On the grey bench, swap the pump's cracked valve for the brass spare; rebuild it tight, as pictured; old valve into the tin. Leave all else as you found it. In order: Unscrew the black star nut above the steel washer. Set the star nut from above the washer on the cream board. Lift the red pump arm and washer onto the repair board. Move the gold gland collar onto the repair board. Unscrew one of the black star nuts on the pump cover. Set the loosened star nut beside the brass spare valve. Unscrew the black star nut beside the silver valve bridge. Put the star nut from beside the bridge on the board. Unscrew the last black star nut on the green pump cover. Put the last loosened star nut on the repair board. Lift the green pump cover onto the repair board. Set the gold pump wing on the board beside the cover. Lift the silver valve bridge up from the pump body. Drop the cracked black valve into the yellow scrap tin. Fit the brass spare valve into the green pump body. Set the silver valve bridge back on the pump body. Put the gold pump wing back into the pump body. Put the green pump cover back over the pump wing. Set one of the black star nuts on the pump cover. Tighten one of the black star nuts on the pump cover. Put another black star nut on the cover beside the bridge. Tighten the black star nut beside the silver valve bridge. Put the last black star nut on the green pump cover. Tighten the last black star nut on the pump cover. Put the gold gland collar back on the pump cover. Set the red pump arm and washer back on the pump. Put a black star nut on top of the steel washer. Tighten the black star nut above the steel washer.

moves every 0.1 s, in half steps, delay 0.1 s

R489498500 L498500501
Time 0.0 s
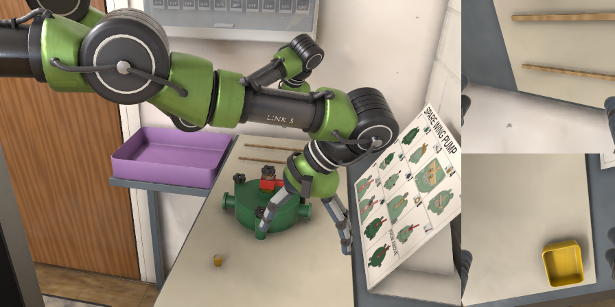C527 R534614395500600500594500465126t500425646i512574647m488574647e467532378 L559618538544588521414533539126t500575645i512426647m488426647e473591492

R489496500 L500498500
R489488500e499508496 L498490501e506484500
R489474500e499494496 L496478501e506472500
R489460500e499482496 L496462501e506458500
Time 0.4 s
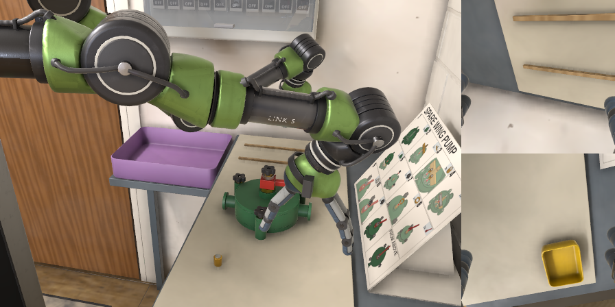C527 R534613395500600500594500465126t500425646i512574647m488574647e467531378 L560618538543588521414533539126t500575645i512426647m488426647e473591492

R487448501e499466496 L496450501e506448500
R487436501e501450497 L498438501e508440499
R489430500e501442497 L499434503e509436501
R490432502e501448497 L499436503e508436499
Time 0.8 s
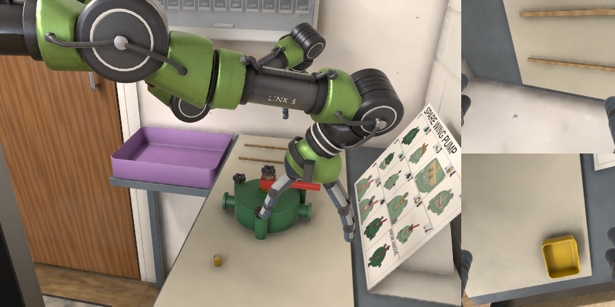C527 R534603395500600500594500465126t500425646i512574647m488574647e467521379 L559608538543588521414533539126t500575645i512426647m488426647e473582492

R485442500e499456496 L497440503e508438499
R478454500e499466496 L497446503e506440500
R476454499e499464496 L498446501e506440500
R474458500e499468496 L498446501e506440498
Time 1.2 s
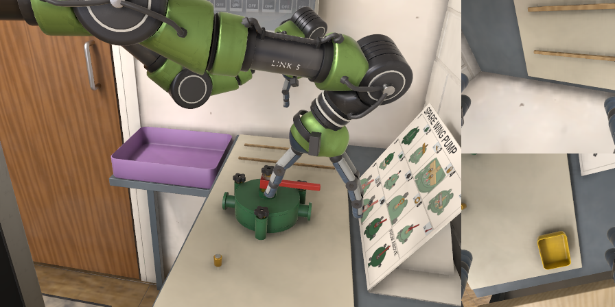C527 R536594395502600501594498465126t500425646i512574647m488574647e467513379 L559600538543588521414533539126t500575645i512426647m488426647e473576492

R474454500e499464496 L498444501e508438499
R471458499e499466496 L497444503e506438500
R471458499e499468496 L497446503e506438498
R471456499e499466496 L497444503e506436500
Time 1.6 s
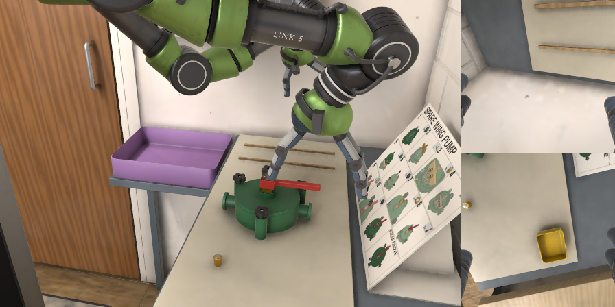C527 R536585395503600501594498465126t500425646i512574647m488574647e467505379 L559592538543588521414533539126t500575645i512426647m488426647e473567492

R471456499e499464496 L498442501e507436497
R471456499e499466496 L498444501e508436499
R471456499e499466496 L498444501e508436499
R470458499e499468496 L499444503e508436499
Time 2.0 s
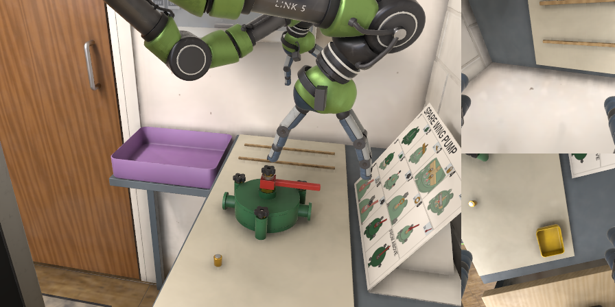C527 R536577395503600501594498465126t500425646i512574647m488574647e467496379 L559583538543588521414533539126t500575645i512426647m488426647e473558492

R471456499e499466496 L499444503e508436499
R471458499e499468496 L497444503e508438499
R471458499e499470496 L497446503e508438499
R470458499e499468496 L497444503e508438499
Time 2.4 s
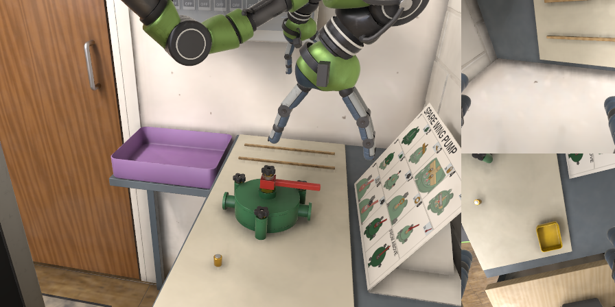C527 R536568395503600501594498465126t500425646i512574647m488574647e467487379 L559574538543588521414533539126t500575645i512426647m488426647e473550492

R470456499e499468496 L497444503e508438499
R471460499e499472496 L498448501e506438498
R470470499e496490495 L498458501e505440496
R470484499e496504495 L498472501e505454496
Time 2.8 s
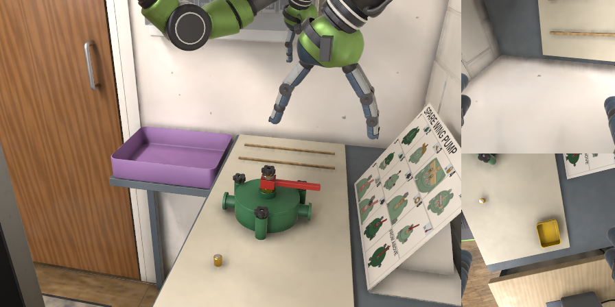C527 R535560395501600500594499465126t500425646i512574647m488574647e467477379 L559565538543588521414533539126t500575645i512426647m488426647e473539492

hold
R490488502
hold
hold
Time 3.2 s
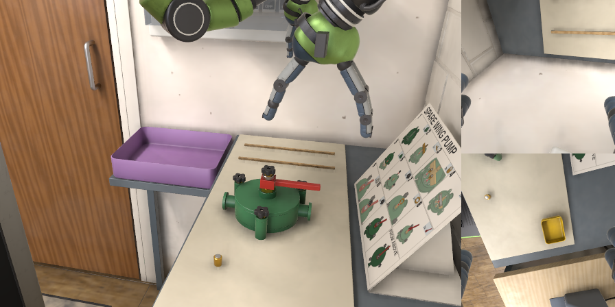C527 R533559395499600500594501465126t500425646i512574647m488574647e467477379 L559563538543588521414533539126t500575645i512426647m488426647e472536492

L497498503
L497498503
hold
Rt500506500i500494500m500494500 L496502500t500494500i500506500m500506500
Rt500512500i500488500m500488500 L494512491499506498500t500488500i500512500m500512500
Rt500511500i500489500m500489500 L484526481499516498500t500488500i500512500m500512500
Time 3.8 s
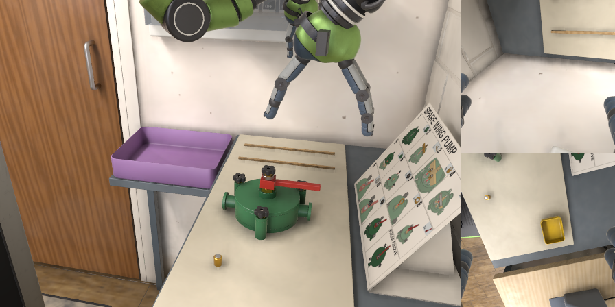C527 R534559395500600500594500465126t500427646i512572647m488572647e467477379 L559563538543588521414533539126t500574646i512428647m488428647e472536492

Rt500511499i500490499m500490499 L458536465499534498500t500489500i500511500m500511500
Rt500511500i500489500m500489500 L431544452499554503500t500489500i500511500m500511500
Rt500511500i500489500m500489500 L404550439496572510500t500489500i500511500m500511500
R485496500t500512500i500488500m500488500 L390554430493584520500t500489500i500511500m500511500
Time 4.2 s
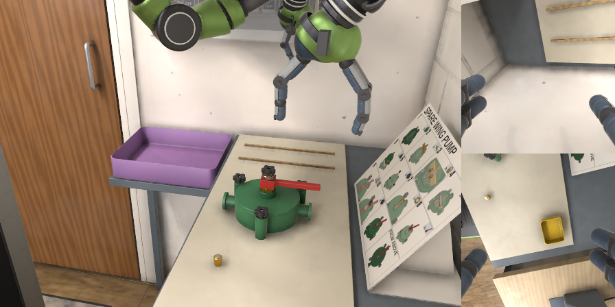C527 R534559395500600500594501465098t500442646i512557647m488557647e467477379 L555568533546588514421534550097t500558646i512443647m488443647e465542489

Rt500511500i500489500m500489500 L381558425494590524500t500489500i500511500m500511500
Rt500511500i500489500m500489500 L381560423496592523500t500489500i500511500m500511500
Rt500511500i500488500m500488500 L381562423500594522500t500489500i500511500m500511500
Rt500512500i500488500m500488500 L381562423502594521500t500489500i500512500m500512500
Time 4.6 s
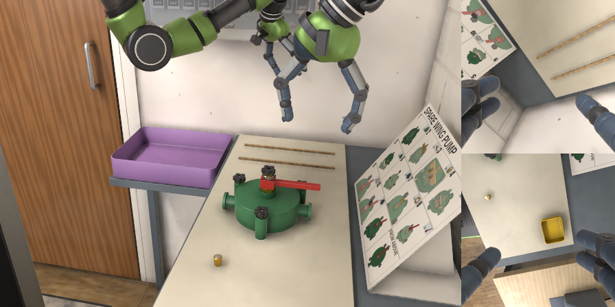C527 R534559395500600500594500465070t500456646i512543647m488543647e467477379 L538576521538592492448529580070t500544646i512457647m488457647e450552484

Rt500511500i500489500m500489500 L380562421504594520500t500488500i500512500m500512500
Rt500507499i500495499m500495499 L380562421506594519500t500493499i500505499m500505499
Rt500502500i500499500m500499500 L380562421509594516500t500498500i500501500m500501500
Rt500506498i500495499m500495499 L380562421510594515500t500493498i500505499m500505499
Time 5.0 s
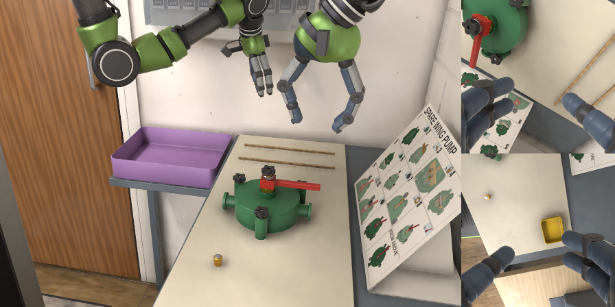C527 R534559395500600500594500465045t500469646i512530647m488530647e467477379 L519586508520596479491524597044t500531646i512470647m488470647e432558477

Rt500516495i500487497m500487497 L379562419512594514500t500483495i500513497m500513497
Rt500501500i500499500m500499500 L379560419514592514500t500499500i500501500m500501500
Rt500495502i500502501m500502501 L382560420515592511500i500498501m500498501
L390556426515586509500
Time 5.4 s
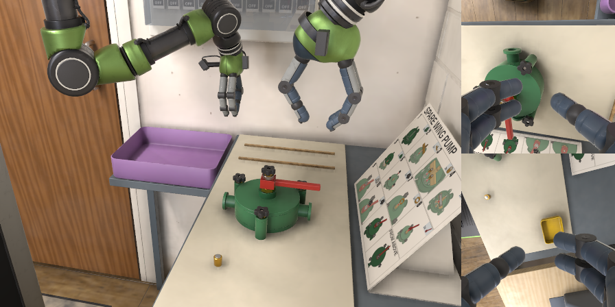C527 R534559395500600500594500465027t500479643i512523645m488523645e467477379 L500596496501598480537518591027t500521643i512477645m488477645e412561469

L406548437511572506500
Ri500501500m500501500 L427536454508554503500
L455522473504534500500
hold
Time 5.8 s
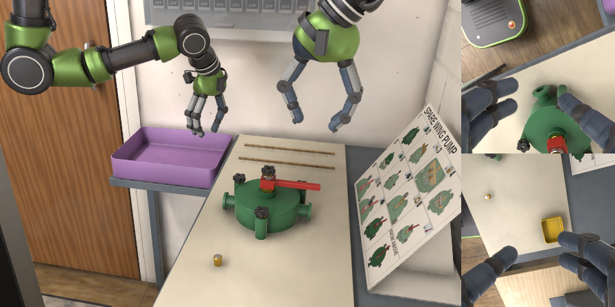C527 R533559395500600500594500465039t500471646i512527646m488527646e467477379 L485603485490599489570515570038t500528645i512473647m488473647e392558466

hold
hold
hold
hold
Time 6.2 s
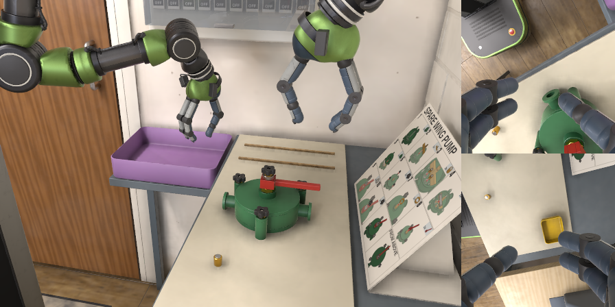C527 R533559395500600500594500465040t500471646i512528646m488528646e467477379 L482605483489599491576514564039t500528645i512473647m488473647e389558466

hold
hold
R490498502
L498502505
hold
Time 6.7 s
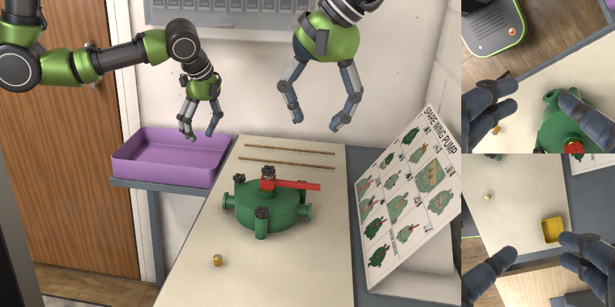C527 R533559395500600500594500465040t500471646i512528646m488528646e467477379 L482605483490599491575514564039t500528645i512473647m488473647e388557466

hold
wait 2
R490500502
R492504501497504497500
R498516501493510494500
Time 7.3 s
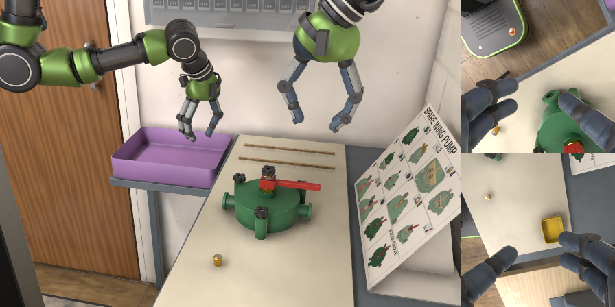C527 R534559395500600500594500465040t500471646i512528646m488528646e467478379 L482605483490599491575514564039t500528645i512473647m488473647e388557466

R503528501488520492500
R506544500485530489500e490578502
R508556499481540486500e480608499
R506566500479548485500e468620502
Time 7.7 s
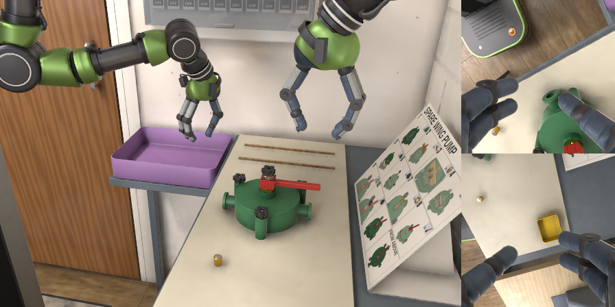C527 R535563394503600495590496457040t500471646i512528646m488528646e466481379 L482605483490599491575514564039t500528645i512473647m488473647e388557466

R500574500478558483500e460624503 L497502503
R492578501477566481500
R482578503479574480500
R470578506484580481500
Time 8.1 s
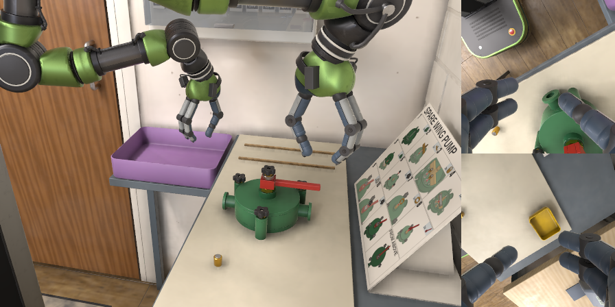C527 R537574394507598482574483435040t500471646i512528646m488528646e461501380 L482605483490599491575514564039t500528645i512473647m488473647e388557466

R457576511488584481500
R444572516495586483500
R431566521500586483500
R422558525506586487500
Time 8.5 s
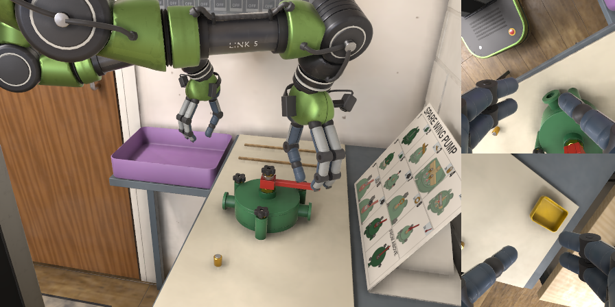C527 R532586394506596471538471412040t500471646i512528646m488528646e449521380 L482605483490599491575514564039t500528645i512473647m488473647e388557466

R415550530509582490500
R414540532514576492500
R416532534517570493500
R422522531517560495500
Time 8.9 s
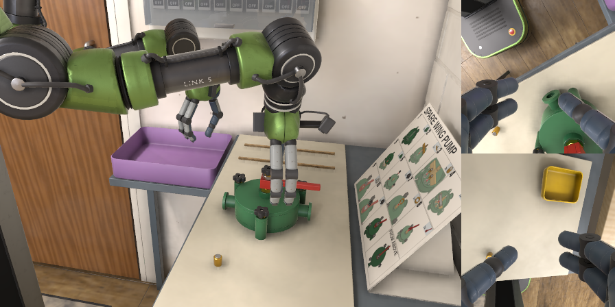C527 R520594398500596474494474404040t500471646i512528646m488528646e434538379 L482605483490599491575514564039t500528645i512473647m488473647e388557466

R432516529516552498500
R443510525514540498500
R456506520513530499500
R471502514508520499500
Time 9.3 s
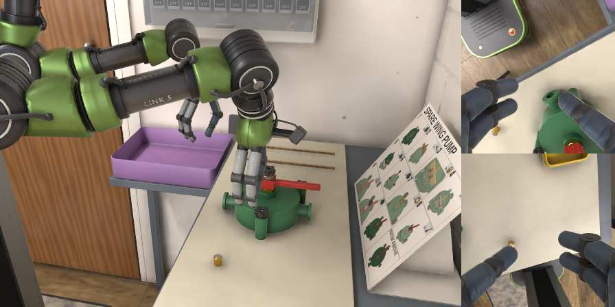C527 R508598403495599484463483409040t500471646i512528646m488528646e419549377 L482605483490599491575514564039t500528645i512473647m488473647e388557466

hold
hold
hold
hold
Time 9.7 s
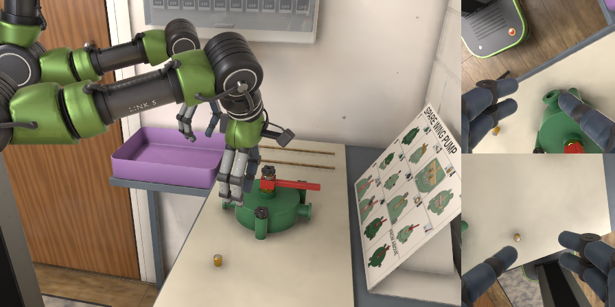C527 R506598404494599487457486411040t500471646i512528646m488528646e417550376 L482605483490599491575514564039t500528645i512473647m488473647e389557466

hold
hold
R495500504
R496500506
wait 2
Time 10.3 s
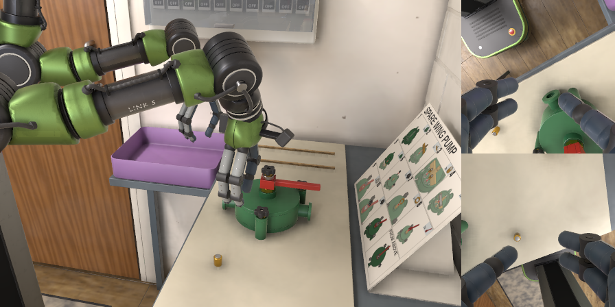C527 R505598404494599487457486411040t500471646i512528646m488528646e417550376 L482605483490599491575514564039t500528645i512473647m488473647e388557466

hold
hold
B500504502
B501513506
B502526511
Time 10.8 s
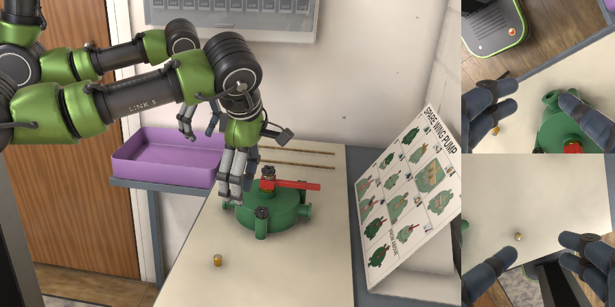C527 R506598406494599488458487410040t500471646i512528646m488528646e418550379 L482605485490599491575513565039t500528645i512473647m488473647e389557468

B504539516
B505550519
B505556522
R501500504 B505558523
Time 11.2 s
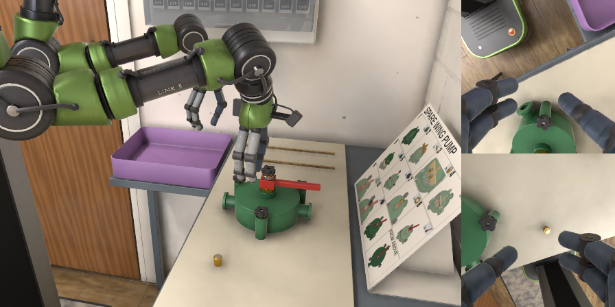C527 R513598428495599487462486409040t500471646i512528646m488528646e425549392 L486605505490599490572514568039t500528645i512473647m488473647e393558480

B505556523
B505550521
B504541517
B503530512
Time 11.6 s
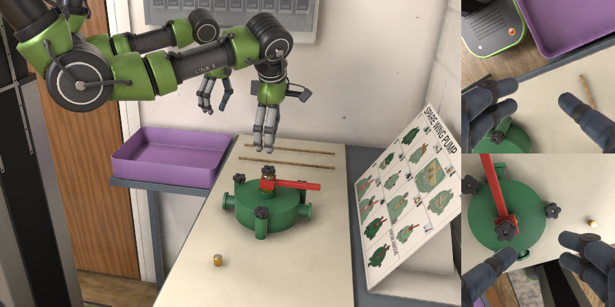C527 R523598460496599486468486406040t500471646i512528646m488528646e438550420 L490606536491599489567514573039t500528645i512473647m488473647e400558506

B502517507
hold
hold
hold
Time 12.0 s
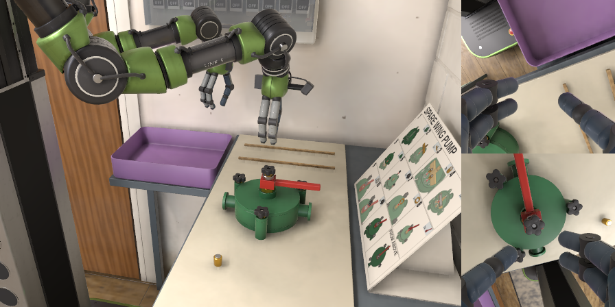C527 R524598466496599486470486406040t500471646i512528646m488528646e441550425 L491605541491599489566514574039t500528645i512473647m488473647e400558511

hold
hold
hold
hold
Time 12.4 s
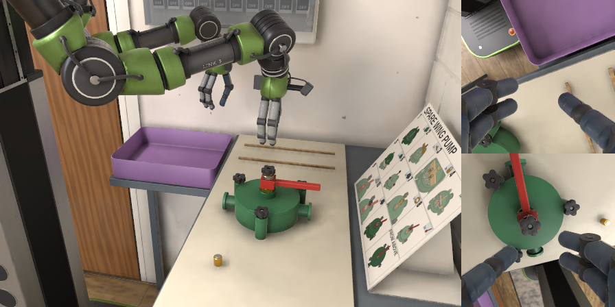C527 R524598465496599487469486406040t500471646i512528646m488528646e441550425 L490605540491599489566514574039t500528645i512473647m488473647e401558510

hold
hold
hold
R496516495502498499500
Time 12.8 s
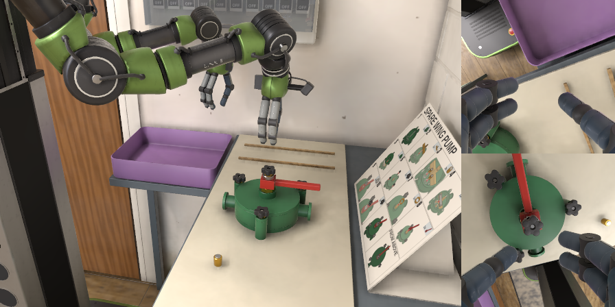C527 R524598465496599487469486406040t500471646i512528646m488528646e441550425 L491605540491599489566514574039t500528645i512473647m488473647e401558510

R497536497502496499500
R496558495504494499500
R496570495506492498500
R496578495506490498500
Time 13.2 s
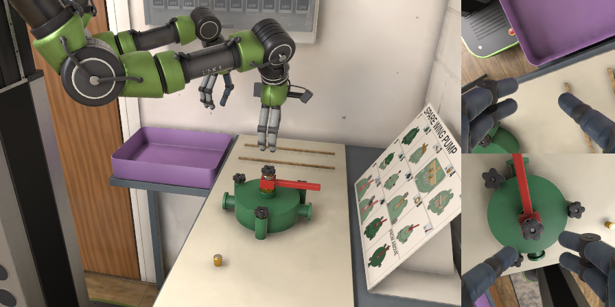C527 R524603465496599487471487405040t500471646i512528646m488528646e440550425 L490605540491599489566514574039t500528645i512473647m488473647e401558510

R496578495506490498500
R497570497506492498500
R497558497506494498500
R497538499
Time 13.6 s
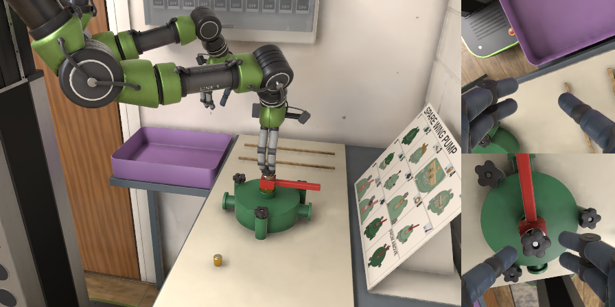C527 R524615464498599490476490403040t500471646i512528646m488528646e440550424 L490605540491599489566514574039t500528645i512473647m488473647e401558510

hold
R497506499502498499500
hold
hold
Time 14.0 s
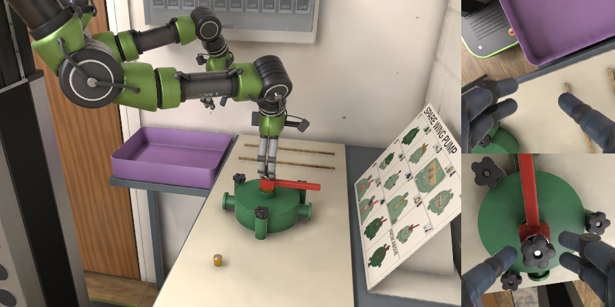C527 R524619464498600492477491403040t500471646i512528646m488528646e440550423 L490605540491599489566514574039t500528645i512473647m488473647e401558510

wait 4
R499498496
hold
hold
R497498499
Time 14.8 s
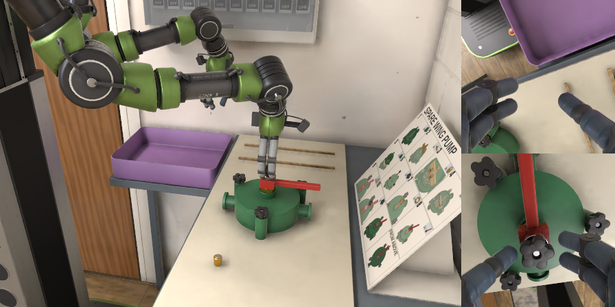C527 R524619464498600492478492403040t500471646i512528646m488528646e440550423 L490605540491599489566514574039t500528645i512473647m488473647e401558510

hold
hold
R499498503
R498498505
R498498505498500501500
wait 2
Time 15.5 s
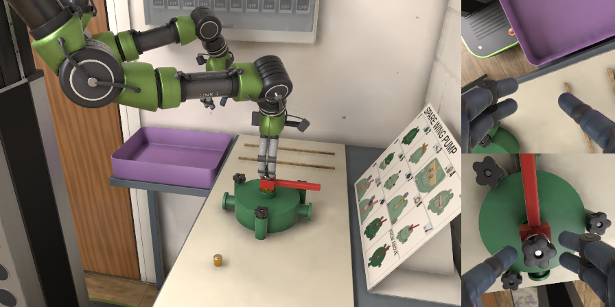C527 R524619465498600491478491403040t500471646i512528646m488528646e440550424 L490605540491599489566514574039t500528645i512473647m488473647e401558510

hold
R499498496502498499500t500504500i500496500m500496500
R499500496502496499500t500505500i500495500m500495500
R499500496502494499500t500505500
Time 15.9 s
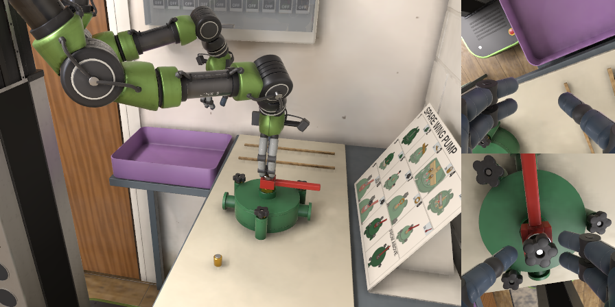C527 R524619465498600491478491403036t500473646i512526646m488526646e440550424 L490605540491599489566514574039t500528645i512473647m488473647e401558510

R497500499502494499500t500505500i500496500m500495500
R497498499500494500500t500505500i500496500m500496500
R497498499500494500500t500505500i500496500m500496500
Rt500505500i500496500m500496500
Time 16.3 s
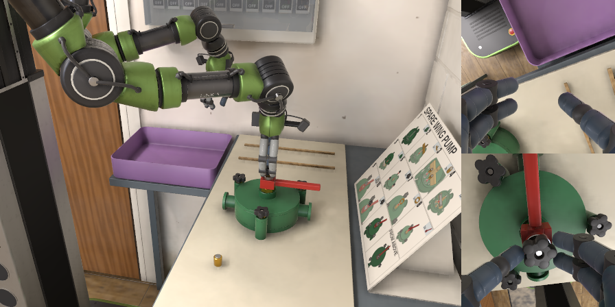C527 R524619465498600492481492402025t500479646i512521646m488521646e441550424 L490605540491599489566514574039t500528645i512473647m488473647e401558510

Rt500500499i500496500m500495500
Rt500499499i500496500m500501500
Ri500495500m500501500
Rt500506499i500498499m500496499
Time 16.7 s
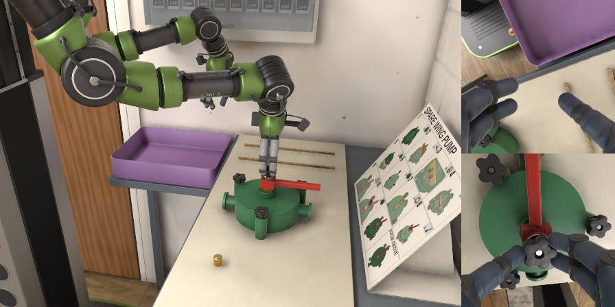C527 R524619465498600492483491402023t500478645i512517647m488520647e441550424 L490605540491599489566514574039t500528645i512473647m488473647e401558510

R497498499500496500500t500514496i500493497m500489497
R498498501500478500500t500515495i500493497
R497498499500456500500t500515495i500491497m500491497
R497498497500424500500t500516494i500489496m500490496
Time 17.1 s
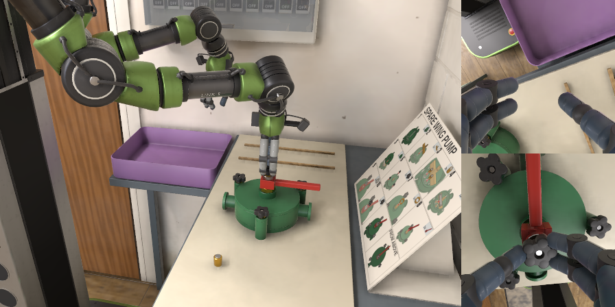C527 R524619465499600492485491402019t500481645i512517646m488517646e441550424 L490605540491599489566514574039t500528645i512473647m488473647e401558510

R497498497500398500500t500515494
R497498497500374500500t500517493i500487495m500488496
R497498497500360500500t500519492i500486494m500487495
R497496497501352502500t500520491i500485494m500486495
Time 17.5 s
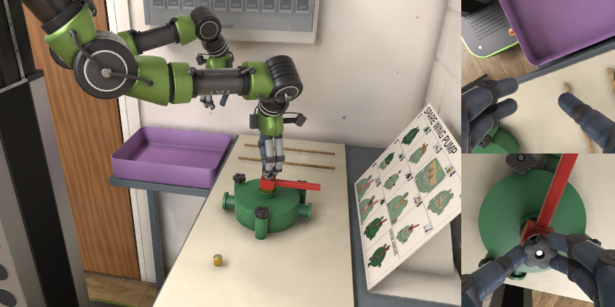C527 R524619465503600491531491405018t500482645i512516646m488516646e447546425 L490605540491599489566514574039t500528645i512473647m488473647e401558510

R499496496501348502500
R499496496501346502500
R498496494501346502500
R499496496499346503500
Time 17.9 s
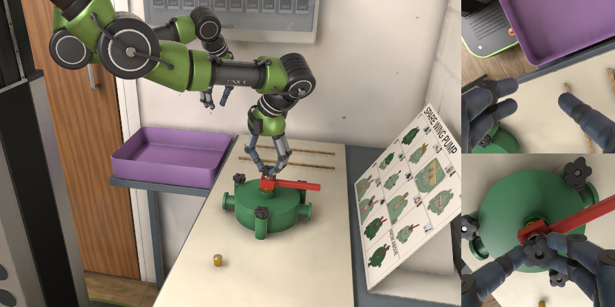C527 R523619465509600496589490455017t500482645i512516646m488516646e456539430 L490605540491599489566514574039t500528645i512473647m488473647e401558510

R500496496499346503500
R500496496498344501500
R500496496498344501500
R501496497498344501500
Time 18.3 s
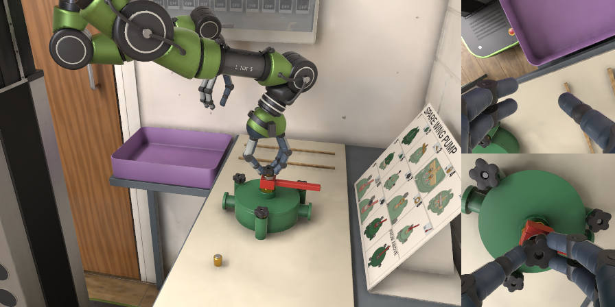C527 R523619464508600504593491534017t500482645i512516646m488516646e460533436 L490605540491599489566514574039t500528645i512473647m488473647e401558510

R501496497497346499500
R501496497497346499500
R502496499497346499500
R502496499497344499500
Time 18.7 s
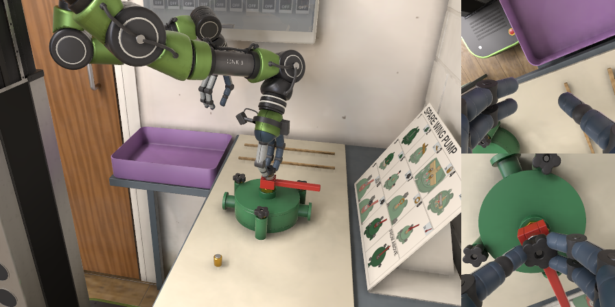C527 R524619464503600509539490592017t500482645i512516646m488516646e455537437 L491605540491599489566514574039t500528645i512473647m488473647e401558510

R502496499497344497500
R500496500499344496500
R500496500499344496500
R500496500499344498500
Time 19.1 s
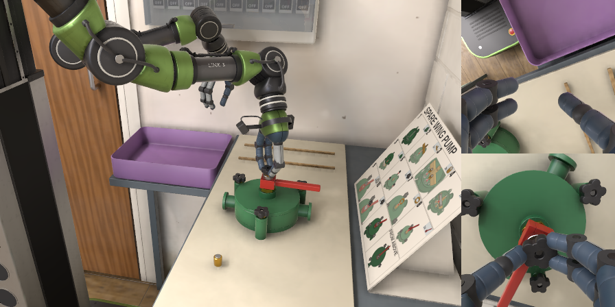C527 R524619464495600508459490591017t500482645i512516646m488516646e445545434 L491605540491599489566514574039t500528645i512473647m488473647e401558510

R498496501501346497500
R498496501501352497500
R498496501500362496500
R498496501500382496500
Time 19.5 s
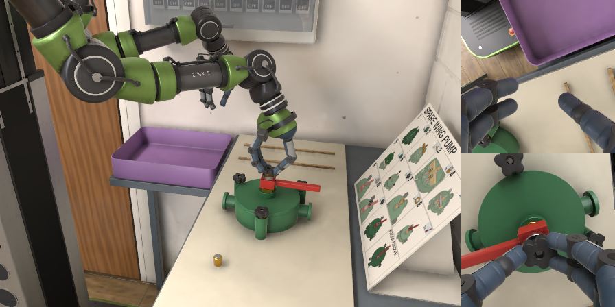C527 R524619464490599502403490523017t500482645i512516646m488516646e436552427 L491605540491599489566514574039t500528645i512473647m488473647e401558510

R498496501502406495500
R498496501503440497500
hold
R497496499502486499500
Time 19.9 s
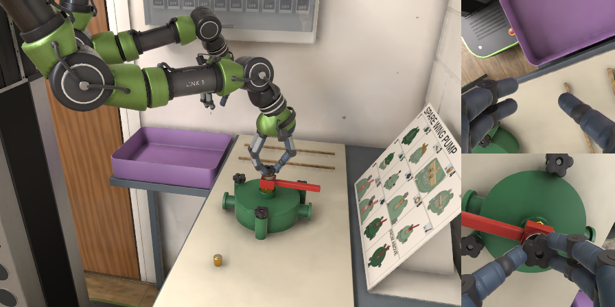C527 R524619465492600497403491478017t500482645i512516646m488516646e434553425 L490605540491599489566514574039t500528645i512473647m488473647e401558510

hold
hold
hold
R497496499500502500500t500515494i500489495m500490496
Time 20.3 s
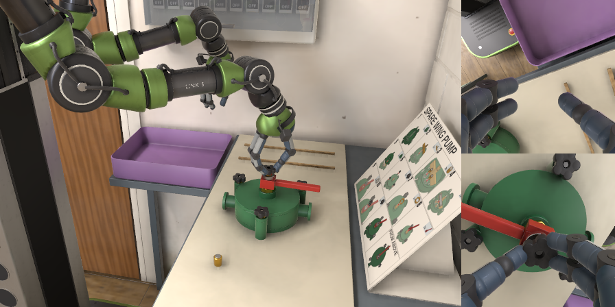C527 R524619465492600498404491472017t500482645i512516646m488516646e434553425 L491605540491599489566514574039t500528645i512473647m488473647e401558510

R497494499500506500500t500505499i500496499m500496499
R497494499500518500500t500499500i500501500m500501500
R497494499500532500500t500498500i500502500m500502500
R497496497500560500500t500497500i500503500m500503500
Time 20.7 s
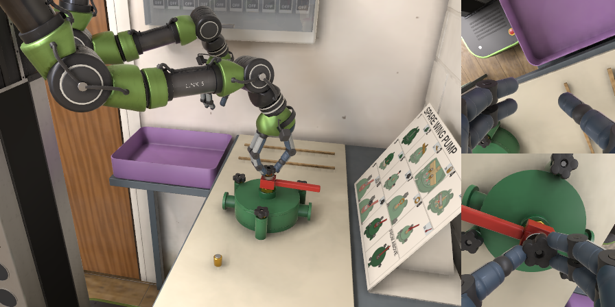C527 R524619465492600498403491477021t500480645i512517646m488518647e434553425 L491605540491599489566514574039t500528645i512473647m488473647e401558510

R497498497500588500500t500497500i500504500m500504500
R497500497500620500500t500491500i500510500m500509500
R499498496499642498500t500491500i500511500
R499498496499656498500t500492500i500507500
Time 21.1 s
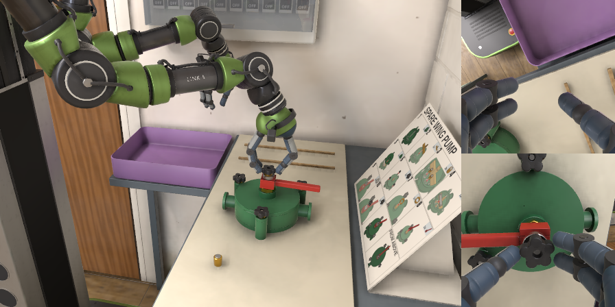C527 R524619464490600502403490523035t500473645i512524646m488524647e435552427 L490605540491599489566514574039t500528645i512473647m488473647e401558510

R500496496497660497500t500499500i500502500
R499498498497662499500t500502500
R499496498497664499500
R497496497497664499500
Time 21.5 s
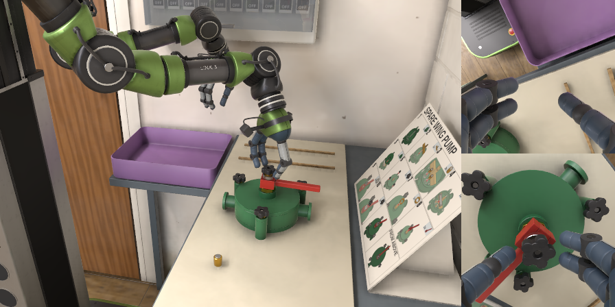C527 R524619464496600509453490588041t500470645i512529646m488528647e442547433 L490605540491599489566514574039t500528645i512473647m488473647e401558510

R497496497498664501500
R496496495498664501500
R495496498499662503500
R495496498499662503500
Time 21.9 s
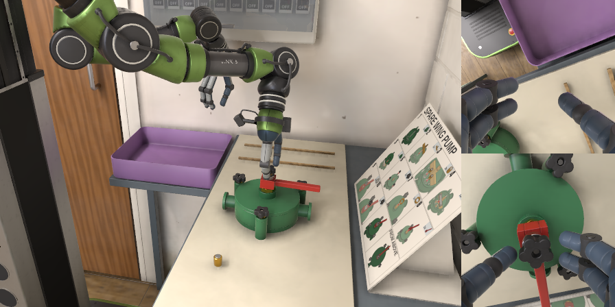C527 R524619465504600509537490592041t500471645i512529646m488528647e453539437 L491605540491599489566514574039t500528645i512473647m488473647e401558510

R495496498499662503500
R495498498501664502500
R495498498501664502500
R496498500503664501500
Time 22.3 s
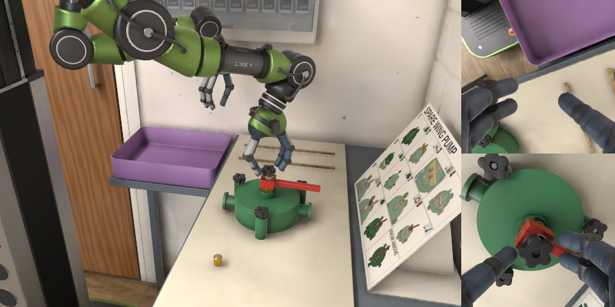C527 R524618465509600502595491531041t500471645i512529646m488528647e460533436 L491605540491599489566514574039t500528645i512473647m488473647e401558510

R496498500503664501500
R496498501504664500500
R496498501504664500500
R498498501504664500500
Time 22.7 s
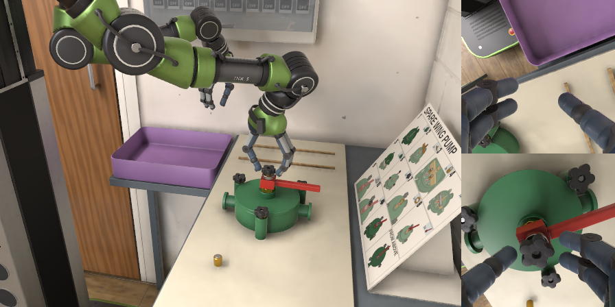C527 R524619464508600494585490448041t500471645i512529646m488528647e457538430 L490605540491599489566514574039t500528645i512473647m488473647e401558510

R498496501504660500500
R498498501504644499500
R498500501504622499500
R498500501504582499500
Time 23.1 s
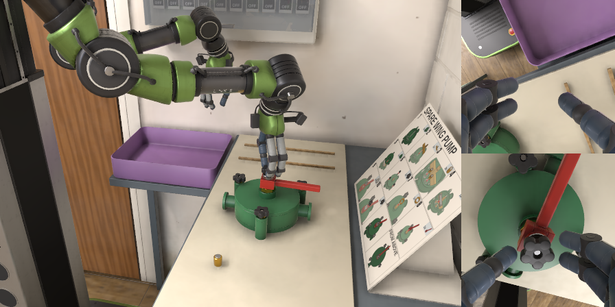C527 R524618464501600491519491402041t500471645i512529646m488528647e447546425 L490605540491599489566514574039t500528645i512473647m488473647e401558510

hold
hold
R497500499499506498500
hold
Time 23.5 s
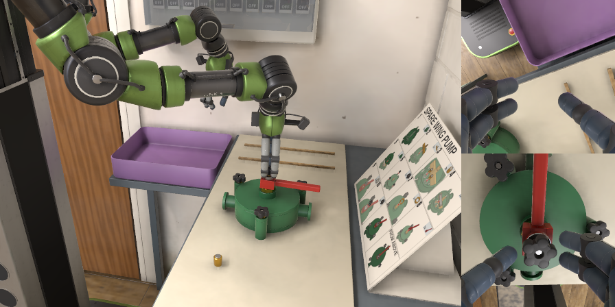C527 R524619465499600492492492401041t500471645i512529646m488528647e442549424 L490605540491599489566514574039t500528645i512473647m488473647e401558510

R497498499
hold
Rt500504500i500496500m500496500
R497498499500496500500t500505500m500495500
R497500499500494500500t500505500i500496500m500495500
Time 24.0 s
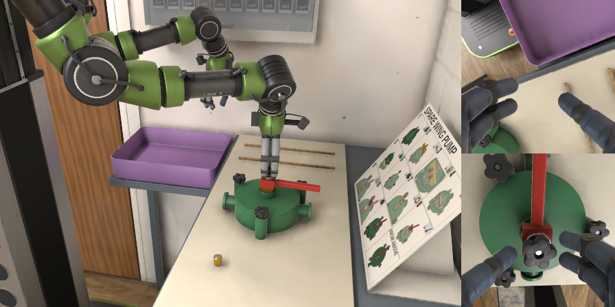C527 R524619465499600492491492401039t500472645i512528646m488527647e442549424 L490605540491599489566514574039t500528645i512473647m488473647e401558510

R497500499500494500500t500505500i500496500m500495500
R497498499500494500500t500505500i500496500m500495500
R497498499500494500500t500505500i500496500m500495500
R497498499500494500500t500505500i500496500m500495500
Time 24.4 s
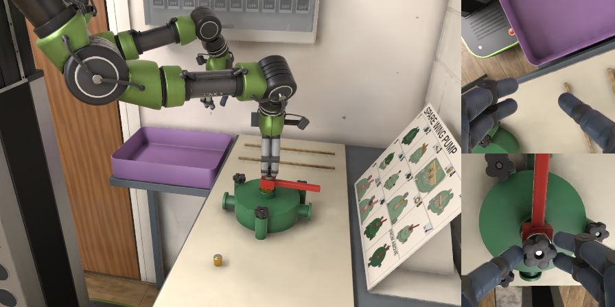C527 R524619465499600492494492401027t500478645i512523646m488521647e442549424 L491605540491599489566514574039t500528645i512473647m488473647e401558510

Rt500499500i500496500m500500499
R499498498500494500500i500496501
R497498497500478500500i500496500m500500499
R497498497500454500500i500495500
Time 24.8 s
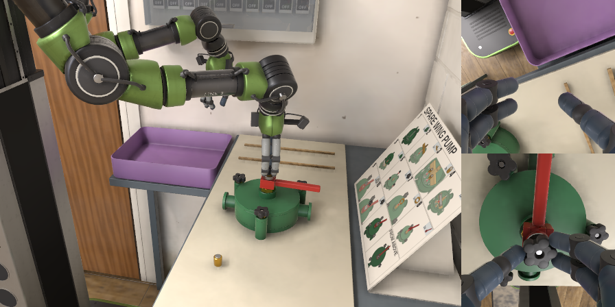C527 R524619465500600491497491400024t500478646i512518647m488520646e443549424 L490605540491599489566514574039t500528645i512473647m488473647e401558510

R497498497500420500500t500504499i500498499m500498500
R497498499500392500500t500508497i500497498m500496499
R497498499500368500500t500507498i500498499
R497498497501352502500t500507498i500497499
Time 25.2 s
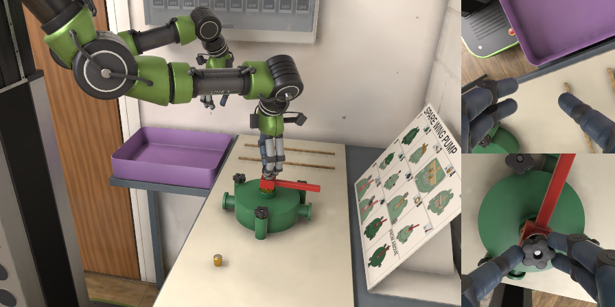C527 R524619465503600491530491405023t500478645i512517647m488519646e447546425 L490605540491599489566514574039t500528645i512473647m488473647e401558510

R497498497501344502500t500508498i500496499m500496499
R496496495501340502500t500509498
R496496495499338503500t500510497i500495498m500495499
R498496494499338503500t500511497
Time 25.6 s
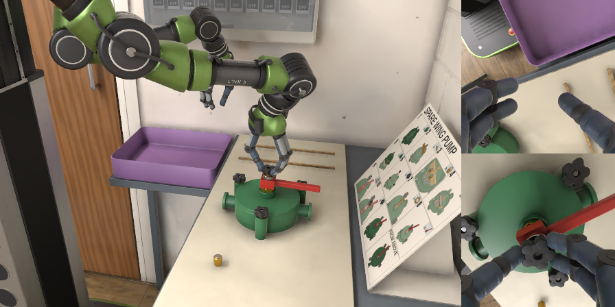C527 R524619465509600496589490455021t500479645i512516646m488518646e456539430 L490605540491599489566514574039t500528645i512473647m488473647e401558510

R499496496499338503500i500494498m500495499
R499496496498338501500
R500496496498336501500
R500496496497336499500
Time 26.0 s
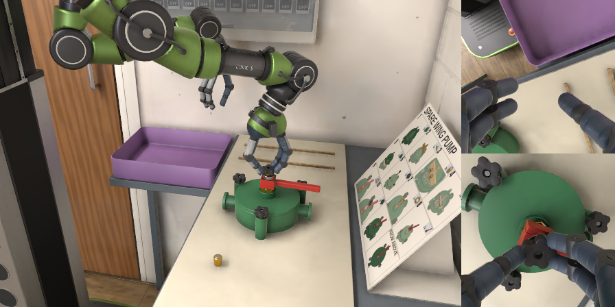C527 R524619464508600505592491538019t500480645i512516646m488517646e460533436 L490605540491599489566514574039t500528645i512473647m488473647e401558510

R501496497497336499500
R501496497497336499500
R501496497497336497500
R501496497497336497500
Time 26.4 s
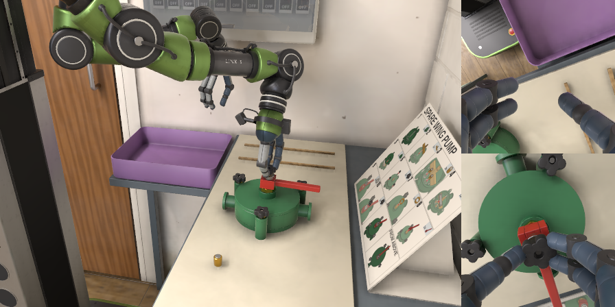C527 R524619464502600510530490595019t500480645i512516646m488517646e454538437 L490605540491599489566514574039t500528645i512473647m488473647e401558510

R502496499499336496500
R502496499499336496500
R500496500500336496500
R500496500500338496500
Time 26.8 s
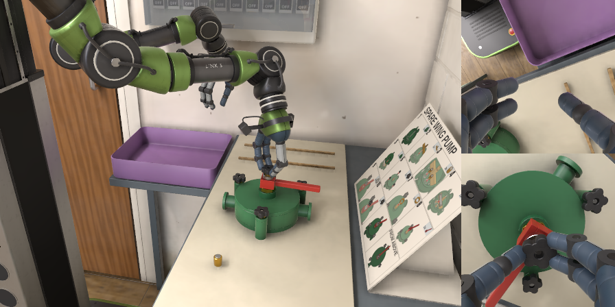C527 R524619464493599507438490578019t500481645i512516646m488517646e441548432 L491605540491599489566514574039t500528645i512473647m488473647e401558510

R500496500500344496500
R500496500500354496500
R500496500502376495500
R500496500502402495500
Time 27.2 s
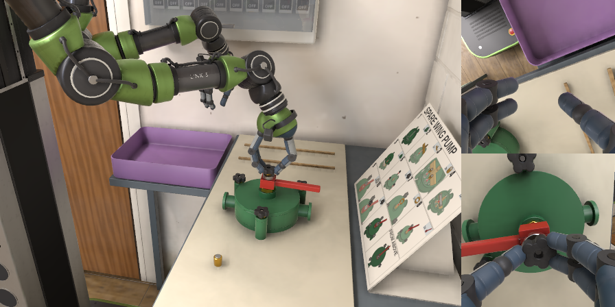C527 R524619464490599500401490508019t500480645i512516646m488517646e435552427 L491605540491599489566514574039t500528645i512473647m488473647e401558510

R500496500503436497500
hold
hold
hold
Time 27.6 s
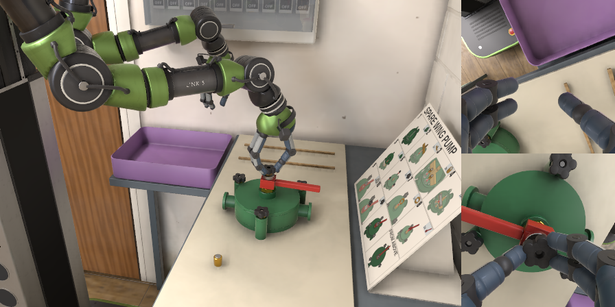C527 R524619465491600497404491474019t500481645i512517646m488517646e434553425 L490605540491599489566514574039t500528645i512473647m488473647e401558510

hold
hold
R497496499501502497500t500506498i500494498m500496498
R497496497499506498500t500502499i500498499m500499499
R497496497499516498500t500499500i500501500m500501500
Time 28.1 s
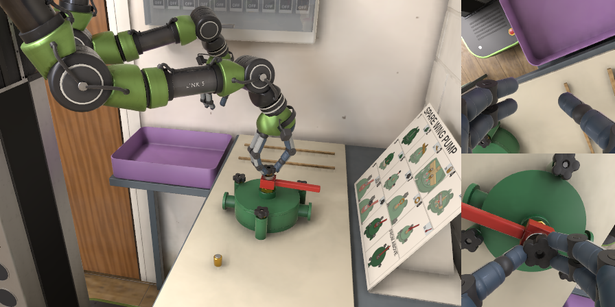C527 R524618465492600498404491473019t500481645i512517646m488518646e434553425 L490605540491599489566514574039t500528645i512473647m488473647e401558510

R499496496500530500500t500498500i500502500m500502500
R499496496500558500500t500497500i500503500m500503500
R497498497500588500500t500496500i500504500m500504500
R497498497500620500500t500491500i500510500m500508500
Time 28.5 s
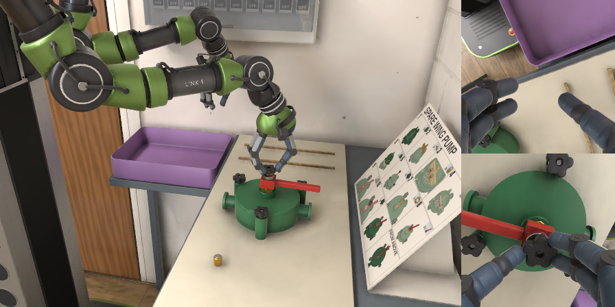C527 R524618464492600499401492486024t500478645i512519647m488520646e434553425 L490605540491599489566514574039t500528645i512473647m488473647e401558510

R497498499500642500500t500491500i500511500
R499498498499656498500i500506500
R499498498499662498500t500499500
R499496498497664497500t500502500i500499500
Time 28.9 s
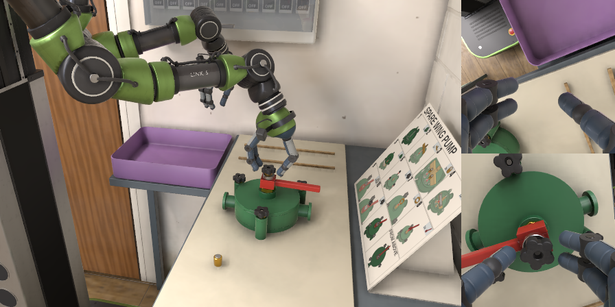C527 R524618464492599506421490560043t500468645i512529647m488527646e440549431 L490605540491599489566514574039t500528645i512473647m488473647e401558510

R499496496497664499500
R497496497497664499500
R496496495498662501500
R497496497498662501500
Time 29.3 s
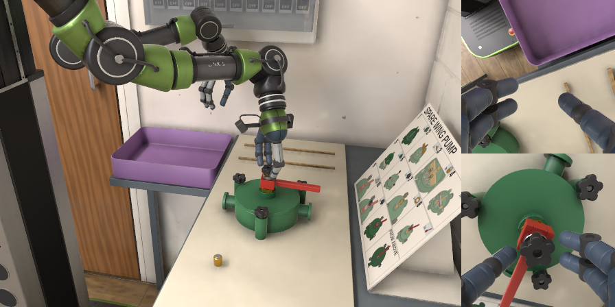C527 R524618464499600510484490598041t500470645i512528647m488528646e448543436 L491605540491599489566514574039t500528645i512473647m488473647e401558510

R495496498499662503500
R495496498499664503500
R495496498501664502500
R495498498501664502500
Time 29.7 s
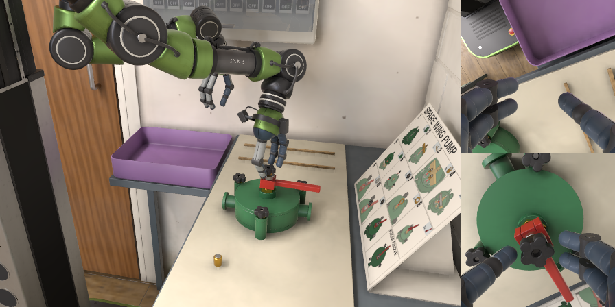C527 R524618464507600507565491576041t500471645i512528647m488528646e458535438 L491605540491599489566514574039t500528645i512473647m488473647e401558510

R496498500501664502500
R496498500503664503500
R496498500503664501500
R496498501504664500500
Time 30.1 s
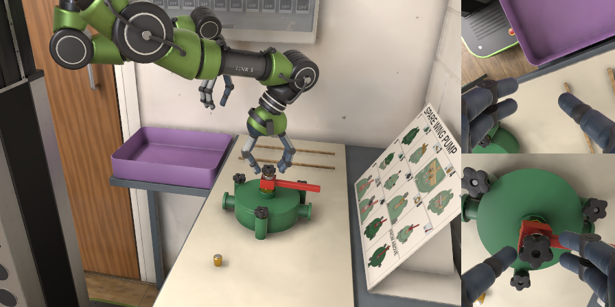C527 R524618464510600499600490499041t500471645i512528647m488528646e460534434 L491605540491599489566514574039t500528645i512473647m488473647e401558510

R496498501504664500500
R496498501504664500500
R498498501504660500500
R498498501504644499500
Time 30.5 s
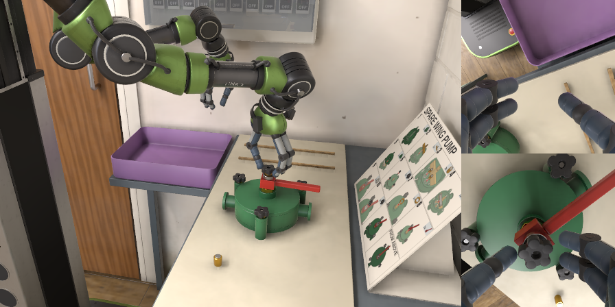C527 R524618464506600492563490423041t500471645i512528647m488528646e452542427 L490605540491599489566514574039t500528645i512473647m488473647e401558510

R498498501504620499500
R498498501504582499500
hold
R498500501
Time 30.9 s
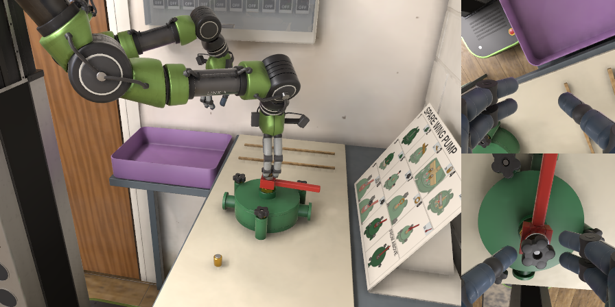C527 R524618464499600491500491400041t500471645i512528647m488528646e443549424 L490605540491599489566514574039t500528645i512473647m488473647e401558510

hold
hold
hold
R497498499499498498500t500504500i500496500m500497500
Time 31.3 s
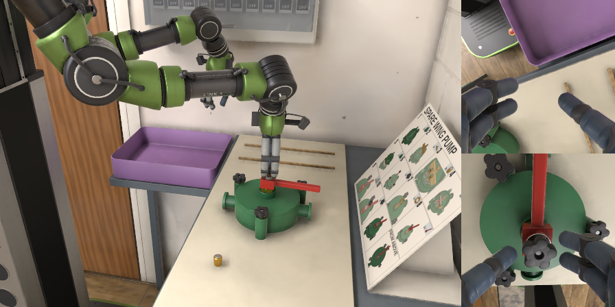C527 R524618465499600492492492401041t500471645i512528647m488528646e442549424 L491605540491599489566514574039t500528645i512473647m488473647e401558510

R497498499499496498500t500505500i500495500m500496500
R497498499500494500500t500505500i500495500m500496500
R497500499500494500500t500505500i500495500m500496500
R500500500500494500500t500505500i500495500m500496500
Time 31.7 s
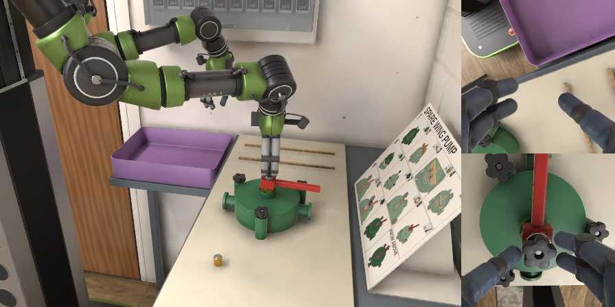C527 R524618465500600492494492401031t500476645i512523647m488524646e442549424 L490605540491599489566514574039t500528645i512473647m488473647e401558510

R497500499500494500500t500505500i500495500m500496500
R497498499t500505500i500495500m500496500
R497498499500494500500t500499500i500495500m500496500
R497498499500476500500i500495500m500501500
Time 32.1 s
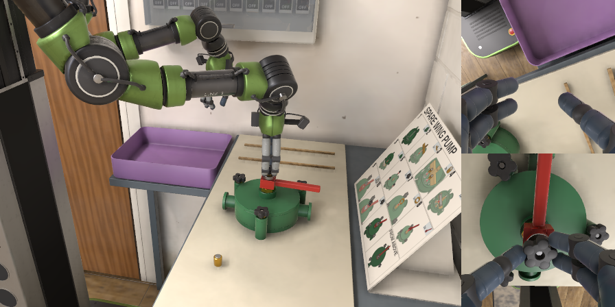C527 R524619465500600492497492400023t500479646i512518647m488520647e443549424 L490605540491599489566514574039t500528645i512473647m488473647e401558510

R497498499500454500500t500504499i500498499m500499500
R497498499500420500500t500509497i500496498m500496499
R497498499500392500500t500510497i500495498m500494499
R497498497500368500500
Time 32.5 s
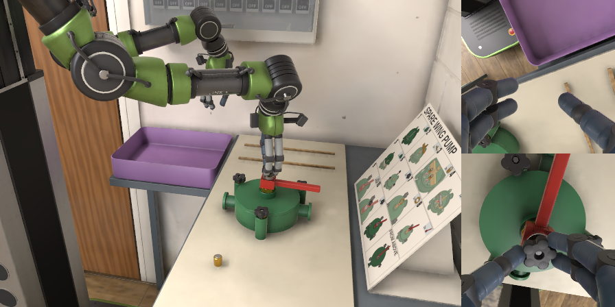C527 R524619465503600492530491405021t500480645i512517647m488519646e447546425 L490605540491599489566514574039t500528645i512473647m488473647e401558510

R497498497500352500500t500510497i500494498m500495498
R499498496501344502500t500511497i500493498m500494498
R499496496499338503500t500512496i500493497
R499496496499338503500
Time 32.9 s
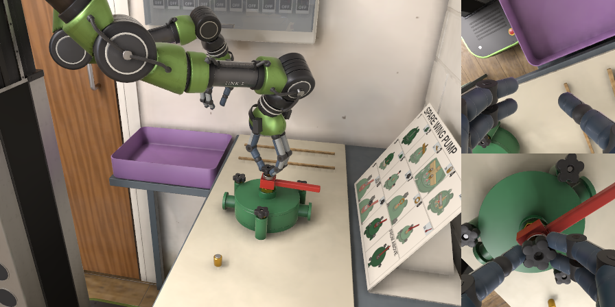C527 R524619465508600495584491446020t500480645i512516646m488518646e454541428 L490605540491599489566514574039t500528645i512473647m488473647e401558510

R498496494499338503500
R500496496499338503500i500494498
R500496496498336501500
R500496496498336501500
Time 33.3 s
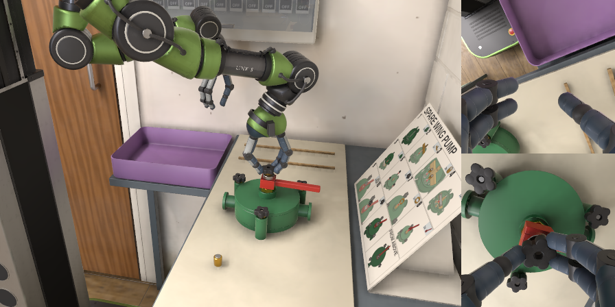C527 R524619464508600503595491528019t500480645i512516646m488517646e461533435 L490605540491599489566514574039t500528645i512473647m488473647e401558510

R502496495497336499500
R503496497497336499500
R503496497497336499500
R504496499497336499500
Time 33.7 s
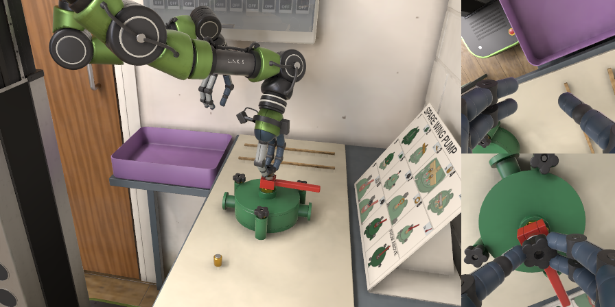C527 R524619464503600509540491591019t500481645i512516646m488517646e456536438 L490605540491599489566514574039t500528645i512473647m488473647e401558510

R504496499499336496500
R502496499499336496500
R503496501499336496500
R503496501499336496500
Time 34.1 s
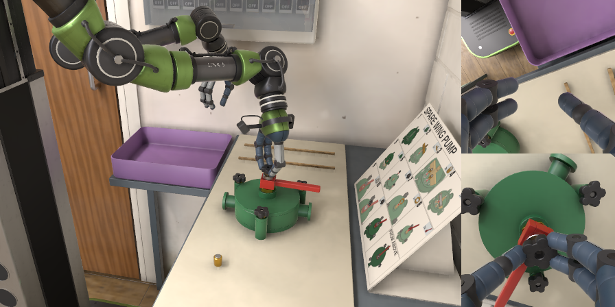C527 R524619464495599509456490589019t500481645i512516646m488517646e446544435 L491605540491599489566514574039t500528645i512473647m488473647e401558510

R501496502500338496500
R501496502500344496500
R501496502502354495500
R501496502502376495500
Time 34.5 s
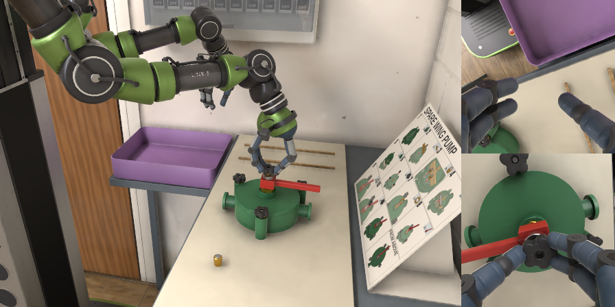C527 R524619464490599502404490526019t500481645i512516646m488517646e437550429 L491605540491599489566514574039t500528645i512473647m488473647e401558510

R500496500502402495500
R500496500503436497500i500492497
hold
hold
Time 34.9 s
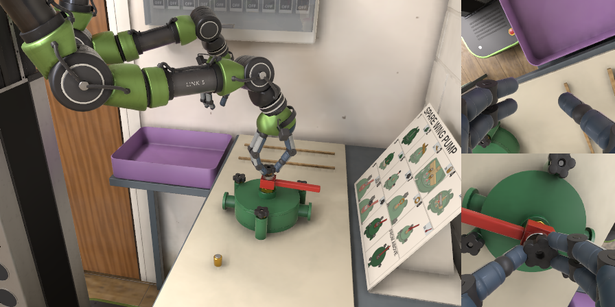C527 R524618465491600497403491476019t500482645i512517646m488518646e434553425 L490605540491599489566514574039t500528645i512473647m488473647e401558510

hold
hold
hold
R497496499499502498500t500507498i500493498m500496499
R497494499499506498500t500502499i500497499m500499499
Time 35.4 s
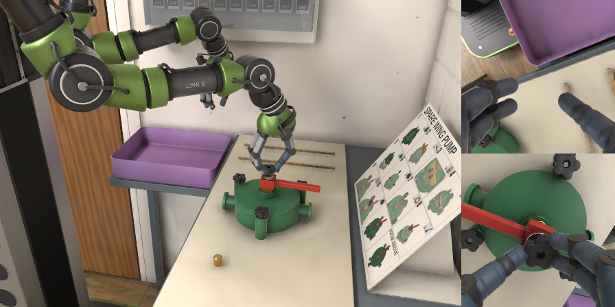C527 R524618465492600498404491473019t500482645i512517647m488518646e434553425 L490605540491599489566514574039t500528645i512473647m488473647e401558510

R497494499500516500500t500499500i500501500m500501500
R497496499500530500500t500498500i500502500m500502500
R497496497500558500500t500497500i500503500m500503500
R497498497500588500500t500496500i500504500m500504500
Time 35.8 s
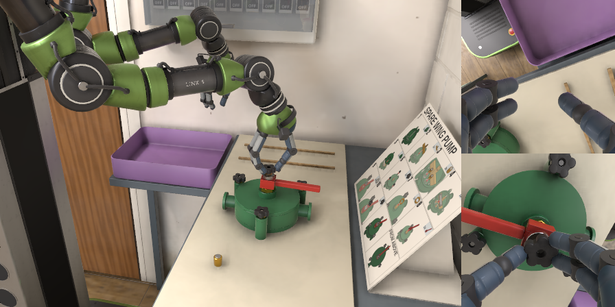C527 R524618464491600499401491486024t500479645i512519647m488521646e434553426 L491605540491599489566514574039t500528645i512473647m488473647e401558510

R497498497500620500500t500491500i500510500m500507500
R499498496500642500500t500491500i500510499
R499498498499656498500i500506500
R501498497497662499500t500499500i500501500
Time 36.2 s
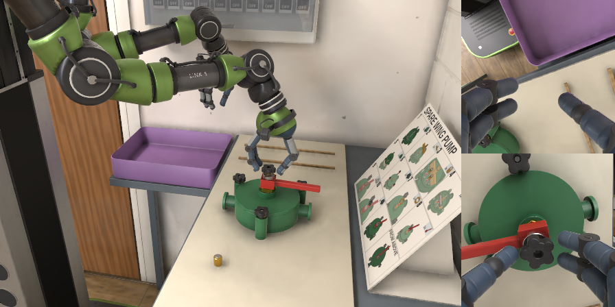C527 R524618464491599504410490542040t500470645i512528646m488527646e436551428 L490605540491599489566514574039t500528645i512473647m488473647e401558510

R499498498497662499500
R499496496497664499500
R497496497497664499500t500501500
R496496495498664501500
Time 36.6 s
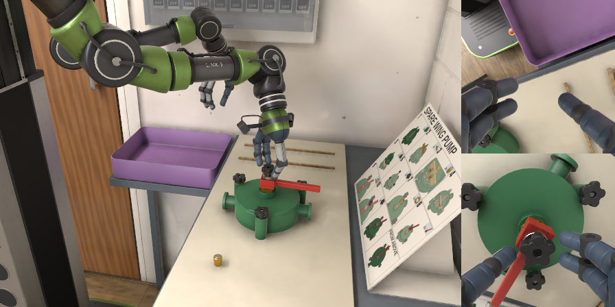C527 R524618465498600510473490596041t500470645i512528647m488527646e445545434 L491605540491599489566514574039t500528645i512473647m488473647e401558510

R494496496498662501500
R494498496499662503500
R495498498499662503500
R495496498499664503500
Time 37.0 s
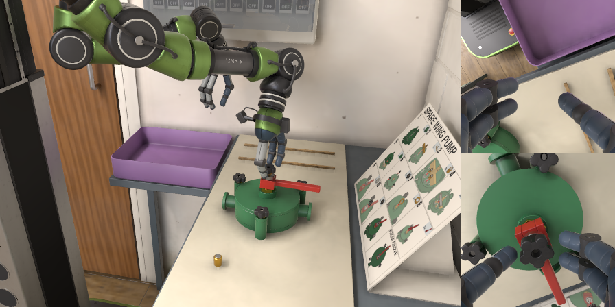C527 R524618465506600508556490582040t500471645i512528647m488527646e455537438 L491605540491599489566514574039t500528645i512473647m488473647e401558510

R496496500501664502500
R496496500501664502500
R496498500503664501500
R496498500503664501500
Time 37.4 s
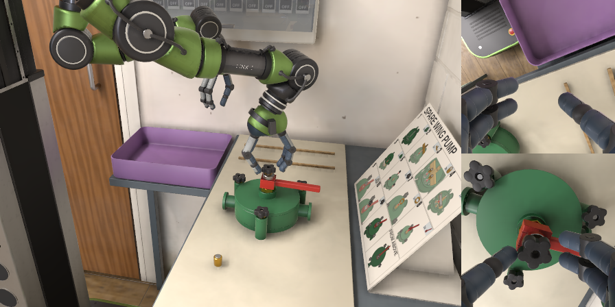C527 R524618464510600500599490510040t500471645i512528647m488527646e460533435 L491605540491599489566514574039t500528645i512473647m488473647e401558510

R496498500504664500500
R496498501504664500500
R496498501504664500500
R498498501504660500500
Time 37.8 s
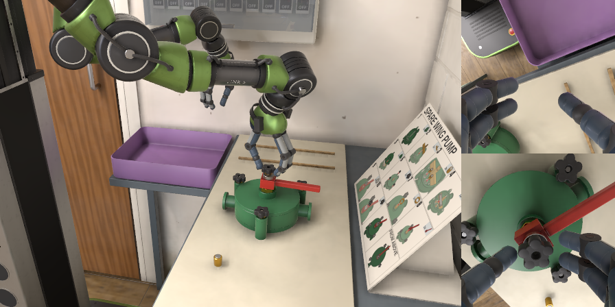C527 R524618464507599493571490431040t500471645i512528647m488527646e455540429 L490605540491599489566514574039t500528645i512473647m488473647e401558510

R498498501504644499500
R498500501504620499500
R498500501504582499500
hold
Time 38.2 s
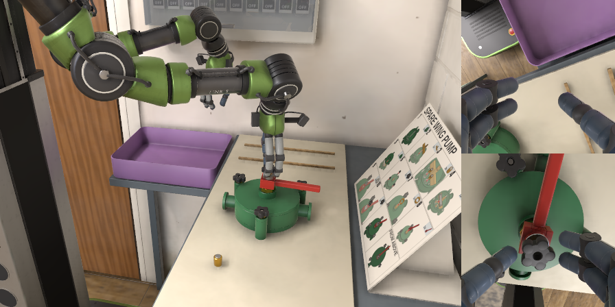C527 R524618464500600491505491401040t500471645i512528647m488527646e445547425 L490605540491599489566514574039t500528645i512473647m488473647e401558510

R498498501
hold
hold
hold
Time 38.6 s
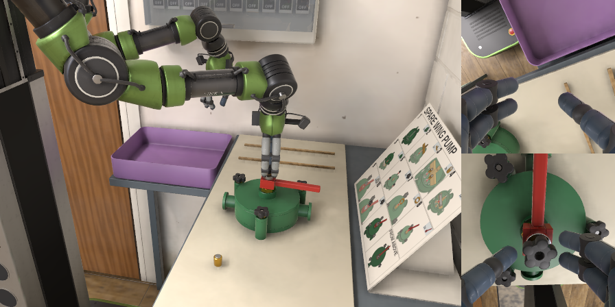C527 R524618465499600492492492401040t500471645i512528647m488527646e442549424 L491605540491599489566514574039t500528645i512473647m488473647e401558510

R497498499500498500500t500504500i500496500m500496500
R497498499500496500500t500505500i500495500
R497498499500494500500t500505500i500495500m500496500
R497498499499494498500t500505500i500495500m500496500
R497498499499494498500t500505500i500495500m500496500
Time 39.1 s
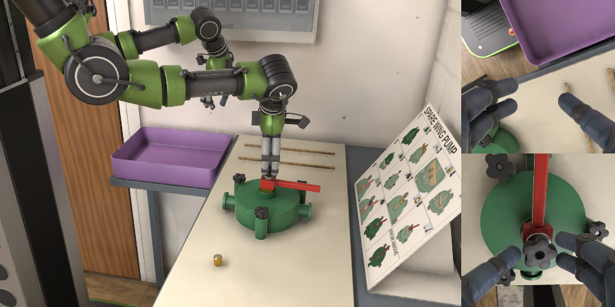C527 R524618465499600492493492401032t500475645i512524647m488524646e442549424 L490605540491599489566514574039t500528645i512473647m488473647e401558510

R497498499500494500500t500505500i500495500m500496500
Rt500505500i500495500m500496500
R499498498500494500500t500499500i500495500m500501500
R497498499500476500500t500499500i500495500
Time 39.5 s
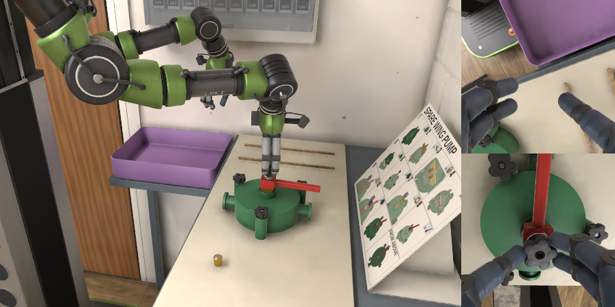C527 R524618465500600492496492400023t500480646i512518647m488521647e443549424 L490605540491599489566514574039t500528645i512473647m488473647e401558510

R497498497500452500500t500504498i500498499m500497499
R497500499500420500500t500509497i500496498m500493498
R497500499500392500500t500510497
R497498497500368500500i500495498m500495499
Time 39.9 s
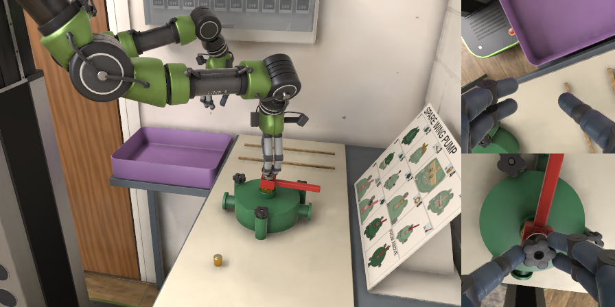C527 R524618465501600491516491402022t500480645i512517647m488520646e445547425 L490605540491599489566514574039t500528645i512473647m488473647e401558510

R497498497500352500500t500510497m500495499
R499498496501342502500t500511497i500494498m500494499
R498498494501338502500t500512496m500493498
R498496494499336503500i500493498
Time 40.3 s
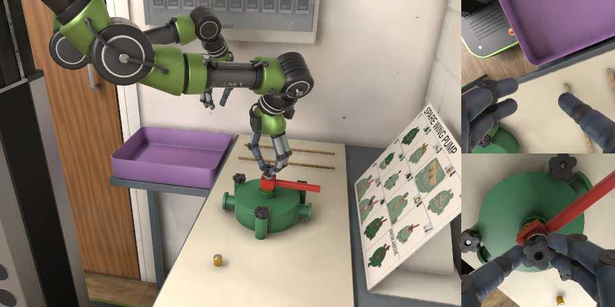C527 R524618465508600495584490447021t500480645i512516646m488519646e457538430 L490605540491599489566514574039t500528645i512473647m488473647e401558510

R500496494499336503500i500494498m500494498
R500496496498336501500
R500496496498336501500
R502496495498336501500
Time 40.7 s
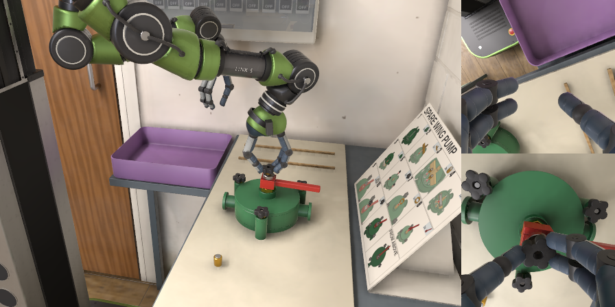C527 R524618464509600503598491519019t500480645i512516646m488517646e460534435 L490605540491599489566514574039t500528645i512473647m488473647e401558510

R503496497497336499500m500497499
R503496497497336499500
R504496499497336497500
R504496499497336497500
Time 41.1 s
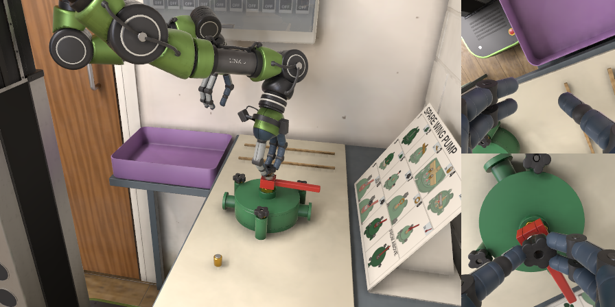C527 R524618464504600509548490587019t500481645i512516646m488517645e456536437 L490605540491599489566514574039t500528645i512473647m488473647e401558510

R504496499497338497500
R504496499499342496500
R503496501499352496500
R503496501499374496500
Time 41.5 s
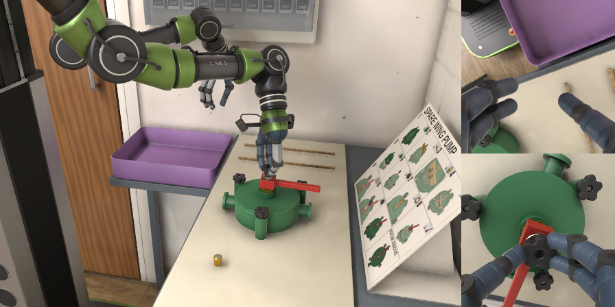C527 R524618464496600509466490593019t500481645i512517646m488517646e446544435 L490605540491599489566514574039t500528645i512473647m488473647e401558510

R503496501499400496500i500492497m500496499
R500494500500436496500
R500488500501466497500
R497480499t500506498i500494498m500497499
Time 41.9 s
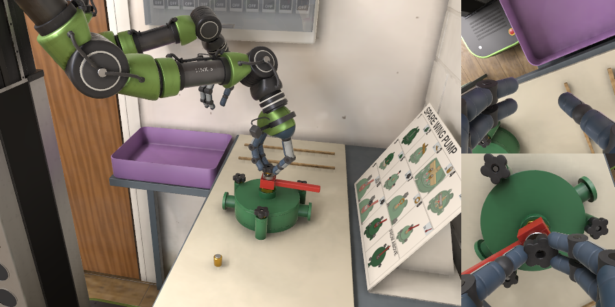C527 R524618464492600504419491558019t500482645i512517646m488518646e439549431 L490605540491599489566514574039t500528645i512473647m488473647e401558510

R497474499i500493498
R497478499
hold
hold
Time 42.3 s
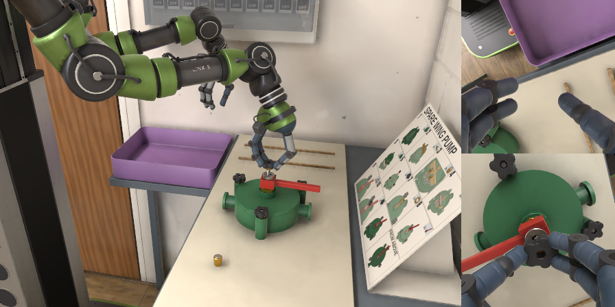C527 R525614464493600505416491553019t500482645i512518646m488518646e438550430 L491605540491599489566514574039t500528645i512473647m488473647e401558510

hold
hold
R499492498t500505499i500495499m500498500
R499488496500504500500t500504500i500496499m500499500
R496478491500522500500t500503500
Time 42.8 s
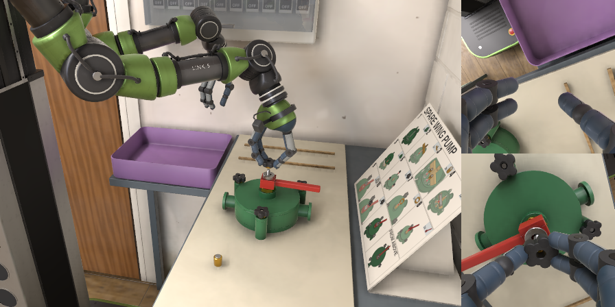C527 R524614464493600505416491553020t500482645i512518647m488519646e438550430 L490605540491599489566514574039t500528645i512473647m488473647e401558510

R494476481500544500500
R491486456500564500500t500502499i500496499m500499500
R485504431500574500500
R481528400500566500500
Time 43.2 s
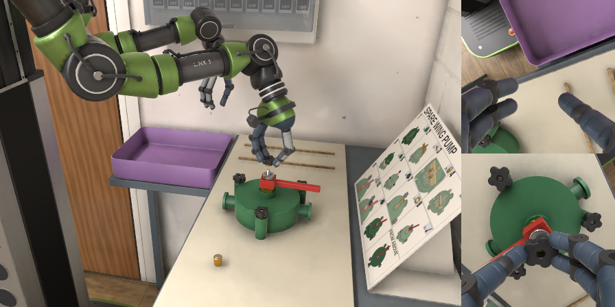C527 R524611461494600506430491571020t500481646i512518647m488519646e438550430 L490605540491599489566514574039t500528645i512473647m488473647e401558510

R477548378498556501500
R474560366498548501500
R473566362498548501500
R473570369499552498500
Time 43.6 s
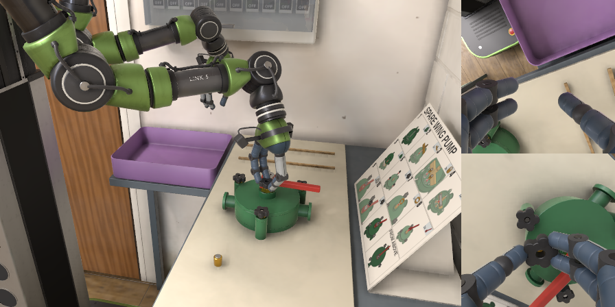C527 R521618443496600508455491589020t500481645i512518647m488519646e436552424 L491605540491599489566514574039t500528645i512473647m488473647e401558510

R476572380499556498500
R480572407499568498500
R484568433498576501500
R491552461498580501500
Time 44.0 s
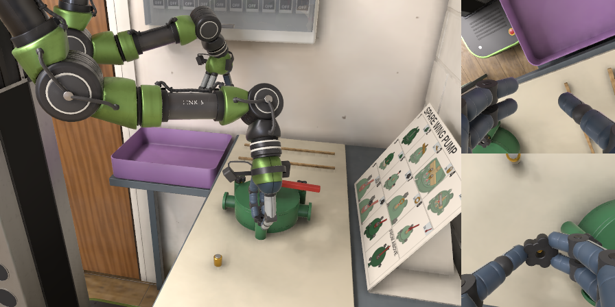C527 R518630425499600509485491598020t500481645i512518647m488519646e433554418 L490605540491599489566514574039t500528645i512473647m488473647e401558510

R494538481498574501500
R497546493500554500500
R497564497
R497572499
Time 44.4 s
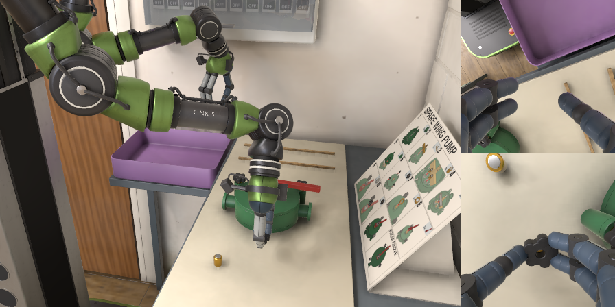C527 R517637422502600508522491597020t500481645i512518647m488519646e439551417 L491605540491599489566514574039t500528645i512473647m488473647e401558510

R497566499
R498544501
R497524499
hold
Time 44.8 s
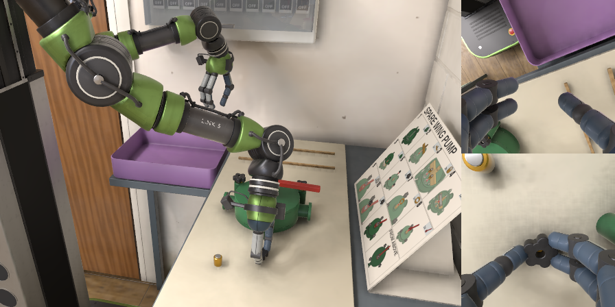C527 R517647422502600508525491597020t500481645i512518647m488519646e447547419 L491605540491599489566514574039t500528645i512473647m488473647e401558510

R497502499
hold
hold
Rt500502500i500497499m500500499
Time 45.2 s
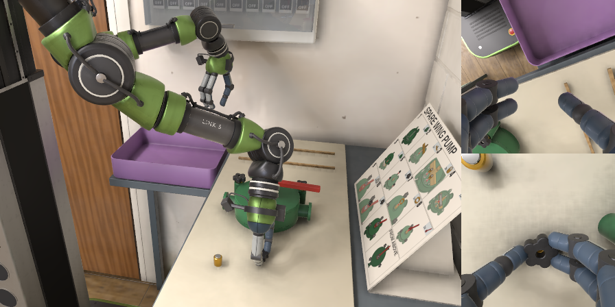C527 R517648422502600508525491597020t500481645i512518647m488519646e447547419 L490605540491599489566514574039t500528645i512473647m488473647e401558510

Rt500501500i500499500m500500499
Rt500499500i500501500m500501500
Rt500498500i500502500m500502501
Rt500496500i500504500m500504501
Rt500495500i500505500m500505500
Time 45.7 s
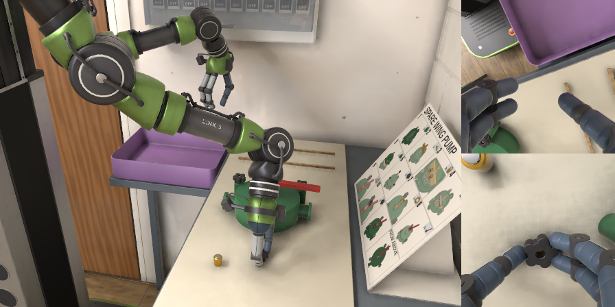C527 R517648422502600508525491597023t500479646i512519647m488520646e447547419 L490605540491599489566514574039t500528645i512473647m488473647e401558510

Rt500490500i500511500m500511500
Ri500509500m500508500
Ri500506500m500505500
hold
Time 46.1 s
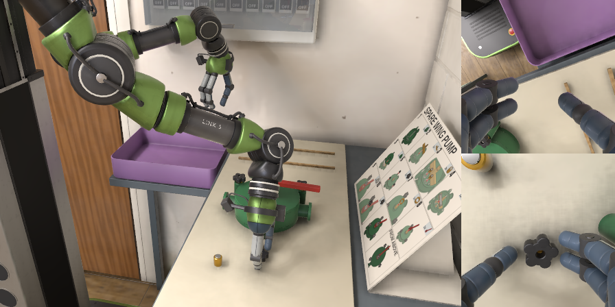C527 R517648422502600508525491597044t500469646i512530647m488530647e447547419 L490605540491599489566514574039t500528645i512473647m488473647e401558510

hold
R497496499
R497494499
R497476499
R498454501
R498430501
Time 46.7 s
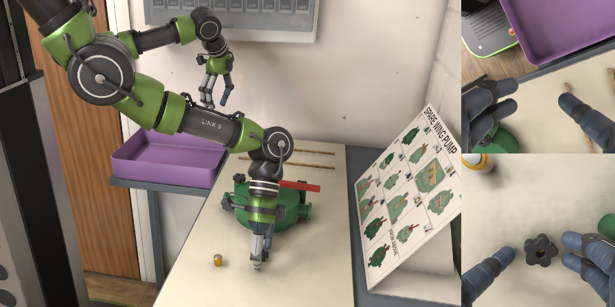C527 R517646422502600508524491597044t500469646i512530647m488530647e445548418 L491605540491599489566514574039t500528645i512473647m488473647e401558510

R498418501500504500500
R496432500500526500500
R496452501498552501500
R499458507498588501500
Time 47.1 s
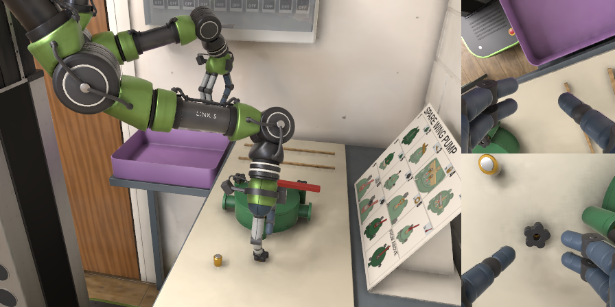C527 R517635422503600508530491595044t500469646i512530647m488530647e441551417 L490605540491599489566514574039t500528645i512473647m488473647e401558510

R502454514499614498500
R500458515507630486500
R497466520515632472500
R499460546521624466500
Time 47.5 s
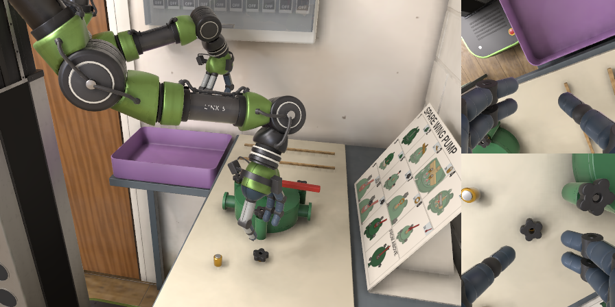C527 R518629424511599506577488562044t500469646i512530647m488530647e442550416 L491605540491599489566514574039t500528645i512473647m488473647e401558510

R504444580527614470500
R514430609528612484500
R519428628529614503500
R525432638522610523500
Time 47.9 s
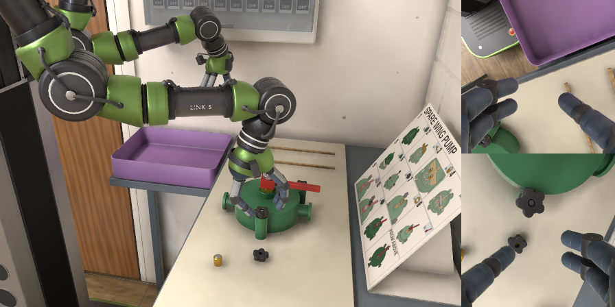C527 R519623433529596505595471511044t500469646i512530647m488530647e436553416 L490605540491599489566514574039t500528645i512473647m488473647e401558510

R527438638513604538500
R523452611506606543500
R515468580503616540500
R508488563504628526500
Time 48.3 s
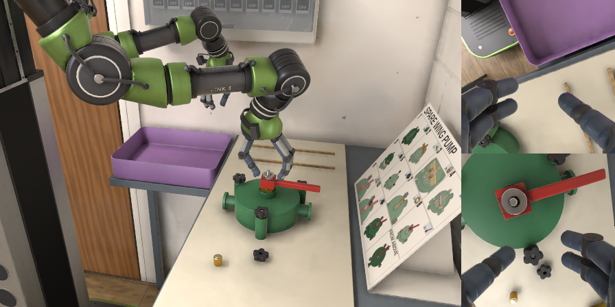C527 R523613454516599500588486454044t500469646i512530647m488530647e447547422 L491605540491599489566514574039t500528645i512473647m488473647e401558510

R506500558506636515500
R503506546505640507500
R502508527505636502500
R501506513504620500500
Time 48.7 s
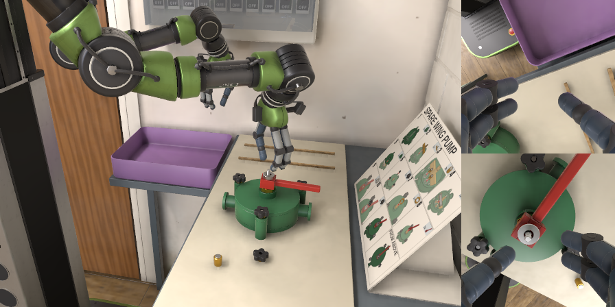C527 R524612464501600495530495405044t500469646i512530647m488530647e446547424 L490605540491599489566514574039t500528645i512473647m488473647e401558510

R500506504506596498500
R500512500503562497500
R497518499501534497500
R499516498
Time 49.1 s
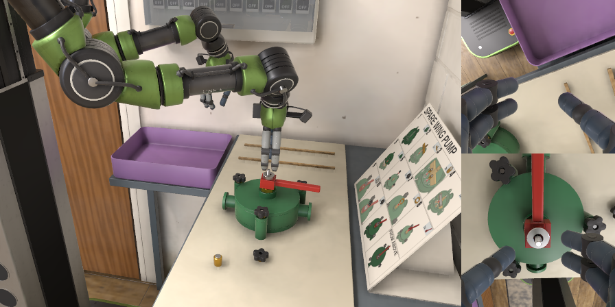C527 R524614465498600497484497401044t500469646i512530647m488530647e440550422 L490605540491599489566514574039t500528645i512473647m488473647e401558510

hold
hold
hold
hold
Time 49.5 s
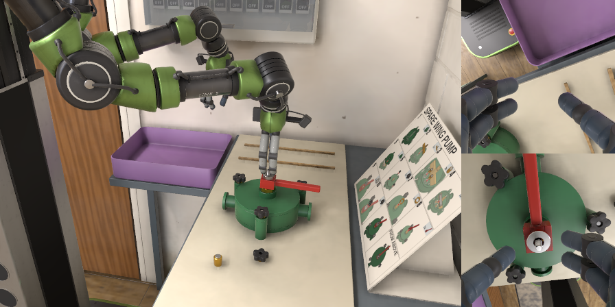C527 R525616465499600497477497403044t500469646i512530647m488530647e439551422 L491605540491599489566514574039t500528645i512473647m488473647e401558510

R497522499
R496546500
R496562500
R497562499501500497500
R497546499
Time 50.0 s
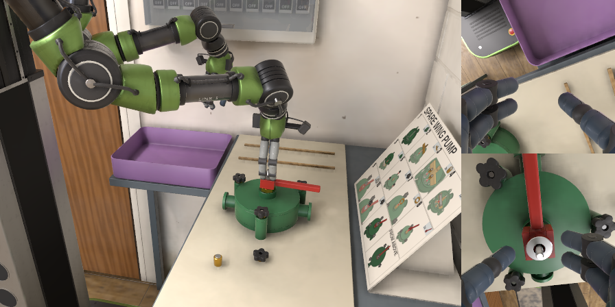C527 R525622465499600497477496403044t500469646i512530647m488530647e441550423 L490605540491599489566514574039t500528645i512473647m488473647e401558510

hold
hold
hold
hold
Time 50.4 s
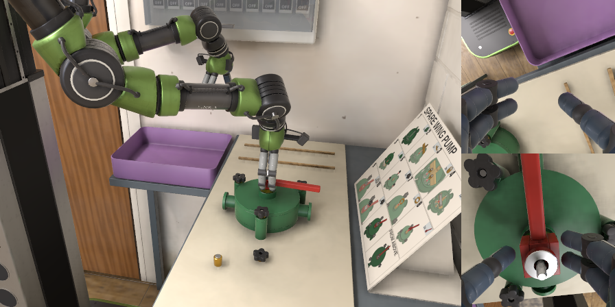C527 R525627465500600497477497403044t500469646i512530647m488530647e441550423 L490605540491599489566514574039t500528645i512473647m488473647e401558510

hold
R497498497498500501500t500506500i500494500m500495500
hold
Rt500506500i500494500m500495500
R497500499t500506500i500494500m500495500
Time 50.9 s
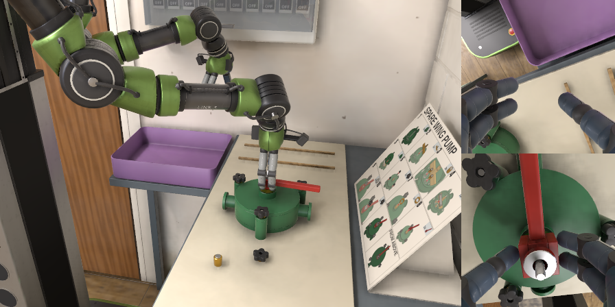C527 R524627464499600496477496403035t500474646i512526647m488526647e441550423 L490605540491599489566514574039t500528645i512473647m488473647e401558510

Rt500506500i500494500m500495500
Rt500501500i500498500m500499500
Rt500513495i500489496m500490497
Rt500526488i500479492m500480493
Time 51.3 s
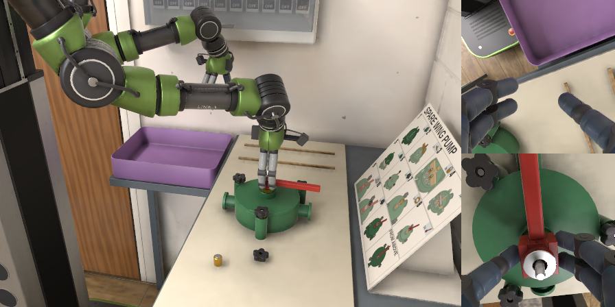C527 R524627464500600496477496403030t500477646i512523647m488524647e441550423 L490605540491599489566514574039t500528645i512473647m488473647e401558510

Rt500534482i500472488m500473489
hold
Ri500471488m500473489
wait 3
R497494499
R497490499
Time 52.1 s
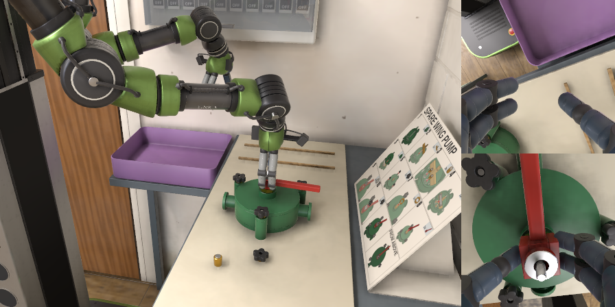C527 R524627465499600496477496403027t500479645i512523647m488523646e441550423 L491605540491599489566514574039t500528645i512473647m488473647e401558510

R497484499
R497476499
R497464499
R497450499
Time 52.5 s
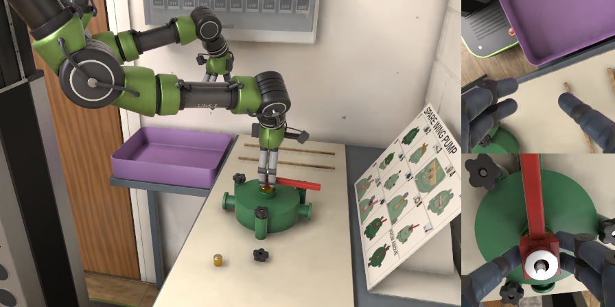C527 R524625465499600496477496403027t500479645i512523647m488523646e440550423 L491605540491599489566514574039t500528645i512473647m488473647e401558510

R497436499
R495424493
R491430471
R485444441498500501500
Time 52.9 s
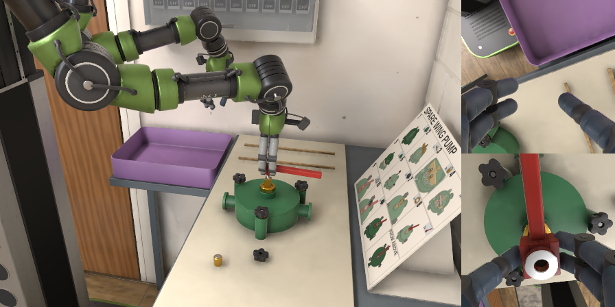C527 R524614464500600496477496403027t500479645i512523647m488523646e438551422 L490605540491599489566514574039t500528645i512473647m488473647e401558510

R476468404
R470488378
R467502358
R464512353
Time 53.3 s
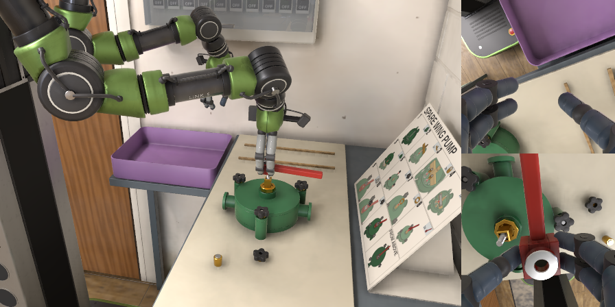C527 R521611450499600496477496403027t500479645i512523647m488523646e434554417 L491605540491599489566514574039t500528645i512473647m488473647e401558510

R464524353
R466536356498498501500
R466550361
R468562366
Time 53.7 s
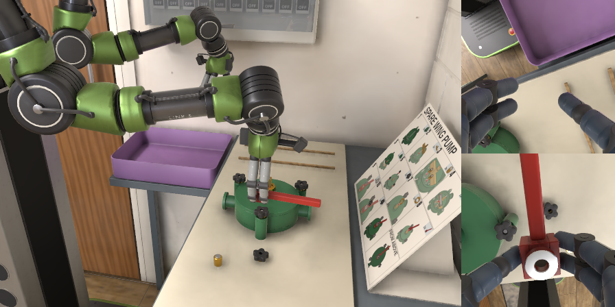C527 R516616425499600496478496403027t500479644i512523647m488523646e426557409 L490605540491599489566514574039t500528645i512473647m488473647e401558510

R468576373496500501500t500531484i500471487
R473586384
R479594409496500501500
R484600438
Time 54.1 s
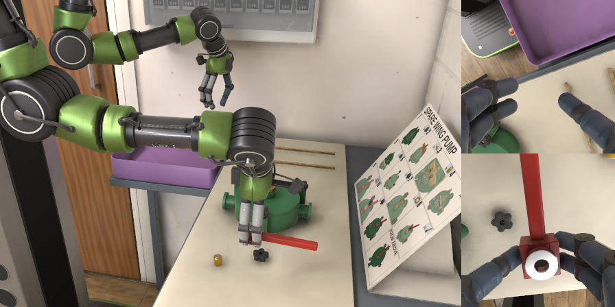C527 R512627408498600495478495403027t500479645i512523647m488523646e424557406 L490605540491599489566514574039t500528645i512473647m488473647e401558510

R490596465
R494588485
R496574495
R497556499
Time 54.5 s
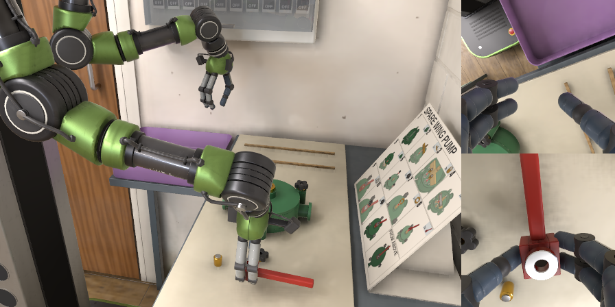C527 R510642402498600494478494403027t500479645i512523647m488523646e427556404 L491605540491599489566514574039t500528645i512473647m488473647e401558510

R496536501
hold
hold
R498500501
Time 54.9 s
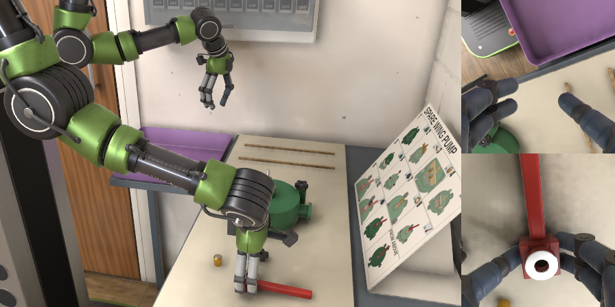C527 R510648402498600494478494403027t500479645i512523647m488523646e430555403 L490605540491599489566514574039t500528645i512473647m488473647e401558510

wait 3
R498498501498500501500
Rt500516494i500484495m500485495
Rt500501500i500499500m500499500
Rt500499500i500501500m500501500
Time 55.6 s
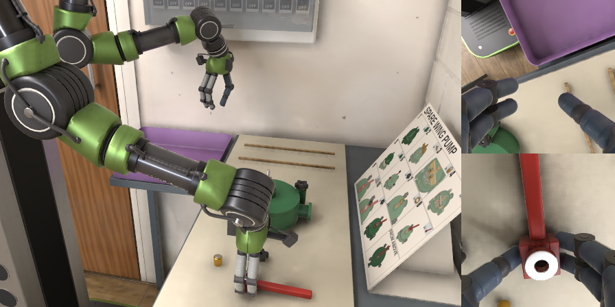C527 R510648402498600493478493403028t500479645i512523647m488523646e430555403 L490605540491599489566514574039t500528645i512473647m488473647e401558510

Rt500498500i500503500m500503500
R497498499t500497500i500503500m500503500
Rt500494500i500505500m500506500
Rt500494500m500504500
Rm500502500
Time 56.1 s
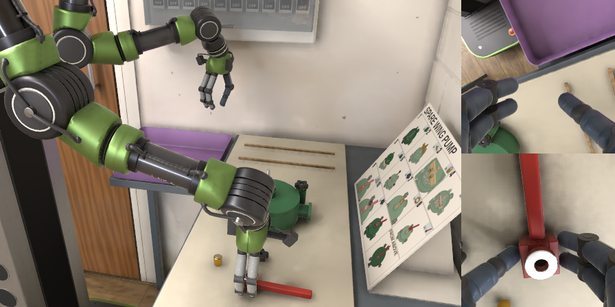C527 R510648402498600493478493403037t500473645i512528647m488528647e430555403 L490605540491599489566514574039t500528645i512473647m488473647e401558510

Ri500501499
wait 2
R498498501
R498488501
R498472501
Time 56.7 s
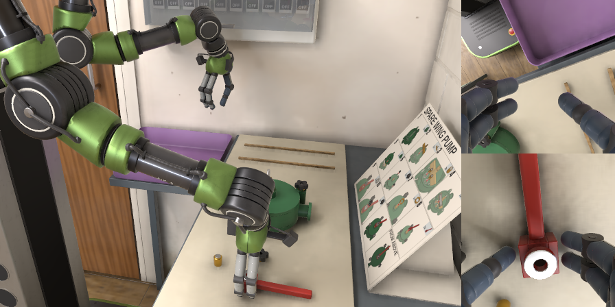C527 R510648402498600493478493403044t500469645i512530646m488530647e430555403 L490605540491599489566514574039t500528645i512473647m488473647e401558510

R498454501
R498440501
R500430511
R506426530502500499500
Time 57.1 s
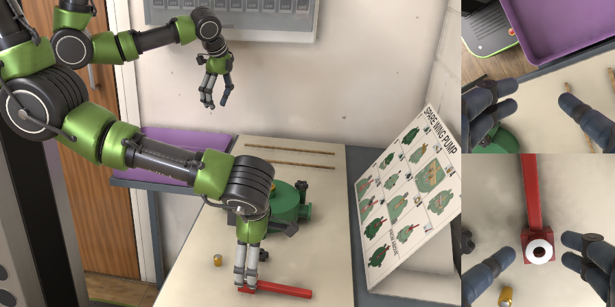C527 R510640403498600493478493403044t500469645i512530646m488530647e427557404 L490605540491599489566514574039t500528645i512473647m488473647e401558510

R513428559502502499500
R517434590
R521438612
R525440626
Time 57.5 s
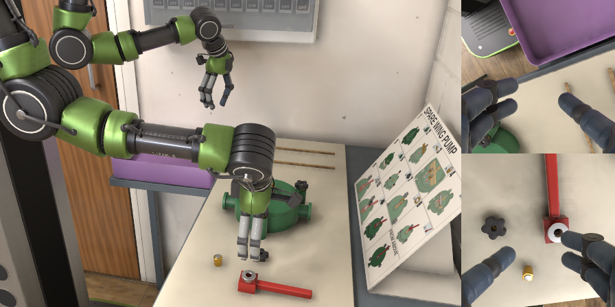C527 R512630411498600494478493403044t500469645i512530646m488530647e425557406 L490605540491599489566514574039t500528645i512473647m488473647e401558510

R526440630502502499500
R525442632
R525442632
R527442631
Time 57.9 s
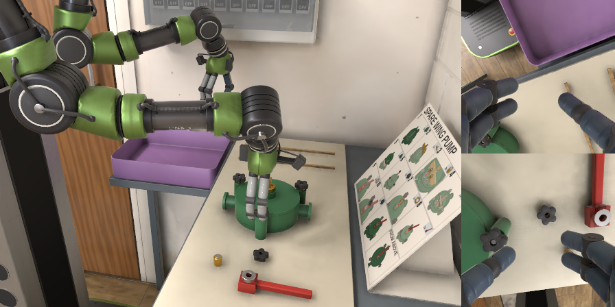C527 R517622431498600494477494403044t500469645i512530646m488530647e427556410 L490605540491599489566514574039t500528645i512473647m488473647e401558510

R527444631504502499500
R527450631
R524466624504502499500
R520490608504502499500
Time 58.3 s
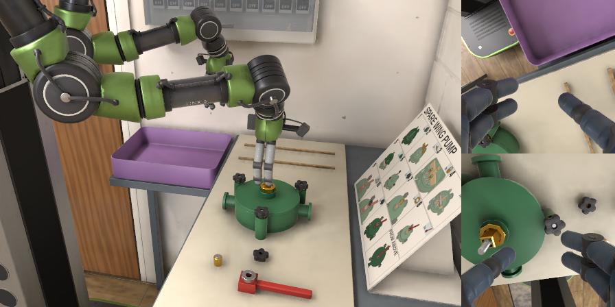C527 R521613452498600495476495403044t500469645i512530646m488530647e433554416 L490605540491599489566514574039t500528645i512473647m488473647e401558510

R514514583
R507532549504502499500
R503540523
R498542505
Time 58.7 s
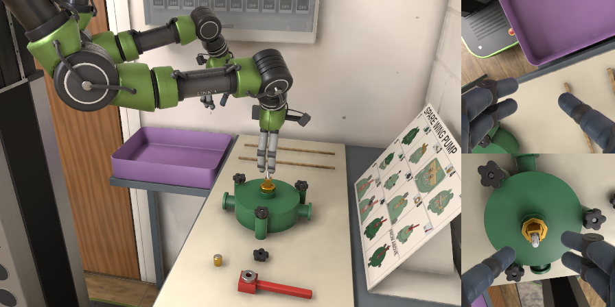C527 R524616465498600496475496403044t500469645i512530646m488530647e439551422 L491605540491599489566514574039t500528645i512473647m488473647e401558510

R497534499
R497522499
hold
hold
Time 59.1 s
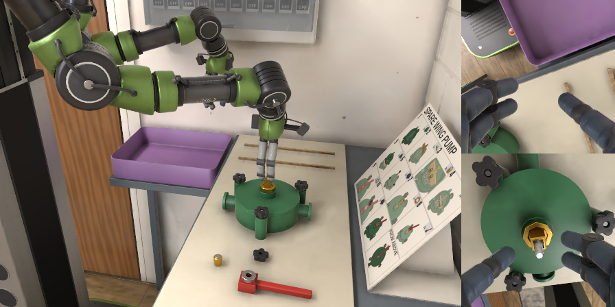C527 R524621465499600497475496403044t500469645i512530646m488530647e439551422 L490605540491599489566514574039t500528645i512473647m488473647e401558510

hold
hold
R499502498499522498500
R499508498499544498500
R497520499500560500500
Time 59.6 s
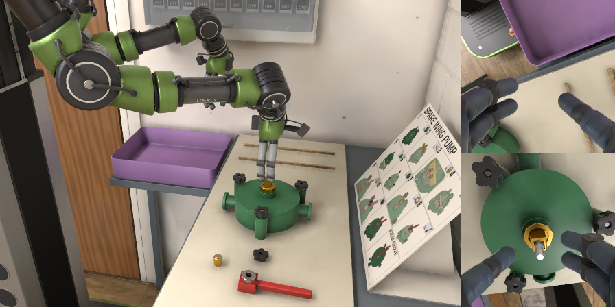C527 R524621465499600497473496404044t500469645i512530646m488530647e439551422 L490605540491599489566514574039t500528645i512473647m488473647e401558510

R497532499500560500500
R496546500500544500500
R497552499
R497542499
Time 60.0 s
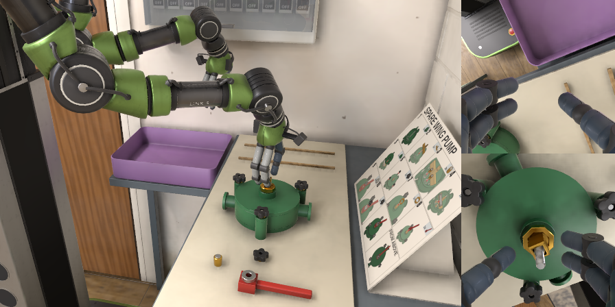C527 R524625465497600497446496416044t500469645i512530646m488530647e436552422 L490605540491599489566514574039t500528645i512473647m488473647e401558510

hold
hold
R497502499
hold
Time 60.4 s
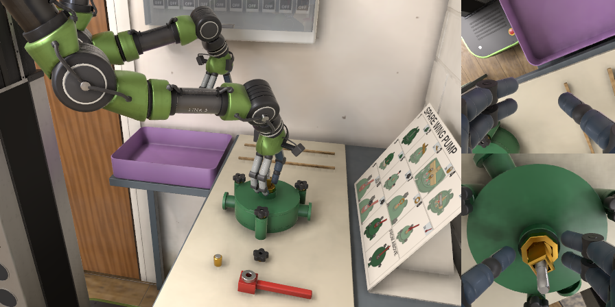C527 R524631465497600497442496419044t500469645i512530646m488530647e437552423 L491605540491599489566514574039t500528645i512473647m488473647e401558510

hold
Rt500503500i500496500m500496500
R497500499501502497500t500504500m500495500
Rt500504500i500496500m500495500
Rt500504500i500496500m500495500
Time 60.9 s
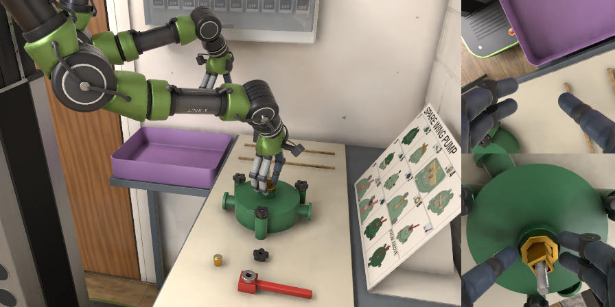C527 R524631465498600497442496419038t500472645i512527646m488526647e437552423 L490605540491599489566514574039t500528645i512473647m488473647e401558510

Rt500504500i500496500m500495500
Rt500504500i500496500m500495500
Rt500500501i500500501m500499499
Rt500505498i500497499m500496498
Rt500510497i500493498m500492498
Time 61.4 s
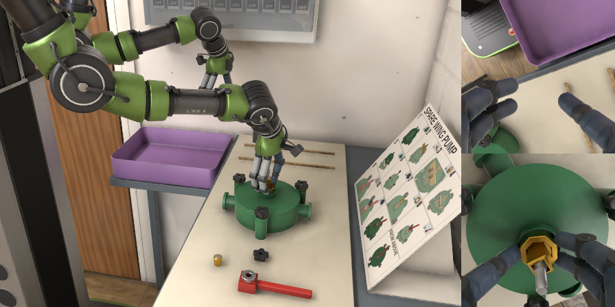C527 R524631465499600497441497419032t500475646i512524647m488523647e436552423 L490605540491599489566514574039t500528645i512473647m488473647e401558510

Rt500513495i500490497m500490497
R497494499t500511496
R497486499t500511497i500490497m500489497
R497464499
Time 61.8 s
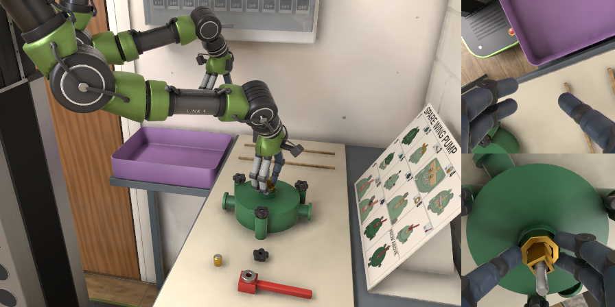C527 R524631465499600497441497419029t500477644i512524646m488523646e436552423 L491605540491599489566514574039t500528645i512473647m488473647e401558510

R497438499
R497412499
R496400495
R496412478500508500500
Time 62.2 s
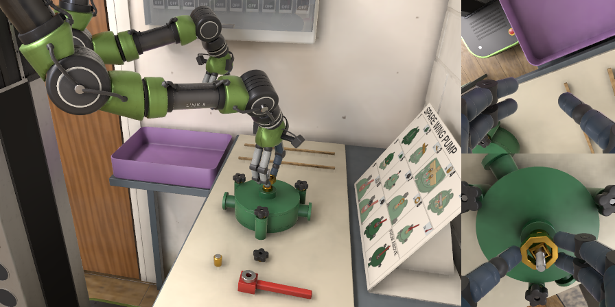C527 R524624465499600497441497419029t500476645i512523646m488522646e434553422 L491605540491599489566514574039t500528645i512473647m488473647e401558510

R491438456500518500500
R488478427498524501500
R483510405498524501500
R483536388498520501500
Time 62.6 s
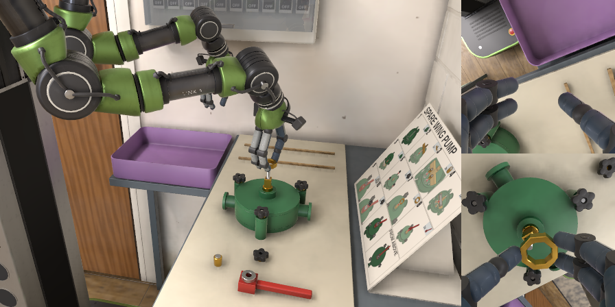C527 R523613460499600497436497423029t500476645i512523646m488522646e431555420 L490605540491599489566514574039t500528645i512473647m488473647e401558510

R480552376500516500500
R481560372500514500500
R481564372500514500500
R481568383500518500500
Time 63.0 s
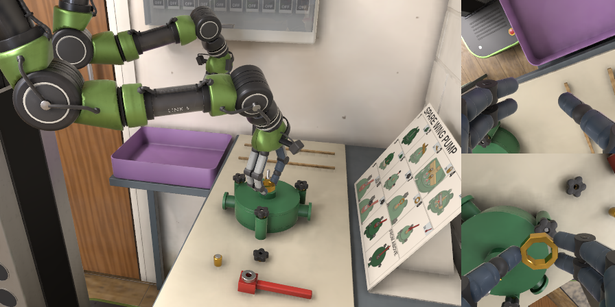C527 R521619442498600497429497430029t500476645i512523646m488522646e425557414 L490605540491599489566514574039t500528645i512473647m488473647e401558510

R482568397500522500500
R487564425497528499500
R491558452497532499500
R495552476
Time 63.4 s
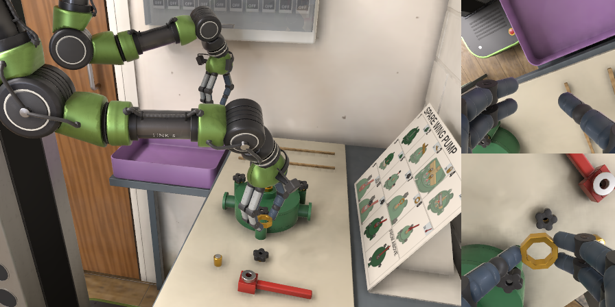C527 R518631424498600498420497440029t500476645i512523646m488522646e421558410 L490605540491599489566514574039t500528645i512473647m488473647e401558510

R496548491
R497534497499506498500
hold
hold
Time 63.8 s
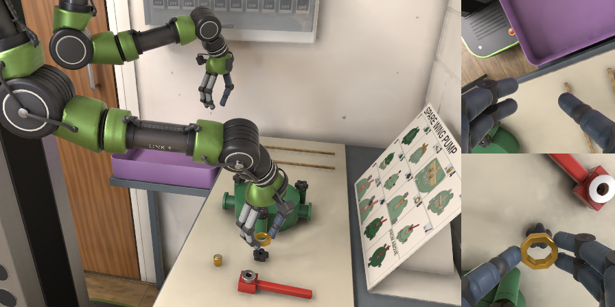C527 R518638422497600497416496446029t500476645i512523646m488522646e421558410 L490605540491599489566514574039t500528645i512473647m488473647e401558510

hold
hold
R496514501501500502500
R496528501501498502500
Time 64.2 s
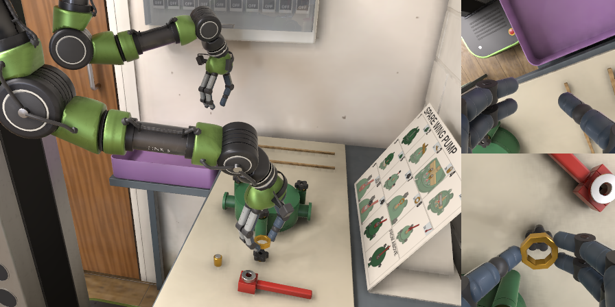C527 R518639422498600497415497447029t500476645i512523646m488522646e421558410 L490605540491599489566514574039t500528645i512473647m488473647e401558510

R496538501501498504500
R498538501501498504500
R497526499
hold
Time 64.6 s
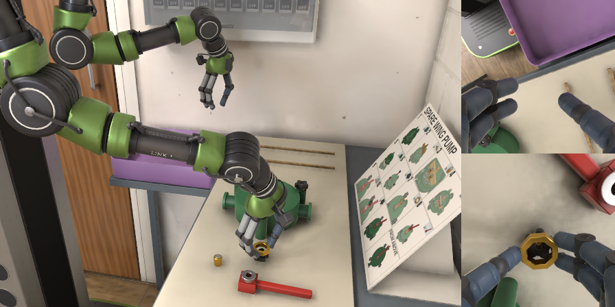C527 R518644423496600498416495446029t500476645i512523646m488522646e424557410 L490605540491599489566514574039t500528645i512473647m488473647e401558510

R497504499
hold
hold
R498500501
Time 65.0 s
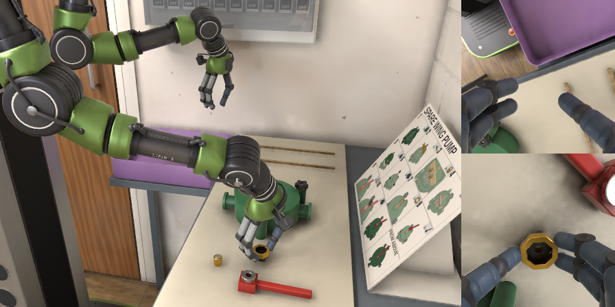C527 R518645422496600498416495446029t500476645i512523646m488522646e425557410 L490605540491599489566514574039t500528645i512473647m488473647e401558510

Rt500509497i500493498m500492498
Rt500503499i500498499m500497499
Rt500499500i500501500m500501500
R498500501500498500500t500498500i500502500m500502500
Rt500497500i500503500m500503500
Rt500497500i500503500m500503500
hold
Rm500503500
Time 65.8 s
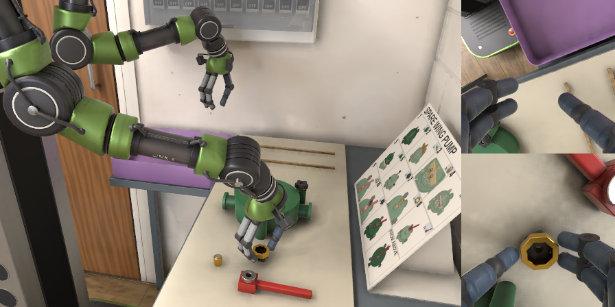C527 R518646423496600498416495445038t500472645i512528646m488527647e425557410 L490605540491599489566514574039t500528645i512473647m488473647e401558510

Rt500499500m500502500
R497496499t500499501
R497494499
R497478499i500501500
R499460498
R500440500
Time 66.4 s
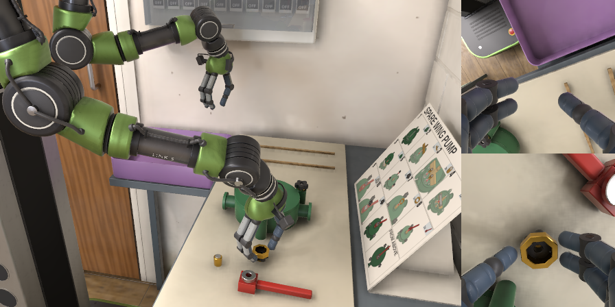C527 R518645423496600498416495445040t500471646i512528646m488528647e425557410 L490605540491599489566514574039t500528645i512473647m488473647e401558510

R498428501500498500500
R496434501501478502500
R498446505499458503500
R500446526499442503500
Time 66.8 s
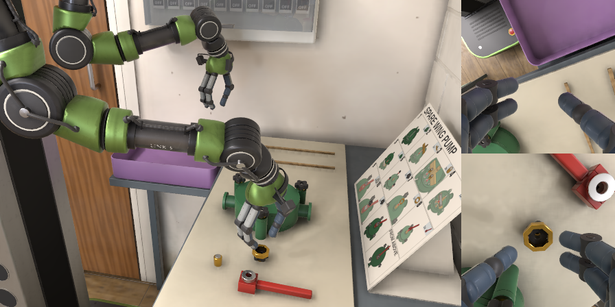C527 R518635423496600498418495444041t500471646i512529646m488528647e422558410 L490605540491599489566514574039t500528645i512473647m488473647e401558510

R503442555496434501500
R503450583496424501500
R503464598496416501500
R502480592496418501500
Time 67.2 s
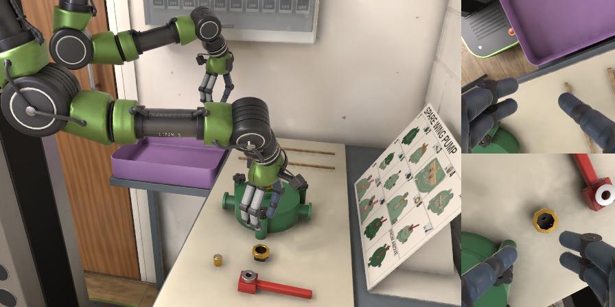C527 R518627429496600495440493420041t500471646i512529646m488528647e424557411 L491605540491599489566514574039t500528645i512473647m488473647e401558510

R502488575496428501500
R502494547498452501500
R499496524
hold
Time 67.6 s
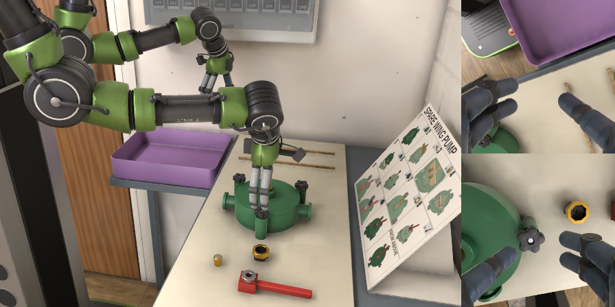C527 R519625441498600491476491403041t500471646i512529646m488528647e431555415 L491605540491599489566514574039t500528645i512473647m488473647e401558510

hold
hold
hold
R497518499i500499500
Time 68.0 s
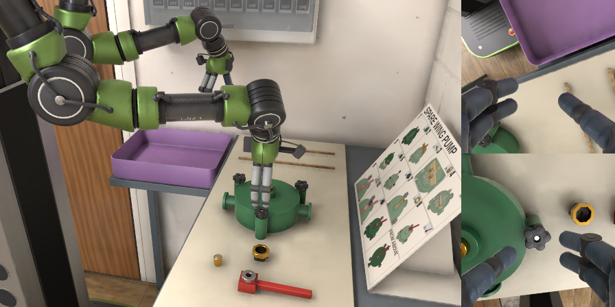C527 R519625443498600491480491402041t500471646i512529646m488528647e432555415 L490605540491599489566514574039t500528645i512473647m488473647e401558510

R499536498
R499550498
R499548498500502500500
R497534499
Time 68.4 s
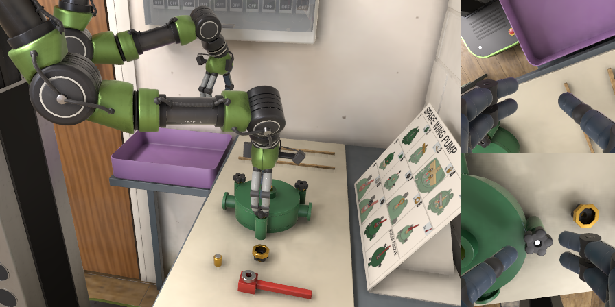C527 R519629442498600491480491402040t500471646i512528646m488528647e433554415 L490605540491599489566514574039t500528645i512473647m488473647e401558510

R497520499
hold
hold
hold
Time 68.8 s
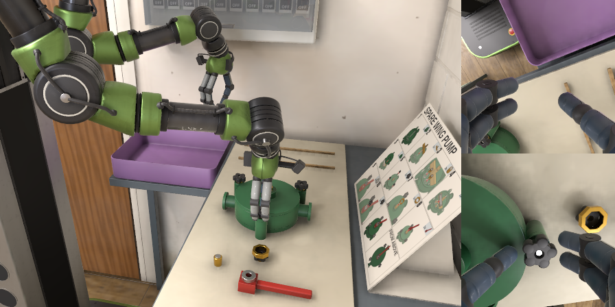C527 R519633442498600491480491403040t500471646i512528646m488528647e434554415 L491605540491599489566514574039t500528645i512473647m488473647e401558510

hold
R497500499500498500500t500505500i500496501m500495500
R497500499502496499500i500496500
R497500499502494499500t500505500i500495500m500495500
R497498499500494500500t500505500i500495500m500495500
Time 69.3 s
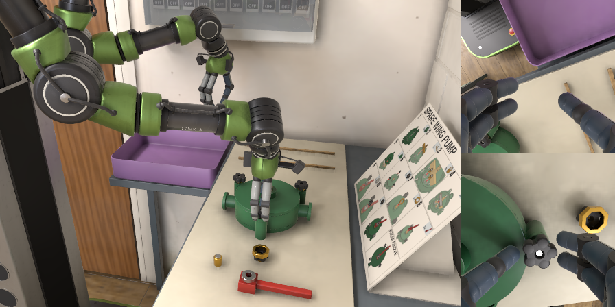C527 R519633442498600491480491402034t500474646i512525647m488525647e434554415 L490605540491599489566514574039t500528645i512473647m488473647e401558510

R497498499500494500500t500505500i500495500m500495500
R497498499500494500500t500505500i500495500m500495500
Rt500501500i500495500m500495500
Ri500495500m500499500
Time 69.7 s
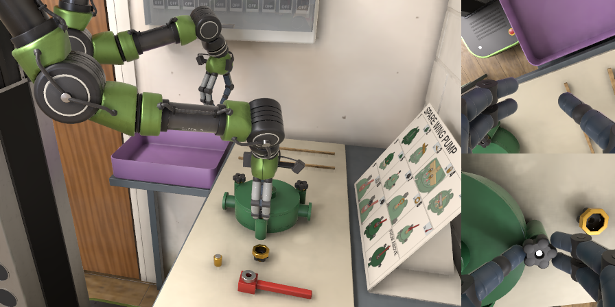C527 R519634442499600492483492402024t500479646i512520647m488520647e434554415 L490605540491599489566514574039t500528645i512473647m488473647e401558510

Ri500495500
Rt500510497i500495498m500494498
Rt500518493i500490495m500487495
R498500501500496500500t500523489i500485493m500483493
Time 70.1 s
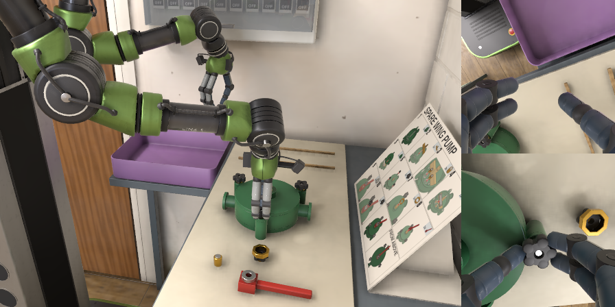C527 R519634442499600492484492402020t500480646i512517647m488517646e434554415 L490605540491599489566514574039t500528645i512473647m488473647e401558510

R497498499500478500500t500519491i500486494m500487495
R497498499500454500500t500518493i500486495
R497498499500420500500
R497498497500392500500
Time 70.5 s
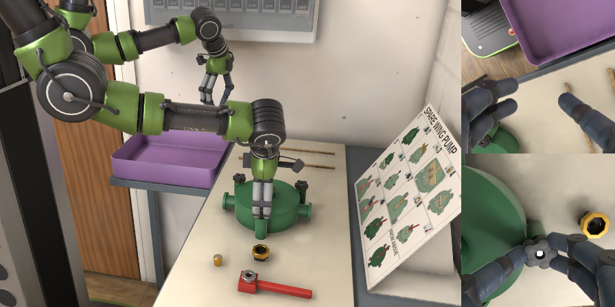C527 R519634443499600492493492401017t500482644i512516646m488516646e436553415 L490605540491599489566514574039t500528645i512473647m488473647e401558510

R497498497500368500500t500520491i500485494m500486495
R497498497501352502500
R497496497501344502500
R497496497501340502500
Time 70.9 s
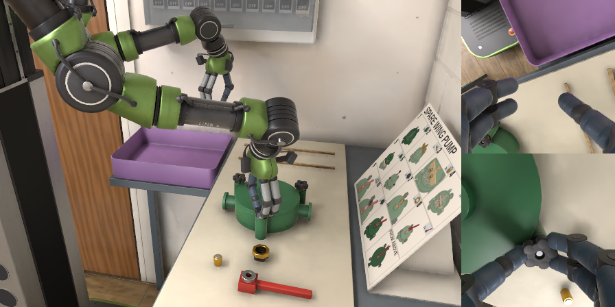C527 R518634442506600493561491421017t500482645i512516646m488516646e447547418 L490605540491599489566514574039t500528645i512473647m488473647e401558510

R499496496501338502500
R499496496499338503500
R499496498499336503500
R499496498498336501500
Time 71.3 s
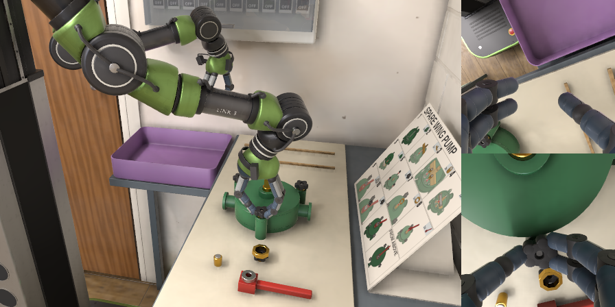C527 R518634442509600499598491484017t500482645i512516646m488516646e453543422 L490605540491599489566514574039t500528645i512473647m488473647e401558510

R501496497498336501500
R501496497498338501500
R502496499498338501500
R502496499497336499500
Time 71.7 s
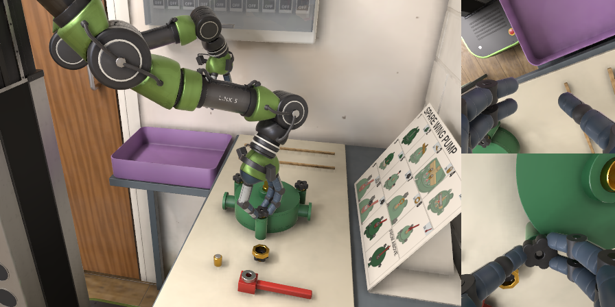C527 R518634442507600507576491564017t500482645i512516646m488516646e452543425 L490605540491599489566514574039t500528645i512473647m488473647e401558510

R502496499497336499500
R501496502497336497500
R501496502497336499500
R501496502499336498500
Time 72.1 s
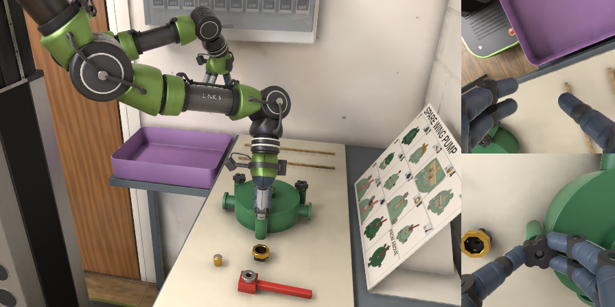C527 R519634442499600510501490600017t500482645i512516646m488516646e442549425 L490605540491599489566514574039t500528645i512473647m488473647e401558510

R499496503499336498500
R499496503500336496500
R497496503500342496500
R497496503500354496500
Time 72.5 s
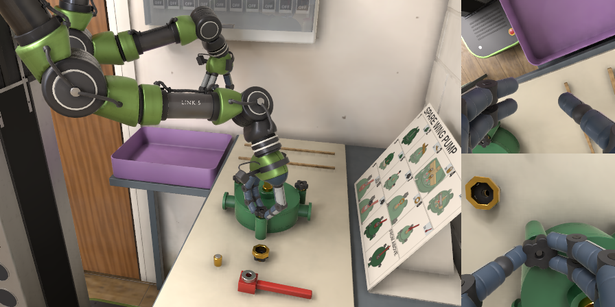C527 R519634442492599506425490565017t500482645i512516646m488516646e432554421 L491605540491599489566514574039t500528645i512473647m488473647e401558510

R499496503500376496500
R498496501500402496500
R498496501503436497500
hold
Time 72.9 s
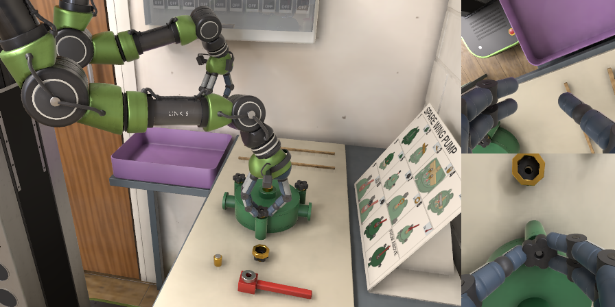C527 R519633442491600499401491495017t500482645i512516646m488516646e426557417 L491605540491599489566514574039t500528645i512473647m488473647e401558510

hold
hold
hold
hold
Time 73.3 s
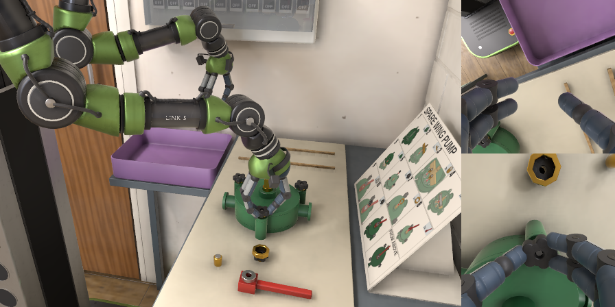C527 R519633442491600499401491486017t500482645i512516646m488516646e425557417 L490605540491599489566514574039t500528645i512473647m488473647e401558510

R498496501499502498500t500515494i500488495m500490496
R497494499500506500500t500505499i500496499m500497499
R497494499500516500500t500499500i500501500m500501500
R497496499500530500500t500498500i500502500m500502500
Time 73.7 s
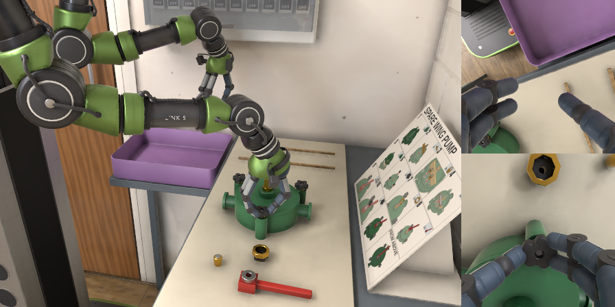C527 R519633442492600499401491487019t500481645i512516646m488517646e425557417 L490605540491599489566514574039t500528645i512473647m488473647e401558510

R497496499500558500500t500497500i500503500m500503500
R497498499500588500500t500497500i500504500m500504500
R497498499500620500500t500492500i500511500m500509500
R497498499499642498500t500491500i500511500
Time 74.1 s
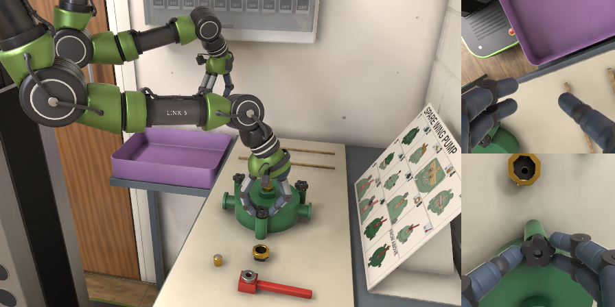C527 R519633442491600502402491518028t500476645i512521646m488521646e426556417 L490605540491599489566514574039t500528645i512473647m488473647e401558510

R499498496497656499500t500492500i500508500
R499498498497662499500t500498500i500502500
R500498496497664499500t500502500i500499500
R499498498497664499500
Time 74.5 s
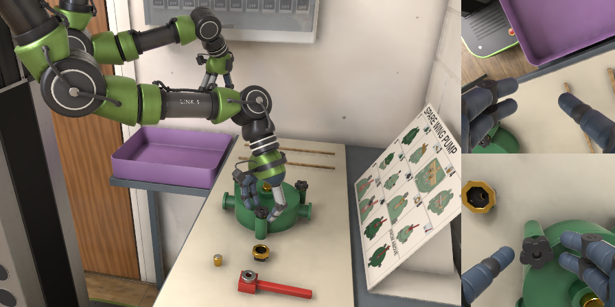C527 R519633442495600509446490584043t500468645i512529646m488527646e433554422 L490605540491599489566514574039t500528645i512473647m488473647e401558510

R497496497497664499500
R495496498498664501500
R495496498499664503500
R495498498500662504500
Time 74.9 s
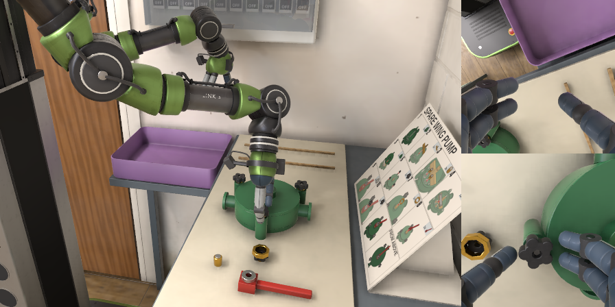C527 R519633442504600509529490595040t500471645i512528646m488527646e444548425 L491605540491599489566514574039t500528645i512473647m488473647e401558510

R496498500500662504500
R496498500501662504500
R496496500501664502500
R494496500501664502500
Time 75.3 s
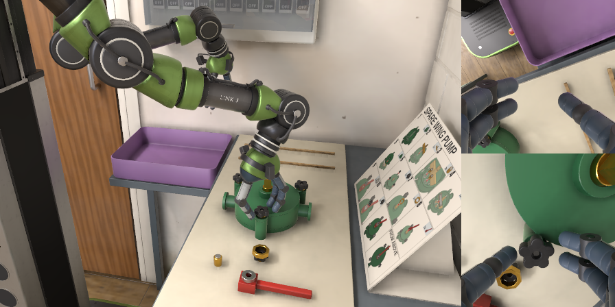C527 R519633442509600503592491539040t500471645i512528646m488527646e453542425 L491605540491599489566514574039t500528645i512473647m488473647e401558510

R496496500501664502500
R496498500503664501500
R496498501503664501500
R498498501504664499500
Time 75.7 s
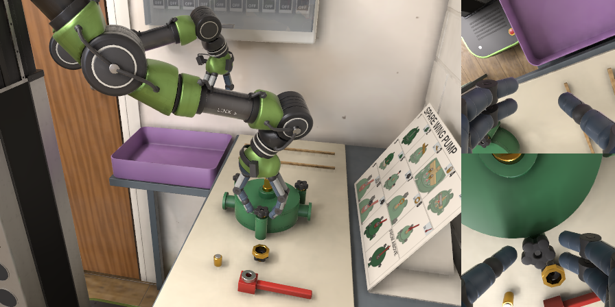C527 R519633442508600495589490455040t500471645i512528646m488527646e452544421 L490605540491599489566514574039t500528645i512473647m488473647e401558510

R499498503504664499500
R498498501504660499500
R499498503504644499500
R498500501504620499500
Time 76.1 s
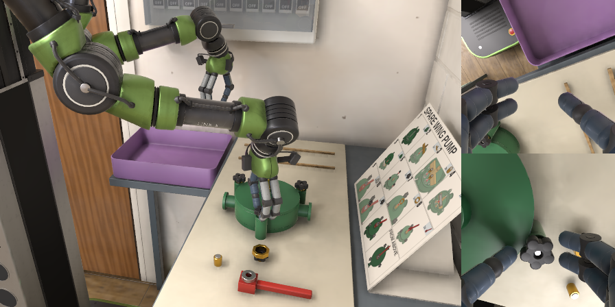C527 R519633442501600490523490403040t500471645i512528646m488527646e442550416 L490605540491599489566514574039t500528645i512473647m488473647e401558510

R498500501504582499500
R498500501
hold
R498500501499506498500
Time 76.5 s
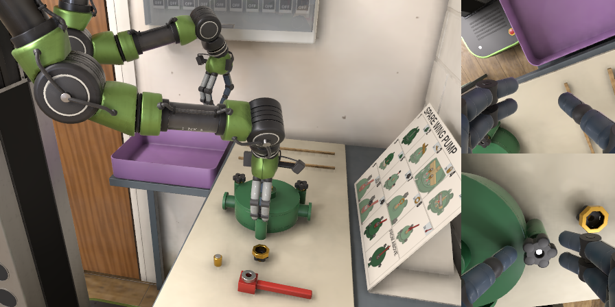C527 R519633442497600492480492402040t500471645i512528646m488527646e434554415 L490605540491599489566514574039t500528645i512473647m488473647e401558510

hold
hold
R497498499
Rt500504500i500496500m500497500
R499498498500496500500t500505500m500496500
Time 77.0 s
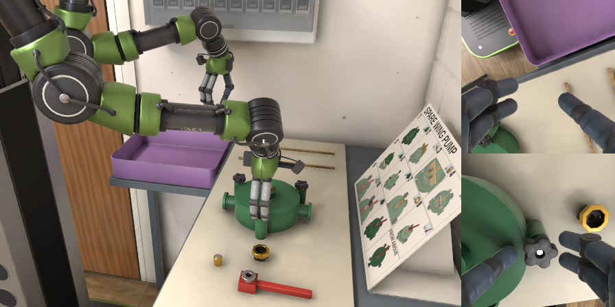C527 R519633443498600492478492403040t500471645i512528646m488527646e434554415 L491605540491599489566514574039t500528645i512473647m488473647e401558510

Rt500505500i500496500
R499500498500494500500t500505500i500496500m500496500
R497500499500494500500t500505500i500496500m500496500
R497498499500494500500t500505500i500496500m500496500
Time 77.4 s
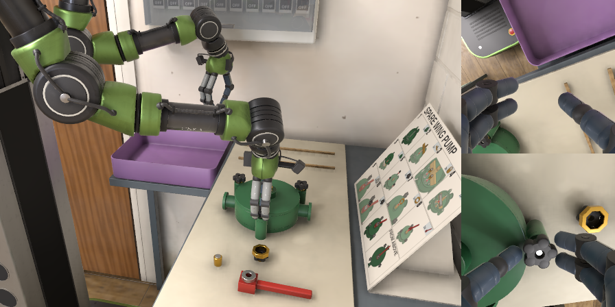C527 R519633442498600492480492402029t500477645i512523646m488523646e434554415 L490605540491599489566514574039t500528645i512473647m488473647e401558510

R497498499500494500500t500505500i500496500m500496500
Rt500499500i500496500m500496500
R497498499500494500500i500496500m500501500
R497498499500476500500i500496500
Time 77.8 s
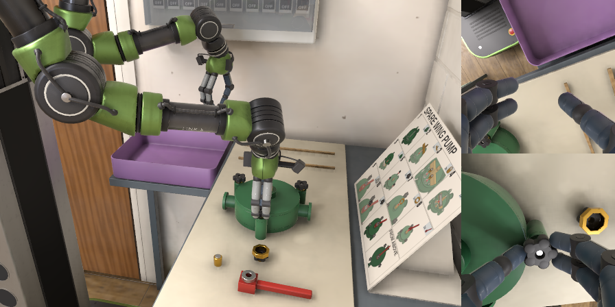C527 R519633442498600492483492402023t500479646i512519646m488520647e435554415 L490605540491599489566514574039t500528645i512473647m488473647e401558510

R497498499500454500500t500504499i500499500m500498500
R497500499500420500500t500509498i500497499m500494499
R496500500500392500500t500510497i500495498m500493498
R496500500500368500500t500510497
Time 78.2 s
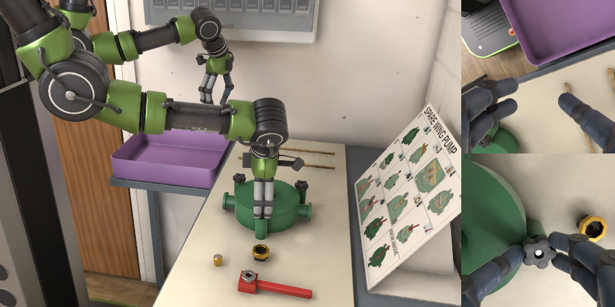C527 R519633442500600491502491400023t500479646i512518647m488519647e437553415 L490605540491599489566514574039t500528645i512473647m488473647e401558510

R497498499500352500500i500494498
R497496497501342502500t500510497i500494498m500495499
R497496497501338502500i500493498
R497496497501338502500
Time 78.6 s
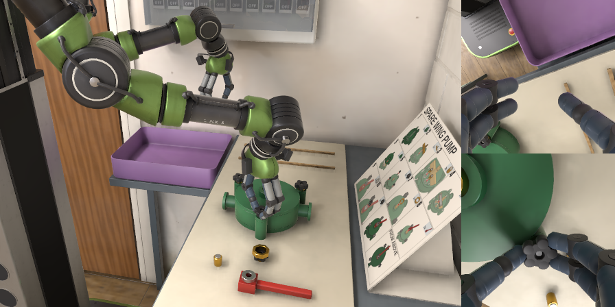C527 R518633442508600494576490436020t500481645i512517646m488517646e449546419 L490605540491599489566514574039t500528645i512473647m488473647e401558510

R499496496499338503500
R499496498499338503500t500510496
R499496498497338503500
R499496498498336501500
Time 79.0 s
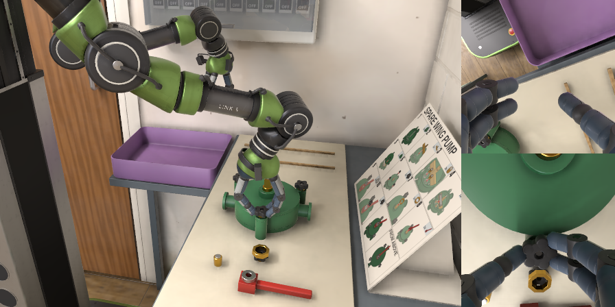C527 R518633442510600501599490505019t500481645i512516646m488517646e453542423 L490605540491599489566514574039t500528645i512473647m488473647e401558510

R499496498498336501500
R501496497498336501500
R502496499497336499500
R502496499497336499500
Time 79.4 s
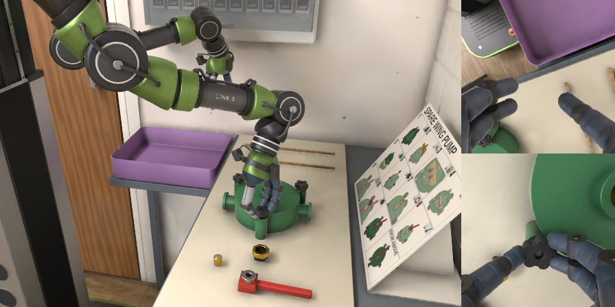C527 R519633442505600508561490579019t500481645i512516646m488517646e450544426 L491605540491599489566514574039t500528645i512473647m488473647e401558510

R500496500497336497500
R500496500497336497500
R501496502499336496500
R501496502499336496500
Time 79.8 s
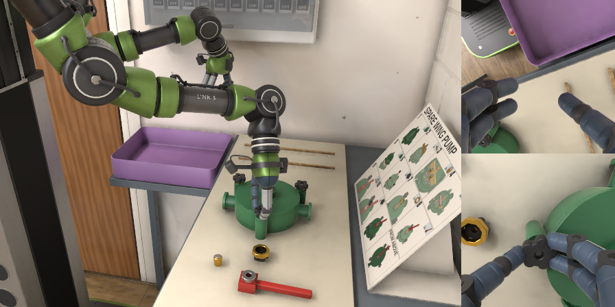C527 R519633442497600509480490597019t500480645i512516646m488517646e439550424 L490605540491599489566514574039t500528645i512473647m488473647e401558510

R499496503499336496500
R499496503500342496500
R499498503500354496500
R499496503500376496500
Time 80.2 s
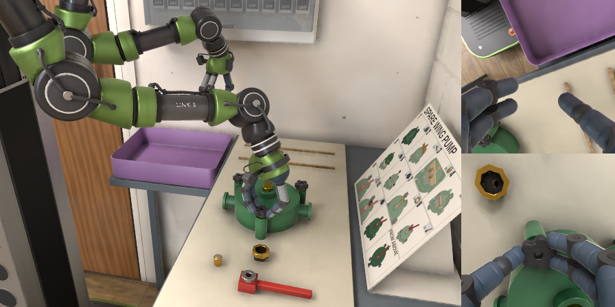C527 R519633442491599504413490548019t500480645i512516646m488516646e429555420 L491605540491599489566514574039t500528645i512473647m488473647e401558510

R499496503500402496500
R500496500502436495500
hold
hold
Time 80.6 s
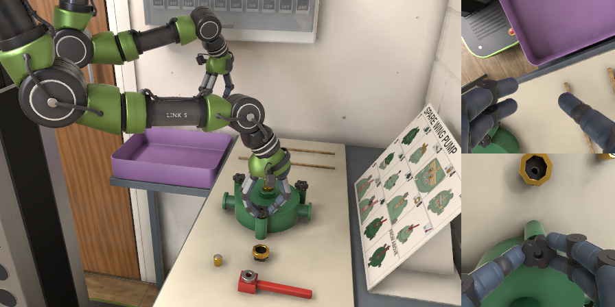C527 R519633442491600499401491492019t500480645i512516646m488516646e426557417 L490605540491599489566514574039t500528645i512473647m488473647e401558510

Rt500509498i500495498
R498498501500498500500t500510497i500494497m500495498
hold
hold
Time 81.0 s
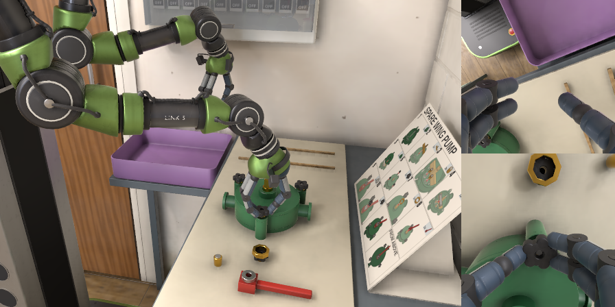C527 R519633442492600499401492486019t500481645i512517646m488517646e425557416 L490605540491599489566514574039t500528645i512473647m488473647e401558510

R497496499500502500500t500507498i500495499m500496499
R497494499500506500500t500502500i500498500m500499500
R497494499500516500500t500499500i500501500m500501500
R497496499500530500500t500498500i500502500m500502500
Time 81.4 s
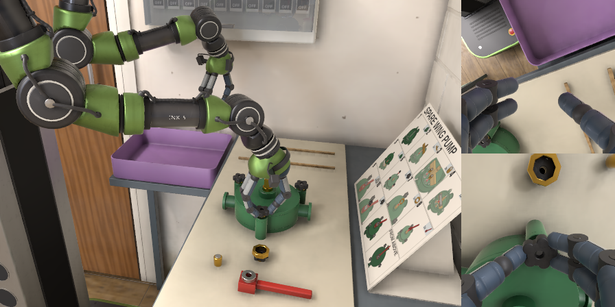C527 R519633442492600499401492486020t500480645i512517646m488517646e425557417 L491605540491599489566514574039t500528645i512473647m488473647e401558510

R497498499500560500500t500497500i500503500m500503500
R497498499500590500500t500496500i500504500m500504500
R497498499500620500500t500492500i500510500m500508500
R497498499499642498500t500492500i500510500m500507500
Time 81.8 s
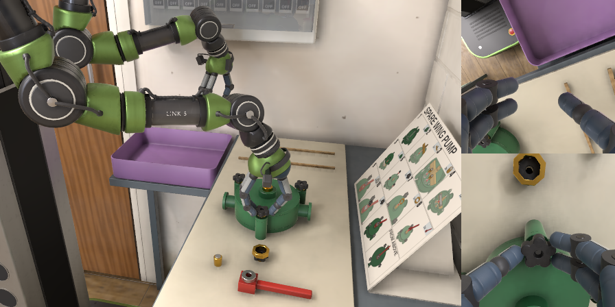C527 R519633442491600501401491511027t500476646i512520646m488520646e426556418 L490605540491599489566514574039t500528645i512473647m488473647e401558510

R499498496499654498500t500494499i500506500
R499498498499660496500t500499500i500501500
R501496497497664499500t500502500m500501500
R499498498497664499500
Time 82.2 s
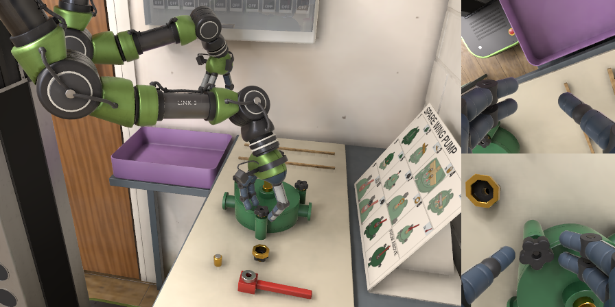C527 R518633442494600508437490577042t500469645i512529646m488527646e432554421 L490605540491599489566514574039t500528645i512473647m488473647e401558510

R497496499498664501500
R495498498498664501500
R495496498499664503500
R495496498499664503500
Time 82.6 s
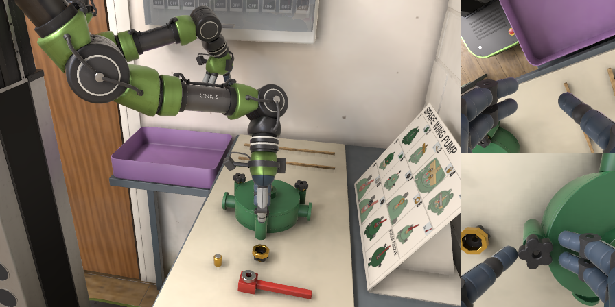C527 R519633442504600509529490595040t500471645i512528646m488527646e446546426 L491605540491599489566514574039t500528645i512473647m488473647e401558510

R495496498500662504500
R496498500501662504500
R496498500501662502500
R496498500501664502500
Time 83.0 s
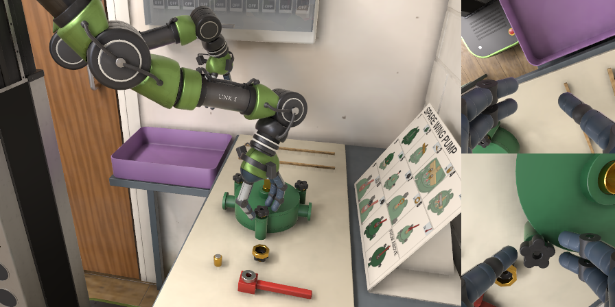C527 R519633442509600504587491549040t500471645i512528646m488527646e453542425 L491605540491599489566514574039t500528645i512473647m488473647e401558510

R496498500503664501500
R496498500503664501500
R496498501503664501500
R498496501503664501500
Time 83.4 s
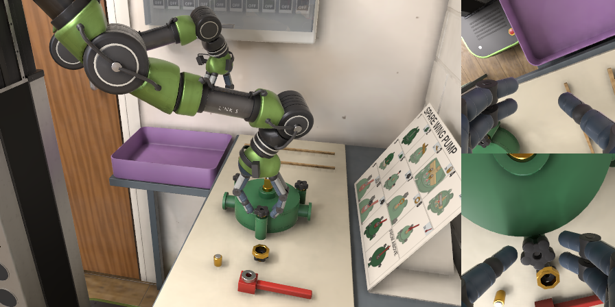C527 R519633442509600496593490465040t500471645i512528646m488527646e452544421 L491605540491599489566514574039t500528645i512473647m488473647e401558510

R498498501504664499500
R498498501504660499500
R499498503504644499500
R499498503504620499500
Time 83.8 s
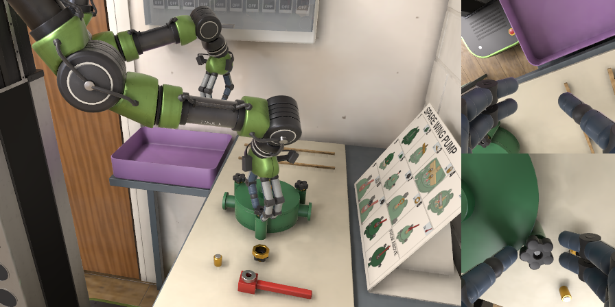C527 R519633442501600491523491403040t500471645i512528646m488528646e439552416 L490605540491599489566514574039t500528645i512473647m488473647e401558510

R499500503501582497500
R498500501
hold
hold
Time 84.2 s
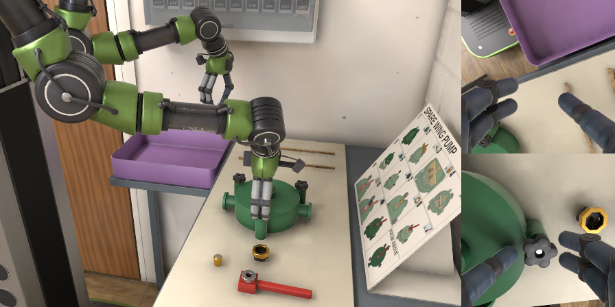C527 R519633443498600492480491402040t500471645i512528646m488528646e434554415 L490605540491599489566514574039t500528645i512473647m488473647e401558510

hold
R497500499502500499500
hold
hold
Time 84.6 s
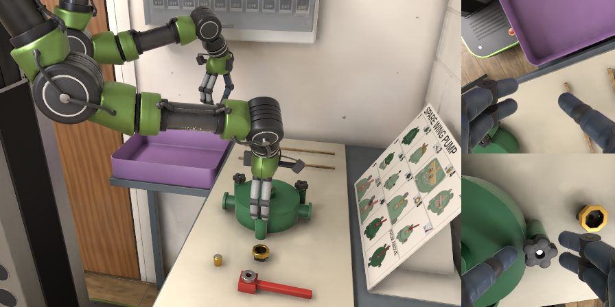C527 R519633443498600492479492403040t500471645i512528646m488527646e434554415 L491605540491599489566514574039t500528645i512473647m488473647e401558510

hold
R497498499500498500500t500504500i500496500m500496500
R497498499500496500500t500505500i500495500m500495500
R497496499500494500500t500505500
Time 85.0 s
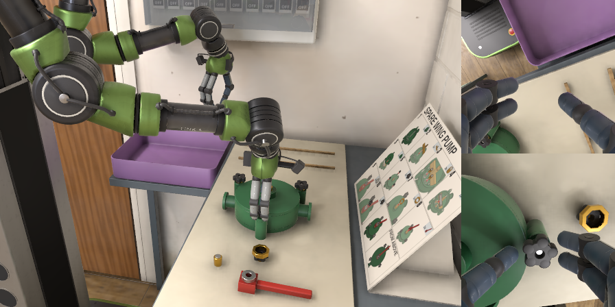C527 R519633442498600492479492403036t500473645i512526646m488526646e434554415 L490605540491599489566514574039t500528645i512473647m488473647e401558510

R497498499500494500500t500505500i500495500m500495500
R497498499500494500500t500505500i500495500m500495500
R497498499500494500500t500505500i500495500m500495500
Rt500505500i500495500m500495500
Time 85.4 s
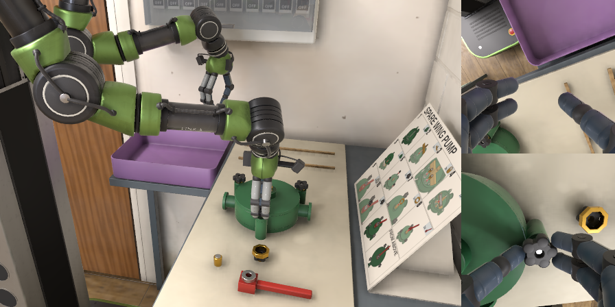C527 R519633442498600492482492402023t500479646i512520646m488519647e434554415 L490605540491599489566514574039t500528645i512473647m488473647e401558510

R497498499500494500500t500499500i500495500m500495500
R497500499500478500500i500495500m500495500
R497500499500454500500i500494500m500494500
R497500499500420500500i500500499m500494500
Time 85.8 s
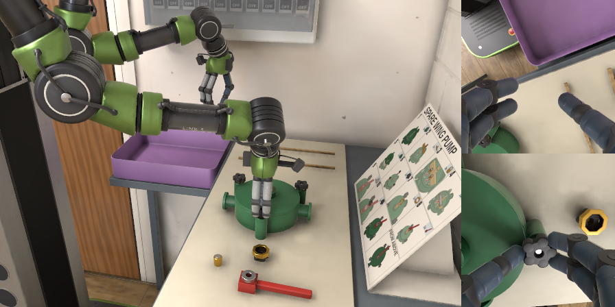C527 R519633442499600492488492401022t500478646i512517647m488516647e435554415 L490605540491599489566514574039t500528645i512473647m488473647e401558510

R498500501500392500500i500500499m500493499
R496500501500366500500m500495499
R496498501500352500500t500505498i500495499m500495498
R496498501501342502500t500510497i500491498m500493497
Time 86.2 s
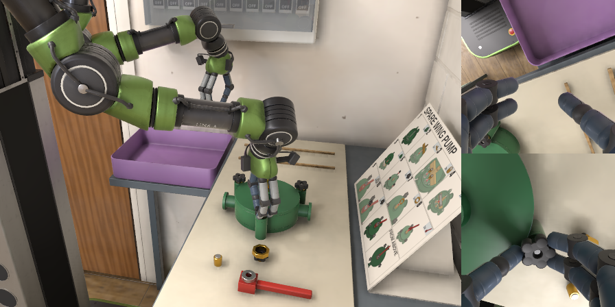C527 R519633442505600492552491415021t500477646i512517646m488514648e444549417 L490605540491599489566514574039t500528645i512473647m488473647e401558510

R496498501501338502500t500512496i500490497m500490496
R496496500499338503500
R496496500499338503500
R496496500499338503500m500490496
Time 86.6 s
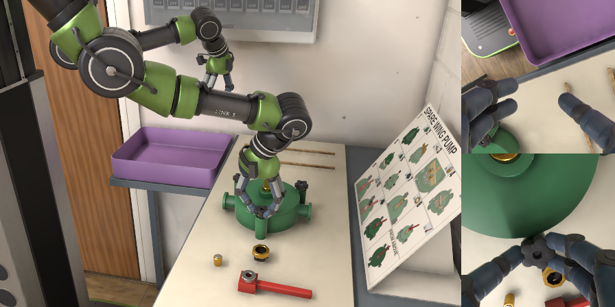C527 R519633442510600498598490483019t500479645i512515646m488514647e452543421 L491605540491599489566514574039t500528645i512473647m488473647e401558510

R495496498499336503500
R495496498499336503500
R497496497496336501500
R497496499496336501500
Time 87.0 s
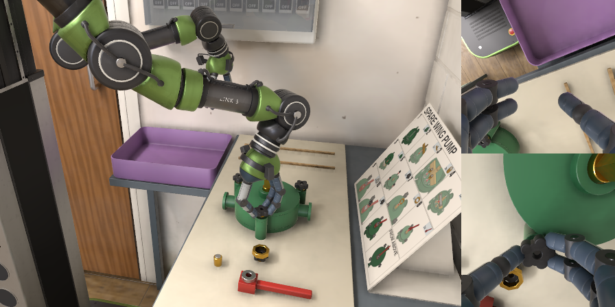C527 R519633442508600506583490555019t500479645i512515646m488514647e453543425 L491605540491599489566514574039t500528645i512473647m488473647e401558510

R497496499496336500500
R499496498497336499500
R499496498497336499500
R499496498497336499500
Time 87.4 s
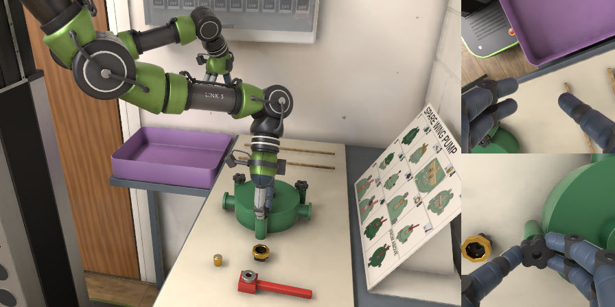C527 R519633442501600510512490599019t500479645i512514646m488514647e445547426 L490605540491599489566514574039t500528645i512473647m488473647e401558510

R499496498497336497500
R499496498499336496500
R499496498500336496500
R500496500500342496500
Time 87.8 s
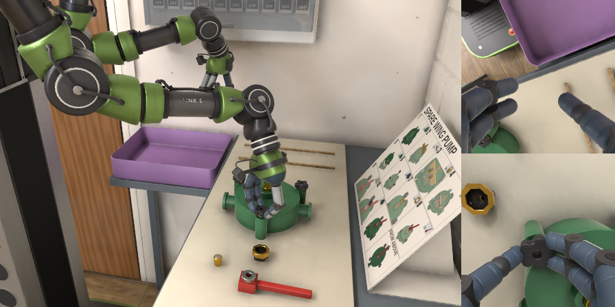C527 R519633442492599506425490565019t500479645i512514646m488514647e431554421 L491605540491599489566514574039t500528645i512473647m488473647e401558510

R500496500500354496500
R500496500500376496500
R502496499500402496500
R502496499502436495500
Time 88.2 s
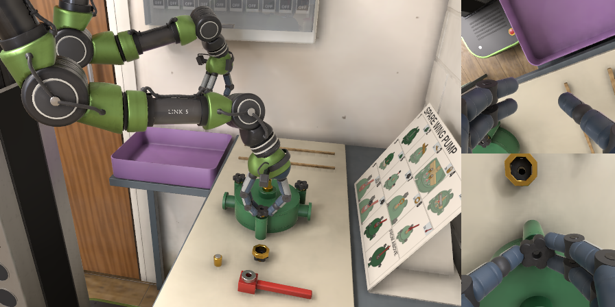C527 R519633442490600500400490500019t500479645i512514646m488514647e426557417 L490605540491599489566514574039t500528645i512473647m488473647e401558510

hold
hold
hold
hold
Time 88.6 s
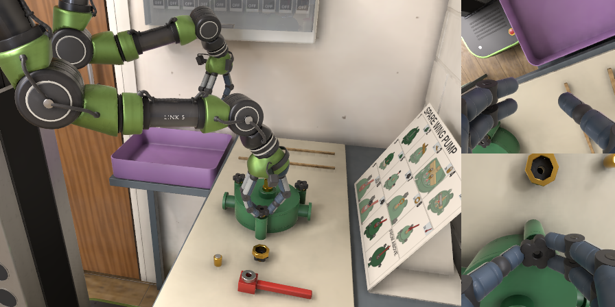C527 R519633442492600499401492486019t500479645i512514646m488514647e425557416 L490605540491599489566514574039t500528645i512473647m488473647e401558510

hold
R500496500500502500500t500508497i500495498m500492497
R500494500500506500500t500503499i500498499m500497499
R500494500500516500500t500499500i500501500m500501500
R500494500500530500500t500498500i500502500m500502500
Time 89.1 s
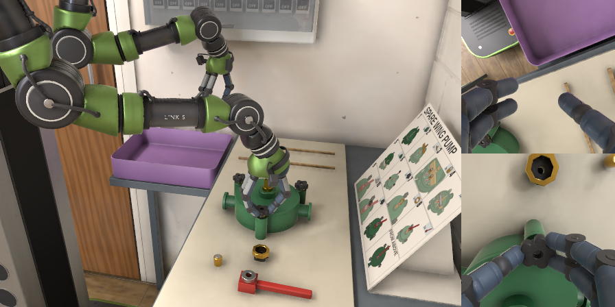C527 R519633442491600499401491487020t500479645i512516646m488515647e425557416 L490605540491599489566514574039t500528645i512473647m488473647e401558510

R497496499500560500500t500496500i500503500m500502500
R497498499500590500500t500495500i500504500m500503499
R497498499500620500500t500491501i500512500m500512499
R497498499499642498500i500513500m500512499
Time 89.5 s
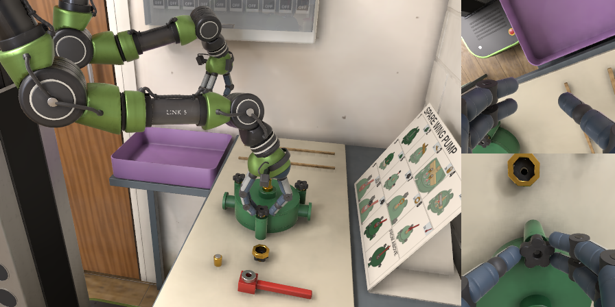C527 R518632442491600503404490527032t500472645i512522647m488521647e427556418 L490605540491599489566514574039t500528645i512473647m488473647e401558510

R499498498497656499500t500495500i500508500m500508500
R499498498497662499500t500501500i500502500m500502500
R501498497497664499500i500499500
R499498496497664499500
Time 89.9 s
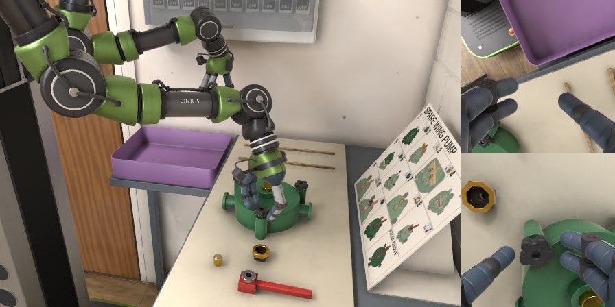C527 R519633442495599509446490584043t500469646i512529647m488529647e432554422 L490605540491599489566514574039t500528645i512473647m488473647e401558510

R497498497496664501500i500499500
R495496498496662501500t500501500
R495496498499662503500
R493496499499662503500
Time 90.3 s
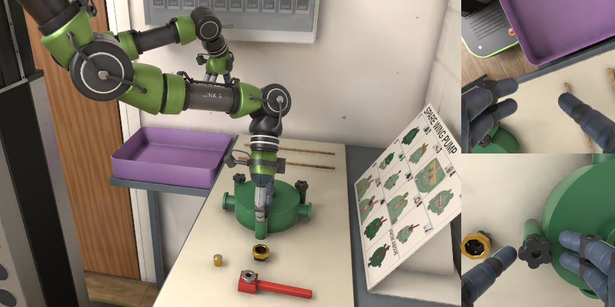C527 R519633442504600509529491595041t500471646i512529647m488528647e444548426 L491605540491599489566514574039t500528645i512473647m488473647e401558510

R493498499499664503500
R493498499501664502500
R495498498501664502500
R496498500503664501500
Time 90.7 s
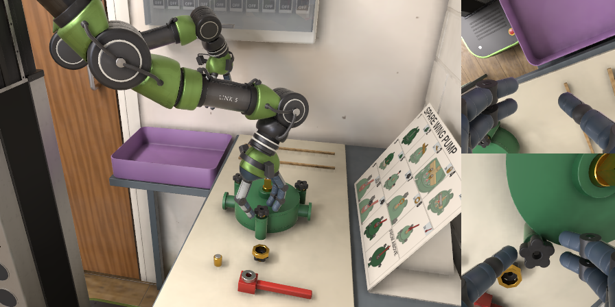C527 R519633442509600503592490539041t500471646i512528647m488528647e452543425 L491605540491599489566514574039t500528645i512473647m488473647e401558510

R496498500503664503500
R496498501503664503500
R496498501503662501500
R496498501503662501500
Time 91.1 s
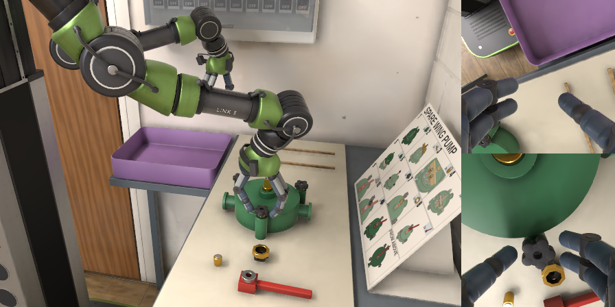C527 R519632442508600495589491455041t500471646i512528647m488528647e451544421 L490605540491599489566514574039t500528645i512473647m488473647e401558510

R498498501502664499500
R498498501504662499500
R498498501504646499500
R498500501504620499500
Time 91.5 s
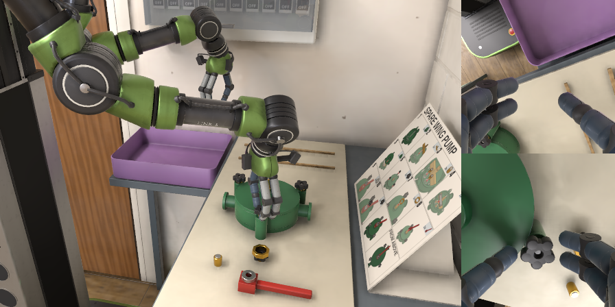C527 R519633442501600490523490403041t500471646i512528647m488528647e442550416 L490605540491599489566514574039t500528645i512473647m488473647e401558510

R498500501504580499500
R498500501501544497500
hold
hold
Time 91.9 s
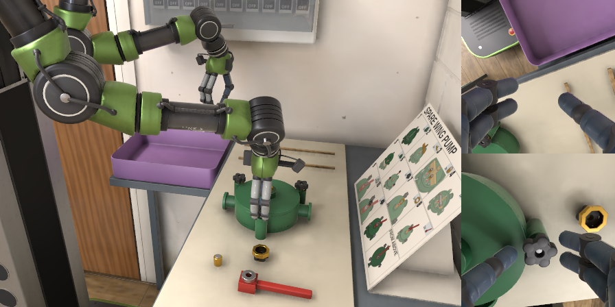C527 R519633443498600492479492403041t500471646i512528647m488528647e434554415 L490605540491599489566514574039t500528645i512473647m488473647e401558510

hold
hold
R497498499500498500500t500505500i500495500m500495500
R497498499500496500500t500506500
R500498500500494500500t500506500i500495500m500495500
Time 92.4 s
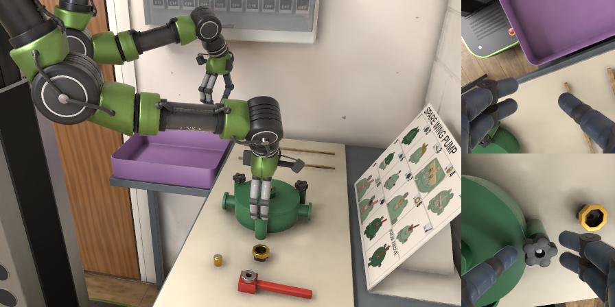C527 R519633443498600492479492403036t500473646i512526647m488526647e433554415 L490605540491599489566514574039t500528645i512473647m488473647e401558510

R500500500500494500500t500506500i500495500m500495500
R498500501500494500500t500506500i500495500m500495500
R497500499500494500500t500506500i500495500m500495500
Rt500501500i500495500m500495500
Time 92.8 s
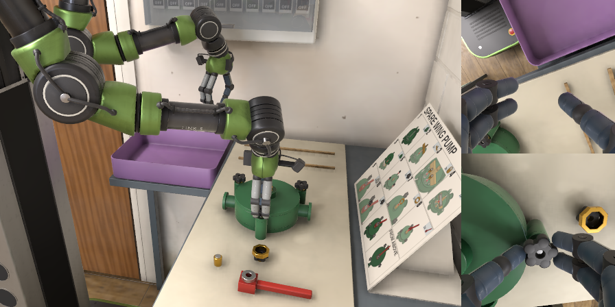C527 R519633443498600492481492402024t500480646i512521647m488521647e434554415 L490605540491599489566514574039t500528645i512473647m488473647e401558510

R497498499500494500500i500494500m500494500
R497498499500478500500m500494499
R496500500500456500500i500499499m500493499
R496500500500424500500m500493499
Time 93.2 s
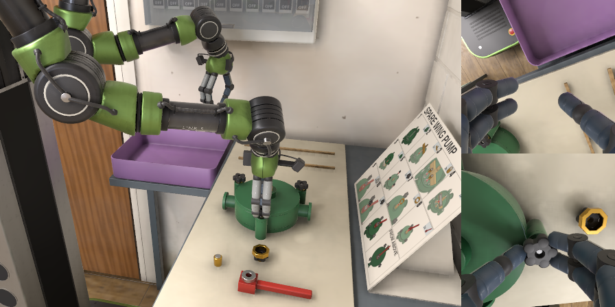C527 R519633442499600492485491401021t500480646i512518648m488518647e435554415 L490605540491599489566514574039t500528645i512473647m488473647e401558510

R496500500500398500500m500493499
R496498500500376500500t500506498i500495499m500496498
R496498500501362502500t500510496i500492498m500493497
R496498500501354502500t500513495i500490497m500491496
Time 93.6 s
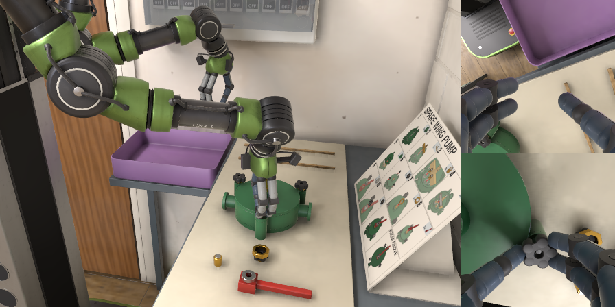C527 R519633442504600492540491409020t500480646i512517647m488516647e443550417 L490605540491599489566514574039t500528645i512473647m488473647e401558510

R497498499501350502500m500490496
R497498499501348502500
R497496499499348503500
R497496499499348503500
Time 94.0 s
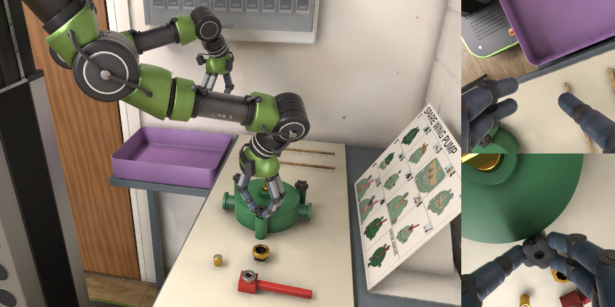C527 R518633442509600496589491455018t500481645i512516646m488516647e450545420 L490605540491599489566514574039t500528645i512473647m488473647e401558510

R497496499499348503500
R499496498498348501500
R499496498498348501500
R499496498498346501500
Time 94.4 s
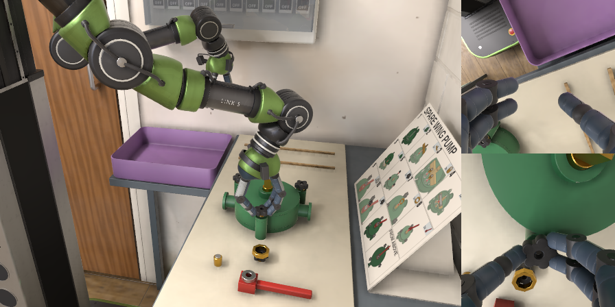C527 R518633442508600504590491543018t500481645i512516646m488516647e453543425 L491605540491599489566514574039t500528645i512473647m488473647e401558510

R499496498497346499500
R500498500497346499500
R500498500499346498500
R500496500499346498500
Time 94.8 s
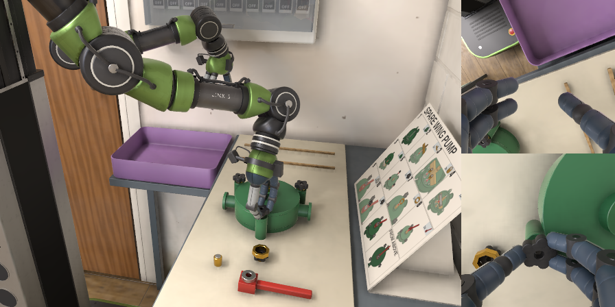C527 R519633442503600509540491591018t500481645i512516646m488516647e447546426 L491605540491599489566514574039t500528645i512473647m488473647e401558510

R500496500499348498500
R500496500499354496500
R500496500499362496500
R500496500499382496500
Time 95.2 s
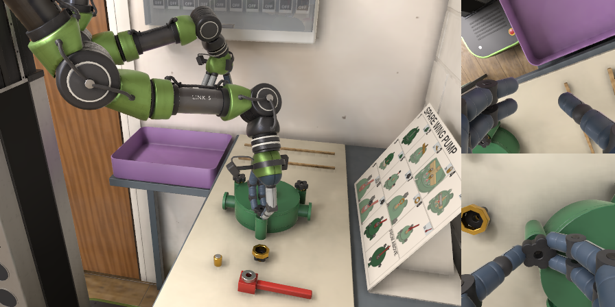C527 R519633442495600508454490588018t500480645i512516646m488515647e434553422 L491605540491599489566514574039t500528645i512473647m488473647e401558510

R500496500500406496500
R500494500500440496500
R500490500
R498482501
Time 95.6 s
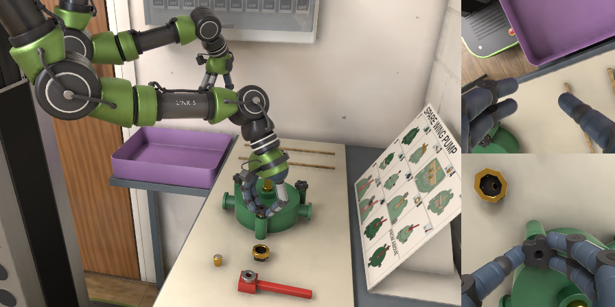C527 R519632442492600504419491558018t500480645i512516646m488515647e430555420 L490605540491599489566514574039t500528645i512473647m488473647e401558510

R498474501502496499500
R498478501
R500484500
hold
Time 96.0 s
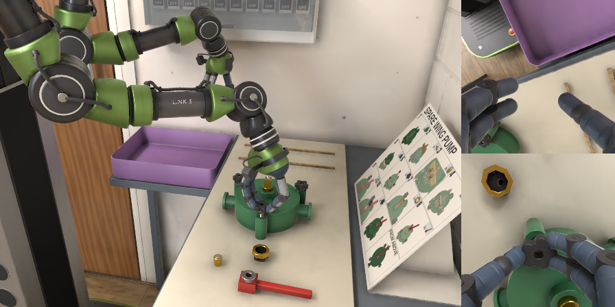C527 R519629442493600504416492554018t500480645i512516646m488515647e428555420 L490605540491599489566514574039t500528645i512473647m488473647e401558510

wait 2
R497498499
Rt500511497i500493498m500491497
R497492499t500509497i500494498m500492497
R497488499500504500500t500508498i500495499m500493498
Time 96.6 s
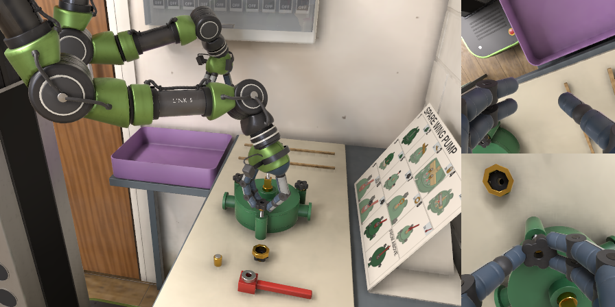C527 R519629442493600505416491554018t500480645i512516646m488515647e428556420 L490605540491599489566514574039t500528645i512473647m488473647e401558510

R497486499499524498500t500507498m500494498
R497488497500548500500t500506498i500496499
R493486492500582500500m500494498
R484486481500606500500t500506499m500495498
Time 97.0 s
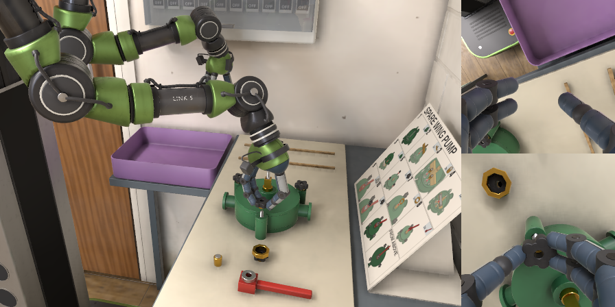C527 R519627442493600505422491561019t500480645i512516647m488516647e429555420 L490605540491599489566514574039t500528645i512473647m488473647e401558510

R464496454500620500500
R444510425498624501500t500505499i500497499
R430524405498628501500
R422532398498634501500
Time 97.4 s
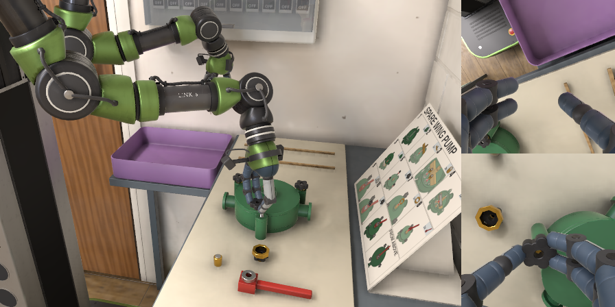C527 R515626437498600509469491595019t500480646i512516647m488516647e430555420 L491605540491599489566514574039t500528645i512473647m488473647e401558510

R420536398498638501500
R420536398498640501500
R421536400501640497500
R421538400501640493500
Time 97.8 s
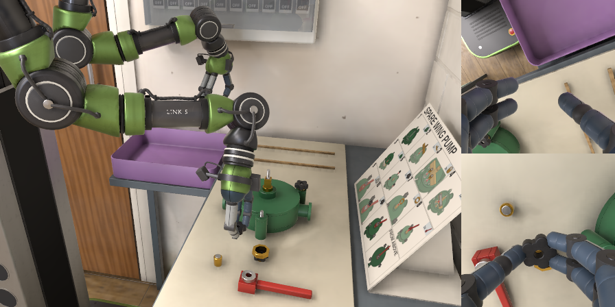C527 R504632421504600508539491592019t500480646i512516647m488516647e426557415 L490605540491599489566514574039t500528645i512473647m488473647e401558510

R421540400501632493500
R422544402502626495500
R440540425503626497500
R459536452504632500500
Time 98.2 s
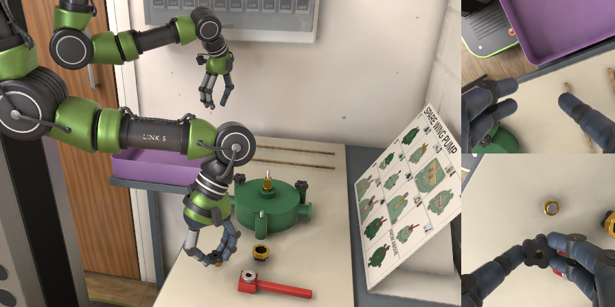C527 R491639404513599503593487535019t500480646i512516647m488516647e416559409 L490605540491599489566514574039t500528645i512473647m488473647e401558510

R480524478502634506500
R492516490504630511500
R497506497503612512500
R497506499503590507500
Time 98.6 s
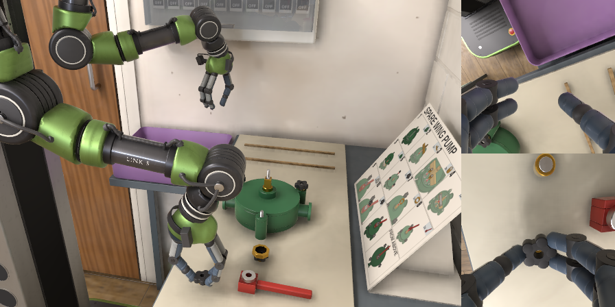C527 R487643400510599496594489467019t500480646i512516647m488516647e417559406 L490605540491599489566514574039t500528645i512473647m488473647e401558510

R496518500501558504500
R496532500
R497530499
R498520501
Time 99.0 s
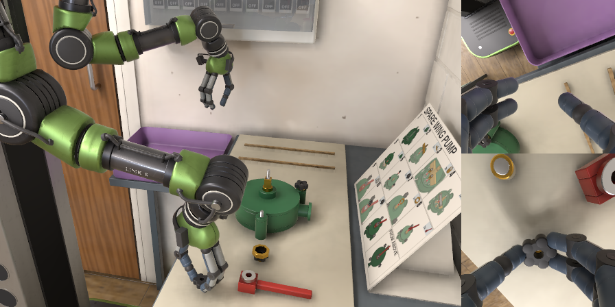C527 R487646400506600495579492439019t500480646i512516647m488516647e418559406 L490605540491599489566514574039t500528645i512473647m488473647e401558510

hold
hold
hold
hold
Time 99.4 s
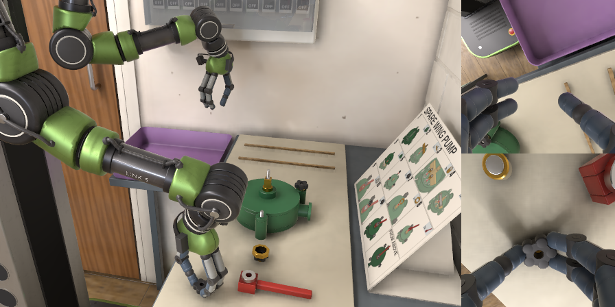C527 R487648400506600495578492438019t500480646i512516647m488516647e418559406 L490605540491599489566514574039t500528645i512473647m488473647e401558510

hold
hold
R500500500
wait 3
Rt500504498i500498499m500497499
Rt500501500i500499500m500499500
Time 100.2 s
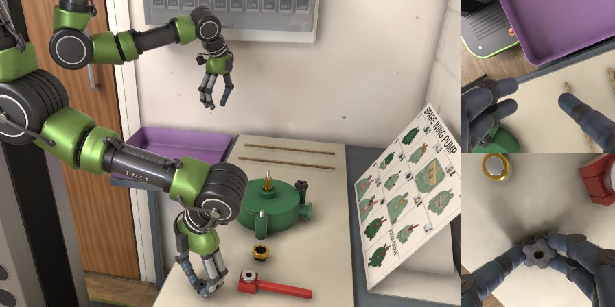C527 R487648400506600495578492438019t500480646i512516647m488516647e419559406 L490605540491599489566514574039t500528645i512473647m488473647e401558510

Rt500499500i500501500m500501500
Rt500498500i500502500m500502500
Rt500497500i500504500m500503500
Rt500496500i500505500m500504500
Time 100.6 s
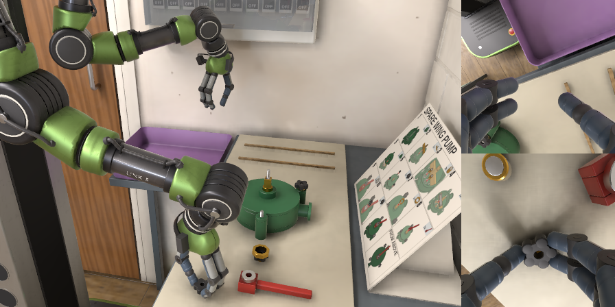C527 R487648400506600495578492438022t500478646i512518647m488518647e419559406 L490605540491599489566514574039t500528645i512473647m488473647e401558510

R498498501t500490500i500512500m500512500
Rt500490500i500509500m500509500
Rt500491499i500505499
hold
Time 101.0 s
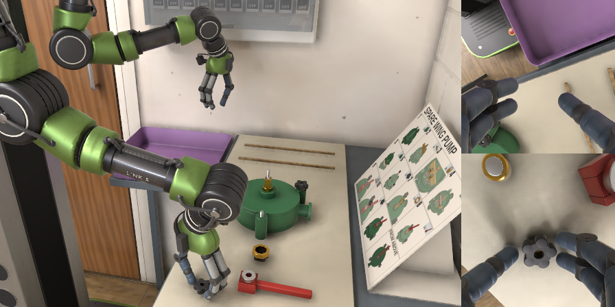C527 R487648400506600495578492438040t500470646i512527647m488527647e419559406 L490605540491599489566514574039t500528645i512473647m488473647e401558510

Rt500500499
Rt500504500
R497494499
R497474499t500503501
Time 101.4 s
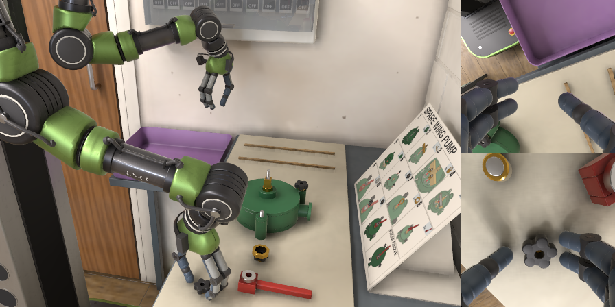C527 R487648400506600495578492438043t500468645i512528646m488528647e419559406 L490605540491599489566514574039t500528645i512473647m488473647e401558510

R498454501499504498500
R500446504499518498500t500501500
R502450516499534498500
R508458546499542498500
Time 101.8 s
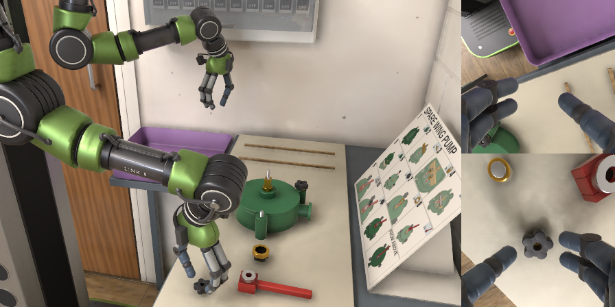C527 R487643400507600494577491437041t500470646i512528646m488528647e416559406 L490605540491599489566514574039t500528645i512473647m488473647e401558510

R518464581499542498500
R524468613499542498500
R530472628499544498500
R531474636499548498500
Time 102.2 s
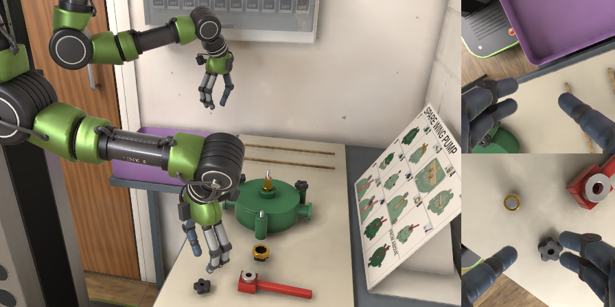C527 R490636412506599492559490420040t500471645i512528646m488528647e413560408 L490605540491599490566514574039t500528645i512473647m488473647e401558510

R532474638499548498500
R531474641499550498500
R531474641499548498500
R530476639501548497500
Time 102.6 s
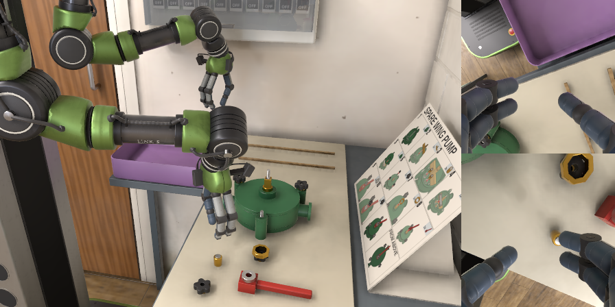C527 R495633430504599489539488409040t500471645i512528646m488528647e415559411 L490605540491599489566514574039t500528645i512473647m488473647e401558510

R533476640501548497500
R532476638501550497500
R533474640499550498500
R532476638500548500500
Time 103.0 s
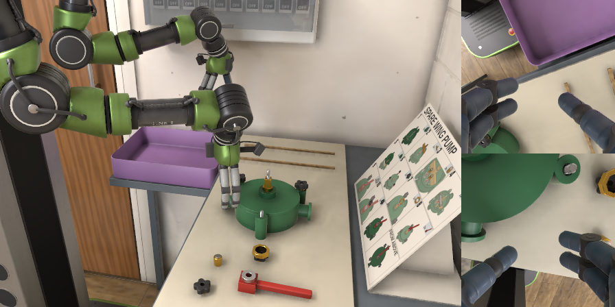C527 R500629452501599487514487402040t500471645i512528646m488528647e420558416 L490605540491599489566514574039t500528645i512473647m488473647e401558510

R531476636500546500500
R527478621502542499500
R522480599501536497500
R513486566501524497500
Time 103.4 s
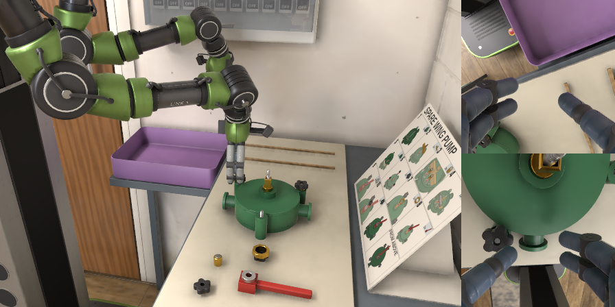C527 R505626472497599486489486402040t500471645i512528646m488528647e428555424 L491605540491599489566514574039t500528645i512473647m488473647e401558510

hold
hold
hold
hold
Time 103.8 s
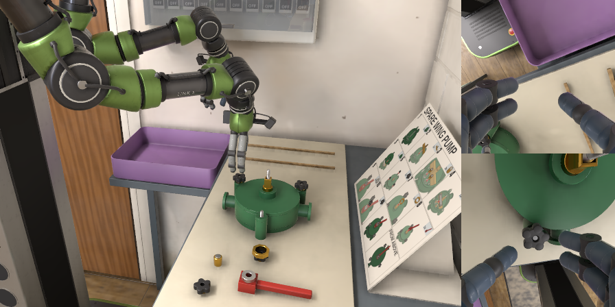C527 R507625481497599487479486403040t500471645i512528646m488528647e431553428 L490605540491599489566514574039t500528645i512473647m488473647e401558510

hold
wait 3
R497498497
hold
hold
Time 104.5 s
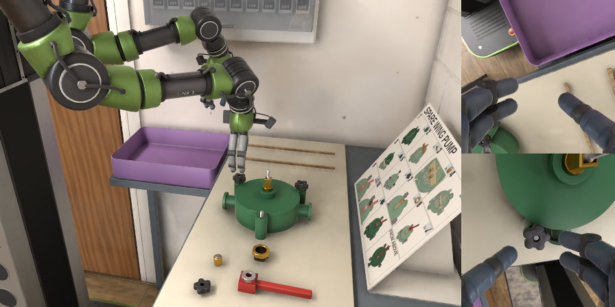C527 R507625481497599487479487403040t500471645i512528646m488528647e431553428 L490605540491599489566514574039t500528645i512473647m488473647e401558510

hold
hold
R499518498
R499536496
R499550496
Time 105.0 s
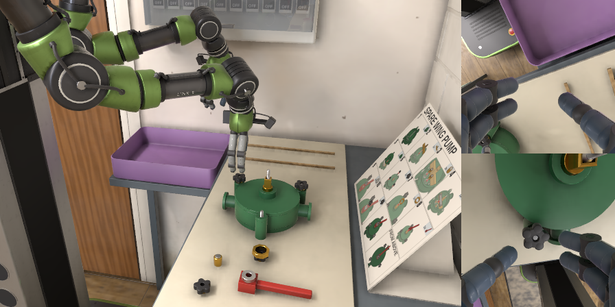C527 R507625481497599487479487403040t500471645i512528646m488528647e431553428 L490605540491599489566514574039t500528645i512473647m488473647e401558510

R499550496498500501500
R497536499
R497520499
hold
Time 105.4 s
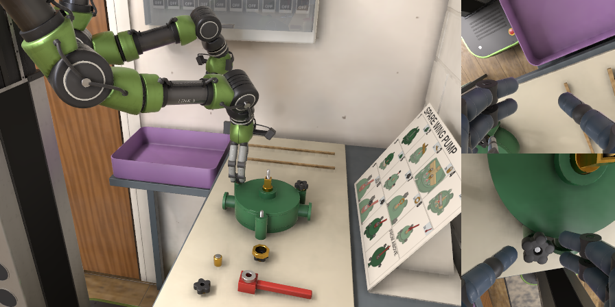C527 R507633480496599486479486403040t500471645i512528646m488528647e433552429 L491605540491599489566514574039t500528645i512473647m488473647e401558510

hold
hold
R497498499501498497500t500504500i500497500m500495499
R497498499501496497500t500505500i500496500m500494499
R497498499501494497500t500505500m500494500
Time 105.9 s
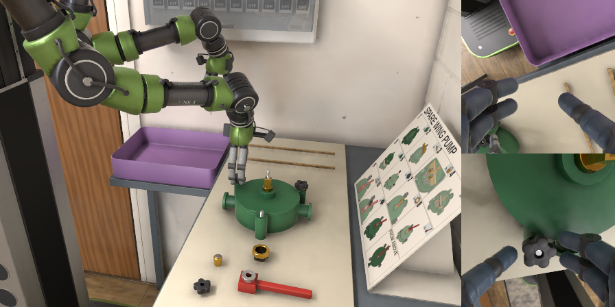C527 R507633480497599486479486403037t500473645i512527646m488526647e433552429 L490605540491599489566514574039t500528645i512473647m488473647e401558510

R497500499502494499500t500505500i500496500m500495500
R497500499500494500500t500505500i500496500m500495500
R497500499500494500500t500505500m500495500
Rt500500501i500496500m500495500
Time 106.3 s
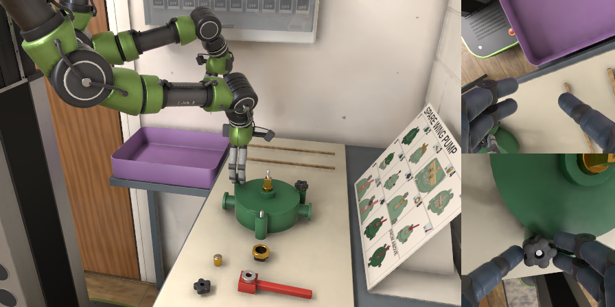C527 R507634480498599486482486403025t500479645i512522646m488520647e433552429 L490605540491599489566514574039t500528645i512473647m488473647e401558510

Rt500499500i500496501m500500499
Rm500501500
Ri500496500
Ri500494500
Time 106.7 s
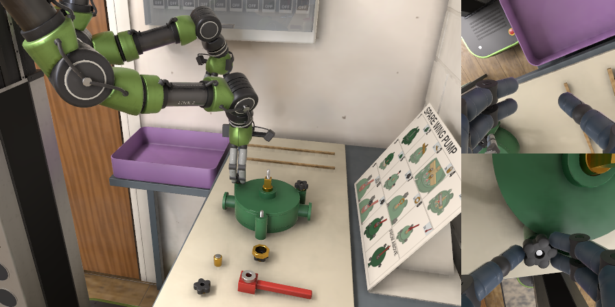C527 R507634480498599486484486402024t500478646i512518647m488520647e433552429 L490605540491599489566514574039t500528645i512473647m488473647e401558510

R499498498500496500500t500504499i500497499m500497499
R497498499500478500500t500512496i500492497m500491497
R497498499500454500500t500518493i500487495m500487496
R497498497500422500500t500518492i500486494m500487495
R495498498500394500500t500518493i500485494m500488496
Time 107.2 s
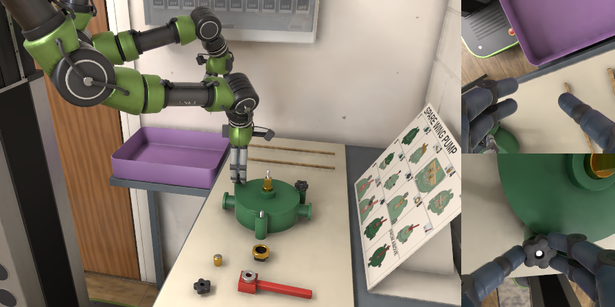C527 R507634480499599486492486401019t500481645i512516647m488516646e434552429 L490605540491599489566514574039t500528645i512473647m488473647e401558510

R495496498500370500500t500519492i500484493m500487495
R496496495501356502500
R496496495501346502500
R496496495501342502500
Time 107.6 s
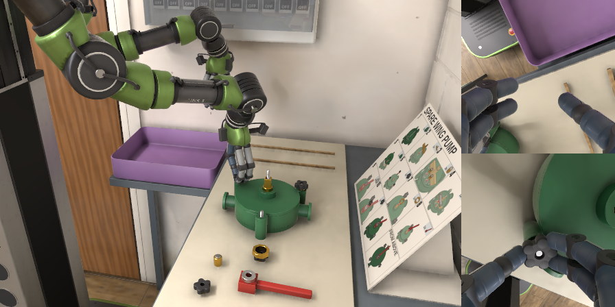C527 R507634480508599488551485415018t500481644i512516646m488516646e439549432 L490605540491599489566514574039t500528645i512473647m488473647e401558510

R496496495501342502500
R498496494499342503500
R498496494499342503500
R500496494499340503500
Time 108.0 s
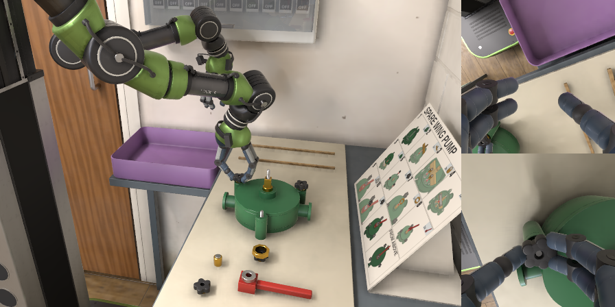C527 R506634480515599498597485480017t500481644i512516646m488516645e447543437 L490605540491599489566514574039t500528645i512473647m488473647e401558510

R500496496498340501500
R500496496498340501500
R500496496497340499500
R501496497497340499500
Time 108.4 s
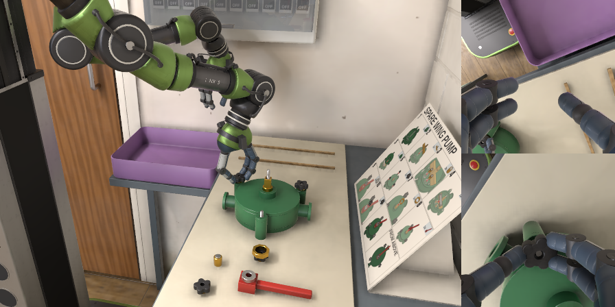C527 R507634480511599510579485560017t500481644i512516646m488516645e449540441 L490605540491599489566514574039t500528645i512473647m488473647e401558510

R501496497497340499500
R501496497497340499500
R502496499497340499500
R502496499499340496500
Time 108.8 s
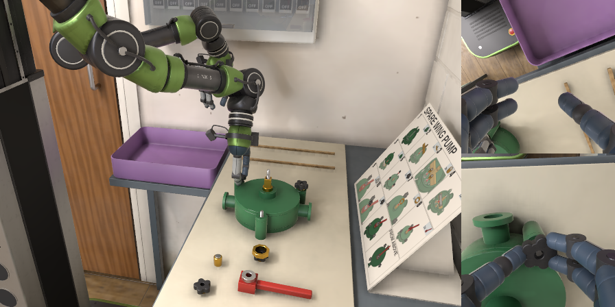C527 R507634480498599515497485599017t500481644i512516646m488516645e442544441 L491605540491599489566514574039t500528645i512473647m488473647e401558510

R502496499499340496500
R501496502500340496500
R501496502499340498500
R499496503501340497500
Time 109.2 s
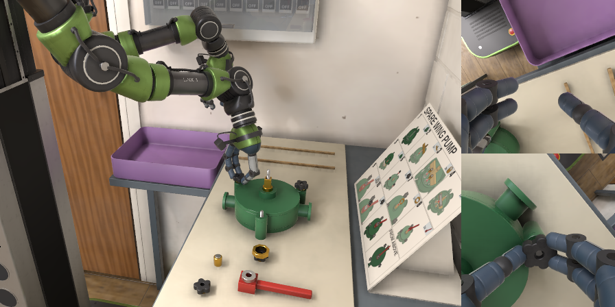C527 R507634480489599510431485571017t500481644i512515646m488516645e436549437 L491605540491599489566514574039t500528645i512473647m488473647e401558510

R499496503501346497500
R498496501503356497500
R498496501502380495500
R498496501503404497500
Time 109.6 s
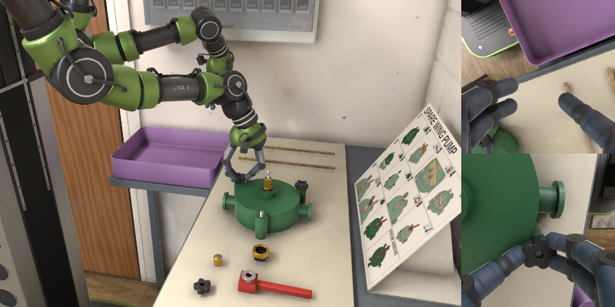C527 R507633480485599499401484498017t500481644i512515646m488516646e431552432 L491605540491599489566514574039t500528645i512473647m488473647e401558510

R498496501503438497500
hold
hold
Rt500517493i500485494m500489496
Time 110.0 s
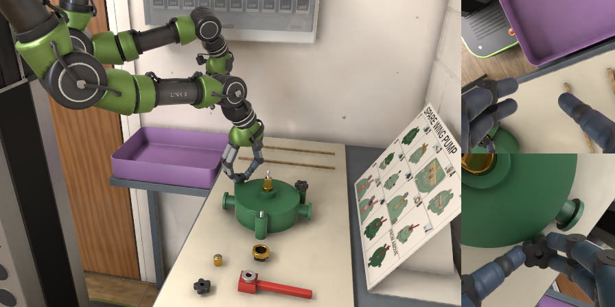C527 R507633480488599494411486457017t500481644i512516646m488516646e429554429 L490605540491599489566514574039t500528645i512473647m488473647e401558510

R499496498500498500500t500513496i500488496m500492498
hold
hold
R497496499500502500500t500510497i500491497m500494498
R497496499500506500500t500503499i500497499m500498499
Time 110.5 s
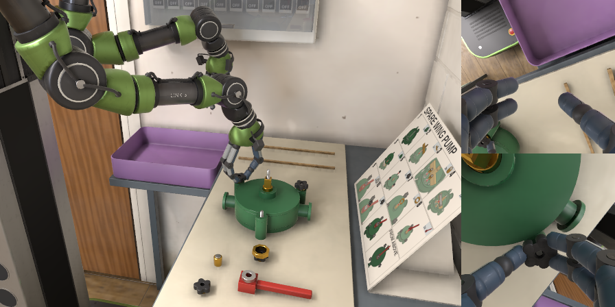C527 R507633480488599493411486456018t500481645i512516647m488516646e429554429 L490605540491599489566514574039t500528645i512473647m488473647e401558510

R497494499500516500500t500499500i500501500m500501500
R499496496500530500500t500498500i500502500m500502500
R499496496500560500500t500497500i500503500m500503500
R499498496499590498500t500496500i500504500m500504500
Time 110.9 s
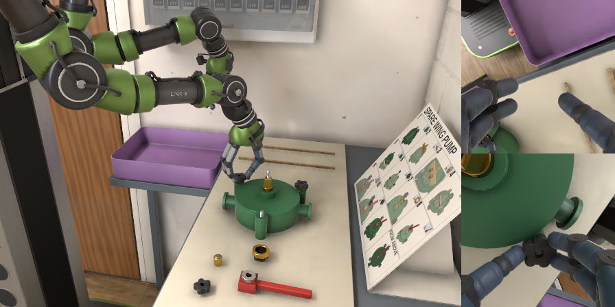C527 R507633480487599495406486468024t500478645i512518647m488519646e429553430 L491605540491599489566514574039t500528645i512473647m488473647e401558510

R497498497499620498500t500491500i500511500m500509500
R497498497499642498500t500491500i500512499
R499498496499654498500i500507499
R500498496499660498500t500499500i500502500
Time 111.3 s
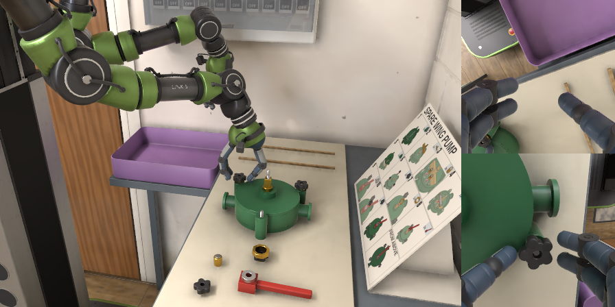C527 R507633480486599505407485535043t500469645i512529646m488527647e432552433 L490605540491599489566514574039t500528645i512473647m488473647e401558510

R500498496499662498500t500502500i500499500
R499498496497664499500
R497498497497664499500t500502500i500499500
R494498496498664501500
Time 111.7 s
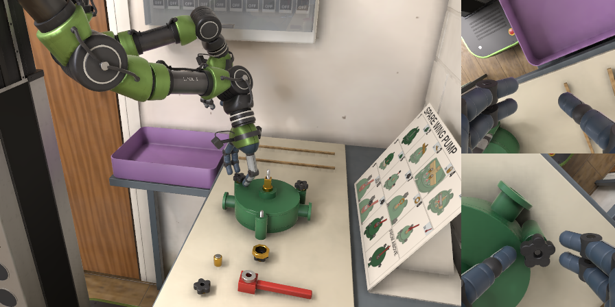C527 R507633480495599514467485593041t500470645i512529646m488528647e439546439 L491605540491599489566514574039t500528645i512473647m488473647e401558510

R494498496498664501500
R494496496498662501500
R495496498499662503500
R495498498499662503500
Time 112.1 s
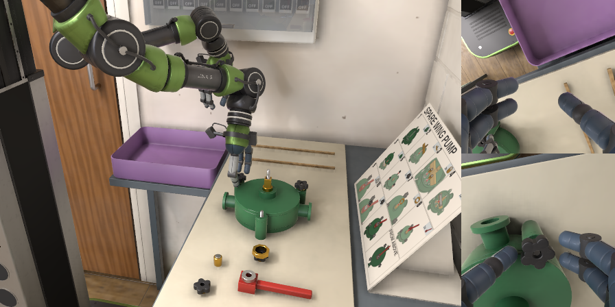C527 R507633480506599513541485590040t500471645i512528646m488528647e445542442 L491605540491599489566514574039t500528645i512473647m488473647e401558510

R496498500501664502500
R496498500501664502500
R496496500501664502500
R496496500501662502500
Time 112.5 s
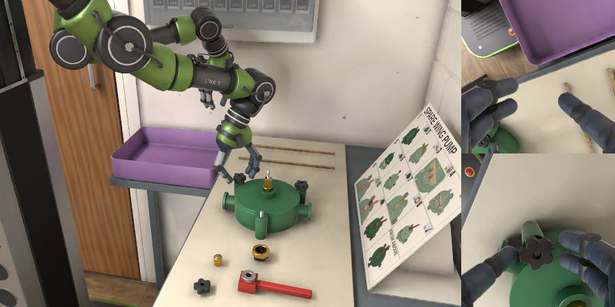C527 R507633480514599504595485527040t500471645i512528646m488528647e449540441 L491605540491599489566514574039t500528645i512473647m488473647e401558510

R496498500501662502500
R498498501503662501500
R498500501503664501500
R498498501503660501500
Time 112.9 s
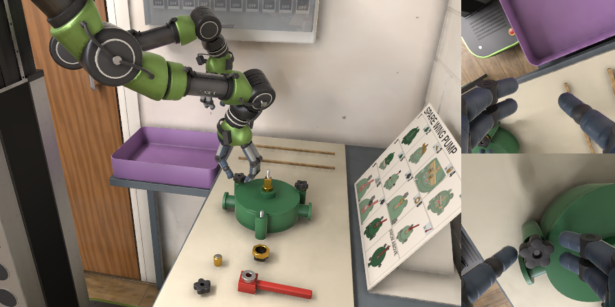C527 R507633480512599492582485445040t500471645i512528646m488528647e445545435 L490605540491599489566514574039t500528645i512473647m488473647e401558510

R498500501503644501500
R498500501502620499500
R498500501504582499500
hold
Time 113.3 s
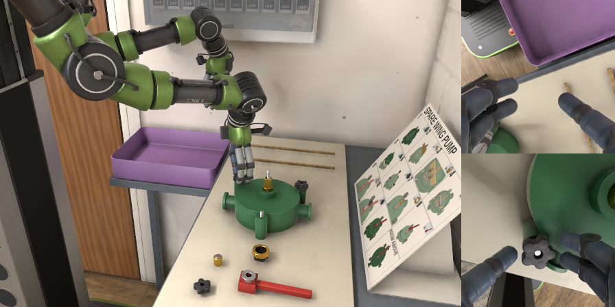C527 R507633480503599486522486404040t500471645i512528646m488528647e438550431 L490605540491599489566514574039t500528645i512473647m488473647e401558510

hold
hold
hold
hold
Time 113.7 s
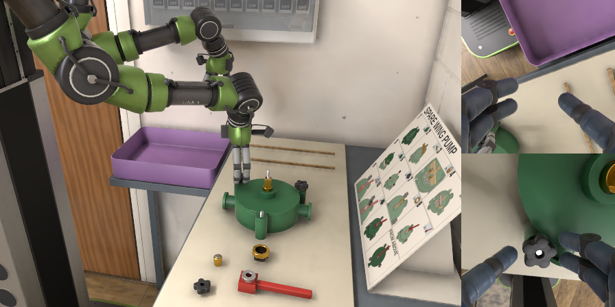C527 R507633480502599487509487401040t500471645i512528646m488528647e435551429 L491605540491599489566514574039t500528645i512473647m488473647e401558510

R497498499500498500500t500504500i500496500m500496500
R497498499500496500500t500505500m500495500
R497498499500494500500t500505500i500496500m500495500
R497498499500492500500t500505500i500496500m500495500
Rt500505500i500496500m500495500
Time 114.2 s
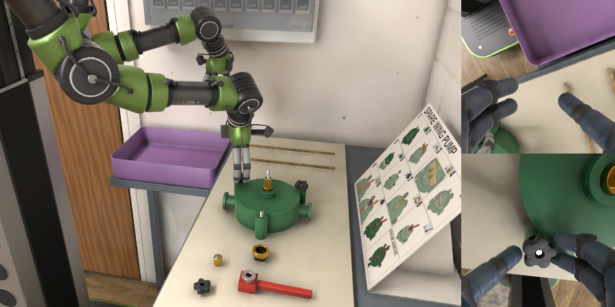C527 R507633481502599487512487402029t500477645i512524646m488522646e436551429 L490605540491599489566514574039t500528645i512473647m488473647e401558510

R497498499500494500500t500505500i500496500m500495500
Rt500505500i500496500m500495500
R499500496499494498500t500499500i500496500m500499500
R497500497499478498500i500496501
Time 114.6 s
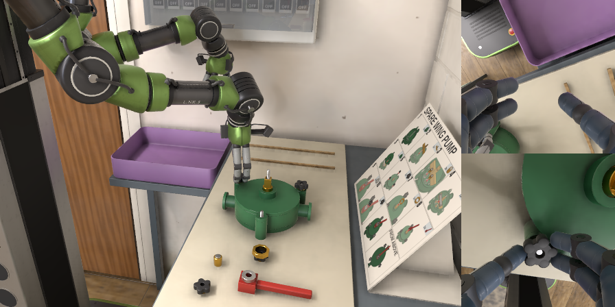C527 R507633481502599487514487402022t500480646i512519646m488519647e436551430 L490605540491599489566514574039t500528645i512473647m488473647e401558510

R497500497500454500500i500496501m500501500
R497498497500420500500i500495500
R497498497500392500500t500504499i500498499m500497499
R495498498500368500500t500508498i500496498m500493498
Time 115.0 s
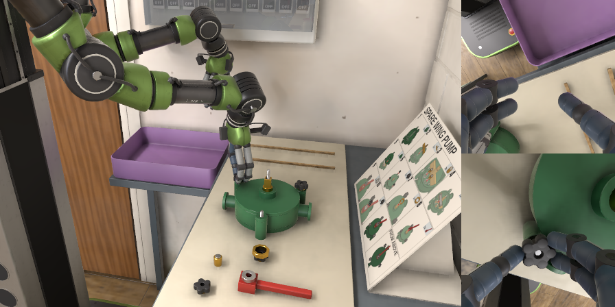C527 R507633480506599488539486409024t500478646i512517647m488520647e438550430 L490605540491599489566514574039t500528645i512473647m488473647e401558510

R495498498498352501500t500510497i500495497
R496498495499344503500t500510497i500494498
R496498495499340503500t500510496i500494497m500495498
R498496494499340503500t500511496i500493497m500494498
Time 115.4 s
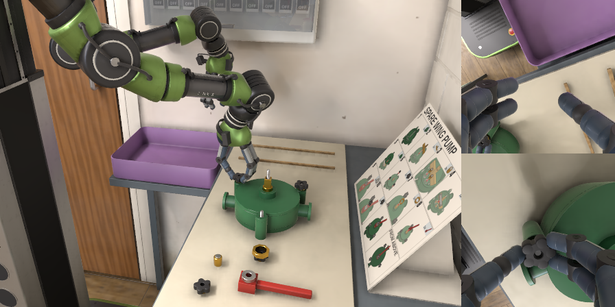C527 R507633480514599495591485462020t500480645i512516646m488517646e444545435 L490605540491599489566514574039t500528645i512473647m488473647e401558510

R498496494499338503500
R500496494498338501500
R500496496498338501500
R500496496498338501500
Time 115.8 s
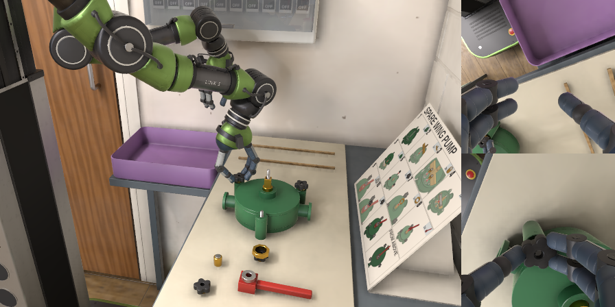C527 R507633480511599509583486554019t500480645i512516646m488516646e449540441 L491605540491599489566514574039t500528645i512473647m488473647e401558510

R500496496497338499500
R501496497497338499500
R501496497497338499500
R502496499497338499500
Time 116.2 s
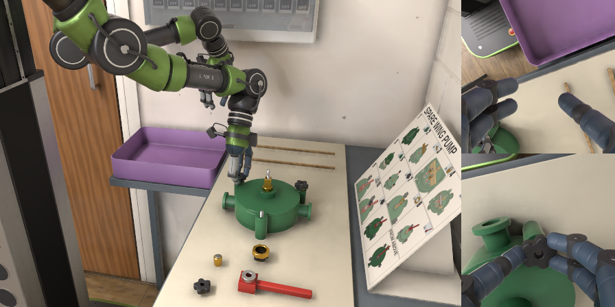C527 R507633480502599515524485596019t500480645i512516646m488516646e446542442 L491605540491599489566514574039t500528645i512473647m488473647e401558510

R502496499499338498500
R502496499499338498500
R500496500501336497500
R501496502500336496500
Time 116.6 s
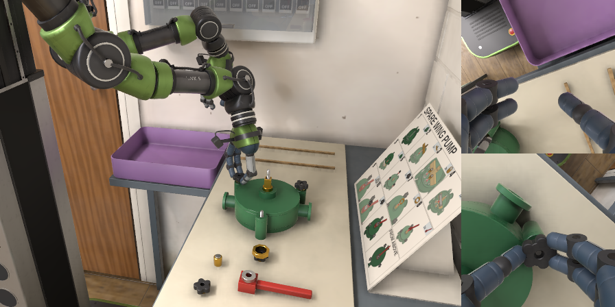C527 R507633480490599511443485581019t500480645i512516646m488516646e438547439 L491605540491599489566514574039t500528645i512473647m488473647e401558510

R501496502501338497500
R499496503500346496500
R498496501501356497500
R498496501503378497500
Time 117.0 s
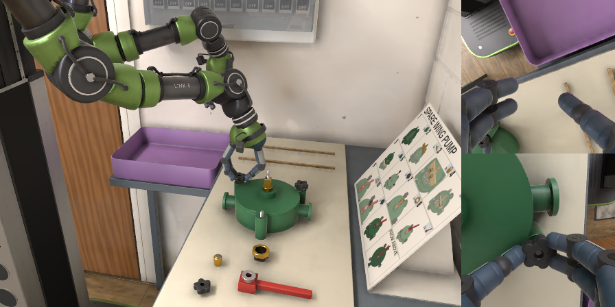C527 R507633480485599498401485501019t500480645i512516646m488516646e431552432 L491605540491599489566514574039t500528645i512473647m488473647e401558510

R498496501503402497500
R498496501503436497500
hold
hold
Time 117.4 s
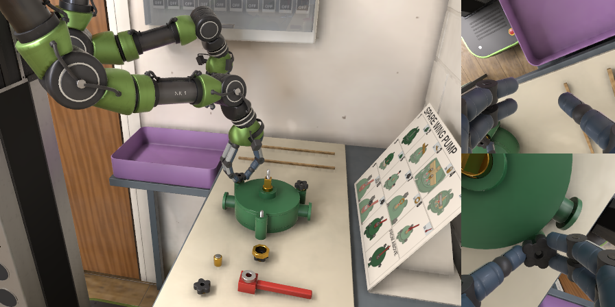C527 R507633480488599493410486459019t500480645i512516646m488516646e429554429 L490605540491599489566514574039t500528645i512473647m488473647e401558510

hold
hold
hold
R499496498500502500500t500507498i500494498m500496499
R499494498500506500500t500502499i500498499m500498499
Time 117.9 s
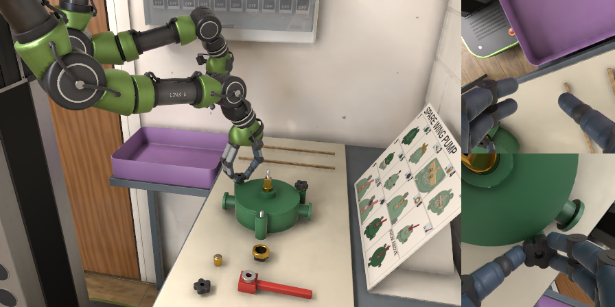C527 R507633480488599493410487457019t500481645i512516646m488517646e429554429 L491605540491599489566514574039t500528645i512473647m488473647e401558510

R499494498500516500500t500499500i500501500m500501500
R499496496500530500500t500498500i500502500m500502500
R499496496500560500500t500497500i500503500m500503500
R497498497500588500500t500496500i500504500m500504500
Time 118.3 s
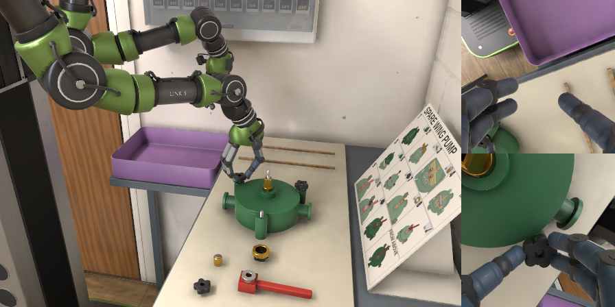C527 R507633480488599494408487464022t500479645i512518646m488519646e429554429 L490605540491599489566514574039t500528645i512473647m488473647e401558510

R497498497500620500500t500491500i500510500m500509500
R497498497500642500500t500491500i500511500m500507500
R499498496499656498500t500494500i500506500m500505500
R499498496499662498500t500500501
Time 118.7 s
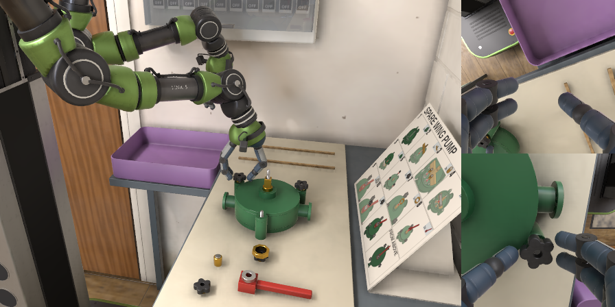C527 R507633480485599502402485516039t500470645i512527646m488526647e431552432 L490605540491599489566514574039t500528645i512473647m488473647e401558510

R499498496499662496500i500499500
R499498496497662499500t500502500
R497498497497664499500
R496498495498664501500
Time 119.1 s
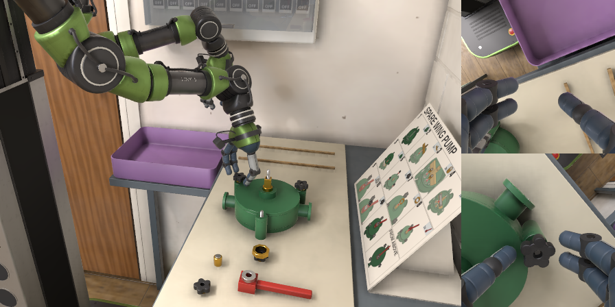C527 R507633480492599513449485585041t500470646i512528646m488528647e437548438 L491605540491599489566514574039t500528645i512473647m488473647e401558510

R494498496498664501500
R494496496498662501500
R495496498499662503500
R495496498499662503500
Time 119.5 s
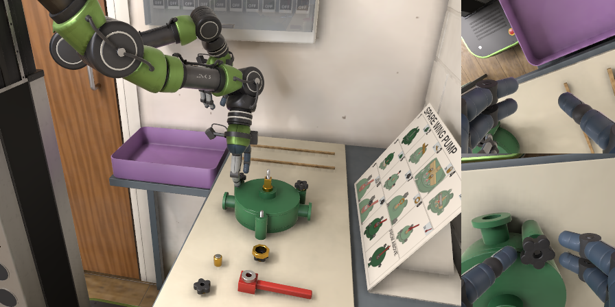C527 R507633480505599514532485594040t500471645i512528646m488528647e445542442 L491605540491599489566514574039t500528645i512473647m488473647e401558510

R496498500501664502500
R496498500501664502500
R496498501501664502500
R496498500501662502500
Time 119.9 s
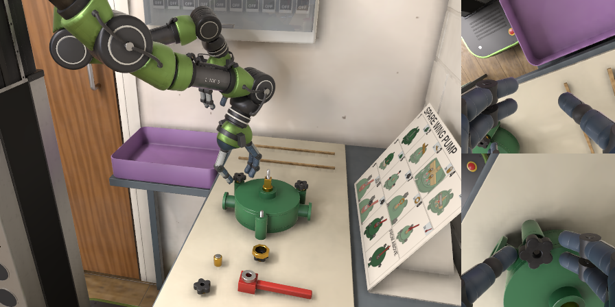C527 R507633480514599505592485536040t500471645i512528646m488528647e449540441 L491605540491599489566514574039t500528645i512473647m488473647e401558510

R496498500503662501500
R496498501503664501500
R496498501503664501500
R498498501503660501500
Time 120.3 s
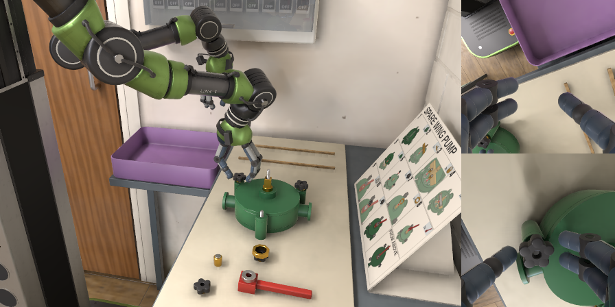C527 R507633480512599492581485443040t500471645i512528646m488528647e443546434 L490605540491599489566514574039t500528645i512473647m488473647e401558510

R498500501502644499500
R498500501502620499500
R498500501504580499500
R498500501504544499500
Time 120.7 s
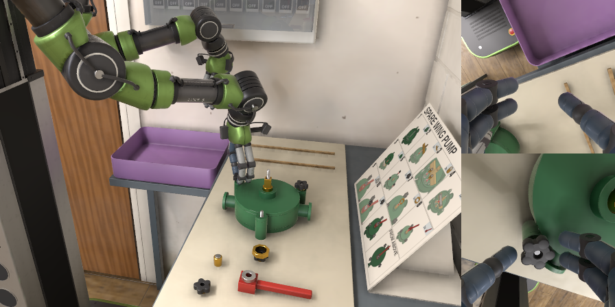C527 R507633480504599486527485405040t500471645i512528646m488528647e437550430 L490605540491599489566514574039t500528645i512473647m488473647e401558510

R497500499
hold
hold
hold
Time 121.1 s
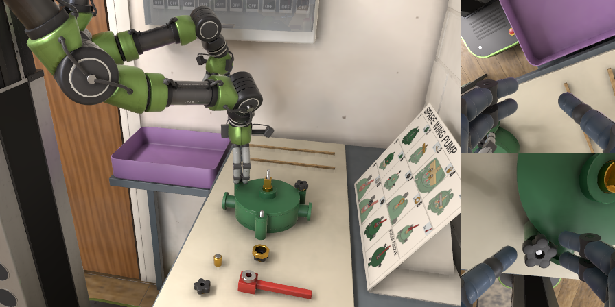C527 R507633481501599487508487401040t500471645i512528646m488528647e435551429 L490605540491599489566514574039t500528645i512473647m488473647e401558510

R497498499500498500500t500504500i500496500m500496500
R497498499500496500500i500495500m500495500
R497498499500494500500t500504500i500495500m500495500
R497500497500494500500t500504500i500495500m500495500
R497500497500494500500t500504500i500495500m500495500
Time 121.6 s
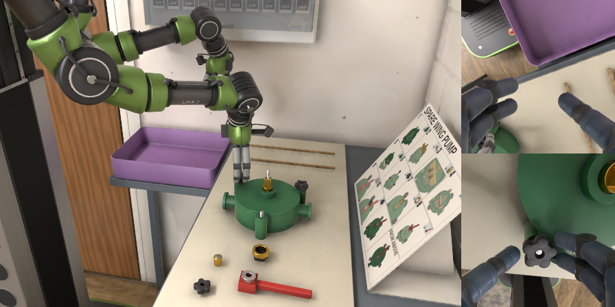C527 R507633481502599487509487401032t500474645i512524646m488524647e435551429 L490605540491599489566514574039t500528645i512473647m488473647e401558510

R497498499500494500500t500504500i500495500m500495500
Rt500504500i500495500m500495500
R497498499500494500500t500504500i500495500m500495500
R497498499500478500500t500499500i500495500m500495500
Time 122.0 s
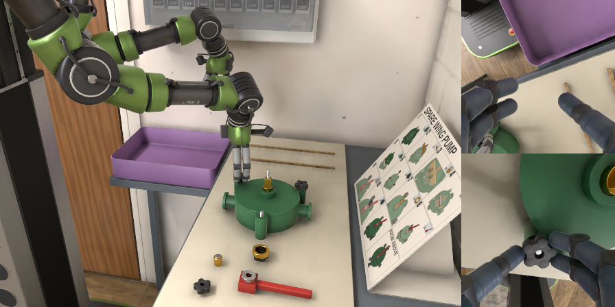C527 R507633480502599487512487402023t500479645i512518647m488518647e436551429 L490605540491599489566514574039t500528645i512473647m488473647e401558510

R497498497500454500500i500499500m500494500
R497498497500420500500m500493500
R497500497500392500500m500493499
R497500499500368500500m500492499
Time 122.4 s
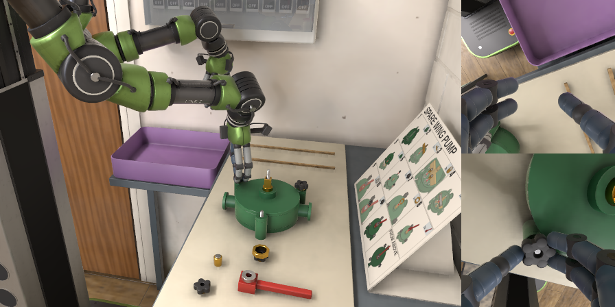C527 R507633480506599487537486408022t500477646i512517647m488515648e439549431 L490605540491599489566514574039t500528645i512473647m488473647e401558510

R496498500500352500500m500492499
R495498498500342500500t500503499i500497499m500495498
R495498498501338502500t500508498i500494498m500493497
R495498498499338503500t500512496i500492497m500490495
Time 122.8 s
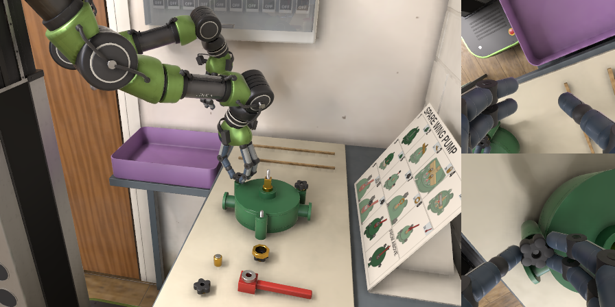C527 R507633480514599495591485460021t500476646i512516646m488513648e446544436 L490605540491599489566514574039t500528645i512473647m488473647e401558510

R494498496497338503500t500512496
R496498495496338501500m500489496
R496498495496336501500m500489496
R498498494498336501500
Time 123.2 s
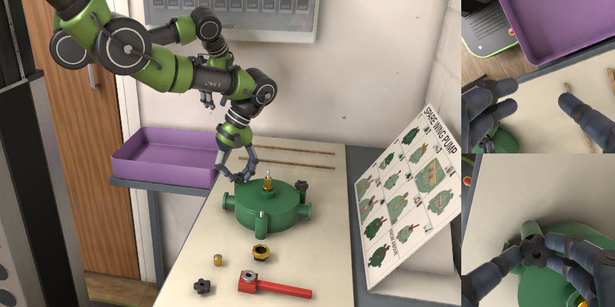C527 R507633480514599506593485533019t500478645i512514646m488513648e449541440 L491605540491599489566514574039t500528645i512473647m488473647e401558510

R498496494498338501500
R500496494498338501500
R500498496497338499500
R500498496497338499500
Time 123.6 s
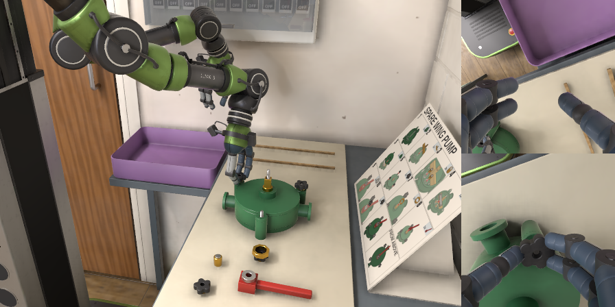C527 R507633480504599515535485593019t500478645i512515646m488513648e445542442 L490605540491599489566514574039t500528645i512473647m488473647e401558510

R501496497497338499500
R501496497497338499500
R501498497497336499500
R502498499499336496500
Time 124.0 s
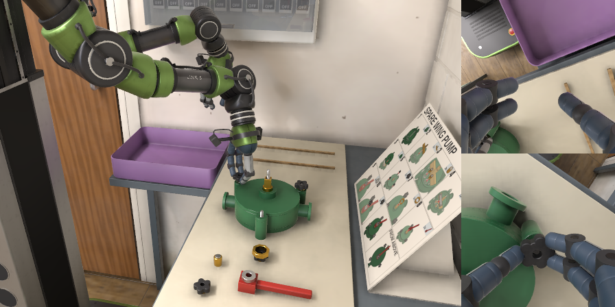C527 R507633480490599512443485581019t500479645i512515646m488514648e436548437 L490605540491599489566514574039t500528645i512473647m488473647e401558510

R502496499501338497500
R500496500501344497500
R500496500501356497500i500492498m500488495
R500498500503378497500
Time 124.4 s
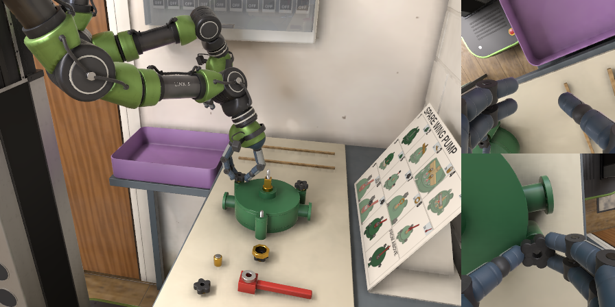C527 R507633480485599500402485509019t500479645i512515646m488514648e430552432 L490605540491599489566514574039t500528645i512473647m488473647e401558510

R502498499503404497500
R502498499503438497500
R502498499504466499500
hold
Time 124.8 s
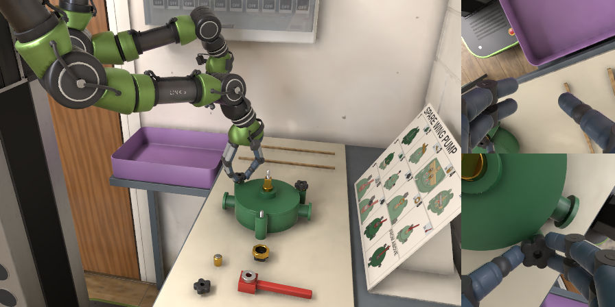C527 R507633480487599493408486463018t500479645i512515647m488514648e429554429 L490605540491599489566514574039t500528645i512473647m488473647e401558510

hold
hold
Rt500508498i500492497
Rt500506498i500494497m500490496
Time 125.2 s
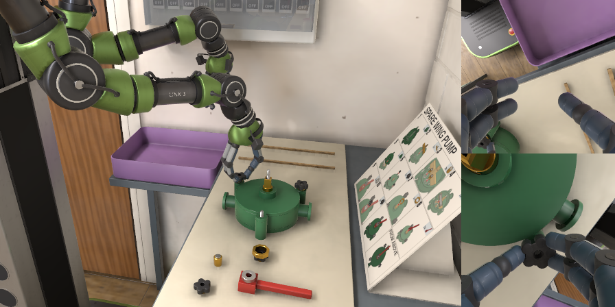C527 R507633480488599493411486457019t500479645i512515646m488514648e429554429 L490605540491599489566514574039t500528645i512473647m488473647e401558510

R502496499500504500500t500502499i500498499m500497499
R502496499500508500500t500499500i500501500m500501500
R499496498500518500500t500498500i500502500m500502500
R499496498501532502500t500496500i500502500m500502499
R497496497503560501500t500495500i500503500m500503499
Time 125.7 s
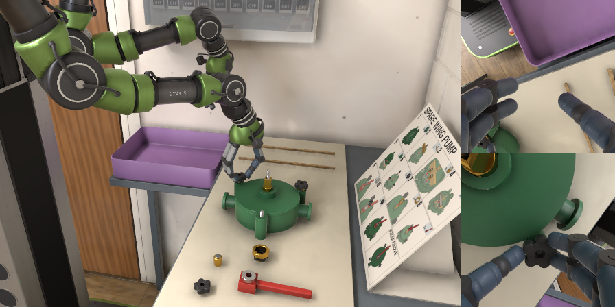C527 R508632480488599494409487461023t500478645i512518647m488518649e429554429 L491605540491599489566514574039t500528645i512473647m488473647e401558510

R497498497503590501500t500491500i500512499m500513498
R497498497500620500500t500495501i500513500m500513498
R497498497500642500500t500498501i500509500m500508499
R499498498499654498500i500502500m500501500
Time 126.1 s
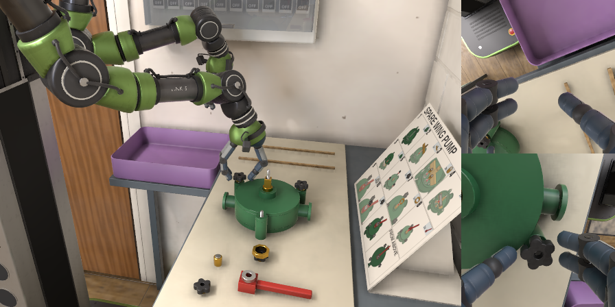C527 R507632480485599501401485507042t500470645i512529646m488529646e430553431 L491605540491599489566514574039t500528645i512473647m488473647e401558510

R499498496499660498500i500499500
R499498496497662499500i500498500m500498500
R497498497497664499500
R497498497497664499500
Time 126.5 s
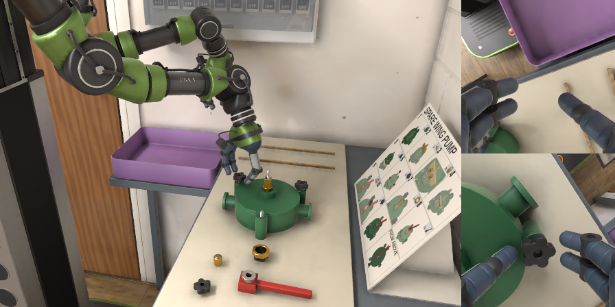C527 R507632480491599512440485578041t500471646i512529646m488529647e435549436 L491605540491599489566514574039t500528645i512473647m488473647e401558510

R494498496498664501500
R494496496498664501500
R494496496499664503500
R495496498499662503500
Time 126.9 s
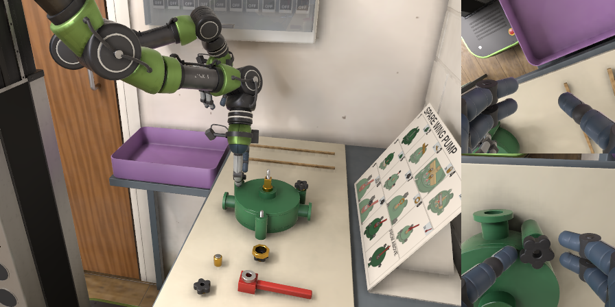C527 R507632480505599514532485593040t500471646i512528646m488528647e445542442 L491605540491599489566514574039t500528645i512473647m488473647e401558510

R495498498499662503500
R496498500499662503500
R496498500501664502500
R496498500501664502500
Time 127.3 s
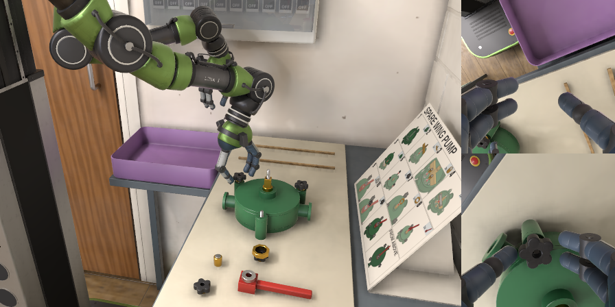C527 R507632480513599507588486546040t500471646i512528646m488528647e448540441 L491605540491599489566514574039t500528645i512473647m488473647e401558510

R496498500501664502500
R496498501503662501500
R496498501503662501500
R498498501503664501500
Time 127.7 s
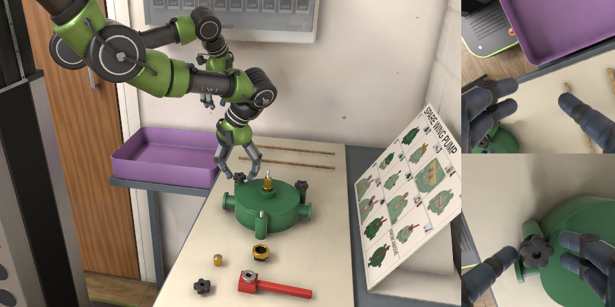C527 R507632480514599494591485462040t500471646i512528646m488528647e446543437 L490605540491599489566514574039t500528645i512473647m488473647e401558510

R498498501503660501500
R498500501502644499500
R498500501502620499500
R496500501502580499500
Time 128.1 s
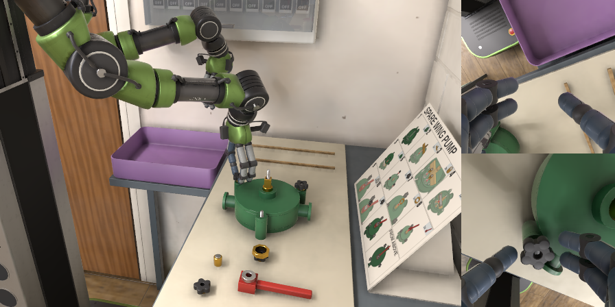C527 R507633480504599486527486405040t500471646i512528646m488528647e437550430 L490605540491599489566514574039t500528645i512473647m488473647e401558510

R498498501502544499500
R497500499502518499500
hold
hold
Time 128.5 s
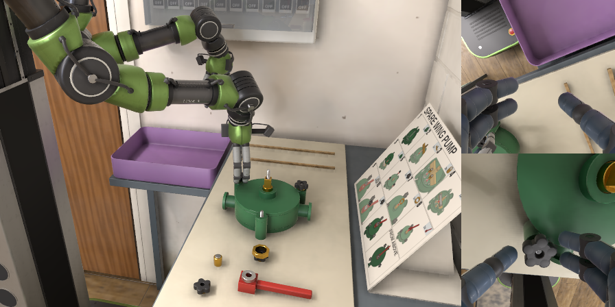C527 R507633481501599486508486401040t500471646i512528646m488528647e435551429 L490605540491599489566514574039t500528645i512473647m488473647e401558510

hold
R497498499499498498500t500504500i500496500m500496500
R497500499499496498500t500505500i500495500m500495500
R497500499500494500500t500505500i500495500m500495500
R497500497500494500500t500505500i500495500m500495500
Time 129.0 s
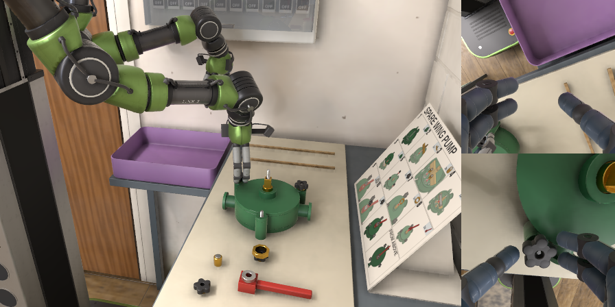C527 R507633481502599486508486401035t500474646i512525646m488525647e435551429 L491605540491599489566514574039t500528645i512473647m488473647e401558510

R497498499500494500500t500505500i500495500m500495500
R497498499500494500500t500505500i500495500m500495500
R497498499t500501500i500495500m500495500
R497498499500494500500i500495500m500495500
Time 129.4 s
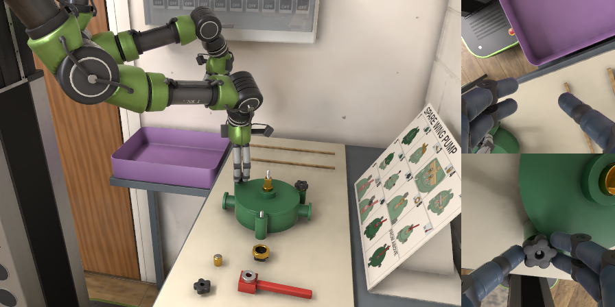C527 R507633481502599486512486402024t500479646i512519646m488520647e436551430 L491605540491599489566514574039t500528645i512473647m488473647e401558510

R497498497500478500500i500495500m500501500
R497498497500456500500t500502500i500499500m500499500
R497498497500424500500t500506498i500497499m500496499
R497498497500396500500t500510497i500495498m500493498
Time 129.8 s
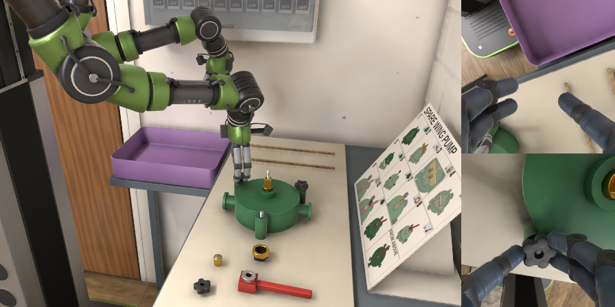C527 R507633480503599487521486403022t500478646i512517647m488519647e436551430 L490605540491599489566514574039t500528645i512473647m488473647e401558510

R497498497500372500500
R497498497501358502500t500510497i500494498
R496498495501350502500t500511496i500493497m500494498
R496498495501346502500t500512496m500493498
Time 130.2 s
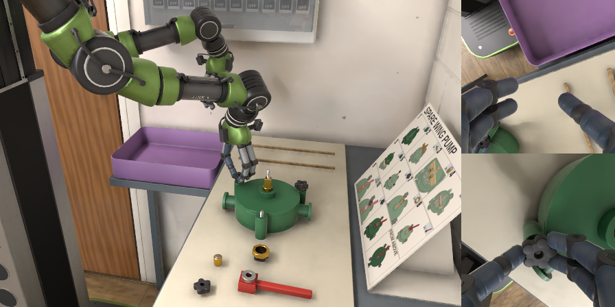C527 R507633480512599492579486440020t500480646i512516647m488516646e444546434 L490605540491599489566514574039t500528645i512473647m488473647e401558510

R498498494499344503500
R498496494498344501500t500511496
R500496496498344501500
R500496496498344501500
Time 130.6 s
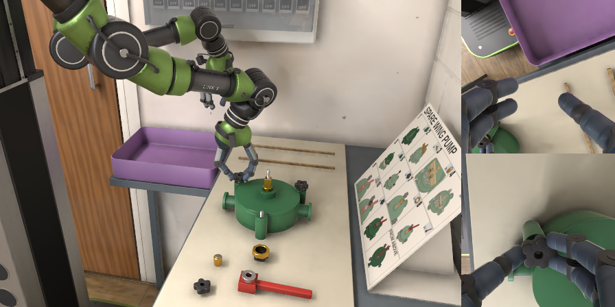C527 R507633480514599502599486507019t500480645i512516646m488516646e448542438 L490605540491599489566514574039t500528645i512473647m488473647e401558510

R500496496498342501500
R500496496498342501500
R503496497497342499500
R503496497497344499500
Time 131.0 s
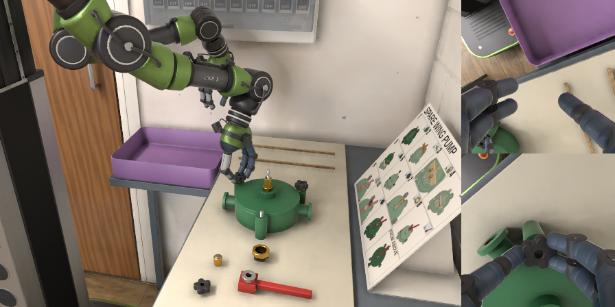C527 R507633480508599512561485578019t500480645i512516646m488516646e448541442 L491605540491599489566514574039t500528645i512473647m488473647e401558510

R503496497497344497500
R502496499499344496500
R502496499499350498500
R502496499499360498500
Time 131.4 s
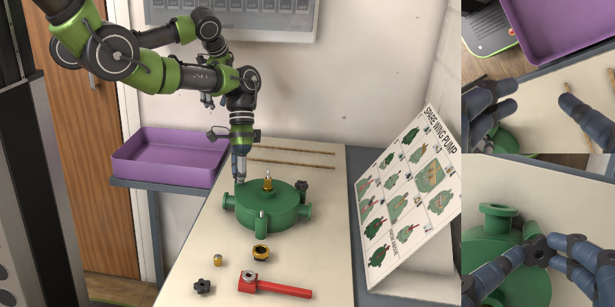C527 R507633480497599514484485598019t500480645i512516646m488516646e441545440 L490605540491599489566514574039t500528645i512473647m488473647e401558510

R502496499499382498500
R499498498499406496500t500509497m500494498
R499496498499438498500t500510496i500492497m500493497
R497490499
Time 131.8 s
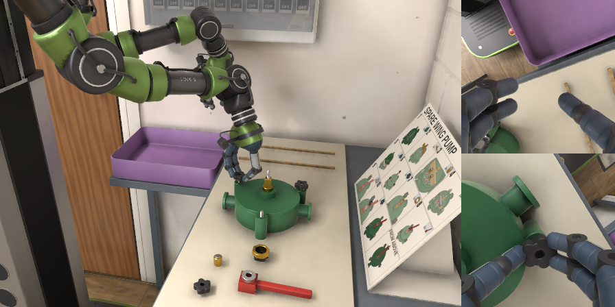C527 R507632480489599509426486566019t500481645i512516646m488516647e435549436 L490605540491599489566514574039t500528645i512473647m488473647e401558510

R497482499t500507498i500494498m500495498
R497476497
R497478497
hold
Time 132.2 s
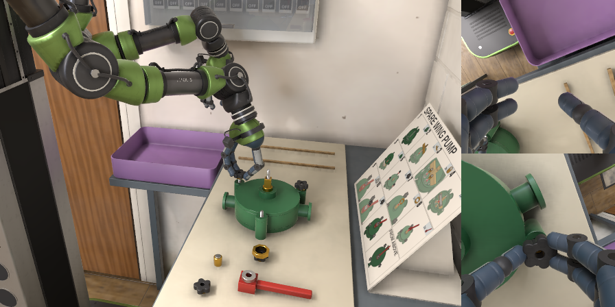C527 R507630480488599507417486554019t500481645i512517646m488517646e433551435 L491605540491599489566514574039t500528645i512473647m488473647e401558510

R497492499
hold
hold
hold
hold
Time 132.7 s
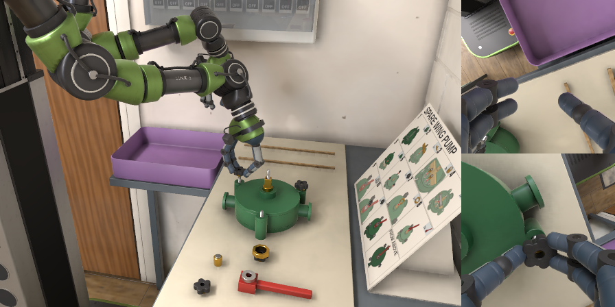C527 R507629480488599507417486554019t500481645i512517646m488517646e432551434 L491605540491599489566514574039t500528645i512473647m488473647e401558510

R499492498t500505499i500496499m500496499
R497486497m500497499
R489480483500492500500t500504499i500497499
R477480464500486500500m500498499
R459492435500480500500t500503499
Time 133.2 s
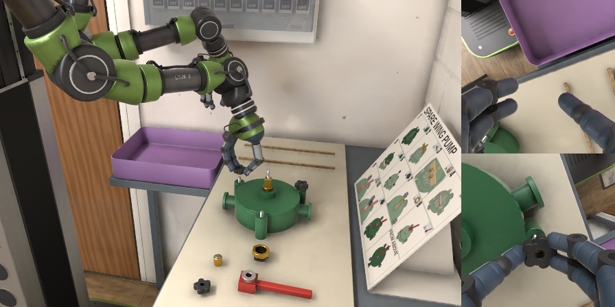C527 R507627479488599507416486553020t500480645i512517646m488517646e432551434 L491605540491599489566514574039t500528645i512473647m488473647e401558510

R445508412500480500500i500497499
R434526395500482500500
R432536389500486500500
R432542389500486500500
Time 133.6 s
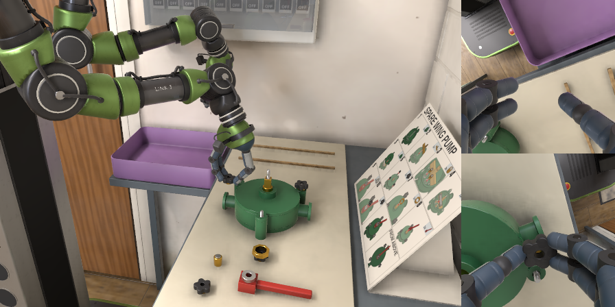C527 R499628466487599505411486544020t500480645i512517646m488517646e422557424 L490605540491599489566514574039t500528645i512473647m488473647e401558510

R433548393500486500500
R437554398500486500500
R441558407500484500500
R455554432499478498500
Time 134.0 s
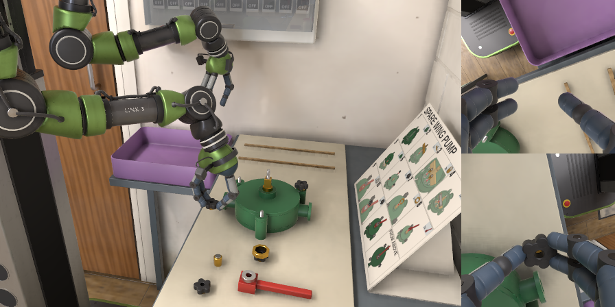C527 R488637448487599505408486537020t500480645i512517646m488517646e405560412 L490605540491599489566514574039t500528645i512473647m488473647e401558510

R469550456499474498500
R485548478499478498500
R492548490
R497536497
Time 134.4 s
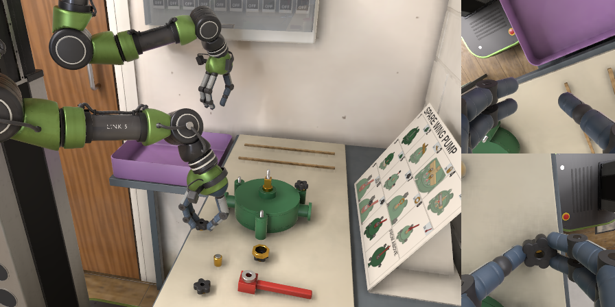C527 R485644442487599503404486526020t500480645i512517646m488517646e401561410 L490605540491599489566514574039t500528645i512473647m488473647e401558510

R500522500
hold
hold
R497500499
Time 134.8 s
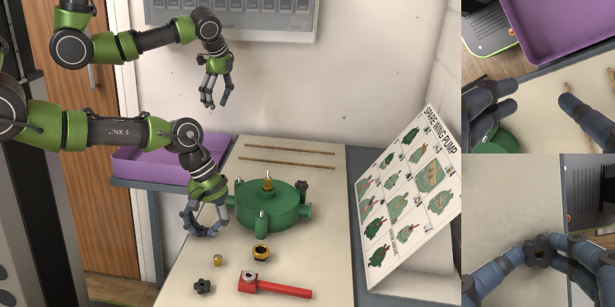C527 R485648442487599503404486525020t500480645i512517646m488517646e402561410 L491605540491599489566514574039t500528645i512473647m488473647e401558510

hold
Rt500502500i500498500m500499500 L501500497
Rt500501500i500499500 L512504482500506500500
R497498499t500499500i500501500m500501500 L529510460500512500500
Rt500498500i500502500m500502500 L551516434500520500500
R497494499t500496500i500504500m500504500 L568522412500526500500
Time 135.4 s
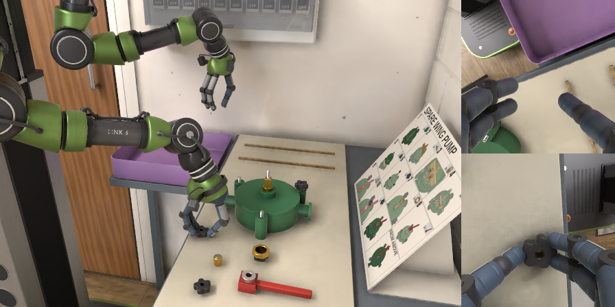C527 R485648442487599503404487525021t500479646i512517647m488517646e402561410 L492606538490599490568514572039t500528645i512473647m488473647e402558511

R498474501t500496500i500505500m500505500 L580526399498530501500
R499452498502502499500t500494500i500509500m500509500 L583528391498532501500
R500440489506510498500m500507500 L584528388498532501500
R498438473510518498500 L586528388498532501500
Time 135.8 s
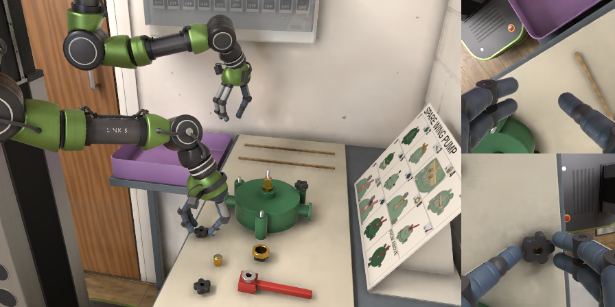C527 R485645442487599503404487525032t500474646i512523647m488523647e401561410 L504610524488599491577514562039t500528645i512473647m488473647e410560516

R495442439512522497500 L586528388497534499500
R494444410512520497500t500499500 L586528388497534499500
R495446386511520496500 L586528386497534499500
R495448375511520496500 L586528386498532501500
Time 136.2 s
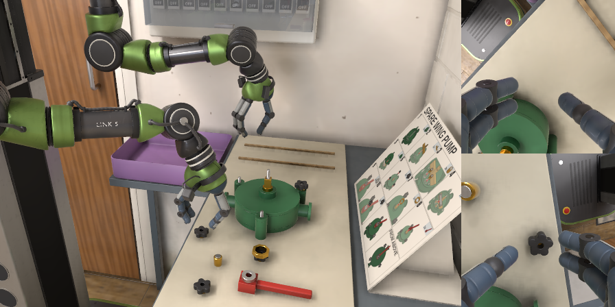C527 R485636435489599509407486533040t500471646i512528647m488528647e395561407 L517615507486599493587515547039t500528645i512473647m488473647e424561517

R495448370511522496500 L588528387498532501500
R495450369509522496500 L587528390498532501500
R493450371509522494500 L587528390497534499500
R494452377509522494500 L584526393499532498500
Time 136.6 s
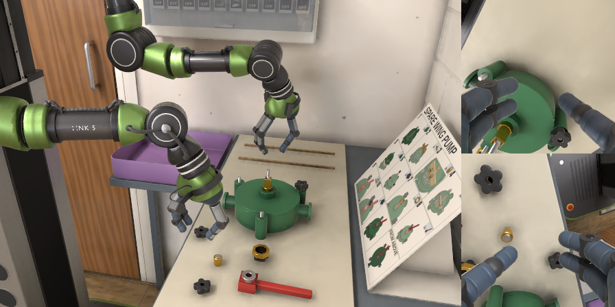C527 R484627413493598518411486544040t500471646i512528647m488528647e386560409 L533620487484599496594516529039t500528645i512473647m488473647e444558510

R493458393507518495500 L575524403499530498500
R495466413505514496500 L562518419499524498500
R495478446503510497500 L539512448
R497488471
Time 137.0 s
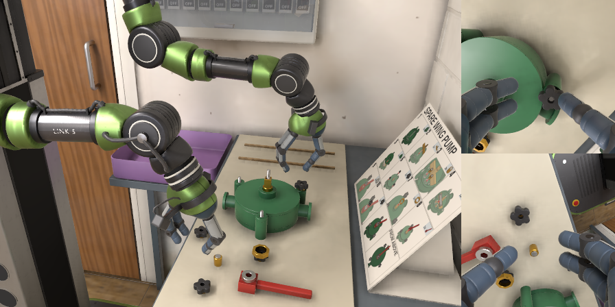C527 R484621397498597523416486552040t500471646i512528647m488528647e386560412 L544624473484599498598517514039t500528645i512473647m488473647e458553503

L505500491
hold
hold
R498498501
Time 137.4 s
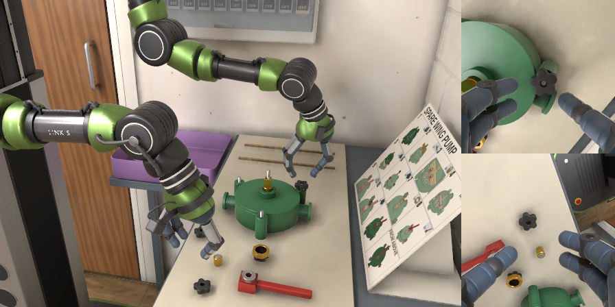C527 R484620395499597523417486553040t500471646i512528647m488528647e386560412 L546624470484599498598516512039t500528645i512473647m488473647e458553502

hold
hold
L500498500
R499498503 L500498500500502500500
hold
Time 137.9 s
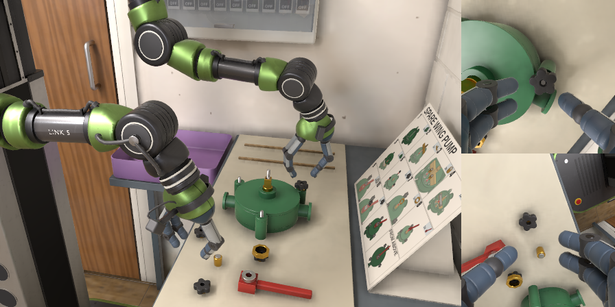C527 R484620395499597523417486553040t500471646i512528647m488528647e386560412 L546624470484599498598516512039t500528645i512473647m488473647e459553502

hold
hold
hold
L497518503
L499536507
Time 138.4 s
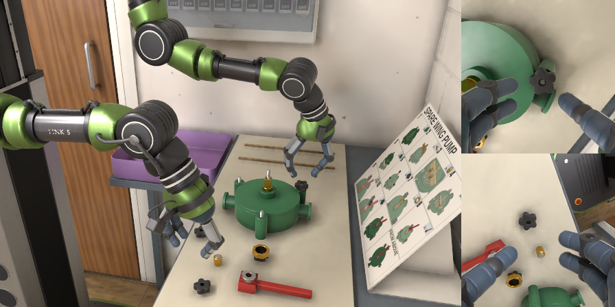C527 R484620395499597523417486553040t500471646i512528647m488528647e386560412 L546624470484599498598516511039t500528645i512473647m488473647e459553502

L499550507501498502500
L500550504
L499536503
hold
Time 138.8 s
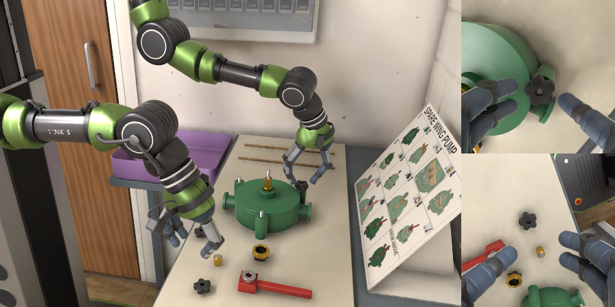C527 R484620395499597523417486553040t500471646i512528647m488528647e386560412 L546631471483599499598517512039t500528645i512473647m488473647e461552501

hold
hold
hold
L496500501499498496500t500496500i500504500m500504500
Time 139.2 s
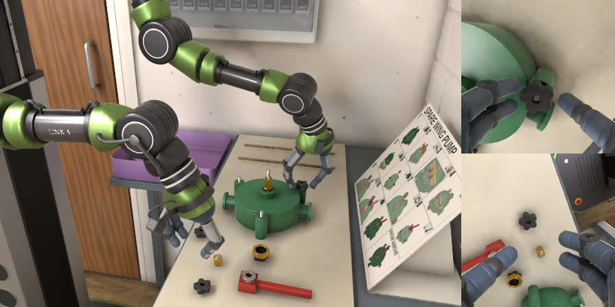C527 R484620395499597523417486553040t500471646i512528647m488528647e386560412 L546633471483599499598517512039t500528645i512473647m488473647e461552501

L497500503498496494500i500505500m500505500
L497500503500494494500t500495500i500505500m500505500
L499498503500494496500t500496500i500505500m500505500
L498498501501494497500t500496500i500505500m500505500
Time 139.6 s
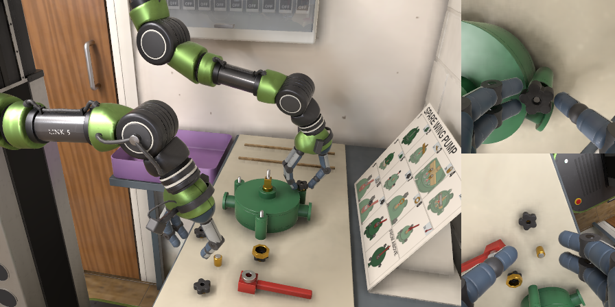C527 R484620395499597523417486553040t500471646i512528647m488528647e386560412 L546633471486599498598514514028t500523645i512478647m488478647e460552502

L498500501499494498500t500496500i500505500m500505500
Lt500496500i500505500m500505500
Lt500501500i500505500m500501500
Lt500501500i500506500
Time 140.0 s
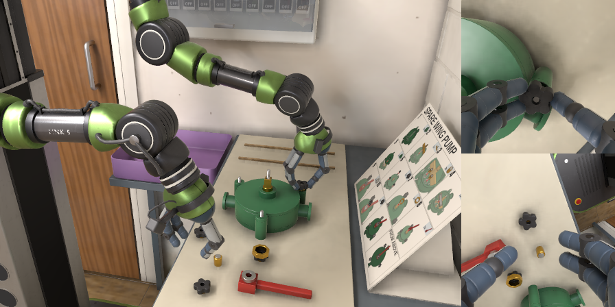C527 R484620395499597523417486553040t500471646i512528647m488528647e386560412 L546633471487599497598514517023t500521646i512482647m488481647e459553502

Li500506500
Li500507499
L498498501500496500500i500508499
L498498501500478500500t500496499i500506498m500503499
L498498501500456500500t500488496i500511495m500509497
L498498501500424500500t500480492i500517492m500515494
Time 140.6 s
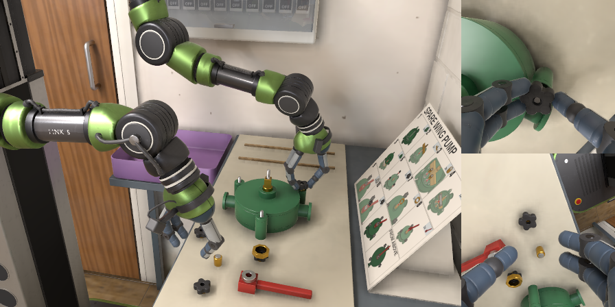C527 R484620395499597523417486553040t500471646i512528647m488528647e386560412 L546633471487599497597514519022t500522646i512485648m488482647e459553502

L499498503500398500500m500514495
L497498503500374500500t500486495i500514495m500510497
L497498503502358499500t500486495
L497496503502350499500t500483494i500516494m500511496
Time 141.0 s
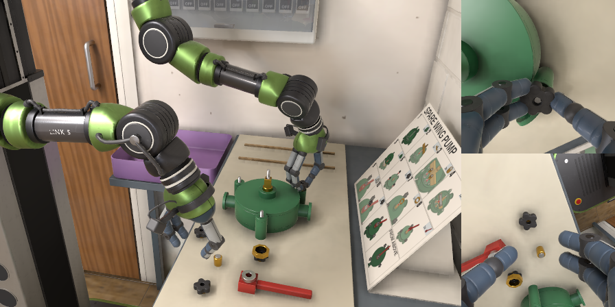C527 R484620395499597523417486553040t500471646i512528647m488528647e386560412 L546633471490599489572515568018t500520645i512485647m488484646e464550499

L496498501503346501500t500481492i500518492m500513495
L496498501503344501500i500519492m500514495
L496496501501344502500t500481492
L496496501501344502500
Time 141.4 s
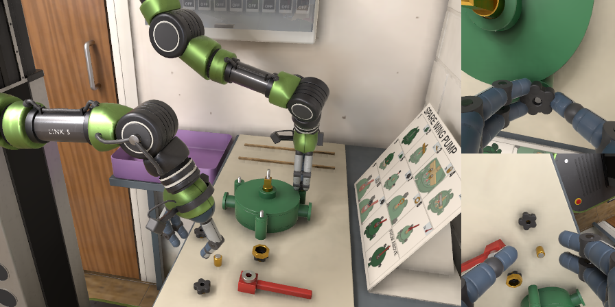C527 R484620395499597523417486553040t500471646i512528647m488528647e386560412 L546633471499599485510515598017t500519644i512485647m488484646e470546496

L496496500501344502500
L496496500501344502500
L496496500501350502500
L496496500499376503500
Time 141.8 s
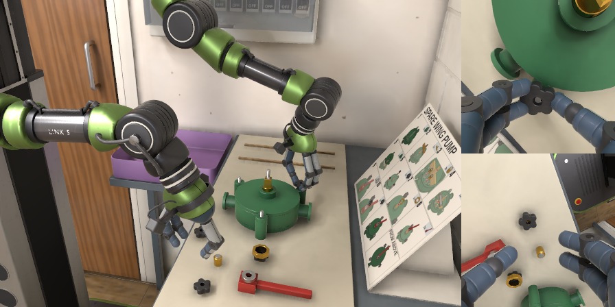C527 R484620395499597523417486553040t500471646i512528647m488528647e386560412 L546633471512599491427515567017t500519644i512486647m488485646e480539494

L498496501499404503500
L498498501500500500500
hold
hold
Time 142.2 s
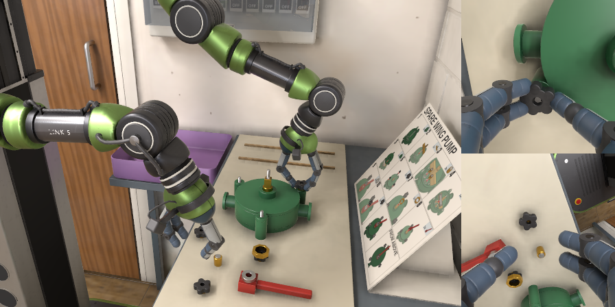C527 R484620395499597523417486553040t500471646i512528647m488528647e386560412 L546633471514599497406514530017t500519644i512486647m488485646e481538495

hold
hold
Lt500482493i500518492m500513495
L498496501500500500500t500491497i500509497m500506498
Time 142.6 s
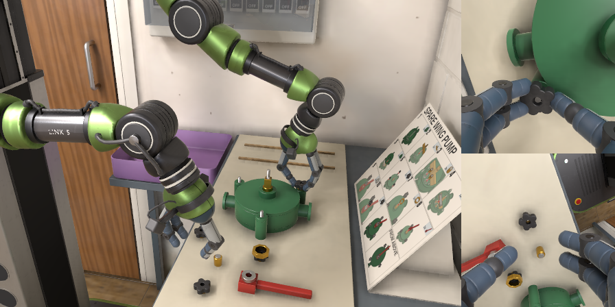C527 R484620395499597523417486553040t500471646i512528647m488528647e386560412 L546633471513599495412514544017t500519644i512486647m488485646e481538495

L496496501500496500500t500501500i500500501m500499500
L496496501500488500500t500502500i500498500m500498500
L498496501499476498500t500502500i500497500m500497500
L498498501499454498500t500503500i500496499m500497500
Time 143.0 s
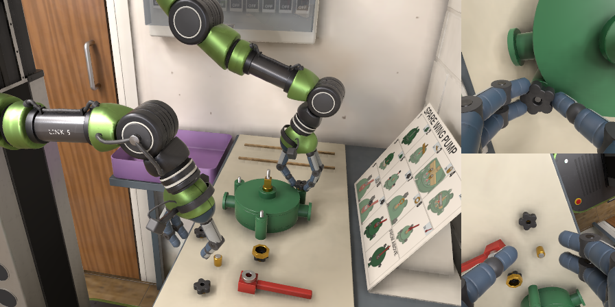C527 R484620395499597523417486553040t500471646i512528647m488528647e386560412 L546633471513599495410514542022t500522645i512484648m488483646e481539495

L498498501500432500500t500509500i500487499m500490500
L498498501500410500500t500510500i500486499
L497498499500394500500t500507500i500490499
L497498499500384500500t500500501i500498500
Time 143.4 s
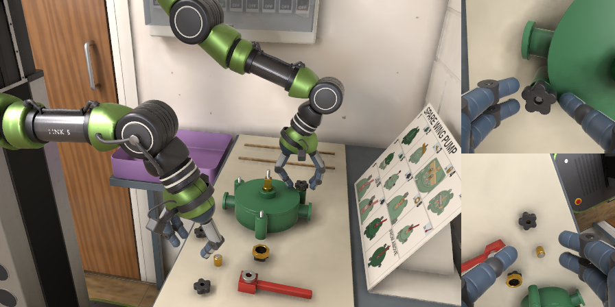C527 R484620395499597523417486553040t500471646i512528647m488528647e386560412 L546633471515599501401515508041t500531645i512472647m488474646e481539496

L497498499498382501500
L499500498498392501500i500502500
L498502501498408501500
L497502499498438501500
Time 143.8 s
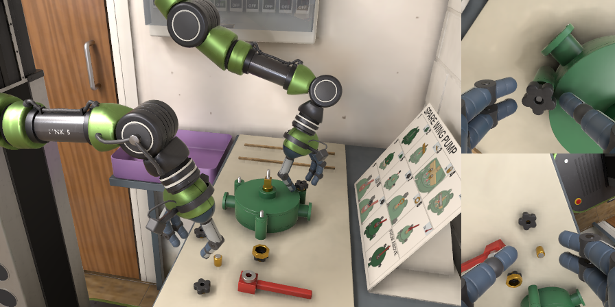C527 R484620395499597523417486553040t500471646i512528647m488528647e386560412 L546633471512599509415515450040t500529646i512471647m488472646e479541499

hold
hold
Lt500501500
hold
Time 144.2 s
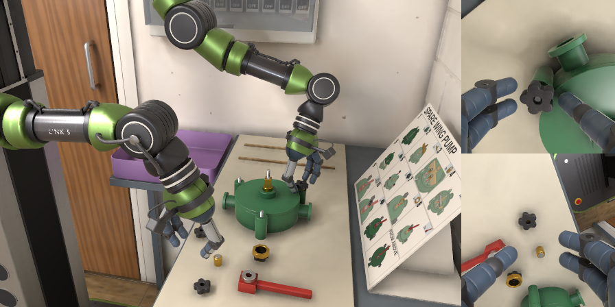C527 R484620395499597523417486553040t500471646i512528647m488528647e386560412 L546633471509599510427514433039t500529646i512472647m488472646e477543500

Lt500502500
Lt500496500i500504500m500504500
L499500503499500498500i500505500m500505500
L497500503499498496500t500496500i500505500
L497498503499496496500t500496500i500505500m500505500
L496498501499494496500t500496500i500505500m500505500
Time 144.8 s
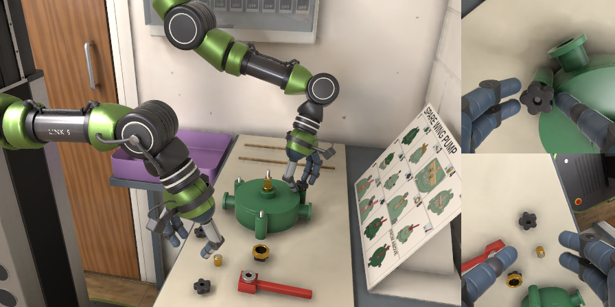C527 R484620395499597523417486553040t500471646i512528647m488528647e386560412 L546633471510599510427514433031t500525645i512476647m488477646e476544501

L498498501499494498500t500496500i500505500m500505500
L498498501500494500500t500496500i500505500m500505500
L498498501t500501500i500505500m500505500
Li500505500m500505500
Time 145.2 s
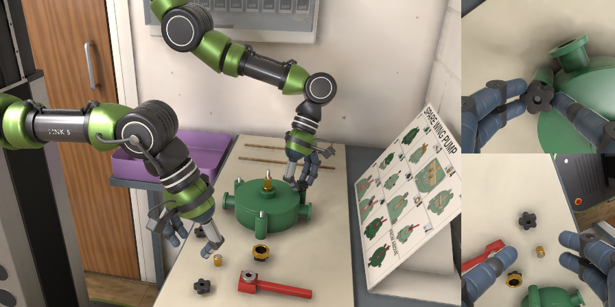C527 R484620395499597523417486553040t500471646i512528647m488528647e386560412 L546633471510599510430514430022t500521646i512482647m488482647e475544501

Li500505500m500505500
Li500506500m500506500
Li500506499m500506499
Lt500493498i500506497m500506497
L496500500t500480492i500515493m500515493
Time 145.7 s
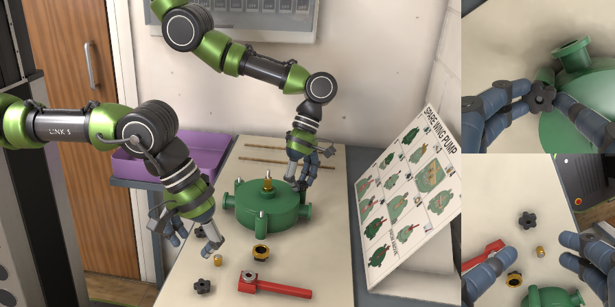C527 R484620395499597523417486553040t500471646i512528647m488528647e386560412 L546633471510599510430514430021t500523645i512485648m488486648e475544501

Lt500469485i500524488m500524488
Lt500468483i500526486m500526486
Lt500472486i500525488m500525488
L496498501500494500500t500473487i500524488m500524488
L496496500500488500500t500471485i500527487m500527487
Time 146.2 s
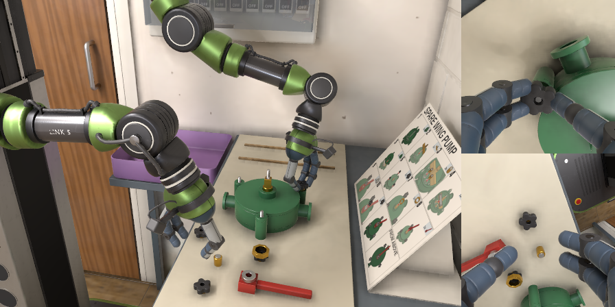C527 R484620395499597523417486553040t500471646i512528647m488528647e386560412 L546633471510599510430514430016t500519644i512486646m488486646e475544501

L496496500500478500500
L497496499500472500500
L497498499500464500500m500527486
L497496499500460500500
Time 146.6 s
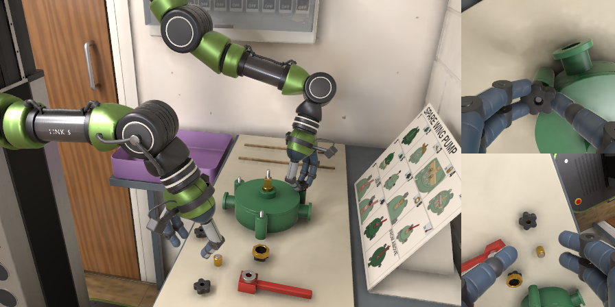C527 R484620395499597523417486553040t500471646i512528647m488528647e386560412 L546633471509599511437514424016t500519644i512486646m488486646e474545502

L497498499499458498500
L497498499499456498500
L497498499499456498500
L498496501498456501500
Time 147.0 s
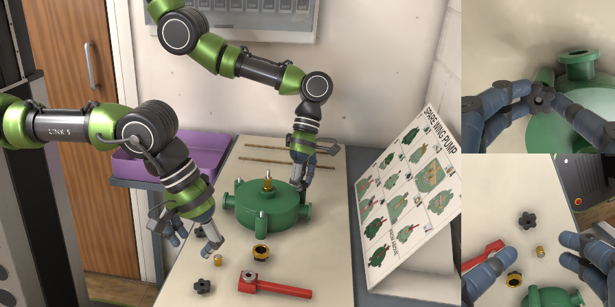C527 R484620395499597523417486553040t500471646i512528647m488528647e386560412 L546633471507599513454515412016t500519644i512486646m488486646e472547503

L498498501498456501500
L500498500500456500500
L499498498500456500500
L499498498499458498500
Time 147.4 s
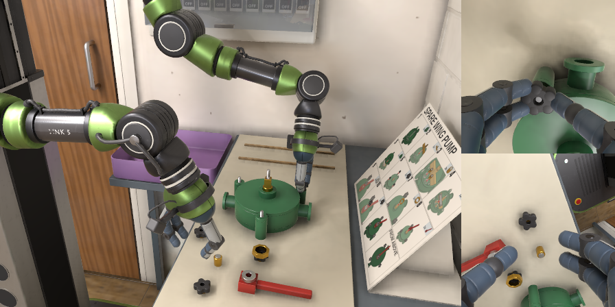C527 R484620395499597523417486553040t500471646i512528647m488528647e386560412 L546633471503599514476514404016t500520644i512486646m488486646e469548503

L500498500499458498500
L500498500499458498500
L500498500500458500500
L500498500500460500500
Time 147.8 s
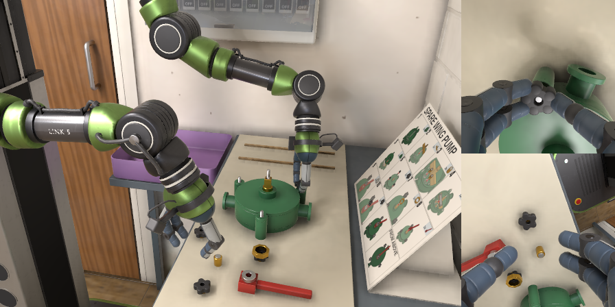C527 R484620395499597523417486553040t500471646i512528647m488528647e386560412 L546633471500599514501514401016t500519644i512486646m488486646e466550504

L500498500500468500500
L500498500499474498500
hold
hold
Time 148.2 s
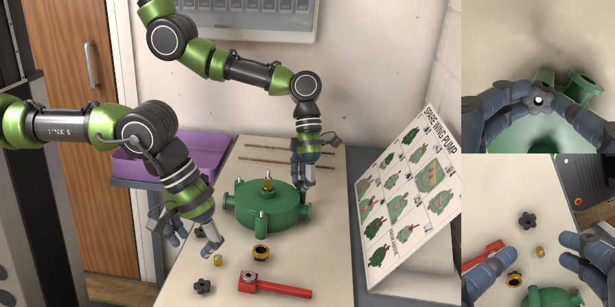C527 R484620395499597523417486553040t500471646i512528647m488528647e386560412 L546633471497599514517514402016t500519644i512486646m488486646e465550504

L500498500500496500500
hold
hold
hold
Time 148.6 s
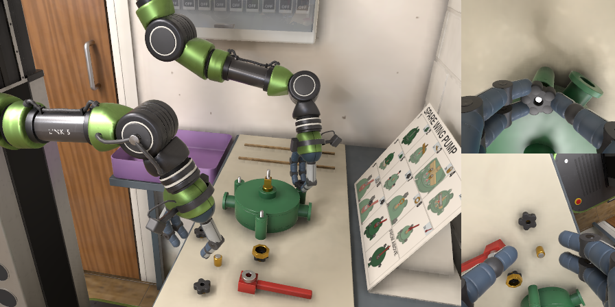C527 R484620395499597523417486553040t500471646i512528647m488528647e386560412 L546633471497599514521514403016t500519644i512486646m488486646e464551504

L500496500500502500500t500478490i500520490m500521490
L500496500500506500500t500492497i500507497m500507497
L500494500500518500500t500501500i500499500m500499500
L498496501500532500500t500502500i500498500m500498500
L498496501499560498500t500503500i500498500m500497500
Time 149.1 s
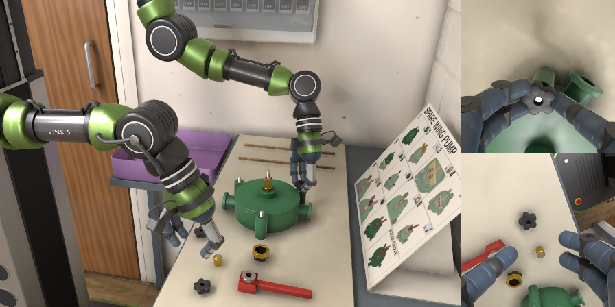C527 R484620395499597523417486553040t500471646i512528647m488528647e386560412 L546633471497599514518514403019t500521644i512485647m488485647e465550504

L496496501500588500500t500503500i500497500m500497500
L496498501500620500500t500510501i500487500m500487500
L496498501500642500500t500510501i500489500m500486499
L494500500498656501500t500508501
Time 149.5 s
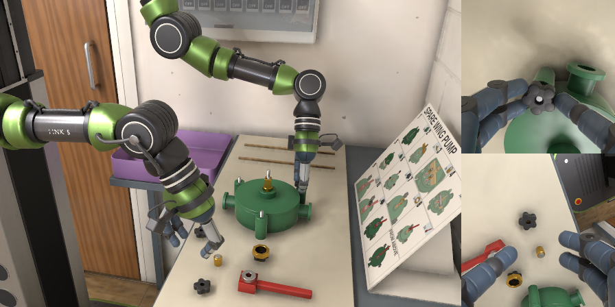C527 R484620395499597523417486553040t500471646i512528647m488528647e386560412 L546633471504599514480515403030t500526644i512479647m488479647e469548503

L494498500499660503500t500501501m500497500
L492498501499662503500m500501501
L493498503501662502500
L493498505501664502500m500502500
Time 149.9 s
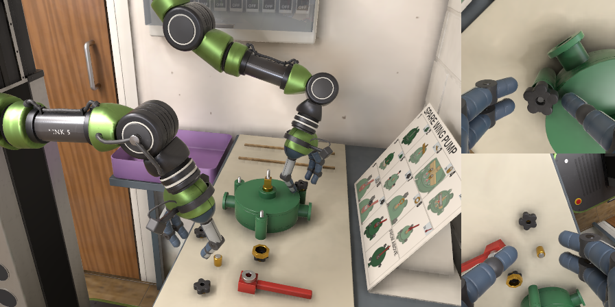C527 R484620395499597523417486553040t500471646i512528647m488528647e386560412 L546633471514599507415515450043t500531645i512472647m488470647e477543500

L495500504503664501500
L497500503503664501500
L497500503503662501500
L497500503503664501500
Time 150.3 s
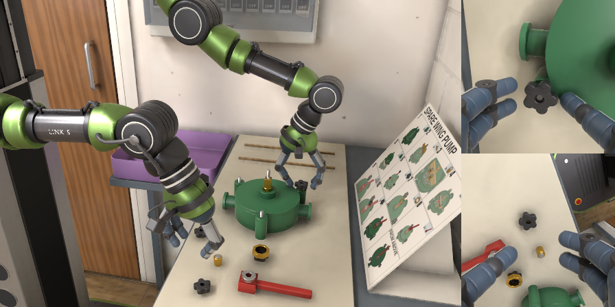C527 R484620395499597523417486553040t500471646i512528647m488528647e386560412 L546633471514599494407515534041t500530646i512472647m488472647e480539496

L500498504503664501500t500501500
L501498504502664499500
L501498504502664499500t500499500
L501498502502664499500t500498500
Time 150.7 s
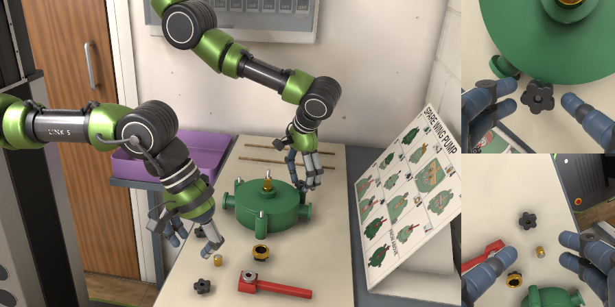C527 R484620395499597523417486553040t500471646i512528647m488528647e386560412 L546633472504599486466515593042t500531646i512472647m488472647e476542495

L500498500501664497500
L500498500501662497500
L500498500501662497500
L500498500499662498500
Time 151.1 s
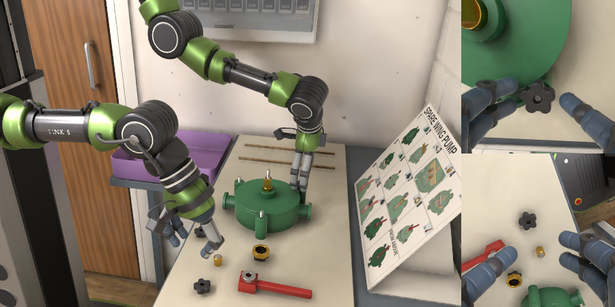C527 R484620395499597523417486553040t500471646i512528647m488528647e386560412 L546633471492599487549515586040t500530646i512472647m488472647e467548497

L500498500499660498500
L503498501499644496500
L504500500498620494500
L503500501498580494500
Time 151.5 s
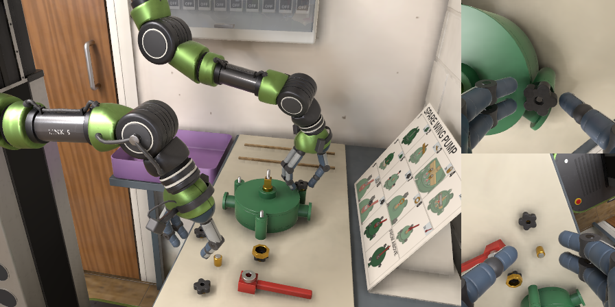C527 R484620395499597523417486553040t500471646i512528647m488528647e386560412 L546633471484599498597516520040t500529646i512472647m488472647e461552501

L501500502499544496500
hold
hold
hold
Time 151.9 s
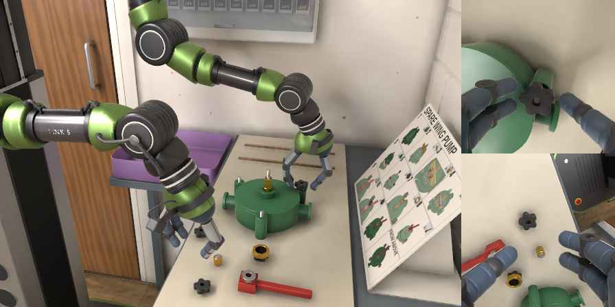C527 R484620395499597523417486553040t500471646i512528647m488528647e386560412 L546633471486599502598514485040t500529646i512472647m488472647e459553503

hold
L498498501500498500500t500495500i500505500m500504500
L498498501500496500500i500506500m500505500
L497498499500494500500t500495500m500505500
L497500499500494500500t500495500i500506500m500505500
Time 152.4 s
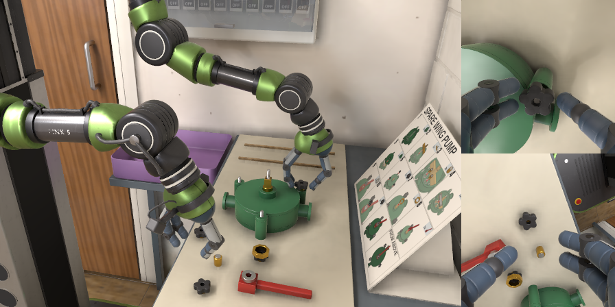C527 R484620395499597523417486553040t500471646i512528647m488528647e386560412 L546633471486599502598514485034t500526646i512475647m488475647e459553503

L498500501500494500500t500495500i500506500m500505500
L498500501500494500500t500495500i500506500m500505500
L498498501t500500499i500501500m500505500
Lt500498500i500502500m500501500
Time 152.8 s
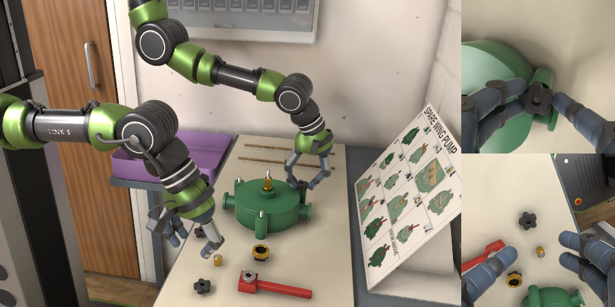C527 R484620395499597523417486553040t500471646i512528647m488528647e386560412 L546633471486599502598514489024t500522646i512480647m488480647e459553503

Lt500490497i500508497m500506498
Lt500482494i500514495m500511496
Lt500477490i500518493m500516494
L498498501500496500500i500515494m500516494
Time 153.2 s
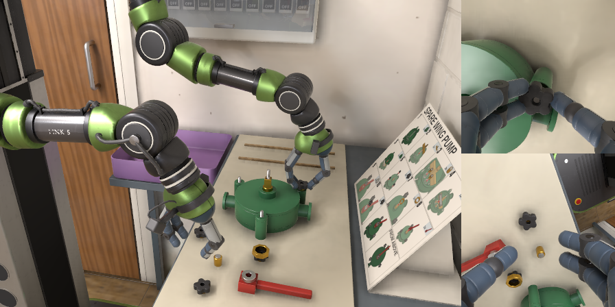C527 R484620395499597523417486553040t500471646i512528647m488528647e386560412 L547633471486599501598514490018t500519645i512483646m488482646e459553503

L497498503500478500500t500486495i500512496m500512496
L497498503500454500500m500511496
L497498503500420500500
L497498503500392500500i500511496
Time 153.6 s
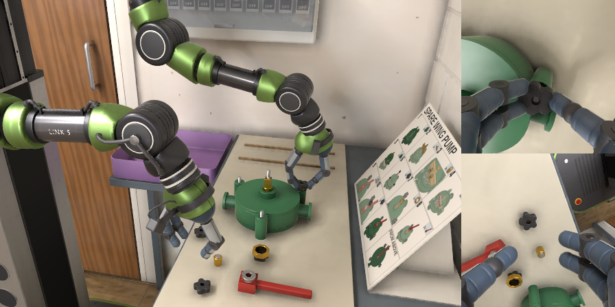C527 R484620395499597523417486553040t500471646i512528647m488528647e386560412 L546633471486599500599514498018t500518645i512483646m488483646e459553503

L495498504500368500500t500484493i500513495m500513495
L495498504502352499500t500482493i500514495m500514495
L495498504503342501500t500480491i500516494m500515494
L494498502503338501500
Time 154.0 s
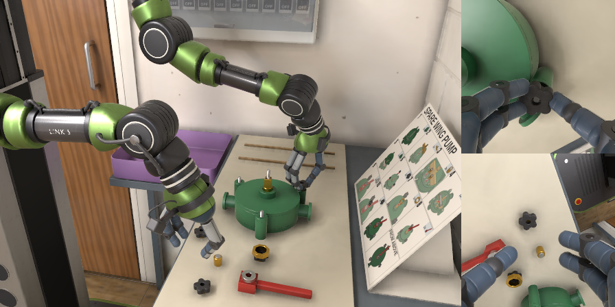C527 R484620395499597523417486553040t500471646i512528647m488528647e386560412 L546633472488599491581515556017t500518645i512484646m488483646e462551500

L494498502503336501500m500515494
L494498502503336501500
L496496500503336501500
L496496500503336501500
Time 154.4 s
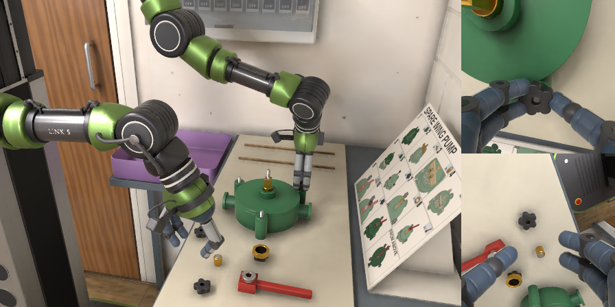C527 R484620395499597523417486553040t500471646i512528647m488528647e386560412 L546633472499599485510515598017t500518644i512484646m488483646e471546496

L497496499501336502500
L497496499501336502500
L499496498499336503500
L499496498499336503500
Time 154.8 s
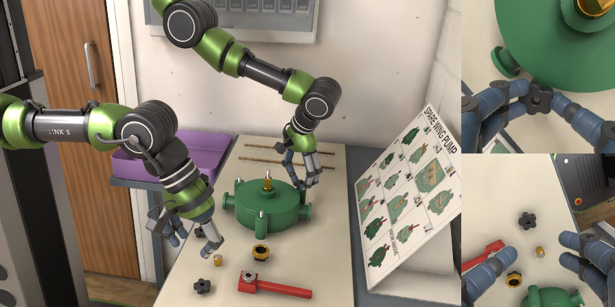C527 R484620395499597523417486553040t500471646i512528647m488528647e386560412 L545633472511599490431515571017t500518645i512484646m488484646e478540494

L501496497498336501500
L501496497498336501500
L501498497498336501500
L502498499498336501500
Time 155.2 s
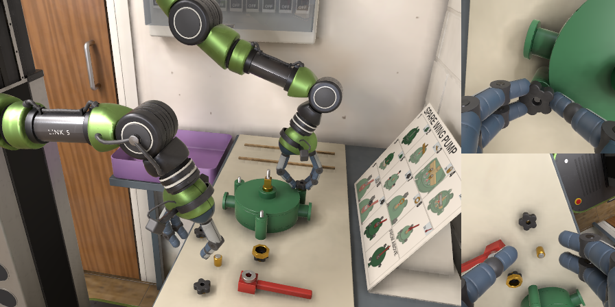C527 R484620395499597523417486553040t500471646i512528647m488528647e386560412 L545633471515599502401515494017t500519645i512484646m488484646e480540497

L502498499497336499500
L504498500497336499500
L504498500497336499500
L503496503497336497500
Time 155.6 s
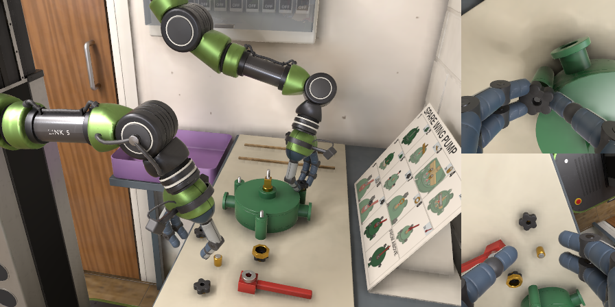C527 R484620395499597523417486553040t500471646i512528647m488528647e386560412 L546633471507599514449516415017t500519645i512485646m488484646e472546502

L503496503497336497500
L503498503497336497500
L503498503499342496500
L501498504499354496500
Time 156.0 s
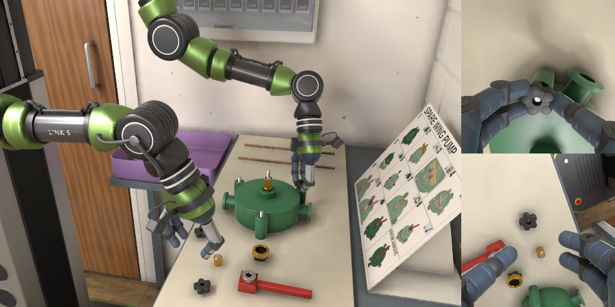C527 R484620395499597523417486553040t500471646i512528647m488528647e386560412 L546633471496599515522516404017t500519645i512485646m488484646e465550504

L501498504499376496500
L501498504499402496500
L501498504499436496500
hold
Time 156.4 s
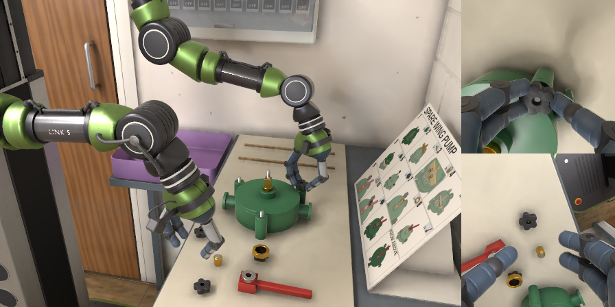C527 R484620395499597523417486553040t500471646i512528647m488528647e386560412 L546633471488599509579515441017t500519645i512485646m488484646e460553504

hold
hold
hold
hold
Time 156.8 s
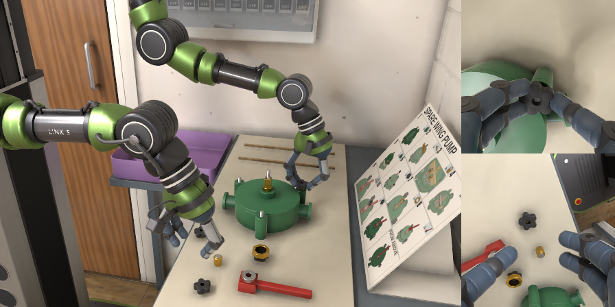C527 R484620395499597523417486553040t500471646i512528647m488528647e386560412 L546633471488599506587514453017t500519645i512485646m488484646e459553504

L499496503500502500500t500485494i500511496m500511495
L499496503500506500500t500495499i500504499m500504499
L499496503500516500500t500501500i500499500m500499500
L498496501500530500500t500502500i500498500m500498500
L498496501500560500500t500503500i500497500m500497500
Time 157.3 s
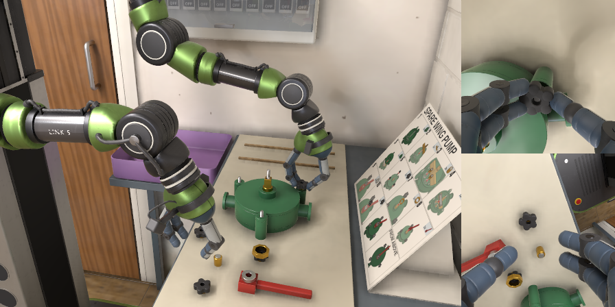C527 R484620395499597523417486553040t500471646i512528647m488528647e386560412 L546633471488599507586514451019t500520645i512483647m488483646e459553504

L498496501500590500500t500503500i500496500m500496500
L496498501500620500500t500509500i500490500m500489500
L496498500500642500500t500510500m500489500
L495498498497654499500t500509500i500494500m500492500
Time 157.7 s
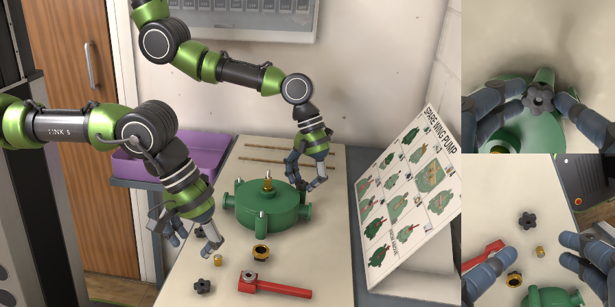C527 R484620395499597523417486553040t500471646i512528647m488528647e386560412 L546633471491599512561515422031t500526645i512478647m488477646e461552504

L499496496497662499500t500502500m500498500
L497498497496664501500t500497500m500501500
L497498499496664501500
L496498500498664501500
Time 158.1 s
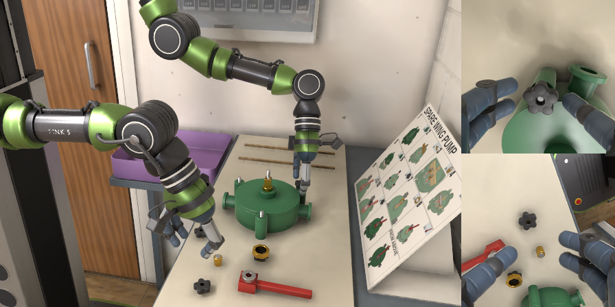C527 R484620395499597523417486553040t500471646i512528647m488528647e386560412 L546633471505599515472515405042t500531645i512472647m488471646e470547503

L496496501499662503500
L494496502499662503500
L494496502501662502500
L494498502501664502500
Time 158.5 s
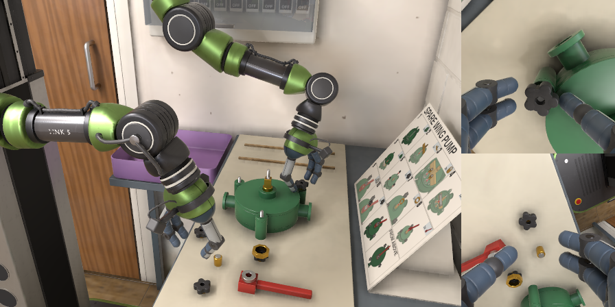C527 R484620395499597523417486553040t500471646i512528647m488528647e386560412 L546633472514599506410515460040t500529645i512472647m488471646e478541499

L496498501501664502500
L497496503501664502500
L497496503503662501500
L497496503503662501500
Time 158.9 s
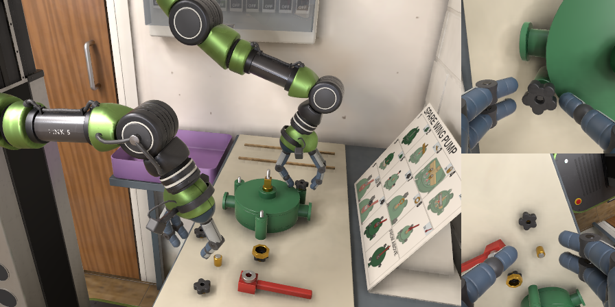C527 R484620395499597523417486553040t500471646i512528647m488528647e386560412 L546633471514599494407515534040t500529645i512472647m488472646e480539496

L499498503503662501500
L499498503503664501500
L499498503503664501500
L499498503502664499500
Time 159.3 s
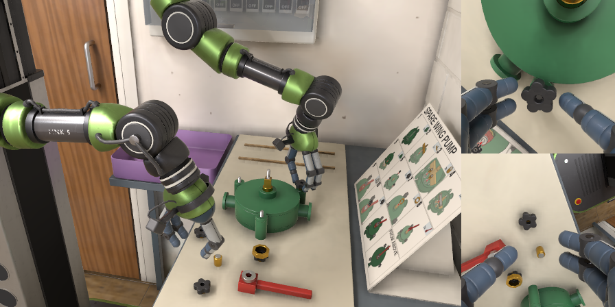C527 R484620395499597523417486553040t500471646i512528647m488528647e386560412 L546633471505599485465515593040t500529645i512472647m488472646e476542495

L501498502502660499500
L499500503501644497500
L501500502501620497500
L499500503501580497500
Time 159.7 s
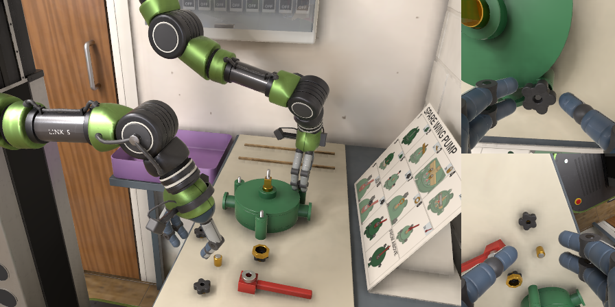C527 R484620395499597523417486553040t500471646i512528647m488528647e386560412 L546633471492599487547515587040t500529645i512472647m488472646e467548497

L499500503501544497500
hold
hold
hold
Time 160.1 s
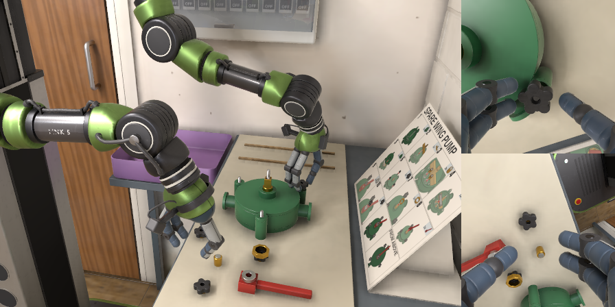C527 R484620395499597523417486553040t500471646i512528647m488528647e386560412 L546633472489599491574514566040t500529645i512472647m488472646e464550499

L498498501
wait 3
L497498499
hold
hold
L498498501500498500500t500496500i500505500m500505500
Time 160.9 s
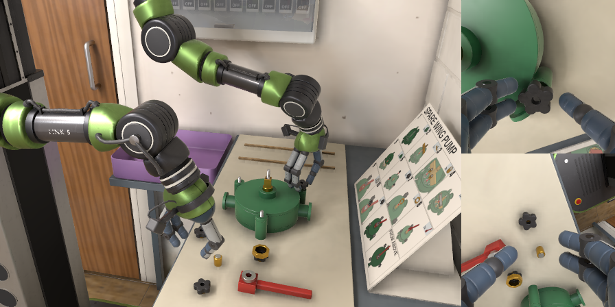C527 R484620395499597523417486553040t500471646i512528647m488528647e386560412 L546633472489599491574514565040t500529645i512472647m488472646e463550499

L498498501500496500500
L498498501500494500500t500496500i500505500m500505500
L498498501500494500500t500496500i500505500m500505500
L498498501500494500500t500496500i500505500m500505500
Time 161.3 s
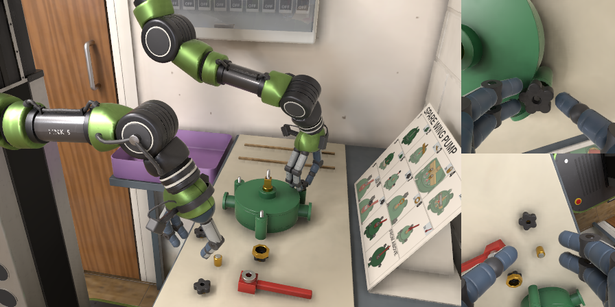C527 R484620395499597523417486553040t500471646i512528647m488528647e386560412 L546633471489599491573514567029t500524645i512478647m488477646e464550499

L498498501500494500500t500496500i500505500m500505500
Lt500496500i500501500m500505500
L498500501500494500500t500496500m500505500
L496500501500478500500t500499500i500502499m500501500
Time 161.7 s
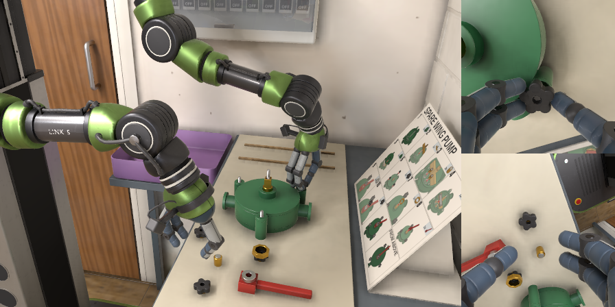C527 R484620395499597523417486553040t500471646i512528647m488528647e386560412 L546633471490599491571514569023t500521645i512479647m488482647e464550499

L496500501500454500500t500496499i500506499m500503499
L496500501500420500500t500492497i500509497m500506497
L496500501500392500500t500489496i500510497m500508497
L494498502500368500500i500508497
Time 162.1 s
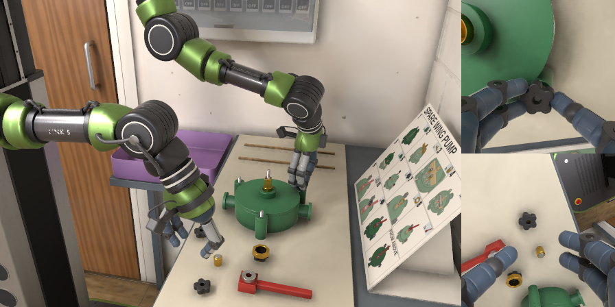C527 R484620395499597523417486553040t500471646i512528647m488528647e386560412 L546633471492599488551514585020t500520645i512482646m488483646e466549498

L494498502500352500500i500507498m500507498
L494496500500342500500
L496496500501338502500
L496496500501338502500i500506498
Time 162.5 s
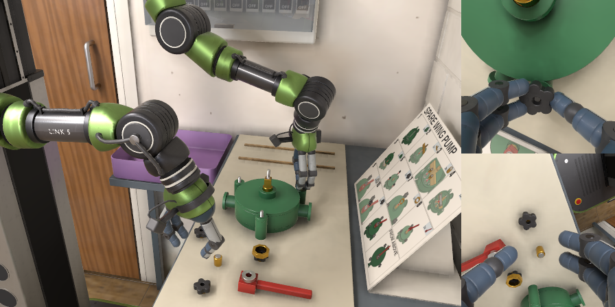C527 R484620395499597523417486553040t500471646i512528647m488528647e386560412 L546633472504599485477515596019t500520645i512483646m488484646e473544495

L497496497501338502500
L497496497501338502500
L497496497499336503500
L499496496498336501500
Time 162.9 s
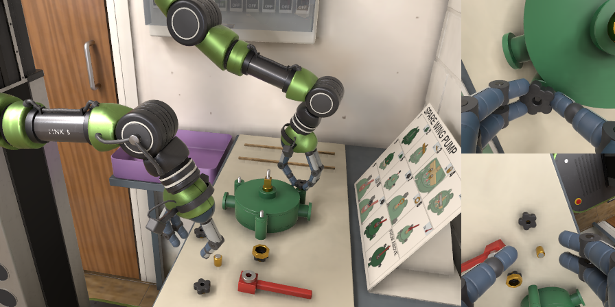C527 R484620395499597523417486553040t500471646i512528647m488528647e386560412 L546633471513599494412515545019t500520645i512484646m488484646e480539495

L499496496498336501500
L501496497498338501500
L501496497498338501500
L501498497497336499500
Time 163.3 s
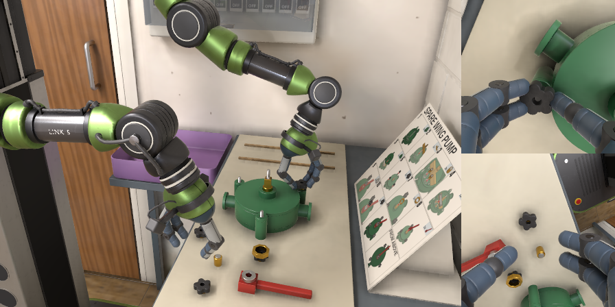C527 R484620395499597523417486553040t500471646i512528647m488528647e386560412 L545633471514599506408515463019t500520645i512484646m488484646e479541498

L501498497497336499500
L504498499497336497500
L504496500497336497500
L503496501497336497500
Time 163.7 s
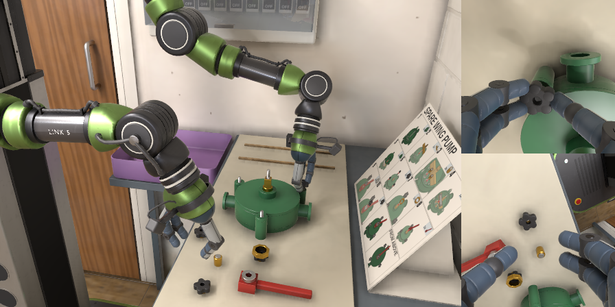C527 R484620395499597523417486553040t500471646i512528647m488528647e386560412 L546633471504599515469516406019t500520645i512484646m488484646e471547502

L503498501497336497500
L503498503499344496500
L503498503499354496500
L501498502499376496500
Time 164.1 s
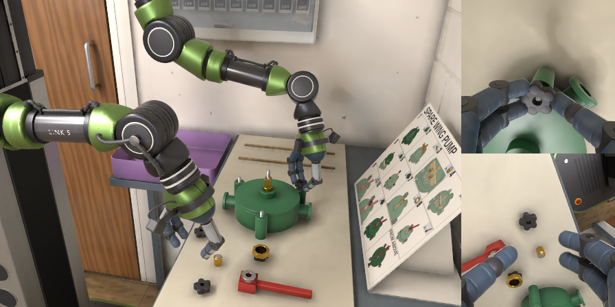C527 R484620395499597523417486553040t500471646i512528647m488528647e386560412 L546633471491599513550516415019t500520645i512484646m488484646e463551504

L501496502499402496500
L501498502499436496500
hold
hold
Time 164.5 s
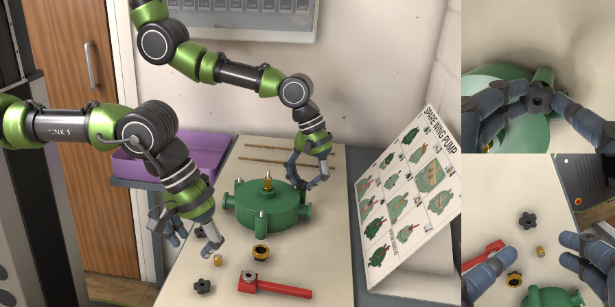C527 R484620395499597523417486553040t500471646i512528647m488528647e386560412 L546633471487599507586515450019t500520645i512484646m488484646e459553504

hold
hold
hold
L498496501502502499500t500492497i500504499m500505498
L498496501502506499500t500498499i500501499m500502499
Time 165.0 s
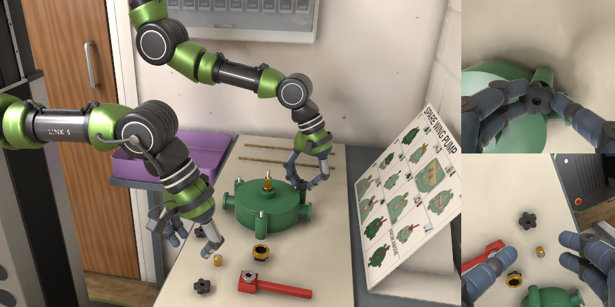C527 R484620395499597523417486553040t500471646i512528647m488528647e386560412 L546633471487599506587514453019t500519645i512483646m488484646e459553504

L498496501500516500500t500501500i500499500m500499500
L498496501500530500500t500502500i500498500m500498500
L498496501500558500500t500503500i500497500m500497500
L496496500500588500500t500504500i500496500m500496500
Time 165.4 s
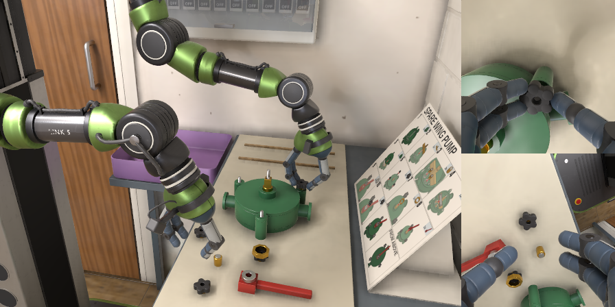C527 R484620395499597523417486553040t500471646i512528647m488528647e386560412 L546632471488599509580515442024t500522645i512481646m488481646e459553504

L496498500500620500500t500509500i500492500m500490500
L496498500498642501500t500509500i500493500m500489500
L497498499498656501500m500493500
L499498498496662500500t500500501i500497500m500498500
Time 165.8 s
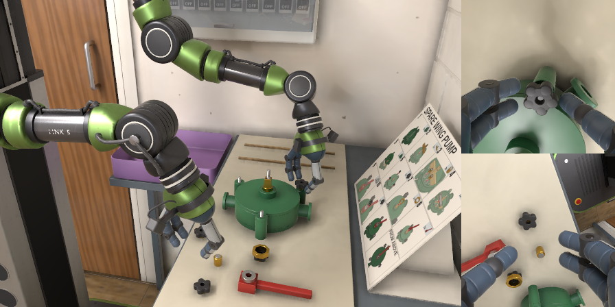C527 R484620395499597523417486553040t500471646i512528647m488528647e386560412 L546632471496599515526516405042t500532645i512474646m488471646e464551504

L497498499496662501500m500501500
L497498499496662501500
L496496500498664501500
L494496500498664501500
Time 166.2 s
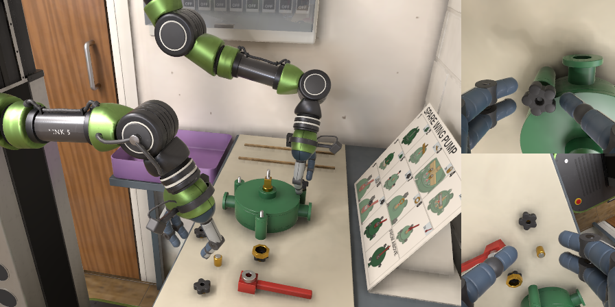C527 R484620395499597523417486553040t500471646i512528647m488528647e386560412 L546633471507599513453515413041t500530646i512472646m488472646e470547503

L494496502499664503500
L494496502501662502500
L497498503501662502500
L496498501501662502500
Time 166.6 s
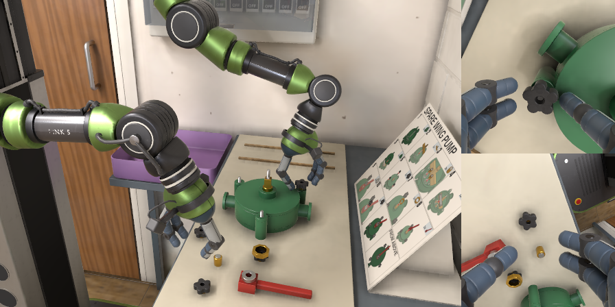C527 R484620395499597523417486553040t500471646i512528647m488528647e386560412 L546632471515599502403515480041t500530646i512472646m488472646e478542499

L497496503501664502500
L497496503503664501500
L497496503503664501500
L497498503503664501500
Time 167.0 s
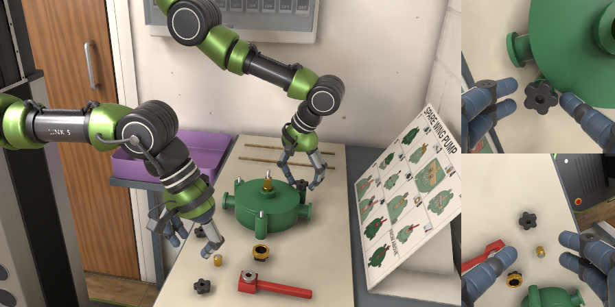C527 R484620395499597523417486553040t500471646i512528647m488528647e386560412 L546632471512599490423515561041t500530646i512472646m488472646e480539495

L499498503503664501500
L499498503502662499500
L501498502502662499500
L501498502501660497500
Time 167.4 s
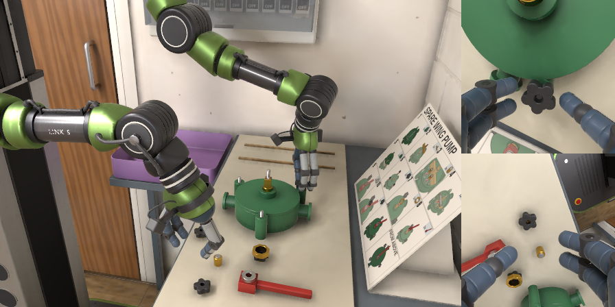C527 R484620395499597523417486553040t500471646i512528647m488528647e386560412 L546632471500599485497515599041t500530646i512472646m488472646e474544495

L501500502501644497500
L499500503501620497500
L499500503501580497500
L499500503501544497500
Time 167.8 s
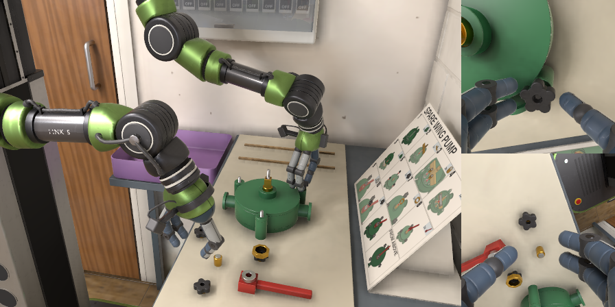C527 R484620395499597523417486553040t500471646i512528647m488528647e386560412 L546632471490599489565515574041t500530646i512472646m488472646e466549498

hold
hold
hold
hold
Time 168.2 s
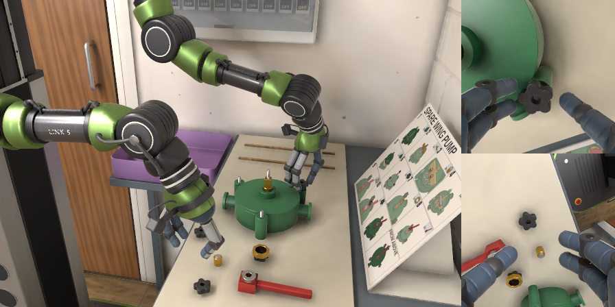C527 R484620395499597523417486553040t500471646i512528647m488528647e386560412 L546633472489599491574514565041t500530646i512472646m488472646e463550499

L498498501500498500500t500495499i500504500m500504500
L498498501500496500500t500494499
L498498501500494500500i500504500m500504500
L498500501500494500500t500496500i500504500m500504500
L498500501500494500500t500496500i500504500m500504500
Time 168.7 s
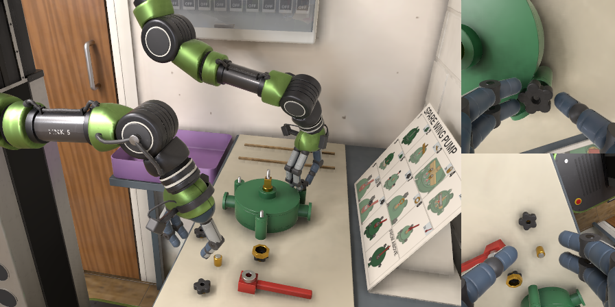C527 R484620395499597523417486553040t500471646i512528647m488528647e386560412 L546633472489599491573514567030t500524645i512477646m488476646e464550499

L498500501500494500500t500496500i500504500m500504500
Lt500496500i500504500m500504500
L498498501500494500500t500496500i500499500m500504500
L496498501500478500500t500501500m500504500
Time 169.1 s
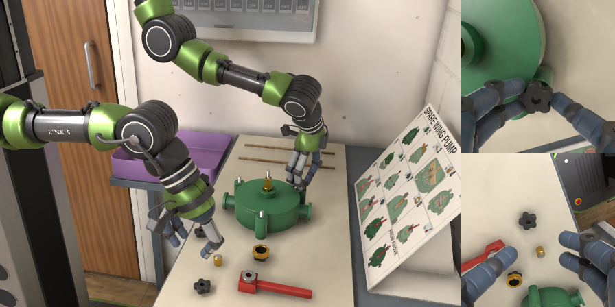C527 R484620395499597523417486553040t500471646i512528647m488528647e386560412 L546633471490599490571514569023t500520645i512479647m488481646e464550499

L496498501500454500500m500501500
L496498501500420500500t500496499i500504499m500502499
L496498501500392500500t500491497i500507498m500504498
L496498501500368500500t500494498i500504499m500502499
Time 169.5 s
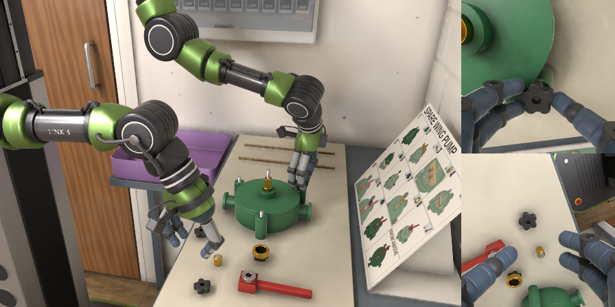C527 R484620395499597523417486553040t500471646i512528647m488528647e386560412 L546633471492599488551514585023t500521645i512479646m488481646e466549498

L494498500500352500500t500494498i500504499m500503499
L494496500500342500500t500493498i500504499m500504499
L494496500501338502500t500492498i500505499
L495496498501338502500t500490497i500506499m500505499
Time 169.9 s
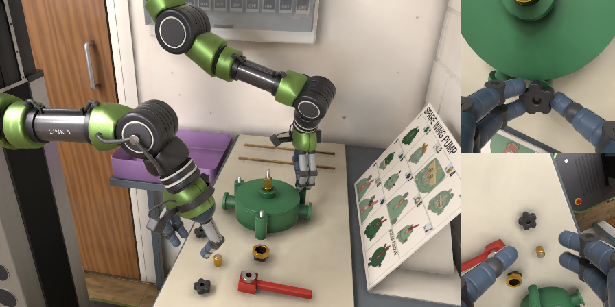C527 R484620395499597523417486553040t500471646i512528647m488528647e386560412 L546633472504599485477515596021t500520645i512480646m488482646e473544495

L497496497501338502500
L497496497501338502500t500489496i500506498m500506498
L499496496499338503500
L499496496498338501500
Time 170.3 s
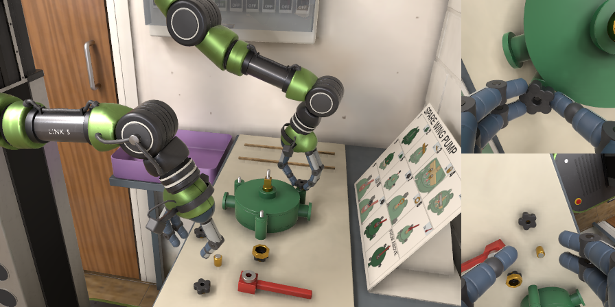C527 R484620395499597523417486553040t500471646i512528647m488528647e386560412 L545633471514599494412515545020t500519645i512482646m488483646e479539495

L500496496498336501500t500490497
L501496497498336501500i500504499
L503496497497336499500
L503496497497336499500
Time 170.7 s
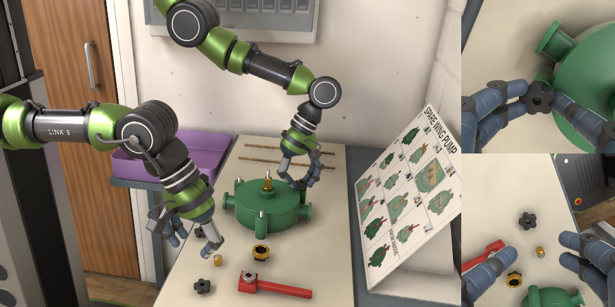C527 R484620395499597523417486553040t500471646i512528647m488528647e386560412 L545633471513599508413515453019t500519645i512482646m488483646e477542499

L504496499497336499500
L504496499497336497500
L504496500497336497500
L504496500497336497500
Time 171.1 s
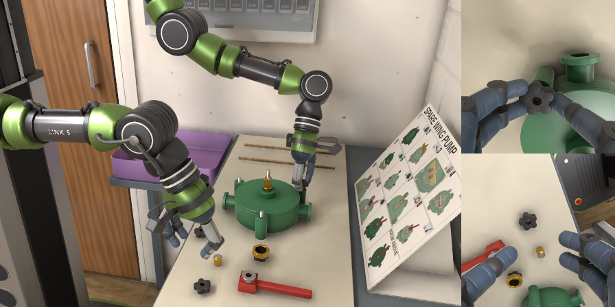C527 R484620395499597523417486553040t500471646i512528647m488528647e386560412 L546633471502599516480516403019t500519645i512482646m488483646e469548503

L503496503497338497500
L503496503499344496500
L503498503499354496500
L503498503500376496500
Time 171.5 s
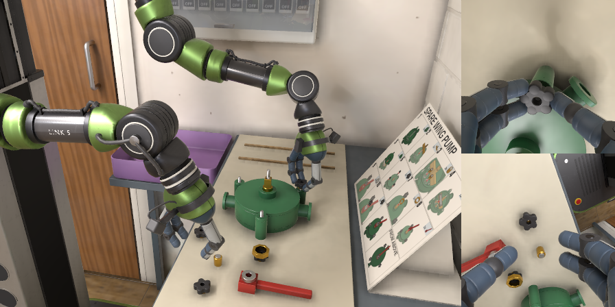C527 R484620395499597523417486553040t500471646i512528647m488528647e386560412 L546632471491599513551516415019t500519645i512483646m488483646e463551504

L503498501500402494500
L501498502500436496500
hold
hold
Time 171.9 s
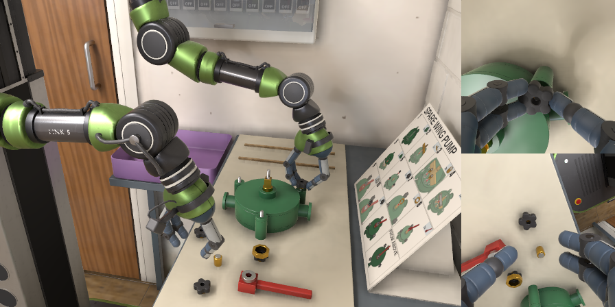C527 R484620395499597523417486553040t500471646i512528647m488528647e386560412 L546632471487599507587515452019t500519645i512482646m488483646e459553504

hold
hold
hold
L499496503499502498500t500493497i500503499m500505498
L499496503500506500500t500498500i500501500m500502500
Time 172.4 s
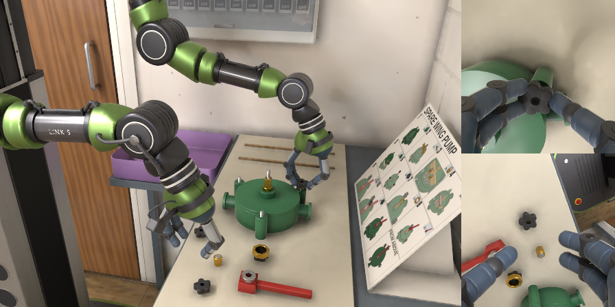C527 R484620395499597523417486553040t500471646i512528647m488528647e386560412 L546632471487599507588514454019t500518645i512482646m488482646e459553504

L498496501500516500500t500501500i500499500m500499500
L498496501500532500500t500502500i500498500m500498500
L496498501500560500500t500503500i500497500m500497500
L496498500500590500500t500504500i500495500m500496500
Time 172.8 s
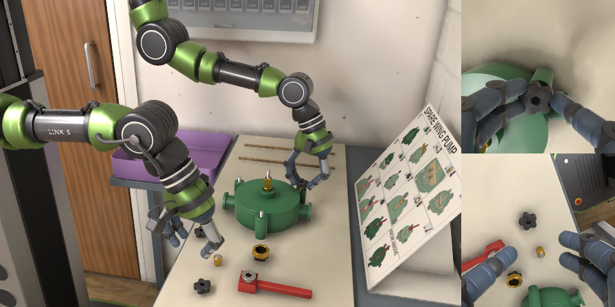C527 R484620395499597523417486553040t500471646i512528647m488528647e386560412 L546632471488599508584514448022t500520645i512481646m488481646e459553504

L496498500500620500500t500508500i500492500m500492500
L497498499498640501500t500507500i500494500
L497498499497654499500
L497498497497660499500
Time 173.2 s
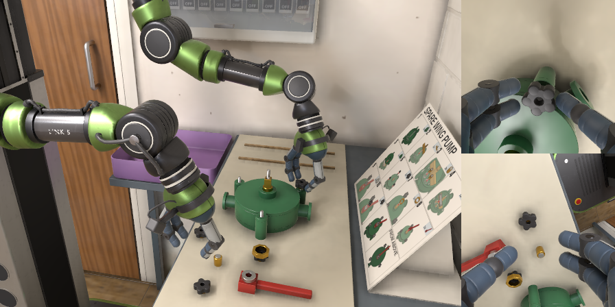C527 R484620395499597523417486553040t500471646i512528647m488528647e386560412 L546632471493599514545516412036t500527645i512474646m488474646e462552504

L497498497498664501500
L497496499498664501500
L496496500499664503500
L496496501497664503500
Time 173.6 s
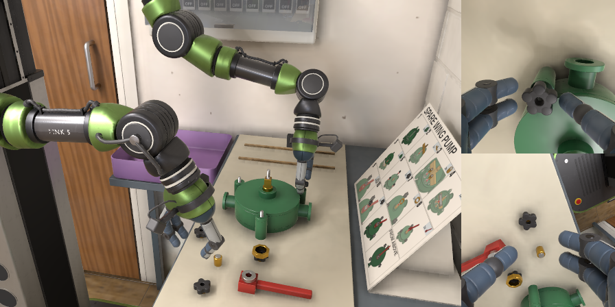C527 R484620395499597523417486553040t500471646i512528647m488528647e386560412 L546632471506599514463516409039t500529645i512473646m488472646e470547503

L494498502499664503500
L494498502499662503500
L494498502501662502500
L496496501501662502500
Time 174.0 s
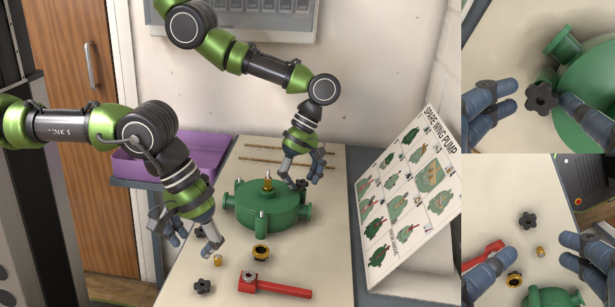C527 R484620395499597523417486553040t500471646i512528647m488528647e386560412 L546632471515599504406515470040t500529645i512473646m488472646e478542499

L497496503501664502500
L497496503503664501500
L497496503503664501500
L499498503503662501500
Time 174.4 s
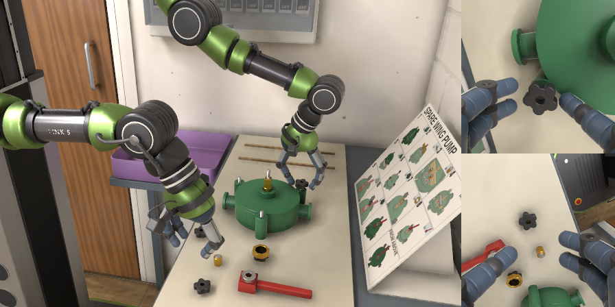C527 R484620395499597523417486553040t500471646i512528647m488528647e386560412 L546632471513599491416516553040t500529645i512473646m488472646e480539495

L499498503503662501500
L500498504502664499500
L499498503502664499500
L501498502501660497500
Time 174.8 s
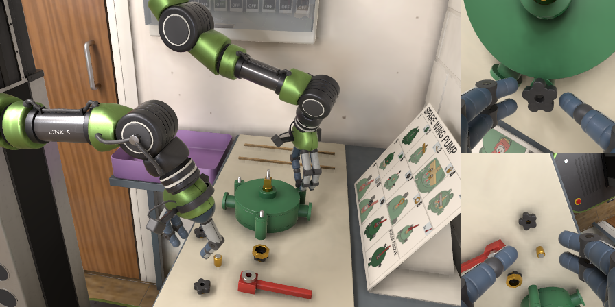C527 R484620395499597523417486553040t500471646i512528647m488528647e386560412 L546632471501599485486515598040t500529645i512473646m488472646e474544495

L501500502501644497500
L501500502501620497500
L499500503501580497500
L499500503501544497500
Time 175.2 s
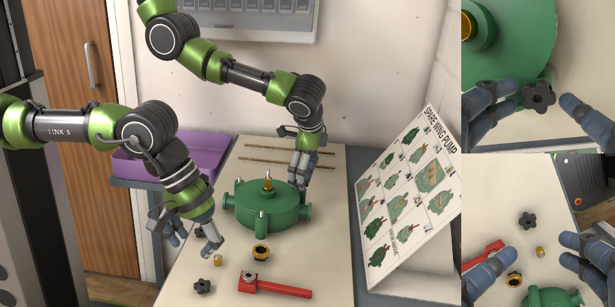C527 R484620395499597523417486553040t500471646i512528647m488528647e386560412 L546632471490599489565515574040t500529645i512473646m488472646e465550498

hold
hold
hold
hold
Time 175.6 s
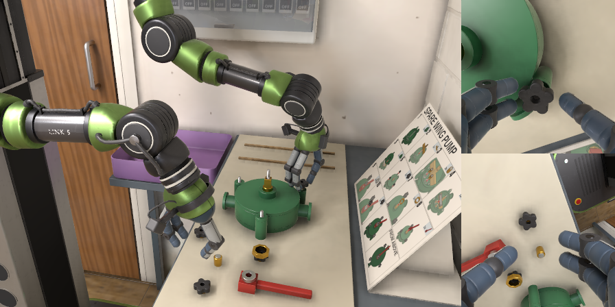C527 R484620395499597523417486553040t500471646i512528647m488528647e386560412 L547632472489599491574514565040t500529645i512473646m488472646e464550499

L498498501500498500500t500496500i500503500m500503500
L498498501500496500500i500504500m500504500
L498498501500494500500t500496500
L496500501500494500500t500496500i500504500m500504500
L496500501500494500500t500496500i500504500m500504500
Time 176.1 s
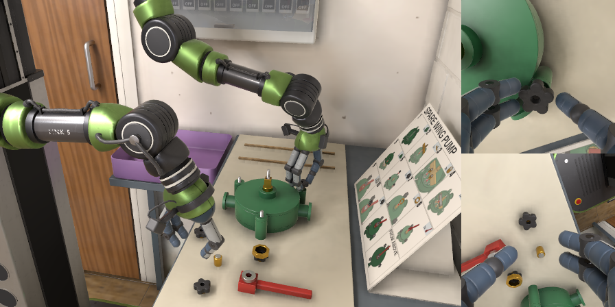C527 R484620395499597523417486553040t500471646i512528647m488528647e386560412 L547632472489599491573514567032t500525645i512476646m488476646e464550499

L498498501500494500500t500496500m500504500
L498498501t500501500i500498500m500504500
L498498501500494500500m500501500
L498498501500478500500t500496499i500503500m500501500
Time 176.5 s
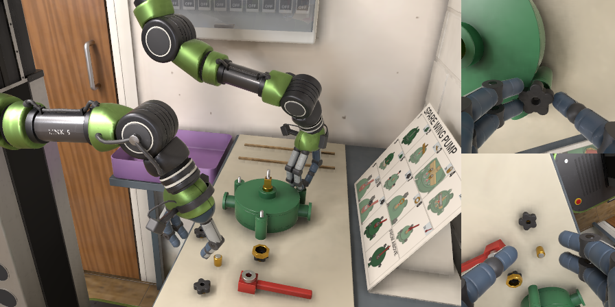C527 R484620395499597523417486553040t500471646i512528647m488528647e386560412 L546632472490599490571514569027t500523645i512477646m488479646e464550499

L496498501500454500500t500491498i500507499m500504499
L496498501500420500500t500489497i500509498m500506498
L496498501500392500500t500502501i500504500m500504500
L496498501500368500500i500503501m500499501
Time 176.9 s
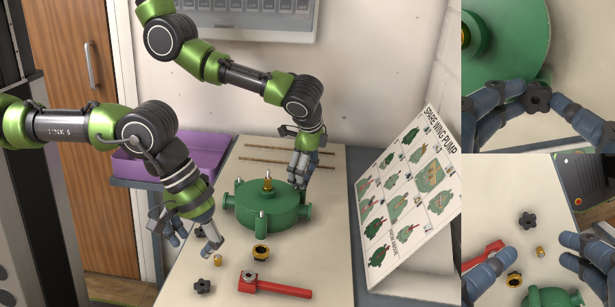C527 R484620395499597523417486553040t500471646i512528647m488528647e386560412 L546632472491599488557514581020t500519644i512481646m488481646e466549498

L494498502500354500500t500499500i500499500m500499500
L494498502502344499500t500494498i500502499m500503499
L494498502501340502500t500489497i500505498m500506498
L496496500501340502500t500489497i500506498m500507498
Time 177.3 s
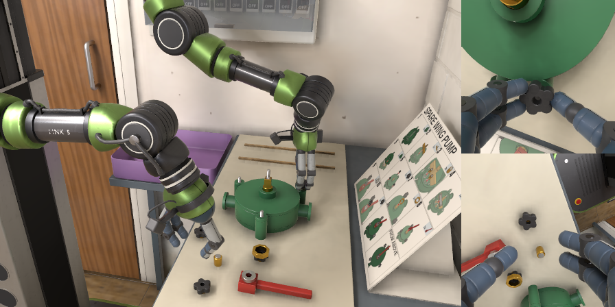C527 R484620395499597523417486553040t500471646i512528647m488528647e386560412 L546633472504599485478515596021t500520645i512482646m488482646e475543495

L497496499501340502500t500490497i500506498
L497496499501340502500
L499496498499338503500
L499496498498338501500
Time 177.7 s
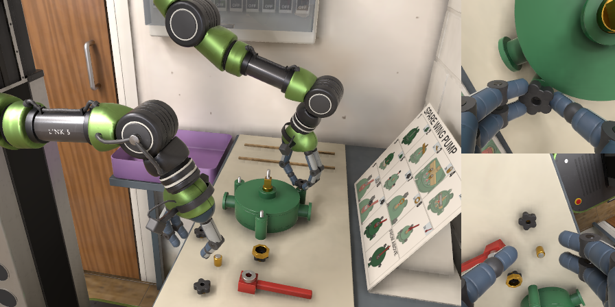C527 R484620395499597523417486553040t500471646i512528647m488528647e386560412 L546633472513599492418515556019t500519645i512483646m488483646e479540495

L501496497498338501500
L501496497498338501500
L501496497498338501500
L504496499497338499500
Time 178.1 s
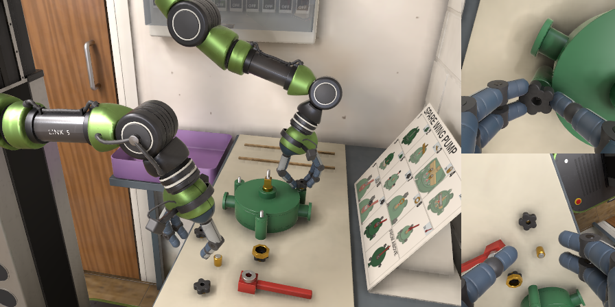C527 R484620395499597523417486553040t500471646i512528647m488528647e386560412 L546633471514599505404515475019t500519645i512483646m488483646e479541498

L504496499497338499500
L504496500497336497500
L504498500497336497500
L505498502497336497500
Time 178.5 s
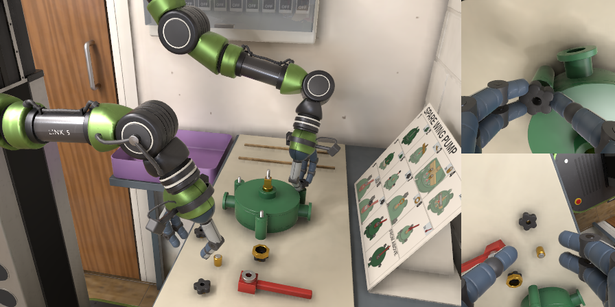C527 R484620395499597523417486553040t500471646i512528647m488528647e386560412 L546632471506599514457515411019t500519645i512483646m488483646e472546502

L503498503499338496500
L503498503499346496500
L503498503499356496500
L503498503498378494500
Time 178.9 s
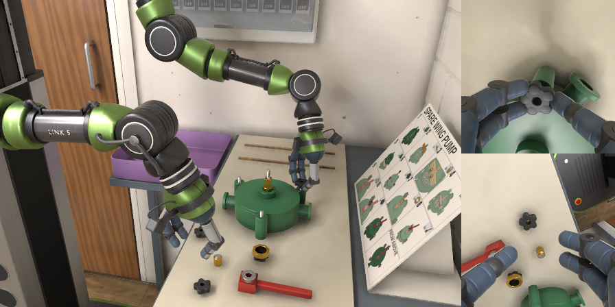C527 R484620395499597523417486553040t500471646i512528647m488528647e386560412 L546632471493599514540516410019t500519645i512483646m488484646e463551504

L501496504500402496500
L501494504500436496500
L501490502
L501482502
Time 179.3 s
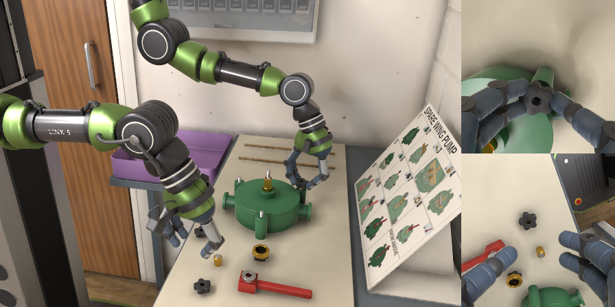C527 R484620395499597523417486553040t500471646i512528647m488528647e386560412 L546632471487599508583515446019t500519645i512483646m488483646e460553504

L499474503
L499476503
hold
L498492501
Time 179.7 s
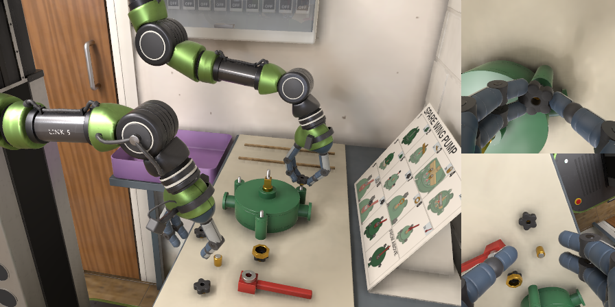C527 R484620395499597523417486553040t500471646i512528647m488528647e386560412 L546629471488599507586514451019t500519645i512482646m488483646e458553504

hold
hold
L498492501
L498486501500504500500t500493498i500503500m500504499
L498484501500524500500t500494498m500503499
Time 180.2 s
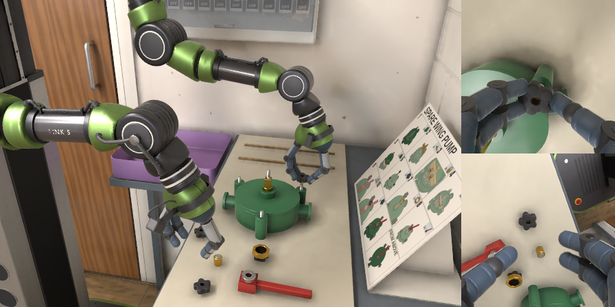C527 R484620395499597523417486553040t500471646i512528647m488528647e386560412 L546628471488599507586514451019t500519645i512482646m488483646e458553504

L494484502500546500500t500495498i500502499m500503499
L475486519500568500500t500496499i500503499m500503499
L454488540500582500500t500497499m500503499
L427498566498588501500
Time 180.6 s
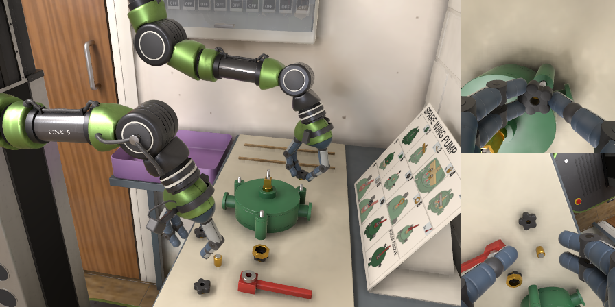C527 R484620395499597523417486553040t500471646i512528647m488528647e386560412 L546626472489599510576515436020t500518645i512481646m488482646e458554505

L411508583498592501500t500497499
L397520593498588501500i500502499
L392526597498582501500t500497499m500502499
L392532597500572500500
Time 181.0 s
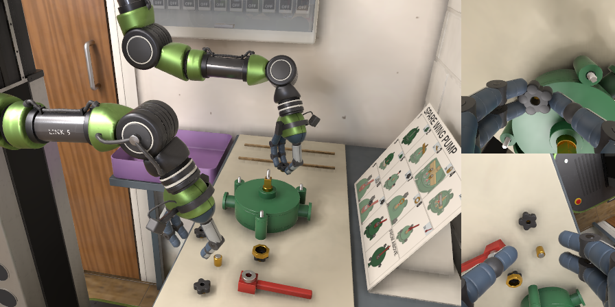C527 R484620395499597523417486553040t500471646i512528647m488528647e386560412 L534627483495599513538514409020t500519645i512481646m488482646e446558511

L394536596500566500500
L394542596500572500500i500502500
L395546594500584500500
L400552590501588502500t500498500
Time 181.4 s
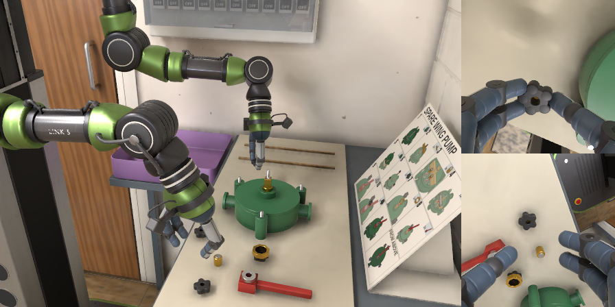C527 R484620395499597523417486553040t500471646i512528647m488528647e386560412 L518632498500599514501514401020t500519645i512481646m488482646e432560516

L411554579501588502500
L436546556501596502500
L463534532501604502500
L484520513501600502500
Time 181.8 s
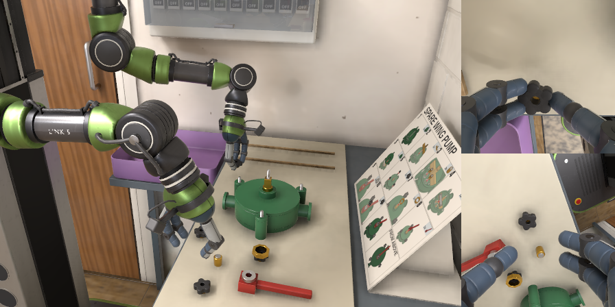C527 R484620395499597523417486553040t500471646i512528647m488528647e386560412 L503641512508599512450514415020t500519645i512481646m488482646e425561517

L493512505501584502500
L496522500500556500500
L497532499t500496499i500503499m500503500
L497530499
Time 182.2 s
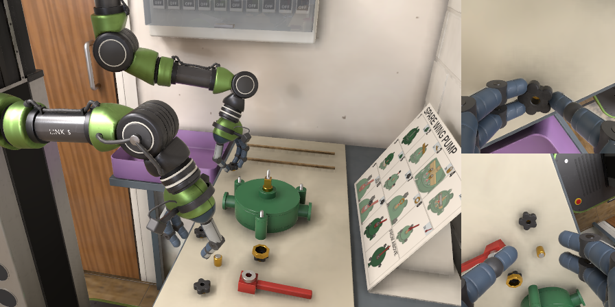C527 R484620395499597523417486553040t500471646i512528647m488528647e386560412 L502644513512599508420514442020t500519645i512481646m488482646e427561517

L498520501
hold
hold
hold
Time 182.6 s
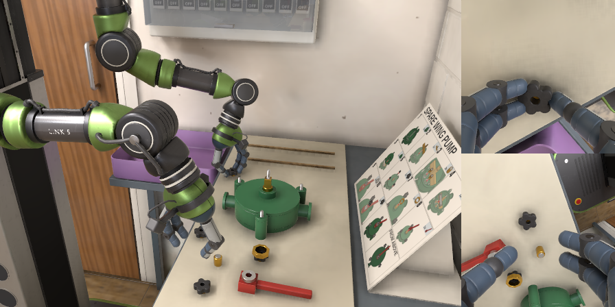C527 R484620395499597523417486553040t500471646i512528647m488528647e386560412 L502648513512599507417514446020t500519645i512481646m488482647e429561517

hold
Lt500498500i500501500m500501500
Lt500499500i500501500m500501500
L498498501t500502500i500498500m500498500
Lt500503500i500497500m500497500
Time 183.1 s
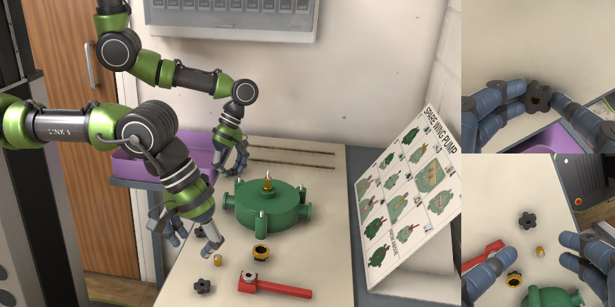C527 R484620395499597523417486553040t500471646i512528647m488528647e386560412 L502648513512599507417514446021t500519646i512481646m488481647e429561517

Lt500504500i500496500m500496500
Lt500508500i500492500m500492500
Lt500510500i500490500m500490500
Lt500510500i500493500
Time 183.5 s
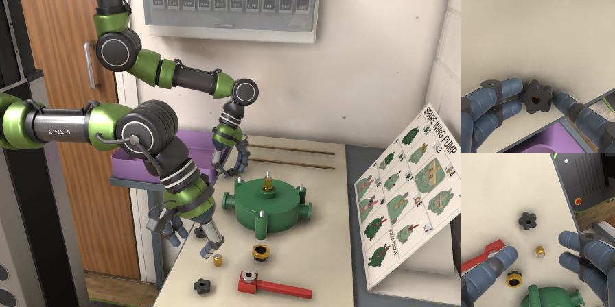C527 R484620395499597523417486553040t500471646i512528647m488528647e386560412 L502647513512599507417514446036t500527646i512473647m488473647e429561517

Lt500508500i500496500
Lt500506500
Lt500505500
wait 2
L497498499t500502500
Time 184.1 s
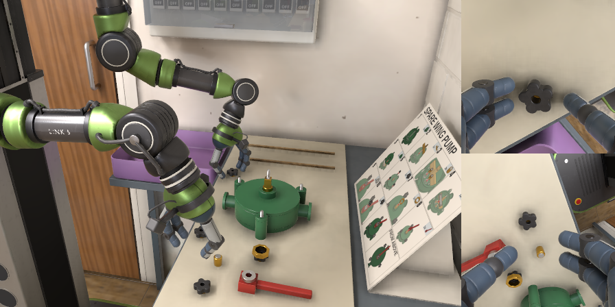C527 R484620395499597523417486553040t500471646i512528647m488528647e386560412 L502647513512599507417514446048t500534645i512469647m488469647e429561517

L497486499t500501500
L497464499
L503440492500498500500t500498500
L509428479499494503500
L519422456498490501500t500498500
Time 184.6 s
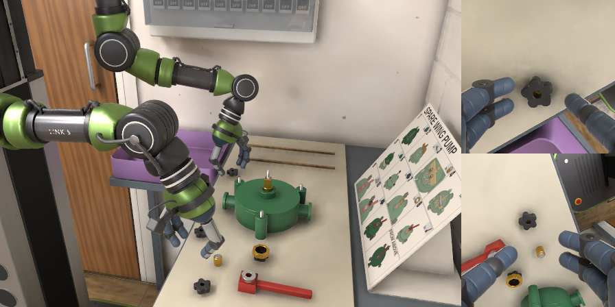C527 R484620395499597523417486553040t500471646i512528647m488528647e386560412 L502643512512599507417514446048t500535645i512469647m488469647e427561517

L530422430497490499500
L540422411496490495500t500499500
L543424399493492494500
L544424396493492494500
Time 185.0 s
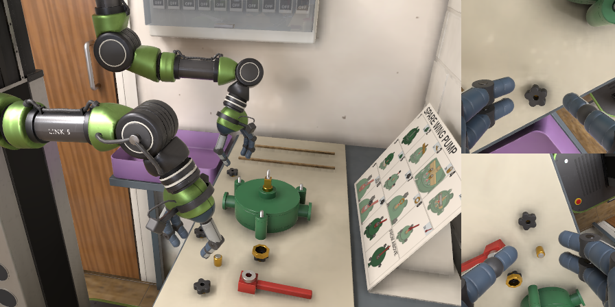C527 R484620395499597523417486553040t500471646i512528647m488528647e386560412 L507630502512599507420514441046t500533645i512469647m488469647e430561516

L544424394491492495500
L545426393492492497500
L547428393493492499500
L547436393495492504500
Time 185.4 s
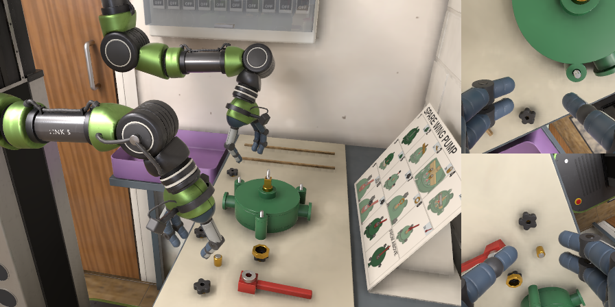C527 R484620395499597523417486553040t500471646i512528647m488528647e386560412 L513620487514599504423514438046t500532645i512469647m488469647e434560514

L547450393498490512500
L543470403499486518500
L534494424499482518500
L523518450497482514500
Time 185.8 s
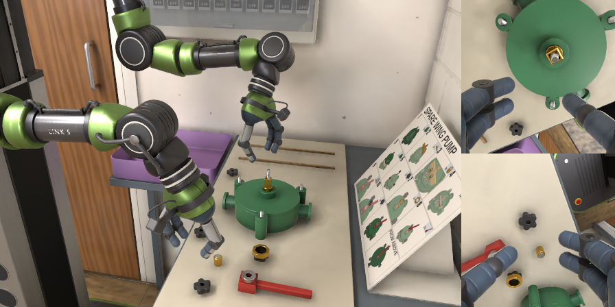C527 R484620395499597523417486553040t500471646i512528647m488528647e386560412 L521612471510599504426510433046t500532645i512469647m488469647e447558509

L509536475
L503546490
L499548498
L498538501
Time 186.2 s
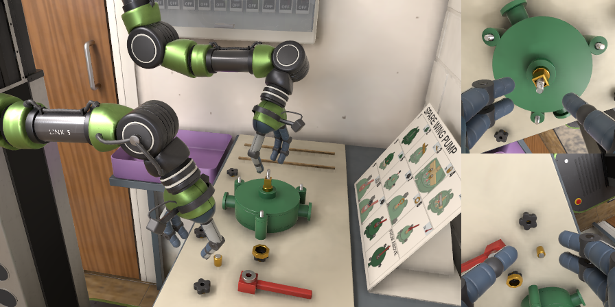C527 R484620395499597523417486553040t500471646i512528647m488528647e386560412 L524616464503600504431505428046t500532645i512469647m488469647e453555506

L500524500
hold
L498504501
hold
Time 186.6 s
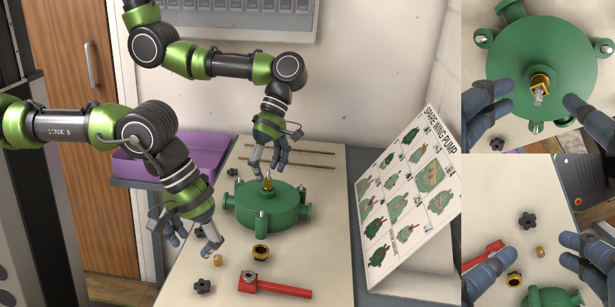C527 R484620395499597523417486553040t500471646i512528647m488528647e386560412 L524621464503600503431505428046t500532645i512469647m488469647e454555505

hold
hold
L498514501t500502500i500498500m500498500
L497530499
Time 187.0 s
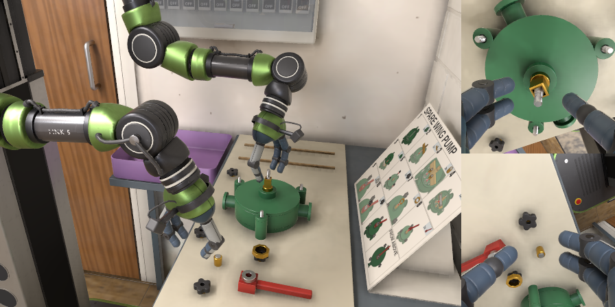C527 R484620395499597523417486553040t500471646i512528647m488528647e386560412 L524621464504600503431505428046t500532645i512469647m488469647e453555506

L497548499i500498500
L496558500498498501500
L496558501
L496550501
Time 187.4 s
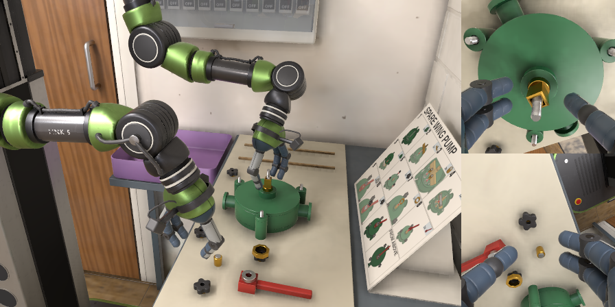C527 R484620395499597523417486553040t500471646i512528647m488528647e386560412 L524628464503600503431504427050t500534645i512467647m488467647e455555505

L496532501500498500500
hold
L498504501
hold
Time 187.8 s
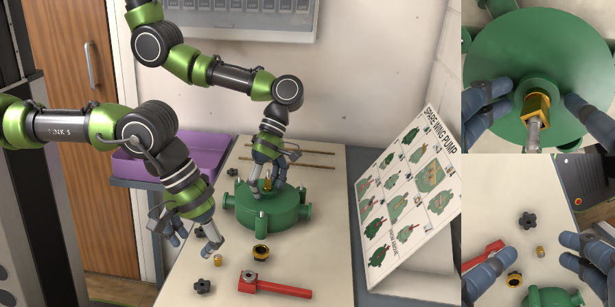C527 R484620395499597523417486553040t500471646i512528647m488528647e386560412 L523634464503600503432504427050t500534645i512467647m488467647e456554505

hold
Lt500496500i500504500m500505500
L500498500i500505500
Lt500495500i500505500m500505500
L500500500t500495500i500505500m500506500
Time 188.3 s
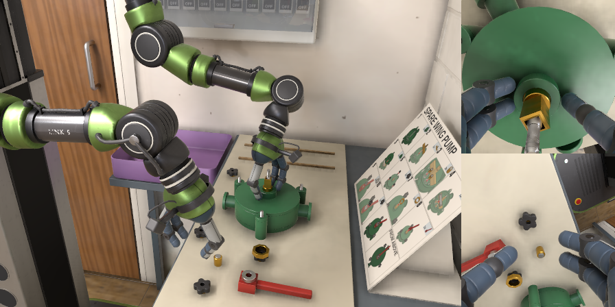C527 R484620395499597523417486553040t500471646i512528647m488528647e386560412 L524634464503600503432504427043t500531645i512471647m488471647e456554505

Lt500495500i500505500m500506500
Lt500495500i500505500m500502500
Lt500495499i500504499m500505498
Lt500482494i500514496m500516495
Lt500470487i500523492m500525491
Lt500467484i500526490m500528489
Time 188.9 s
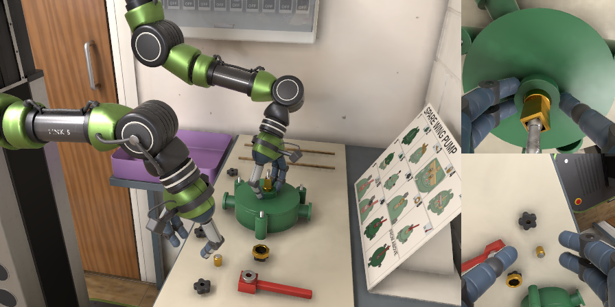C527 R484620395499597523417486553040t500471646i512528647m488528647e386560412 L524634464503600503432504427034t500526645i512475646m488475647e456554505

L498498501i500526490m500529489
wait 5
L498496501
L498494501
L498492501
L498488501
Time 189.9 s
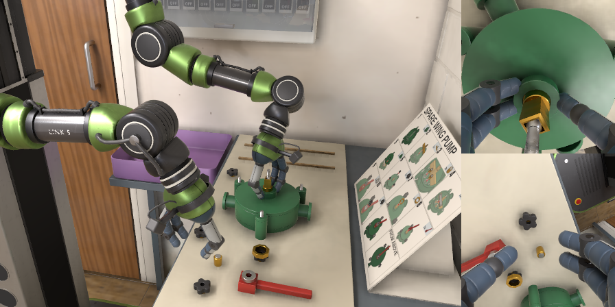C527 R484620395499597523417486553040t500471646i512528647m488528647e386560412 L524634464503600503432504427032t500525644i512476646m488475646e456554505

L498486501
L498484501
L498478501
L498476501
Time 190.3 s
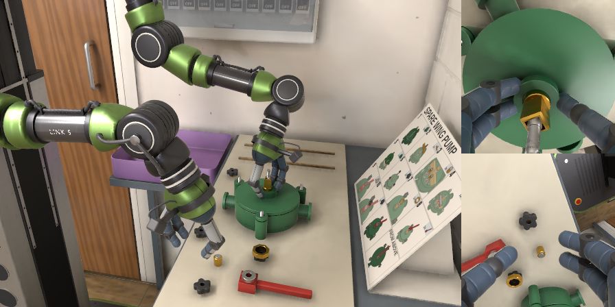C527 R484620395499597523417486553040t500471646i512528647m488528647e386560412 L524633464503600503432504427032t500525644i512476646m488475647e456555505

L498470501
L498468501
L497456499
L497454499
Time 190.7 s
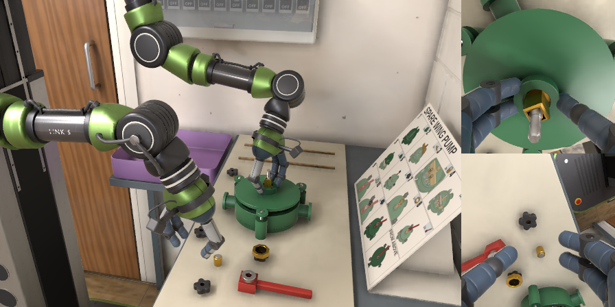C527 R484620395499597523417486553040t500471646i512528647m488528647e386560412 L524630464503600503432504427032t500525644i512476646m488475647e455555505

L497460499
hold
hold
hold
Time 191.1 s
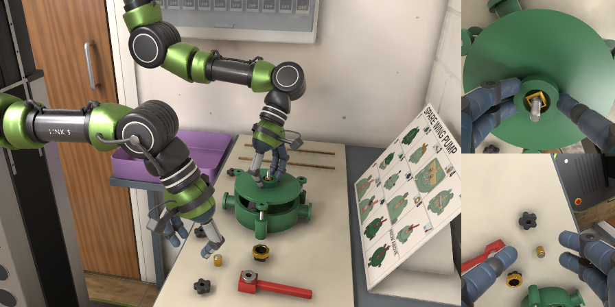C527 R484620395499597523417486553040t500471646i512528647m488528647e386560412 L524626464503600503432504427032t500525644i512476646m488475647e454555505

hold
L498466501
L498440501
L498412501
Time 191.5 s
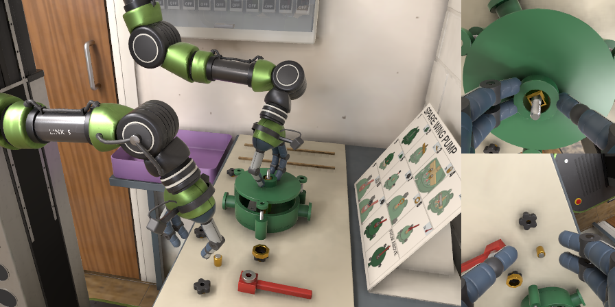C527 R484620395499597523417486553040t500471646i512528647m488528647e386560412 L524625464503600503432504427032t500525644i512476646m488475647e454555505

L498400505
L502410525499498498500
L504428552499494496500
L508458589498492490500
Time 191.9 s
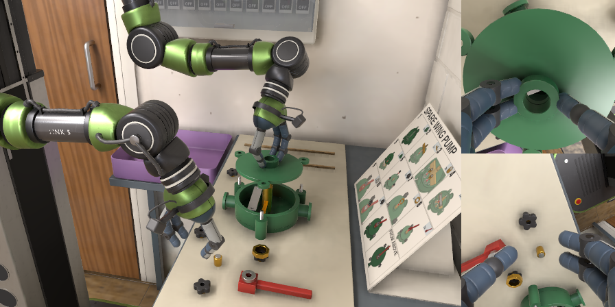C527 R484620395499597523417486553040t500471646i512528647m488528647e386560412 L524612466503600503432504426032t500525644i512476646m488475647e453556506

L510480617496492484500
L513498635496494480500
L513508639496496480500
L515520639500496485500
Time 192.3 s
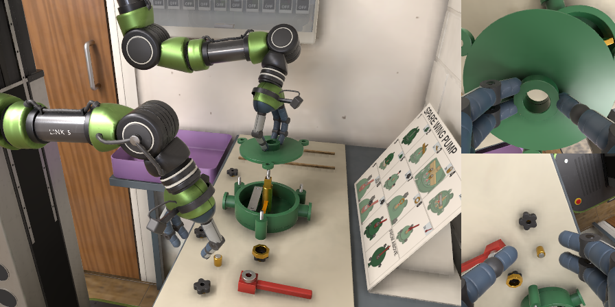C527 R484620395499597523417486553040t500471646i512528647m488528647e386560412 L526609483511599500436507424032t500525644i512476646m488475647e447558512

L513530635503496490500
L514542630506494498500
L515550628506494504500
L517556627506494509500
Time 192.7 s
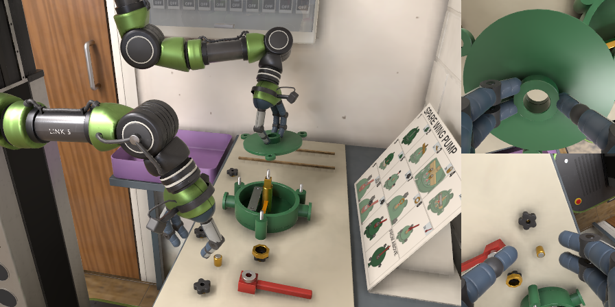C527 R484620395499597523417486553040t500471646i512528647m488528647e386560412 L529616504515599501438511422032t500525644i512476646m488475647e444558516

L517556627505494513500
L517556627502492516500
L517556627501492519500
L516556625500492515500
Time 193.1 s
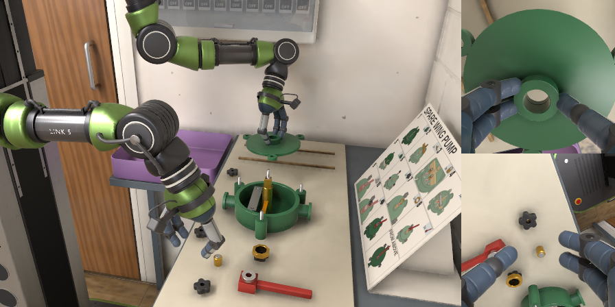C527 R484620395499597523417486553040t500471646i512528647m488528647e386560412 L533627526507600503441507420032t500525644i512476646m488475647e455555523

L514556621
L511556601501492504500t500469486i500526489m500530488
L507554577503490501500
L503550544502490499500
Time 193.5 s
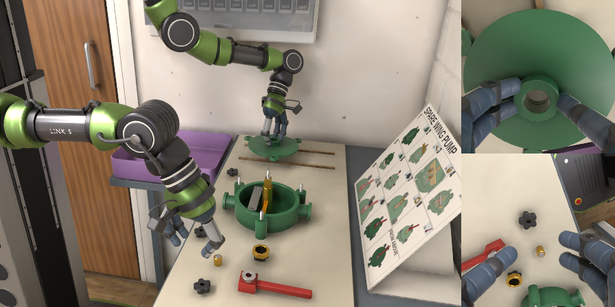C527 R484620395499597523417486553040t500471646i512528647m488528647e386560412 L535638543502600503444504417032t500525644i512476646m488475647e467549531

L499542520
L498526505
hold
hold
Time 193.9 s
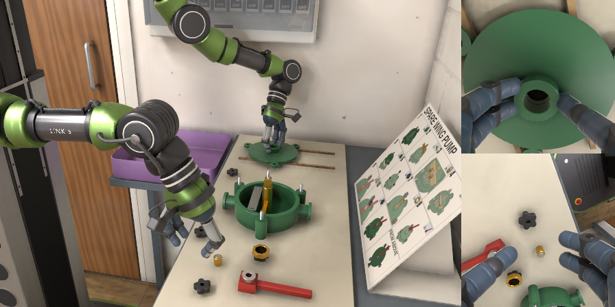C527 R484620395499597523417486553040t500471646i512528647m488528647e386560412 L535645546503600504446504416032t500525644i512477646m488475647e472546534

hold
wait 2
L497500497t500483494i500513496m500515495
Lt500499500i500501500m500501500
Lt500501500i500499500m500499500
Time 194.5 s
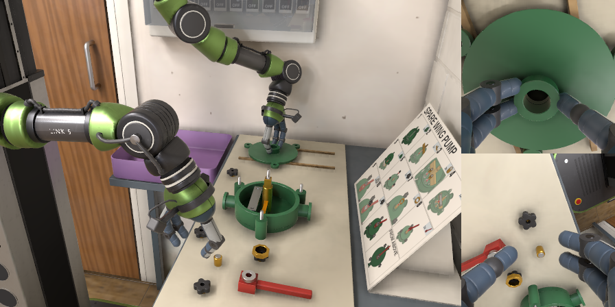C527 R484620395499597523417486553040t500471646i512528647m488528647e386560412 L536645546503600504446505416033t500526644i512476646m488475647e472546534

Lt500502500i500498500m500498500
Lt500503500i500497500m500497500
Lt500503500i500497500m500497500
Lt500504500
hold
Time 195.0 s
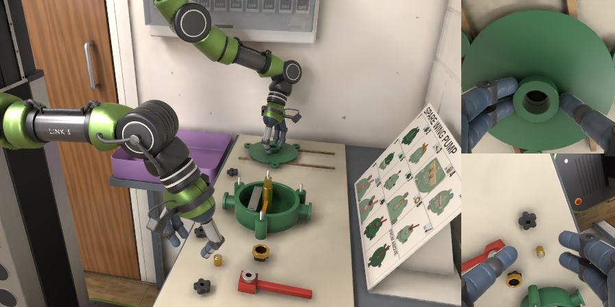C527 R484620395499597523417486553040t500471646i512528647m488528647e386560412 L536645546503600504446504416041t500529644i512471646m488470647e472545534

Lt500503500
hold
L497498499
hold
L498492501
L498482501
L498470501t500500501i500499500m500499500
L497458499
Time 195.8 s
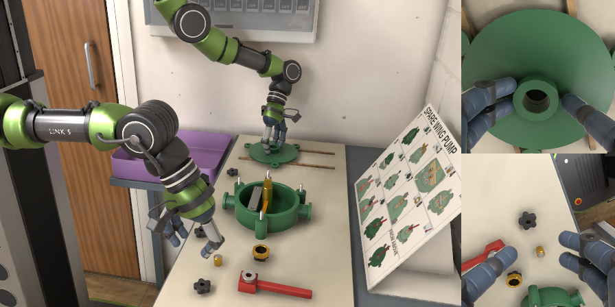C527 R484620395499597523417486553040t500471646i512528647m488528647e386560412 L535644546503600504446504416044t500531644i512471646m488470647e472546534

L497458499500512500500i500498500
L497468499500536500500
L495470487504562494500t500501500
L493464466510584481500
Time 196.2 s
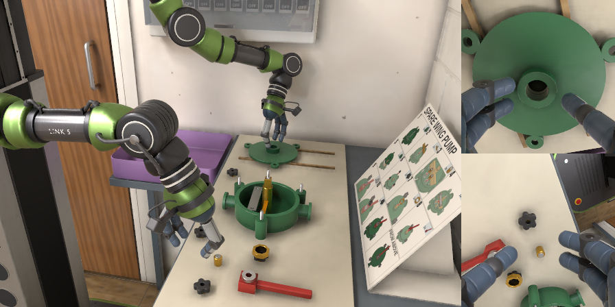C527 R484620395499597523417486553040t500471646i512528647m488528647e386560412 L535638546503600503438505421045t500531645i512469646m488469647e469548532

L487456434514596471500
L479450401516602465500
L473448375518606465500
L473450362520612470500
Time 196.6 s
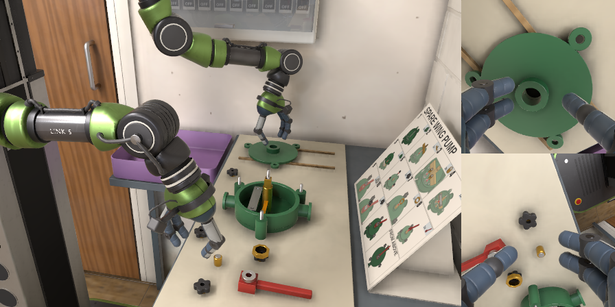C527 R484620395499597523417486553040t500471646i512528647m488528647e386560412 L535633539517598505413517454046t500532645i512469646m488469647e459554525

L473452358523618476500
L477452356523620482500
L479452356523620488500
L479452357524620495500
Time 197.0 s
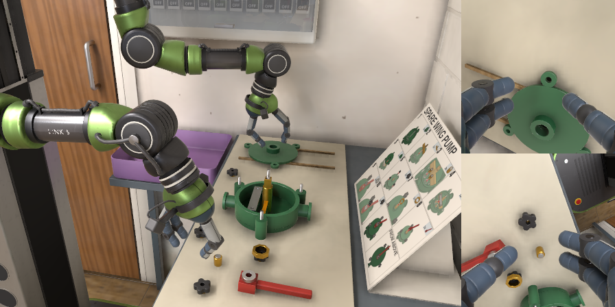C527 R484620395499597523417486553040t500471646i512528647m488528647e386560412 L531625517533594500407533515046t500532645i512469646m488469647e443559516

L477452358523620499500
L479452357523618504500
L479454356522610506500
L479456356517596506500
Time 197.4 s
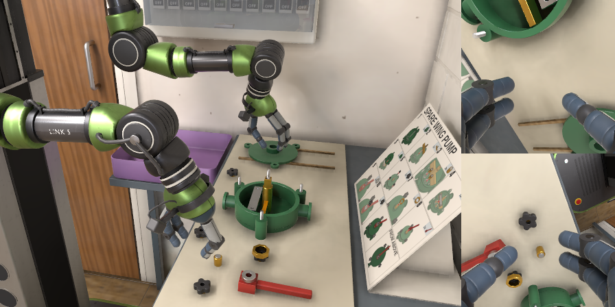C527 R484620395499597523417486553040t500471646i512528647m488528647e386560412 L528618495532594491436529571046t500532645i512469646m488469647e439559512

L483462373518592512500
L490472405522594528500
L493484429527606534500
L494496436526616533500
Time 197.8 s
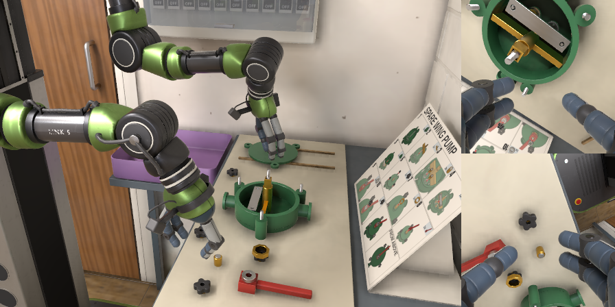C527 R484620395499597523417486553040t500471646i512528647m488528647e386560412 L526612474519597487480517596046t500532645i512469646m488469647e443558506

L493504445520624524500
L493508462513630512500
L495508483506622504500
L497506497502604499500
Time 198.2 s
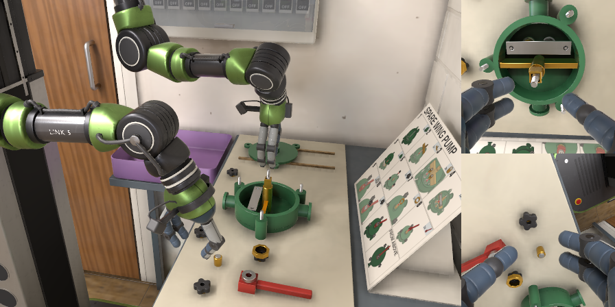C527 R484620395499597523417486553040t500471646i512528647m488528647e386560412 L525612465498600494540506591046t500532645i512469646m488469647e447556501

L497516503500576500500
L499540503
L499548503
L498540501
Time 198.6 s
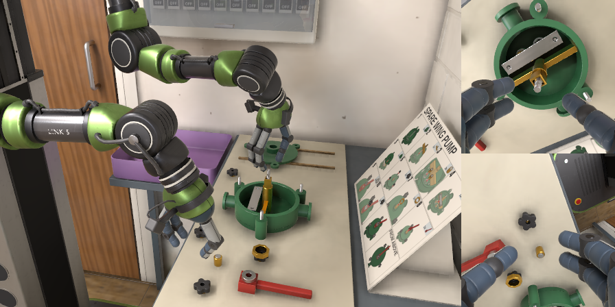C527 R484620395499597523417486553040t500471646i512528647m488528647e386560412 L524615465495600497578505563046t500532645i512469646m488469647e442558504

L498520501499502498500
hold
hold
hold
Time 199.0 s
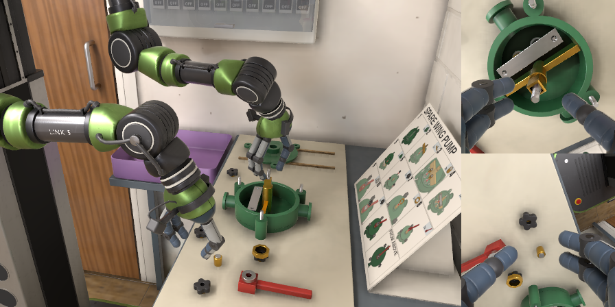C527 R484620395499597523417486553040t500471646i512528647m488528647e386560412 L525620465495600497579505560046t500532645i512469646m488469647e442558504

hold
L498516501t500496500i500505500m500506499
L498532501
L498550501t500496500i500505500
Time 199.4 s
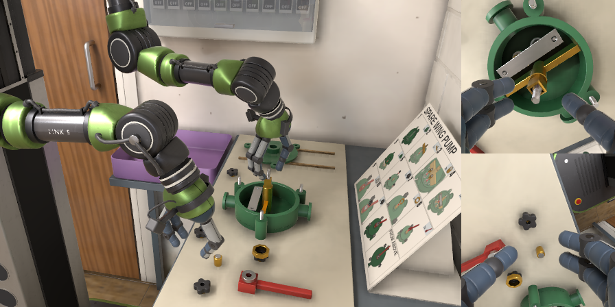C527 R484620395499597523417486553040t500471646i512528647m488528647e386560412 L524621465496600497579505560042t500530645i512471646m488472647e442558504

L498560501i500502500
L496558501t500490497i500507498m500508498
L496550501t500498500i500502500m500502500
L498532501t500492498i500507499m500506499
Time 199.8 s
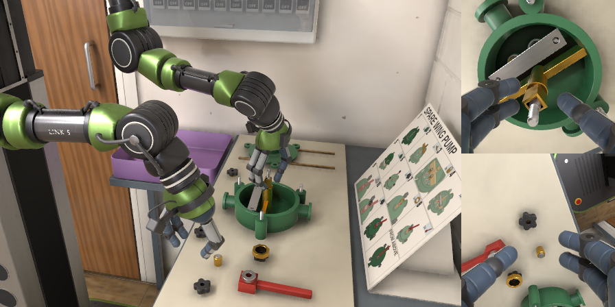C527 R484620395499597523417486553040t500471646i512528647m488528647e386560412 L524629465495600497579505560033t500526644i512476646m488476646e442558504

Lt500503502i500497501m500497501
Li500497501
Lm500496501
hold
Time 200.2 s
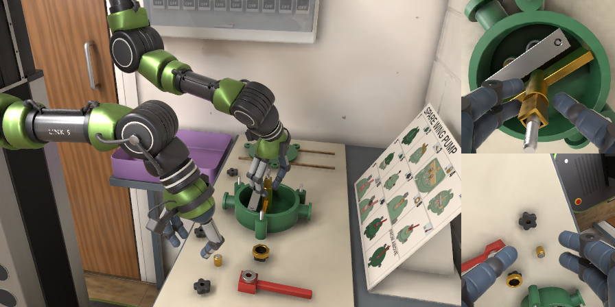C527 R484620395499597523417486553040t500471646i512528647m488528647e386560412 L524633465496600497579505560030t500524645i512477646m488477646e443558504

hold
Lt500495500i500505500m500504500
hold
Lt500495500i500505500m500505500
Lt500495500i500505500m500504500
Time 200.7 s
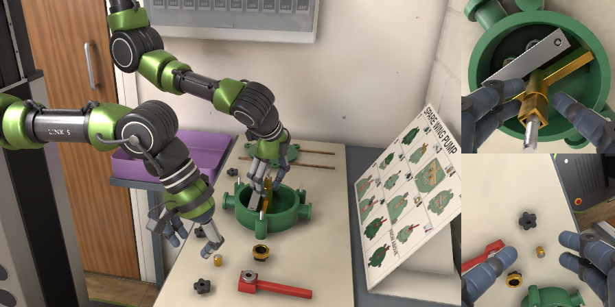C527 R484620395499597523417486553040t500471646i512528647m488528647e386560412 L524633465496600497579505560024t500521646i512480647m488479646e443558504

Lt500495500i500505500m500504500
Lt500495500i500505500m500504500
Lt500499500i500505500m500504500
Lt500498499i500501499m500501500
Lt500486494i500510496m500509497
Lt500474487i500519491m500518492
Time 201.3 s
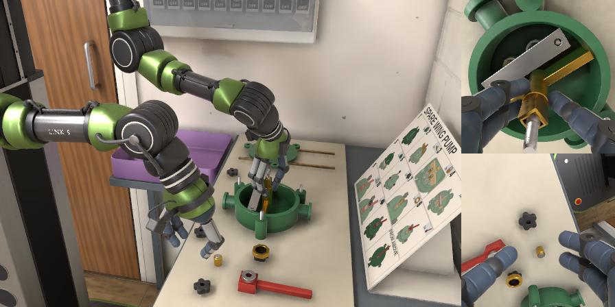C527 R484620395499597523417486553040t500471646i512528647m488528647e386560412 L524633465496600497579505560017t500518646i512484647m488483647e443558504

Lt500467480i500526487m500525488
Lt500469481
Lt500470483
L498496501499500498500t500471483
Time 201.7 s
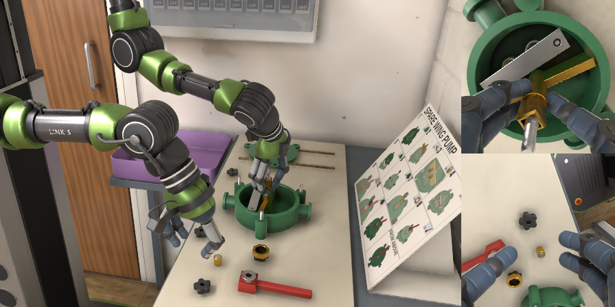C527 R484620395499597523417486553040t500471646i512528647m488528647e386560412 L524633465496600497579505561011t500514644i512485646m488485646e443558504

L498494501
L498490501
L498482501
L497470499
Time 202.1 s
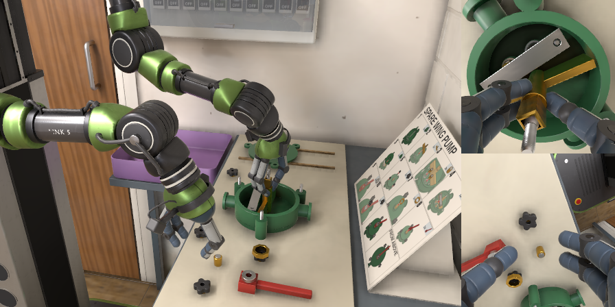C527 R484620395499597523417486553040t500471646i512528647m488528647e386560412 L524633465496600497579505561011t500514644i512486646m488485646e443558504

L497450499
L497426499
L497394499
L498364501
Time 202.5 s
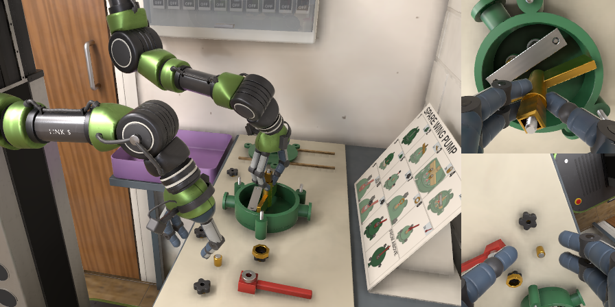C527 R484620395499597523417486553040t500471646i512528647m488528647e386560412 L524628465496600497579505561011t500513644i512486646m488485646e442558504

L498354501
L498362501500496500500
L500394504500478500500
L501426513501456502500
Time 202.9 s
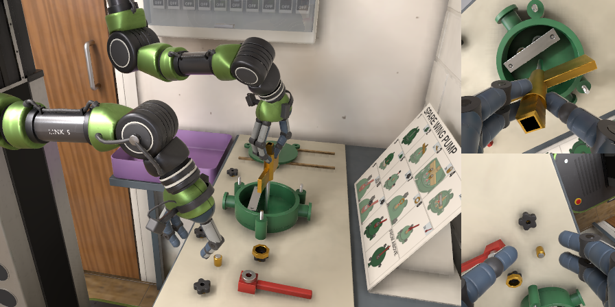C527 R484620395499597523417486553040t500471646i512528647m488528647e386560412 L524605465497600496579505561011t500513644i512486646m488485646e442558504

L507458540501440502500t500472484m500525488
L517480569501432502500
L523500594500434500500
L524518609500436500500
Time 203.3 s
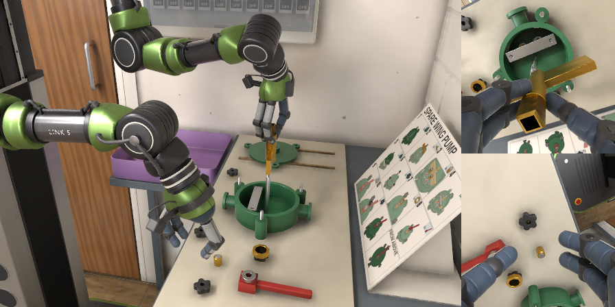C527 R484620395499597523417486553040t500471646i512528647m488528647e386560412 L526599469497600496561505579011t500513644i512486646m488485646e445557503

L525542615500442500500
L525566617500446500500
L526586612500446500500
L525596604502440499500
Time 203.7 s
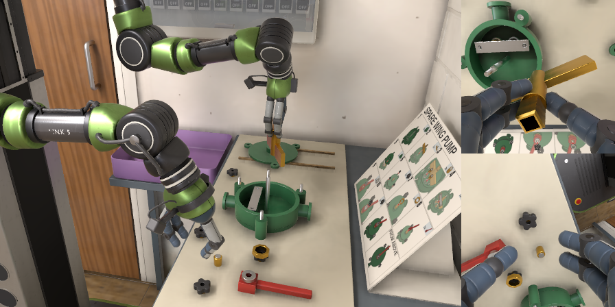C527 R484620395499597523417486553040t500471646i512528647m488528647e386560412 L530605486499600495532506594011t500513644i512486646m488485646e446557507

L521592589502428499500
L515584569502416499500
L509574550502406499500
L505566533500404500500
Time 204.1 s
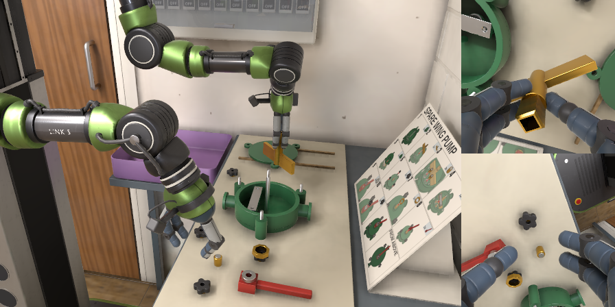C527 R484620395499597523417486553040t500471646i512528647m488528647e386560412 L534621501501600494491506599011t500513644i512486646m488485646e453556509

L501546519502410499500
L499530509500422500500
L497526503500446500500
L496532501
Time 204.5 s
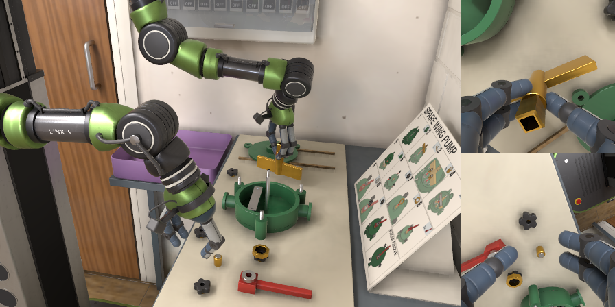C527 R484620395499597523417486553040t500471646i512528647m488528647e386560412 L535629505503600496450505587011t500513644i512486646m488485646e459554509

L496534501500486500500t500473485i500526487m500525487
L498530501
L497518499
L497506499500500500500
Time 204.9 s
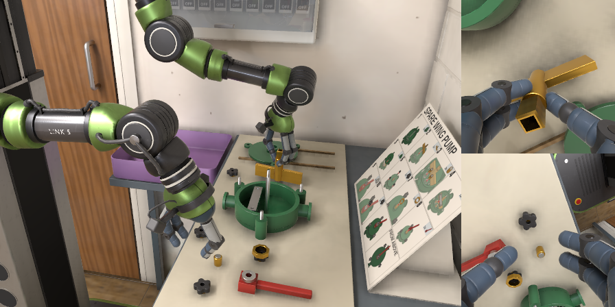C527 R484620395499597523417486553040t500471646i512528647m488528647e386560412 L535635505503600496439505579011t500513644i512486646m488485646e463552509

hold
hold
hold
L498500501t500485494i500513495m500513495
Lt500501500i500501500m500501500
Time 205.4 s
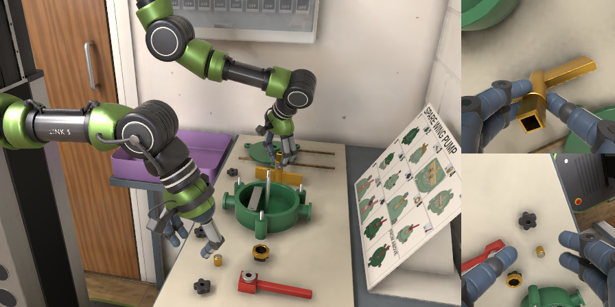C527 R484620395499597523417486553040t500471646i512528647m488528647e386560412 L535636505503600496439505579011t500514644i512486646m488485646e463552509

L498498501t500501500i500499500m500499500
Lt500502500i500497500m500497500
Lt500502500i500496500m500496500
Lt500505500i500494500m500495500
Lt500506500m500494500
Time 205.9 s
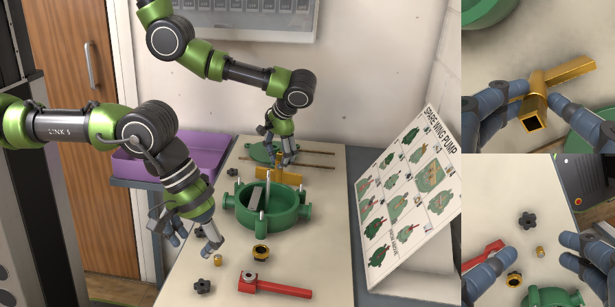C527 R484620395499597523417486553040t500471646i512528647m488528647e386560412 L535636505503600496439505579018t500517644i512483646m488481646e463552509

Lt500505501i500496500m500497500
hold
hold
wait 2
L497486499
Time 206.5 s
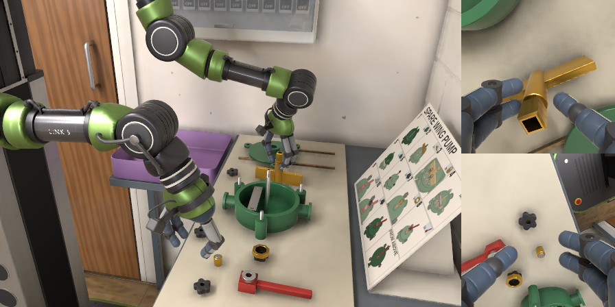C527 R484620395499597523417486553040t500471646i512528647m488528647e386560412 L535636505503600496439505579029t500524645i512477646m488477646e463552509

L497464499500500496500
L497440499500500494500
L496420501498500490500
L496424501499512492500
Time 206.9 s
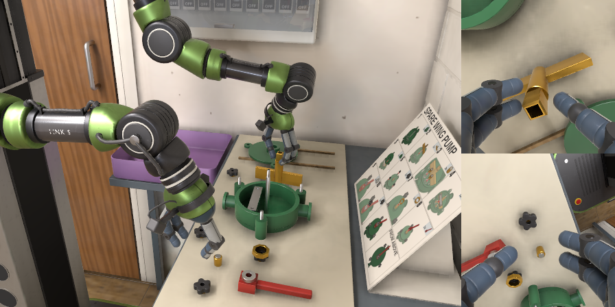C527 R484620395499597523417486553040t500471646i512528647m488528647e386560412 L535629505506600496439507579029t500524645i512477646m488477646e459554510

L496444501498534494500
L495462493499562498500
L491468482498590501500
L478464457500606500500
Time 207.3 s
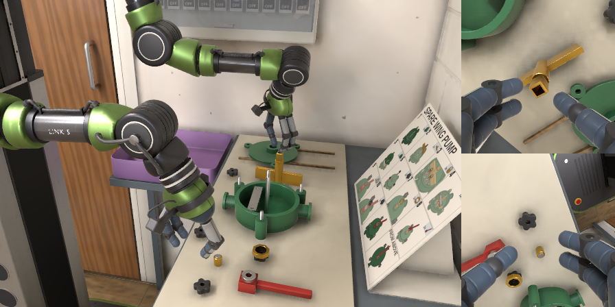C527 R484620395499597523417486553040t500471646i512528647m488528647e386560412 L535621504507600493461509592029t500524645i512477646m488477646e454556510

L462460427500610500500
L449460400500614500500
L440462384501622502500
L437466376501626502500
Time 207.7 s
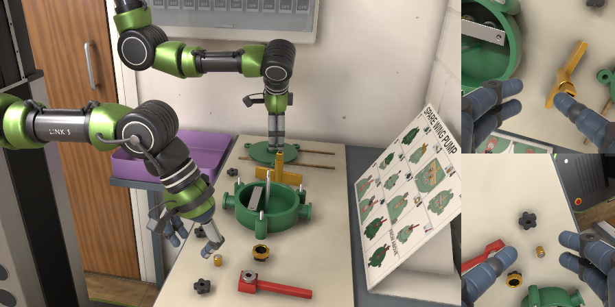C527 R484620395499597523417486553040t500471646i512528647m488528647e386560412 L529616493502600490513509599029t500524645i512477646m488477646e446558510

L437468376501622502500
L444478389499620503500
L457492414499622503500
L471504443499626503500
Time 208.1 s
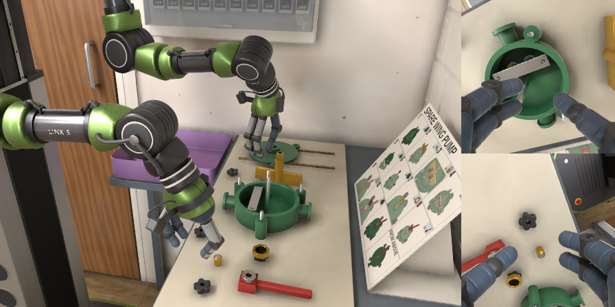C527 R484620395499597523417486553040t500471646i512528647m488528647e386560412 L520612474494600492571509570029t500524645i512477646m488477646e437559509

L484508470499626503500
L493508488500616500500
L499506498500598500500
L501522502499570498500
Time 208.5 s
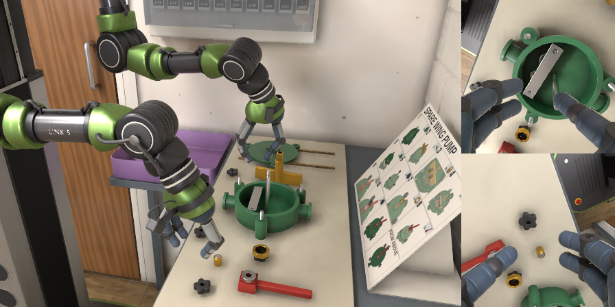C527 R484620395499597523417486553040t500471646i512528647m488528647e386560412 L517613469489599499599511513029t500524645i512477646m488477646e432560511

L501552502
L498580501
L498594501498506501500
L496580501
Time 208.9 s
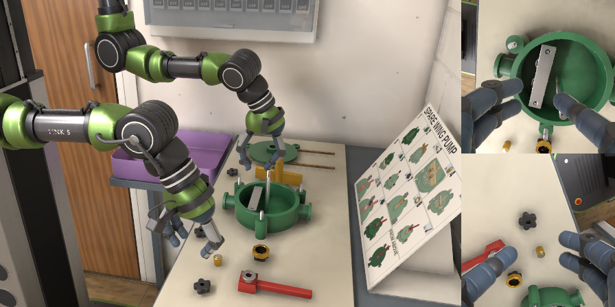C527 R484620395499597523417486553040t500471646i512528647m488528647e386560412 L518621469489599501599511489029t500524645i512477646m488477646e431560513

L498552501
L498524501499500498500
hold
hold
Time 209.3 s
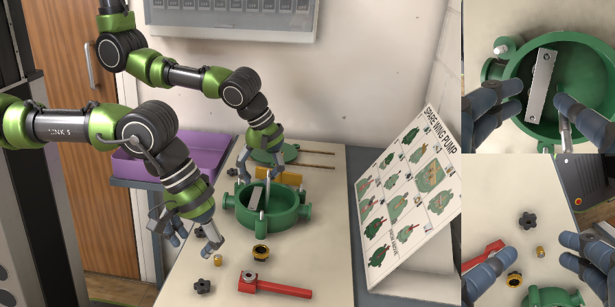C527 R484620395499597523417486553040t500471646i512528647m488528647e386560412 L518629469489599501599511489029t500524645i512477646m488477646e432560512

hold
hold
L498522501
L496546501
L496564501
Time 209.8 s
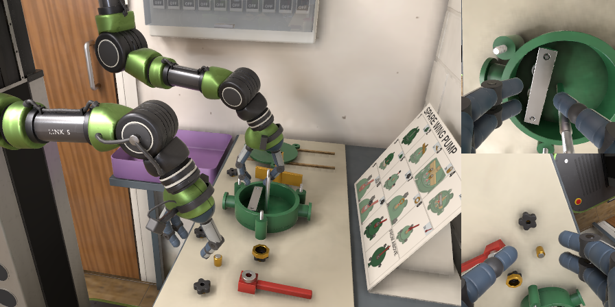C527 R484620395499597523417486553040t500471646i512528647m488528647e386560412 L518630469490599501599510489029t500524645i512477646m488477646e431560512

L496564501502502499500
L498546501
hold
hold
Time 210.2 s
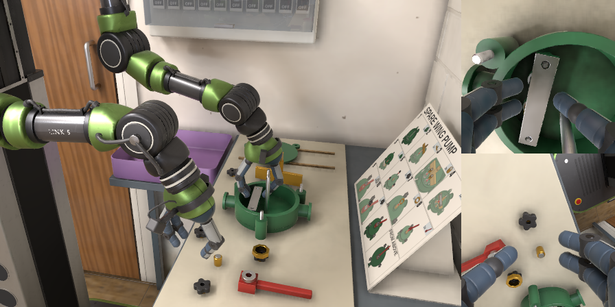C527 R484620395499597523417486553040t500471646i512528647m488528647e386560412 L517640469489599501599511488029t500524645i512477646m488477646e433560511

hold
hold
L496502501t500496500i500503500m500503500
Lt500495500m500504500
L498502501499498498500t500495500i500504501
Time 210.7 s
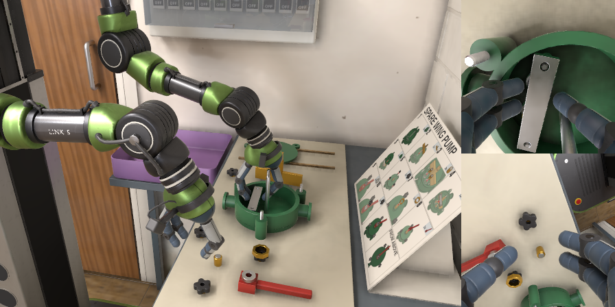C527 R484620395499597523417486553040t500471646i512528647m488528647e386560412 L518641469490599502599511488027t500523645i512479646m488478646e433560511

L498500501t500495500i500503501m500504501
Lt500501500i500504500m500504500
Lt500501500i500505500m500499500
Lt500498499i500501499m500501499
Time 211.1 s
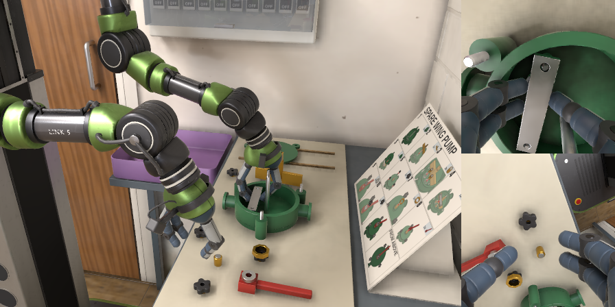C527 R484620395499597523417486553040t500471646i512528647m488528647e386560412 L517641469490600501599510489020t500519646i512483647m488481647e433560511

Lt500489496i500505498m500507498
Lt500481493i500511496m500514496
Lt500478491i500516494m500517494
L498496501
L498492501m500517493
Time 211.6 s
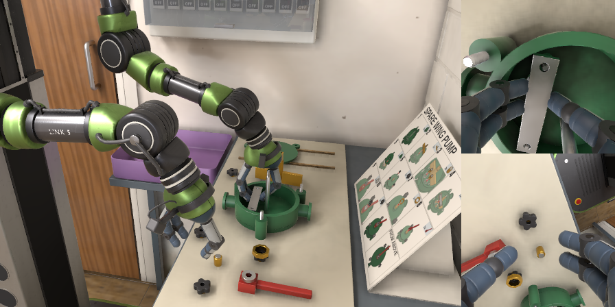C527 R484620395499597523417486553040t500471646i512528647m488528647e386560412 L518641469490600501599510489016t500516645i512484646m488482646e433560511

L498486501t500481491
L498478501
L498460501
L498440501
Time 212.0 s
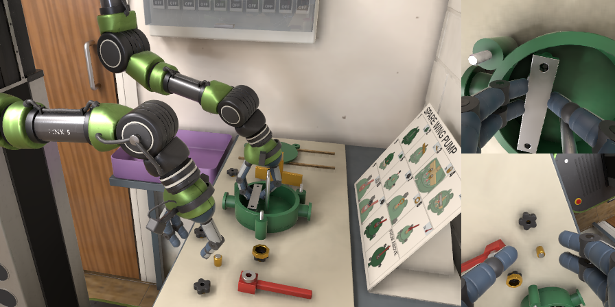C527 R484620395499597523417486553040t500471646i512528647m488528647e386560412 L518639469490600501599510489016t500516645i512484646m488482646e433560512

L498410501
L498388501
L498380501
L498386501499498503500
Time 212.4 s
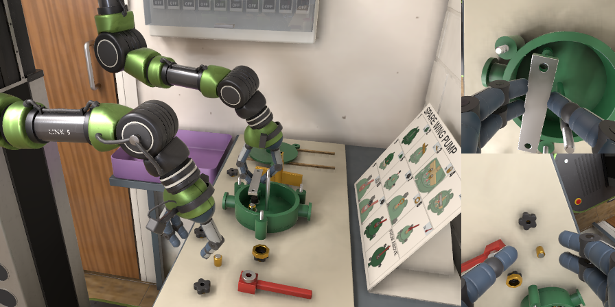C527 R484620395499597523417486553040t500471646i512528647m488528647e386560412 L518623469491600501599509489016t500516644i512484646m488482646e430560513

L497412508499484503500
L496438521499468503500
L491470553501462502500
L488492587501462502500
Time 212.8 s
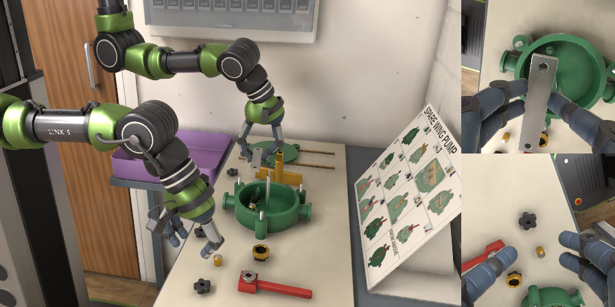C527 R484620395499597523417486553040t500471646i512528647m488528647e386560412 L517613470490599500599510498016t500516644i512484646m488482646e430560513

L483510614501462502500
L483518630501460502500
L481524635501460502500
L482526637501460502500
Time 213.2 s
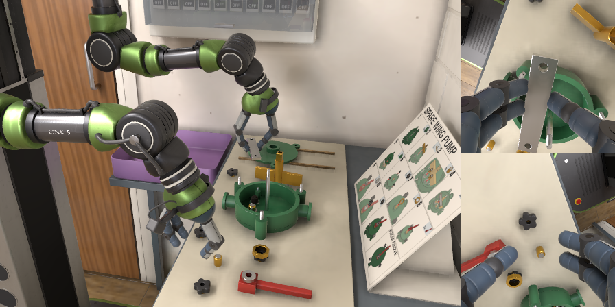C527 R484620395499597523417486553040t500471646i512528647m488528647e386560412 L515614490489599497597512521016t500516644i512484646m488482646e423561517

L481526635501458502500
L481528635501458502500
L482526632501458502500
L481526630501460502500
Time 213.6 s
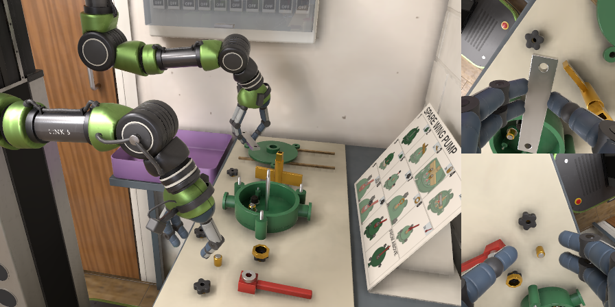C527 R484620395499597523417486553040t500471646i512528647m488528647e386560412 L513618508488599494591513540016t500516644i512484646m488482646e418561518

L485522612501466502500
L487518591501472502500
L491510558
hold
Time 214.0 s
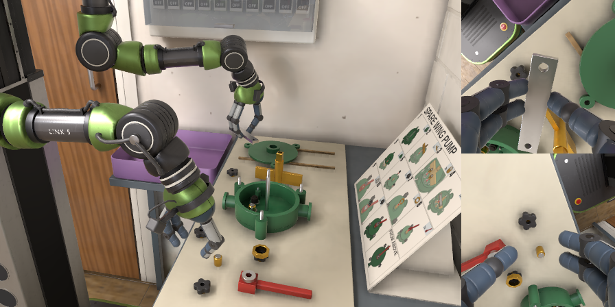C527 R484620395499597523417486553040t500471646i512528647m488528647e386560412 L511622526488599492581514556016t500516644i512484646m488482646e417560516

L496500512
hold
hold
hold
R504498516500524500500t500505500i500495500m500496500
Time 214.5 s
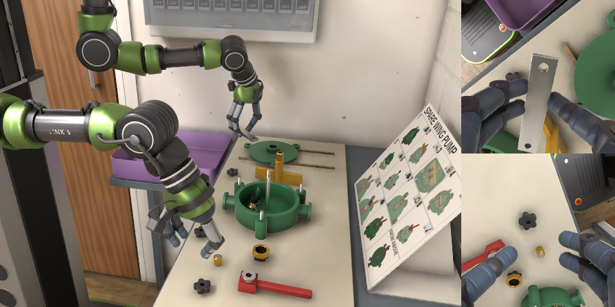C527 R484620395499597523417486553040t500471646i512528647m488528647e386560412 L510622528488599492581514557016t500516644i512484646m488482646e416560516

R511496532498548501500t500512500i500488500m500488500
R519492553499580503500t500504499i500497499m500497499 Lt500482492i500517493m500518493
R525490568499600503500t500503500i500497500m500498500
R531488578499620503500t500501500i500499500m500499500
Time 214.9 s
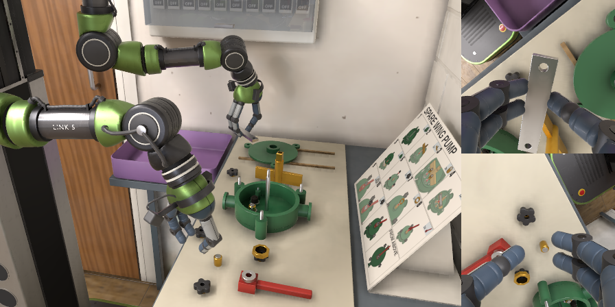C527 R485619399502597523428486568025t500479646i512521647m488521646e386560411 L510622528488599492581514557016t500516645i512484646m488482646e416560516

R536486585498632501500t500505499i500496500m500496500
R540486588498638501500t500504500i500495500m500495500
R538486590498640501500t500501500i500499500m500499500
R536486589508638493500t500503499i500497499m500498499
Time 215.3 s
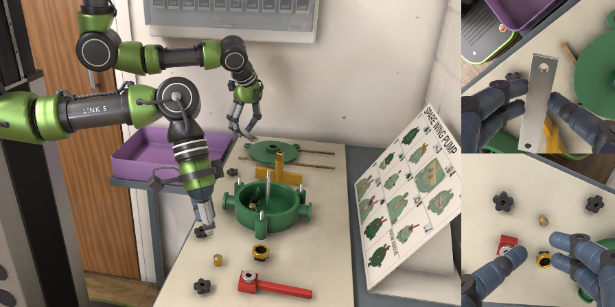C527 R491618411514598517485485598020t500482645i512518647m488518646e395561408 L510622528488599492581514557016t500516645i512484646m488482646e417560516

R533486588515634479500t500501500i500499500m500499500
R530488585526630468500t500503499i500497499m500497499
R527490584534628462500m500498500
R529490583542630470500t500499501i500500501m500500501
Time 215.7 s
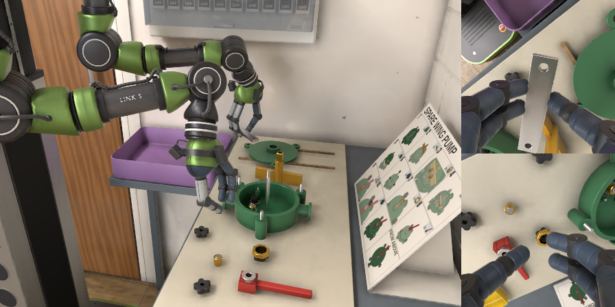C527 R497616425531595507552477582016t500483645i512516646m488517646e406560411 L511622528488599492581514557016t500516645i512484646m488482646e416560516

R532488584548630481500t500500501i500500501m500500501
R535488587551632497500t500502500i500498500m500499500
R538488588549632510500t500499500i500500499m500499500
R540486589541630527500i500501500
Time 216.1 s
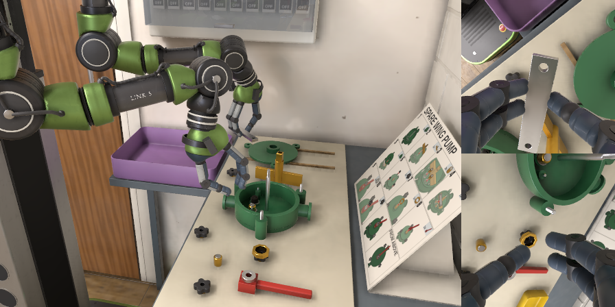C527 R503614438547588499586455525015t500484645i512515647m488516647e411560413 L510622528489599492581514557016t500516645i512484646m488482646e416560516

R542486589530630542500
R541486587518628549500
R541484585508626551500
R541484591505628539500
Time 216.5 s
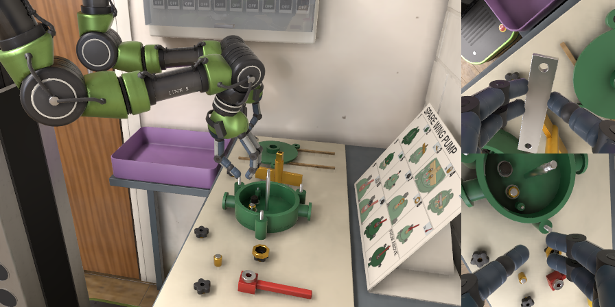C527 R509613451527596488585471456016t500483645i512516646m488515647e428556420 L511622528488599492581514557016t500516645i512484646m488482646e416560516

R542486599504630522500
R537494591505634507500
R530504574504638499500
R519508546504640494500
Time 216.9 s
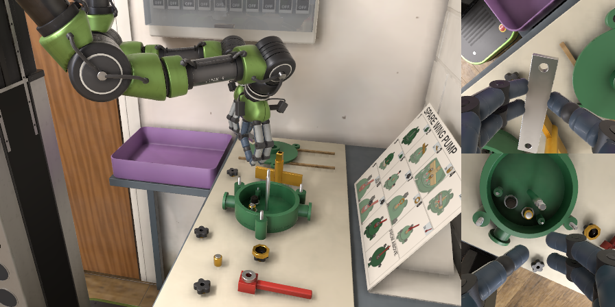C527 R515611465499598480541483410016t500483645i512516647m488515647e443548427 L511622528488599492581514557016t500516645i512484646m488482646e416560516

R510508524503642492500
R505506507501640493500
R502504499501636493500
R502504499501618493500
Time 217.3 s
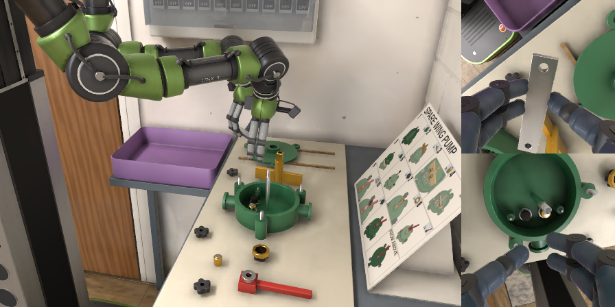C527 R517613471487598485469482407016t500483645i512516647m488515647e440550427 L510622528488599492581514557016t500516645i512484646m488482646e416560516

R500504500500596496500
R500520500499564496500
R497542499
R497570499498514501500
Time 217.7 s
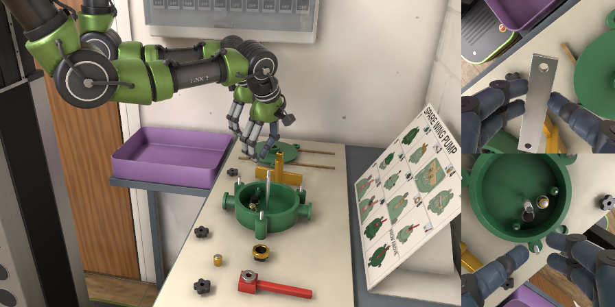C527 R518614471483598494423483438016t500483645i512516647m488515647e435552426 L510622528488599492581514557016t500516645i512484646m488482646e416560516

R497588499
R497588499499502503500
R497578499 Lt500483493m500519492
R497552499
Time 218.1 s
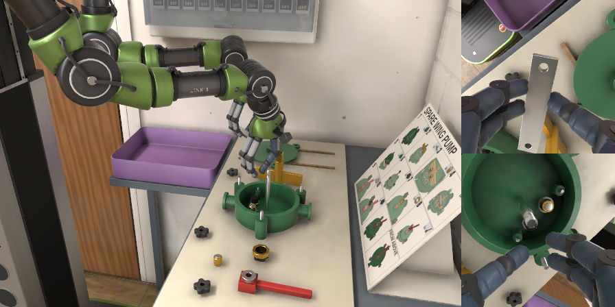C527 R518627471482598494420481443016t500483645i512516647m488515647e438550428 L511622528488599492581514557016t500516645i512484646m488482646e416560516

hold
hold
hold
hold
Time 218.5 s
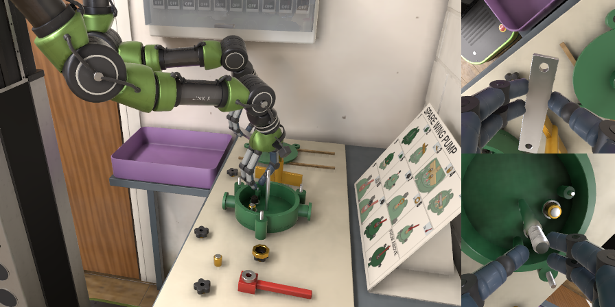C527 R518633472482598493420481444016t500483645i512516647m488515647e439550429 L510622528488599492581514557016t500517645i512484646m488482646e416560516

hold
hold
hold
R497498497
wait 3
R497522497
R497544499500498500500
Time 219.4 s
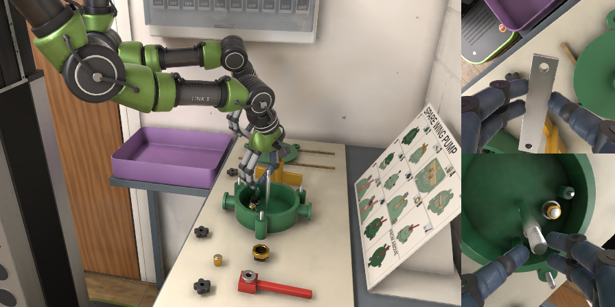C527 R517633471482598494420481444016t500483645i512516647m488515647e439550428 L510622528488599492581514557016t500517645i512484646m488482646e416560516

R497560499
R497558499
R497542499
R497522499500500500500
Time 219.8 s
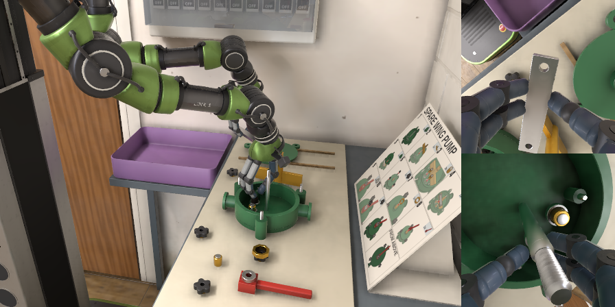C527 R517640471481598493420481443016t500483645i512516647m488515647e442548430 L510622528488599492581514557016t500517645i512484646m488482646e416560516

hold
hold
hold
Rt500501500
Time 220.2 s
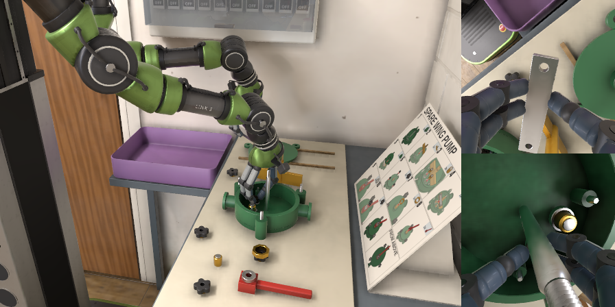C527 R517643471481598493420481443016t500483645i512516647m488515647e444547431 L510622528488599492581514557016t500517645i512484646m488482646e416560516

Rt500504500i500496500m500496500
Rt500505500i500495500m500495500
R498498501t500505500i500495500m500495500
Rt500499500i500495500m500500499
R498500501t500504498i500497498m500497498
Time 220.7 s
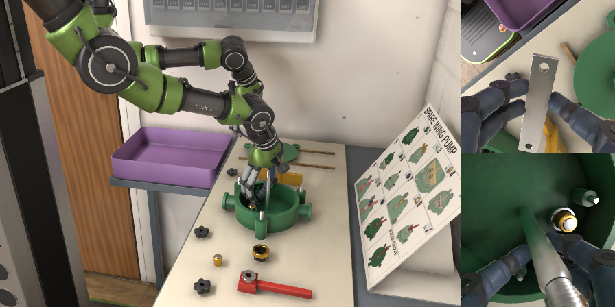C527 R517643471481598493420481443010t500486646i512513647m488513647e444547431 L511622528488599492581514557016t500517645i512484646m488482646e416560516

Rt500508496i500495497m500493497
Ri500496498
hold
Rt500507498
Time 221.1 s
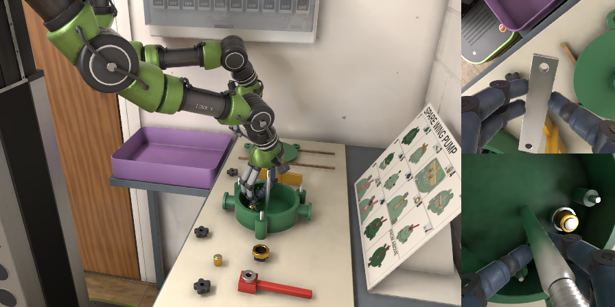C527 R517643472481598493420481443009t500487645i512512646m488512646e444546431 L511622528488599492581514557016t500517645i512484646m488482646e416560516

R497494499i500495498
R497490499
R497482497
R497474497t500507497
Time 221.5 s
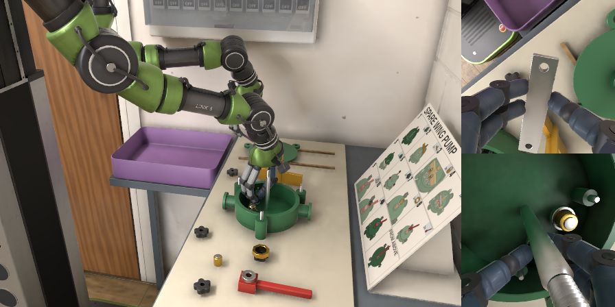C527 R517643472481598493420481443009t500487645i512512646m488512646e444546431 L511622528488599492581514557016t500517645i512484646m488482646e416560516

R497456497
R497436499t500508497m500493498
R497406499i500494498
R497382499
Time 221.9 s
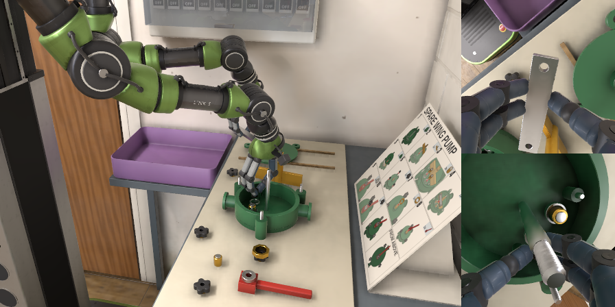C527 R518634472482598493420481443008t500487645i512512646m488512646e440549429 L510622528488599492581514557016t500517645i512484646m488482646e416560516

R497372497t500509496i500493497m500492497
R497378497500496500500
R497410497501476502500
R497444497501450504500
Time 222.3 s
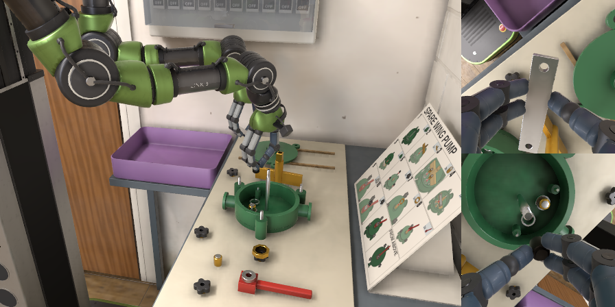C527 R517616472482598493422482441008t500487645i512512646m488512646e436551427 L510622528488599492581514557016t500517645i512484646m488482646e416560516

R500466483502416506500
R504472466503390507500
R505480455503376507500
R505490444503372507500
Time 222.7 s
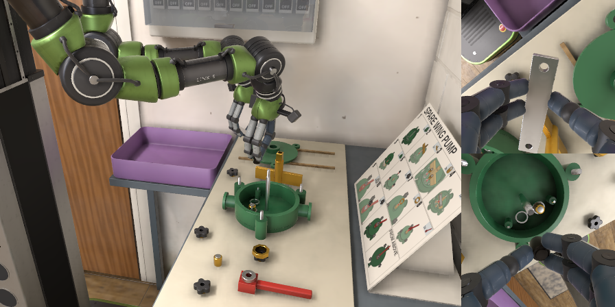C527 R518611468484598485460480411008t500487644i512512646m488512646e440550426 L511622528488599492581514557016t500517645i512484646m488482646e416560516

R508506419503382507500
R512516392500394506500
R514526369500396506500
R516530358499392507500
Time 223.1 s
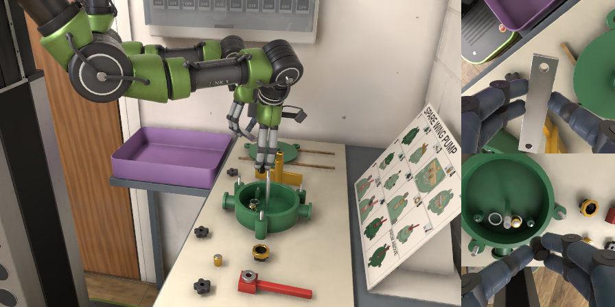C527 R519612456491597478512479403008t500487644i512512646m488512646e444548424 L511622528488599492581514557016t500517645i512484646m488482646e416560516

R517534355497384508500
R516534353496380506500
R515536354492378497500
R513534355490378491500
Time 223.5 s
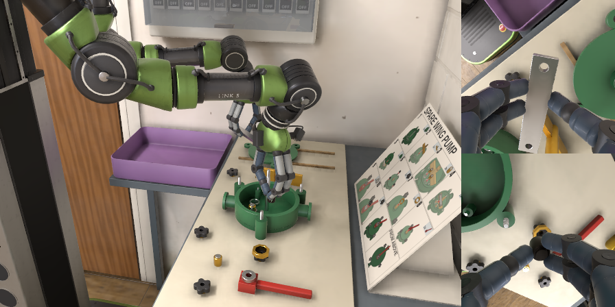C527 R523618433503597475566479428008t500487644i512512646m488512646e448546419 L511622528488599492581514557016t500517645i512484646m488482646e416560516

R512534353489378494500
R512534353486378503500
R513534350486376508500
R515534350487376510500
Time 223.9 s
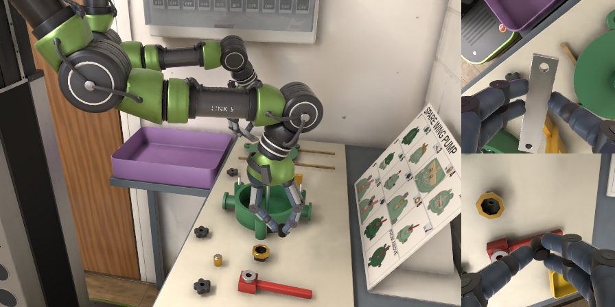C527 R526623411521596479595475484008t500487644i512512646m488512646e446548413 L510622528489599492581514557016t500517645i512484646m488482646e416560516

R517534349487376505500
R516534347489376500500
R514534348490378496500
R513534350491380495500
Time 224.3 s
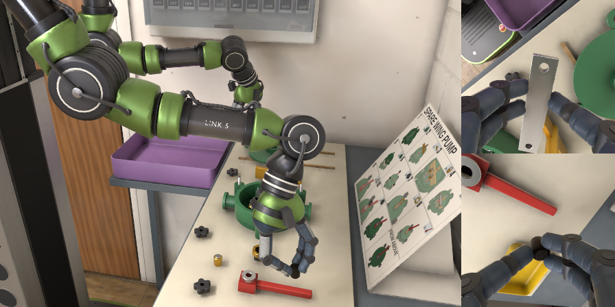C527 R529629388529595492586478546008t500487644i512512646m488512646e445549407 L511622528488599492581514557016t500517645i512484646m488482646e416560516

R512528368491394493500
R510524390491412495500
R508514428493440494500
hold
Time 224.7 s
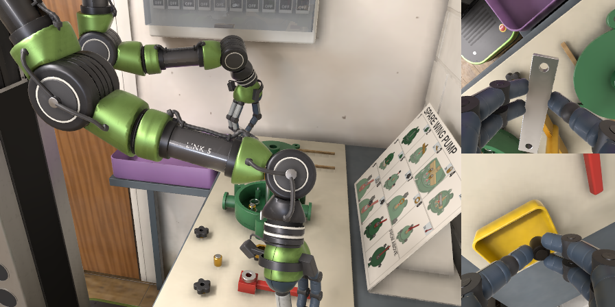C527 R531634367531595508545478586008t500487644i512512646m488512646e442550398 L510622528489599492581514557016t500517645i512484646m488482646e416560516

Rt500508497m500491496
hold
hold
hold
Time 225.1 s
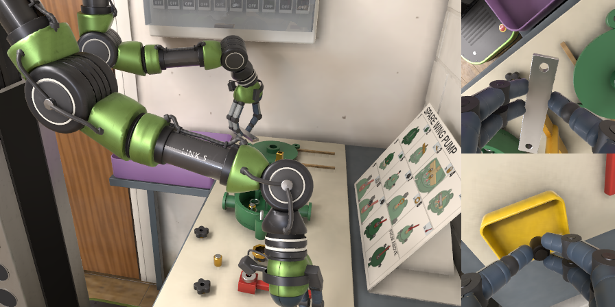C527 R532635366532594509539478589008t500487645i512512646m488512646e441550398 L510622528488599492581514557016t500517645i512484646m488482646e416560516

hold
hold
hold
R499498503
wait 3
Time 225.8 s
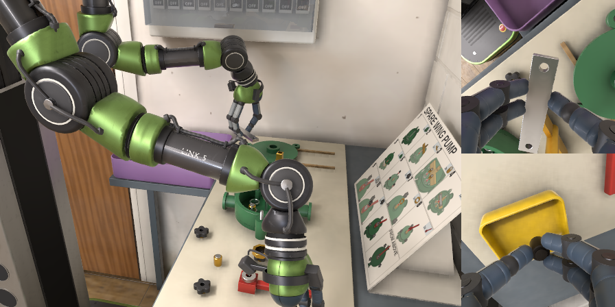C527 R532634366532594508539479589008t500487645i512512646m488512646e441550398 L510622528488599492581514557016t500517645i512484646m488482646e416560516

hold
R495522498
R491544495
R490560496
R492558497
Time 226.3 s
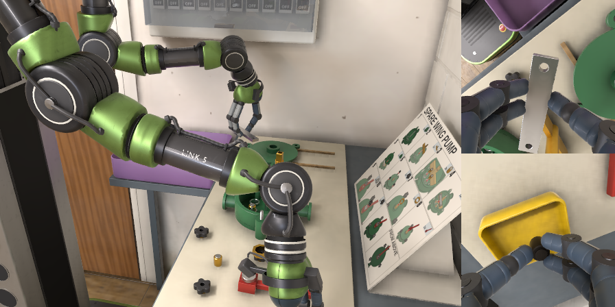C527 R531637366532594508539479589008t500487645i512512646m488512646e442550398 L510622528488599492581514557016t500517645i512484646m488482646e416560516

R496540500
hold
R498506501
hold
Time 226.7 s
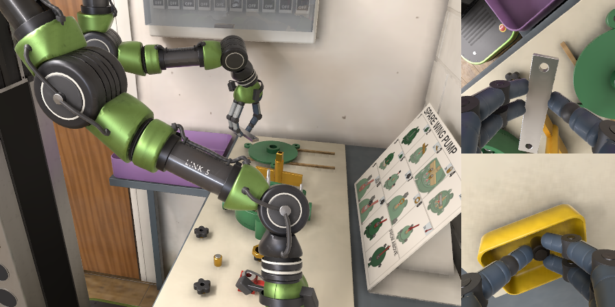C527 R531645365532594508539478589008t500487645i512512646m488512646e446548396 L511622528488599492581514557016t500517645i512484646m488482646e416560516

R498500501
hold
hold
hold
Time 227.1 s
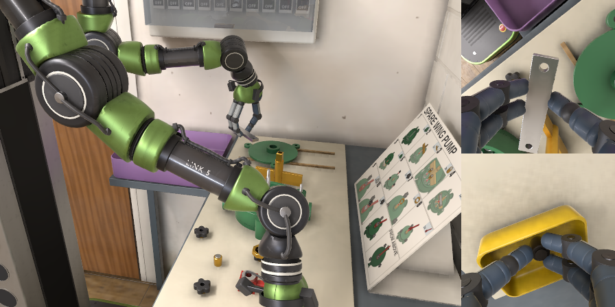C527 R531645365533594508539479589008t500487645i512512646m488512646e446547396 L510622528488599492581514557016t500517645i512484646m488482646e416560516

Rt500507498i500495498m500494498
Rt500502499i500498499m500498499
R497496499t500499500i500501500m500501500
Rt500498500i500502500m500502500
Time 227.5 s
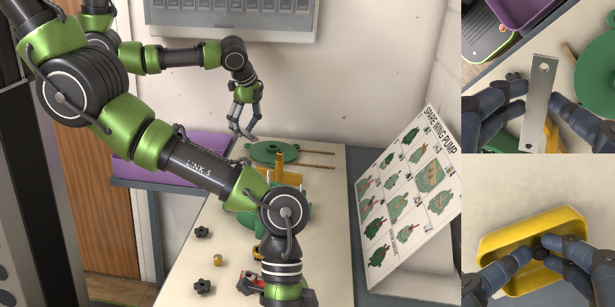C527 R531645365532594508539479589009t500486645i512512646m488512646e446547396 L510622528488599492581514557016t500517645i512484646m488482646e416560516

Rt500498500i500503500m500503500
hold
hold
Rt500499500i500501500m500501500
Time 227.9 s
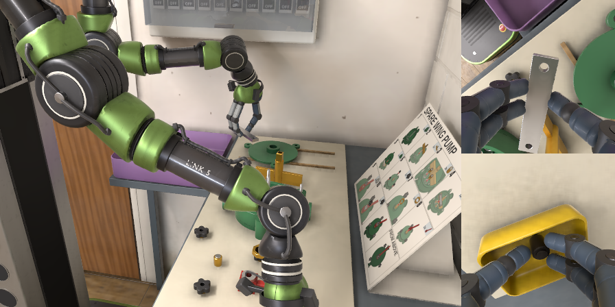C527 R531645365532594508539479589015t500483645i512516646m488516646e446547396 L510622528488599492581514557016t500517645i512484646m488482646e416560516

Ri500502500m500501500
Rt500498500m500501500
R496496501m500501500
R498486501
R498476501m500501500
R498462501
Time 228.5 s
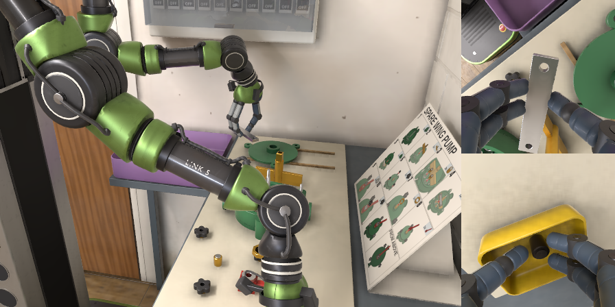C527 R531644365532594508539479589018t500482645i512517646m488517646e446548396 L510622528488599492581514557016t500517645i512484646m488482646e416560516

R496456501500504500500
R496462501501522502500
R496472506501544504500
R490476517505568507500
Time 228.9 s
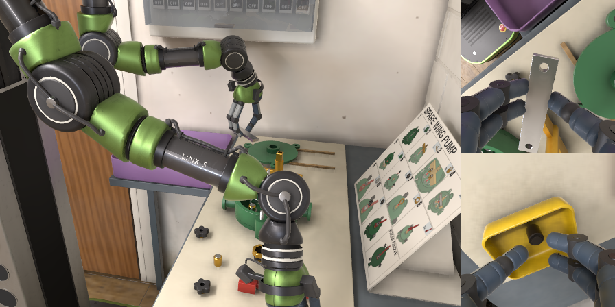C527 R531639365532594507544479587018t500482645i512517646m488517646e443549397 L510622528488599492581514557016t500517645i512484646m488482646e416560516

R476476538506584509500
R455480565506592509500
R439486589507592508500
R425494608509596507500
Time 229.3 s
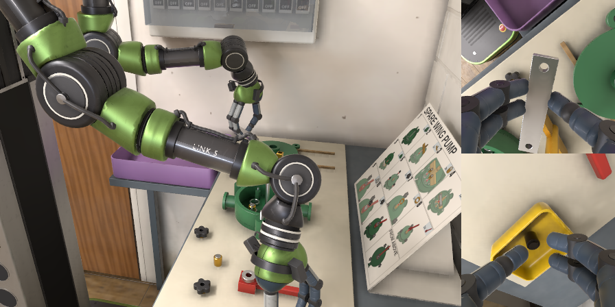C527 R527635371530595496577479560018t500482645i512517646m488517646e445549399 L511622528488599492581514557016t500517645i512484646m488482646e416560516

R419498615511602506500
R418500617510606504500
R418500617512608504500
R418502617514608503500 Lt500483494m500519491
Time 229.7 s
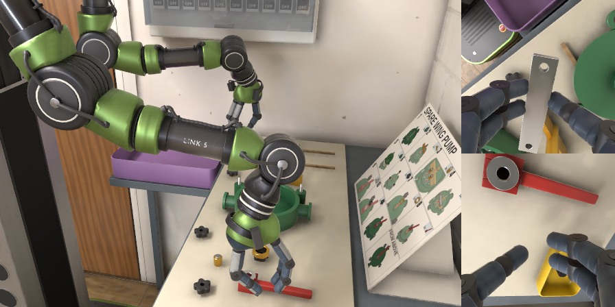C527 R516635388523596486597479510018t500482645i512517646m488517646e438552405 L510622528488599492581514557016t500517645i512484646m488482646e416560516

R417502615515608500500
R417502615514608498500
R420502612514606497500
R428502600511594496500 Lt500480492i500514494m500516493
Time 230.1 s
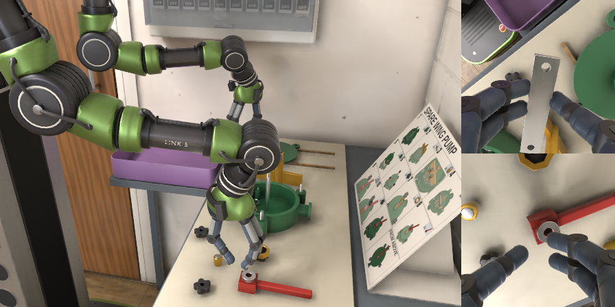C527 R502635408513597481583479448018t500482645i512517646m488517646e425557409 L510622528488599492581514557016t500518646i512486646m488484645e416560516

R440500582509578496500
R459500553507552497500
hold
hold
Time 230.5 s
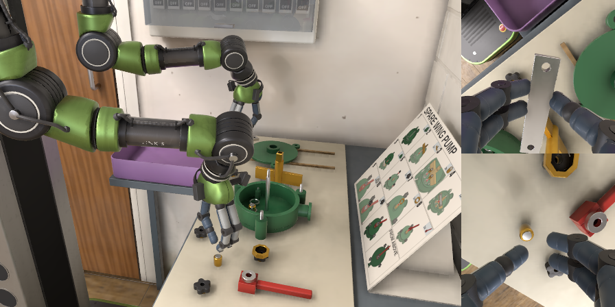C527 R495636418508598481562480424018t500482645i512517646m488517646e418559410 L510622528488599492581514557016t500518646i512486646m488484645e416560516

R497500503
hold
hold
R498520501i500501500
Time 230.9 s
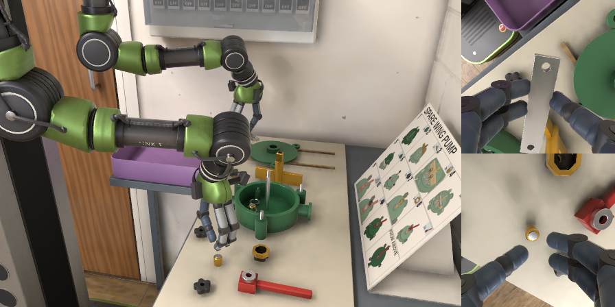C527 R494636419507598482559481422018t500482645i512517646m488517646e416559410 L511622528488599492581514557016t500518646i512486646m488484645e416560516

R498542501t500503499i500499499m500498499
R498558501t500501500i500499500m500499500
R500560500500498500500t500503499i500498500m500498499
R497544499t500506498i500496499m500495499
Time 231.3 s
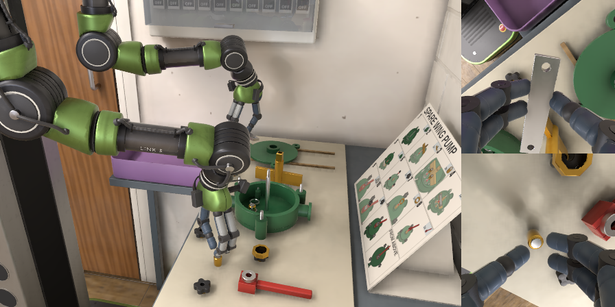C527 R494642419507598482559481422016t500483645i512516646m488516646e418559410 L510622528488599492581514557016t500518646i512486646m488484645e416560516

R497524499t500509497i500493498m500493498
Rt500497501i500502501m500502501
Rt500494503i500503502
Rt500494503i500504502m500504502 L497498499
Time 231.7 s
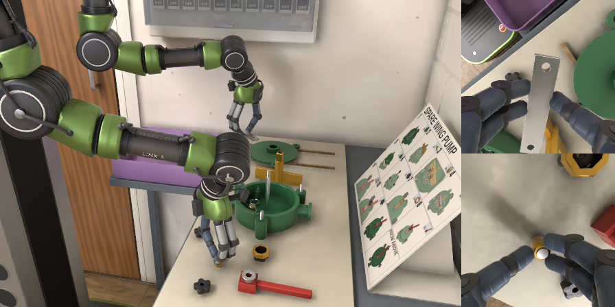C527 R494646419507598482560481422011t500486644i512514646m488514646e419559410 L510622528488599492581514557016t500518646i512486646m488484645e416560516

Rt500498501i500501501m500502501
Rt500504500i500496500m500496500 Lt500479491i500513495m500515494
R499498498t500506500i500494500m500494500
R499498498500502500500t500506500i500494500
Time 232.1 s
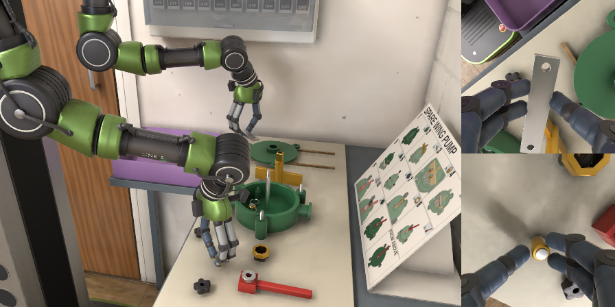C527 R494646419507598482560481422013t500484646i512514647m488515647e419559410 L510622528488599492581514557016t500518646i512486646m488484645e416560516

R499500498t500502499i500499499m500499499
R499500498t500505497i500496498m500496498
Rt500509496i500493497m500493497
Rt500512495i500491497m500491497
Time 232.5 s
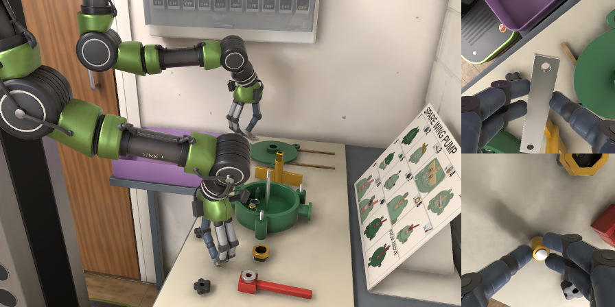C527 R494646419507598482559481422010t500486645i512512647m488513647e420558410 L510622528488599492581514557016t500518646i512485646m488484645e416560516

Rt500511496
hold
R497494499
R497490499
R497484499
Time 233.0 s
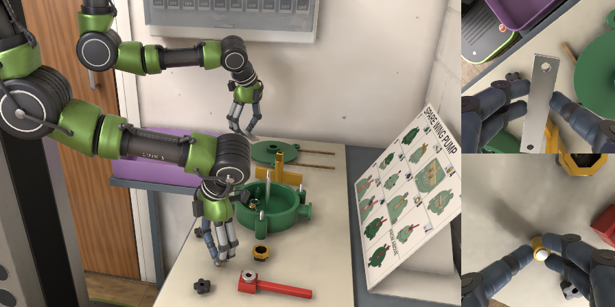C527 R494646419507598482559481422008t500487645i512512647m488513647e420558410 L510622528488599492581514557016t500518646i512485646m488484645e416560516

R498480501
R498478501
R498478501500502500500
R498476501500520500500
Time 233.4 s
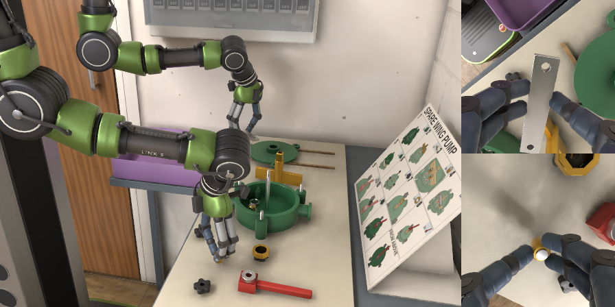C527 R494643419507598482559481422008t500488645i512512647m488513647e419559410 L510622528488599492581514557016t500518646i512485646m488484645e416560516

R502472506500540500500
R513458532500550500500
R524442559500552500500
R538432588500554500500
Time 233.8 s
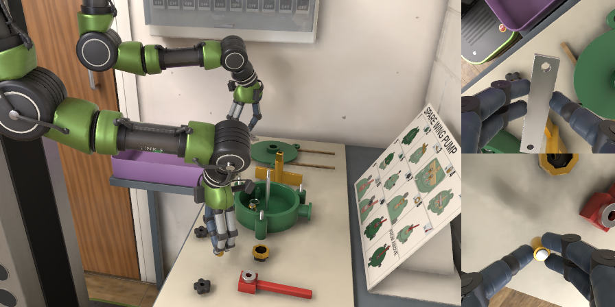C527 R495639421504598481544481412008t500488645i512512647m488513647e417559410 L510622528488599492581514557016t500518646i512485646m488484645e416560516

R544428605500558500500
R548428614500562500500
R549428616500564500500
R550428618502564499500
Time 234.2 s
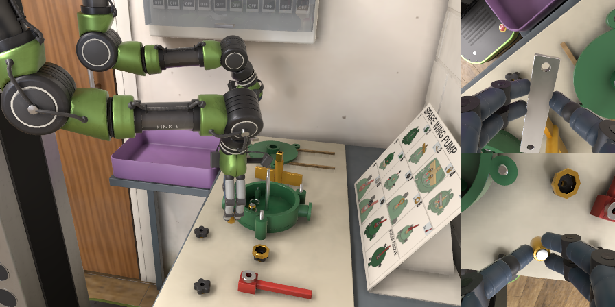C527 R502628436497598480515480403008t500488645i512512647m488513647e422558413 L510622528488599492581514557016t500518646i512485646m488484645e416560516

R548430619502562499500 Lt500479490m500515495
R548430619502556499500
R547434617502552499500
R544446605502560499500
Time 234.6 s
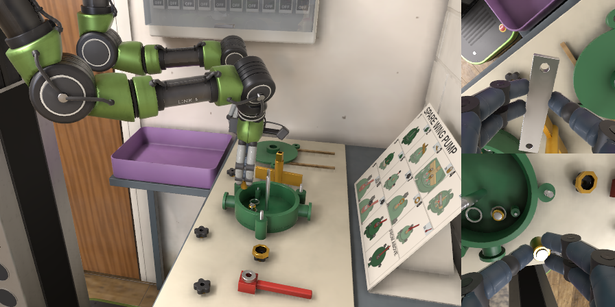C527 R510617454491598481484480403008t500488645i512512647m488513647e429555419 L510622528488599492581514557016t500517645i512484646m488483646e416560516

R538462588502572499500
R528484569502584499500
R521502552502590499500t500509496m500490496
R513508532501586497500
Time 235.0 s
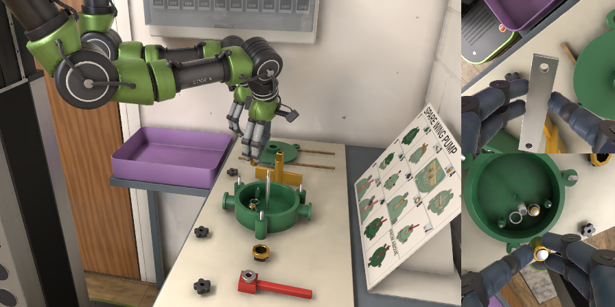C527 R516612468484598486449480416008t500488645i512512647m488513647e436552425 L511622528488599492581514557016t500517645i512484646m488482646e416560516

R507514517501574497500
R500534506501550497500
R498560501
R497590499
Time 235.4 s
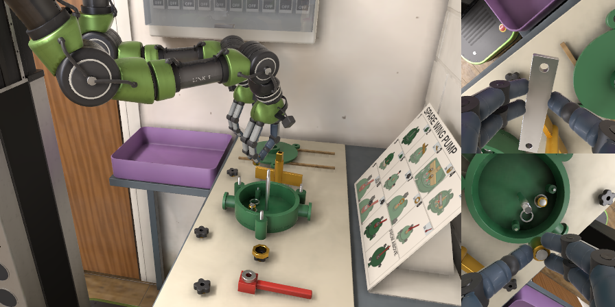C527 R518615472481598493422481441008t500487645i512511647m488513646e437551427 L510622528488599492581514557016t500517645i512484646m488482646e416560516

R497604499500504500500
R497600497
R497582497
R497552497
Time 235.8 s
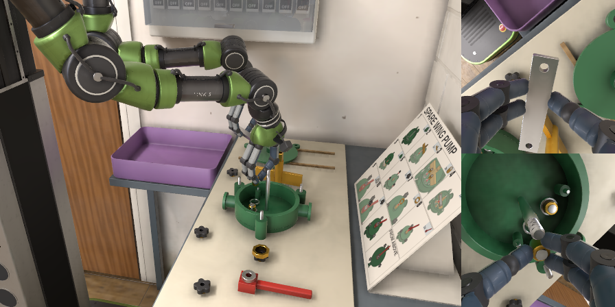C527 R518632472480598494420480443008t500487645i512511647m488513646e440549429 L511622528488599492581514557016t500517645i512484646m488482646e416560516

R497526499
hold
hold
hold
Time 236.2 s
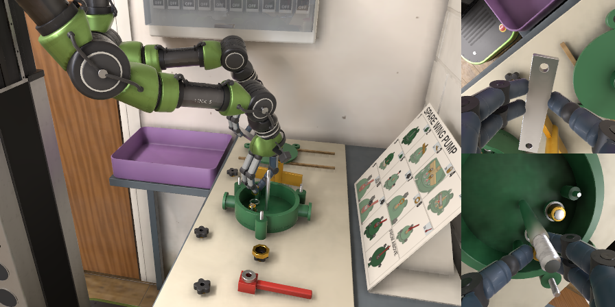C527 R518636472481598494420481443008t500487645i512511647m488513646e441549429 L510622528488599492581514557016t500517645i512484646m488482646e416560516

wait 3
R497498497
hold
Lt500481492i500515494m500517493
hold
hold
R503498501
R505498502
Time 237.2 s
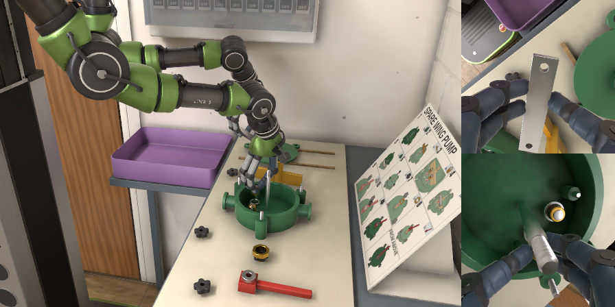C527 R517636471481598494420481443008t500487645i512511647m488513646e441549429 L510622528488599492581514557016t500517645i512484646m488483646e416560516

R509498505
R509498505
R507498506
hold
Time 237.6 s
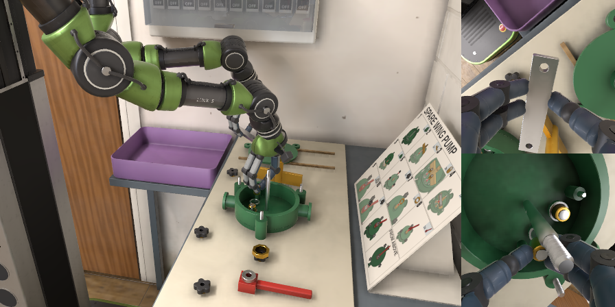C527 R519636472481598494420481443008t500487645i512511647m488513646e442548430 L511622528488599492581514557016t500517645i512484646m488483646e416560516

hold
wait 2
R494498496
R491498493
R489498489
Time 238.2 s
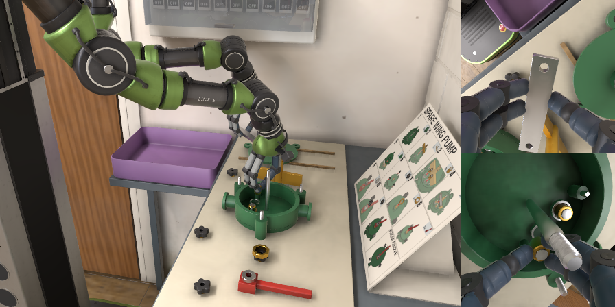C527 R519636473481598494420481443008t500487645i512511647m488513646e443547430 L510622528488599492581514557016t500517645i512484646m488483646e416560516

R487498488
R490502491
R493506494
R497510497
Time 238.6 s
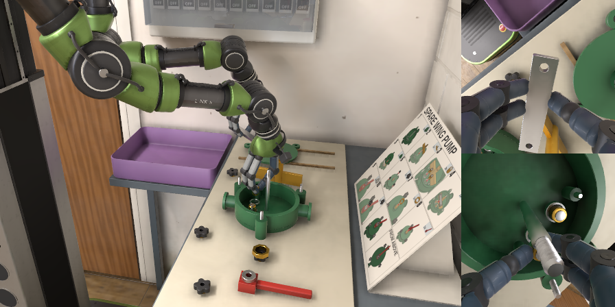C527 R518636471481598494420481443008t500487645i512511647m488513646e441549429 L510622528488599492581514557016t500517645i512484646m488483646e416560516

R497512497
R497512499
R497512499
R497512499
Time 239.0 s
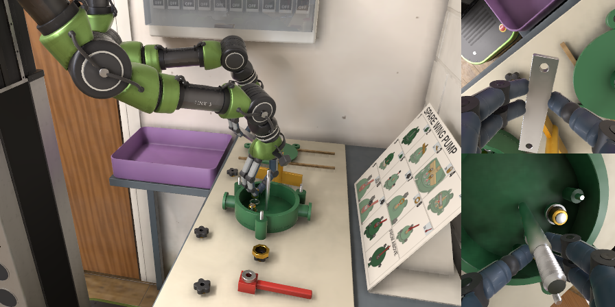C527 R518638471481598494420480443008t500487645i512511647m488513646e442548429 L511622528488599492581514557016t500517645i512484646m488483646e416560516

R499512498
R497512499
R497512499
R497512499
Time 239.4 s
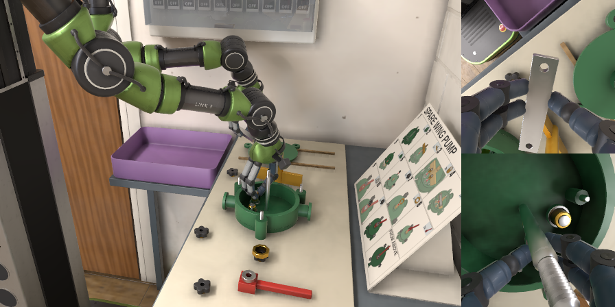C527 R518640471481598494420481443008t500487645i512511647m488513646e443547430 L510622528488599492581514557016t500517645i512484646m488483646e416560516

R497512499
R497512499
R497512499
hold
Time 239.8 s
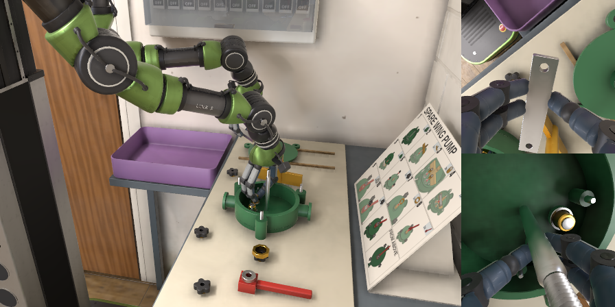C527 R518643471481598494420481443008t500487645i512511647m488513646e444546431 L510622528488599492581514557016t500517645i512484646m488483646e416560516

hold
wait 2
Rt500505498i500495498m500495498
Rt500501500i500499500m500499500
Rt500499500i500501500m500501500
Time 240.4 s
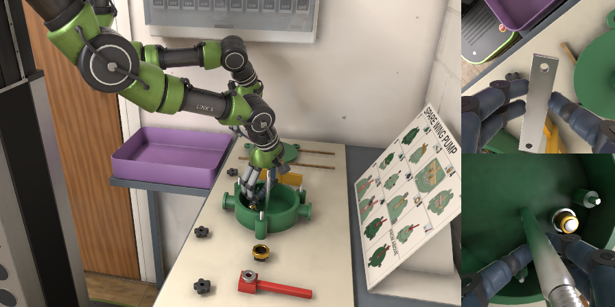C527 R518643471481598494420481443008t500487645i512511647m488513646e445546431 L510622528488599492581514557016t500517645i512484646m488483646e416560516

Rt500498500i500503500m500503500
Rt500496500i500504500m500504500
hold
Rt500498500i500503500m500501500
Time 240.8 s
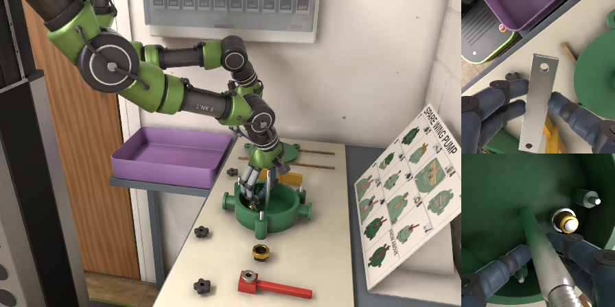C527 R518643471481598494420481443015t500483645i512515647m488516647e445546431 L510622528488599492581514557016t500517645i512484646m488483646e416560516

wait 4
R497496499t500499500
hold
R497492497
R497488497
R499482496
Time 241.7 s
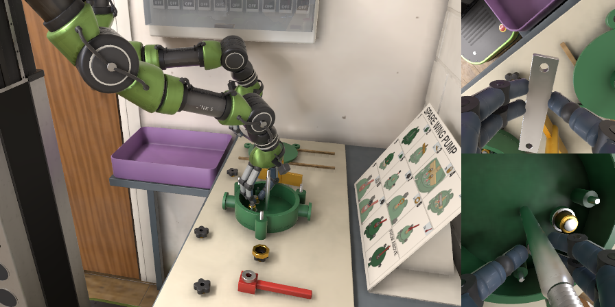C527 R518643471481598494420481443019t500481646i512517647m488517647e444546431 L510622528488599492581514557016t500517645i512484646m488483646e416560516

R497474497
R497466497
R491460495
R488456492
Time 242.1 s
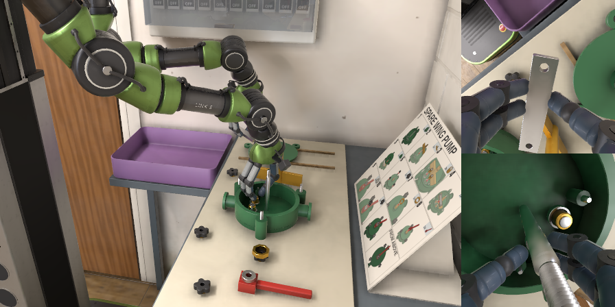C527 R517639471481598494420481443019t500481646i512517647m488517647e441548429 L510622528488599492581514557016t500517645i512484646m488483646e416560516

R482456488
R480460487
R481466486
R485476489
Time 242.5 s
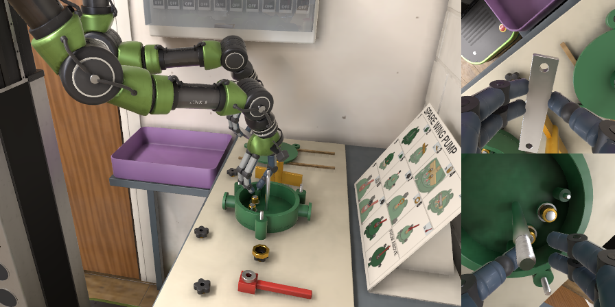C527 R515633470481598494420481443019t500481646i512517647m488517647e436551427 L510622528488599492581514557016t500517645i512484646m488483646e416560516

hold
hold
R497496497
hold
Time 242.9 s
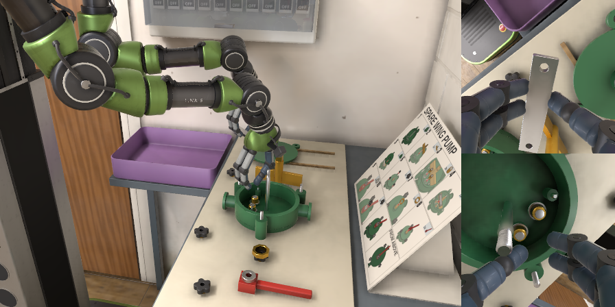C527 R514631469481598494420481443019t500481646i512517647m488517647e435552426 L510622528488599492581514557016t500517645i512484646m488483646e416560516

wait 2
R497484499t500493500i500507500m500508500
R497466499t500490500i500511500m500511500
R497440499t500491500
R497424499
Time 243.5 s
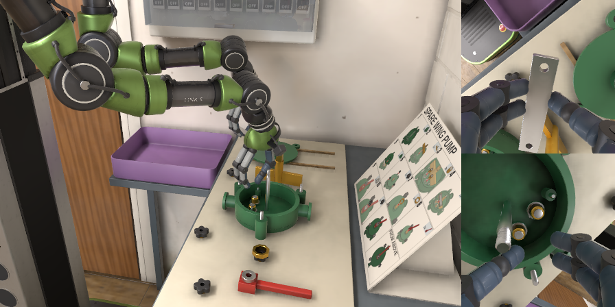C527 R514629468481598494420481443030t500476646i512523647m488523647e434552426 L510622528488599492581514557016t500517645i512484646m488483646e416560516

R497418499
R497422499500496500500
R497442499500476500500
R497464499501450502500
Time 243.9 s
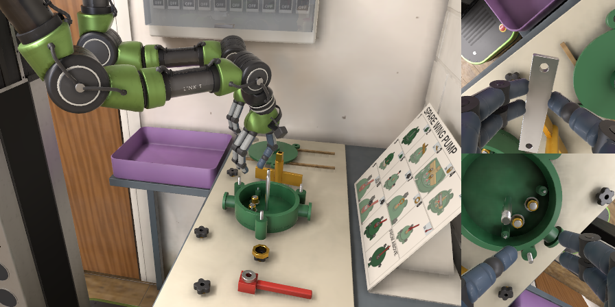C527 R514617469481598494420481443040t500471646i512528647m488528647e432553425 L510622528488599492581514557016t500517645i512484646m488483646e416560516

R496480500501418502500
R497486497503392503500
R490486485503374503500
R483484468503366503500 L498496494
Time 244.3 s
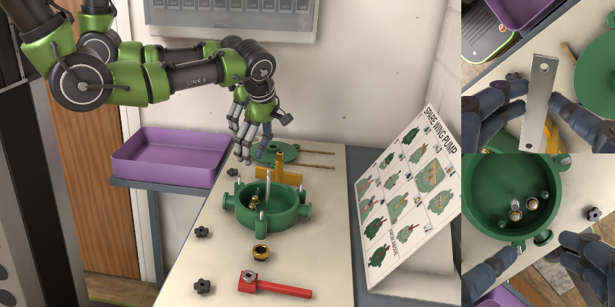C527 R514613468483598488444480419040t500471646i512528647m488528647e434552425 L510622528488599492581514557016t500517645i512484646m488483646e416560516

R472488442503362503500 L500492474499506498500
R466496421504362505500 L503486449501514497500
R460504412502360506500 L508480413501524497500
R460508412501360502500 L511474388501532497500
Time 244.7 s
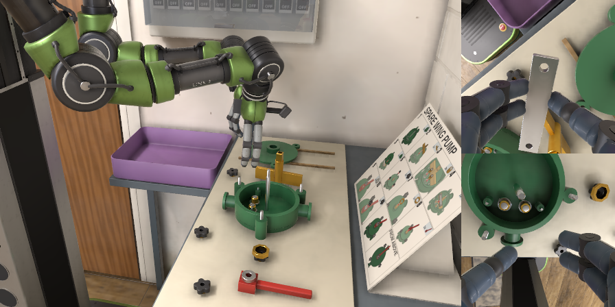C527 R511611461494598480512481403040t500471646i512528647m488528647e436552423 L511622525489599492582514555016t500517645i512484646m488483646e416560516

R461510419498366484500 L514470367499536498500
R460512423498372464500 L515468360499538498500
R459510426494374453500 L515466356499540498500
R459510424486372454500 L515466354499540498500
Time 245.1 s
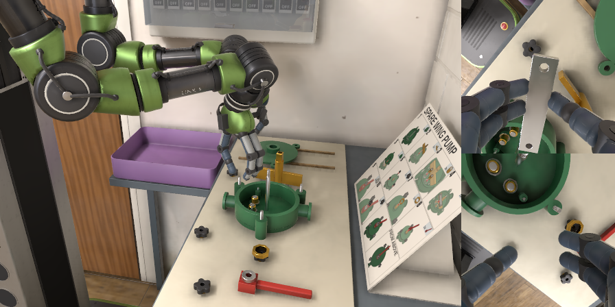C527 R506613447520597484577475441040t500471646i512528647m488528647e423557417 L514618504489599496592512538016t500517645i512484646m488483646e420561518

R458508422474370463500 L513466355499540498500
R460508421462368476500 L515468356499538498500i500514495m500518493
R464508422455368490500 L514480367499538498500
R467508423452370504500 L514492384499540498500
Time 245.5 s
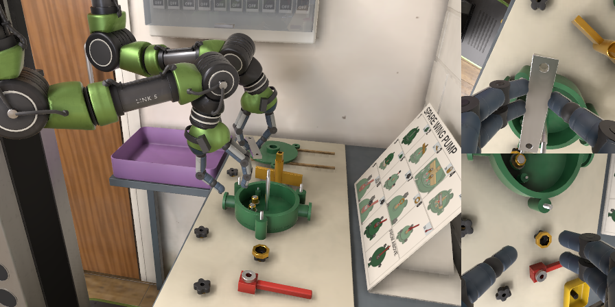C527 R501614437544589495589455496040t500471646i512528647m488528647e410560412 L516613485489599498597511520016t500517645i512484646m488483646e425561516

R469508424454370521500 L509502421499546498500
R470508426458372534500 L504510455497550499500
R473508427466372538500 L500534483497540499500
R472508425473372535500 L499560496
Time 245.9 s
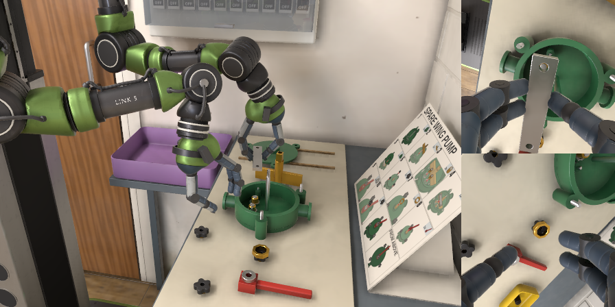C527 R496616425539592505569467564040t500471646i512528647m488528647e403561410 L518613470489599501599511497016t500517645i512484646m488483646e431560513

R469508422481368523500 L498590501
R467510418487364510500 L498604501
R466510416492360501500 L496598500
R466510416494360496500 L496582500
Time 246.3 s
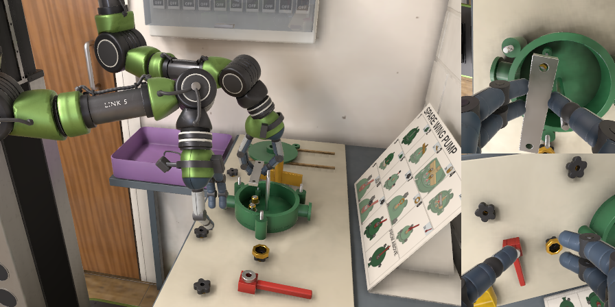C527 R492617414518597515514483597040t500471646i512528647m488528647e399561409 L518625469490599501598511486016t500517645i512484646m488483646e431560513

R468508420497362493500 L496552500
R470508426499368492500
R478506435499388492500
R484504448499412492500
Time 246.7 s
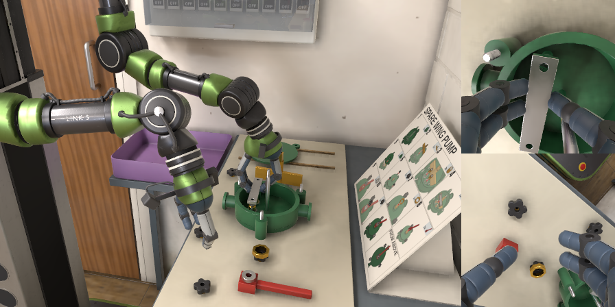C527 R486619401503597524438483576040t500471646i512528647m488528647e387560411 L517635469490599501599510486016t500517645i512484646m488483646e432560512

R490500465498444494500
R494500481499470496500
hold
hold
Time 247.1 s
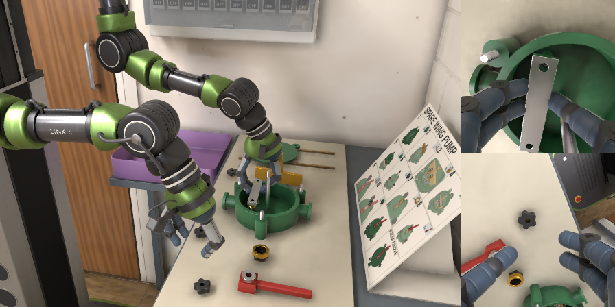C527 R484620395499597524417486554040t500471646i512528647m488528647e386560412 L517636469490599501599510486016t500517645i512484646m488483646e432560512

R498500501499498498500
hold
hold
R498498501
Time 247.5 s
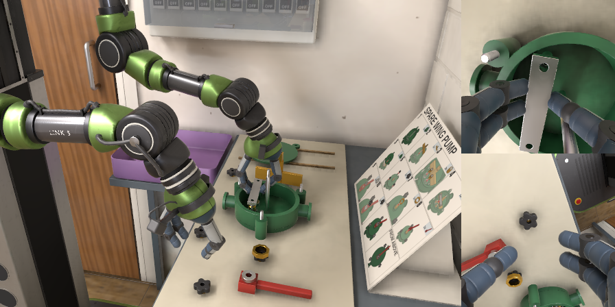C527 R484620395499597523416487553040t500471646i512528647m488528647e386560412 L517636469490599501599510486016t500517645i512484646m488483646e432560512

hold
L500502500499502496500
L499506498498504494500
L497512499
L497512499
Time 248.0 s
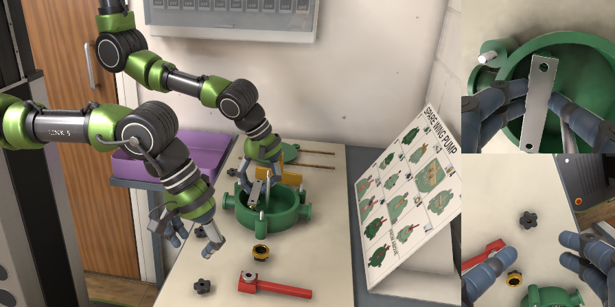C527 R484620395499597523416487553040t500471646i512528647m488528647e386560412 L518637469492600501599508485016t500517645i512484646m488483646e431560513

L498514501499502498500
L498512501
L498512501
L498512501
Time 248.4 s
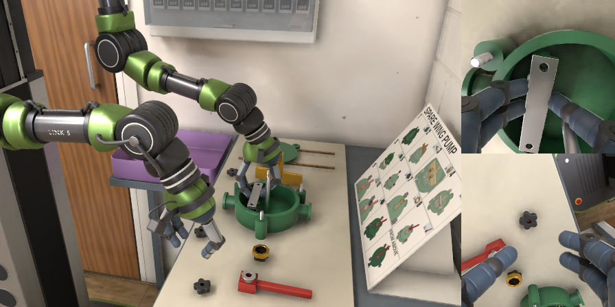C527 R484620395499597523416487553040t500471646i512528647m488528647e386560412 L517639469492600500598508484016t500517645i512484646m488483646e431560513

L498512501
L498512501
hold
hold
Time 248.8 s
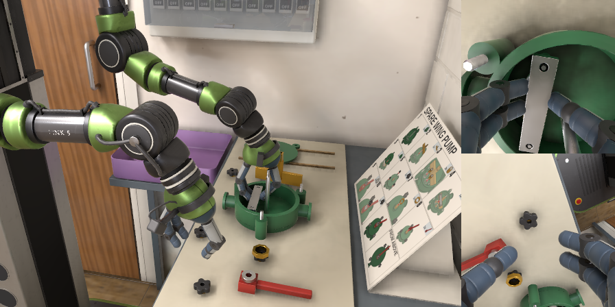C527 R484620395499597523416487553040t500471646i512528647m488528647e386560412 L517641469493600500598507484016t500517645i512484646m488483646e431560512

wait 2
L498502501t500490497i500508498m500509497
L498500501t500499500i500501500m500501500
Lt500501500i500498500m500499500
Lt500502500i500497500m500497500
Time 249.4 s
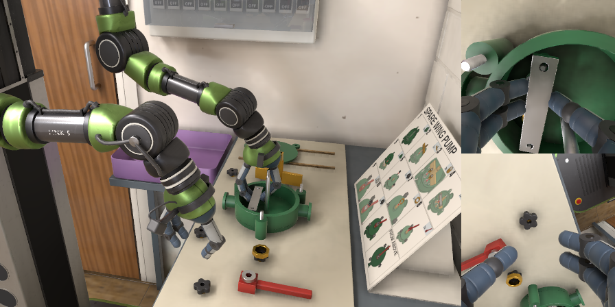C527 R484620395499597523416487553040t500471646i512528647m488528647e386560412 L518641469492600501598508484018t500518645i512484647m488482646e432560512

Lt500502499
Li500497500
Lt500502500m500500499
Lt500501500i500497500m500501500
Li500497500
Li500496500
L496486501
L498460501
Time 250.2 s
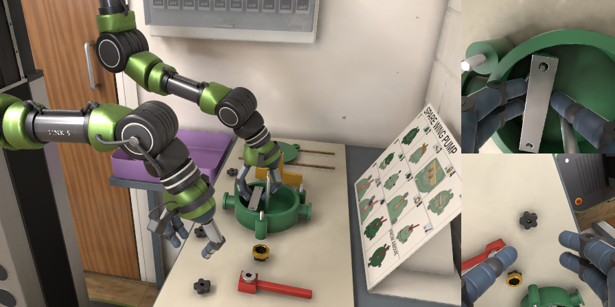C527 R484620395499597523416487553040t500471646i512528647m488528647e386560412 L518641469492600500598508484023t500521645i512481646m488480646e432560512

L498424501
L500388500i500499501
L498372501t500501500m500499500
L498370501
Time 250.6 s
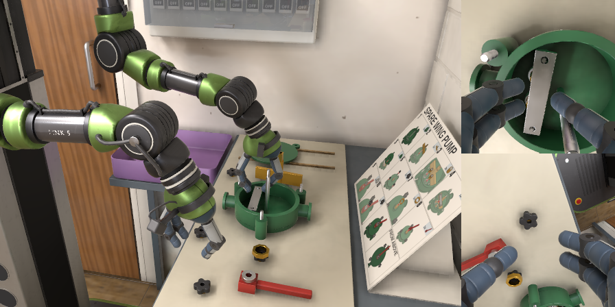C527 R484620395499597523416487553040t500471646i512528647m488528647e386560412 L518632469493600500598507484025t500521645i512478646m488480646e430560513

L498392501500488500500
L498428501500466500500
L501458508500438500500
L509476522500412500500
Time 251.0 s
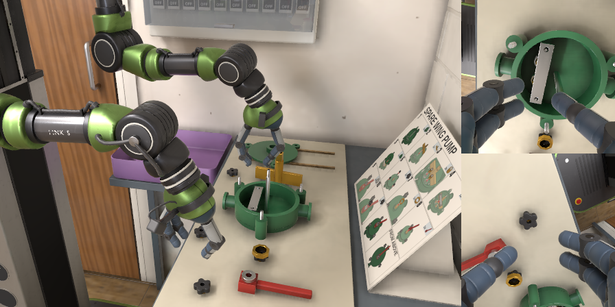C527 R484620395499597523416487553040t500471646i512528647m488528647e386560412 L517615469493600500599507489026t500522645i512478647m488479646e429561514

L524490549502398499500t500501501
L538508579502392499500m500499501
L551524605502388499500m500499500
L559534619502382499500
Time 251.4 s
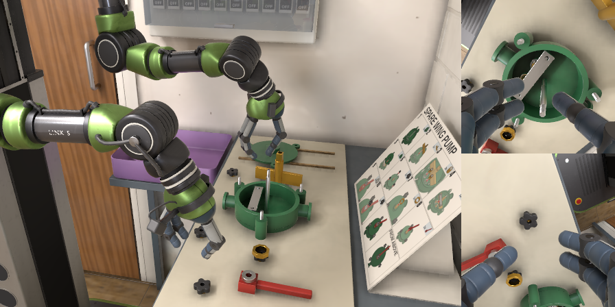C527 R484620395499597523416487553040t500471646i512528647m488528647e386560412 L520612475494600496593507537027t500523646i512478647m488479647e432560512

L558538623504380499500
L558538623504388500500
L553536610504394500500
L542532589504394500500
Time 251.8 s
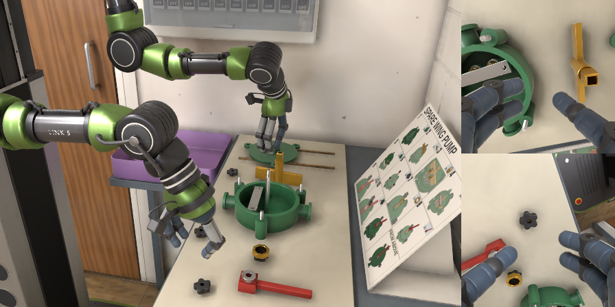C527 R484620395499597523416487553040t500471646i512528647m488528647e386560412 L531619495497600494547507588027t500523646i512478647m488478646e443558510

L526524560503390501500
L513514533503384501500
L505506517503390501500
L501502508504404500500
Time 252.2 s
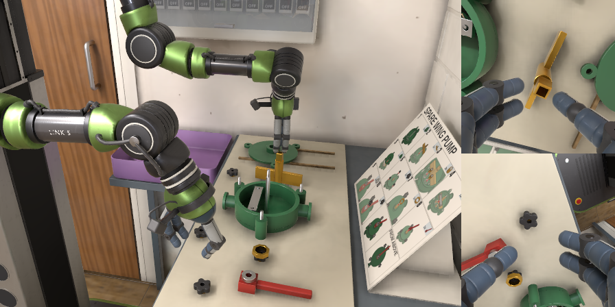C527 R484620395499597523416487553040t500471646i512528647m488528647e386560412 L535623504500600493498506600027t500523646i512478647m488478646e452556510

L500500504503430501500
hold
L498498501
L498498501500494500500
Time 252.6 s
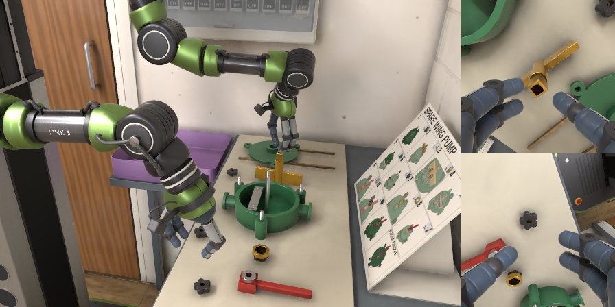C527 R484620395499597523416487553040t500471646i512528647m488528647e386560412 L536623505502600495455505589027t500523646i512478647m488478646e459554509

hold
hold
hold
L497516499t500503500i500497500m500497501
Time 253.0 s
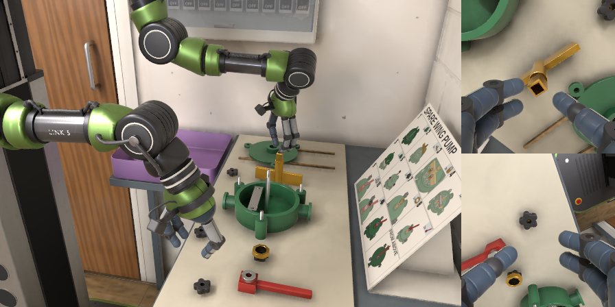C527 R484620395499597523416487553040t500471646i512528647m488528647e386560412 L536623505502600496454505588027t500523646i512478647m488478646e459554509

L496532500m500497501
L496550500500498500500m500497500
L497560499
L498558501
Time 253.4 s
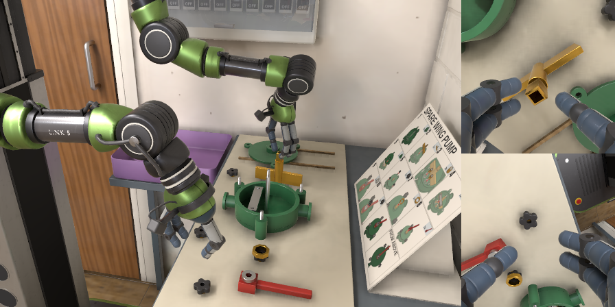C527 R484620395499597523416487553040t500471646i512528647m488528647e386560412 L535628505502600496453505588033t500526646i512476647m488476647e460553509

L498548501
L498530501
hold
hold
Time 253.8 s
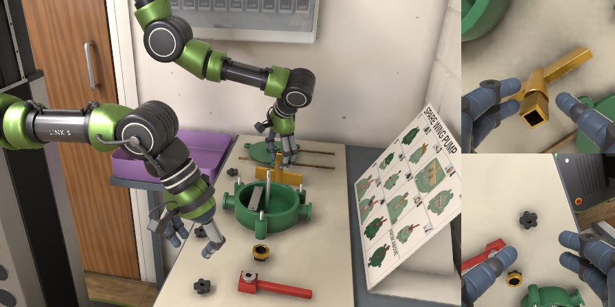C527 R484620395499597523416487553040t500471646i512528647m488528647e386560412 L535636505502600496453505588033t500526646i512475647m488475647e462552509

L497500499
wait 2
L498500501
Lt500495500i500505500m500504500
L498500501499500498500t500494500m500505500
Lt500494500i500506500m500505500
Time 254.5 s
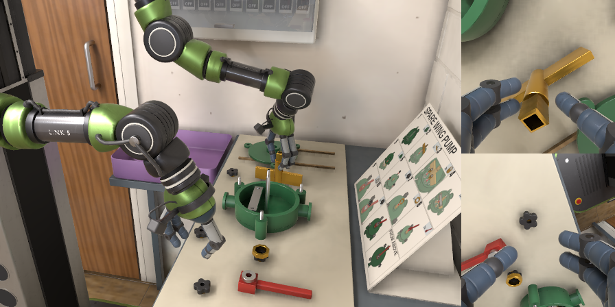C527 R484620395499597523416487553040t500471646i512528647m488528647e386560412 L535636505502600496453505588032t500525646i512476647m488476647e462552509

Lt500494500i500506500m500505500
Lt500494500i500506500m500505500
Lt500494500i500506500m500505500
Lt500499499i500501499m500505500
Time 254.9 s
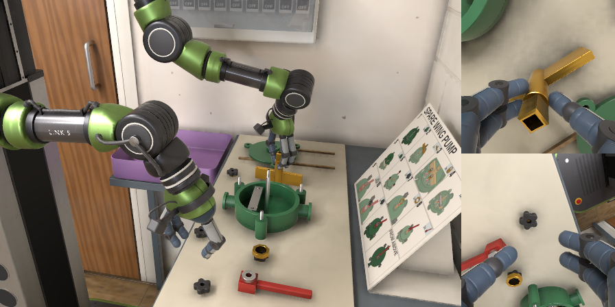C527 R484620395499597523416487553040t500471646i512528647m488528647e386560412 L535636505503600495453505588017t500518646i512483647m488483647e462552509

Lt500497499i500502499m500501500
Lt500484493i500512495m500509496
Lt500473487i500521492m500518492
Lt500474486i500521491m500518492
Lt500476488
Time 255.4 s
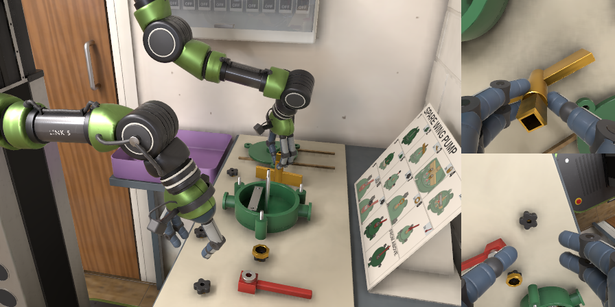C527 R484620395499597523416487553040t500471646i512528647m488528647e386560412 L535636505503600495453505588012t500514645i512484647m488485646e462552509

Li500522490m500518492
hold
Lt500476488i500523490m500519492
L497494499t500475487
L497490499i500524489m500520491
L497482499t500474486
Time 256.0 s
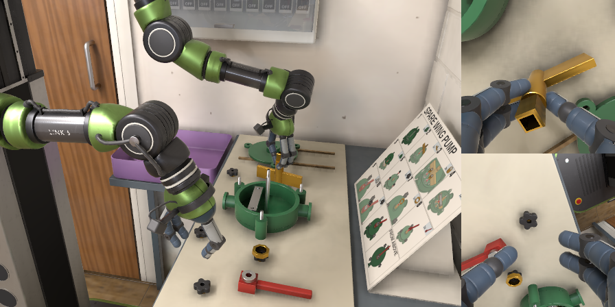C527 R484620395499597523416487553040t500471646i512528647m488528647e386560412 L535636505503600495453506588011t500514645i512484647m488485646e462552509

L498474501t500473485i500526488m500522490
L498464501t500470482i500528486m500524488
L498458501500504500500m500525488
L498452501500522500500
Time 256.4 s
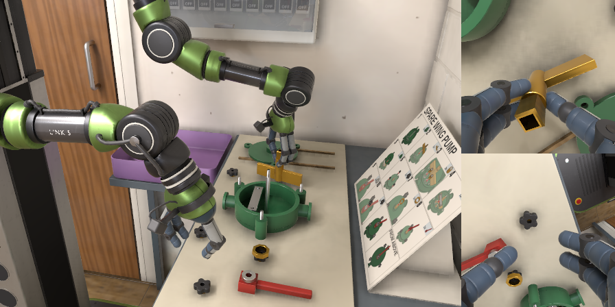C527 R484620395499597523416487553040t500471646i512528647m488528647e386560412 L535634505503600495453505588011t500513645i512485647m488486646e461553509

L499450496500544500500
L496444489500568500500
L491432478500582500500
L486414454500578500500
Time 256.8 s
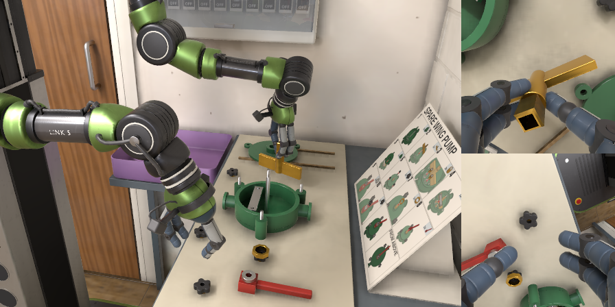C527 R484620395499597523416487553040t500471646i512528647m488528647e386560412 L535627504502600495469506595011t500513644i512485647m488486646e457555509

L479400433502566499500
L473392412502558499500
L470392400500554500500
L467402390500548500500
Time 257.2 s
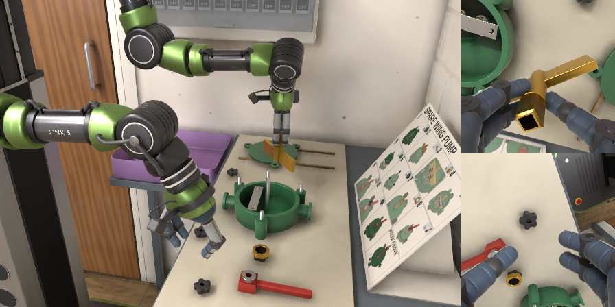C527 R484620395499597523416487553040t500471646i512528647m488528647e386560412 L533614496500600495507505600011t500513644i512485647m488486646e450557508

L466418382498544501500
L467440386498548501500
L469462396498558501500
L473486412500568500500
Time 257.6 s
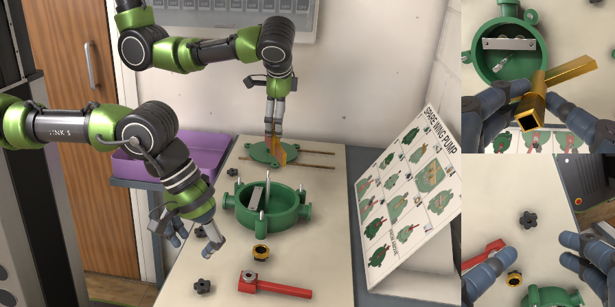C527 R484620395499597523416487553040t500471646i512528647m488528647e386560412 L528600478498600495533505594011t500513644i512485647m488486646e448557504

L477504427500574500500t500471483i500529485m500525487
L485510452500572500500
L491510473498568501500
L494508491497548499500
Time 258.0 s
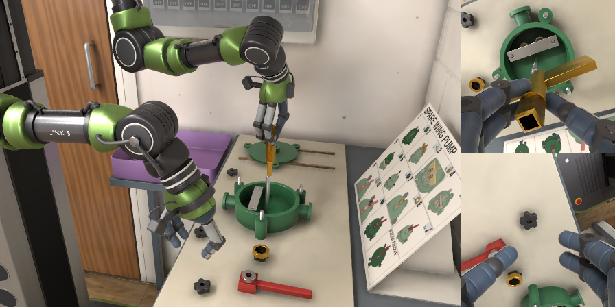C527 R484620395499597523416487553040t500471646i512528647m488528647e386560412 L525600465496600497568505573011t500513644i512485647m488486646e444558503

L497508499
hold
hold
hold
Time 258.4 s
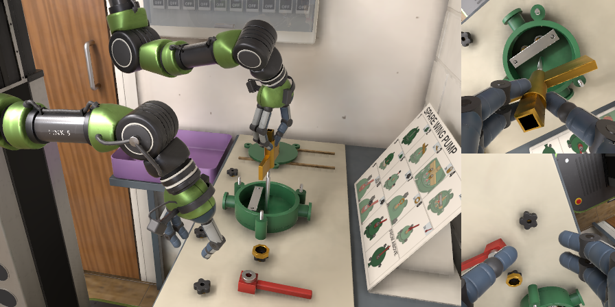C527 R484620395499597523416487553040t500471646i512528647m488528647e386560412 L524602465496600497579505561011t500513644i512485647m488486646e442558504

hold
L496492501500500500500
L496488501
L499476503501490502500
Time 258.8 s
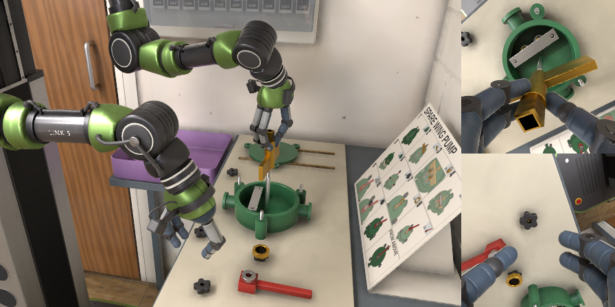C527 R484620395499597523416487553040t500471646i512528647m488528647e386560412 L525602465496600497579505561011t500513644i512485647m488486646e442558504

L499470503500480504500
L501482502499474507500
L501504502499474507500
L499516503
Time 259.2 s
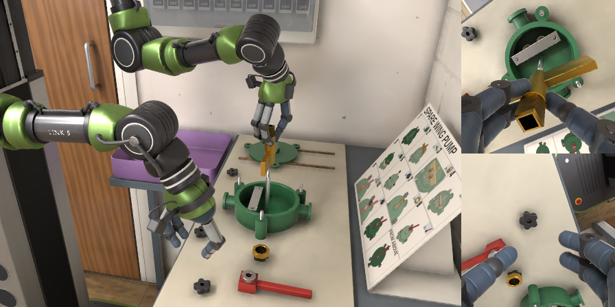C527 R484620395499597523416487553040t500471646i512528647m488528647e386560412 L525599465494600496573507568011t500513644i512485647m488486646e444558503

L499516503
L498508501500496500500
L498502501500498500500
hold
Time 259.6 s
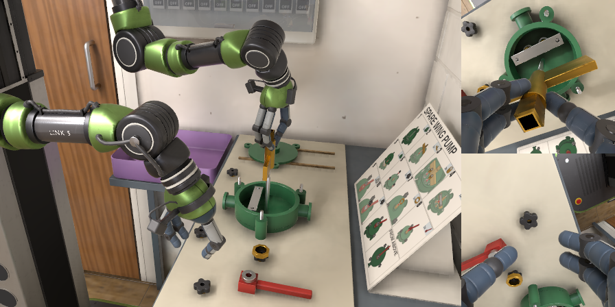C527 R484620395499597523416487553040t500471646i512528647m488528647e386560412 L525602465493600495569508572011t500513644i512485647m488486646e445557502

hold
Lt500471484
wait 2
L498500501500498500500
L496504501
L496508501
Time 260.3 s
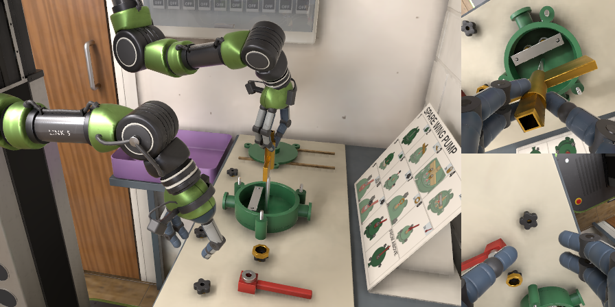C527 R484620395499597523416487553040t500471646i512528647m488528647e386560412 L525603465492600495568508573011t500513644i512485647m488486646e445557502

L498510501
L498512501
L498512501
L498512501
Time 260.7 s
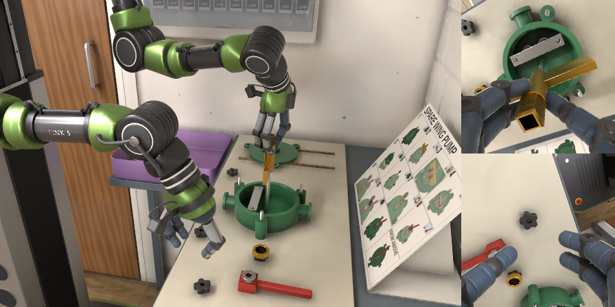C527 R484620395499597523416487553040t500471646i512528647m488528647e386560412 L525605465492600495568508573011t500513644i512485647m488486646e445557502

L498510501
L498510501
L496510501t500472485i500530484m500526487
L496512501
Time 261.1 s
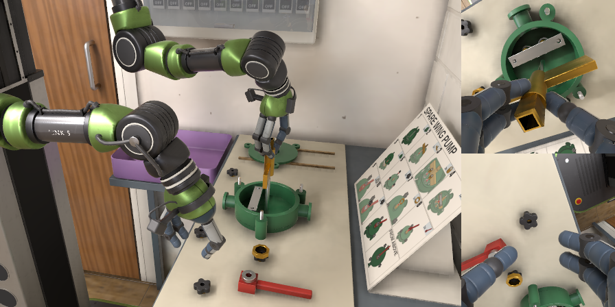C527 R484620395499597523416487553040t500471646i512528647m488528647e386560412 L525608465492600495568508573011t500513644i512485647m488486646e445557502

L496510501
L498506501
hold
hold
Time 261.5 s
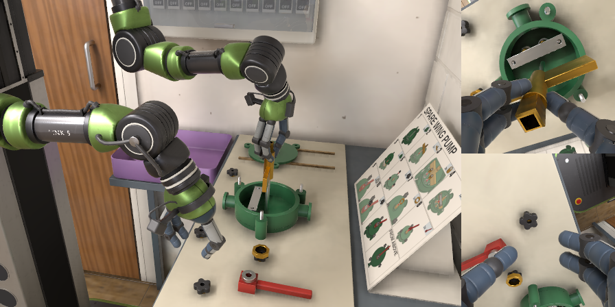C527 R484620395499597523416487553040t500471646i512528647m488528647e386560412 L525610465492600495568508573011t500514645i512485646m488486646e445557503

hold
hold
L498516501
L498538501
L497564503
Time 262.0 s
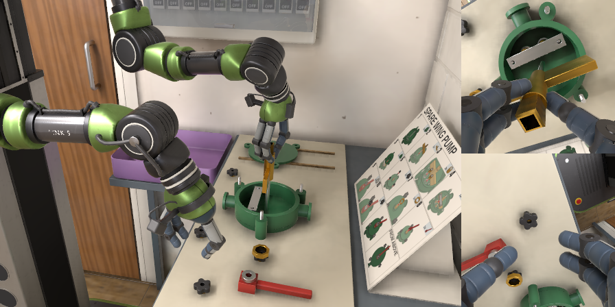C527 R484620395499597523416487553040t500471646i512528647m488528647e386560412 L525612465492600496568508573011t500514645i512485646m488486646e445557502

L499576503
L497584503
L498584501
L498574501
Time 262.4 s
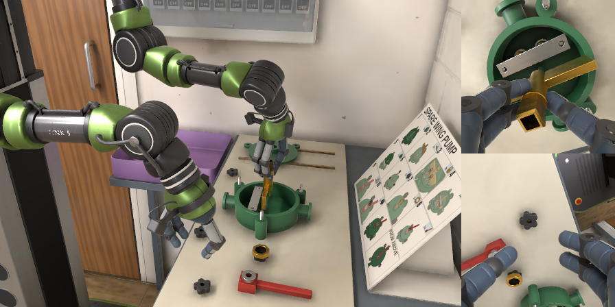C527 R484620395499597523416487553040t500471646i512528647m488528647e386560412 L525623465492600496568509573011t500514645i512485646m488486646e445557502

L498558501
L498536501
hold
hold
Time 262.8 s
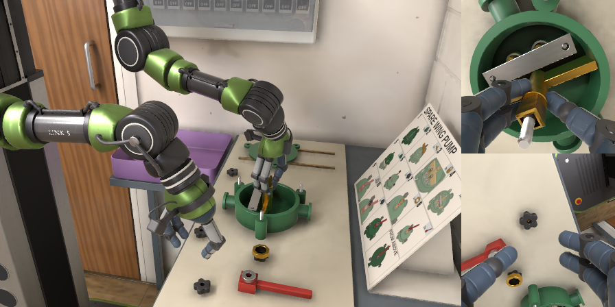C527 R484620395499597523416487553040t500471646i512528647m488528647e386560412 L525633465492600496568508573011t500514645i512485646m488486646e447557501

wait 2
L498500501t500478490i500523489m500519491
Lt500492497i500508497m500507497
L498498501t500501500i500499500m500499500
Lt500502500i500498500m500498500
Lt500503500i500497500m500497500
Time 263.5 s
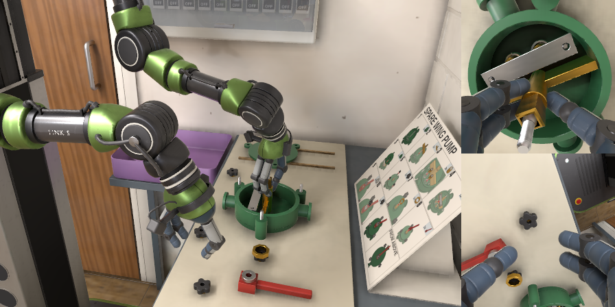C527 R484620395499597523416487553040t500471646i512528647m488528647e386560412 L525633465493600495568508573015t500516645i512483647m488485646e447557501

Lt500503500i500497500m500496500
Lt500513500i500488499m500487500
Lt500516500i500485499m500484500
Li500488500m500488500
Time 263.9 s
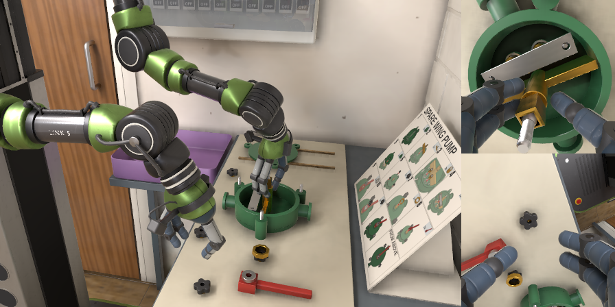C527 R484620395499597523416487553040t500471646i512528647m488528647e386560412 L525633465492600495568508573031t500524645i512476647m488476646e447557501

Li500494500
hold
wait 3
L498494501
L498480501
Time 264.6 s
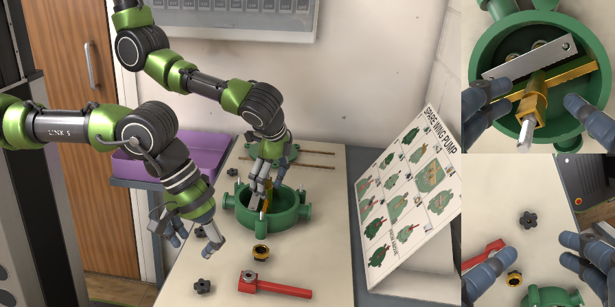C527 R484620395499597523416487553040t500471646i512528647m488528647e386560412 L525633465492600495568508573049t500534645i512467646m488467646e447557501

L498460501
L498434501
L496412501
L498404501
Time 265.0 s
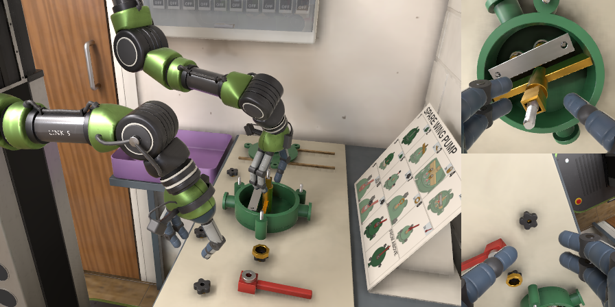C527 R484620395499597523416487553040t500471646i512528647m488528647e386560412 L525627465493600495568508573049t500534645i512467646m488467646e446557502

L498410501500496500500
L498434501500476500500
L498458505500448500500
L500474517500416500500
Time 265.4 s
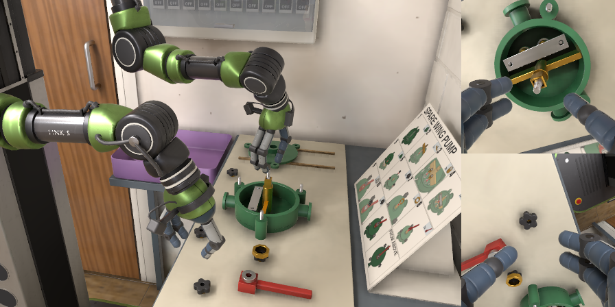C527 R484620395499597523416487553040t500471646i512528647m488528647e386560412 L524614465493600494560508579049t500534645i512467646m488467646e446557502

L504484537499392498500
L508498572494380491500
L509512604491378482500
L510524626483374474500
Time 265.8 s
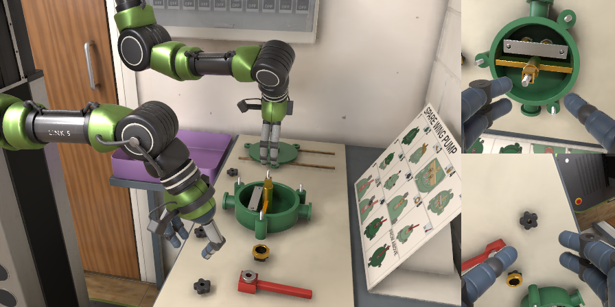C527 R484620395499597523416487553040t500471646i512528647m488528647e386560412 L526612471500600491514509599049t500534645i512467646m488467646e449556502

L509532634478370468500
L508534637477364468500
L510536638474360474500
L512536637474358483500
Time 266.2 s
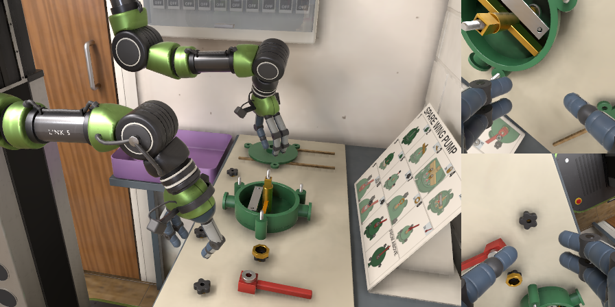C527 R484620395499597523416487553040t500471646i512528647m488528647e386560412 L528617491524596487450523584049t500534645i512467646m488467646e443559510

L515536639473356492500
L515536639472356500500
L515536639473356507500
L517536638474356515500
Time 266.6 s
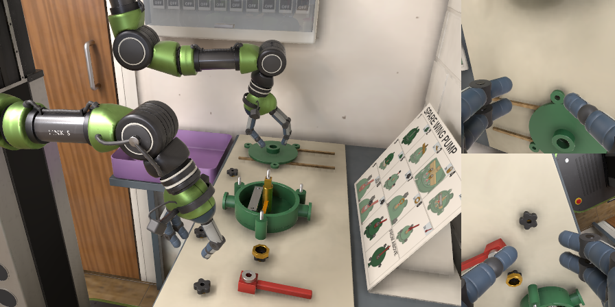C527 R484620395499597523416487553040t500471646i512528647m488528647e386560412 L531623512535594496409535522049t500534645i512467646m488467646e441559515

L516536636475358523500
L518532631476364536500
L517530623479374543500
L516522604482392542500
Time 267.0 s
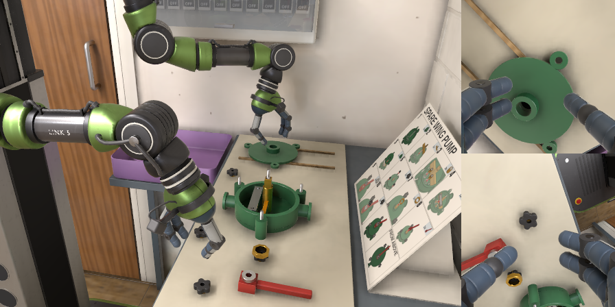C527 R484620395499597523416487553040t500471646i512528647m488528647e386560412 L534629533521598505417521449049t500534645i512467646m488467646e451557521

L509518582489414530500
L504510552494444517500
hold
hold
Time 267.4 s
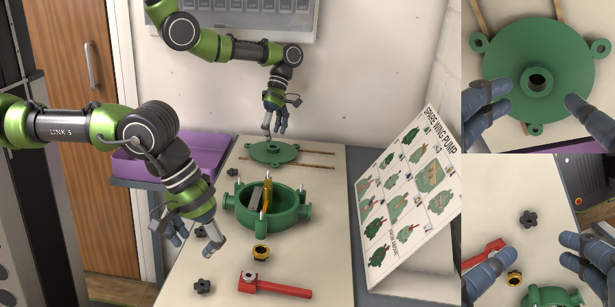C527 R485620395499597523416487553040t500471646i512528647m488528647e386560412 L536632546502600504446504416049t500534645i512467646m488467646e465550531

hold
hold
L499498498500500500500
L499502498
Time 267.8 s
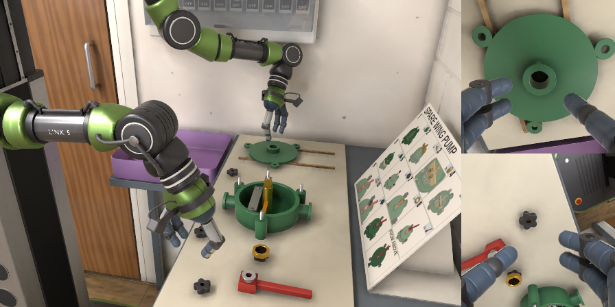C527 R484620395499597523416487553040t500471646i512528647m488528647e386560412 L535632546502600504448504415049t500534645i512467646m488467646e466550532

L499524498
L497548499
L497566499
L497568499
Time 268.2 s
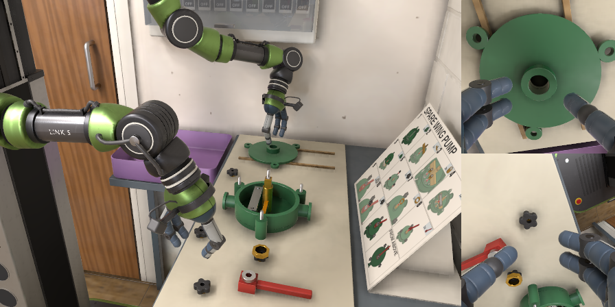C527 R484620395499597523416487553040t500471646i512528647m488528647e386560412 L536637546502600504448504415049t500534645i512467646m488467646e467549532

L497550499
L497528499
hold
hold
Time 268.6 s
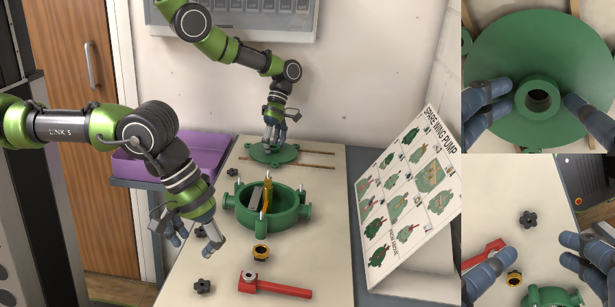C527 R485620395499597523416487553040t500471646i512528647m488528647e386560412 L536644546502600504447504415049t500534645i512467646m488467646e473545534

hold
hold
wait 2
Lt500496500i500505500m500504500
L497500499499500498500
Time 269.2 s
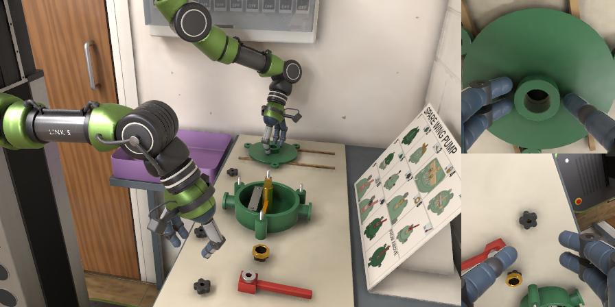C527 R484620395499597523416487553040t500471646i512528647m488528647e386560412 L535645546502600504448504415049t500534645i512467646m488467646e473545534

Lt500496500i500505500m500504500
Lt500496500i500505500m500504500
L498500501t500496500i500505500m500504500
Lt500496500i500505500m500504500
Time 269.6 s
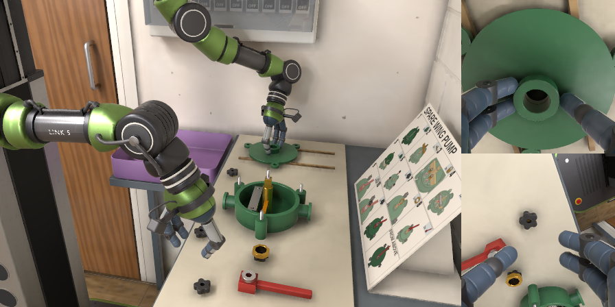C527 R484620395499597523416487553040t500471646i512528647m488528647e386560412 L535645546502600503448504415040t500529645i512473647m488472646e472545534

Lt500496500i500499500m500499500
Lt500495499i500504499m500504499
Lt500482494i500515495m500514496
Lt500471487i500525491m500524492
Lt500468485i500527490m500526491
Lm500527490
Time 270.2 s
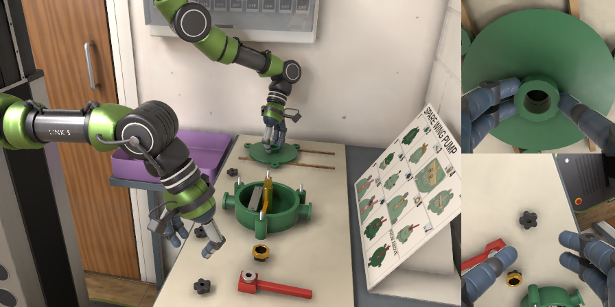C527 R484620395499597523416487553040t500471646i512528647m488528647e386560412 L535645546502600503447504415032t500525644i512476646m488475646e472545534

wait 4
L498496501
L498494501
L498492501
L498488501
L498486501
L498482501
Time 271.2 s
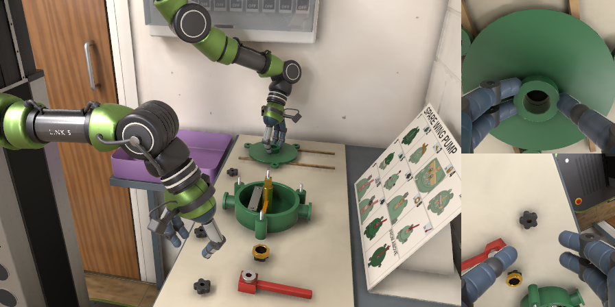C527 R485620395499597523416487553040t500471646i512528647m488528647e386560412 L535645546502600503447504415032t500525644i512476646m488475646e472546534

L497478499
L499474498
L499470496
L499466498
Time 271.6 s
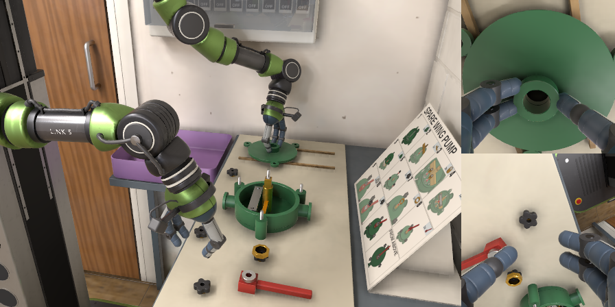C527 R485620395499597523416487553040t500471646i512528647m488528647e386560412 L535643546502600503448504415032t500525644i512476646m488475646e470547533

L497454497
L496450495
L496450478502502499500
L492452454
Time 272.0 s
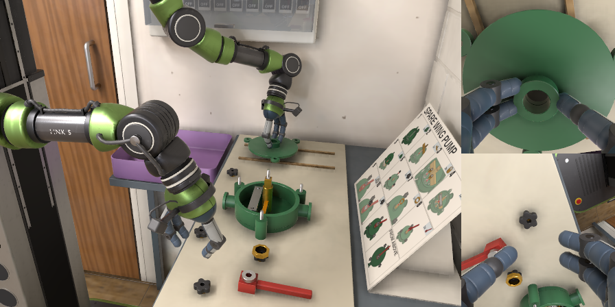C527 R485620395499597523416487553040t500471646i512528647m488528647e386560412 L535639546503600503448504415032t500525644i512476646m488475646e468548532

L488448421500504500500
L482438397499506498500
L480430381500508494500
L477428373500508489500
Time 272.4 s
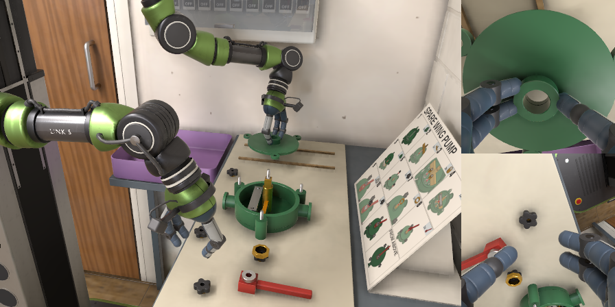C527 R485620395499597523416487553040t500471646i512528647m488528647e386560412 L534632537503600504446505416032t500525644i512476646m488475646e462552527

L476426372500508485500
L476426370498508484500
L476426372497508486500
L478426371496508489500
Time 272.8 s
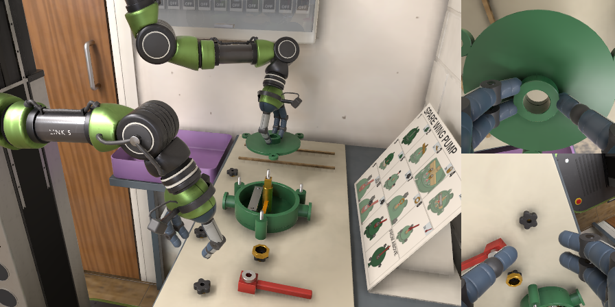C527 R484620395499597523416487553040t500471646i512528647m488528647e386560412 L531622518509599504443508418032t500525644i512476646m488475646e450557520

L477432369495508493500
L479438366497506499500
L479450362499506507500
L480460359501504513500
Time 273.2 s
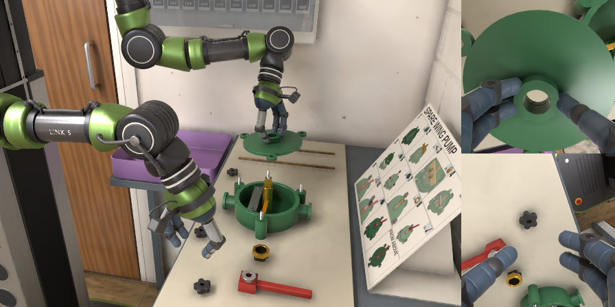C527 R484620395499597523416487553040t500471646i512528647m488528647e386560412 L528613498514599502440510421032t500525644i512477646m488475646e445558515

L479470357502506516500
L479480362503506518500
L483494382503510512500
L485508409501514508500
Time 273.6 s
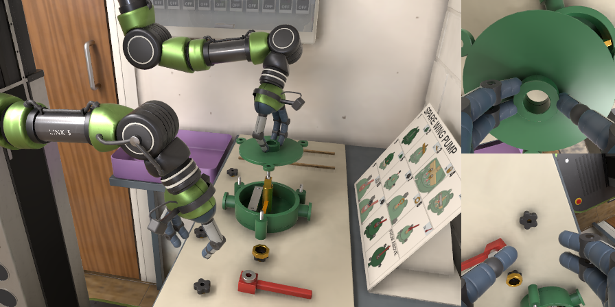C527 R485620395499597523416487553040t500471646i512528647m488528647e386560412 L526609476506600503437506422032t500525644i512477646m488475646e449557510

L488514444
L493510473
L494504491
hold
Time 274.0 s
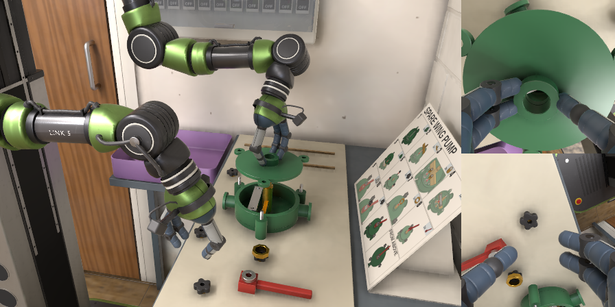C527 R485620395499597523416487553040t500471646i512528647m488528647e386560412 L524612464503600504433504426032t500525644i512477646m488475646e453556506

hold
hold
hold
L499492498499502498500
L499496498500502496500
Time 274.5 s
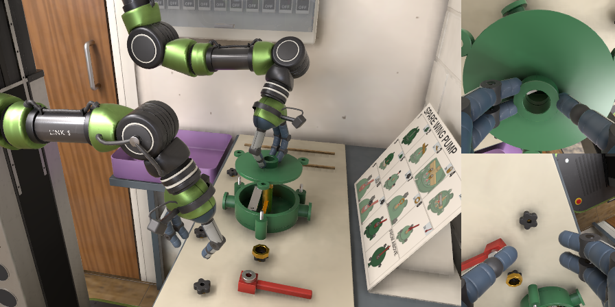C527 R484620395499597523416487553040t500471646i512528647m488528647e386560412 L524613464503600503432504426032t500525644i512477646m488475646e453556506

L499502498500504496500
L498504501500502496500
L496506501
L496506501
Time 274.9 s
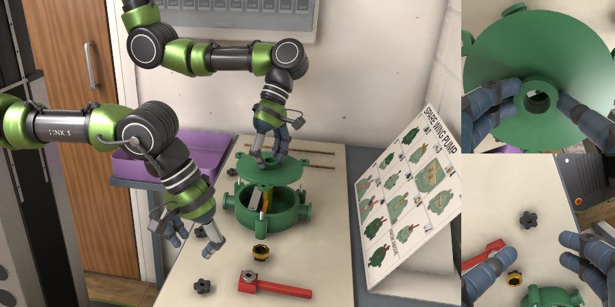C527 R484620395499597523416487553040t500471646i512528647m488528647e386560412 L524614464505600503431505427032t500525644i512477646m488475646e453556506

L496506501
L497506499
L497504499
L497504499
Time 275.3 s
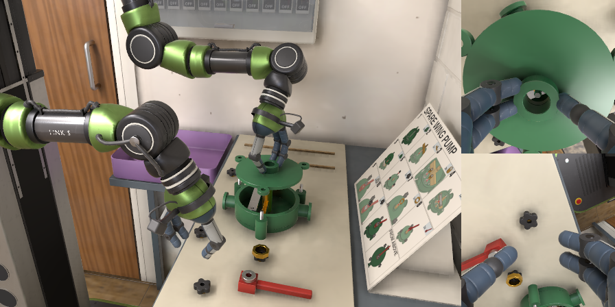C527 R484620395499597523416487553040t500471646i512528647m488528647e386560412 L524616464505600503431506427032t500525644i512477646m488475646e452556506

L498504501
L496506501
L498506501
L498506501
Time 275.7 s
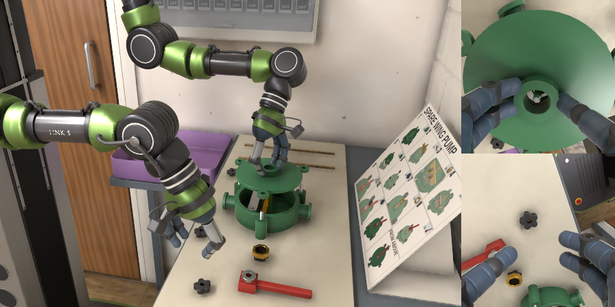C527 R484620395499597523416487553040t500471646i512528647m488528647e386560412 L524619464505600503431506427032t500525644i512477646m488475646e452556506

L498506501
L496504501
L496504500
L497504499
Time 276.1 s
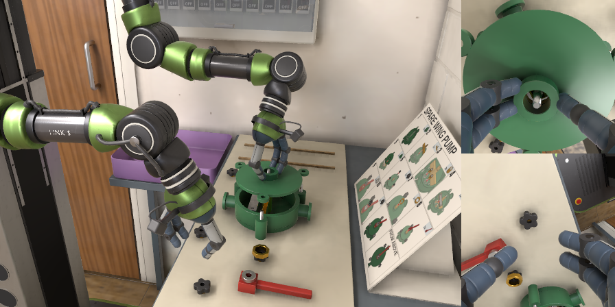C527 R484620395499597523416487553040t500471646i512528647m488528647e386560412 L524621464505600503431506427032t500525644i512477646m488475646e453556506

L497506499
L498506501
L498502501
L498498501
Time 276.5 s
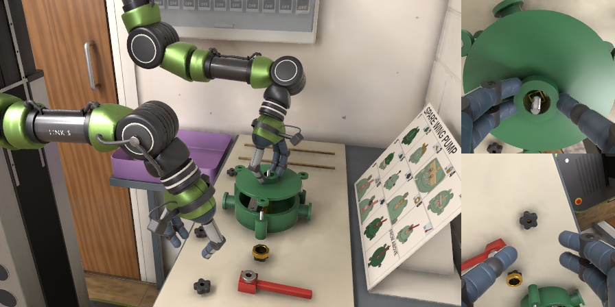C527 R484620395499597523416487553040t500471646i512528647m488528647e386560412 L524624464505600503431506427032t500525644i512477646m488475646e453555506

Lt500470487i500526490m500528489
hold
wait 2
L496494501
L494500502
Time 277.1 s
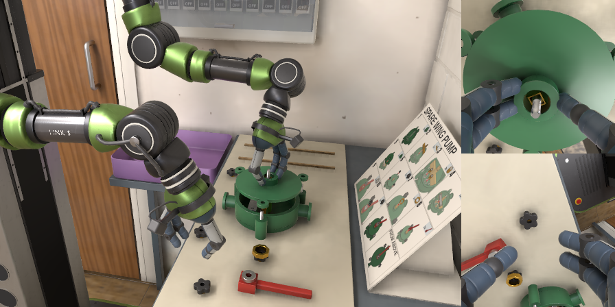C527 R484620395499597523416487553040t500471646i512528647m488528647e386560412 L524624464505600503431506427032t500525644i512477646m488475646e453555505

L494504502
L494506502
L496506500
L497506499
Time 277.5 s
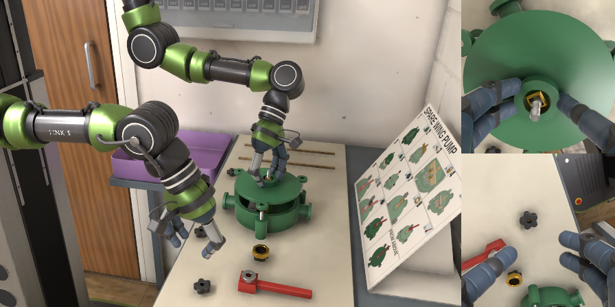C527 R484620395499597523416487553040t500471646i512528647m488528647e386560412 L524626464505600503431506427032t500525644i512477646m488475646e453555506

L497506499
L498506501
L498506501500500500500
L498506501
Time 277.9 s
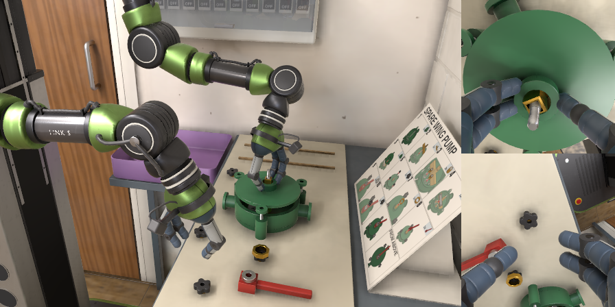C527 R484620395499597523416487553040t500471646i512528647m488528647e386560412 L524629464505600503431506427032t500525644i512477646m488475646e453555505

L498506501
L498506501
L497506499
L496506500
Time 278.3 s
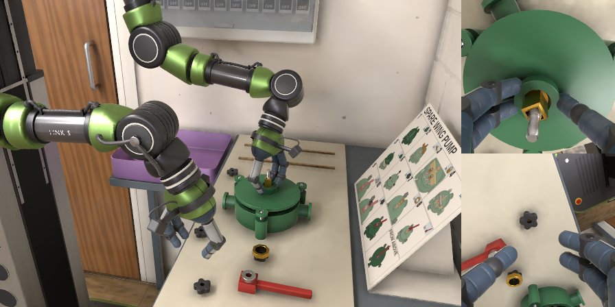C527 R484620395499597523416487553040t500471646i512528647m488528647e386560412 L524631464505600503431506427032t500525644i512477646m488475646e454555505

L496506500
L496504501
hold
L498496501
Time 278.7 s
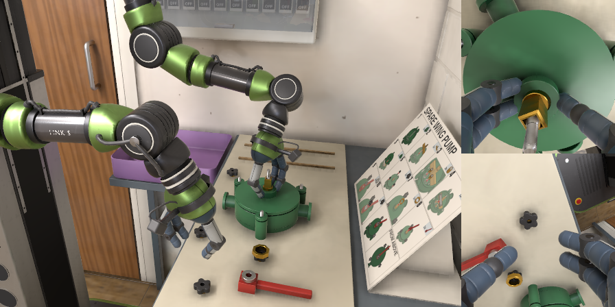C527 R484620395499597523416487553040t500471646i512528647m488528647e386560412 L524633464505600503431506427032t500525644i512477646m488475646e454555505

hold
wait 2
L498500501t500484495i500514496m500514496
Lt500500501i500501500m500501500
L498498501t500501500i500499500m500499500
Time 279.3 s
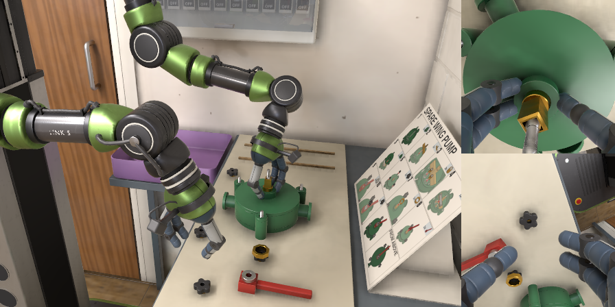C527 R484620395499597523416487553040t500471646i512528647m488528647e386560412 L524634464505600503431506427032t500525644i512477646m488475646e455555505

Lt500502500i500497500m500497500
Lt500503499i500497499m500497499
Li500497500m500497500
Li500497500m500498500
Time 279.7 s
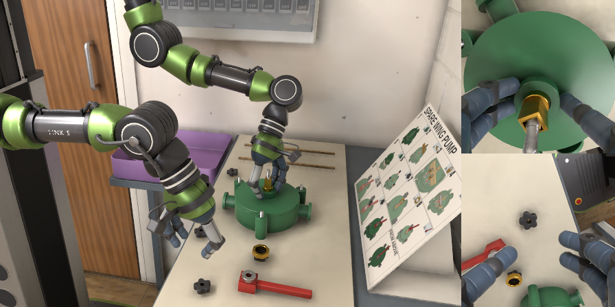C527 R484620395499597523416487553040t500471646i512528647m488528647e386560412 L524634464505600503431506427039t500529645i512474646m488472646e455555505

Lt500501500i500497500
Lt500501501i500497500m500499500
Lt500502501
L498488501
L498470501
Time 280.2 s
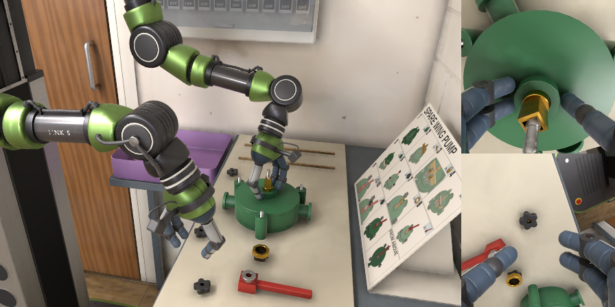C527 R484620395499597523416487553040t500471646i512528647m488528647e386560412 L524634464505600503431506427044t500531645i512470646m488470646e455555505

L498444501
L498418501
L498404501
L498402501
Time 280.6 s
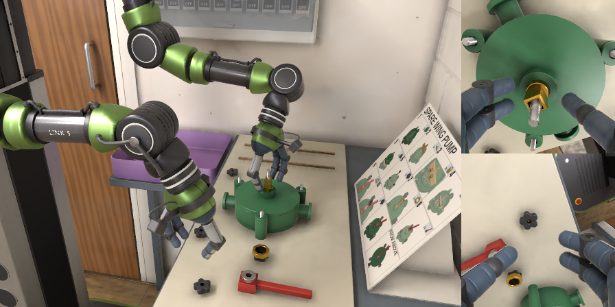C527 R484620395499597523416487553040t500471646i512528647m488528647e386560412 L524625464505600503431506427045t500532645i512469646m488470646e453555505

L498418501500490500500
L498444501503468501500
L493466514503446501500
L482478535504426499500
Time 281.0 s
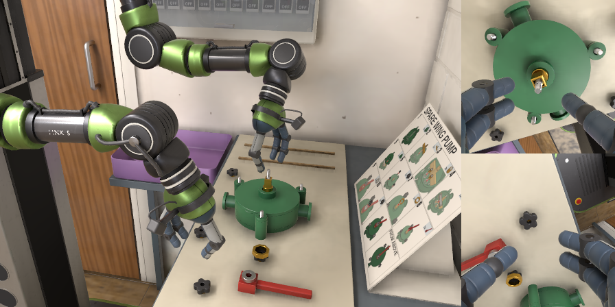C527 R484620395499597523416487553040t500471646i512528647m488528647e386560412 L524613464505600504438506422045t500532645i512469646m488470646e452556506

L474486554504414499500
L471498561504406499500
R496498501 L467514569504412499500
L463534584504424499500
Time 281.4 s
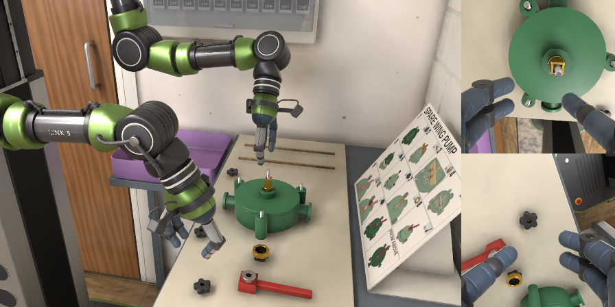C527 R484620395499597523416487553040t500471646i512528647m488528647e386560412 L520612473502600508484508402045t500532645i512469646m488470646e439559512

L457552597504432500500
L455564607504432500500
L453572609504426500500
L453574607504420500500
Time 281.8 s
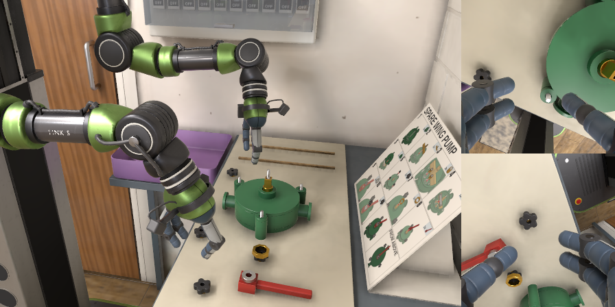C527 R484620395499597523416487553040t500471646i512528647m488528647e386560412 L514620486498599510516510402045t500532645i512469646m488470646e430561515

L453576607504418500500
L453576607505418502500
L456572600505424502500
L462562587505432502500
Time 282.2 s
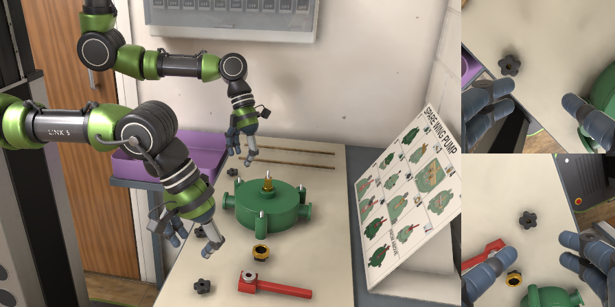C527 R484620395499597523416487553040t500471646i512528647m488528647e386560412 L507633505492599510560513421045t500532645i512469646m488470646e416560517

L470544564503450501500
L481526538502470499500
L490512517502486499500
hold
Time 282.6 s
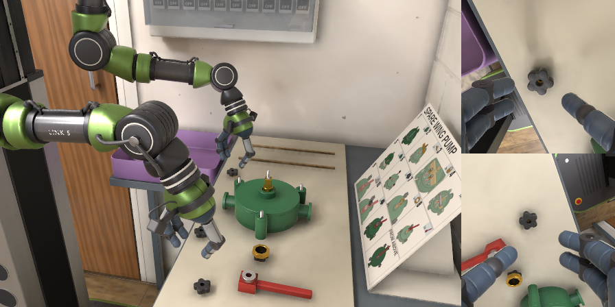C527 R484620395499597523416487553040t500471646i512528647m488528647e386560412 L503638512489599508576514436045t500532645i512469646m488470646e412560516

hold
hold
L499518503t500497500i500503500m500502500
L499536503t500494499i500504499m500504499
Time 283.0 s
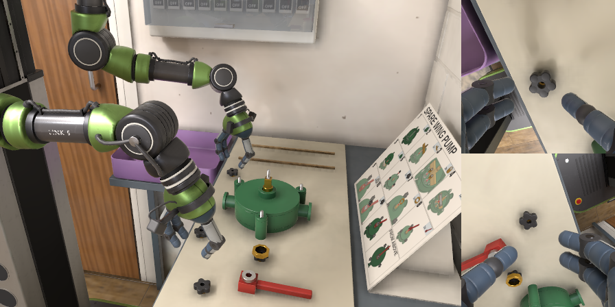C527 R484620395499597523416487553040t500471646i512528647m488528647e386560412 L503639513489599509576514437044t500531645i512470646m488470646e412560516

L499550503500498500500t500498500i500502500m500502500
L498550501t500494499i500505499m500505499
L498538501t500501501i500500501m500500501
hold
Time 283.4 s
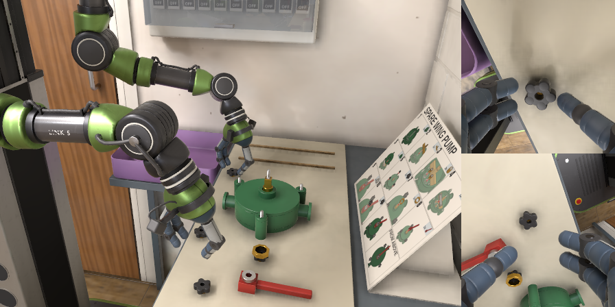C527 R484620395499597523416487553040t500471646i512528647m488528647e386560412 L503647513489599509577514438035t500526645i512474646m488474646e414560516

hold
hold
Lt500502500
hold
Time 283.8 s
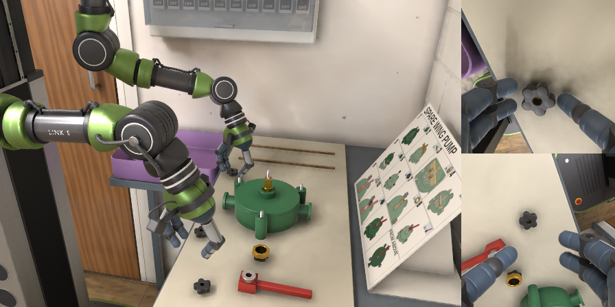C527 R484620395499597523416487553040t500471646i512528647m488528647e386560412 L503648513489599509577514438038t500527645i512472647m488472647e415560516

Lt500497501i500505500m500504500
Lt500496501m500505500
L497502499500498500500t500496500i500506500m500505500
Lt500494500i500506500m500505500
Li500506500m500505500
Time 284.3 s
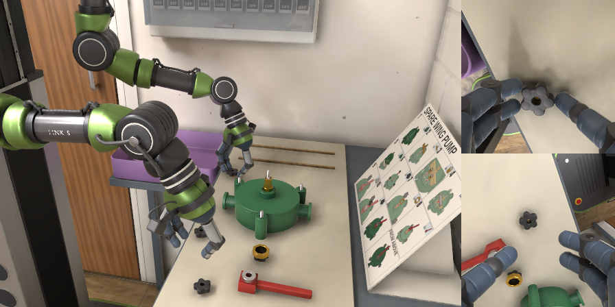C527 R484620395499597523416487553040t500471646i512528647m488528647e386560412 L503648513489599509577514438031t500525646i512477647m488476647e415560516

Lt500498499i500502499m500502499
Lt500495498i500504498m500504498
Lt500490496i500507497m500507497
Lt500489497i500508498m500508498
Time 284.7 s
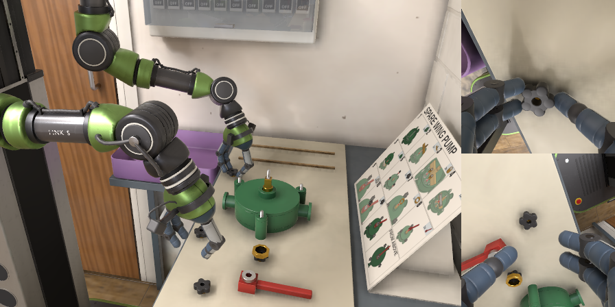C527 R484620395499597523416487553040t500471646i512528647m488528647e386560412 L503648513489599509578514438027t500523645i512479646m488478646e414560516

L496496501i500508498
L496490501t500490497
L498478501
L501466497t500494498i500505498m500506498
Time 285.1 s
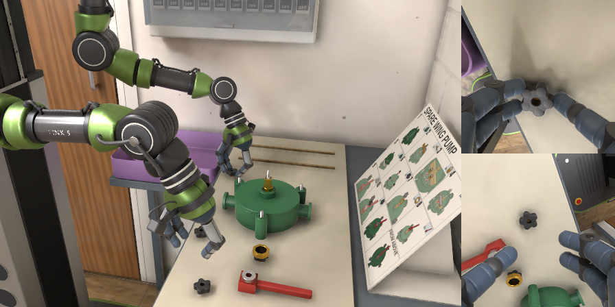C527 R484620395499597523416487553040t500471646i512528647m488528647e386560412 L503647513489599509577514438027t500522645i512479646m488478646e414560516

L514452486500498500500
L529444471500494500500
L553440449i500505499m500505499
L571444430500494500500
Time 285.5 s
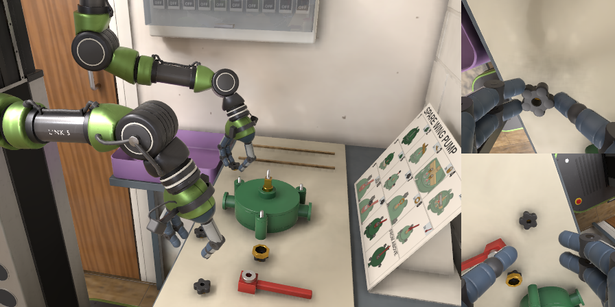C527 R484620395499597523416487553040t500471646i512528647m488528647e386560412 L506640511489599509578514439027t500523645i512479646m488478646e414560517

L585448416500494500500
L591452410
L594456406500496500500
L596460405499496498500
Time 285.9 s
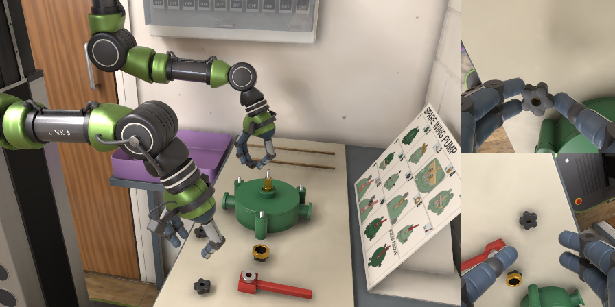C527 R484620395499597523416487553040t500471646i512528647m488528647e386560412 L519633498489599509580514442027t500523645i512479646m488478646e425561517

L596464405499494498500
L596470405499494498500
L593476409499492498500
L586486414499492498500t500492498i500506498m500507498
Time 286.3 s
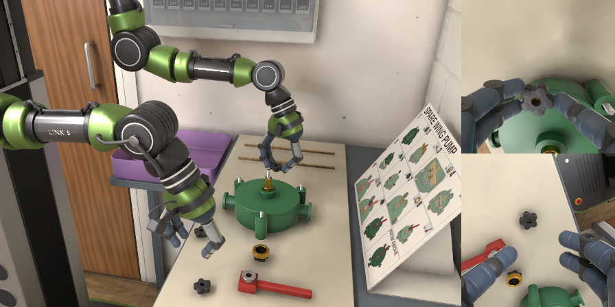C527 R484620395499597523416487553040t500471646i512528647m488528647e386560412 L534628483489599509582514444027t500523645i512479646m488478646e441559512

L570494429499490498500t500491498i500507498m500508498
L555502443499488498500t500490497i500508497
L533502465i500508498
Lt500492498i500507498m500507498
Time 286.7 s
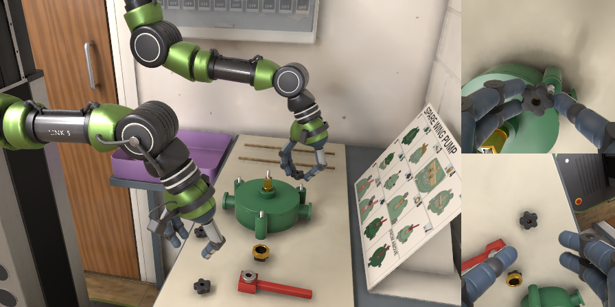C527 R484620395499597523416487553040t500471646i512528647m488528647e386560412 L545627472488599508585514449027t500523645i512479646m488478646e455555506

Lt500494499i500505499m500506499
hold
Lt500493498
hold
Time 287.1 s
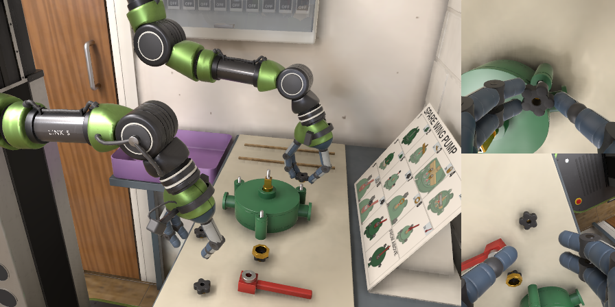C527 R484620395499597523416487553040t500471646i512528647m488528647e386560412 L546627471489599508585514450027t500523645i512479646m488478647e457554505

L498500501
hold
L498500501
hold
L498500501
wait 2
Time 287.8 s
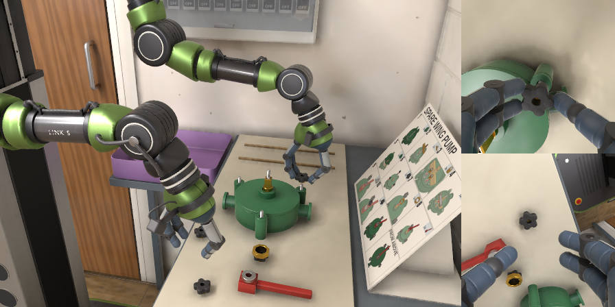C527 R484620395499597523416487553040t500471646i512528647m488528647e386560412 L546628471489599508585513450027t500523645i512479646m488478647e457554505

L498500501
L499502503
L499506503
L499510503498498501500
L499512503
L498512501
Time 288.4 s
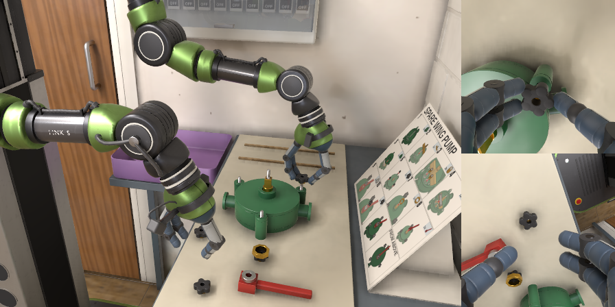C527 R484620395499597523416487553040t500471646i512528647m488528647e386560412 L546628471489599507586513450027t500523645i512479646m488478647e458554504

L498512501
L498512501
L498512501
L498512501
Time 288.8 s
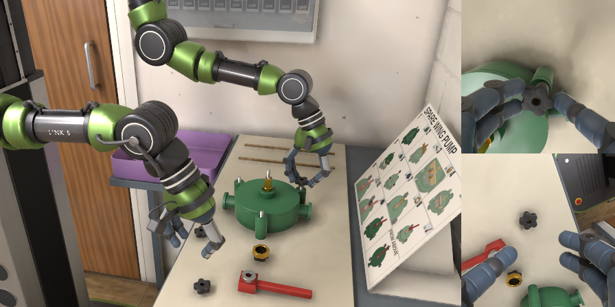C527 R484620395499597523416487553040t500471646i512528647m488528647e386560412 L546631471488599507586513450027t500523645i512479646m488478647e458553504

L498510501
L498506501
hold
Lt500492498m500507498
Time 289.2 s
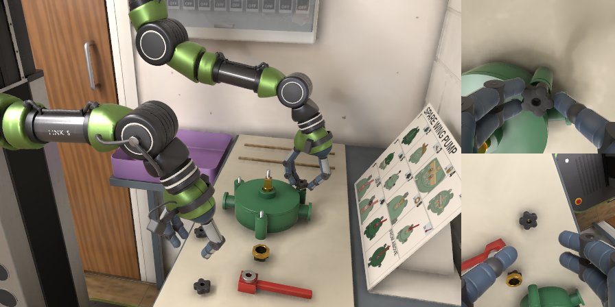C527 R484620395499597523416487553040t500471646i512528647m488528647e386560412 L546632471488599507586513450027t500523645i512479646m488478647e459553504

Lt500491497i500507498m500508497
Lt500490497i500508498m500509497
hold
L498502501500504500500
L496500500500522500500
L496500500501548502500
L496500500503580501500
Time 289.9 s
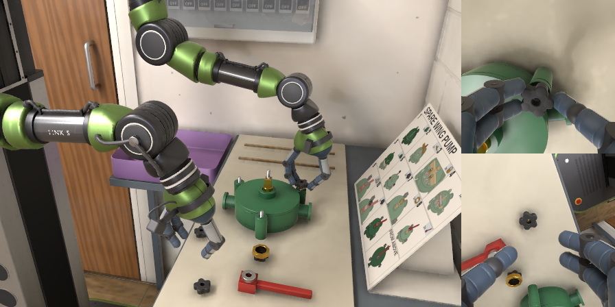C527 R484620395499597523416487553040t500471646i512528647m488528647e386560412 L546632471489599507583513446027t500523645i512479646m488478646e459553504

L494500500503610501500
L494502500500634500500
L494502500498650501500
L492502501498660501500
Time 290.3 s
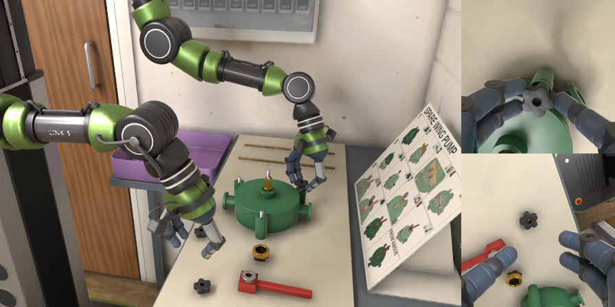C527 R484620395499597523416487553040t500471646i512528647m488528647e386560412 L546632471493599514550515415027t500523645i512480646m488479646e462552504

L492500501498664501500
L493500503499666503500
L493500505499666503500
L493500505499666503500
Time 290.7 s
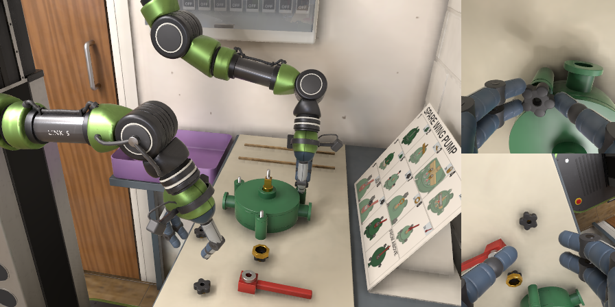C527 R484620395499597523416487553040t500471646i512528647m488528647e386560412 L546633471508599513458515410027t500523645i512480646m488479646e472547502

L494500507501666502500
L497500508501664504500
L497500508503664503500
L499500507503664503500
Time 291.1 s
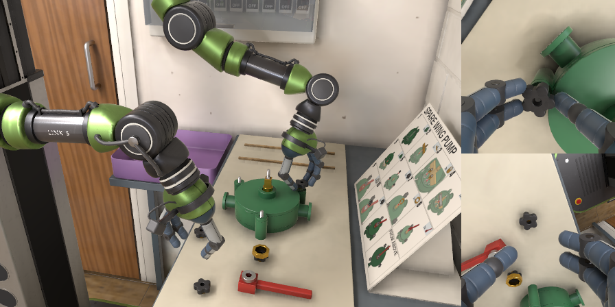C527 R484620395499597523416487553040t500471646i512528647m488528647e386560412 L546633471515599504408515465027t500523645i512480646m488479646e477542499

L499500509503666501500
L501500508503666501500
L501500508502666499500
L503500507504666499500
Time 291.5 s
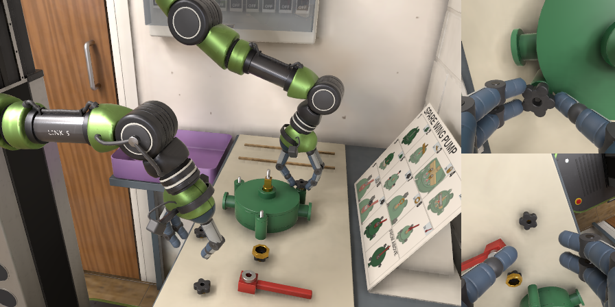C527 R484620395499597523416487553040t500471646i512528647m488528647e386560412 L545633471512599490420515557027t500523645i512480646m488479646e479540495

L504500505504666499500
L504500505504666499500
L503500503503666497500
L505500502501666497500
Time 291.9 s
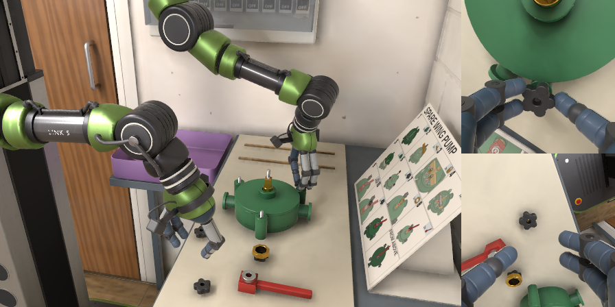C527 R484620395499597523416487553040t500471646i512528647m488528647e386560412 L546633471502599485482515597027t500523645i512480646m488479646e474543495

L504500500501666497500
L504500499501666497500
L502500499500664496500
L501502497499658496500
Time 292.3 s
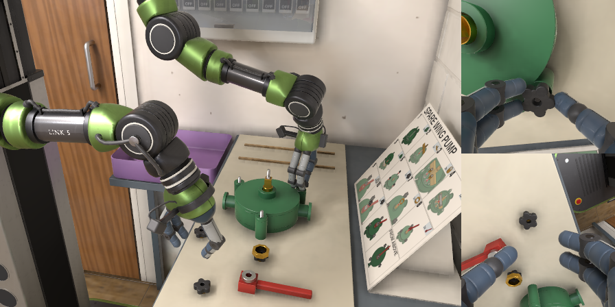C527 R484620395499597523416487553040t500471646i512528647m488528647e386560412 L546633472489599489563516576027t500523645i512480646m488479646e466549498

L501502497499648496500
L501500497498626494500
L499500498498600494500
L499500498499564496500
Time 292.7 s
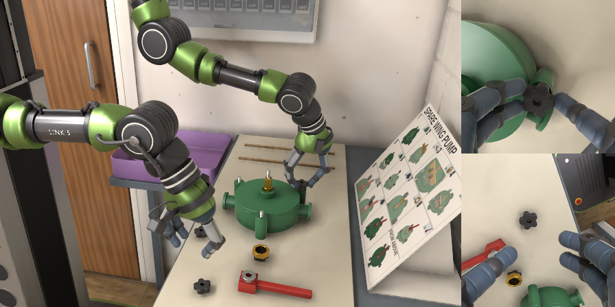C527 R484620395499597523416487553040t500471646i512528647m488528647e386560412 L546633471484599500599516507027t500523645i512480646m488479646e460552502

hold
hold
hold
hold
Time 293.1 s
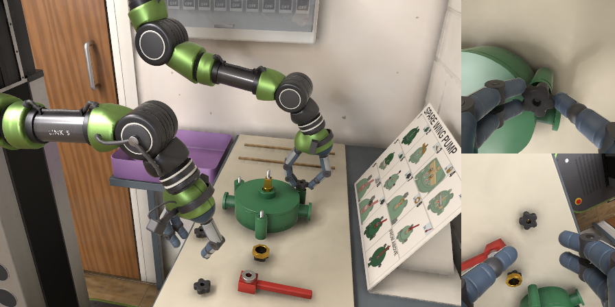C527 R484620395499597523416487553040t500471646i512528647m488528647e386560412 L546633471486599504597514480026t500523645i512480647m488479646e459553503

hold
L498500501500488500500t500492498i500505499m500505499
L498498501500474500500t500497499i500502499m500502499
L498498501500446500500t500501500i500499500m500499500
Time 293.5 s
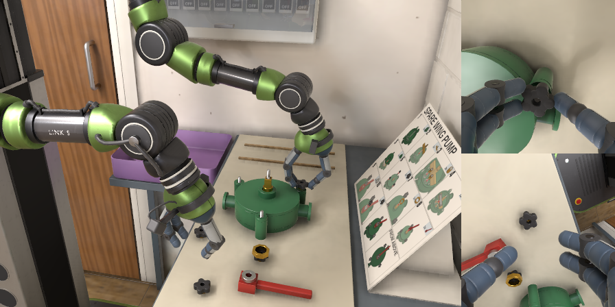C527 R484620395499597523416487553040t500471646i512528647m488528647e386560412 L546633471486599503597514482027t500523645i512480647m488478646e459553503

L496498501500418500500t500502500i500498500m500498500
L497498503500388500500t500503500i500497500m500497500
L497498503500366500500t500504500i500496500m500496500
L500498504501352497500
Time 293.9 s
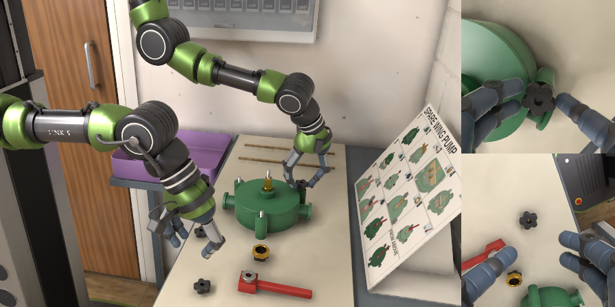C527 R484620395499597523416487553040t500471646i512528647m488528647e386560412 L546633471485599497596515524033t500526645i512477647m488476646e460552502

L499498503501346497500i500496500
L500498504502342499500m500498500
L500498504502342499500
L499496503502342499500
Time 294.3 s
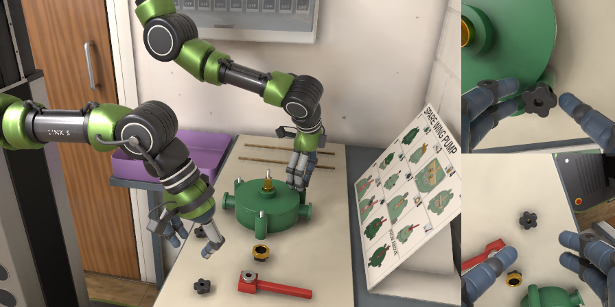C527 R484620395499597523416487553040t500471646i512528647m488528647e386560412 L546633471492599486548516586039t500529645i512473647m488473646e465549498

L497496503503342501500
L494496502503342501500
L494498502501342502500
L494498500501344502500
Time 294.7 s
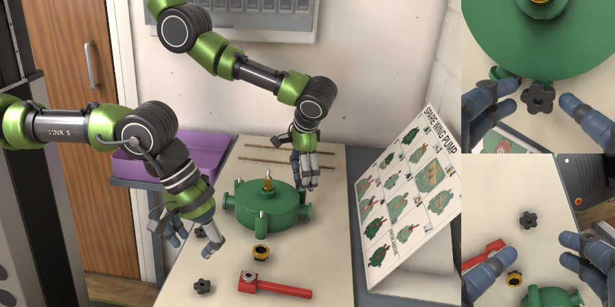C527 R484620395499597523416487553040t500471646i512528647m488528647e386560412 L546633471505599486467515593039t500529645i512473647m488472646e474543495

L496496500501344502500
L496496500501342502500
L494496500499342503500
L496498500499342503500
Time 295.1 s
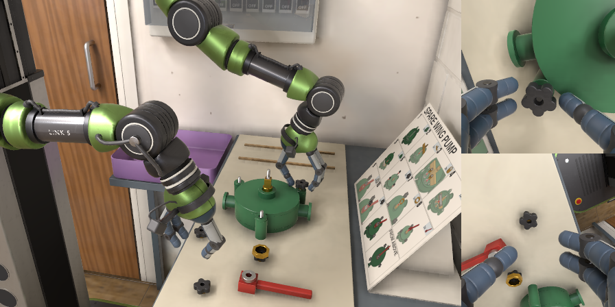C527 R484620395499597523416487553040t500471646i512528647m488528647e386560412 L546633471515599496405515528040t500529645i512472647m488472646e480539496

L497498499499342503500
L497498499499342503500
L497498499498342501500
L497498499498342501500
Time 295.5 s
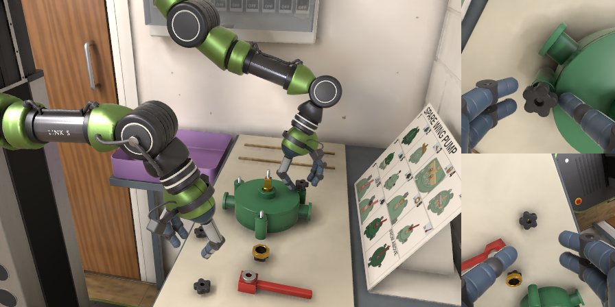C527 R484620395499597523416487553040t500471646i512528647m488528647e386560412 L546633471513599508416515448040t500529645i512472647m488472646e477542500

L497498499498342501500
L499498498498342501500
L500498500497342499500
L500498500499342498500
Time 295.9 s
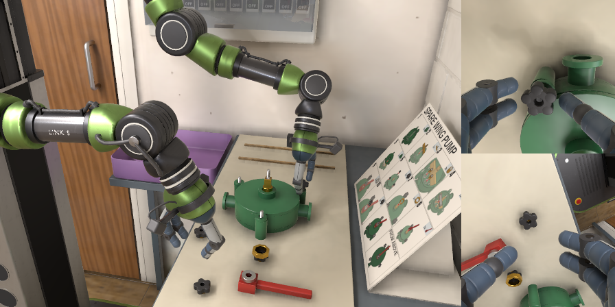C527 R484620395499597523416487553040t500471646i512528647m488528647e386560412 L546633471502599515483515403040t500529645i512472647m488472646e469548503

L500498500499346498500
L500498500499362498500
L501500497499386496500
L501500497499424496500
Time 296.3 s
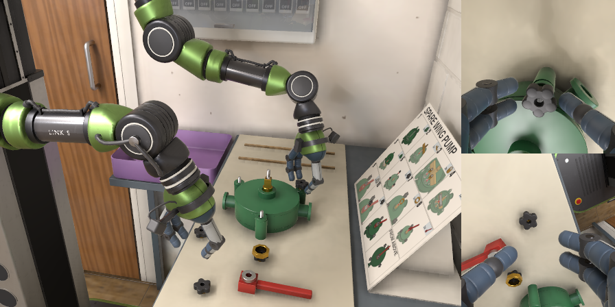C527 R484620395499597523416487553040t500471646i512528647m488528647e386560412 L546633471491599513555515418040t500529645i512472647m488472646e462552504

L499500498499458496500
hold
hold
hold
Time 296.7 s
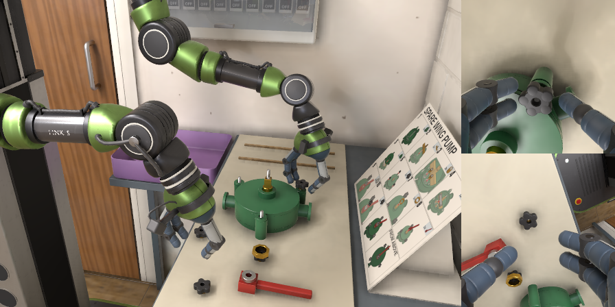C527 R484620395499597523416487553040t500471646i512528647m488528647e386560412 L546633471490599510569514429040t500529645i512472647m488472646e460553504

L498498501500500500500
Lt500496500i500504500m500504500
L498498501500502500500i500505500m500505500
L498498501500504500500t500496500i500505500
L498498501500506500500t500496500i500505500m500505500
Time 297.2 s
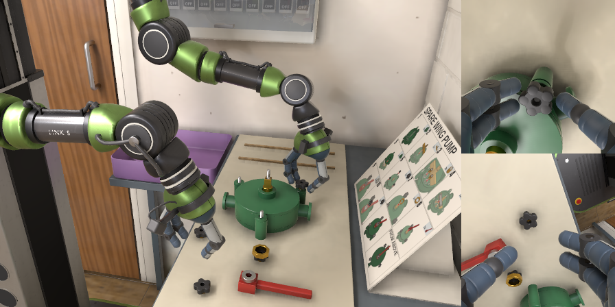C527 R484620395499597523416487553040t500471646i512528647m488528647e386560412 L546633471490599510569514429033t500526645i512476647m488476646e460553504

L498498501500506500500t500496500i500505500m500505500
L498498501500506500500t500496500i500505500m500505500
L498498501500510500500t500496500i500505500m500505500
L498498501500526500500t500496500i500505500m500499500
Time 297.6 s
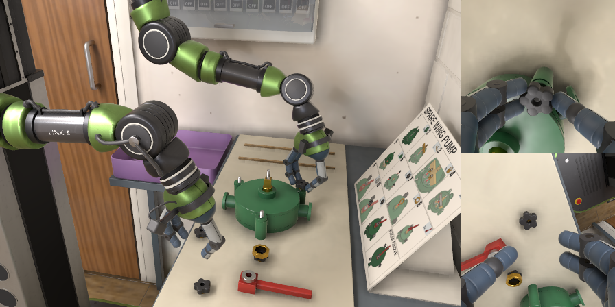C527 R484620395499597523416487553040t500471646i512528647m488528647e386560412 L546633471491599511567514427023t500521645i512482647m488480647e460553504

L498498501500546500500t500499500i500501500m500501500
L496500501500576500500t500496498i500504498m500505498
L496500500500604500500t500492497i500506497m500508497
L496500500500628500500m500507498
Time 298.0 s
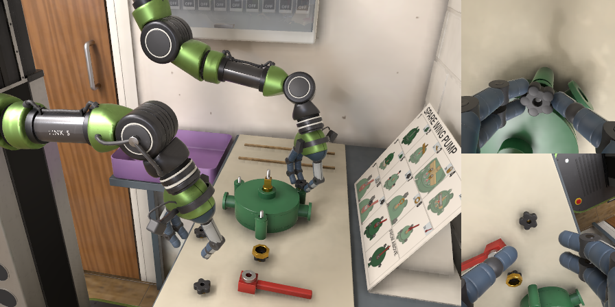C527 R484620395499597523416487553040t500471646i512528647m488528647e386560412 L546633471494599513546515412022t500521645i512483647m488481646e462552504

L496498500498642501500t500491497i500505498
L494498500498650501500t500490497i500506498m500506499
L494498502498654501500
L494498502499656503500t500490497
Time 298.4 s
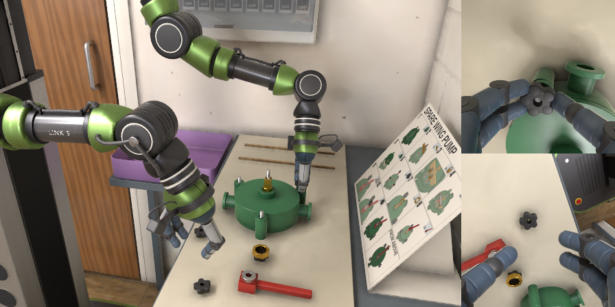C527 R484620395499597523416487553040t500471646i512528647m488528647e386560412 L546633471505599514475515404019t500520645i512484646m488483646e468549504

L495498504499656503500i500507498m500505498
L495498504501656502500
L498498505501656502500
L498498505501656502500
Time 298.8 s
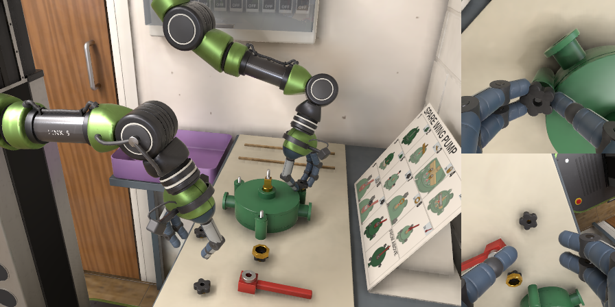C527 R484620395499597523416487553040t500471646i512528647m488528647e386560412 L546633471514599506412515454019t500520645i512484646m488484646e476543500

L498498505501656502500
L499498507503658501500
L500498506503658501500
L500498506504658500500
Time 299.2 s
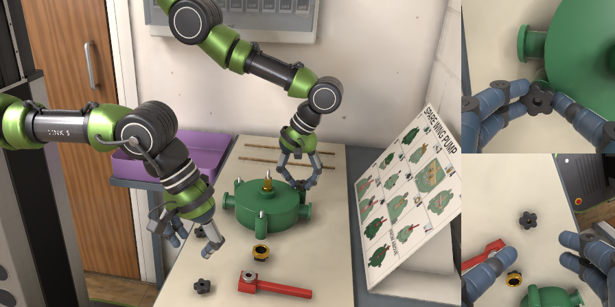C527 R484620395499597523416487553040t500471646i512528647m488528647e386560412 L546633471514599493407515534019t500520645i512484646m488484646e480539496

L502498506504656499500
L501498504504656499500
L503498503502656499500
L503498503502656499500
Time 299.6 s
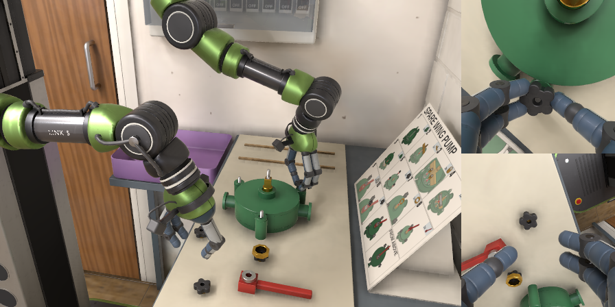C527 R484620395499597523416487553040t500471646i512528647m488528647e386560412 L546633471505599486462515591019t500520645i512484646m488484646e477541494

L503498503501656497500
L503498501501656497500
L503498501501656497500
L502498499501656497500
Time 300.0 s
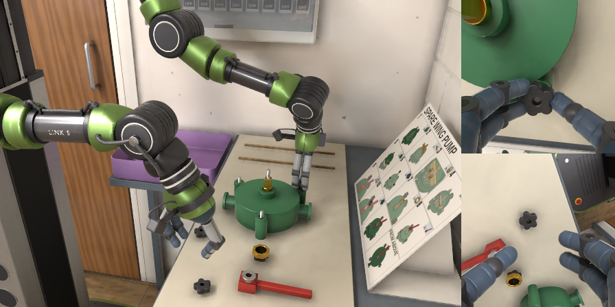C527 R484620395499597523416487553040t500471646i512528647m488528647e386560412 L546633471493599486542516589019t500520645i512484646m488483646e469547496

L502498499501656497500
L499498498500650496500
L499498498500640496500
L499498498499618496500
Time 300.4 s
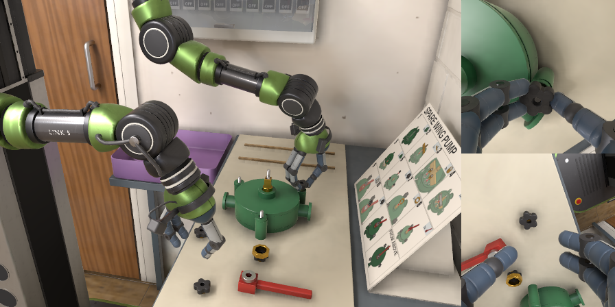C527 R484620395499597523416487553040t500471646i512528647m488528647e386560412 L546633471485599497597515521019t500520645i512484646m488484646e461552501

L500498500499592498500
L500498500499560498500
Lt500494498i500505498m500502500
hold
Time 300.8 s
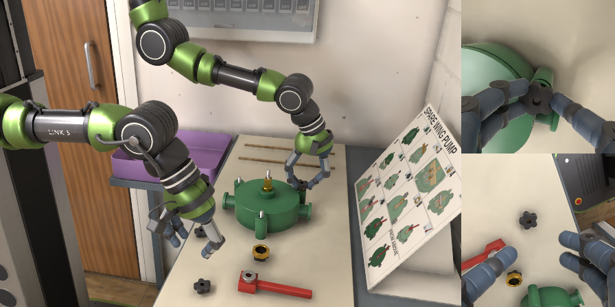C527 R484620395499597523416487553040t500471646i512528647m488528647e386560412 L546633471486599503597515482019t500519645i512484646m488483646e459553503

Lm500503499
Lt500493498i500507498m500504499
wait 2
Li500508498m500505499
Lt500493498
L499496503
Lt500492497i500508497m500505498
Lt500491497i500509497m500506498
hold
Lt500490497i500510497m500507498
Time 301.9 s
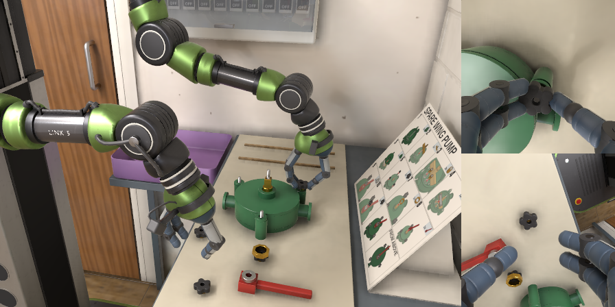C527 R484620395499597523416487553040t500471646i512528647m488528647e386560412 L546633471486599503597514479018t500519645i512484647m488483646e459553503

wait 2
L498496501500498500500t500495498i500505498m500503499
L498494501500494500500t500500499i500500499m500500499
L499494503500484500500t500502500i500498500m500498500
L499496503500470500500t500502500i500497500m500497500
L497496503500442500500t500503500i500496500m500496500
L497498503500412500500t500508500i500490500m500491500
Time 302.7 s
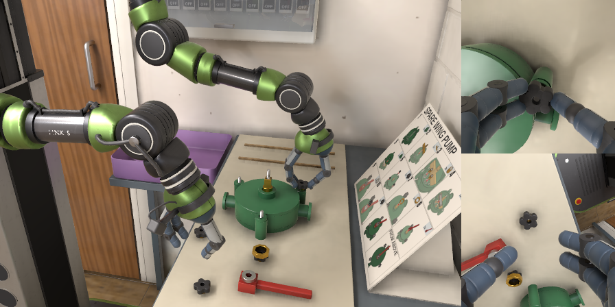C527 R484620395499597523416487553040t500471646i512528647m488528647e386560412 L547633471486599502598514486023t500521645i512481647m488481647e459553503

L495500504500380500500t500510500i500489500
L497500503500358500500i500493500
L499498503502344499500t500502501i500498500m500498500
L501496502501340497500t500498501
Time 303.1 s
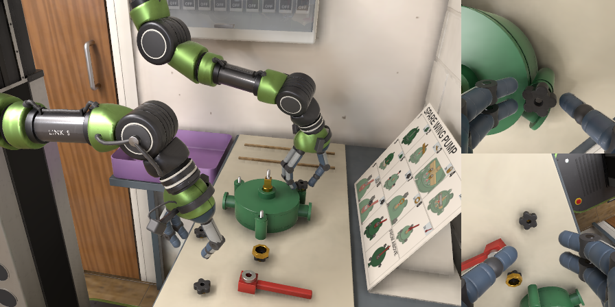C527 R484620395499597523416487553040t500471646i512528647m488528647e386560412 L546633472485599494591516538042t500531645i512471647m488473647e461552501

L499498503504338499500t500498500i500501500
L497498503504336499500
L497496503503336501500
L495496504503336501500
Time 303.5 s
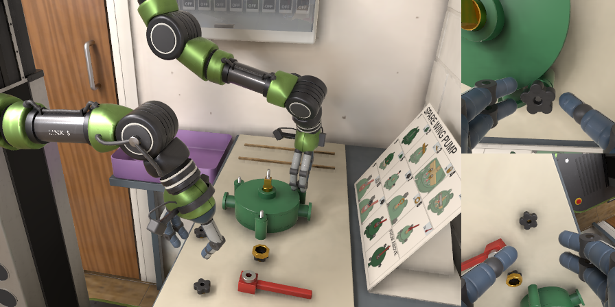C527 R484620395499597523416487553040t500471646i512528647m488528647e386560412 L546633471495599485530515594040t500529645i512472647m488472647e468547497

L495496504501336502500
L494498502501338502500
L494498500501338502500
L494498500501338502500
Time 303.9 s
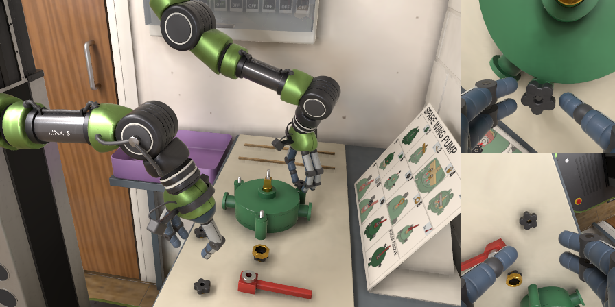C527 R484620395499597523416487553040t500471646i512528647m488528647e386560412 L546633471508599487447515584040t500529645i512472647m488472647e477541495

L496496500501336502500
L496496500499336503500
L497496499499336503500
L497498499498336501500
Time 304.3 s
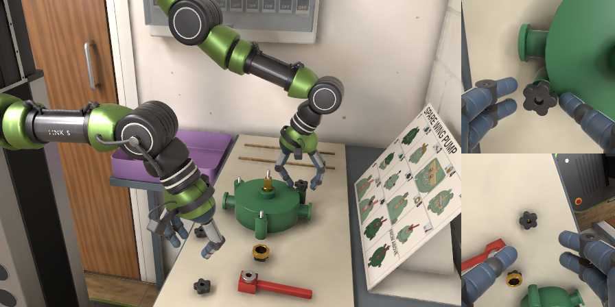C527 R484620395499597523416487553040t500471646i512528647m488528647e386560412 L546633471515599500401515503040t500529645i512472647m488472647e480540498

L497498499498336501500
L497498499498336501500
L497498499498338501500
L499498498498340501500
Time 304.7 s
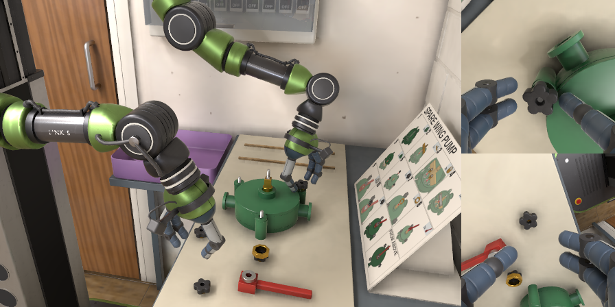C527 R484620395499597523416487553040t500471646i512528647m488528647e386560412 L546633471510599512434515426040t500529645i512472647m488472647e473545502

L499500498497356499500
L499500498497380499500
L497500499497420499500
L497500499497456499500
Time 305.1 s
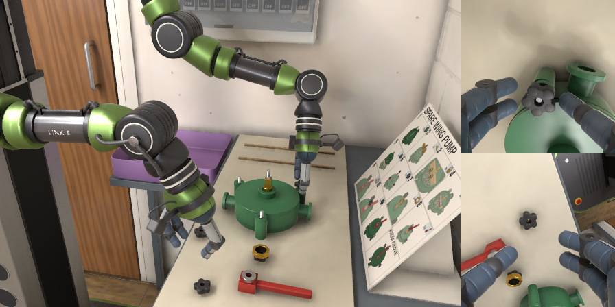C527 R484620395499597523416487553040t500471646i512528647m488528647e386560412 L546633471499599515502515401040t500529645i512472647m488472647e466550504

hold
hold
hold
hold
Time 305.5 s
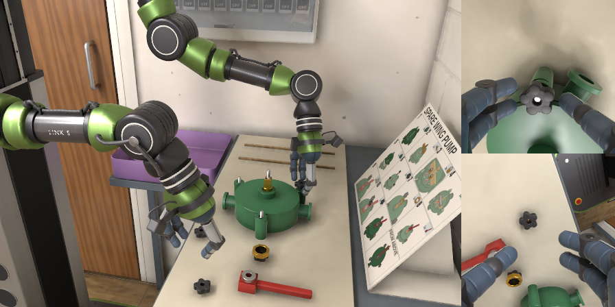C527 R484620395499597523416487553040t500471646i512528647m488528647e386560412 L546633471498599514515514402040t500529645i512472647m488472647e465550504

L498498501500502500500t500497500i500505500m500504500
L498498501500504500500t500496500m500505500
L498498501500506500500t500496500i500505500m500505500
L498498501500506500500t500496500i500505500m500505500
L498498501500506500500t500496500i500505500m500505500
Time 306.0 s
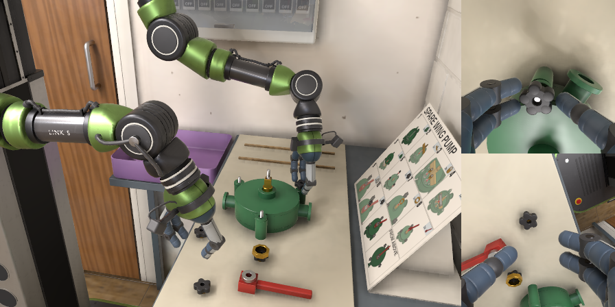C527 R484620395499597523416487553040t500471646i512528647m488528647e386560412 L546633471498599514514514402032t500526645i512476647m488476647e465550504

L498498501500510500500t500496500i500505500m500505500
L498500501499526498500t500496500i500505500m500505500
L496500501499550498500t500496501i500505500m500501500
L496500501500582500500t500501501i500506500
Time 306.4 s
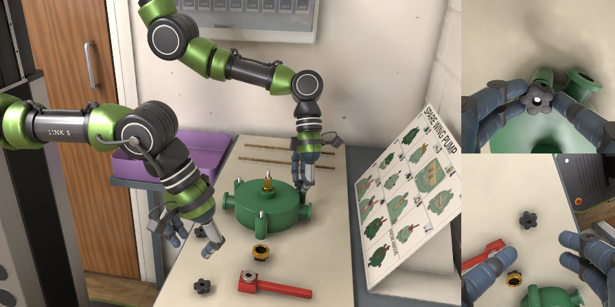C527 R484620395499597523416487553040t500471646i512528647m488528647e386560412 L546633471499599514505514401022t500521645i512482647m488481647e466550504

L496500501500608500500t500498499i500502499m500503499
L496500501500632500500t500493497i500504498m500506498
L494500502500648500500t500488495i500507497m500509497
L494498502500658500500
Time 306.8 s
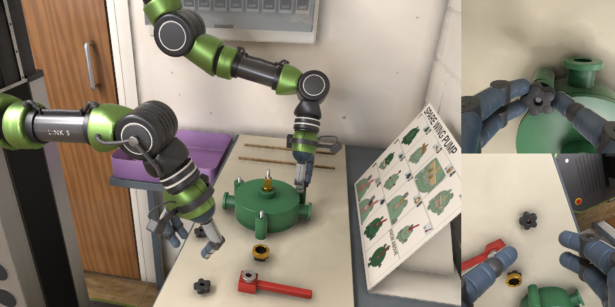C527 R484620395499597523416487553040t500471646i512528647m488528647e386560412 L546633471506599513460514409021t500521645i512484647m488482646e471547503

L495498504501662502500
L498496505501662502500t500490497m500506499
L498496505501662502500
L500496504501662502500
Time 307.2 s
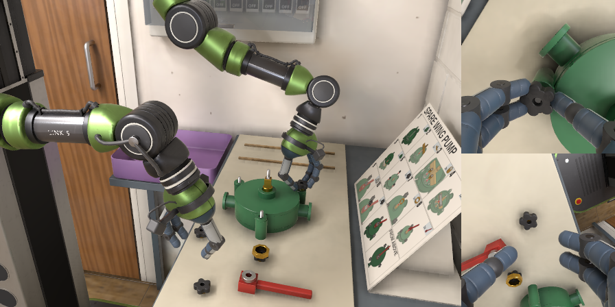C527 R484620395499597523416487553040t500471646i512528647m488528647e386560412 L546633471515599502403515480019t500520645i512484646m488484646e480540498

L500498504503664501500
L500498504503664501500
L501498504502664499500
L501498504502664499500
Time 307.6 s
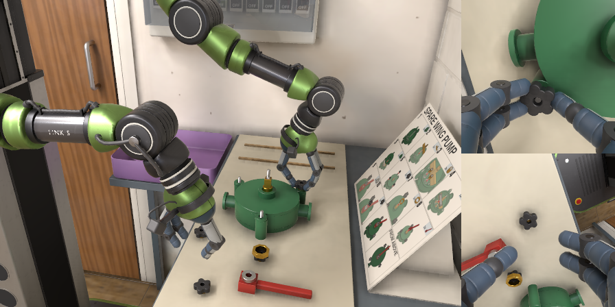C527 R484620395499597523416487553040t500471646i512528647m488528647e386560412 L546633471512599491416515552019t500520645i512485646m488484646e480539495

L503498503504664499500
L503498503503664497500
L503498501503664497500
L503498501501664497500
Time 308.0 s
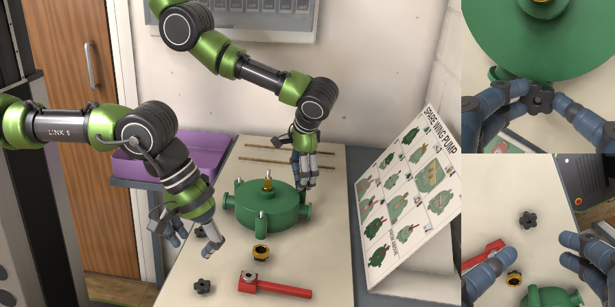C527 R484620395499597523416487553040t500471646i512528647m488528647e386560412 L546633471501599485486515598019t500520645i512484646m488484647e474543495

L503498501501664497500
L502498499501664497500
L502498499501662497500
L501498497500656496500
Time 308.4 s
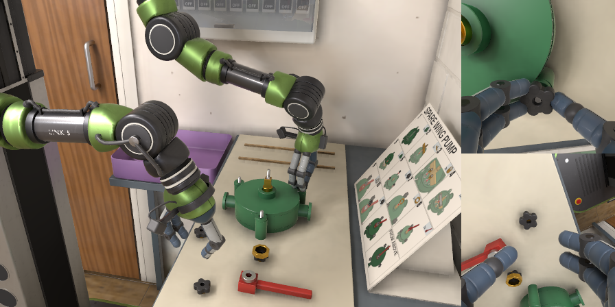C527 R484620395499597523416487553040t500471646i512528647m488528647e386560412 L546633471488599490573516566019t500520645i512484646m488484647e463550499

L501498497499646496500
L501498497499624496500
L501498497499598496500
L502498499499562496500
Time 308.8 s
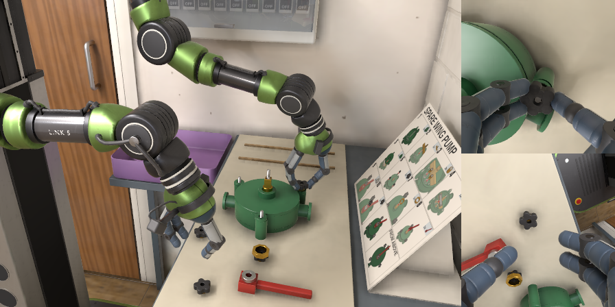C527 R484620395499597523416487553040t500471646i512528647m488528647e386560412 L546633471484599500599516504019t500520645i512484647m488484647e460552502

Lt500494498i500505498m500503498
L500496500499514498500m500504498
Lt500494498i500507498m500505498
Lt500493498i500508497m500506498
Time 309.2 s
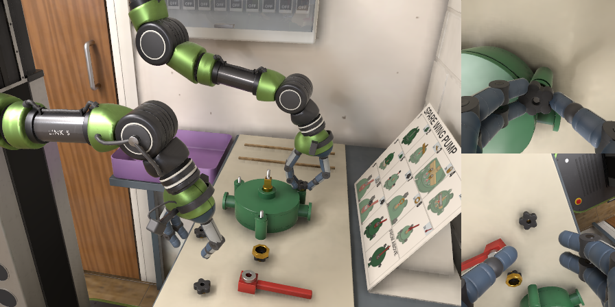C527 R484620395499597523416487553040t500471646i512528647m488528647e386560412 L546633471486599503597514478019t500519645i512483647m488483646e459553503

Lt500495499i500506498m500505499
Li500505499m500504499
L498496501500498500500t500498499i500502499m500501499
L498496501500494500500t500501500i500499500m500499500
L498496501500484500500t500502500i500498500m500498500
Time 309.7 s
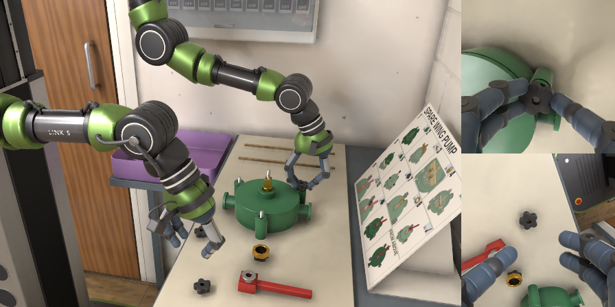C527 R484620395499597523416487553040t500471646i512528647m488528647e386560412 L546633471486599503596514478020t500520645i512483647m488482647e459553503

L498496501500472500500t500503500i500497500m500497500
L497498503500446500500t500504500i500496500m500496500
L497498503500420500500t500508500i500490500m500491500
L497500503500392500500t500506500i500489499m500493500
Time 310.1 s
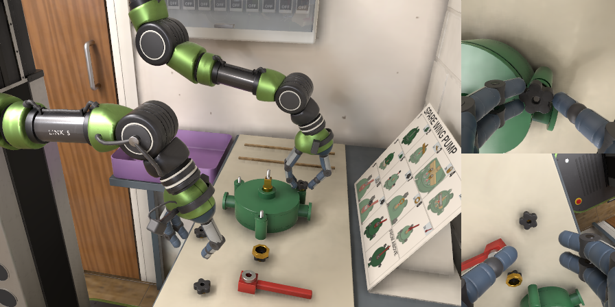C527 R484620395499597523416487553040t500471646i512528647m488528647e386560412 L546633471486599501599514495028t500524645i512478647m488478647e459553503

L497498503500372500500i500493499
L499498503502360499500i500499500
L499498503502354499500
L499498503502352499500
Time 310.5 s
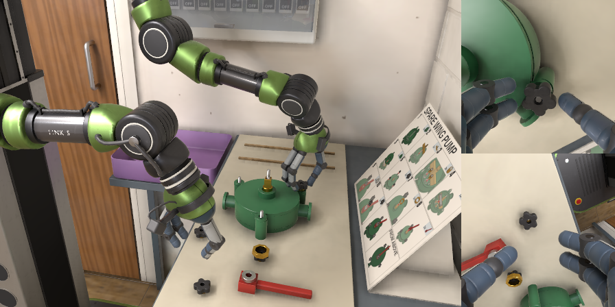C527 R484620395499597523416487553040t500471646i512528647m488528647e386560412 L546633471487599491581515557040t500529645i512471646m488472647e462551500

L498498505502350499500
L497498503502352499500
L497498503503352501500
L496496501503352501500
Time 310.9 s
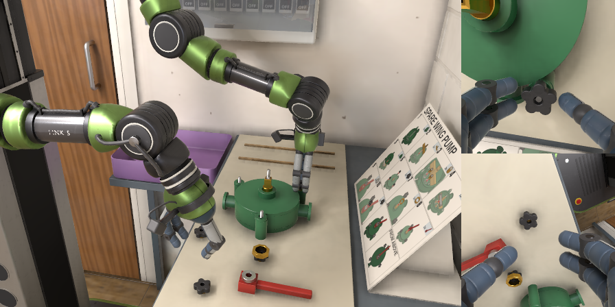C527 R484620395499597523416487553040t500471646i512528647m488528647e386560412 L546633471499599485507515599039t500529645i512472647m488472647e471545496

L496496501503352501500
L494496502501352502500
L494496502501352502500
L494496502501352502500
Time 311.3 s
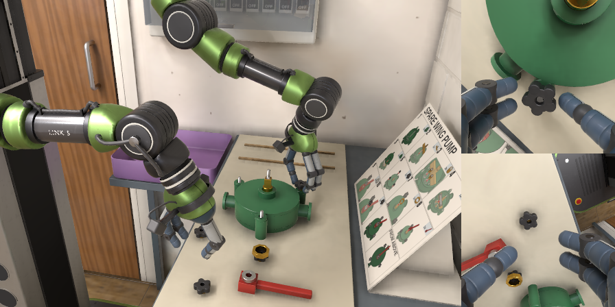C527 R484620395499597523416487553040t500471646i512528647m488528647e386560412 L546633471509599488442515580039t500529645i512472647m488472647e477541494

L494498500501352502500
L491498493499352503500
L491498495499354503500
L494500496498368501500t500501501
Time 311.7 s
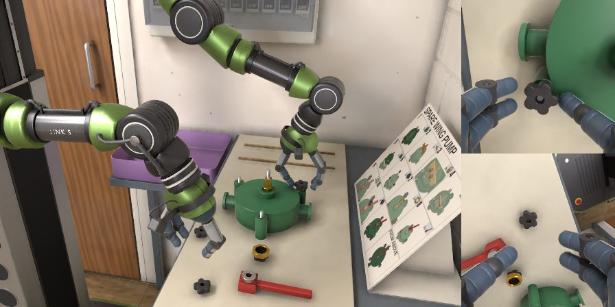C527 R484620395499597523416487553040t500471646i512528647m488528647e386560412 L546633471515599499401515506039t500529645i512472647m488472647e481539497

L497500499498390501500
L498500501498426501500
hold
hold
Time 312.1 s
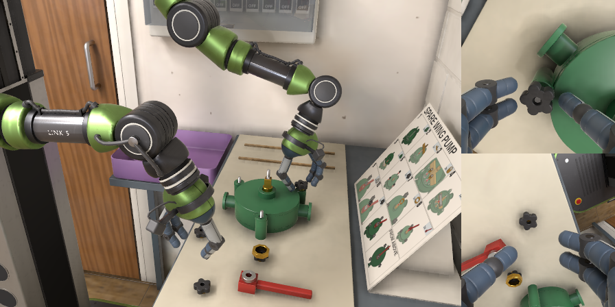C527 R484620395499597523416487553040t500471646i512528647m488528647e386560412 L546633471513599506409514461039t500529646i512472647m488472647e479541499

hold
hold
hold
L498500501501504497500t500496500i500505500m500505500
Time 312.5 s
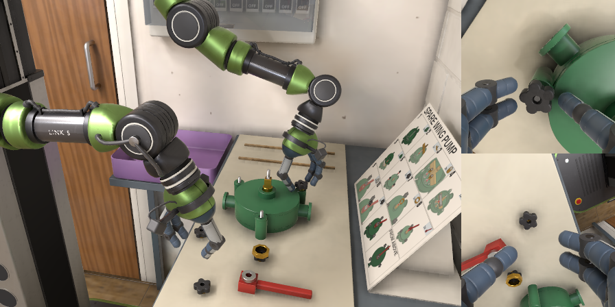C527 R484620395499597523416487553040t500471646i512528647m488528647e386560412 L545633471512599506411513457039t500528646i512472647m488472647e478541499

L498500501501506497500t500495500
L499500503501508497500t500495500i500505500m500506500
Lt500495500i500505500m500506500
L499500503500506500500t500495500i500505500m500506500
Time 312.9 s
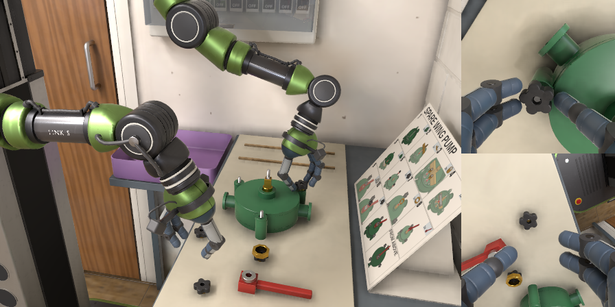C527 R484620395499597523416487553040t500471646i512528647m488528647e386560412 L545633471513599506410514459029t500524645i512477647m488478647e478542499

L498500501500510500500t500495500i500505500m500506500
L498500501500526500500t500501500i500505500m500506500
L499500503500548500500t500501500i500505500m500506500
L499500503500580500500i500506500m500507500
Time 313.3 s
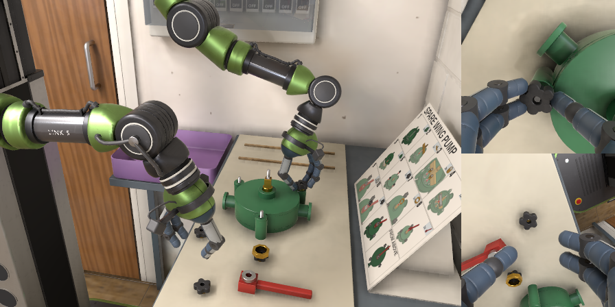C527 R484620395499597523416487553040t500471646i512528647m488528647e386560412 L546633471513599504406514469021t500522646i512483647m488484648e479541499

L497500503500608500500i500506500m500507499
L497500503500632500500i500501500m500508499
L497500503500648500500i500500499m500509499
L496502506502656499500
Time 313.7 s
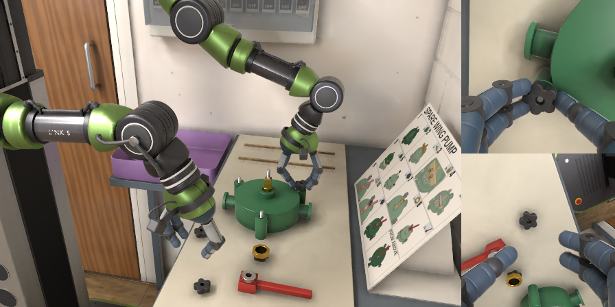C527 R484620395499597523416487553040t500471646i512528647m488528647e386560412 L546633471514599496403515520020t500523646i512485647m488486648e481539497

L496502506502660499500t500490497i500510497m500510496
L498502505502662499500t500479492i500517494m500517491
L498502505503662501500t500472487i500522490m500523487
L500500504504662499500i500520491
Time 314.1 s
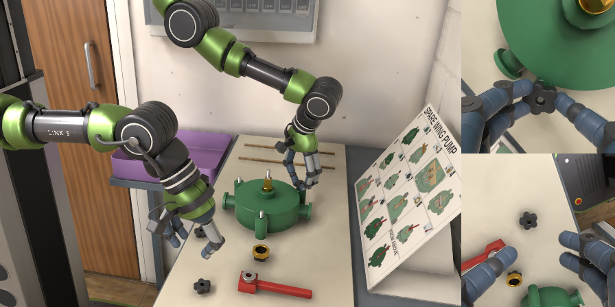C527 R484620395499597523416487553040t500471646i512528647m488528647e386560412 L546633471507599486451516586017t500522645i512487646m488488648e478540494

L501500504504662499500t500474488i500520491
L501498504503662497500t500475489
L501498504501662497500
L503498503501656497500
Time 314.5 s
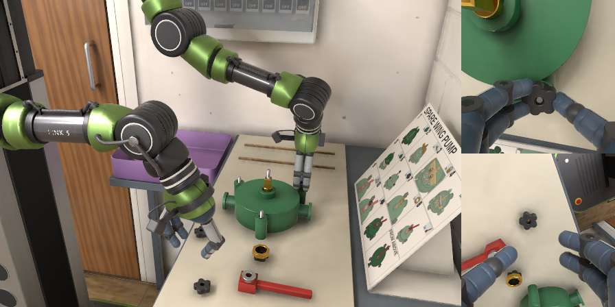C527 R484620395499597523416487553040t500471646i512528647m488528647e386560412 L546633471494599486533515593016t500521645i512487646m488488648e470546496

L503500503501646497500
L503498501500632496500
L503498501500618496500
L503498501499602496500
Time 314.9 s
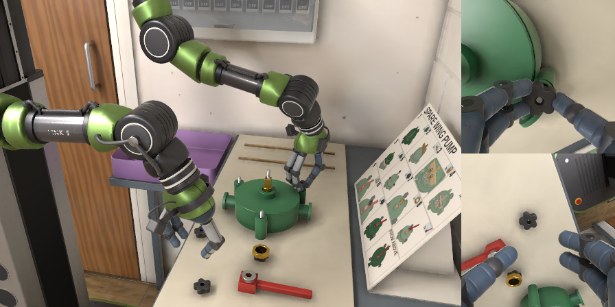C527 R484620395499597523416487553040t500471646i512528647m488528647e386560412 L546633471486599494589515543016t500521645i512487646m488488648e463551500

L503498501499586498500
L503498501499572498500
L503498501499558498500i500522490
L503498501499540498500
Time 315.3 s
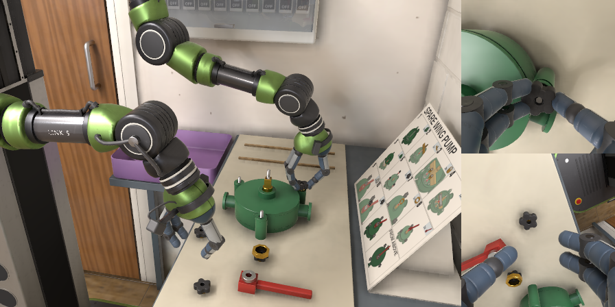C527 R484620395499597523416487553040t500471646i512528647m488528647e386560412 L546633471485599501599515500017t500521644i512486647m488488647e460552502

hold
hold
hold
hold
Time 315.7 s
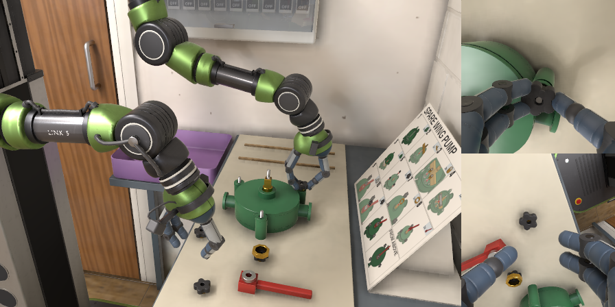C527 R484620395499597523416487553040t500471646i512528647m488528647e386560412 L546633471486599503598514488017t500521644i512486647m488488647e459553503

hold
L499500503500500500500
hold
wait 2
R498510527499504503500 L501498502498504501500t500485495i500514495m500515494
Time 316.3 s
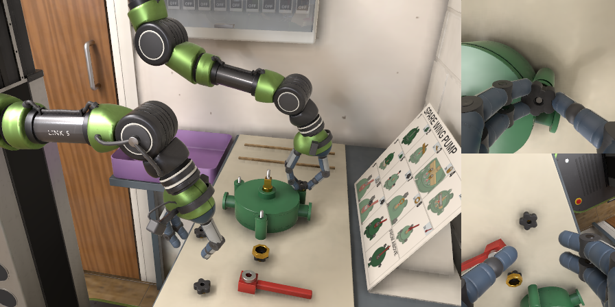C527 R484620395499597523416487553040t500471646i512528647m488528647e386560412 L546633471486599503598514488017t500521644i512486647m488488647e459553503

R499520556495510504500 L503498501t500497499i500503499m500503499
R499536593492516507500 Lt500501500i500499500m500499500
R501546620489520509500 L503496501498504501500t500502500i500498500m500498500
R501554637487522510500 Lt500504500i500498500m500497500
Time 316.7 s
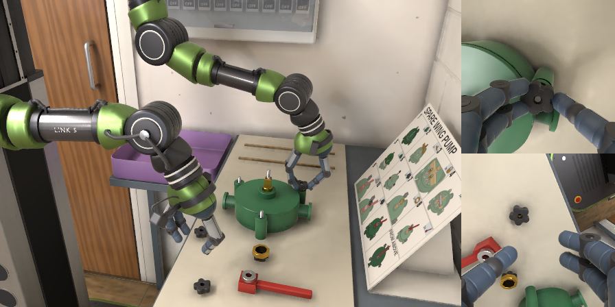C527 R484623403497598521419486557040t500471646i512528647m488528647e386560411 L546633471486599503598514487021t500522645i512483647m488485648e459553503

R502556646487524510500 L499492503t500507500i500494499m500493499
R503556647489526509500 L499474503t500509501i500488499m500485498
R501554646489526511500 L495454504500496500500t500505501i500489499m500485498
R501548631491524510500 L491446510500482500500t500500501i500494499m500489498
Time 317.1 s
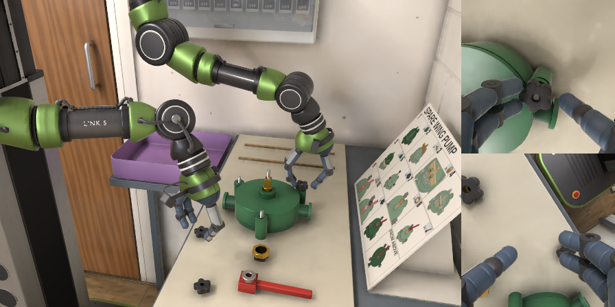C527 R485633428494599514429486569040t500471646i512528647m488528647e394561407 L547630471486599503598514486041t500531645i512472647m488472647e458553503

R499540610492520507500 L483450522500468500500t500498500i500499500m500498500
R499526574 L463464552500460500500i500501500m500502500
R499514539 L443476583500460500500m500504501
R498504516501502502500 L426486610500460500500
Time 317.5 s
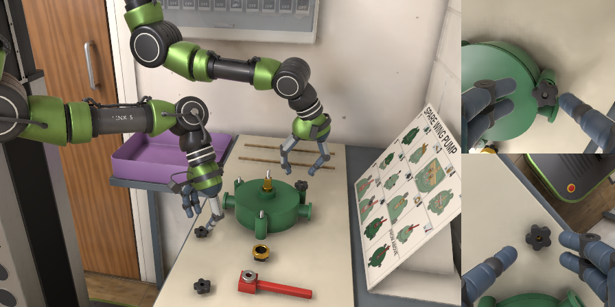C527 R485638441491599511436486575040t500471646i512528647m488528647e402561410 L544624475486599500599514501041t500529646i512471646m488470646e455555505

L417490622500460500500
L414494625500458500500
L415496627501458502500
L417496626501458502500
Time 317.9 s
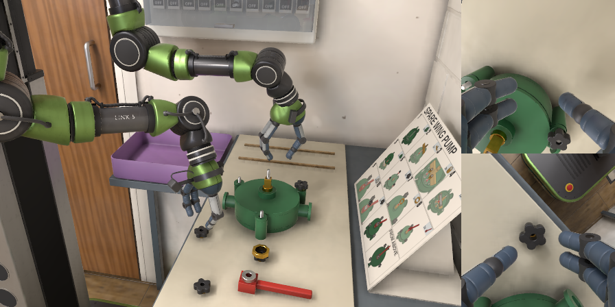C527 R485639442491599511436486576040t500471646i512528647m488528647e404561411 L532623494487599497597514522040t500529646i512471646m488472647e440559512

L417496626501458502500
R499500498 L417496626500458500500
L417496622503458501500
L427496607503464501500
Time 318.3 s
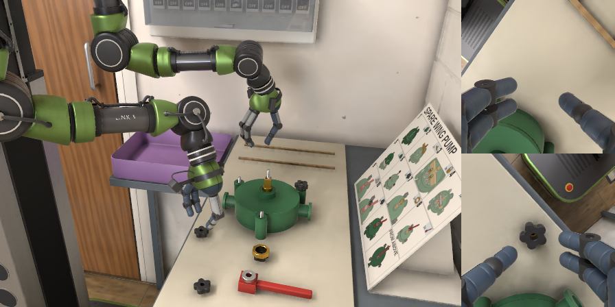C527 R485639442491599511436485576040t500471646i512528647m488528647e404561411 L519623514487599493589514543040t500529646i512471646m488472647e426561516

L439496585503470501500
L461498554
L479500528
hold
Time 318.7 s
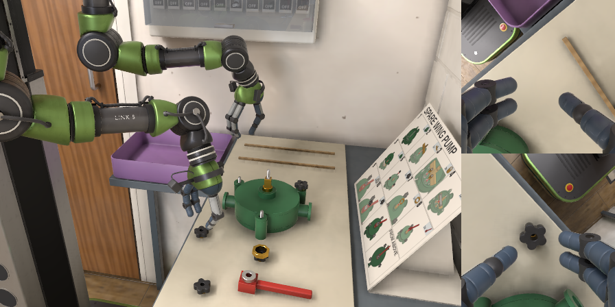C527 R485639442491599511436485576040t500471646i512528647m488528647e404561411 L511622526488599492581514556040t500529646i512471646m488472647e417560516

L497500503500498500500
hold
L496498500
R497502499
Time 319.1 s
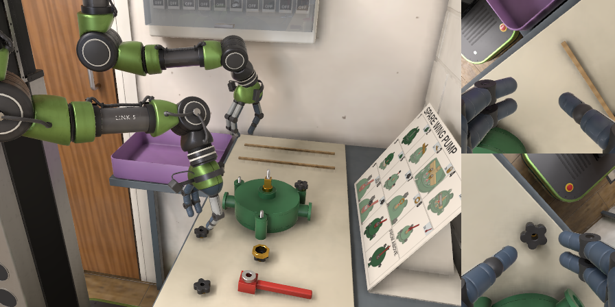C527 R485639442491599511436485576040t500471646i512528647m488528647e404561411 L510622527488599492581514557040t500529646i512471646m488472647e417560516

R497518499
R499536498
R499550498497502499500
R499550498
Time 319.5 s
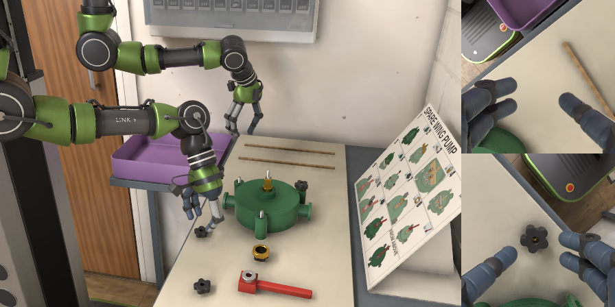C527 R485643442491599511436486576040t500471646i512528647m488528647e405560412 L510622527488599492581514557040t500529646i512471646m488472647e416560516

R497538499
hold
hold
hold
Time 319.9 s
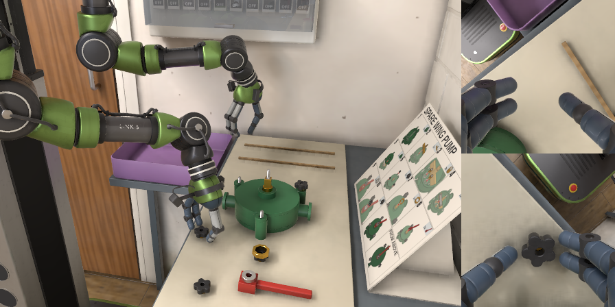C527 R485648442491599510437487576040t500471645i512528647m488528647e407560413 L510622527488599492581514557040t500529646i512471646m488472647e416560516

hold
R497502499502498499500t500504500i500495500m500495500
Rt500505500i500494500
Rt500505500i500494500m500495500
Rt500505500i500494500m500495500
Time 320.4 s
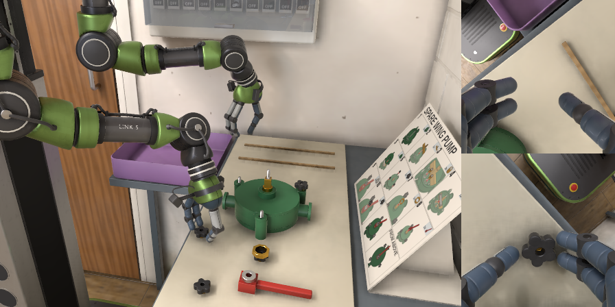C527 R485648442492599510436487576034t500474645i512525647m488525647e406560413 L510622527488599492581514557040t500529646i512471646m488472647e416560516

R497502499501500502500t500505500i500494500m500495500
Rt500499500i500499500m500495500
Rt500502499i500497498m500498499
Rt500507498i500493498m500496498
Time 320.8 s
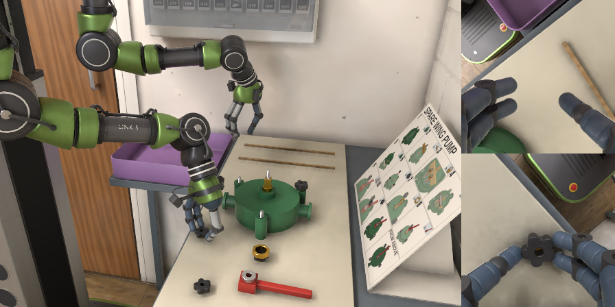C527 R485648442491599511436486576029t500476646i512522648m488521647e406560413 L510622527488599492581514557040t500529646i512471646m488472647e416560516

R497498499t500511497i500491497m500493497
R496492500t500512496i500490497
R496478500m500493498
R498466501500496500500t500507498i500493498m500496499
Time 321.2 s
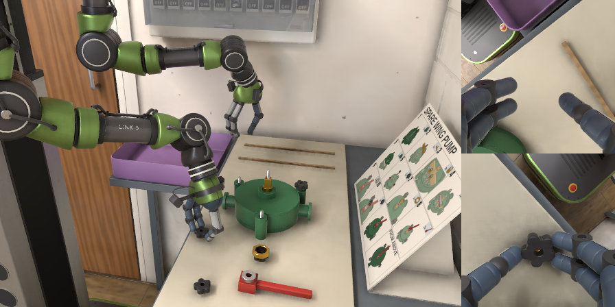C527 R485648442491599511436486576026t500477645i512521647m488520646e406560412 L510622527488599492581514557040t500529646i512471646m488472647e416560516

R501460502500482500500
R504460509500464500500i500492498
R517452532500456500500
R532444558500454500500
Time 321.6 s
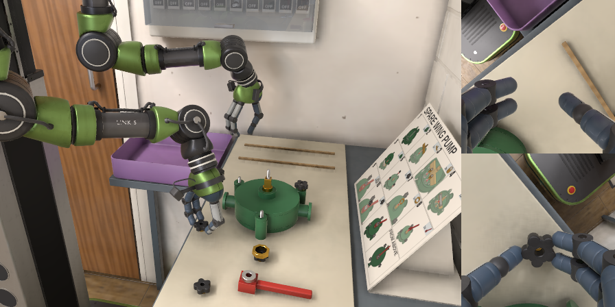C527 R485642443490599510429486569027t500477645i512522647m488520646e404561412 L510622527488599492581514557040t500529646i512471646m488472647e416560516

R544440577502452499500
R548444586500448500500
R553448595502450499500
R557452600500452500500
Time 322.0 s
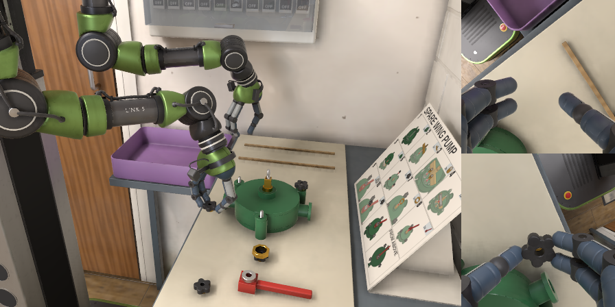C527 R491634452488599507415486551026t500477645i512522647m488519646e409560415 L510622527488599492581514557040t500529646i512471646m488472647e416560516

R554460597502450499500
R552466591502442499500
R546478583502434499500
R543486575502428499500
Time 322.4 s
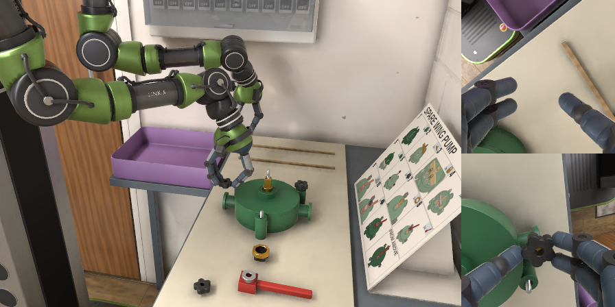C527 R500627469486599503403486522027t500477645i512522647m488520646e421557424 L510622527488599492581514557040t500529646i512471646m488472647e416560516

R536494563501426497500t500508498i500491498m500495499
R529500551501426497500t500509497i500490497m500494498
R518504534501430497500t500510497m500493498
R510504520502438499500
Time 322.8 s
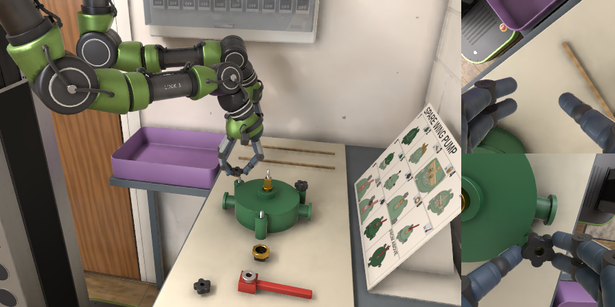C527 R506627479486599497403486483026t500477645i512521647m488520646e427554428 L510622527488599492581514557040t500529646i512471646m488472647e416560516

R504500509502456499500i500490497
R501498502t500507498i500492497m500496499
hold
Ri500492498
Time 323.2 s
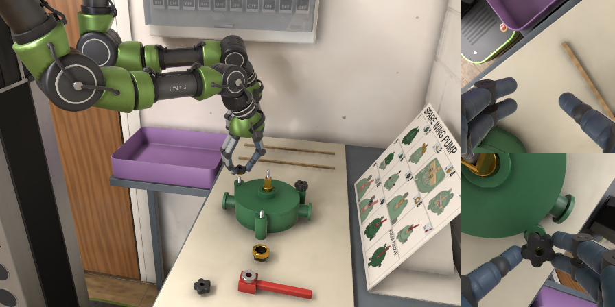C527 R507627480487599495409486461026t500477645i512521647m488519646e428554429 L510622527488599492581514557040t500529646i512471646m488472647e416560516

hold
hold
R497500499
R496504500501500497500
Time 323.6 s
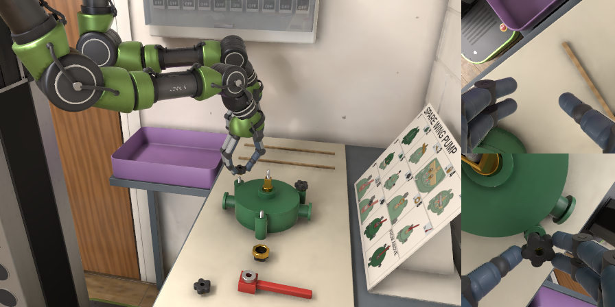C527 R507627480487599495409486460027t500477645i512521647m488520646e428554428 L510622527488599492581514557040t500529646i512471646m488472647e416560516

R494508502
R494510502
R496512501
R497512499
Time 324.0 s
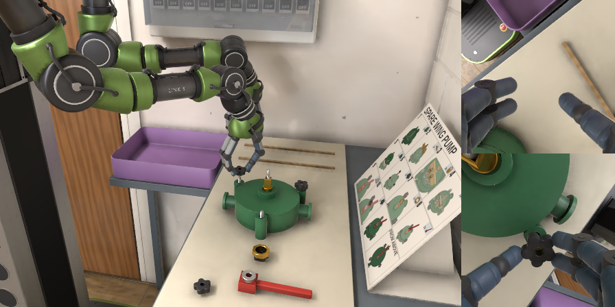C527 R507628481488599495409487460027t500477645i512521647m488520646e427554428 L510622527488599492581514557040t500529646i512471646m488472647e416560516

R497512499
R497512499
R497512499
R497512499
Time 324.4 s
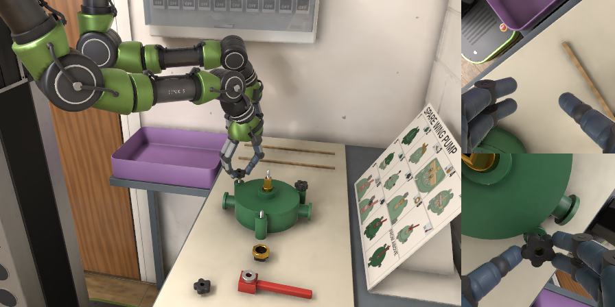C527 R507631481488599495409487460027t500477645i512521647m488520646e428554429 L510622527488599492581514557040t500529646i512471646m488472647e416560516

R497512499
hold
R497504499
hold
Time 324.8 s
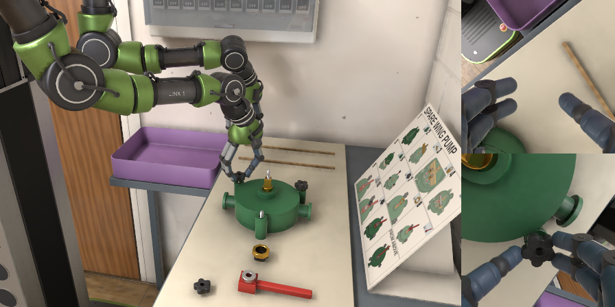C527 R507632481488599495409487460027t500477645i512521647m488520646e428554429 L510622527488599492581514557040t500529646i512471646m488472647e416560516

R497500499
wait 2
R499498496500520500500
R500498496499546503500
R500498494499582503500
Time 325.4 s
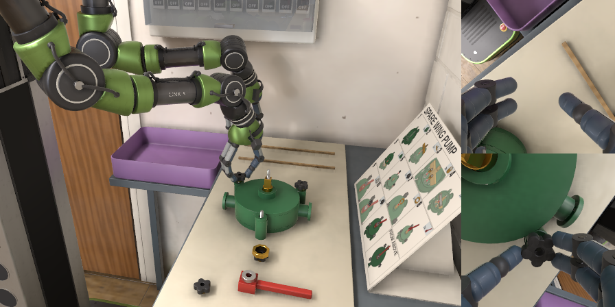C527 R507633481488599496408487464027t500477645i512521647m488520646e429554429 L510622527488599492581514557040t500529646i512471646m488472647e416560516

R500498494499610503500
R500498494500636500500
R497498493499650498500t500509498
R497498493497660499500t500510497i500491497m500495498
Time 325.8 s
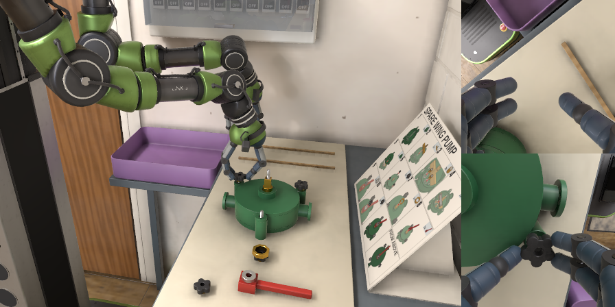C527 R507633481485599502402485510027t500476645i512521647m488519646e430553432 L510622528488599492581515557040t500529646i512471646m488472647e416560516

R495498493497664499500t500511497m500494498
R494498496497666499500 L497498499
R492498497498666501500
R492498497498666501500
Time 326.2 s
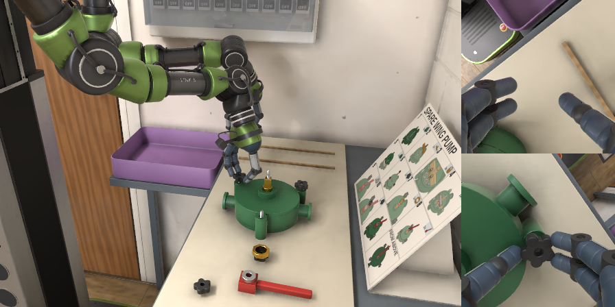C527 R507633480492599513443485581026t500476645i512520647m488519646e436549437 L510622527488599492581514557040t500529646i512471646m488472647e416560516

R491498499499666503500
R491498499499666503500
R492498501499664503500
R493498503501664504500
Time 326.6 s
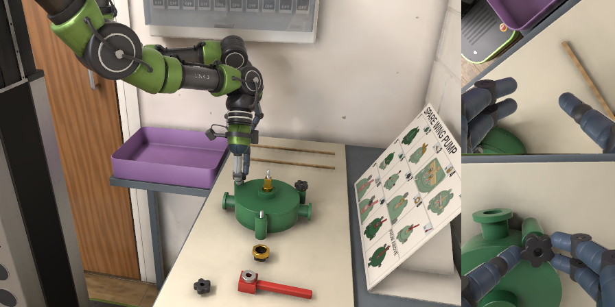C527 R507633480505599514526485595026t500476645i512520647m488519646e444543442 L510622527488599492581514557040t500529646i512471646m488472647e416560516

R493498505501664504500
R493498505503666503500
R494498507503666501500
R497498508503666501500
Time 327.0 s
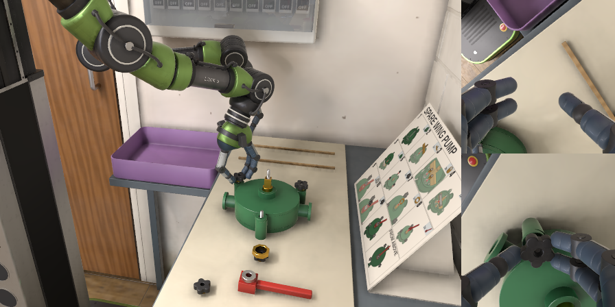C527 R507633480514599505590486541026t500476645i512520647m488519646e449540441 L510622527488599492581514557040t500529646i512471646m488472647e416560516

R499498507503666501500
R499498509504666500500
R501498508504666499500
R503498507504666499500
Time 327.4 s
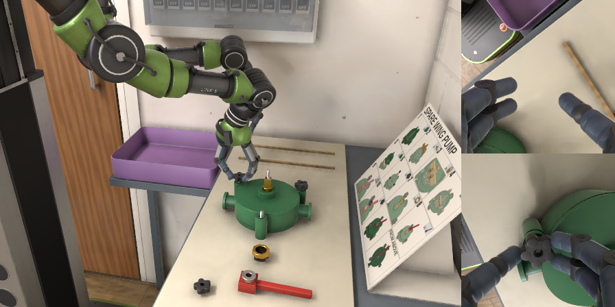C527 R506633480513599492589485457026t500476645i512520647m488519646e445544436 L510622527488599492581514557040t500529646i512471646m488472647e416560516

R504498505504666499500
R504498505505666496500
R505498502505666496500
R505498502502660495500
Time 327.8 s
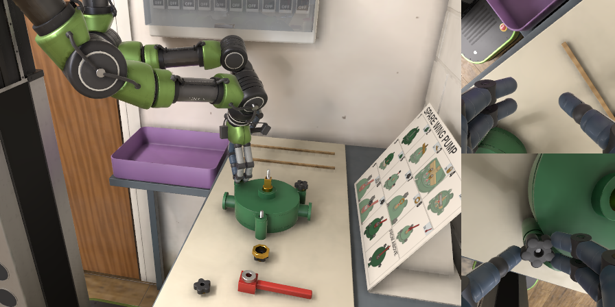C527 R506633480502599484523485404026t500476645i512520647m488519646e438550431 L510622527488599492581514557040t500529646i512471646m488472647e416560516

R506498500502648495500
R504498500502626495500
R504498499502600495500
R504498499502564495500
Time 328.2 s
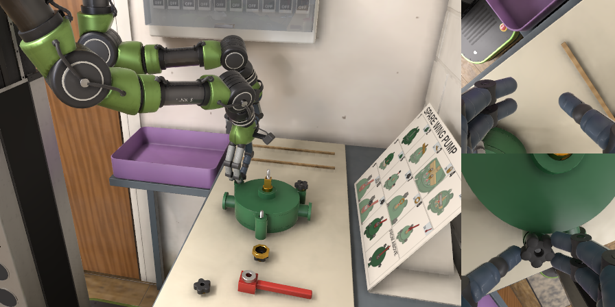C527 R507633481491599487447484417026t500476645i512520647m488519646e431553429 L510622528488599492581514557040t500529646i512471646m488472647e416560516

hold
R502498499501514497500
hold
hold
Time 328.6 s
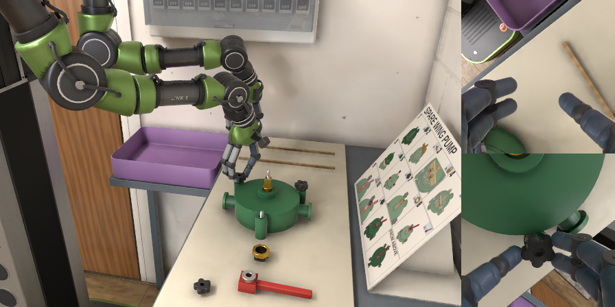C527 R507633481489599491426486435026t500477645i512521647m488520646e429554428 L510622527488599492581514557040t500529646i512471646m488472647e416560516

R501498497
R501498497500498500500t500508498i500492498m500495499
R501496497500488500500t500503499i500497499m500498499
R501496497500472500500t500499500i500501500m500501500
R499496498499446498500t500498500i500502500m500502500
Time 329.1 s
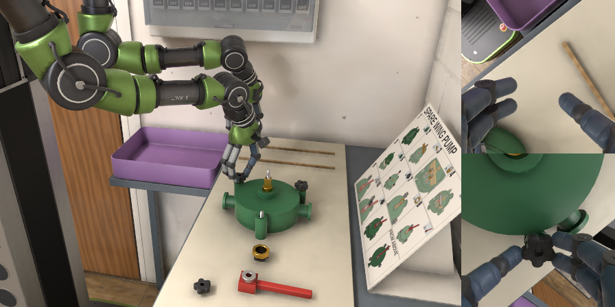C527 R507633481489599491426486435027t500477645i512522647m488520646e430554428 L510622527488599492581514557040t500529646i512471646m488472647e416560516

R499496498499418498500t500497500i500503500m500503500
R497496499500388500500t500496500i500504500m500504500
R496498501500366500500t500495500i500505500m500505500
R494498502503352501500t500498500i500503500
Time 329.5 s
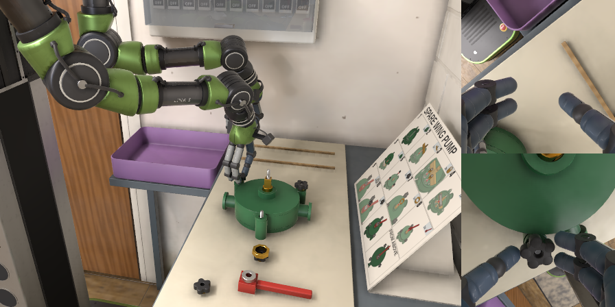C527 R507633480493599487454485413034t500473645i512525647m488523646e431553428 L510622527488599492581514557040t500529646i512471646m488472647e416560516

R494498502503344501500m500503500
R496496501503342501500
R496498501503342501500
R496498500503342501500
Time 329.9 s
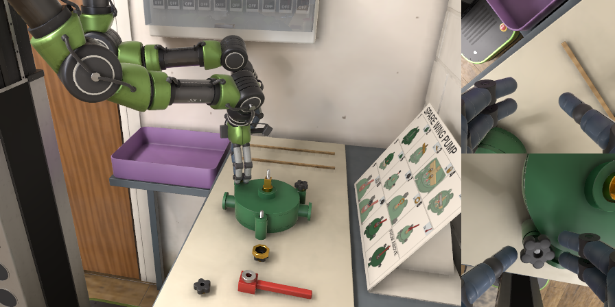C527 R507633480506599486540485410040t500471645i512528647m488528647e439549432 L510622527488599492581514557040t500529646i512471646m488472647e416560516

R497498497501342504500
R495496498501342504500
R495496498499342503500
R495496498499344503500
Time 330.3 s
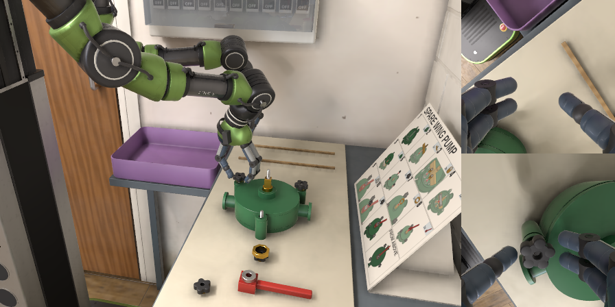C527 R507633480514599494591485460040t500471645i512528647m488528647e445544436 L510622527488599492581514557040t500529646i512471646m488472647e416560516

R496496495499344503500
R498498494499344503500
R499498496498342501500
R498498494498342501500
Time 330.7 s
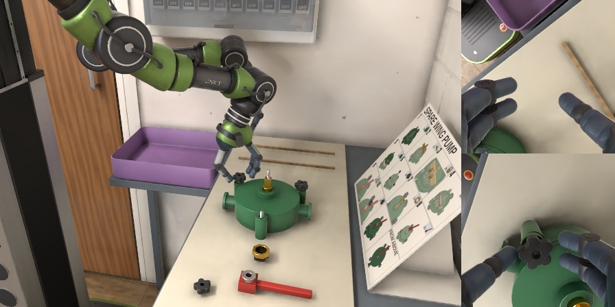C527 R507633480513599506590485541040t500471645i512528647m488528647e449540441 L510622527488599492581514557040t500529646i512471646m488472647e416560516

R499496496498342501500
R499496496498342501500
R499498496498342501500
R499498498497342499500
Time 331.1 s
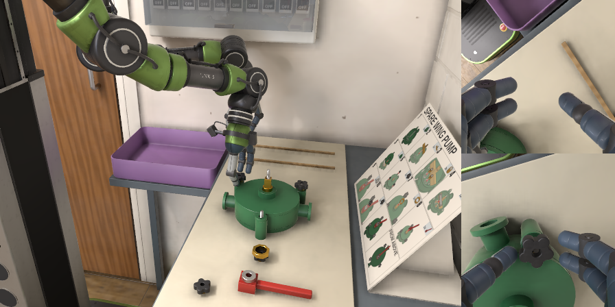C527 R507633480504599514529485594040t500471645i512528647m488528647e445542442 L510622527488599492581514557040t500529646i512471646m488472647e416560516

R499498498497342499500
R499498498499342498500
R499498498499342498500
R499498498499344498500
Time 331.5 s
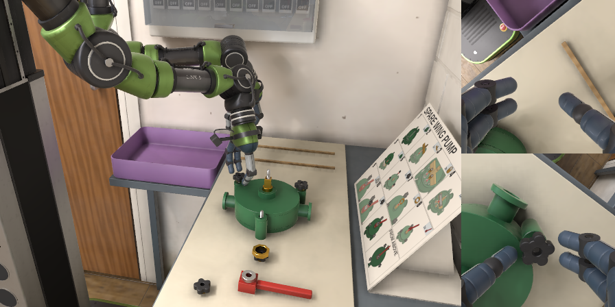C527 R507633480492599512449485585040t500471645i512528647m488528647e438547438 L510622527488599492581514557040t500529646i512471646m488472647e416560516

R499498498501346497500
R500500500501362497500
R500500500500384496500
R502500499500422496500
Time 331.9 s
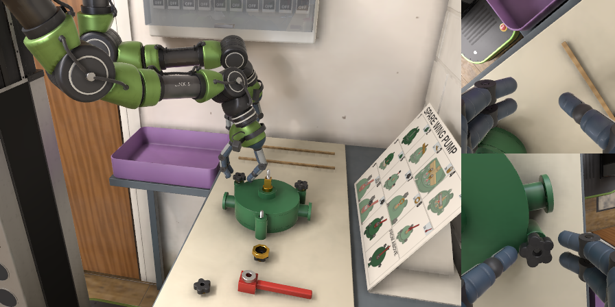C527 R507633480485599503403485520040t500471645i512528647m488528647e431552433 L510622527488599492581514557040t500529646i512471646m488472647e416560516

hold
R499500498
hold
hold
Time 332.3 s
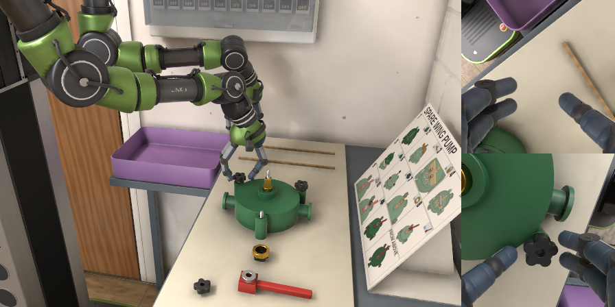C527 R508633480487599498402486487040t500471645i512528647m488528647e430553430 L510622527488599492581514557040t500529646i512471646m488472647e416560516

hold
R497500499500502500500t500503500i500495499m500496500
R497500499500504500500t500504500i500494499m500495500
R497500499500506500500t500504500m500495500
R497498499500506500500t500504500i500496500m500495500
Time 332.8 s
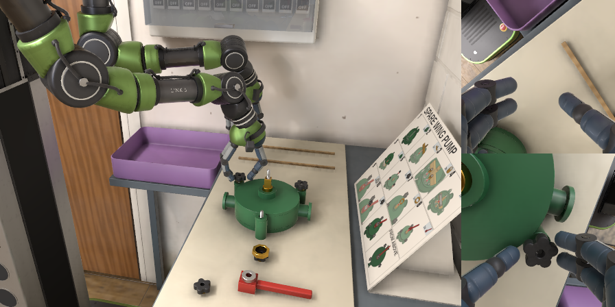C527 R508633480486599498402486488033t500474645i512524646m488524646e430553431 L510622527488599492581514557040t500529646i512471646m488472647e416560516

R497498499500506500500t500504500i500496500m500495500
R497498499500510500500t500504500i500496500m500495500
R497498499502526499500t500504500i500501500m500495500
R497498497502546499500t500504500i500501500m500495500
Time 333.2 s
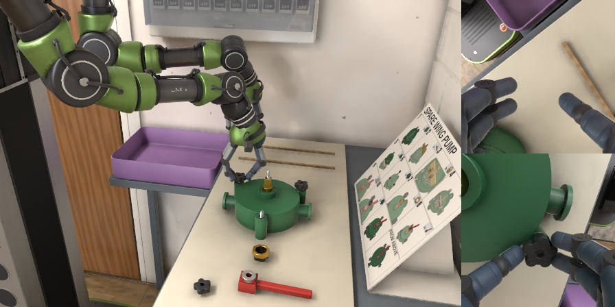C527 R507633480486599499401486492024t500479645i512521647m488519647e430553431 L510622527488599492581514557040t500529646i512471646m488472647e416560516

R497500497500576500500t500501500i500498500m500499500
R497500497500604500500t500504499i500494499m500497499
R496500495500628500500t500507497i500493498m500495498
R496500495500642500500t500508497m500494498
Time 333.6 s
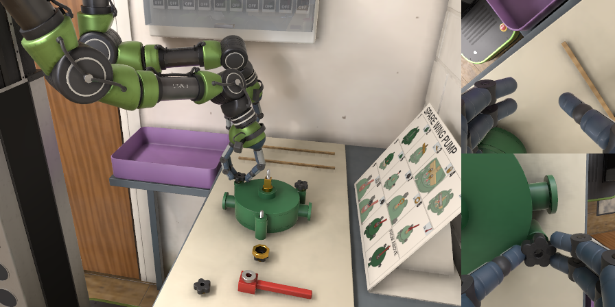C527 R507633480486599505406486531023t500479645i512520646m488517647e431552433 L510622527488599492581514557040t500529646i512471646m488472647e416560516

R496500495499650498500t500509497i500494498m500494498
R497498497498654501500t500510497i500494498m500494498
R495498498498656501500
R495498498498656501500
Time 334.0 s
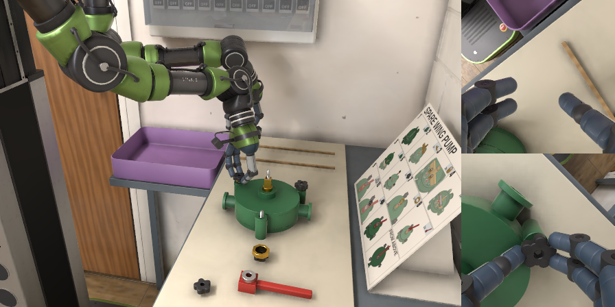C527 R507633480496599514465485593021t500480645i512518646m488516646e439547439 L510622527488599492581514557040t500529646i512471646m488472647e416560516

R494498500498656501500
R494498500498656501500
R494498502499656503500
R494498502501654502500
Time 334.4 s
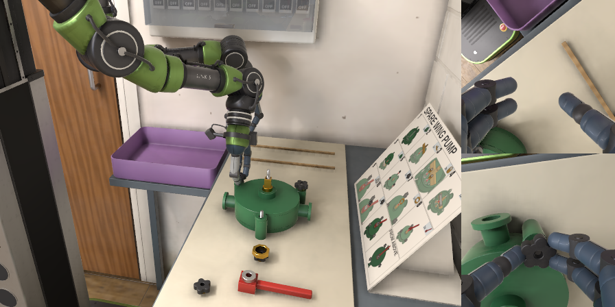C527 R507633480508599512545486588020t500480645i512518646m488516646e446541442 L510622527488599492581514557040t500529646i512471646m488472647e416560516

R495498504501654502500
R495498504503656501500
R497498503503656501500
R498498505503656501500
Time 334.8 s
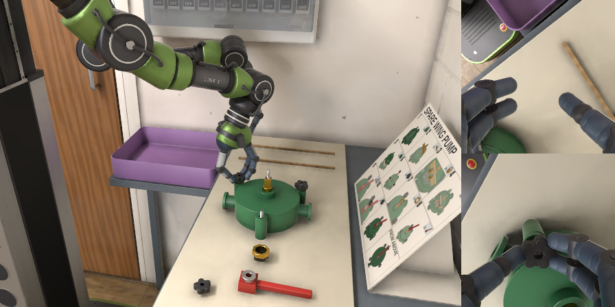C527 R507633480514599504592486536020t500480645i512517645m488516646e449540442 L510622527488599492581514557040t500529646i512471646m488472647e416560516

R500498504503656501500
R500498504504656500500
R501498504504656499500
R501498504504658499500
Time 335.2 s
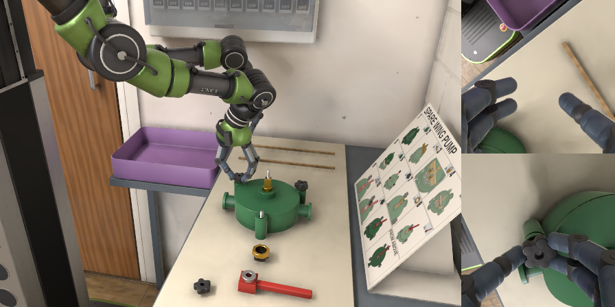C527 R507633480513599492589485457019t500480645i512517645m488516646e447543437 L510622527488599492581514557040t500529646i512471646m488472647e416560516

R501498504504658499500i500497500
R503498503504658499500
R503498501503656497500
R502498499503654497500
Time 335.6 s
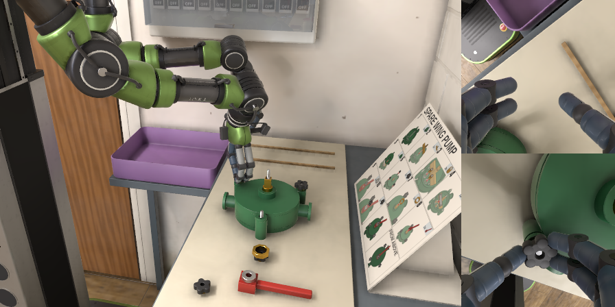C527 R507633481501599485518485403019t500481645i512517646m488517646e437550431 L510622527488599492581514557040t500529646i512471646m488472647e416560516

R502498499503648497500
R502498499503640497500
R502498499503618497500
R502498499503594497500
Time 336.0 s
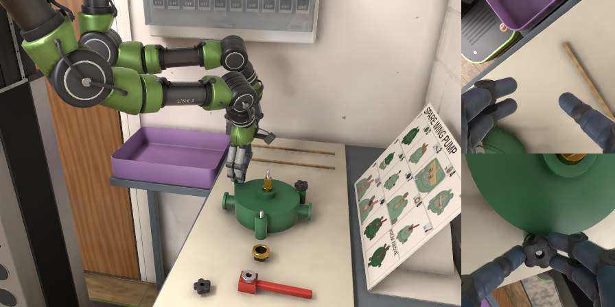C527 R507633480492599487453485413019t500481645i512517646m488517646e432552429 L510622528488599492581515557040t500529646i512471646m488472647e416560516

R500498500502560495500
R500498500501534497500t500505498i500499499m500495498
hold
hold
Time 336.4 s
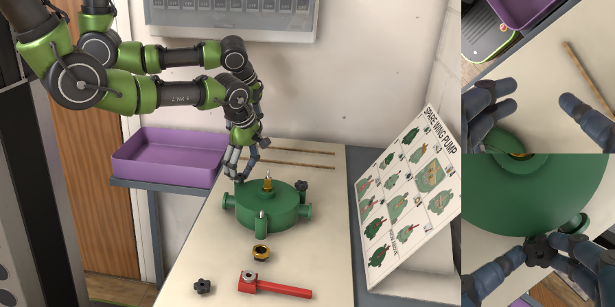C527 R507633481489599491427486433020t500481645i512518646m488517646e430553429 L510622527488599492581514557040t500529646i512471646m488472647e416560516

Rt500506498i500497499m500494498
hold
Rt500504499i500497500m500495499
R497496499499498498500t500501500i500499500m500498500
R497496499499494498500t500499500i500501500m500501500
R497496499500482500500t500498500i500502500m500502500
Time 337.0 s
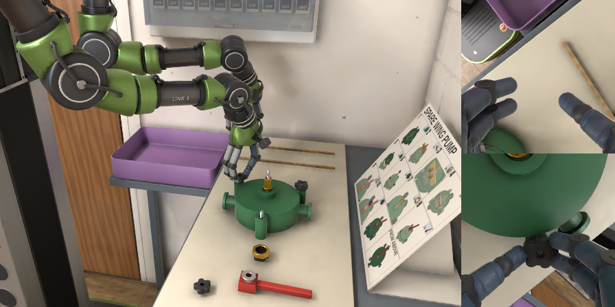C527 R507633481489599491426486434020t500481645i512518646m488518647e430553429 L510622527488599492581514557040t500529646i512471646m488472647e416560516

R497496499500468500500t500497500i500504500m500503500
R496498500500440500500t500496500i500505500m500504500
R496498500500412500500t500493501i500507500m500509500
R496500500500382500500m500510499
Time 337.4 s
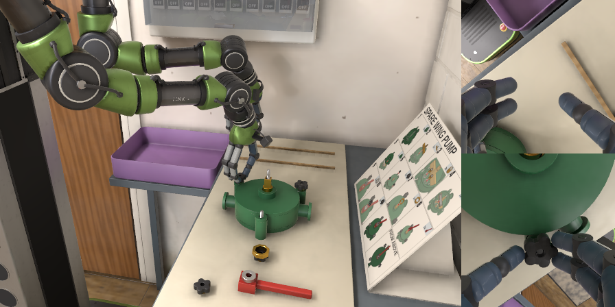C527 R507633481492599488441486421029t500477645i512523646m488522647e431553428 L510622527488599492581514557040t500529646i512471646m488472647e416560516

R496498500501360502500m500506499
R496500500503344501500t500498500m500501500
R496498501503338501500i500501500
R496498501503336501500t500499500
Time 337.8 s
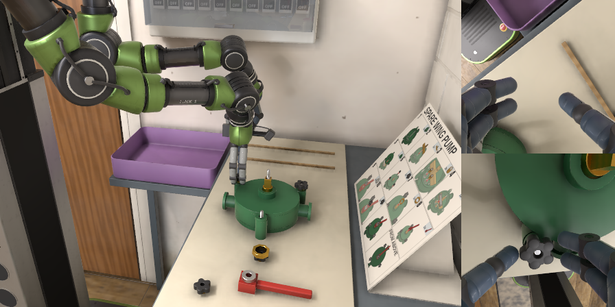C527 R507633480501599485508485402039t500472646i512527646m488529646e437550430 L510622527488599492581514557040t500529646i512471646m488472647e416560516

R496496500503336501500
R495496498501336502500
R495496498501336504500
R495498498499338503500
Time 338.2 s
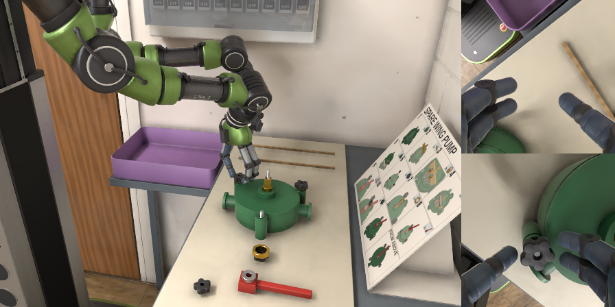C527 R507633480512599490574485435040t500471646i512528646m488528647e443546434 L510622527488599492581514557040t500529646i512471646m488472647e416560516

R494498496499338503500
R494498496499338503500
R496496495499338503500
R497496497499336503500
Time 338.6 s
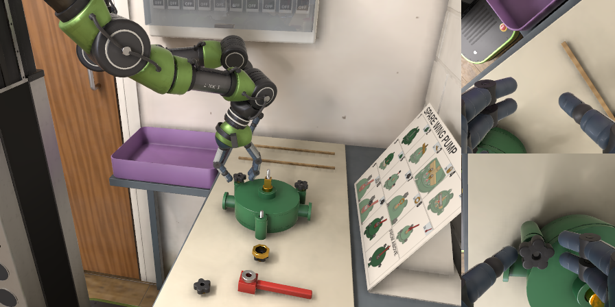C527 R507633480515599504596485525040t500471646i512528646m488528647e449540441 L510622527488599492581514557040t500529646i512471646m488472647e416560516

R498498494498336501500
R499498496498336501500
R499498496497338499500
R499498496497338499500
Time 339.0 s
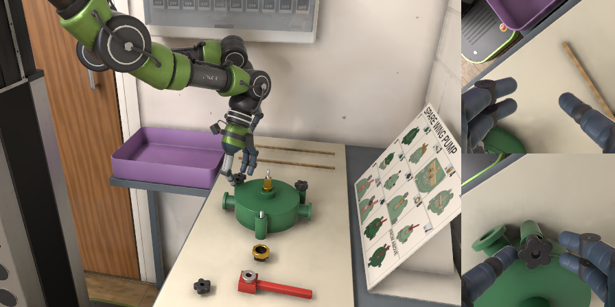C527 R507633480506599514542485589040t500471646i512528646m488528647e445542442 L510622527488599492581514557040t500529646i512471646m488472647e416560516

R501496497497336499500
R512496497500336496500
R510500498499338498500
R504502499499354498500
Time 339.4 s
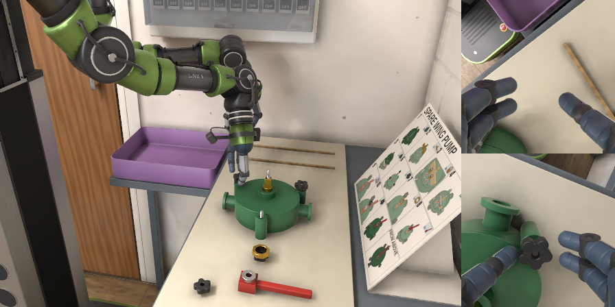C527 R507633480495599514469485594040t500471645i512528646m488528647e440546440 L510622527488599492581514557040t500529646i512471646m488472647e416560516

R499500498499378496500
R496500500500418496500
R496500500t500499500
hold
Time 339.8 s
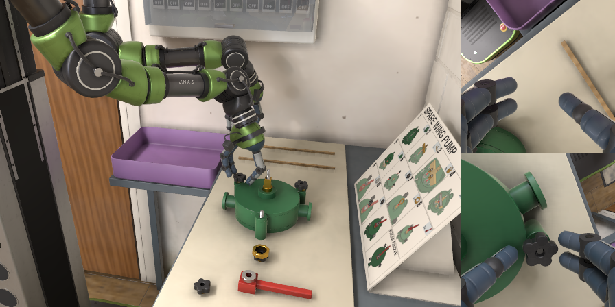C527 R508633480488599507416486552040t500471645i512528646m488528647e433550435 L511622527488599492581515557040t500529646i512471646m488472647e416560516

hold
hold
hold
R499500498500502500500t500504500i500496500m500496500
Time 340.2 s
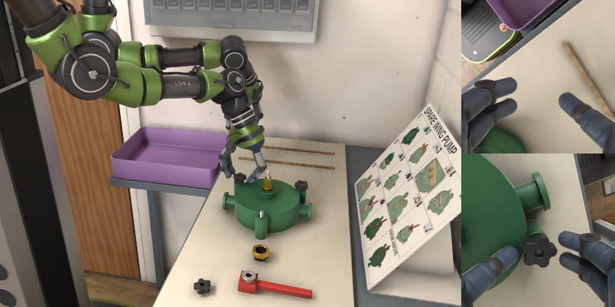C527 R507633480488599506412486545040t500471645i512528646m488528647e433551434 L510622527488599492581514557040t500529646i512471646m488472647e416560516

R499498498500504500500i500495500m500495500
R499498498500506500500t500504500m500495500
R499498498500506500500t500504500i500495500m500495500
R499498498500506500500t500504500i500495500m500495500
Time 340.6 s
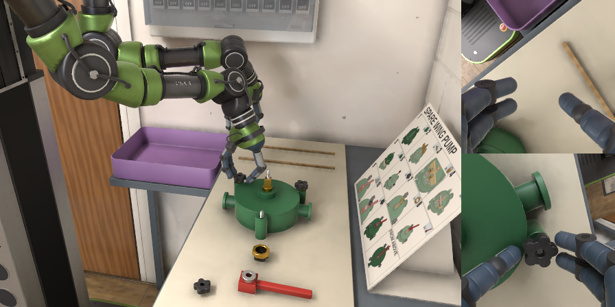C527 R508633480488599507413486547032t500475645i512524646m488524647e433551434 L510622527488599492581514557040t500529646i512471646m488472647e416560516

R497500499500510500500t500504500i500495500m500495500
R497498499500526500500t500504500i500501500m500495500
R497498499500550500500t500504500i500501500m500495500
R497498497500582500500t500502500m500499500
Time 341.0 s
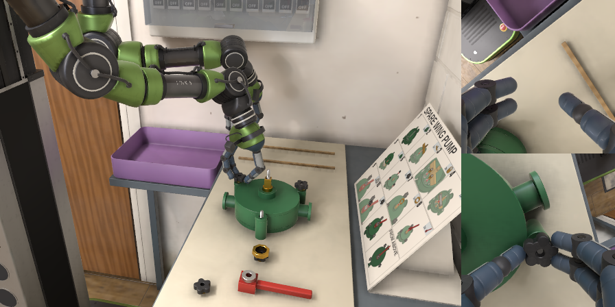C527 R508633480488599507415486552023t500480645i512521647m488519647e433550435 L510622527488599492581514557040t500529646i512471646m488472647e416560516

R497500497500608500500t500503499i500495499m500497499
R495500498500632500500t500507497i500491497m500494497
R495500498500648500500t500510496i500489497m500491497
R495498498500658500500i500491497
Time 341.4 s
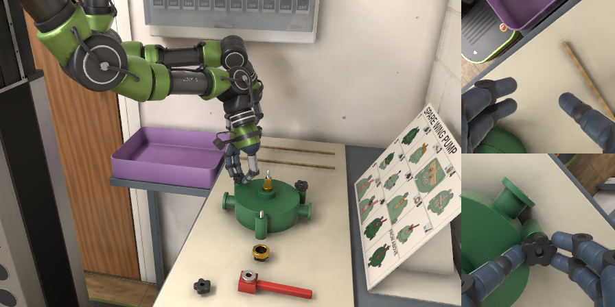C527 R507633480493599513450486586022t500480645i512521646m488517647e438547438 L510622527488599492581514557040t500529646i512471646m488472647e416560516

R496498500498662501500i500492498m500493498
R496498500498662501500i500493498m500494498
R494498502499662503500
R494498502501664502500
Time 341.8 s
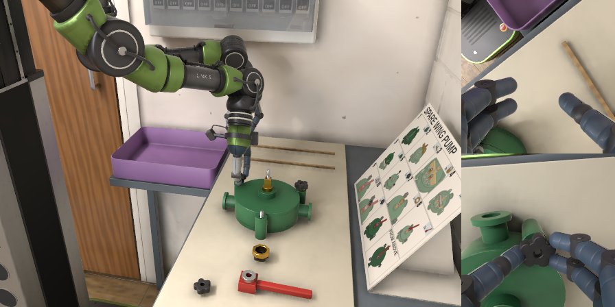C527 R507634480507599513541486590021t500479645i512519646m488516646e447540443 L510622527488599492581514557040t500529646i512471646m488472647e416560516

R495498504501664502500
R497498503503664501500
R498498505503664501500
R500498504503664501500
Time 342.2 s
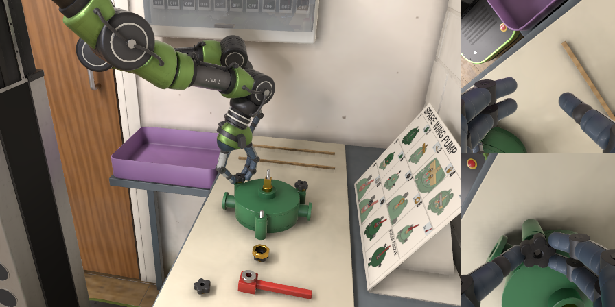C527 R507634480514599503595486527020t500480645i512518646m488516646e449540440 L510622527488599492581514557040t500529646i512471646m488472647e416560516

R500498506503664501500
R502498506502664499500i500497499
R504498505504664499500
R503498503504664499500
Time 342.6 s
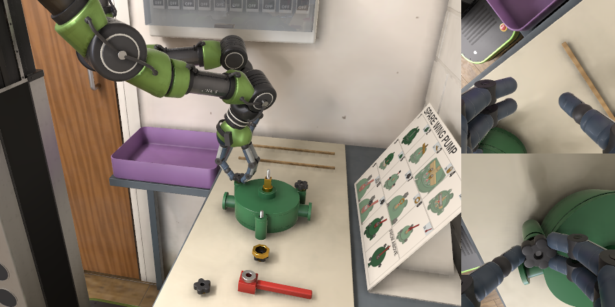C527 R507634480511599490582485445019t500480645i512517645m488516646e444545435 L510622527488599492581514557040t500529646i512471646m488472647e416560516

R505498502503664497500
R505498502503664497500
R504498500503664497500
R504498500503658497500
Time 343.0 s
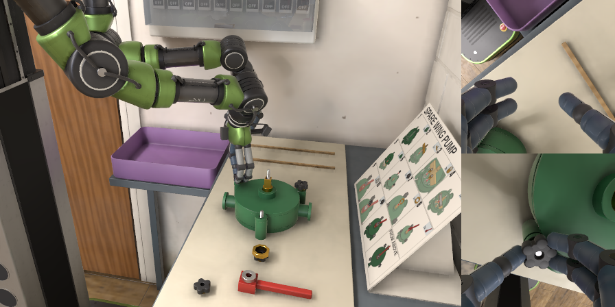C527 R507634480502599484522484404019t500480645i512517645m488516646e438549431 L510622527488599492581514557040t500529646i512471646m488472647e416560516

R506498500502648495500
R504498500502624495500
R504498499502598495500
R502498499502564495500
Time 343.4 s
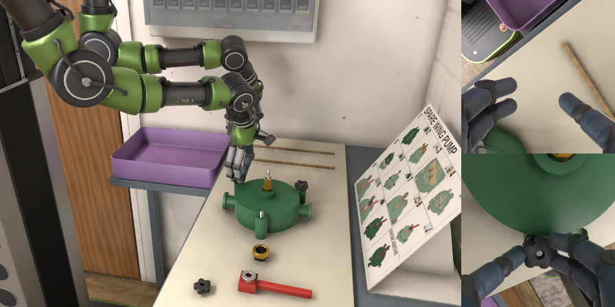C527 R507634481490599487446484418019t500481645i512517646m488517646e432553429 L510622527488599492581514557040t500529646i512471646m488472647e416560516

Rt500508498i500497500
Rt500509497i500496499m500492497
Rt500507497i500496499m500492497
Rt500508497i500495499
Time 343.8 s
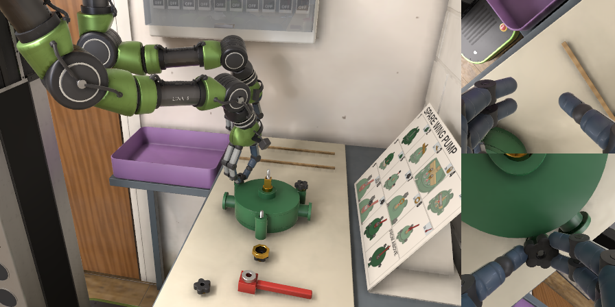C527 R507634481489599491425486435019t500482645i512518646m488518646e430553429 L510622527488599492581514557040t500529646i512471646m488472647e416560516

Rm500491497
Rt500506498i500496499m500493498
R499496498500498500500t500502499i500499499m500498499
R499496498500494500500t500499500i500501500m500501500
R499496498500484500500t500498500i500502500m500502500
R499496498500472500500t500497500i500503500m500503500
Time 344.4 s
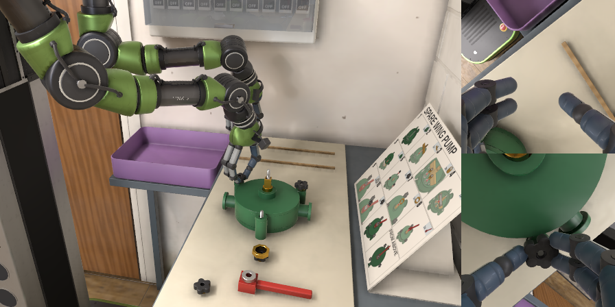C527 R508634481489599491425486435021t500481644i512519646m488519646e430553429 L510622527488599492581514557040t500529646i512471646m488472647e416560516

R497496499500446500500t500496500i500504500m500504500
R497498499500420500500t500493501i500507500m500509500
R496498500500390500500t500493501m500509500
R496498500502370499500
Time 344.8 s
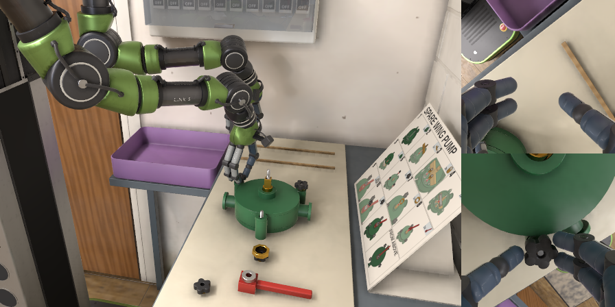C527 R508633480492599487447485416033t500475645i512525646m488526647e432553429 L510622527488599492581514557040t500529646i512471646m488472647e416560516

R494498502503358501500m500501500
R496498501503354501500
R496498501503352501500t500499500
R496498500503352501500
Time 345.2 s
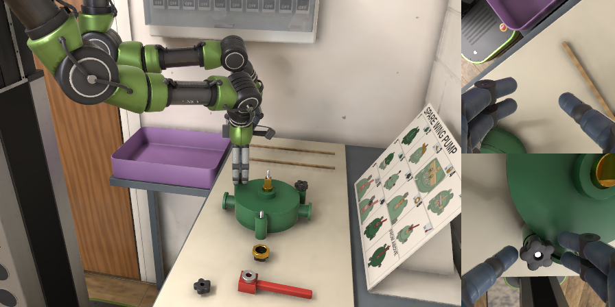C527 R507633480501599485508485401040t500472645i512527646m488529647e436551430 L510622527488599492581514557040t500529646i512471646m488472647e416560516

R496498500501352502500
R495498498501352502500
R495496498501352502500
R495496498501352502500
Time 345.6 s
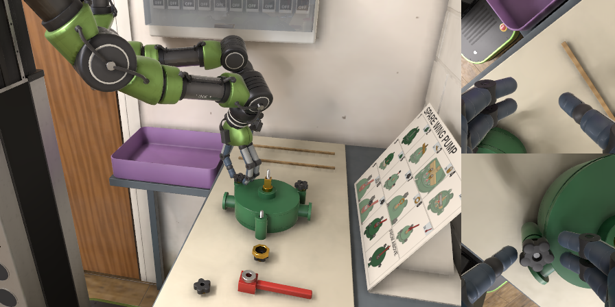C527 R507634480512599490576485436040t500471645i512527646m488529647e444546434 L510622527488599492581514557040t500529646i512471646m488472647e416560516

R495496498499352503500
R497498497499352503500
R496498495499352503500
R496498495499352503500
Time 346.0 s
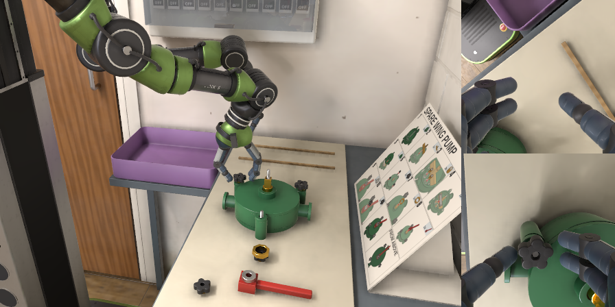C527 R507633480515599501598485509040t500471645i512527646m488529647e449541439 L510622527488599492581514557040t500529646i512471646m488472647e416560516

R496496495498352501500
R499496496498356501500
R499498496498370501500
R499500496498392501500
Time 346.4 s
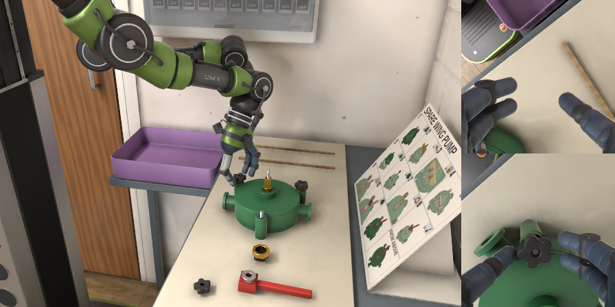C527 R507633480509599512563485576040t500471645i512527646m488529647e448540442 L510622527488599492581514557040t500529646i512471646m488472647e416560516

R497500497498426501500
hold
hold
hold
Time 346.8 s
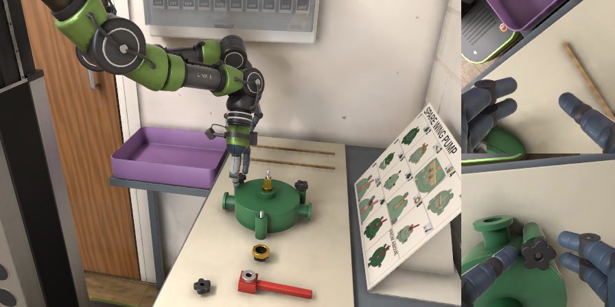C527 R506633480502599513521487597040t500472645i512527646m488529647e445542443 L510622528488599492581514557040t500529646i512471646m488472647e416560516

hold
hold
R507498497500502496500t500503500i500496500m500496500
R507498495500504496500t500504500m500495500
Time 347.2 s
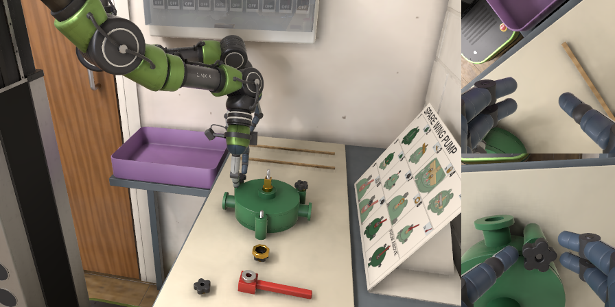C527 R506634480501599513518487597039t500472645i512527646m488528647e445542443 L510622527488599492581514557040t500529646i512471646m488472647e416560516

R507498497501506497500t500504500i500496500m500495500
R507498497501506497500t500504500i500496500m500495500
R508498499501506497500t500504500i500496500m500495500
R506498500501510497500t500504500i500496500m500495500
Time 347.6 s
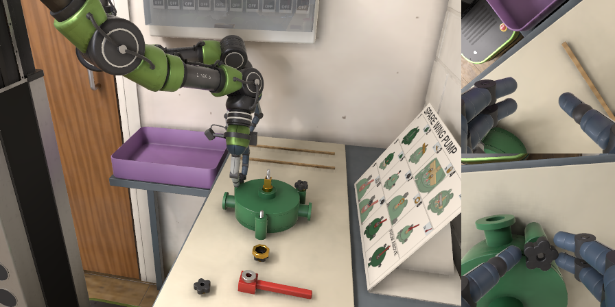C527 R506634479502599513521487597031t500475645i512523646m488523647e445542442 L510622527488599492581514557040t500529646i512471646m488472647e417560516

R504498500501526497500t500504500i500496500m500500499
R504498499501548497500t500505500i500496500
R502498499501580497500t500505500i500496500m500502500
R498498501501608497500t500499500i500495500
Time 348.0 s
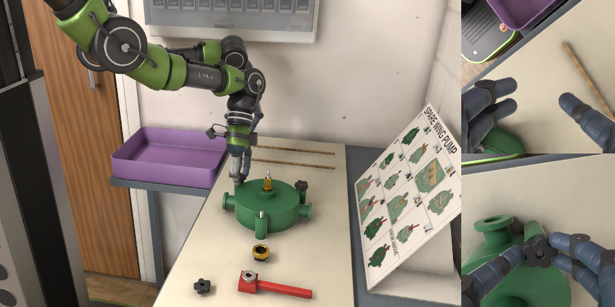C527 R507634480504599512531487594024t500479646i512519646m488521646e446541443 L510622527488599492581514557040t500529646i512471646m488472647e417560516

R498498501501632497500
R498498501502648499500i500494500
R497500499501656502500i500494500
R496500500501660502500i500494500
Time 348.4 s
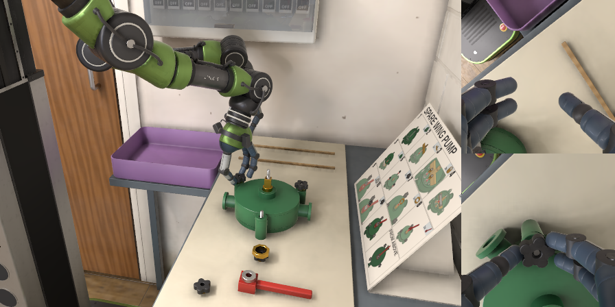C527 R507633480512599508579485560026t500477646i512516647m488523647e449539442 L510622527488599492581514557040t500529646i512471646m488472647e416560516

R496500500501662502500i500493500
R496500501503662501500t500502500i500492499
R496500501503662501500t500501500i500492499
R496500501503662501500t500507498i500493497m500496499
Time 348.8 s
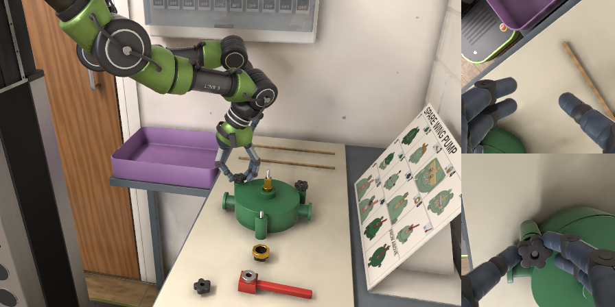C527 R508634480515599496597485481025t500475646i512512648m488523647e448542438 L510622527488599492581514557040t500529646i512471646m488472647e416560516

R497500503503664501500t500518493i500486493m500488496
R497500503504662500500t500527488i500480489m500481493
R499498503504656500500t500527488i500477488m500483494
R501496502504646499500i500475488m500489496
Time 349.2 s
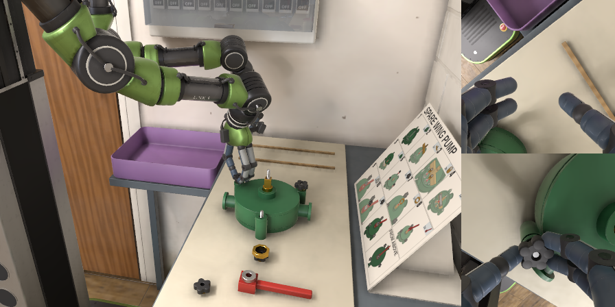C527 R507634480506599485540484410018t500478644i512512648m488514644e439549431 L510622527488599492581514557040t500529646i512471646m488472647e416560516

R503496501504632499500i500475487
R503496501504618499500t500522491i500477489m500491497
R503496501503602497500t500525489i500475487m500489495
R503496501503586497500
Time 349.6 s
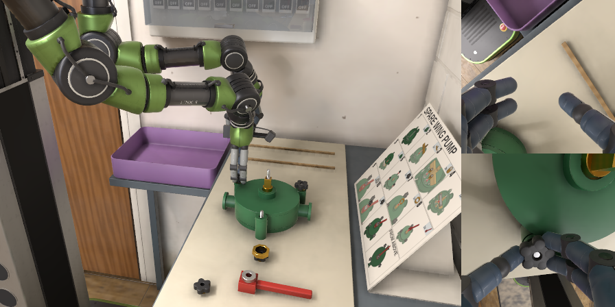C527 R507634480496599485479485403018t500479644i512512648m488514644e434552429 L510622527488599492581514557040t500529646i512471646m488472647e416560516

R503496501503572497500m500488495
R503496501501558497500t500524490i500474487
R503496501501540497500
hold
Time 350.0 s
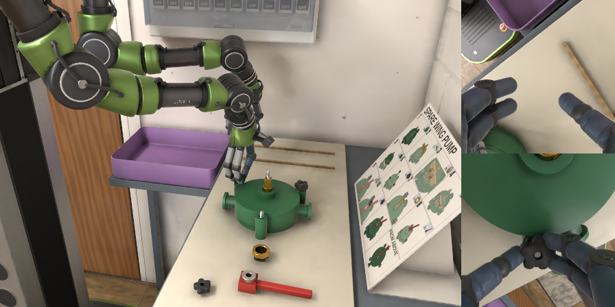C527 R507634480491599489442486420018t500479644i512512648m488515644e431553428 L510622527488599492581514557040t500529646i512471646m488472647e416560516

Ri500475488
hold
hold
Rt500523490i500473486m500485494
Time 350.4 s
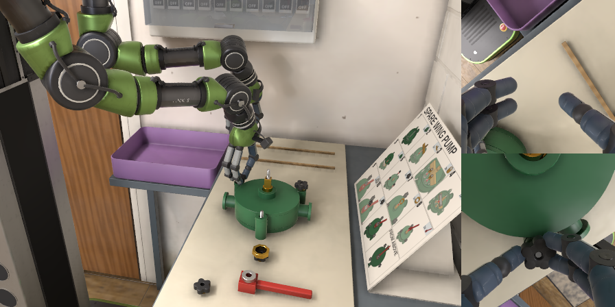C527 R507634480491599490435486425018t500479644i512513648m488516645e430553428 L510622527488599492581514557040t500529646i512471646m488472647e416560516

Rt500518494i500479491m500488496
R500496500500500500500t500506498i500493497m500496499
R500494500500496500500t500499500i500501500m500501500
R500496500500494500500t500498500i500502500m500502500
R500498500500492500500t500497500i500502500m500502500
Rt500496500i500503500m500503500
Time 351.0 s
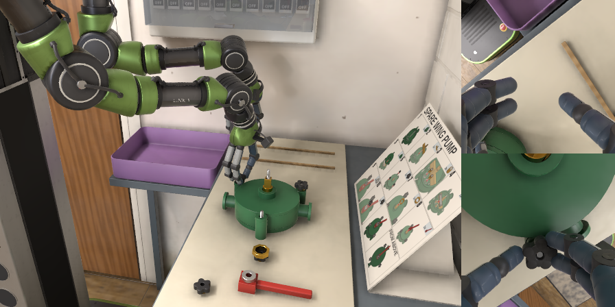C527 R508634480491599489437486424025t500477645i512517649m488520646e430553428 L510622527488599492581514557040t500529646i512471646m488472647e416560516

R497500499t500493500i500514498m500509500
Rt500495501i500516497m500511501
Rt500498501i500511498
Ri500502499m500502500
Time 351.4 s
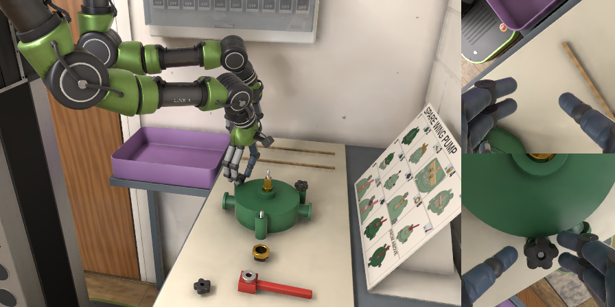C527 R508634480491599489438486423042t500471645i512530646m488530646e431553428 L510622527488599492581514557040t500529646i512471646m488472647e416560516

Ri500498500m500498500
Rt500504500i500496500m500496500
R496498500500502500500t500505500i500495500m500496500
R494498500500504500500t500505500i500495500m500496500
R494498500500506500500t500505500i500496500m500496500
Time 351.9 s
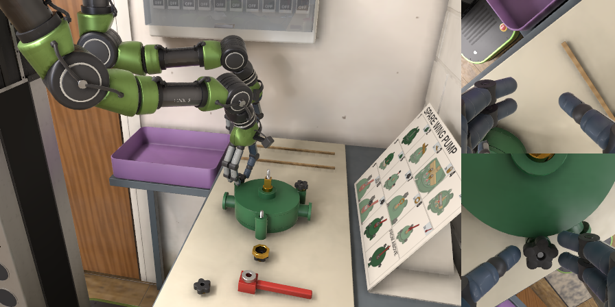C527 R508634480491599489437486423034t500475646i512526646m488526646e431553428 L510622527488599492581514557040t500529646i512471646m488472647e416560516

R495498498500506500500t500505500i500496500m500496500
R497498497500506500500t500505500i500496500m500496500
R497498497500506500500t500501500i500496500m500496500
Rt500500499i500496500m500496500
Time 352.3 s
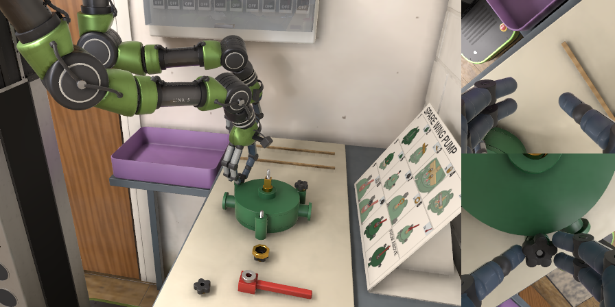C527 R507634481491599490435486425026t500479646i512522646m488522646e430553428 L510622527488599492581514557040t500529646i512471646m488472647e416560516

Ri500501500m500496500
Ri500501500m500496500
R499498498m500496500
Rt500505499i500496499m500497499
Rt500515494i500488496m500490496
Rt500524490i500481493m500483493
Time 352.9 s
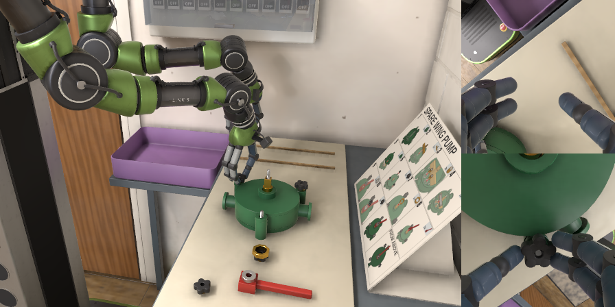C527 R507634480490599490434486426025t500478645i512521646m488518647e430553428 L510622527488599492581514557040t500529646i512471646m488472647e416560516

Rt500525488i500482493m500481492
R499496498500508500500t500524489i500482493m500481492
R499496498502516499500m500480492
R499496498501522497500
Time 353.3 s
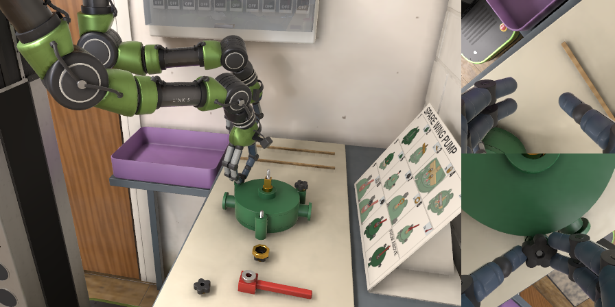C527 R507634480490599490434486426020t500481644i512518646m488517646e430553428 L510622527488599492581514557040t500529646i512471646m488472647e416560516

R499496498501524497500
R499496498499520498500
hold
hold
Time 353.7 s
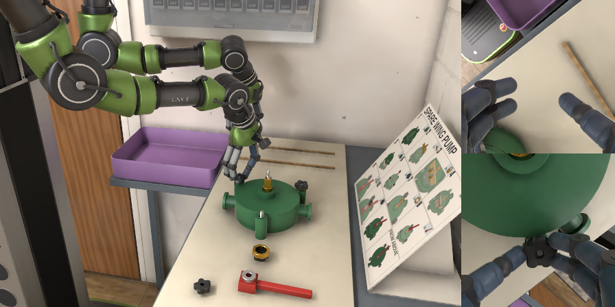C527 R507634480490599491427486433020t500481644i512518646m488518646e430554428 L510622527488599492581514557040t500529646i512471646m488472647e416560516

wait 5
R497494497t500523490m500478490
hold
hold
hold
Rt500518493i500487496m500484494
Rt500506498i500495499m500494498
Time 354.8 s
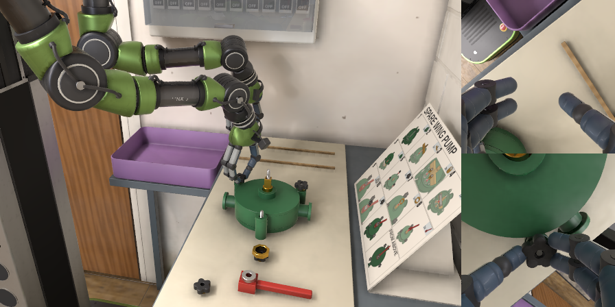C527 R507634480490599491426486435021t500480644i512518646m488518646e429554428 L510622527488599492581515557040t500529646i512471646m488472647e416560516

Rt500499500i500501500m500501500
Rt500498500i500502500m500502500
Rt500498500i500503500m500503500
Rt500497500i500504500m500504500
Rt500494500i500507500m500508500
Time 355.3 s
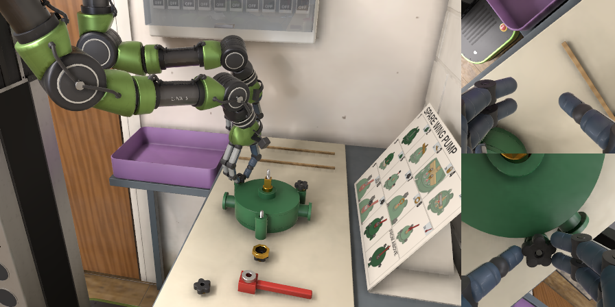C527 R507633480490599491425486435028t500476645i512521646m488521647e429554428 L510622527488599492581514557040t500529646i512471646m488472647e416560516

Rt500494500
Rt500497500m500504500
hold
hold
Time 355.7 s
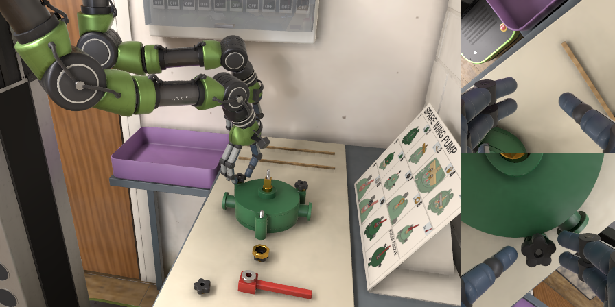C527 R507633480490599491425486436040t500471645i512528646m488528647e429554428 L510622527488599492581514557040t500529646i512471646m488472647e416560516

hold
R497496499
hold
R497492499
R497474499
R499456496500496500500
R497448493500482500500
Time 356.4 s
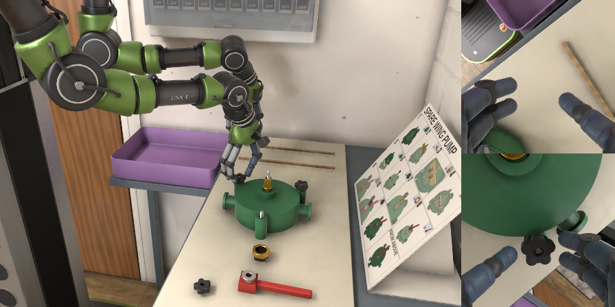C527 R507631480490599491425486436040t500471645i512528646m488528647e429554428 L510622527488599492581514557040t500529646i512471646m488472647e416560516

R493456481502466499500
R484474450502458499500
R476492415502456499500
R469508385502456499500
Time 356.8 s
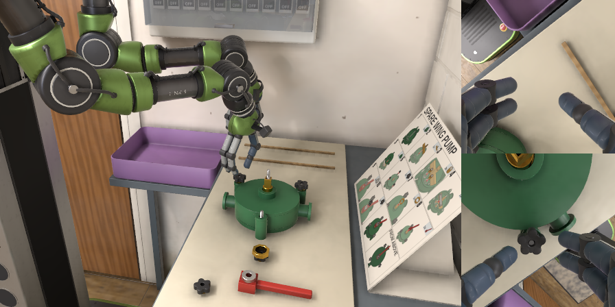C527 R507625478491599490434487426040t500471645i512528646m488528647e427555426 L510622527488599492581514557040t500529646i512471646m488472647e416560516

R465518370502456499500
R463522366502454499500
R463524364502452499500
R464524363502452499500
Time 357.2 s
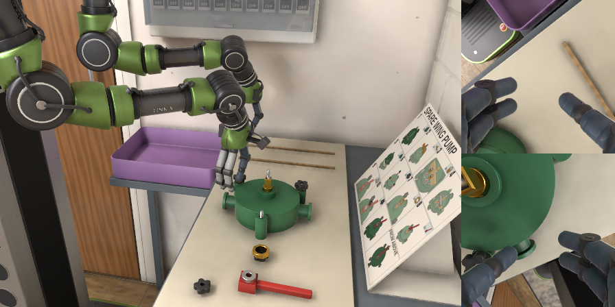C527 R502627460494599489453488413040t500471645i512528646m488528647e418559417 L510622527488599492581514557040t500529646i512471646m488472647e416560516

R464526363502452499500
R464526363502452499500
R463526364502450499500
R463524364502450499500
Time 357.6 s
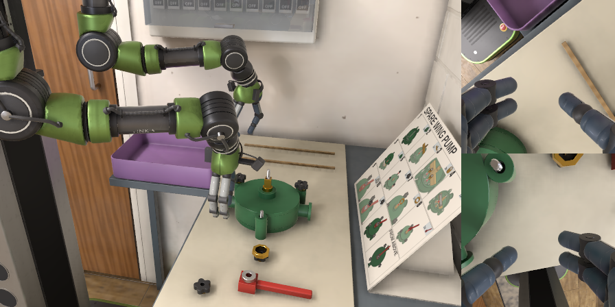C527 R496632436498599490479490403040t500471645i512528646m488528647e409560410 L510622527488599492581514557040t500529646i512471646m488472647e416560516

R463524366502452499500
R463524366501452502500
R466524367501454502500
R469522381501458502500
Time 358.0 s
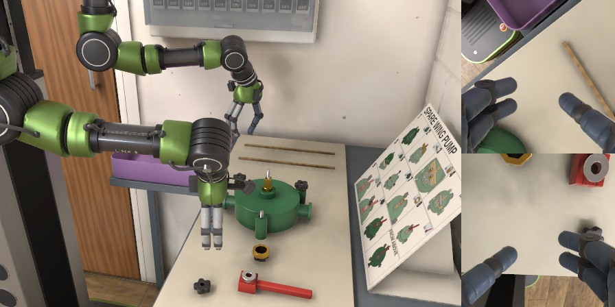C527 R492635418501600491502491400040t500471645i512528646m488528647e407560409 L510622527488599492581514557040t500529646i512471646m488472647e416560516

R474518403500464500500
R483512436
hold
hold
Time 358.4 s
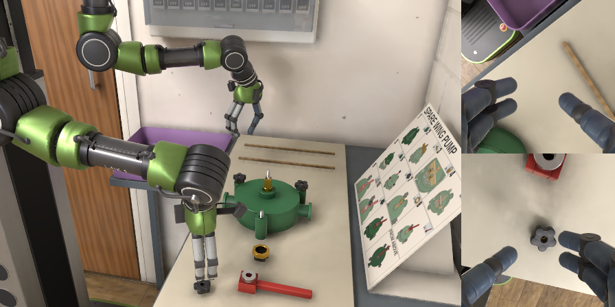C527 R487638401502600493522492403040t500471645i512528646m488528647e408560407 L510622527488599492581514557040t500529646i512471646m488472647e416560516

R496500495498498501500
hold
hold
R500518500500498500500
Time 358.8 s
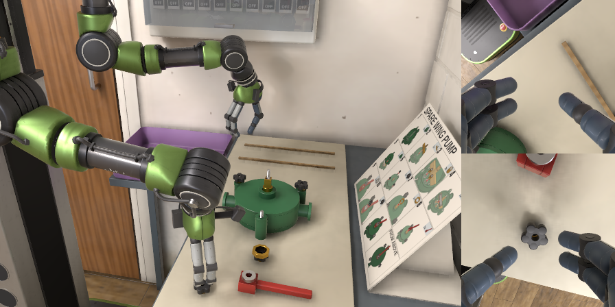C527 R487639399502600492524492403040t500471645i512528646m488528647e409560407 L510622527488599492581514557040t500529646i512471646m488472647e416560516

R501536502500496500500
R501550502498494501500
R501550502498494501500
R500536500
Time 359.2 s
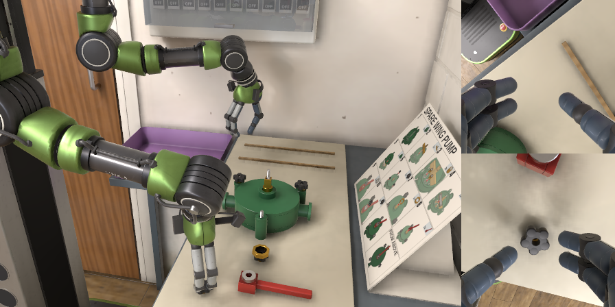C527 R487644400502600491526491404040t500471645i512528646m488528647e411560406 L510622527488599492581514557040t500529646i512471646m488472647e416560516

R498520501
R496508500500498500500
hold
R498500501
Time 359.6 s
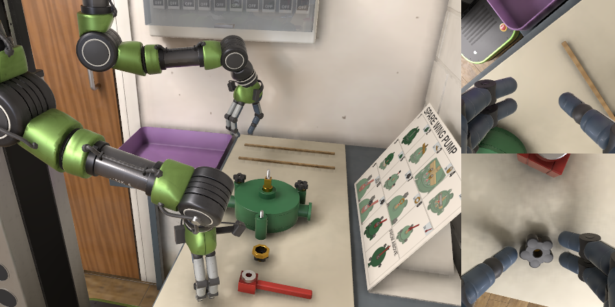C527 R487648400502600491528491404040t500471645i512528646m488528647e412560406 L510622527488599492581514557040t500529646i512471646m488472647e416560516

hold
Rt500503501i500496500m500495500
Rt500504501i500495500
R498498501501500497500t500504500m500495500
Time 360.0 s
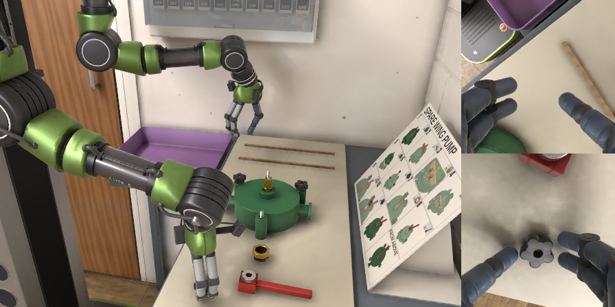C527 R487648400502600491528491404036t500472645i512526646m488525647e413560406 L510622527488599492581514557040t500529646i512471646m488472647e416560516

Rt500505500i500495500m500495500
Rt500506500i500495500m500495500
R498500501t500501500i500495500m500499500
Rt500504498i500498499m500497498
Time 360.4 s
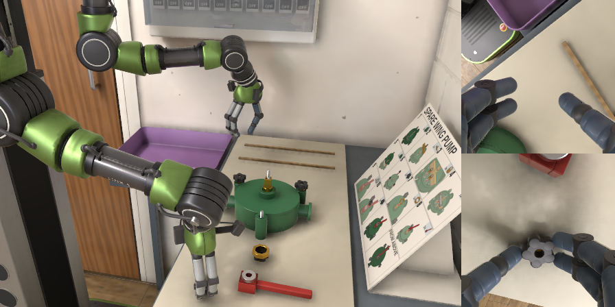C527 R487648400503600492528491404029t500476646i512522647m488522647e412560406 L510622527488599492581514557040t500529646i512471646m488472647e416560516

Rt500508497i500495498m500493498
Rt500512496i500493497m500491497
R498496501i500492498
R498490501i500492498
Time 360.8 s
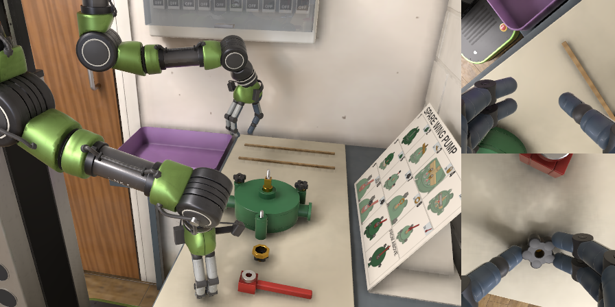C527 R487648400503600492528491404027t500477645i512521646m488521646e412560406 L510622527488599492581514557040t500529646i512471646m488472647e416560516

R498478501
R497468499500496500500
R497470499500476500500
R497478499500450500500
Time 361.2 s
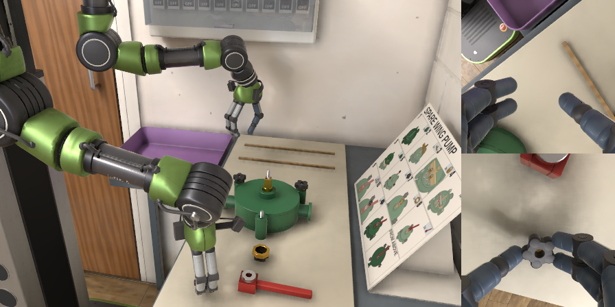C527 R487645400503600492529491405027t500477645i512521646m488521646e411560406 L510622527488599492581514557040t500529646i512471646m488472647e416560516

R498482501500416500500
R503480507499390498500
R518468529496374491500
R537458554493368481500
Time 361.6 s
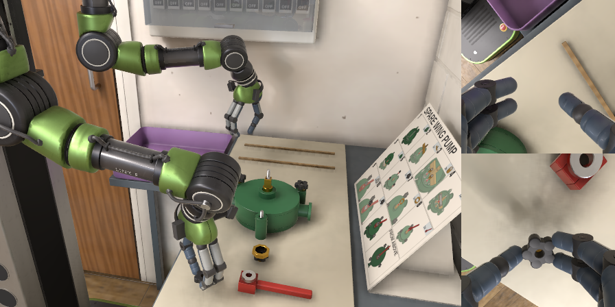C527 R488642400507600493566490426027t500477645i512521646m488521646e413560406 L510622527488599492581514557040t500529646i512471646m488472647e416560516

R549456573491364478500
R554458582489362478500
R556462581488360486500
R558464580487358494500
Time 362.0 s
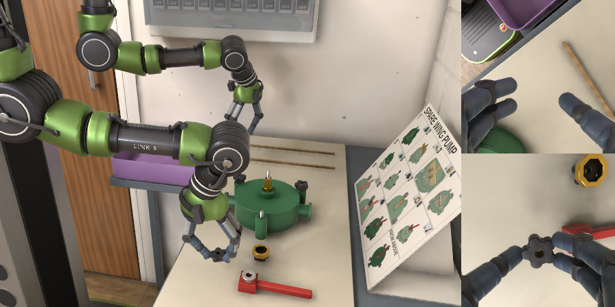C527 R496635411522598499597478489027t500477645i512521646m488521646e416559409 L510622527488599492581514557040t500529646i512471646m488472647e416560516

R560466579486358508500
R561466581486358519500
R566464590487362522500
R571464596489366522500
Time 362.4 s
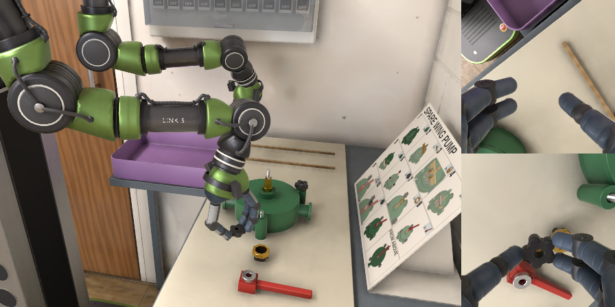C527 R505630423516598508578483560027t500477645i512521646m488521646e425557413 L510622527488599492581514557040t500529646i512471646m488472647e416560516

R563470587491366516500
R549478569493362509500
R531488546497358503500
R521494530498356501500
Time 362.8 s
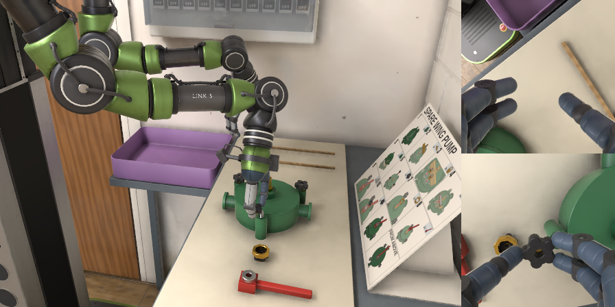C527 R516626437500600509509491599027t500477645i512521646m488521646e437552422 L510622527488599492581514557040t500529646i512471646m488472647e416560516

R517500526500354500500
R519502527500354500500
R515504520500354500500
R510502513499356498500
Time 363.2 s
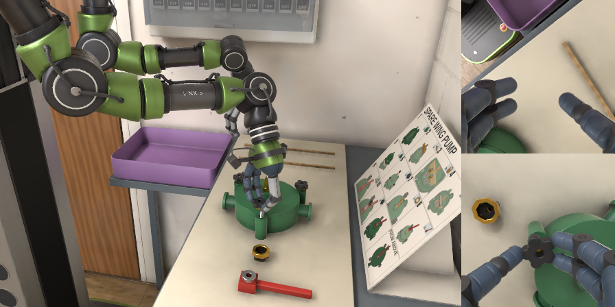C527 R518626441493600507445490583027t500477645i512521646m488521646e433554422 L510622527488599492581514557040t500529646i512471646m488472647e416560516

R502502506501358497500
R501500502501364497500
R499500498501384497500
R501500497501408497500
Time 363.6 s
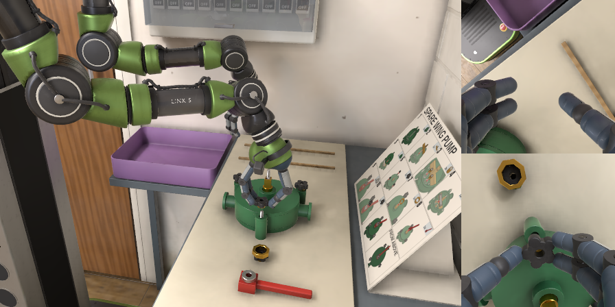C527 R519627442489599500403490523027t500477645i512521646m488521646e427556419 L510622527488599492581514557040t500529646i512471646m488472647e416560516

R501498497501440497500
hold
hold
R498500501502496499500
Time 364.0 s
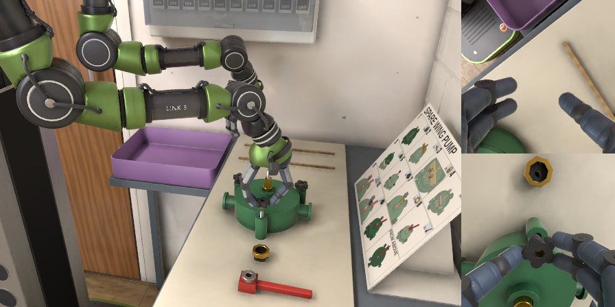C527 R519627442491600497401491490027t500477645i512521646m488521646e425557417 L510622527488599492581514557040t500529646i512471646m488472647e416560516

hold
hold
hold
R496502500502500499500
R496506501502498499500
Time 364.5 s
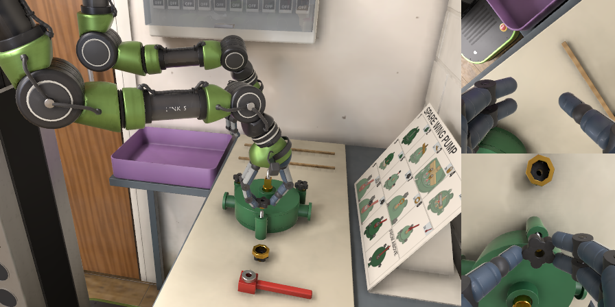C527 R519627442491600498401491489027t500477645i512521646m488521646e425557417 L510622527488599492581514557040t500529646i512471646m488472647e416560516

R496510501
R496512500
R497514499
R497514499
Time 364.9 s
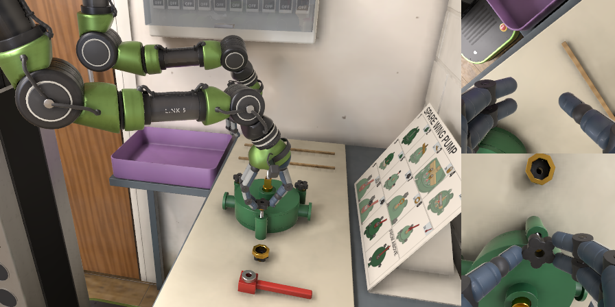C527 R519628443491600498401491488027t500477645i512521646m488521646e425557417 L510622527488599492581514557040t500529646i512471646m488472647e416560516

R497512499
R497512499
R497512499
R498512501
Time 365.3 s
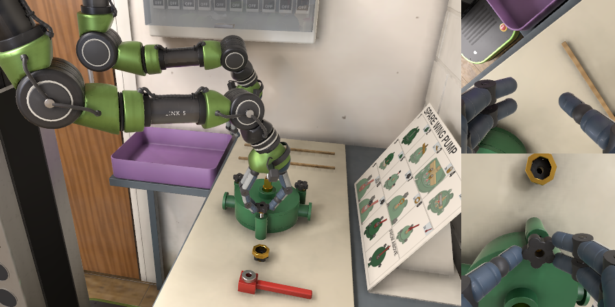C527 R519631442491600498401491488027t500477645i512521646m488521646e425557417 L510622527488599492581514557040t500529646i512471646m488472647e416560516

R498508501
hold
hold
R497498499
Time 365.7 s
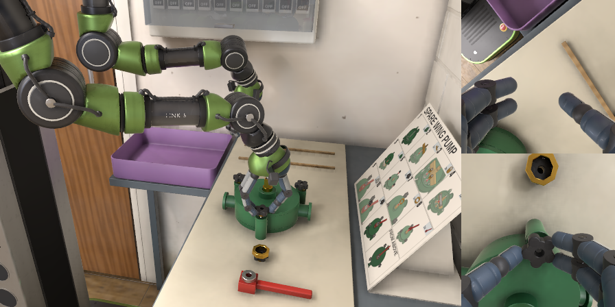C527 R519632442492600498401491488027t500477645i512521646m488521646e425557417 L510622527488599492581514557040t500529646i512471646m488472647e416560516

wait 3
Rt500510497i500491497
hold
R498498501502506499500
R499498503502524499500
R499496503502550499500
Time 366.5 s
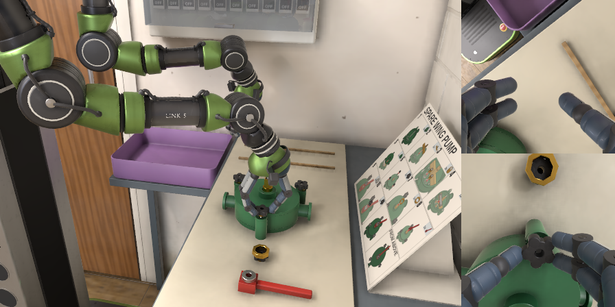C527 R519632442491600499401491489027t500477645i512521646m488521646e425557417 L510622527488599492581514557040t500529646i512471646m488472647e416560516

R498498501502582499500
R498498501500608500500
R498498501499630498500
R498498501499644498500
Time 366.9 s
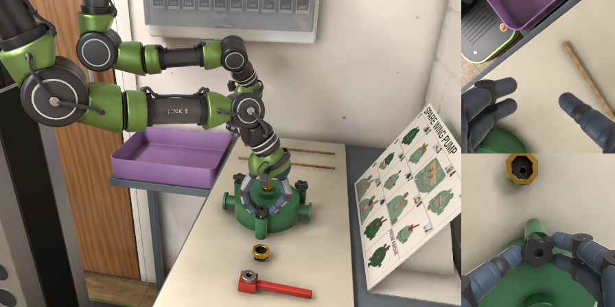C527 R519632442491600502403491522027t500477645i512521646m488520646e427556418 L510622527488599492581514557040t500529646i512471646m488472647e416560516

R498498501497652499500
R498496501497654499500
R496496501497656499500i500493498m500494499
R496496501497656499500
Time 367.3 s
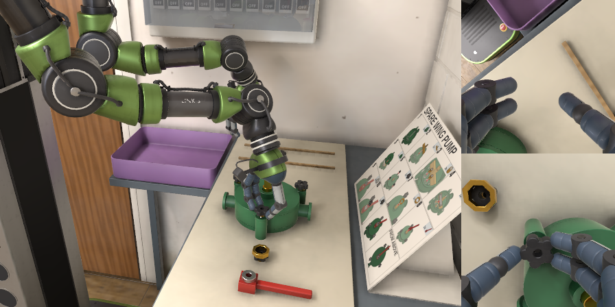C527 R519633442495600508446490584027t500476645i512520646m488519646e434553422 L510622527488599492581514557040t500529646i512471646m488472647e416560516

R496498501498656501500
R496498501499656503500
R495498504499656503500
R495498504499654503500
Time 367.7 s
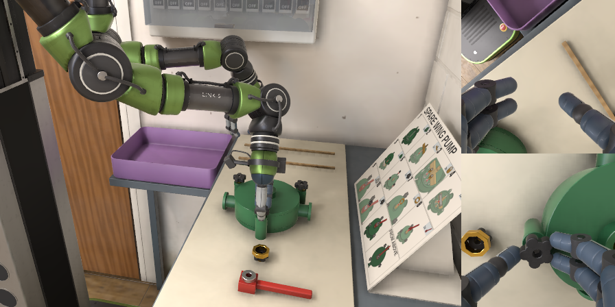C527 R519633442503600509525491596027t500476645i512520646m488519646e445547426 L510622527488599492581514557040t500529646i512471646m488472647e416560516

R495498504501654502500
R496498506501654502500
R496498506503656501500
R496498506503656501500
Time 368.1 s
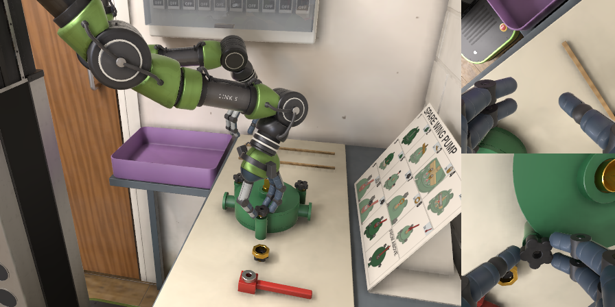C527 R519633442509600503587491548027t500475645i512519646m488519646e453542425 L510622527488599492581514557040t500529646i512471646m488472647e416560516

R498498505503656501500
R498498505503656501500
R499498507503656501500
R500498506504656500500
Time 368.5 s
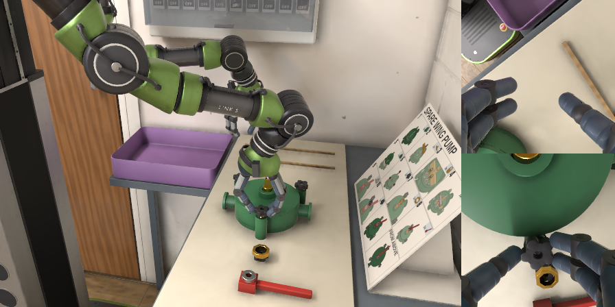C527 R519633442508600495590490459027t500476645i512519646m488520647e450545420 L510622527488599492581514557040t500529646i512471646m488472647e416560516

R500498506504654500500
R500498504504654499500i500494498m500491497
R496498501504654499500m500487496
R494498500504656499500t500506499i500496499m500486496
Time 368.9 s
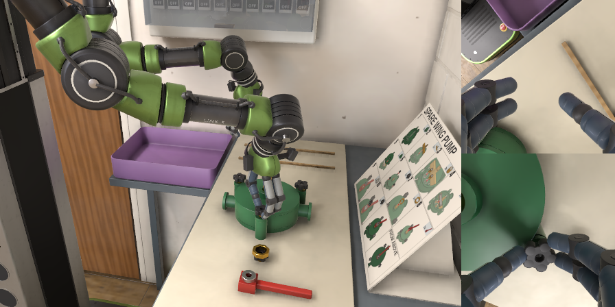C527 R520633443502600491531490405022t500481644i512517645m488523647e440551416 L510622527488599492581515557040t500529646i512471646m488472647e416560516

R494498502504656499500m500486495
R494498502502654499500
R499498503501646497500t500507498i500494499m500489497
R501498502501634497500
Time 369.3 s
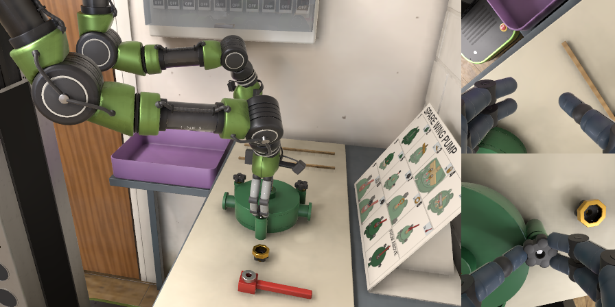C527 R519633443495600492461490409019t500481645i512517645m488517646e432555415 L510622527488599492581514557040t500529646i512471646m488472647e416560516

R501498502500612496500
R499498503500586496500t500508498i500494498
R499498503500554496500
hold
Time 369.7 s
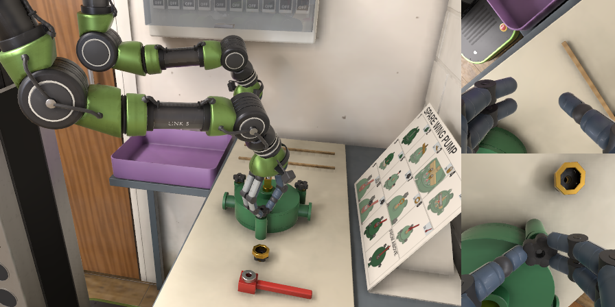C527 R519633442492600496413491451019t500481645i512517646m488517646e426556416 L510622527488599492581514557040t500529646i512471646m488472647e416560516

hold
hold
hold
hold
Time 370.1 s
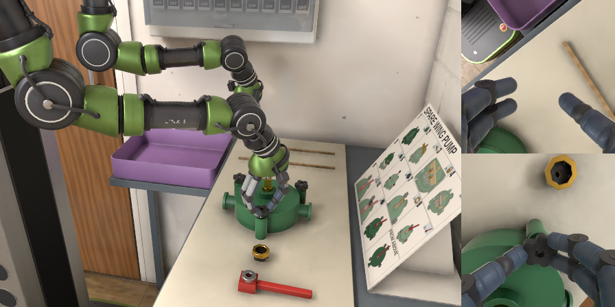C527 R519632442493600497408492462019t500482645i512517646m488517646e425557416 L510622527488599492581514557040t500529646i512471646m488472647e416560516

R497498503500488500500t500505498i500495498m500494498
R497498503500474500500t500501500i500499500m500499500
R497498503500446500500t500499500i500501500m500501500
R497498503498418501500t500497500i500502500m500503500
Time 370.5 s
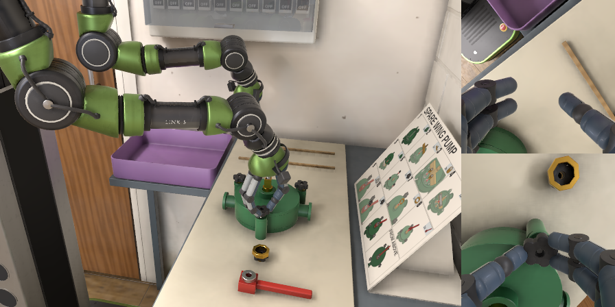C527 R519632442493600497411492456020t500481645i512518646m488518647e426557416 L510622527488599492581514557040t500529646i512471646m488472647e416560516

R495498504498386501500t500496500i500503500m500504500
R496498501500364500500t500495500i500505500m500507500
R498498501502350499500t500492500i500508500m500510500
R500498500504344500500t500493500i500508500m500509500
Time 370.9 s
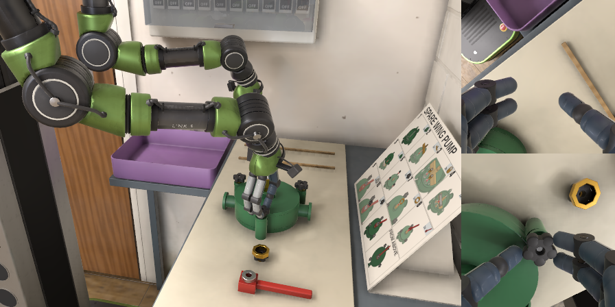C527 R519632443495600491450490414031t500475645i512524646m488523647e429556415 L510622528488599492581514557040t500529646i512471646m488472647e416560516

R500498500504342500500t500497500i500504500m500504500
R498496501503342501500i500501500
R496496501503342501500i500499500m500499500
R496496501501342502500
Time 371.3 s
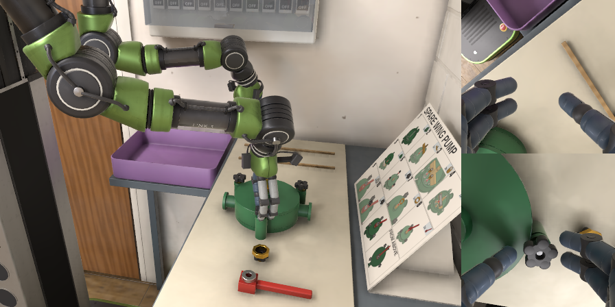C527 R519633443503600491530491405042t500471645i512529646m488529647e439552416 L510622527488599492581514557040t500529646i512471646m488472647e416560516

R496496500501342504500
R495496498499342503500
R495496498499342503500
R495496498499342503500
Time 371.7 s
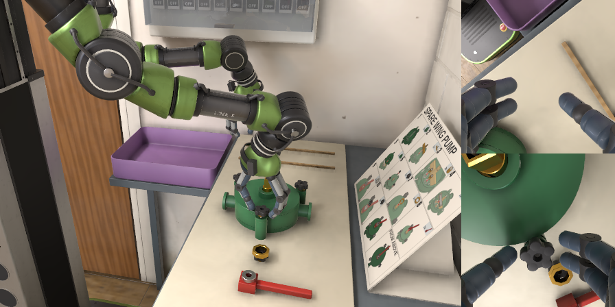C527 R519633443509600497591491460041t500471645i512528646m488529647e450545420 L510622527488599492581514557040t500529646i512471646m488472647e416560516

R495496498499342503500
R497496497499344503500
R497498497496344501500
R497498497498342501500
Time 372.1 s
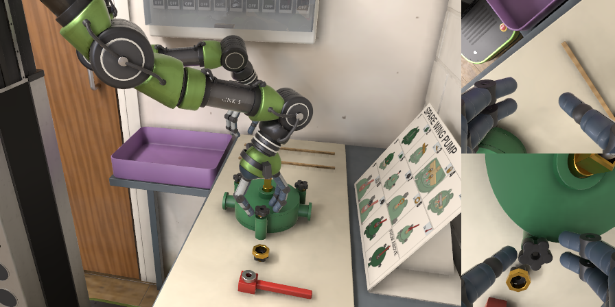C527 R519632443508600504591491541041t500471645i512528646m488529647e454542424 L510622527488599492581514557040t500529646i512471646m488472647e416560516

R497498497498342501500
R497498497498342501500
R499498496497342499500
R499498496497342499500
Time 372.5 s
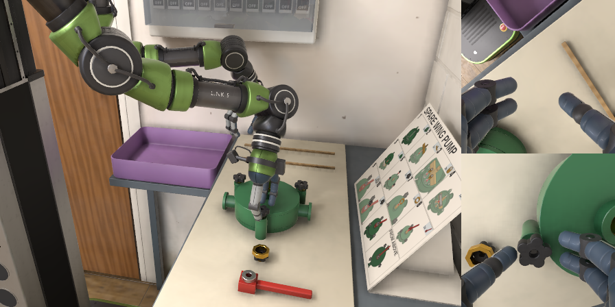C527 R519632443502600509530491595041t500471645i512528646m488528647e448545426 L510622527488599492581514557040t500529646i512471646m488472647e416560516

R499498496497342499500
R499498498499342498500
R499498498499342498500
R499498498499346496500
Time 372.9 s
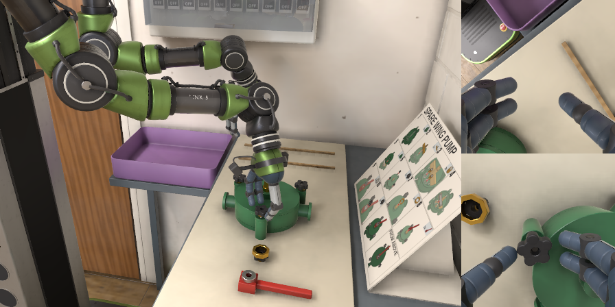C527 R519632443493600507440490580041t500471645i512528646m488528647e434553422 L510622527488599492581514557040t500529646i512471646m488472647e416560516

R500498500500362496500
R500500500500384496500
R502500499500422496500
hold
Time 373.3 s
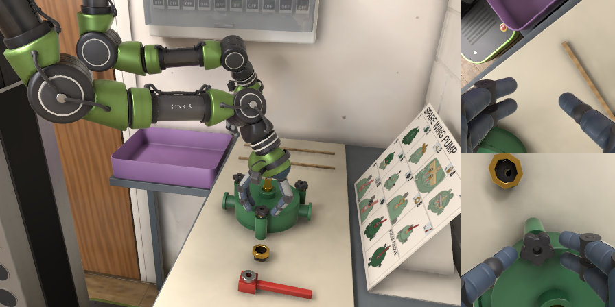C527 R519632443491600502405491530041t500471645i512528646m488528647e428556419 L510622527488599492581514557040t500529646i512471646m488472647e416560516

hold
hold
hold
hold
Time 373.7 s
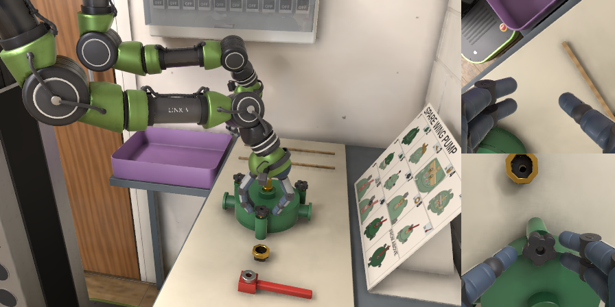C527 R520633443492600501402492518041t500471645i512528646m488528647e427556418 L510622527488599492581514557040t500529646i512471646m488472647e416560516

hold
hold
R496500500
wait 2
R498500501500512500500
R497500499500526500500
R497500499500548500500
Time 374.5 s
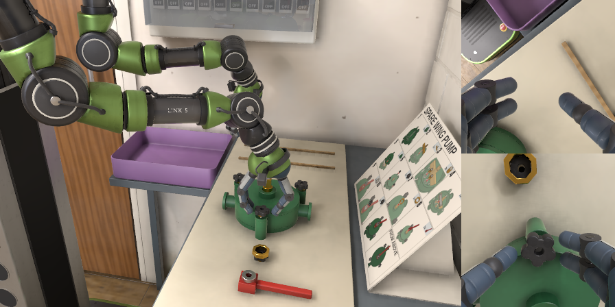C527 R519633443492600501403492521041t500471645i512528646m488528647e427556418 L510622527488599492581514557040t500529646i512471646m488472647e416560516

R499498498500562500500
R499498498500564500500
R499498498500556500500
R499498498500536500500
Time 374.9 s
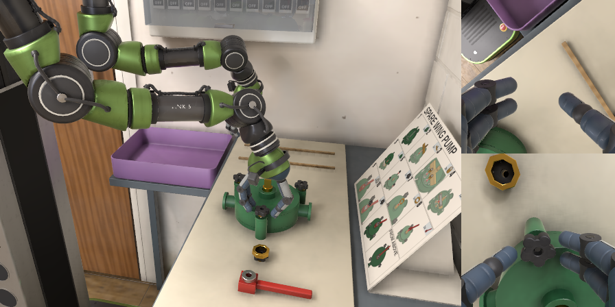C527 R519633443493600504413492549041t500471645i512528646m488528647e429555420 L510622527488599492581514557040t500529646i512471646m488472647e416560516

R497498499500520500500
hold
hold
hold
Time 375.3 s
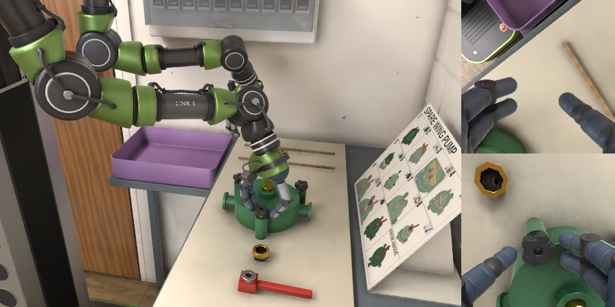C527 R519633443493600505420492559041t500471645i512528646m488528647e430555421 L510622527488599492581514557040t500529646i512471646m488472647e416560516

hold
R497500497500502500500t500505500i500495500m500495500
R497500497500504500500
R497500497500506500500t500505500m500495500
R497500497500506500500t500505500i500495500m500495500
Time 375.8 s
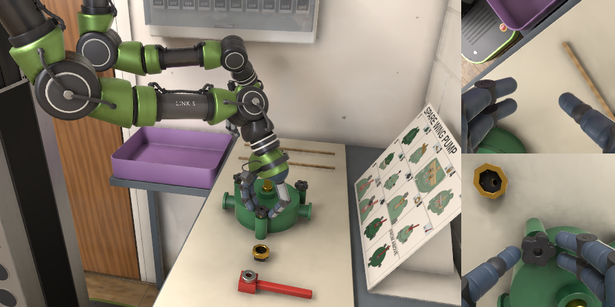C527 R519633442493600505421492560033t500475645i512524646m488525647e430555421 L510622527488599492581514557040t500529646i512471646m488472647e416560516

R497498499500506500500t500504500m500495500
R497498499500510500500t500499500i500496500m500495500
R497498499500524500500t500499500i500496500m500495500
R497498499500546500500i500495500m500495500
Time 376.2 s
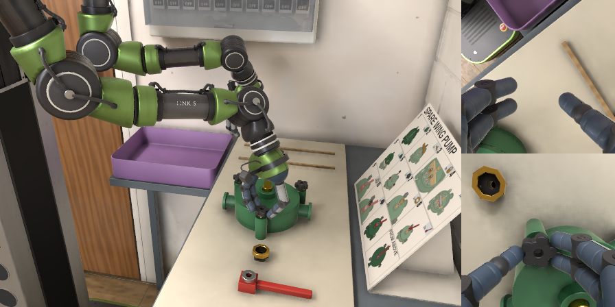C527 R519633442493600505423492563026t500477646i512520646m488519647e431555421 L510622527488599492581514557040t500529646i512471646m488472647e416560516

R497498499500576500500m500495500
R497498499500604500500i500501500m500495500
R497500499499626498500t500503499i500498499m500498499
R497500499499642498500t500508498i500495498m500497498
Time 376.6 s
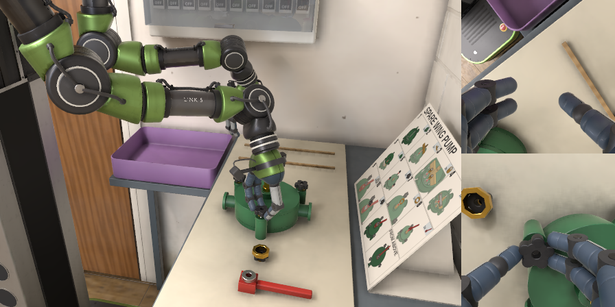C527 R519633442496600508454491588024t500476646i512518647m488515647e434553423 L510622527488599492581514557040t500529646i512471646m488472647e416560516

R497498497498650501500t500511496i500492497m500494497
R495498498498654501500t500511497
R496498500499654503500m500494498
R496496500499654503500t500510497i500495499
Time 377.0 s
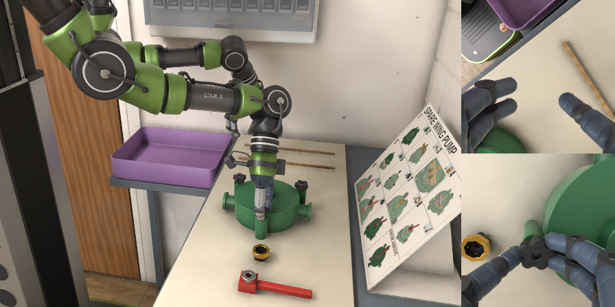C527 R519633442503600508530491595020t500478645i512515645m488514646e444547426 L510622527488599492581514557040t500529646i512471646m488472647e416560516

R496496501501654502500
R494496502501656502500
R494498502501656502500m500493498
R494498502501656502500
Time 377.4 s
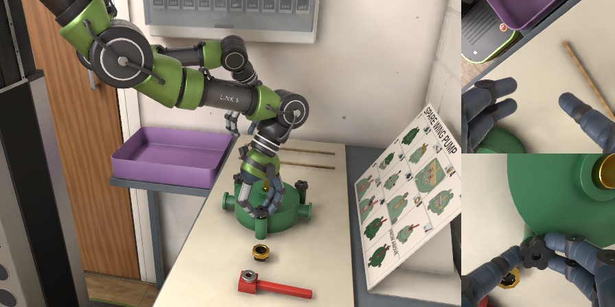C527 R519633442509600503590491543019t500478645i512514646m488514646e453542426 L510622527488599492581514557040t500529646i512471646m488472647e416560516

R495498504503656501500
R495498504503654501500t500508498i500496499m500494498
R498498505503654501500t500509497m500492497
R498498505503654501500i500495498
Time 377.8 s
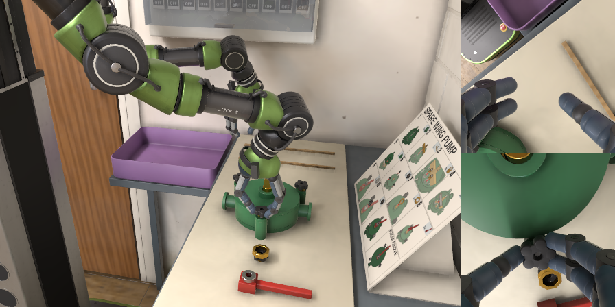C527 R519633442508600496592490463019t500479645i512515646m488515646e452543421 L510622527488599492581514557040t500529646i512471646m488472647e416560516

R498498505504656500500t500509497i500494498m500491497
R500498504504656499500
R500498504504656499500
R500498504502656499500
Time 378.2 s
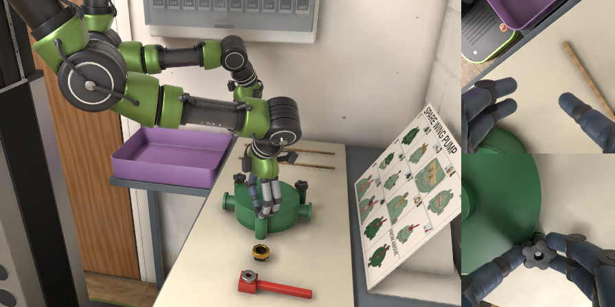C527 R519633442502600491535491407019t500480644i512515646m488515646e444549417 L510622527488599492581514557040t500529646i512471646m488472647e416560516

R499498503501656497500
R501498502501654497500
R501498502500648496500
R501498502502638495500
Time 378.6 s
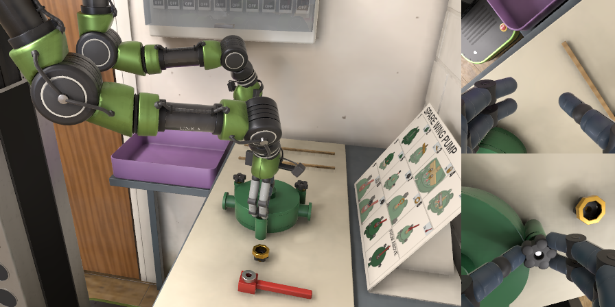C527 R519634442494599491455490411019t500480644i512516646m488516647e433554415 L510622527488599492581514557040t500529646i512471646m488472647e416560516

R501498502502618495500
R501498502500592496500
R501498502500560496500
hold
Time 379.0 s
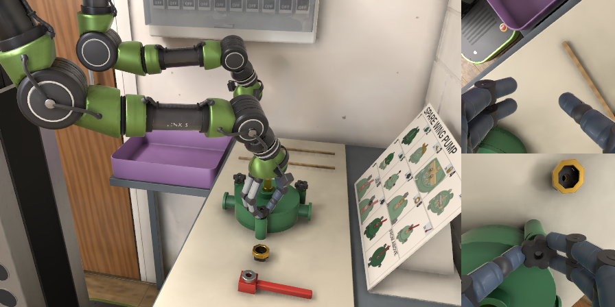C527 R519634442491600497412491453019t500480644i512516646m488515647e427556416 L510622527488599492581514557040t500529646i512471646m488472647e416560516

hold
hold
hold
hold
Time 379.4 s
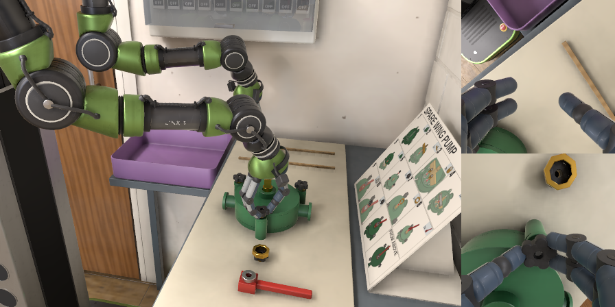C527 R519634442492600498408492462019t500480644i512516646m488515647e426557416 L510622527488599492581514557040t500529646i512471646m488472647e416560516

R499496503499498498500t500506498i500494498m500492497
R499496503499494498500t500502499i500498499m500497499
R499494503499482498500t500499500i500501500m500501500
R499496503499468498500t500498500i500502500m500502500
R499496503497440499500t500497500i500503500m500503500
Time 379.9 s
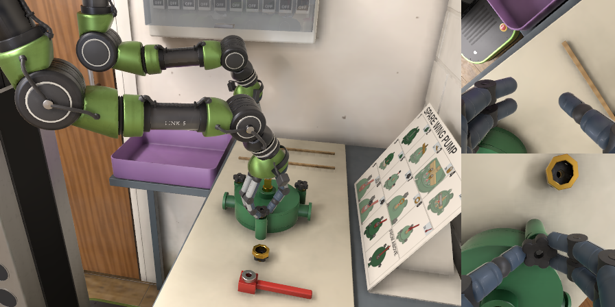C527 R519633443493600497411492456022t500478644i512518647m488517647e426557416 L510622527488599492581514557040t500529646i512471646m488472647e416560516

R498498501498410501500t500496500i500503500m500504500
R498498501498380501500t500492501i500509500m500512500
R498498501500358500500t500492501i500510500m500513500
R498498501502344499500t500496501m500508500
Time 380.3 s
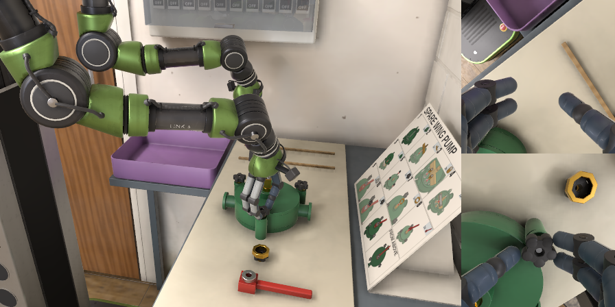C527 R519633443494600492439490422035t500472645i512525647m488525647e428556415 L510622527488599492581514557040t500529646i512471646m488472647e416560516

R498498501504338500500t500500501i500502500m500501500
R498498501504336500500t500501500
R498496501503336501500
R496496500503336501500i500499500
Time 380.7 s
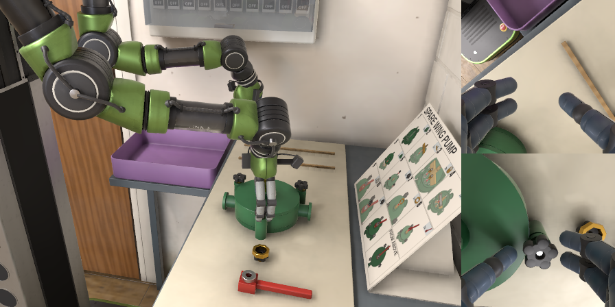C527 R519633443502600491519491402041t500471646i512529647m488529647e438552416 L510622527488599492581514557040t500529646i512471646m488472647e416560516

R496496500501336502500
R495498498500338504500
R495498498499338503500
R495496498499338503500
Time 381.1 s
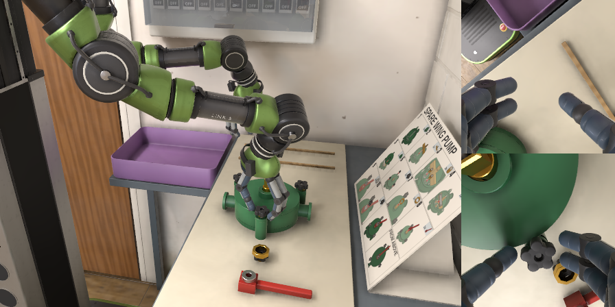C527 R519633443509600496587491451041t500471645i512528647m488528647e449546419 L510622527488599492581514557040t500529646i512471646m488472647e416560516

R495496498499336503500
R497496497497336503500
R497498497496336501500
R497498497496336501500
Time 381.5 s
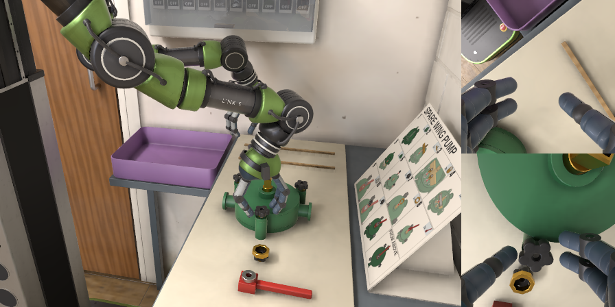C527 R519633443508600504593491535041t500471645i512528647m488528647e454542424 L510622527488599492581514557040t500529646i512471646m488472647e416560516

R499498496498336501500
R497498497497336499500
R499498496497336499500
R499498496497336499500
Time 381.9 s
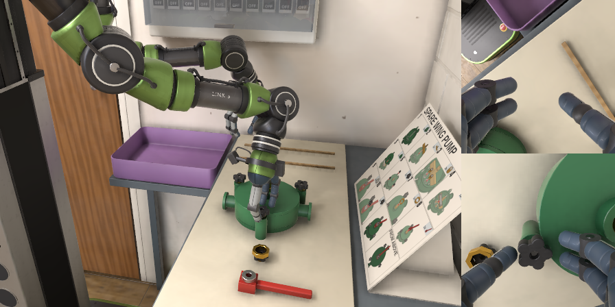C527 R519633443502600509533491594041t500471645i512528647m488528647e449545426 L510622527488599492581514557040t500529646i512471646m488472647e416560516

R499498496497340499500
R499498496497356499500
R499500496499380496500
R501500497499420496500
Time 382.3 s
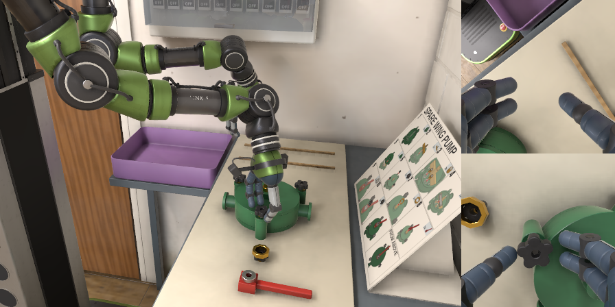C527 R519633443494600507447491584041t500471645i512528647m488528647e435553423 L510622527488599492581514557040t500529646i512471646m488472647e416560516

R499500498
R499498498499482498500
hold
hold
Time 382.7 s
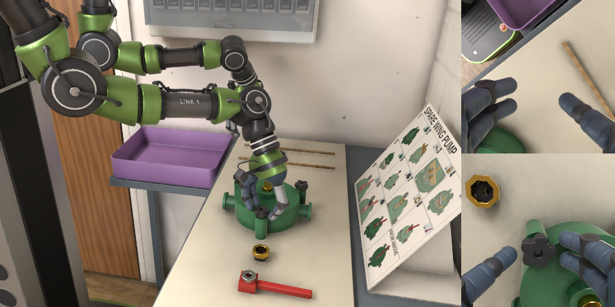C527 R519633442494600505432492573041t500471645i512528647m488528647e433554422 L510622527488599492581514557040t500529646i512471646m488472647e416560516

hold
R497498499502502499500t500504500i500495500m500495500
R497498499502504499500t500505500m500494500
R497498499502506499500t500505500i500495500m500494500
R497500499500506500500t500505500i500495500m500494500
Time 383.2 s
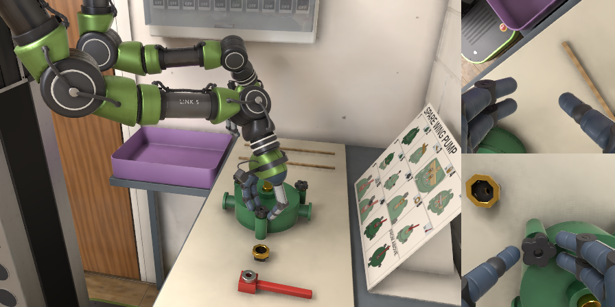C527 R519633442494600506432492573033t500474645i512524647m488524647e432554422 L510622527488599492581514557040t500529646i512471646m488472647e416560516

R497500499500506500500t500505500i500495500m500494500
R497500499500510500500t500505500i500495500m500494500
R497498499500526500500t500499500i500494500m500494500
R497498499500548500500t500499500i500499500m500494500
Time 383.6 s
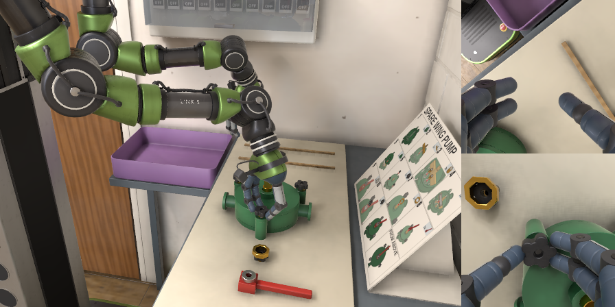C527 R519633442495600507437492577023t500478646i512519647m488517647e433554422 L510622527488599492581514557040t500529646i512471646m488472647e416560516

R497498499500580500500t500502499i500498499m500499499
R497498499500608500500t500508498i500497498m500497498
R497500499500632500500t500512496i500493497m500494497
R497498499500648500500t500513496i500492498m500492497
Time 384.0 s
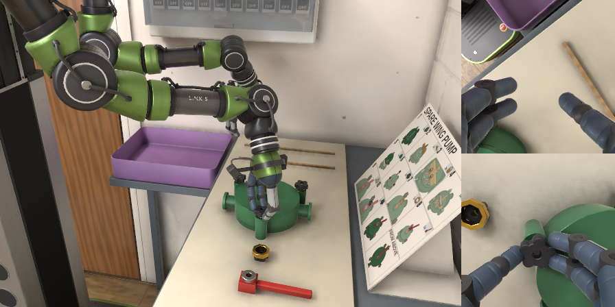C527 R519634442499600509481491598021t500479645i512518646m488515646e439550424 L510622527488599492581514557040t500529646i512471646m488472647e416560516

R496498500498656501500
R496496501498660501500
R496496501499662503500i500495498
R496496501501664502500
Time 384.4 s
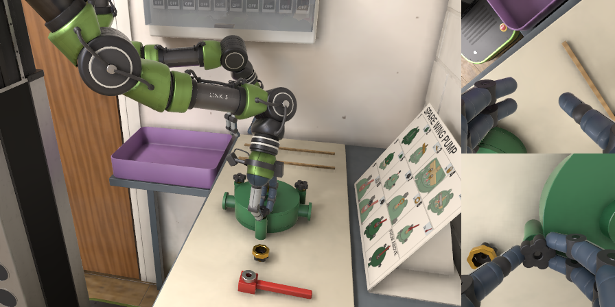C527 R519634442505600507551491586019t500479645i512516646m488515646e447546426 L510622527488599492581514557040t500529646i512471646m488472647e416560516

R497498503501664502500
R497496503501662502500
R497496503503662501500
R498496505503662501500
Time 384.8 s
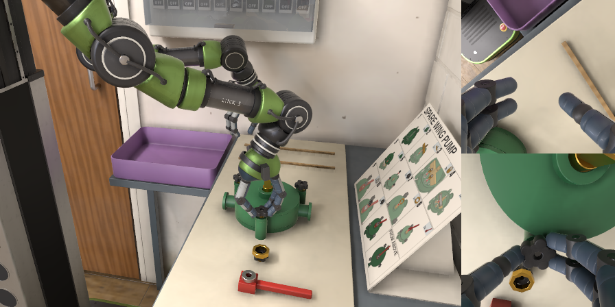C527 R519634442509600500598491517019t500480645i512516646m488515646e454541425 L510622527488599492581514557040t500529646i512471646m488472647e416560516

R500498504504664500500
R500498504504664500500
R500498504504664499500
R501496504502664499500
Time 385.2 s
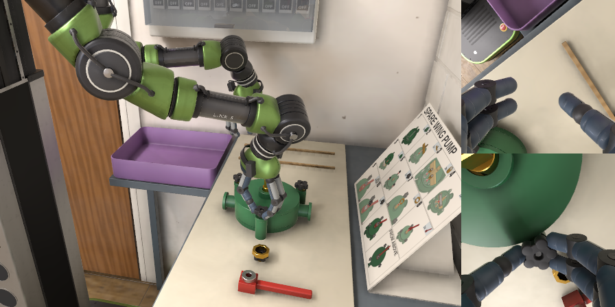C527 R519634442506600493576491436019t500480645i512516646m488516646e450545419 L510622527488599492581514557040t500529646i512471646m488472647e416560516

R501498504502662499500
R501498504502662499500
R501498502503662497500m500491497
R501498502503662497500
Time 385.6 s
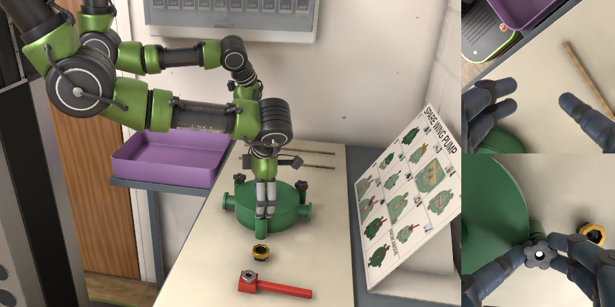C527 R519634442499600490500490400019t500481645i512517646m488516647e439552416 L510622527488599492581514557040t500529646i512471646m488472647e416560516

R500498500503656497500
R500498500503646497500
R500498500501622497500
R501496502501598497500
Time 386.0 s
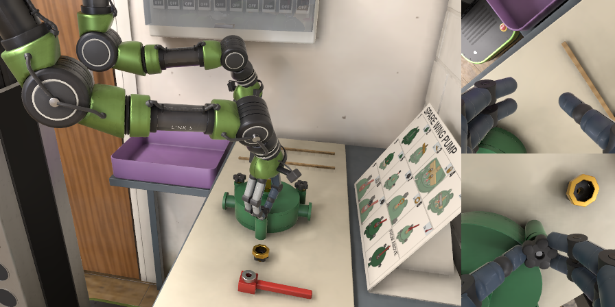C527 R519634442492600495422491438019t500481645i512517646m488516647e428556415 L510622527488599492581514557040t500529646i512471646m488472647e416560516

R501496502501562497500t500506498i500497499m500492497
R501496502501534497500t500507498i500496499
hold
Ri500494499m500490497
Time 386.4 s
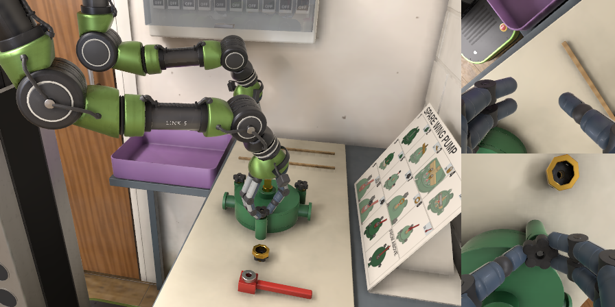C527 R519634442492600497408492461019t500481645i512517646m488517647e426557416 L510622527488599492581514557040t500529646i512471646m488472647e416560516

Rt500508497i500493498m500489496
R498498501t500509497
Rt500507498i500495498m500491497
R498496501500498500500t500502499i500498499m500497499
R498496501500494500500t500499500i500501500m500501500
R498496501500484500500t500498500i500502500m500502500
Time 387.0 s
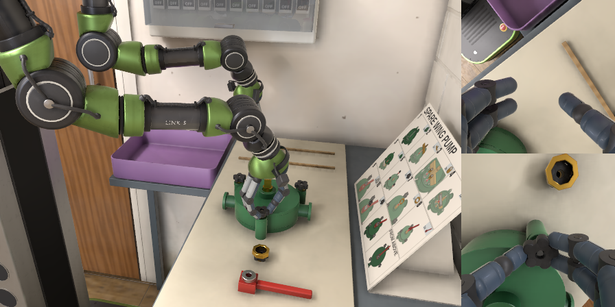C527 R519634442493600497408492461021t500481645i512518647m488518647e426557416 L510622527488599492581514557040t500529646i512471646m488472647e416560516

R496496501500472500500t500497500i500503500m500503500
R496496501500446500500t500495500i500504500m500504500
R496498501500420500500t500491501i500509500m500510500
R496500500500390500500t500494500m500511499
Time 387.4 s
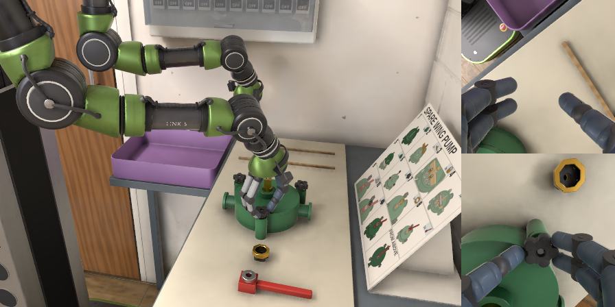C527 R519633443493600495416492446028t500477645i512522647m488522647e426557416 L510622527488599492581514557040t500529646i512471646m488472647e416560516

R496500501500372500500t500496500i500505500m500506500
R498498501502358499500i500501500m500501500
R499498503503354501500
R498498501503352501500
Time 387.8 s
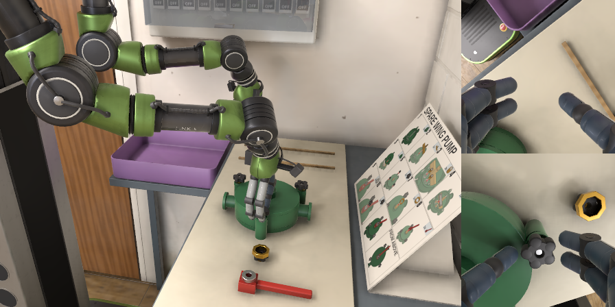C527 R519633443497600491467491406040t500471645i512528647m488529647e431555415 L510622527488599492581514557040t500529646i512471646m488472647e416560516

R496498501503352501500
R496496500503352501500
R496496500501352502500
R496496500501352502500
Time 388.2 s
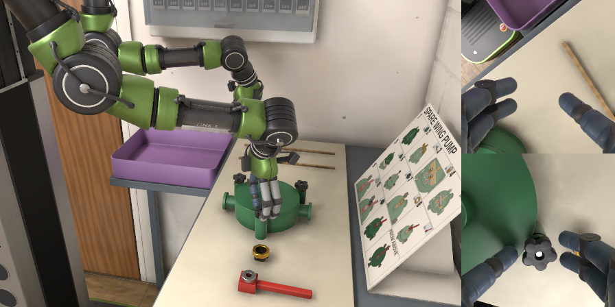C527 R519633442504600492544491411040t500471645i512528647m488528647e442550416 L510622527488599492581514557040t500529646i512471646m488472647e416560516

R496496500501352502500
R496498500501352502500
R497498499499352503500
R497498499499352503500
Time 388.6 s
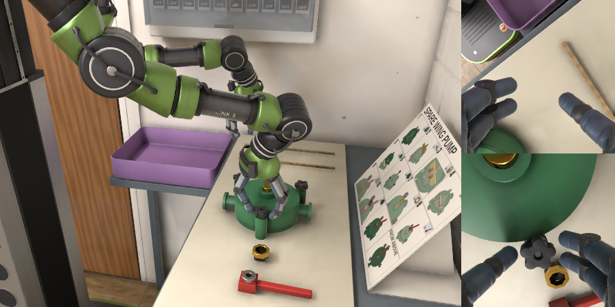C527 R519634442509600498594491469040t500471645i512528647m488528647e451544420 L510622527488599492581514557040t500529646i512471646m488472647e416560516

R497496497499352503500
R497496497499352503500
R497496497498354501500
R497498497498370501500
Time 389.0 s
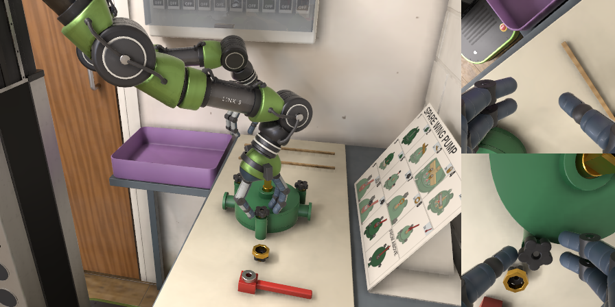C527 R519633442508600504589491545040t500471645i512528647m488528647e454541425 L510622527488599492581514557040t500529646i512471646m488472647e416560516

R497500497498390501500
R495500498498426501500
hold
hold
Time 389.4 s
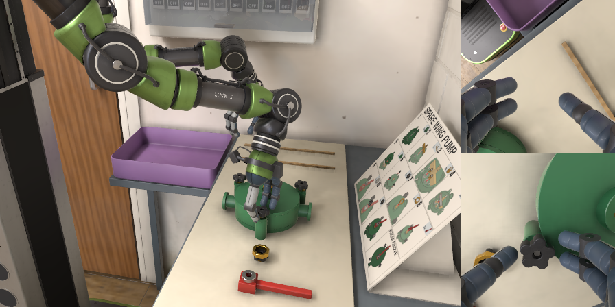C527 R519633442504600507551492586040t500471645i512528647m488528647e450544427 L510622527488599492581514557040t500529646i512471646m488472647e416560516

hold
hold
hold
R497500499500502500500t500504500i500495500m500496500
R500500500500504500500m500495500
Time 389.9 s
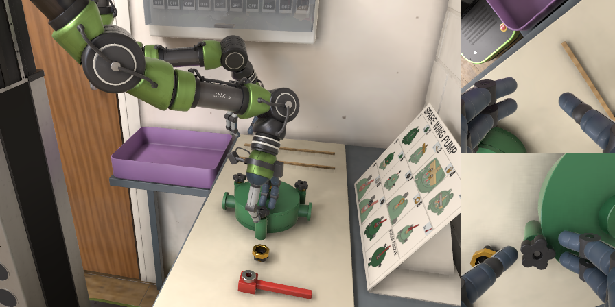C527 R519634442504600507547492588040t500471645i512528647m488528647e449545427 L510622527488599492581514557040t500529646i512471646m488472647e416560516

R500500500500506500500t500504500i500495500m500495500
R500498500500508500500t500504500i500495500m500495500
R497498499t500504500i500495500m500495500
R497498499500510500500t500499500i500495500m500495500
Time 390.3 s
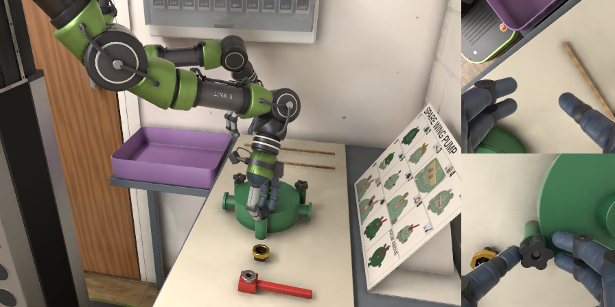C527 R519634442504600507551492586028t500476645i512521647m488521647e450544427 L510622527488599492581514557040t500529646i512471646m488472647e416560516

R497498499500526500500t500499500i500495500m500495500
R497498499500548500500i500495500m500495500
R496498501500580500500i500495500m500495500
R496498501502606499500i500499500m500495500
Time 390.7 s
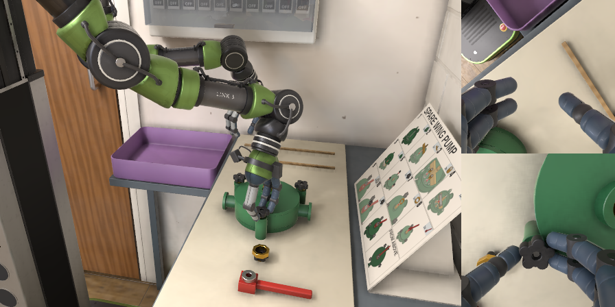C527 R519634442505600506563492577024t500475645i512516647m488516647e451543427 L510622527488599492581514557040t500529646i512471646m488472647e416560516

R496500500500632500500m500494500
R496498500500646500500t500506498i500495498m500496498
R496500500500656500500t500516495i500487495m500489495
R496498500500658500500t500520493i500485494m500486493
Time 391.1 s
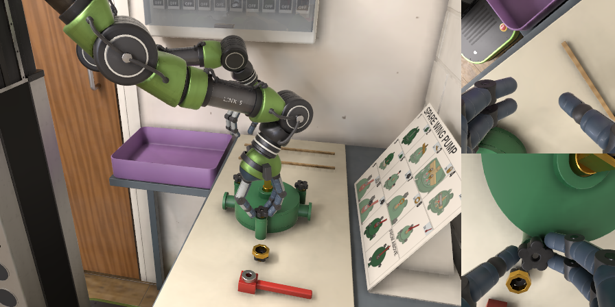C527 R519634443509600501597491520022t500475645i512514646m488514647e455541425 L510622527488599492581514557040t500529646i512471646m488472647e416560516

R496498501503660501500i500488495m500485493
R497498503503660501500t500519493i500487495m500484493
R497498503503662501500t500517494i500488496m500485494
R497498503502662499500t500519492i500486494m500483492
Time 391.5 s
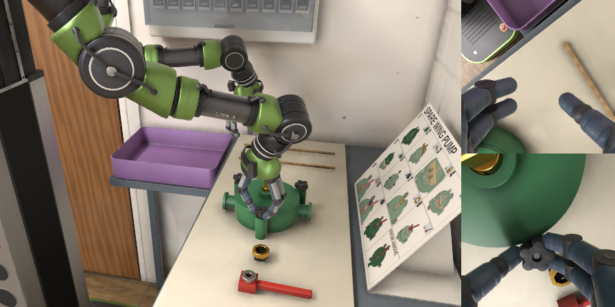C527 R519634442507600494580491440018t500478644i512513646m488514646e451544420 L510622527488599492581514557040t500529646i512471646m488472647e416560516

R500498504502662499500t500520492i500482492m500481492
R500498504502660499500t500522491i500480491m500479491
R500498504504654499500m500479490
R500498504503646497500i500479490
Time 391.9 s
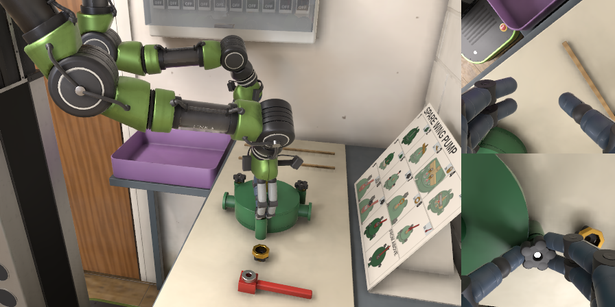C527 R519634442500600490507490401017t500480644i512513646m488514647e440551416 L510622527488599492581514557040t500529646i512471646m488472647e416560516

R501496504503632497500
R502496506501618497500
R502496506501602497500
R502496506499586496500
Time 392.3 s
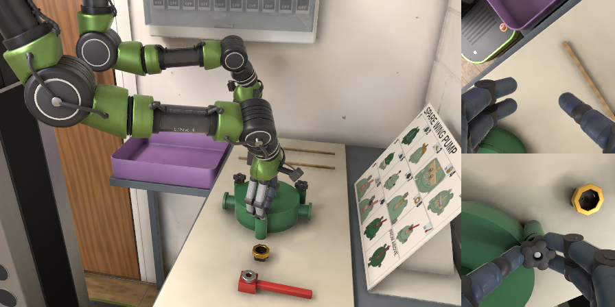C527 R519634442494600493441491420017t500480644i512513646m488514646e430555415 L510622527488599492581514557040t500529646i512471646m488472647e416560516

R502496506499572496500
R502496506499558496500
R502496506501538497500
hold
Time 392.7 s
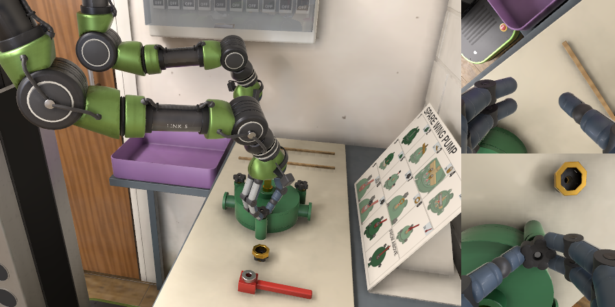C527 R519634442492600496414491450017t500480644i512514646m488514647e426557416 L510622527488599492581514557040t500529646i512471646m488472647e416560516

R502496506499508498500
hold
hold
hold
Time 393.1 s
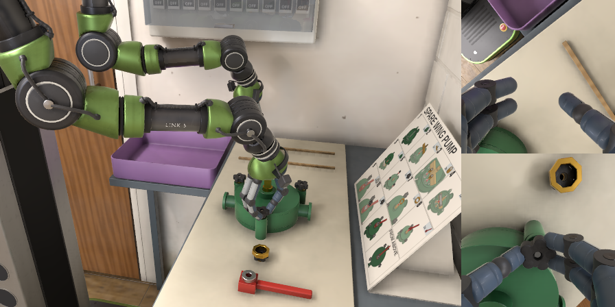C527 R519634442492600497412491453017t500480644i512514646m488514647e426557416 L510622527488599492581514557040t500529646i512471646m488472647e416560516

R502496506499498498500t500515495i500483493m500483493
R502494506499494498500t500505498i500494498m500494498
R502494506499486498500t500499500i500501500m500501500
R502494506499474498500t500498500i500502500m500502500
R500496504499450498500t500497500i500502499m500502499
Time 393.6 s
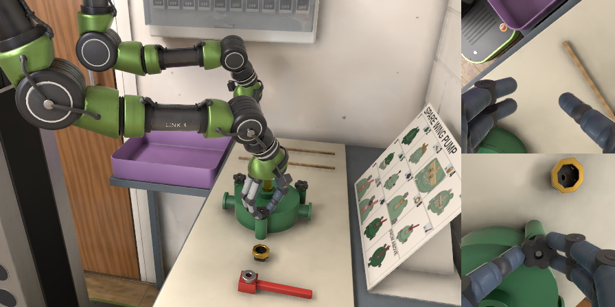C527 R519634442493600497414492450021t500479644i512517647m488517647e426557416 L510622527488599492581514557040t500529646i512471646m488472647e416560516

R499498503500426500500t500496500i500502499m500503499
R498498501498400501500t500492501i500510499m500512499
R499498498500382500500t500494501i500511499m500514500
R499498498499370498500t500497501i500510499m500512500
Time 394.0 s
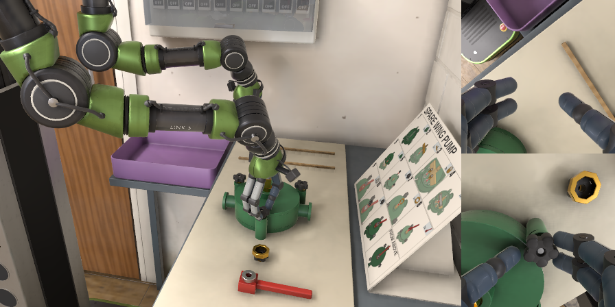C527 R519634443494600493438491422035t500473644i512525647m488524646e428556415 L510622528488599492581514557040t500529646i512471646m488472647e416560516

R497498499502368499500i500503500m500503500
R498500501502382499500i500499500m500498500
R496500501503402501500i500497500
R496500501503434501500t500499501
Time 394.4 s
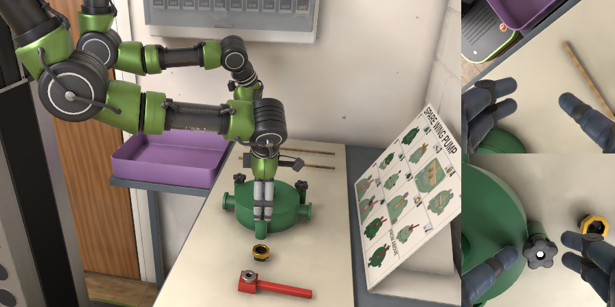C527 R519634443500600491500491400041t500472645i512530646m488530646e436553415 L510622527488599492581514557040t500529646i512471646m488472647e416560516

hold
hold
hold
hold
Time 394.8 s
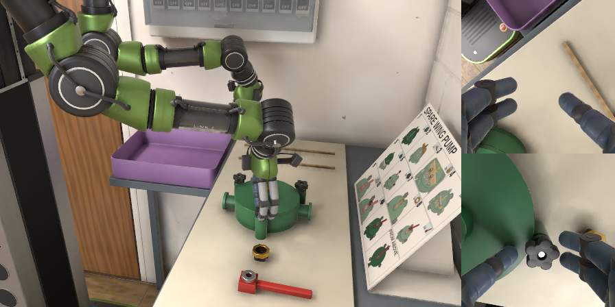C527 R519634443502600493522492403040t500471646i512528646m488528646e440551416 L510622527488599492581514557040t500529646i512471646m488472647e416560516

hold
R499500496498502501500t500504500i500496500m500496500
R499500496498504501500t500505500m500495500
R499500496497506499500t500505500i500496500m500495500
R499500496499506498500t500505500i500496500m500495500
R497500499499506498500t500505500i500496500m500495500
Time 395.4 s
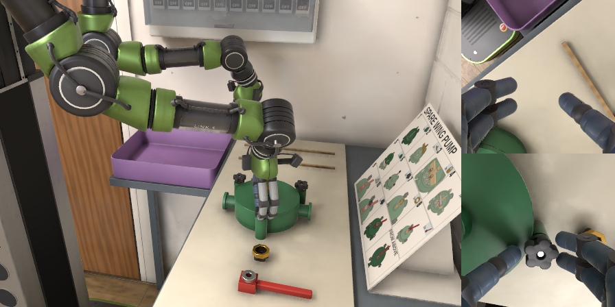C527 R519634443501600492521492403032t500475646i512525646m488524646e440551416 L510622527488599492581514557040t500529646i512471646m488472647e416560516

R497500499500506500500t500505500i500496500m500495500
Rt500505500i500496500m500495500
Rt500500499i500496500m500501500
Rt500499500i500496501m500501500
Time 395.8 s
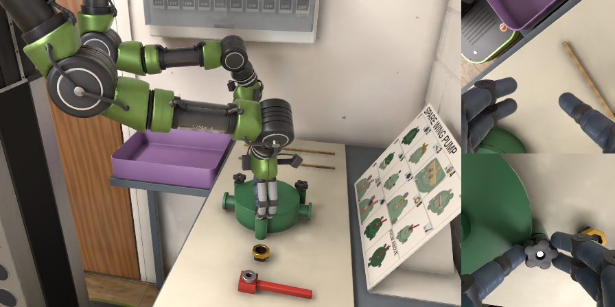C527 R519634443501600492518492402023t500480646i512520646m488520647e440551416 L510622527488599492581514557040t500529646i512471646m488472647e416560516

Ri500496501
Ri500495500
Rt500504499i500496498m500496499
Rt500515494i500489495m500488496
R497498499500504500500t500524489i500482492m500482493
R500498500500522500500t500525488i500480491m500482493
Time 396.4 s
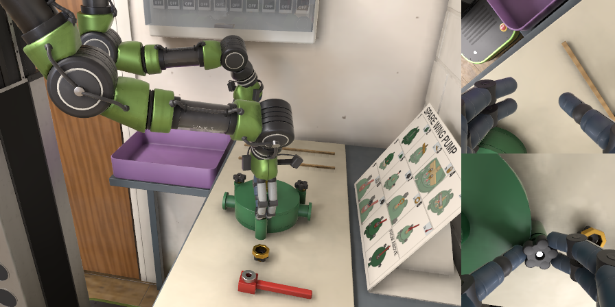C527 R519634443501600492517492402019t500481645i512516646m488517646e440551416 L510622527488599492581514557040t500529646i512471646m488472647e416560516

R500496500500548500500t500518492i500484493m500487495
R499496498499582498500t500516493i500485494m500489496
R501496497499610498500t500516494
R500496500501612497500
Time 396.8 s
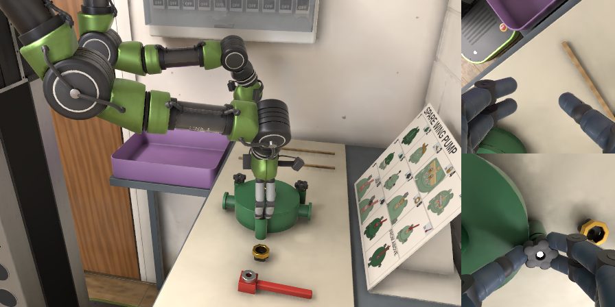C527 R519634443499600491498491400018t500482644i512516646m488517646e437553415 L510622527488599492581514557040t500529646i512471646m488472647e416560516

R500496500501596497500t500517493
R500496500501564497500t500520491i500483493m500486495
Rt500522490i500481492m500484494
Rt500523489i500480491m500483493
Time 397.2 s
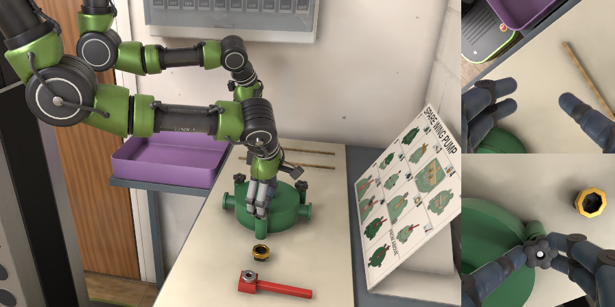C527 R519634442495600493448491415018t500482644i512516646m488517646e430555415 L510622527488599492581514557040t500529646i512471646m488472647e416560516

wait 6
R500494500
hold
hold
R500494500500508500500
R500494500500518500500
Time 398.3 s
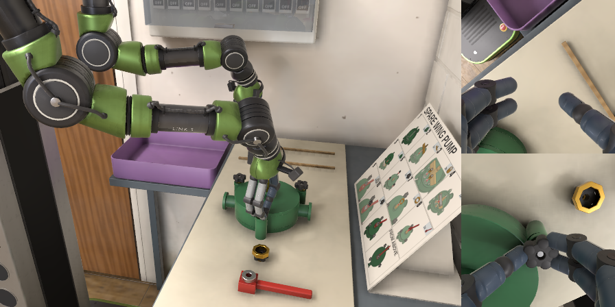C527 R519634443495600493443492418017t500483644i512516646m488517646e430556415 L510622527488599492581514557040t500529646i512471646m488472647e416560516

R500494500500530500500
R499494498502540499500
R499494498501548497500
R499494498499554498500
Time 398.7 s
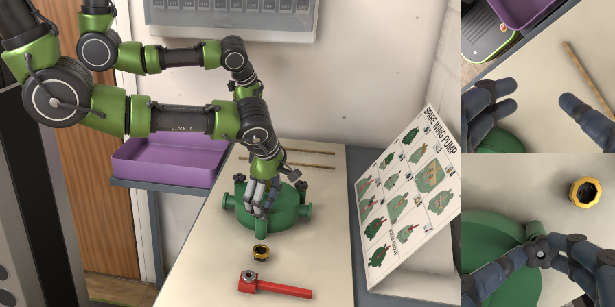C527 R519634442494600494434491426017t500483644i512516646m488517646e429556415 L510622527488599492581514557040t500529646i512471646m488472647e416560516

R500494500499554498500
R500494500500552500500
R500494500500546500500
R500494500499538498500
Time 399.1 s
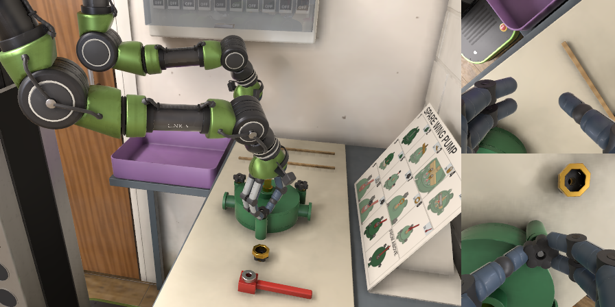C527 R519634442493600496416491446017t500482644i512516646m488517646e427556416 L510622527488599492581514557040t500529646i512471646m488472647e416560516

hold
hold
hold
R498494501
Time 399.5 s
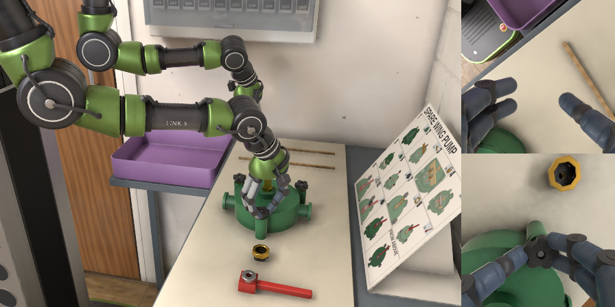C527 R519634442493600496409492459018t500483644i512516646m488518646e426557416 L510622527488599492581514557040t500529646i512471646m488472647e416560516

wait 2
Rt500512496i500489496m500490497
R497494499500504500500t500499500i500499500m500499500
Rt500499500i500501500m500501500
Rt500498500i500502500m500502500
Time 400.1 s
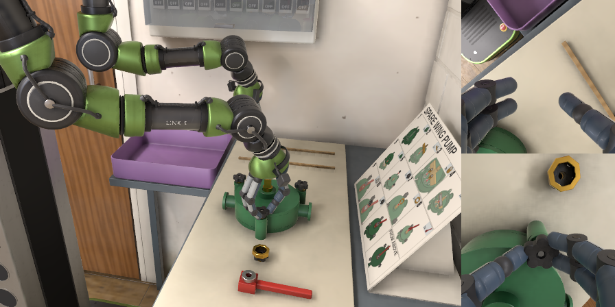C527 R520634442493600497409492460021t500481645i512517647m488520647e426557416 L510622527488599492581514557040t500529646i512471646m488472647e416560516

Rt500497499i500503499m500503499
Rt500492500i500510499m500507499
Rt500490501i500513499m500509500
Ri500513499m500507500
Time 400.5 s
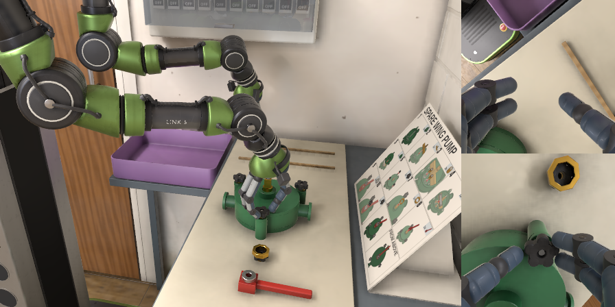C527 R520633442493600497408492461033t500475644i512524646m488525646e426557416 L510622527488599492581514557040t500529646i512471646m488472647e416560516

Ri500505500
Ri500500501m500501500
R497498499
hold
Ri500499500
R497496499
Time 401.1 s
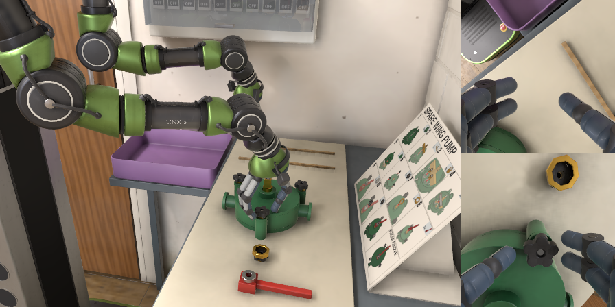C527 R519633442492600497408492461044t500469645i512531647m488530646e426557416 L510622527488599492581514557040t500529646i512471646m488472647e416560516

R497484499
R497462499
R496450484502498499500
R494450459501492497500
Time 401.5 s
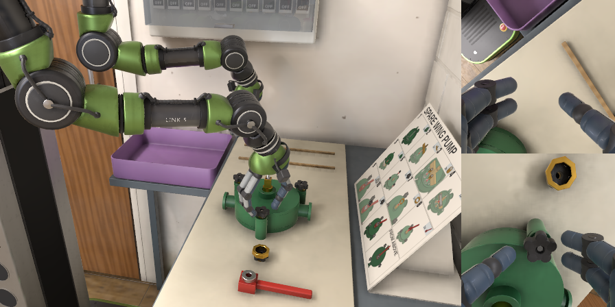C527 R519630442493600497408492461044t500469645i512530647m488530646e425557416 L510622527488599492581514557040t500529646i512471646m488472647e416560516

R491466428503488497500
R489488403502486495500
R488518401502484495500
R491544418502482495500
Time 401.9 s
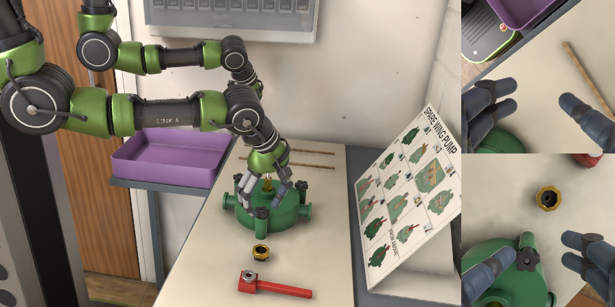C527 R518626432495600497411494456044t500469645i512530647m488530646e421558413 L510622527488599492581514557040t500529646i512471646m488472647e416560516

R493556445502482495500
R494550470
R497534486
R499518496
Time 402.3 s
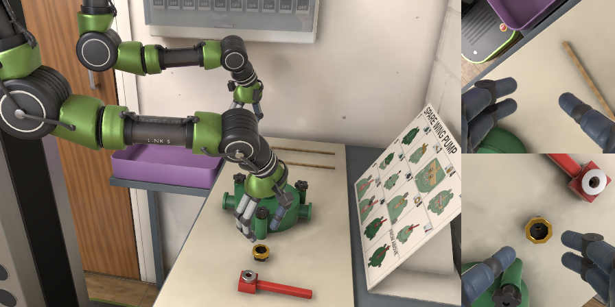C527 R518634423497600498415497448044t500469645i512530647m488530646e420558410 L510622527488599492581514557040t500529646i512471646m488472647e416560516

hold
hold
hold
hold
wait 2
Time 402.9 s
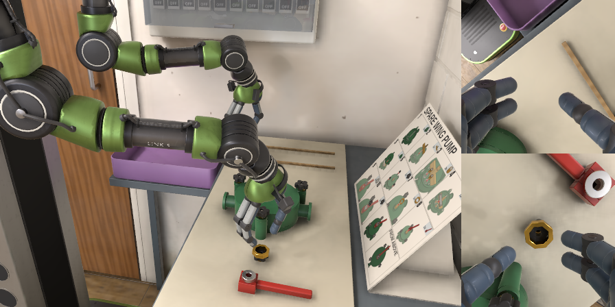C527 R518635423497600498415497448044t500469645i512530647m488530646e420558410 L510622527488599492581514557040t500529646i512471646m488472647e416560516

R497500499
R497502499
hold
hold
R498498501
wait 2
R497520499
R499540498
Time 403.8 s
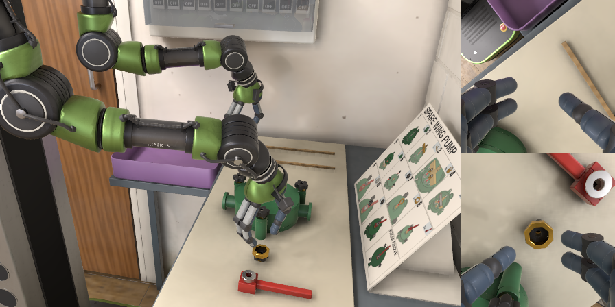C527 R518635423497600498415497448044t500469645i512530647m488530646e420558410 L510622527488599492581514557040t500529646i512471646m488472647e416560516

R499556498
R499554498
R499538498500500500500
R497522499
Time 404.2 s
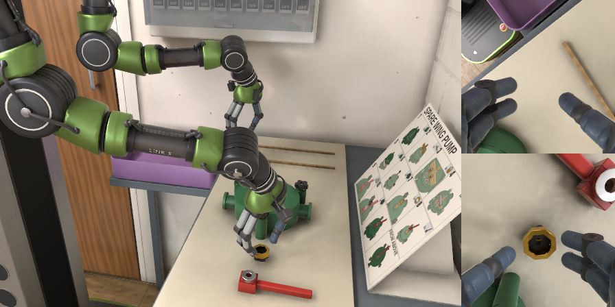C527 R518642423497600498415497448044t500469645i512530647m488530646e423558410 L510622527488599492581514557040t500529646i512471646m488472647e416560516

hold
hold
hold
hold
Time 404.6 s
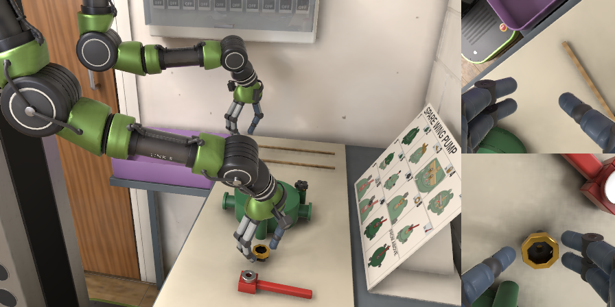C527 R518645423497600498415497448044t500469645i512530647m488530646e424557410 L510622527488599492581514557040t500529646i512471646m488472647e416560516

R497498499t500505500i500495500m500496500
hold
Ri500495500m500496500
Rt500504500i500495500m500496500
Rt500504500i500495500m500496500
Rt500501500i500499499m500496500
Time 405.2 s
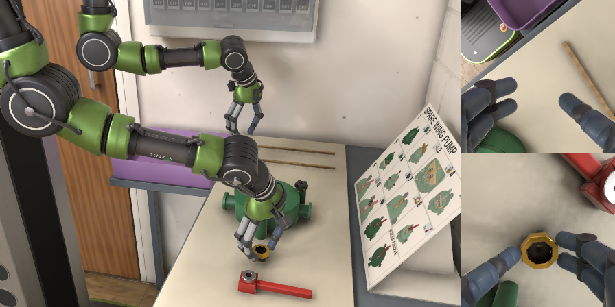C527 R518645423497600498415497448032t500475645i512524647m488524646e424558410 L510622527488599492581514557040t500529646i512471646m488472647e416560516

Ri500498499m500501500
Rt500506498i500495498m500497499
Rt500511496i500491498m500494498
Rt500514496i500489498m500491498
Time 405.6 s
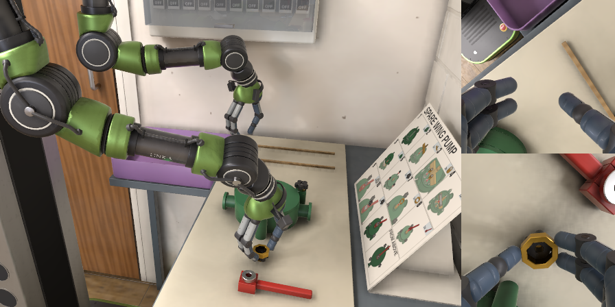C527 R518645423497600498415497448031t500476645i512524646m488524646e424558410 L510622527488599492581514557040t500529646i512471646m488472647e416560516

R499494498m500491498
R499488498t500511497i500489497
R497476499
R498462501
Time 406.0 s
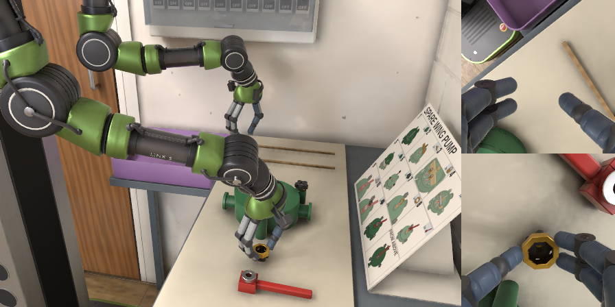C527 R518644422497600498415497448029t500478645i512524647m488524646e423558410 L510622527488599492581514557040t500529646i512471646m488472647e416560516

R498448501
R498434501
R499420509500492500500
R500412522501484502500
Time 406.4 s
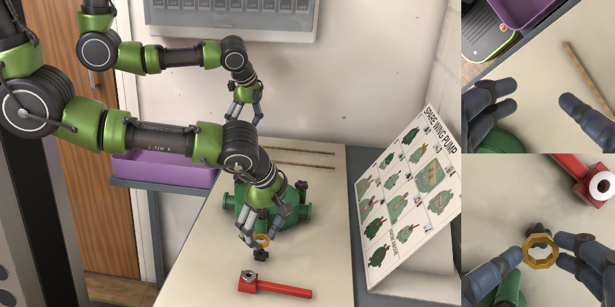C527 R518635423497600498415497447029t500477645i512524647m488524646e420558410 L510622527488599492581514557040t500529646i512471646m488472647e416560516

R506410552501480502500
R510416584501482502500
R516424610500482500500
R516432625500482500500
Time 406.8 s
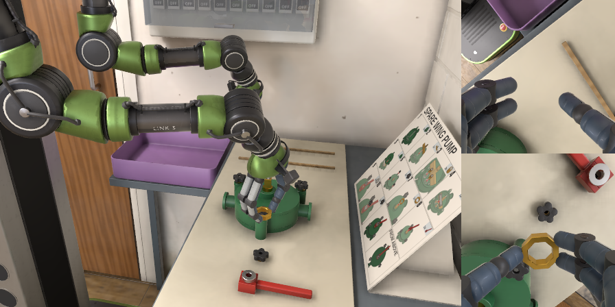C527 R519623431497600498420497440029t500477645i512523647m488524646e421558411 L510622527488599492581514557040t500529646i512471646m488472647e416560516

R518438631500482500500
R517444633500484500500
R517456627500480500500
R514470615501474502500
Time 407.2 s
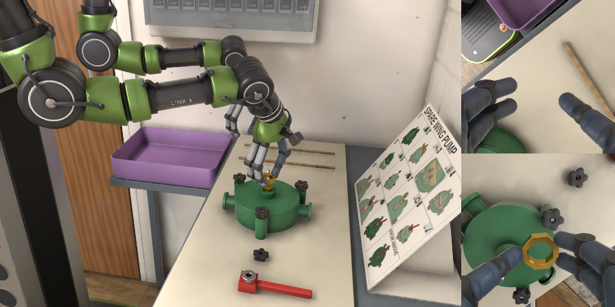C527 R522614451497600497426496433029t500478645i512523647m488524646e426556416 L510622527488599492581514557040t500529646i512471646m488472647e416560516

R508490585503466501500
R505508554503462501500
R500518526502470499500
R499520509
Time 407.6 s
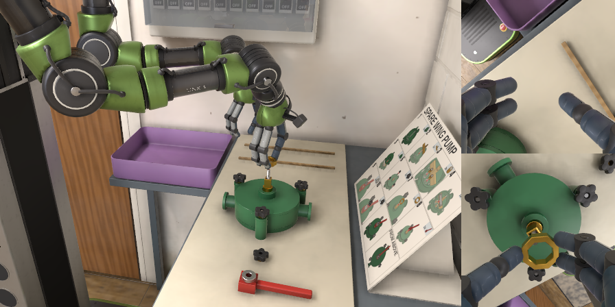C527 R524613464497600497439496421029t500477645i512523647m488524646e433554421 L510622527488599492581514557040t500529646i512471646m488472647e416560516

R498514501
hold
hold
R497500499
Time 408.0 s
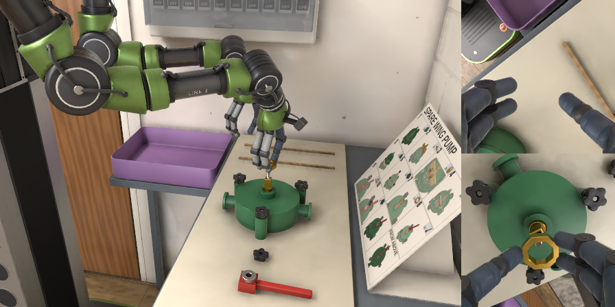C527 R524615465498600497443496418029t500477645i512523647m488524646e434553422 L510622527488599492581514557040t500529646i512471646m488472647e416560516

Rm500490497
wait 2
R498502501497500499500
R499508503493500499500
R499512503
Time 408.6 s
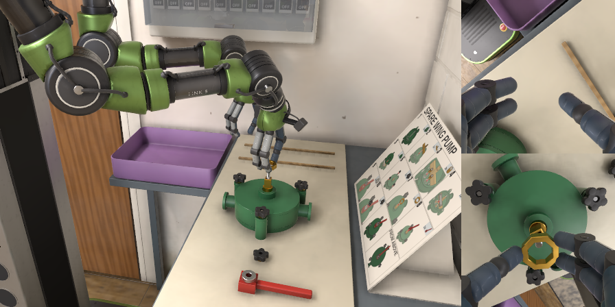C527 R524615465498600497443496418029t500477645i512523647m488524646e434553422 L510622527488599492581514557040t500529646i512471646m488472647e416560516

R498514501
R498514501
R497514499
R497514499
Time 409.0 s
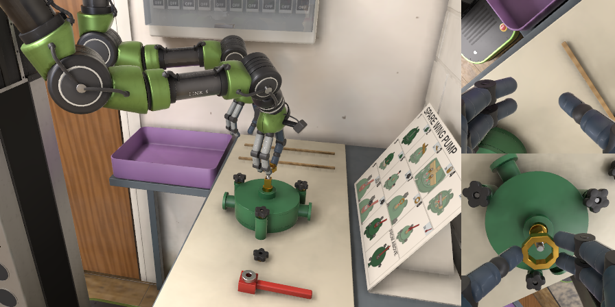C527 R524618465498600494443494418029t500477645i512523647m488524646e435553423 L510622527488599492581514557040t500529646i512471646m488472647e416560516

R497514499
R497514499
R497514499
R497514499
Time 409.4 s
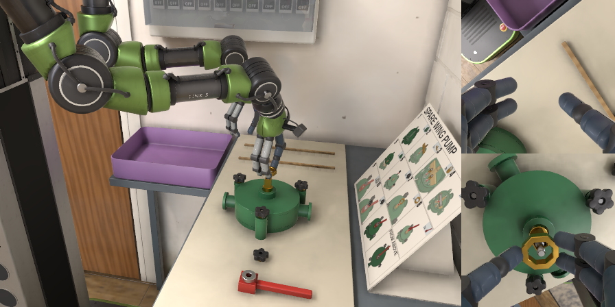C527 R524620465498600494443494418029t500477645i512523647m488524646e435553423 L510622527488599492581514557040t500529646i512471646m488472647e416560516

R497512499
R497512499
R497514499
R497514499
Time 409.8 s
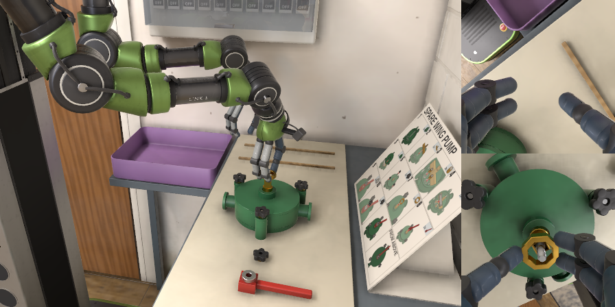C527 R524623465498600494443494418029t500477645i512523647m488524646e435552423 L510622527488599492581514557040t500529646i512471646m488472647e416560516

R497514499
R497514499
R497514499
R499514498
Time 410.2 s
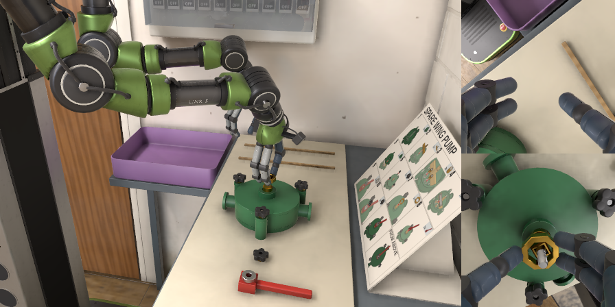C527 R524625465498600494443494418029t500477645i512523647m488524646e436552423 L510622527488599492581514557040t500529646i512471646m488472647e416560516

R499512498
hold
R497504499
hold
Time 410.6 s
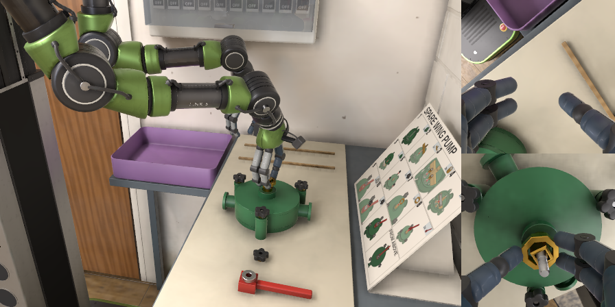C527 R524627465498600494443494418029t500477645i512523647m488524646e436552423 L510622527488599492581514557040t500529646i512471646m488472647e416560516

hold
hold
R497502499
R497504497499500498500
R497508497
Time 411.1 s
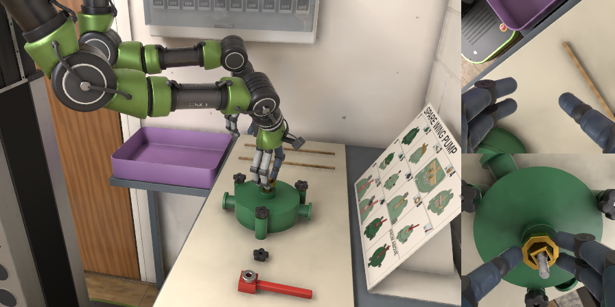C527 R524628465498600494443494418029t500477645i512523647m488524646e436552423 L510622527488599492581514557040t500529646i512471646m488472647e416560516

R497510497
R497512499
R497512499
hold
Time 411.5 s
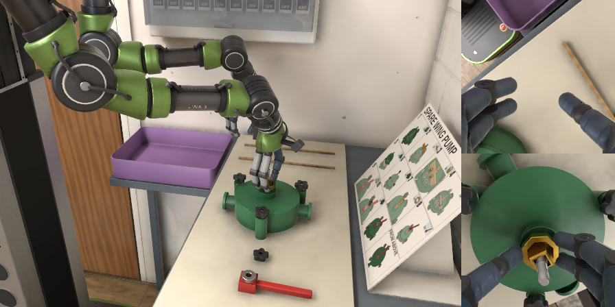C527 R524630465499600494443494418029t500477645i512523647m488524646e437552423 L510622527488599492581514557040t500529646i512471646m488472647e416560516

R497504499
hold
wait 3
Rt500507498i500491498m500492498
Rt500503499i500497499m500497499
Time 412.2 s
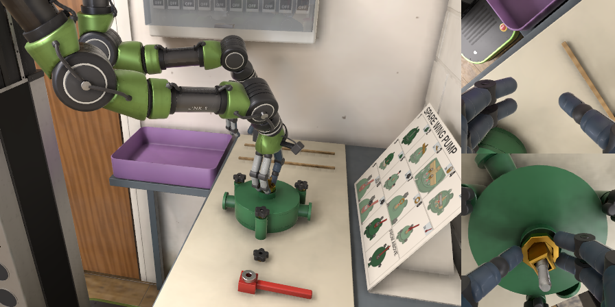C527 R524630465499600494443494418029t500477645i512523647m488524646e437552424 L510622527488599492581514557040t500529646i512471646m488472647e416560516

Rt500499500i500501500m500501500
Rt500498500i500502500m500502500
Rt500497500i500503500m500503500
Rt500496500i500504500m500504500
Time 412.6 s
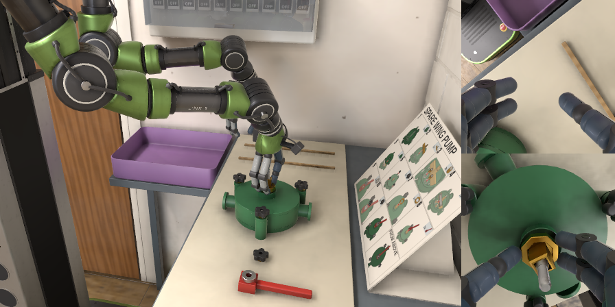C527 R524630465499600494443494418034t500475645i512525647m488525646e437552424 L510622527488599492581514557040t500529646i512471646m488472647e416560516

Rt500495500i500505500m500504500
hold
hold
hold
hold
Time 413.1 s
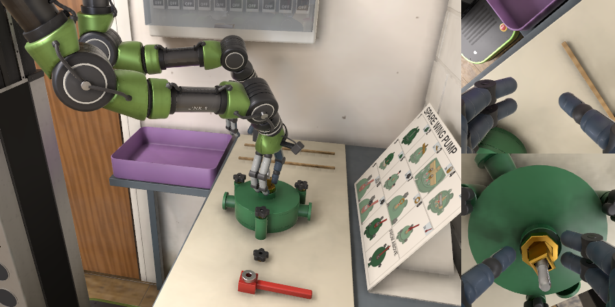C527 R524630465499600494443494418044t500469645i512530647m488530646e437552424 L510622527488599492581514557040t500529646i512471646m488472647e416560516

hold
R497492499
R497470499
R497442499
R499412498
R498398494
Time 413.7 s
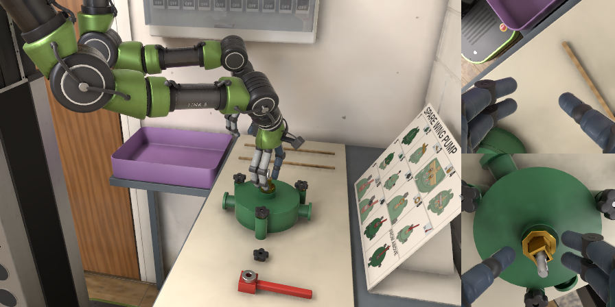C527 R524626465499600494443494418044t500469645i512530647m488530646e436552423 L510622527488599492581514557040t500529646i512471646m488472647e416560516

R493410477502490499500
R486436454503480501500
R481472426503474501500
R476502402503472501500
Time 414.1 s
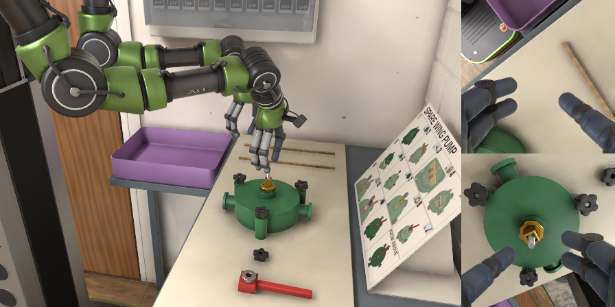C527 R523612460500600495449495414044t500469645i512530647m488530646e432554420 L510622527488599492581515557040t500529646i512471646m488472647e416560516

R473528384501476502500
R470544372501478502500
R468556366501480502500
R466562363501480502500
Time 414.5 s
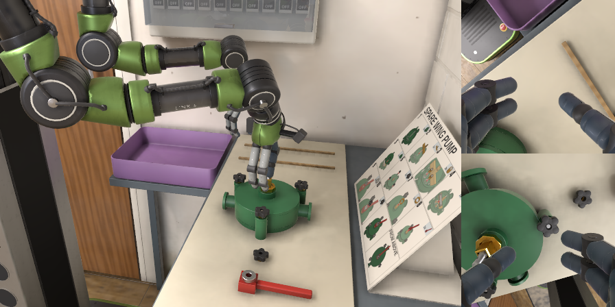C527 R520617444500600495459496409044t500469645i512531647m488530646e428556415 L510622527488599492581514557040t500529646i512471646m488472647e416560516

R466564363500480500500
R466564363500480500500
R467564365500480500500
R466562367503480501500
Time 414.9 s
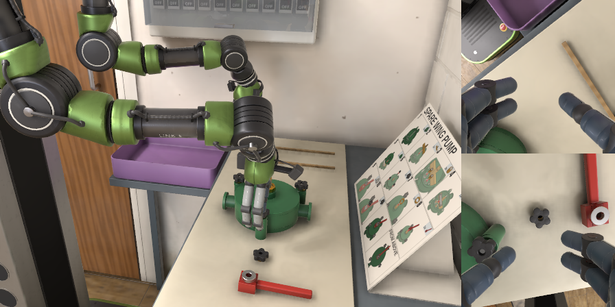C527 R515627423500600496469496405044t500469645i512531647m488530646e424557409 L510622527488599492581514557040t500529646i512471646m488472647e416560516

R469556381501482502500
R475546400501486502500
R482530434500490500500
hold
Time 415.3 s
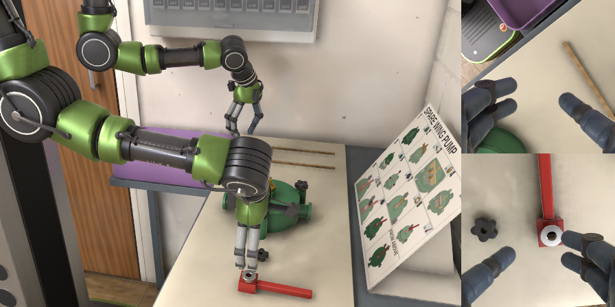C527 R510635405499600497478497402044t500469645i512531647m488530646e424557405 L510622527488599492581514557040t500529646i512471646m488472647e416560516

hold
hold
hold
hold
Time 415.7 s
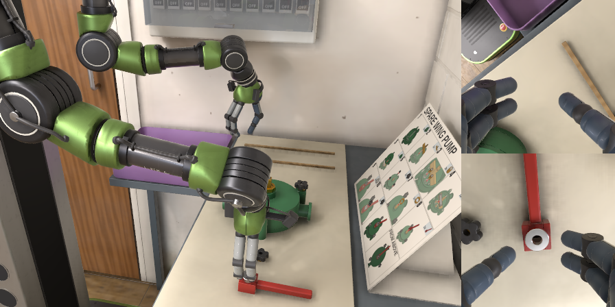C527 R510637402500600497480497402044t500469645i512531647m488530646e425557404 L510622527488599492581514557040t500529646i512471646m488472647e416560516

R502522499
R504546499498502501500
R502562499
R500564500498502501500
R500546500
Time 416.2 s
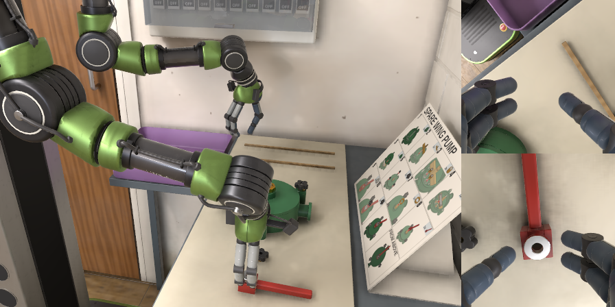C527 R510642402499600497479496402044t500469645i512531647m488530646e427556403 L510622527488599492581514557040t500529646i512471646m488472647e416560516

hold
hold
hold
hold
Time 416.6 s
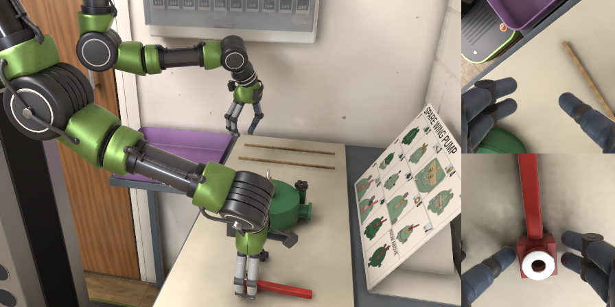C527 R510648402499600496479496402044t500469645i512531647m488530646e430555403 L510622527488599492581514557040t500529646i512471646m488472647e416560516

hold
R496498501t500504501i500494500m500496501
hold
Rt500504500i500494500m500495500
Rt500506500i500494500m500494500
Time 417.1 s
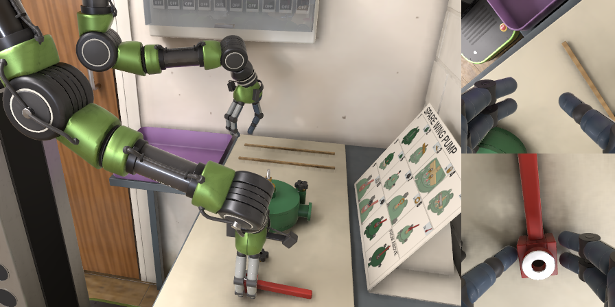C527 R510648402499600496479496402037t500473646i512526647m488527647e430555403 L510622527488599492581514557040t500529646i512471646m488472647e416560516

Rt500506500i500494500m500494500
Rt500501500i500499500m500494500
Rt500507498i500494498m500494498
Rt500520492i500484494m500485494
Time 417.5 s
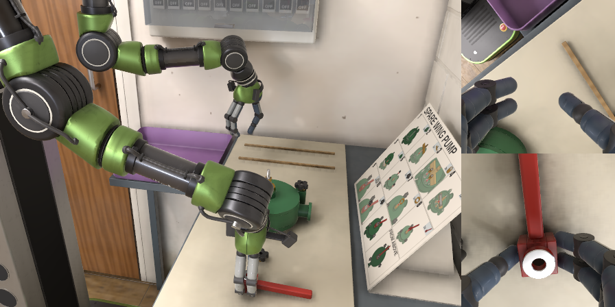C527 R510648402499600496479496402031t500475646i512523647m488523647e430555403 L510622527488599492581514557040t500529646i512471646m488472647e416560516

R498500501t500532484i500475490m500476490
Rt500534483i500473489m500474489
Ri500472488
Rt500532484m500473489
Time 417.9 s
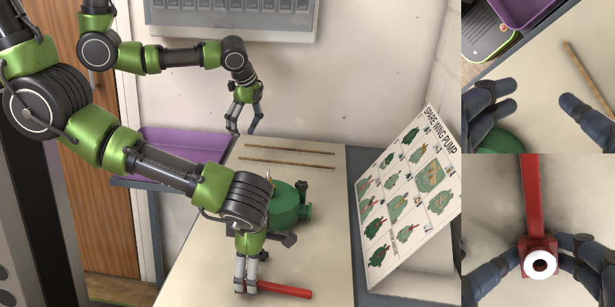C527 R510648402499600496479496402027t500478644i512522646m488522647e430555403 L510622527488599492581514557040t500529646i512471646m488472647e416560516

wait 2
R497496499
R497492499
R497484499
R498478501
R498470501
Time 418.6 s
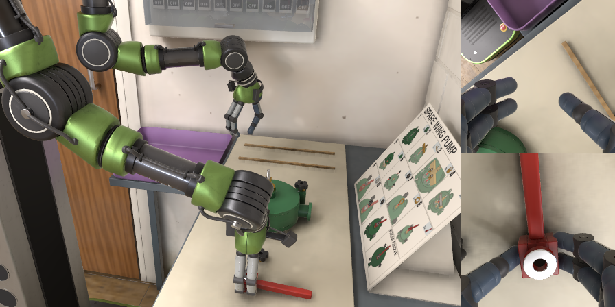C527 R510647402499600496479496402027t500478644i512522646m488522647e429556403 L510622527488599492581514557040t500529646i512471646m488472647e416560516

R498464501
R498456501
R498446501
R499428509501500497500
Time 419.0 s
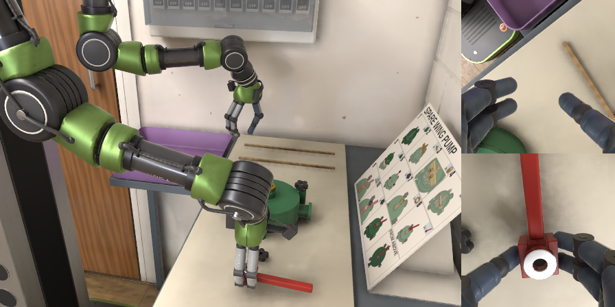C527 R510642402499600496479496402027t500478644i512522646m488522647e427556403 L510622527488599492581514557040t500529646i512471646m488472647e416560516

R503412523
R508404551499502496500
R515400580
R521408606
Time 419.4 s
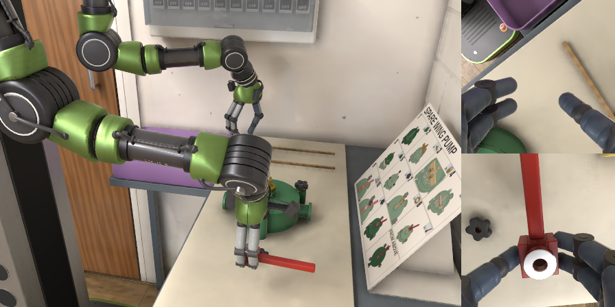C527 R511631405500600496479497402027t500478644i512522646m488522647e423558405 L510622527488599492581514557040t500529646i512471646m488472647e416560516

R525416621499500498500
R529428631
R529438637501500497500
R530452643
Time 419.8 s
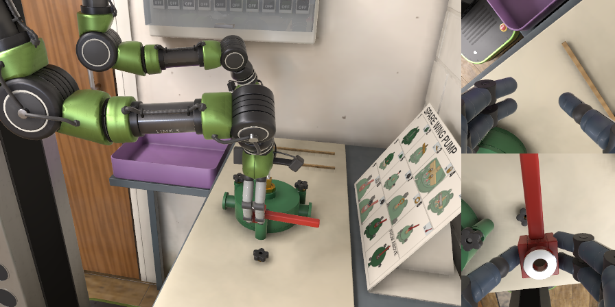C527 R515617422501600495478495402027t500478644i512522646m488522647e424557409 L510622527488599492581514557040t500529646i512471646m488472647e416560516

R530464645
R529476648501500497500
R529484648
R526500634500500496500
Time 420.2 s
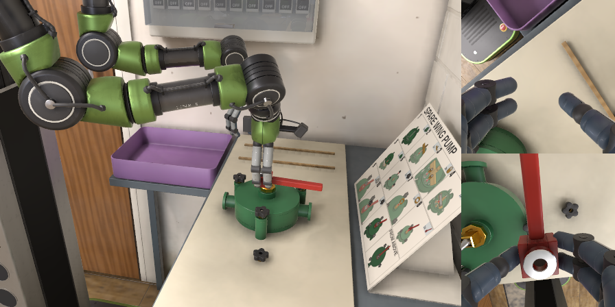C527 R520611444502600495478495403027t500478644i512522646m488522647e430556414 L510622527488599492581514557040t500529646i512471646m488472647e416560516

R521514612
R512520573500500496500
R507518538
hold
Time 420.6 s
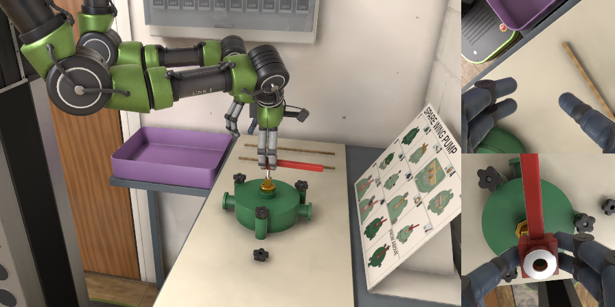C527 R524612463503600495478495403027t500478644i512522646m488522647e436552421 L510622527488599492581514557040t500529646i512471646m488472647e416560516

hold
R497500499
hold
hold
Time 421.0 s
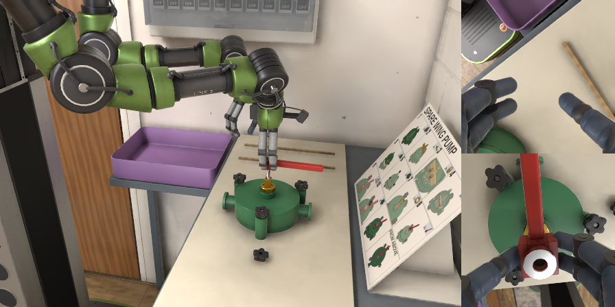C527 R524614465504600495478496403027t500478644i512522646m488522647e437552422 L510622527488599492581514557040t500529646i512471646m488472647e416560516

hold
hold
R497502499498500501500
R497506499496498501500
R497510499
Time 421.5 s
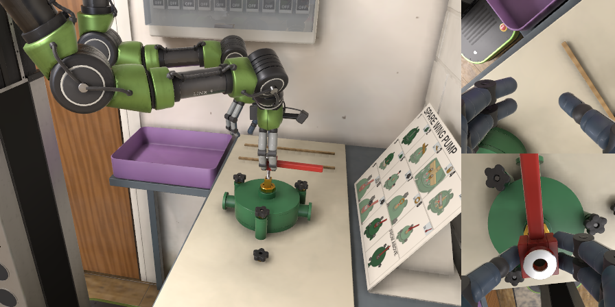C527 R524615465504600494478495403027t500478644i512522646m488522647e437552422 L510622527488599492581514557040t500529646i512471646m488472647e416560516

R497512499
R497514499
R497514499
R497514499
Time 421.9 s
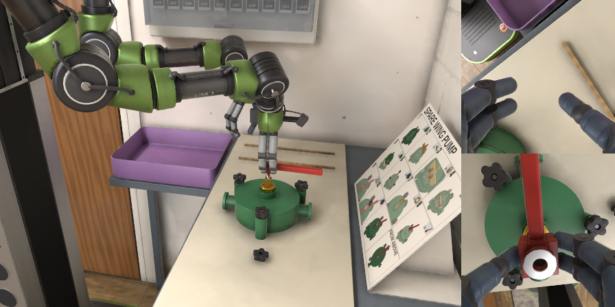C527 R524617465503600493479494402027t500478644i512522646m488522647e438552422 L510622527488599492581514557040t500529646i512471646m488472647e416560516

R497514499
R497514499
R497512499
R497514499
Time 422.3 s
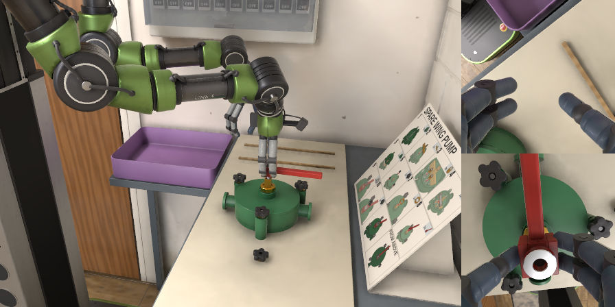C527 R524619465503600493479494402027t500478644i512522646m488522647e438551423 L510622527488599492581514557040t500529646i512471646m488472647e416560516

R497512499t500531485m500473488
R497514499
R497512499
R497514499
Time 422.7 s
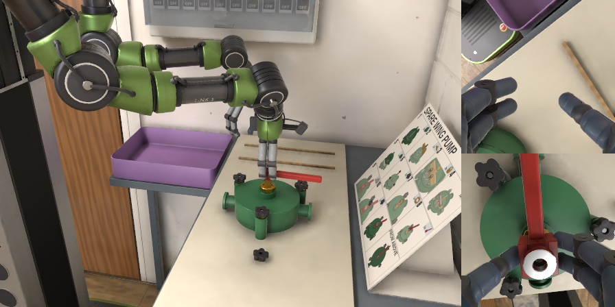C527 R524622465503600493479494402027t500478644i512522646m488522646e438551423 L510622527488599492581514557040t500529646i512471646m488472647e416560516

R497514499
R497514499
R497514499
R497512499
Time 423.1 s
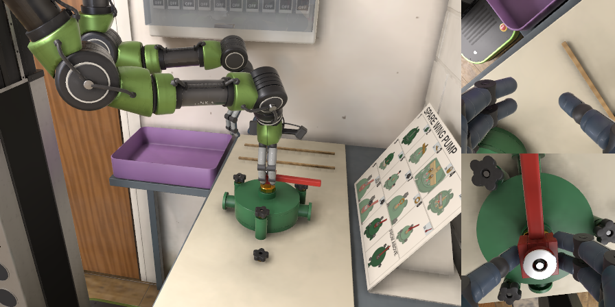C527 R524625465503600493479494402027t500478644i512522646m488522646e439551423 L510622527488599492581514557040t500529646i512471646m488472647e416560516

R497512499
R497512499
R497512499
R499508498
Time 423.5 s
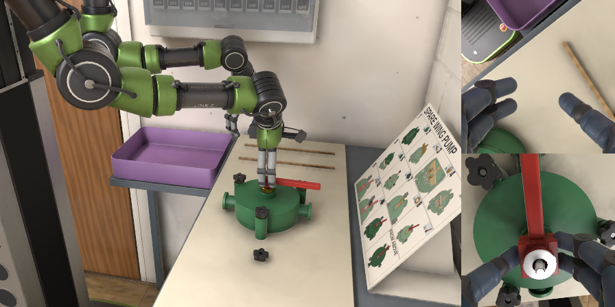C527 R524627465503600493479494402027t500478644i512522646m488522646e439551423 L510622527488599492581514557040t500529646i512471646m488472647e416560516

hold
hold
R497500499
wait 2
Rt500517494i500485495m500485495
Rt500499500i500499500m500499500
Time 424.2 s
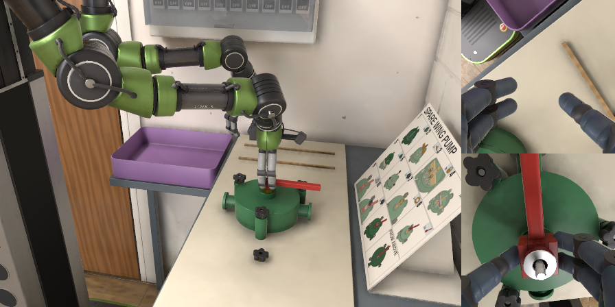C527 R524627464503600493479494402029t500477645i512523647m488523647e439551423 L510622527488599492581514557040t500529646i512471646m488472647e416560516

Rt500499500i500501500m500501500
Rt500498500i500502500m500502500
Rt500497500i500503500m500503500
Ri500503500m500503500
hold
Ri500502500m500502500
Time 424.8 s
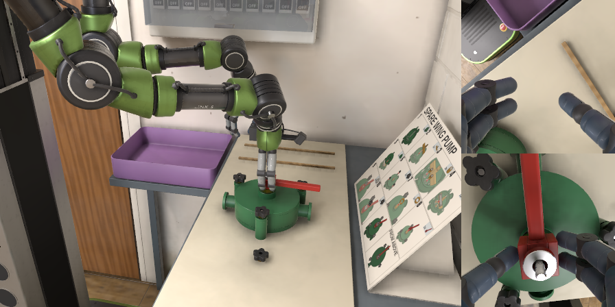C527 R524628465503600493479494402037t500473645i512526647m488526647e439551423 L510622527488599492581514557040t500529646i512471646m488472647e416560516

Rt500499501
hold
R497486499
R497464499t500499500
R497438499
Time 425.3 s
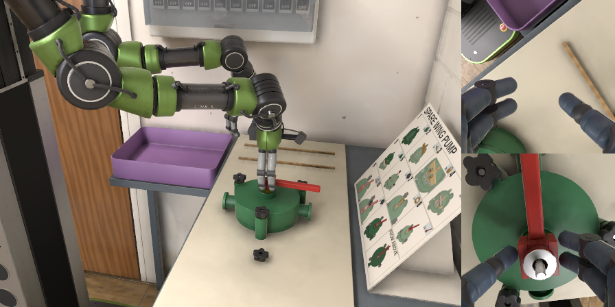C527 R524627465503600493479494402039t500472646i512528647m488528647e439551423 L510622527488599492581514557040t500529646i512471646m488472647e416560516

R499418498500500500500
R497422499500488500500
R497444499499466503500
R496464495499436503500
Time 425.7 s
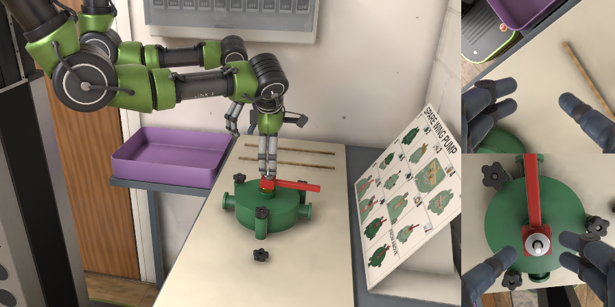C527 R524616465504600493481494402040t500471646i512528647m488528647e437552422 L510622527488599492581514557040t500529646i512471646m488472647e416560516

R498474490499408503500
R496480478498386501500
R494486464499372503500
R490496452499368498500
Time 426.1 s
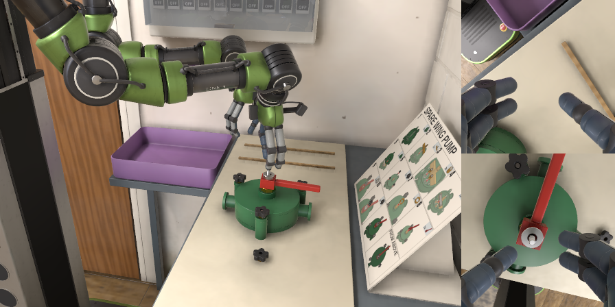C527 R524612463506600494529493404040t500471646i512528647m488528647e442549423 L510622527488599492581514557040t500529646i512471646m488472647e416560516

R486504443500368496500
R482518428498378484500
R477534406498388468500
R475546389495392461500
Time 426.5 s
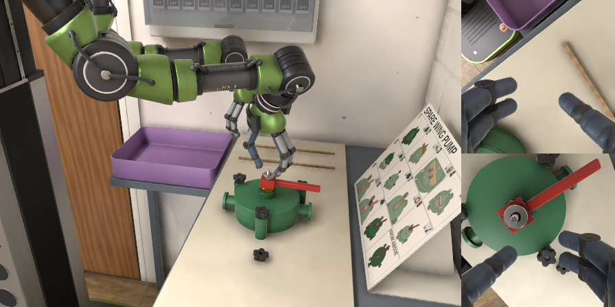C527 R523614452516599501586486450040t500471646i512528647m488528647e445548421 L510622527488599492581515557040t500529646i512471646m488472647e416560516

R475554383488388464500
R475556385480384478500
R479562383473386496500
R485556398472386516500
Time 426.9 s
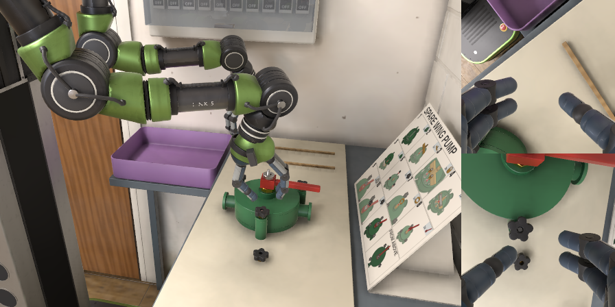C527 R520621436529595508596471500040t500471646i512528647m488528647e437553416 L510622527488599492581514557040t500529646i512471646m488472647e416560516

R492544426474384532500
R496532452477378535500
R497528467482370525500
R495530476488366513500
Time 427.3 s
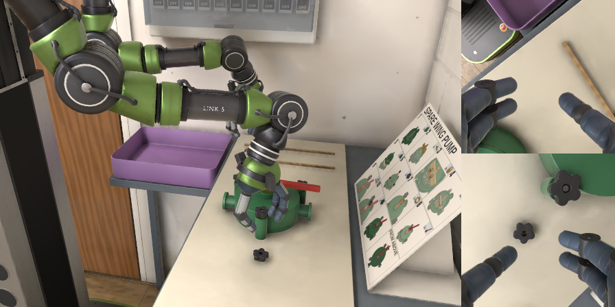C527 R518629425510599509579487560040t500471646i512528647m488528647e443550416 L510622527488599492581514557040t500529646i512471646m488472647e416560516

R493528483493362503500
R494524491496364500500
R498516494499366496500
R499510498499380498500
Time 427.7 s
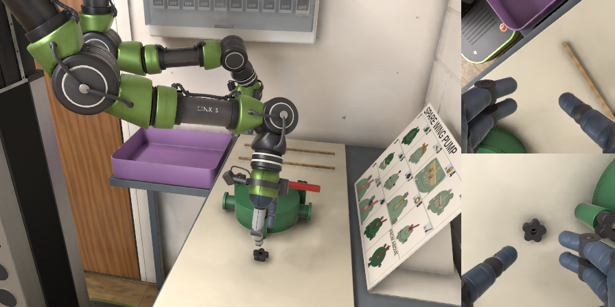C527 R517633422500600509520491598040t500471646i512528647m488528647e440551417 L510622527488599492581514557040t500529646i512471646m488472647e416560516

R499506498499400498500
R500512500499428498500
R500526500499458498500
R498532501
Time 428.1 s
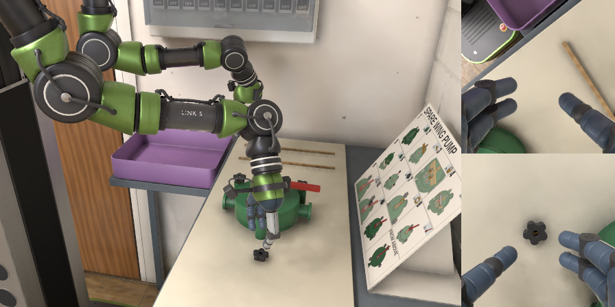C527 R518635422496600508469491594040t500471646i512528647m488528647e433554416 L510622527488599492581514557040t500529646i512471646m488472647e416560516

R498526501
R497514499501498497500
hold
hold
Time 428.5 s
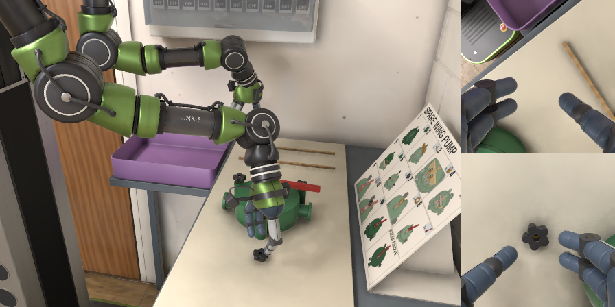C527 R518639422496600508463491593040t500471646i512528647m488528647e433554416 L510622527488599492581514557040t500529646i512471646m488472647e416560516

hold
R497518499
R498536501
R498550501
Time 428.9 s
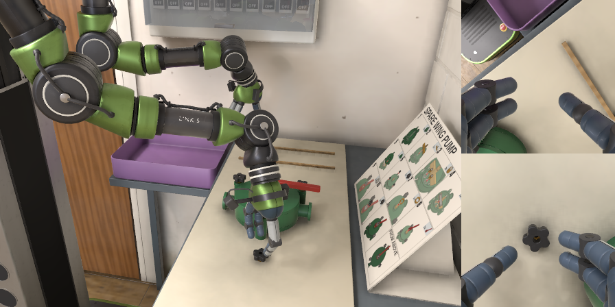C527 R517640422497600508463491593040t500471646i512528647m488528647e433554416 L510622527488599492581514557040t500529646i512471646m488472647e416560516

R498550501
R497538499
R497520499
hold
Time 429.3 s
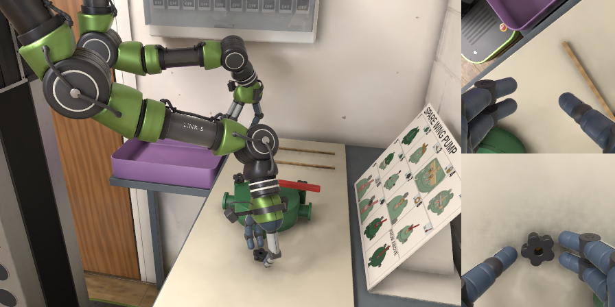C527 R518648422497600508463491593040t500471646i512528647m488528647e437553417 L510622527488599492581514557040t500529646i512471646m488472647e416560516

hold
hold
hold
R498500501t500504500i500495500m500495500
Rt500505500i500494500
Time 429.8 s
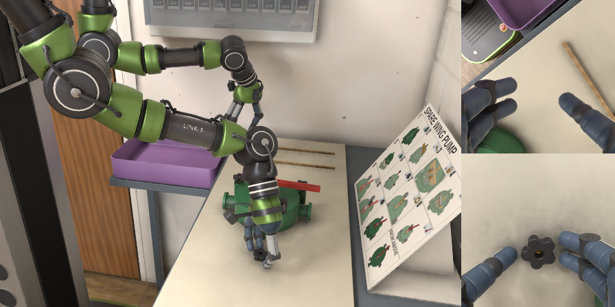C527 R517648422497600508463491593040t500471645i512528647m488528647e437552417 L510622527488599492581514557040t500529646i512471646m488472647e416560516

Rt500505500m500494500
R500500500t500505500i500494500m500494500
Rt500505500i500494500m500494500
Rt500501499i500499499m500499499
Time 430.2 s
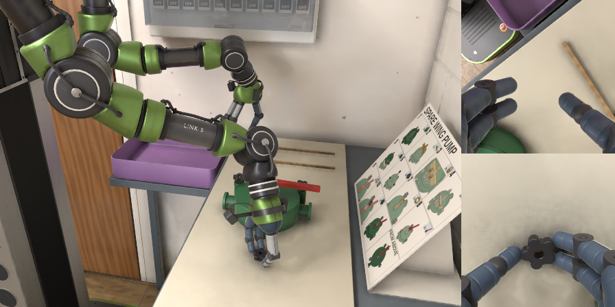C527 R518648422497600508463491593029t500476646i512521647m488521647e437552417 L510622527488599492581514557040t500529646i512471646m488472647e416560516

Rt500505498i500496498m500496498
Rt500509497i500493497m500493497
R497496499t500511497i500491498m500491498
R497488499i500492498m500492498
R497470499
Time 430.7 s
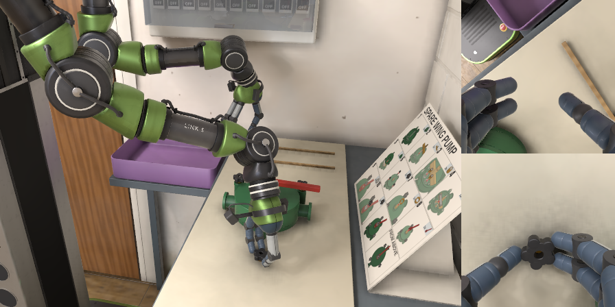C527 R518648422497600508463491593027t500477645i512521646m488521646e437552417 L510622527488599492581514557040t500529646i512471646m488472647e416560516

R497452499
R497432499
R498424501500496500500
R498432501500476500500
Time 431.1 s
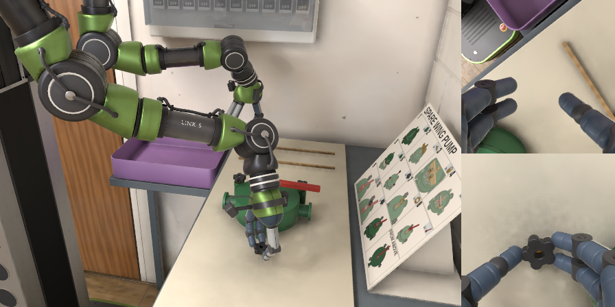C527 R518642422497600508463491593027t500477645i512521647m488521647e434554417 L510622527488599492581514557040t500529646i512471646m488472647e416560516

R497446503500450500500
R501454513500420500500
R502452527500402500500
R509440559499404498500
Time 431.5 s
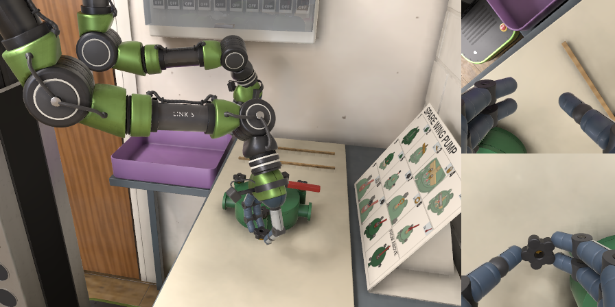C527 R518633423495600508445491583027t500477645i512521647m488521647e428556415 L510622527488599492581514557040t500529646i512471646m488472647e416560516

R512428590499416498500
R516424614499426498500
R519424628500430500500
R520432636500436500500
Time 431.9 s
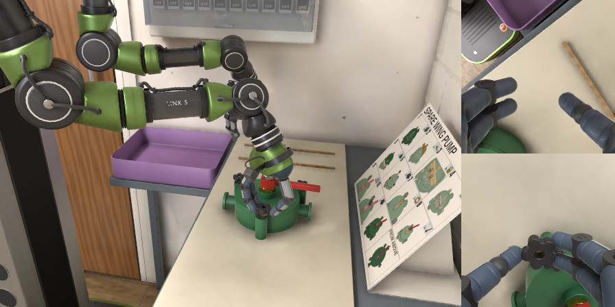C527 R520623434493600504413492549027t500477645i512521647m488521647e426557417 L510622527488599492581514557040t500529646i512471646m488472647e416560516

R520440636502442499500
R516460621502438499500
R512476599502430499500
R509490570502426499500
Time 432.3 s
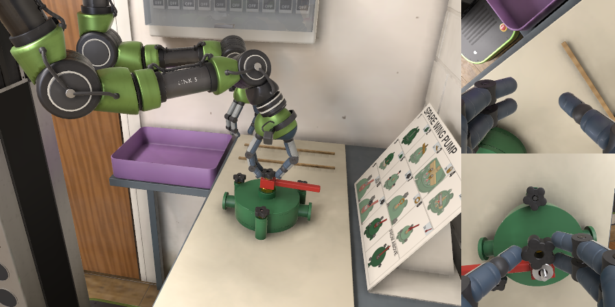C527 R523614457492600501401492513027t500477645i512521647m488521647e432554424 L510622527488599492581514557040t500529646i512471646m488472647e416560516

R505496543502430499500
R503498523502450499500
hold
hold
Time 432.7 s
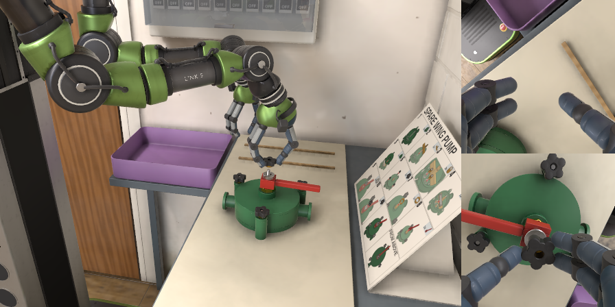C527 R524613464492600498403492478027t500477645i512521647m488521647e433553425 L510622527488599492581514557040t500529646i512471646m488472647e416560516

hold
hold
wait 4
R495498498
hold
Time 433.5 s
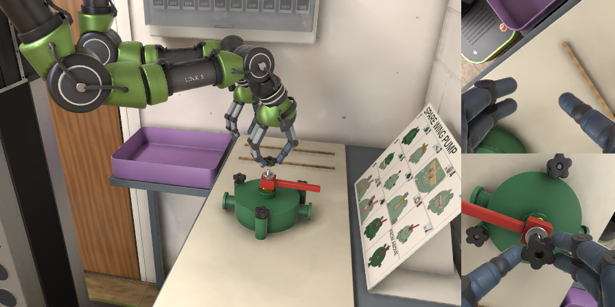C527 R524613464492600498403492476027t500477645i512521647m488521647e433553425 L510622527488599492581514557040t500529646i512471646m488472647e416560516

hold
R497498499
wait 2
R497500499
R498504501
R496508501
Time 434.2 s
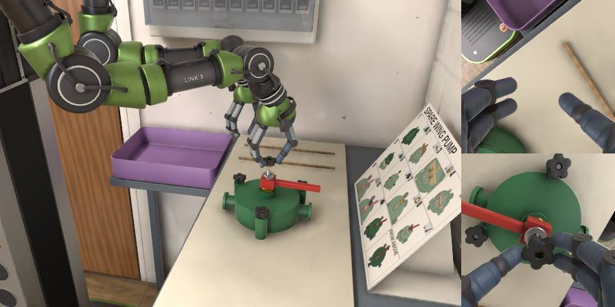C527 R524613464492600498403492476027t500477645i512521647m488521647e433553425 L510622527488599492581514557040t500529646i512471646m488472647e416560516

R496512501
R497512499
R497514499
R497512499
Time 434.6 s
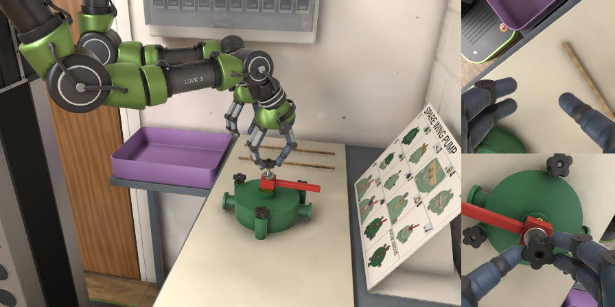C527 R524615465492600498403492476027t500477645i512521647m488521647e433553425 L510622527488599492581514557040t500529646i512471646m488472647e416560516

R497512499
R497512499
R497512499
R497510499
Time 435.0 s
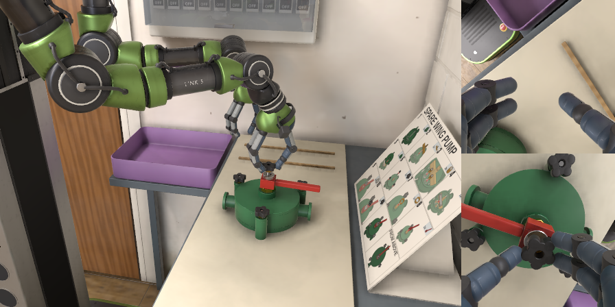C527 R524617465492600498403492476027t500477645i512521647m488521647e433553425 L510622527488599492581514557040t500529646i512471646m488472647e416560516

hold
hold
hold
hold
R499498496500522500500
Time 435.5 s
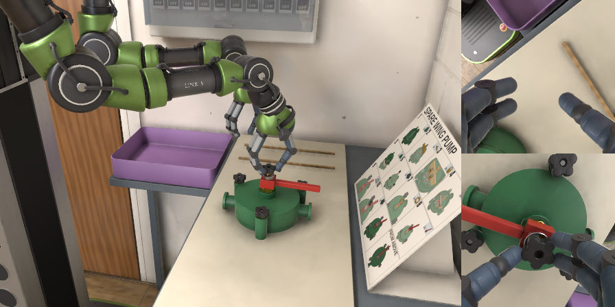C527 R524618465492600498403492476027t500477645i512521647m488521647e433553425 L510622527488599492581514557040t500529646i512471646m488472647e416560516

R499496496498546501500
R499496496499582503500
R499496496500610500500
R497498497500634500500
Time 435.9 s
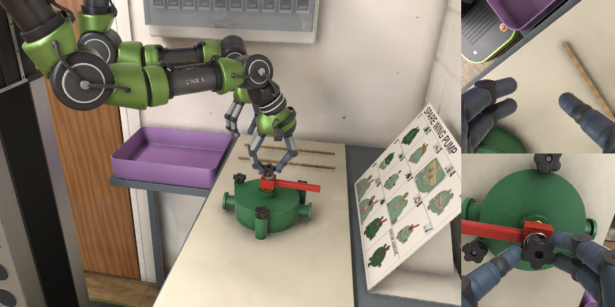C527 R524618465491600500400491501027t500477645i512521647m488521647e434552426 L510622527488599492581514557040t500529646i512471646m488472647e416560516

R497498497499650498500
R496496495499660498500
R497496497497664499500
R497496497497666499500
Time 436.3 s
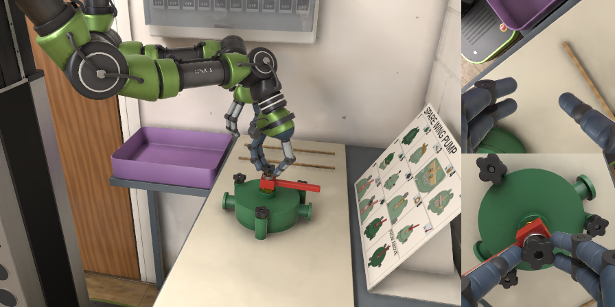C527 R524618464493600508430490571027t500477645i512520647m488520647e439549431 L510622527488599492581514557040t500529646i512471646m488472647e416560516

R495496498498666501500
R495496498498666501500
R495496498499664503500
R496496500499664503500
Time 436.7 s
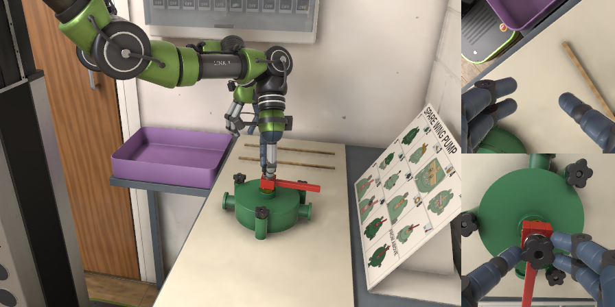C527 R524618464502600510511490599027t500477645i512521647m488520647e449542436 L510622527488599492581514557040t500529646i512471646m488472647e416560516

R496496500499664503500
R496496500501664502500
R496496501501664502500
R496498501503666501500
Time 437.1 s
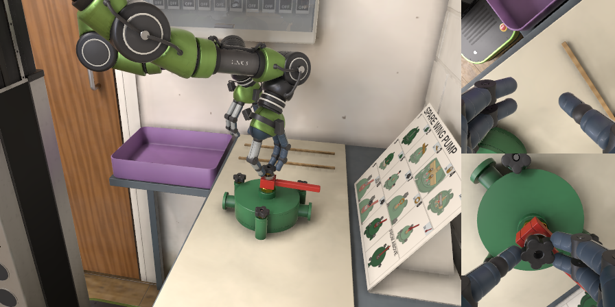C527 R524618464509600503588490547027t500477645i512520647m488520647e459534436 L510622527488599492581514557040t500529646i512471646m488472647e416560516

R498496501503666501500
R498498501504666500500
R498498501504666500500
R501498502504666500500
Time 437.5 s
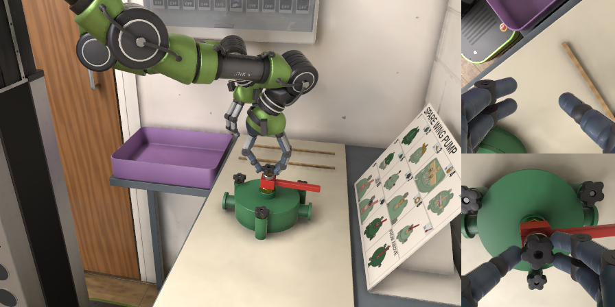C527 R524618464509599496596490472027t500476645i512520647m488520647e458536432 L510622527488599492581514557040t500529646i512471646m488472647e416560516

R501498502504666500500
R500498500504666499500
R500498500504666499500
R500498500503666497500
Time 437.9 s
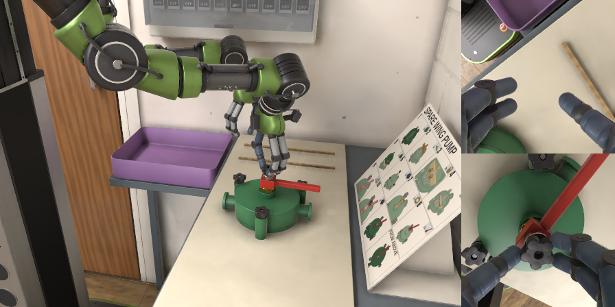C527 R524619465503599490540489409027t500476645i512520647m488520647e450544427 L510622528488599492581514557040t500529646i512471646m488472647e416560516

R502498499505666496500
R501498497502660495500
R501498497502648495500
R501498497502626495500
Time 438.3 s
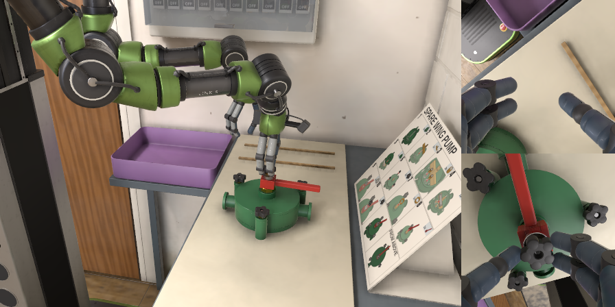C527 R524619465494599491456489411027t500476645i512520646m488520647e440550424 L510622528488599492581515557040t500529646i512471646m488472647e416560516

R500496500502600495500
R500496500502564495500
hold
hold
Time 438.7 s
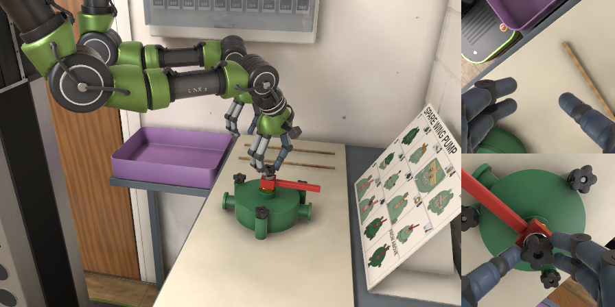C527 R524618465492600495417491445027t500476645i512520647m488520647e434553424 L510622527488599492581514557040t500529646i512471646m488472647e416560516

hold
hold
hold
R499496498500490500500t500508498i500494498m500494498
R497496499500474500500t500502499i500498499m500498499
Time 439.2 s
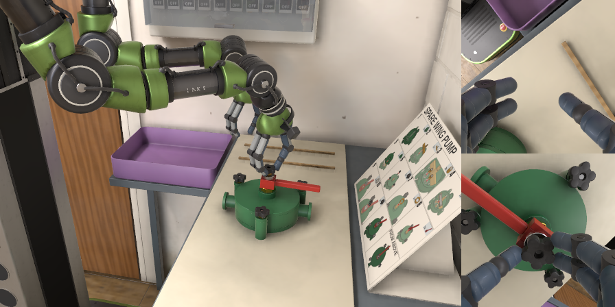C527 R524618465493600495416491447027t500477645i512521647m488521647e434553424 L510622527488599492581514557040t500529646i512471646m488472647e416560516

R497496499500446500500t500499500i500501500m500501500
R497496499500418500500t500498500i500502500m500502500
R497496499500388500500t500497500i500503500m500503500
R496498500500366500500t500496500i500504500m500504500
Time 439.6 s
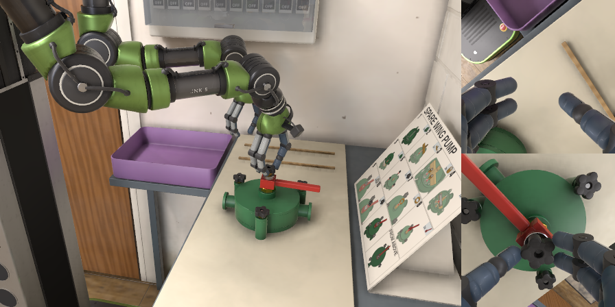C527 R524618465494600493435491425031t500475645i512523647m488522647e436552423 L510622527488599492581514557040t500529646i512471646m488472647e416560516

R496498500502352499500t500496500i500505500m500505500
R496498501503346501500t500498500m500504500
R498496501503344501500
R498496501503342501500
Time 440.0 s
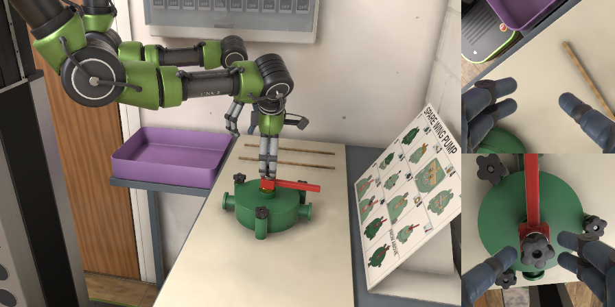C527 R524618464500599490495490401039t500471645i512527647m488527647e442549424 L510622527488599492581514557040t500529646i512471646m488472647e416560516

R496496500503342501500
R496498500501342504500
R495498498501342502500
R495496498499342503500
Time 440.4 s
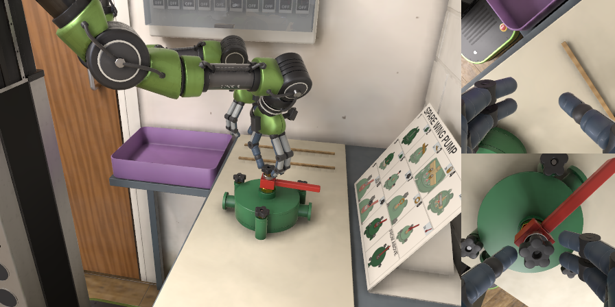C527 R524618464508600494578490438040t500471645i512528647m488528647e455540429 L510622527488599492581514557040t500529646i512471646m488472647e416560516

R495496498499342503500
R495496498499342503500
R495496498499342503500
R496496495499342503500
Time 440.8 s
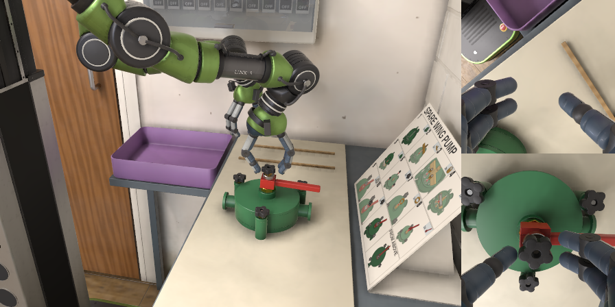C527 R524618464510600501599490507040t500471645i512528647m488528647e459535434 L510622527488599492581514557040t500529646i512471646m488472647e416560516

R497496497498342501500
R497496497498342501500
R497498497497342499500
R497498497497342499500
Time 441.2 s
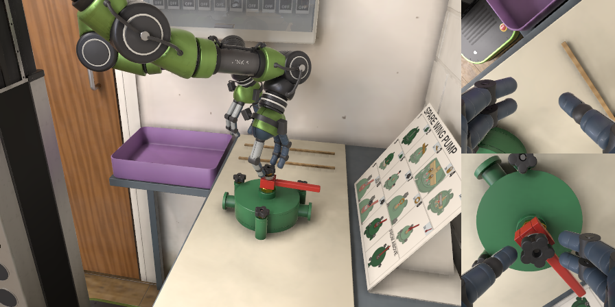C527 R524618464504600509553490584040t500471645i512528647m488528647e455537437 L510622527488599492581514557040t500529646i512471646m488472647e416560516

R499498496497342499500
R499498496497342499500
R499498496497342499500
R499498498499342498500
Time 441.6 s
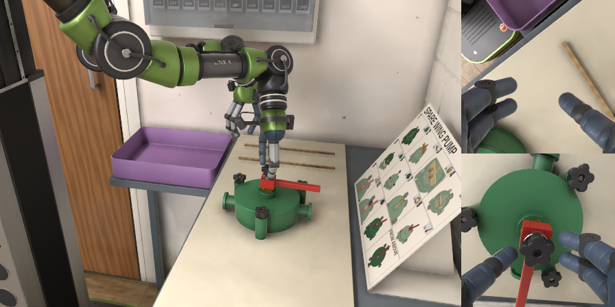C527 R524618464497599510482490598040t500471645i512528647m488528647e448543436 L510622527488599492581514557040t500529646i512471646m488472647e416560516

R499498498499342498500
R499498498501346497500
R499500498500362496500
R499500498500384496500
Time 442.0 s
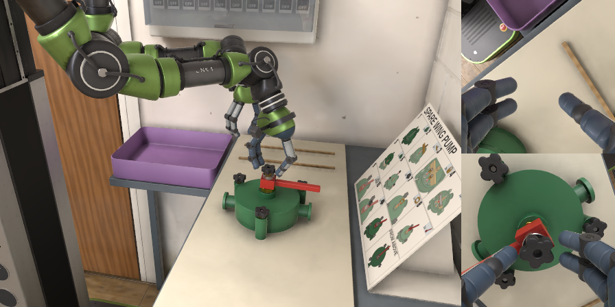C527 R524618465490599504415490552040t500471645i512528647m488528647e439549430 L510622527488599492581514557040t500529646i512471646m488472647e416560516

R499500498500422496500
hold
hold
hold
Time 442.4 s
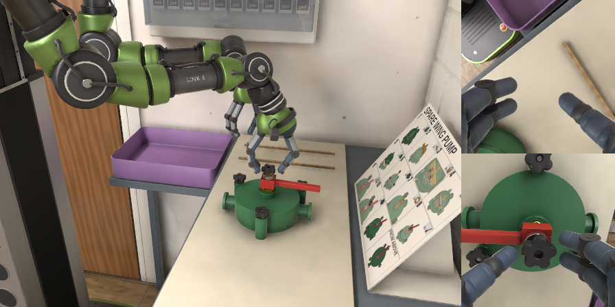C527 R524618464491600499400491504040t500471645i512528647m488528647e435552427 L510622527488599492581514557040t500529646i512471646m488472647e416560516

hold
hold
R497498499502502499500t500504500i500495500m500495500
R498498501502504499500
R498500501500506500500t500504500i500494500m500495500
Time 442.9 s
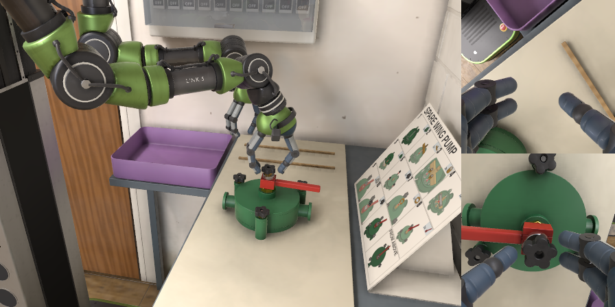C527 R524618464491600500400491502039t500472645i512527647m488527647e434552426 L510622527488599492581514557040t500529646i512471646m488472647e416560516

R497500499500506500500t500504500i500494500m500495500
R497500499500506500500t500504500i500494500m500495500
R497498499500510500500t500504500i500494500m500495500
R499498498500526500500t500504500i500494500m500495500
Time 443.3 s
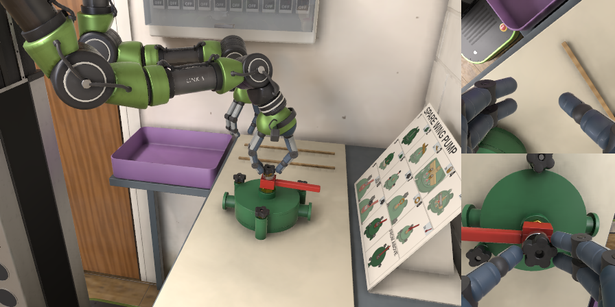C527 R524619465491600500401491505025t500478645i512519647m488520647e434552427 L510622527488599492581514557040t500529646i512471646m488472647e416560516

R497498499500546500500t500502501i500500499m500495500
R497498497500576500500t500501500i500498499m500499500
R497498497500604500500t500504498i500494498m500496498
R497500497500628500500t500508497i500491498m500494498
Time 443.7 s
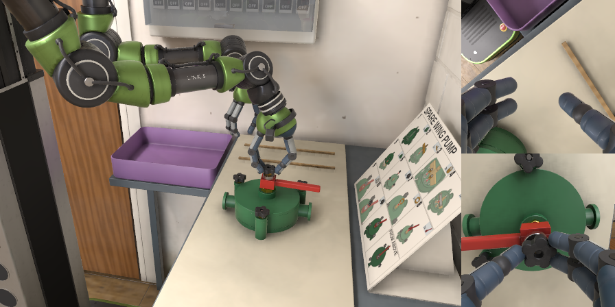C527 R524618464491600502403491524023t500479646i512518647m488517647e436551428 L510622527488599492581514557040t500529646i512471646m488472647e416560516

R499498496500642500500i500493498
R497498497499650498500t500508497m500495498
R497498497497654499500t500509497m500494498
R497498499497656499500t500510497i500493498
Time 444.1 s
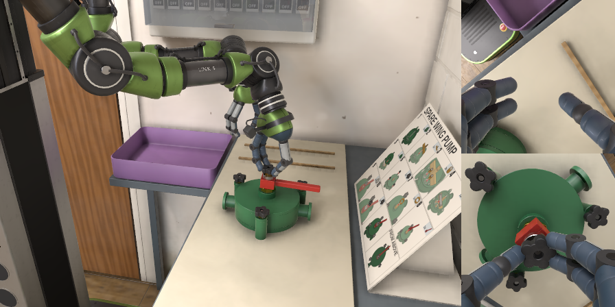C527 R524619464495600509451490587019t500480645i512516646m488516646e444545434 L510622527488599492581514557040t500529646i512471646m488472647e416560516

R497498499498656501500t500511497m500493498
R497498499498656501500
R496498500499656503500
R496498500499656503500
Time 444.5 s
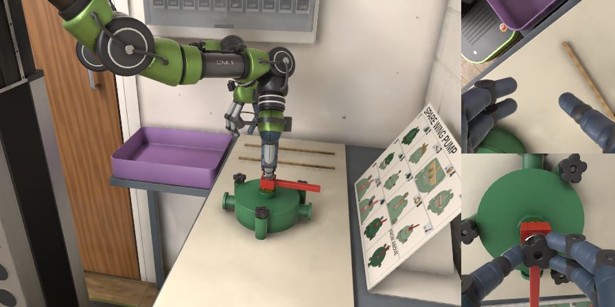C527 R524619464503600509521490597019t500480645i512515646m488516646e452539437 L510622527488599492581514557040t500529646i512471646m488472647e416560516

R496498500501656502500
R496498500501656502500
R496498501503656501500
R498498501503656501500
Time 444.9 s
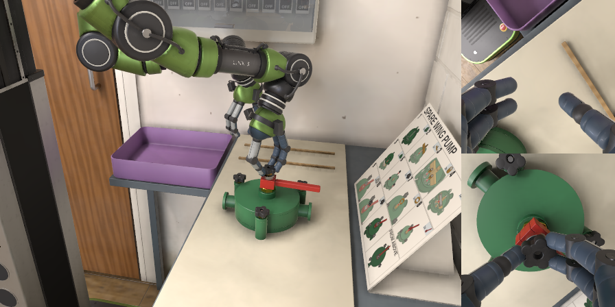C527 R524619464509600503591491541019t500480645i512515646m488516646e460533436 L510622527488599492581514557040t500529646i512471646m488472647e416560516

R498498501503658501500
R498498501503658501500
R498498501504658500500
R499498503504658499500
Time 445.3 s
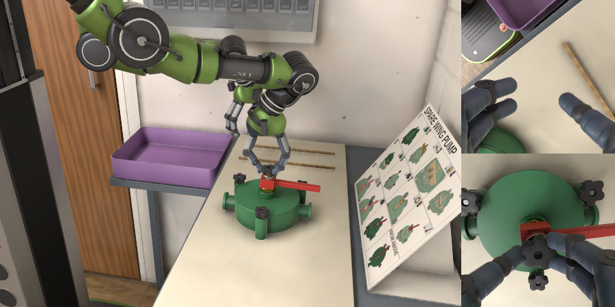C527 R524619465508600495592490461019t500480645i512515647m488516647e456538430 L510622527488599492581514557040t500529646i512471646m488472647e416560516

R501498502504658499500
R500498500504658499500
R500498500504658499500
R500498500503656497500
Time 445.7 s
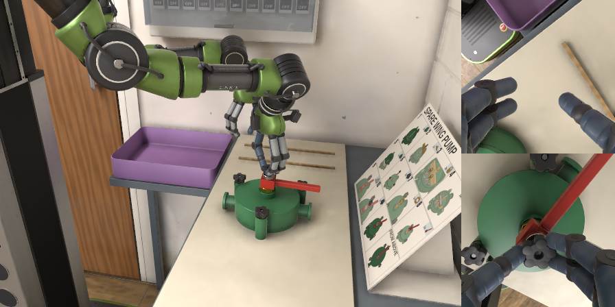C527 R524619465503599490542490410019t500480645i512515647m488516647e449545426 L510622527488599492581514557040t500529646i512471646m488472647e416560516

R500498500503656497500
R500498500502650495500
R499498498502640495500
R500498500502618495500
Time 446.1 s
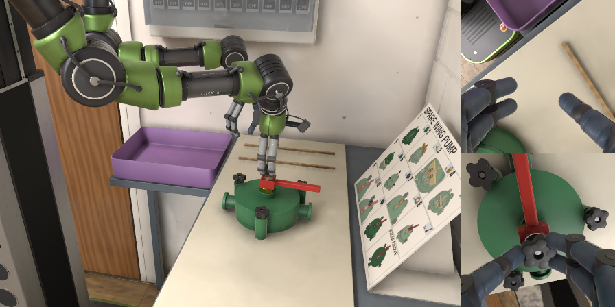C527 R524619465494599491454489412019t500480645i512515647m488516647e438551424 L510622527488599492581515557040t500529646i512471646m488472647e416560516

R500498500502594495500
R500498500502562495500
hold
Rt500509497i500495498m500494498
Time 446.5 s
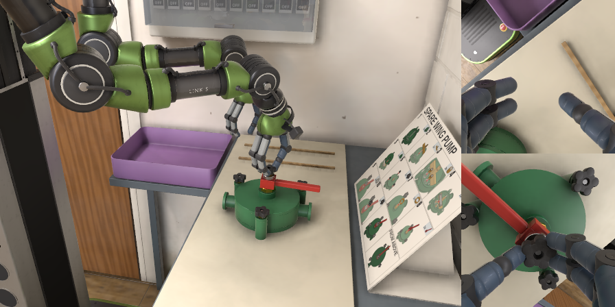C527 R524619465492600495419490442019t500480645i512516647m488516647e435553424 L510622527488599492581514557040t500529646i512471646m488472647e416560516

Rt500507498i500496499m500495498
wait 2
Ri500495498
hold
Rt500503499i500497499m500497499
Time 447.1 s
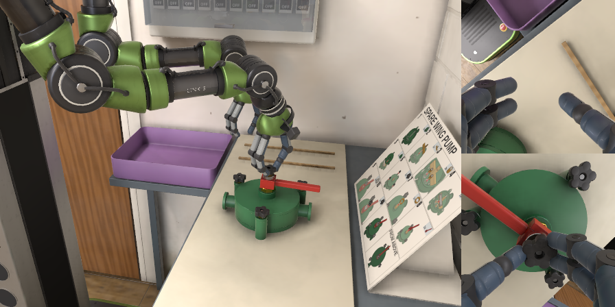C527 R524619465493600495416491447019t500480645i512517647m488517647e434553424 L510622527488599492581514557040t500529646i512471646m488472647e416560516

R497496499500496500500t500499500i500500501m500499500
R497496499500490500500t500498500i500501500m500501500
R497496499500478500500t500497500i500503500m500503500
R497498499500456500500t500497500i500504500m500504500
R497498499500426500500t500493500i500510500m500510500
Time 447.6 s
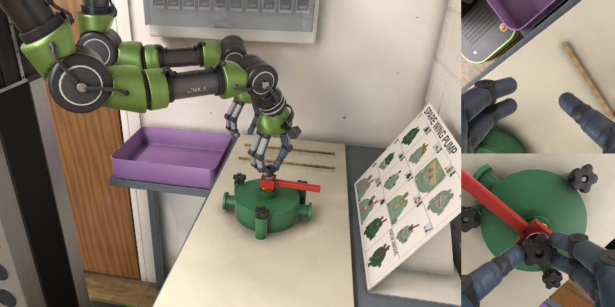C527 R524618465493600494421491439026t500477645i512520647m488520647e435553424 L510622527488599492581514557040t500529646i512471646m488472647e416560516

R496498500500396500500i500510499m500511499
R497498499500368500500i500506499m500507499
R498498501503350501500
R498498501503340501500m500500501
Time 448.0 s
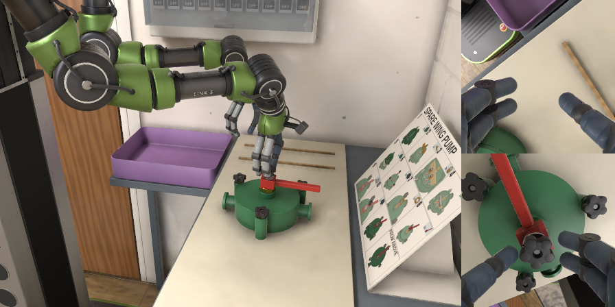C527 R524619464497599490471490405040t500471645i512528646m488529646e439551424 L510622527488599492581514557040t500529646i512471646m488472647e416560516

R498496501503338501500
R496496501503336501500m500499500
R496496501503336501500
R496496500501336504500
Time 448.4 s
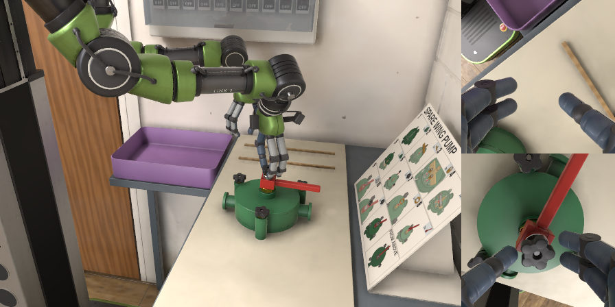C527 R524619464505599491545490411040t500471645i512528646m488528647e447546425 L510622527488599492581514557040t500529646i512471646m488472647e416560516

R495496498501338504500
R495496498499338503500
R495496498499338503500
R495496498499336503500
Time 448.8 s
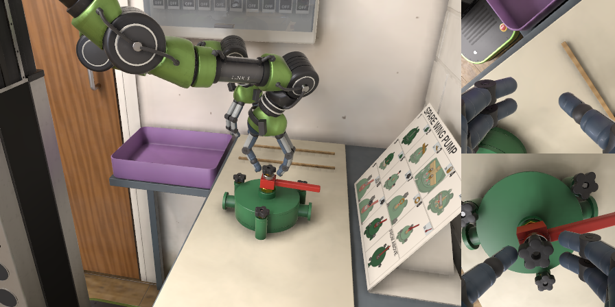C527 R524619464510600498597490477040t500471645i512528646m488528646e457538431 L510622527488599492581514557040t500529646i512471646m488472647e416560516

R495496498499336503500
R494498496498336501500
R496498495498336501500
R496498495497336499500
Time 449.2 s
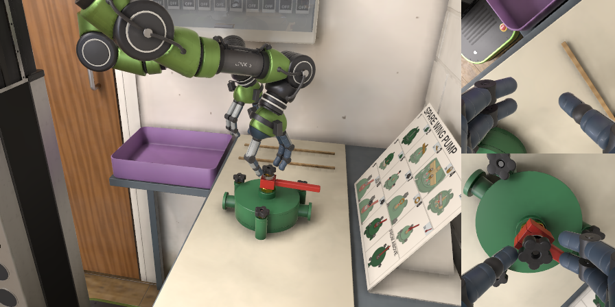C527 R524619465507599508573490567040t500471645i512528646m488528646e459534437 L510622527488599492581514557040t500529646i512471646m488472647e416560516

R499496496497336499500
R499498496497336499500
R499498496497336499500
R499498496497336497500
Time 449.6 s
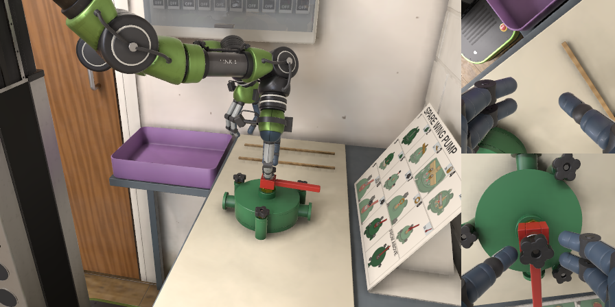C527 R524619465500599510506490599040t500471645i512528646m488528646e452539437 L510622527488599492581514557040t500529646i512471646m488472647e416560516

R499498496497348497500
R499500496499366496500
R501500497499400496500
R501500497499438496500
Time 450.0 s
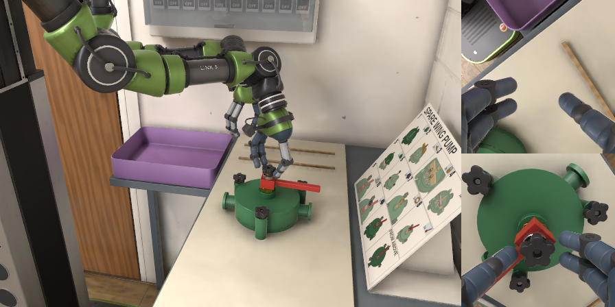C527 R524619464493600506429490570040t500471645i512528646m488528646e441548432 L510622527488599492581514557040t500529646i512471646m488472647e416560516

hold
hold
hold
hold
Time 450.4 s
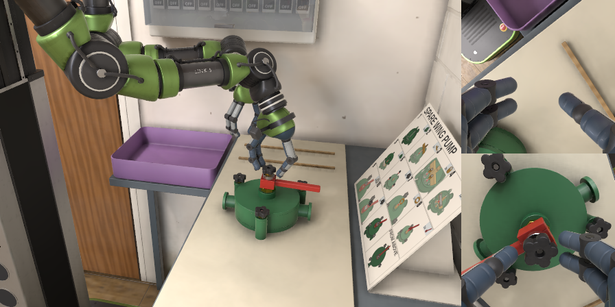C527 R524619464493600505420492560040t500471645i512528646m488528646e439549431 L510622527488599492581514557040t500529646i512471646m488472647e416560516

hold
R497498497500502500500t500505500i500495500m500495500
R497498499500504500500
R497498499500506500500t500505500i500495500
R497498499502506499500t500505500i500495500m500495500
R497498499502506499500t500504500i500495500
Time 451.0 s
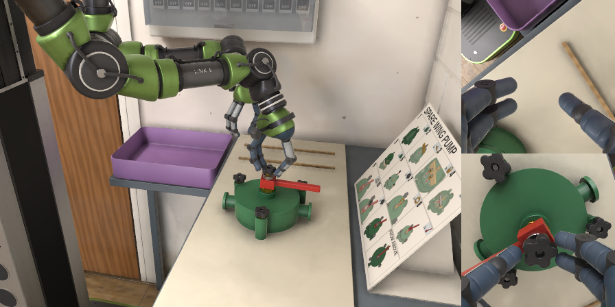C527 R524619464493600505421492561031t500476645i512523646m488524646e439549431 L510622527488599492581514557040t500529646i512471646m488472647e416560516

R497500499500510500500t500505500i500495500m500496500
R497500499500526500500t500505500i500495500m500496500
R497498499500548500500t500499500i500501500m500496500
R496500500500580500500m500496500
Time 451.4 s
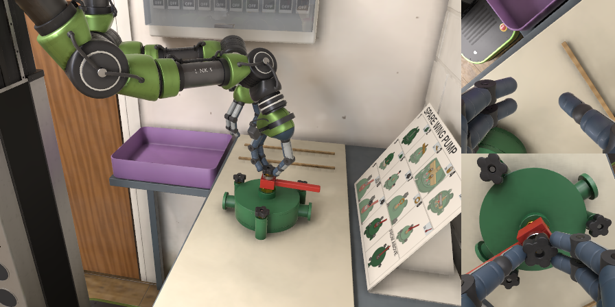C527 R524619464494600506427492567022t500480646i512520647m488519646e440548432 L510622527488599492581514557040t500529646i512471646m488472647e416560516

R496500500500608500500t500503499i500497499m500499500
R495500498500634500500t500509498i500494499m500498499
R495498498500648500500t500511497i500492498m500497498
R495498498500656500500t500512496m500496498
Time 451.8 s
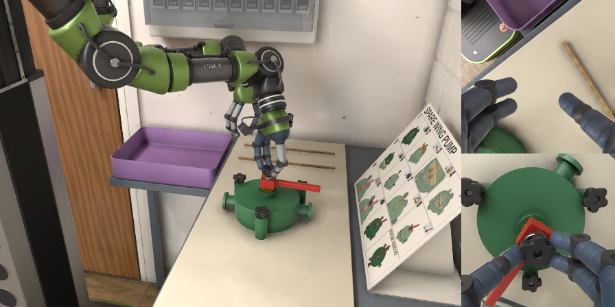C527 R524619464498600509474491596022t500479646i512519647m488517646e448543436 L510622527488599492581514557040t500529646i512471646m488472647e416560516

R496498500499660503500t500512496i500492497m500495498
R494498500499662503500t500513496i500491497m500494498
R494496502499662503500t500512496
R496496501501662502500i500493498
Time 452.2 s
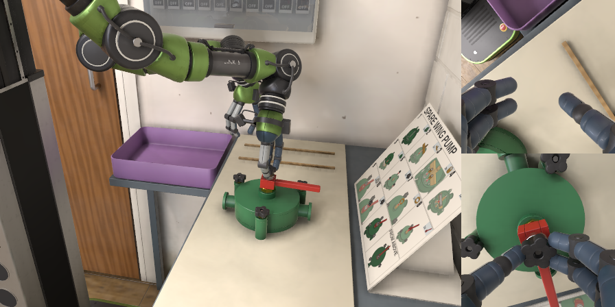C527 R524619464505600508546491588020t500480645i512518646m488516646e456536438 L510622527488599492581514557040t500529646i512471646m488472647e416560516

R497496503501662502500
R499496503503664501500
R499496503503664501500
R499498503502664499500
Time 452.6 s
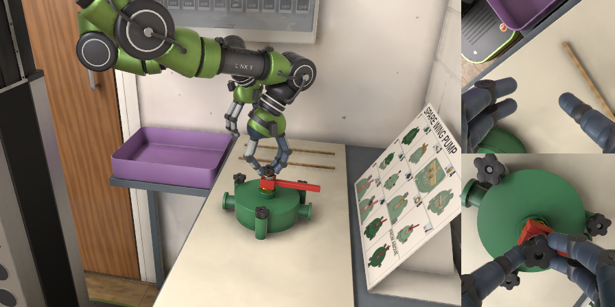C527 R524619464509600501597491523019t500481645i512517646m488516646e461533435 L510622527488599492581514557040t500529646i512471646m488472647e416560516

R501498504502662499500
R501498504504664499500
R501498502504664499500
R503496501504664499500
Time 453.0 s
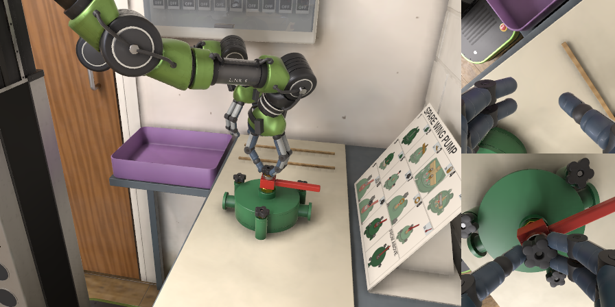C527 R524619465507599493580490441019t500481645i512517646m488516646e455540429 L510622527488599492581514557040t500529646i512471646m488472647e416560516

R503496501504664499500
R502498499503664497500
R502498499502662495500
R502498499502656495500
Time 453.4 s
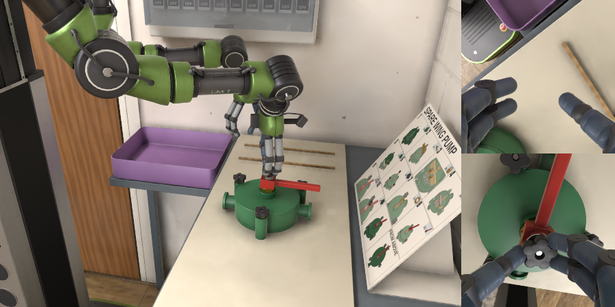C527 R524619465499599489507490401019t500481645i512517646m488517646e445548425 L510622528488599492581515557040t500529646i512471646m488472647e416560516

R501498497502646495500
R501496497502624495500
R499496498502598495500
R500496500502564495500
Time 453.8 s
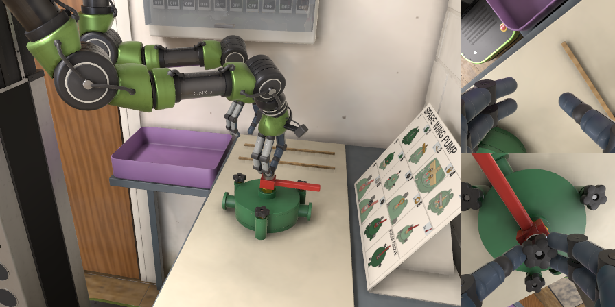C527 R524619465492599493434490426019t500481645i512517646m488517646e437552424 L510622527488599492581514557040t500529646i512471646m488472647e416560516

hold
hold
Rt500508498i500497499m500496499
hold
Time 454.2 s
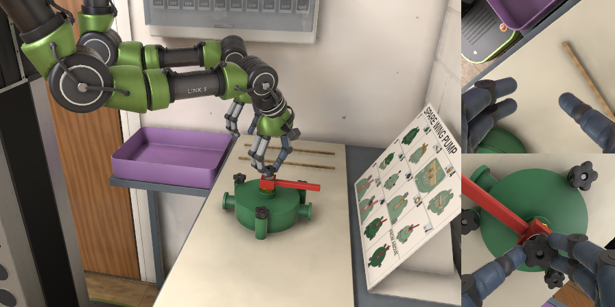C527 R524619465492600496416491446019t500481645i512517646m488517646e434553424 L510622527488599492581514557040t500529646i512471646m488472647e416560516

Ri500496499
Rm500495498
Rt500508497i500494498m500493498
Rt500507497i500495498m500494498
R497496499
hold
Ri500495499
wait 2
R497496499500498500500t500504499i500498499m500497499
R497494499500494500500t500499500i500500499m500499500
R497494499500484500500t500498500i500502500m500502500
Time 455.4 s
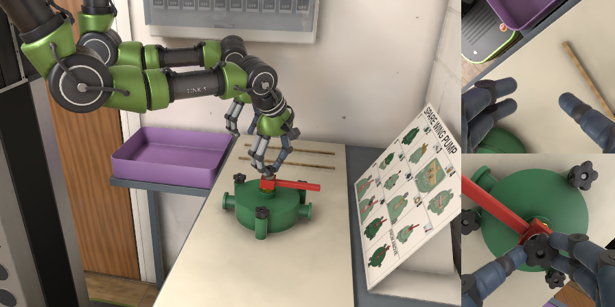C527 R524619465493600496416492447019t500482645i512518647m488518646e434553424 L510622527488599492581514557040t500529646i512471646m488472647e416560516

R497494499500470500500t500497500i500503500m500503500
R496496500500442500500t500497500i500504500m500504500
R496498500500412500500t500493500i500508500m500508500
R496500500500380500500t500493500m500509500
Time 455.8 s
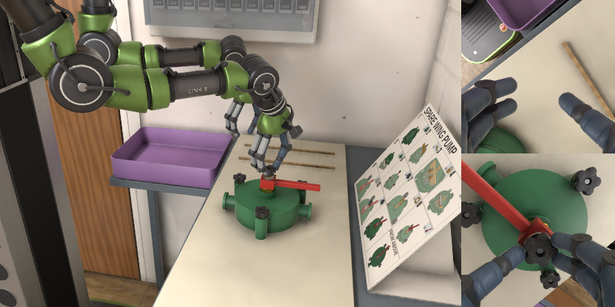C527 R524618465494600494428491432028t500477645i512522647m488522647e436552424 L510622527488599492581514557040t500529646i512471646m488472647e416560516

R497500499500358500500t500494500m500505500
R498498501502344499500t500497500
R496498501503338501500t500499500
R496496501503338501500
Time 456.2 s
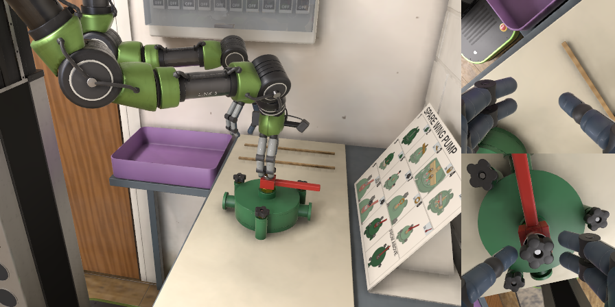C527 R524619465498599490481490402040t500471645i512528647m488528647e441550424 L510622527488599492581514557040t500529646i512471646m488472647e416560516

R496496501503336501500
R496496500501336502500
R496496500501336504500
R495496498500338504500
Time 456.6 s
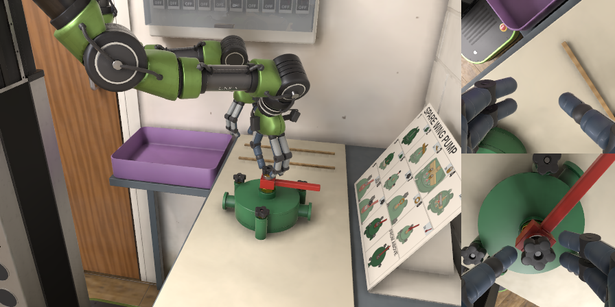C527 R524619465507599493563490423040t500471645i512528647m488528647e451543427 L510622527488599492581514557040t500529646i512471646m488472647e416560516

R495496498500338504500
R494496496499338503500
R494496496499336503500
R494498496498336501500
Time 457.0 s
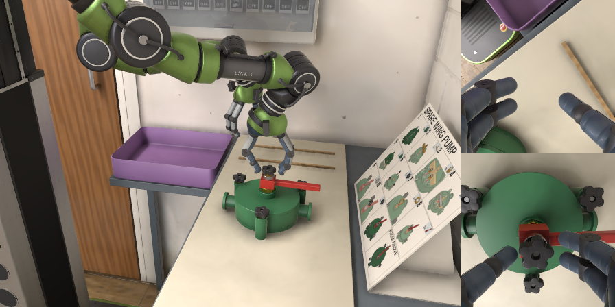C527 R524619465510600500600490498040t500471645i512528647m488528647e460534433 L510622527488599492581514557040t500529646i512471646m488472647e416560516

R497496497498336501500
R497498497498336501500
R499498496497336499500
R499498496497336499500
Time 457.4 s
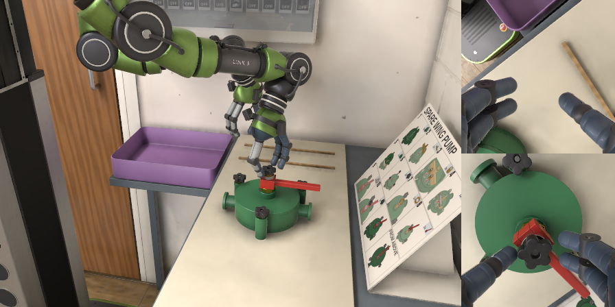C527 R524619465506599508565490575040t500471645i512528647m488528647e458534438 L510622527488599492581514557040t500529646i512471646m488472647e416560516

R499498496497336499500
R499498496497336497500
R499498496497340497500
R499498496497356497500
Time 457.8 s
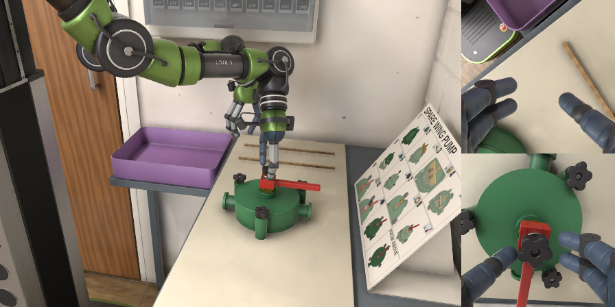C527 R524619465497599510485490598040t500471645i512528647m488528647e449542436 L510622527488599492581514557040t500529646i512471646m488472647e416560516

R500498496499380496500
R501500497499420496500
R499500498501456497500
hold
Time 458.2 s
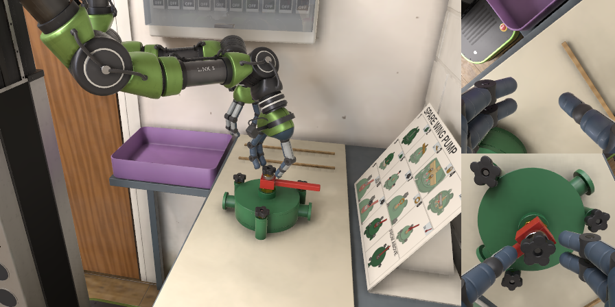C527 R524619465493600505425491566040t500471645i512528647m488528647e440548432 L510622527488599492581514557040t500529646i512471646m488472647e416560516

hold
hold
hold
R497498497500502500500t500504500i500496500m500496500
R497498497500504500500t500505500i500495500m500495500
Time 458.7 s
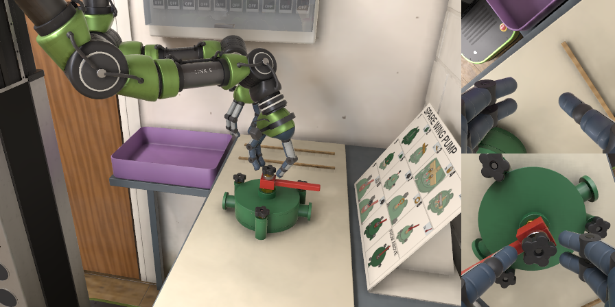C527 R524619465493600505420491560040t500471645i512528647m488528647e439549431 L510622527488599492581514557040t500529646i512471646m488472647e416560516

R497498499500506500500t500505500i500495500m500495500
R497498499500506500500t500505500i500495500m500495500
R497498499500506500500t500505500i500495500m500495500
R497498499500510500500t500505500i500495500m500495500
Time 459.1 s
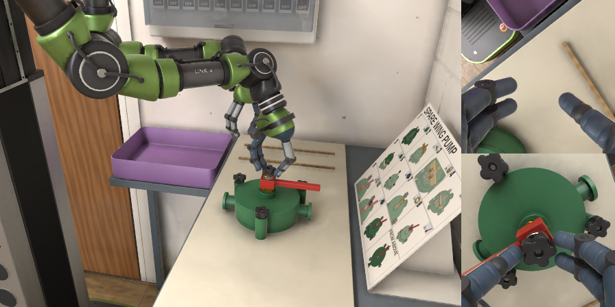C527 R524619465493600505422491562027t500477645i512522647m488522647e439549431 L510622527488599492581514557040t500529646i512471646m488472647e416560516

R497498499500526500500t500499500i500495500m500495500
R497498499500548500500t500499500i500499500m500495500
R497500497500578500500m500495500
R497500499500606500500t500505499i500496499m500497499
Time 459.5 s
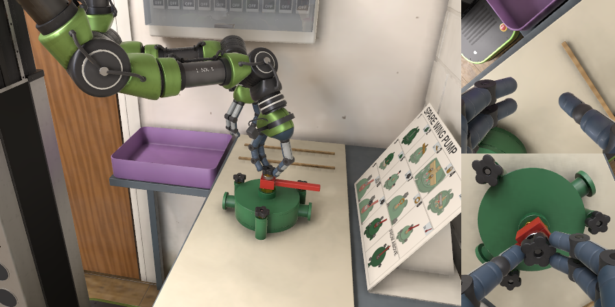C527 R524619465493600506429491570024t500478646i512519647m488517647e441548432 L510622527488599492581514557040t500529646i512471646m488472647e416560516

R497500497500628500500t500515494i500488496m500491496
R497498497498644501500t500524489i500481493m500484493
R495498498498652501500t500527488i500480492m500482492
R496496500498656501500i500483493
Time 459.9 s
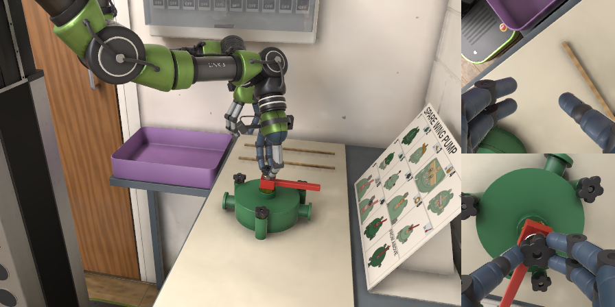C527 R524619464498600510483490598018t500480644i512515646m488515646e448543436 L510622527488599492581514557040t500529646i512471646m488472647e416560516

R496496501498658501500t500524489m500482492
R496496501498658501500
R496496501501660502500i500484493
R497496503501660502500
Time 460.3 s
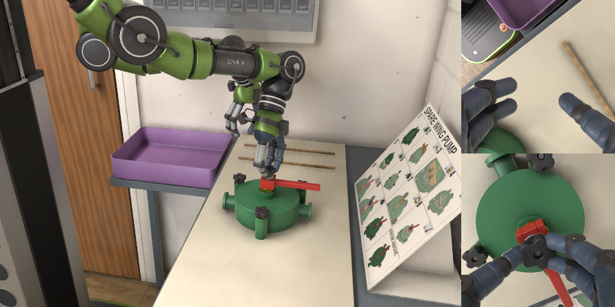C527 R524619464506600507561491579017t500480644i512515646m488514646e458535438 L510622527488599492581514557040t500529646i512471646m488472647e416560516

R497496503503660501500
R497496503503658501500
R498496505503658501500
R500496504503658501500
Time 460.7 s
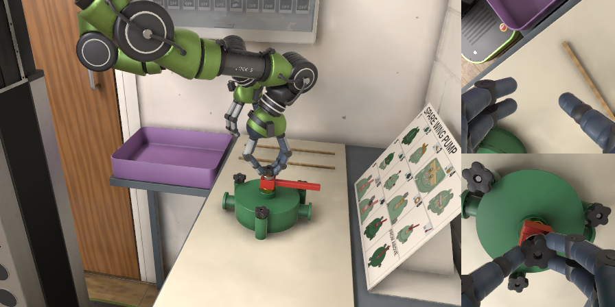C527 R524619464510600499599490496017t500481644i512515646m488514646e459535433 L510622527488599492581514557040t500529646i512471646m488472647e416560516

R500496504503660501500
R500496504504658499500t500522491i500486494m500484493
R500496504504654499500t500524489i500484493m500482492
R500496504504644499500
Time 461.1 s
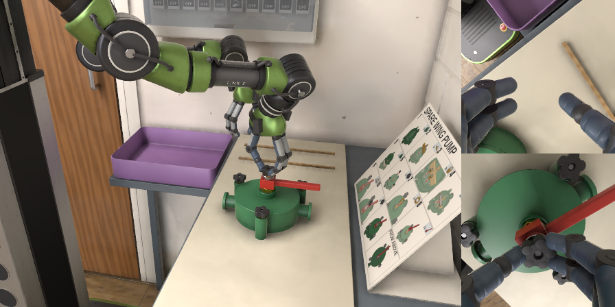C527 R524619465506599492563490423017t500481644i512515646m488515646e451543427 L510622527488599492581514557040t500529646i512471646m488472647e416560516

R501496504504632499500m500481492
R501496504504618499500
R501496502503602497500
R501496502501586497500
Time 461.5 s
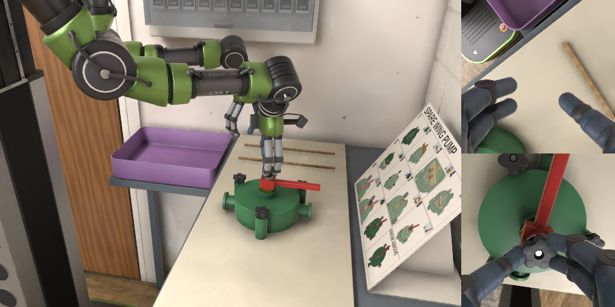C527 R524619465500600490507491401017t500481644i512515646m488516646e444548425 L510622527488599492581514557040t500529646i512471646m488472647e416560516

R501496502501572497500
R501496502501560497500
R501496502501542497500t500523490m500479491
hold
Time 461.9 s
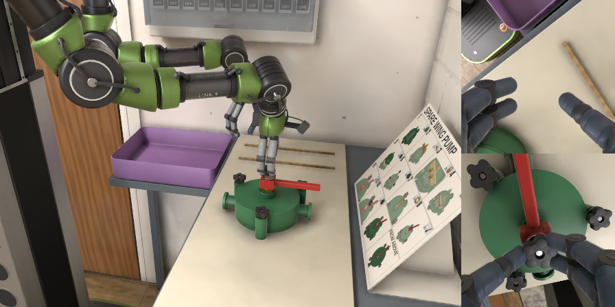C527 R524619465496600492463491407017t500482644i512515646m488516646e439551423 L510622527488599492581514557040t500529646i512471646m488472647e416560516

hold
hold
hold
hold
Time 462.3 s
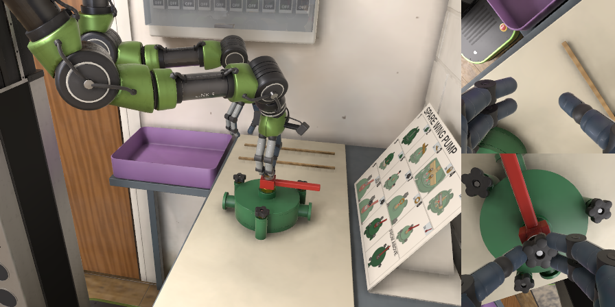C527 R524619465496600492458491410017t500482644i512515646m488517646e438551423 L510622527488599492581514557040t500529646i512471646m488472647e416560516

R498498501500500500500
Rt500522490m500478490
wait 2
Rt500514495i500489496m500486495
R498496501499504498500t500502499i500498499m500497499
Rt500499500i500501500m500501500
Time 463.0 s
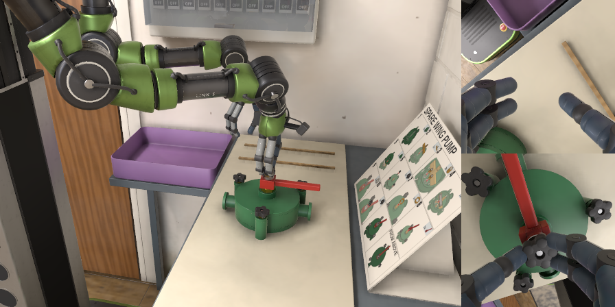C527 R524619465496600492459491409018t500482644i512516646m488517646e438551423 L510622527488599492581514557040t500529646i512471646m488472647e416560516

R498496501t500498500i500502500m500502500
Rt500497500i500503500m500502500
R496498500500502500500t500494500i500507500m500506500
Rt500489501i500513500m500512500
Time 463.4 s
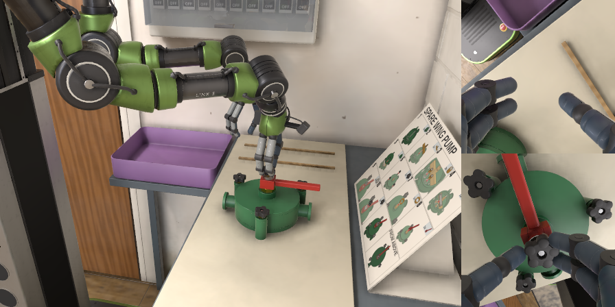C527 R525619465497600493457492410025t500478644i512520646m488521647e438551423 L510622527488599492581514557040t500529646i512471646m488472647e416560516

Rt500492501i500514500
Rt500495501i500509500m500506500
Rt500498500i500502500m500501499
hold
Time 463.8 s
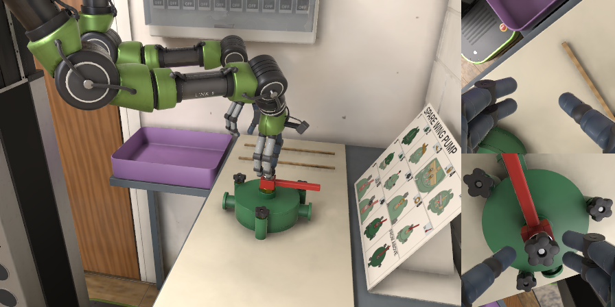C527 R524619465496600493457492410046t500469645i512533646m488531647e438551423 L510622527488599492581514557040t500529646i512471646m488472647e416560516

Rt500499500i500498500
hold
R497496499
R497488499
R497466497
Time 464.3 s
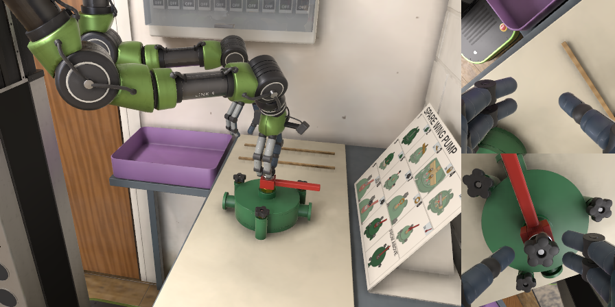C527 R524619465496600492457492410046t500468645i512531647m488531646e438551423 L510622527488599492581514557040t500529646i512471646m488472647e416560516

R497454497500490500500
R497458499499468503500
R497470499499436503500
R497478497500404504500
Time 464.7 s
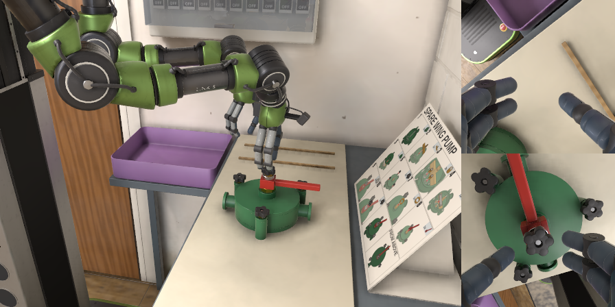C527 R524613465497600492464491407046t500468645i512531647m488531646e438551423 L510622527488599492581514557040t500529646i512471646m488472647e416560516

R490482485500378504500
R474486457499364507500
R457492431497360503500
R449498415497360493500
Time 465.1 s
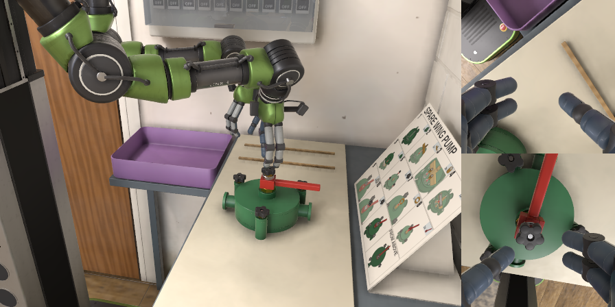C527 R522611462500599489526489404046t500468645i512531647m488531646e444548424 L510622527488599492581515557040t500529646i512471646m488472647e416560516

R443504413495364476500
R442510415492368458500
R441512418487370445500
R440512416475368448500
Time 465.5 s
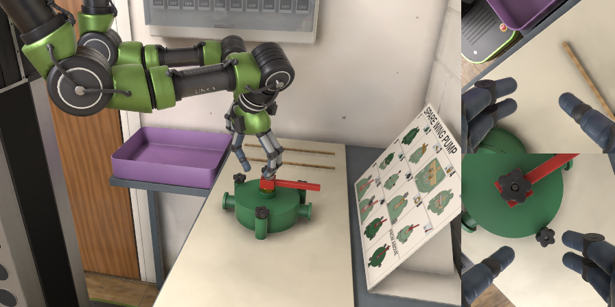C527 R515612449522597494581479445046t500468645i512531647m488531646e437552420 L510622527488599492581515557040t500529646i512471646m488472647e416560516

R442512414463366457500
R443510413450364473500
R447512411444364490500
R450510414443364508500
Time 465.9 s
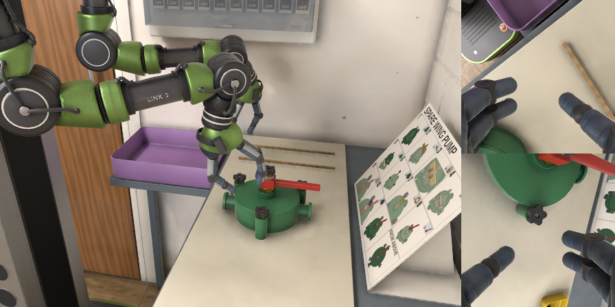C527 R507614436545589503588455515046t500468645i512531647m488531646e417559414 L510622527488599492581514557040t500529646i512471646m488472647e416560516

R453510415448366525500
R456510417456368539500
R456510417463368543500
R454510413473362530500
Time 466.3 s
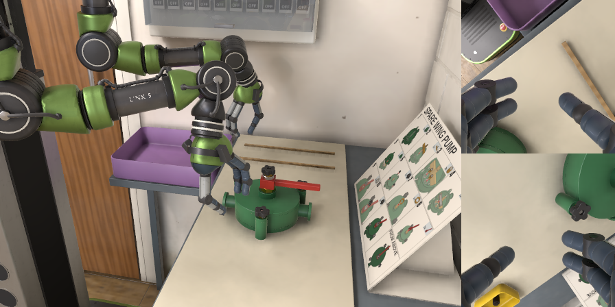C527 R500615424531595507556476579046t500468645i512531647m488531646e410560412 L510622527488599492581514557040t500529646i512471646m488472647e416560516

R450512408484358513500
R447512405494352500500
R445512406498354494500
R449510411501358491500
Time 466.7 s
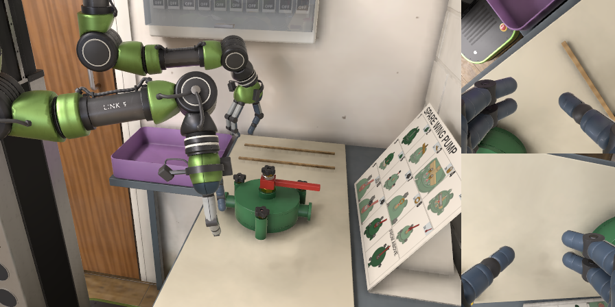C527 R493618411512598517488485598046t500468645i512531647m488531646e400561409 L510622527488599492581514557040t500529646i512471646m488472647e416560516

R456510417501370491500
R465508430501388491500
R475506443499412492500
R483502464500442494500
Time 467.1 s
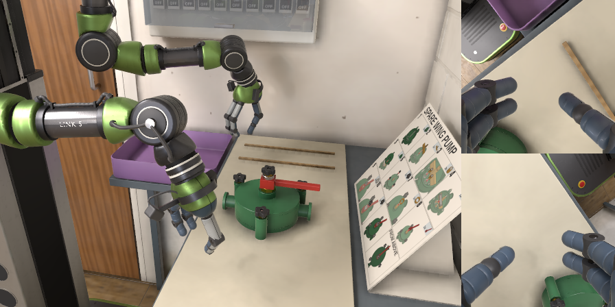C527 R486619399501597524428484568046t500468645i512531647m488531646e388560410 L510622527488599492581514557040t500529646i512471646m488472647e416560516

hold
R494498491
hold
hold
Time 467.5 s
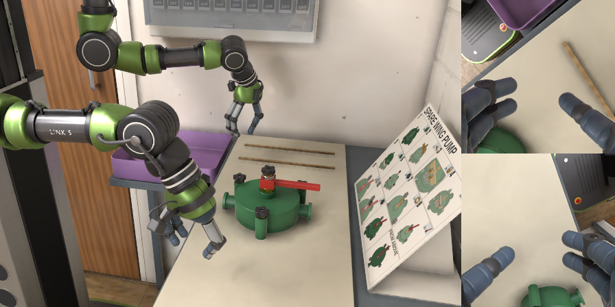C527 R484620395499597523416486553046t500468645i512531647m488531646e387560412 L510622527488599492581514557040t500529646i512471646m488472647e416560516

hold
hold
hold
hold
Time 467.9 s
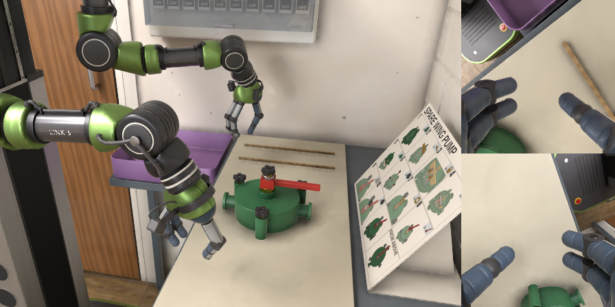C527 R484620395499597523416486553046t500468645i512531647m488531646e387560412 L510622527488599492581514557040t500529646i512471646m488472647e417560516

hold
hold
hold
hold
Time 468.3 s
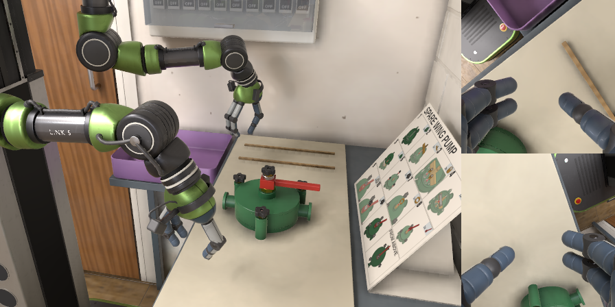C527 R484620395499597523416486553046t500468645i512531647m488531646e387560412 L510622527488599492581514557040t500529646i512471646m488472647e416560516

done
